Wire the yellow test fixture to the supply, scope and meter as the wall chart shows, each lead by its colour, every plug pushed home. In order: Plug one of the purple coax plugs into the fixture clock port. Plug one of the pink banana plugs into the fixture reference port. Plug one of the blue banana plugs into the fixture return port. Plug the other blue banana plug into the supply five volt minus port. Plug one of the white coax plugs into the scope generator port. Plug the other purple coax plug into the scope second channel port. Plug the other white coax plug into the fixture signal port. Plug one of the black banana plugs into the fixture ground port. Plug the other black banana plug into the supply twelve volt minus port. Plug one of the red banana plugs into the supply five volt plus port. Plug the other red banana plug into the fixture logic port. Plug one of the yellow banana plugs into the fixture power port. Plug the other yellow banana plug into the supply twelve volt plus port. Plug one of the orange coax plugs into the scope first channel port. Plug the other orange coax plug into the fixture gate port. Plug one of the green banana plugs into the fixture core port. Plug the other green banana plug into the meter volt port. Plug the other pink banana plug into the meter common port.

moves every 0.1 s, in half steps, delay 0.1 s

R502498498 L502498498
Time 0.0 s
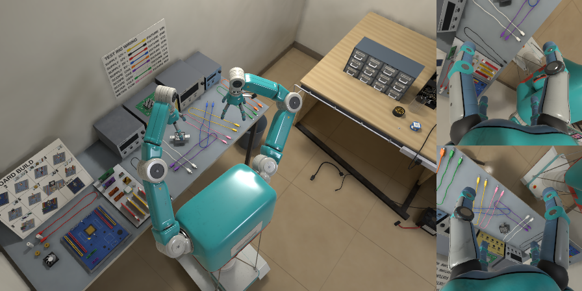C557 R523803498501600500425500434126t500427623i572500623m500572623r428500623e587783495 L453787459500600500575500566126t500573623i573500623m500427623r427500623e441768396

R502494498 L502492498
R502486498e500490498 L502484498e504490500
R502474498e502478498 L502476498e504478498
R502466498e502468498 L502466498e504468496
R502460498e502462498 L502458498e508462497
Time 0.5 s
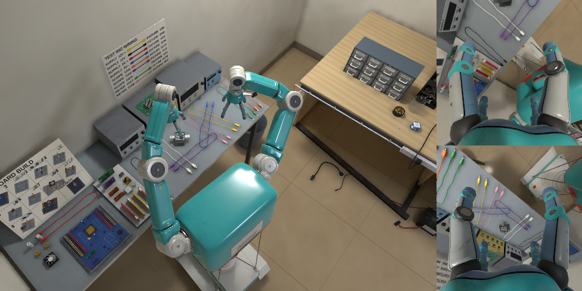C557 R523799498501600500425500434126t500427623i572500623m500572623r428500623e587780495 L453784459500600500575500566126t500573623i573500623m500427623r427500623e442766396

R502452498e500456496 L502452498e514458499
R502444498e496454496 L502446498e526458502
R500442498e496454496 L502442498e532458501
R500450498e498456498 L502448500e520458500
R502452500e500458498 L502452500e512458499
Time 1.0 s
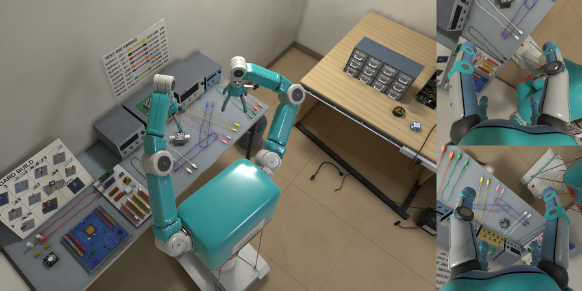C557 R523786498501600499425500434126t500427623i572500623m500572623r428500623e586768494 L453770459500600500575500566126t500573623i573500623m500427623r427500623e447755396

R500454500e502458498 L500454500e506458499
R500454500e502456498 L500454500e506458499
R502454498e502456498 L500454498e504458500
R502454498e502456498 L502452498e504458500
R500450498e500456498 L502450500e510458499
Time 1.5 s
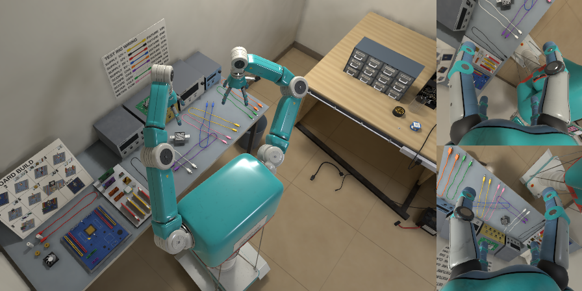C557 R523774498501600500425500434126t500427623i572500623m500572623r428500623e586756493 L453758459500600500575500566126t500573623i573500623m500427623r427500623e450743396

R500450498e498456498 L500450500e508458499
R502452498e500456498 L502452500e504458500
R502452500e500456498 L502452500e504458500
R500454500e500456498 L500452500e504458500
R500454500e500456498 L500452500e502458500
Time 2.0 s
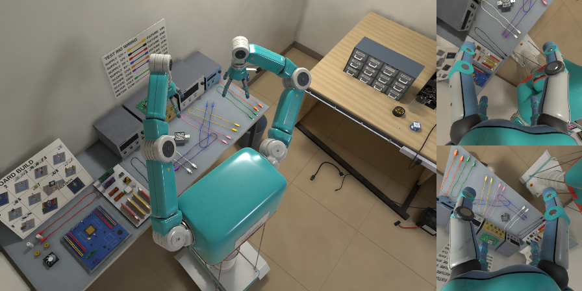C557 R523760498501600499425500434126t500427623i572500623m500572623r428500623e586741493 L453745459500600500575500567126t500573623i573500623m500427623r427500623e452728397

R500450498e500456498 L500452500e504458500
R502450498e500456498 L500450500e504458500
R502452498e502456498 L502450500e502456500
R502454500e502456498 L502452500e500458500
R500460500e502458500 L502458500e496458500
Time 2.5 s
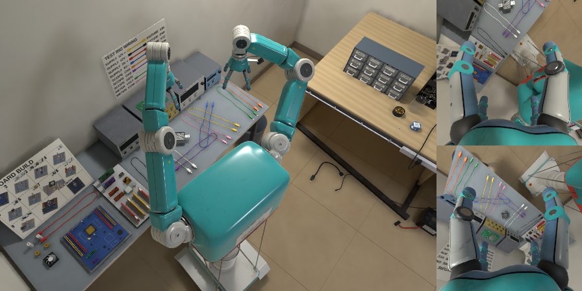C557 R523749498501600500425500434126t500427623i572500623m500572623r428500623e586731493 L453733459500600500575500566126t500573623i573500623m500427623r427500623e453719397

R500468498e504464500 L500468500e490456495
R502478498e504476500 L500478500e492468495
R502486500 L502486498e498488498
R502492500
hold
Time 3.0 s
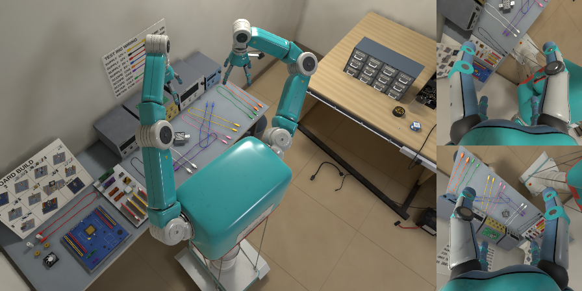C557 R523743499501600499425500434126t500427623i572500623m500572623r428500623e587723493 L453728459500600500575500566126t500573623i573500623m500427623r427500623e452710396

hold
L500496498
L498504502500494496500
L497516508499486486500
L492534521505482469500e455496486
L487546533518480454500e417488463
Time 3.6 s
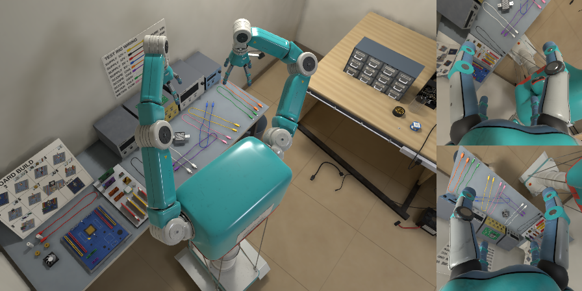C557 R523743498501600500425500434126t500427623i572500623m500572623r428500623e587723493 L452730460504600499571497570126t500573623i573500623m500427623r427500623e450711397

L489542537531482443500e387492447
L493532541541486438500e381506444
L494520545539480435500e392524457
L492510549527472434500
L482500552505462437500
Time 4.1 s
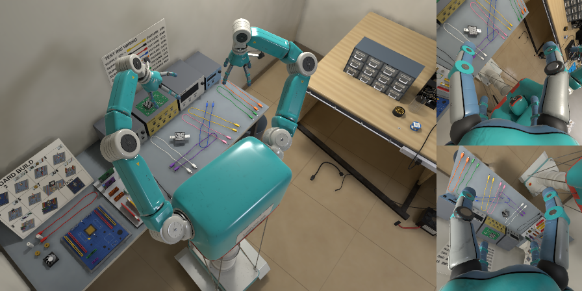C557 R523743498501600500425500434126t500427623i572500623m500572623r428500623e587723493 L451741473555577532538443572126t500573623i573500623m500427623r427500623e420715385

L474492548487454441500t500496500i496500500m500504500r504500500
L469488543477452442500t500488500i488500500m500512500r512500500
L463488535477454442500t500488500i488500500m500512500r512500500
L455488532483456439500t500490500i489500500m500511500r511500500
L448490528491456439500t500494500i489500500m500511500r511500500
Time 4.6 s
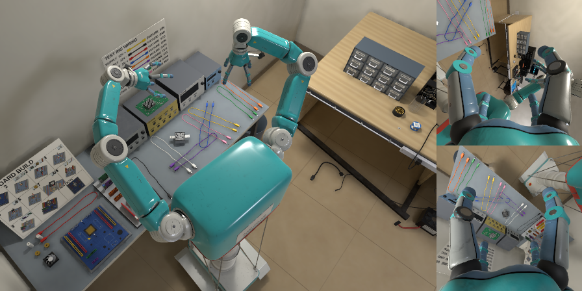C557 R523743499501600500425500434126t500427623i572500623m500572623r428500623e587723493 L444739485571550549478448583112t500563623i563500624m500437624r437500624e413723387

L444494527503454440500t500495500i489500500m500511500r511500500
L440498523511452443500t500495500i489500500m500511500r511500500e442540455
L435504518515448445500t500494500i489500500m500511500r511500500
L431512516516446448500t500493500i489500500m500511500r511500500
L427522512510444453500t500492500i488500500m500512500r512500500
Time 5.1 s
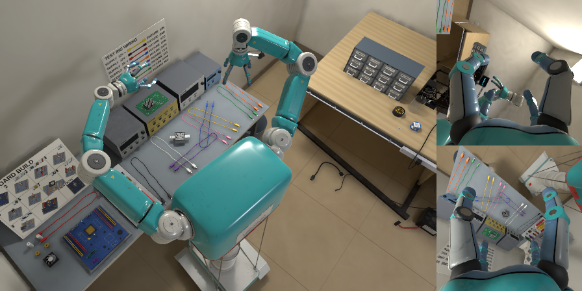C557 R523743498501600500425500434126t500427623i572500623m500572623r428500623e586723493 L428738493559508580423476559087t500553624i547500623m500453624r453500623e399735378

L424530508500442454500t500491500i490500500m500510500r510500500
L428534500490444453500t500491500i495500500m500505500r505500500
L435538491482448451500t500490500i496500500m500504500r504500500
L445540485472452450500t500497499i493500498m500507498r507500498
L454542480466454451500t500486496i477500492m500523492r523500492
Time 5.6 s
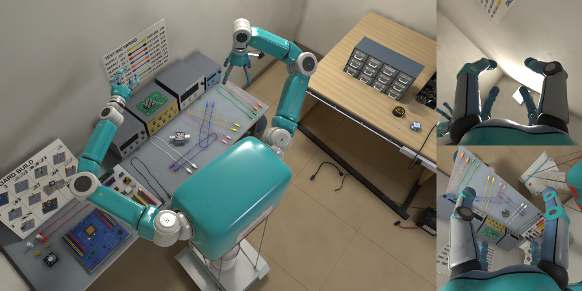C557 R523743498501600500425500434126t500427623i572500623m500572623r428500623e586723493 L405748495506498600403523506060t500539624i535500624m500465624r465500624e388759370

L467542471462454451500t500497499i496500499m500504499r503500499
L479542460460456451500t500487497i488500496m500512496r512500496
L494540448458456451500t500502502i512500504m500488504r488500504
L509536439456456454500i510500503m500490503r490500503
L526528430456458456500
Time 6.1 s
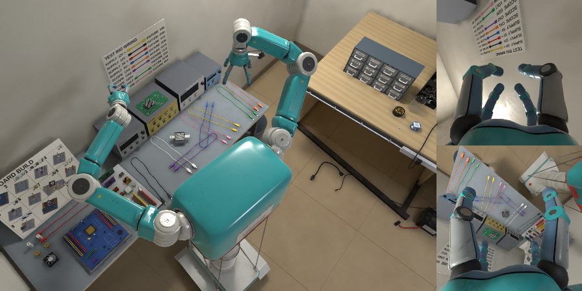C557 R523743498501600500425500434126t500427623i572500623m500572623r428500623e586723493 L398760486476536590427554459037t500528621i522500620m500478620r477500620e388755370

L538522423456462456500
L547512416454470456500
L553502411452478456500e510460501
L555498409450486456500
L553500409450492454500
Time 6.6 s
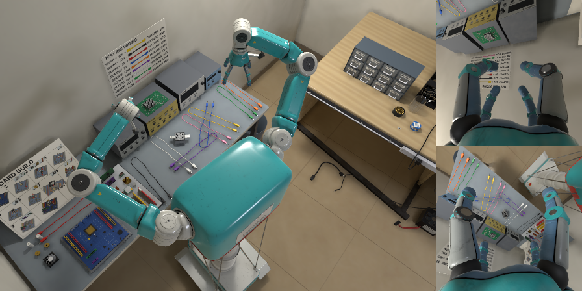C557 R523743498501600500425500434126t500427623i572500623m500572623r428500623e587723493 L408767463476579556469549418053t500533623i533500623m500467623r466500623e391746370

L542516406450498456500
L528532401452502460500
L510554401457502465500
L496572404461502469500
L484584411466502475500
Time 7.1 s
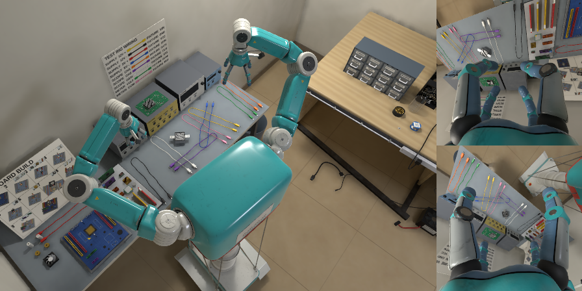C557 R523743499501600499425500434126t500427623i572500623m500572623r428500623e587723493 L418775436509598515484516403053t500533623i533500623m500467623r466500623e388748365

L475590418472502482500e477548440
L467596422475500486500e483542441
L462598427477500488500
L458598433481500492500
L459594439483500493500
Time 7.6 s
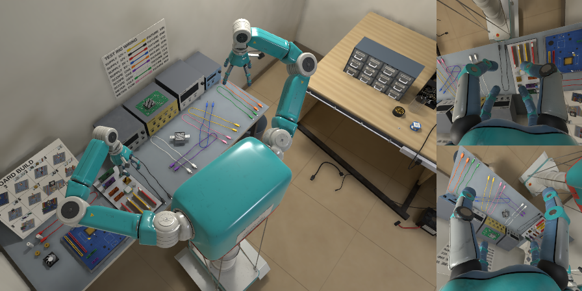C557 R523743498501600500425501434126t500427623i572500623m500572623r428500623e586724493 L411801413526596489484493401053t500533623i533500623m500467623r466500623e382761349

L466578449486500495500
L473558462490498499500
L482540473494498501500
L487526483
L493512491498500500500
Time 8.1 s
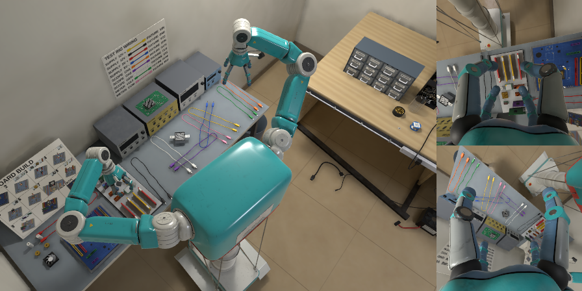C557 R523743498501600500425500434126t500427623i572500623m500572623r428500623e586724493 L402822400530593478485482403053t500533623i533500623m500467623r466500623e381770339

hold
L502496500
hold
hold
hold
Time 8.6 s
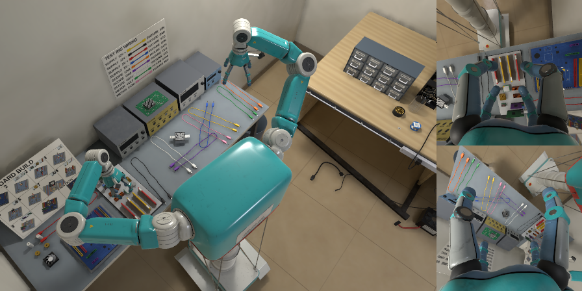C557 R523743498501600500425500434126t500427623i572500623m500572623r428500623e586724493 L401823400530593477485481403053t500533623i533500623m500467623r466500623e381771339

L502494498
hold
L502494498
hold
hold
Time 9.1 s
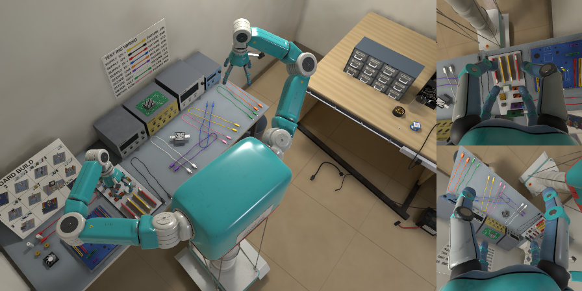C557 R523743498501600500425500434126t500427623i572500623m500572623r428500623e586724493 L401823400530593477485481403053t500533623i533500623m500467623r466500623e381771339

hold
B499500498
B497500492
B495500482
B492500471
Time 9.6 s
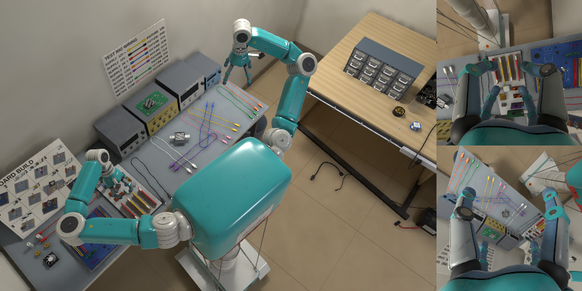C557 R524743498501600499425501434126t500427623i572500623m500572623r428500623e587724492 L401823400530593477484481403053t500533623i533500623m500467623r466500623e381770339

R506496496 L504496500 B488499462
B485498453
B483497444
R502498500 L500498500 B481496433
L502498502500502500500 B478496422
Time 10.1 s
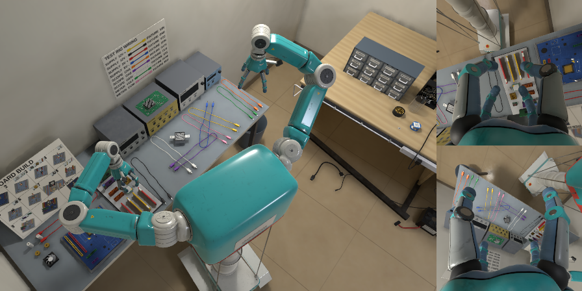C557 R545743488501600499416500446126t500427623i572500623m500572623r428500623e609724471 L410823409526593473471481406053t500533623i533500623m500467623r466500623e381771354

L502496500 B476495412
R504496496 B476493402
L500496500 B476492395
L502498502 B475491392
R500496500500502500500 B476489391
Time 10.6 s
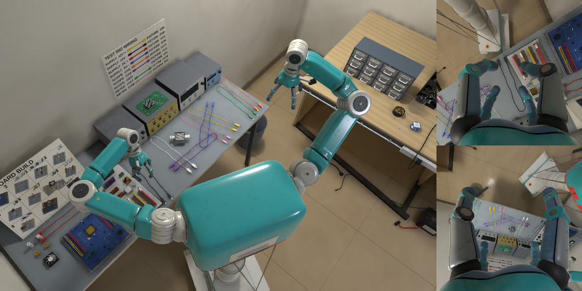C557 R574743469501600499406500465126t500427623i572500623m500572623r428500623e631724441 L424823422519593468450481415053t500533623i533500623m500467623r466500623e384771373

R500496496 B477487393
B478486395
B479484397
B480482401
B481481407
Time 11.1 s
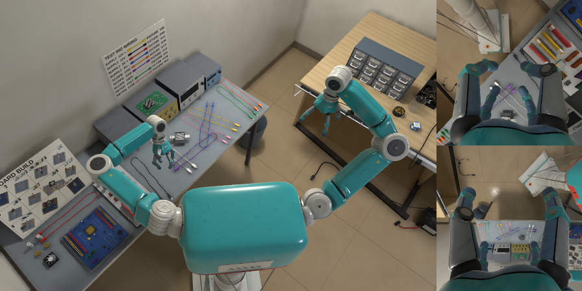C557 R603743438500600499400500494126t500427623i572500623m500572623r428500623e650724395 L446823435509593464428481433053t500533623i533500623m500467623r466500623e393771399

B483479415
B485477421
R500498502 B487476429
B489475439
B492473450
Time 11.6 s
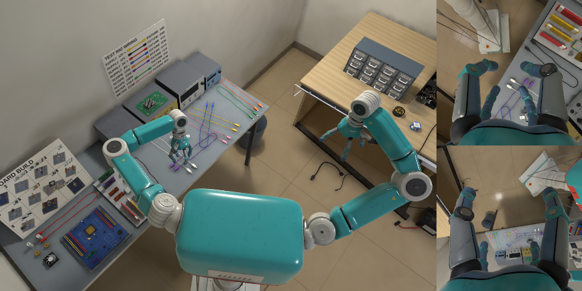C557 R618743413500600499401500514126t500427623i572500623m500572623r428500623e655724361 L464823441502593463416481449053t500533623i533500623m500467623r466500623e405771417

R498496502500498500500 L498498498 B496472465
R500498504 B501471480
B510470485
B523469486
B534469478
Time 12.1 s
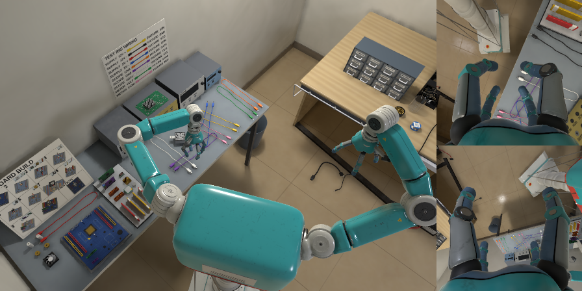C557 R628743400500600499404500528126t500427623i572500623m500572623r428500623e658724344 L480823451496593463409481462053t500533623i533500623m500467623r466500623e420771441

B543470466
B550470456
B554468451
L502496500 B555467451
B552466455
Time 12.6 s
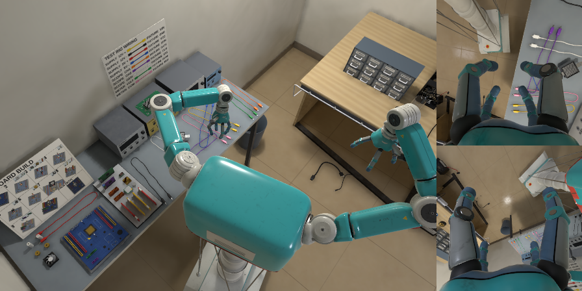C557 R645743403500600499411501546126t500427623i572500623m500572623r428500623e663724342 L510823482489593464404481480053t500533623i533500623m500467623r466500623e447771479

B545465463
B536463477
L496496496500498498500 B524462493
L494494495 B511460508
R491494493 B505459524
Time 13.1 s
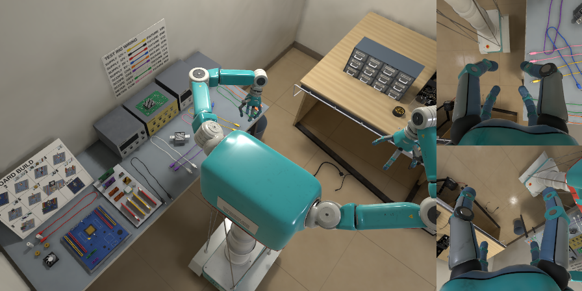C557 R664743403499600499423500563126t500427623i572500623m500572623r428500623e668724339 L547823507482593466402481499053t500533623i533500623m500467623r466500623e483771517

B510460536
R500498502 L500498500 B520461552
L505504508 B530462569
R505500516 L501502508 B539463581
B546466591
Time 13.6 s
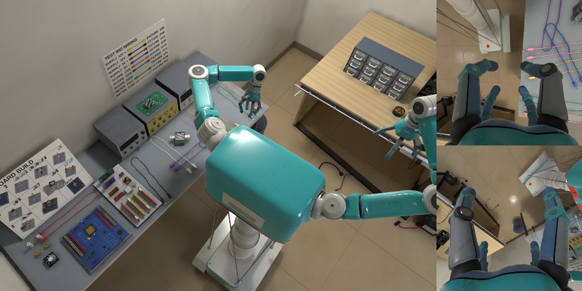C557 R668743423500600499417500556126t500427623i572500623m500572623r428500623e681724365 L542823516486593465402482491053t500533623i533500623m500467623r466500623e477771520

L498496498 B551470597
B554474601
R497498508 L498500504 B555477604
B552479602
B547483592
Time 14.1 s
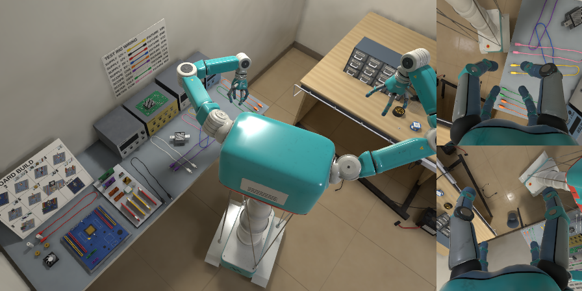C557 R673743472500600499406500535126t500427623i572500623m500572623r428500623e697724413 L529823533494593463407482468053t500533623i533500623m500467623r466500623e465771522

B541486581
R498496496 B533489571
L498496498 B524491560
B514492546
R499496488
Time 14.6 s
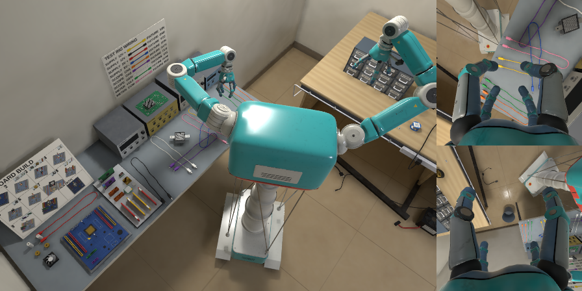C557 R668743512500600498401500516126t500427623i572500623m500572623r428500623e704724458 L515823543502593462415482451053t500533623i533500623m500467623r466500623e455771520

L499496494
R501496492 L502496498
hold
hold
hold
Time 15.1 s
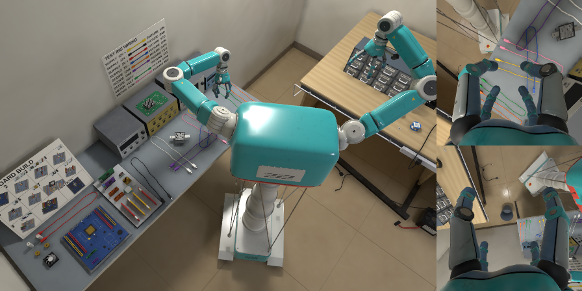C557 R666743517500600499401500511126t500427623i572500623m500572623r428500623e704724466 L511823541504593463418482446053t500533623i533500623m500467623r466500623e452771515

hold
hold
hold
hold
L491490491498504498500 B500500500
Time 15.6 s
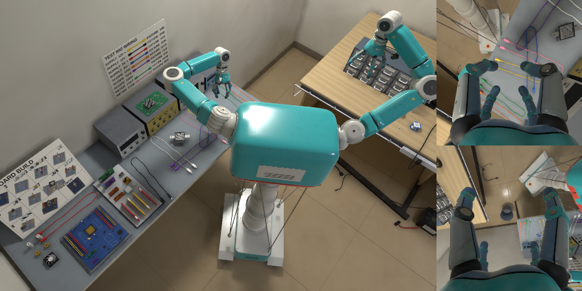C557 R666743517500600499401500511126t500427623i572500623m500572623r428500623e704724466 L511823541504593463418482446053t500533623i533500623m500467623r466500623e452771515

L482484477496508496500
L460494457494512495500
L440508433491516493500
L429520418489520493500
L423530414488520497500
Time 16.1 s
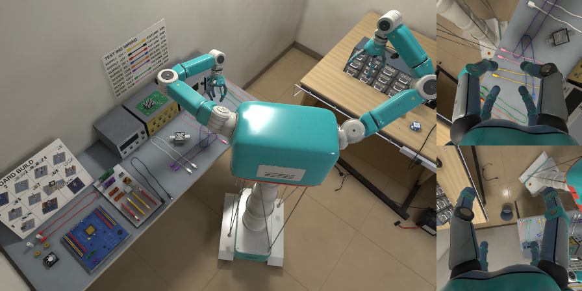C557 R665743517500600499401500511126t500427623i572500623m500572623r428500623e704724466 L500823530504590457412483456053t500533623i533500623m500467623r466500623e442769504

L423536416488520501500
L425540416490520503500
L427542416491520507500
L425546416491520509500
L427548418491520509500
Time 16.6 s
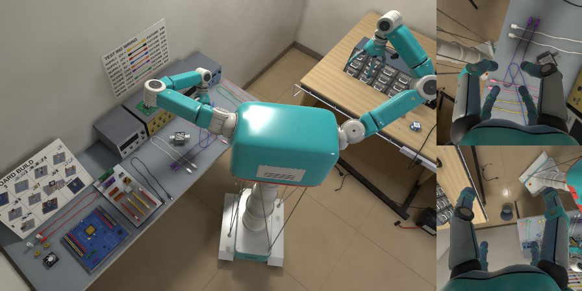C557 R665743517500600499401500511126t500427623i572500623m500572623r428500623e704724466 L481833509494586449406478474053t500533623i533500623m500467623r466500623e433766489

L429550420493520511500
L429554420493520515500
L431558422493520515500
L433564423493520515500
L435568425494520519500
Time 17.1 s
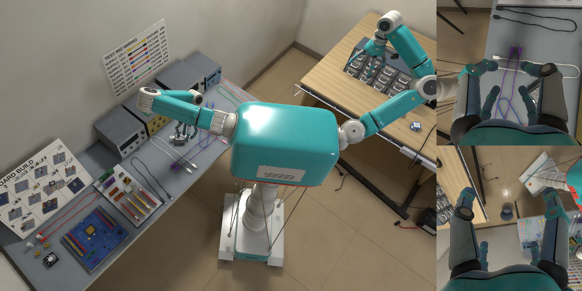C557 R665743517500600499401500511126t500427623i572500623m500572623r428500623e704724466 L461849487475580446406467494053t500533623i533500623m500467623r466500623e429764477

L440572431496520518500
L447572438497518516500
L460568453499514514500e500548500
L471560466499510512500e505548510
L485544483e504538506
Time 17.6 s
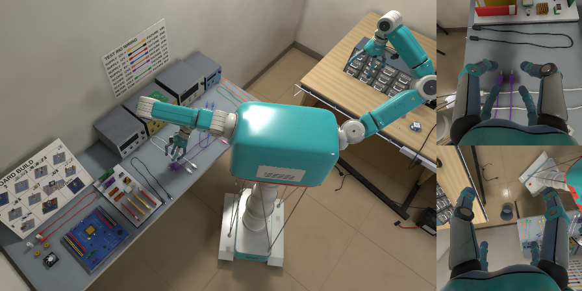C557 R665743517500600499401500511126t500427623i572500623m500572623r428500623e704724466 L445869469455573448412453511053t500533623i533500623m500467623r466500623e428774475

L495526492500502502500
L500510496500502502500
hold
L500498500
hold
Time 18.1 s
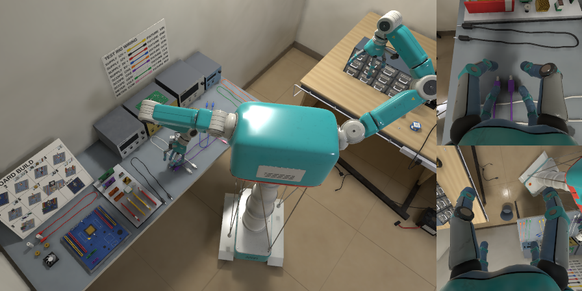C557 R665743517500600499401500511126t500427623i572500623m500572623r428500623e704724466 L443876467450570449415450514053t500533623i533500623m500467623r466500623e429781476

hold
hold
hold
hold
L500496502
hold
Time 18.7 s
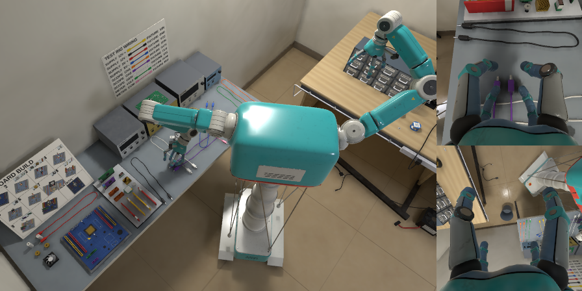C557 R665743517500600499401500511126t500427623i572500623m500572623r428500623e704724466 L443876467450571449415450514053t500533623i533500623m500467623r466500623e429781476

L500498500
hold
hold
L500508504t500495500i495500500m500505500r505500500
L501520510
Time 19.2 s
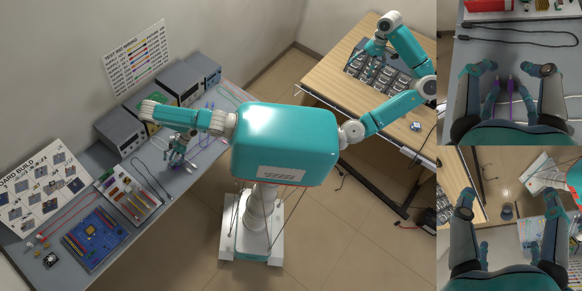C557 R665743517500600499401500511126t500427623i572500623m500572623r428500623e704724466 L443876467450571449415450514053t500533623i533500623m500467623r466500623e429781476

L501524508t500495500i495500500m500505500r506500500
L500524502t500495500i495500500m500506500r506500500
L500522498t500496499i494500498m500506498r506500498
L500518500t500487495i482500493m500518493r518500493
L500514500502500500500t500496498i494500498m500506498r506500498
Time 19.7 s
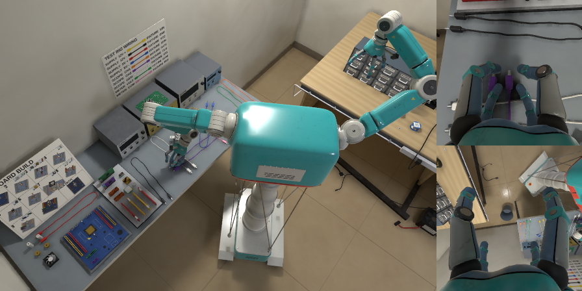C557 R665743517500600499401500511126t500427623i572500623m500572623r428500623e704724466 L443883469450570449415450514038t500526623i526500623m500474623r474500623e430787477

L500508500t500492497i489500496m500511496r512500496
L500506500t500506503i508500504m500491504r492500504
L500506500m500489505r489500505
Lm500488505r487500505
L498500498m500495502r494500502
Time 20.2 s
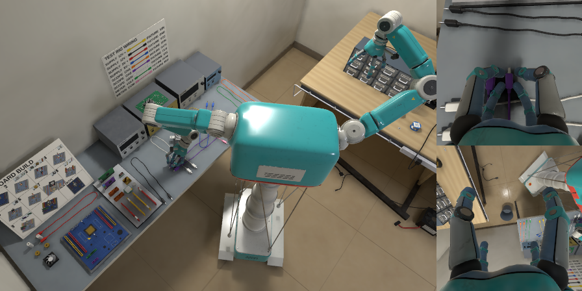C557 R666743517500600499401500511126t500427623i572500623m500572623r428500623e704724466 L443886469451571450415450513031t500522622i521500622m500478622r479500622e431789478

Lr496500501
Lm500495501r496500501
Lr495500501
Lm500494501
Lt500491500i491500500m500507501r507500501
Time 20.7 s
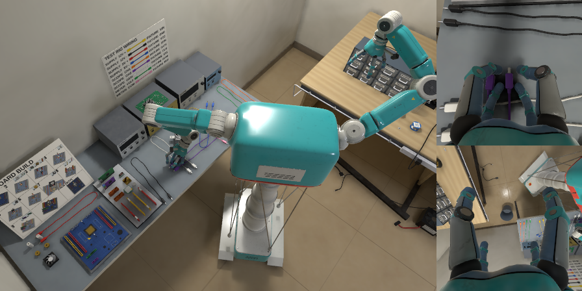C557 R666743517500600499401500511126t500427623i572500623m500572623r428500623e704724466 L443886469451571450415450513034t500525623i524500623m500477623r477500623e431789477

L500504498t500488500i488500500m500510501r511500501
L500506498t500487500i487500500m500511500r512500500
L498504498t500496498i493500497m500506497r507500497
Lt500490492i482500488m500518488r519500487
Lt500483487i474500479m500529478r530500477
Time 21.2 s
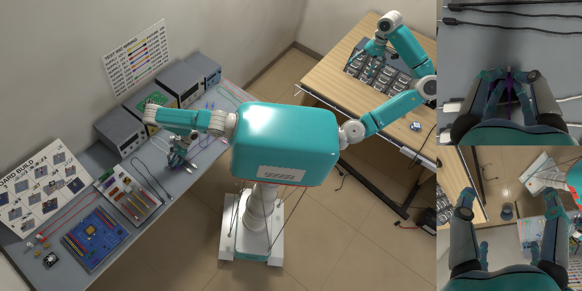C557 R666743517500600499401500511126t500427623i572500623m500572623r428500623e704724466 L443887469450571450415450513015t500512623i513500623m500484624r484500624e431790478

L500498498t500481485i473500476m500533473r534500472
L500490498t500484487i470500472m500537467r538500466
L500478498i470500472m500537465r539500464
L500466500i471500473
L500458500
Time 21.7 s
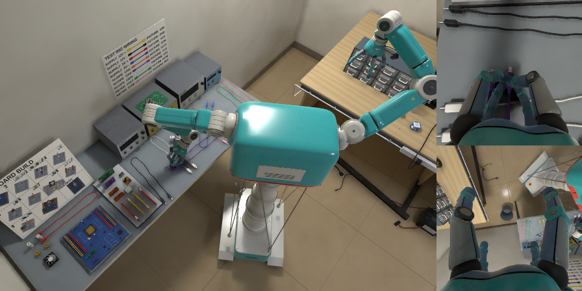C557 R665743517500600499401500511126t500427623i572500623m500572623r428500623e704724466 L443885469451571450414450513002t500501614i507500618m500486622r484500623e430789477

L500456498
L500466498
L500482498
hold
L498496500
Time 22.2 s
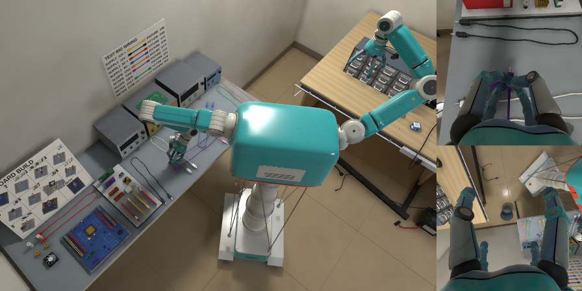C557 R665743517500600499401500511126t500427623i572500623m500572623r428500623e704724466 L443877469451571450415450513002t500501614i507500618m500486622r484500623e429782476

hold
hold
L500482502501502494500
L501462506505506488500
L504440522512514473500
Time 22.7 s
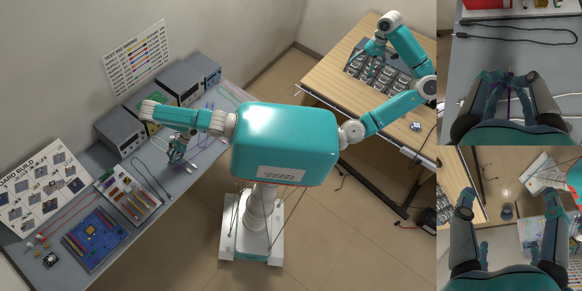C557 R665743517500600499401500511126t500427623i572500623m500572623r428500623e704724466 L443876469452572450414451514002t500501614i507500618m500486622r484500623e428780476

L510426543515524461500
L516426565516534454500t500489491
L521436583514544453500
L528452594511552461500
L532466598510560473500
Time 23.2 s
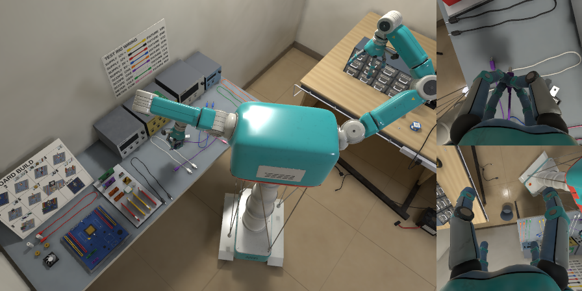C557 R666743517500600499401500511126t500427623i572500623m500572623r428500623e704724466 L447859483470591471408481533002t500501614i507500618m500486622r484500623e428754468

L532482600511566485500t500493495i476500481m500532474r535500472
L532496600512568497500t500494495i477500482m500532475r534500473
L529510600513566509500t500491492i474500477m500534470r537500468
L523520600516564519500t500488490i471500473m500537466r539500464
L512532599518560529500m500537465e511576559
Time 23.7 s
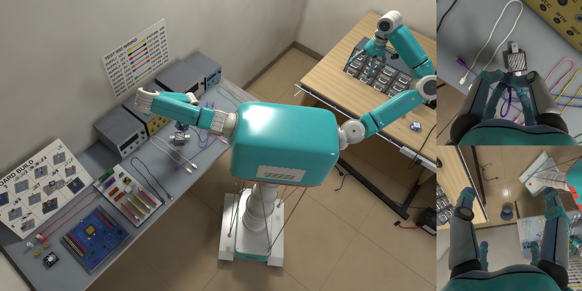C557 R666743517500600499401500511126t500427623i572500623m500572623r428500623e704724466 L456856512470595497442484580002t500501615i507500618m500486622r484500623e428761475

L502542596521554536500e519578559
L490554593525544538500t500489490
L481562586525536536500
L475560566520526528500
L474554548516516521500
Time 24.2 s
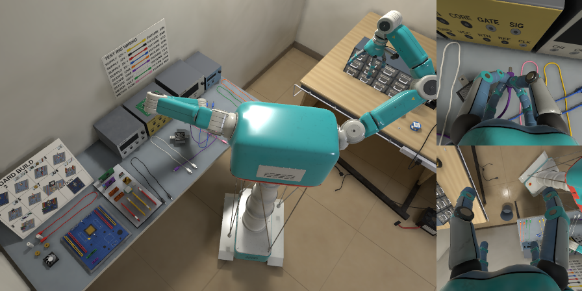C557 R666743517500600499401500511126t500427623i572500623m500572623r428500623e704724466 L455869539449579534493457590001t500501614i507500618m500486622r484500623e434782489

L478540530509508511500
L485524515504504506500
L490510503t500491492i474500476m500535469r537500467
Lt500495496i479500484m500529478r531500476
Lt500496497i480500485m500528479r531500477
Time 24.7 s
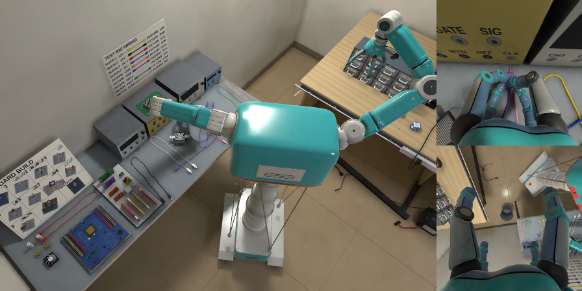C557 R665743517500600499401500511126t500427623i572500623m500572623r428500623e704724466 L450879548445571544505450587002t500501614i507500618m500486622r484500623e437791492

L500496498t500495496i479500484m500530477r532500476
Lt500492493i475500479m500533472r535500470
Lt500489491i473500475m500536468r538500466
Lt500488490i471500473m500537466r539500464
hold
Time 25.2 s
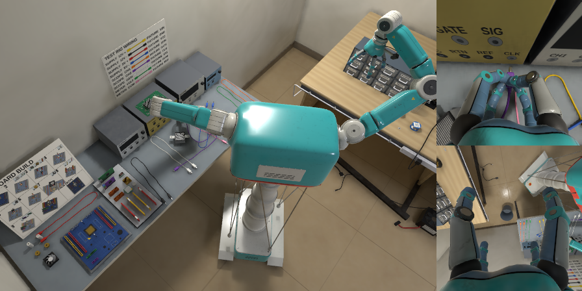C557 R666743517500600499401500511126t500427623i572500623m500572623r428500623e704724466 L450879547445571544505450587002t500502615i507500618m500486622r484500623e437791492

hold
hold
L496496504500498500500t500492493i475500479m500533472r536500470
L493496509502498502500t500496497i481500486m500528479r531500478
L493496509502498502500t500495496i479500484m500530477r532500476
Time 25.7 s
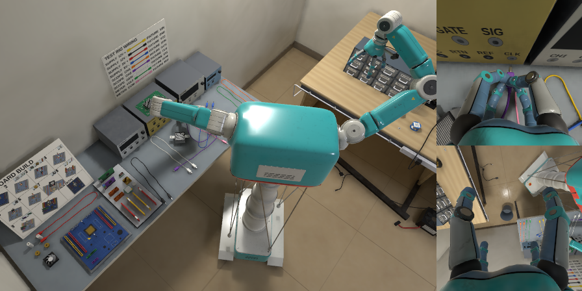C557 R666743517500600499401500511126t500427623i572500623m500572623r428500623e704724466 L450879548444571544504450587002t500501615i507500618m500486622r484500623e437791492

L493496507t500492493i476500479m500533472r535500470
L493496509500498500500t500489491i473500475m500536468r538500466
L491496509t500488490i471500473m500537466r539500464
L493496507
L492496505t500490492i474500476m500535469r538500467
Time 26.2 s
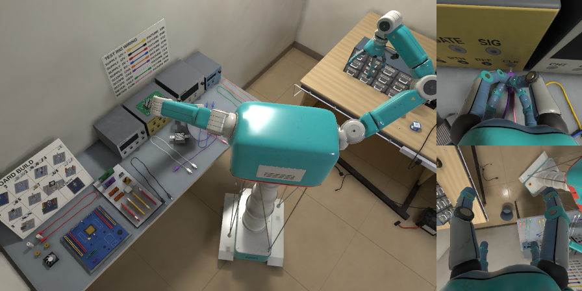C557 R666743517500600499401500511126t500427623i572500623m500572623r428500623e704724466 L448879550443570543504450586002t500501615i507500618m500486622r484500623e438791492

L492496505t500495496i480500484m500529478r532500476
L492496505i479500484m500530477
hold
Lt500492493i475500479m500533472r536500470
Lt500489491i473500475m500536468r538500466
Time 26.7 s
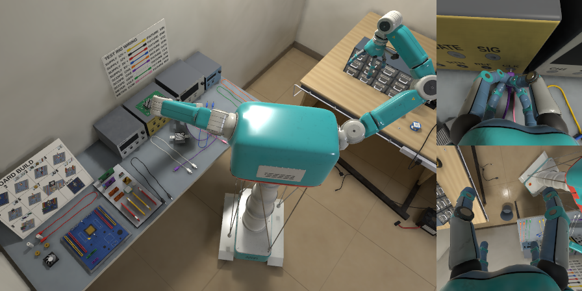C557 R666743517500600499401500511126t500427623i572500623m500572623r428500623e704724466 L446879551443570543503450586002t500502615i507500618m500486622r484500623e438791492

Lt500488490i471500473m500537466r539500464
hold
L494498504
L491498507
L487496509
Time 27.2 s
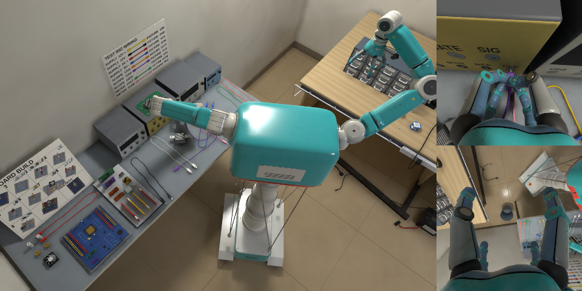C557 R666743517500600499401500511126t500427623i572500623m500572623r428500623e704724466 L446879552443570543503450586002t500501615i507500618m500486622r484500623e438791492

L485496511
L483496513502500502500
L481496514
L485496511
hold
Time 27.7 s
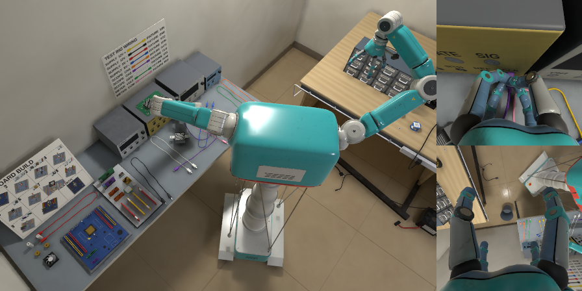C557 R666743517500600499401500511126t500427623i572500623m500572623r428500623e704724466 L445879553444571543503450586002t500501614i507500618m500486622r484500623e438791492

L491496507
L496494502
L498494500
L500496498
L502496498
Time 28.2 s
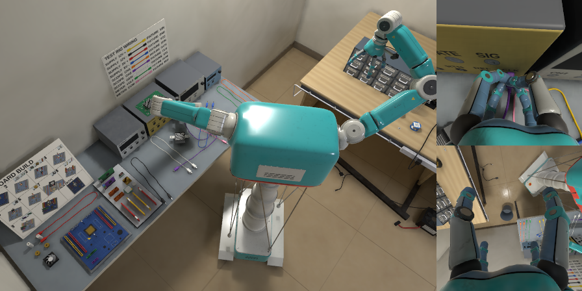C557 R665743517500600499401500511126t500427623i572500623m500572623r428500623e704724466 L445879553443570543504449586002t500501615i507500618m500486622r484500623e438791492

Lt500491492i474500477m500535469r538500467
Lt500496496i480500484m500529478r532500476
Lt500496497i480500486m500528479r531500478
hold
Lt500493495i477500482m500531475r534500473
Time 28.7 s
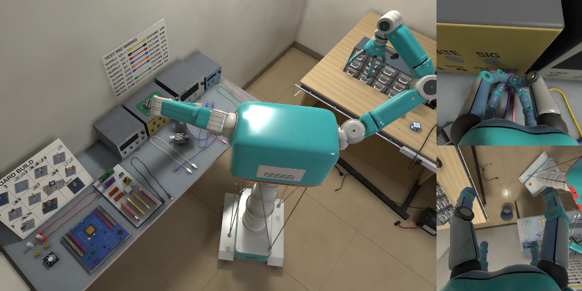C557 R665743517500600499401500511126t500427623i572500623m500572623r428500623e704724466 L445879553443569544504449586002t500502615i507500618m500486622r484500623e438791492

Lt500490492i474500477m500534470r537500468
L502496496t500488489i471500472m500537465r539500463
Lt500493494i476500480m500532474r535500472
Lt500495496i479500483m500530477r533500475
Lt500492494i476500480m500533473r536500471
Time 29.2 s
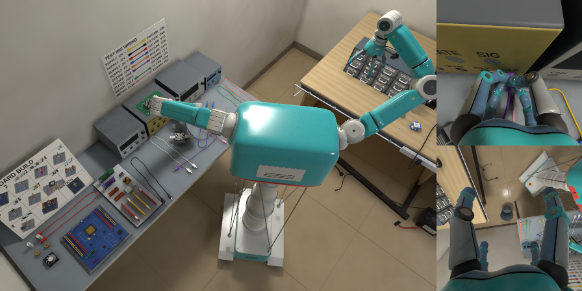C557 R665743517500600499401500511126t500427623i572500623m500572623r428500623e704724466 L445879552443569544504449586002t500501614i507500618m500486622r484500623e438791492

Lt500490491i473500475m500535468r538500466
Lt500488490i471500473m500537466r539500464
L500496498
L496496500t500489490
Lt500491492i474500477m500534470r537500468
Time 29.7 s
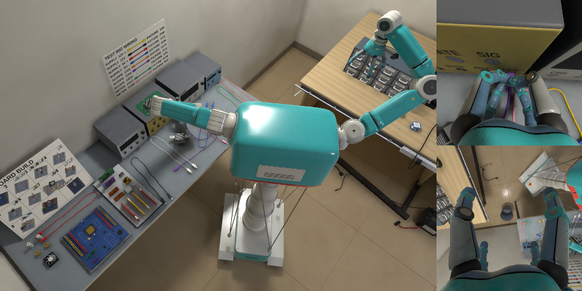C557 R665743517500600499401500511126t500427623i572500623m500572623r428500623e704724466 L445879553443569544504449586002t500501615i507500618m500486622r484500623e438791492

Lt500502501i488500492m500521486r524500485
L500496498t500515507i507500503m500501499r503500498
L505496494t500520508i515500505m500492501r495500500
L513494487m500491501r494500500
L522494478m500492501r495500500
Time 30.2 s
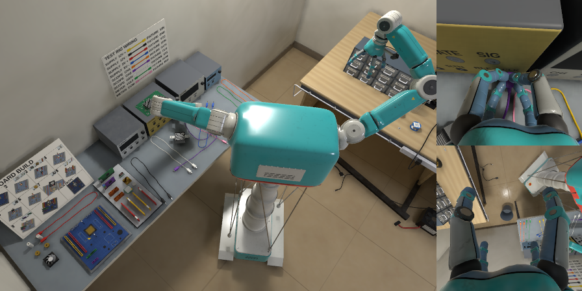C557 R665743517500600499401500511126t500427623i572500623m500572623r428500623e704724466 L445879552443569544504449586015t500512620i512500620m500484622r482500623e438791492

L530478473495494492500t500503501m500496501
L536452469488484477500m500500501r499500501
L541432464481470463500m500501500
L545428462474458456500r501500500
L547434464472448452500t500509500i509500500m500492499r492500499
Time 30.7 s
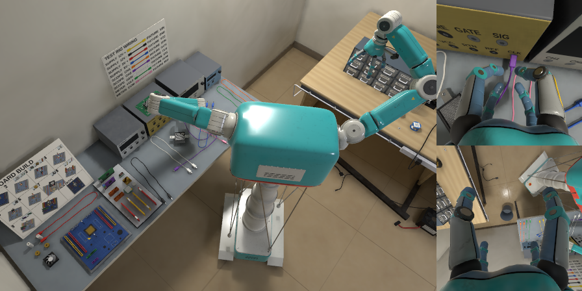C557 R665743517500600499401500511126t500427623i572500623m500572623r428500623e704724466 L454870544450581531486457589031t500521623i522500623m500477623r477500623e435784491

L544440470474440452500t500512500i512500500m500488500r489500500
L540446475480436456500
L536452479485432459500m500494500
L533458485487426467500
L529466490490422475500
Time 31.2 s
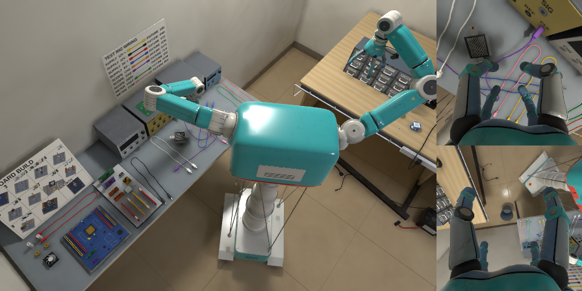C557 R666743517500600499401500511126t500427623i572500623m500572623r428500623e704724466 L467855535487599491423496564053t500533623i533500623m500467623r467500623e432771488

L528470496491422483500
L526474500491422489500
L526476504489420493500
L525480506486420497500e503494510
L525480510484420501500
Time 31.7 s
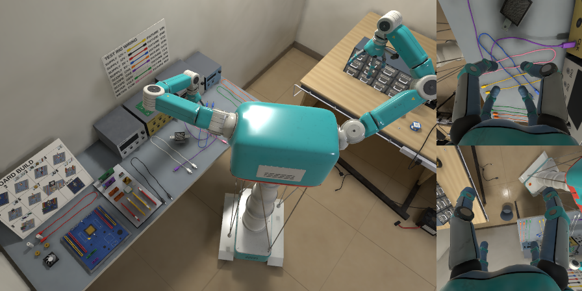C557 R666743517500600499401500511126t500427623i572500623m500572623r428500623e704724466 L474848534509598481400510501053t500533623i533500623m500467623r467500623e432770487

L527480512480420504500
L529478510478422506500
L531478511476424506500
L533474511472424506500
L537472511468424507500
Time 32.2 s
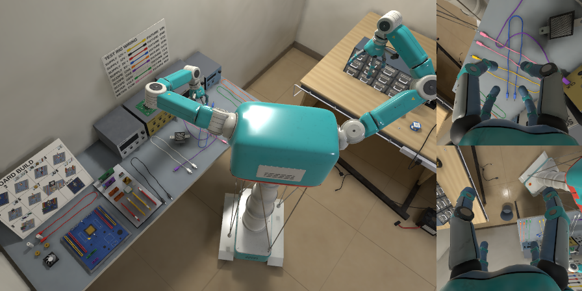C557 R666743517500600499401500511126t500427623i572500623m500572623r428500623e704724466 L482843537522594475426499432053t500533623i533500623m500467623r467500623e434771492

L541468509464426505500
L547466506462428501500
L553460508462432499500
L559454507462436497500e512496519
L561450505468444497500e509490515
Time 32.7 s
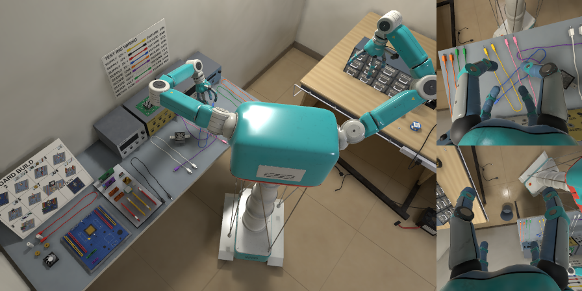C557 R665743517500600499401500511126t500427623i572500623m500572623r428500623e704724466 L495835540540585465485468406053t500533623i533500623m500467623r467500623e438773498

L560450503476458498500e507490511
L552458500486474499500
L536470499494488501500
L518482500498496500500
L506490499
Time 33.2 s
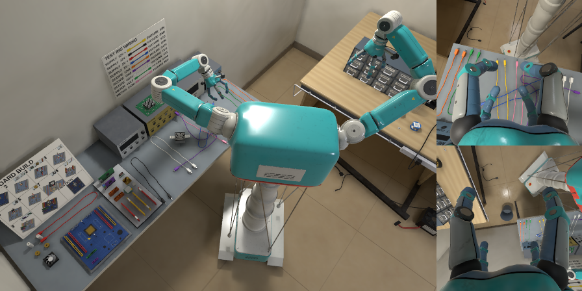C557 R666743517500600499401500511126t500427623i572500623m500572623r428500623e704724466 L510824541553577465516450415053t500533623i533500623m500467623r467500623e440771501

hold
L500496498500500500500
L500498498
B497500495
B489500481
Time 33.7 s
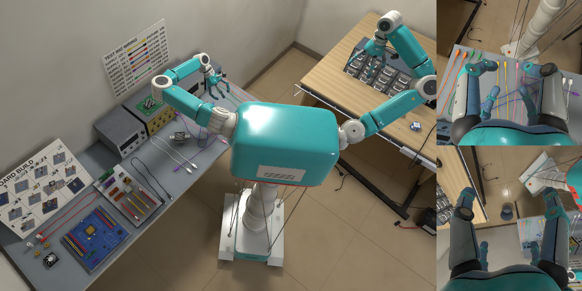C557 R666743517500600499401500511126t500427623i572500623m500572623r428500623e704724466 L511823541553577465516450415053t500533623i533500623m500467623r467500623e440771502

B479501463
R501494486 L501494492 B472500451
B472498450
B477497452
R503502508 L502500506 B486497463
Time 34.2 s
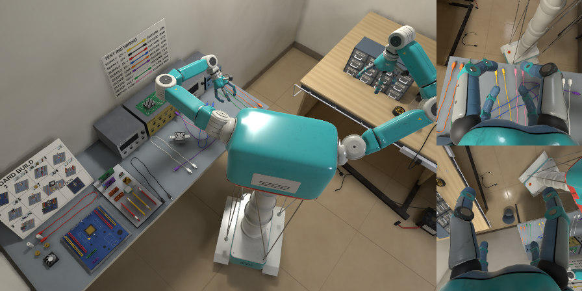C557 R671742492500600499403500523126t500427623i572500623m500572623r428500623e703724441 L520823535549577459506450414053t500533623i533500623m500467623r467500623e445771504

L502498504 B496497478
B503497487
R496496502 L496498500 B504496493
B505496500
B515496506
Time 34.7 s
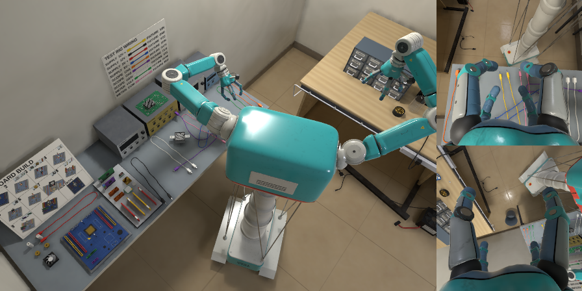C557 R675743486500600499404500529126t500427623i572500623m500572623r428500623e703724429 L527823539546577455500449414053t500533623i533500623m500467623r467500623e450771512

R498496496 B530496514
B541497526
B545498533
L498500504 B542499535
B532500531
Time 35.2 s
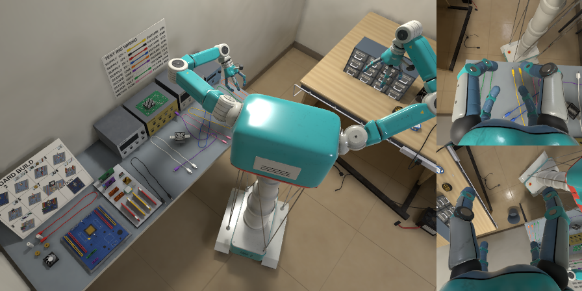C557 R680744508500600498404500528126t500427623i572500623m500572623r428500623e708724446 L532824557546577456502449414053t500533623i533500623m500467623r467500623e455771528

B516501520
hold
L499496494
hold
hold
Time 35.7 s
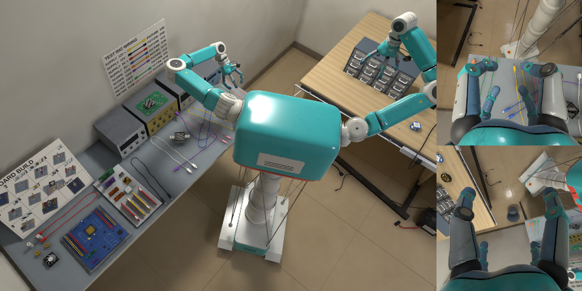C557 R679743516500600499403500524126t500427623i572500623m500572623r428500623e711723461 L529823559548577458505450414053t500533623i533500623m500467623r467500623e454771530

L500498502
hold
hold
hold
hold
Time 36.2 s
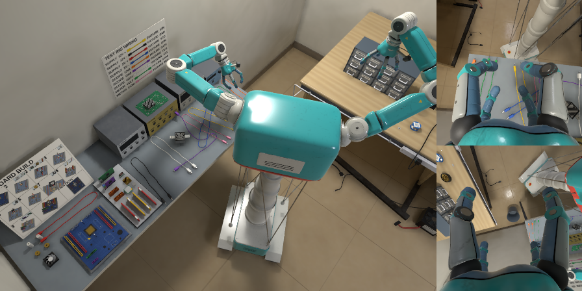C557 R679743516500600499403500523126t500427623i572500623m500572623r428500623e711724461 L529823560548577458505450414053t500533623i533500623m500467623r467500623e454771530

R500498500 L497490488 B500500500
L494488472502498498500
L485508445501498494500
L479534419499498492500
L476556406499498494500
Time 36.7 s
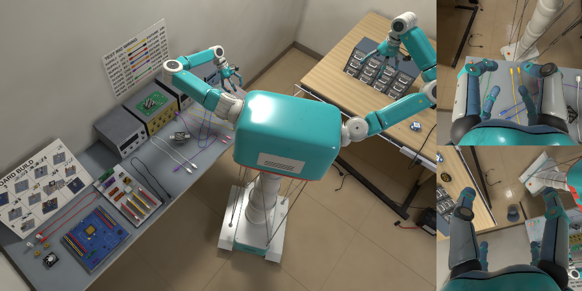C557 R680743516500600499403500523126t500427623i572500623m500572623r428500623e711724461 L526826549551575459505450414053t500533623i533500623m500467623r467500623e448768522

L476570402499500494500
L478578404498500494500
L478582410498498494500
L479586415499498494500
L479590419501498494500
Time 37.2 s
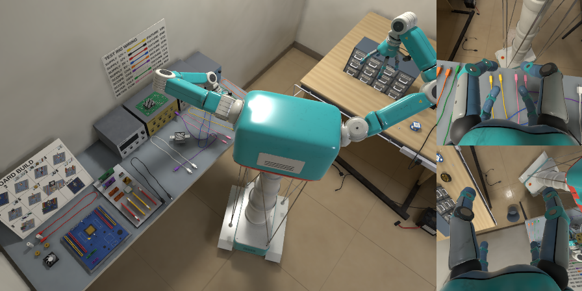C557 R680743516500600499403500523126t500427623i572500623m500572623r428500623e711724461 L521846526556572459503449414053t500533623i533500623m500467623r467500623e441769511

L484594427
L484596435502498498500e499550488
L488586453502498498500e501546494
L491570471
L497548484
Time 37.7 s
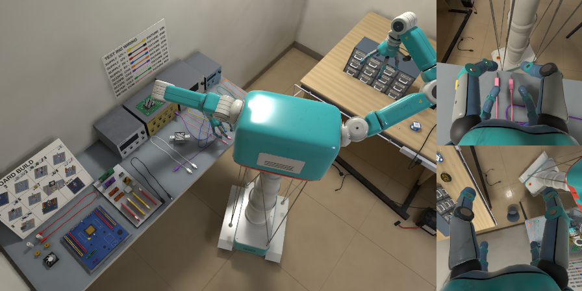C557 R679743516500600499403500523126t500427623i572500623m500572623r428500623e711724461 L517871509559571461503450414053t500533623i533500623m500467623r467500623e440780506

L499530492
L498512498
hold
hold
L500496498
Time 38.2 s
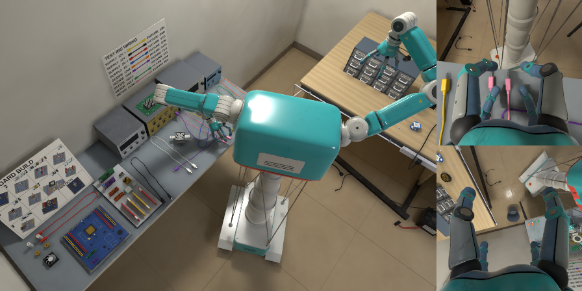C557 R679743516500600499403500523126t500427623i572500623m500572623r428500623e711724461 L516877508559571461503450414053t500533623i533500623m500467623r467500623e440786506

hold
hold
hold
hold
L500498500
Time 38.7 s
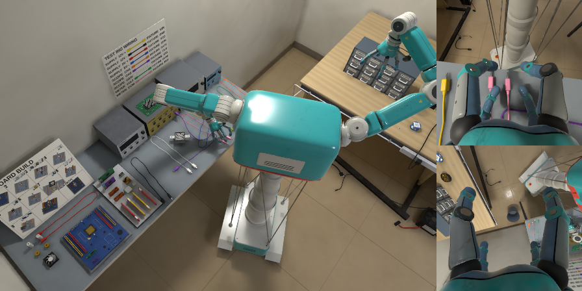C557 R680743516500600499403500523126t500427623i572500623m500572623r428500623e711724461 L516877508559571461503450414053t500533623i533500623m500467623r467500623e440786506

L500498502
hold
L500496500
hold
hold
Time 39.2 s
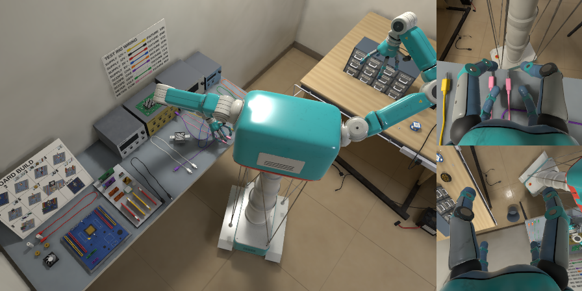C557 R680743516500600499403500523126t500427623i572500623m500572623r428500623e711724461 L517877508559571461503450414053t500533623i533500623m500467623r467500623e441786506

L498506502502494498500t500492500i492500500m500508500r506500499
L496516504502492498500t500490500i490500500m500510500
L496524502t500495500i496500500m500505500r505500500
L500524500500498500500t500496500i495500500m500505500r504500500
L500522498r504500500
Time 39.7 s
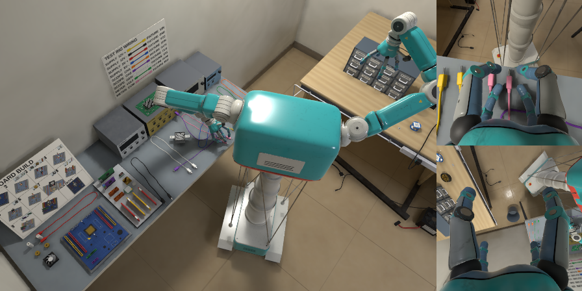C557 R679743516500600499403500523126t500427623i572500623m500572623r428500623e711724461 L516881509561570464506450413038t500526623i527500623m500474623r472500623e441789505

L500518498t500499500i499500500m500501500r501500500
L500514500t500494498i492500497m500509497r509500497
L500508500t500499500i499500500m500501500r503500500
L500504500t500496499i494500498m500506498r506500498
L500502500t500502501i502500501m500497501r498500501
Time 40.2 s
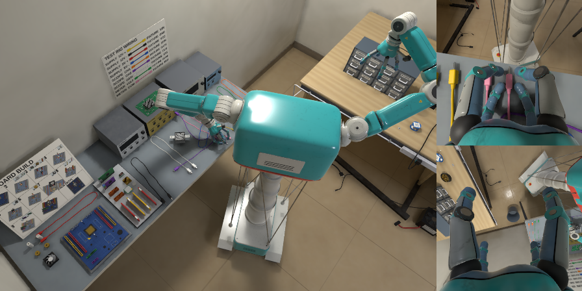C557 R679743516500600499403500523126t500427623i572500623m500572623r428500623e711724461 L516886509561570464506450414029t500521622i521500622m500479622r478500622e442793505

L500500498i502500501r498500501
Lr497500502
Lm500496502
Lr496500502
L500500500t500496500i497500500m500501502r500500502
L500502500t500488500i489500500m500510501r509500501
L500504500i488500500r509500501
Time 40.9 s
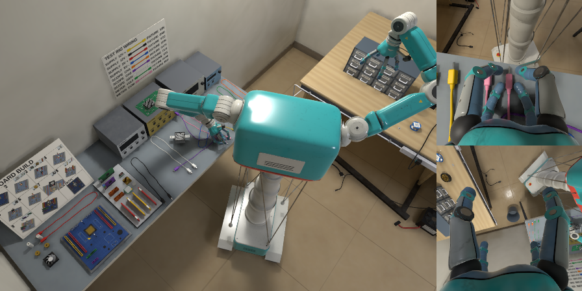C557 R680743516500600499403500523126t500427623i572500623m500572623r428500623e711724461 L516886509561571464506450414029t500522623i523500623m500480622r480500622e442793505

L500504498t500496498i494500498m500506498r505500498
Lt500491493i483500489m500517488r517500489
Lt500483487i474500479m500529477r529500478
Lt500479483i471500474m500535469r534500470
L500492500t500483486i476500478m500536467r536500467
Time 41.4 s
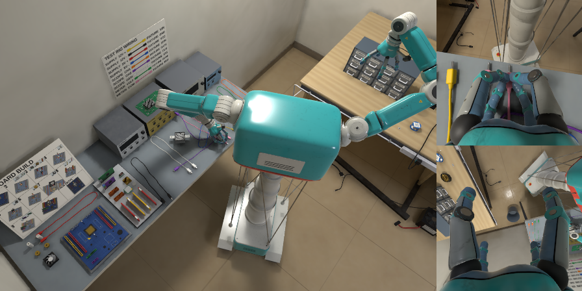C557 R680743516500600499403500523126t500427623i572500623m500572623r428500623e711724461 L516887509561571464506450414007t500507618i505500616m500486622r486500622e442794505

L500484500t500483486m500537465r537500466
L500472500
L500462498i477500479
L500456498
L500458500
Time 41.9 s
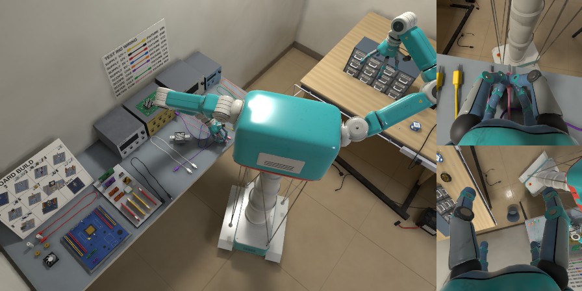C557 R679743516500600499403500523126t500427623i572500623m500572623r428500623e711724461 L516882509561571464506450414006t500506617i503500615m500486622r486500622e441790505

L500472500
hold
hold
hold
hold
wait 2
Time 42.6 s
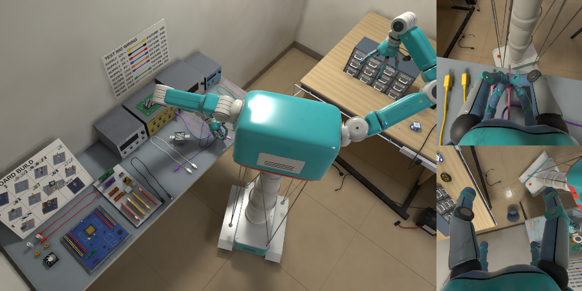C557 R679743516500600499403500523126t500427623i572500623m500572623r428500623e711724461 L516877509561571464506450414006t500506617i503500615m500486622r486500622e440786504

hold
hold
hold
hold
hold
hold
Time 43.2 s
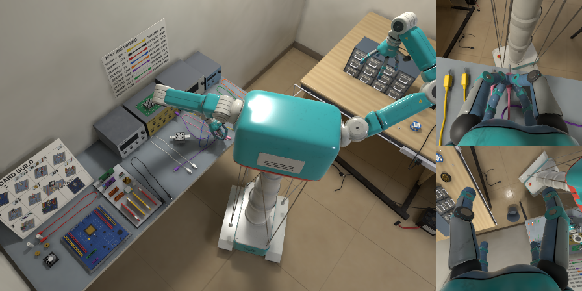C557 R679743516500600499403500523126t500427623i572500623m500572623r428500623e711724461 L516877509561570464506450414006t500506617i503500615m500486622r486500622e440786504

hold
hold
hold
hold
hold
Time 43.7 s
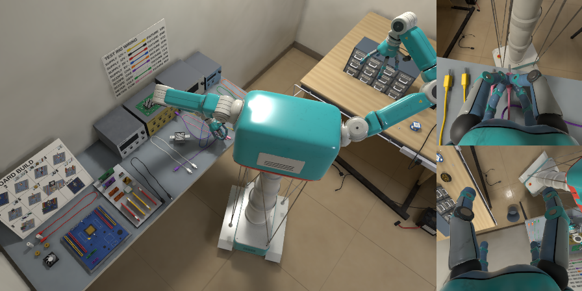C557 R679743516500600499403500523126t500427623i572500623m500572623r428500623e711724461 L516877509561570464506450414006t500506617i503500615m500486622r486500622e440786504

hold
L498484500504506502500
L494466501508516503500
L484450503516534505500
L475440508527550508500
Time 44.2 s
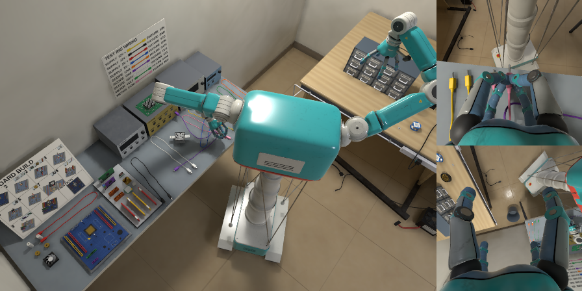C557 R679743516500600499403500523126t500427623i572500623m500572623r428500623e711724461 L515872509556573462499454411006t500506617i503500615m500486622r486500622e439783505

L465440511533562507500
L457446512535570505500
L451454512532572503500
L449462514530572499500
L447470515528574498500
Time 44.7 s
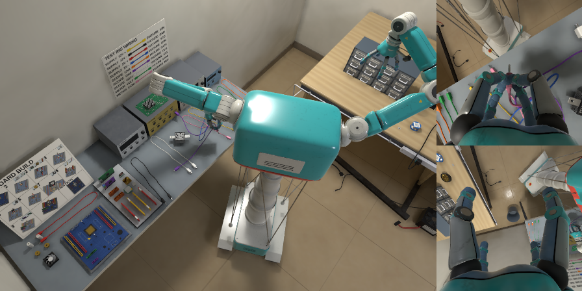C557 R679743516500600499403500523126t500427623i572500623m500572623r428500623e711724461 L503859512528588461445481418006t500506617i503500615m500486622r486500622e439768505

L445476515524576498500
L445480515520576498500
L445486515518578498500
L443492517514580501500
L443496517510580503500
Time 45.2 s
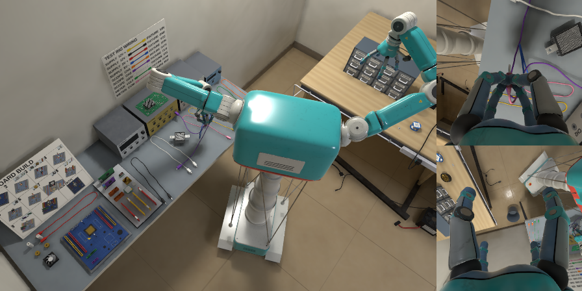C557 R679743516500600499403500523126t500427623i572500623m500572623r428500623e711724461 L487855517504595468404495474006t500506617i503500615m500486622r486500622e438759502

L443500517508578505500
L445506517507578507500
L445512517505580512500
L445516519503580516500
L448520520504576522500
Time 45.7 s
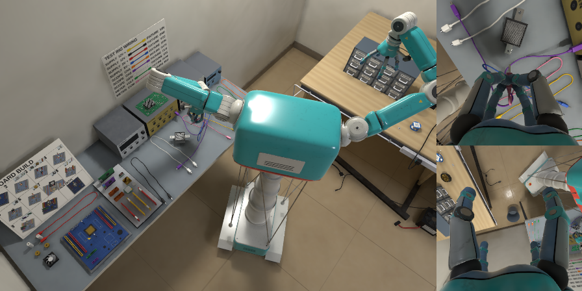C557 R680743516500600499403500523126t500427623i572500623m500572623r428500623e711724461 L471857522477596482412488547006t500506617i503500615m500486622r486500622e438758501

L448526520506574526500
L448532520509572529500e499530506
L448536522513570533500e499536506
L448542526519568533500
L446548527521562532500
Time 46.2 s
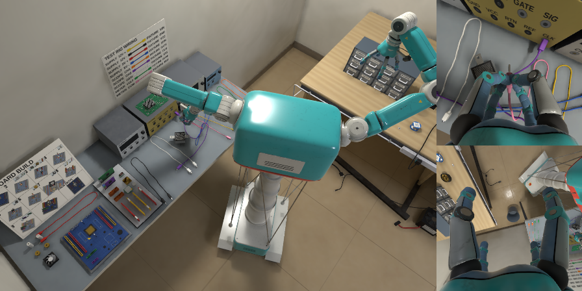C557 R680743516500600499403500523126t500427623i572500623m500572623r428500623e711724461 L456866529450585515468465588006t500506617i503500615m500486622r486500622e438765502

L450550524520548526500
L460548523518534519500
L471536518511520511500
L483522511507508507500
L492508505
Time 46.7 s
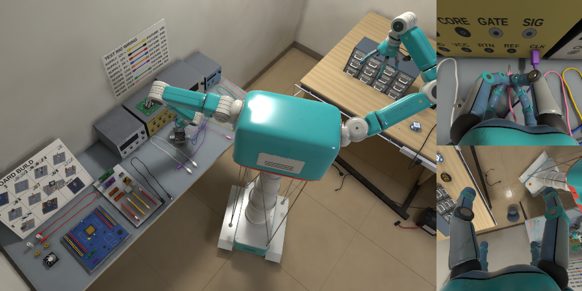C557 R679743516500600499403500523126t500427623i572500623m500572623r428500623e711724461 L445879536446571545506450587006t500506617i503500615m500486622r486500622e437778501

L498500500500500500500
hold
hold
hold
hold
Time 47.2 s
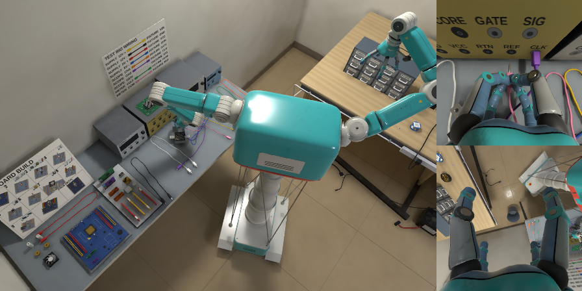C557 R679743516500600499403500523126t500427623i572500623m500572623r428500623e711724461 L445880537445571545507450586006t500506617i503500615m500486622r486500622e437780501

hold
hold
hold
hold
hold
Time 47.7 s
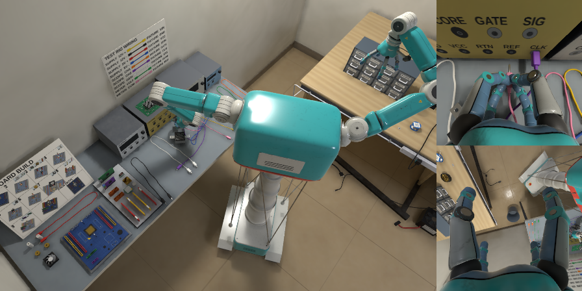C557 R680743516500600499403500523126t500427623i572500623m500572623r428500623e711724461 L445879537445571545507450586006t500506617i503500615m500486622r486500622e437780501

hold
hold
hold
hold
hold
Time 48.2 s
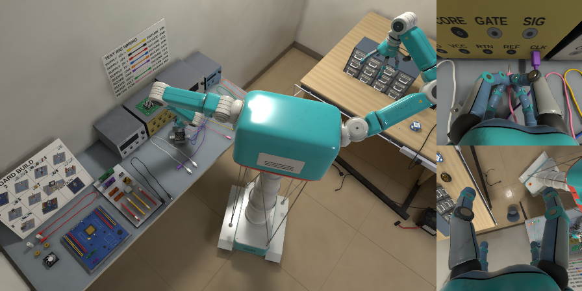C557 R679743516500600499403500523126t500427623i572500623m500572623r428500623e711724461 L445879537445571545507450586006t500506617i503500615m500486622r486500622e437780501

hold
hold
hold
hold
hold
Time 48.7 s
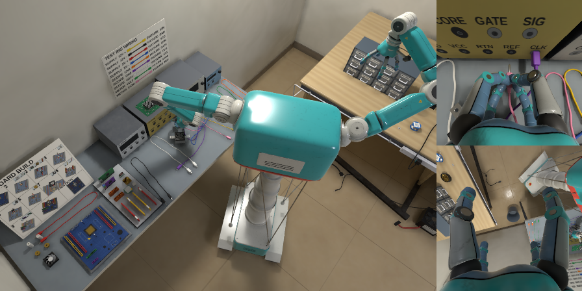C557 R679743516500600499403500523126t500427623i572500623m500572623r428500623e711724461 L445879537445571545507450586006t500506617i503500615m500486622r486500622e437780501

hold
hold
hold
L494496504
L491496509
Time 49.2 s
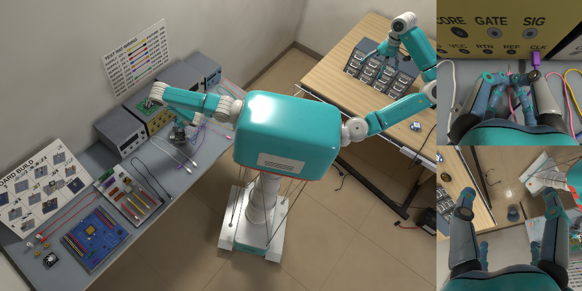C557 R680743516500600499403500523126t500427623i572500623m500572623r428500623e711724461 L445880537445571545507450586006t500506617i503500615m500486622r486500622e437780501

L491494511
L491494511500502500500
L491494511
L491494509
L491496509
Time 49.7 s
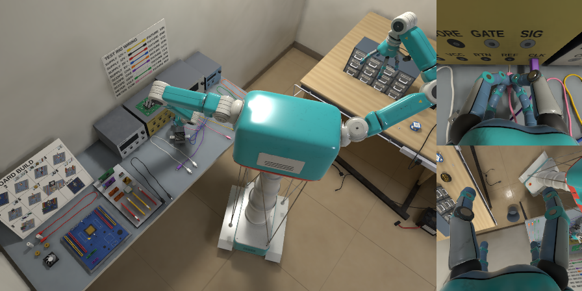C557 R680743516500600499403500523126t500427623i572500623m500572623r428500623e711724461 L442879540446571546508450586006t500506617i503500615m500486622r486500622e437778501

L491496509
L493496507
L492496505
L492498505
L492498505
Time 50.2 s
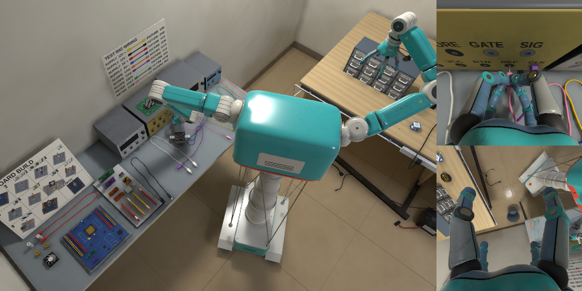C557 R680743516500600499403500523126t500427623i572500623m500572623r428500623e711724461 L440879542446571546508450586006t500506617i503500615m500486622r486500622e437777501

hold
hold
hold
hold
hold
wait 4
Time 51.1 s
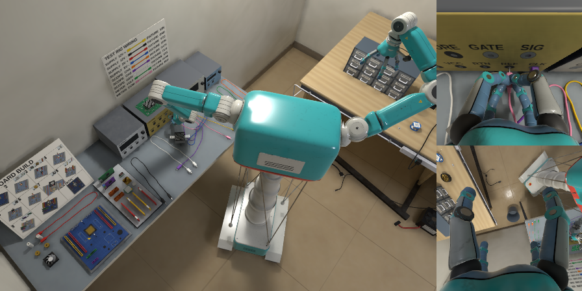C557 R680743516500600499403500523126t500427623i572500623m500572623r428500623e711724461 L439879542446571546508450586006t500506617i503500615m500486622r486500622e437777501

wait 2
L494496504
L491496507
L489496509502500502500
L489496509
L487496511
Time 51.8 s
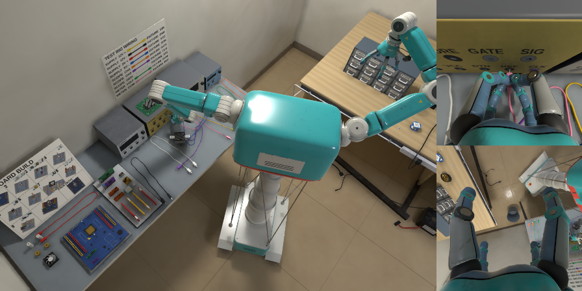C557 R680743516500600499403500523126t500427623i572500623m500572623r428500623e711724461 L439879543446571546508450586006t500506617i503500615m500486622r486500622e437777501

L485496513
L483494513
L483494513
L485494511
hold
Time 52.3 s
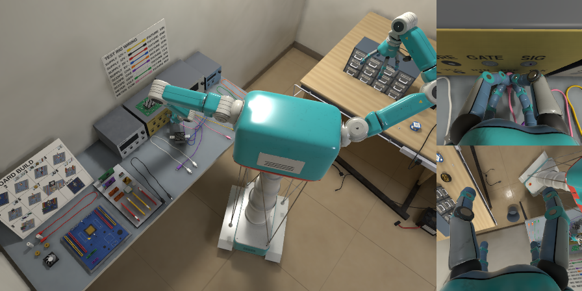C557 R680743516500600499403500523126t500427623i572500623m500572623r428500623e711724461 L437879544447571545507450587006t500506617i503500615m500486622r486500622e437777501

L491494507
L494494504
L498494500
L500494500
L500496500
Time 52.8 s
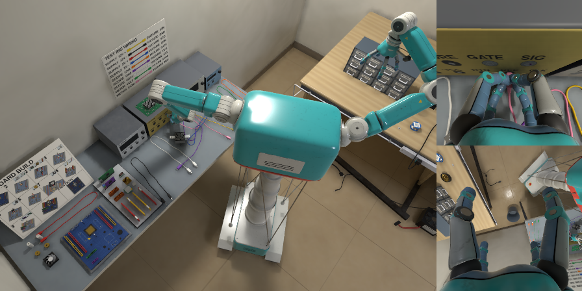C557 R679743516500600499403500523126t500427623i572500623m500572623r428500623e711724461 L437879544446571546508450586006t500506617i503500615m500486622r486500622e437777501

hold
hold
hold
hold
hold
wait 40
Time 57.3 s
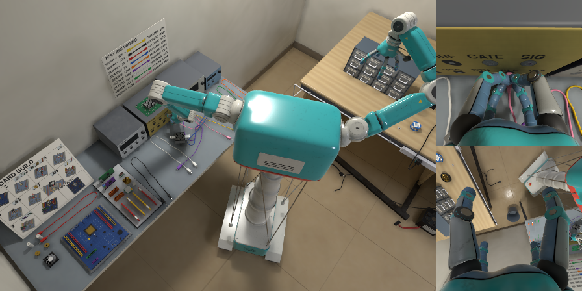C557 R679743516500600499403500523126t500427623i572500623m500572623r428500623e711724461 L437879544446570546508450586006t500506617i503500615m500486622r486500622e437777501

hold
hold
hold
hold
hold
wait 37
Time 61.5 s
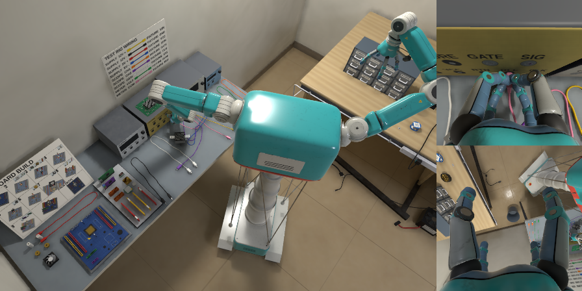C557 R679743516500600499403500523126t500427623i572500623m500572623r428500623e711724461 L437879544446570546508450586006t500506617i503500615m500486622r486500622e437777501

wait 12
L496496502
L494496504m500536466
Lt500490493i485500488m500529477r530500477
L496496502t500503501i502500501m500511493r511500493
L500496498t500513506i516500508m500496501r496500501
L505496494t500513506i517500508m500493502r493500502
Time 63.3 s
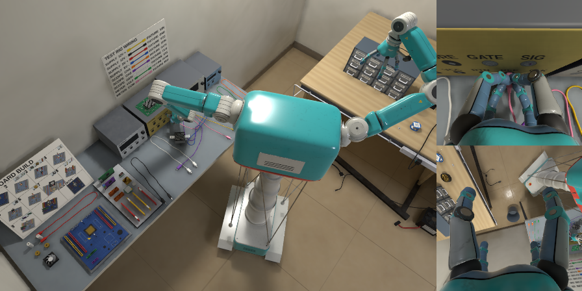C557 R679743516500600499403500523126t500427623i572500623m500572623r428500623e711724461 L437879544446570546508450586012t500511619i506500617m500485622r485500622e437777501

L517494485m500493502r493500502
L528488476498500498500t500505502i507500502m500494501
L538466475489502491500m500498500r499500500
L550440476480504482500
L567426482470506472500m500501500
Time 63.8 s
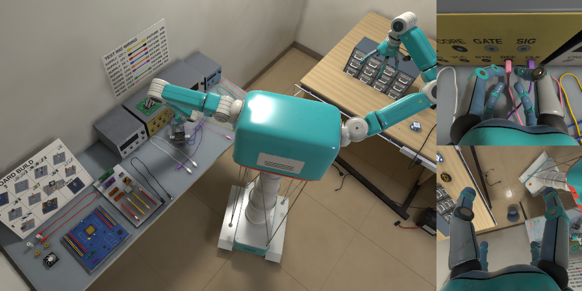C557 R679743516500600499403500523126t500427623i572500623m500572623r428500623e711724461 L444874539449575543507454589028t500520624i520500623m500479623r479500623e437774501

L583426489461510467500t500504500i504500500m500497500r497500500
L594432500461514465500t500512500i512500500m500489500r488500500
L599442512463518467500t500513500i513500500m500488500r487500500
L605456529470524472500r490500500
L604472545482532481500
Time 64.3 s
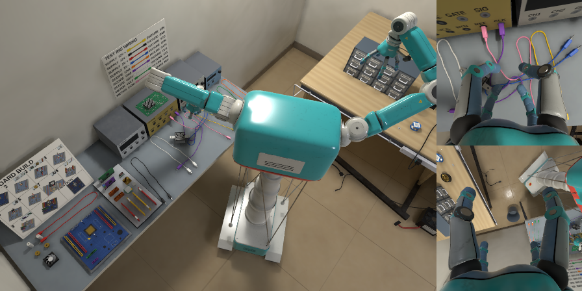C557 R680743516500600499403500523126t500427623i572500623m500572623r428500623e711724461 L469857539478596518510484598049t500532624i530500623m500470623r469500623e438755499

L592492563501538494500
L575510578520542502500
L547526586537540509500
L522538590545534514500e515562535
L499550588549528514500
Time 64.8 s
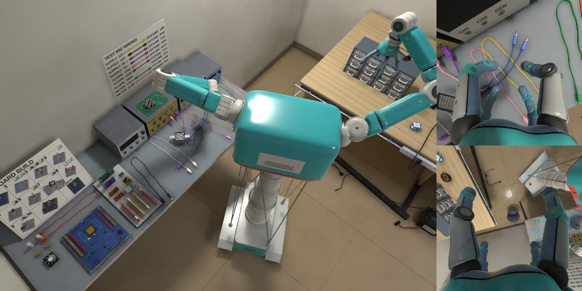C557 R680743516500600499403500523126t500427623i572500623m500572623r428500623e711724461 L489860559487592537544472585054t500534624i533500623m500467623r466500623e441769511

L487556581549524514500
L477558562539518511500
L476552546529512506500
L482540526516506503500
L489524511508502501500
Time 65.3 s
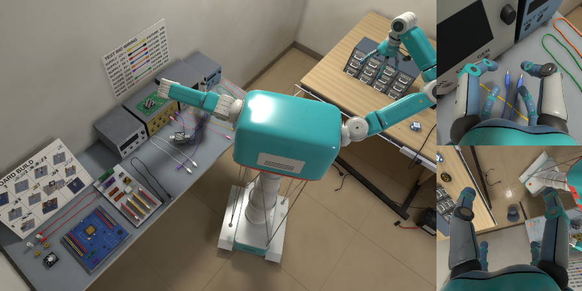C557 R679743516500600499403500524126t500427623i572500623m500572623r428500623e711723461 L486874578488572568561451562054t500534624i533500623m500467623r466500623e445786514

L492510503
hold
hold
hold
L498508500500502502500t500491500i492500500m500509500r509500500
L498520500500504502500t500487500i488500500m500513500r513500500
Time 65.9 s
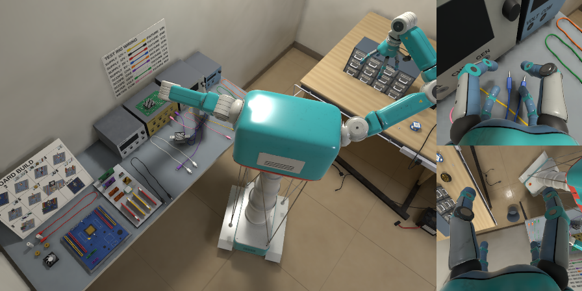C557 R680743516500600499403500523126t500427623i572500623m500572623r428500623e711723461 L485877579489571570561450561054t500534624i533500623m500467623r466500623e445789514

L498526498t500488500i488500500r513500500
L498526498t500490496i487500495m500513495r513500495
L500522498t500497500i497500500m500504500r504500500
L500518500t500492497i490500496m500510496r510500496
L500514500t500486494i481500491m500519490r520500490
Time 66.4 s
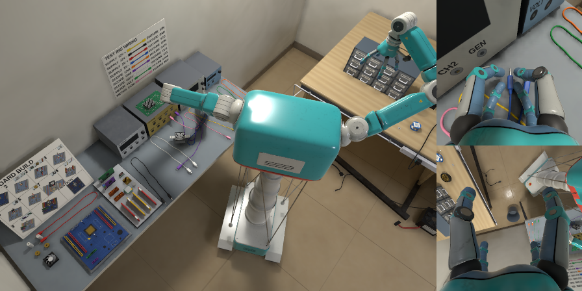C557 R679743516500600499403500523126t500427623i572500623m500572623r428500623e711723461 L484884579489571570563450560023t500519622i519500621m500482621r482500621e447794514

L500512498t500502501i502500501m500497501r495500502
L500508500
L500504498m500487506
L502508498m500487506r484500507
Li502500501m500495502r482500507
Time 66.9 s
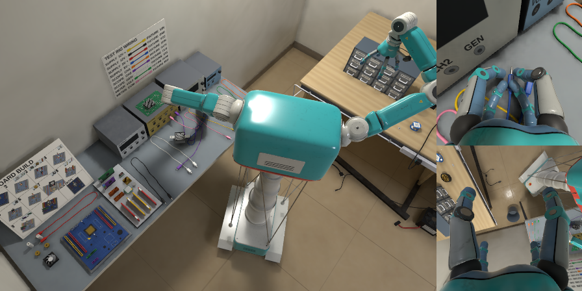C557 R680743516500600499403500523126t500427623i572500623m500572623r428500623e711723461 L484886579489570571563450560022t500519623i518500622m500484621r492500617e448796514

Lm500499500r479500509
Lr476500510
L500502496m500501500r473500510
L502488496r470500510
L504472498t500504500i504500500m500497500r465500508
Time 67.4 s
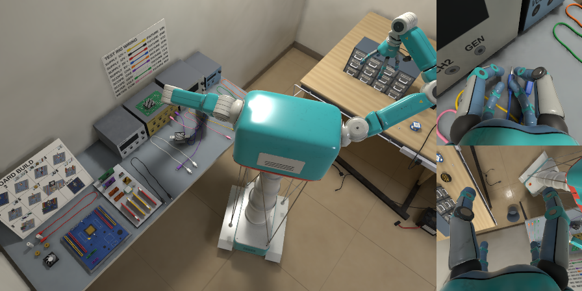C557 R680743516500600499403500523126t500427623i572500623m500572623r428500623e711723461 L484885579489570571563450560027t500520623i520500623m500479623r489500619e448796514

L500458498t500512500i512500500m500488500r458500502
L500450500t500513500i513500500m500487500r471500497
L500466500r499500497
L500486498r514500498
Lr517500499
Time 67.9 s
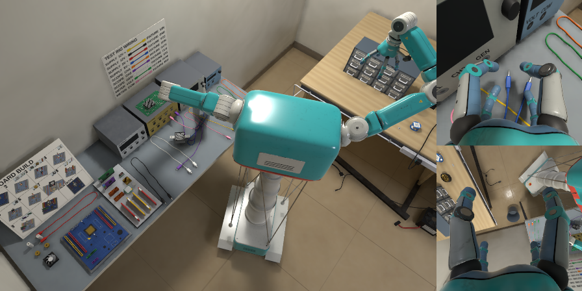C557 R680743516500600499403500523126t500427623i572500623m500572623r428500623e711723461 L485877579489571570563450560052t500533623i532500623m500468623r452500624e445789514

hold
hold
hold
L498508502500506500500t500491500i492500500m500506500r507500500
L494520504500508500500t500490500i490500500r511500500
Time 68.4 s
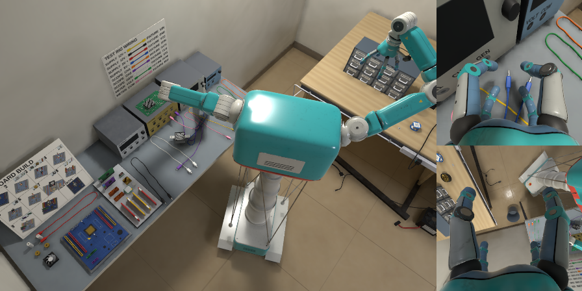C557 R680743516500600499403500523126t500427623i572500623m500572623r428500623e711723461 L485877579490571570563450560054t500533623i533500623m500466623r466500623e445789514

L494524502500506500500t500494500i495500500
L498524498t500496500i495500500m500506500r505500500
L500522498t500499500i499500500m500502500r501500500
L500518500t500493498i491500497m500508497r507500497
L500512500t500499500i498500500m500503500r502500500
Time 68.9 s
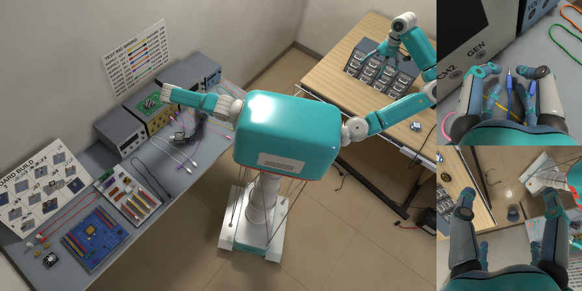C557 R680743516500600499403500523126t500427623i572500623m500572623r428500623e711723461 L484884580492571570565450557037t500524623i525500623m500474623r475500623e447793514

L500508498t500495498i494500498m500507498r507500498
L500504498t500502500i502500501m500499501r498500501
L500502498t500502501i502500501m500499501r498500501
Lt500503501
hold
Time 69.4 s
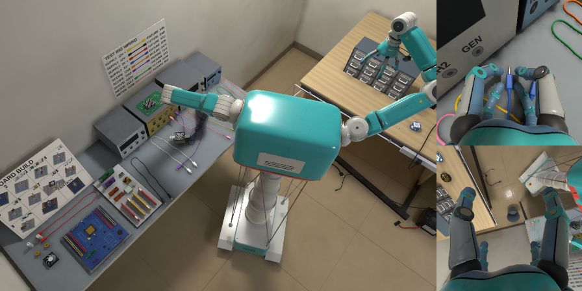C557 R680743516500600499403500523126t500427623i572500623m500572623r428500623e711723461 L484887580492570571565450557031t500523623i523500623m500479622r479500622e447795514

L500500500m500497501r497500501
hold
Lt500496500i496500500m500502501r501500501
L500502500t500488500i488500500m500510501r510500501
L498504500
Lt500492497i488500495m500512495r511500496
L500502498t500485489i476500483m500525482r524500483
Lt500479482i469500472m500535469r534500470
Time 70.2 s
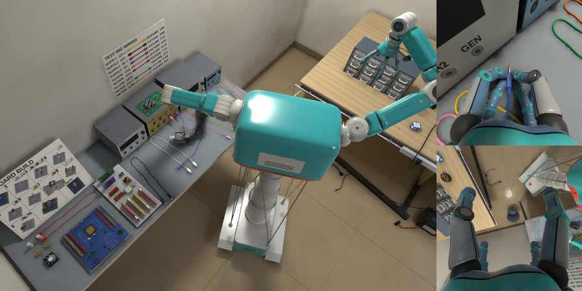C557 R680743516500600499403500523126t500427623i572500623m500572623r428500623e711723461 L484887580492571570565450557013t500512623i512500623m500485624r485500624e448796514

L500498498t500483486i475500478
L500492498t500483486i476500478m500537465r536500466
L500484498t500482486m500537464r537500465
L500470500
L500458500m500538464
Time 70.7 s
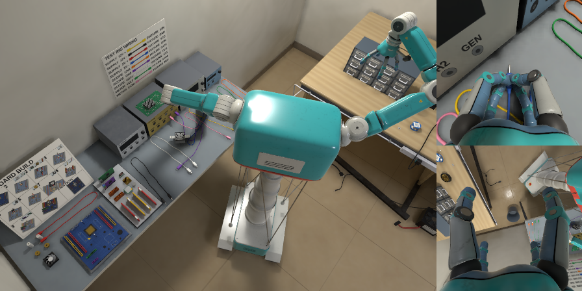C557 R679743516500600499403500523126t500427623i572500623m500572623r428500623e711723461 L484886579492571570565450557006t500506617i502500615m500486622r486500622e447795513

L500454500
L500458500i477500478
L500474500
hold
L500496500
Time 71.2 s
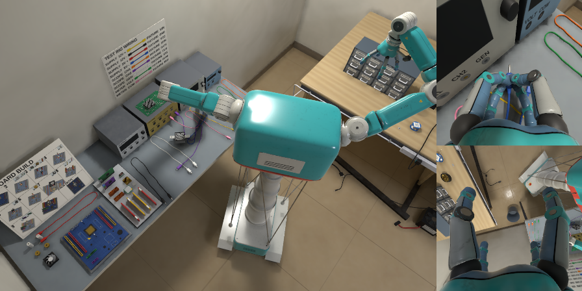C557 R680743516500600499403500523126t500427623i572500623m500572623r428500623e711723461 L484877580492571570565450557006t500506617i502500615m500486622r486500622e445788513

hold
hold
hold
hold
hold
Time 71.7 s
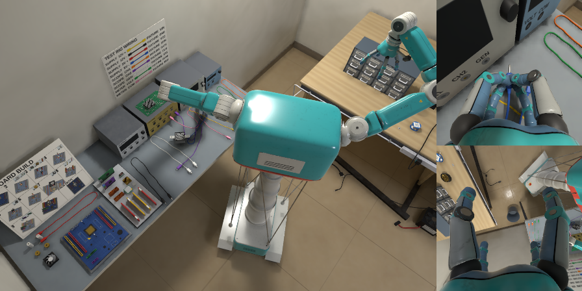C557 R680743516500600499403500523126t500427623i572500623m500572623r428500623e711723461 L484877580492571570565450557006t500506617i502500615m500486622r486500622e445788513

hold
hold
hold
hold
hold
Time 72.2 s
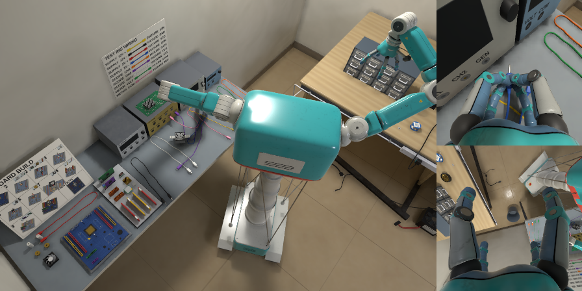C557 R680743516500600499403500523126t500427623i572500623m500572623r428500623e711723461 L484877580492571570565450557006t500506617i502500615m500486622r486500622e445788513

hold
hold
hold
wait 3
L503482494496496498500
L509466485492490499500
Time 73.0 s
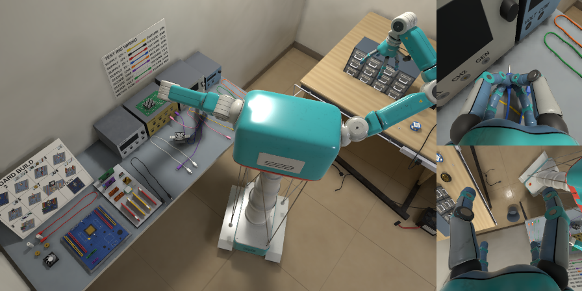C557 R679743516500600499403500523126t500427623i572500623m500572623r428500623e711723461 L484877579492571570565450558006t500506617i502500615m500486622r486500622e445788513

L517446466482480498500
L523434444469470495500
L522434426461462489500
L515440410457458486500t500482485
L496450402456456482500
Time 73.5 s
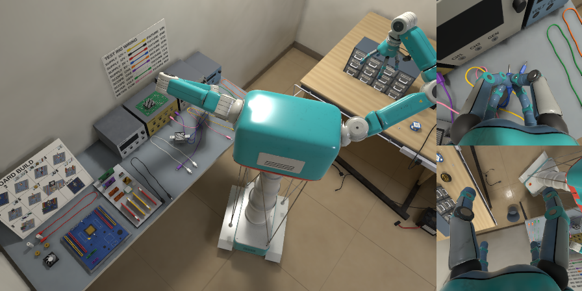C557 R680743516500600499403500523126t500427623i572500623m500572623r428500623e711723461 L489861562481589542540468586007t500506617i502500615m500486622r486500622e443774514

L477462400458456479500
L452476402464458483500i478500479
L426490408475462490500
L407506420490470501500
L396518433503478512500
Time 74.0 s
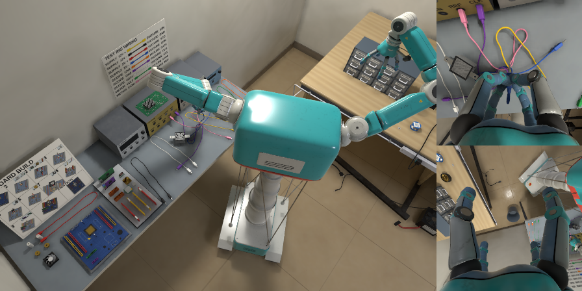C557 R680743516500600499403500523126t500427623i572500623m500572623r428500623e711723461 L476857539483598512506489599007t500506617i501500615m500486622r486500622e439759504

L391532449518486523500
L393542463529490534500
L398550477535494537500
L407556488537498537500
L426556500530500528500m500537464
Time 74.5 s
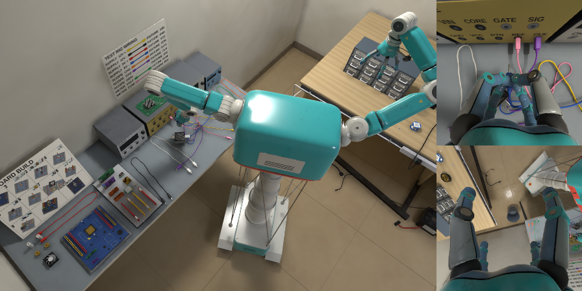C557 R680743516500600499403500523126t500427623i572500623m500572623r428500623e711723461 L447868528457585530500468595006t500506617i501500615m500487622r486500622e437757497

L445550509524500518500
L463536511517500511500
L481522510
L492508505
L498500502502500500500
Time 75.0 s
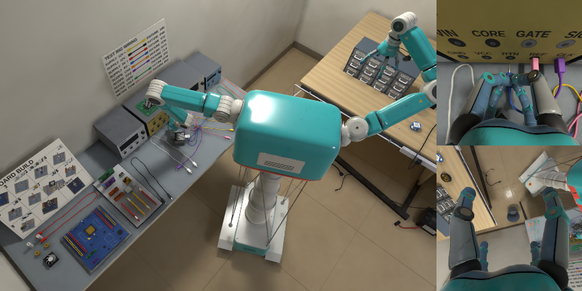C557 R679743516500600499403500523126t500427623i572500623m500572623r428500623e711723461 L435879531448574542505453588006t500506617i501500615m500487622r486500622e436772497

hold
hold
hold
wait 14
L498494502502502502500
L495494506502504504500
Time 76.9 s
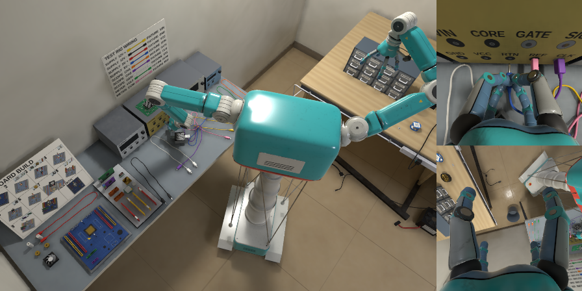C557 R680743516500600499403500523126t500427623i572500623m500572623r428500623e711723461 L435879531448574543505452588007t500507617i501500615m500486622r486500622e436773497

L491494507
L491496507
L493496507
L493496507
L492496505
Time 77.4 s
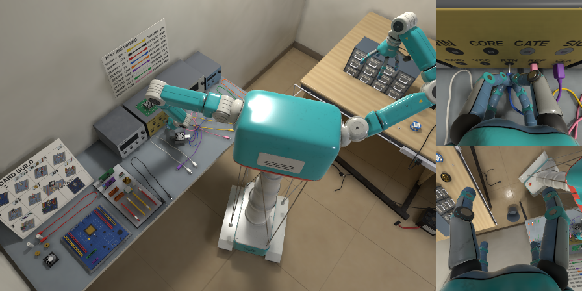C557 R680743516500600499403500523126t500427623i572500623m500572623r428500623e711723461 L433879533447572544507452587007t500507617i501500615m500486622r486500622e436773497

L492496505
L491496507502502502500
hold
hold
hold
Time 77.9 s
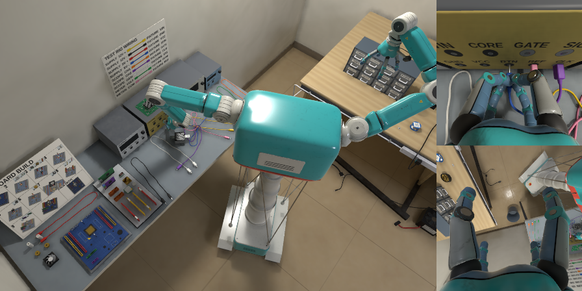C557 R680743516500600499403500523126t500427623i572500623m500572623r428500623e711723461 L433879533448573545508452587007t500507618i501500615m500486622r486500622e436772497

hold
hold
hold
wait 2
L496494502
L500494498
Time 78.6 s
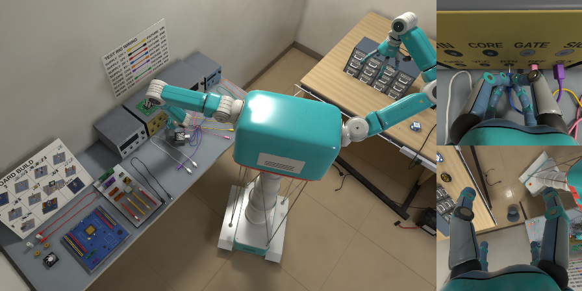C557 R680743516500600499403500523126t500427623i572500623m500572623r428500623e711723461 L433879533448573545508452587007t500507618i501500615m500486622r486500622e436772497

L505496494
L509498491
L507498491
hold
hold
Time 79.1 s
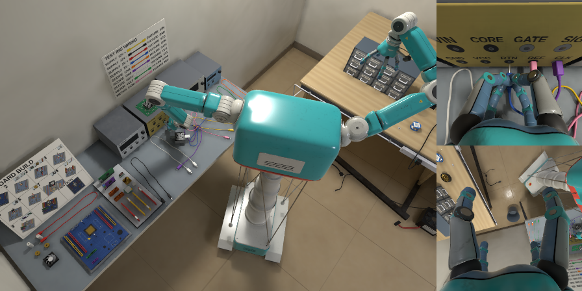C557 R680743516500600499403500523126t500427623i572500623m500572623r428500623e711723461 L434878532447572545508451587007t500507618i501500615m500486622r486500622e436773497

hold
hold
hold
hold
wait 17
L498500502500498500500
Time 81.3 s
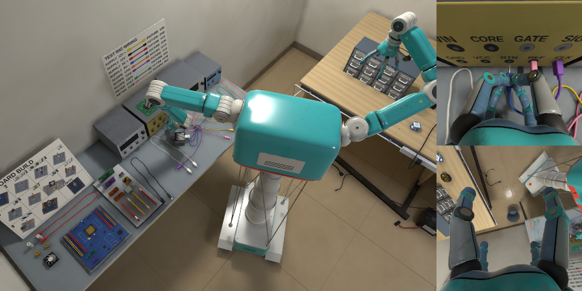C557 R680743516500600499403500523126t500427623i572500623m500572623r428500623e711723461 L434879532447572545508451587007t500507618i501500615m500486622r486500622e436773497

L496502502
L496500504
L494498504
L494496504
L494496504
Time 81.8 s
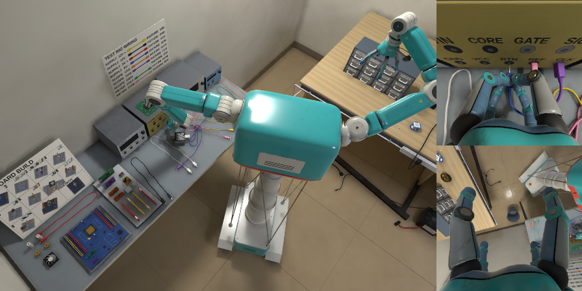C557 R679743516500600499403500523126t500427623i572500623m500572623r428500623e711723461 L433879533447572545507451587007t500507618i501500615m500486622r486500622e436774497

L492496505
L492496505
hold
hold
hold
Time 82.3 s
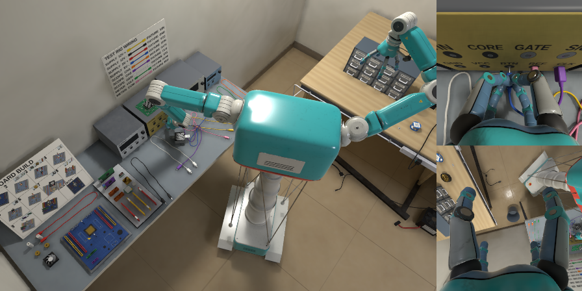C557 R680743516500600499403500523126t500427623i572500623m500572623r428500623e711723461 L432879534447572545507451587007t500507618i501500615m500486622r486500622e436773497

hold
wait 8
L494498504
L491498507
L489496509
L489496509
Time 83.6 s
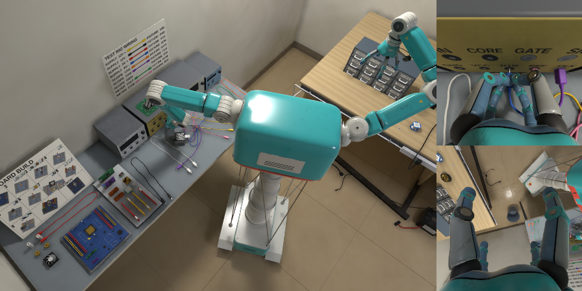C557 R680743516500600499403500523126t500427623i572500623m500572623r428500623e711723461 L431879534447572545507451587007t500507618i501500615m500486622r486500622e436773497

L489496509
L485496511
L483496513
L481496516
L481496516
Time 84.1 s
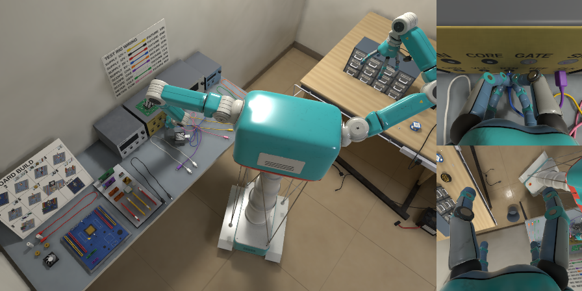C557 R680743516500600499403500523126t500427623i572500623m500572623r428500623e711723461 L430879535448573544507452587007t500507618i501500615m500486622r486500622e436772497

hold
L493496507
L496496502
L500498500
L502498498
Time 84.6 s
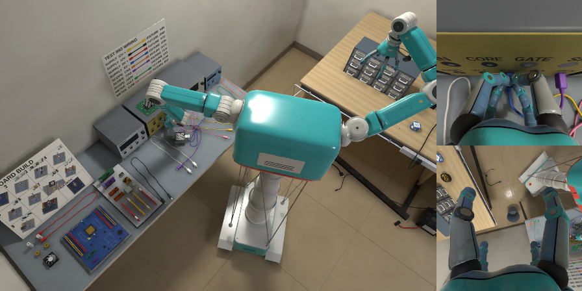C557 R679743516500600499403500523126t500427623i572500623m500572623r428500623e711723461 L430879535447572545507452587007t500507618i501500615m500486622r486500622e436772497

hold
hold
hold
L502498498
L504498498
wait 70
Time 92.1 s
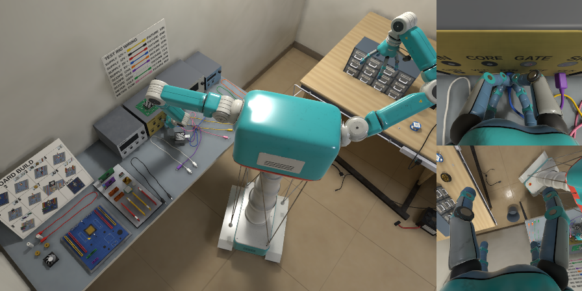C557 R679743516500600499403500523126t500427623i572500623m500572623r428500623e711723461 L430879535447572545507451587007t500507618i501500615m500486622r486500622e436773497

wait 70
L500498498
L498498500i479500480m500537465
Lt500488492i486500489m500530476r530500476
L500498498t500502501i504500502m500511493r512500493
L506498496t500512505i518500508m500495500r496500500
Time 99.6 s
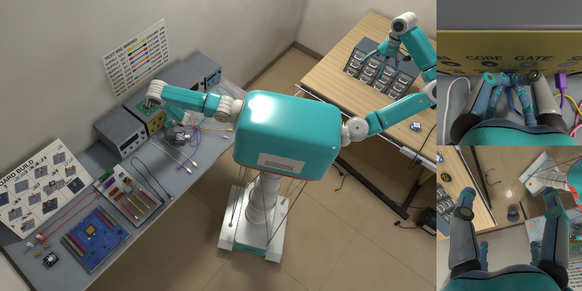C557 R680743516500600499403500523126t500427623i572500623m500572623r428500623e711723461 L430879535447572545507451587007t500507618i501500615m500486622r486500622e436773497

L509498491t500513505i519500508m500493501r493500501
L521496482m500493501r493500501
L528488476500502500500m500494501r494500501
L538464475502514496500m500498501r498500501
L548440476503528494500
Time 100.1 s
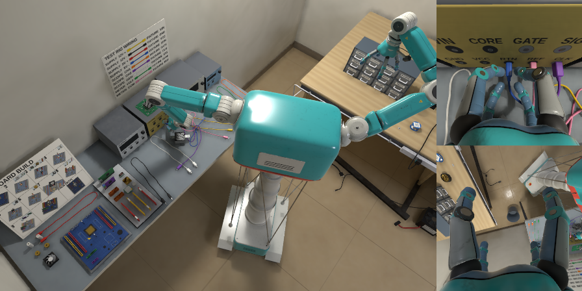C557 R680743516500600499403500523126t500427623i572500623m500572623r428500623e711723461 L435878532448572546509451587028t500520623i520500623m500479623r479500623e436773497

L567430480507544489500m500501500r501500500
L579432489509558487500t500504500i505500500m500497500r497500500
L585440505509564487500t500512500i513500500m500488500r488500500
L588450519507566487500t500512500i513500500m500488500r488500500
L588460541503564492500t500509500
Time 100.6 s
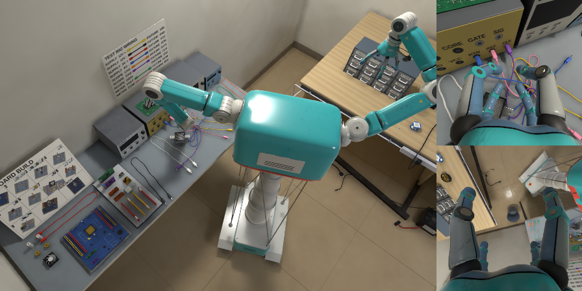C557 R679743516500600499403500523126t500427623i572500623m500572623r428500623e711723461 L456861530484572568542443571041t500528623i527500623m500473624r473500624e436757492

L585470561502560498500
L581484581502552502500
L576496596503544508500
L573512602503538512500
L569526601503534514500e504568550
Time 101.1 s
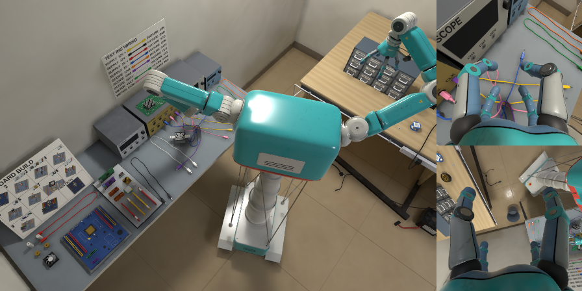C557 R679743516500600499403500523126t500427623i572500623m500572623r428500623e711723461 L479857551517571568572443541054t500534623i534500623m500467624r467500624e437755495

L566542593503530512500
L563554581505528510500
L547562556503520508500
L529560534502514504500
L515546515502508502500
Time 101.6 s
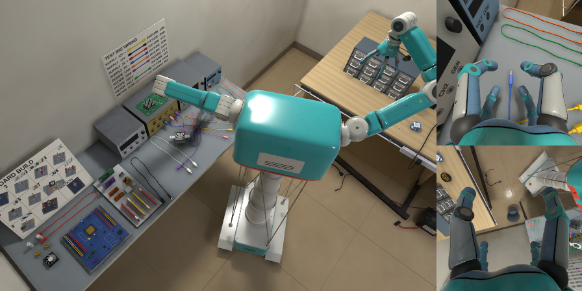C557 R680743516500600499403500523126t500427623i572500623m500572623r428500623e711724461 L496871572528571565584450519054t500534623i534500623m500467624r467500624e441776509

L506528503
L502512500500500500500
hold
hold
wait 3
L498494500
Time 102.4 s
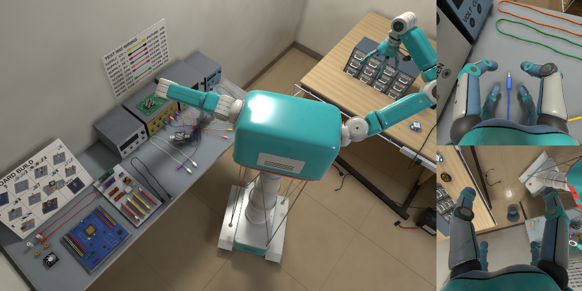C557 R680743516500600499403500523126t500427623i572500623m500572623r428500623e711724461 L497877573529571564585450517054t500534623i534500623m500467624r467500624e443784512

hold
hold
hold
L498506498500502500500t500491500i491500500m500506500r506500500
L498518498500504500500t500489500i489500500
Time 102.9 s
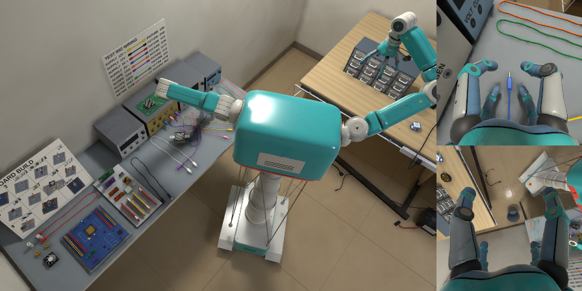C557 R680743516500600499403500523126t500427623i572500623m500572623r428500623e711724461 L497877573529571564585450517054t500534623i534500623m500467624r467500624e443783512

L500524498t500494500i495500500m500506500r506500500
L500526498t500496500i495500500m500506500r506500500
L500522500t500497499i496500499m500505499r505500499
L500518500t500491497i487500496m500512496r512500496
L500514498t500499500i499500500m500502500r502500500
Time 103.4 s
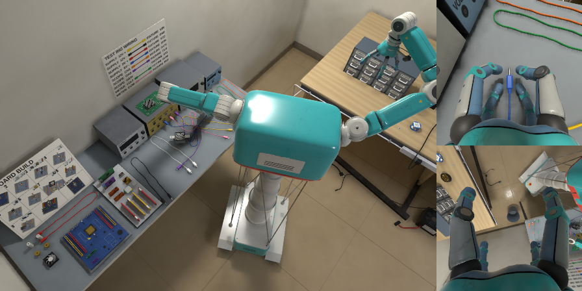C557 R680743516500600499403500523126t500427623i572500623m500572623r428500623e711724461 L497884573530571564585450516034t500523623i523500623m500476623r476500623e444789511

L500510498t500502501
L500504500
L500500500t500497501i497500501m500503501r503500501
L500502500t500488500i489500500m500511500r511500500
L500504500t500491496i488500495m500511495r511500495
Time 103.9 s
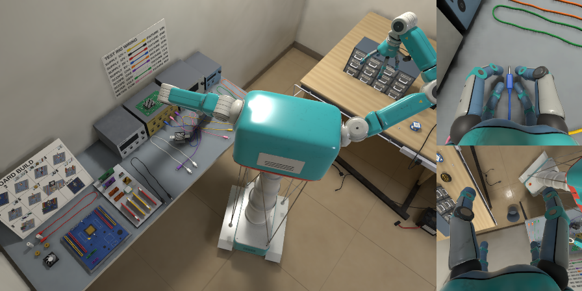C557 R680743516500600499403500523126t500427623i572500623m500572623r428500623e711724461 L497887573530571564585450516027t500521624i521500623m500480623r480500623e445792511

L500504498t500480489i472500483m500527484r527500484
Lt500475480i465500469m500536468r536500468
Lt500477482i469500472m500538466r538500466
Lt500481485i475500477
L498492500
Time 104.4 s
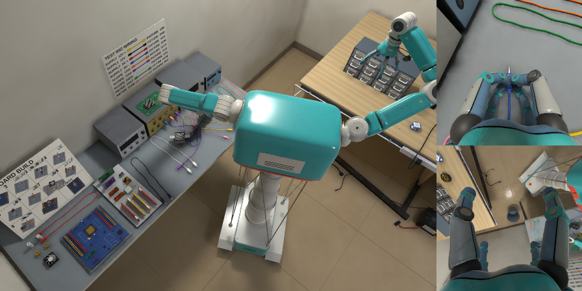C557 R680743516500600499403500523126t500427623i572500623m500572623r428500623e711724461 L497887573530571564585450516006t500506617i503500615m500486622r486500622e445792511

L498484500m500538465r538500465
L500470500
L500458500m500537465
L500456500
L500458500
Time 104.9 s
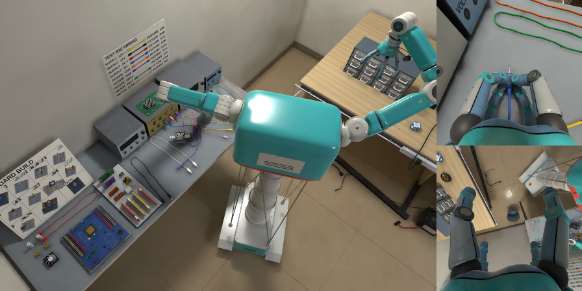C557 R680743516500600499403500523126t500427623i572500623m500572623r428500623e711724461 L496881573530571564585450516006t500506617i503500615m500487621r486500622e444788512

L500474498
L500490498
hold
hold
hold
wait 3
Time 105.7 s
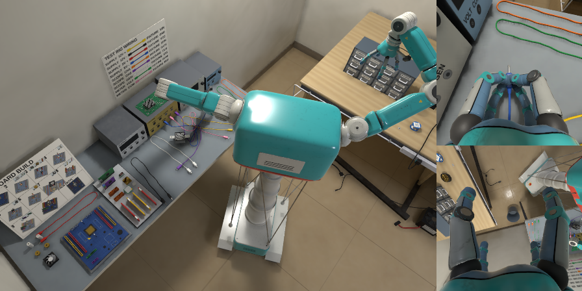C557 R679743516500600499403500523126t500427623i572500623m500572623r428500623e711724461 L497877573530571564585450516006t500506617i503500615m500487621r486500622e443783511

hold
hold
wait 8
Li476500477
L500494498
L498482496502498498500
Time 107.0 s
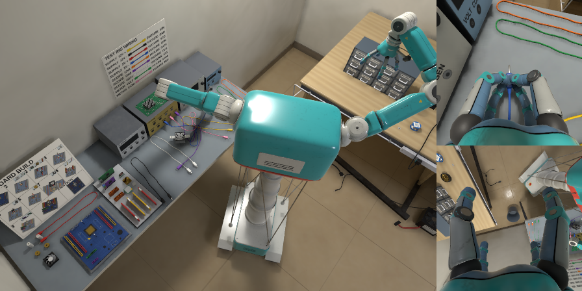C557 R680743516500600499403500523126t500427623i572500623m500572623r428500623e711724461 L497877573530571564585450516006t500506617i503500615m500487621r486500622e443783512

L495466492503496494500
L480448474507492487500r538500464
L460434451511484483500
L444436428511476483500
L437444415511472485500
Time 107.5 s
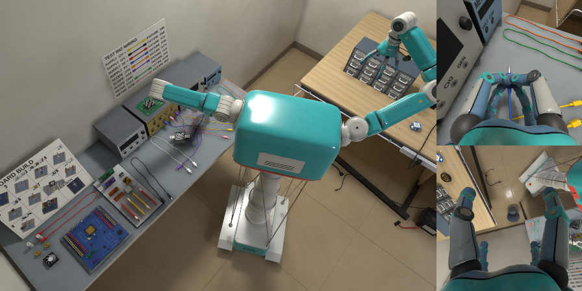C557 R679743516500600499403500523126t500427623i572500623m500572623r428500623e711724461 L490865566530564571578441521006t500506617i502500615m500487622r486500622e438776503

L434456405511468489500
L431466401509468493500
L429476400506466496500
L429484398502464500500
L429492398498464502500
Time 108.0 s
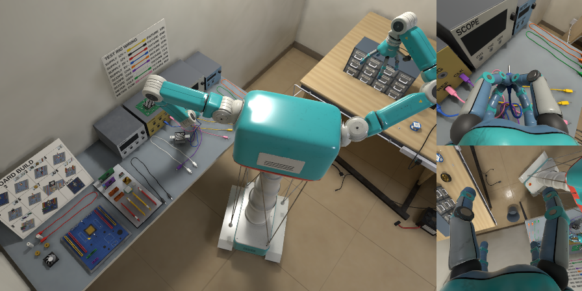C557 R679743516500600499403500523126t500427623i572500623m500572623r428500623e711724461 L469856537508557582563434540006t500506617i502500615m500487622r486500622e435759491

L427496400496464504500
L424502404492464505500
L418508411490462505500
L413514417490460505500i477500478
L409522425490458503500
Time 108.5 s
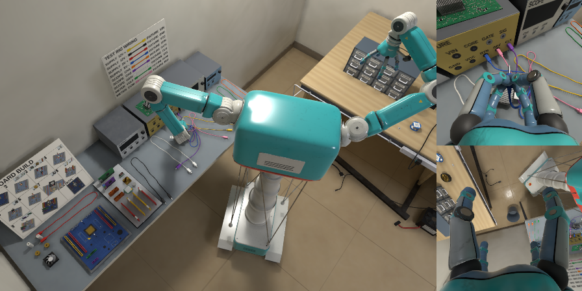C557 R680743516500600499403500523126t500427623i572500623m500572623r428500623e711724461 L446858511477562575547439565006t500506618i502500615m500487622r486500622e434757487

L402528438488458503500
L399534448488458503500
L399542464488460501500
L402548478490462499500
L417548493492470499500
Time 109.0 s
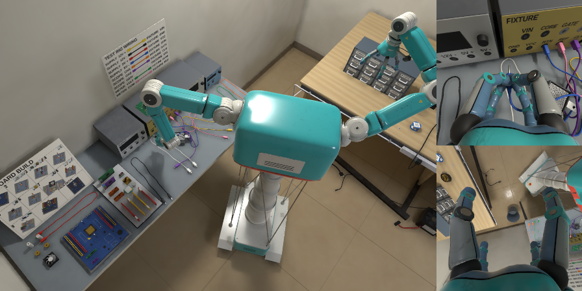C557 R680743516500600499403500523126t500427623i572500623m500572623r428500623e711724461 L421868499454568556522447582006t500506618i501500615m500487622r486500622e434760485

L436544505494480499500
L461534509498490500500
L479520508500496500500
L490508505
hold
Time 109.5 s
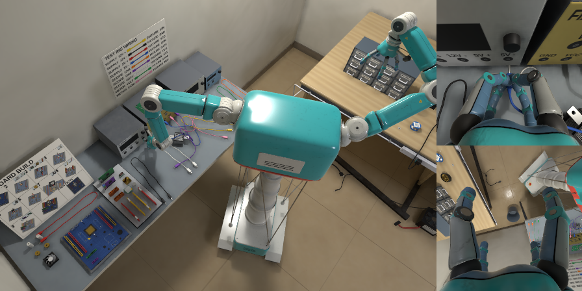C557 R679743516500600499403500523126t500427623i572500623m500572623r428500623e711724461 L408878500447570548510449586007t500506618i501500615m500486622r486500622e433768484

hold
hold
hold
hold
hold
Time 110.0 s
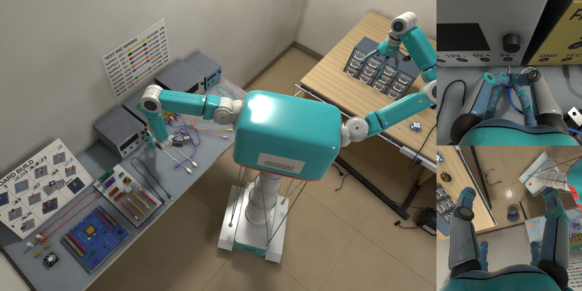C557 R679743516500600499403500523126t500427623i572500623m500572623r428500623e711724461 L408878500447570548510449586007t500506618i501500615m500486622r486500622e433768484

hold
hold
hold
hold
hold
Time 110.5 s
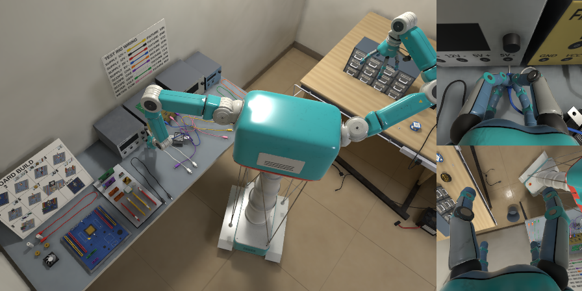C557 R679743516500600499403500523126t500427623i572500623m500572623r428500623e711724461 L408878500447570548510449586007t500506618i501500615m500486622r486500622e433768484

hold
hold
hold
hold
hold
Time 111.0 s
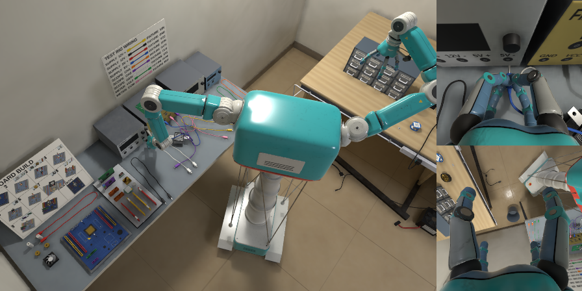C557 R679743516500600499403500523126t500427623i572500623m500572623r428500623e711724461 L408878500447570548510449586007t500506618i501500615m500486622r486500622e433768484

L494496501
L490496501500498500500
L490496505
L491496507
L491496507
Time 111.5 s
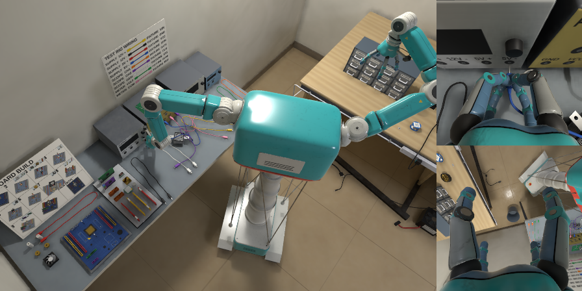C557 R679743516500600499403500523126t500427623i572500623m500572623r428500623e711724461 L407878501447570547509449586007t500506618i501500615m500486622r486500622e433768484

L493498507
L494498504
L494496504
hold
hold
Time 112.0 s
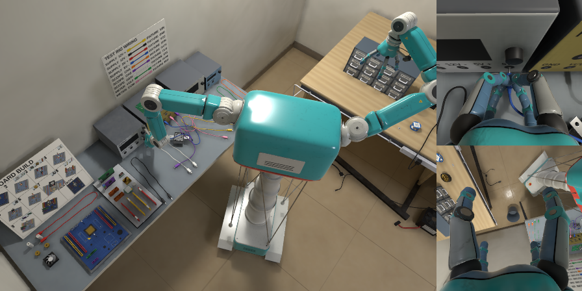C557 R680743516500600499403500523126t500427623i572500623m500572623r428500623e711724461 L405878502447571547509449586007t500506618i501500615m500486622r486500622e433767485

hold
hold
hold
hold
hold
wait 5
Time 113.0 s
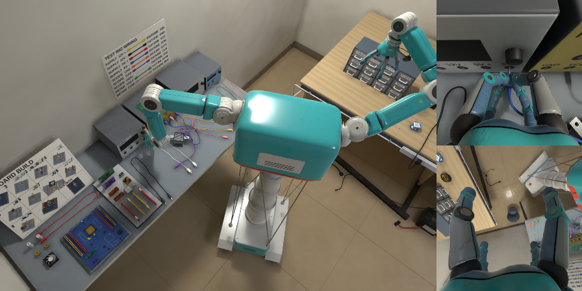C557 R680743516500600499403500523126t500427623i572500623m500572623r428500623e711724461 L405878502447571547509449586007t500506618i501500615m500486622r486500622e433767485

L494498504
L491496507
L489496509
L489496509
L487496509
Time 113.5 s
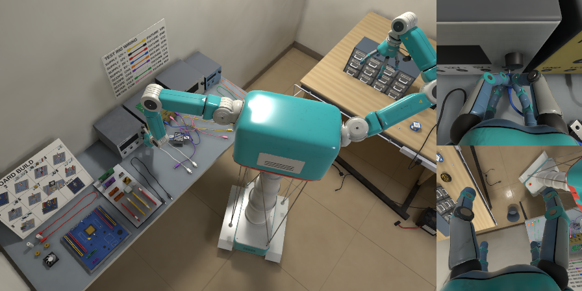C557 R680743516500600499403500523126t500427623i572500623m500572623r428500623e711724461 L404878503447571547509450586007t500506618i501500615m500486622r486500622e433767485

L485496511
L483496513
L481494516
hold
hold
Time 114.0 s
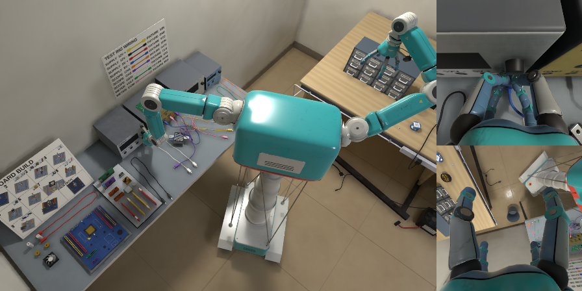C557 R680743516500600499403500523126t500427623i572500623m500572623r428500623e711724461 L403878504448572546508450586007t500506618i501500615m500486622r486500622e433767485

L491494507
L496494502
L500496498
L502496498
hold
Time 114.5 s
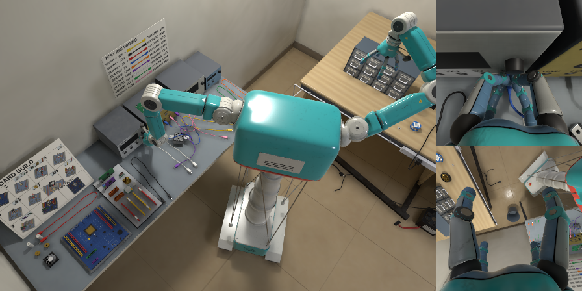C557 R679743516500600499403500523126t500427623i572500623m500572623r428500623e711724461 L403878504447570547509449586007t500506618i501500615m500486622r486500622e433767485

hold
hold
hold
hold
hold
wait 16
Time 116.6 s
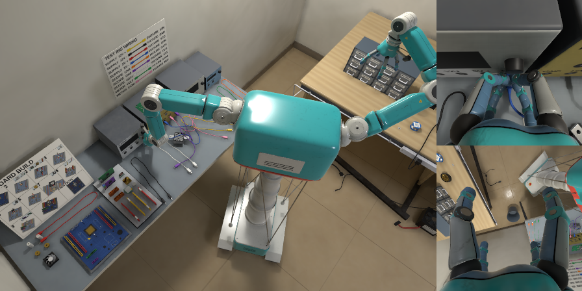C557 R679743516500600499403500523126t500427623i572500623m500572623r428500623e711724461 L403878504447570547509449586007t500506618i501500615m500486622r486500622e433767485

hold
hold
hold
hold
hold
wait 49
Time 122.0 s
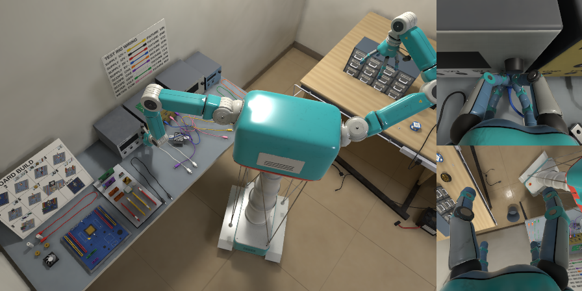C557 R679743516500600499403500523126t500427623i572500623m500572623r428500623e711724461 L403878504447570547509449586007t500506618i501500615m500486622r486500622e433767485

hold
hold
hold
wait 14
L498496500
L494496502t500481485r538500465
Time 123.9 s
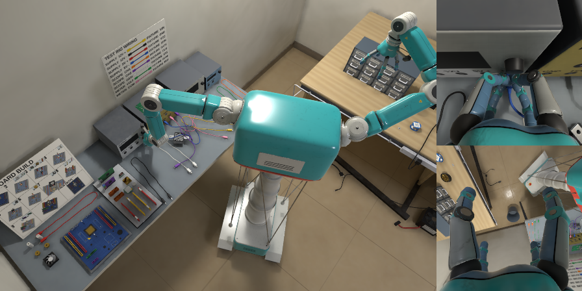C557 R679743516500600499403500523126t500427623i572500623m500572623r428500623e711724461 L403878504447570547509449586007t500506618i501500615m500486622r486500622e433767485

Lt500488491i485500488m500530477r531500476
L498496500t500502500i503500501m500511493r512500492
L502496496t500512505i517500508m500495501r496500501
L507496491t500513505i519500508m500493502r493500501
L517494483m500492502
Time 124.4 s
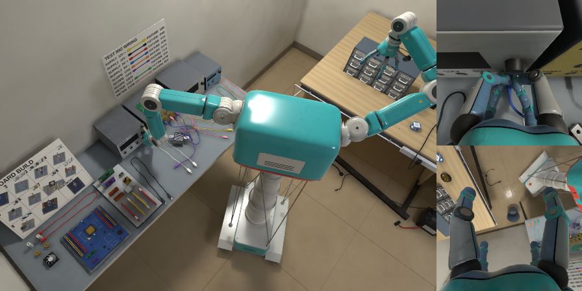C557 R679743516500600499403500523126t500427623i572500623m500572623r428500623e711724461 L403878504447570547509449586012t500511620i505500617m500486622r485500622e433767485

L526488478500498500500i508500502r495500501
L534468475500482502500m500498500r498500500
L540448473498462502500m500501500r501500500
L548440472498444502500r501500500
L554444469498434502500t500504500i505500500m500497500r497500500
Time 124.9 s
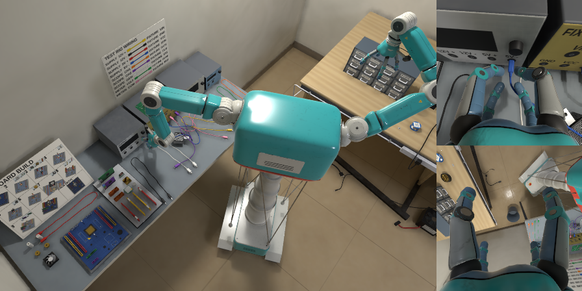C557 R679743516500600499403500523126t500427623i572500623m500572623r428500623e711724461 L411870497438570535492450586028t500521623i520500623m500479623r479500623e434760487

L556454469496430500500t500512500i513500500m500488500r488500500
L556460469496426500500t500512500i513500500m500487500r487500500
L554466471496426500500t500509500
L554470473496426500500
L554476475498426500500
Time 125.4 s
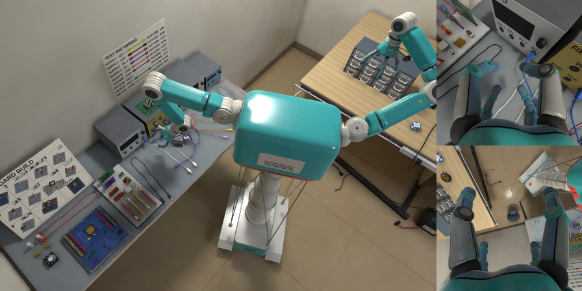C557 R680743516500600499403500523126t500427623i572500623m500572623r428500623e711724461 L425860489429570491444452568051t500532623i532500623m500468624r468500623e436754491

L554482473500426498500
L554486473500424498500
L554488475500424500500
L556494477500426500500
L554500475500426500500
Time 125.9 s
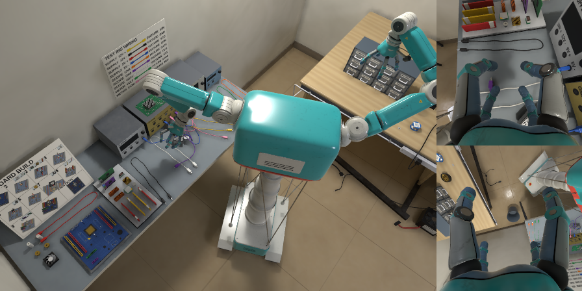C557 R680743516500600499403500523126t500427623i572500623m500572623r428500623e711724461 L441855481452570447413453516054t500534623i534500623m500466623r466500623e437753493

L554504475500426500500
L552508476500426502500
L550514476500426502500
L550518478500426502500
L548524478500426502500
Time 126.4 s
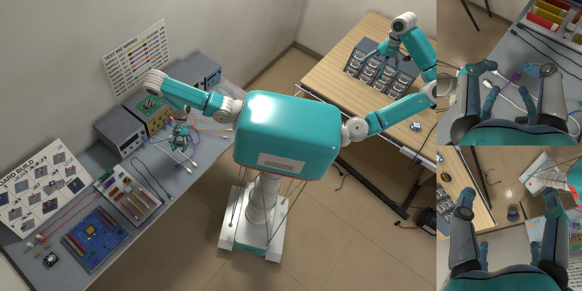C557 R680743516500600499403500523126t500427623i572500623m500572623r428500623e711724461 L456858474496570429425451456054t500534623i534500623m500466623r466500623e437753493

L546530478500426502500
L542538478500428502500
L539544481500432502500
L531548483500444502500
L521548486500458502500e494544495
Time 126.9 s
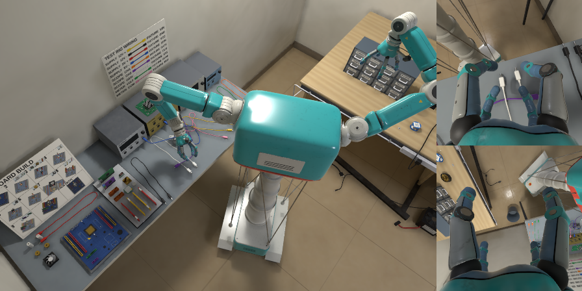C557 R680743516500600499403500523126t500427623i572500623m500572623r428500623e711724461 L470867469541570442471449419054t500534623i534500623m500466623r466500623e435759491

L511538493502474502500
L506524499502488500500
L502510498
L502502498
hold
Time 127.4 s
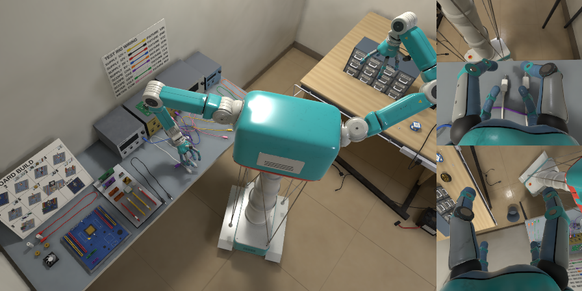C557 R679743516500600499403500523126t500427623i572500623m500572623r428500623e711724461 L473877468552571452490450414054t500534623i534500623m500466623r466500623e434767490

hold
hold
L501506510500508500500t500495500i495500500m500506500r505500500
L504518520500516500500
L505524514500512500500t500494500i495500500m500506500r505500500
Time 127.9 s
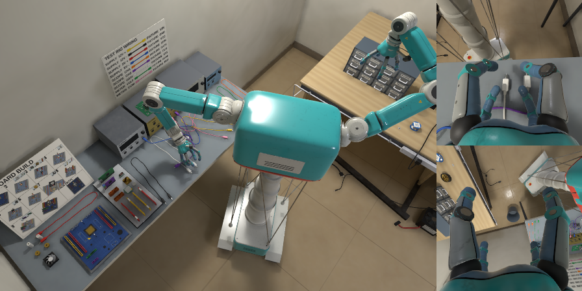C557 R680743516500600499403500523126t500427623i572500623m500572623r428500623e711724461 L474879470549571449485450415047t500530623i531500623m500470624r469500623e434770490

L502524504t500494500i495500500m500505500r505500500
L500522500t500496500i495500500r505500500
L500518498t500493498i490500497m500511497r510500497
L500512500t500499500i498500500m500502500r502500500
L498508500
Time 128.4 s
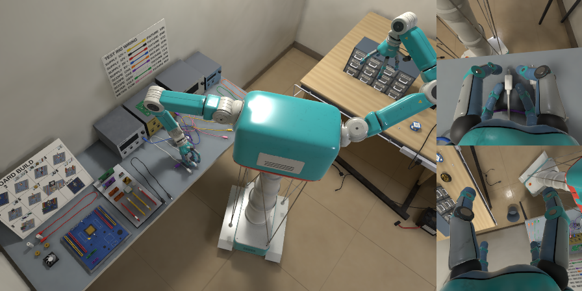C557 R679743516500600499403500523126t500427623i572500623m500572623r428500623e711724461 L474885470549571448483450415032t500523622i523500622m500478622r477500622e434776490

L500504500
L500502498m500498500
hold
Lm500497500
Lm500496501r497500501
hold
Lt500495500i496500500m500501501r502500501
L502502500t500488500i488500500m500509501r510500501
L502504500t500488500m500510501r510500501
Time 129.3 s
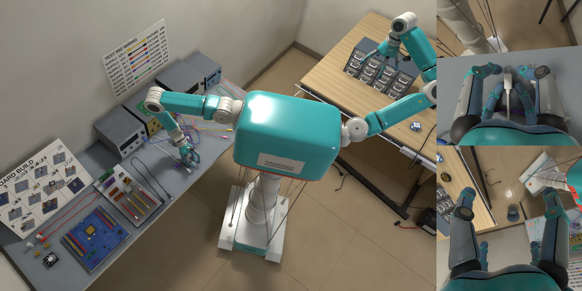C557 R680743516500600499403500523126t500427623i572500623m500572623r428500623e711724461 L474886470548571448483450415032t500523623i524500623m500478622r478500622e434777490

L500504498t500494500i489500500m500509501
L500502498t500496500i494500500m500498500r499500500
Lt500497498i496500498m500505497r506500497
Lt500492496i490500494m500513493r514500493
L500496498t500488492i484500489m500520489r521500488
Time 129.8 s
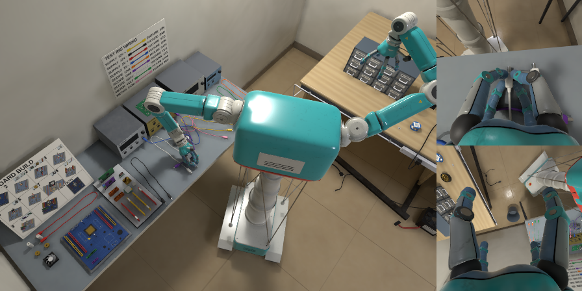C557 R680743516500600499403500523126t500427623i572500623m500572623r428500623e711724461 L474887470548571448483450415014t500511623i511500623m500484623r484500624e434778490

L500488498t500486490i480500485m500526483r527500482
L500472498t500488491i479500484m500528481r529500480
L502460500t500488492i478500483m500530479r532500478
L500456500t500488491i477500481m500531476r534500475
L500458500i476500480m500532475r534500474
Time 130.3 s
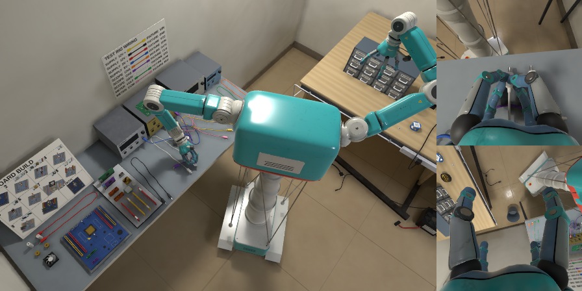C557 R679743516500600499403500523126t500427623i572500623m500572623r428500623e711724461 L474882470548571449483450415004t500503617i507500619m500485623r484500623e434773490

L500474500i476500481m500532476
Lt500489492i477500481r534500475
L500496498
hold
L500494498500502500500
L498482498500504500500
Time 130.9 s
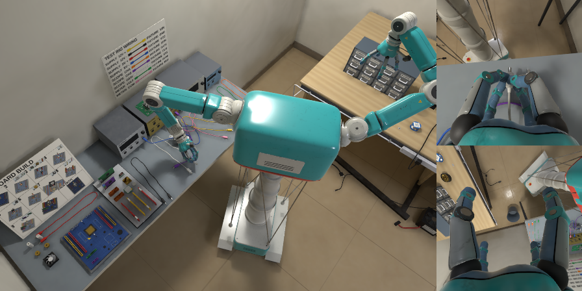C557 R679743516500600499403500523126t500427623i572500623m500572623r428500623e711724461 L474877470548571449483450415003t500502617i507500619m500485623r484500623e434768491

L496462494500506498500i477500482
L491430483498512496500
L486402471493518493500
L479388464487522491500m500531477
L474382458481524488500
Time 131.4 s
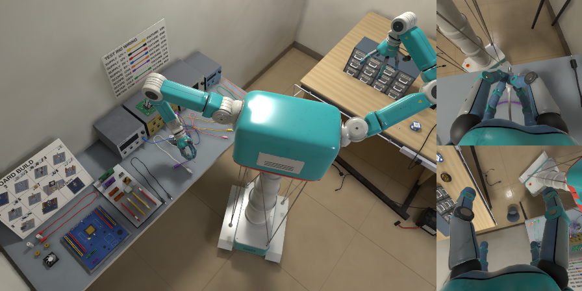C557 R679743516500600499403500523126t500427623i572500623m500572623r428500623e711724461 L471860466545567441472448420003t500502617i507500619m500486623r484500623e438749492

L472380454473524486500
L470380452469524485500r533500475
L470380454462522483500
L472382456456520484500
L473384460452518484500
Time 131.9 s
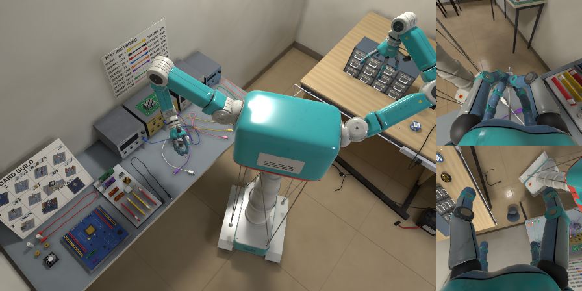C557 R680743516500600499403500523126t500427623i572500623m500572623r428500623e711724461 L464830454537545419451436442003t500502617i507500619m500486623r484500623e445733492

L471384462448518484500
L471384468445518485500
L472386478445520485500
L474390502452524482500
L476400530466530479500e522468500
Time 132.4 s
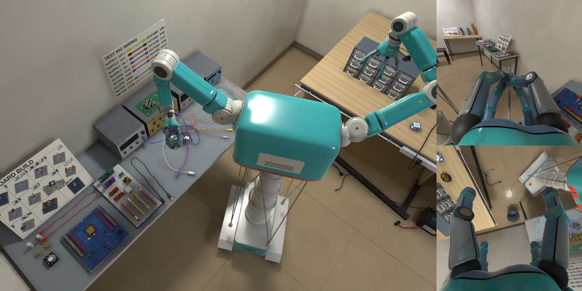C557 R679743516500600499403500523126t500427623i572500623m500572623r428500623e711724461 L456798445525497403434427485003t500502617i507500619m500486622r485500623e450726494

L486440569498538476500r533500476
L498486600528540476500
L507518610544536476500
L511534607550534478500
L515544601552534480500
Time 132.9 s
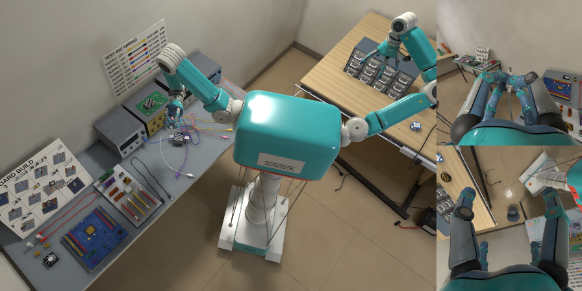C557 R680743516500600499403500524126t500427623i572500623m500572623r428500623e711724461 L453786465490502400420441507003t500502617i507500619m500486622r485500623e456718491

L516550599552534480500
L518554597550534478500
L520556595548536476500
L522558594546540474500
L524560594544542474500t500490493i478500483
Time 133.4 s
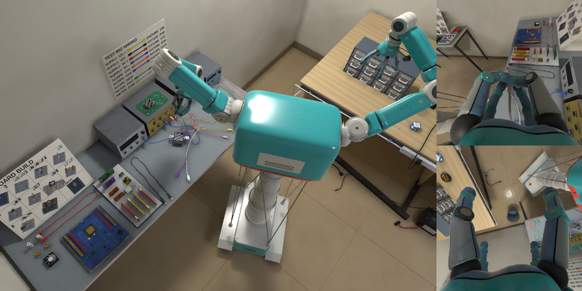C557 R680743516500600499403500523126t500427623i572500623m500572623r428500623e711724461 L457802493465550421411455510003t500502617i507500619m500485623r485500623e451723490

L524562590540542473500
L524562590534544473500m500531478
L526564592530548475500r532500477
L526566592526552478500m500530478
L528568592520554480500
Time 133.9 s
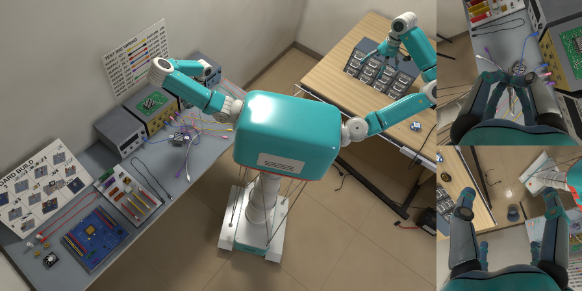C557 R680743516500600499403500523126t500427623i572500623m500572623r428500623e711724461 L464820519457582461411470535003t500502617i507500619m500485623r485500623e441741495

L528570592515556487500i479500484
L530572592514556495500t500491493
L530572590512556503500
L531572588511556511500
L531576586511556517500
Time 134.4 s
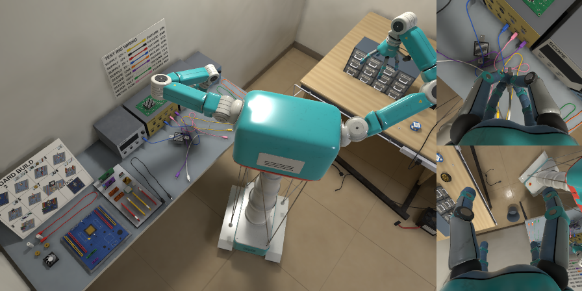C557 R679743516500600499403500523126t500427623i572500623m500572623r428500623e711724461 L472840546455589497437471572003t500502617i507500619m500485623r485500623e439775506

L529578584514554523500
L525580582516552529500
L519584579519548531500
L512586571521542530500
L503578558516532527500
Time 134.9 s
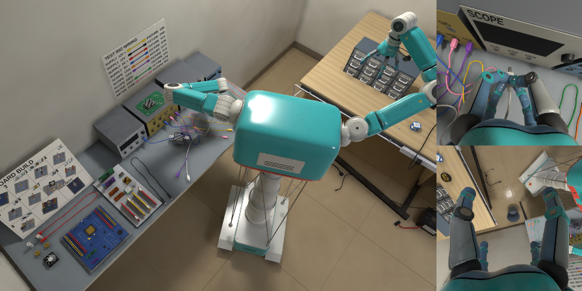C557 R680743516500600499403500523126t500427623i572500623m500572623r428500623e711724461 L480862571444576533485452586003t500502617i507500619m500485623r485500623e451798517

L496564543510522523500
L492546527505512516500
L491528513501506508500
L492510505500502504500
hold
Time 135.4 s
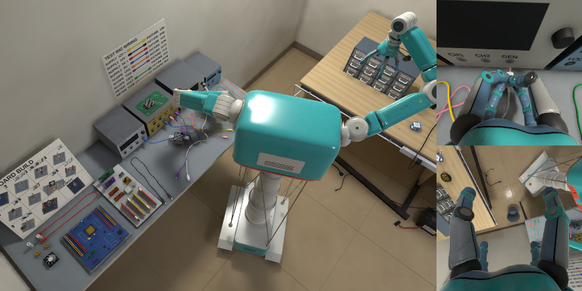C557 R680743516500600499403500523126t500427623i572500623m500572623r428500623e711724461 L480878582439562550510444582003t500502617i507500619m500485623r485500623e459808521

hold
L497484492502502506500
L496468482507508511500
L490448459515520517500
L484434435522532522500
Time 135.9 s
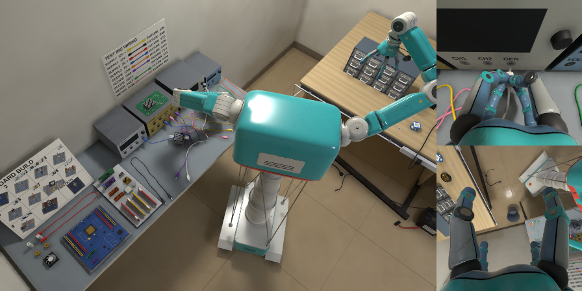C557 R680743516500600499403500523126t500427623i572500623m500572623r428500623e711724461 L479875581438558553516443580003t500502617i507500619m500485623r485500623e458807520

L477428416528542524500
L472426404530548520500
L469428398527550514500
L469430398527550508500
L471428396522548502500
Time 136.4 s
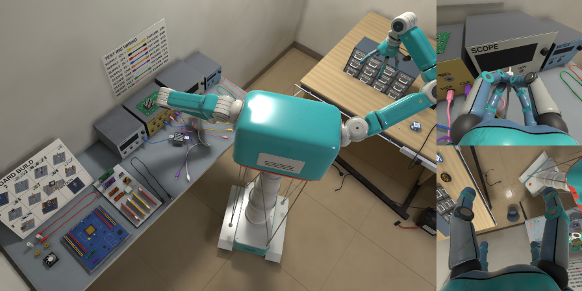C557 R679743516500600499403500523126t500427623i572500623m500572623r428500623e711724461 L473856559457531585553432551003t500502617i507500619m500485623r485500623e442792505

L471428394518548498500
L469426392512544497500
L471424390505540494500
L473420392497536492500
L473416394491532493500
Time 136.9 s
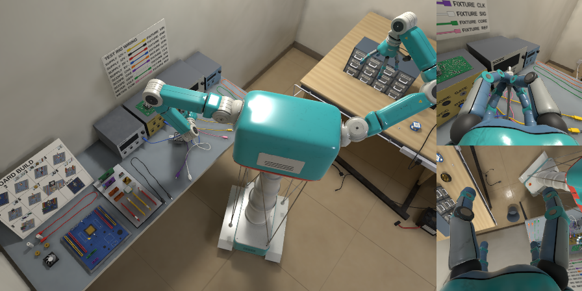C557 R679743516500600499403500523126t500427623i572500623m500572623r428500623e711724461 L466837530497518598565426516003t500502617i507500619m500486622r485500623e434763490

L475416396485528493500
L477418398479524494500
L477416398474522496500e547408510
L477414398470520497500
L479412399466518499500
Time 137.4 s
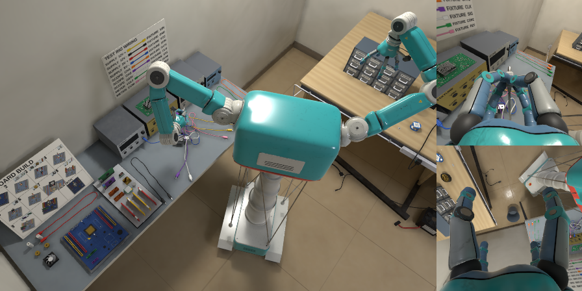C557 R679743516500600499403500523126t500427623i572500623m500572623r428500623e711724461 L459815501523534591564424513003t500502617i507500619m500486622r485500623e443734490

L481414399462516501500
L484416401462514503500
L488424411464512503500
L504464453484506503500
L517512507508498501500
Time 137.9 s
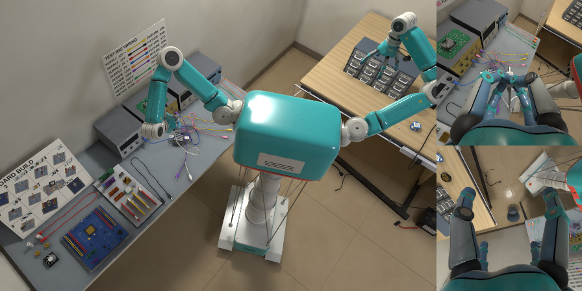C557 R679743516500600499403500523126t500427623i572500623m500572623r428500623e711724461 L455793474533563570567432529003t500502617i507500619m500485623r485500623e454722497

L520554552528492496500
L519576585538490493500
L518582597537488491500
L519580601535488491500
L521580603532484493500
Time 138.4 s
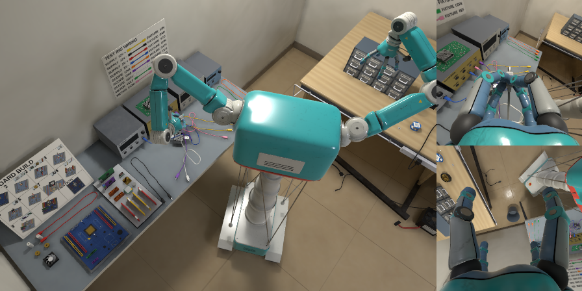C557 R679743516500600499403500523126t500427623i572500623m500572623r428500623e711724461 L460807489530544585563424517003t500502617i507500619m500485623r485500623e447729491

L521580603526480496500
L523578602520478498500
L525576602516476501500
L527572602508472501500
L527570604500468502500
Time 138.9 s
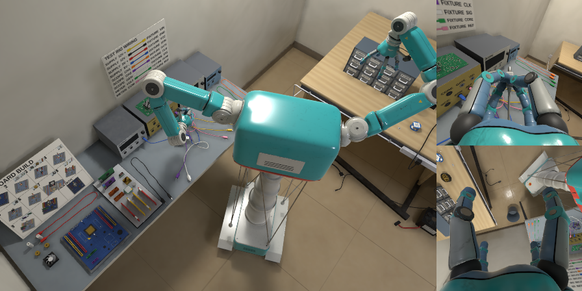C557 R679743516500600499403500523126t500427623i572500623m500572623r428500623e711724461 L466829518515521597558419509003t500502617i507500619m500485623r485500623e436752488

L529570606494462504500
L529568604488458505500
L529568604480456502500
L529566604474454500500e534590567
L529566602472452498500e545584577
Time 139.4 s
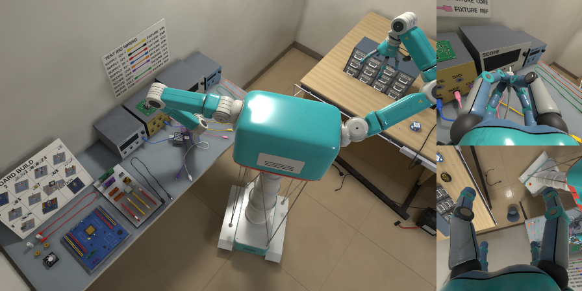C557 R679743516500600499403500523126t500427623i572500623m500572623r428500623e711724461 L473849547480527594552422534003t500502617i507500619m500485623r485500623e436779498

L526566598469450495500e555576578
L520568593467452491500
L513566587467454489500
L506562570473462490500
L498554552479472492500
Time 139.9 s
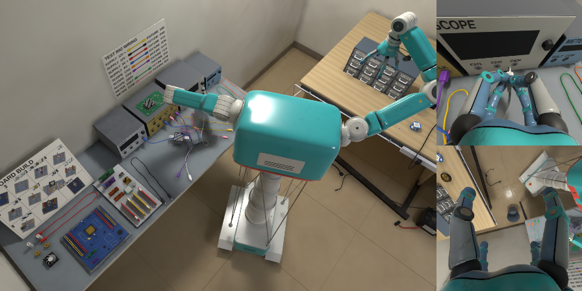C557 R680743516500600499403500523126t500427623i572500623m500572623r428500623e711724461 L479869574446553565525436572003t500502617i507500619m500485623r485500623e452800517

L493538533488482495500
L493522517494490499500
L496510504
L498500500
hold
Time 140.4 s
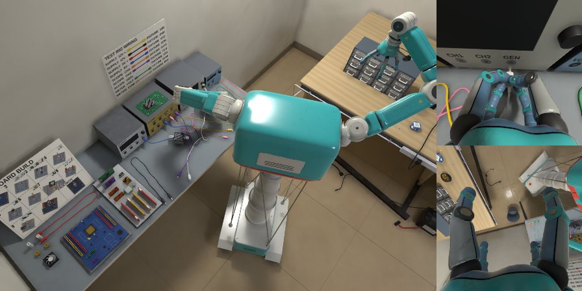C557 R680743516500600499403500523126t500427623i572500623m500572623r428500623e711724461 L478879582439561550510443582003t500502617i507500619m500485623r485500623e460806523

hold
hold
hold
hold
hold
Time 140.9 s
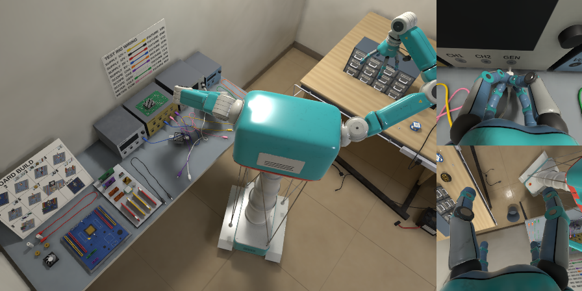C557 R680743516500600499403500523126t500427623i572500623m500572623r428500623e711724461 L478879582439561550511443582003t500502617i507500619m500485623r485500623e460806523

hold
hold
hold
hold
hold
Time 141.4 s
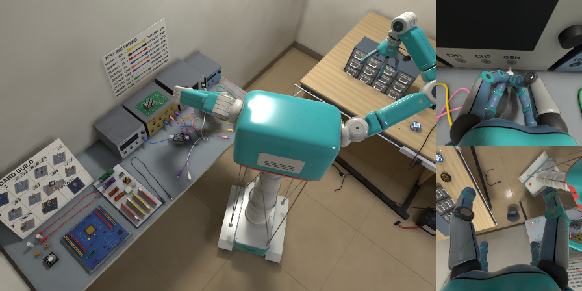C557 R680743516500600499403500523126t500427623i572500623m500572623r428500623e711724461 L478879582439561550511443582003t500502617i507500619m500485623r485500623e460806523

hold
hold
hold
hold
hold
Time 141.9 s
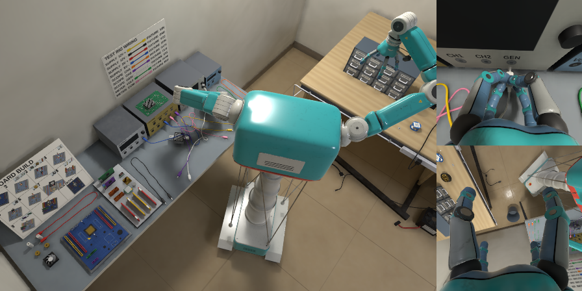C557 R680743516500600499403500523126t500427623i572500623m500572623r428500623e711724461 L478879582439561550511443582003t500502617i507500619m500485623r485500623e460806523

hold
hold
hold
hold
hold
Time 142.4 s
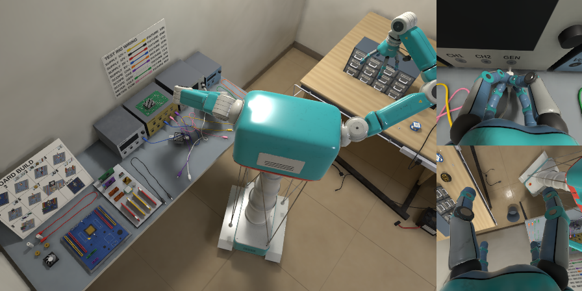C557 R680743516500600499403500523126t500427623i572500623m500572623r428500623e711724461 L478879582439561550511443582003t500502617i507500619m500485623r485500623e460806523

hold
hold
hold
hold
hold
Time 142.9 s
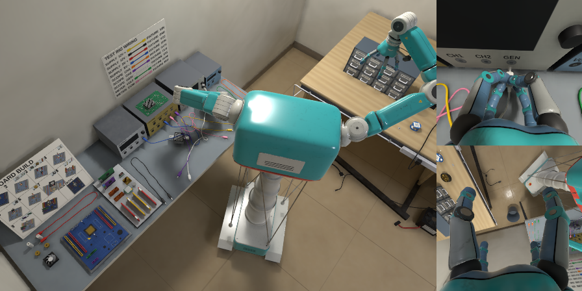C557 R680743516500600499403500523126t500427623i572500623m500572623r428500623e711724461 L478879582439561550511443582003t500502617i507500619m500485623r485500623e460806523

hold
hold
hold
hold
hold
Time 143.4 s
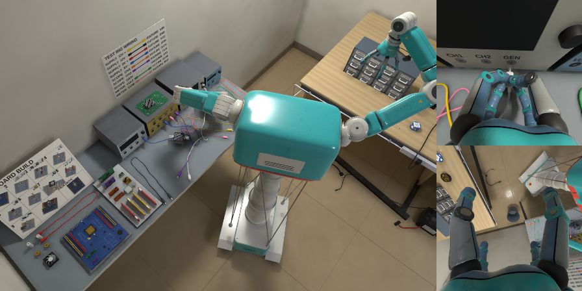C557 R680743516500600499403500523126t500427623i572500623m500572623r428500623e711724461 L478879582439561550511443582003t500502617i507500619m500485623r485500623e460806523

hold
hold
hold
hold
hold
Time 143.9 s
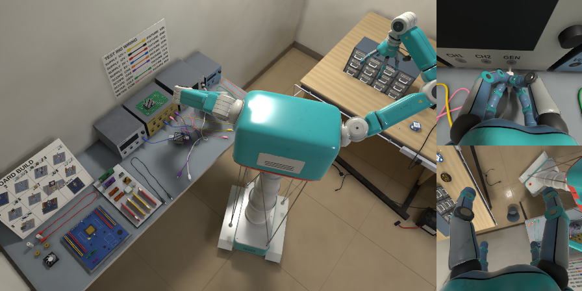C557 R680743516500600499403500523126t500427623i572500623m500572623r428500623e711724461 L478879582439561550511443582003t500502617i507500619m500485623r485500623e460806523

hold
hold
hold
hold
hold
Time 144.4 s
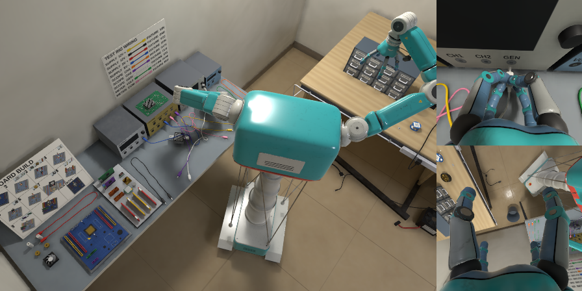C557 R680743516500600499403500523126t500427623i572500623m500572623r428500623e711724461 L478879582439561550511443582003t500502617i507500619m500485623r485500623e460806523

hold
hold
hold
hold
hold
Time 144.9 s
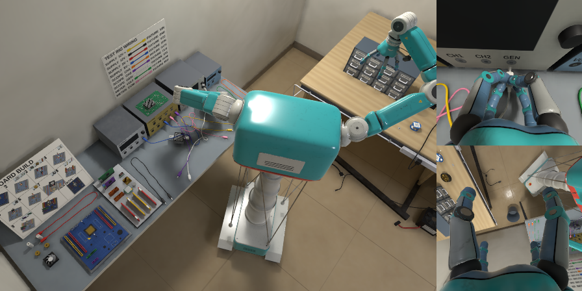C557 R680743516500600499403500523126t500427623i572500623m500572623r428500623e711724461 L478879582439561550511443582003t500502617i507500619m500485623r485500623e460806523

hold
hold
hold
hold
hold
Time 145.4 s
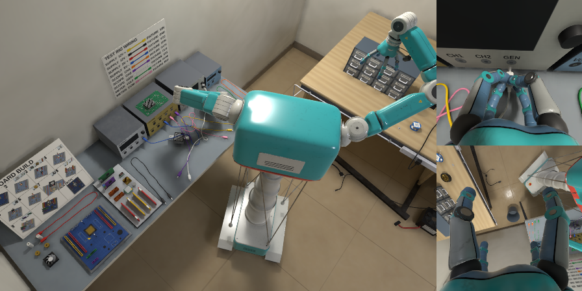C557 R680743516500600499403500523126t500427623i572500623m500572623r428500623e711724461 L478879582439561550511443582003t500502617i507500619m500485623r485500623e460806523

hold
hold
hold
hold
hold
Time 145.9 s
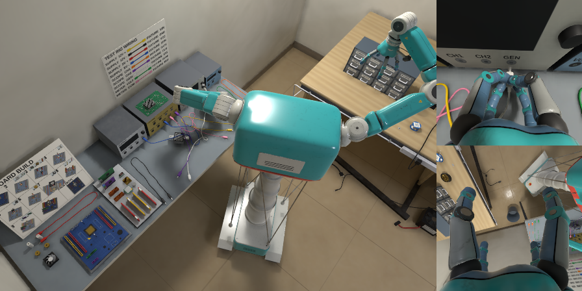C557 R680743516500600499403500523126t500427623i572500623m500572623r428500623e711724461 L478879582439561550511443582003t500502617i507500619m500485623r485500623e460806523

hold
hold
hold
hold
hold
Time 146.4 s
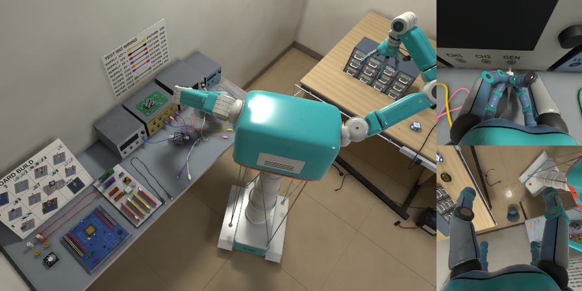C557 R680743516500600499403500523126t500427623i572500623m500572623r428500623e711724461 L478879582439561550511443582003t500502617i507500619m500485623r485500623e460806523

hold
hold
hold
hold
hold
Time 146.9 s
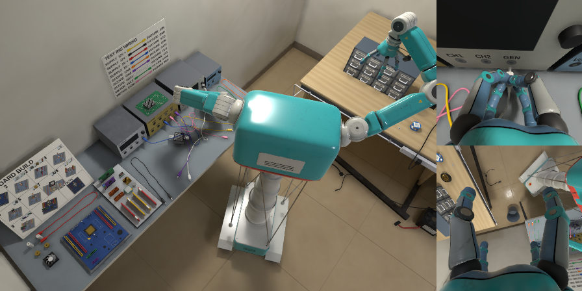C557 R680743516500600499403500523126t500427623i572500623m500572623r428500623e711724461 L478879582439561550511443582003t500502617i507500619m500485623r485500623e460806523

hold
hold
hold
hold
hold
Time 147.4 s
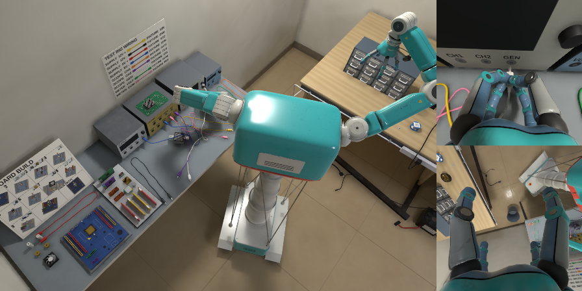C557 R680743516500600499403500523126t500427623i572500623m500572623r428500623e711724461 L478879582439561550511443582003t500502617i507500619m500485623r485500623e460806523

hold
hold
hold
hold
hold
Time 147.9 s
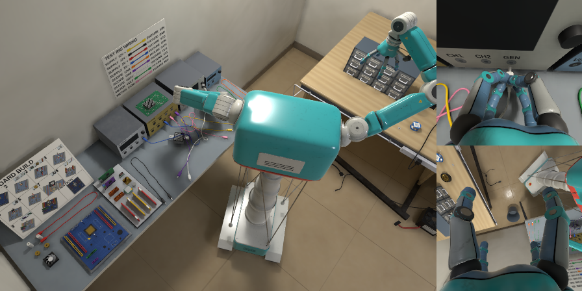C557 R680743516500600499403500523126t500427623i572500623m500572623r428500623e711724461 L478879582439561550511443582003t500502617i507500619m500485623r485500623e460806523

hold
hold
hold
hold
hold
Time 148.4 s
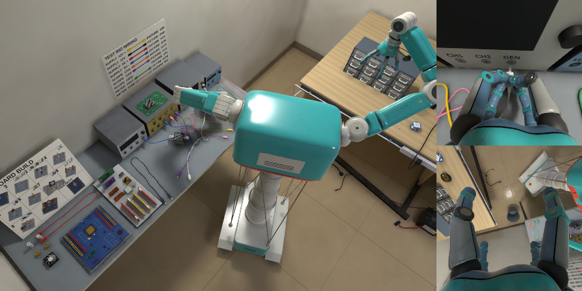C557 R680743516500600499403500523126t500427623i572500623m500572623r428500623e711724461 L478879582439561550511443582003t500502617i507500619m500485623r485500623e460806523

hold
hold
hold
hold
hold
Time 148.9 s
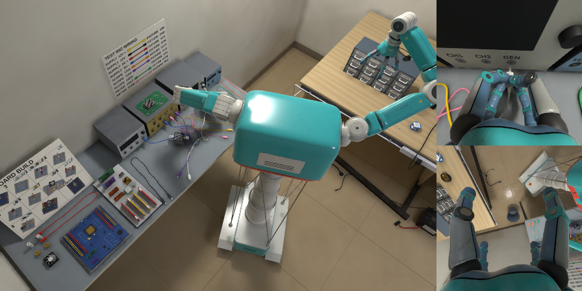C557 R680743516500600499403500523126t500427623i572500623m500572623r428500623e711724461 L478879582439561550511443582003t500502617i507500619m500485623r485500623e460806523

hold
hold
hold
hold
hold
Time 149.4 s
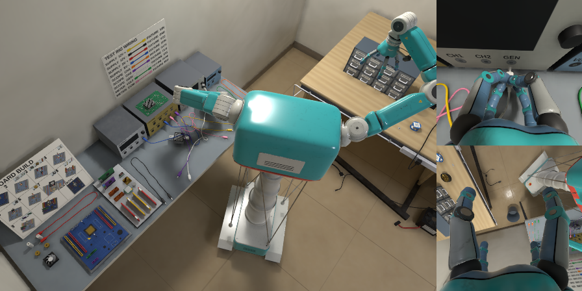C557 R680743516500600499403500523126t500427623i572500623m500572623r428500623e711724461 L478879582439561550511443582003t500502617i507500619m500485623r485500623e460806523

hold
hold
hold
hold
hold
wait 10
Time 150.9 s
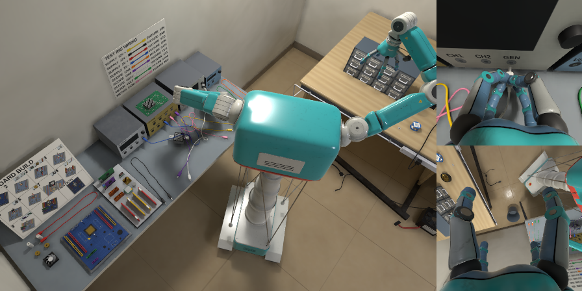C557 R680743516500600499403500523126t500427623i572500623m500572623r428500623e711724461 L478879582439561550511443582003t500502617i507500619m500485623r485500623e460806523

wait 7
L498496504493500493500
L495494508487502485500
L493494511491502489500
L493496507
L490496505
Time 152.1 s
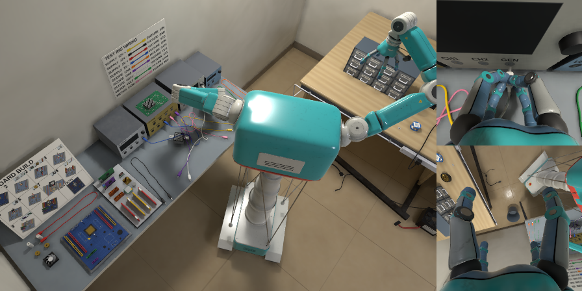C557 R679743516500600499403500523126t500427623i572500623m500572623r428500623e711724461 L477879584444568547507448585003t500502617i507500619m500485623r485500623e458803523

L492496505
L494496504
L491496507i478500483
Lt500490493
hold
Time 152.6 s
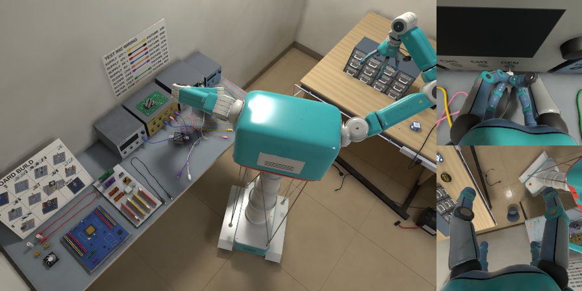C557 R680743516500600499403500523126t500427623i572500623m500572623r428500623e711724461 L476879584444569547507448585003t500502617i507500619m500485623r485500623e457802523

hold
hold
Lt500491493i479500484m500530479
Lr531500478
L496496502
L500496498m500529479
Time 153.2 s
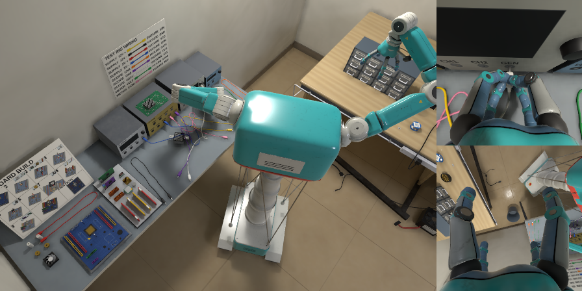C557 R680743516500600499403500523126t500427623i572500623m500572623r428500623e711724461 L476879584444569546507448585003t500502617i507500619m500485623r485500623e457802523

L505496494
L509498491
L507498493
hold
L500496498
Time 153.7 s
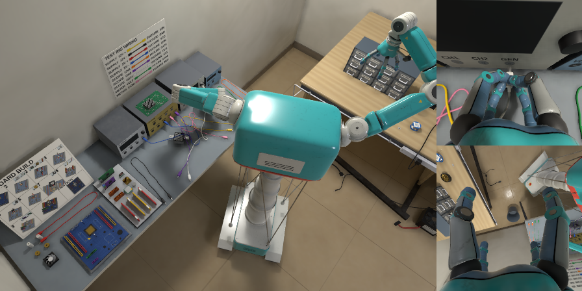C557 R680743516500600499403500523126t500427623i572500623m500572623r428500623e711724461 L478879583444568547507448585003t500502617i507500619m500485623r485500623e458803523

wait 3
L498498500500500502500
L496500500502500504500
L496500502
L494498502
L494496504
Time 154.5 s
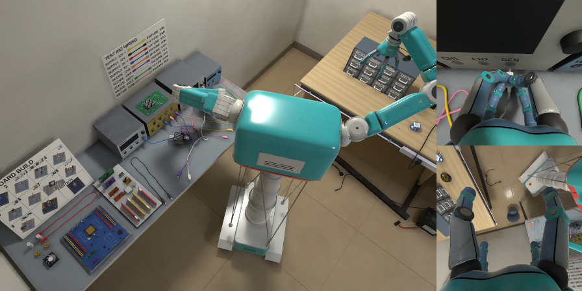C557 R680743516500600499403500523126t500427623i572500623m500572623r428500623e711724461 L477880584443567547508447584003t500502617i507500619m500485623r485500623e458804523

L492496505
L492496505
L491496507
hold
hold
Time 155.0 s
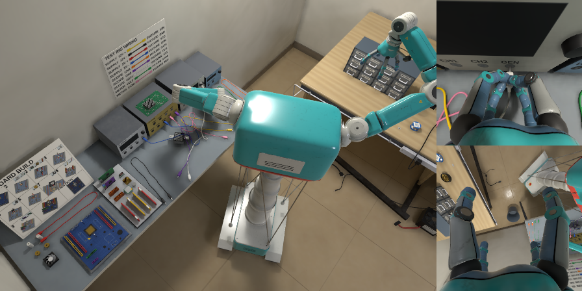C557 R680743516500600499403500523126t500427623i572500623m500572623r428500623e711724461 L476880584443567547508448585003t500502617i507500619m500485623r485500623e458803523

L496494502
L500494498
L505496494
L509496491
L507496493
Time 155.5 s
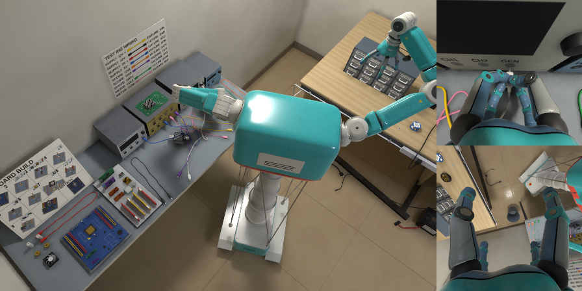C557 R679743516500600499403500523126t500427623i572500623m500572623r428500623e711724461 L477880584443567547508447584003t500502617i507500619m500485623r485500623e458803523

hold
L500498498
hold
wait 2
L498492500
L496490502
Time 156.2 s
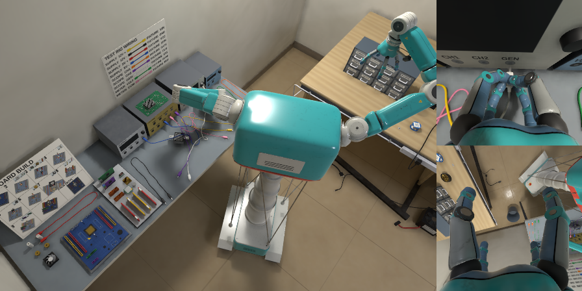C557 R680743516500600499403500523126t500427623i572500623m500572623r428500623e711724461 L478880583443567548508447584003t500502617i507500619m500485623r485500623e458804523

L496490504
L494494504
L494496504
L494496502
L492496505
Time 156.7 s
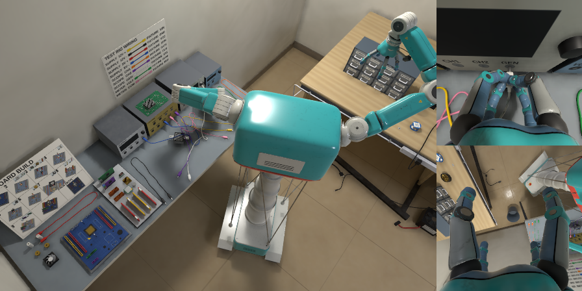C557 R680743516500600499403500523126t500427623i572500623m500572623r428500623e711724461 L477879584443567547508447584003t500502617i507500619m500485623r485500623e458803523

L492496505
hold
hold
hold
L492496505
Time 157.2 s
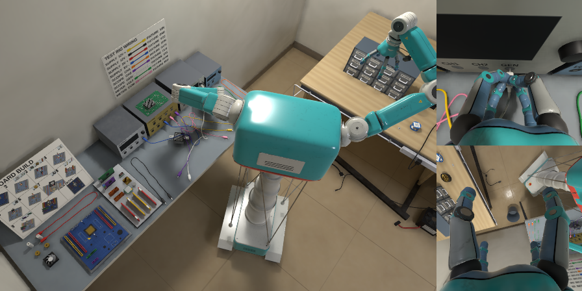C557 R680743516500600499403500523126t500427623i572500623m500572623r428500623e711724461 L476879585443567547508447585003t500502617i507500619m500485623r485500623e458802523

L489496507
L487496509
L485496511
L483496513
L481496514
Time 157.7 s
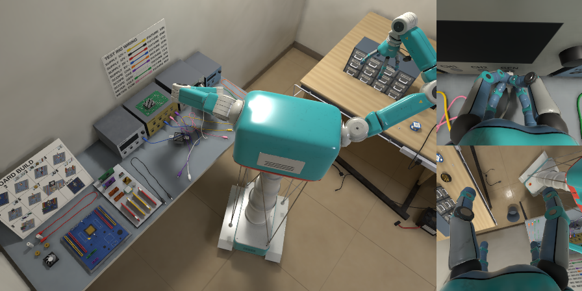C557 R680743516500600499403500523126t500427623i572500623m500572623r428500623e711724461 L474879586443567547508448585003t500502617i507500619m500485623r485500623e457802523

hold
Lm500530479
L490496505
L496496500
L500496498
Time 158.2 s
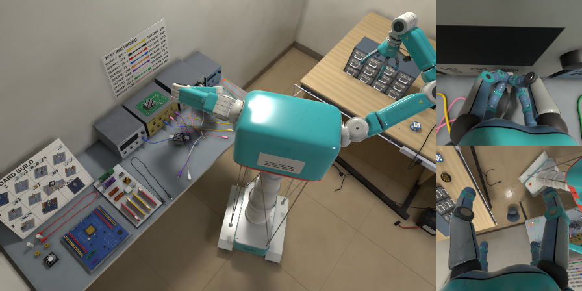C557 R680743516500600499403500523126t500427623i572500623m500572623r428500623e711724461 L474879586443567547508447585003t500502617i507500619m500485623r485500623e457802523

L502496498
hold
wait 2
L502496496
hold
hold
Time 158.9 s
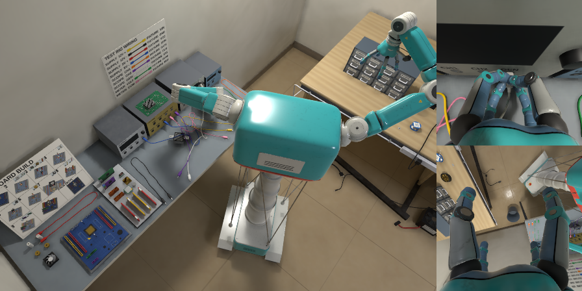C557 R679743516500600499403500523126t500427623i572500623m500572623r428500623e711724461 L474878586443567548508447584003t500502617i507500619m500485623r485500623e457802523

L500498500
L498498500m500529479
L498496500t500498497i487500490m500522486r523500485
L500496498t500510503i502500500m500507496r507500495
L504496496t500518506i513500504m500495501r495500500
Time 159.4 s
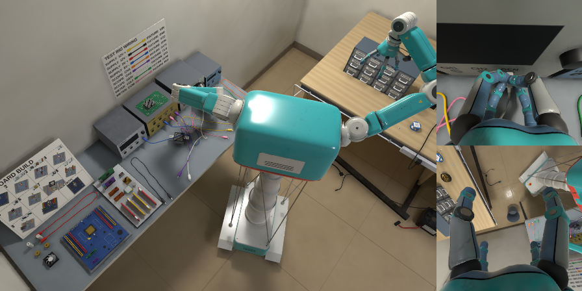C557 R680743516500600499403500523126t500427623i572500623m500572623r428500623e711724461 L474879586443567548508447584004t500502617i507500619m500485623r485500623e457802523

L509496491t500517506i514500504m500493501r493500501
L521496482500500500500t500511503m500493500r494500500
L526488474500498498500m500494500r496500500
L525464462493494489500m500498500r499500500
L522438446486490479500
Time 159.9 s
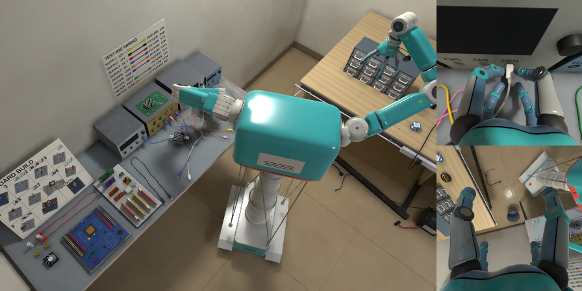C557 R680743516500600499403500523126t500427623i572500623m500572623r428500623e711724461 L479877582443568546506448585030t500521623i521500623m500477623r478500623e456801522

L514430425480482472500m500501500
L504432407473472466500t500505500i505500500m500497500r496500500
L495440396473466466500t500512500i512500500m500489500r489500500
L489450391475460468500i512500500r489500500
L481460389476454474500
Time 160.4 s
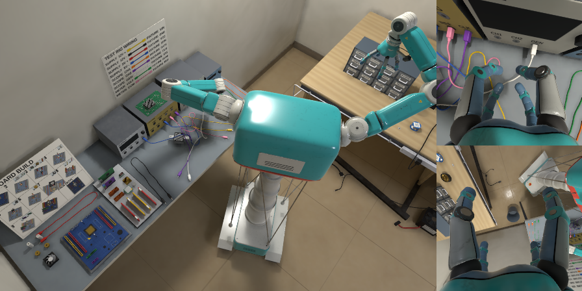C557 R680743516500600499403500523126t500427623i572500623m500572623r428500623e711724461 L481862561457587522478466591038t500526623i525500623m500475623r474500623e446787516

L476468388476448480500t500503500
L473476390479444486500
L467484392481442492500
L463492393482440496500
L463496393484440499500
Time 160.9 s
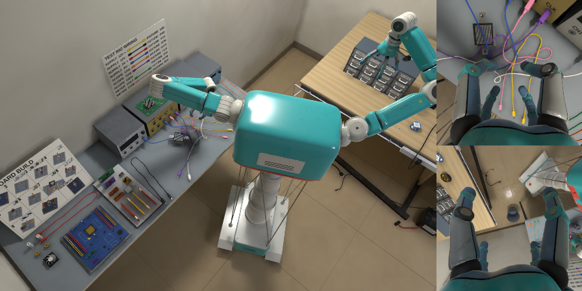C557 R680743516500600499403500523126t500427623i572500623m500572623r428500623e711724461 L475855530471595486433490573054t500534623i534500623m500467623r466500623e438768503

L463502391484440505500
L463508391483442509500
L463514393485444513500
L465520393486448519500
L468526388486452525500
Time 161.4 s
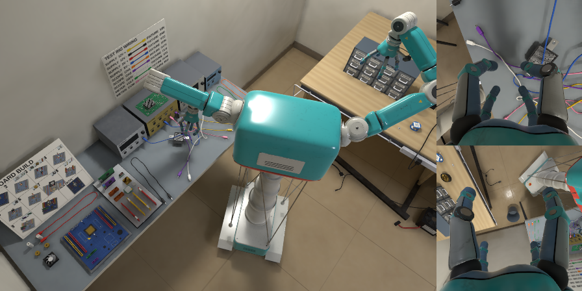C557 R680743516500600499403500523126t500427623i572500623m500572623r428500623e711724461 L465857500481589459404492527054t500534623i534500623m500466623r466500623e437753495

L471532390489456531500
L475538396489462535500
L480546403487468537500
L487550423489476535500
L493548444492484529500
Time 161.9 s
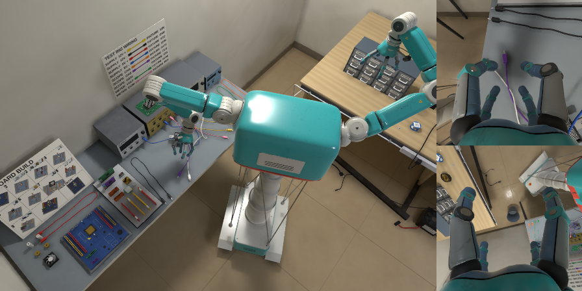C557 R680743516500600499403500523126t500427623i572500623m500572623r428500623e711724461 L457867470476577441407464492054t500534623i534500623m500466623r466500623e435763491

L495538468498490518500
L499526488501496510500
L500512496
hold
hold
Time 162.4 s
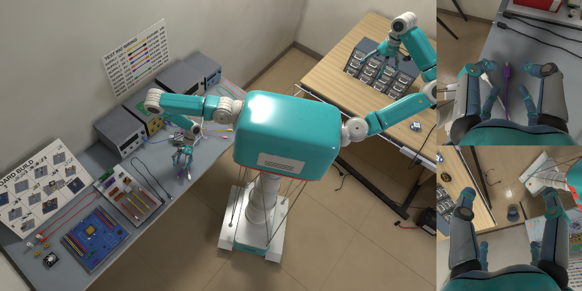C557 R680743516500600499403500523126t500427623i572500623m500572623r428500623e711724461 L456877462470571436415450485054t500534623i534500623m500466623r466500623e434778488

hold
hold
hold
L498498502
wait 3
L497502486t500495500i495500500m500505500r505500500
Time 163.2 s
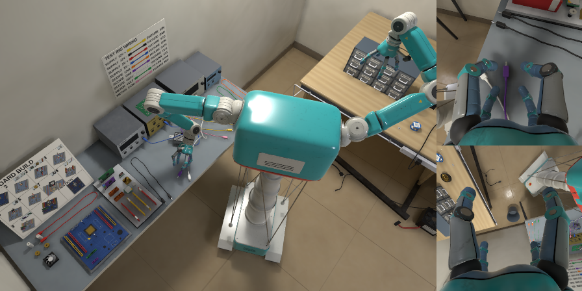C557 R679743516500600499403500523126t500427623i572500623m500572623r428500623e711724461 L456877462470571436415450485054t500534623i534500623m500466623r466500623e434777488

L494508472
L493510466t500495500i495500500m500505500r505500500
L493512468t500495500i495500500m500505500r505500500
L494518480t500499500i498500500m500502500r502500500
L497522492t500492497i487500495m500513495r513500495
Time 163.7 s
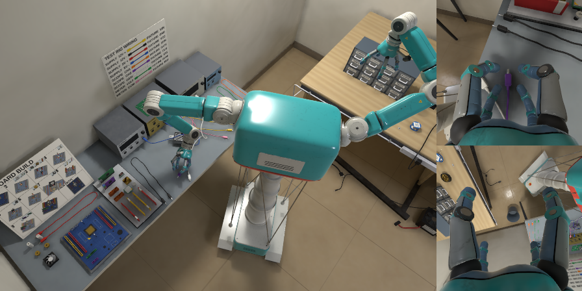C557 R679743516500600499403500523126t500427623i572500623m500572623r428500623e711724461 L455880456470571436415450485042t500528623i529500623m500472623r472500623e433779486

L500522500t500498500i497500500m500502500r502500500
L500518502t500493497i489500496m500511496r511500496
L502512500t500502502i503500502m500496502r496500502
L500508498
L500504500t500503502
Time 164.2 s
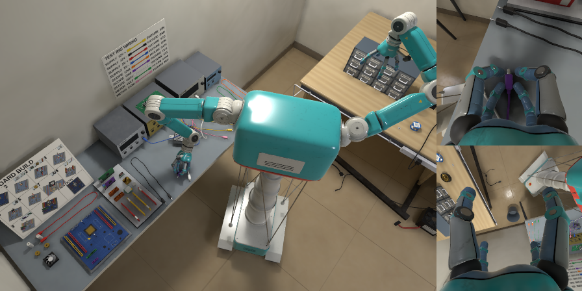C557 R679743516500600499403500523126t500427623i572500623m500572623r428500623e711724461 L454885455470571436415450485027t500522621i519500621m500481621r481500621e434785485

L500502500t500497500i498500501m500502501r502500501
L500502500t500488500i489500501m500510501r511500501
L500504500t500488500i488500500m500510501
L500504498t500495499i495500498m500505499r505500499
L500502498t500490493i483500489m500517489r517500489
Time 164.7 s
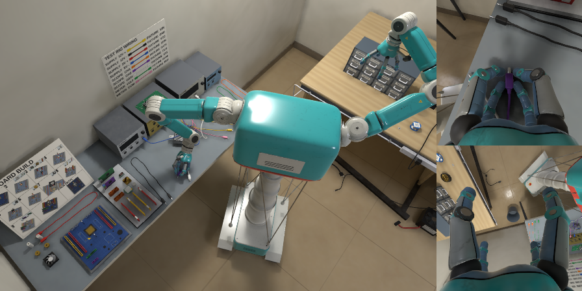C557 R680743516500600499403500523126t500427623i572500623m500572623r428500623e711724461 L454887455470571436415450485019t500515623i516500624m500483624r483500624e434786484

Lt500482486i473500478m500530477r530500477
Lt500477482i468500472m500536468r537500468
L498494500i471500473m500537466r538500466
L498486500t500488490i471500474r538500465
L500472498
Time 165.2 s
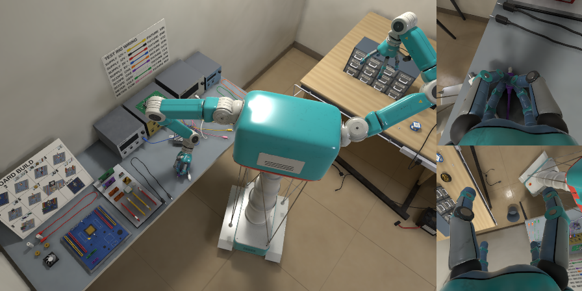C557 R680743516500600499403500523126t500427623i572500623m500572623r428500623e711724461 L454887455470571436415450485003t500502615i507500617m500486622r484500622e434786484

L502460498
L500456500
L500458500498500500500
L500474500
L500490500
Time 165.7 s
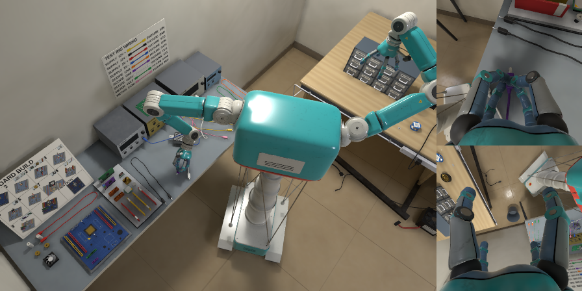C557 R680743516500600499403500523126t500427623i572500623m500572623r428500623e711724461 L454878455470571436415450485003t500502615i507500617m500486622r484500622e433778486

hold
hold
hold
L500482502498504500500
L501464512496508498500
L505444540494514495500
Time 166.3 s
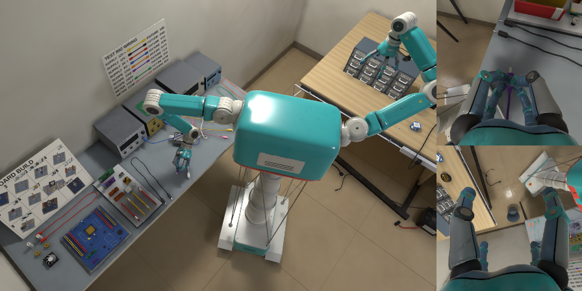C557 R679743516500600499403500523126t500427623i572500623m500572623r428500623e711724461 L454876455469570436414450487003t500502615i507500617m500486622r484500622e433776487

L512434567489522491500
L516438593489528487500
L521448609491532487500
L526460616495538488500
L528470618501542488500i472500475
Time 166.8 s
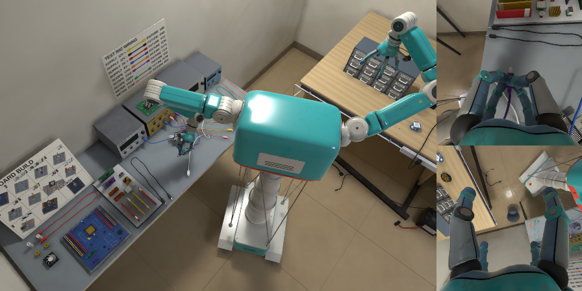C557 R680743516500600499403500523126t500427623i572500623m500572623r428500623e711724461 L458861476461568438410458510003t500502615i507500617m500486622r484500622e435768494

L528476618507544487500
L530484616511546487500
L532492614513550489500
L530496614515554489500
L528502612513556491500
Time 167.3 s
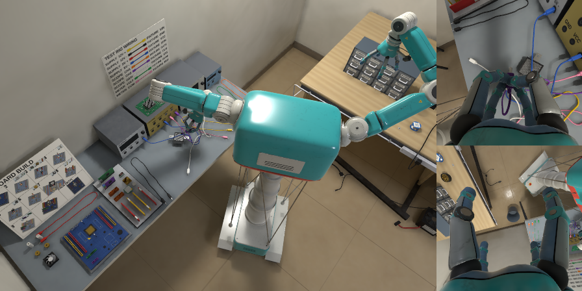C557 R680743516500600499403500523126t500427623i572500623m500572623r428500623e711724461 L466856509447577463418466546003t500502615i507500617m500486622r484500622e438776503

L527508610511556493500
L523516608512558497500e523528538
L519522609510560501500
L515530607511560507500
L511536603511558511500
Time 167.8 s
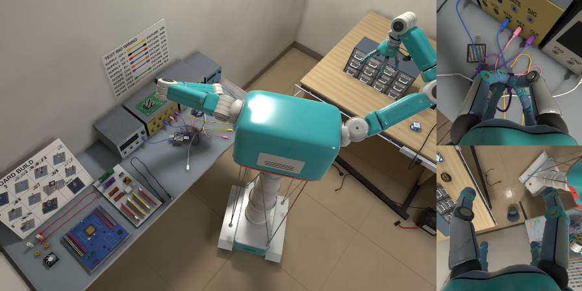C557 R680743516500600499403500523126t500427623i572500623m500572623r428500623e711724461 L472860541442581502451463579003t500502615i507500617m500486622r484500622e444784513

L502544600513554515500
L496552593513550517500
L488554575511538513500
L483548556509526509500
L483536532506516505500
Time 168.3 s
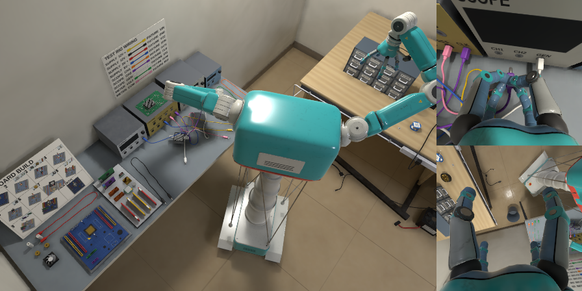C557 R680743516500600499403500523126t500427623i572500623m500572623r428500623e711724461 L473873568441571538497451587003t500502615i507500617m500486622r484500622e450794519

L487522515
L492508505502502500500
L498500500
L500498498
hold
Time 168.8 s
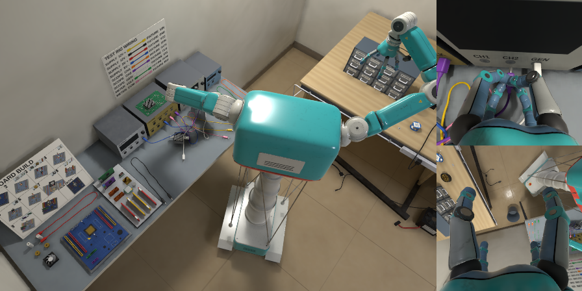C557 R680743516500600499403500523126t500427623i572500623m500572623r428500623e711724461 L470879573442568545505448585003t500502615i507500617m500486622r484500622e452797519

hold
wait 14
L496494502496498494500
L490492505491496491500
L489492507493496493500
L491496507
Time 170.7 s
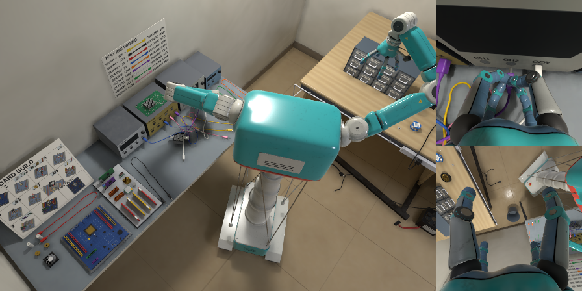C557 R680743516500600499403500523126t500427623i572500623m500572623r428500623e711724461 L469878574445572541501451587003t500502615i507500617m500486622r484500622e451796519

L492498505
L492496505
L492496505
L494496504
L494496502
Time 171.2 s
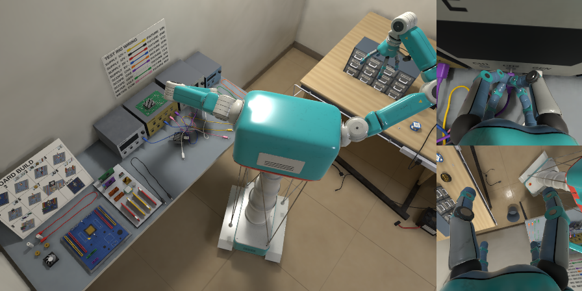C557 R680743516500600499403500523126t500427623i572500623m500572623r428500623e711724461 L467878576445573540501452588003t500502615i507500617m500486622r484500622e451795519

hold
hold
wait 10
L492496505
L489496507
L487496509
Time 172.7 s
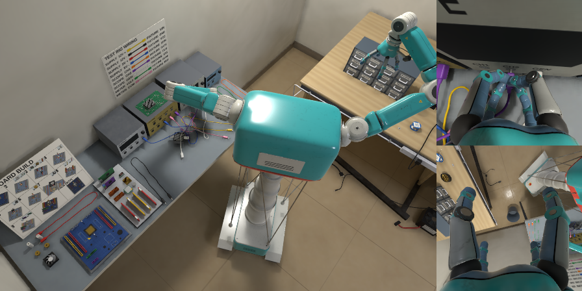C557 R680743516500600499403500523126t500427623i572500623m500572623r428500623e711724461 L467879576445574540500452588003t500502615i507500617m500486622r484500622e450794519

L485496511
L483496513
L481496514
L485494511
hold
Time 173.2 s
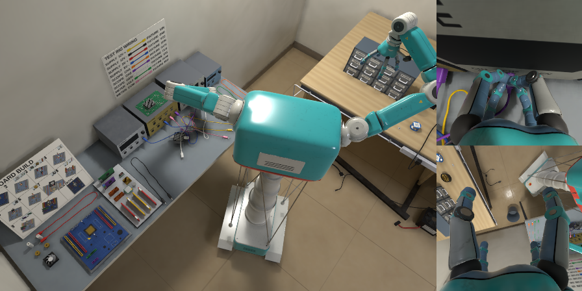C557 R680743516500600499403500523126t500427623i572500623m500572623r428500623e711724461 L465879577446574540500453588003t500502615i507500617m500486622r484500622e450794519

L492494505
L496494502
L500494498
L502494498
L502494496
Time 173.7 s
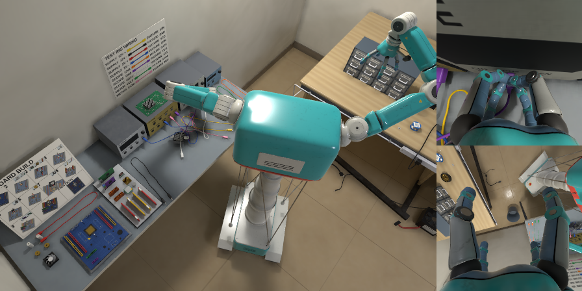C557 R679743516500600499403500523126t500427623i572500623m500572623r428500623e711724461 L466879577445573540500452588003t500502615i507500617m500486622r484500622e450794519

hold
hold
hold
hold
hold
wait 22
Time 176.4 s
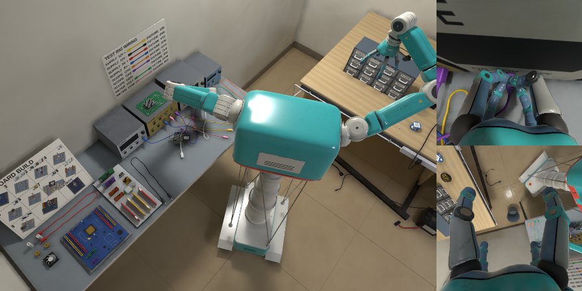C557 R679743516500600499403500523126t500427623i572500623m500572623r428500623e711724461 L466879577445573541501452588003t500502615i507500617m500486622r484500622e450794519

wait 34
L502496498
hold
hold
hold
hold
hold
hold
hold
hold
hold
hold
hold
hold
hold
hold
hold
hold
hold
hold
hold
hold
hold
hold
hold
hold
hold
hold
hold
hold
hold
hold
hold
hold
L498496500
L496496502i473500476
Lt500495496i480500485m500529477r531500476
L498496500t500508504i498500500m500510494r513500493
L502496496t500518508i513500506m500495501r497500500
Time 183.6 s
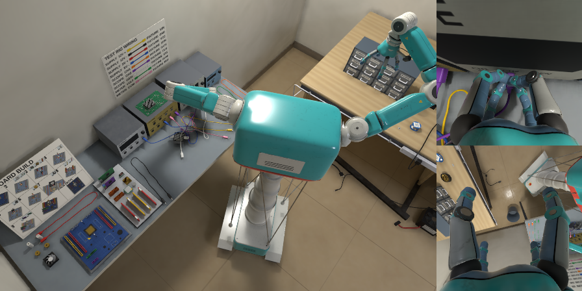C557 R680743516500600499403500523126t500427623i572500623m500572623r428500623e711724461 L466879577445573540501452588003t500502615i507500617m500486622r484500622e451794519

L507494491t500518508i515500506m500492502r494500501
L519494482i513500504m500491502r494500501
L526488476500498498500m500493501r495500501
L527466464495488488500m500498500r499500500
L528440451490474479500
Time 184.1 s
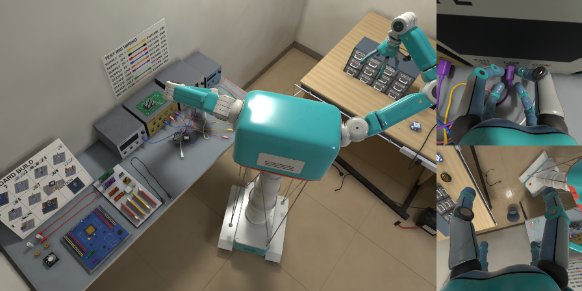C557 R680743516500600499403500523126t500427623i572500623m500572623r428500623e711724461 L469878574445573540500452588030t500521623i521500623m500477623r478500623e450795519

L525430434485460469500m500502500
L517432420485450465500t500504500i504500500m500497500r497500500
L509440413487444465500t500512500i512500500m500489500r489500500
L502448409491438465500r489500500
L494458408493434468500
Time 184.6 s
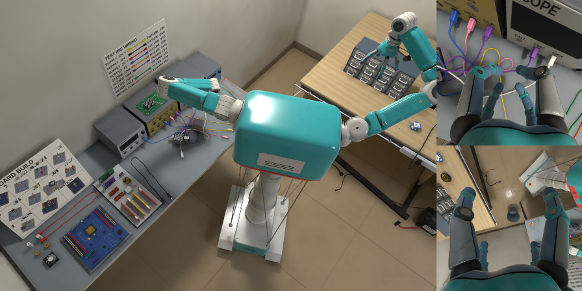C557 R680743516500600499403500523126t500427623i572500623m500572623r428500623e711724461 L475862555458590512455468584038t500526624i525500623m500475623r475500623e443780513

L488466409496430474500
L482474409496426482500
L478482411497426488500
L475490414496426494500
L471498416492424499500
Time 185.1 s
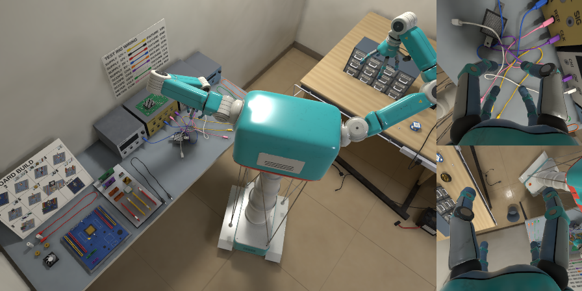C557 R679743516500600499403500523126t500427623i572500623m500572623r428500623e711724461 L472854529479597488408484537054t500534624i533500623m500467623r467500623e438758500

L469504420488424501500
L467510422486426505500
L468516426481428508500
L470520428477428508500
L472526430473430508500
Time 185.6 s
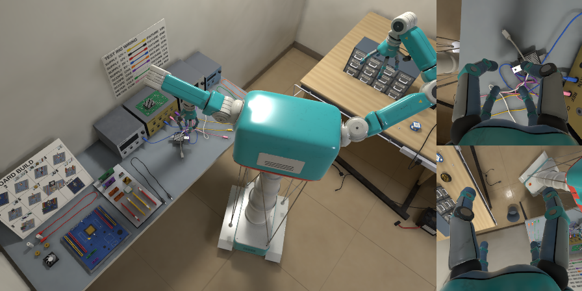C557 R680743516500600499403500523126t500427623i572500623m500572623r428500623e711724461 L464857507492594466407481470054t500534624i534500623m500466623r466500623e439747494

L472534434469432509500
L475542438464434505500
L477546444464438501500
L482550453470450499500
L487550465476464498500
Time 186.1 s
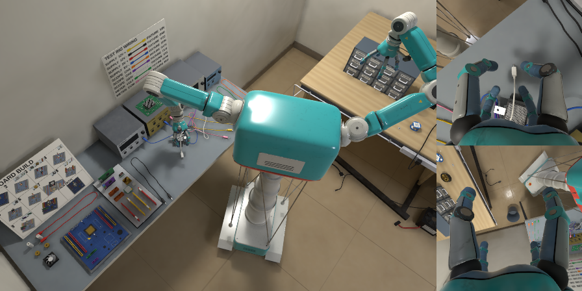C557 R679743516500600499403500523126t500427623i572500623m500572623r428500623e711724461 L457869488520577440446457427054t500534624i534500623m500466623r466500623e435762494

L494540480484478499500
L497526492492490501500
L500512496
hold
hold
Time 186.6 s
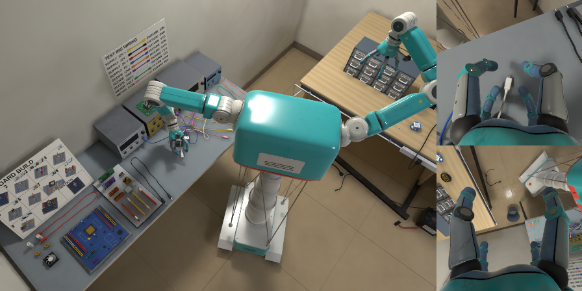C557 R680743516500600499403500523126t500427623i572500623m500572623r428500623e711724461 L456877484530570436457450425054t500534624i534500623m500466623r466500623e435771494

hold
L500502502500514500500t500495500i496500500m500504500r504500500
L502506504500530500500t500494500i495500500m500505500r505500500
L502510504500536500500t500494500i495500500m500505500r505500500
L502510504502534500500t500495500i495500500m500505500r505500500
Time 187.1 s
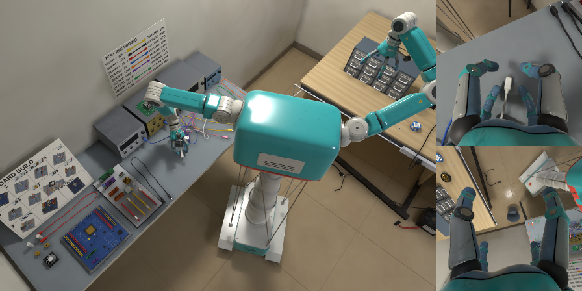C557 R679743516500600499403500523126t500427623i572500623m500572623r428500623e711724461 L456878484523570433449450430048t500530624i531500623m500469623r469500623e435772494

L502516502502520500500i495500500m500505500r505500500
L500522500t500493497i491500497m500510497r510500497
L500524498500502500500t500499500i498500500m500502500r502500500e505524510
L498518500
L500512502
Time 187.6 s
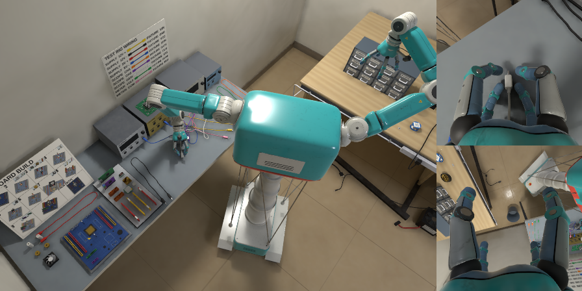C557 R679743516500600499403500523126t500427623i572500623m500572623r428500623e711724461 L456884484512571430438450439031t500523622i523500622m500478622r478500622e436778496

L500508498t500501500
L500504498
L500502500t500495500i496500500m500504500r504500500
L500504500t500488500i488500500m500512500r511500500
L500504498t500488500r511500500
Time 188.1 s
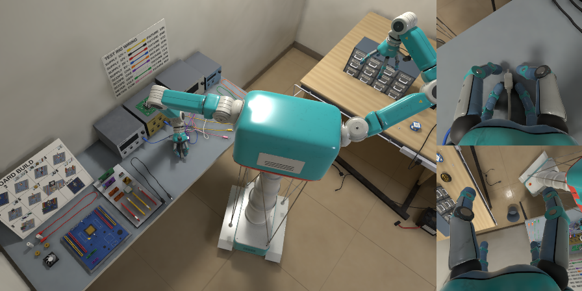C557 R680743516500600499403500523126t500427623i572500623m500572623r428500623e711724461 L456886485511571431438450439034t500524623i524500623m500477623r477500623e436781497

L500504498t500495500i495500500m500504500r504500500
Lt500494496i489500494m500511494r511500494
L500502498t500486489i478500484m500524483r524500483
L500500498t500478483i469500474m500534472r534500472
L500492498t500478483i469500472m500537467r537500467
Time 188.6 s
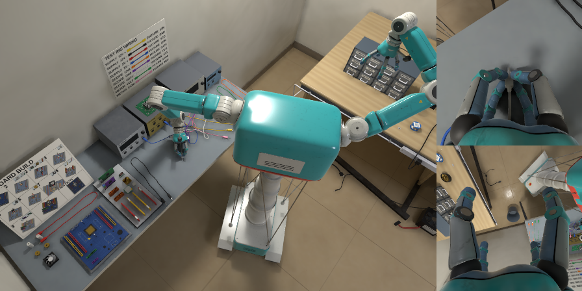C557 R680743516500600499403500523126t500427623i572500623m500572623r428500623e711724461 L456887485511571431438451439013t500511620i511500620m500485622r484500622e436782497

L498484500t500481485i469500471m500537466r538500466
L498472500t500482486i470500472r538500465
L500462500t500491494i478500483m500532473r535500471
L502456500t500494497i483499488m499528478r532499476
L502458498t500491494i481500486m500527480r529500479
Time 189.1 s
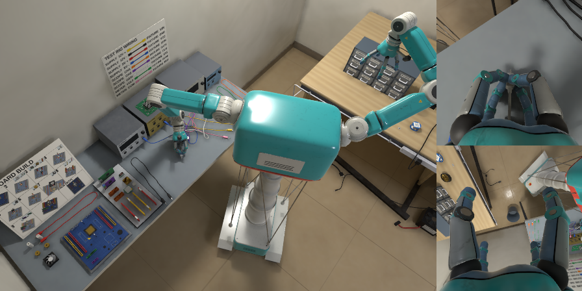C557 R679743516500600499403500523126t500427623i572500623m500572623r428500623e711724461 L456882485511571431438450439006t500505617i507500618m500486621r484500622e436777497

L500474498
hold
hold
L500482500504504500500
L500464504510512499500
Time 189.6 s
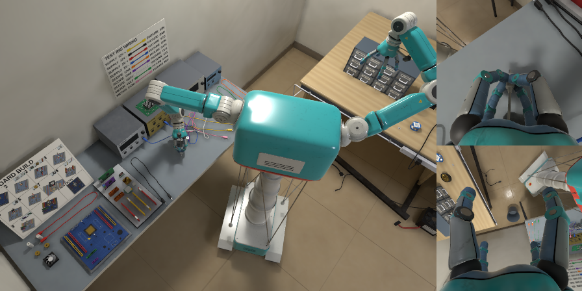C557 R679743516500600499403500523126t500427623i572500623m500572623r428500623e711724461 L456877484511571431438451439006t500505617i507500618m500486621r484500622e435772496

L501444512518530496500
L504432524528546494500
L505432534531558489500
L506440542529566486500
L506452548523570482500
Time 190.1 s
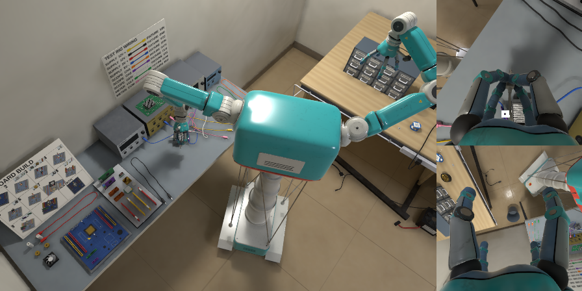C557 R680743516500600499403500523126t500427623i572500623m500572623r428500623e711724461 L456863490495583445418465455006t500505617i507500618m500486621r484500622e437753494

L507464554515572483500
L507478558507574485500
L507488558501576490500
L507496558498576498500
L505500560495576508500t500489491i479500483m500529478r531500477
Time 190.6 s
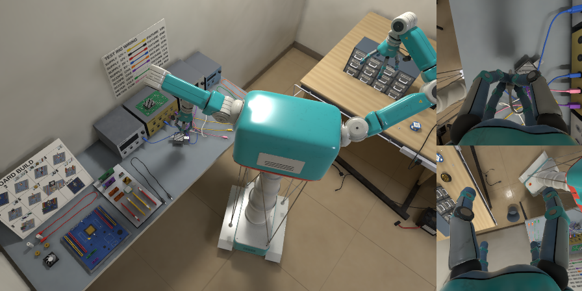C557 R680743516500600499403500523126t500427623i572500623m500572623r428500623e711724461 L457855507474591468405482524006t500505617i507500618m500486621r484500622e438750495

L501506558493574517500t500487489i476500479m500532473r534500472
L497510556496572524500t500490492i480500483m500529478r531500477
L495510555503570532500t500488491i477500480m500532474r534500473
L490512551509568537500t500486488i474500476m500535469r537500468
L486514549515566541500t500484487i473500475m500536467r538500466
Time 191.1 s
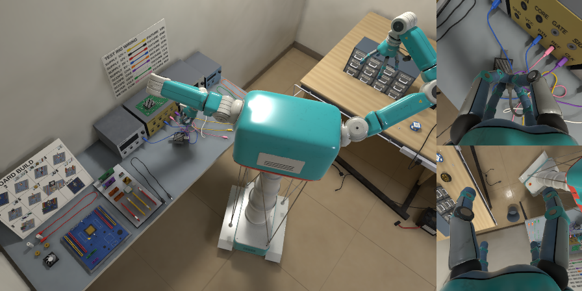C557 R679743516500600499403500523126t500427623i572500623m500572623r428500623e711724461 L457858522445583491441469575005t500505616i507500618m500486621r484500622e437766501

L480516548522562544500
L474520548528556544500r538500465e508562505
L470524547532550541500i473500475
L469528543529540534500r538500466
L471530535526528526500
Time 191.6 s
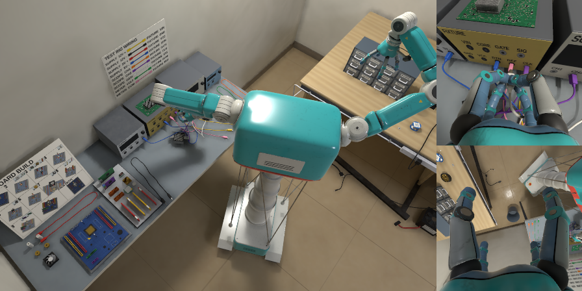C557 R679743516500600499403500523126t500427623i572500623m500572623r428500623e711723461 L451862538426552543505441581005t500504616i507500617m500486621r484500622e439784503

L476524524520516518500t500487489i475500478m500534470r536500469
L483516513511506509500t500489492i478500482m500531475r533500474
L491508507504502504500t500492494i482500486m500528479r530500478
Lt500493495i482500487m500527480r529500479
hold
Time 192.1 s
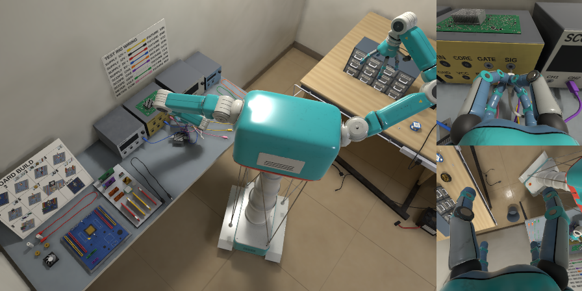C557 R680743516500600499403500523126t500427623i572500623m500572623r428500623e711724461 L445868544426533559525432569005t500504616i507500617m500486622r484500622e441793502

hold
hold
L498498500498498500500
L494498502498496498500
L493498507
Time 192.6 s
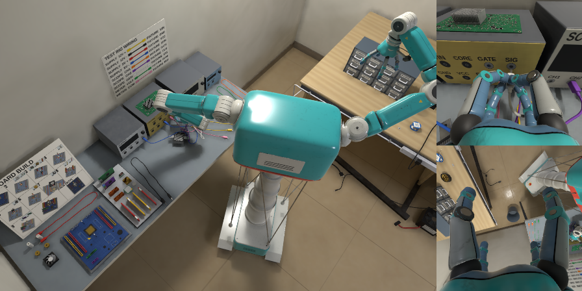C557 R680743516500600499403500523126t500427623i572500623m500572623r428500623e711724461 L445868544426533558525433570005t500504616i507500618m500486622r484500622e441793502

L491498507
L491496507
L493496507i482500486
L493496507
L491496509t500490493i479500483m500530476r533500475
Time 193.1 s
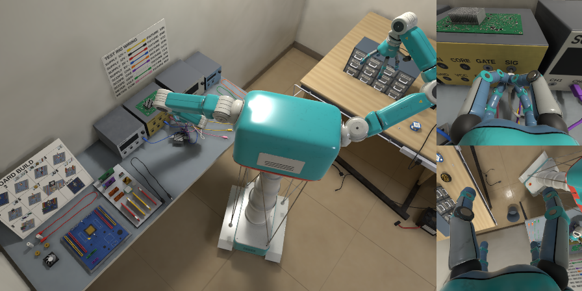C557 R680743516500600499403500523126t500427623i572500623m500572623r428500623e711723461 L443869546426534558524433570005t500504616i507500618m500486621r484500622e441792502

Lt500487490i476500479m500533471r536500470
Lt500485488i473500475m500536467r538500466
hold
hold
L494496504
L498496500
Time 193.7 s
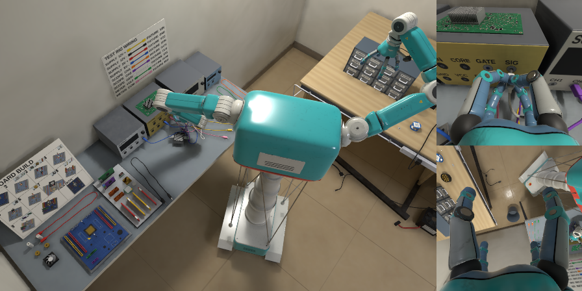C557 R680743516500600499403500523126t500427623i572500623m500572623r428500623e711724461 L443869546426535558523433571005t500504616i507500617m500486621r484500622e440792502

L504496496
L509496493
L507496493t500489492i478500482m500531474r534500473
Lt500493495i482500487m500527480r529500479
hold
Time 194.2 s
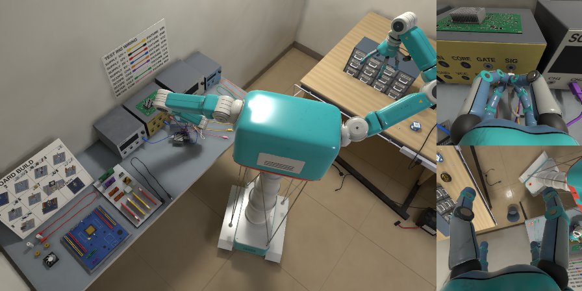C557 R680743516500600499403500523126t500427623i572500623m500572623r428500623e711724461 L444868545426534558524433570005t500504616i507500617m500486621r484500622e441793502

hold
L504494498
L506490498502498502500
L502492500
L496496502500498500500
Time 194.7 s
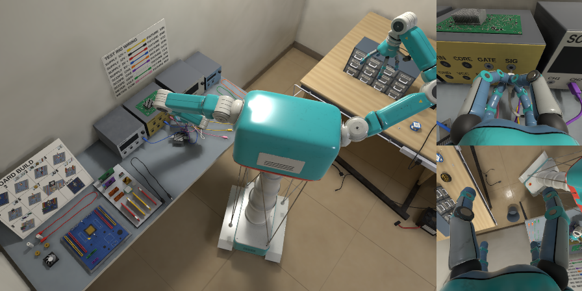C557 R680743516500600499403500523126t500427623i572500623m500572623r428500623e711723461 L445868545425533558524432570005t500504616i507500617m500486622r484500622e441793502

L492496505
L494496504
L494496504
L494496504
L494496502
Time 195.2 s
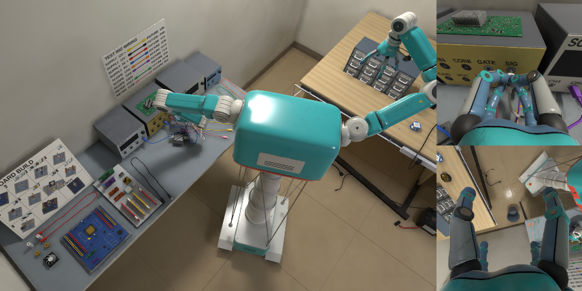C557 R680743516500600499403500523126t500427623i572500623m500572623r428500623e711724461 L444868546425533557523433570005t500504616i507500617m500486622r484500622e441792502

hold
L498496500t500490493i479500483m500531476r533500475
Lt500487490i476500479m500534471r536500470
Lt500485487i473500474m500536466r538500465
L496496502
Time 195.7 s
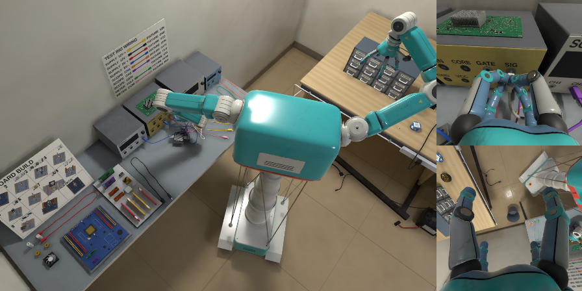C557 R680743516500600499403500523126t500427623i572500623m500572623r428500623e711724461 L443868546425533557523433570005t500504616i507500617m500486622r484500622e441792502

L492496505t500485488i473500475
L489494507
L489494509
L487496511
L485496511
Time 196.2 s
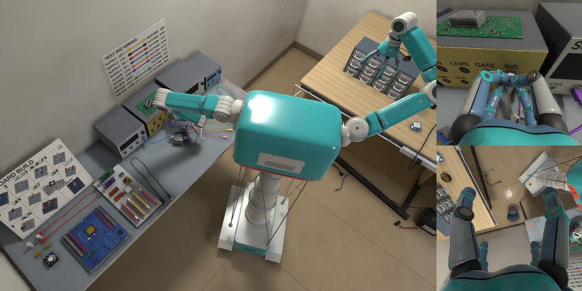C557 R680743516500600499403500523126t500427623i572500623m500572623r428500623e711723461 L442868547425534557523433570004t500504616i507500617m500486622r484500622e440791503

hold
hold
L496496502
L502496498
L504496496
L505496494
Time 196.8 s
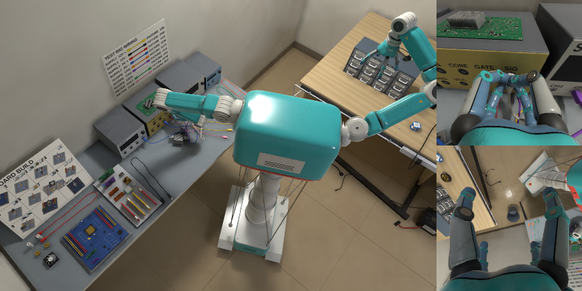C557 R679743516500600499403500523126t500427623i572500623m500572623r428500623e711724461 L441868548425534557523433570004t500504616i507500617m500486622r484500622e440791503

L507496493
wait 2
L502496498
L496496502t500489491i478500482m500530476r532500476
Lt500496497i492500495m500512494r513500494
L500496500t500501500i501500500m500499500r499500500
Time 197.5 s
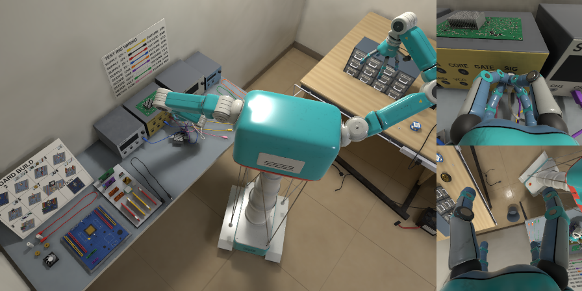C557 R680743516500600499403500523126t500427623i572500623m500572623r428500623e711723461 L441868548425533557523433570004t500504616i507500617m500486622r484500622e440791503

L504496496t500502500i502500500m500498500r498500500
L507496491t500503500i503500500m500496500r497500500
L517496485i502500500
L526492476498498496500t500502500
L527482462493486483500m500499500
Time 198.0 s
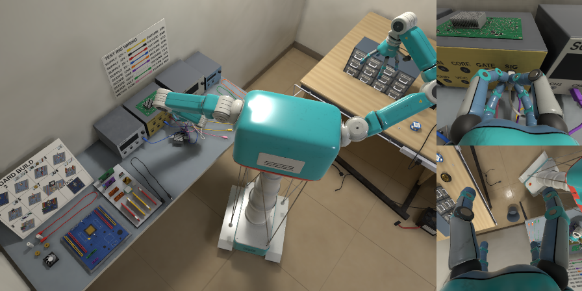C557 R680743516500600499403500523126t500427623i572500623m500572623r428500623e711723461 L443867546425533557523432570011t500507616i510500618m500482622r480500623e441792502

L524472448487470469500t500507504i505500503m500498501
L520472432487454463500t500510505i508500504m500497501r499500500
L517478418491440465500t500514505i512500504m500494501r496500500
L510486409495432470500t500519504i518500503m500486501r487500501
L504490405498430476500t500516502i516500501
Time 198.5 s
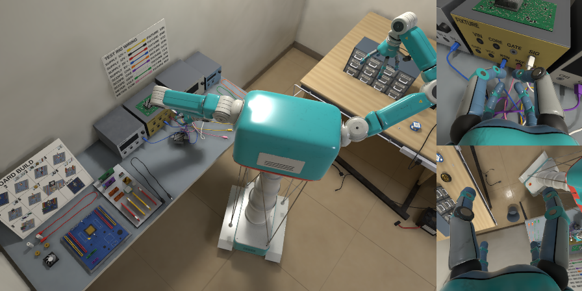C557 R680743516500600499403500523126t500427623i572500623m500572623r428500623e711723461 L449863530423558527481438576025t500517621i517500622m500479623r479500623e438784500

L500490404501430486500
L500492402503428494500i506500500
L498492402502428500500
L496492402498430504500
L494492402493430509500
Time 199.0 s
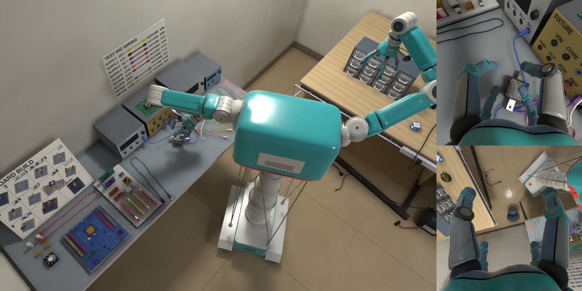C557 R680743516500600499403500523126t500427623i572500623m500572623r428500623e711724461 L450861502429567477431442544053t500533623i533500623m500467623r467500623e436778496

L494492402491430511500
L492492400489430511500
L489494399485430509500
L489496399485430507500
L489500399486430505500
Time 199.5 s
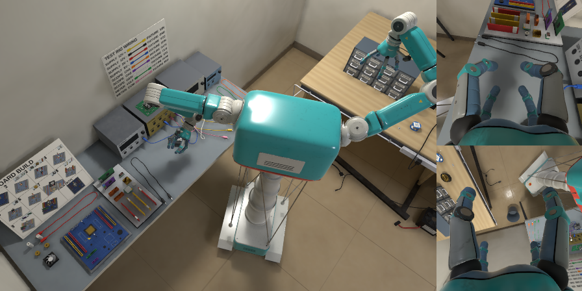C557 R680743516500600499403500523126t500427623i572500623m500572623r428500623e711724461 L448860473454556431422437500053t500533623i534500623m500467623r467500623e434771491

L489504395490430501500
L487508393496430498500
L485514395506432498500
L485522399514434499500
L488530403520436502500
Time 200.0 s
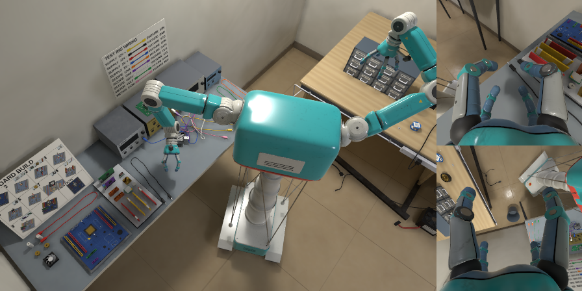C557 R679743516500600499403500523126t500427623i572500623m500572623r428500623e711724461 L446862444508551414438435456053t500533623i534500623m500467623r467500623e433762486

L488538411525438506500
L488544429525450508500
L492544451523464508500
L496534474518476504500
L499524490512486501500
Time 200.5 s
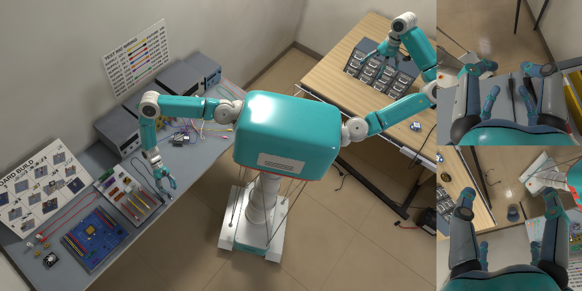C557 R679743516500600499403500523126t500427623i572500623m500572623r428500623e711724461 L444874423543568440473446420053t500533623i534500623m500467623r467500623e432767473

L500512496
hold
hold
hold
hold
L500506502500498500500t500496500i496500500m500505499r505500499
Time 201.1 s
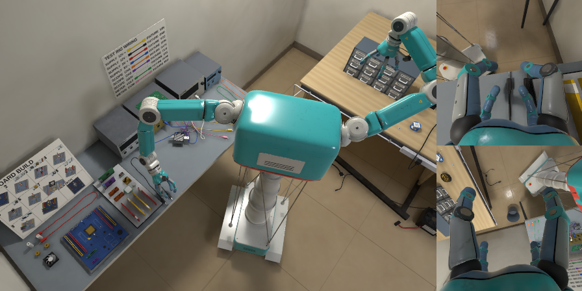C557 R679743516500600499403500523126t500427623i572500623m500572623r428500623e711723461 L444877422546571446478450416053t500533623i534500623m500467623r467500623e431770469

L498516502t500490500i490500500m500506499r506500499
L498522502m500505500r506500500e502522498
L500524500t500496500i495500500m500504500r505500500
L500524500t500498500i497500500m500504500r504500500
L500520498i498500500m500505500r504500500
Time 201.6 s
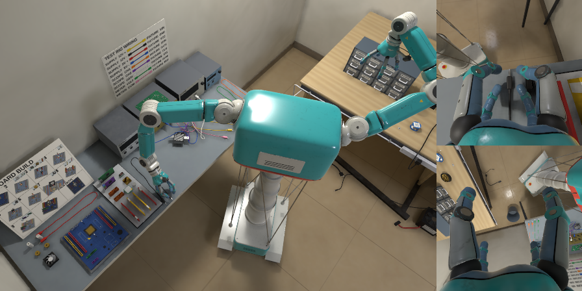C557 R679743516500600499403500523126t500427623i572500623m500572623r428500623e712723461 L444883422547571447479450416039t500525623i525500623m500472623r473500623e432776467

L500512500t500495499i493500498m500507498r507500498
L500508500t500499500i499500500m500502500r502500500
L500504500t500495498i492500497m500507497r507500497
L500502500t500497501i498500501m500502501r502500501
L500502500t500490501i490500501m500509501r509500501
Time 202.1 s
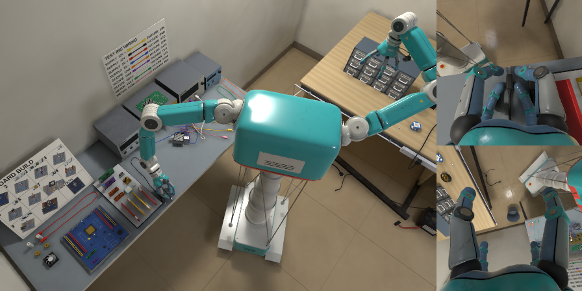C557 R680743516500600499403500524126t500427623i572500623m500572623r428500623e712723461 L444886422546571447479450416030t500522622i521500622m500478622r479500622e432779467

L500502500t500491501m500508502r508500502
Lt500497499i495500499m500504499r504500499
L502502500t500489493i483500489m500517490r517500490
Lt500482486i473500478m500529478r529500478
L500498498t500479483i471500474m500533472r533500472
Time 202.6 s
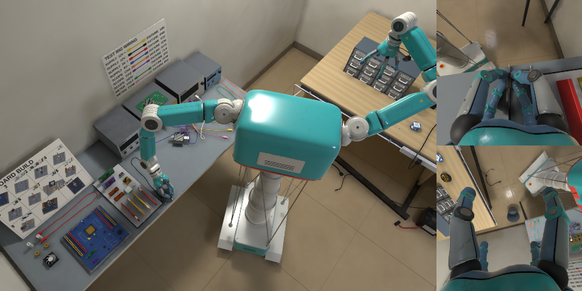C557 R680743516500600499403500523126t500427623i572500623m500572623r428500623e712723461 L444887422546571447479450416012t500511621i510500621m500485622r486500622e432779466

L500492498t500481484i474500475m500536467r536500467
L500484500m500536466r536500466
L500472500i475500476r537500465
L500460500
L500456500
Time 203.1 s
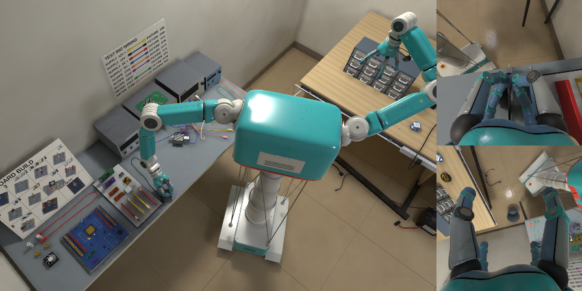C557 R679743516500600499403500523126t500427623i572500623m500572623r428500623e712723461 L444884422546571447479450416006t500506618i503500616m500486622r486500622e432777467

L500458500
L500474500
hold
hold
hold
hold
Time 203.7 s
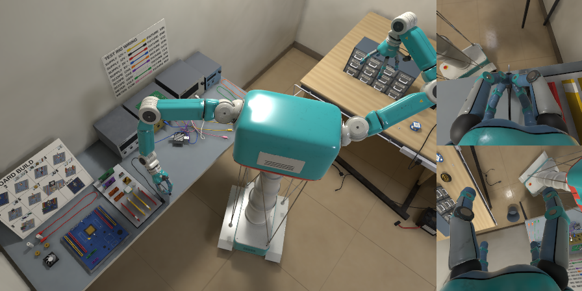C557 R679743516500600499403500523126t500427623i572500623m500572623r428500623e712723461 L444877422546571447479450416006t500506618i503500616m500486622r486500622e431770469

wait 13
L500482502498506500500
L499466506496516498500
L496450522492536495500
L497438540487554491500
L495440557485564491500
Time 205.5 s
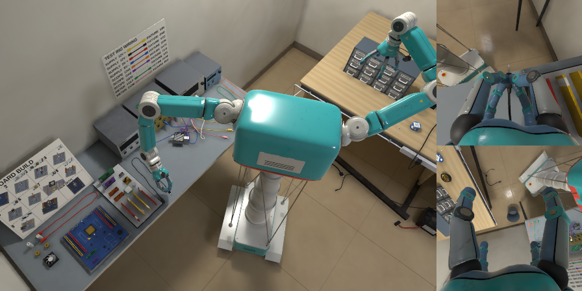C557 R679743516500600499403500523126t500427623i572500623m500572623r428500623e712723461 L443871424540568438467448421006t500506618i503500616m500486622r486500622e432764476

L493448565485570491500
L490460571485576493500
L488468575488576495500
L487476581490576497500
L487482583492576499500
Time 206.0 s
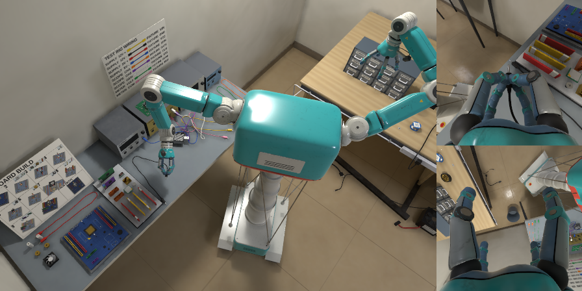C557 R680743516500600499403500523126t500427623i572500623m500572623r428500623e712723461 L440858442494557418424444467006t500506618i503500616m500486622r487500622e435755488

L487488583494576501500m500536466
L487492583498576500500
L487498583500576498500r536500466
L485502582500576498500
L483508580502576496500m500536467
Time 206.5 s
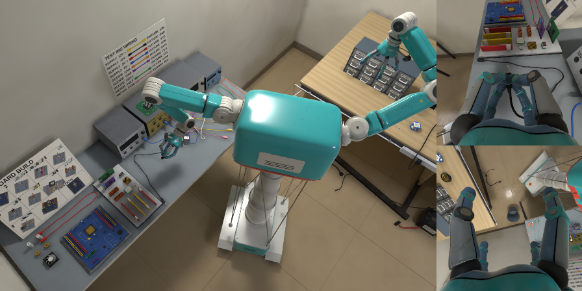C557 R680743516500600499403500524126t500427623i572500623m500572623r428500623e712723461 L436856466441555440421445528006t500506618i503500616m500486621r487500622e434762489

L482514578503576494500
L480518574503576492500
L480522572503576490500
L476528572503576488500
L474532570503574486500
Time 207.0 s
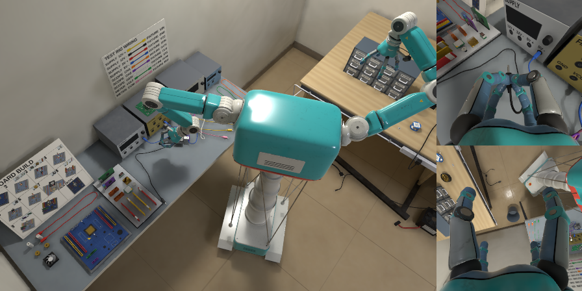C557 R680743516500600499403500523126t500427623i572500623m500572623r428500623e712723461 L430861489420560494455448572006t500506618i503500616m500487621r487500621e433767488

L472538569501572486500
L468544567499568486500
L467548557497554488500
L471544543497540490500
L478534528499524492500
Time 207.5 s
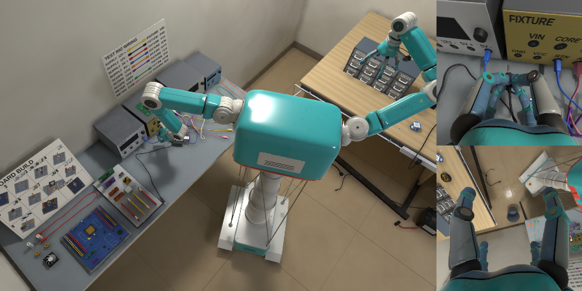C557 R679743516500600499403500523126t500427623i572500623m500572623r428500623e712723461 L423873508440569539500451587006t500506618i503500616m500486621r487500622e433766486

L485520515500510496500
L493508507
hold
hold
hold
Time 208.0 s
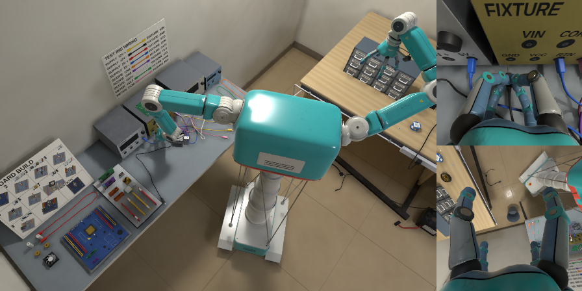C557 R680743516500600499403500523126t500427623i572500623m500572623r428500623e712723461 L419879513447572545508451587006t500506618i503500616m500486621r487500622e433769486

hold
hold
hold
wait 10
L500498504502504502500
L499498508502508504500
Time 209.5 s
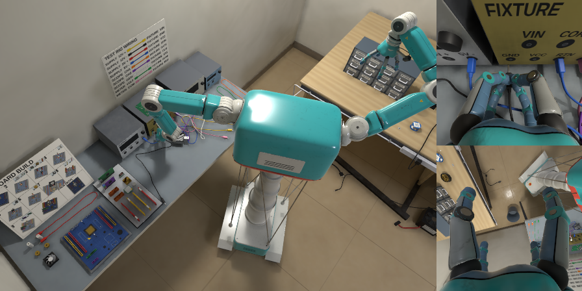C557 R680743516500600499403500523126t500427623i572500623m500572623r428500623e712723461 L419879513447572545508451587006t500506618i503500616m500486622r487500622e433769486

L495496508m500537466
L493496509
L493496509
L493496507
L492496505
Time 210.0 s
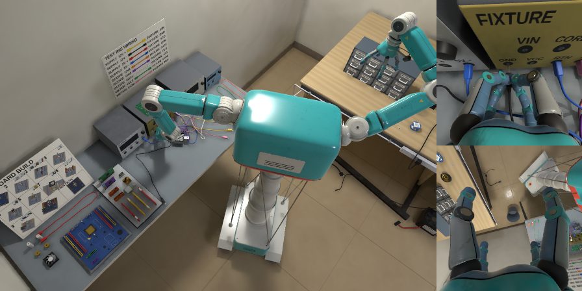C557 R680743516500600499403500523126t500427623i572500623m500572623r428500623e712723461 L418879515448570548512451586007t500506618i503500616m500486622r487500622e433770486

L491496507
hold
L493496507502500502500
hold
hold
hold
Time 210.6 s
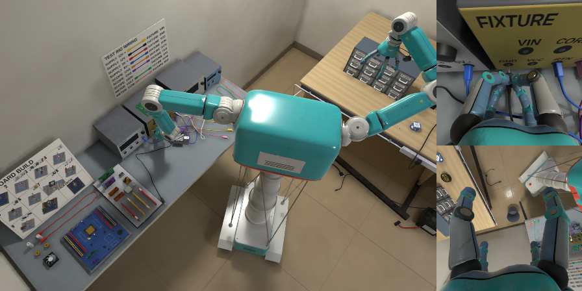C557 R680743516500600499403500523126t500427623i572500623m500572623r428500623e712723461 L418879515448571548512451586006t500506618i503500616m500486622r486500622e433769486

hold
hold
hold
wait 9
L496496502
L500496500
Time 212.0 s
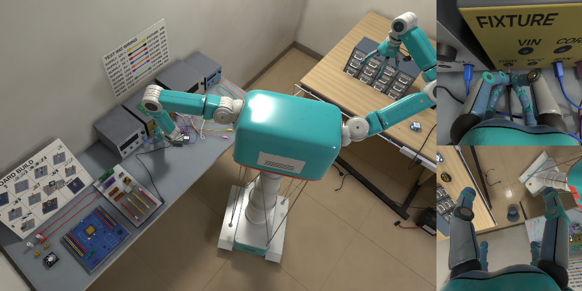C557 R680743516500600499403500523126t500427623i572500623m500572623r428500623e712723461 L418879515448571548512451586006t500506618i503500616m500486622r486500622e433769486

L506498496
L509498491
L507496491
hold
hold
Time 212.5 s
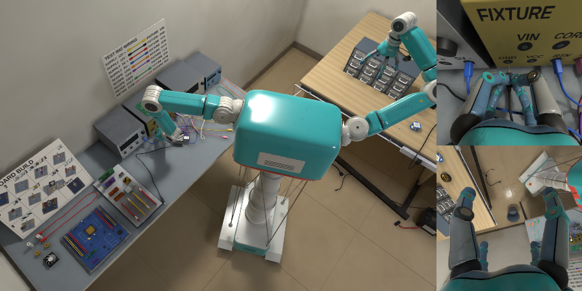C557 R680743516500600499403500523126t500427623i572500623m500572623r428500623e712723461 L419879514448570548512450586007t500506618i503500616m500486622r486500622e433770485

hold
hold
hold
hold
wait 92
L500498500504498506500
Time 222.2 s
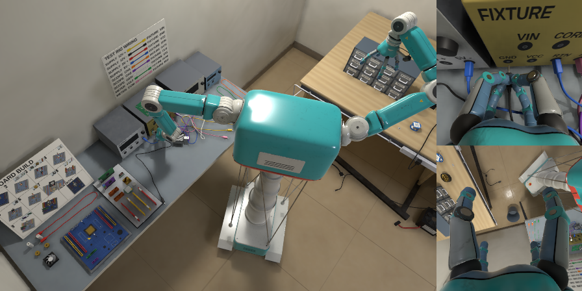C557 R680743516500600499403500523126t500427623i572500623m500572623r428500623e712723461 L419879514448570548512450586007t500506618i503500616m500486622r486500622e433770485

L500496500509498511500
L498496502
L494498502504500502500
L492496505
L494496504
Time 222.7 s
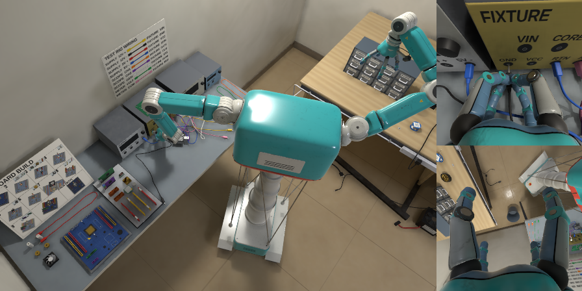C557 R680743516500600499403500523126t500427623i572500623m500572623r428500623e712723461 L418879515444565551514447583007t500506618i503500616m500486622r486500622e433773484

L494496504
L492498505
hold
L498496502
hold
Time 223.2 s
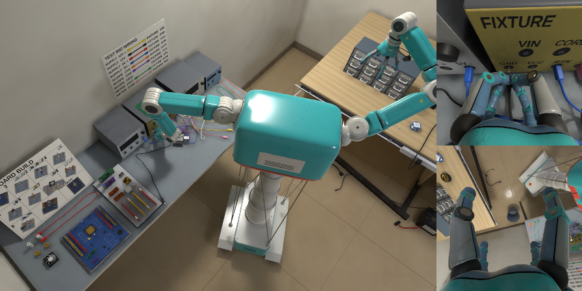C557 R680743516500600499403500523126t500427623i572500623m500572623r428500623e712723461 L417879516444565551514447583007t500506618i503500616m500486622r486500622e433772485

hold
hold
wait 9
L494496504
L493496507
L489496509500500502500
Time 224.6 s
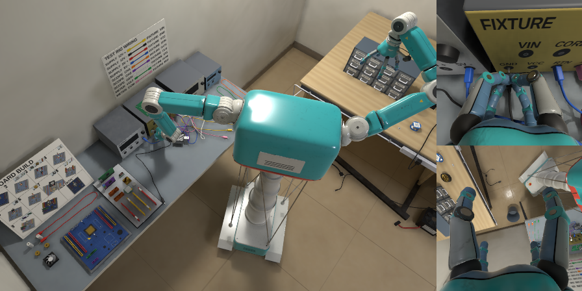C557 R680743516500600499403500523126t500427623i572500623m500572623r428500623e712723461 L417879516444565551514447583007t500506618i503500616m500486622r486500622e433772485

L489496509
L489496509
L487496511
L483496513
L483494515
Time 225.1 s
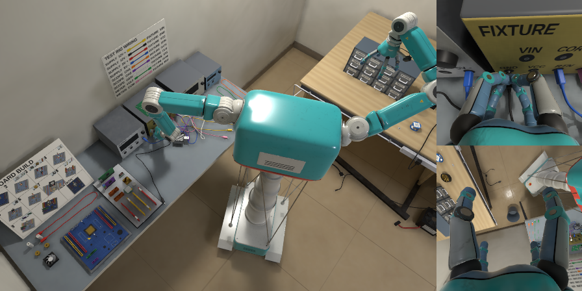C557 R680743516500600499403500523126t500427623i572500623m500572623r428500623e712723461 L415879518444566550514447584006t500506618i503500616m500486622r486500622e433772485

L487496513
hold
L493494507
L498494502
L500496500
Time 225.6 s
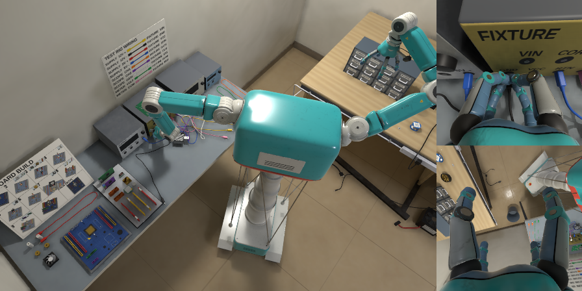C557 R679743516500600499403500523126t500427623i572500623m500572623r428500623e712723461 L415879518444566550514447584007t500506618i503500616m500486622r486500622e433772485

L502496498
hold
L502496498
hold
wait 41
L498496500
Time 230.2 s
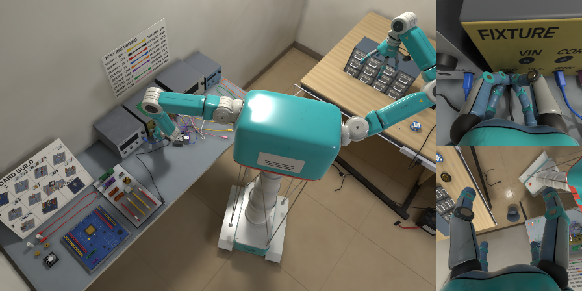C557 R679743516500600499403500523126t500427623i572500623m500572623r428500623e712723461 L415879518443565551514447583007t500506618i503500616m500486622r486500622e433772485

L496496504i476500477m500536466
L496494502t500489491i483500486m500529477r529500477
L498494500t500502500i501500500m500511493r511500493
L502496498t500513505i515500507m500496501r495500501
L507496493t500513505i517500507m500494501r493500501
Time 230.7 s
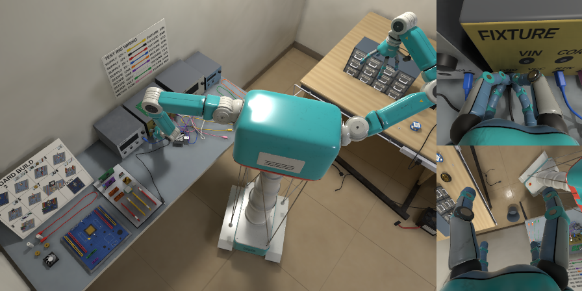C557 R679743516500600499403500523126t500427623i572500623m500572623r428500623e712723461 L415879518443565551514447583012t500510619i506500618m500485622r485500622e433772485

L519494484m500493502r492500502
L526488476500496500500
L527466466498482498500m500498501r498500501
L528444455496466498500r501500500
L529436443494448501500m500501500
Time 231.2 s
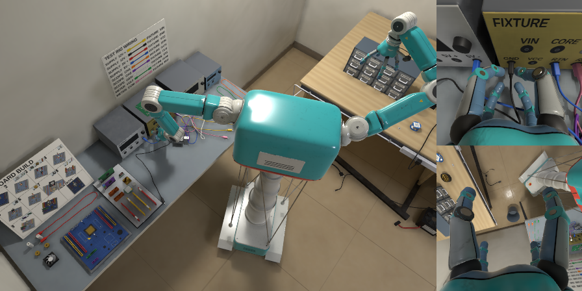C557 R679743516500600499403500523126t500427623i572500623m500572623r428500623e712723461 L421874511439566545506448585028t500520623i519500623m500479624r478500624e433770485

L528440431492436501500t500504500i505500500m500497499r497500499
L524448424492432501500t500513500i513500500m500488499r488500499
L520456422492430501500t500513500i513500500r487500500
L515466420492428501500m500490500
L513470419494426501500
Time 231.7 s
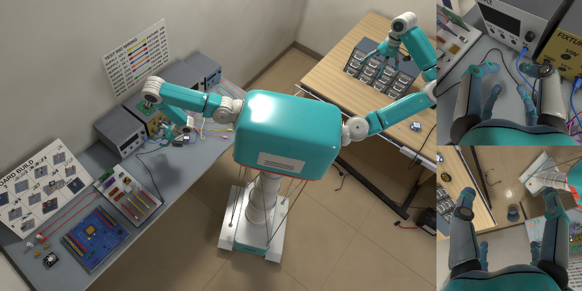C557 R680743516500600499403500523126t500427623i572500623m500572623r428500623e712723461 L427859488426567492450454573051t500533623i531500623m500468623r468500623e435758490

L513476415494428501500
L513482413494428501500
L508488409496428500500
L506492407498430500500
L508498405500430500500
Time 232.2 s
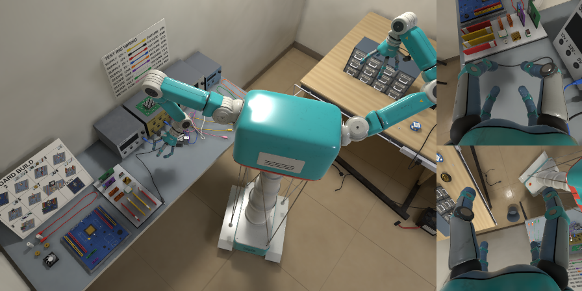C557 R680743516500600499403500523126t500427623i572500623m500572623r428500623e712723461 L431855463448565445415456527054t500534623i533500623m500466623r466500623e437751491

L508504405500430502500
L506510403500430502500
L506516403502430504500
L508524405504432506500
L508530409505432508500
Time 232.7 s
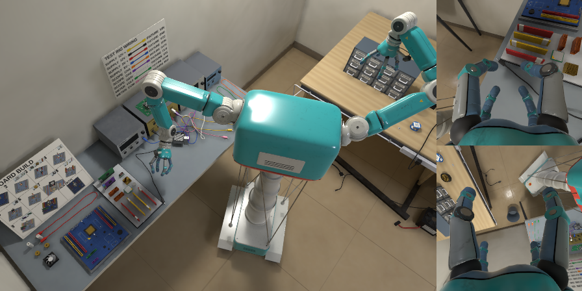C557 R680743516500600499403500523126t500427623i572500623m500572623r428500623e712723461 L434859439487565426416453474054t500534623i533500623m500466623r466500623e436751489

L507538413507434509500
L505546419507438509500
L505552435505450510500
L504552455505464508500
L504540476504478504500
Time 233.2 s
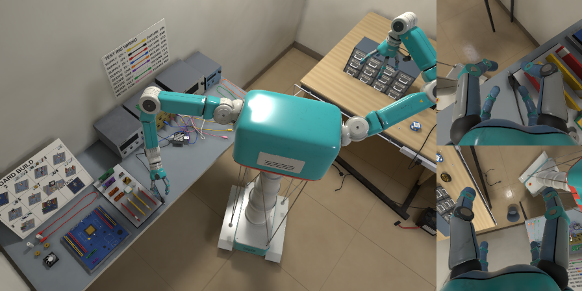C557 R679743516500600499403500523126t500427623i572500623m500572623r428500623e712723461 L436872418521570431446450432054t500534623i533500623m500466623r466500623e432764479

L503526490502488502500
hold
L500500500
hold
L500498500
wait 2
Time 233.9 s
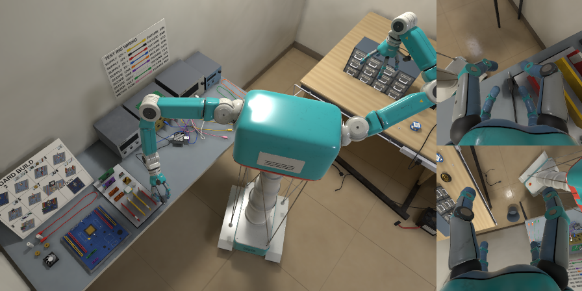C557 R679743516500600499403500523126t500427623i572500623m500572623r428500623e712723461 L436877416525571434453450428054t500534623i533500623m500466623r466500623e431770474

L500502498510498503500t500496500i496500500m500503500r504500500
L500508496521496506500t500495500i495500500m500504500r505500500
L498508496523496510500i495500500m500504500r505500500
L498510496523496510500t500495500i495500500m500504500r505500500
L498510496525496510500t500495500i495500500m500504500r505500500
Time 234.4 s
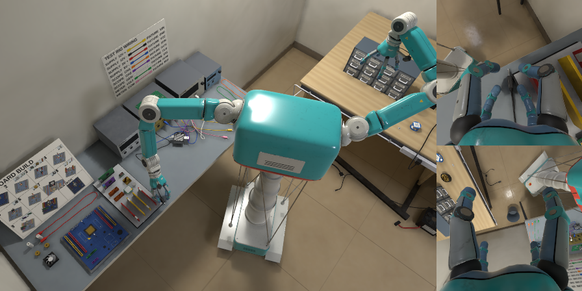C557 R680743516500600499403500523126t500427623i572500623m500572623r428500623e712723461 L436880416523581445457458420046t500529623i529500623m500470623r471500623e431769471

L498510496523496510500i495500500m500504500r505500500
L500510496514496505500t500495500i495500500m500504500r505500500
L500512500t500496500i495500500m500504500r505500500
L500514500t500496500i495500500m500504500r505500500
L500512500t500495500i495500500m500504500r505500500
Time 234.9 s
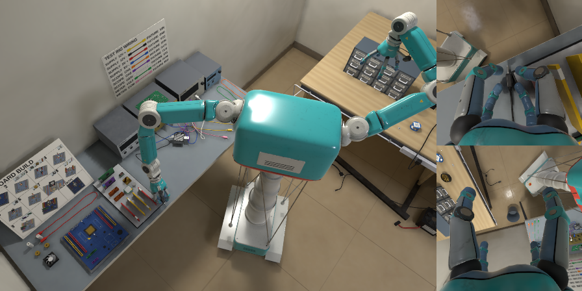C557 R679743516500600499403500523126t500427623i572500623m500572623r428500623e712723461 L436884415520588458461467414033t500522623i522500623m500475623r478500623e432768462

L500508500i495500500m500504500r505500500
L500506500t500495500i495500500m500504500r504500500
Lt500495500i495500500m500504500r503500501
L500500498t500495500i495500500m500504500r504500501
Lt500495500i495500500m500504500r504500500
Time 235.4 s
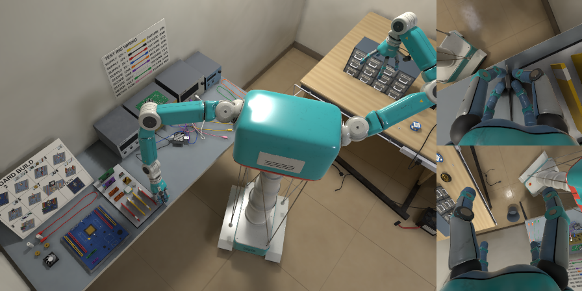C557 R679743516500600499403500523126t500427623i572500623m500572623r428500623e712723461 L436886415520588458461467414021t500515623i515500623m500481623r486500623e432770462

Lt500495500i494500500m500499500r499500500
Lt500499500i498500499m500502499r503500499
Lt500492495i487500492m500515493r515500492
Lt500484488i475500481m500528483r528500481
Lt500477481i468500470m500537471r536500468
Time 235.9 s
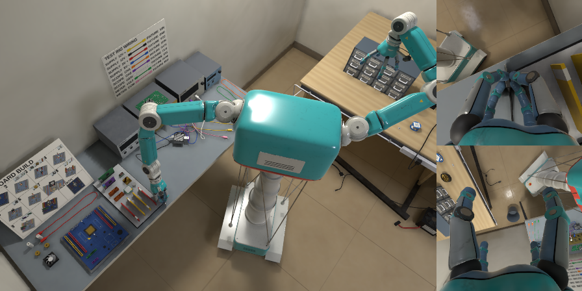C557 R679743516500600499403500523126t500427623i572500623m500572623r428500623e712723461 L436886415520588457461467414011t500508621i506500620m500483623r490500622e432770462

L500498500t500478481i471500471m500539467r535500466
L500502500t500478481i472500471m500540465r534500465
Lt500477480m500541464
L500502500500500502500
Lr533500465
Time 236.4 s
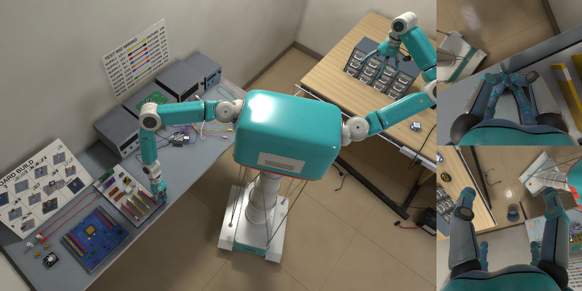C557 R680743516500600499403500523126t500427623i572500623m500572623r428500623e712723461 L436886415520588457461467414011t500506620i502500617m500482623r494500621e432770462

Li472500471
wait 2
L504502506500492500500
L509504511500484500500
L516504519500482500500
L520504524500482498500
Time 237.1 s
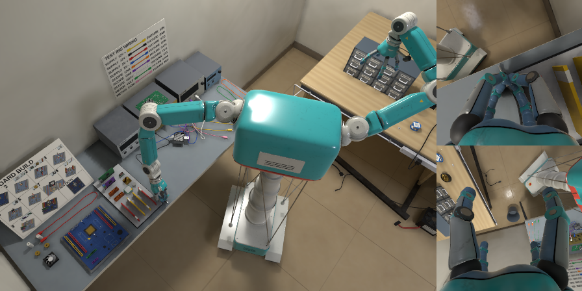C557 R680743516500600499403500523126t500427623i572500623m500572623r428500623e712723461 L437886416522588458466466412011t500506620i502500617m500482622r494500620e432770461

L520504524502482498500
L516502519502482500500e500502500
L509496511e499498506
L505488508
L502482502500498500500t500478481i473500472m500540465r533500466
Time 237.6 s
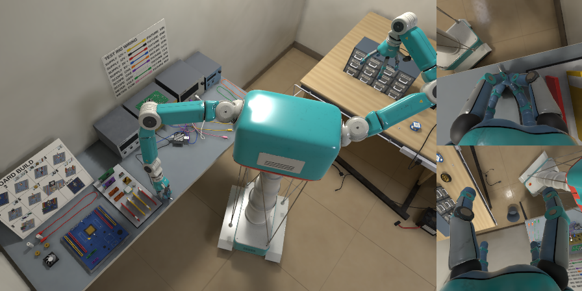C557 R680743516500600499403500524126t500427623i572500623m500572623r428500623e711723461 L440886420527588462479467408010t500506620i502500617m500483622r494500620e432769462

L500480500498498498500r531500467
L498478500491500493500t500488489i483500484m500529477r521500480
L498478502485500487500t500509500i508500500m500505494r495500498
L496480504481500486500t500524504i529500506m500485500r474500504
L496480504479500484500t500526505i530500507m500481501r469500505
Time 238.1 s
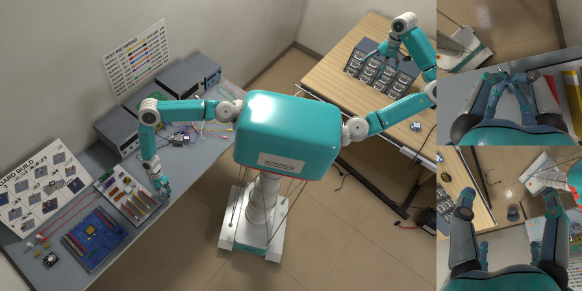C557 R680743516500600499403500523126t500427623i572500623m500572623r428500623e712723461 L441881421532584457478462410010t500508619i503500617m500484622r495500618e431767466

L498480502479500484500m500479502r470500505
L496482502479500486500m500490501r486500501
L498488500i505500500m500497500r497500500
L500494500496500496500
hold
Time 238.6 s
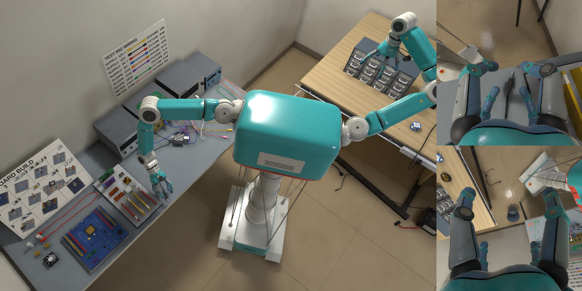C557 R679743516500600499403500523126t500427623i572500623m500572623r428500623e712723461 L440877421542571443473450418055t500534624i533500623m500465623r464500623e431770470

hold
hold
hold
hold
hold
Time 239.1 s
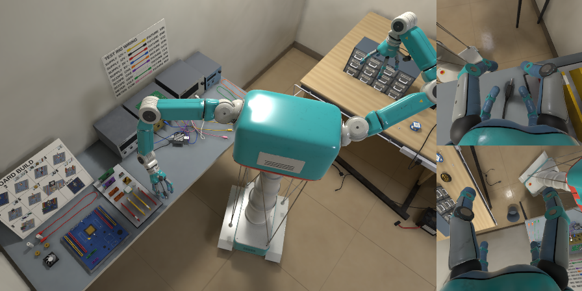C557 R679743516500600499403500523126t500427623i572500623m500572623r428500623e712723461 L440877421542570443472450418055t500534624i534500623m500466623r466500623e431770470

hold
L495498508500514502500
L492498519500530502500
L490498523500536500500
L490498521500532500500
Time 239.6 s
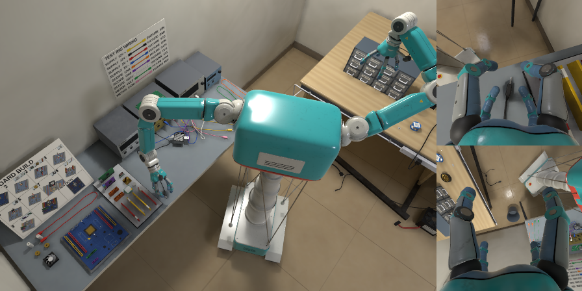C557 R679743516500600499403500523126t500427623i572500623m500572623r428500623e712723461 L439877424533571438461450423055t500534624i534500623m500466623r466500623e432769474

L493496513500520502500
hold
hold
hold
L498510500500506498500t500495499i496500500m500504500r504500500
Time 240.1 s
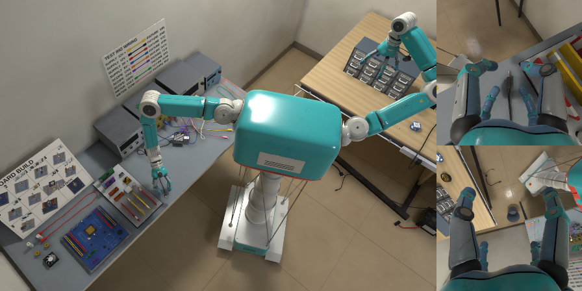C557 R680743516500600499403500523126t500427623i572500623m500572623r428500623e712723461 L437877426525571434452450428055t500534624i534500623m500466623r466500623e432768477

L498520500500510498500t500494499i490500500m500511500r511500500
L498524500t500494500i490500500
L498524500500502500500t500496500i495500500m500504500r505500500
L500524500t500496500i496500500m500504500r503500500
L500520500t500498499i496500499m500503499r504500499
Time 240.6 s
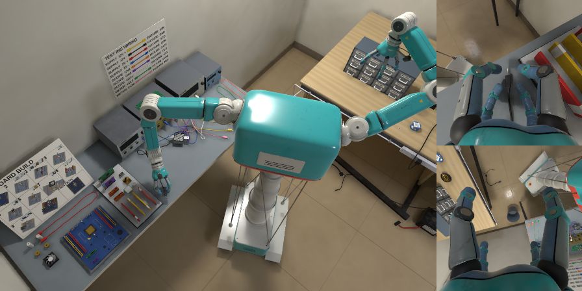C557 R679743516500600499403500523126t500427623i572500623m500572623r428500623e712723461 L437883426522571433449450430039t500527623i525500623m500474623r475500623e432774475

L500512498t500491496i485500494m500515494r515500494e502516504
L500508500t500498500i495500499m500504499r504500499e500514504
L500506500t500492497i488500495m500511495r511500495
L502502498t500503502i503500502m500497502r497500502
L498498500t500502502i508500503m500493503r492500503
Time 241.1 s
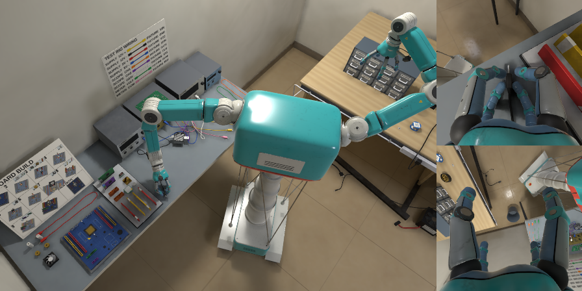C557 R680744516500600499403500524126t500427623i572500623m500572623r428500623e711724461 L437887426523571433449450430024t500521621i515500620m500483620r483500620e432778475

Lm500490504r490500504
Lm500493503
Lr493500502
Lt500496500i496500500m500500502r500500502
L500504500t500488500i488500500m500509501r509500501
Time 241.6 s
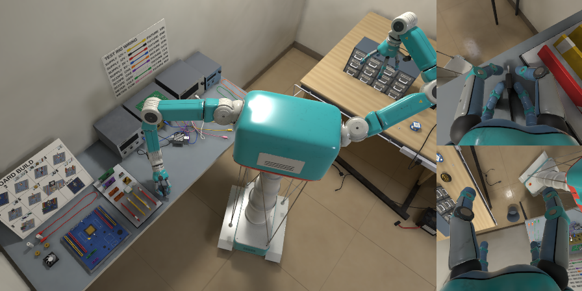C557 R680743516500600499403500523126t500427623i572500623m500572623r428500623e711724461 L437887426522571433449450430030t500523623i523500623m500480622r479500622e432777475

L500506500t500492497i488500495m500510496r510500496
L502506500t500481489i472500483m500527484r527500484
L502504500t500475481i465500469m500536469r536500469
Lt500477482i470500472m500538466r538500466
Lt500482485i476500478m500537465
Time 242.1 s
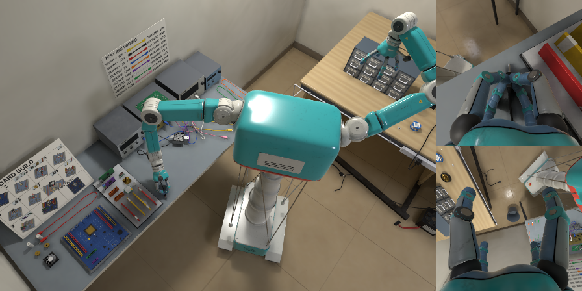C557 R680743516500600499403500523126t500427623i572500623m500572623r428500623e711724461 L437887426522571433449450430007t500507617i503500615m500486622r486500622e432778474

L500496500i477500479r538500465
L500488500t500482486
L500472498m500537465
L500460498
L502456500
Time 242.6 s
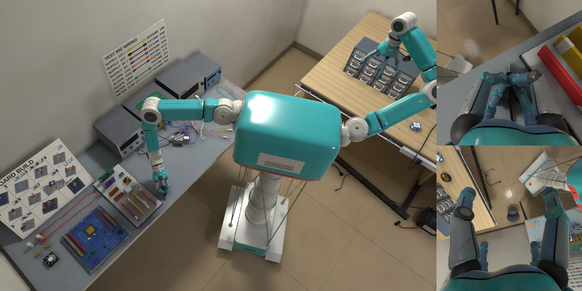C557 R679743516500600499403500523126t500427623i572500623m500572623r428500623e711724461 L437885426522571433449450430007t500507617i502500614m500486622r486500622e432776475

L502458500
L500474500
L500490500
hold
hold
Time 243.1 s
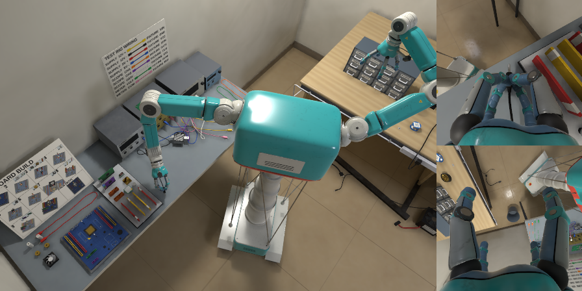C557 R679743516500600499403500523126t500427623i572500623m500572623r428500623e711724461 L437877426522571433449450430007t500507617i502500614m500486622r486500622e432769478

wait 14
L498482500500506500500
L496466504500516500500
L493446513498534498500
L488432523498550496500
L481432534498562496500
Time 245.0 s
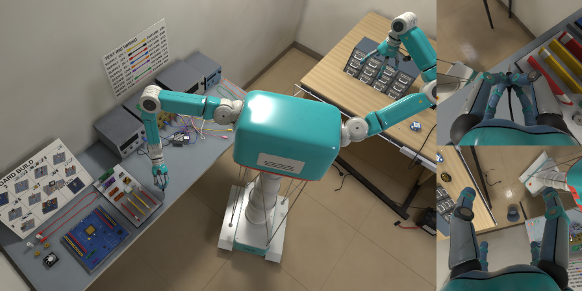C557 R679743516500600499403500523126t500427623i572500623m500572623r428500623e711724461 L436871427513570430439450438007t500507617i501500614m500486622r486500622e433762482

L475442540498570494500
L471452543498574494500
L468464547500574496500
L466474551502576496500
L466480551502576496500
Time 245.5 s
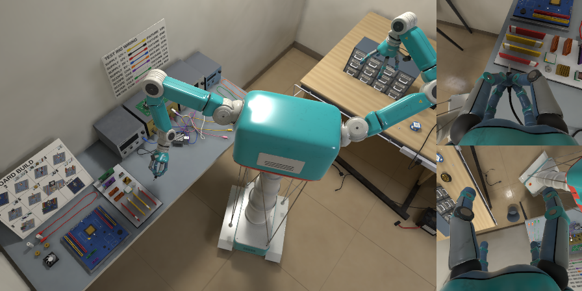C557 R680743516500600499403500523126t500427623i572500623m500572623r428500623e711724461 L428857439471570434412453489007t500507617i501500614m500486622r486500622e437749490

L464488551502576498500
L462496551504574498500
L460504552504574496500
L460510554504576498500
L458518554504574498500
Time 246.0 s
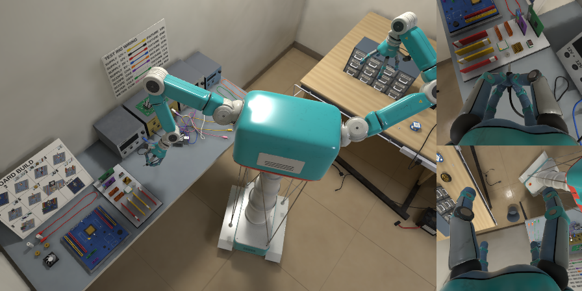C557 R680743516500600499403500523126t500427623i572500623m500572623r428500623e711724461 L416855455436573475428456553007t500507617i501500614m500486622r486500622e437748490

L456524554504574498500
L456530552504574498500
L454536554504572498500
L450544554504568498500
L450550554504564498500
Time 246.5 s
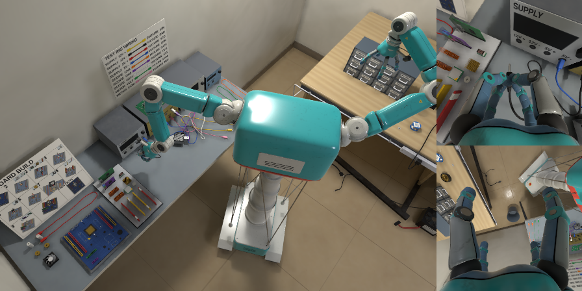C557 R680743516500600499403500523126t500427623i572500623m500572623r428500623e711724461 L404864471437574523477454586007t500507617i501500614m500486622r486500622e434757483

L456550548502550500500
L463546539502532500500
L474534526502518500500
L485520513t500481485
L495508506500502500500
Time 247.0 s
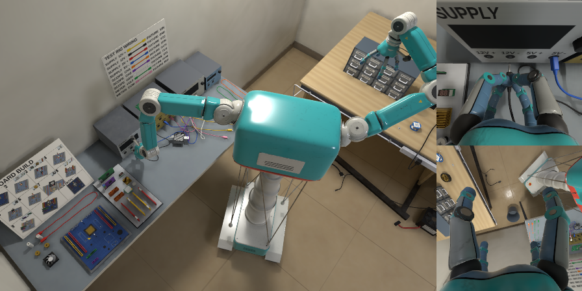C557 R679743516500600499403500523126t500427623i572500623m500572623r428500623e711724461 L394876482449574544506452588007t500507617i501500614m500486622r486500622e432767477

hold
hold
hold
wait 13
L496498502500498500500
L494498504502496500500
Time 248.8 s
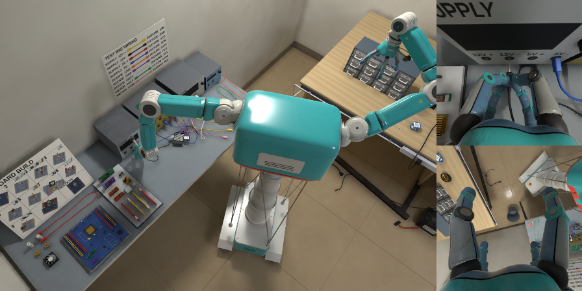C557 R680743516500600499403500523126t500427623i572500623m500572623r428500623e711724461 L393878483449574544507453588007t500507617i501500614m500486622r486500622e432768477

L493496507
L493496507
L493496507
L492498505
L492498505
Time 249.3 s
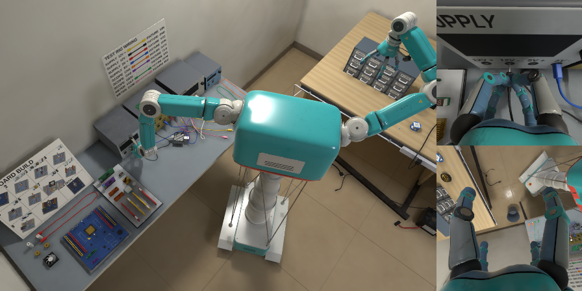C557 R679743516500600499403500523126t500427623i572500623m500572623r428500623e711724461 L391878485449574544506452587007t500507617i501500614m500486622r486500622e432768477

L494496504
L496496502m500537465
L496496502
hold
L498496502500500502500
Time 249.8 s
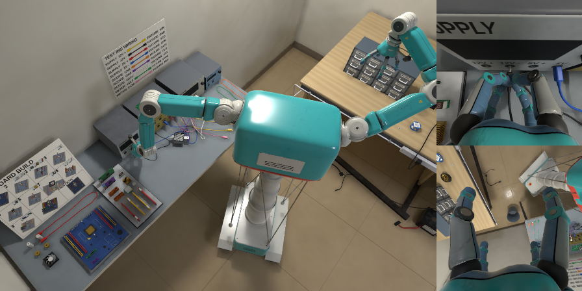C557 R680743516500600499403500523126t500427623i572500623m500572623r428500623e711724461 L391878485449574544505452588007t500507617i501500614m500486622r486500622e432768478

hold
hold
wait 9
L494496504
L491496507
L489496509
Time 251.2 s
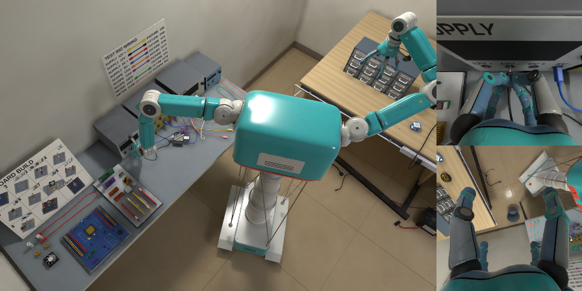C557 R680743516500600499403500523126t500427623i572500623m500572623r428500623e711724461 L390878486448574544506452588007t500507617i501500614m500486622r486500622e432768478

L489496509
L487496511r538500465
L485496513
L483496515i479500480
L481494518
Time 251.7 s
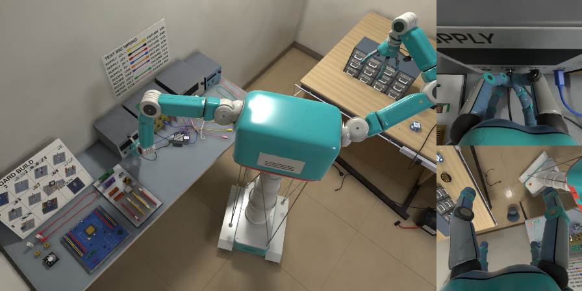C557 R680743516500600499403500523126t500427623i572500623m500572623r428500623e711724461 L389878486449574543505453588007t500507617i500500614m500487621r486500622e432769478

hold
hold
L491496507
L496496504
L500496500
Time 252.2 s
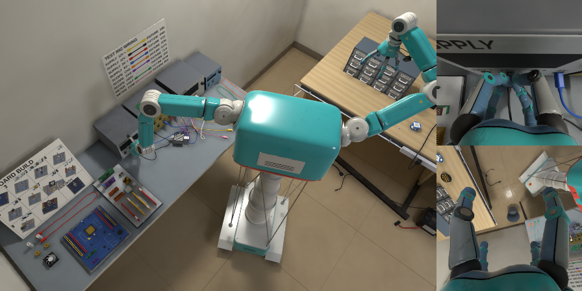C557 R680743516500600499403500523126t500427623i572500623m500572623r428500623e711724461 L388878487449574543505452588007t500507618i500500614m500486622r486500622e432769478

L502496498
hold
hold
hold
hold
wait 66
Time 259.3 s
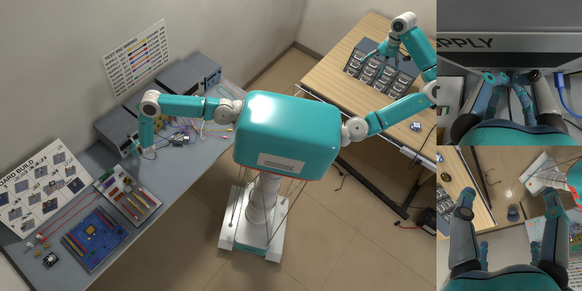C557 R679743516500600499403500523126t500427623i572500623m500572623r428500623e711724461 L389878487448573544506452587007t500507618i500500614m500486622r486500622e432769478

hold
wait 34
L498496502
L494496504m500537466
Lt500488492i487500489m500530477r530500477
L498496502t500502500i504500502m500511493r512500493
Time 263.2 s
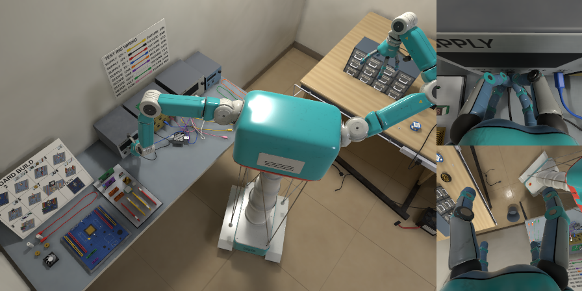C557 R680743516500600499403500523126t500427623i572500623m500572623r428500623e711724461 L389878487448574543506452588007t500507618i500500614m500486622r486500622e432769478

L502496498t500512505i518500508m500495501r496500501
L507496493t500512505i519500508m500493501r494500501
L517496485t500509504m500492502r493500502
L526490480498498502500i508500503m500494502r494500501
L541468481485492509500m500498500r498500500
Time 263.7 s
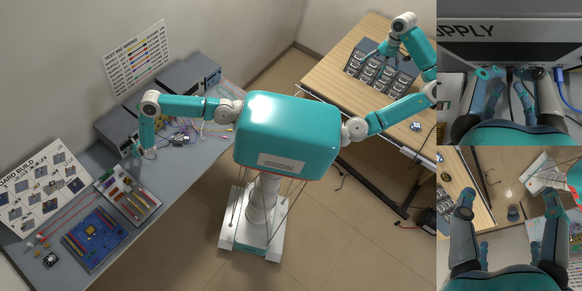C557 R680743516500600499403500523126t500427623i572500623m500572623r428500623e711724461 L392877484447573543506452588027t500520623i519500623m500479623r479500623e432768478

L555444481469486519500m500501500
L575434488460478525500r501500500
L590434496454472526500t500505500i505500500m500497500r497500500
L599440506451470518500t500513500i513500500m500488500r488500500
L602448518453468508500t500513500i513500500m500487500r488500500
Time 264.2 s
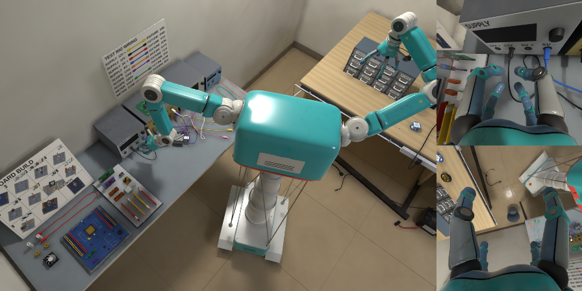C557 R680743516500600499403500524126t500427623i572500623m500572623r428500623e711724461 L410863481429570508495483598031t500522623i522500623m500478623r478500623e435755487

L601458534459464495500
L598464548467462485500
L596470562476462474500
L593474574483460467500
L591478581493464462500
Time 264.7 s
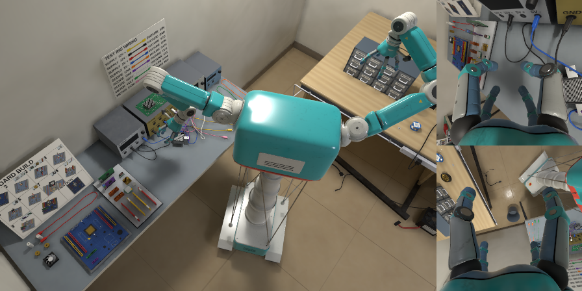C557 R680743516500600499403500523126t500427623i572500623m500572623r428500623e711724461 L437853493443574463464518592054t500534623i533500623m500466623r467500623e438749493

L589480585503470460500
L589478585509478461500
L591476583513484463500
L593472580519494468500
L597466578524504474500
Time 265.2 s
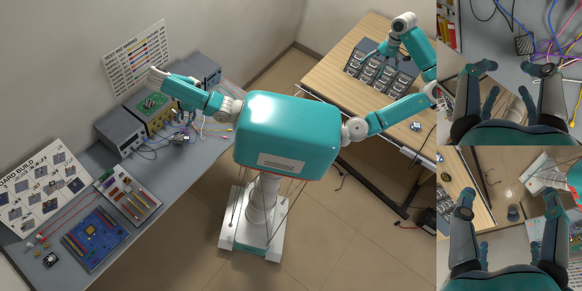C557 R679743516500600499403500524126t500427623i572500623m500572623r428500623e711724461 L466847519483591462455527585054t500534623i534500623m500466623r467500623e438751497

L600462572527510482500
L600460568529514488500
L602458566531518491500
L602456564532520495500e515570557
L604456564532520501500
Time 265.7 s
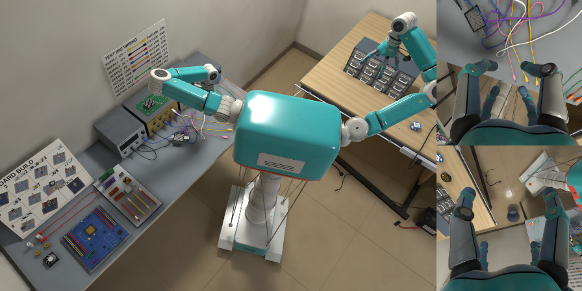C557 R679743516500600499403500523126t500427623i572500623m500572623r428500623e711724461 L494836538491599490471507595054t500534623i534500623m500466623r467500623e439765506

L604458564533518505500
L604460562533514505500
L599460560531512507500e579542600
L587466553527510508500e578508588
L572472544523508508500e574486572
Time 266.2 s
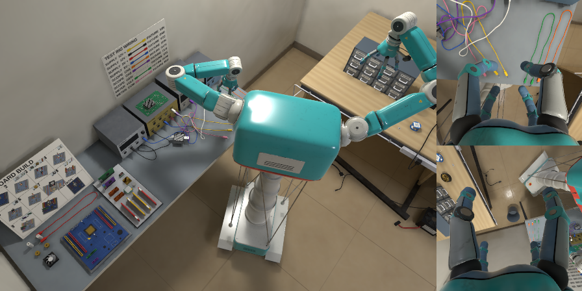C557 R680743516500600499403500524126t500427623i572500623m500572623r428500623e711724461 L519827555486597518483480597054t500534623i534500623m500466623r467500623e454780528

L551480530515504507500e552478550
L530486518508502503500e530484528
L513492507e513492511
L504496502502500500500
hold
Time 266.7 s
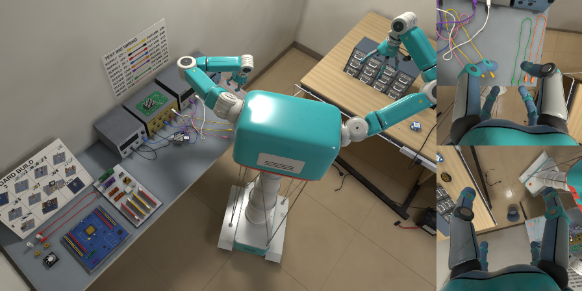C557 R680743516500600499403500523126t500427623i572500623m500572623r428500623e711724461 L529823561482594528487470595054t500534623i534500623m500466623r467500623e466777540

hold
hold
hold
L498496496
hold
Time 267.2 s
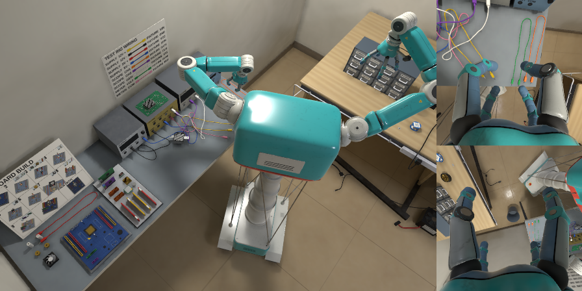C557 R680743516500600499403500523126t500427623i572500623m500572623r428500623e711724461 L529823561482594528487470594054t500534623i534500623m500466623r467500623e466777540

hold
hold
B499500498
B493500491
B483500479
R499494488 B474500467
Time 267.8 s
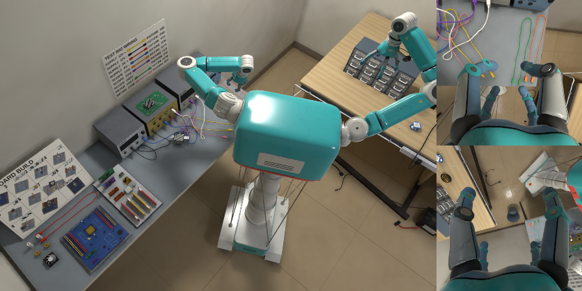C557 R680743515500600499403500524126t500427623i572500623m500572623r428500623e711724459 L530824561482594528488470595054t500534623i534500623m500466623r467500623e467777540

L499494490 B466500456
B458499444
R500498498 B451499434
L500498500500502500500 B445499421
R497496492 L500496496 B442499413
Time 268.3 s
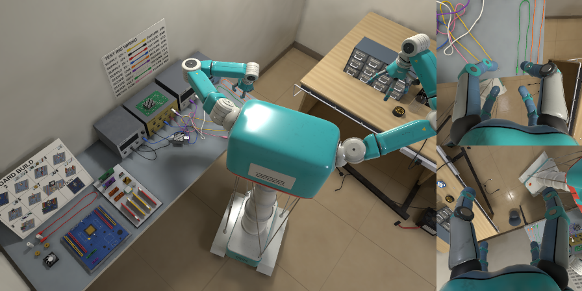C557 R680743480500600499408500538126t500427623i572500623m500572623r428500623e703724420 L538824547487594530502470595054t500534623i534500623m500466623r467500623e473777536

L500496498 B440498404
B439498398
R502498500 B439499395
B441497398
B445496404
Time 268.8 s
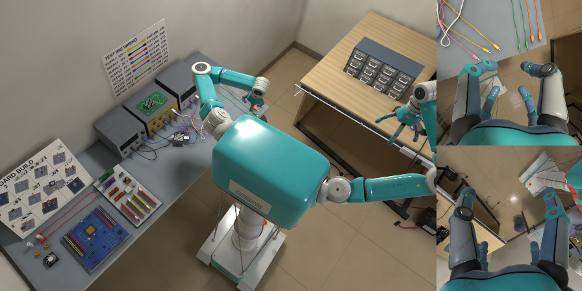C557 R671743423500600499420500560126t500427623i572500623m500572623r428500623e678724360 L551823524495594533527470591054t500534623i534500623m500466623r467500623e485777530

B450494411
R502498504 B457494417
B466494426
R500496504 B475493437
R502498506 B484492450
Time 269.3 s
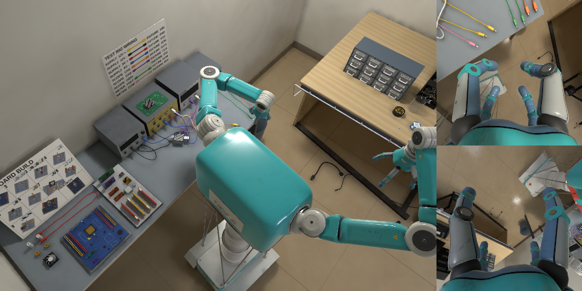C557 R655743381500600499434500575126t500427623i572500623m500572623r428500623e649724318 L558823505502594533545469584054t500534623i534500623m500466623r467500623e495777524

L500498502 B492492467
R502498504 B492492489
R501498506 L496498502500498500500 B483491512
B473491525
L489494493 B464494526
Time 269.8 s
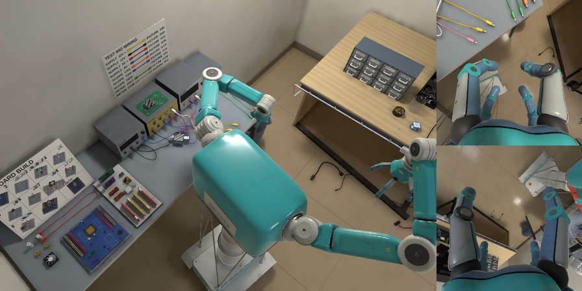C557 R651744375499600499435500576126t500427623i572500623m500572623r428500623e642724311 L555824500502594533546470584054t500534623i534500623m500466623r467500623e491777519

R495494492 B456496536
L500498498 B449497550
L498498502 B445498560
R496498500 L496496500 B444499568
B444501572
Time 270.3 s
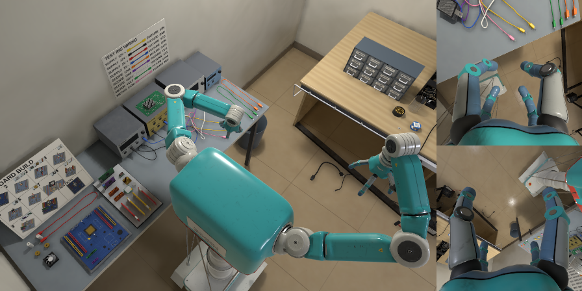C557 R632743377500600499423500563126t500427623i572500623m500572623r428500623e637724313 L516824482496594533530470591054t500534623i534500623m500466623r467500623e450777490

L500498500 B447502574
B452503574
B458504569
B467504561
B477505554
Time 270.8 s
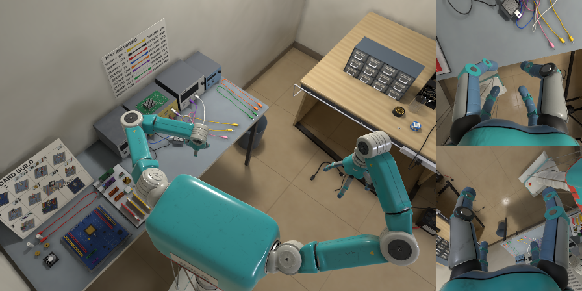C557 R612743377500600499412501547126t500427623i572500623m500572623r428500623e630724315 L477823457490594532511469595054t500534623i534500623m500466623r467500623e411777452

R502498506 B488506543
R501498506 B497506530
L504498504 B503505524
R504498498 B507506527
B511507533
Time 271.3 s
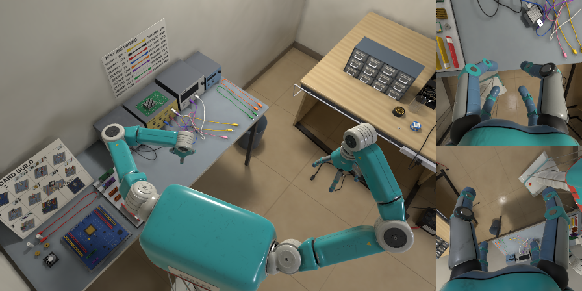C557 R605743385500600499407500536126t500427623i572500623m500572623r428500623e629724326 L462823449486594530500469595054t500534623i534500623m500466623r467500623e397777436

B514508540
B517509545
L500498500 B520510551
R500498500 B522512552
L498498500 B523514554
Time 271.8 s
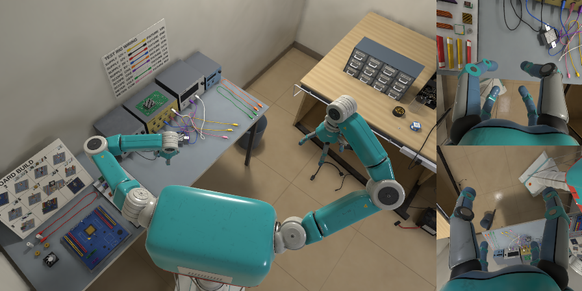C557 R594743417500600499401500513126t500427623i572500623m500572623r428500623e631724370 L440823445479594526478469592054t500534623i534500623m500466623r467500623e378777416

B524515556
B524517556
B523519553
B522521548
B519522542
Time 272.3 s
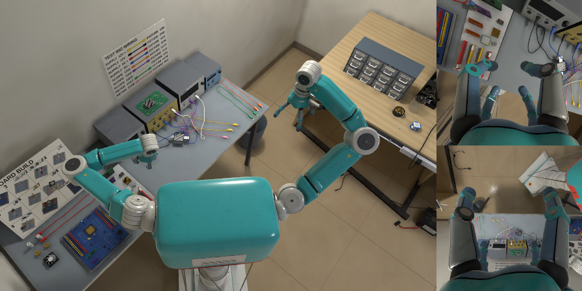C557 R575743450500600499401500488126t500427623i572500623m500572623r428500623e624724409 L418823438473594520455469584054t500534623i534500623m500466623r467500623e366777396

B516524534
R502496496 B514526523
B511528512
B507529502
L500496500 B503530490
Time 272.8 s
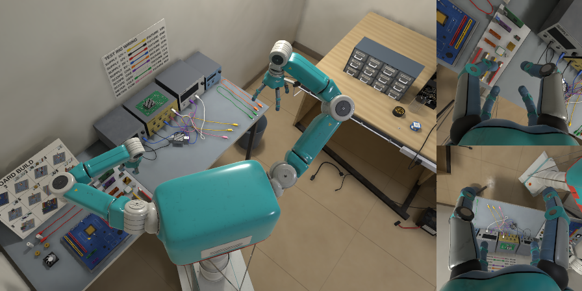C557 R554743473501600499405500468126t500427623i572500623m500572623r428500623e610724443 L403824430470594514439470573054t500534623i534500623m500466623r467500623e360777379

R505494492
R505496492
hold
hold
hold
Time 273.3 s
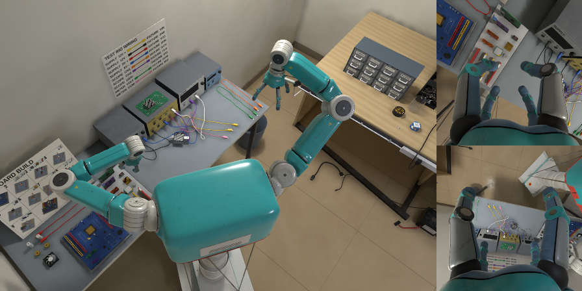C557 R557743471501600499404500471126t500427623i572500623m500572623r428500623e612724440 L404823433470594515441469575054t500534623i534500623m500466623r467500623e361777383

hold
hold
hold
hold
L490490495502498498500e493482485 B500500500
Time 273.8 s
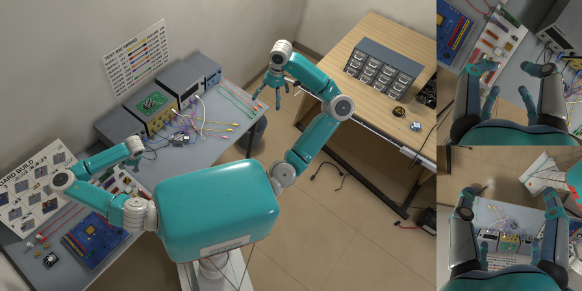C557 R556743471501600499404500471126t500427623i572500623m500572623r428500623e612724440 L404823433470594515441469575054t500534623i534500623m500466623r467500623e361777383

L475486486504496498500e485462467
R500498498 L445494472502488504500e480462448
R500496496 L422504454499480510500
L405516444497476514500
L399526442495476516500
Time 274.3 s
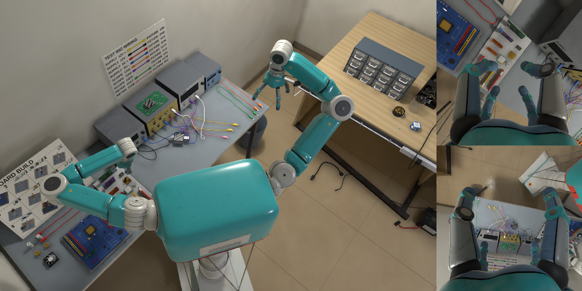C557 R557743471501600499404500471126t500427623i572500623m500572623r428500623e612724440 L393823429467593513436467569054t500534623i534500623m500466623r467500623e356770373

L399532442493476517500
L399534440493476517500
L401536440493478517500
L403538442493480517500
L403540444493480515500
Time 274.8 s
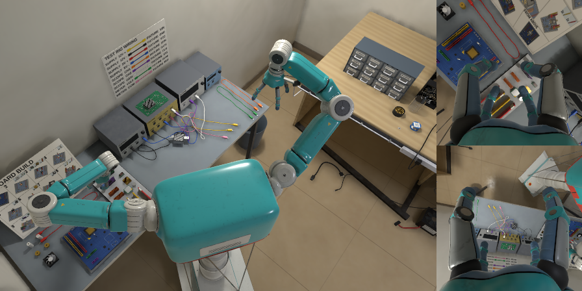C557 R556743471501600499404500471126t500427623i572500623m500572623r428500623e612724440 L364833412451587499427460556054t500534623i534500623m500466623r467500623e354765353

R502498498 L403542444493480515500
L403546444493482515500
R502496498 L403548444495482512500
L403550446495482512500
L405552448495484512500
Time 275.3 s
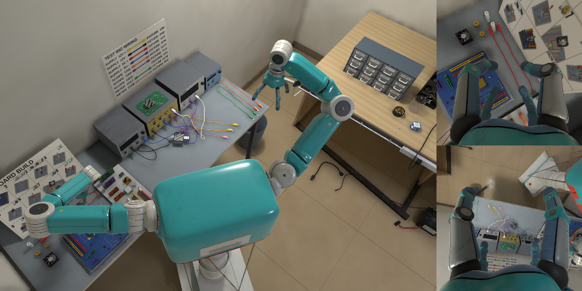C557 R556743471501600499404500471126t500427623i572500623m500572623r428500623e612724440 L337846396442580483423454545054t500534623i534500623m500466623r467500623e354764345

L408556452495484510500
L408560454495482510500
L410566457495482508500
L417568465495484506500
L434564475494486502500
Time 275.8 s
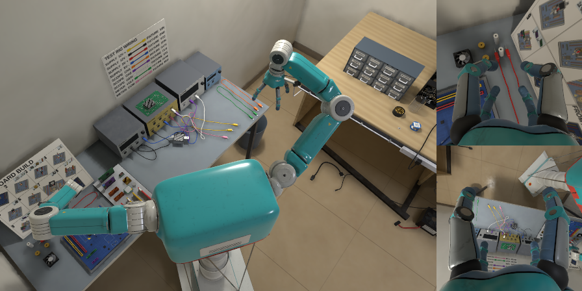C557 R556743471501600499404500471126t500427623i572500623m500572623r428500623e612724440 L311863383439573469422448534054t500534623i534500623m500466623r467500623e354775346

L454556484494488501500
L473540494496490498500
L488524499498494498500
L496510500
L500502500500500500500
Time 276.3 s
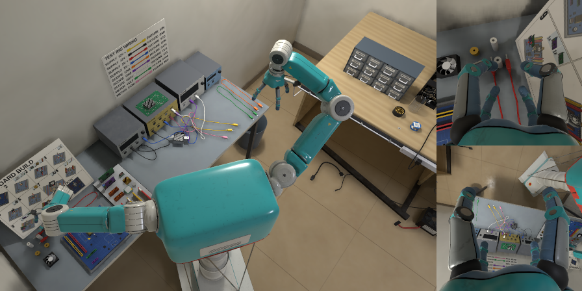C557 R556743471501600499404500471126t500427623i572500623m500572623r428500623e612724440 L299877379442571459418450528054t500534623i534500623m500466623r467500623e356789354

hold
hold
hold
hold
L500494500
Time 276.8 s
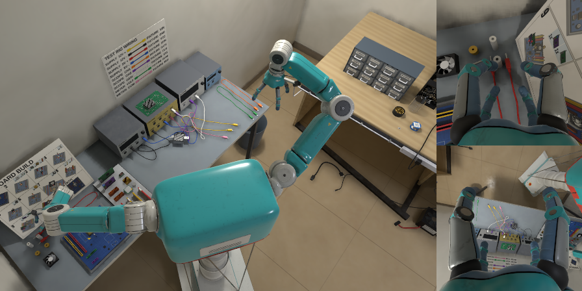C557 R556743471501600499404500471126t500427623i572500623m500572623r428500623e612724440 L299877379442571459418450528054t500534623i534500623m500466623r467500623e356790354

hold
L502496500
hold
hold
hold
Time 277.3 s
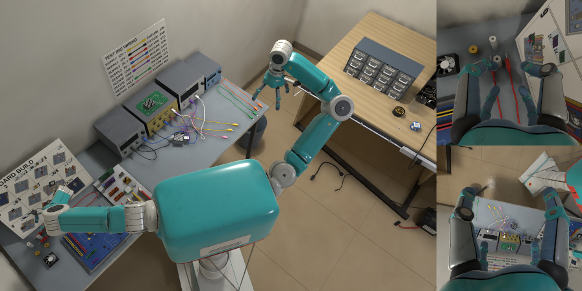C557 R556743471501600499404500471126t500427623i572500623m500572623r428500623e612724440 L299877379442571459418450528054t500534623i534500623m500466623r467500623e356789354

L492502495500498500500t500491500i491500500m500509500r509500500
L481508490t500488500i488500500m500512500r512500500
L479510488500498498500t500487500i488500500m500512500r512500500
L481510488498496498500t500496498i495500498m500505498r505500498
L489516493t500486494i479500491m500521491r520500491
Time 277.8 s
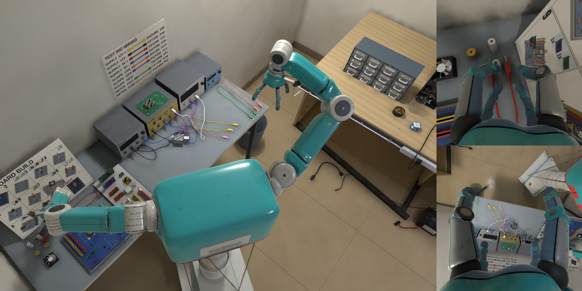C557 R556743471501600499404500471126t500427623i572500623m500572623r428500623e612724440 L296879377443571458418450527034t500523623i524500623m500476623r476500623e357792355

L498524498t500497500i496500500m500504500r504500500
L500522500t500488496i484500493m500516493r516500493
L500518500t500504503i505500504m500495504r495500504
L500516498t500495498i492500497m500508497r507500497
L500512498t500506503i508500504m500492504r492500504
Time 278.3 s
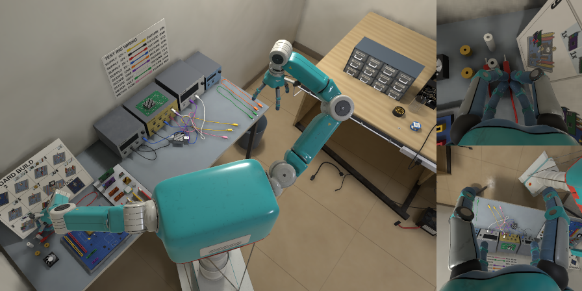C557 R556743471501600499404500471126t500427623i572500623m500572623r428500623e612724440 L295885377444571457417451526009t500512620i510500619m500490619r490500619e359798358

L500508500i506500503m500494503r494500503
L500506500
hold
hold
Lm500497501
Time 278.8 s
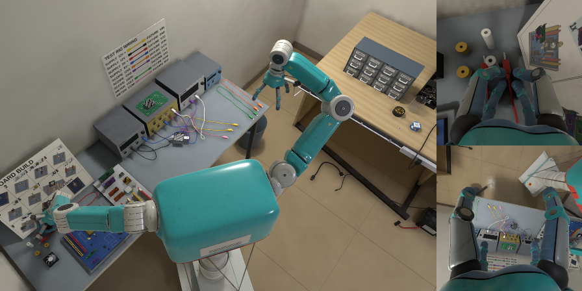C557 R557743471501600499404500471126t500427623i572500623m500572623r428500623e612724440 L294888376444571457417450526020t500518623i517500623m500485622r485500622e360800360

Lm500496501r496500502
Lt500496500i496500500m500501501r501500501
Lt500495500i495500500m500503501r502500501
Lt500495500i494500500r503500501
Lt500495500i495500500m500504501r504500501
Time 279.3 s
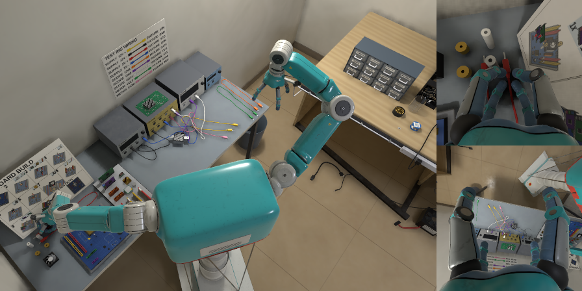C557 R557743471501600499404500471126t500427623i572500623m500572623r428500623e612724440 L294888377444571457417450526016t500515623i515500623m500486623r486500623e360800360

Lt500497499i495500498m500504499r503500499
Lt500488494i483500490m500516491r516500491
Lt500481488i473500481m500526481r526500481
L500498498t500484490i477500484m500524483r524500483
Lt500488492i481500487m500521485r521500486
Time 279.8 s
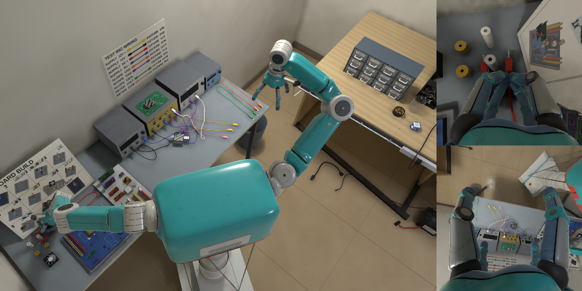C557 R556743471501600499404500471126t500427623i572500623m500572623r428500623e612724440 L295888376444571457417451526001t500507621i505500620m500492621r492500621e360801360

L500498500t500501501i501500501m500502500r501500500
Lt500496498i493500496m500510495r509500495
L504494502t500490494i485500490m500517489r517500489
L508492505t500503501i504500502m500498501r498500501
L513494513t500503502r498500502
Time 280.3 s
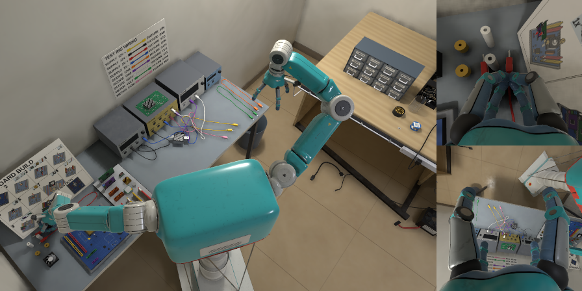C557 R556743471501600499404500471126t500427623i572500623m500572623r428500623e612724440 L295888377444571457417451526001t500507621i505500620m500492622r492500621e360801360

L520496520
L526496524m500499501
L528496524
L524498520m500501500
L519498516
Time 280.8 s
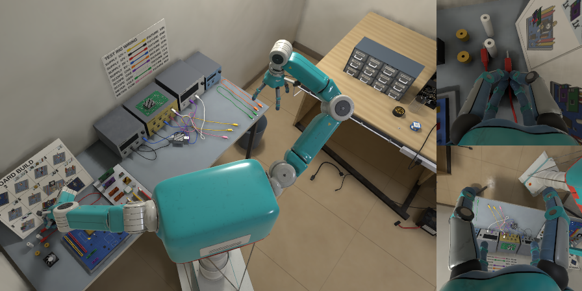C557 R556743471501600499404500471126t500427623i572500623m500572623r428500623e612724440 L300888382444571457417451527008t500510623i510500623m500489624r489500624e360800361

L513498513r502500500
L509496507t500504500i504500501m500497500r497500500
Lt500508500i508500501m500492500r492500500
L500494500t500507500m500490499r490500499
L500492500i505500500r491500500
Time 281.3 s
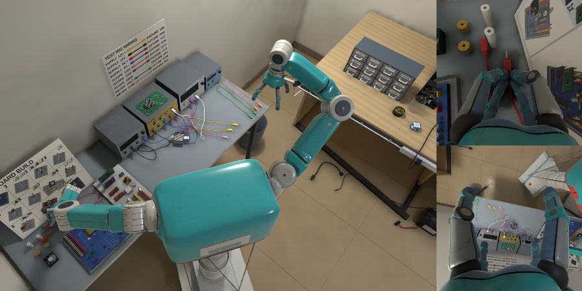C557 R556743471501600499404500471126t500427623i572500623m500572623r428500623e612724440 L304888385444571457417450526012t500514623i513500623m500488623r488500623e360800362

L500492500m500492500r492500500
L500482498m500497501
L500472496t500504500i505500500m500497501r492500500
L491468489502498500500t500513500i513500500m500490500r489500500
L482468479500496500500t500515500i516500500m500488500r488500500
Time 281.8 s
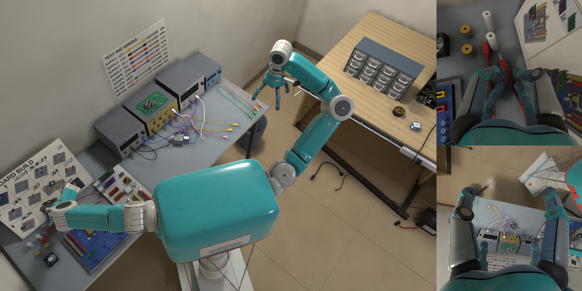C557 R556743471501600499404500471126t500427623i572500623m500572623r428500623e612724440 L303883385444571457417450526028t500520623i519500623m500478623r476500623e358796360

L478468474500496500500
L480470476500496500500m500494500r496500500
L489480483
hold
hold
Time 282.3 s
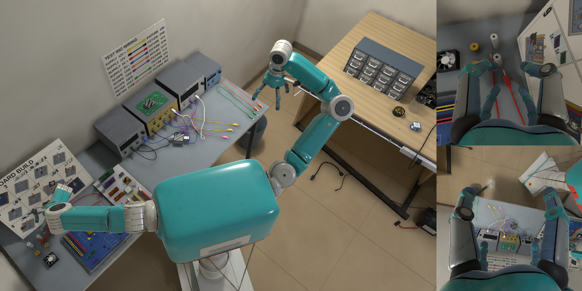C557 R556743471501600499404500471126t500427623i572500623m500572623r428500623e612724440 L299877380445571455416450524053t500533623i533500623m500467623r467500623e357792356

hold
L498502494500488500500t500495500i494500500m500508500r508500500
L493506489500476502500i489500500m500510500r510500500
L493508489500470502500t500495500i494500500m500505500r504500500
L495510488502472500500t500495500i494500500m500505500r505500500
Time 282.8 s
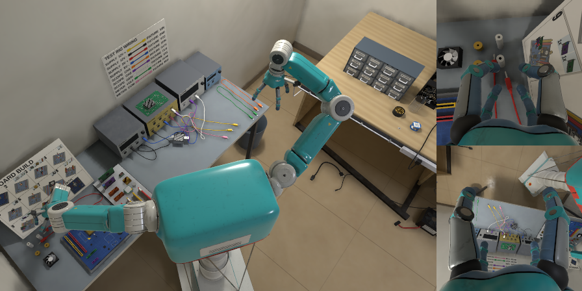C557 R556743471501600499404500471126t500427623i572500623m500572623r428500623e612724440 L298879378451570449415450514043t500529623i528500624m500473623r473500623e358794359

L497516490502484500500i499500499m500501500r501500500
L500522496t500493497i488500495m500512496r511500496
L502522500t500497500i498500500m500502500r502500500
L500518498t500494498i491500497m500509497r508500497
L500514498t500501501i504500502m500496502r497500502
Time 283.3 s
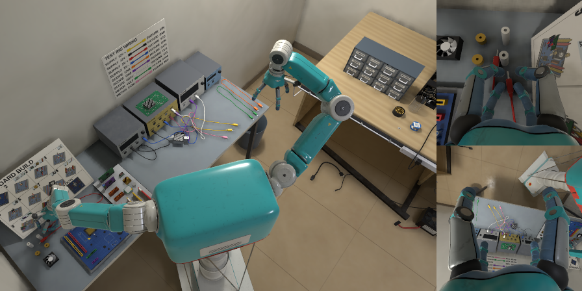C557 R556743471501600499404500471126t500427623i572500623m500572623r428500623e612724440 L298885377456571445414450505028t500522622i520500622m500480622r479500622e362802365

L500510500
L500504500i505500502
L500500500t500497501i498500501m500503501r502500501
L500504500500500500500t500489500i489500500m500510500r511500500
Lt500488500i488500500m500510500
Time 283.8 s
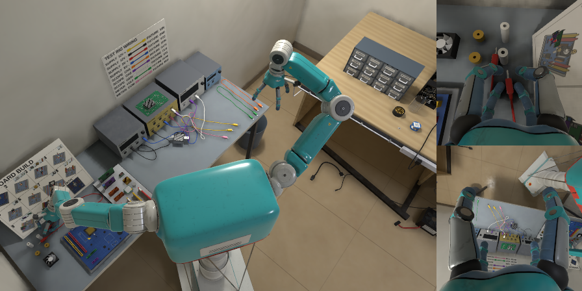C557 R557743471501600499404500471126t500427623i572500623m500572623r428500623e612724440 L298887377456571445414450505023t500519623i520500623m500482623r481500623e363804367

L500504498t500492497i488500495m500512495r511500496
Lt500486490i477500484m500524484r523500484
Lt500479482i469500471m500535469r534500469
Lt500483486i476500478r533500471
L502494498t500483486i478500479m500536466r536500467
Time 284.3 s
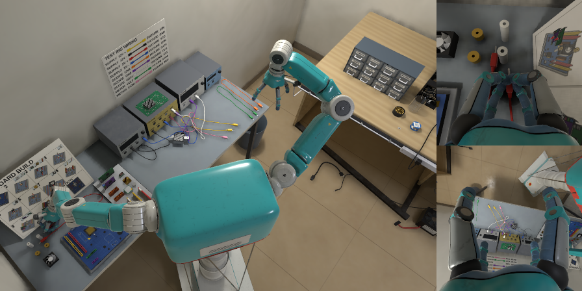C557 R556743471501600499404500471126t500427623i572500623m500572623r428500623e612724440 L298888377456571445414450505006t500506617i502500615m500487622r486500622e363805367

L502484498t500483486i478500480m500537465r537500466
L500470498m500537464r537500465
L500460498
L500456498
L500458500
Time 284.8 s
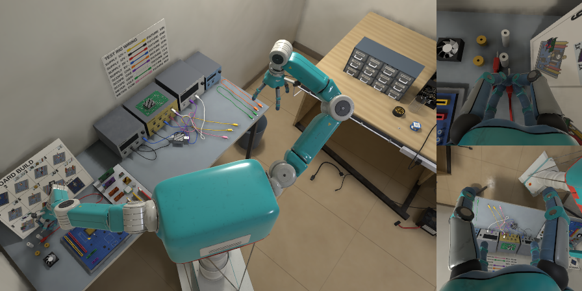C557 R556743471501600499404500471126t500427623i572500623m500572623r428500623e612724440 L298882377456571445414450505007t500507617i502500615m500487622r486500622e361800364

L500472500
hold
hold
hold
hold
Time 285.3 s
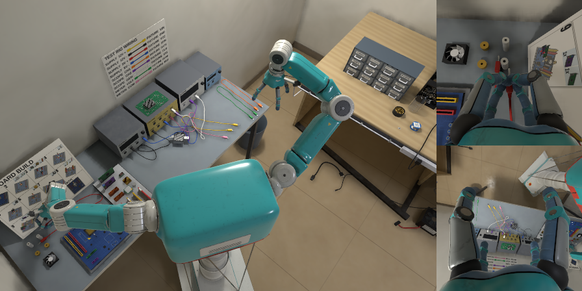C557 R556743471501600499404500471126t500427623i572500623m500572623r428500623e612724440 L298877377456571445414450505007t500507617i502500615m500487622r486500622e358796361

hold
hold
hold
hold
hold
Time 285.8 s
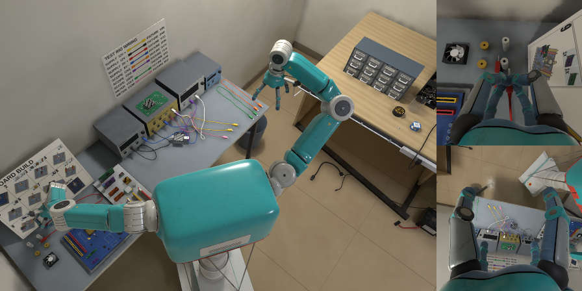C557 R556743471501600499404500471126t500427623i572500623m500572623r428500623e612724440 L298877377456571445414450505007t500507617i502500615m500487622r486500622e358796361

hold
hold
hold
hold
hold
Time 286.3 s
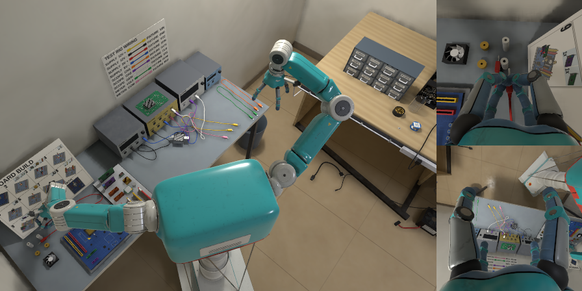C557 R556743471501600499404500471126t500427623i572500623m500572623r428500623e612724440 L298877377456571445414450505007t500507617i502500615m500487622r486500622e359796361

hold
hold
hold
hold
hold
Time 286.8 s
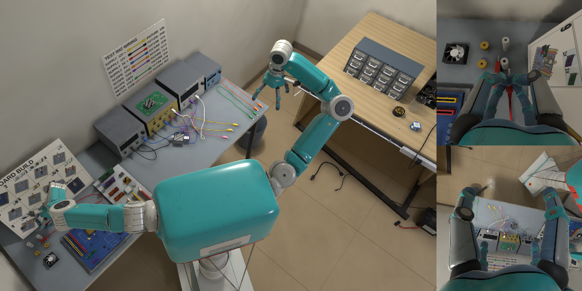C557 R556743471501600499404500471126t500427623i572500623m500572623r428500623e612724440 L298877377456571445414450505007t500507617i502500615m500487622r486500622e359796361

hold
hold
hold
hold
hold
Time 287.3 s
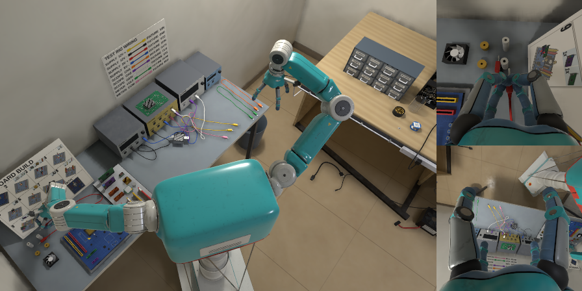C557 R556743471501600499404500471126t500427623i572500623m500572623r428500623e612724440 L298877377456571445414450505007t500507617i502500615m500487622r486500622e359796361

hold
L502514498
L502532496
L502536498498500498500
L500530498
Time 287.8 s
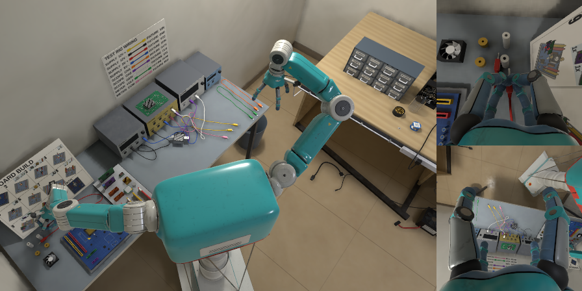C557 R556743471501600499404500471126t500427623i572500623m500572623r428500623e612724440 L298882376456571445414450504007t500507617i501500615m500487622r486500622e360799363

L500520500i479500480
L500512500m500537465r536500466
Lt500490492i487500489m500529476r529500477
Lt500504501i505500502m500509493r510500493
L500494498t500515505i520500508m500492500r493500501
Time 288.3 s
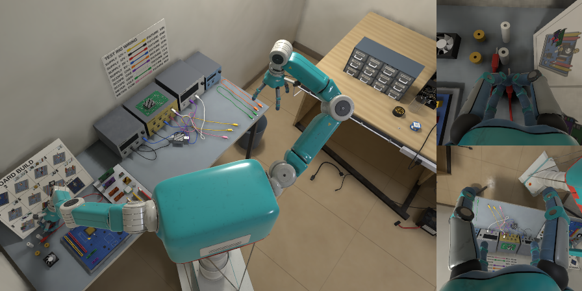C557 R556743471501600499404500471126t500427623i572500623m500572623r428500623e612724440 L298887376457571444413451505007t500507618i502500615m500486622r486500622e363805367

Lt500515505i521500508m500490501r490500501
Lm500489502r489500502
Lm500493501r493500501
Lt500502501m500498501r497500501
Lm500499501
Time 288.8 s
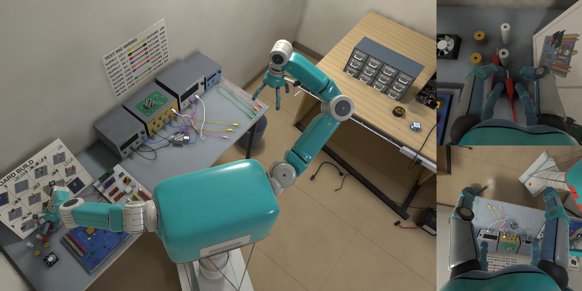C557 R556743471501600499404500471126t500427623i572500623m500572623r428500623e612724440 L298886376456571444413450505032t500523623i522500623m500477623r477500623e363804366

hold
L500496500
L500494500e500492504
L500492500
L500484500r500500501
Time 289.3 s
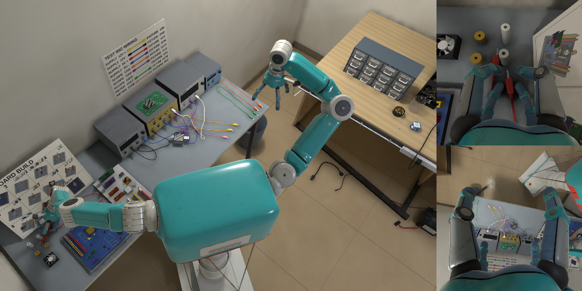C557 R556743471501600499404500471126t500427623i572500623m500572623r428500623e612724440 L298886376456571444413450505034t500523623i523500623m500477624r476500623e363804367

L502480498r501500500
L502484498
hold
L500496500
hold
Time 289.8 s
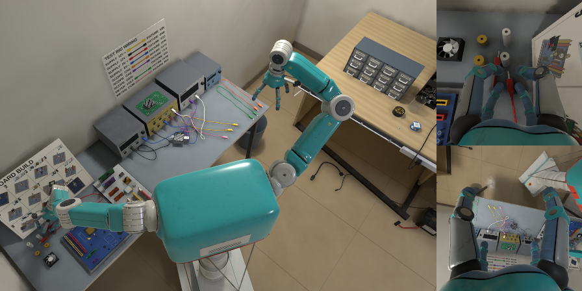C557 R556743471501600499404500471126t500427623i572500623m500572623r428500623e612724440 L298884376456571444413450505034t500523623i523500623m500476624r477500623e361801365

hold
hold
L502502506502494502500
L505508514502490502500
L505510510
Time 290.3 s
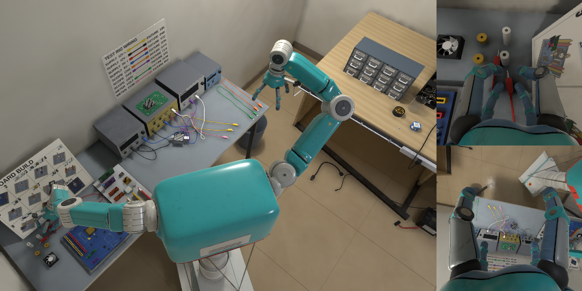C557 R556743471501600499404500471126t500427623i572500623m500572623r428500623e612724440 L298884377458571444414450502034t500523623i523500623m500476624r477500623e362801366

L502508502
L500506498
L500504500
L500502500
L500504500t500495500i497500501m500504500r504500500
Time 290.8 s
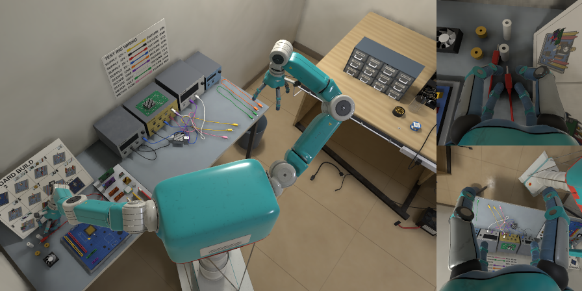C557 R557743471501600499404500471126t500427623i572500623m500572623r428500623e612724440 L299886378458571443414450501033t500523623i523500623m500477623r477500623e365805370

L500504498t500488500i489500500m500512500r512500500
L502506498t500488500i488500500
Lt500495498i492500497m500507498r507500498
L502502498t500489492i482500488m500518488r518500488
Lt500483486i474500479m500529477r529500477
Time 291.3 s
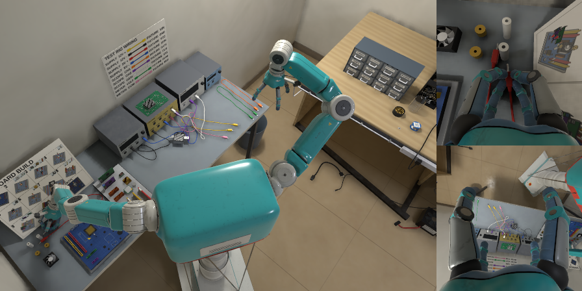C557 R557743471501600499404500471126t500427623i572500623m500572623r428500623e612724440 L299887378458571443414450501013t500512622i512500622m500485624r485500624e365806371

Lt500482486i475500479m500532474r532500474
L500494500t500482486i477500479m500536467r536500468
L500484500t500482486i477500479m500537465r537500466
L500470498t500482485m500537464r537500465
L500460496
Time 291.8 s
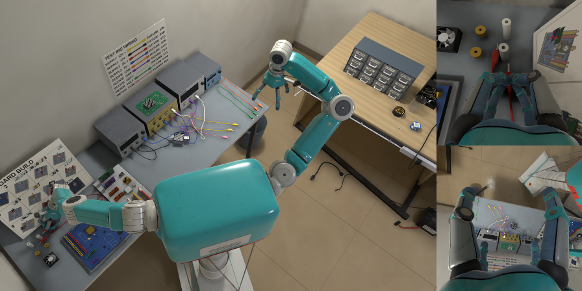C557 R556743471501600499404500471126t500427623i572500623m500572623r428500623e612724440 L299886378458571443414450501007t500506618i502500615m500486622r486500622e364805370

L500456498i478500479
L500458498
L502472500
hold
hold
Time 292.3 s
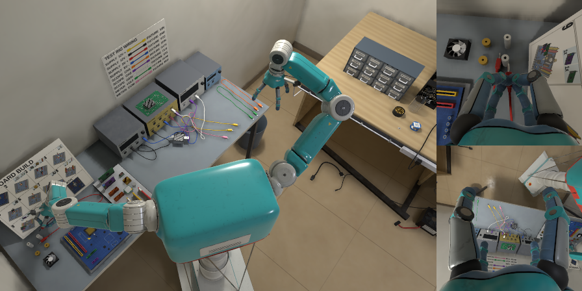C557 R556743471501600499404500471126t500427623i572500623m500572623r428500623e612724440 L299877378458571443414450501007t500506618i502500615m500486622r486500622e359797364

hold
hold
hold
hold
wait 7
L500496498
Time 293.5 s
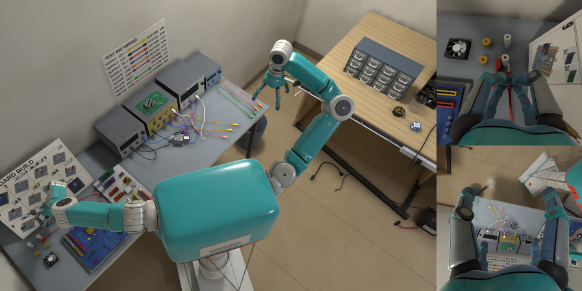C557 R556743471501600499404500471126t500427623i572500623m500572623r428500623e612724440 L299877378458571443414450501007t500506618i502500615m500486622r486500622e359797364

hold
hold
hold
hold
hold
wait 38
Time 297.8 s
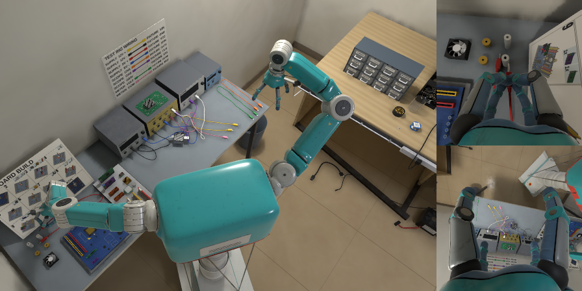C557 R556743471501600499404500471126t500427623i572500623m500572623r428500623e612724440 L299877378458571443414450501007t500506618i502500615m500486622r486500622e359797364

hold
hold
hold
hold
hold
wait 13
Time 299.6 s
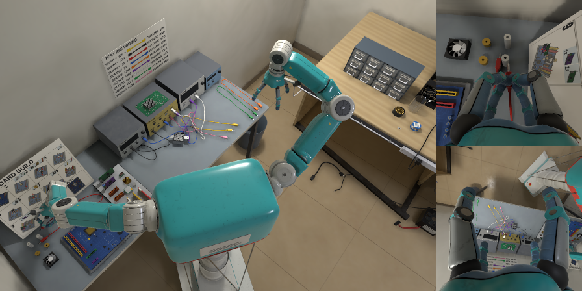C557 R556743471501600499404500471126t500427623i572500623m500572623r428500623e612724440 L299877378458571443414450501007t500506618i502500615m500486622r486500622e359797364

hold
hold
hold
hold
hold
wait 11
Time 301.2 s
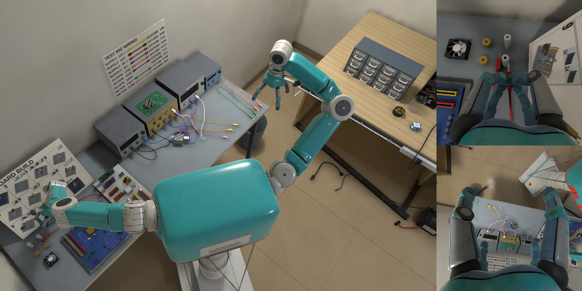C557 R556743471501600499404500471126t500427623i572500623m500572623r428500623e612724440 L299877378458571443414450501007t500506618i502500615m500486622r486500622e359797364

hold
hold
hold
hold
hold
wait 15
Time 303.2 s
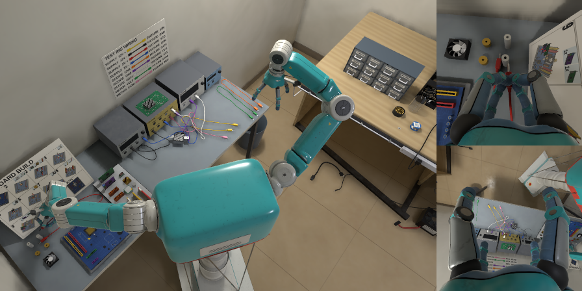C557 R556743471501600499404500471126t500427623i572500623m500572623r428500623e612724440 L299877378458571443414450501007t500506618i502500615m500486622r486500622e359797364

hold
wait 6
L500480498500502502500
L502460498500504502500
L504426498498510504500
L506398499497516506500
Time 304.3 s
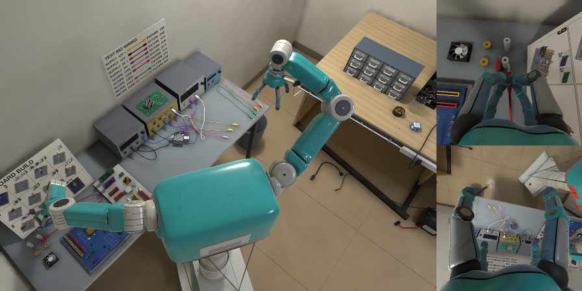C557 R556743471501600499404500471126t500427623i572500623m500572623r428500623e612724440 L299873378457570444414449502007t500506618i502500615m500486622r486500622e358793361

L508380499493522509500
L510374499491526511500
L512370499491530511500
L512370499491532511500
L514370501489534511500
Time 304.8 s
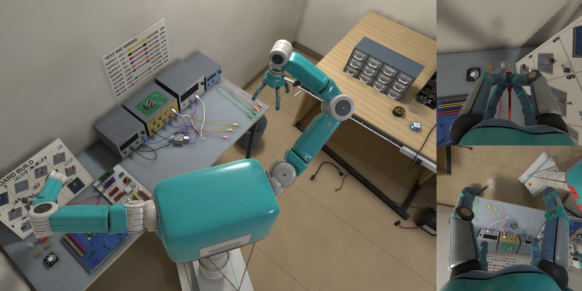C557 R556743471501600499404500471126t500427623i572500623m500572623r428500623e612724440 L301842378439562451422442524007t500506618i502500615m500486622r486500622e354769347

L516370501489534513500
L516370503489534515500
L518374502489534517500
L520374502490532519500
L522372504492532521500
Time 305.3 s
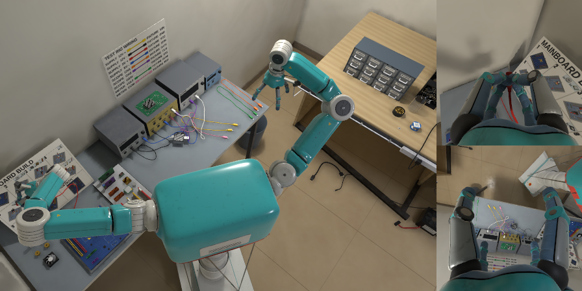C557 R556743471501600499404500471126t500427623i572500623m500572623r428500623e612724440 L305803380416547471446436555007t500506618i502500615m500486622r486500622e362742330

L525372506494528521500e544444450
L525372508496524522500
L523374508498522524500
L525374510500520526500
L525372514503518530500
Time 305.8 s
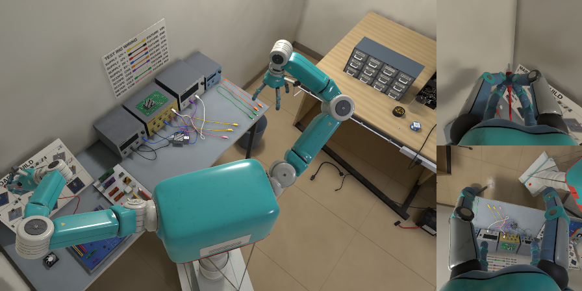C557 R556743471501600499404500471126t500427623i572500623m500572623r428500623e612724440 L311768382404526492476431568007t500506618i502500615m500486622r486500622e374729318

L525372516505516532500e530484473
L523376516507514532500e522492476
L521376516509514531500e520492480
L522374518513516533500e519492484
L524376518515516535500e513496487
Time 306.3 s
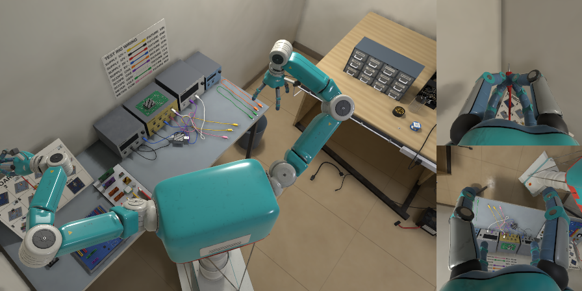C557 R556743471501600499404500471126t500427623i572500623m500572623r428500623e612724440 L317737387400500506504424565007t500506618i502500615m500486622r486500622e380726313

L524378520517520537500e509500489
L524380522519524537500e505504490
L528386522523530538500e503508490
L532396523525536538500e499512488
L538412525527544536500e497518484
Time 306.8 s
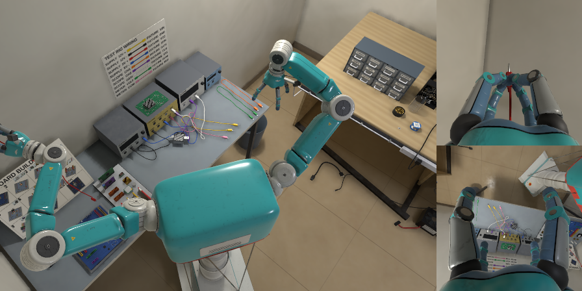C557 R556743471501600499404500471126t500427623i572500623m500572623r428500623e612724440 L325701394412460525547423543007t500507618i501500615m500486622r486500622e382727309

L540430527527554534500e493526485
L544450526527560532500
L546466524524564528500
L550480524522566522500
L554488522521568516500
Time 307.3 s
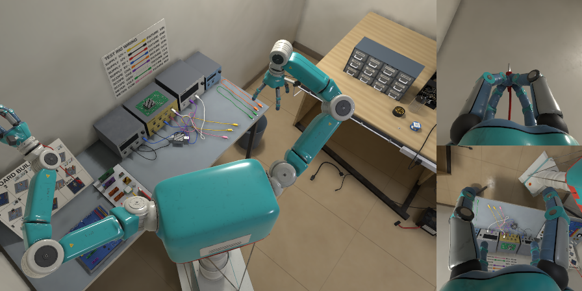C557 R556743471501600499404500471126t500427623i572500623m500572623r428500623e612724440 L336686401444432548576435495007t500507618i501500615m500486622r486500622e380734306

L560494521519572514500
L566500521515572515500
L572504520509572513500
L578504518505574514500
L583506513505574516500
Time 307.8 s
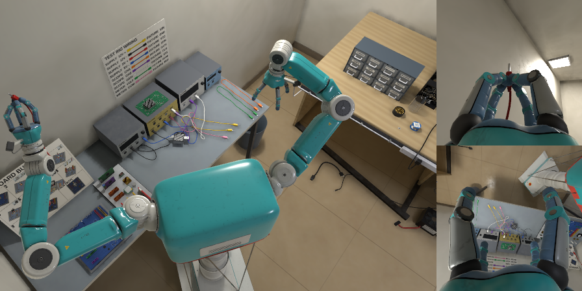C557 R556743471501600499404500471126t500427623i572500623m500572623r428500623e612724440 L354685408490419558561449439007t500507618i501500615m500486622r486500622e374742307

L585508511506572520500
L585506511508570523500
L583506511510568523500
L577504510512556521500
L569502508516544519500
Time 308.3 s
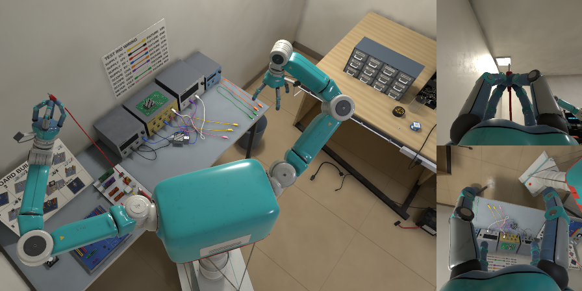C557 R556743471501600499404500471126t500427623i572500623m500572623r428500623e612724440 L378688411541419542516461409007t500507618i501500615m500486622r486500622e367742317

L562500503513530513500
L556498499509516507500
L552496496506508503500
L550496494
L546496496500500500500
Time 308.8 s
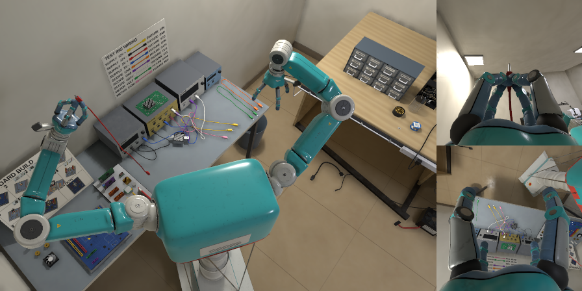C557 R556743471501600499404500471126t500427623i572500623m500572623r428500623e612724440 L395689411558421521496472404007t500507618i501500615m500486622r486500622e363741328

L542496496
L534496497
L526498498
L516498499
L508496499
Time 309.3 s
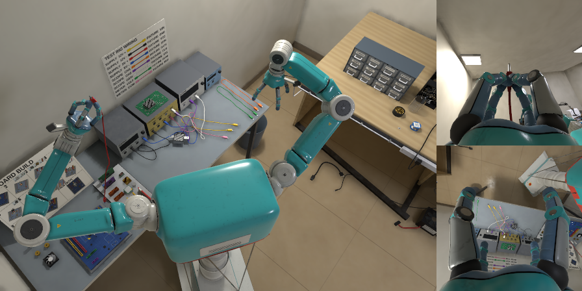C557 R556743471501600499404500471126t500427623i572500623m500572623r428500623e612724440 L406689411557421521496472404007t500507618i501500615m500486622r486500622e363741328

L504496498
hold
hold
hold
hold
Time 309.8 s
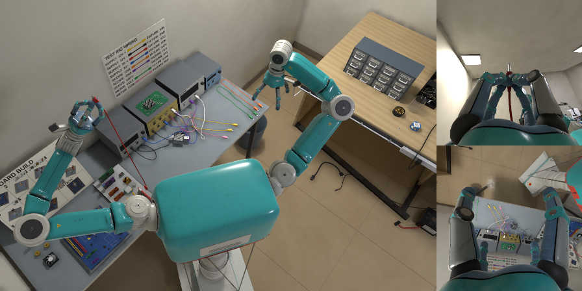C557 R556743471501600499404500471126t500427623i572500623m500572623r428500623e612724440 L407689411558421521496472404007t500507618i501500615m500486622r486500622e363741329

hold
hold
hold
hold
hold
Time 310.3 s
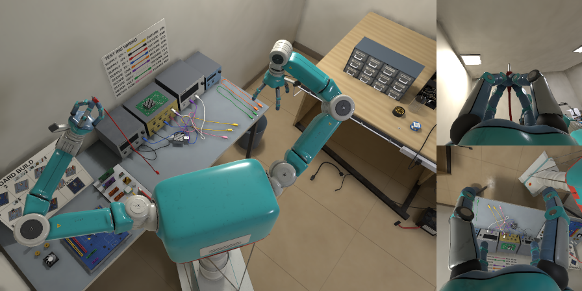C557 R556743471501600499404500471126t500427623i572500623m500572623r428500623e612724440 L407689411558421521496471404007t500507618i501500615m500486622r486500622e363741329

hold
hold
hold
hold
hold
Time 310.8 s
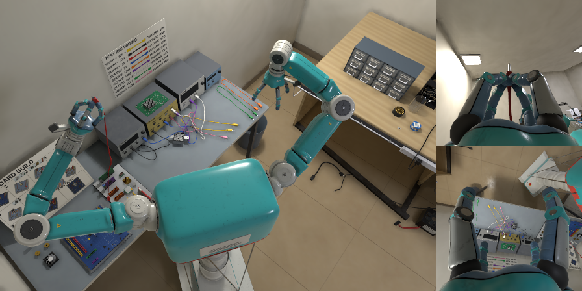C557 R556743471501600499404500471126t500427623i572500623m500572623r428500623e612724440 L407689411558421521496471404007t500507618i501500615m500486622r486500622e363741329

hold
hold
hold
hold
hold
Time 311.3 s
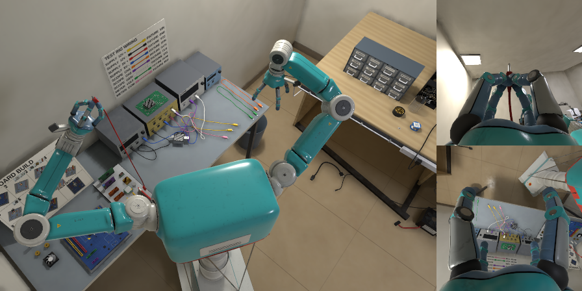C557 R556743471501600499404500471126t500427623i572500623m500572623r428500623e612724440 L407689411558421521496471404007t500507618i501500615m500486622r486500622e363741329

hold
hold
hold
hold
hold
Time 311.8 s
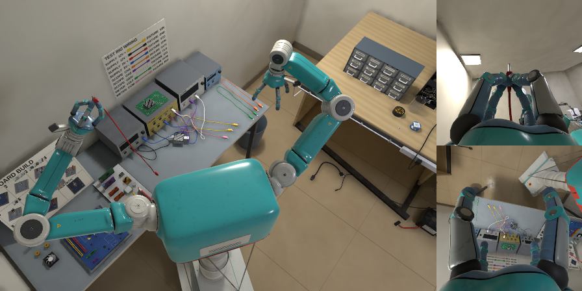C557 R556743471501600499404500471126t500427623i572500623m500572623r428500623e612724440 L407689411558421521496471404007t500507618i501500615m500486622r486500622e363741329

hold
hold
hold
hold
hold
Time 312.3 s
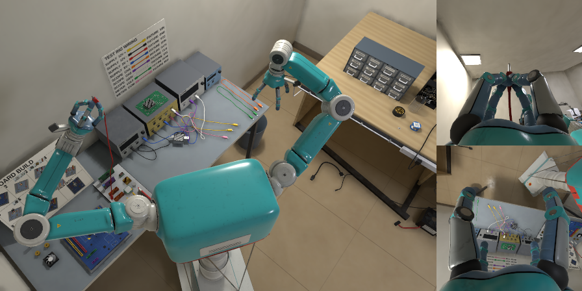C557 R556743471501600499404500471126t500427623i572500623m500572623r428500623e612724440 L407689411558421521496471404007t500507618i501500615m500486622r486500622e363741329

hold
hold
hold
hold
hold
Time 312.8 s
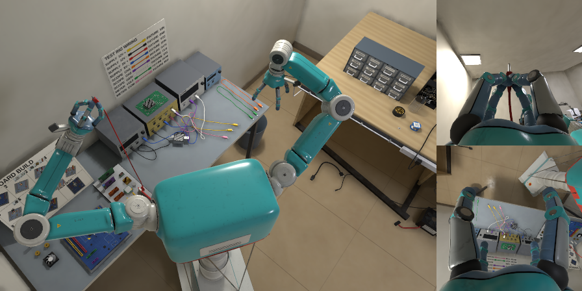C557 R556743471501600499404500471126t500427623i572500623m500572623r428500623e612724440 L407689411558421521496471404007t500507618i501500615m500486622r486500622e363741329

hold
hold
hold
hold
hold
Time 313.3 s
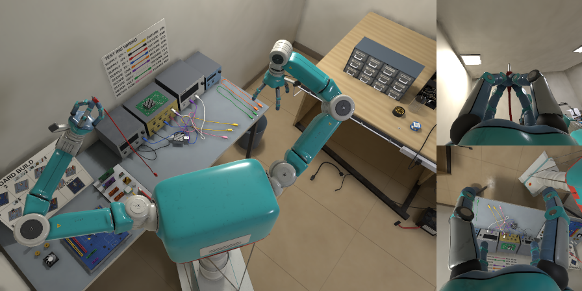C557 R556743471501600499404500471126t500427623i572500623m500572623r428500623e612724440 L407689411558421521496471404007t500507618i501500615m500486622r486500622e363741329

hold
hold
hold
hold
hold
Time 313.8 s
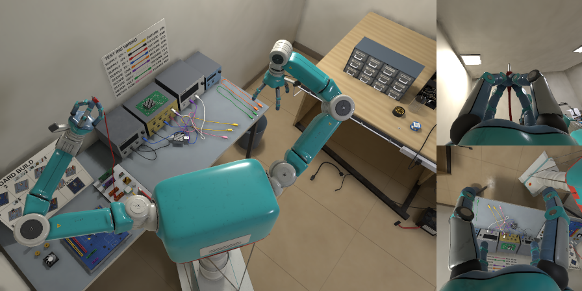C557 R556743471501600499404500471126t500427623i572500623m500572623r428500623e612724440 L407689411558421521496471404007t500507618i501500615m500486622r486500622e363741329

hold
hold
hold
hold
hold
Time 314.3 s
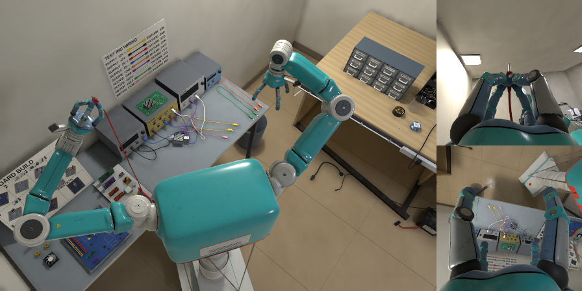C557 R556743471501600499404500471126t500427623i572500623m500572623r428500623e612724440 L407689411558421521496471404007t500507618i501500615m500486622r486500622e363741329

hold
hold
hold
hold
hold
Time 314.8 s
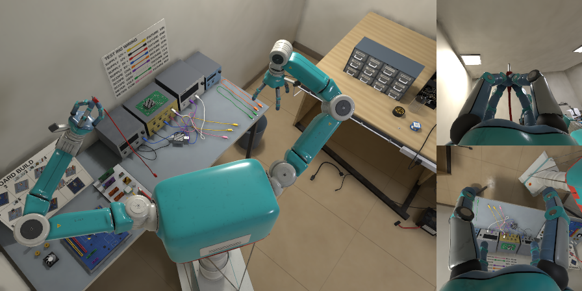C557 R556743471501600499404500471126t500427623i572500623m500572623r428500623e612724440 L407689411558421521496471404007t500507618i501500615m500486622r486500622e363741329

hold
hold
hold
B499500499
B498500497
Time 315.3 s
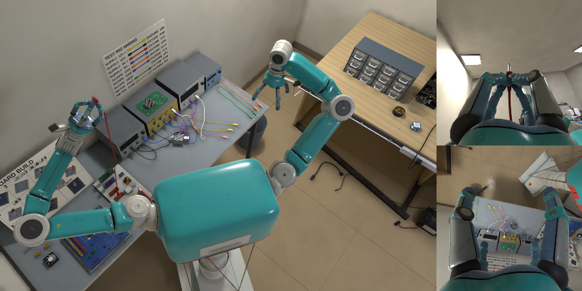C557 R556743471501600499404500471126t500427623i572500623m500572623r428500623e612724440 L407689411558421521496471404007t500507618i501500615m500486622r486500622e363741328

B497500494
B496500490
B495500487
B493499486
B492499485
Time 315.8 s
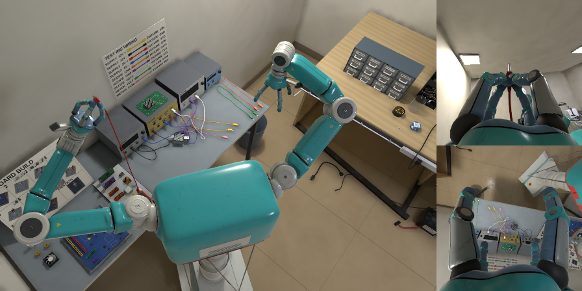C557 R559743469501600499404500473126t500427623i572500623m500572623r428500623e614724436 L408689411558421520494471404007t500507618i501500615m500486622r486500622e362741330

B492499483
B491498481
B490498480
L502496498 B490497479
B491496478
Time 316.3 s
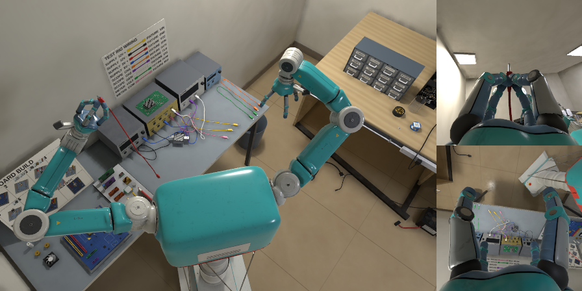C557 R565743461501600499402500478126t500427623i572500623m500572623r428500623e618724425 L411689411559421517489471405007t500507618i501500615m500486622r486500622e361741332

B491496477
B491496477
L500498498 B492495476
B492495477
B493494478
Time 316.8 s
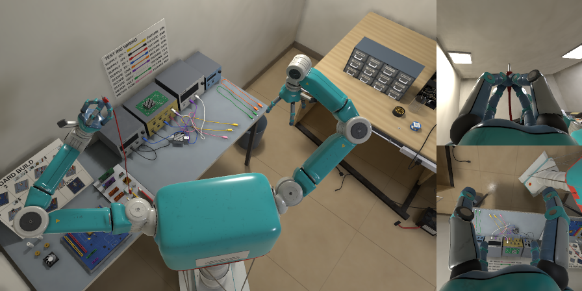C557 R570743452501600499401500483126t500427623i572500623m500572623r428500623e622724414 L415689411560421514484471406007t500507618i501500615m500486622r486500622e360741335

B495494479
R502498498 B497493483
R500498500 L498498500 B498493488
B499492493
L499496494 B497492491
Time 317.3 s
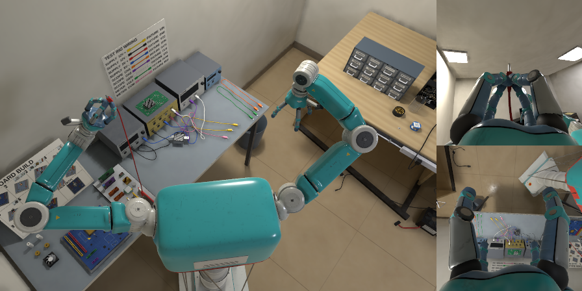C557 R575744447500600499401500487126t500427623i572500623m500572623r428500623e624724406 L417689412560421511480471406007t500507618i501500615m500486622r486500622e360741338

B491492483
L503496494 B484492466
R503496494 B477493444
B470494422
R503498494 L502496496 B465494410
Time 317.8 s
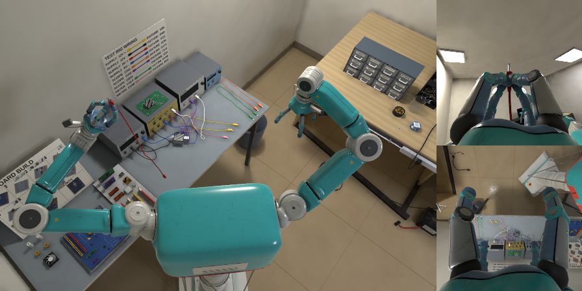C557 R579743437501600499400501492126t500427623i572500623m500572623r428500623e627724394 L420689409561421509476471407007t500507618i501500615m500486622r486500622e360741337

R502498496 L502498500 B462494404
L500498502 B461493401
B462493402
B465492408
B470490417
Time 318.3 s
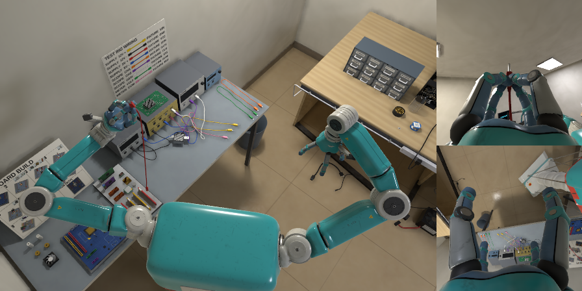C557 R597743395500600499401500516126t500427623i572500623m500572623r428500623e633724343 L436689407561421494454472416007t500507618i501500615m500486622r486500622e360741353

B476490427
B483490441
R500498504 L500498502 B492489457
B503488468
B515488473
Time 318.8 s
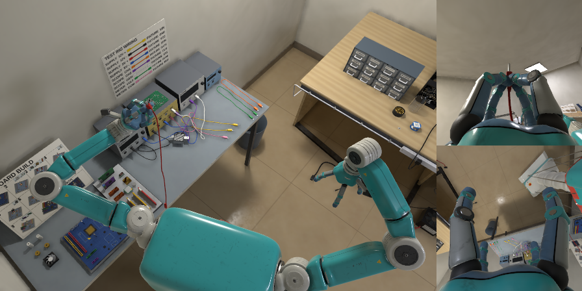C557 R606743368500600499405500533126t500427623i572500623m500572623r428500623e633724311 L449689408559421483441472425007t500507618i501500615m500486622r486500622e365741368

R505500508 L504498506 B528489475
B538490471
B546491460
B551490452
B551490452
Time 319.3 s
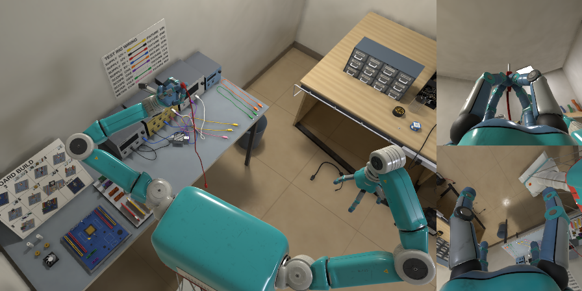C557 R622743365500600499413501550126t500427623i572500623m500572623r428500623e638724303 L475689432555421472427472437007t500507618i501500614m500486622r486500622e386741409

B548489455
L496496496 B542488465
B533487480
B522486495
R496496496 L494496495 B509484510
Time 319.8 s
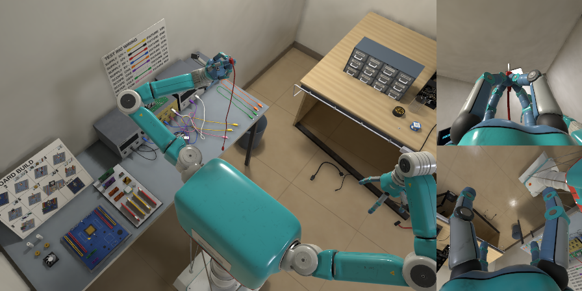C557 R641744361499600499426500568126t500427623i572500623m500572623r428500623e642724297 L513689460547421461415471455007t500507618i501500614m500486622r486500622e420741456

B501484519
L485494489 B500485510
B503486504
B505486507
B506486511
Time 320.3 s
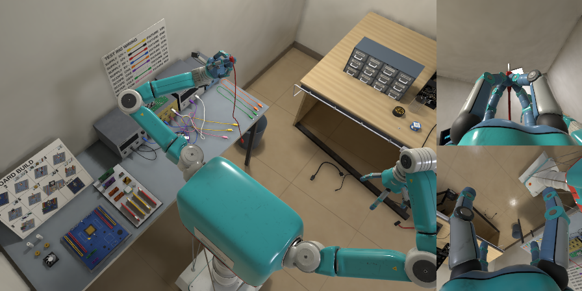C557 R642743365500600499425500566126t500427623i572500623m500572623r428500623e645724302 L512688460548421462416472453007t500507618i501500614m500486622r486500622e420741456

B507486516
B508486521
B509487524
B510487526
B510488528
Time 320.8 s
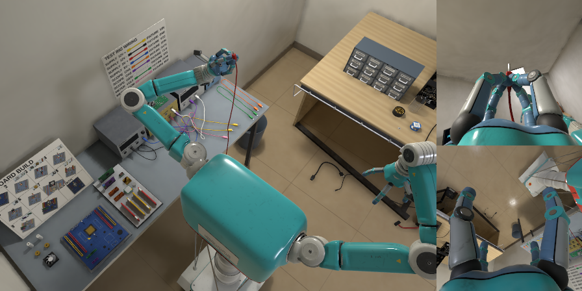C557 R646743371500600499424500565126t500427623i572500623m500572623r428500623e650724309 L514689464549421463417471451007t500507618i501500614m500486622r486500622e421741457

B510488530
B510489528
B510490527
B509490527
B508491525
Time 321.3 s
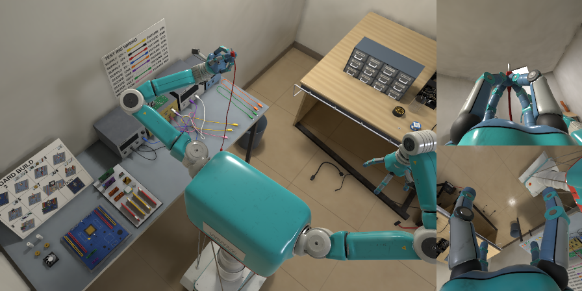C557 R648743381500600499421500561126t500427623i572500623m500572623r428500623e655724317 L512689467551421465420471448007t500507618i501500614m500486622r486500622e420741455

B506491521
B505492517
B504493512
B502493510
B501493508
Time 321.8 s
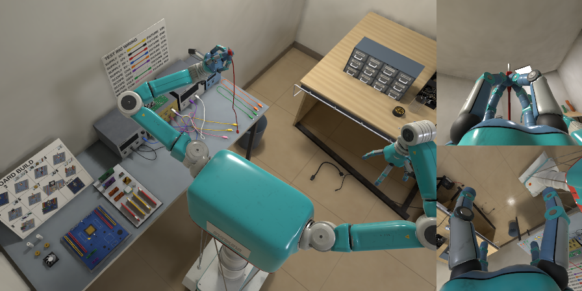C557 R650743389500600499418500557126t500427623i572500623m500572623r428500623e660724325 L510689468552421468422471444007t500507618i501500614m500486622r486500622e418741452

B506494510
B515494521
B524495539
R505500512 B532497562
L501500506 B540498580
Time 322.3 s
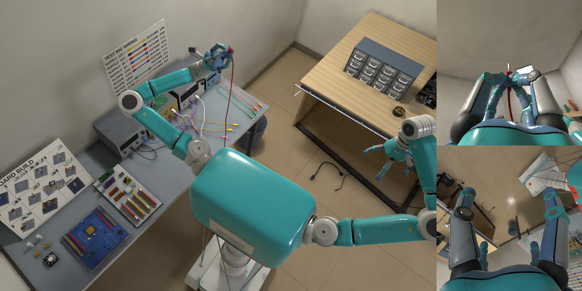C557 R653743396500600499416500555126t500427623i572500623m500572623r428500623e665724334 L510688472553421469424472442007t500507618i501500614m500486622r486500622e419741454

R496496502 L494498499500498500500 B547500589
B552504591
B554506591
R499498506 B553506587
L498496496 B551508578
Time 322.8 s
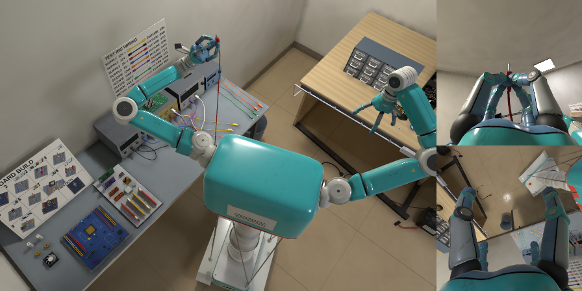C557 R654743450500600499405500531126t500427623i572500623m500572623r428500623e682723392 L497689485559421485442471424007t500507618i501500614m500486622r486500622e414741443

B546510559
R498496496 L498498500 B539512537
B530513517
B520514503
R503494488 L503494490 B510515489
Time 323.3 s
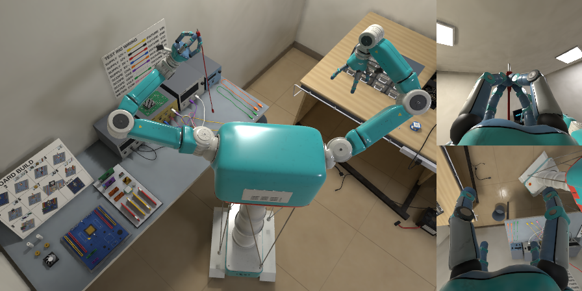C557 R642744499500600499400501505126t500427623i572500623m500572623r428500623e684724449 L481689492561421501464471411007t500507618i501500614m500486622r486500622e412741428

hold
hold
L500496498
hold
L500498498500502500500
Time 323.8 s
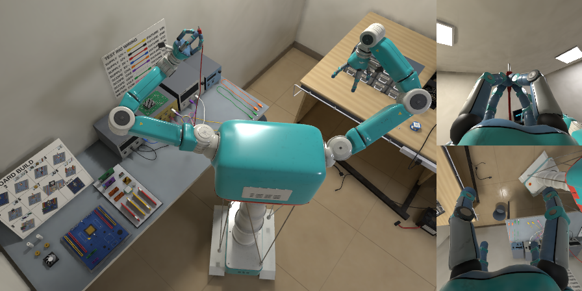C557 R644743498500600499400500507126t500427623i572500623m500572623r428500623e685724449 L483689494561421500463471412007t500507618i501500614m500486622r486500622e412741433

L500496496
hold
hold
hold
B500500500
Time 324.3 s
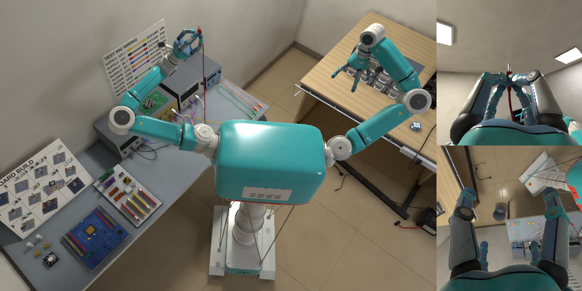C557 R644743498500600499400500507126t500427623i572500623m500572623r428500623e685724449 L483689494561421499462471412007t500507618i501500614m500486622r486500622e412741433

L500498498
hold
hold
hold
R500498500
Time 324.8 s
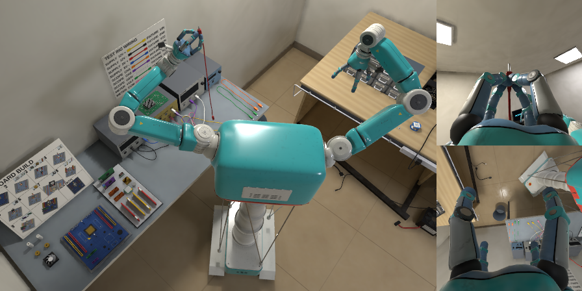C557 R644743497500600499400500507126t500427623i572500623m500572623r428500623e685724448 L483689494561421499462471412007t500507618i501500614m500486622r486500622e412741434

hold
hold
hold
hold
hold
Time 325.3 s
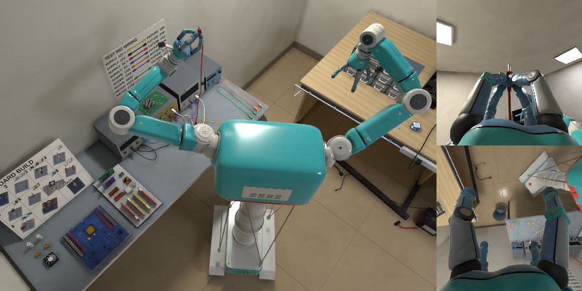C557 R644743498500600499400500507126t500427623i572500623m500572623r428500623e685724449 L483689495561421499462471412007t500507618i501500614m500486622r486500622e412741434

hold
hold
hold
hold
hold
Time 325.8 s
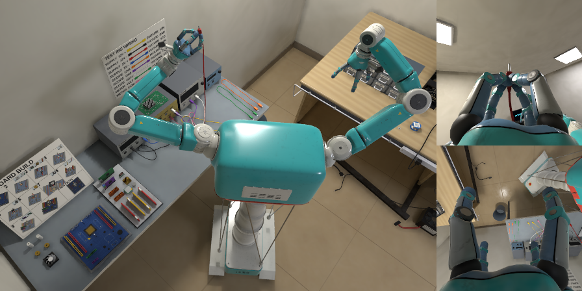C557 R644743498500600499400500507126t500427623i572500623m500572623r428500623e685724449 L483689495561421499462471412007t500507618i501500614m500486622r486500622e412741434

hold
hold
hold
hold
hold
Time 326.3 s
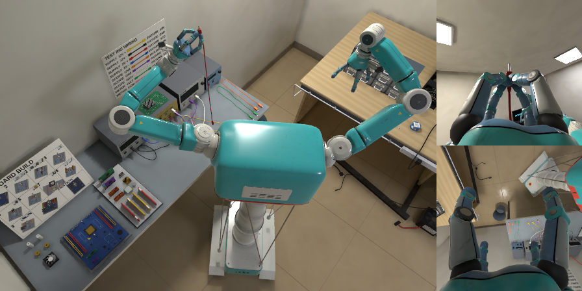C557 R644743498500600499400500507126t500427623i572500623m500572623r428500623e685724449 L483689495561421499462471412007t500507618i501500614m500486622r486500622e412741434

hold
hold
hold
hold
hold
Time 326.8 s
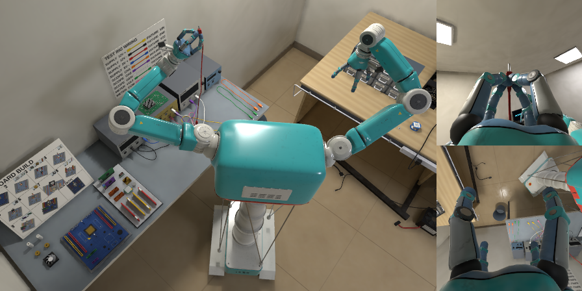C557 R644743498500600499400500507126t500427623i572500623m500572623r428500623e685724449 L483689495561421499462471412007t500507618i501500614m500486622r486500622e412741434

hold
hold
hold
hold
hold
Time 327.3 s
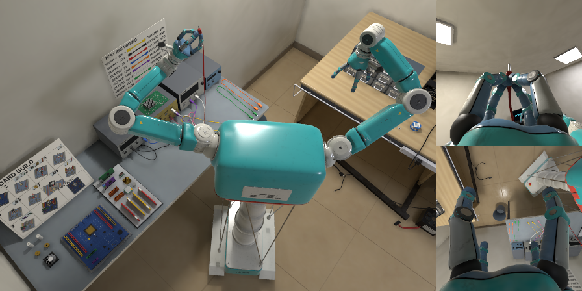C557 R644743498500600499400500507126t500427623i572500623m500572623r428500623e685724449 L483689495561421499462471412007t500507618i501500614m500486622r486500622e412741434

hold
hold
hold
hold
hold
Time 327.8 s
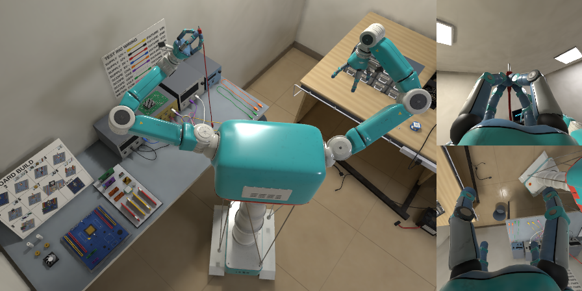C557 R644743498500600499400500507126t500427623i572500623m500572623r428500623e685724449 L483689495561421499462471412007t500507618i501500614m500486622r486500622e412741434

hold
hold
hold
hold
hold
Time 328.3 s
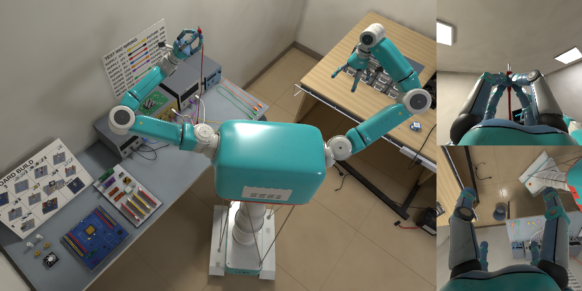C557 R644743498500600499400500507126t500427623i572500623m500572623r428500623e685724449 L483689495561421499462471412007t500507618i501500614m500486622r486500622e412741434

hold
hold
hold
hold
hold
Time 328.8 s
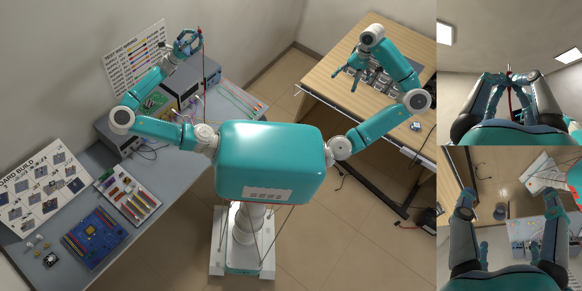C557 R644743498500600499400500507126t500427623i572500623m500572623r428500623e685724449 L483689495561421499462471412007t500507618i501500614m500486622r486500622e412741434

hold
hold
hold
hold
hold
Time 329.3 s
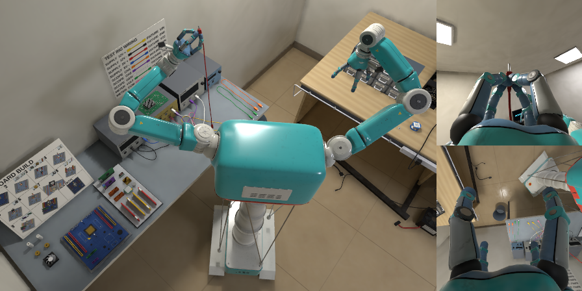C557 R644743498500600499400500507126t500427623i572500623m500572623r428500623e685724449 L483689495561421499462471412007t500507618i501500614m500486622r486500622e412741434

hold
hold
hold
hold
hold
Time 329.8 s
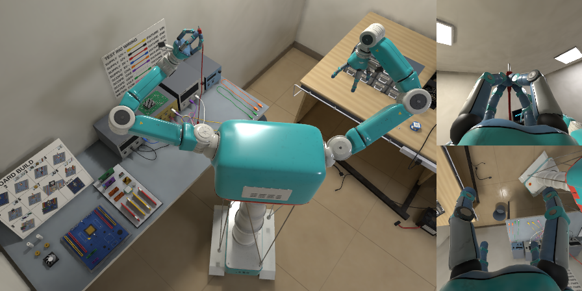C557 R644743498500600499400500507126t500427623i572500623m500572623r428500623e685724449 L483689495561421499462471412007t500507618i501500614m500486622r486500622e412741434

hold
hold
hold
hold
hold
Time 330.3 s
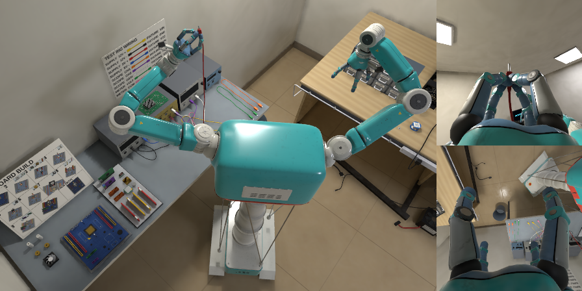C557 R644743498500600499400500507126t500427623i572500623m500572623r428500623e685724449 L483689495561421499462471412007t500507618i501500614m500486622r486500622e412741434

hold
L502506498
L502518498
L504536498502498500500
L506556499
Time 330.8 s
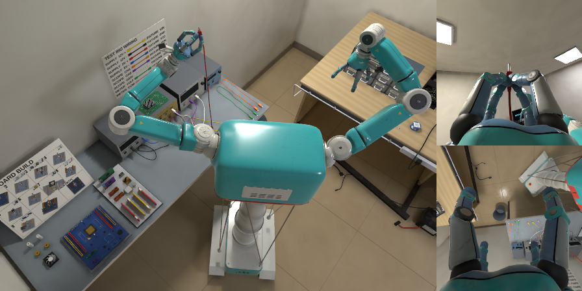C557 R644743498500600499400500507126t500427623i572500623m500572623r428500623e685724449 L483691494561421499462471412007t500507618i501500614m500486622r486500622e412741433

L506582499504496500500
L506600499508492497500
L496614498510488497500
L484620495510482497500
L463616489506474499500
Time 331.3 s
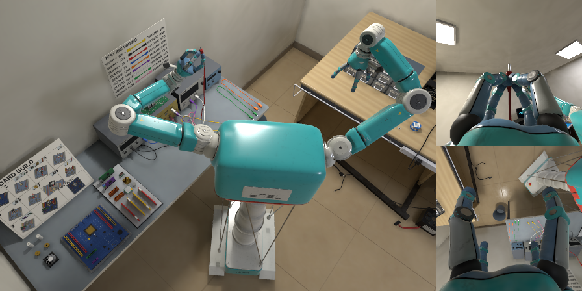C557 R644743498500600499400500507126t500427623i572500623m500572623r428500623e685724449 L484716495560420499468477408007t500507618i501500614m500486622r486500622e412743436

L445608485500466504500
L430598478493458507500
L422590475487454509500
L420584475481452510500e511480439
L418580475475452508500
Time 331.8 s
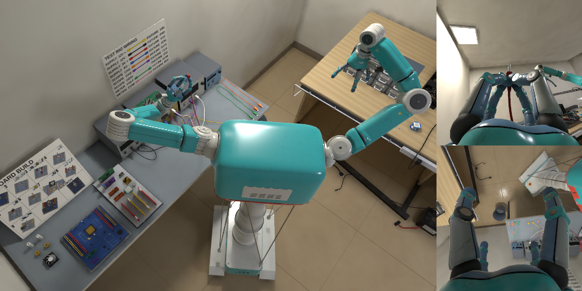C557 R644743498500600499400500507126t500427623i572500623m500572623r428500623e685724449 L468746491559423523502473404007t500507618i501500614m500486622r486500622e412741427

L420580475470454507500
L422582475466454505500
L428584476462456503500
L432586478458458502500
L436588479454460500500
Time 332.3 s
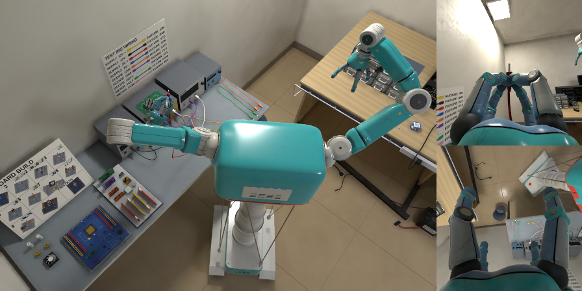C557 R644743498500600499400500507126t500427623i572500623m500572623r428500623e685724449 L446770485543440568543448426007t500507618i501500614m500486622r486500622e416736417

L442588481450464500500
L450588484446468501500e505492492
L455588486442472499500
L459588489436478497500
L463588493432482498500
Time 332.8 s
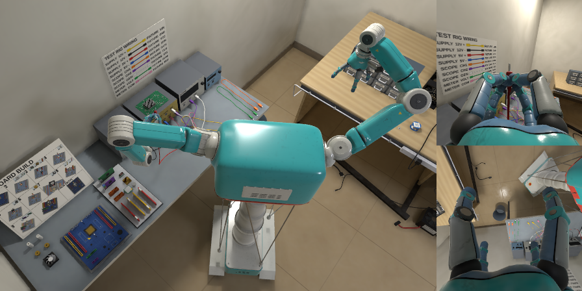C557 R644743498500600499400500507126t500427623i572500623m500572623r428500623e685723449 L428799481514489598560422482007t500507618i501500614m500486622r486500622e418732416

L470588499429482496500
L472588500429484496500
L474590500431482496500
L474590502433480496500m500537465
L480584504443478495500
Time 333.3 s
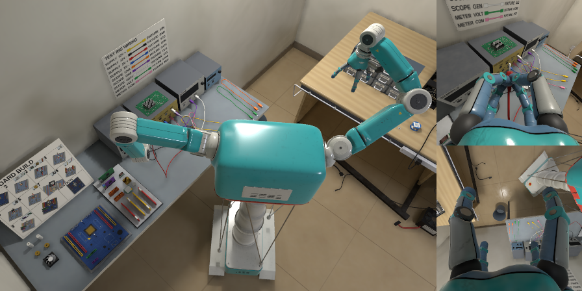C557 R644743498500600499400500507126t500427623i572500623m500572623r428500623e685723449 L420823480500545589557427537006t500507618i501500614m500487622r486500622e420728416

L482578505453474496500r537500465
L485576507461472495500e476534552
L483576509470466499500e473546560
L483576509476462502500
L479584512480458506500i479500480
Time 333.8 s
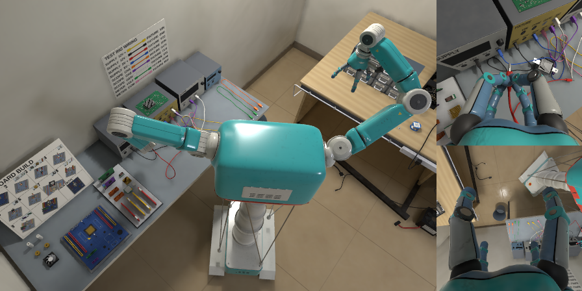C557 R644744498500600499400500507126t500427623i572500623m500572623r428500623e685724449 L415849482482579559536450579006t500507618i501500614m500487622r486500622e413740430

L473596514487452509500
L471596516495456512500
L472580520503468514500t500481485
L477558518509480513500
L485536509509490509500
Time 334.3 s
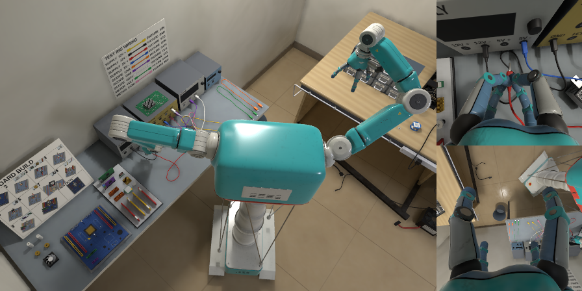C557 R644743498500600499400500507126t500427623i572500623m500572623r428500623e685724449 L408872486458580543511457590006t500507618i501500614m500487622r486500622e408764440

L492516505504496506500
L496504502
hold
hold
hold
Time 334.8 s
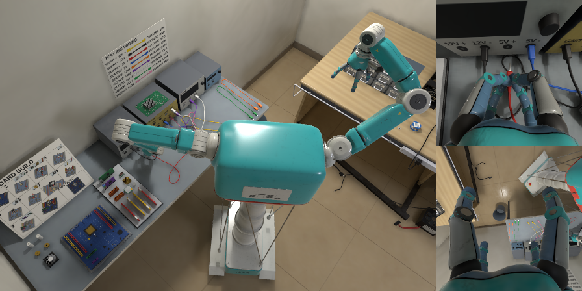C557 R644743498500600499400500507126t500427623i572500623m500572623r428500623e685724449 L405878488453576544509454588006t500507618i501500615m500487622r486500622e408771442

hold
hold
hold
hold
hold
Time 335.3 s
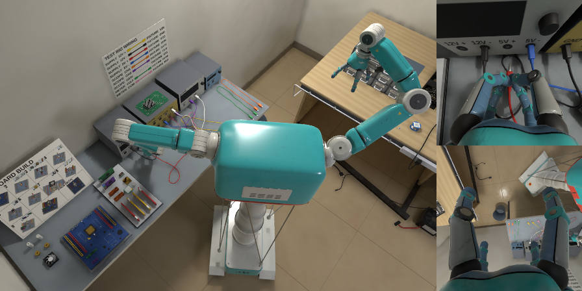C557 R644743498500600499400500507126t500427623i572500623m500572623r428500623e685724449 L405878488453576544509454588007t500507618i500500615m500487622r486500622e408771442

hold
hold
hold
hold
hold
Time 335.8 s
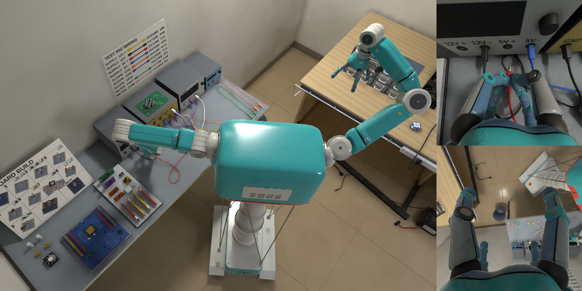C557 R644743498500600499400500507126t500427623i572500623m500572623r428500623e685724449 L405878488453576544509454588007t500507618i500500615m500487622r486500622e408771442

hold
hold
hold
hold
hold
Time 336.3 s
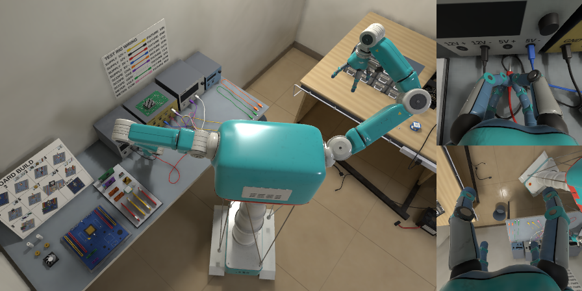C557 R644743498500600499400500507126t500427623i572500623m500572623r428500623e685724449 L405878488453576544509454588007t500507618i500500615m500487622r486500622e408771442

hold
L491496507502496502500
L481496514502494502500
L477496518502494502500
L479496518502494502500
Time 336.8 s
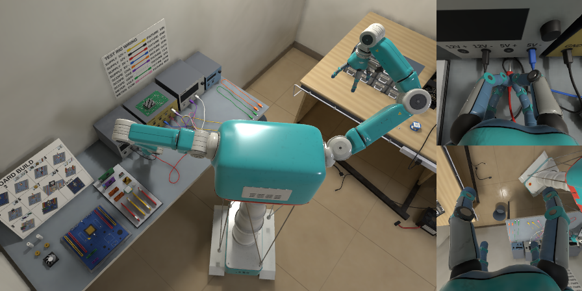C557 R644743498500600499400500507126t500427623i572500623m500572623r428500623e685724449 L403878489451575544507454588007t500507618i500500615m500487622r486500622e408772442

L483496513
L489496509500498500500
L493496507
L492496505
L492496505
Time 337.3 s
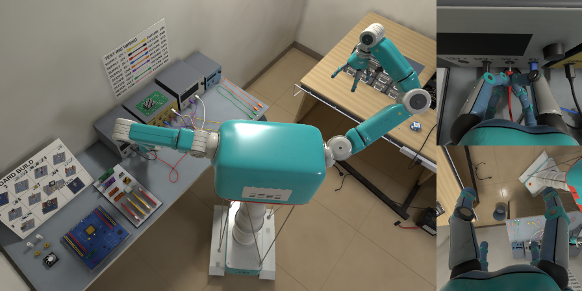C557 R644743498500600499400500507126t500427623i572500623m500572623r428500623e685724449 L399877493449575543505453588007t500507618i500500615m500487622r486500622e408772443

L492496505
hold
hold
hold
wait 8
L494496504
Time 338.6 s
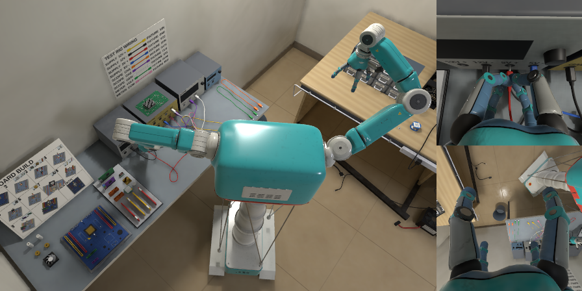C557 R644743498500600499400500507126t500427623i572500623m500572623r428500623e685724449 L398878494449575543505453588007t500507618i500500615m500487622r486500622e408772443

L491496507
L489496509
L489496509
L489494509
L487494511
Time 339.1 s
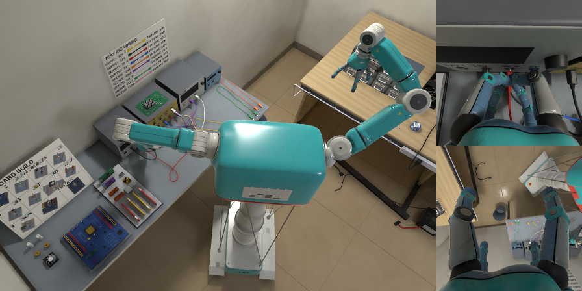C557 R644743498500600499400500507126t500427623i572500623m500572623r428500623e685724449 L397878495450575542505453588007t500507618i500500615m500487622r486500622e408772444

L483494513
L481494516
hold
hold
L493494507
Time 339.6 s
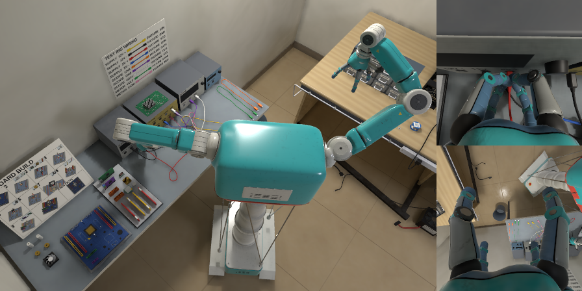C557 R644743497500600499400500507126t500427623i572500623m500572623r428500623e685724449 L396878496450576542504454589007t500507618i500500615m500487622r486500622e408772444

L496494502
L500494500
L502494498
hold
hold
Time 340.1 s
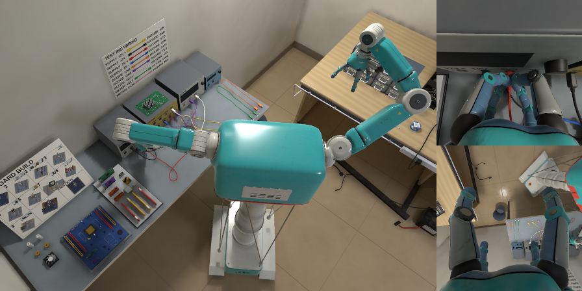C557 R644743498500600499400500507126t500427623i572500623m500572623r428500623e685724449 L396878496449575543505453588007t500507618i500500615m500487622r486500622e408772444

hold
hold
hold
hold
hold
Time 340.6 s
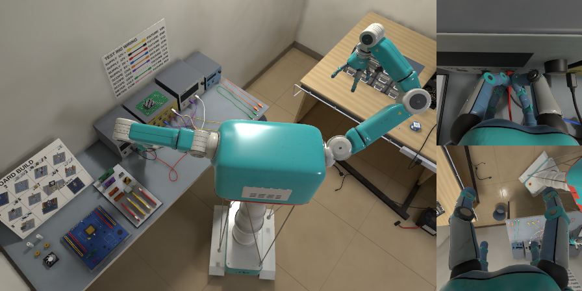C557 R644743498500600499400500507126t500427623i572500623m500572623r428500623e685724449 L396878496449575543505453588007t500507618i500500615m500487622r486500622e408772444

hold
hold
hold
hold
hold
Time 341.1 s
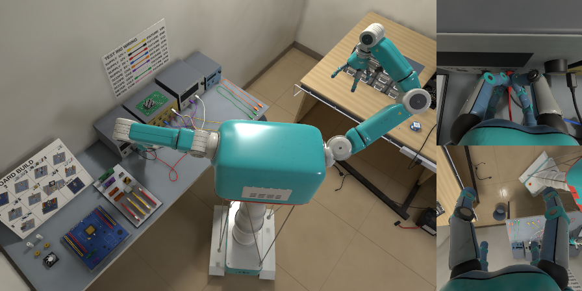C557 R644743498500600499400500507126t500427623i572500623m500572623r428500623e685724449 L396878496449575543505453588007t500507618i500500615m500487622r486500622e408772444

hold
hold
hold
hold
hold
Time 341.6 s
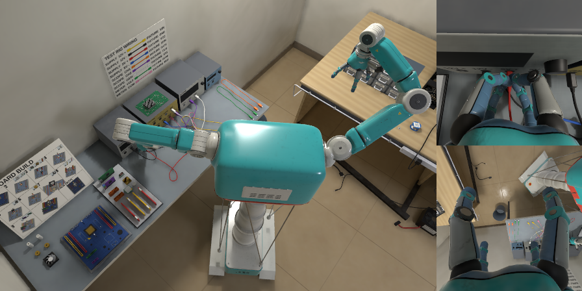C557 R644743498500600499400500507126t500427623i572500623m500572623r428500623e685724449 L396878496449575543505453588007t500507618i500500615m500487622r486500622e408772444

hold
hold
hold
hold
hold
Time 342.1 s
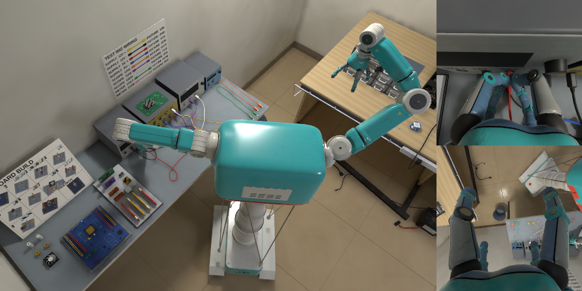C557 R644743498500600499400500507126t500427623i572500623m500572623r428500623e685724449 L396878496449575543505453588007t500507618i500500615m500487622r486500622e408772444

hold
hold
hold
hold
hold
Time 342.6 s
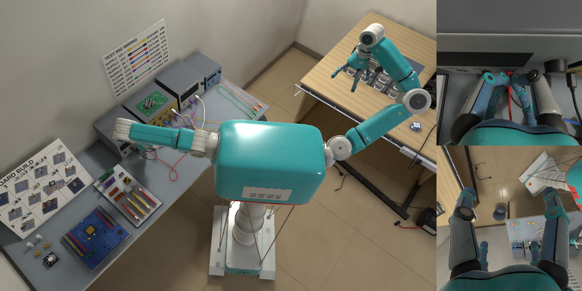C557 R644743498500600499400500507126t500427623i572500623m500572623r428500623e685724449 L396878496449575543505453588007t500507618i500500615m500487622r486500622e408772444

hold
hold
hold
hold
hold
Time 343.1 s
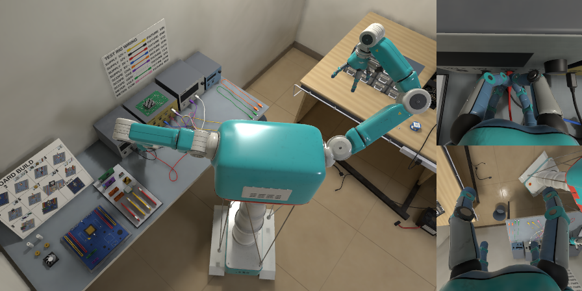C557 R644743498500600499400500507126t500427623i572500623m500572623r428500623e685724449 L396878496449575543505453588007t500507618i500500615m500487622r486500622e408772444

hold
hold
hold
hold
hold
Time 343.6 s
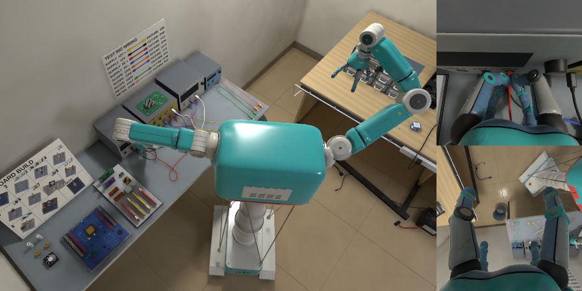C557 R644743498500600499400500507126t500427623i572500623m500572623r428500623e685724449 L396878496449575543505453588007t500507618i500500615m500487622r486500622e408772444

hold
hold
hold
hold
hold
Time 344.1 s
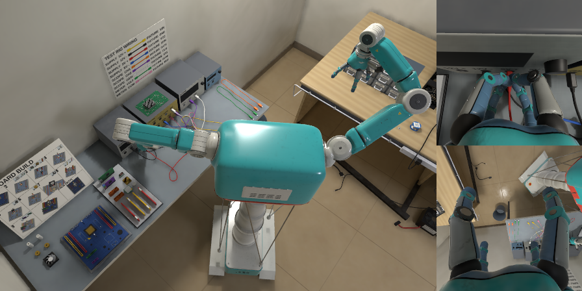C557 R644743498500600499400500507126t500427623i572500623m500572623r428500623e685724449 L396878496449575543505453588007t500507618i500500615m500487622r486500622e408772444

hold
hold
hold
hold
hold
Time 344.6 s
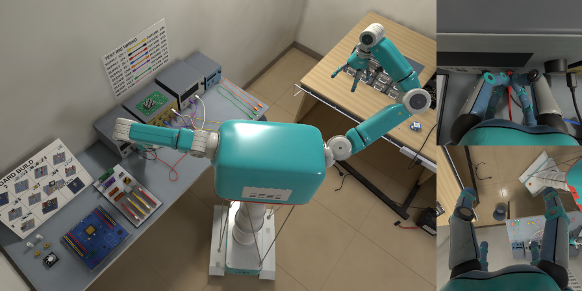C557 R644743498500600499400500507126t500427623i572500623m500572623r428500623e685724449 L396878496449575543505453588007t500507618i500500615m500487622r486500622e408772444

hold
hold
hold
hold
hold
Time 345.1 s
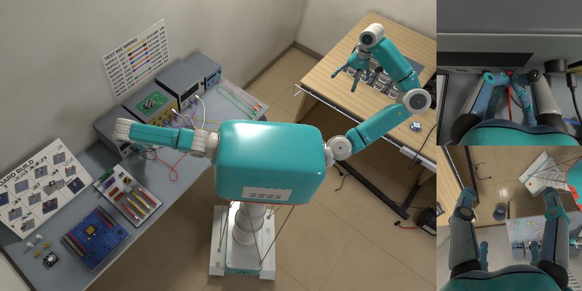C557 R644743498500600499400500507126t500427623i572500623m500572623r428500623e685724449 L396878496449575543505453588007t500507618i500500615m500487622r486500622e408772444

hold
hold
hold
hold
hold
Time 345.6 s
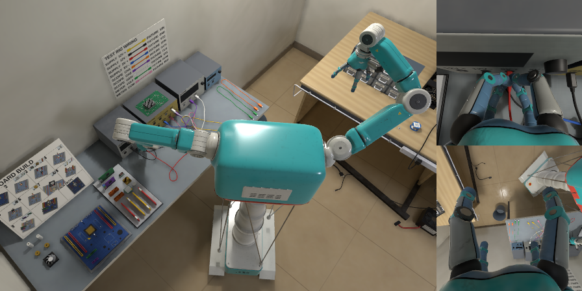C557 R644743498500600499400500507126t500427623i572500623m500572623r428500623e685724449 L396878496449575543505453588007t500507618i500500615m500487622r486500622e408772444

hold
hold
hold
hold
hold
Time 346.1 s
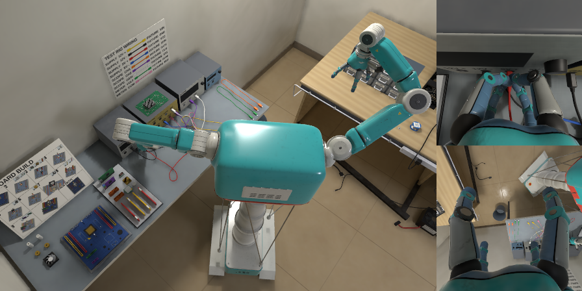C557 R644743498500600499400500507126t500427623i572500623m500572623r428500623e685724449 L396878496449575543505453588007t500507618i500500615m500487622r486500622e408772444

hold
hold
hold
hold
hold
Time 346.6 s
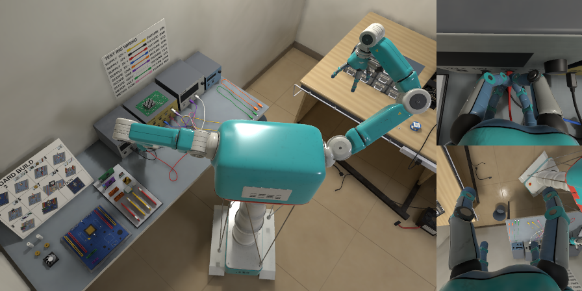C557 R644743498500600499400500507126t500427623i572500623m500572623r428500623e685724449 L396878496449575543505453588007t500507618i500500615m500487622r486500622e408772444

hold
hold
hold
hold
hold
hold
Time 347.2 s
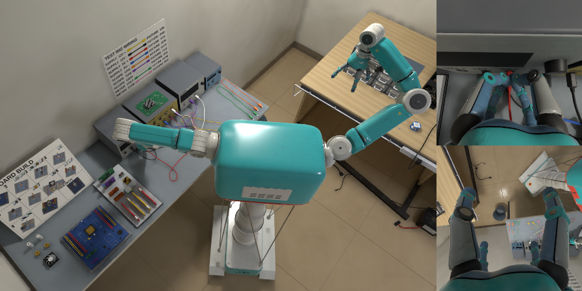C557 R644743498500600499400500507126t500427623i572500623m500572623r428500623e685724449 L396878496449575543505453588007t500507618i500500615m500487622r486500622e408772444

hold
hold
hold
hold
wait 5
L498496500
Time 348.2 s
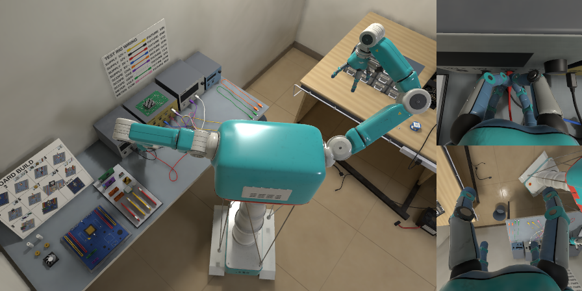C557 R644743498500600499400500507126t500427623i572500623m500572623r428500623e685724449 L396878496449575543505453588007t500507618i500500615m500487622r486500622e408772444

L496496502i480500480r537500465
Lt500488491i487500489m500530476r530500476
L498494500t500502500i504500502m500511493r512500493
L502494498t500512505i518500508m500495501r496500501
L507496493t500512505i519500508m500493501r494500501
L519494482m500492501r493500501
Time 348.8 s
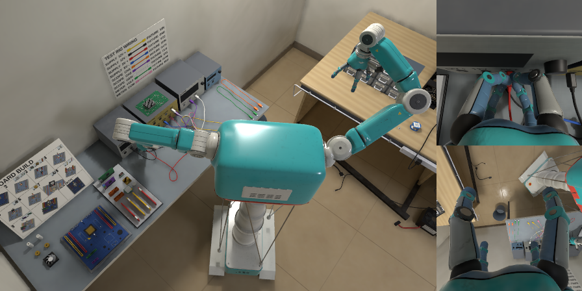C557 R644743498500600499400500507126t500427623i572500623m500572623r428500623e685724449 L396877496449575543505453588012t500511619i504500617m500486622r485500622e408772444

L528490476500502500500m500494501
L538468473500512500500m500498500r498500500
L550446474502526500500t500501500
L566436478504542500500m500501500r501500500
L581438483506552499500t500505500i505500500m500497500r497500500
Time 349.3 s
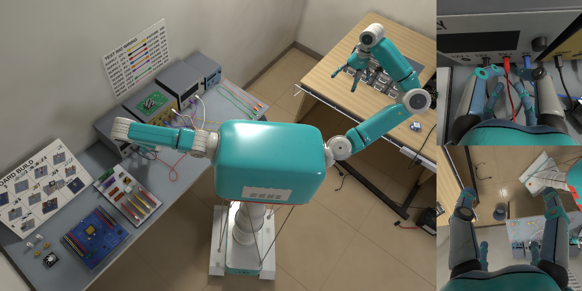C557 R644743498500600499400500507126t500427623i572500623m500572623r428500623e685724449 L407869490456574550517452586028t500520623i520500623m500479623r479500623e408763439

L588448491508558497500t500513500i513500500m500488500r488500500
L590458500508562497500t500513500i513500500m500488500
L593466508506562498500
L594472516506560498500r495500500
L596480524506560499500
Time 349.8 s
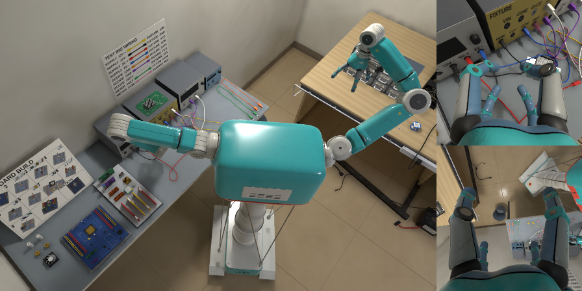C557 R644743498500600499400500507126t500427623i572500623m500572623r428500623e685724449 L430858489487571569555447564051t500533623i532500623m500468623r469500623e409755436

L597490530506560499500
L597500536506558501500
L598508538506556503500
L598520538504554506500e497552540
L596530538503552508500
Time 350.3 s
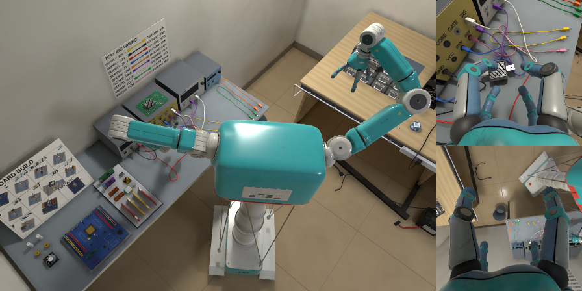C557 R644743498500600499400500507126t500427623i572500623m500572623r428500623e685724449 L458857498526567569581446522054t500534623i533500623m500467623r466500623e408761439

L591542534501550508500
L583554527499546508500
L562556519499538506500
L539554513496530502500
L518542504496520500500
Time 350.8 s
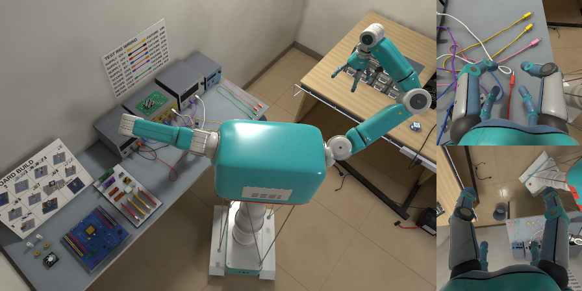C557 R644744498500600499400500507126t500427623i572500623m500572623r428500623e685724449 L481870506549569553586451484054t500534623i533500623m500467623r466500623e412779455

L506524501496512498500
L500510500
hold
hold
hold
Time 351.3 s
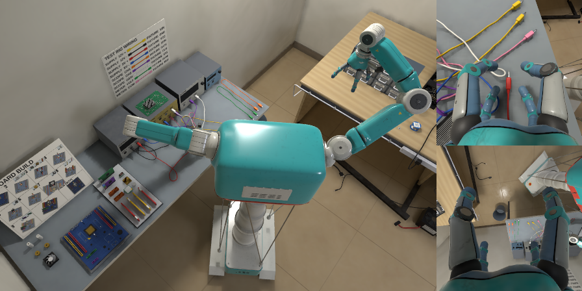C557 R644743498500600499400500507126t500427623i572500623m500572623r428500623e685724449 L484877507555570545583450476054t500534623i533500623m500467623r466500623e413785458

L498506498498506500500t500492500i492500500m500508500r508500500
L496516498498510500500t500496499i494500499m500506499r506500499
L496522500t500485495i479500492m500521492r521500492
L498524498t500496500i495500500m500505500r505500500
L500522498
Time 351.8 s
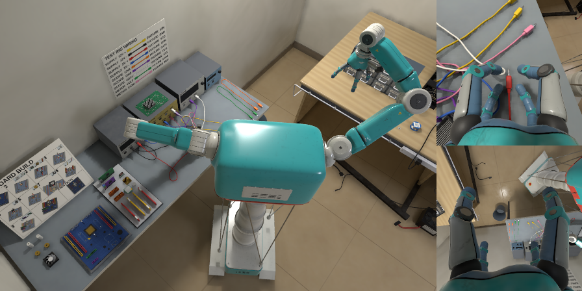C557 R644743498500600499400500507126t500427623i572500623m500572623r428500623e685724449 L483882507557571542582450473028t500522620i519500619m500481619r480500619e414789457

L500518498t500501503i504500504m500496504r496500504
L500514498t500491497i488500495m500512495r513500495
L500508500t500499500i500500501m500500501r500500501
L500504500i502500501m500498501r498500501
L500502500t500504502m500493503r493500503
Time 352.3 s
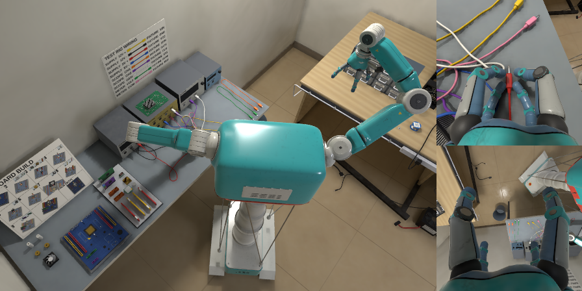C557 R644743498500600499400500507126t500427623i572500623m500572623r428500623e685724449 L483886506557571542582450473025t500521622i518500621m500482621r482500622e415793456

hold
Lm500496501
Lm500495501
Lr496500501
Lt500496500i496500500m500501501r502500501
L498502500t500488500i488500500m500510501r510500501
Lt500490500i490500500m500508501r508500501
L502502498t500491496i487500494m500513494r513500494
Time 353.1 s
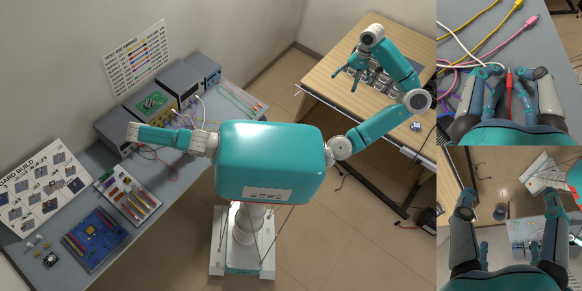C557 R644743498500600499400500507126t500427623i572500623m500572623r428500623e685723449 L483887507556571542583450473025t500519623i520500623m500481623r482500623e415793456

Lt500481488i472500481m500529480r529500480
Lt500475481i465500470m500538468r538500468
Lt500478484i471500475m500539467r539500467
L500492500m500539465r539500465
L500484500i475500478m500539466r539500465
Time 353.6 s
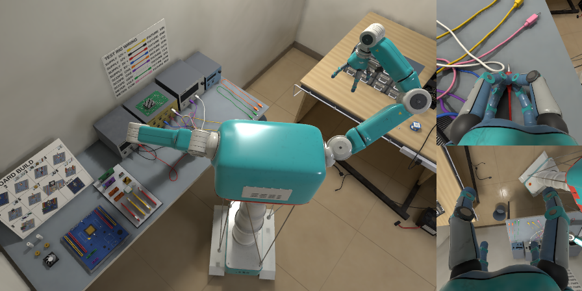C557 R644743498500600499400500507126t500427623i572500623m500572623r428500623e685724449 L483887506557571542582450473006t500506619i502500616m500486623r487500623e415794456

L500470500t500481486i477500479m500538467r538500467
L500460500t500482487i478500481m500537469r536500469
L500456498t500483488i479500483m500536471r535500471
L500458498i480500484m500535472r534500472
L500474498t500484489i481500485m500534474r534500474
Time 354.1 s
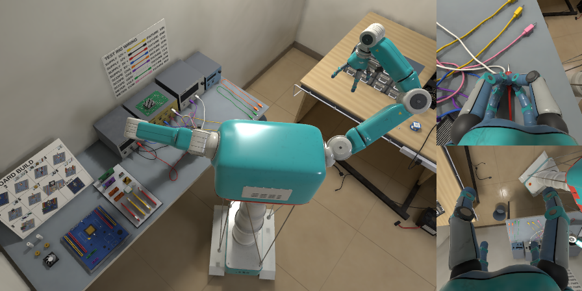C557 R644743498500600499400500507126t500427623i572500623m500572623r428500623e685723449 L483879506556571542582450473007t500507619i502500617m500486623r487500623e413784458

Lt500485489i482500485m500533475r533500475
L500496500t500485490i483500486m500532476r532500476
Lt500486490i483500487m500531477r531500477
Lt500486491i484500488m500530478r530500478
Lt500487491
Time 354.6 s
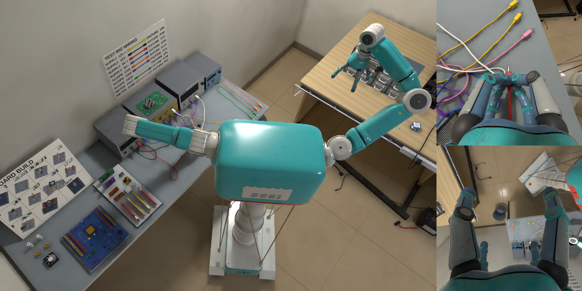C557 R644743498500600499400500507126t500427623i572500623m500572623r428500623e685723449 L483877506557571542582450473007t500507620i502500617m500486623r487500623e413784458

Li485500489m500530479r529500479
Lm500529479
L500488498t500488492i486500490m500529480r528500480
L498474498502496500500
L490450495504490498500
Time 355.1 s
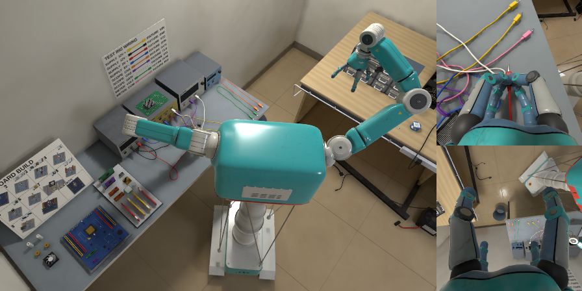C557 R644743498500600499400500507126t500427623i572500623m500572623r428500623e685724449 L483875506556571543583450473007t500507620i502500617m500486623r487500623e413783458

L475426486506480496500m500528481r528500481
L456412478506470496500
L435414469504462496500i486500490
L419424467498460496500r527500481
L407436468490460495500
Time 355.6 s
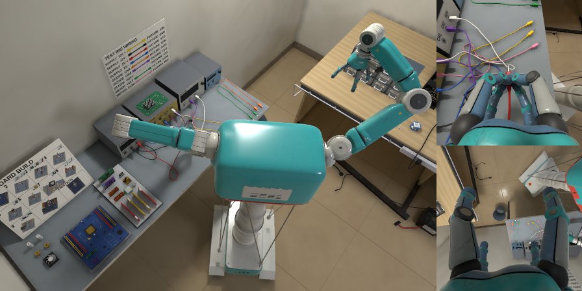C557 R644743498500600499400500507126t500427623i572500623m500572623r428500623e685723449 L471856501545568558585448494007t500507620i502500617m500486623r487500623e408767445

L404452478485456493500i487500490
L409468490483446491500
L418484507487438489500t500489493m500527482
L434500522495432488500
L451516534503428492500
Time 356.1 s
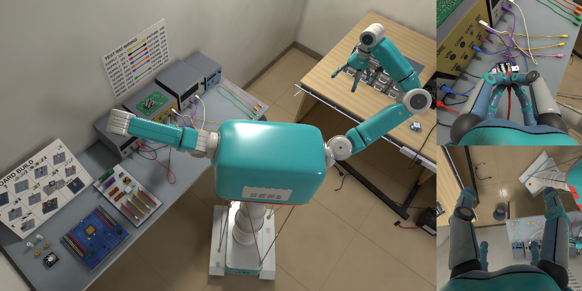C557 R644743498500600499400500507126t500427623i572500623m500572623r428500623e685723449 L446847500520573566572444541008t500507620i502500617m500486623r487500623e411746435

L463530541508428499500r527500482
L472542545506428505500i487500491
L478552548503428512500r526500482
L478560550497434514500
L476570550493442513500
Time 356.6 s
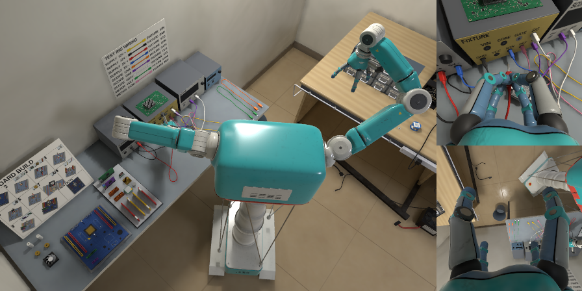C557 R644743498500600499400500507126t500427623i572500623m500572623r428500623e685724449 L436858512471569566533442575008t500507620i502500617m500486623r487500623e408768444

L476572546491454511500t500489493i488500491m500526483r526500483e532594566
L477566536493470509500
L480550526497486506500
L485532515498494502500
L493516507r525500483
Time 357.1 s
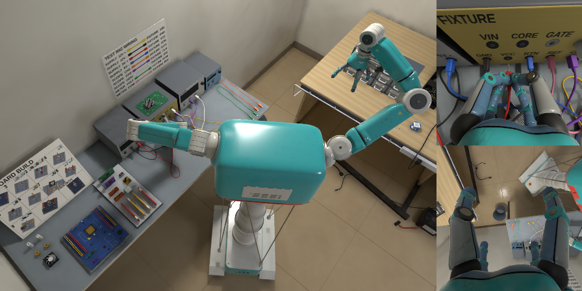C557 R644743498500600499400500507126t500427623i572500623m500572623r428500623e685724449 L429876521448569549513449585008t500507620i502500617m500486623r487500623e415791458

L498504502t500490493
hold
hold
L494500502t500489493r526500483
L491504507500498502500i487500491m500527482r526500482
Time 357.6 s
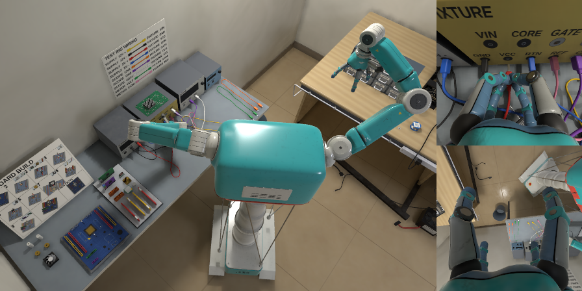C557 R644743498500600499400500507126t500427623i572500623m500572623r428500623e685724449 L428878522448570549512449585008t500507620i502500617m500486623r487500623e416792459

L491502507r527500482
L491498507
L491496507
L492496505r526500482
L493494507
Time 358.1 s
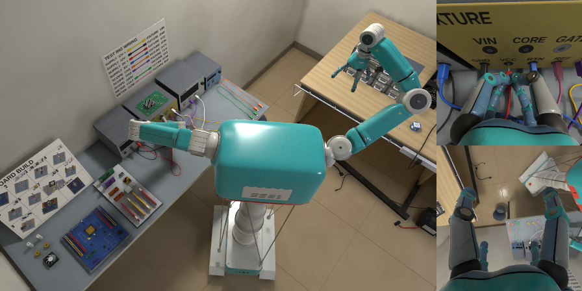C557 R644743498500600499400500507126t500427623i572500623m500572623r428500623e685724449 L426879524447569548512449585008t500507620i502500617m500486623r487500623e416793459

L491494507i488500491
L491496507
L491496507m500527483r526500483
hold
hold
L494496502
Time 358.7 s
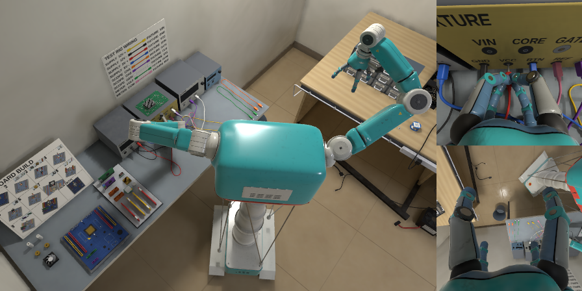C557 R644743497500600499400500507126t500427623i572500623m500572623r428500623e685724449 L426879524447570548511450586008t500507620i502500617m500486623r487500623e416793460

L498496498
L504496496
L507496491
L509498491
Lm500526483
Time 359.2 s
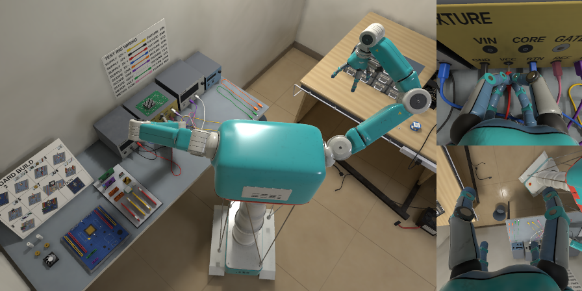C557 R644743498500600499400500507126t500427623i572500623m500572623r428500623e685724449 L427879523446569549512449585008t500507620i502500617m500486623r487500623e416793459

L500496498
hold
hold
hold
L498494500502500502500
L496494502504502504500
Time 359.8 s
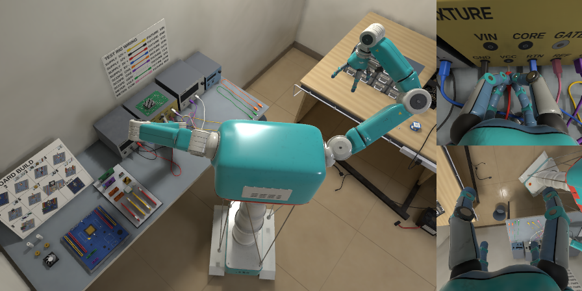C557 R644743498500600499400500507126t500427623i572500623m500572623r428500623e685724449 L427878523446569549512449585008t500507620i502500617m500486623r487500623e416793459

L496494502
L496496502502500502500
L494496504
L494496504
L494496504
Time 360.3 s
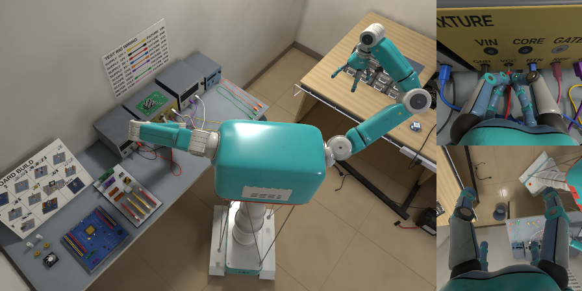C557 R644743498500600499400500507126t500427623i572500623m500572623r428500623e685724449 L426878524445567550513447584008t500507620i502500617m500486623r487500623e416793459

L494496504
hold
L496496502
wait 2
L492496505
L491496507
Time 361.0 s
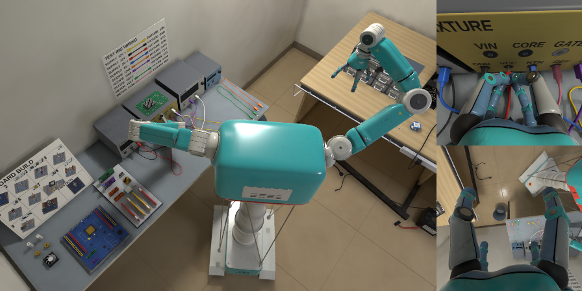C557 R644743498500600499400500507126t500427623i572500623m500572623r428500623e685724449 L425878525446567550513448584008t500507620i502500617m500486623r487500623e416793459

L487494509
L487494509
L487494511
L483494513
L481494516
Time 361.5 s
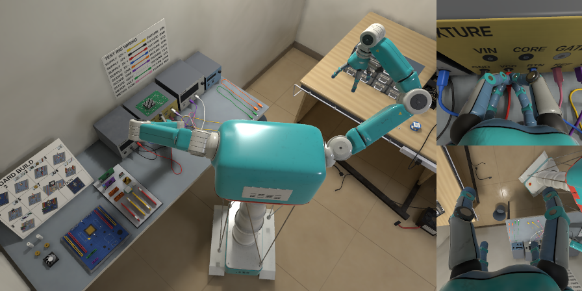C557 R644743497500600499400500507126t500427623i572500623m500572623r428500623e685724449 L424878526446568550513448584008t500507620i502500617m500486623r487500623e416793460

L479494516
hold
L487492509
L490492505
L496492502
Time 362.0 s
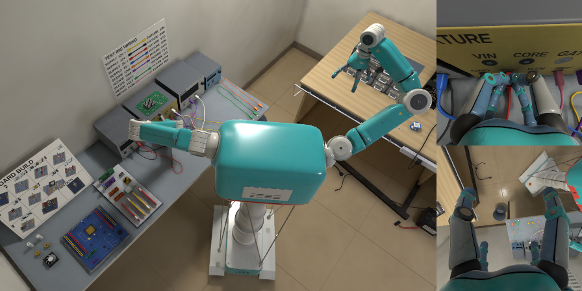C557 R644743497500600499400500507126t500427623i572500623m500572623r428500623e685724449 L423879527446568550513448584008t500507620i502500617m500486623r487500623e416793460

L500492500
L500492498
L500494498
hold
hold
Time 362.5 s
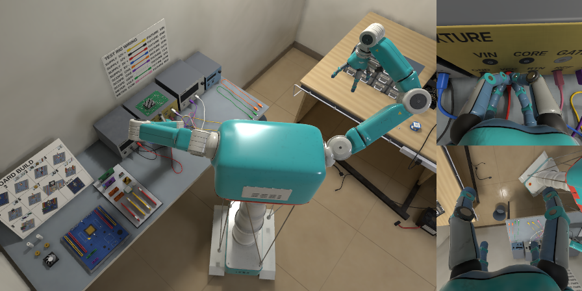C557 R644743498500600499400500507126t500427623i572500623m500572623r428500623e685724449 L423878526445567550513447584008t500507620i502500617m500486623r487500623e416793460

L498494502
L494494502
L496494502t500495496i495500496m500519488r519500488
L498494500t500505501i508500503m500505496r505500496
L502494498t500512503i517500506m500495500r494500500
L507494491t500511503i517500505m500494500r493500500
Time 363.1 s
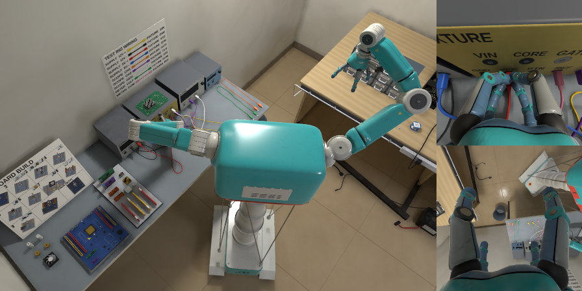C557 R644743498500600499400500507126t500427623i572500623m500572623r428500623e685724449 L423878526445567550513447584012t500510621i505500618m500485623r486500623e416793460

L519494482t500508502m500494500r493500500
L526490478498498496500m500496500r496500500
L534468475491490485500m500499500r499500500
L540446475480478472500
L548440476471464462500
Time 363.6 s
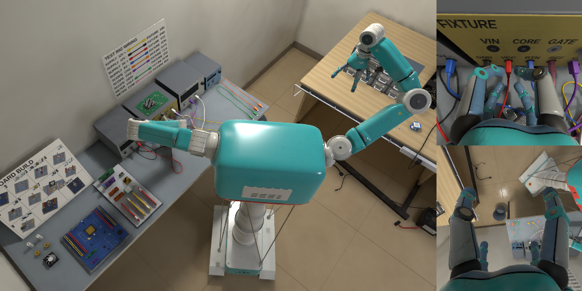C557 R644743498500600499400500507126t500427623i572500623m500572623r428500623e685724449 L429874521448573544505451587028t500520623i520500623m500479623r479500623e415791459

L555442481464454459500
L557450487464448457500
L555456491466444459500t500504500i505500500m500496500r496500500
L556462493471440460500t500513500i513500500m500487500r487500500
L556466495477436462500i513500500
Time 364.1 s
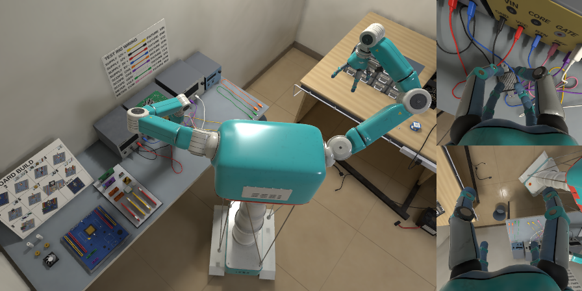C557 R644743498500600499400500507126t500427623i572500623m500572623r428500623e685724449 L444861516472596498450487586031t500522623i522500623m500478623r478500623e416782465

L556472497481434465500t500509500
L558476499484430471500
L560480503486428477500
L561482505487426483500
L565486507485426489500
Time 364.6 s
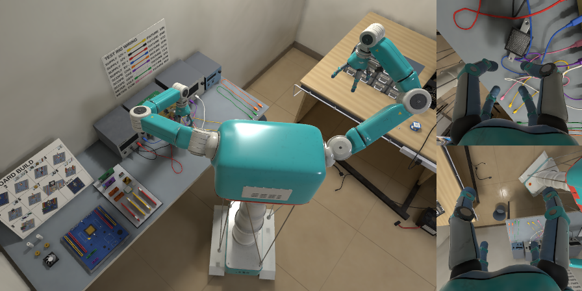C557 R644743498500600499400500507126t500427623i572500623m500572623r428500623e685724449 L461855516509597476409517537054t500534623i533500623m500467623r467500623e419784469

L567490510484426495500e516514521
L567494512482426500500
L567496514480426502500
L569500514476426502500
L570502516474428502500
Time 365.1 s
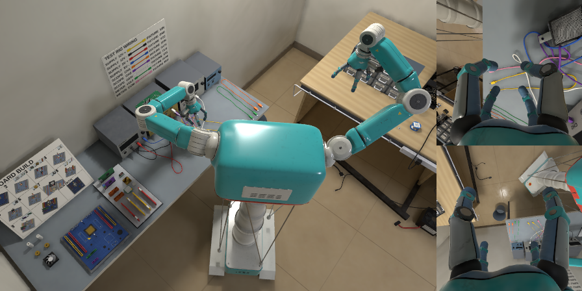C557 R644743498500600499400500507126t500427623i572500623m500572623r428500623e685724449 L481854519529592473408519466054t500534623i534500623m500466623r467500623e424789474

L568506516472430502500
L568510516472430500500
L566514517470430501500
L563518515468430501500
L563520515466430501500e527524514
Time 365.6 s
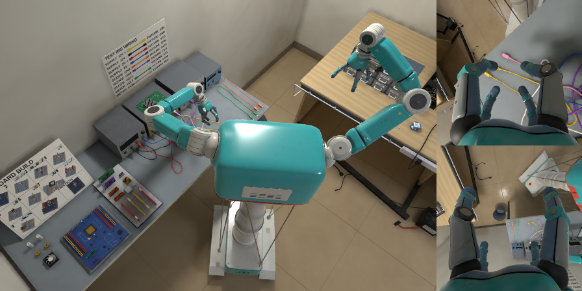C557 R644743498500600499400500507126t500427623i572500623m500572623r428500623e685724449 L500857524546585473450500413054t500534623i534500623m500466623r467500623e432797480

L561522513466432499500e525524510
L559526513466432497500
L555532509465432495500
L553536510465432493500
L549538508467436491500
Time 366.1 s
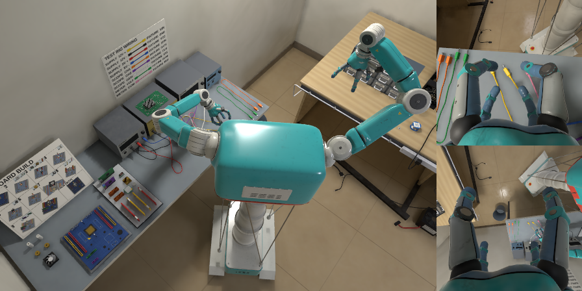C557 R644743498500600499400500507126t500427623i572500623m500572623r428500623e685724449 L518866528565575483517465408054t500534623i534500623m500466623r467500623e440808482

L541540507473446492500
L528540504482458496500
L516532501490472499500
L508522499494486501500
L502510500498494502500
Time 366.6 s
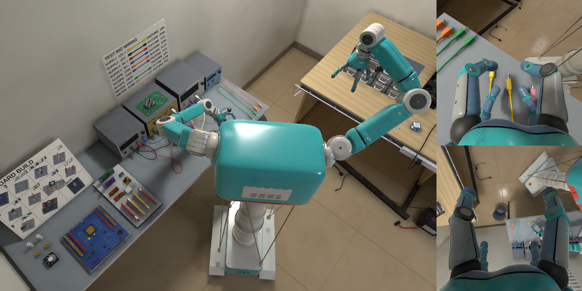C557 R644743498500600499400500507126t500427623i572500623m500572623r428500623e685724449 L525876530571570495544450425054t500534623i534500623m500466623r467500623e444815479

hold
hold
hold
L496508496500490500500t500491500i492500500m500508500r508500500
L494520497500482500500t500496499i495500499m500506499r505500499
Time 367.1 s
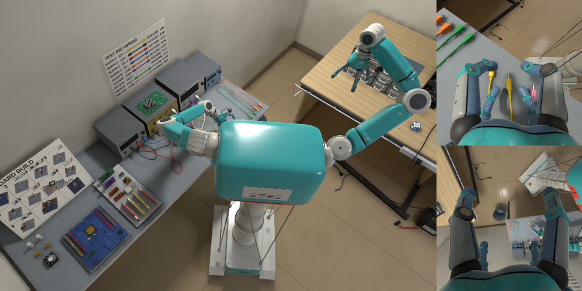C557 R644743498500600499400500507126t500427623i572500623m500572623r428500623e685724449 L525878530571571497548450428051t500532623i533500623m500468623r468500623e444816478

L496524496500488500500t500485495i479500493m500522493r521500493
L498524498t500495500i496500500m500505500r504500500
L500524500t500498501i499500501m500502501r502500501
L500518500t500500501i499500501m500501501r501500501
L500512500t500486494i480500491m500520491r521500491
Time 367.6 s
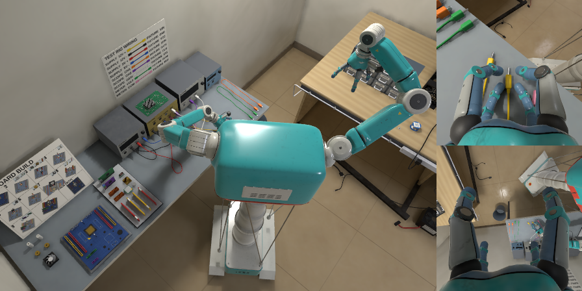C557 R644744498500600499400500507126t500427623i572500623m500572623r428500623e685724449 L525885530571571501551450430032t500523623i523500622m500478622r478500622e445819476

L500508498t500497499i497500499m500503499r503500499e504500502
L500504498t500492497i490500496m500511495r510500495
L500502500t500504504i507500506m500493504r493500504
L500504498t500494503i497500504
L500504498t500500501i499500500m500504499r504500499
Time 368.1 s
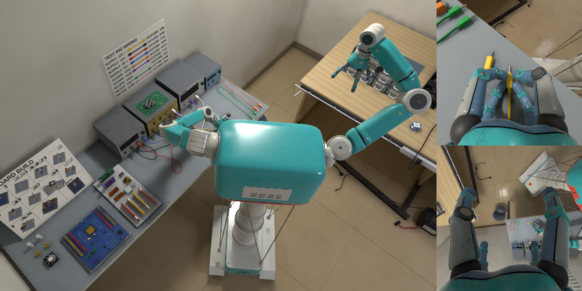C557 R644743498500600499400500507126t500427623i572500623m500572623r428500623e685724449 L525887530571571501551450430019t500516621i514500621m500483621r483500621e446820476

Lt500484491i478500486m500526486r525500486
L500502500t500475481i466500470m500539470r538500471
L500498500t500476480i468500471m500538466r538500467
L500498498502498500500t500481485i475500478
L500492498m500538465r538500466
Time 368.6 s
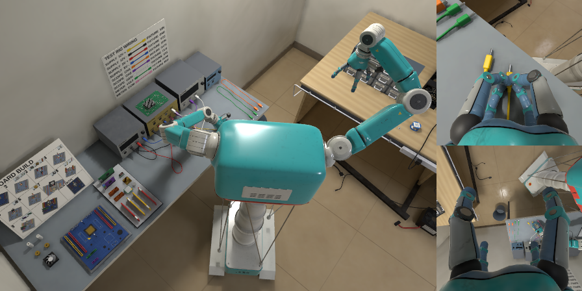C557 R644743498500600499400500507126t500427623i572500623m500572623r428500623e685724449 L525887530571571502552450430007t500506618i502500615m500486622r485500621e446820476

L500484500500500500500
L500470500m500538464
L502460500r538500465
L500456500
L500458498
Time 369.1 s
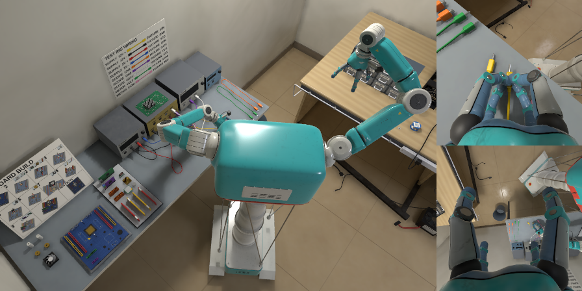C557 R644743498500600499400500507126t500427623i572500623m500572623r428500623e685724449 L525881530571571502552450430007t500507618i501500615m500487622r486500622e444818476

L500472498
hold
hold
hold
hold
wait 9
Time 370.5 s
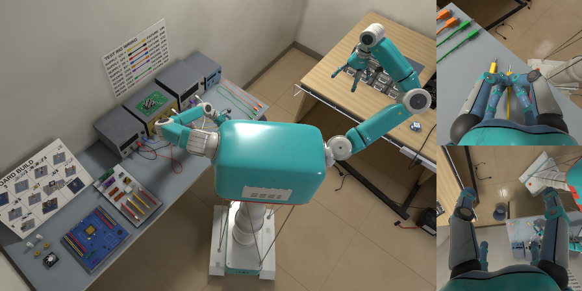C557 R644743498500600499400500507126t500427623i572500623m500572623r428500623e685724449 L525877530571571502552450430007t500507618i501500615m500487622r486500622e442815477

hold
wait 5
L498480498500506502500
L494460499500514504500
L482438500505532510500
L468426497507550515500
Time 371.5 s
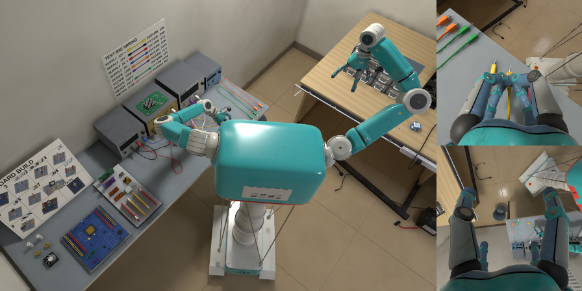C557 R644743498500600499400500507126t500427623i572500623m500572623r428500623e685724449 L523872529569572496547452426007t500507618i501500615m500487622r486500622e441813478

L455424496512564519500t500481484
L445430495516570519500e497436536
L437438491517574517500e494438529
L433446490519576514500
L429454488521576512500
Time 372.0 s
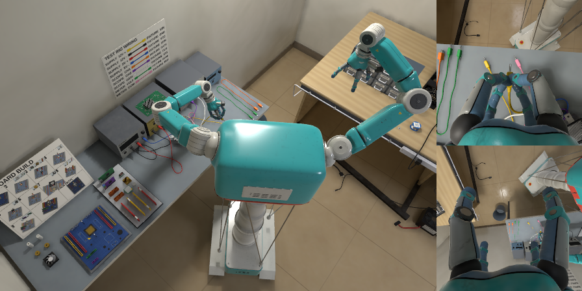C557 R644743498500600499400500507126t500427623i572500623m500572623r428500623e685723449 L508854528545585471498469405006t500507618i501500615m500487622r485500622e439797487

L429458488519576508500
L427462486516578505500
L426468484516578503500
L426474482512578501500
L428476482508578501500
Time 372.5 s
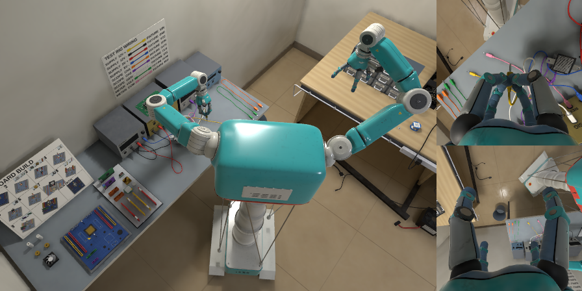C557 R644744498500600499400500507126t500427623i572500623m500572623r428500623e685724449 L488845524516592465435483426006t500507618i501500615m500487622r485500622e434787487

L428480482506580501500
L430484480504580502500e477470484
L432486480504580504500
L432488480502582506500
L434492477502580506500
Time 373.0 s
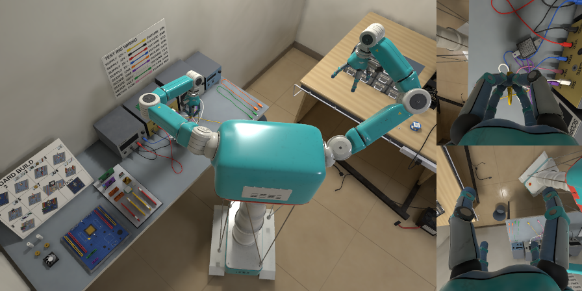C557 R644744498500600499400500507126t500427623i572500623m500572623r428500623e685724449 L467841519487594469402484490006t500507618i501500615m500487622r485500622e428779482

L434496477502580506500
L436500477505580508500
L436504479505580510500
L438510481505580514500
L440518483505578516500
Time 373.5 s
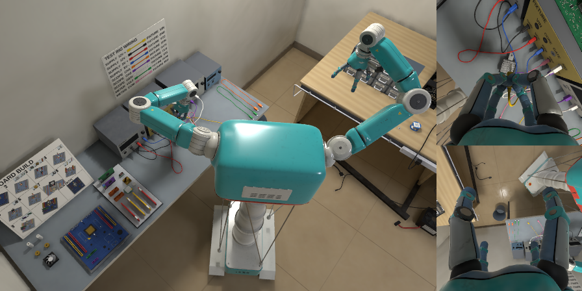C557 R644743498500600499400500507126t500427623i572500623m500572623r428500623e685724449 L449842514463593491424475560006t500507618i500500615m500487622r485500622e419772472

L441528487506576522500
L441536491510574527500
L442550499515568531500
L442564507517560531500
L449568514514542523500
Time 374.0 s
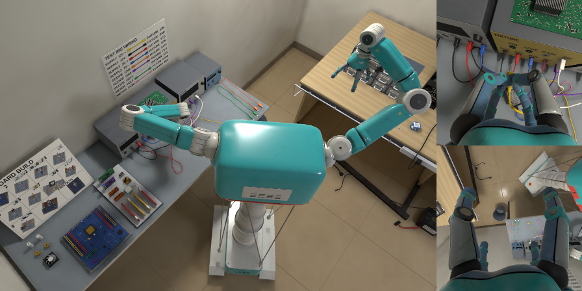C557 R644743498500600499400500507126t500427623i572500623m500572623r428500623e685724449 L432853514449581530486457589006t500507618i500500615m500487622r485500622e412770459

L459562517509524515500
L473544514505510508500r539500464
L487526509502502504500
L494510504
hold
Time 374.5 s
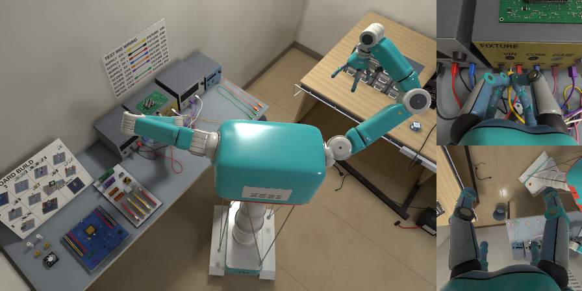C557 R644743498500600499400500507126t500427623i572500623m500572623r428500623e685724449 L424867518447573543505452587006t500507618i500500615m500487622r485500622e413779458

hold
hold
hold
hold
hold
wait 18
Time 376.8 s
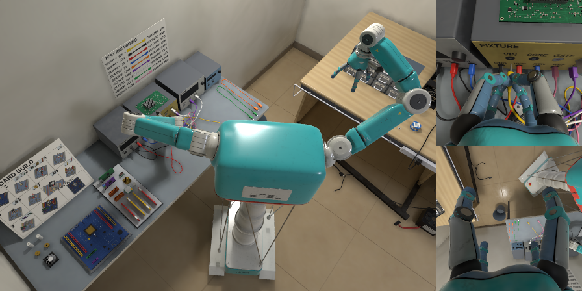C557 R644743498500600499400500507126t500427623i572500623m500572623r428500623e685724449 L424867518447573543505452587006t500507618i500500615m500487622r485500622e413779458

hold
hold
hold
hold
hold
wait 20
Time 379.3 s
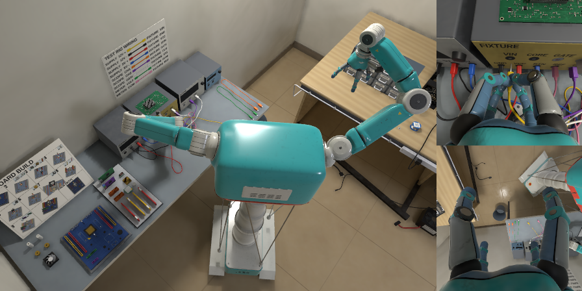C557 R644743498500600499400500507126t500427623i572500623m500572623r428500623e685724449 L424867518447573543505452587006t500507618i500500615m500487622r485500622e413779458

hold
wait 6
L498498500
L496496500498494496500
L494494502496490494500
L491494507
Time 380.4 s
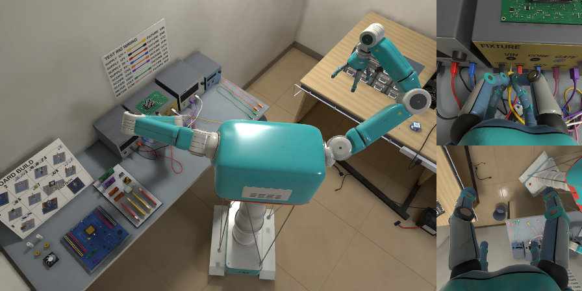C557 R644743498500600499400500507126t500427623i572500623m500572623r428500623e685724449 L423867518447574541502453588006t500507618i500500615m500487622r485500622e413778458

L491496507
L493496507
L492496505
L492496505
L494496504
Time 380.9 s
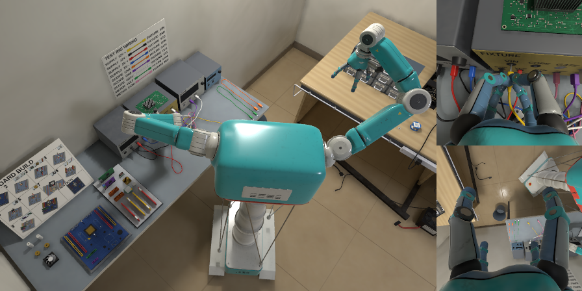C557 R644743498500600499400500507126t500427623i572500623m500572623r428500623e685724449 L421866520447575539500454589006t500507618i500500615m500488622r485500622e413778458

L496496502
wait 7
L498496500
hold
hold
hold
L494496502
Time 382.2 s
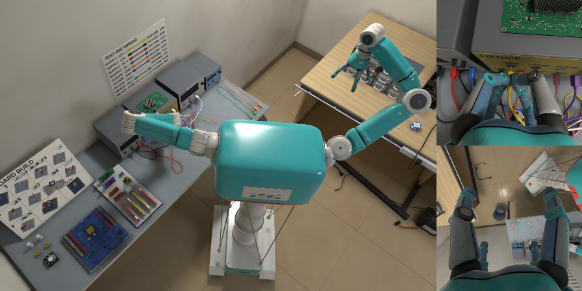C557 R644743498500600499400500507126t500427623i572500623m500572623r428500623e685724449 L421866520447575539500454589006t500507618i500500615m500488622r485500622e413778458

L491496507
L489496509
L489496509e503494508
L487494509
L485494511
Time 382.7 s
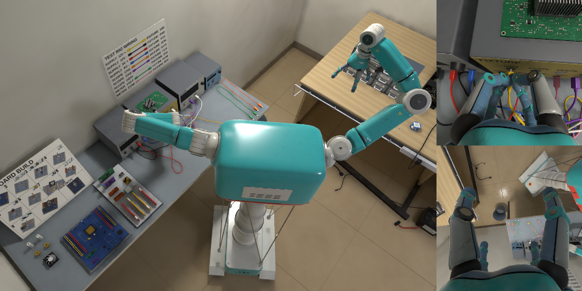C557 R644743498500600499400500507126t500427623i572500623m500572623r428500623e685724449 L420867521448576539500454589006t500507618i500500615m500487622r485500622e413777459

L483494513
L481494514m500537465
L485494511
hold
L492492505
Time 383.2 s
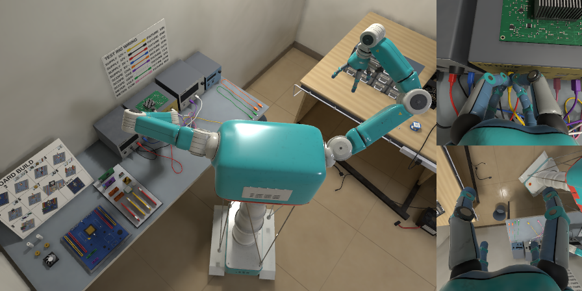C557 R644743497500600499400500507126t500427623i572500623m500572623r428500623e685724449 L419867522448576539500454589006t500507618i500500615m500487622r485500622e413777459

L496492500
L500494498
L502494496
hold
hold
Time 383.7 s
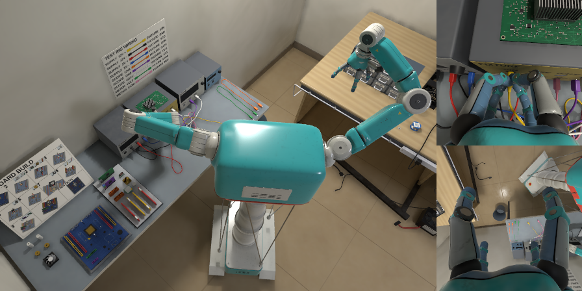C557 R644743498500600499400500507126t500427623i572500623m500572623r428500623e685724449 L419867522447575539500453588006t500507618i500500615m500488622r485500622e413777459

hold
hold
hold
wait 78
L498494500
L494494502i479500479r539500464
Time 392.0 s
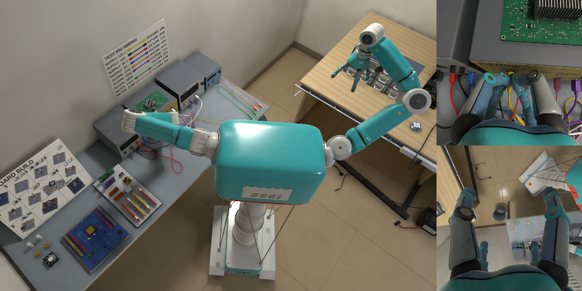C557 R644743498500600499400500507126t500427623i572500623m500572623r428500623e685724449 L419867522447575539500453589006t500507618i500500615m500488622r485500622e413777459

L496494502t500487491i486500489m500529477r532500476
L498494500t500501500i504500502m500510493r513500493
L502494498t500512505i518500508m500494501r497500501
L507494491t500512505i519500508m500492502r495500501
L517494483m500491502r494500501
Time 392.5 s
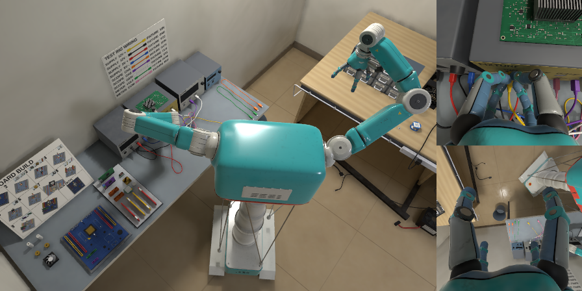C557 R644743498500600499400500507126t500427623i572500623m500572623r428500623e685724449 L419866522447575539500453588015t500514621i508500619m500485622r483500623e413777459

L526490478500496498500
L538480477491482487500m500498500r498500500
L550468480482466475500t500501500i502500500r501500500
L563466485477452470500m500501500r501500500
L571470490475444466500m500501500
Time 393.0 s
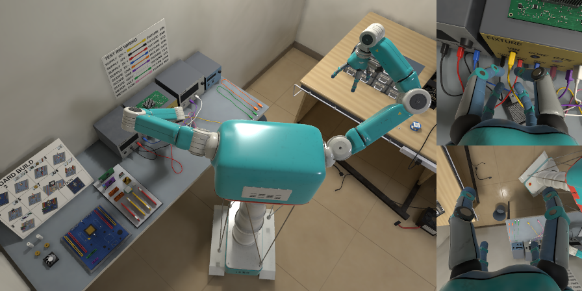C557 R644743498500600499400500507126t500427623i572500623m500572623r428500623e685724449 L431861516453586519472465590028t500520623i520500623m500479623r479500623e414775462

L572476496477438464500
L570480502479434466500t500504500i504500500m500497500r496500500
L571482504483434469500t500513500i513500500m500488500r488500500
L573484506488432471500i513500500m500487500r487500500
L575486510490430475500t500509500
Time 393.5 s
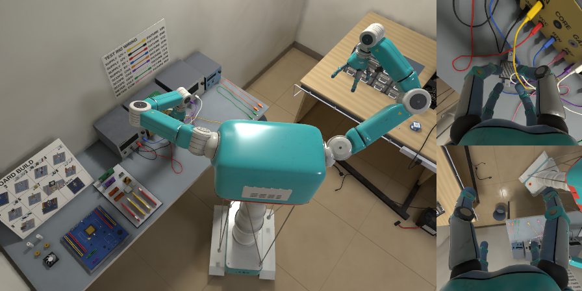C557 R644743498500600499400500507126t500427623i572500623m500572623r428500623e685724449 L452857515482597482419496558045t500530623i529500623m500471623r471500623e419778471

L575486512490430479500
L578488516493428485500
L578490520493428491500
L582492521492428495500e527518530
L582494523488428497500e533518535
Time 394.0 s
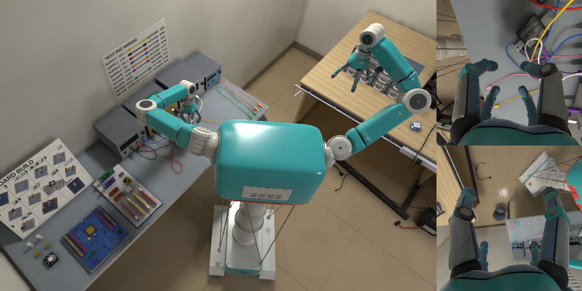C557 R644743498500600499400500507126t500427623i572500623m500572623r428500623e685724449 L472854519509596472400510500054t500534623i534500623m500466623r466500623e424783477

L582496525486428499500
L583498527484430501500
L581502527482430504500
L581504529478430504500
L581508527476432502500
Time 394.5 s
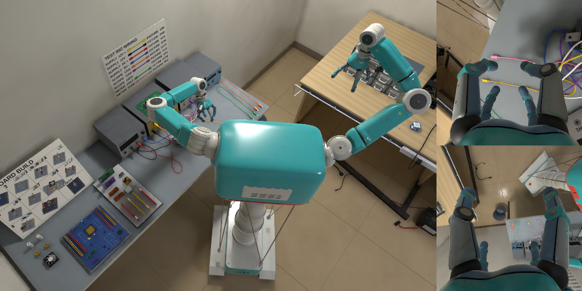C557 R644743498500600499400500507126t500427623i572500623m500572623r428500623e685724449 L495855527527591470422503437054t500534623i534500623m500466623r466500623e434789486

L579512527474432502500
L574518526470432501500
L572522526470432499500e546526518
L570526522470432497500
L566530521467434495500
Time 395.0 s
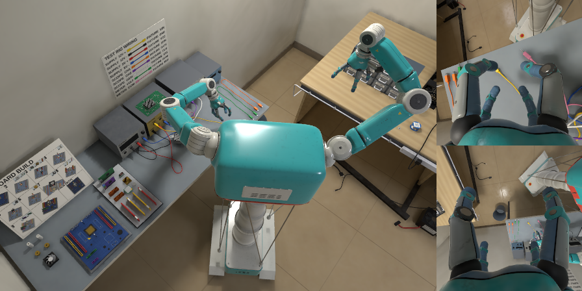C557 R644744498500600499400500507126t500427623i572500623m500572623r428500623e685724449 L518861535549582470482477405054t500534623i534500623m500466623r466500623e450799494

L562538519467436493500
L556542517471438490500
L545542512477446490500
L533542507481460494500
L520534504490474497500
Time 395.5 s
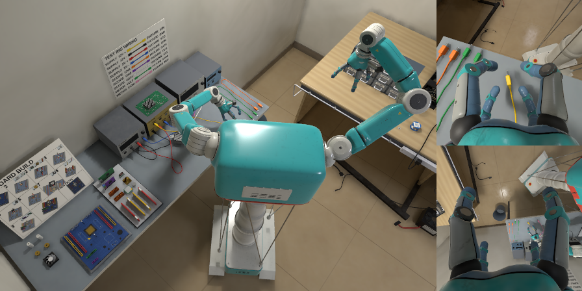C557 R644743498500600499400500507126t500427623i572500623m500572623r428500623e685724449 L532872539567572480525453415054t500534623i534500623m500466623r466500623e458809493

L508524501496486498500
L502510500
L500500500
hold
L500496498
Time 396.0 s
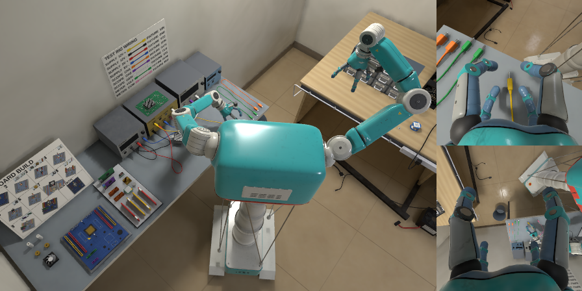C557 R644743498500600499400500507126t500427623i572500623m500572623r428500623e685724449 L534876540569570483532450419054t500534623i534500623m500466623r466500623e461813491

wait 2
L498510496500492502500t500495500i496500500m500505500r505500500
L498522494500486502500t500494500i489500500m500511500r511500500
L498526494500490500500t500494500i490500500m500505500r505500500
L498524498500496500500t500494500i495500500m500506500r506500500
L500522498t500496499i496500499m500505499r505500499
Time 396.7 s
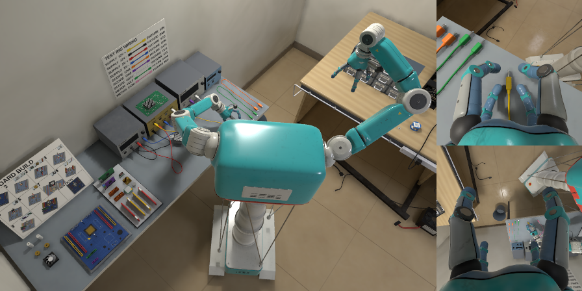C557 R644743498500600499400500507126t500427623i572500623m500572623r428500623e685724449 L533881540570571488537450422042t500528623i526500623m500473623r473500623e460815489

L500518498t500488496i485500494m500518493r518500493
L500512498t500495498i494500498m500506498r506500498
L500508498t500490496i486500494m500513494r513500494
L500506500t500505502i507500503m500492503r492500503
L500504498m500490504r490500504
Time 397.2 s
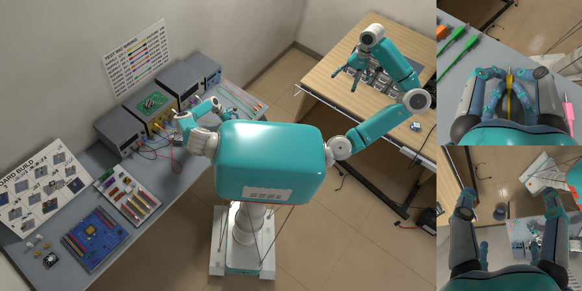C557 R644743498500600499400500507126t500427623i572500623m500572623r428500623e685724449 L534886539570571488537450422020t500518621i515500620m500484620r485500620e463817489

L498502498m500488505r488500505
Lm500493503r493500503
Lm500493503r493500503
hold
Lt500496501i497500501m500500502r500500502
L500502498t500489500i489500500m500509501r509500501
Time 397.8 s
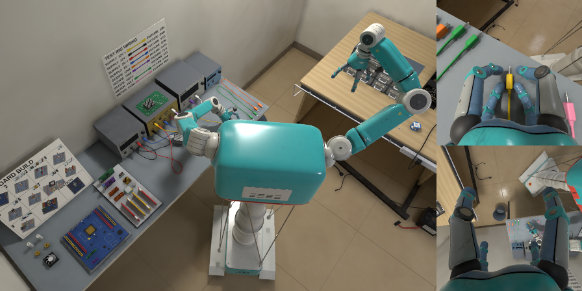C557 R644743498500600499400500507126t500427623i572500623m500572623r428500623e685724449 L534886540570571488537450422031t500523623i523500623m500479623r479500623e464817489

L500504498t500488500i488500500m500510500r510500500
Lt500495498i492500497m500508497r508500497
Lt500489492i481500488m500520487r520500487
Lt500481485i472500477m500532475r531500475
Lt500479483i471500474m500536468r536500468
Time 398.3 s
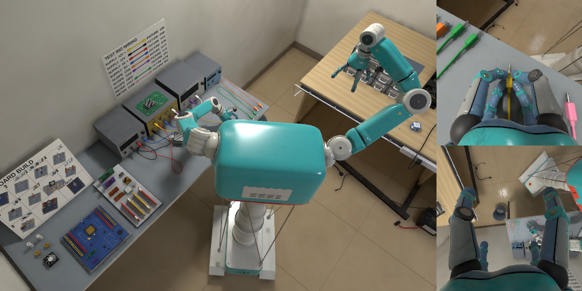C557 R644743498500600499400500507126t500427623i572500623m500572623r428500623e685724449 L533887540570571488538450422012t500511621i509500620m500486623r486500623e464818489

Lt500482486i476500478m500538465r538500465
Lt500482486m500538464r538500464
hold
Lt500482485m500538463
hold
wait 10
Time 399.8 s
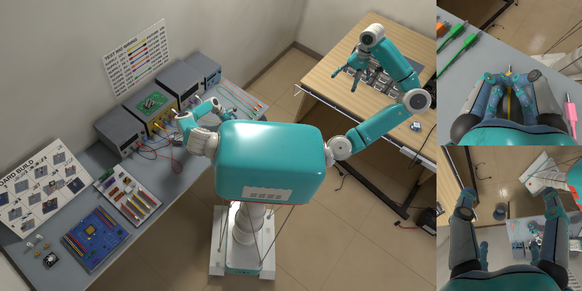C557 R644743498500600499400500507126t500427623i572500623m500572623r428500623e685724449 L533887539570571488537450422007t500507617i500500614m500486622r486500622e464818489

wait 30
L500498498
hold
hold
L500492498e496492504
L500484498
L500470500
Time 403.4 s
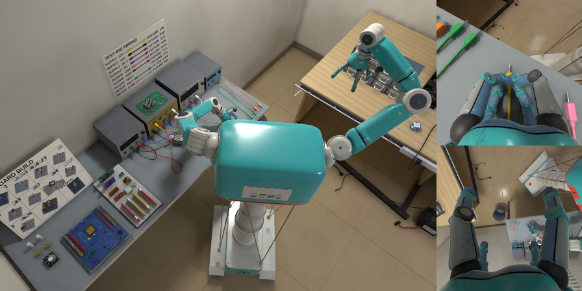C557 R644743498500600499400500507126t500427623i572500623m500572623r428500623e685724449 L533887539569571488537450422007t500507617i500500614m500486622r486500622e464817489

L500460500
L500454500
L500458500
L502472498
hold
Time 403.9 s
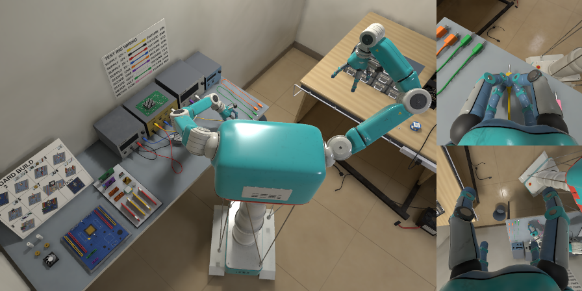C557 R644743498500600499400500507126t500427623i572500623m500572623r428500623e685724449 L533878540570571488538450422007t500507617i500500614m500486622r486500622e458813490

hold
hold
hold
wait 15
L500480498500504502500
L501460494502510502500
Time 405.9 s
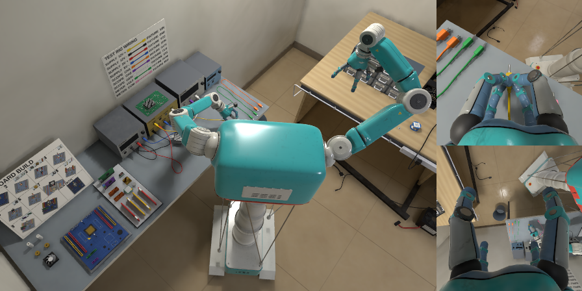C557 R644743498500600499400500507126t500427623i572500623m500572623r428500623e685724449 L534877539569571488537450422007t500507617i500500614m500486622r486500622e458812490

L503432484506522503500
L506410471509536507500e480446524
L509394459511548509500e484434529
L508392447511554509500e488436525
L503394440510558505500e492442521
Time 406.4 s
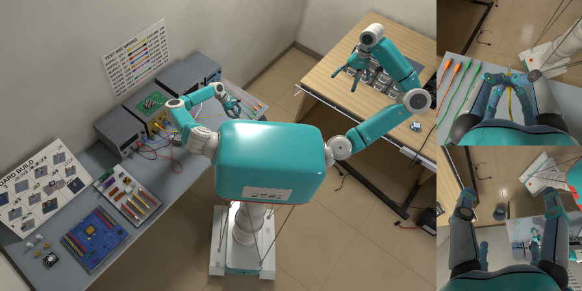C557 R644743498500600499400500507126t500427623i572500623m500572623r428500623e685724449 L535855532559576473514458410007t500507617i500500614m500486622r486500622e453801495

L499398436510560503500
L492402432508562501500
L484406429504564500500
L474414426504562496500
L463424423504562496500
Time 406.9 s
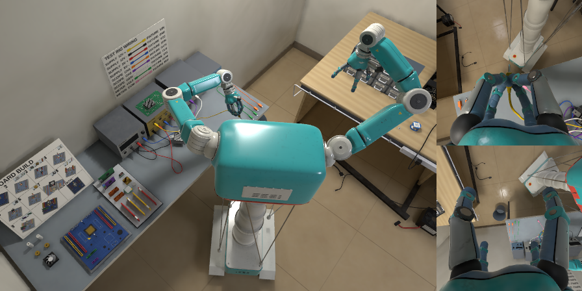C557 R644744498500600499400500507126t500427623i572500623m500572623r428500623e685723449 L532829513536580452462466414007t500507617i500500614m500486622r486500622e452787499

L445436418504560496500
L431448420505558494500
L413466423505554492500
L401480426507550491500
L392496433507546491500e418478437
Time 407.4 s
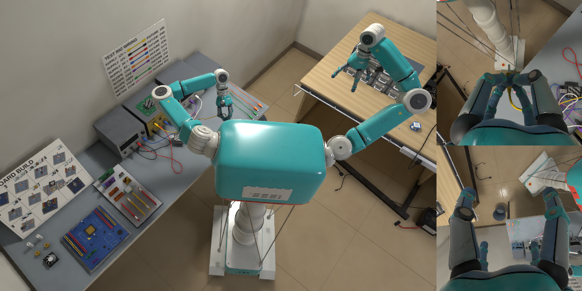C557 R644744498500600499400500507126t500427623i572500623m500572623r428500623e685723449 L509816490510583445418476448007t500507617i500500614m500486622r486500622e437778491

L389508441505544492500
L388518451505542492500
L386524457503542494500
L385530464504544496500
L385534470504546498500
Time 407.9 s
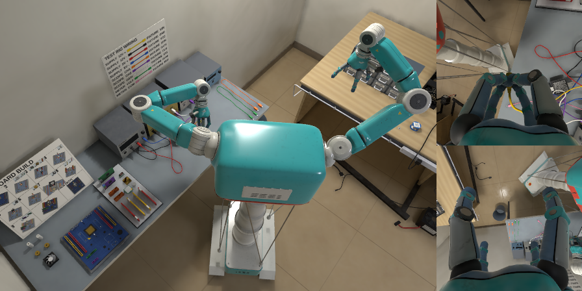C557 R644743498500600499400500507126t500427623i572500623m500572623r428500623e685724449 L477822478494585448403484484007t500507617i500500614m500486622r486500622e417772469

L387536473502548498500
L388540477502550500500
L388544481502552502500
L390544483502554504500
L394546485502556506500
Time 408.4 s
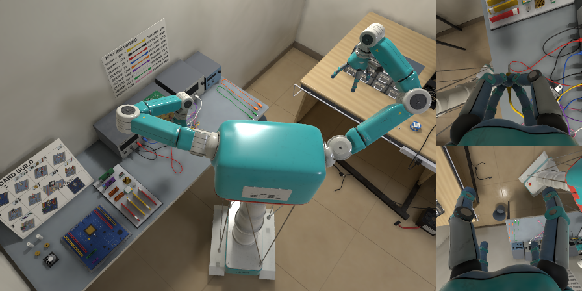C557 R644743498500600499400500507126t500427623i572500623m500572623r428500623e685724449 L449833473474586456404484525007t500507617i500500614m500486622r486500622e411764453

L397548489503560508500
L399550490503562510500
L401550492507564511500
L405550494509564513500
L411552493511564513500
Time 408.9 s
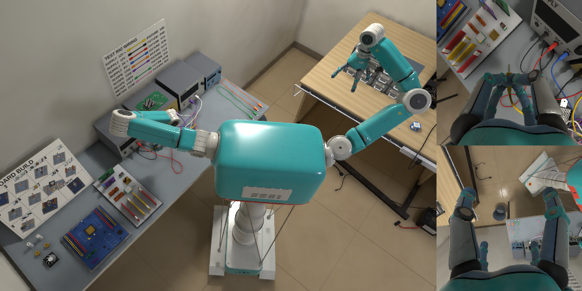C557 R644743498500600499400500507126t500427623i572500623m500572623r428500623e685724449 L420848471449584482435475572007t500507617i500500614m500486622r486500622e409756441

L411556497513566513500
L412560501515566513500
L416566505517562509500
L422570507517556507500
L437566509514544503500
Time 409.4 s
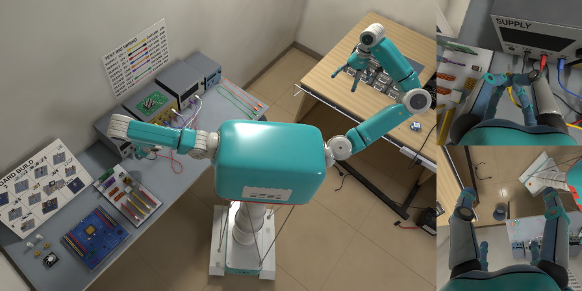C557 R644743498500600499400500507126t500427623i572500623m500572623r428500623e685724449 L394867473443576530494459591007t500507617i500500614m500486622r486500622e408758435

L451558510510530499500
L467542509508516499500
L482526505
L492512505502502500500
hold
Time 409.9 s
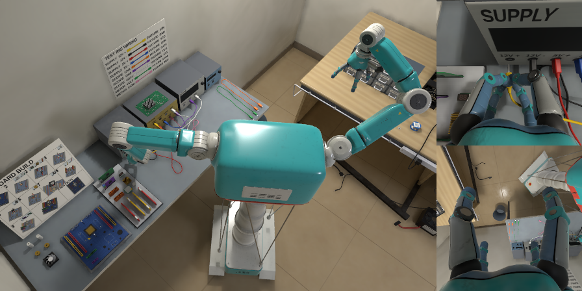C557 R644743498500600499400500507126t500427623i572500623m500572623r428500623e685724449 L386877475448574543507454588007t500507617i500500614m500486622r486500622e407767434

hold
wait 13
L498496502500504500500
L496496504502508502500
L494496504502506502500
L492496505
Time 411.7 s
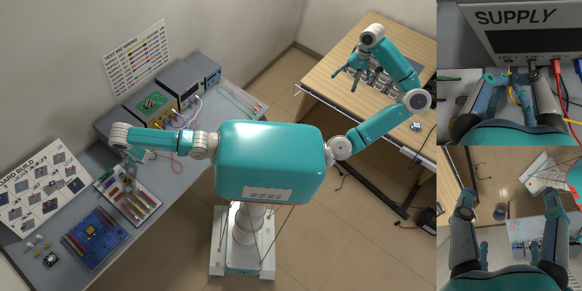C557 R644743498500600499400500507126t500427623i572500623m500572623r428500623e685724449 L386877476449574545510453588007t500507617i500500614m500486622r486500622e407768434

L492496505
L492498505
L492498505
L493496507
hold
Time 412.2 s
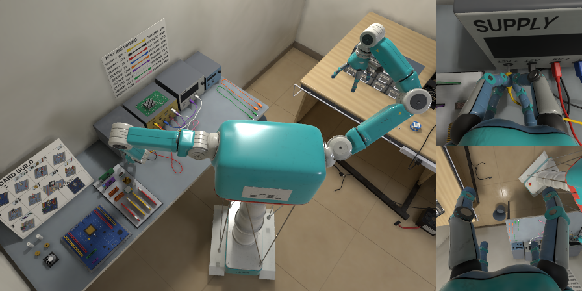C557 R644743498500600499400500507126t500427623i572500623m500572623r428500623e685724449 L385878477450574545510453588007t500507617i500500614m500486622r486500622e407768434

hold
hold
hold
hold
hold
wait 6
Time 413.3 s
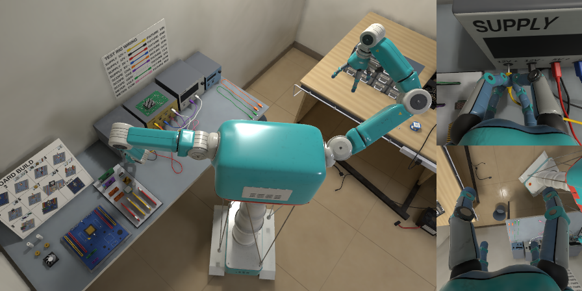C557 R644743497500600499400500507126t500427623i572500623m500572623r428500623e685724449 L385878477450574545510453588007t500507617i500500614m500486622r486500622e407768434

hold
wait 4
L496494502
L500494498
L505496494
L509498491
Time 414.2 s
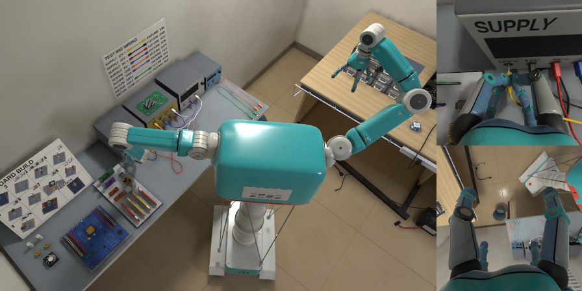C557 R644743498500600499400500507126t500427623i572500623m500572623r428500623e685724449 L385877477450573545510453588007t500507617i500500614m500486622r486500622e407768434

L507498493
hold
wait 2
L500496498
hold
hold
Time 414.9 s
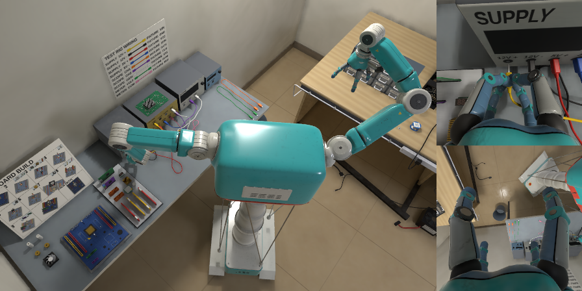C557 R644743498500600499400500507126t500427623i572500623m500572623r428500623e685724449 L386877476450573546511453588007t500507617i500500614m500486622r486500622e407768433

hold
hold
hold
hold
hold
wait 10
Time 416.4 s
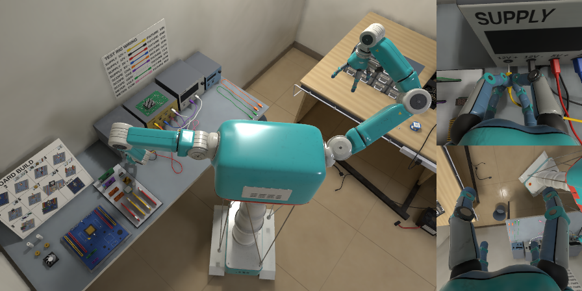C557 R644743498500600499400500507126t500427623i572500623m500572623r428500623e685724449 L386877476449573546511453588007t500507617i500500614m500486622r486500622e407768433

hold
hold
hold
hold
hold
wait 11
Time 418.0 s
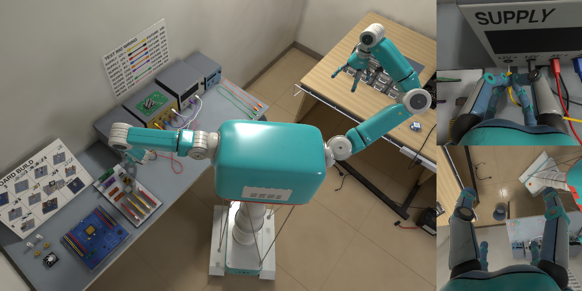C557 R644743498500600499400500507126t500427623i572500623m500572623r428500623e685724449 L386877476449573546511453588007t500507617i500500614m500486622r486500622e407768433

hold
hold
hold
hold
hold
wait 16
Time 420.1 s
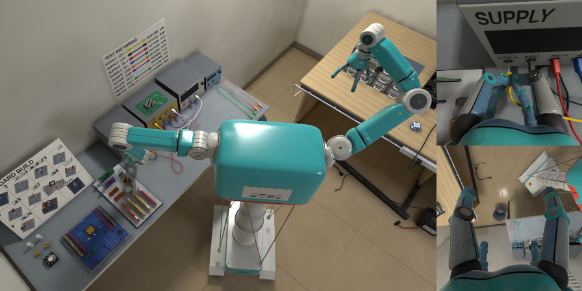C557 R644743498500600499400500507126t500427623i572500623m500572623r428500623e685724449 L386877476449573546511453588007t500507617i500500614m500486622r486500622e407768433

hold
hold
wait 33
L498500500498500498500
L496502502
L494500502500502498500
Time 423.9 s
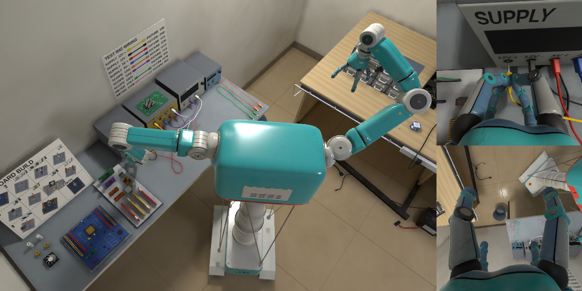C557 R644743498500600499400500507126t500427623i572500623m500572623r428500623e685724449 L386878476450574545510453588007t500507617i500500614m500486622r486500622e407768434

L494498502
L492496503500500500500
L494496504
L495496506
L492498505
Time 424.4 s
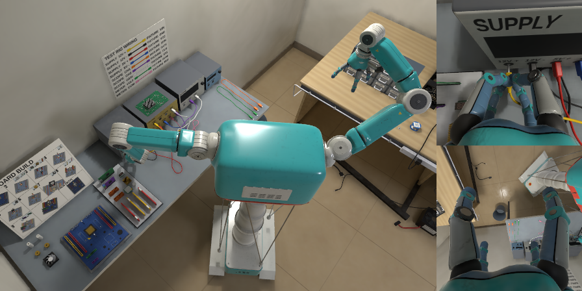C557 R644743498500600499400500507126t500427623i572500623m500572623r428500623e685724449 L384878477451574545510453588007t500507617i500500614m500486622r486500622e407768434

L494498502
hold
hold
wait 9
L494496504
L491496507
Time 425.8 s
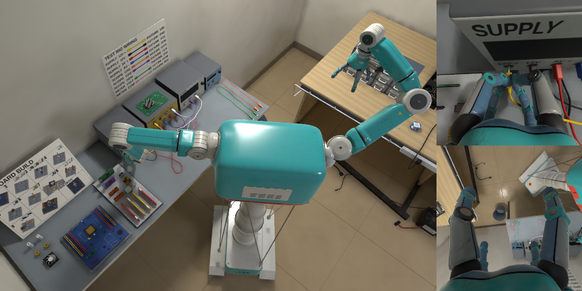C557 R644743498500600499400500507126t500427623i572500623m500572623r428500623e685724449 L384878478451575545510454588007t500507617i500500614m500486622r486500622e407768434

L489496509
L489496509
L489496509
L485496511
L483496513
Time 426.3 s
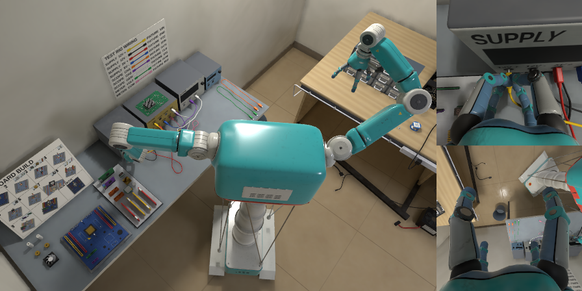C557 R644743497500600499400500507126t500427623i572500623m500572623r428500623e685724449 L382878479451575545510454588007t500507617i500500614m500486622r486500622e407768434

L479494516
Lm500538464
Lr538500464
L491496507
L496496502
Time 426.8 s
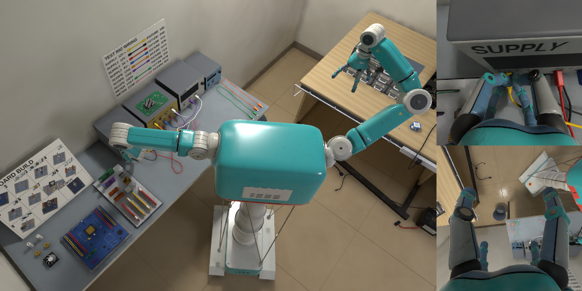C557 R644743497500600499400500507126t500427623i572500623m500572623r428500623e685724449 L381878480452576544510454588007t500507617i500500614m500486622r486500622e407768434

L500496500
L502498498
hold
hold
hold
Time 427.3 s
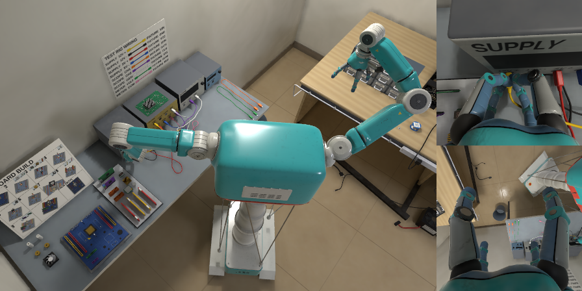C557 R644743498500600499400500507126t500427623i572500623m500572623r428500623e685724449 L381878480451574545510453588007t500507617i500500614m500486622r486500622e407768434

L502498498
L502498496
hold
hold
hold
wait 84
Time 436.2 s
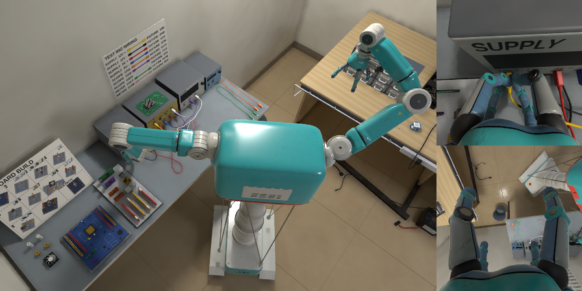C557 R644743498500600499400500507126t500427623i572500623m500572623r428500623e685724449 L381878480451574545510453588007t500507617i500500614m500486622r486500622e407768434

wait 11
L500498498
L498498500t500482486i481500481
Lt500488492i488500490m500531476r531500476
L500498498t500502501i505500503m500512493r512500493
L504498496t500512505i519500508m500496500r496500500
L509498491t500512505i520500508m500493501r493500501
L519498482m500493501r492500501
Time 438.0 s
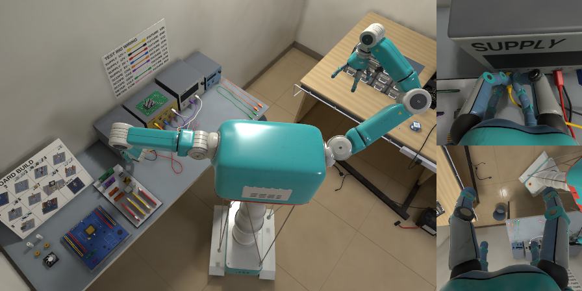C557 R644743498500600499400500507126t500427623i572500623m500572623r428500623e685724449 L382878479450574545510453588016t500514621i508500619m500484622r485500622e407768434

L526490476498498498500i508500503m500494501r494500501
L534468477492482495500m500498500
L544448476485464489500m500501500
L552440480481448484500r499500500
L559442481480438478500m500501500r501500500
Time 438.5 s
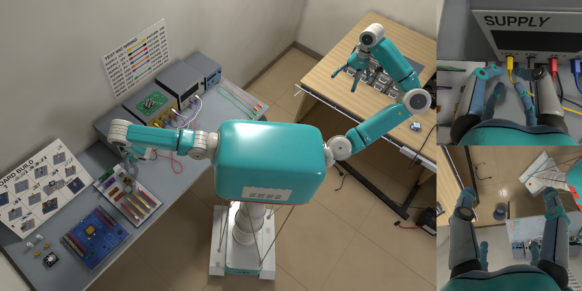C557 R644743498500600499400500507126t500427623i572500623m500572623r428500623e685724449 L390872473448579534496459591028t500520623i520500623m500479623r478500623e407761435

L561448485482434473500r502500500
L559452491486432473500t500505500i505500500m500496500r497500500
L558456497490430475500t500513500i513500500m500487500r488500500
L554462501492428477500t500513500i513500500m500487500
L551466508494426478500
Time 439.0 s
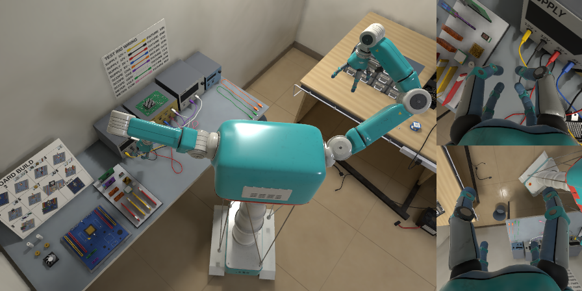C557 R644743498500600499400500507126t500427623i572500623m500572623r428500623e685724449 L406859469461592491436480574035t500525623i524500623m500476623r476500623e410750436

L549470514496426482500
L550474518497426484500
L550476524495424486500
L549476530495424490500
L549478534494426495500
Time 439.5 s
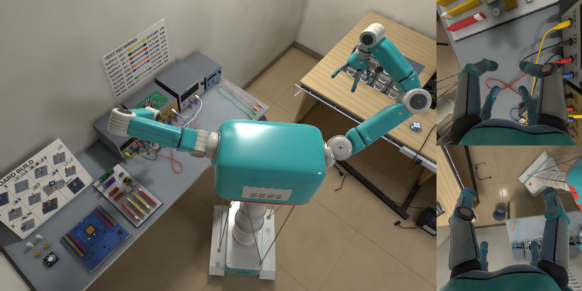C557 R644743498500600499400500507126t500427623i572500623m500572623r428500623e685724449 L421852473491595470401495514054t500534623i534500623m500466623r467500623e410751439

L551480538492426497500
L554478542490426501500
L558476545488428503500e500524528
L562474547484430505500e503526536
L568470550479432508500
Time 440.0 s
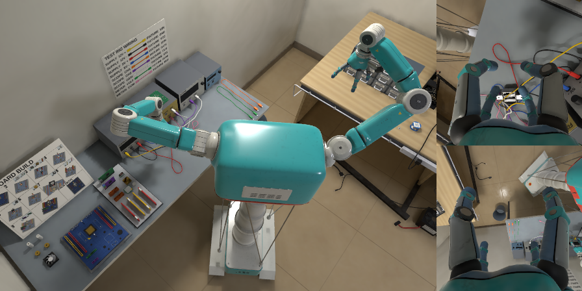C557 R644743498500600499400500507126t500427623i572500623m500572623r428500623e685724449 L436847484516592465415494447054t500534623i534500623m500466623r467500623e409757444

L574468548475436508500
L578464550472440506500
L583460551470444507500
L589458553468448505500
L593456552470454505500
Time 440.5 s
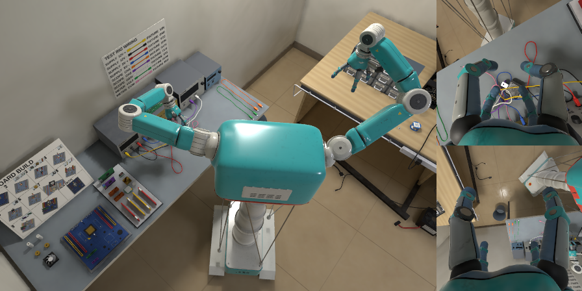C557 R644743498500600499400500507126t500427623i572500623m500572623r428500623e685724449 L457838498533584457459472413054t500534623i534500623m500466623r467500623e412767458

L595456552476462504500
L595456550480470504500
L584460543486480503500e539510561
L567468534492488503500e534500549
L546478522496494502500
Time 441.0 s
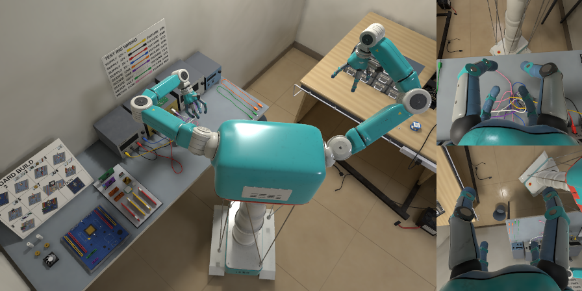C557 R644743498500600499400500507126t500427623i572500623m500572623r428500623e685724449 L483826512544576452489451413054t500534623i534500623m500466623r467500623e422774476

L527486512
L510492505
L502494500500500500500
hold
hold
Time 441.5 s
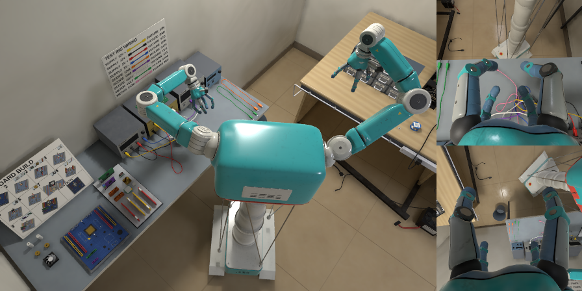C557 R644743498500600499400500507126t500427623i572500623m500572623r428500623e685724449 L489823515544575451492449414054t500534623i534500623m500466623r467500623e426774481

hold
hold
hold
L498496498
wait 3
B497500496
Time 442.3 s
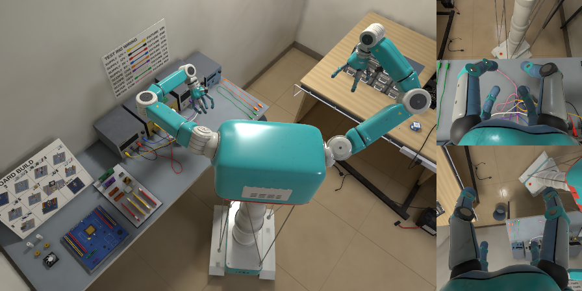C557 R644743498500600499400500507126t500427623i572500623m500572623r428500623e685724449 L489823515544575451492449414054t500534623i534500623m500466623r467500623e426774481

B489500485
L500496496 B479501468
R501494486 L501494492 B469500453
B461499443
R499498494 B456499430
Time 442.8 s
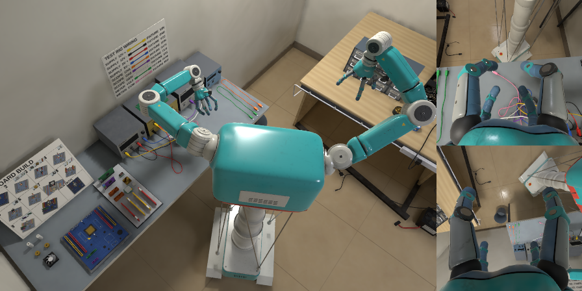C557 R648743483500600499401500514126t500427623i572500623m500572623r428500623e685724430 L495823511540575448486449415054t500534623i534500623m500466623r467500623e429774481

B454499420
R502498498 L502498500 B455498416
B458497417
B464496422
B473494433
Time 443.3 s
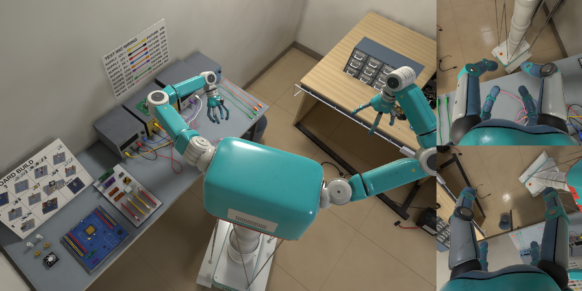C557 R653743439500600499406500533126t500427623i572500623m500572623r428500623e680724381 L509823498530576441470449419054t500534623i534500623m500466623r467500623e439774482

L502498504 B483494446
R502498506 B495494462
L498498502 B509493469
B522492469
B533493468
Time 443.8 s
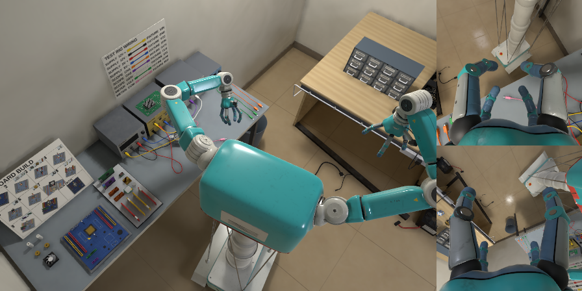C557 R660743415500600499413501550126t500427623i572500623m500572623r428500623e676724353 L529823499518576437455450426054t500534623i534500623m500466623r467500623e461774500

R504500506 B542494464
B548493455
B549492452
B547491457
B540490468
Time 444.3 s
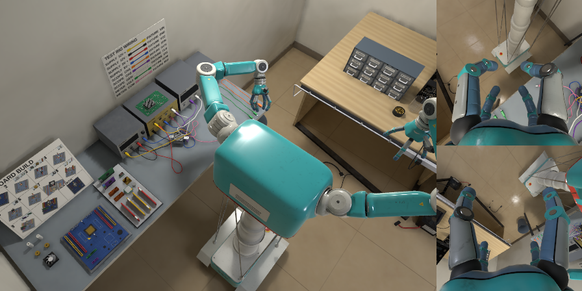C557 R677743411500600499425501566126t500427623i572500623m500572623r428500623e680724347 L565823520505575435441449437054t500534623i534500623m500466623r467500623e494774531

B530489483
R492494497 L492496497 B519487500
B509486516
B508486528
R494496499 B517487531
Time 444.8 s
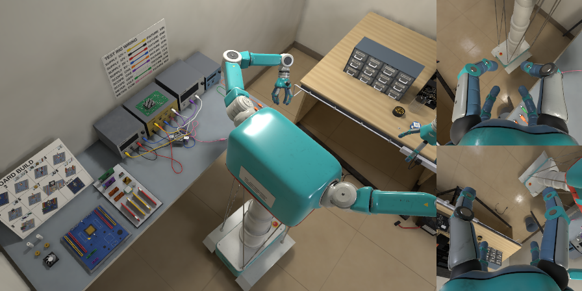C557 R688744410499600499432500574126t500427623i572500623m500572623r428500623e683724346 L587823530498575434435449443054t500534623i534500623m500466623r467500623e517774548

L504498502 B527489548
L507500507 B536490570
R503500510 B544492585
R496496502 L494498501500498500500 B550495594
B554498598
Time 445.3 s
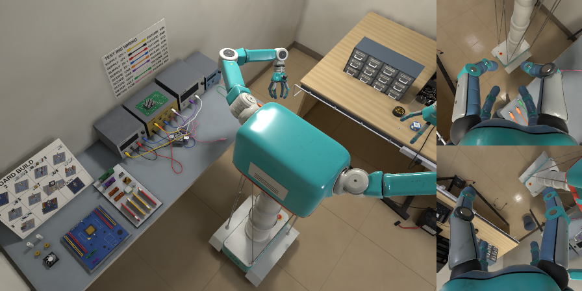C557 R698743435500600499425500566126t500427623i572500623m500572623r428500623e701724371 L585823542506575435442449436054t500534623i534500623m500466623r467500623e514774553

R501498506 B557501598
B558504597
B555506589
R498496496 B551509571
B545511550
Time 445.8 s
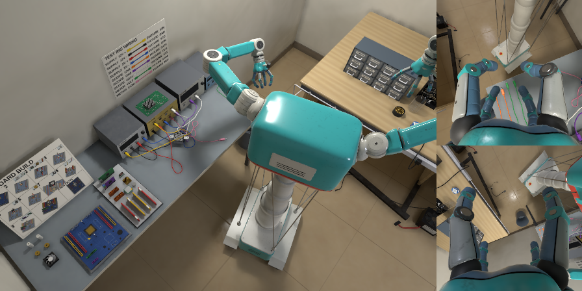C557 R707744497500600499407500538126t500427623i572500623m500572623r428500623e730724437 L565823561527576440466449421054t500534623i534500623m500466623r467500623e494774548

R498496496 L500496500 B537513528
R499496494 B528514511
R501494490 L504494496500502500500 B518515498
L501494492 B508516486
hold
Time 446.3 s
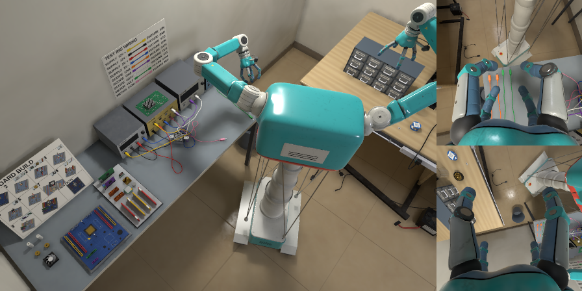C557 R704744532500600498402501521126t500427623i572500623m500572623r428500623e737724477 L553823571537575445480449416054t500534623i534500623m500466623r467500623e485774545

hold
hold
R498500504
hold
R501496494
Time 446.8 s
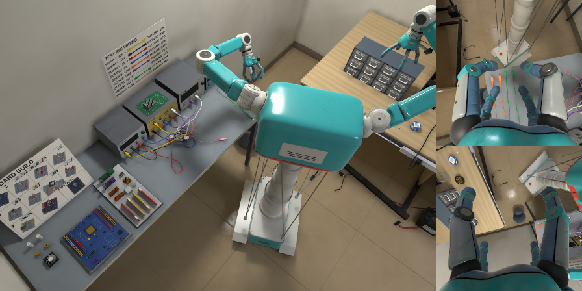C557 R706744528500600499403501524126t500427623i572500623m500572623r428500623e737724472 L556823572535575444477449417054t500534623i534500623m500466623r467500623e488774549

hold
hold
hold
L504512498500498498500 B500500500
L508532497500496498500
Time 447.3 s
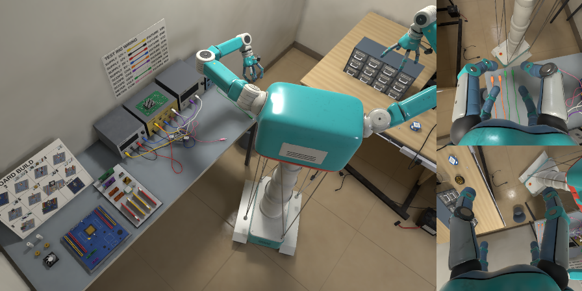C557 R706744528500600499403500524126t500427623i572500623m500572623r428500623e737724472 L557824572535575444477449417054t500534623i534500623m500466623r467500623e488775549

R498496494 L512562495498492494500
L520590498497488490500
L522610502497486488500
L522618498499488490500
L518620496501490494500e524564496
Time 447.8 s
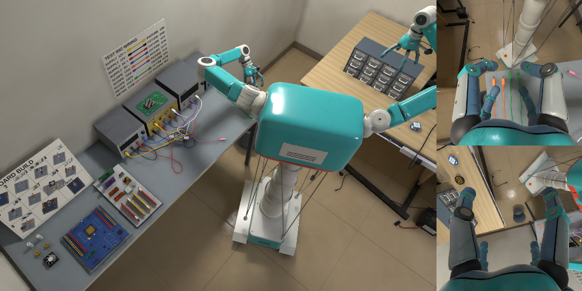C557 R706744528500600499403500524126t500427623i572500623m500572623r428500623e737724472 L561843572545571446481448417054t500534623i534500623m500466623r467500623e490786548

L516614497502492498500
L514598499502494500500
L510578497
L506550498
L504528498
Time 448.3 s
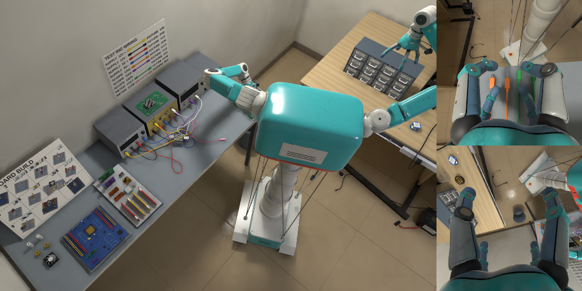C557 R706744528500600499403500524126t500427623i572500623m500572623r428500623e737724472 L565873571550570449485449415054t500534623i534500623m500466623r467500623e498802548

L502512498
hold
L498496500502500500500
hold
hold
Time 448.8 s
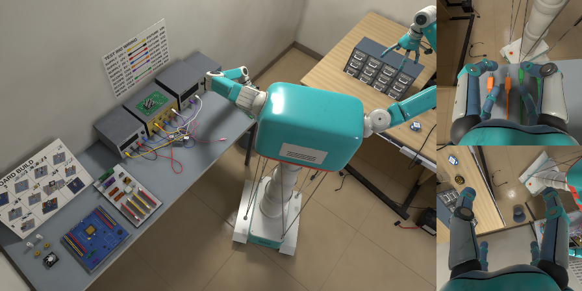C557 R706744528500600499403500524126t500427623i572500623m500572623r428500623e737724472 L566877571550570449485450415054t500534623i534500623m500466623r467500623e500805548

hold
hold
hold
L502494500
hold
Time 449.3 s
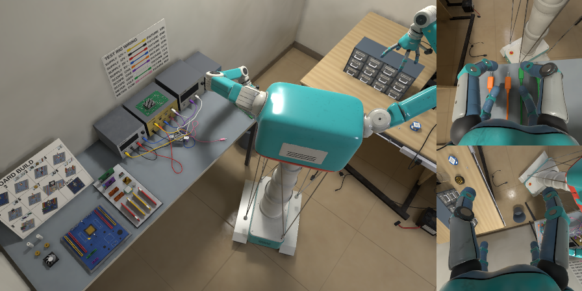C557 R706744528500600499403500524126t500427623i572500623m500572623r428500623e737724472 L566877571550571450485450415054t500534623i534500623m500466623r467500623e499805547

hold
hold
L502508500500502500500t500495500i495500500m500505500r505500500
L504518500500504502500
L502524500500504502500t500495500i495500500m500505500r505500500
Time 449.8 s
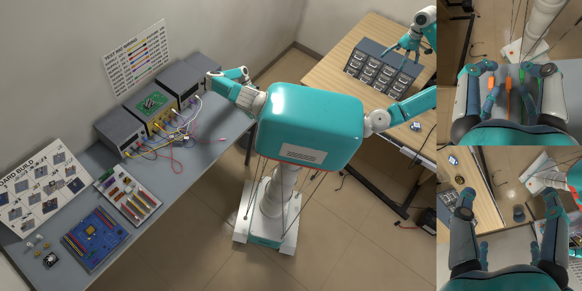C557 R706744528500600499403500524126t500427623i572500623m500572623r428500623e737724472 L566878572550571449484450415053t500533623i533500623m500467623r467500623e500805548

L500524500t500495500i495500500m500505500r505500500
L500522498t500499500i498500500m500502500r502500500
L500518498t500491497i487500496m500513496r513500496
L500514500t500498500i497500500m500503500r502500500
L500508500t500493497i490500496m500510496r511500496
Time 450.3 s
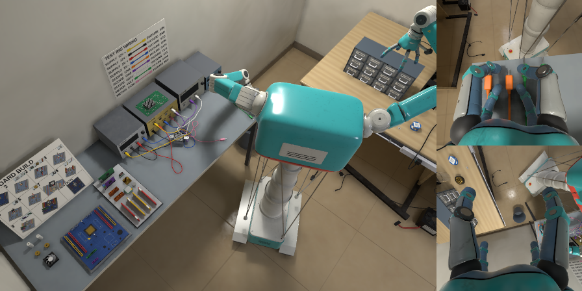C557 R706744528500600499403500524126t500427623i572500623m500572623r428500623e737724472 L566885572548571449483450415033t500523622i523500622m500477622r478500622e505810548

L500502498t500502502i503500502m500497502r496500502
L500500498t500499501i499500501m500501501r501500501
L500502498t500492502i493500502m500507502r508500502
L500504498t500489501i490500501m500510501
L500504498t500494499i495500499m500504499r504500499
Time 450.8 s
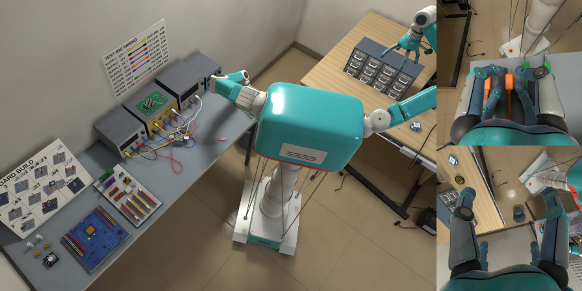C557 R706744528500600499403500524126t500427623i572500623m500572623r428500623e737724472 L567886572548571449483450415027t500521623i520500623m500481623r481500623e506810548

Lt500491493i485500490m500515490r516500490
Lt500484486i474500479m500528478r529500477
Lt500479482i470500472m500535469r535500468
L500494498t500484487i472500474m500536468r537500466
L500486498t500488491i475500477m500536467
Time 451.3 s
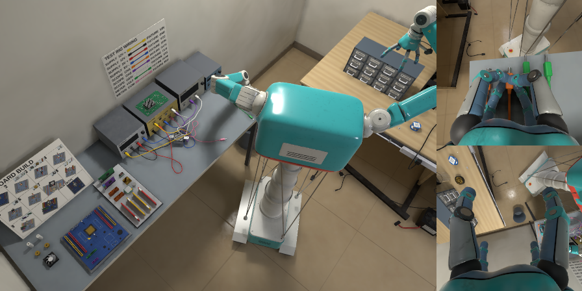C557 R706744528500600499403500524126t500427623i572500623m500572623r428500623e737724472 L567887572548571449483450415006t500504614i506500616m500485621r485500622e506811548

L500470498i475500478r537500466
L500458500e480474506
L498456500t500489491e480472506
L500458498e482476504
L500472498
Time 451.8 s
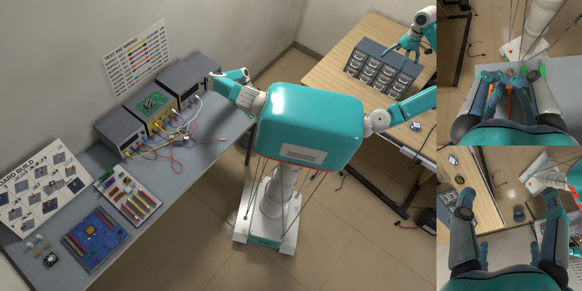C557 R706744528500600499403500524126t500427623i572500623m500572623r428500623e737724472 L567879572548571449483450415005t500503614i506500616m500485621r485500622e501805549

hold
hold
hold
hold
hold
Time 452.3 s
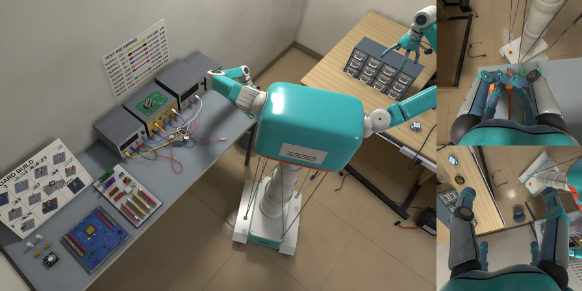C557 R706744528500600499403500524126t500427623i572500623m500572623r428500623e737724472 L566877572548571449483450415005t500503614i506500616m500485621r485500622e501804549

hold
hold
hold
hold
hold
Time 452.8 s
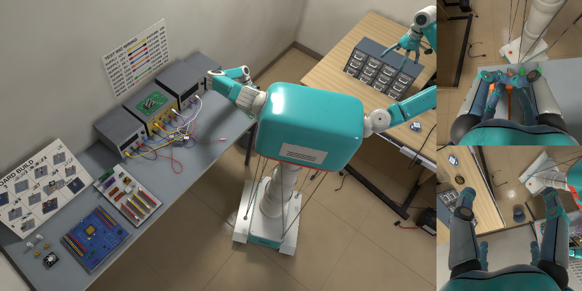C557 R706744528500600499403500524126t500427623i572500623m500572623r428500623e737724472 L566877572548571449483450415005t500503614i506500616m500485621r485500622e501804549

hold
hold
hold
hold
hold
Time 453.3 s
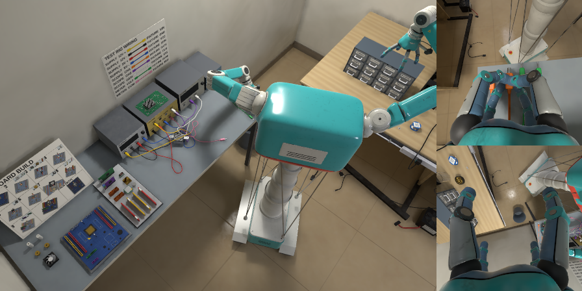C557 R706744528500600499403500524126t500427623i572500623m500572623r428500623e737724472 L566877572548571449483450415005t500503614i506500616m500485621r485500622e501804549

hold
hold
hold
hold
hold
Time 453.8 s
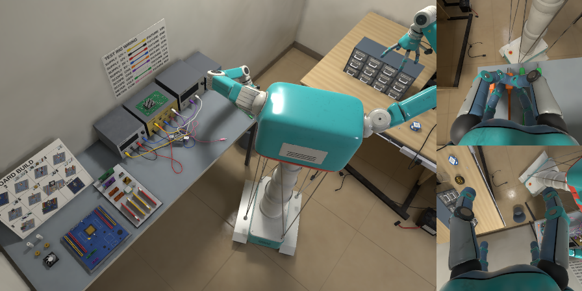C557 R706744528500600499403500524126t500427623i572500623m500572623r428500623e737724472 L567877572548571449483450415005t500503614i506500616m500485621r485500622e501804549

hold
hold
hold
hold
hold
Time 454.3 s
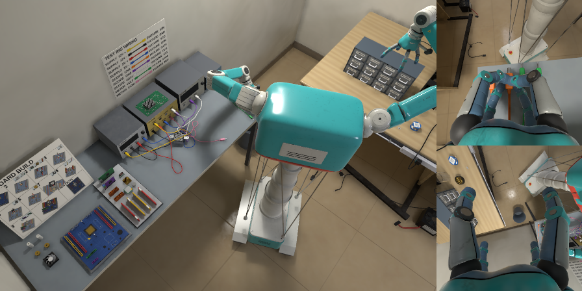C557 R706744528500600499403500524126t500427623i572500623m500572623r428500623e737724472 L566877572548571449483450415005t500503614i506500616m500485621r485500622e501804549

hold
hold
hold
hold
hold
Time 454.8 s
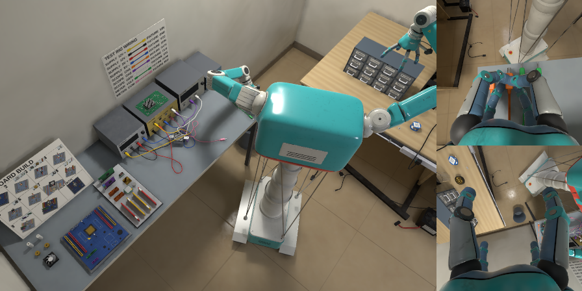C557 R706744528500600499403500524126t500427623i572500623m500572623r428500623e737724472 L566877572548571449483450415005t500503614i506500616m500485621r485500622e501804549

hold
hold
hold
hold
hold
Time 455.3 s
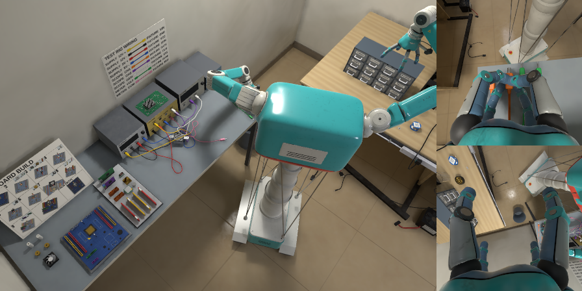C557 R706744528500600499403500524126t500427623i572500623m500572623r428500623e737724472 L566877572548571449483450415005t500503614i506500616m500485621r485500622e501804549

hold
hold
hold
hold
hold
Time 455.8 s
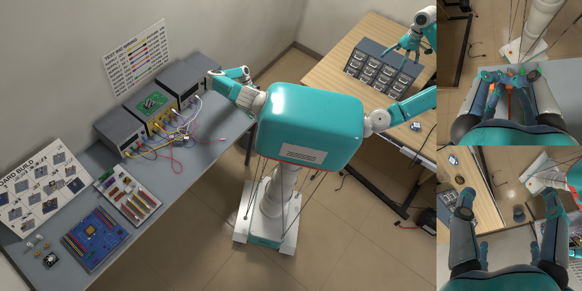C557 R706744528500600499403500524126t500427623i572500623m500572623r428500623e737724472 L567877572548571449483450415005t500503614i506500616m500485621r485500622e501804549

hold
hold
hold
hold
hold
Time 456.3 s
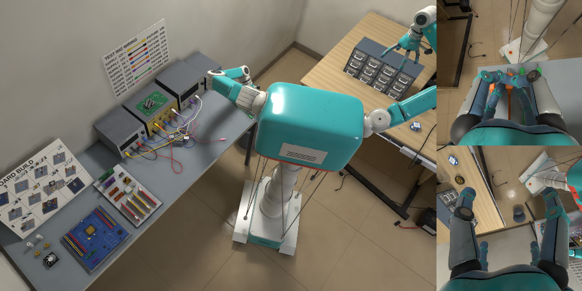C557 R706744528500600499403500524126t500427623i572500623m500572623r428500623e737724472 L567877572548571449483450415005t500503614i506500616m500485621r485500622e501804549

hold
hold
hold
hold
hold
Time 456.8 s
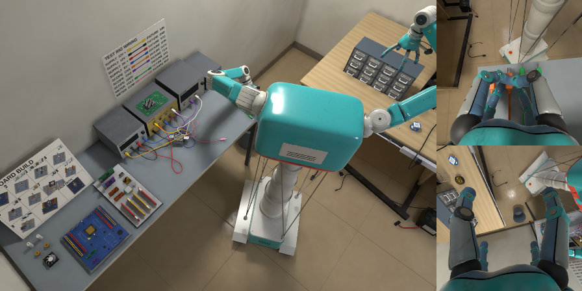C557 R706744528500600499403500524126t500427623i572500623m500572623r428500623e737724472 L567877572548571449483450415005t500503614i506500616m500485621r485500622e501804549

hold
hold
hold
hold
hold
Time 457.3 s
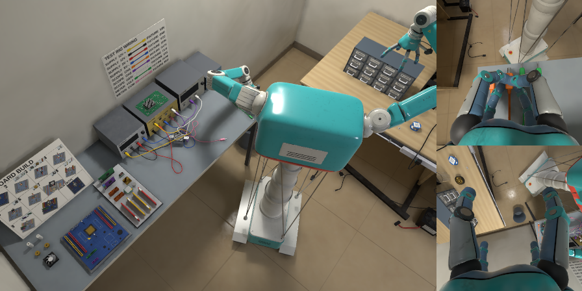C557 R706744528500600499403500524126t500427623i572500623m500572623r428500623e737724472 L567877572548571449483450415005t500503614i506500616m500485621r485500622e501804549

hold
hold
hold
hold
hold
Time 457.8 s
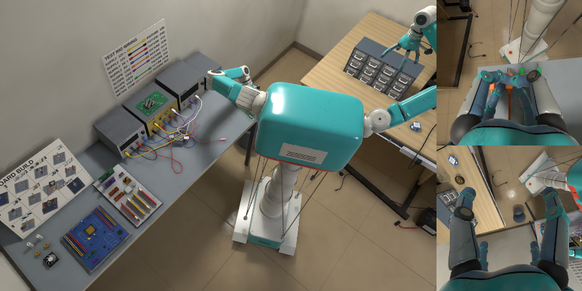C557 R706744528500600499403500524126t500427623i572500623m500572623r428500623e737724472 L567877572548571449483450415005t500503614i506500616m500485621r485500622e501804549

hold
hold
hold
hold
hold
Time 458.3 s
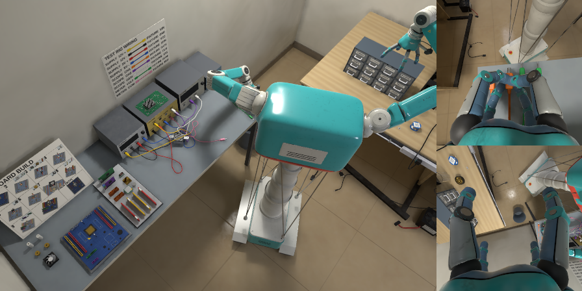C557 R706744528500600499403500524126t500427623i572500623m500572623r428500623e737724472 L567877572548571449483450415005t500503614i506500616m500485621r485500622e501804549

hold
hold
hold
hold
hold
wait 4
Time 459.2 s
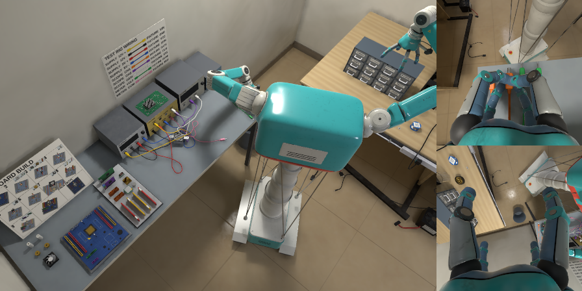C557 R706744528500600499403500524126t500427623i572500623m500572623r428500623e737724472 L567877572548571449483450415005t500503614i506500616m500485621r485500622e501804549

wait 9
L500494498
L500480500502504500500
L496462500506510499500
L484436499512524499500
L472416496520538498500
L457412496526550496500
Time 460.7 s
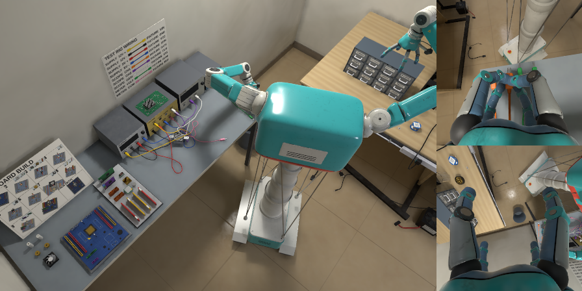C557 R706744528500600499403500524126t500427623i572500623m500572623r428500623e737724472 L564867572542574448472456415005t500503614i506500616m500485621r485500622e496796550

L445416495528560494500
L437424495527564492500
L431434494525564492500
L425444490521566492500e464446483
L423452488519568492500
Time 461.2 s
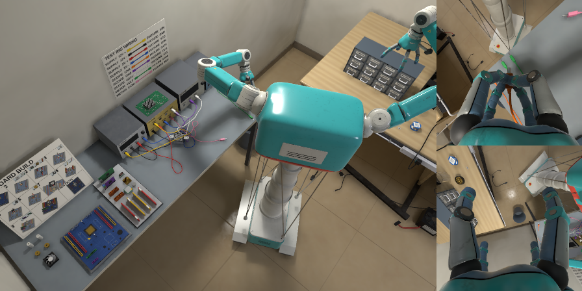C557 R706744528500600499403500524126t500427623i572500623m500572623r428500623e737724472 L549849571520585451429478433005t500503614i506500616m500485621r485500622e488784548

L421460487518570495500
L418468483516570497500
L418478481512572501500
L418488481510574503500
L418496479510572505500
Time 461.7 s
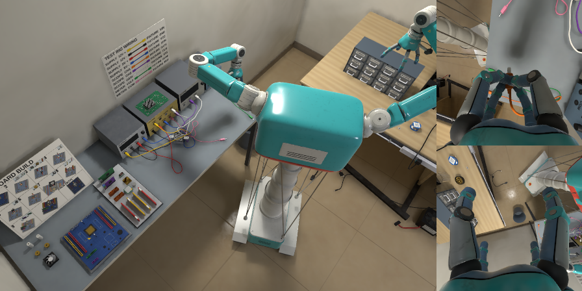C557 R706744528500600499403500524126t500427623i572500623m500572623r428500623e737724472 L526840568494592461401489489005t500503614i506500616m500485621r485500622e478772540

L418500477510572505500
L418508475509572507500
L418516475509570509500
L418524475509570511500
L418532475509570513500
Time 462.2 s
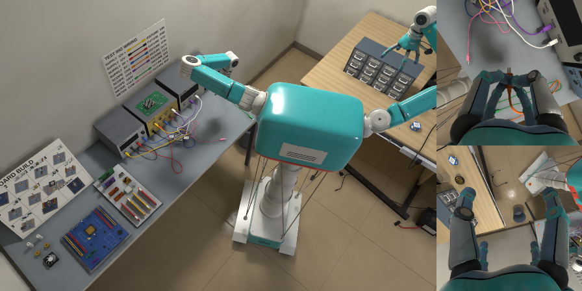C557 R706744528500600499403500524126t500427623i572500623m500572623r428500623e737724472 L503842562468593483417481552005t500503614i506500616m500485621r485500622e470764527

L420540477509568517500
L422546480510564523500
L424556484510562527500
L427566490512560529500
L430576500516552529500
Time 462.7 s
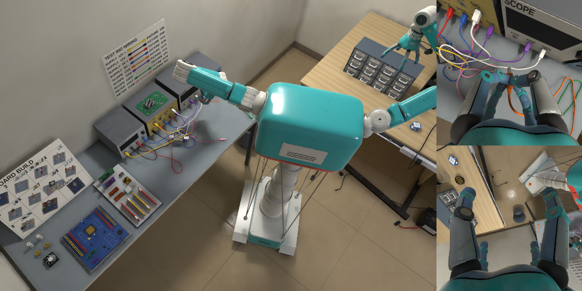C557 R706744527500600499403500524126t500427623i572500623m500572623r428500623e737724472 L481855557451585517468464588005t500503614i506500616m500485621r485500622e465759516

L436582505518542527500
L447576511516528519500
L459564515511516509500e505556510
L475544514506508503500
L487526509
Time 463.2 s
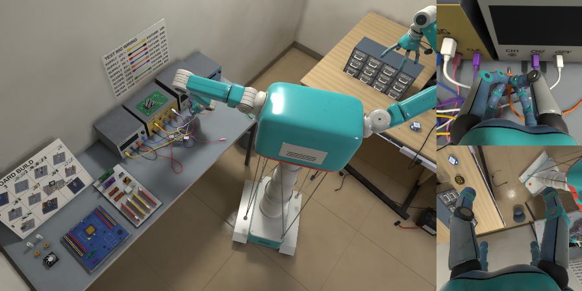C557 R706743528500600499403500524126t500427623i572500623m500572623r428500623e737724472 L464877560446571545508450586005t500503614i506500616m500485621r485500622e464776516

L492510503
L498500500t500487491i473500477m500538466r539500465
L500496500t500487490
Li473500476r539500464
Lt500486489i472500475m500539465
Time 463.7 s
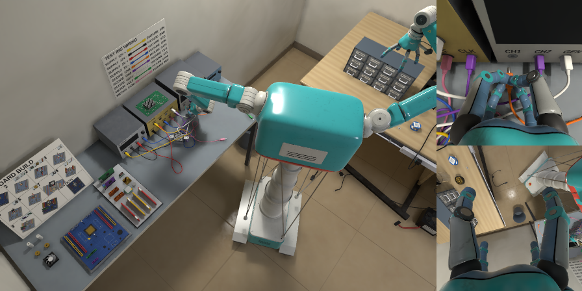C557 R706744527500600499403500524126t500427623i572500623m500572623r428500623e738724472 L463880561446570546508450586005t500503615i506500617m500485622r485500622e464777516

hold
hold
Lr540500464
Li472500474
Lt500485488r540500463
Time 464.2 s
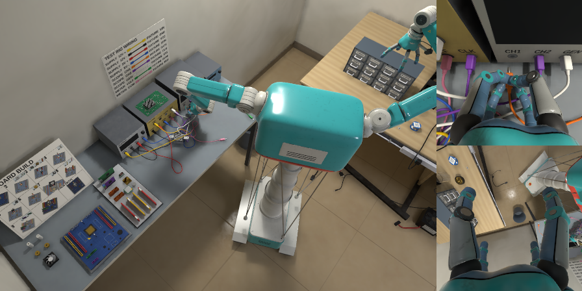C557 R706744528500600499403500524126t500427623i572500623m500572623r428500623e737724472 L463880561446570546508450586005t500503615i506500617m500485622r485500622e464777516

hold
Lm500540464
hold
Li471500474
hold
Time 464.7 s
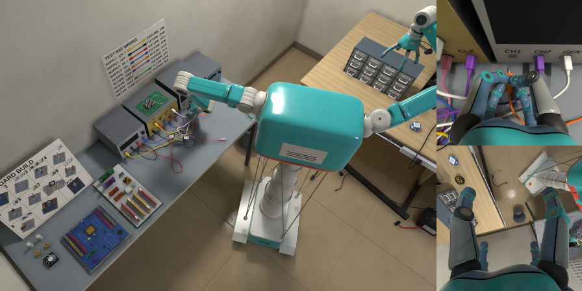C557 R706744528500600499403500524126t500427623i572500623m500572623r428500623e738724472 L463880561446570546508450586004t500503615i506500617m500485622r485500622e464777516

hold
Li471500473
Lm500540463
hold
hold
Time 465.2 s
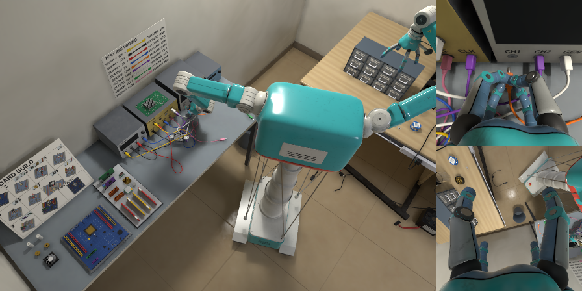C557 R706744528500600499403500524126t500427623i572500623m500572623r428500623e738724472 L463880561446570546508450586004t500503616i506500617m500485622r485500622e464777516

hold
hold
hold
hold
hold
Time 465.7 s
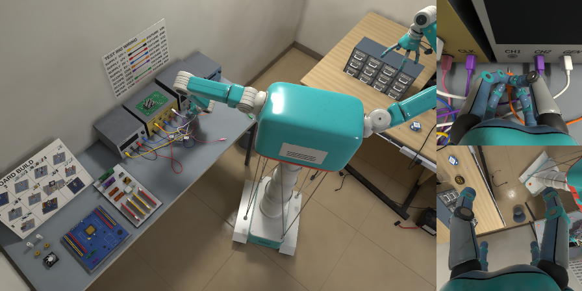C557 R706744528500600499403500524126t500427623i572500623m500572623r428500623e738724472 L463880561446570546508450586004t500503616i506500617m500485622r485500622e464777516

hold
hold
hold
hold
hold
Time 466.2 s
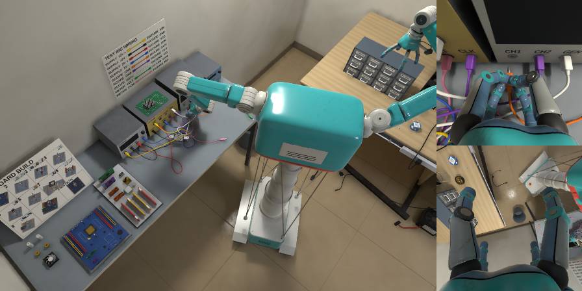C557 R706744528500600499403500524126t500427623i572500623m500572623r428500623e738724472 L463880561446570546508450586004t500503616i506500617m500485622r485500622e464777516

hold
hold
hold
hold
hold
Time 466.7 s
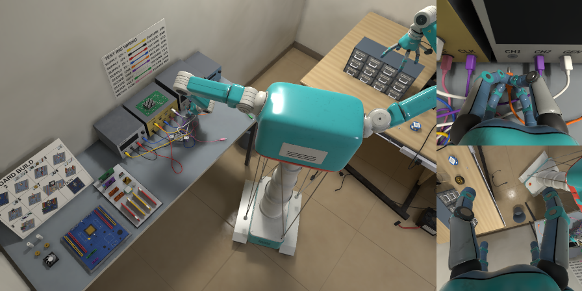C557 R706744528500600499403500524126t500427623i572500623m500572623r428500623e738724472 L463880561446570546508450586004t500503616i506500617m500485622r485500622e464777516

hold
hold
hold
hold
hold
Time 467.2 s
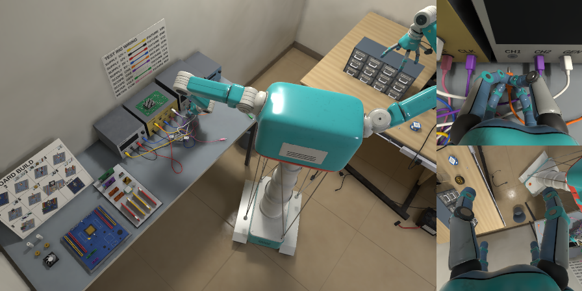C557 R706744528500600499403500524126t500427623i572500623m500572623r428500623e738724472 L463880561446570546508450586004t500503616i506500617m500485622r485500622e464777516

hold
hold
hold
hold
hold
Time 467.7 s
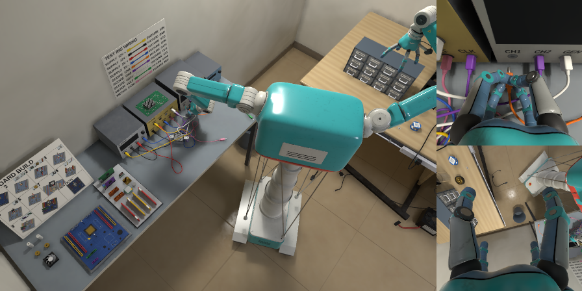C557 R706744528500600499403500524126t500427623i572500623m500572623r428500623e738724472 L463880561446570546508450586004t500503616i506500617m500485622r485500622e464777516

hold
hold
hold
hold
hold
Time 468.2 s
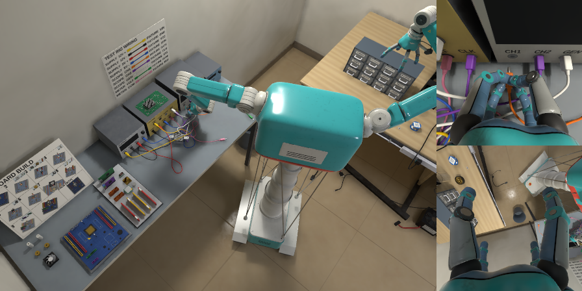C557 R706744528500600499403500524126t500427623i572500623m500572623r428500623e738724472 L463880561446570546508450586004t500503616i506500617m500485622r485500622e464777516

hold
hold
hold
hold
hold
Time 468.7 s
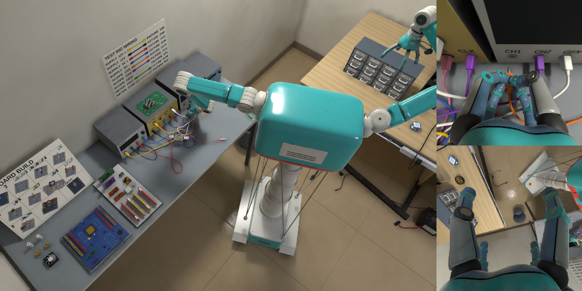C557 R706744528500600499403500524126t500427623i572500623m500572623r428500623e738724472 L463880561446570546508450586004t500503616i506500617m500485622r485500622e464777516

hold
hold
hold
hold
hold
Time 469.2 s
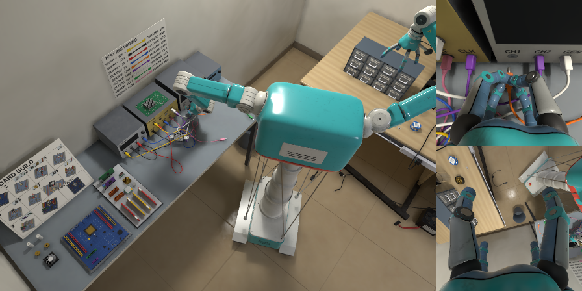C557 R706744528500600499403500524126t500427623i572500623m500572623r428500623e738724472 L463880561446570546508450586004t500503616i506500617m500485622r485500622e464777516

hold
hold
hold
hold
hold
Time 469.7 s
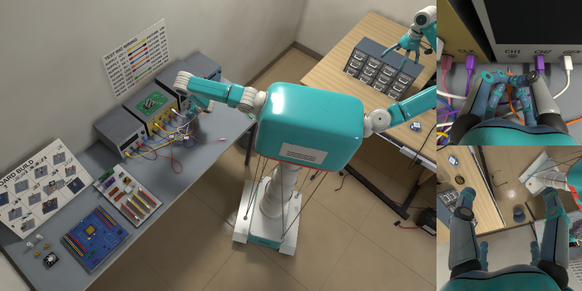C557 R706744528500600499403500524126t500427623i572500623m500572623r428500623e738724472 L463880561446570546508450586004t500503616i506500617m500485622r485500622e464777516

hold
hold
hold
hold
hold
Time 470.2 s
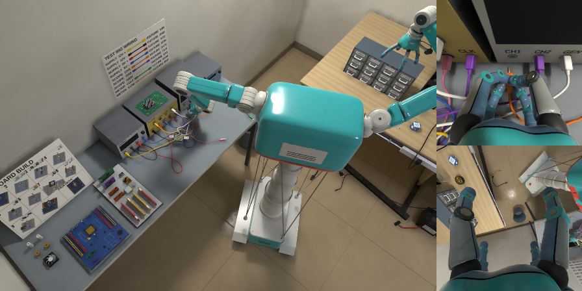C557 R706744528500600499403500524126t500427623i572500623m500572623r428500623e738724472 L463880561446570546508450586004t500503616i506500617m500485622r485500622e464777516

hold
hold
hold
hold
hold
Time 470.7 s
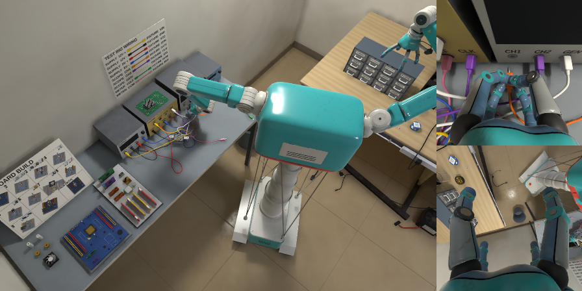C557 R706744528500600499403500524126t500427623i572500623m500572623r428500623e738724472 L463880561446570546508450586004t500503616i506500617m500485622r485500622e464777516

hold
hold
hold
hold
hold
hold
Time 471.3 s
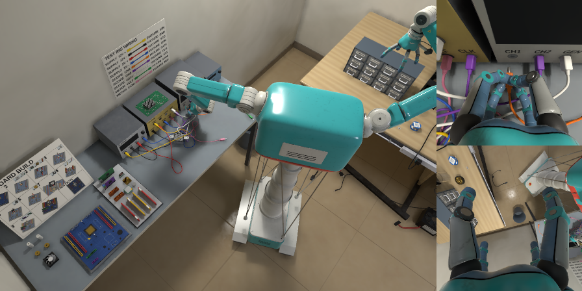C557 R706744528500600499403500524126t500427623i572500623m500572623r428500623e737724472 L463880561446570546508450586004t500503616i506500617m500485622r485500622e464777516

hold
hold
hold
hold
hold
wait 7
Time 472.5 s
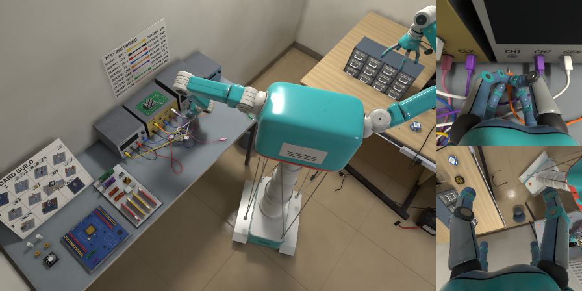C557 R706744528500600499403500524126t500427623i572500623m500572623r428500623e737724472 L463880561446570546508450586004t500503616i506500617m500485622r485500622e464777516

hold
hold
hold
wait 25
L497496506
L493494513502502502500
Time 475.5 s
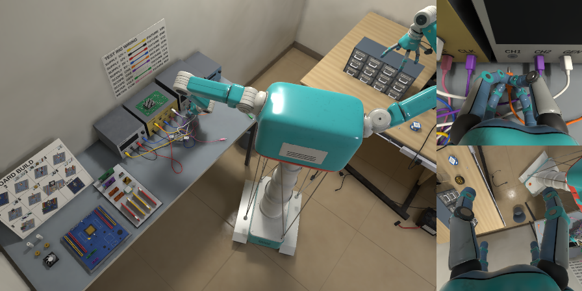C557 R706744528500600499403500524126t500427623i572500623m500572623r428500623e737724472 L463880561446570546508450586004t500503616i506500617m500485622r485500622e464777516

L491494517
L491494515500502500500
L491494511500502500500
L491496509
L491496507
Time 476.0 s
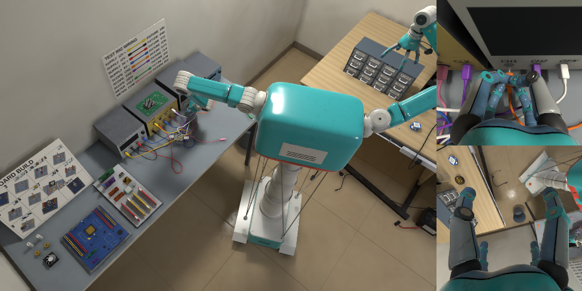C557 R706744528500600499403500524126t500427623i572500623m500572623r428500623e738724472 L460879565446570548510449585004t500503616i506500617m500485622r485500622e465777517

L492496505
L494496504
L492496505
hold
hold
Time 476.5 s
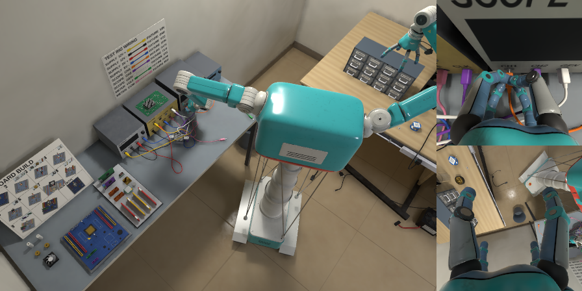C557 R706744527500600499403500524126t500427623i572500623m500572623r428500623e738724472 L459879566446570548510449586004t500503616i506500617m500485622r485500622e465777517

L496498502
hold
hold
hold
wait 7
L492496505
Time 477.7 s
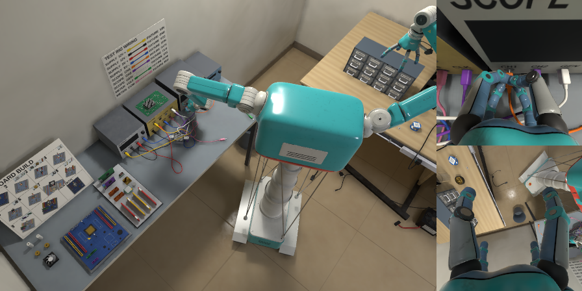C557 R706744527500600499403500524126t500427623i572500623m500572623r428500623e737724472 L459879567446570548510449586004t500503616i506500617m500485622r485500622e465777517

L491496509
L487496511
L485496513
L483496513
L483496513
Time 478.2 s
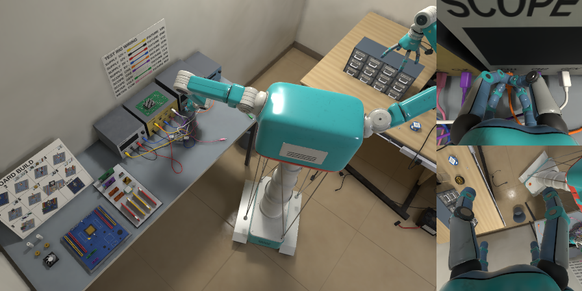C557 R706744527500600499403500524126t500427623i572500623m500572623r428500623e738724472 L458879568447570547510449586005t500503616i506500617m500485622r485500622e465777517

L485496511
hold
L491496507
L494496504
L498496500
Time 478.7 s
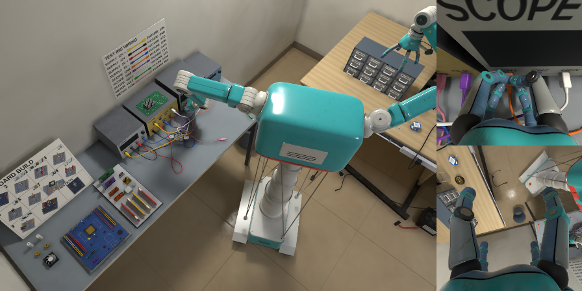C557 R706744527500600499403500524126t500427623i572500623m500572623r428500623e738724472 L458879568447570547509450586005t500503616i506500617m500485622r485500622e465776517

L500496500
L500496498
hold
hold
hold
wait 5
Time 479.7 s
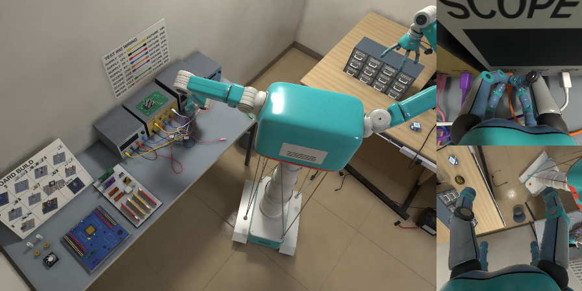C557 R706744528500600499403500524126t500427623i572500623m500572623r428500623e737724472 L458879568446569548510449585004t500503616i506500617m500485622r485500622e465777517

hold
hold
hold
hold
hold
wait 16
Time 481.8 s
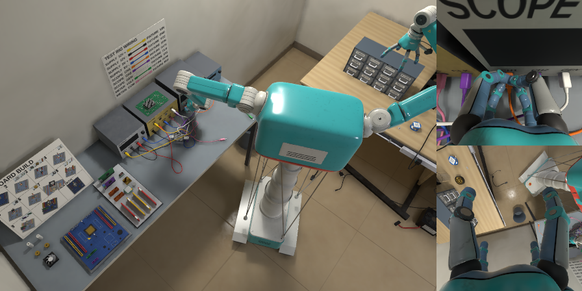C557 R706744528500600499403500524126t500427623i572500623m500572623r428500623e738724472 L458879568446569548510449585004t500503616i506500617m500485622r485500622e465777517

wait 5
L496496502
L494496504i471500474m500540464r540500463
Lt500492494i479500484m500532475r532500475
L498496502t500507503i498500499m500512493r513500493
L502496498t500517507i514500505m500496500r496500500
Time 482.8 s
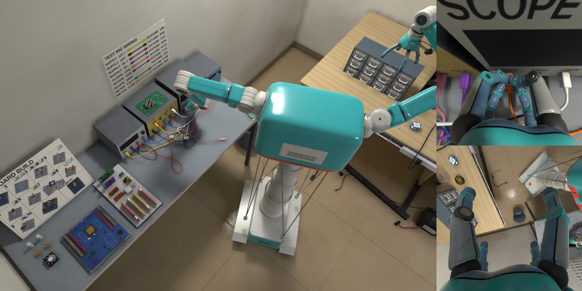C557 R706744527500600499403500524126t500427623i572500623m500572623r428500623e738724472 L458879568446570547510449586005t500503616i506500618m500485622r485500622e465777517

L505496494t500518507i515500505m500493501r493500501
L517494485i513500504m500493501r492500501
L526490478498498498500m500494501
L536468479493484493500m500498500r498500500
L549444482487470483500r501500500
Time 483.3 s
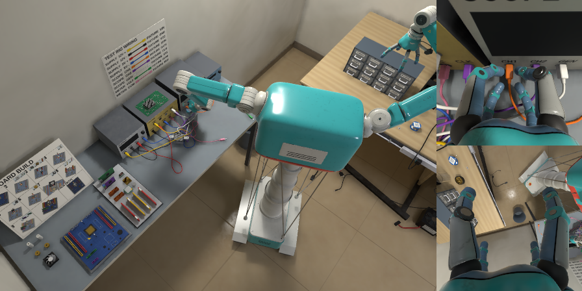C557 R706744527500600499403500524126t500427623i572500623m500572623r428500623e737724472 L462878564446571545507450586031t500522623i521500623m500477623r477500623e464776517

L561436487482456475500m500501500
L570440492479446470500m500501500
L576446498481442465500
L578452501483438465500t500504500i505500500m500496500r496500500
L579460505485436467500t500512500i512500500m500489500r488500500
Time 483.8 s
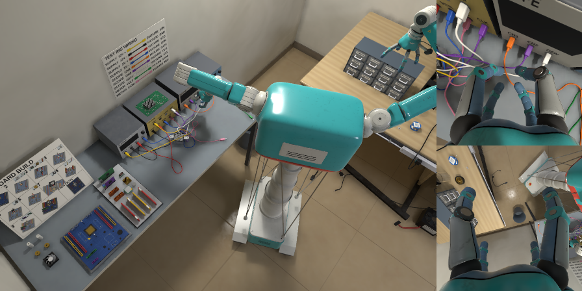C557 R706744528500600499403500524126t500427623i572500623m500572623r428500623e737724472 L480863561455589509456469584031t500522623i521500623m500478623r478500623e466765519

L581466509490436471500t500511500m500489500
L583470511494434474500
L583476513496434478500i504500500
L586480515495432482500
L588486519495430486500e521522538
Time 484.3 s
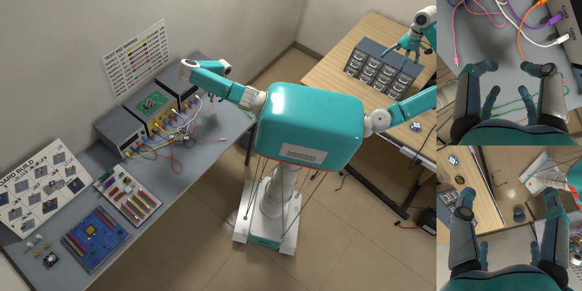C557 R706744527500600499403500524126t500427623i572500623m500572623r428500623e738724472 L506855564484597480407493536054t500534623i533500623m500467623r467500623e470769528

L590492521495432490500
L590496522494432495500
L590500522490432499500
L590504522488432501500
L590508524486432503500
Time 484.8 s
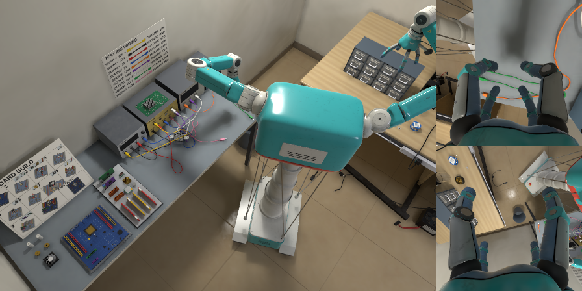C557 R706744528500600499403500524126t500427623i572500623m500572623r428500623e737724472 L529855569503595469402497479054t500534623i533500623m500466623r466500623e477776537

L588514525482434505500
L586518523478436506500
L584522521474436506500
L580528521470436507500
L576532522466438505500e565544531
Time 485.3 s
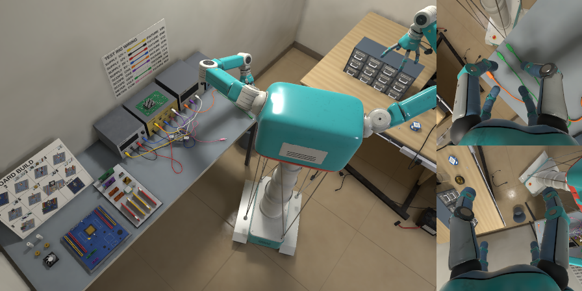C557 R706744528500600499403500524126t500427623i572500623m500572623r428500623e737724472 L553860575521588457433481428054t500534623i533500623m500466623r466500623e491789549

L570538520464440503500
L564544517466444501500
L551548512472454498500
L535546507478466498500
L520536504486478499500
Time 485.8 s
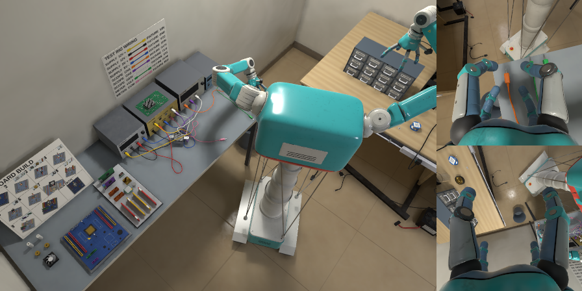C557 R706744528500600499403500524126t500427623i572500623m500572623r428500623e737724472 L571872580543573448474454415054t500534623i533500623m500466623r466500623e508802554

L508526501494490501500
L502510500
L500500498
hold
hold
L501506492500496500500t500495500i495500500m500505500r506500500
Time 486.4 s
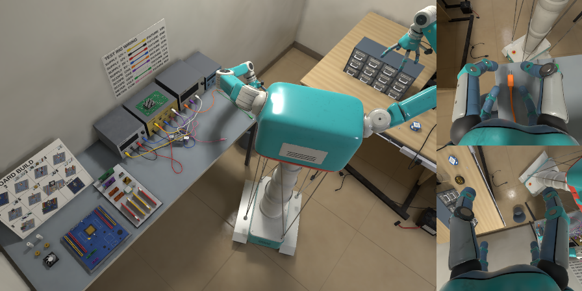C557 R706744528500600499403500524126t500427623i572500623m500572623r428500623e737724472 L573877580547571447480450416054t500534623i533500623m500466623r466500623e513807553

L501518488500494502500
L501524490t500495500m500505500r506500500
L499524494t500495500i495500500m500505500r505500500
L500522498t500496500i496500500m500505500
L500518500t500493498i490500497m500511497r511500496
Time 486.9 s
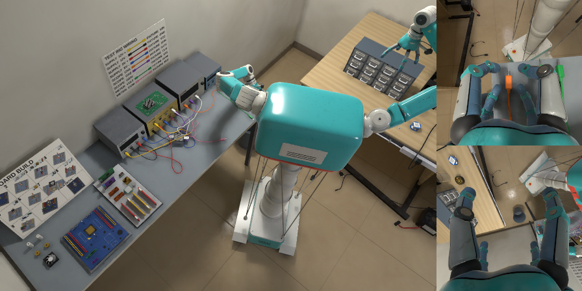C557 R706744528500600499403500524126t500427623i572500623m500572623r428500623e737724472 L573882579548571448483450415043t500528623i528500623m500472623r473500623e514810552

L500512500t500499500i498500500m500502500r501500500
L500506498
L500504498
Lt500497501i498500501m500503501r503500501
L500504498t500488500i489500500m500511500r511500500
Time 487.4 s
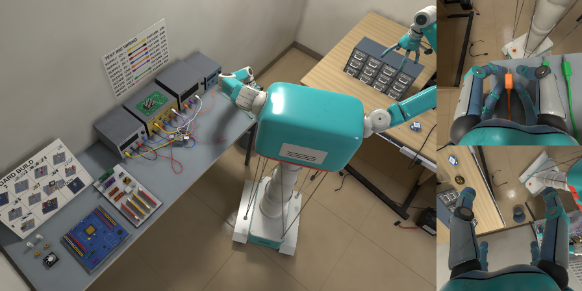C557 R706744528500600499403500524126t500427623i572500623m500572623r428500623e737724472 L573886579548571448483450415034t500525623i524500623m500477623r477500623e516812551

L500506498t500488500i488500500m500511500r512500500
L500504498t500495500i492500500m500506500r503500500
L500502498t500495496i490500494m500510494r510500494
Lt500486489i479500484m500524483r524500483
Lt500478483i471500474m500534472r534500472
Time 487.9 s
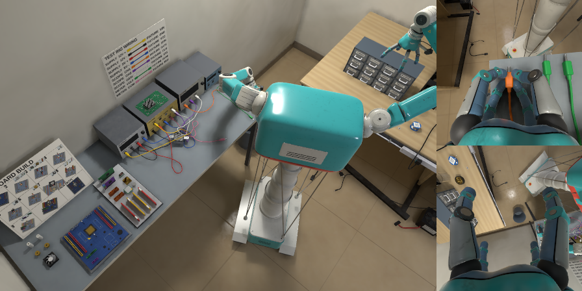C557 R706744527500600499403500524126t500427623i572500623m500572623r428500623e737724472 L573887579548571449483450415016t500514623i513500622m500484623r484500623e517812551

L500494498t500480484i473500474m500536467r537500467
L500486498t500486489i473500476m500537466r538500465
L500472498
L500460498e472476504
L500454498e472474504
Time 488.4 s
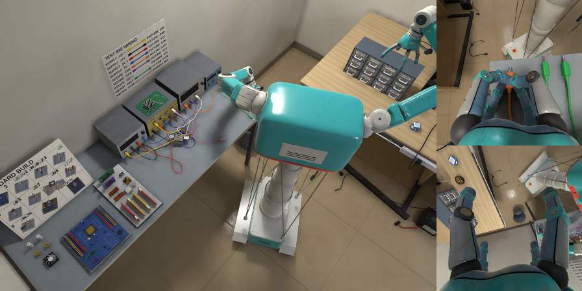C557 R706744528500600499403500524126t500427623i572500623m500572623r428500623e737724472 L573885579548571448483450415003t500502615i507500616m500486622r484500622e515811552

L500458498e478478504
L500472498
hold
hold
hold
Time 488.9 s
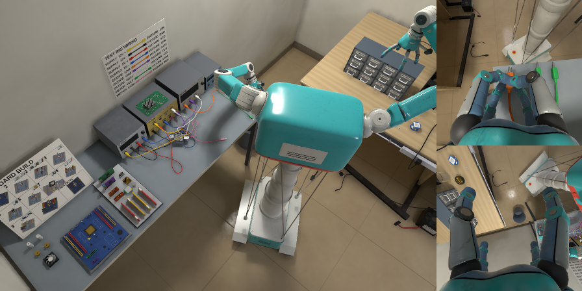C557 R706744528500600499403500524126t500427623i572500623m500572623r428500623e737724472 L573877579548571449483450415003t500502615i506500616m500486622r484500622e510806553

L498482498502502498500
L492462497506508498500
L477438490514520497500
L462420483519534492500
L444416477525544488500
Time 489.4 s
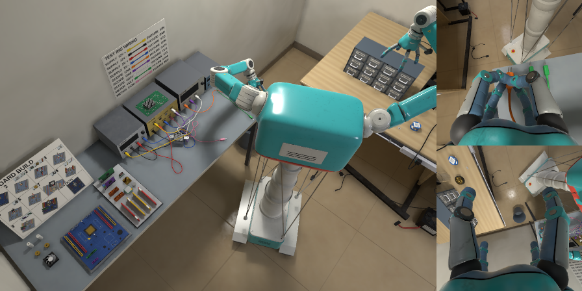C557 R706744528500600499403500524126t500427623i572500623m500572623r428500623e737724472 L570867577544574449473457414003t500502615i506500616m500486622r484500622e505802552

L427420468527550488500
L417428463527552488500
L412436461525554488500e431434464
L406446458523554490500e436434459
L404452456521554492500e442442453
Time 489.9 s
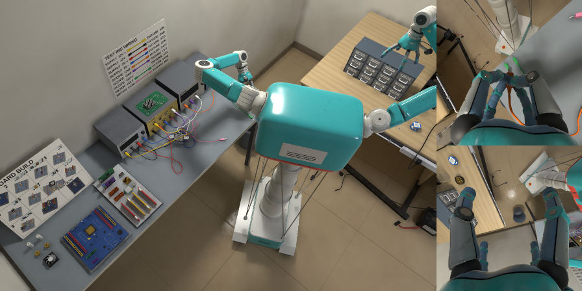C557 R706744528500600499403500524126t500427623i572500623m500572623r428500623e737724472 L548849569529582451430483430003t500502615i506500616m500486622r484500622e486786545

L402460456520554496500
L402464456518556498500
L402472454514558503500
L402476454512560505500
L402482456511562509500
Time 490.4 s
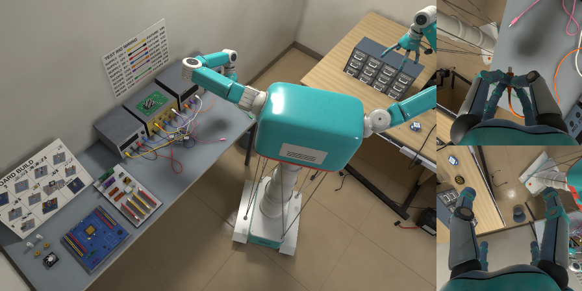C557 R706744528500600499403500524126t500427623i572500623m500572623r428500623e737724472 L521840557505590457404493474003t500502615i506500616m500486622r484500622e471770531

L402488456509562511500
L402492456507562513500
L402496456505560516500
L402502458504560518500
L402508460502560520500
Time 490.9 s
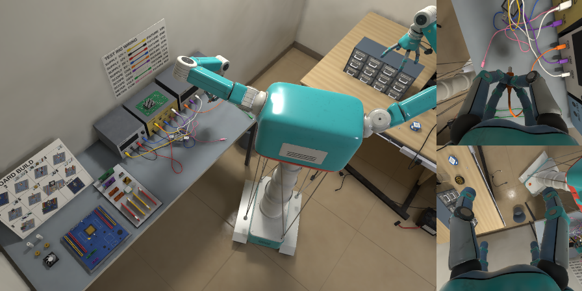C557 R706744528500600499403500524126t500427623i572500623m500572623r428500623e737724472 L492839545473592470406482530003t500502615i506500616m500486622r484500622e466754515

L402514460500560524500
L402520462498558526500
L405526466500560526500
L409530470502562526500
L415534473504562526500
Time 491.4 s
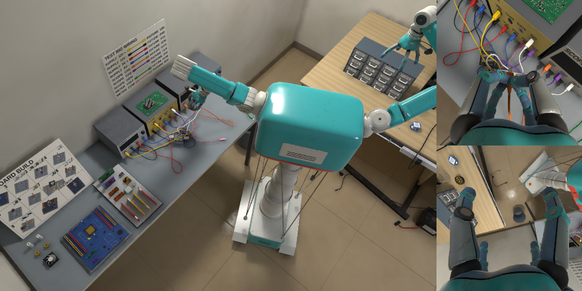C557 R706744528500600499403500524126t500427623i572500623m500572623r428500623e737724472 L462846535440580499449463578003t500502615i506500616m500486622r484500622e466743505

L420540479508564523500
L423552488510564519500
L427564496511558513500
L440564503510544505500
L454558508508528499500
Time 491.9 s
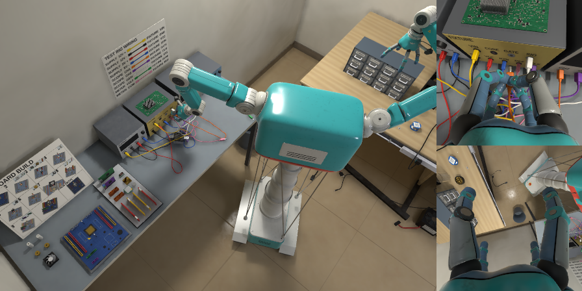C557 R706744527500600499403500524126t500427623i572500623m500572623r428500623e737724472 L444860533438570536498453588003t500502615i506500616m500486622r484500622e464750505

L471540510504514498500
L485522509502504498500
L495508506
L498500502502500500500
hold
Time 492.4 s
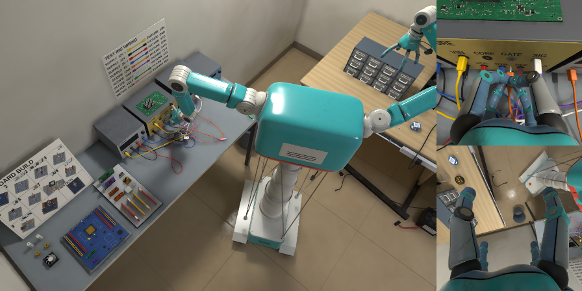C557 R706744528500600499403500524126t500427623i572500623m500572623r428500623e737724472 L438868535443569544505450586003t500502615i506500616m500486622r484500622e462759505

hold
hold
L497492506500502498500
L491490511500504498500
L489490511
L491494509
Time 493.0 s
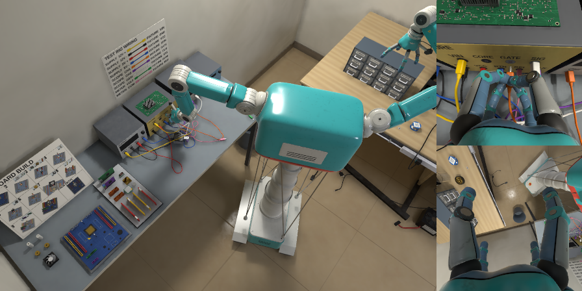C557 R706744527500600499403500524126t500427623i572500623m500572623r428500623e737724472 L437867537444570545506450586003t500502615i506500616m500486622r484500622e462757505

L491496507
L492496505
L494496504
L495496506
L495496506
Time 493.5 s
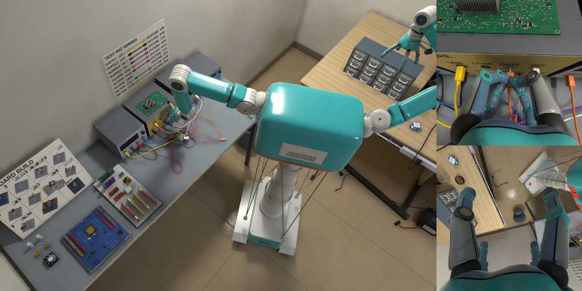C557 R706744527500600499403500524126t500427623i572500623m500572623r428500623e737724472 L435867538444570545506450586003t500502615i506500616m500485622r484500622e462757505

hold
hold
hold
hold
hold
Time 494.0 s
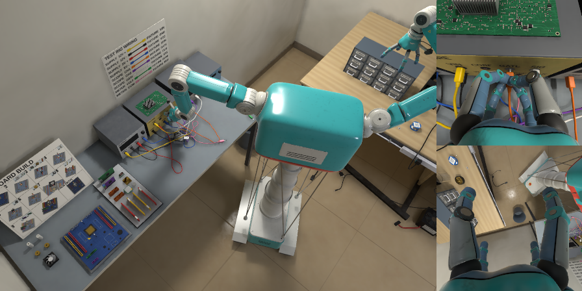C557 R706744527500600499403500524126t500427623i572500623m500572623r428500623e737724472 L435867538444570544506450586003t500502615i506500616m500485622r484500622e462757505

hold
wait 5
L494496504
L491496509
L489496511
L485494513
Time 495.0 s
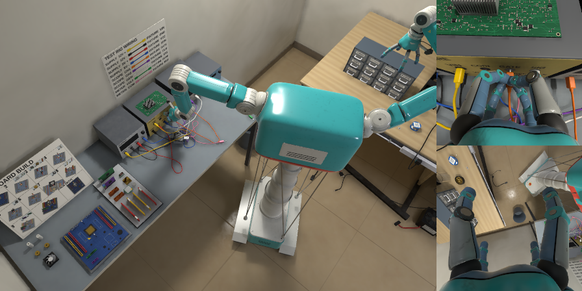C557 R706744527500600499403500524126t500427623i572500623m500572623r428500623e737724472 L435867539444570544506450587003t500502615i506500616m500485622r484500622e462757505

L483494515
L483494515
hold
hold
L493496509
L496496504
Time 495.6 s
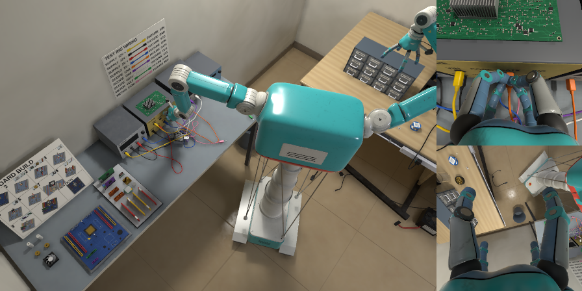C557 R706744527500600499403500524126t500427623i572500623m500572623r428500623e737724472 L434867540445571544505450587003t500502615i506500616m500485622r484500622e462757505

L500496502
L502496500
hold
L502496500
Lr538500465
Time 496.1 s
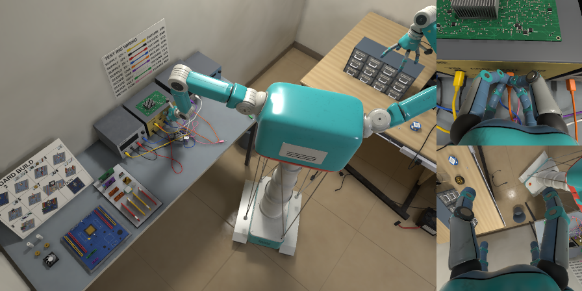C557 R706743527500600499403500524126t500427623i572500623m500572623r428500623e737724472 L434867539444570545506450586003t500502615i506500616m500485622r484500622e462758505

hold
hold
hold
hold
hold
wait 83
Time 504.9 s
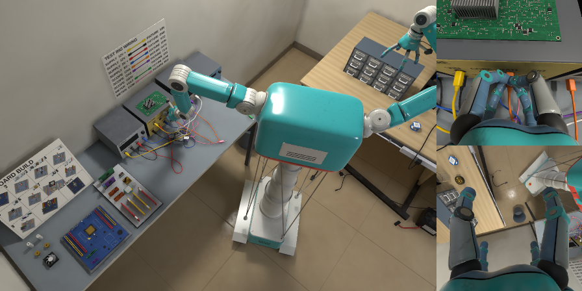C557 R706744527500600499403500524126t500427623i572500623m500572623r428500623e737724472 L434867540444570545506450586003t500502615i506500616m500485622r484500622e462758505

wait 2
L498496502
L494496504t500489490i475500478r538500466
L496496504t500495496i482500487m500529477r531500477
L498496502t500508504i499500500m500511493r512500493
L502496498t500518508i513500506m500495500r496500500
L507496493t500517507i515500506m500493501r494500501
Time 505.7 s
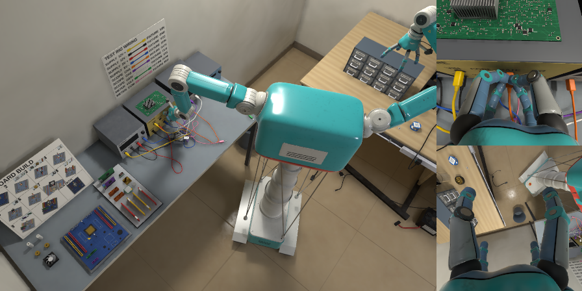C557 R706744527500600499403500524126t500427623i572500623m500572623r428500623e737724472 L434867540444570545506450586008t500506617i508500618m500485622r484500622e462758505

L517494485t500512505m500492502r493500502
L526490478498496498500r495500501
L540478477493478493500m500498501r498500501
L559468481489458483500
L575466490488444475500m500501500r501500500
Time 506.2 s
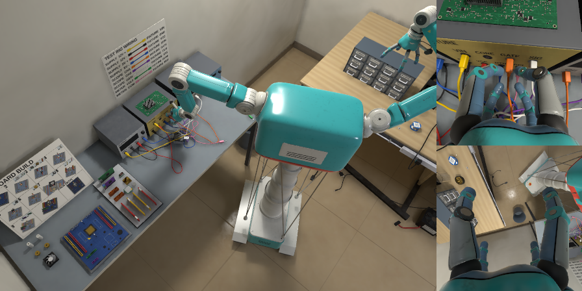C557 R706743527500600499403500524126t500427623i572500623m500572623r428500623e737724472 L441864535442573536494453588031t500521623i521500623m500477623r477500624e462755505

L586472497487436469500t500504500i504500501m500497500r497500500
L590478500489432467500t500512500i512500501m500489500r489500500
L593482504493430468500i512500500
L593486508496428472500
L595488512498428474500r496500499
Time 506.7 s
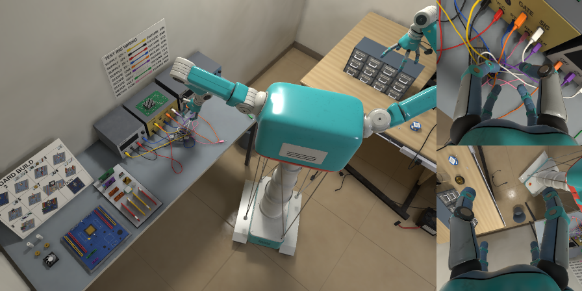C557 R706744527500600499403500524126t500427623i572500623m500572623r428500623e737724472 L468858535459591493428472563051t500533623i532500623m500468624r468500624e465749508

L598488518498428476500
L598488520498428480500
L598488522496428482500
L598490522495428486500
L600494524495430488500e507540538
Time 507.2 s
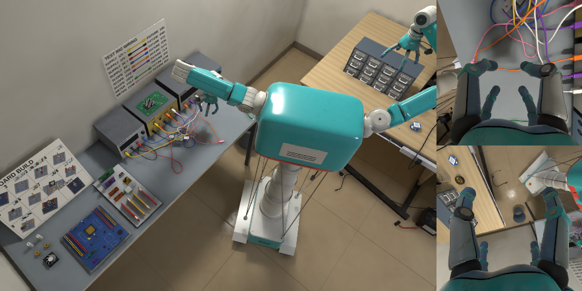C557 R706744528500600499403500524126t500427623i572500623m500572623r428500623e737724472 L493856539485595474401487509054t500533623i534500623m500466624r466500623e464755512

L603498527493430491500
L603500529490430495500
L603504527486430497500
L601510528482430500500
L599516530478432502500
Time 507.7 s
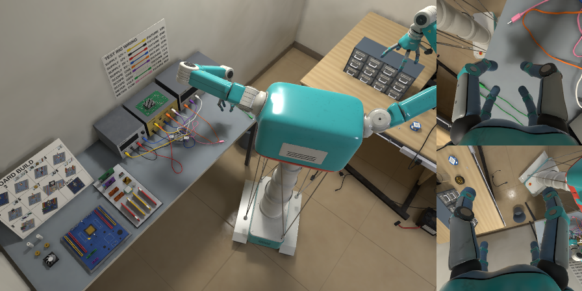C557 R706744528500600499403500524126t500427623i572500623m500572623r428500623e737724472 L522857546512592463416489447054t500533623i534500623m500466624r466500623e468769524

L599524530472434502500
L595530528468436503500
L586540525464440501500e548568542
L580546521464444499500
L564550517468454499500
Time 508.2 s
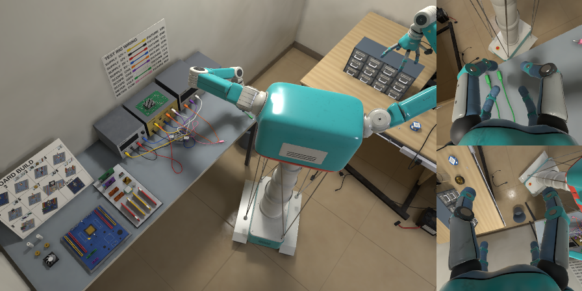C557 R706744528500600499403500524126t500427623i572500623m500572623r428500623e737724472 L549866554536579450460465415054t500533623i534500623m500466624r466500623e479789537

L545550512474466500500
L525540506484478501500
L510526501494490501500
L502512500
hold
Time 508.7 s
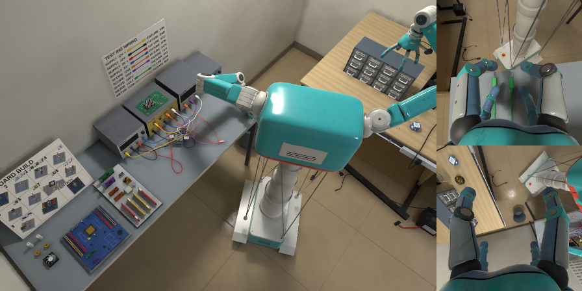C557 R706744528500600499403500524126t500427623i572500623m500572623r428500623e737724472 L558877556547570447480450416054t500533623i534500623m500466624r466500623e488802540

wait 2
L500496498
L500498498500498500500t500495500i496500500m500505500r504500500
L496508494t500494500i489500500m500506500r510500500
L493516491500498502500t500494500m500506500
L495522492500498502500t500494500i495500500m500506500r505500500
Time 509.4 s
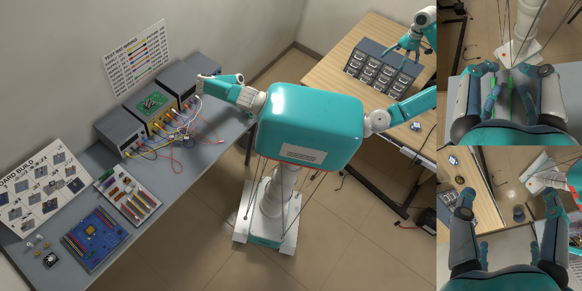C557 R706744528500600499403500524126t500427623i572500623m500572623r428500623e737724472 L558878556548571448481450415045t500529623i528500623m500470624r472500623e488803540

L498524498t500498500m500502500r501500500
L500522498t500492497i490500496m500512496r510500497
L500518498t500498500i498500500m500503500r502500500
L500514498t500494498i492500497m500509497r508500497
L500510500t500502501i503500501m500498501r498500501
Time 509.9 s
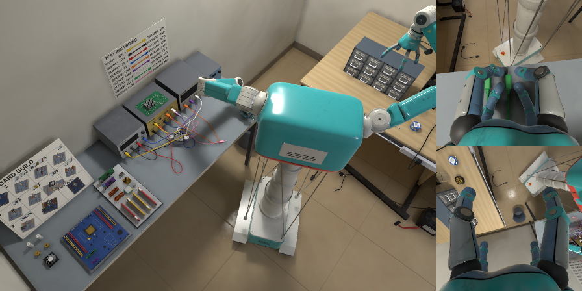C557 R706744528500600499403500524126t500427623i572500623m500572623r428500623e737724472 L557885555548571448482450415029t500521622i520500622m500479622r479500622e490807539

L500504500i503500501r497500501
L500500500t500498501i500500502m500501501r500500502
L500500500t500489501i491500501m500510501r509500501
L500502498i489500501r510500501
L500502498t500496498i493500497m500506498r506500498
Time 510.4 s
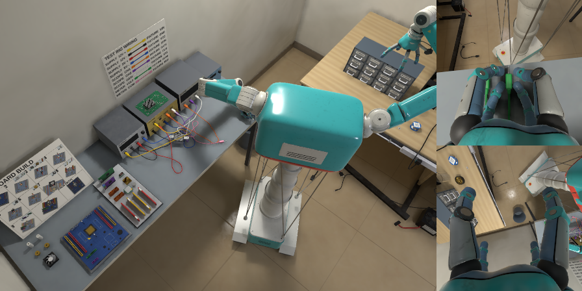C557 R706744528500600499403500524126t500427623i572500623m500572623r428500623e737724472 L557887555548571448482450415016t500514624i516500624m500485624r484500624e491808539

Lt500488492i481500488m500519488r519500488
Lt500481486i472500478m500530477r530500477
Lt500479484i472500476m500534471r534500472
L500492500t500481484i475500476m500537465r537500466
L500484500i475500476m500538464r538500465
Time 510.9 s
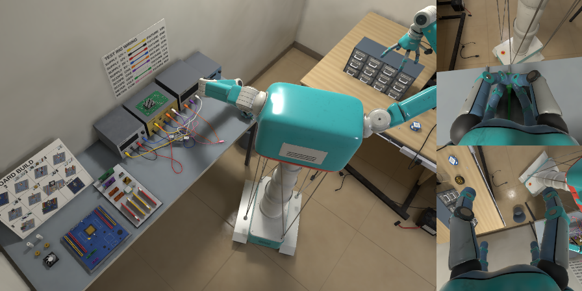C557 R706744528500600499403500524126t500427623i572500623m500572623r428500623e737724472 L557887555548571448482450415006t500506618i503500616m500486622r486500622e491808539

L500470500
L500460498
L500456498
L500458498e488472505
L500472498
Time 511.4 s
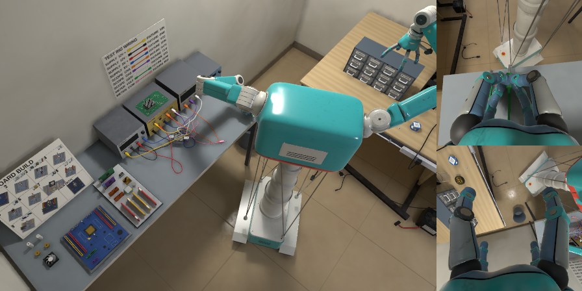C557 R706744528500600499403500524126t500427623i572500623m500572623r428500623e737724472 L557879555548571448482450415006t500506618i503500616m500486622r486500622e488804539

hold
hold
hold
hold
hold
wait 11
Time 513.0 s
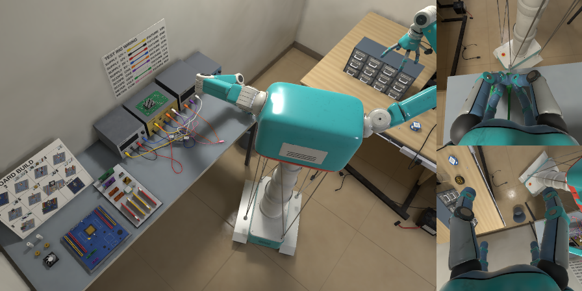C557 R706744528500600499403500524126t500427623i572500623m500572623r428500623e737724472 L557877555548571448482450415006t500506618i503500616m500486622r486500622e487801540

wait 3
L498480498500502498500
L494460499500508496500
L477434494503518490500
L457416488509530483500
L434410479512542481500
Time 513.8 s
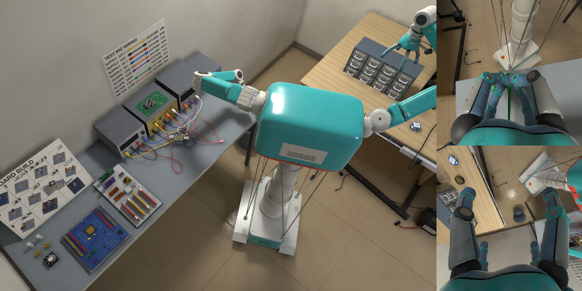C557 R706744528500600499403500524126t500427623i572500623m500572623r428500623e737724472 L554867554546569445471453417006t500506618i503500616m500486622r486500622e484797539

L422416475514550481500
L411426473515556485500
L407436472515558489500
L405444470517560493500
L403452468518560496500
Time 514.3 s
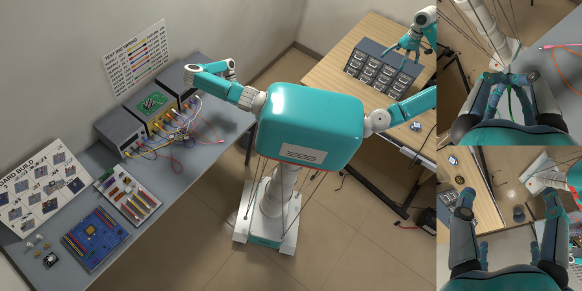C557 R706744528500600499403500524126t500427623i572500623m500572623r428500623e737724472 L527846547523574437424473441006t500506618i503500616m500486622r486500622e471777530

L401460468514564501500
L401468468512566503500
L401476468510566505500
L401480466511568507500
L403486466509568507500
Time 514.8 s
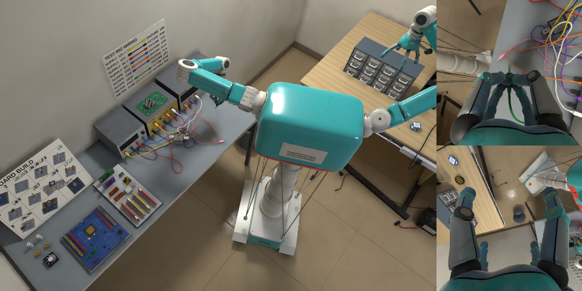C557 R706744528500600499403500524126t500427623i572500623m500572623r428500623e737724472 L502839539487581443404475487006t500506618i503500616m500486622r486500622e467764521

L401492466505568510500
L401500466501566514500
L399506466500566518500
L401512468500566520500
L403518470498566520500
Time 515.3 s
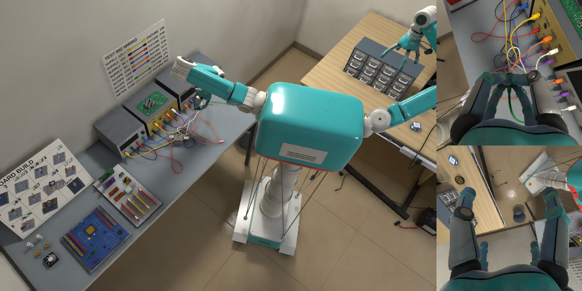C557 R706744528500600499403500524126t500427623i572500623m500572623r428500623e737724472 L473839531447578466418464545006t500506618i503500616m500486622r486500622e465749510

L405524472500566520500
L407530474502570518500
L416534477503572510500
L422538482504570504500
L427546490504568498500i476500477
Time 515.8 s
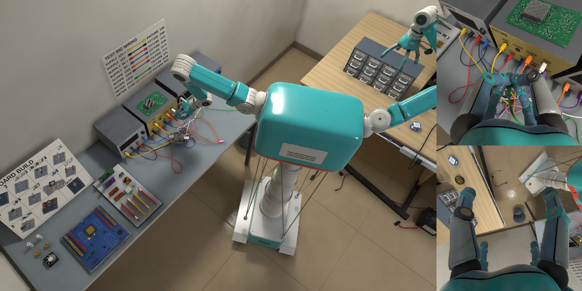C557 R706744527500600499403500524126t500427623i572500623m500572623r428500623e737724472 L446849524429569514473455585006t500506618i502500616m500487622r486500622e466743505

L431558496503566492500
L442562503501550488500r538500464
L457560510501532488500
L471544512501518492500
L483526509502508496500
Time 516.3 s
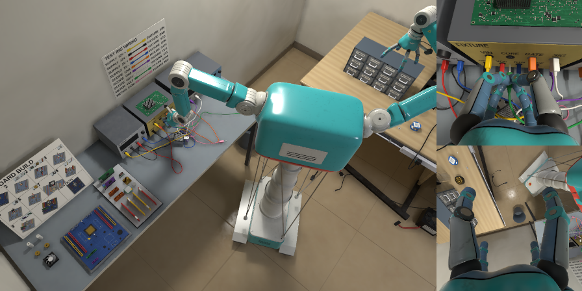C557 R706744527500600499403500524126t500427623i572500623m500572623r428500623e737724472 L433864526446574540504454589006t500506618i502500616m500487622r486500622e463751504

L492510505
hold
hold
hold
hold
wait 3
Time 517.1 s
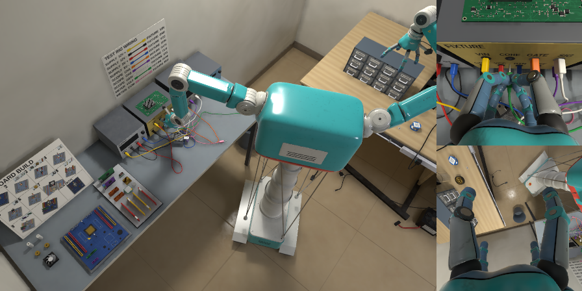C557 R706744527500600499403500524126t500427623i572500623m500572623r428500623e737724472 L431867526447574541505454589006t500506618i502500616m500487622r486500622e462754504

hold
hold
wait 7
L496496502
L494494504500502500500
L493494507
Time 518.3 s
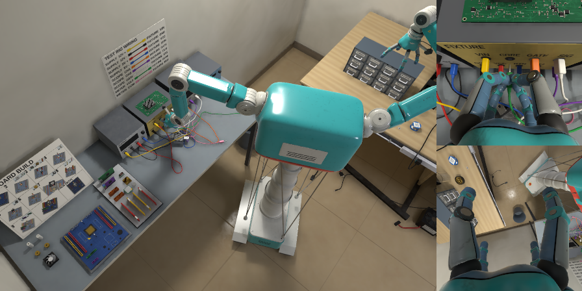C557 R706744527500600499403500524126t500427623i572500623m500572623r428500623e737724472 L431867527447574541505454589006t500506618i502500616m500487622r486500622e462754504

L491496507
L493496507
L495498506
L493498507
L491496507500500500500
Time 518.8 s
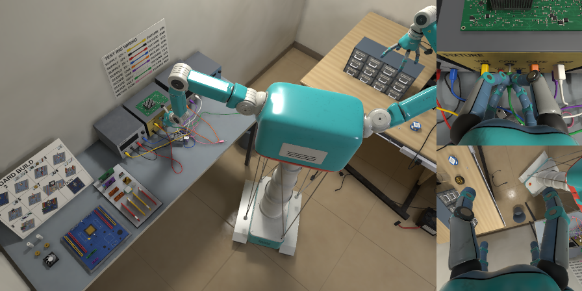C557 R706744527500600499403500524126t500427623i572500623m500572623r428500623e737724472 L429867528448574542505454589006t500506618i502500616m500487622r486500622e462754504

hold
hold
hold
hold
hold
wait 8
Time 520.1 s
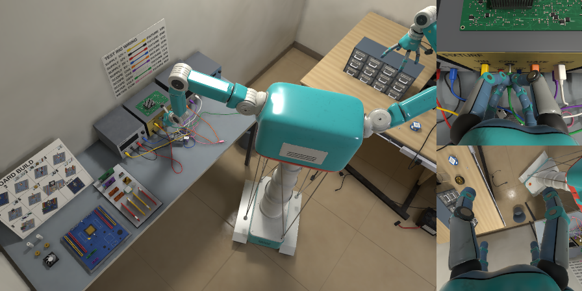C557 R706744527500600499403500524126t500427623i572500623m500572623r428500623e737724472 L429867528448575541505455589006t500506618i502500616m500487622r486500622e462754504

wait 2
L496496504
L500496500
L506496496
L509496491
L507498491
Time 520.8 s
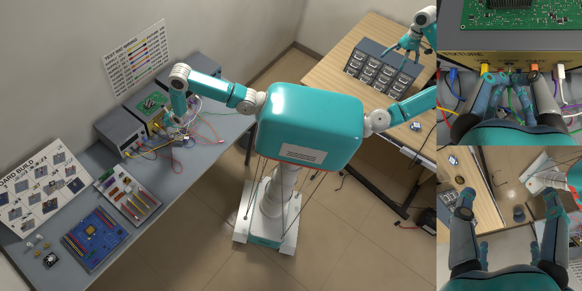C557 R706744528500600499403500524126t500427623i572500623m500572623r428500623e737724472 L430867528448574542505454589006t500506618i502500616m500487622r486500622e462754504

hold
hold
hold
hold
hold
hold
L500496500
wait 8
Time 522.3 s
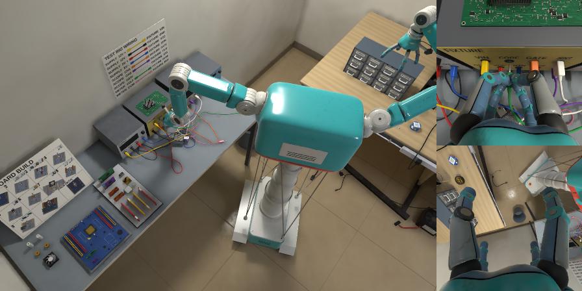C557 R706744527500600499403500524126t500427623i572500623m500572623r428500623e737724472 L430867527448574542505454589006t500506618i502500616m500487622r486500622e462754504

hold
hold
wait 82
L498498500
L496500500
L494500501
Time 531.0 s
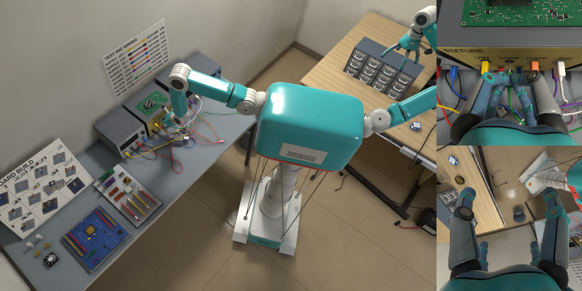C557 R706744527500600499403500524126t500427623i572500623m500572623r428500623e737724472 L430867527448574542505454589006t500506618i502500616m500487622r486500622e462754504

L494498502
L494498504
L494496504
L492496505
L492496505
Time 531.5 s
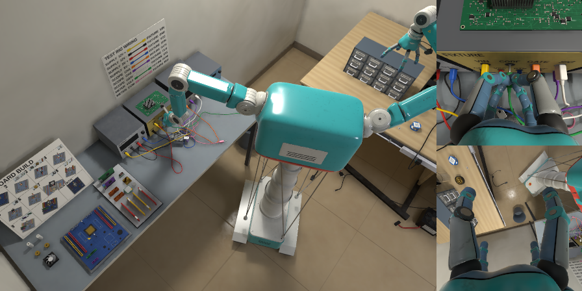C557 R706744528500600499403500524126t500427623i572500623m500572623r428500623e737724472 L428867529448574542505454589006t500506618i502500616m500487622r486500622e462755504

hold
L496496502500500500500
hold
hold
hold
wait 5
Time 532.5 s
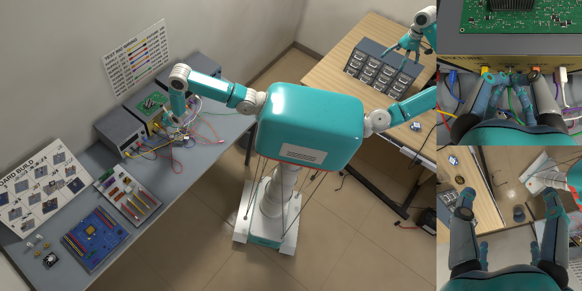C557 R706744527500600499403500524126t500427623i572500623m500572623r428500623e737724472 L428867529448575542505454589006t500506618i502500615m500487622r486500622e462755504

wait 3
L494498502
L491498507
L489496509500500500500
L489496509
L489496509
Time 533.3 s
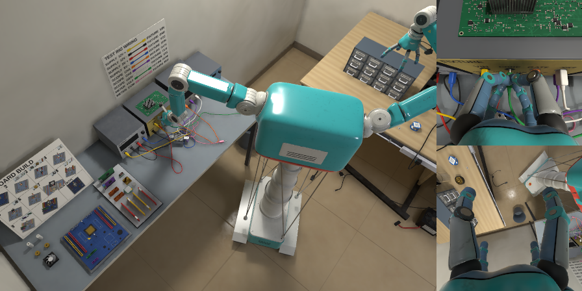C557 R706744527500600499403500524126t500427623i572500623m500572623r428500623e737724472 L427867530448575541505455589006t500506618i502500615m500487622r486500622e462755504

L485496511
L483496513t500481484
L481496516
hold
hold
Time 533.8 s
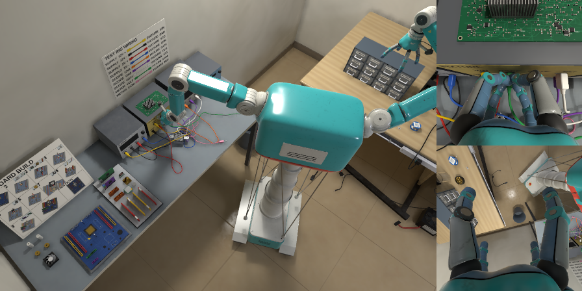C557 R706744527500600499403500524126t500427623i572500623m500572623r428500623e737724472 L426867531449576541505455589006t500506618i501500615m500487622r486500622e462755504

L493496507
L496496502
L500496500
L502496498
hold
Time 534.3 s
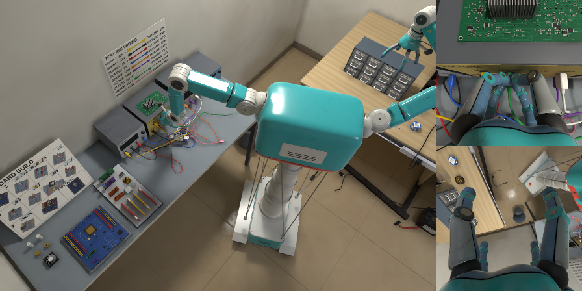C557 R706744528500600499403500524126t500427623i572500623m500572623r428500623e737724472 L426867531448575541505454589006t500506618i501500615m500487622r486500622e462755504

hold
hold
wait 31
L498498500
L494498502t500481485i477500478m500537465r538500465
L496496502t500488491i485500488m500530476r531500476
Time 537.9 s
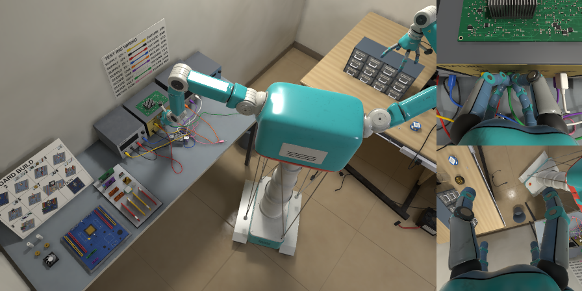C557 R706744528500600499403500524126t500427623i572500623m500572623r428500623e737724472 L426867531448575541505454589006t500506618i501500615m500487622r486500622e462755504

L498496500t500502500i503500501m500511493r512500493
L502496498t500512505i517500508m500495501r496500501
L507496493t500513505i518500508m500493501r494500501
L517496485i515500506m500492501r493500501
L526492478500496500500m500494501r494500501
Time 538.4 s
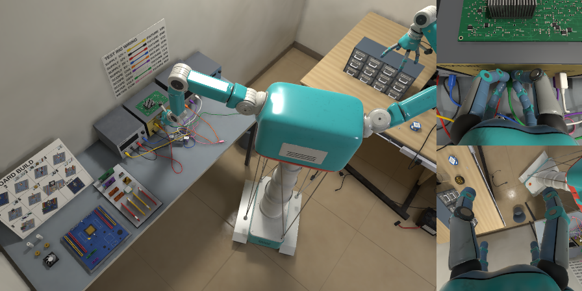C557 R706744528500600499403500524126t500427623i572500623m500572623r428500623e737724472 L426867531448575541505454589019t500516622i512500621m500483623r483500623e462755504

L541480481500476500500m500498500r498500500
L555470485498454500500
L566470494496438496500m500501500r501500500
L574476502493432493500m500501500r501500500
L579480505493428493500
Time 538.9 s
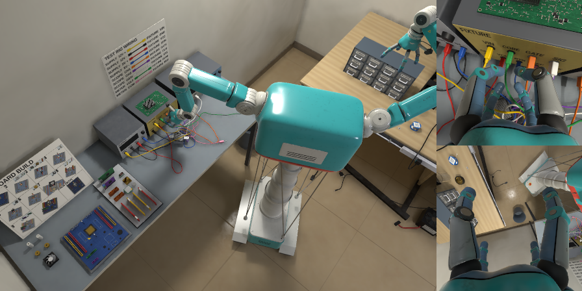C557 R706744527500600499403500524126t500427623i572500623m500572623r428500623e737724472 L439862526439576523478456587028t500520623i520500623m500479623r479500623e464750505

L583482509495424490500t500502500i503500500m500498500r498500500
L587484513495422490500t500511500i511500500m500489500r489500500
L588486517495422490500t500513500i513500500m500487500r487500500
L588488519495424492500i511500500
L590490521495424492500e505540538
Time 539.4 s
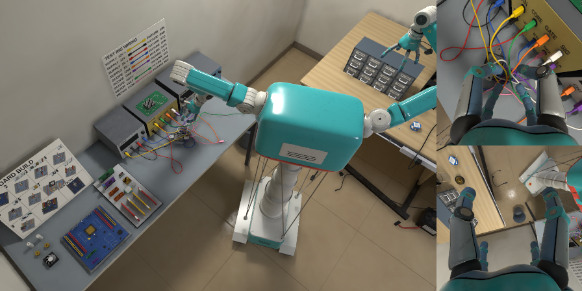C557 R706744528500600499403500524126t500427623i572500623m500572623r428500623e737724472 L464858529448581472419464547048t500531623i529500623m500470623r470500623e464757511

L590490524495424492500
L593490528496424494500
L593492528494424497500
L593492530494426497500
L593494532494428495500
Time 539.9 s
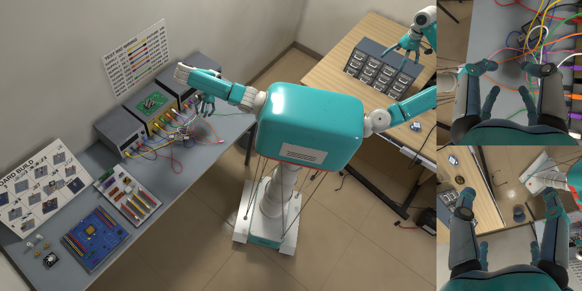C557 R706744528500600499403500524126t500427623i572500623m500572623r428500623e737724472 L488856535479581445406469489054t500534623i534500623m500466623r466500623e466766519

L593496532494428495500
L595500534494428497500
L595502534494428497500
L595504534492428497500
L595508536492428497500
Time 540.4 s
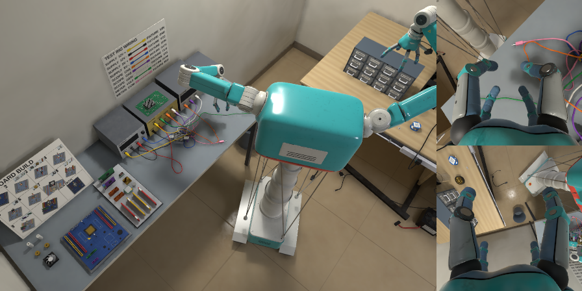C557 R706744528500600499403500524126t500427623i572500623m500572623r428500623e737724472 L515856544523577440432469433054t500534623i534500623m500466623r466500623e469775525

L595512536492430499500
L595516534492430499500
L595522534490430499500e511528511
L593528534488430499500
L591534534486432499500
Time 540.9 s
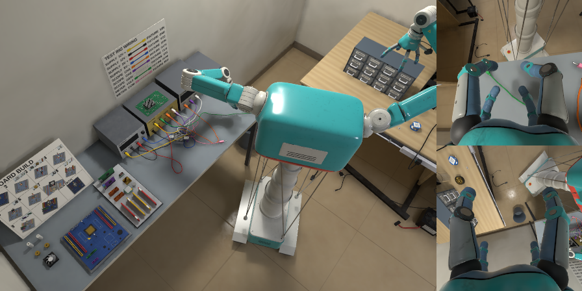C557 R706744527500600499403500524126t500427623i572500623m500572623r428500623e737724472 L545861556561571465493460409054t500534623i534500623m500466623r466500623e472786529

L585542531486434501500
L570546524488444503500
L554546518490458503500
L533540511494472502500
L514528505496486504500
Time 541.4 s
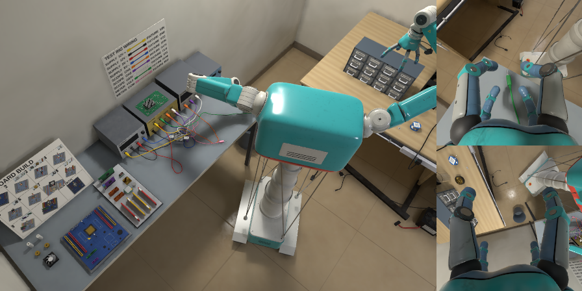C557 R706744528500600499403500524126t500427623i572500623m500572623r428500623e737724472 L564872563571569489536450421054t500534623i534500623m500466623r466500623e478795533

L504514500
hold
hold
hold
hold
L498508494500492500500t500497500i497500500m500502500r503500500
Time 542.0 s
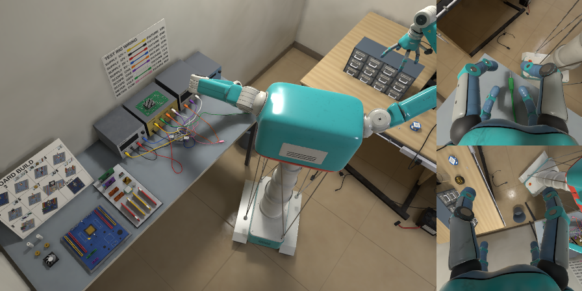C557 R706744528500600499403500524126t500427623i572500623m500572623r428500623e737724472 L566877564570571492542450424054t500534623i534500623m500466623r466500623e480797534

L495518490502484500500t500489500i490500500m500511500r511500500
L495522490t500491498i488500497m500512497r512500497
L498524494500496500500t500497500i498500500m500502500r502500500
L500522500t500497499i497500499m500503499r503500499
L500518500t500486495i482500493m500518493r518500493
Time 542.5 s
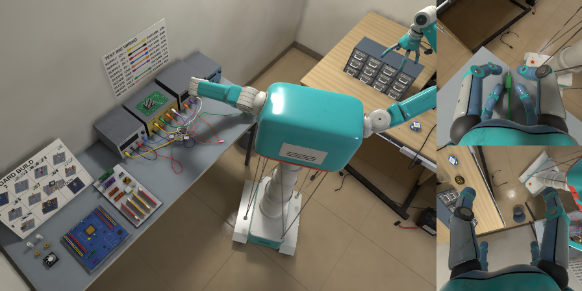C557 R706744528500600499403500524126t500427623i572500623m500572623r428500623e737724472 L566883563571571498547450428038t500526623i525500622m500474622r475500622e480800532

L500514498t500498501i498500501m500501501r502500501
L500508500t500495499i492500498m500508498r508500498
L500504500t500506503i507500504m500493504r492500504
L500502500t500499501i500500502m500499502r499500502
L500502498t500492501i493500502m500507502r507500502e502498504
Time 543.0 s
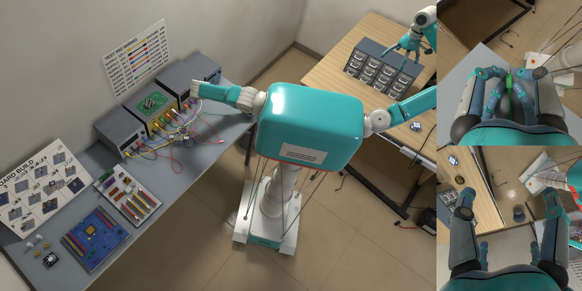C557 R706744528500600499403500524126t500427623i572500623m500572623r428500623e737724472 L566887563571571498547450427026t500520622i519500622m500481622r481500622e481803531

L500502498t500493497i490500496m500509496r509500496
Lt500481490i474500484m500526485r526500485
L500500498t500476481i466500469m500535469r535500469
Lt500478482i470500472m500537466r537500466
Lt500482485i476500478
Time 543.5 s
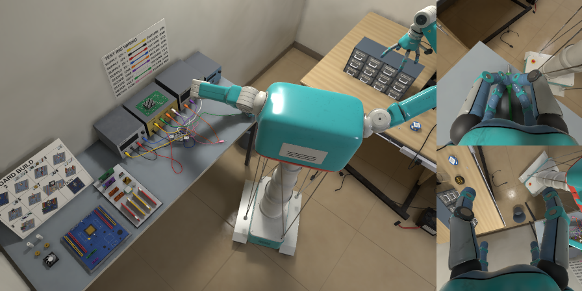C557 R706744528500600499403500524126t500427623i572500623m500572623r428500623e737724472 L566887563571571498547450427007t500506617i503500615m500486621r486500621e481803532

L500492498t500483486i478500479
L500484498i478500480
L500470500
L500460500
L500456500
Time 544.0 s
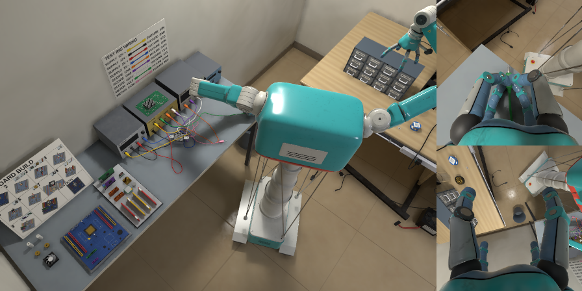C557 R706744528500600499403500524126t500427623i572500623m500572623r428500623e737724472 L566883563571571498547450428007t500506617i502500614m500486621r486500621e480801532

L500458500
L500472498
hold
hold
hold
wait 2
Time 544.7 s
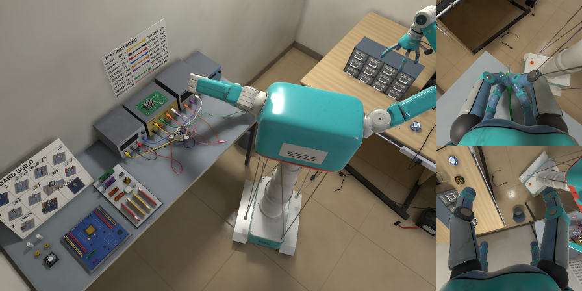C557 R706744528500600499403500524126t500427623i572500623m500572623r428500623e737724472 L566877563571571498547450428007t500506617i502500614m500486621r486500621e478795533

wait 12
L498484500502508500500
L496470502504520502500
L491456507507536507500
L483446511513554511500
L473446516519566512500
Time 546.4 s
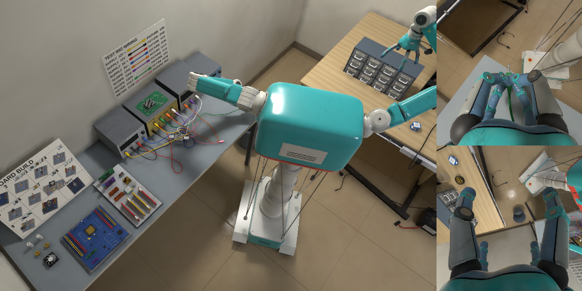C557 R706744528500600499403500524126t500427623i572500623m500572623r428500623e737724472 L564872563568573489537453420007t500506617i502500614m500486621r486500621e478792535

L469452517521570512500e515464531
L467456519523574510500
L466462521523574508500
L464468521523574506500
L462472521524574504500
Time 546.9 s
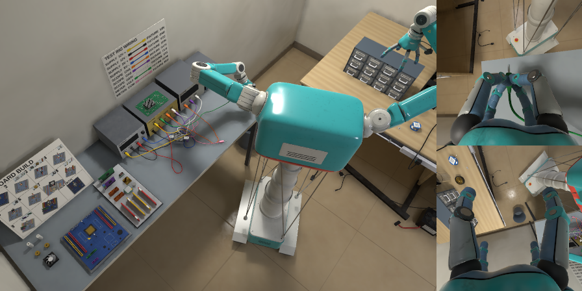C557 R706744528500600499403500524126t500427623i572500623m500572623r428500623e737724472 L555860568545583467480473406007t500507617i501500614m500486621r486500621e482784542

L460476521524574502500
L460480521522574500500
L458484522520574498500
L456486524520576498500e505482508
L456490524518576498500e505482508
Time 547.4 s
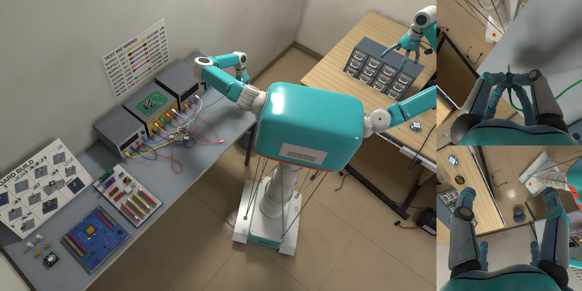C557 R706744528500600499403500524126t500427623i572500623m500572623r428500623e737724472 L544855574519591464422491438007t500507617i501500614m500486621r486500621e485781546

L456492526516576497500
L456498526514576497500
L454502526512576499500
L454506526510578503500
L456508528508578505500
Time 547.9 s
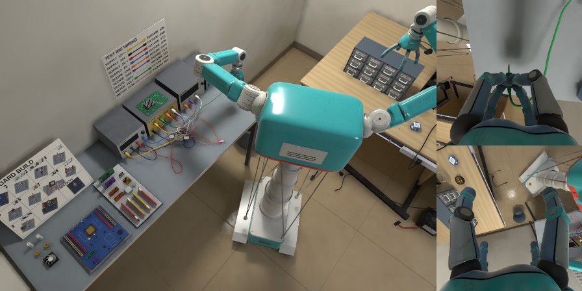C557 R706744528500600499403500524126t500427623i572500623m500572623r428500623e737724472 L531855582497596472400498504007t500507617i501500614m500486621r486500621e486778547

L456512530507576509500
L454516530505576514500t500482486e506496505
L456520530507576517500e506496505
L458524530510574521500
L458530530512570525500
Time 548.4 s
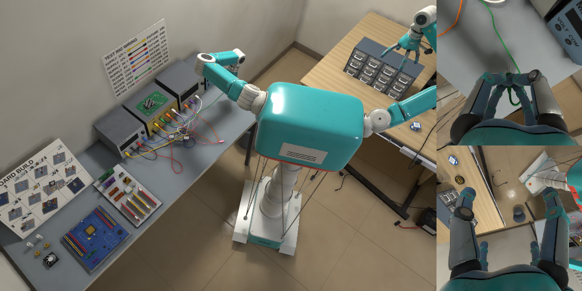C557 R706744528500600499403500524126t500427623i572500623m500572623r428500623e738723472 L517860592470595492434485574007t500507617i501500614m500486621r486500621e487778548

L457536532516568529500
L455542534522564528500
L453546534524558528500
L456546530524546524500
L464546525520532518500
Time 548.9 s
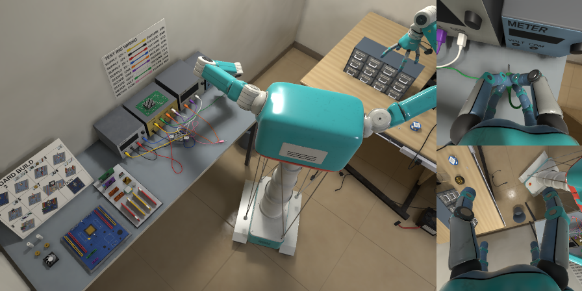C557 R706744528500600499403500524126t500427623i572500623m500572623r428500623e738724472 L505871601453584528488462592007t500507617i501500614m500486621r486500621e487782547

L475534518513518513500
L485522511509508507500
L492508505
L498500500
hold
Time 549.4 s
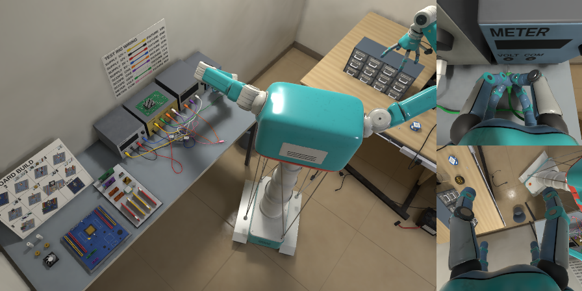C557 R706744528500600499403500524126t500427623i572500623m500572623r428500623e738724472 L499879606451575545508452588007t500507617i501500614m500486621r486500621e487789546

hold
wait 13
L496496500502500502500
L494494502504500506500
L492496505
L492496505
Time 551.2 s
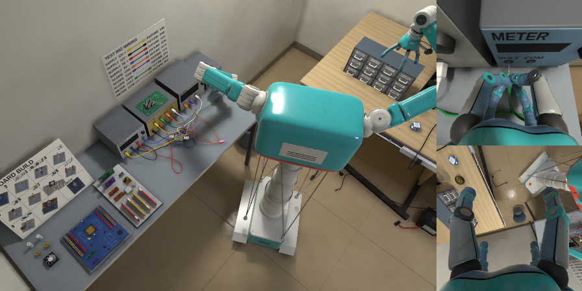C557 R706744528500600499403500524126t500427623i572500623m500572623r428500623e738724472 L498879607449573546509451587008t500507617i501500614m500486621r486500621e488789546

L492496505
L492496505
L494496504
L494496504
L494496502
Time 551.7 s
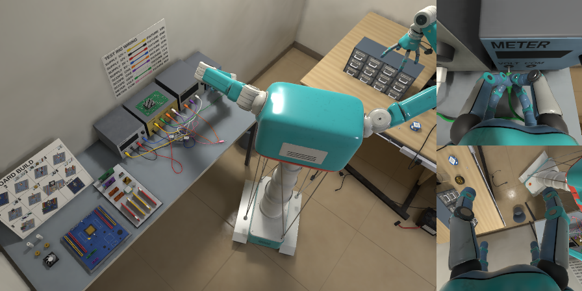C557 R706744528500600499403500524126t500427623i572500623m500572623r428500623e738724472 L497879608449573546509451587008t500507617i501500614m500486621r486500621e488789546

hold
hold
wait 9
L492496505
L491496507
L489496509
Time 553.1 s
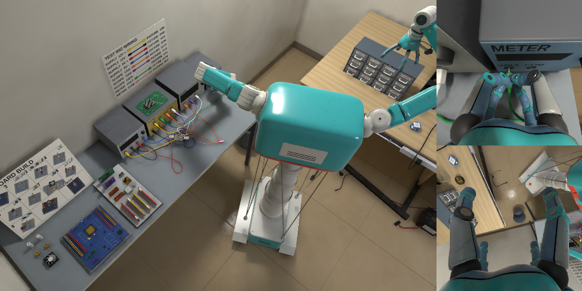C557 R706744528500600499403500524126t500427623i572500623m500572623r428500623e738724472 L496879609449573546509451587008t500507617i501500614m500486621r486500621e488789546

L489496509
L487496509
L483496511
L481496514
L481496514
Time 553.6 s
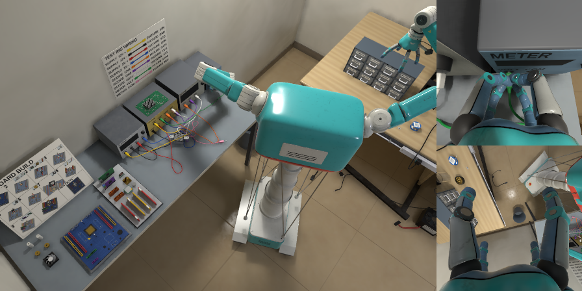C557 R706744527500600499403500524126t500427623i572500623m500572623r428500623e738724472 L495879610450573546509451587008t500507617i501500614m500486621r486500621e488789546

hold
hold
L489494507
L494494502
L496496500
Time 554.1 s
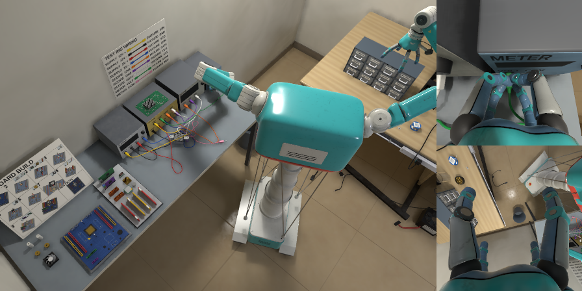C557 R706744527500600499403500524126t500427623i572500623m500572623r428500623e738724472 L495879610450573546509451587008t500507617i501500614m500486621r486500621e488789546

L500496498
hold
hold
hold
hold
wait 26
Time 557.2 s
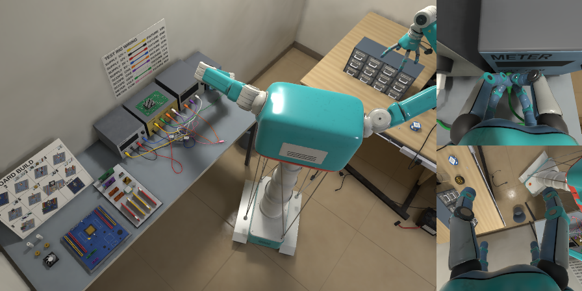C557 R706744528500600499403500524126t500427623i572500623m500572623r428500623e738724472 L495879610449573546509451587008t500507617i501500614m500486621r486500621e488789546

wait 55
L496496502
L494496502t500482486m500536467r536500467
Lt500488492i487500490m500529478r529500478
L496496500t500502501i504500503m500511494r511500494
L502496498t500512505i518500508m500496501r496500501
L505496494t500512505i519500508m500494502r493500502
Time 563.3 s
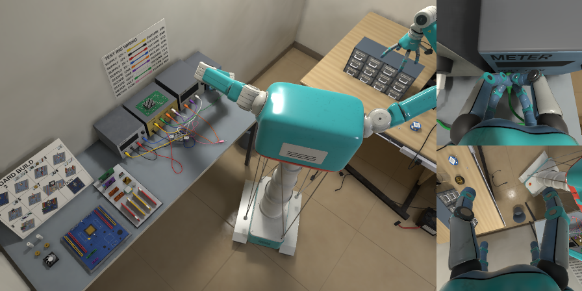C557 R706744528500600499403500524126t500427623i572500623m500572623r428500623e738724472 L495879610450573546509451587009t500508618i501500615m500486621r486500621e488789546

L517494485m500493502r493500502
L524488476500504498500m500494502r494500502
L529466465503518492500m500498500r498500500
L530444455507532483500t500501500
L527434440508548475500m500501499r501500499
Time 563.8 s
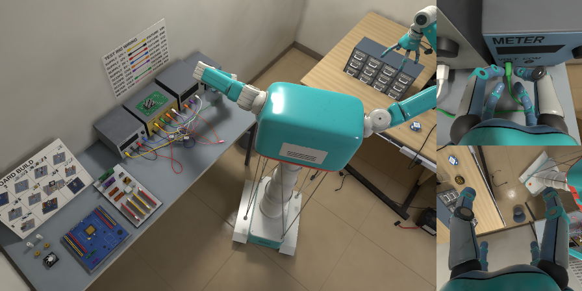C557 R706744528500600499403500524126t500427623i572500623m500572623r428500623e738724472 L500876606454573550513450586028t500520623i520500623m500478624r479500624e484786544

L526438428510560473500t500505500i505500500m500497500r497500500
L525446420508566473500t500513500i513500500m500488500r488500500
L525454416506566475500t500513500i513500500m500488500r487500500
L521464414502564480500r490500500
L517472412501562486500m500495500
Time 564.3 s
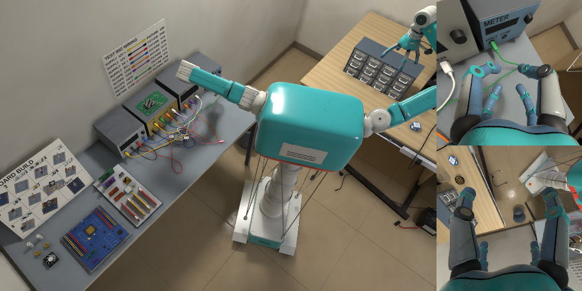C557 R706744528500600499403500524126t500427623i572500623m500572623r428500623e738724472 L508861587504574567541438566046t500530623i529500623m500471623r471500623e467766523

L511478415501556494500
L507486419502548500500
L508490425502544502500
L507494419504544506500
L507496411507548509500
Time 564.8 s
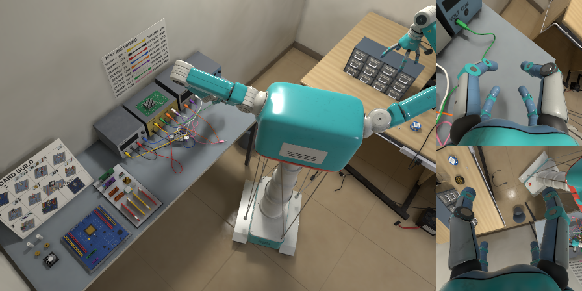C557 R706744528500600499403500524126t500427623i572500623m500572623r428500623e738724472 L512856564539572557565434539054t500534623i534500623m500467623r466500623e464754509

L506502403509552511500
L503508395513556511500
L503516391517560511500
L501524394517562509500
L499532398515564507500
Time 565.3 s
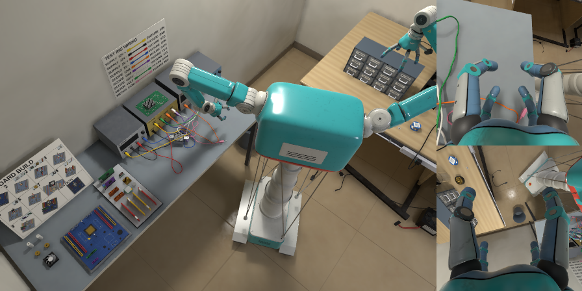C557 R706744527500600499403500524126t500427623i572500623m500572623r428500623e738724472 L513858536556572541580440495054t500534623i534500623m500466623r466500623e464750505

L498542406514564505500
L499550418514558503500
L499554438512544503500
L498552458508528503500
L500538478506514501500
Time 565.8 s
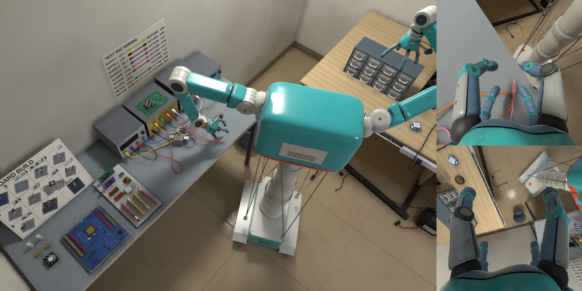C557 R706744527500600499403500524126t500427623i572500623m500572623r428500623e738724472 L513871512569571517567448447054t500534623i534500623m500466623r466500623e461761505

L501522490504504500500
L502508498502500500500
hold
hold
L494508499500496502500t500498500i498500500m500502500r502500500
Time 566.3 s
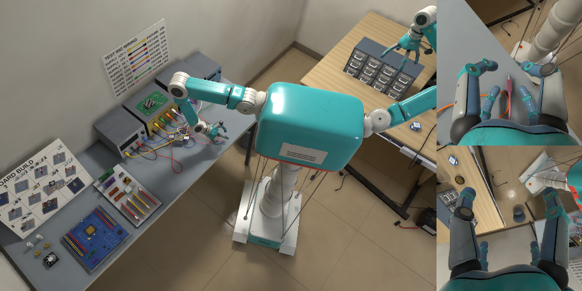C557 R706744527500600499403500524126t500427623i572500623m500572623r428500623e738724472 L513877509569571515564450441054t500534623i534500623m500466623r466500623e460768505

L490518497500492502500t500489500i489500500m500511500r511500500
L494524497t500488500i488500500m500512500r512500500e500526504
L498524498t500496498i493500498m500507498r507500498
L500522500t500485493i478500490m500522490r522500490
L498518498t500497499i495500499m500505499r505500499
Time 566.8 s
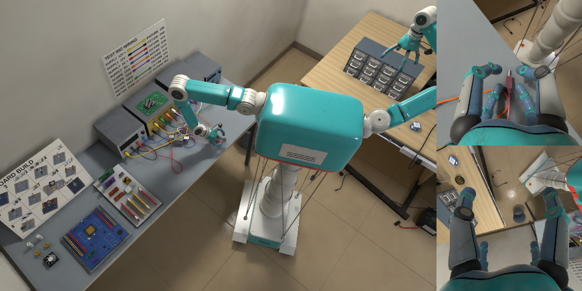C557 R706744527500600499403500524126t500427623i572500623m500572623r428500623e737724472 L512882509568571517566450443034t500524623i524500623m500476623r476500623e461773505

L500514498t500487496i483500493m500517493r517500493
L500510500t500505504i508500505m500492505r492500505
L500508500t500499500i496500499m500503500r505500499
L500506500t500507504i511500505m500485507r490500505
Lt500504502m500481509r490500504
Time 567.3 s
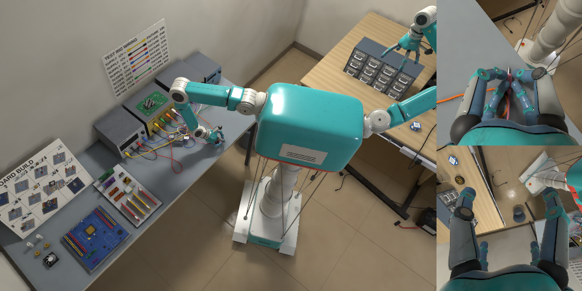C557 R706744527500600499403500524126t500427623i572500623m500572623r428500623e737724472 L512886509568571518566451443011t500517621i514500620m500493616r485500620e461777505

L500504500m500477510r489500504
Lm500474510r496500501
Lm500471510
L500502500m500468510
L500488500m500465510r499500500
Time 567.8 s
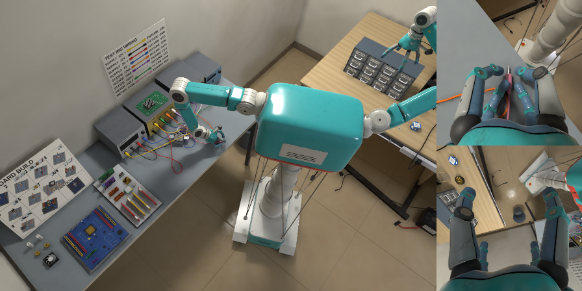C557 R706744527500600499403500524126t500427623i572500623m500572623r428500623e737724472 L512886509568571518566451443016t500521623i521500623m500492617r478500624e461777505

L500472500t500504500i504500500m500460509r497500500
L500458498t500512500i512500500m500460502r489500500
L502450500m500495498
L502466500m500510497
Lm500515498
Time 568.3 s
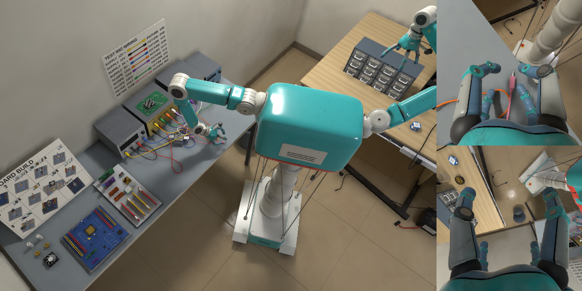C557 R706744527500600499403500524126t500427623i572500623m500572623r428500623e737724472 L512878509568571517566451444067t500531623i530500623m500450625r470500624e461769505

Lm500510498r499500499
hold
hold
L506504498499506506500t500495500i496500500m500504500r504500500
L510510495497512512500t500489500i489500500m500511500r511500500
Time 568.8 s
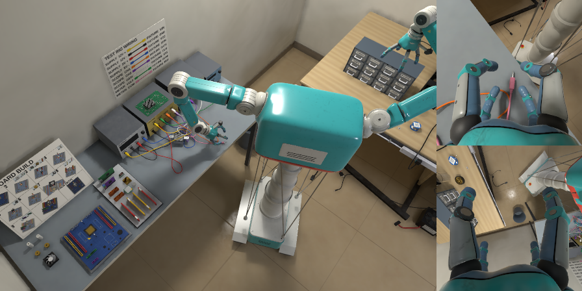C557 R706744527500600499403500524126t500427623i572500623m500572623r428500623e737724472 L512877509568571517566451444054t500533623i533500623m500466623r467500623e461768505

L514512495497514514500t500492500i492500500m500509500r508500500
L514514495497514514500t500491497i486500496m500513496r513500496
L510520495t500497500i497500500m500502500r502500500
L502524498498502502500t500493498i491500497m500508497r508500497
L498522498t500485493i480500490m500520490r520500490
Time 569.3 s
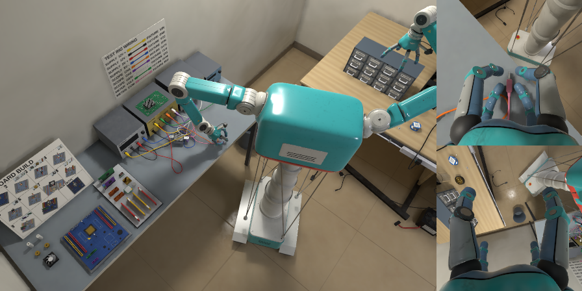C557 R706744528500600499403500524126t500427623i572500623m500572623r428500623e737724472 L515882508561578509565456438030t500522622i521500621m500478621r479500621e461770506

L500516498t500499500i498500500m500501500r501500500
L500512498t500506503i507500504m500494504r494500504
L500510500t500505504i507500506m500492506r492500506
L498510500t500493502i501500503m500501506r502500505
L498512500t500493501i497500501
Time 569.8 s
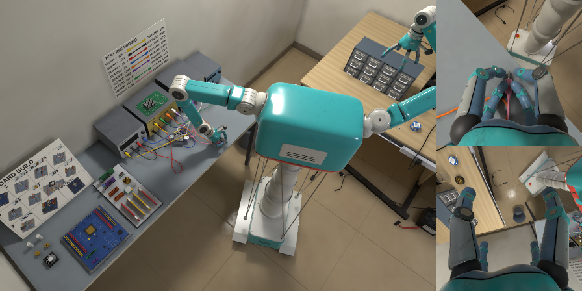C557 R706744527500600499403500524126t500427623i572500623m500572623r428500623e737724472 L515886507562578509565456438018t500520623i518500622m500488618r488500618e461774506

Lt500495500i495500500m500496504r497500504
Lt500497500i495500500m500497504r497500504
Lt500497498i496500498m500497502r497500502
Lt500492496i490500495m500504499r504500499
L508508499t500487492i483500489m500512493r512500493
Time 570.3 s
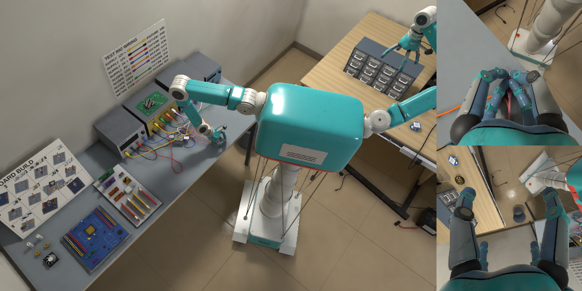C557 R706744527500600499403500524126t500427623i572500623m500572623r428500623e737724472 L515886508561579509565456438004t500510622i512500622m500493619r494500620e461774506

L512504501500496500500t500487493i483500489m500514492r514500492
L520502504500492500500i486500491
L525502508500490498500t500490494r513500492
L527502510500490498500t500491494i489500493m500513493r512500493
L523500510500490500500t500502501i504500502m500496502r496500502
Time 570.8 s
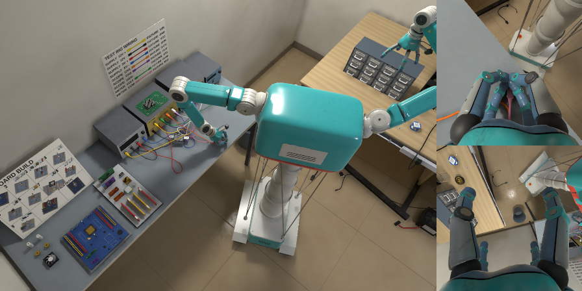C557 R706744527500600499403500524126t500427623i572500623m500572623r428500623e737724472 L519886509561578512568456442000t500507621i507500619m500494620r495500619e460776504

L514500505t500498499i498500499m500502499r502500499
L508500503500496500500t500496498i495500498m500505498r505500498
L504498502t500499499i498500499m500502499r501500499
Lt500508501i508500502m500492502r492500502
Lt500514501i514500502m500486502r485500502
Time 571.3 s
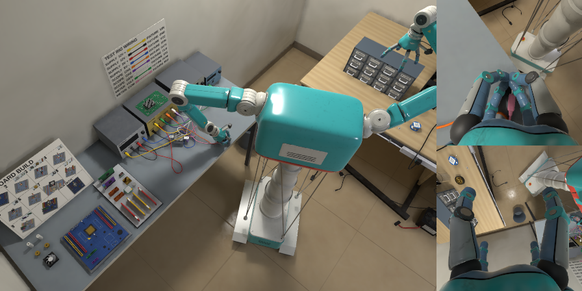C557 R706743528500600499403500524126t500427623i572500623m500572623r428500623e737724472 L521887511560579515571456445002t500508622i508500620m500492621r493500620e460778502

Li513500502m500487502r486500502
Lr490500502
Li504500501
hold
Lm500497501
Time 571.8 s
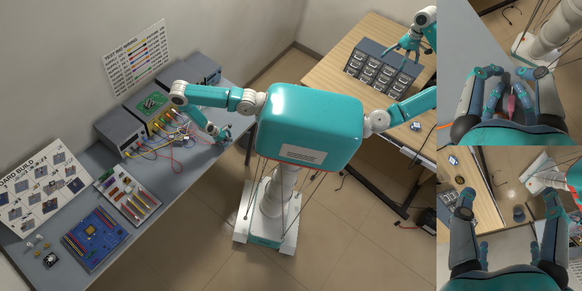C557 R706744527500600499403500524126t500427623i572500623m500572623r428500623e737724472 L522887511560579515571456445029t500522623i522500623m500479623r480500623e460778502

L500496500r497500501
L500494500
L500484500
L498472500500500498500t500505500i505500500m500495500r495500500
L494468499501500494500t500512500i512500500m500489499r489500499
L490470497505500488500
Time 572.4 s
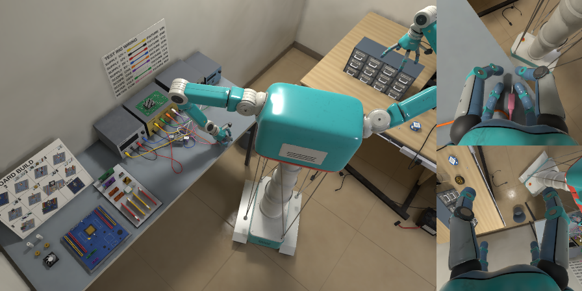C557 R706744527500600499403500524126t500427623i572500623m500572623r428500623e737724472 L521884511560578515571456445033t500523623i523500623m500476624r476500624e460775502

L488470495505500484500m500493500
L488472495503500484500r496500500
L494482497
L498492498m500499500
hold
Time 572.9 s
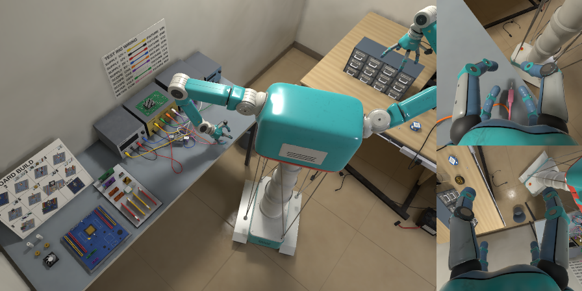C557 R706744527500600499403500524126t500427623i572500623m500572623r428500623e737724472 L519877510569571517566450444053t500534623i533500623m500467623r466500623e460770504

hold
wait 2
L486502501t500493500i492500500m500508500r508500500
L472504502500502502500t500489500i488500500m500512500r511500500
L468506505500504502500t500489500i488500500m500512500r511500500
L468506505500504502500t500489500i488500500m500512500r512500500
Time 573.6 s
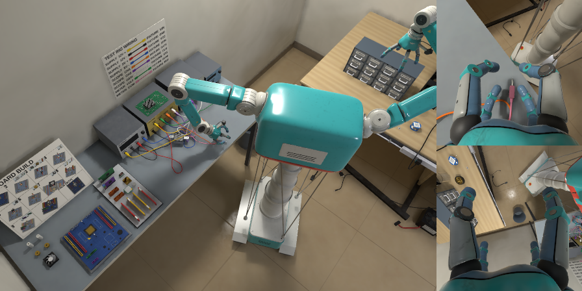C557 R706744527500600499403500524126t500427623i572500623m500572623r428500623e737724472 L516878510568571516566450443043t500528623i528500623m500472623r471500623e460769504

L468506503500504504500t500489500i488500500m500512500r512500500
L466506503t500489500i489500500m500511500r512500500
L466506505500502502500t500493497i487500494m500513494r512500495
L468506505500502502500t500498500i496500499m500504499r503500499
L468506503500504504500t500494497i490500495m500510495r509500495
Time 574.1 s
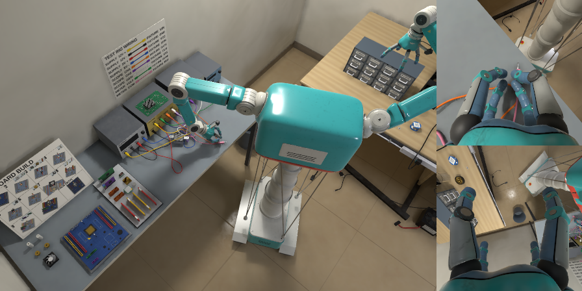C557 R706744527500600499403500524126t500427623i572500623m500572623r428500623e737724472 L507880511567573514565452441010t500512622i512500623m500488623r488500623e461769505

L470508503t500485492i480500487m500520487r520500487
L482514502t500499500i499500500m500501500r501500500
L494522501t500493496i488500492m500513492r511500493
L498522500t500503503i505500503m500496503r496500504
L500516500t500497498i495500497m500506497r504500498
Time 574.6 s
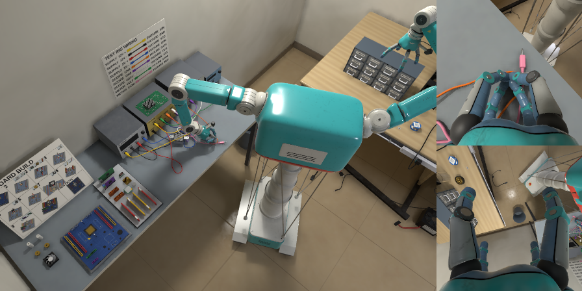C557 R706744527500600499403500524126t500427623i572500623m500572623r428500623e737724472 L501885512566574513564453440001t500508621i506500620m500493620r493500620e461774506

L500510500t500490494i485500491m500515490r514500491
L502506500t500502501i503500502m500497501r497500502
L504500506r496500503
L507498513t500503502
L514498527
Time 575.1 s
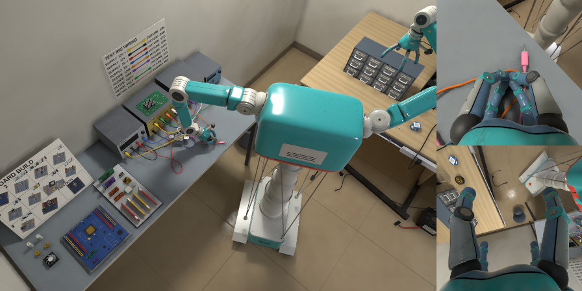C557 R706744527500600499403500524126t500427623i572500623m500572623r428500623e737724472 L501888513566574513565453440006t500510622i509500622m500491622r491500622e461776506

L523498536m500499501r498500501
L528498542
L528498544m500498502r497500501
L528498544
L525498540r497500502e510506529
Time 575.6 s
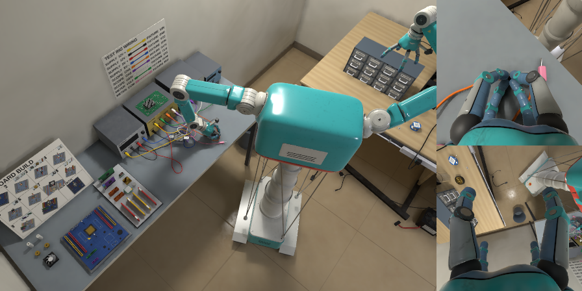C557 R706744527500600499403500524126t500427623i572500623m500572623r428500623e737724472 L507888522566574513565453440007t500511623i511500623m500490623r491500622e462776509

L521498530m500497502
L512496521
L502488506m500497501
L498476494t500504500i504500500m500493501r493500501
L496460478t500512500i513500500m500487499r487500499
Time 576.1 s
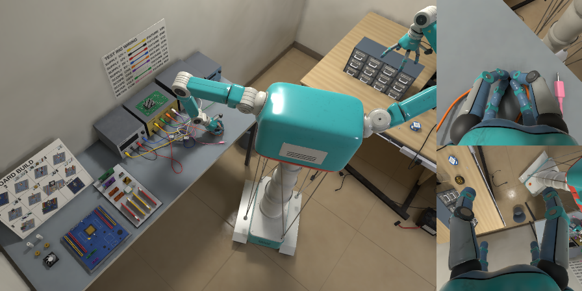C557 R706744528500600499403500524126t500427623i572500623m500572623r428500623e737724472 L511887529566574513565453440009t500511623i511500623m500489624r488500624e463776514

L499452464500500498500t500520500i520500500m500481499r481500499
L501456446500500496500t500519500i520500500m500482499r482500499
L504468429502500496500t500512500
L504480427502500496500i507500500
L505490435500500496500
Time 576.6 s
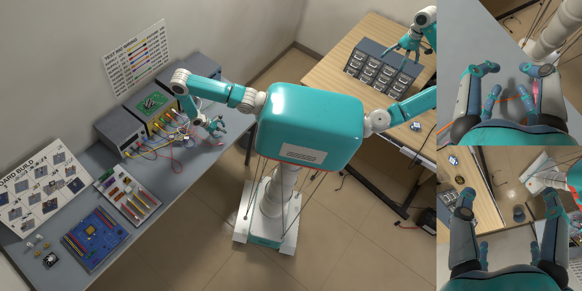C557 R706744528500600499403500524126t500427623i572500623m500572623r428500623e737724472 L511877518567573513564452440050t500532623i531500623m500469623r469500623e462767508

L504498455500500496500
L502504474
L499502488
L500500496500500498500
L500498498
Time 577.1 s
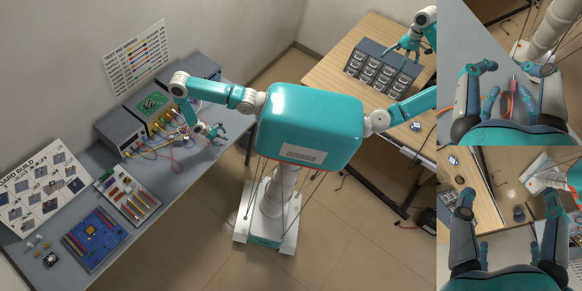C557 R706744528500600499403500524126t500427623i572500623m500572623r428500623e737724472 L512877507569571514563450440054t500534623i533500623m500466623r466500623e461768505

hold
hold
L510504497500508502500t500495500i495500500m500505500r505500500
L519510492500516504500
L525512492499518506500t500495500i495500500m500505500
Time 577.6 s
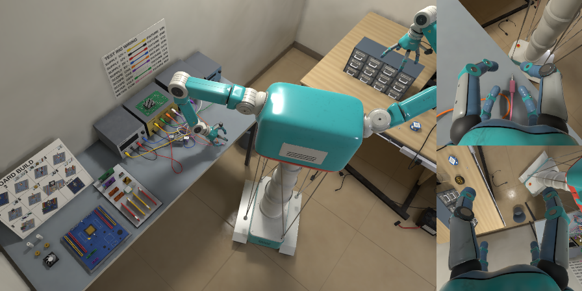C557 R706744527500600499403500524126t500427623i572500623m500572623r428500623e737724472 L514878506569571511560451437050t500531623i532500623m500468623r468500623e461769506

L521512492499516506500t500495500i495500500m500505500r505500500
L512516495t500495500i495500500m500505500r505500500
L506520498
L500518500t500494498i491500497m500509497r509500497
L500514500t500499500i499500500m500501500r502500500
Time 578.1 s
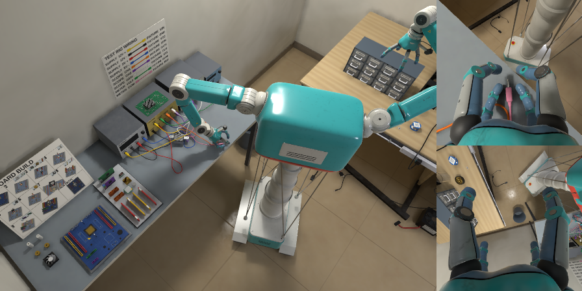C557 R706744527500600499403500524126t500427623i572500623m500572623r428500623e737724472 L517884505568573504556452433034t500523623i524500623m500476623r476500623e461775507

L500510500
L500508498t500502501
L500504498
L498502500t500501500
L498502500
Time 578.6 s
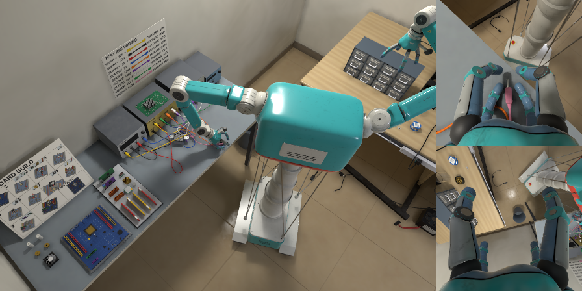C557 R706744527500600499403500524126t500427623i572500623m500572623r428500623e737724472 L517886505568573504556452433034t500524623i524500623m500477623r477500623e461777507

Lr498500501
hold
Lm500498501r497500501
hold
L500498500m500497501r496500501
L498496500
L492496499
L484496497m500497501r496500501
L482496496m500498501r497500501
L482498498
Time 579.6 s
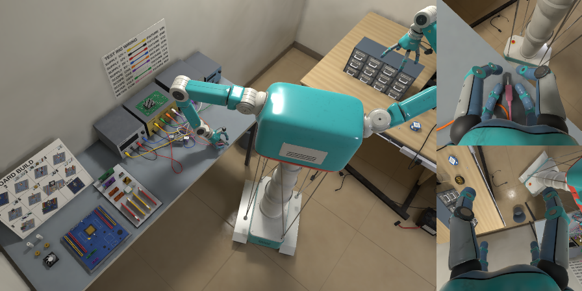C557 R706744527500600499403500524126t500427623i572500623m500572623r428500623e737724472 L516886505568573504556452433035t500524623i524500623m500475623r476500623e461776507

L482498498m500499501r498500501
L482498498
L488498497
hold
Lr499500501
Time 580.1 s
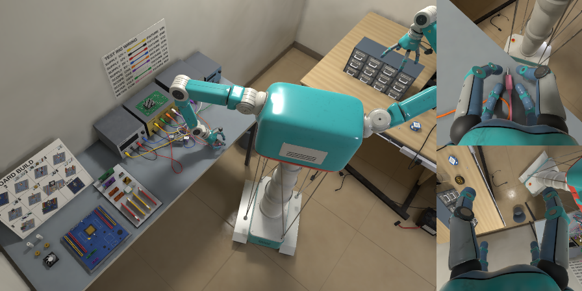C557 R706744527500600499403500524126t500427623i572500623m500572623r428500623e737724472 L511886504568573504556452433035t500524623i524500623m500475624r475500623e461775507

Lm500499500
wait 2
L498498500
hold
L498500498
L498502498t500496500i496500500m500505500r505500500
L498504500t500488500i488500500m500513500r513500500
L498506500t500488500
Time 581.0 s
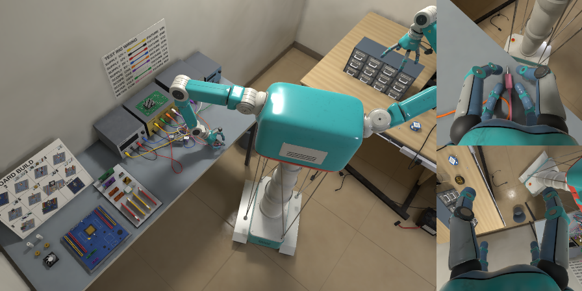C557 R706744527500600499403500524126t500427623i572500623m500572623r428500623e737724472 L511886504568573504556452433033t500523623i523500623m500477623r477500624e461775507

Lt500496499i494500498m500506498r506500498
L502502498t500486493i479500489m500521488r522500488
Lt500477485i468500477m500534474r535500474
Lt500474481i467500471m500539467r539500466
L502494498t500481485i473500476
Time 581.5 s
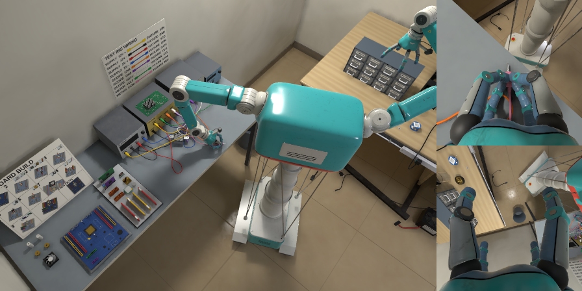C557 R706744527500600499403500524126t500427623i572500623m500572623r428500623e737724472 L510887504568573504556452432007t500506619i505500618m500486623r487500623e461776507

L502486500t500484487i475500479m500537470r537500469
L502472500t500485489i477500482m500535472r535500472
L502460500t500486490i478500483m500534474r534500473
L502454498t500487490i479500484m500534475r533500474
L500458498t500487491i480500485m500533476r532500476
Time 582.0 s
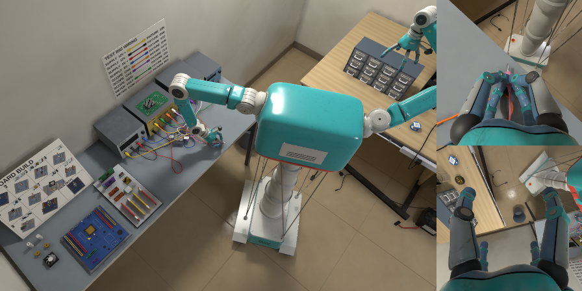C557 R706744528500600499403500524126t500427623i572500623m500572623r428500623e737724472 L511882504568573504556452433006t500505619i504500618m500486623r487500623e461771507

L500474500t500488491i481500486m500532477r531500477
Lt500488492i482500487m500531478r531500478
Lt500489492m500530479r530500479
Li483500488
L500494500t500489493i484500489m500529481r529500480
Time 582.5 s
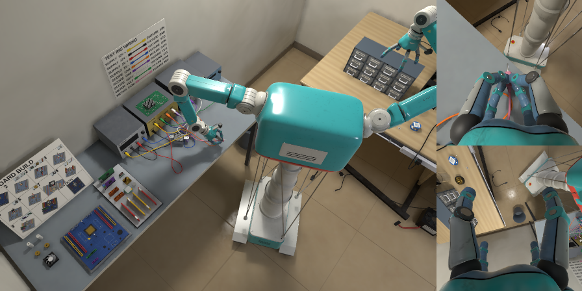C557 R706744528500600499403500524126t500427623i572500623m500572623r428500623e737724472 L511877504568573504556452433006t500506619i504500618m500486623r487500623e461766506

L500482502500496500500t500490493r528500480
L501466508500486500500m500528481r528500481
L502446528502470496500t500490493i485500489r527500481
L504434550503454494500i486500490m500527482r527500482
L506436572503442492500t500490494
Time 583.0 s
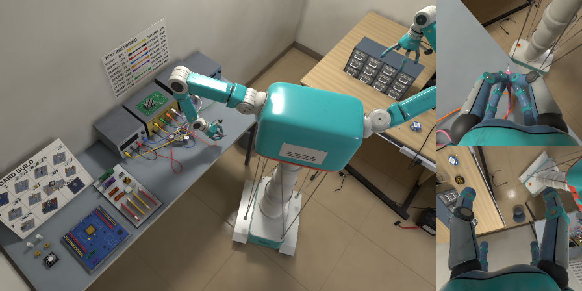C557 R706744527500600499403500524126t500427623i572500623m500572623r428500623e737724472 L511868509567572516566451442007t500506619i504500618m500486623r487500623e461760505

L507446588503436490500
L508458600503434488500
L509466606505434488500t500491494i486500491m500526483r526500483
L509474610505436490500i487500491r525500483
L509484612503438492500i488500492m500525484r525500484
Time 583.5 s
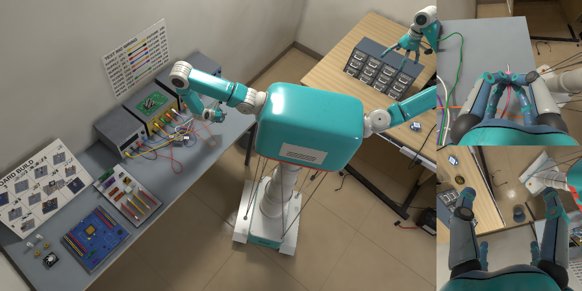C557 R706744527500600499403500524126t500427623i572500623m500572623r428500623e737724472 L513856536552565555582445487007t500506620i504500618m500486623r487500623e463752505

L510492614503438492500t500492494r524500484
L510498614505438492500t500492495m500525485r524500485
L508504614503436494500m500524485e506564550
L506510614502436496500t500491495m500525484r525500484
L504518614500434498500t500491494m500526484
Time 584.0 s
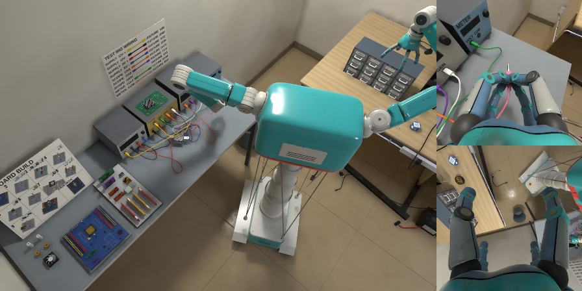C557 R706744527500600499403500524126t500427623i572500623m500572623r428500623e737724472 L515856568517560578572439532007t500507620i504500618m500486623r487500623e463764512

L501524612496432500500m500525484
L499530608492432503500r524500484
L497536605490434503500t500492495m500525485r524500485
L492544599490436501500
L488548593490440499500
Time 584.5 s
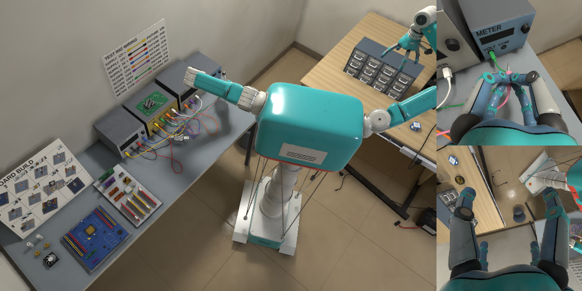C557 R706744528500600499403500524126t500427623i572500623m500572623r428500623e737724472 L512867600465566567536444574007t500507620i504500618m500486623r487500623e479789537

L482548574490452499500
L480546554492468501500m500524485
L483534534494482501500i489500493
L487520517498492500500
L493508507
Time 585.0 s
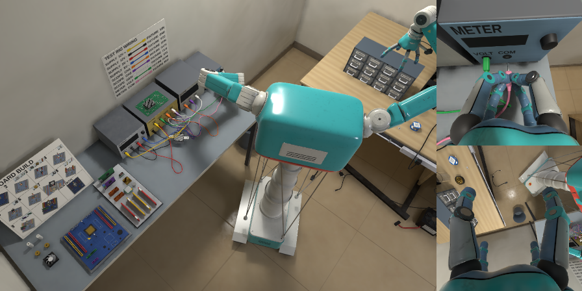C557 R706744528500600499403500524126t500427623i572500623m500572623r428500623e737724472 L508878613449570550514449585007t500507620i504500618m500486624r487500623e492799545

hold
L498496498500500500500
hold
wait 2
L496498500500498502500
L492498503502496502500
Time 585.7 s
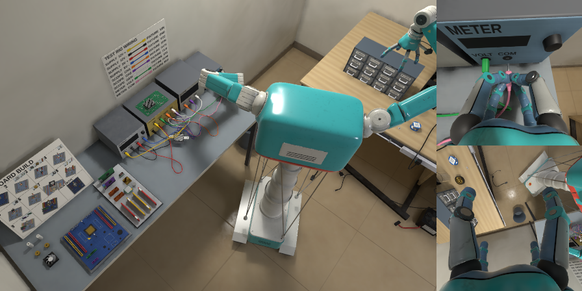C557 R706744528500600499403500524126t500427623i572500623m500572623r428500623e737724472 L507879613448570550513449585007t500507620i504500618m500486624r487500623e492799545

L491496507
L491496507
L492496505
L492496505
L492496505
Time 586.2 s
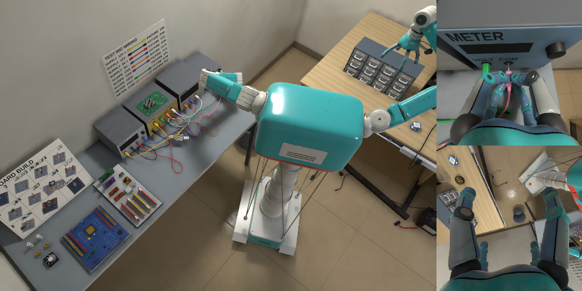C557 R706744528500600499403500524126t500427623i572500623m500572623r428500623e737724472 L505879615447569550512449585007t500507620i504500618m500486624r487500623e492799546

L492496505
hold
hold
hold
L494496504
L491496507
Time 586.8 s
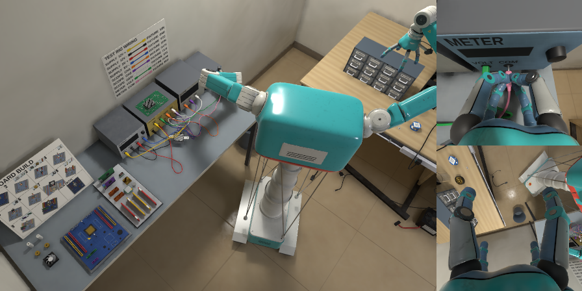C557 R706744528500600499403500524126t500427623i572500623m500572623r428500623e737724472 L504879616447569550512449585007t500507620i504500618m500486624r487500623e492799546

L487496509
L487496509
L487496509
L485496511
L483496511
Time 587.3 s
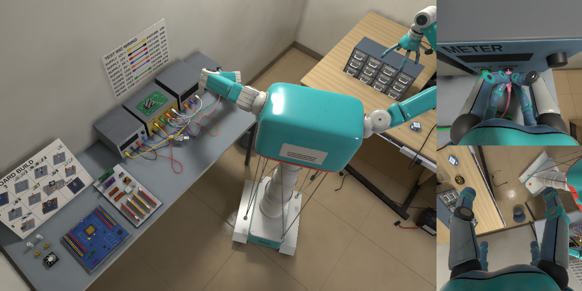C557 R706744527500600499403500524126t500427623i572500623m500572623r428500623e737724472 L503879617448570549512449585007t500507620i504500618m500486623r487500623e492799546

L481496514
hold
Lm500525485
L490496505i488500492
L496496500
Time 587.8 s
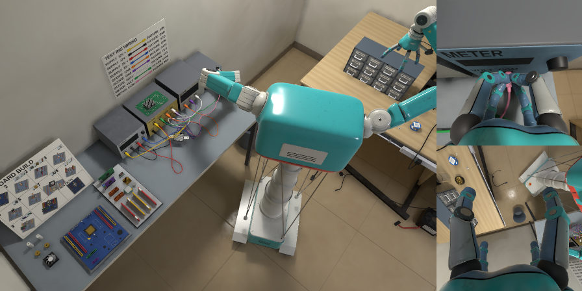C557 R706744527500600499403500524126t500427623i572500623m500572623r428500623e737724472 L502879618448570549512449585008t500507620i504500618m500486623r487500623e493799546

L498496498
L500498498
L500498498
hold
Li488500493
hold
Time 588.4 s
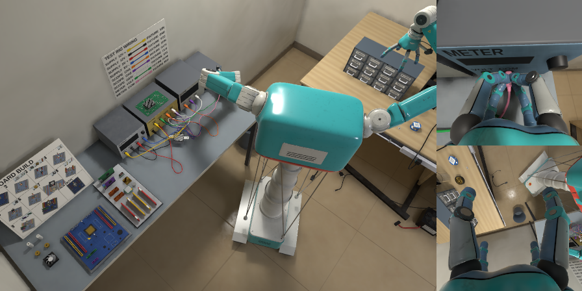C557 R706744528500600499403500524126t500427623i572500623m500572623r428500623e737724472 L502879618447569550512448585007t500507620i504500618m500486624r487500623e492799546

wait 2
L500498498i489500493m500524486r523500486
hold
Lt500492495
hold
Li490500493m500523486
hold
L498498498
L494498501
L494498502t500494496i492500495m500521488r520500488
L496498500t500502500i501500500m500511494r510500494
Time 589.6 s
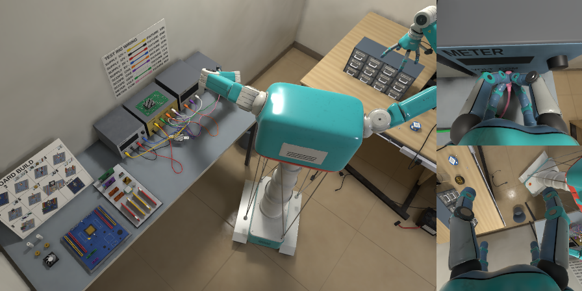C557 R706744527500600499403500524126t500427623i572500623m500572623r428500623e737724472 L502879618447569550513449585008t500507620i504500618m500486624r487500623e492799546

L498498498t500510503i512500504m500499499r497500499
L503498494t500513503i516500505m500494500r493500500
L511496487t500510502m500494500r493500500
L522494480i508500502m500494500r494500500
L528476474502502496500m500497500r497500500
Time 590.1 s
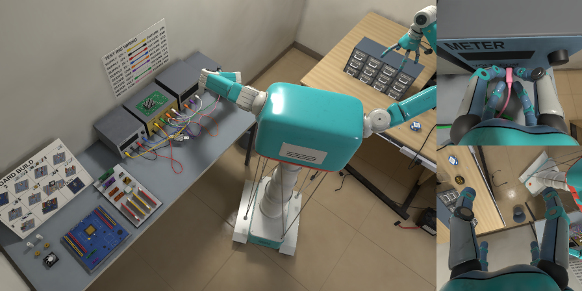C557 R706744528500600499403500524126t500427623i572500623m500572623r428500623e737724472 L504879616447569549512449585025t500519623i518500623m500481623r481500623e492799546

L531450461505504486500m500499500r499500500
L530430449510510473500m500501500r501500500
L527422434515516461500m500501500
L518422422520520454500
L509428415526522454500
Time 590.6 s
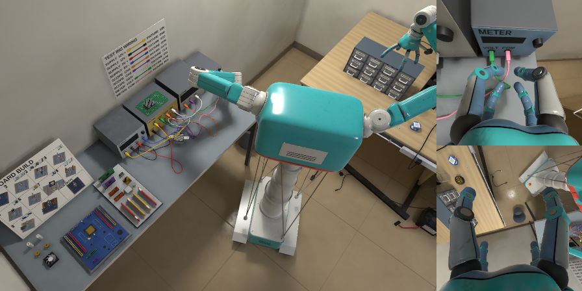C557 R706744528500600499403500524126t500427623i572500623m500572623r428500623e737724472 L512864602469574560507439579027t500520623i520500623m500480623r480500623e479789538

L494438410529522459500t500509500i509500500m500492500r492500500
L478448408529520467500t500517500i517500500m500483500r483500500
L462458405528516476500t500524500i524500500m500476500r476500500
L446468402527510488500t500526500i527500500m500472500r472500500
L434476403526506498500
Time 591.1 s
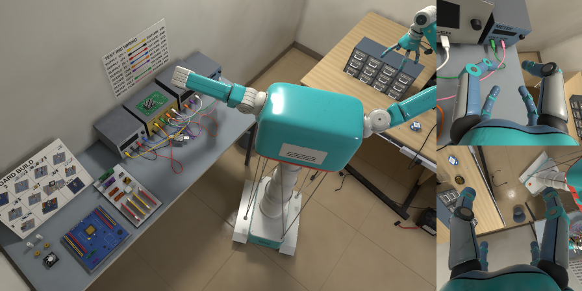C557 R706744527500600499403500524126t500427623i572500623m500572623r428500623e737724472 L507850578502560580497420560064t500540623i538500624m500462624r462500623e463766513

L426480406522506504500i512500499
L424480406515506511500
L428478406507508517500
L432474405498510522500
L436470403490512527500
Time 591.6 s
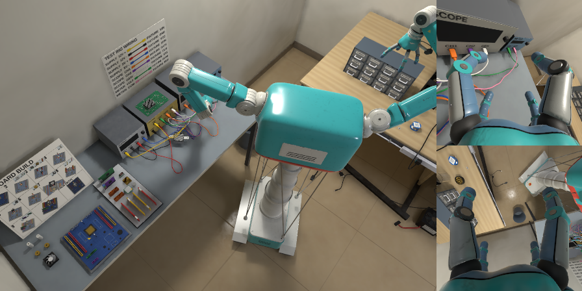C557 R706744528500600499403500524126t500427623i572500623m500572623r428500623e737724472 L487844551502549587509413549094t500554623i554500623m500446623r446500623e464750505

L442468403482510530500
L446470404477506532500e526444502
L450474412477502532500e522456500
L458482427480496528500
L465490445484490521500
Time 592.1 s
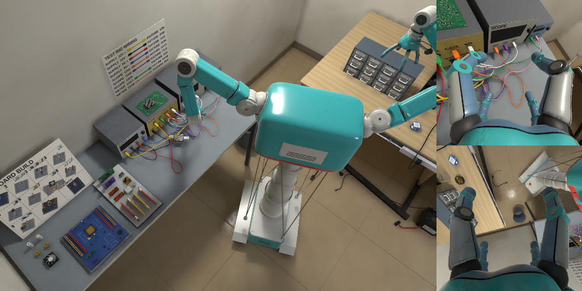C557 R706744527500600499403500524126t500427623i572500623m500572623r428500623e737724472 L471838526491563577535430562094t500554623i554500623m500446623r446500623e470735505

L477494464489490515500
L486496481495494510500
hold
L498498498498498500500
hold
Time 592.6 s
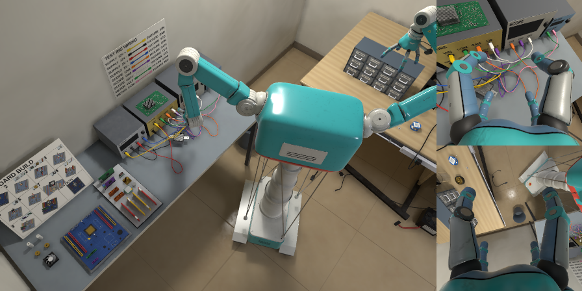C557 R706744527500600499403500524126t500427623i572500623m500572623r428500623e737724472 L467837519480567571537438569094t500554623i554500623m500446623r446500623e471733505

hold
hold
hold
hold
hold
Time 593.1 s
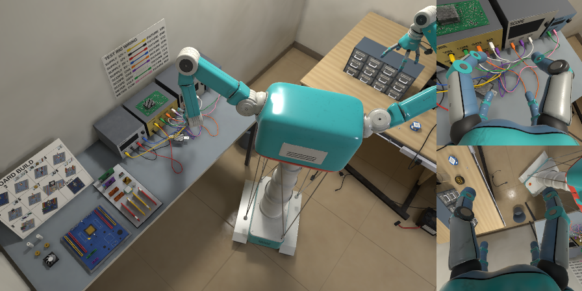C557 R706744527500600499403500524126t500427623i572500623m500572623r428500623e737724472 L467837519480568571537438569094t500554623i554500623m500446623r446500623e471732505

hold
hold
hold
hold
hold
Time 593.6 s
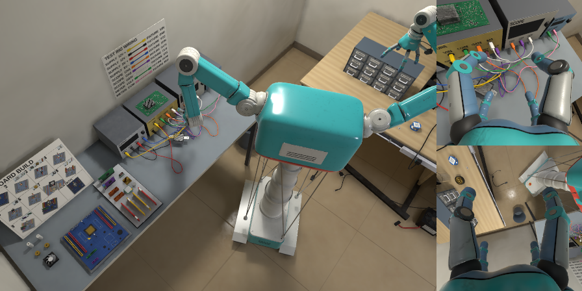C557 R706744527500600499403500524126t500427623i572500623m500572623r428500623e737724472 L467837519480568571537438569094t500554623i554500623m500446623r446500623e471732506

hold
hold
hold
hold
hold
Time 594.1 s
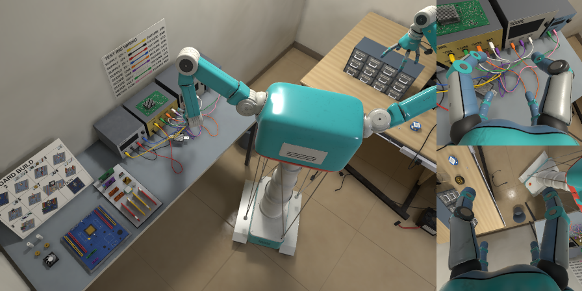C557 R706744527500600499403500524126t500427623i572500623m500572623r428500623e737724472 L467837519480568571537438569094t500554623i554500623m500446623r446500623e471733506

done
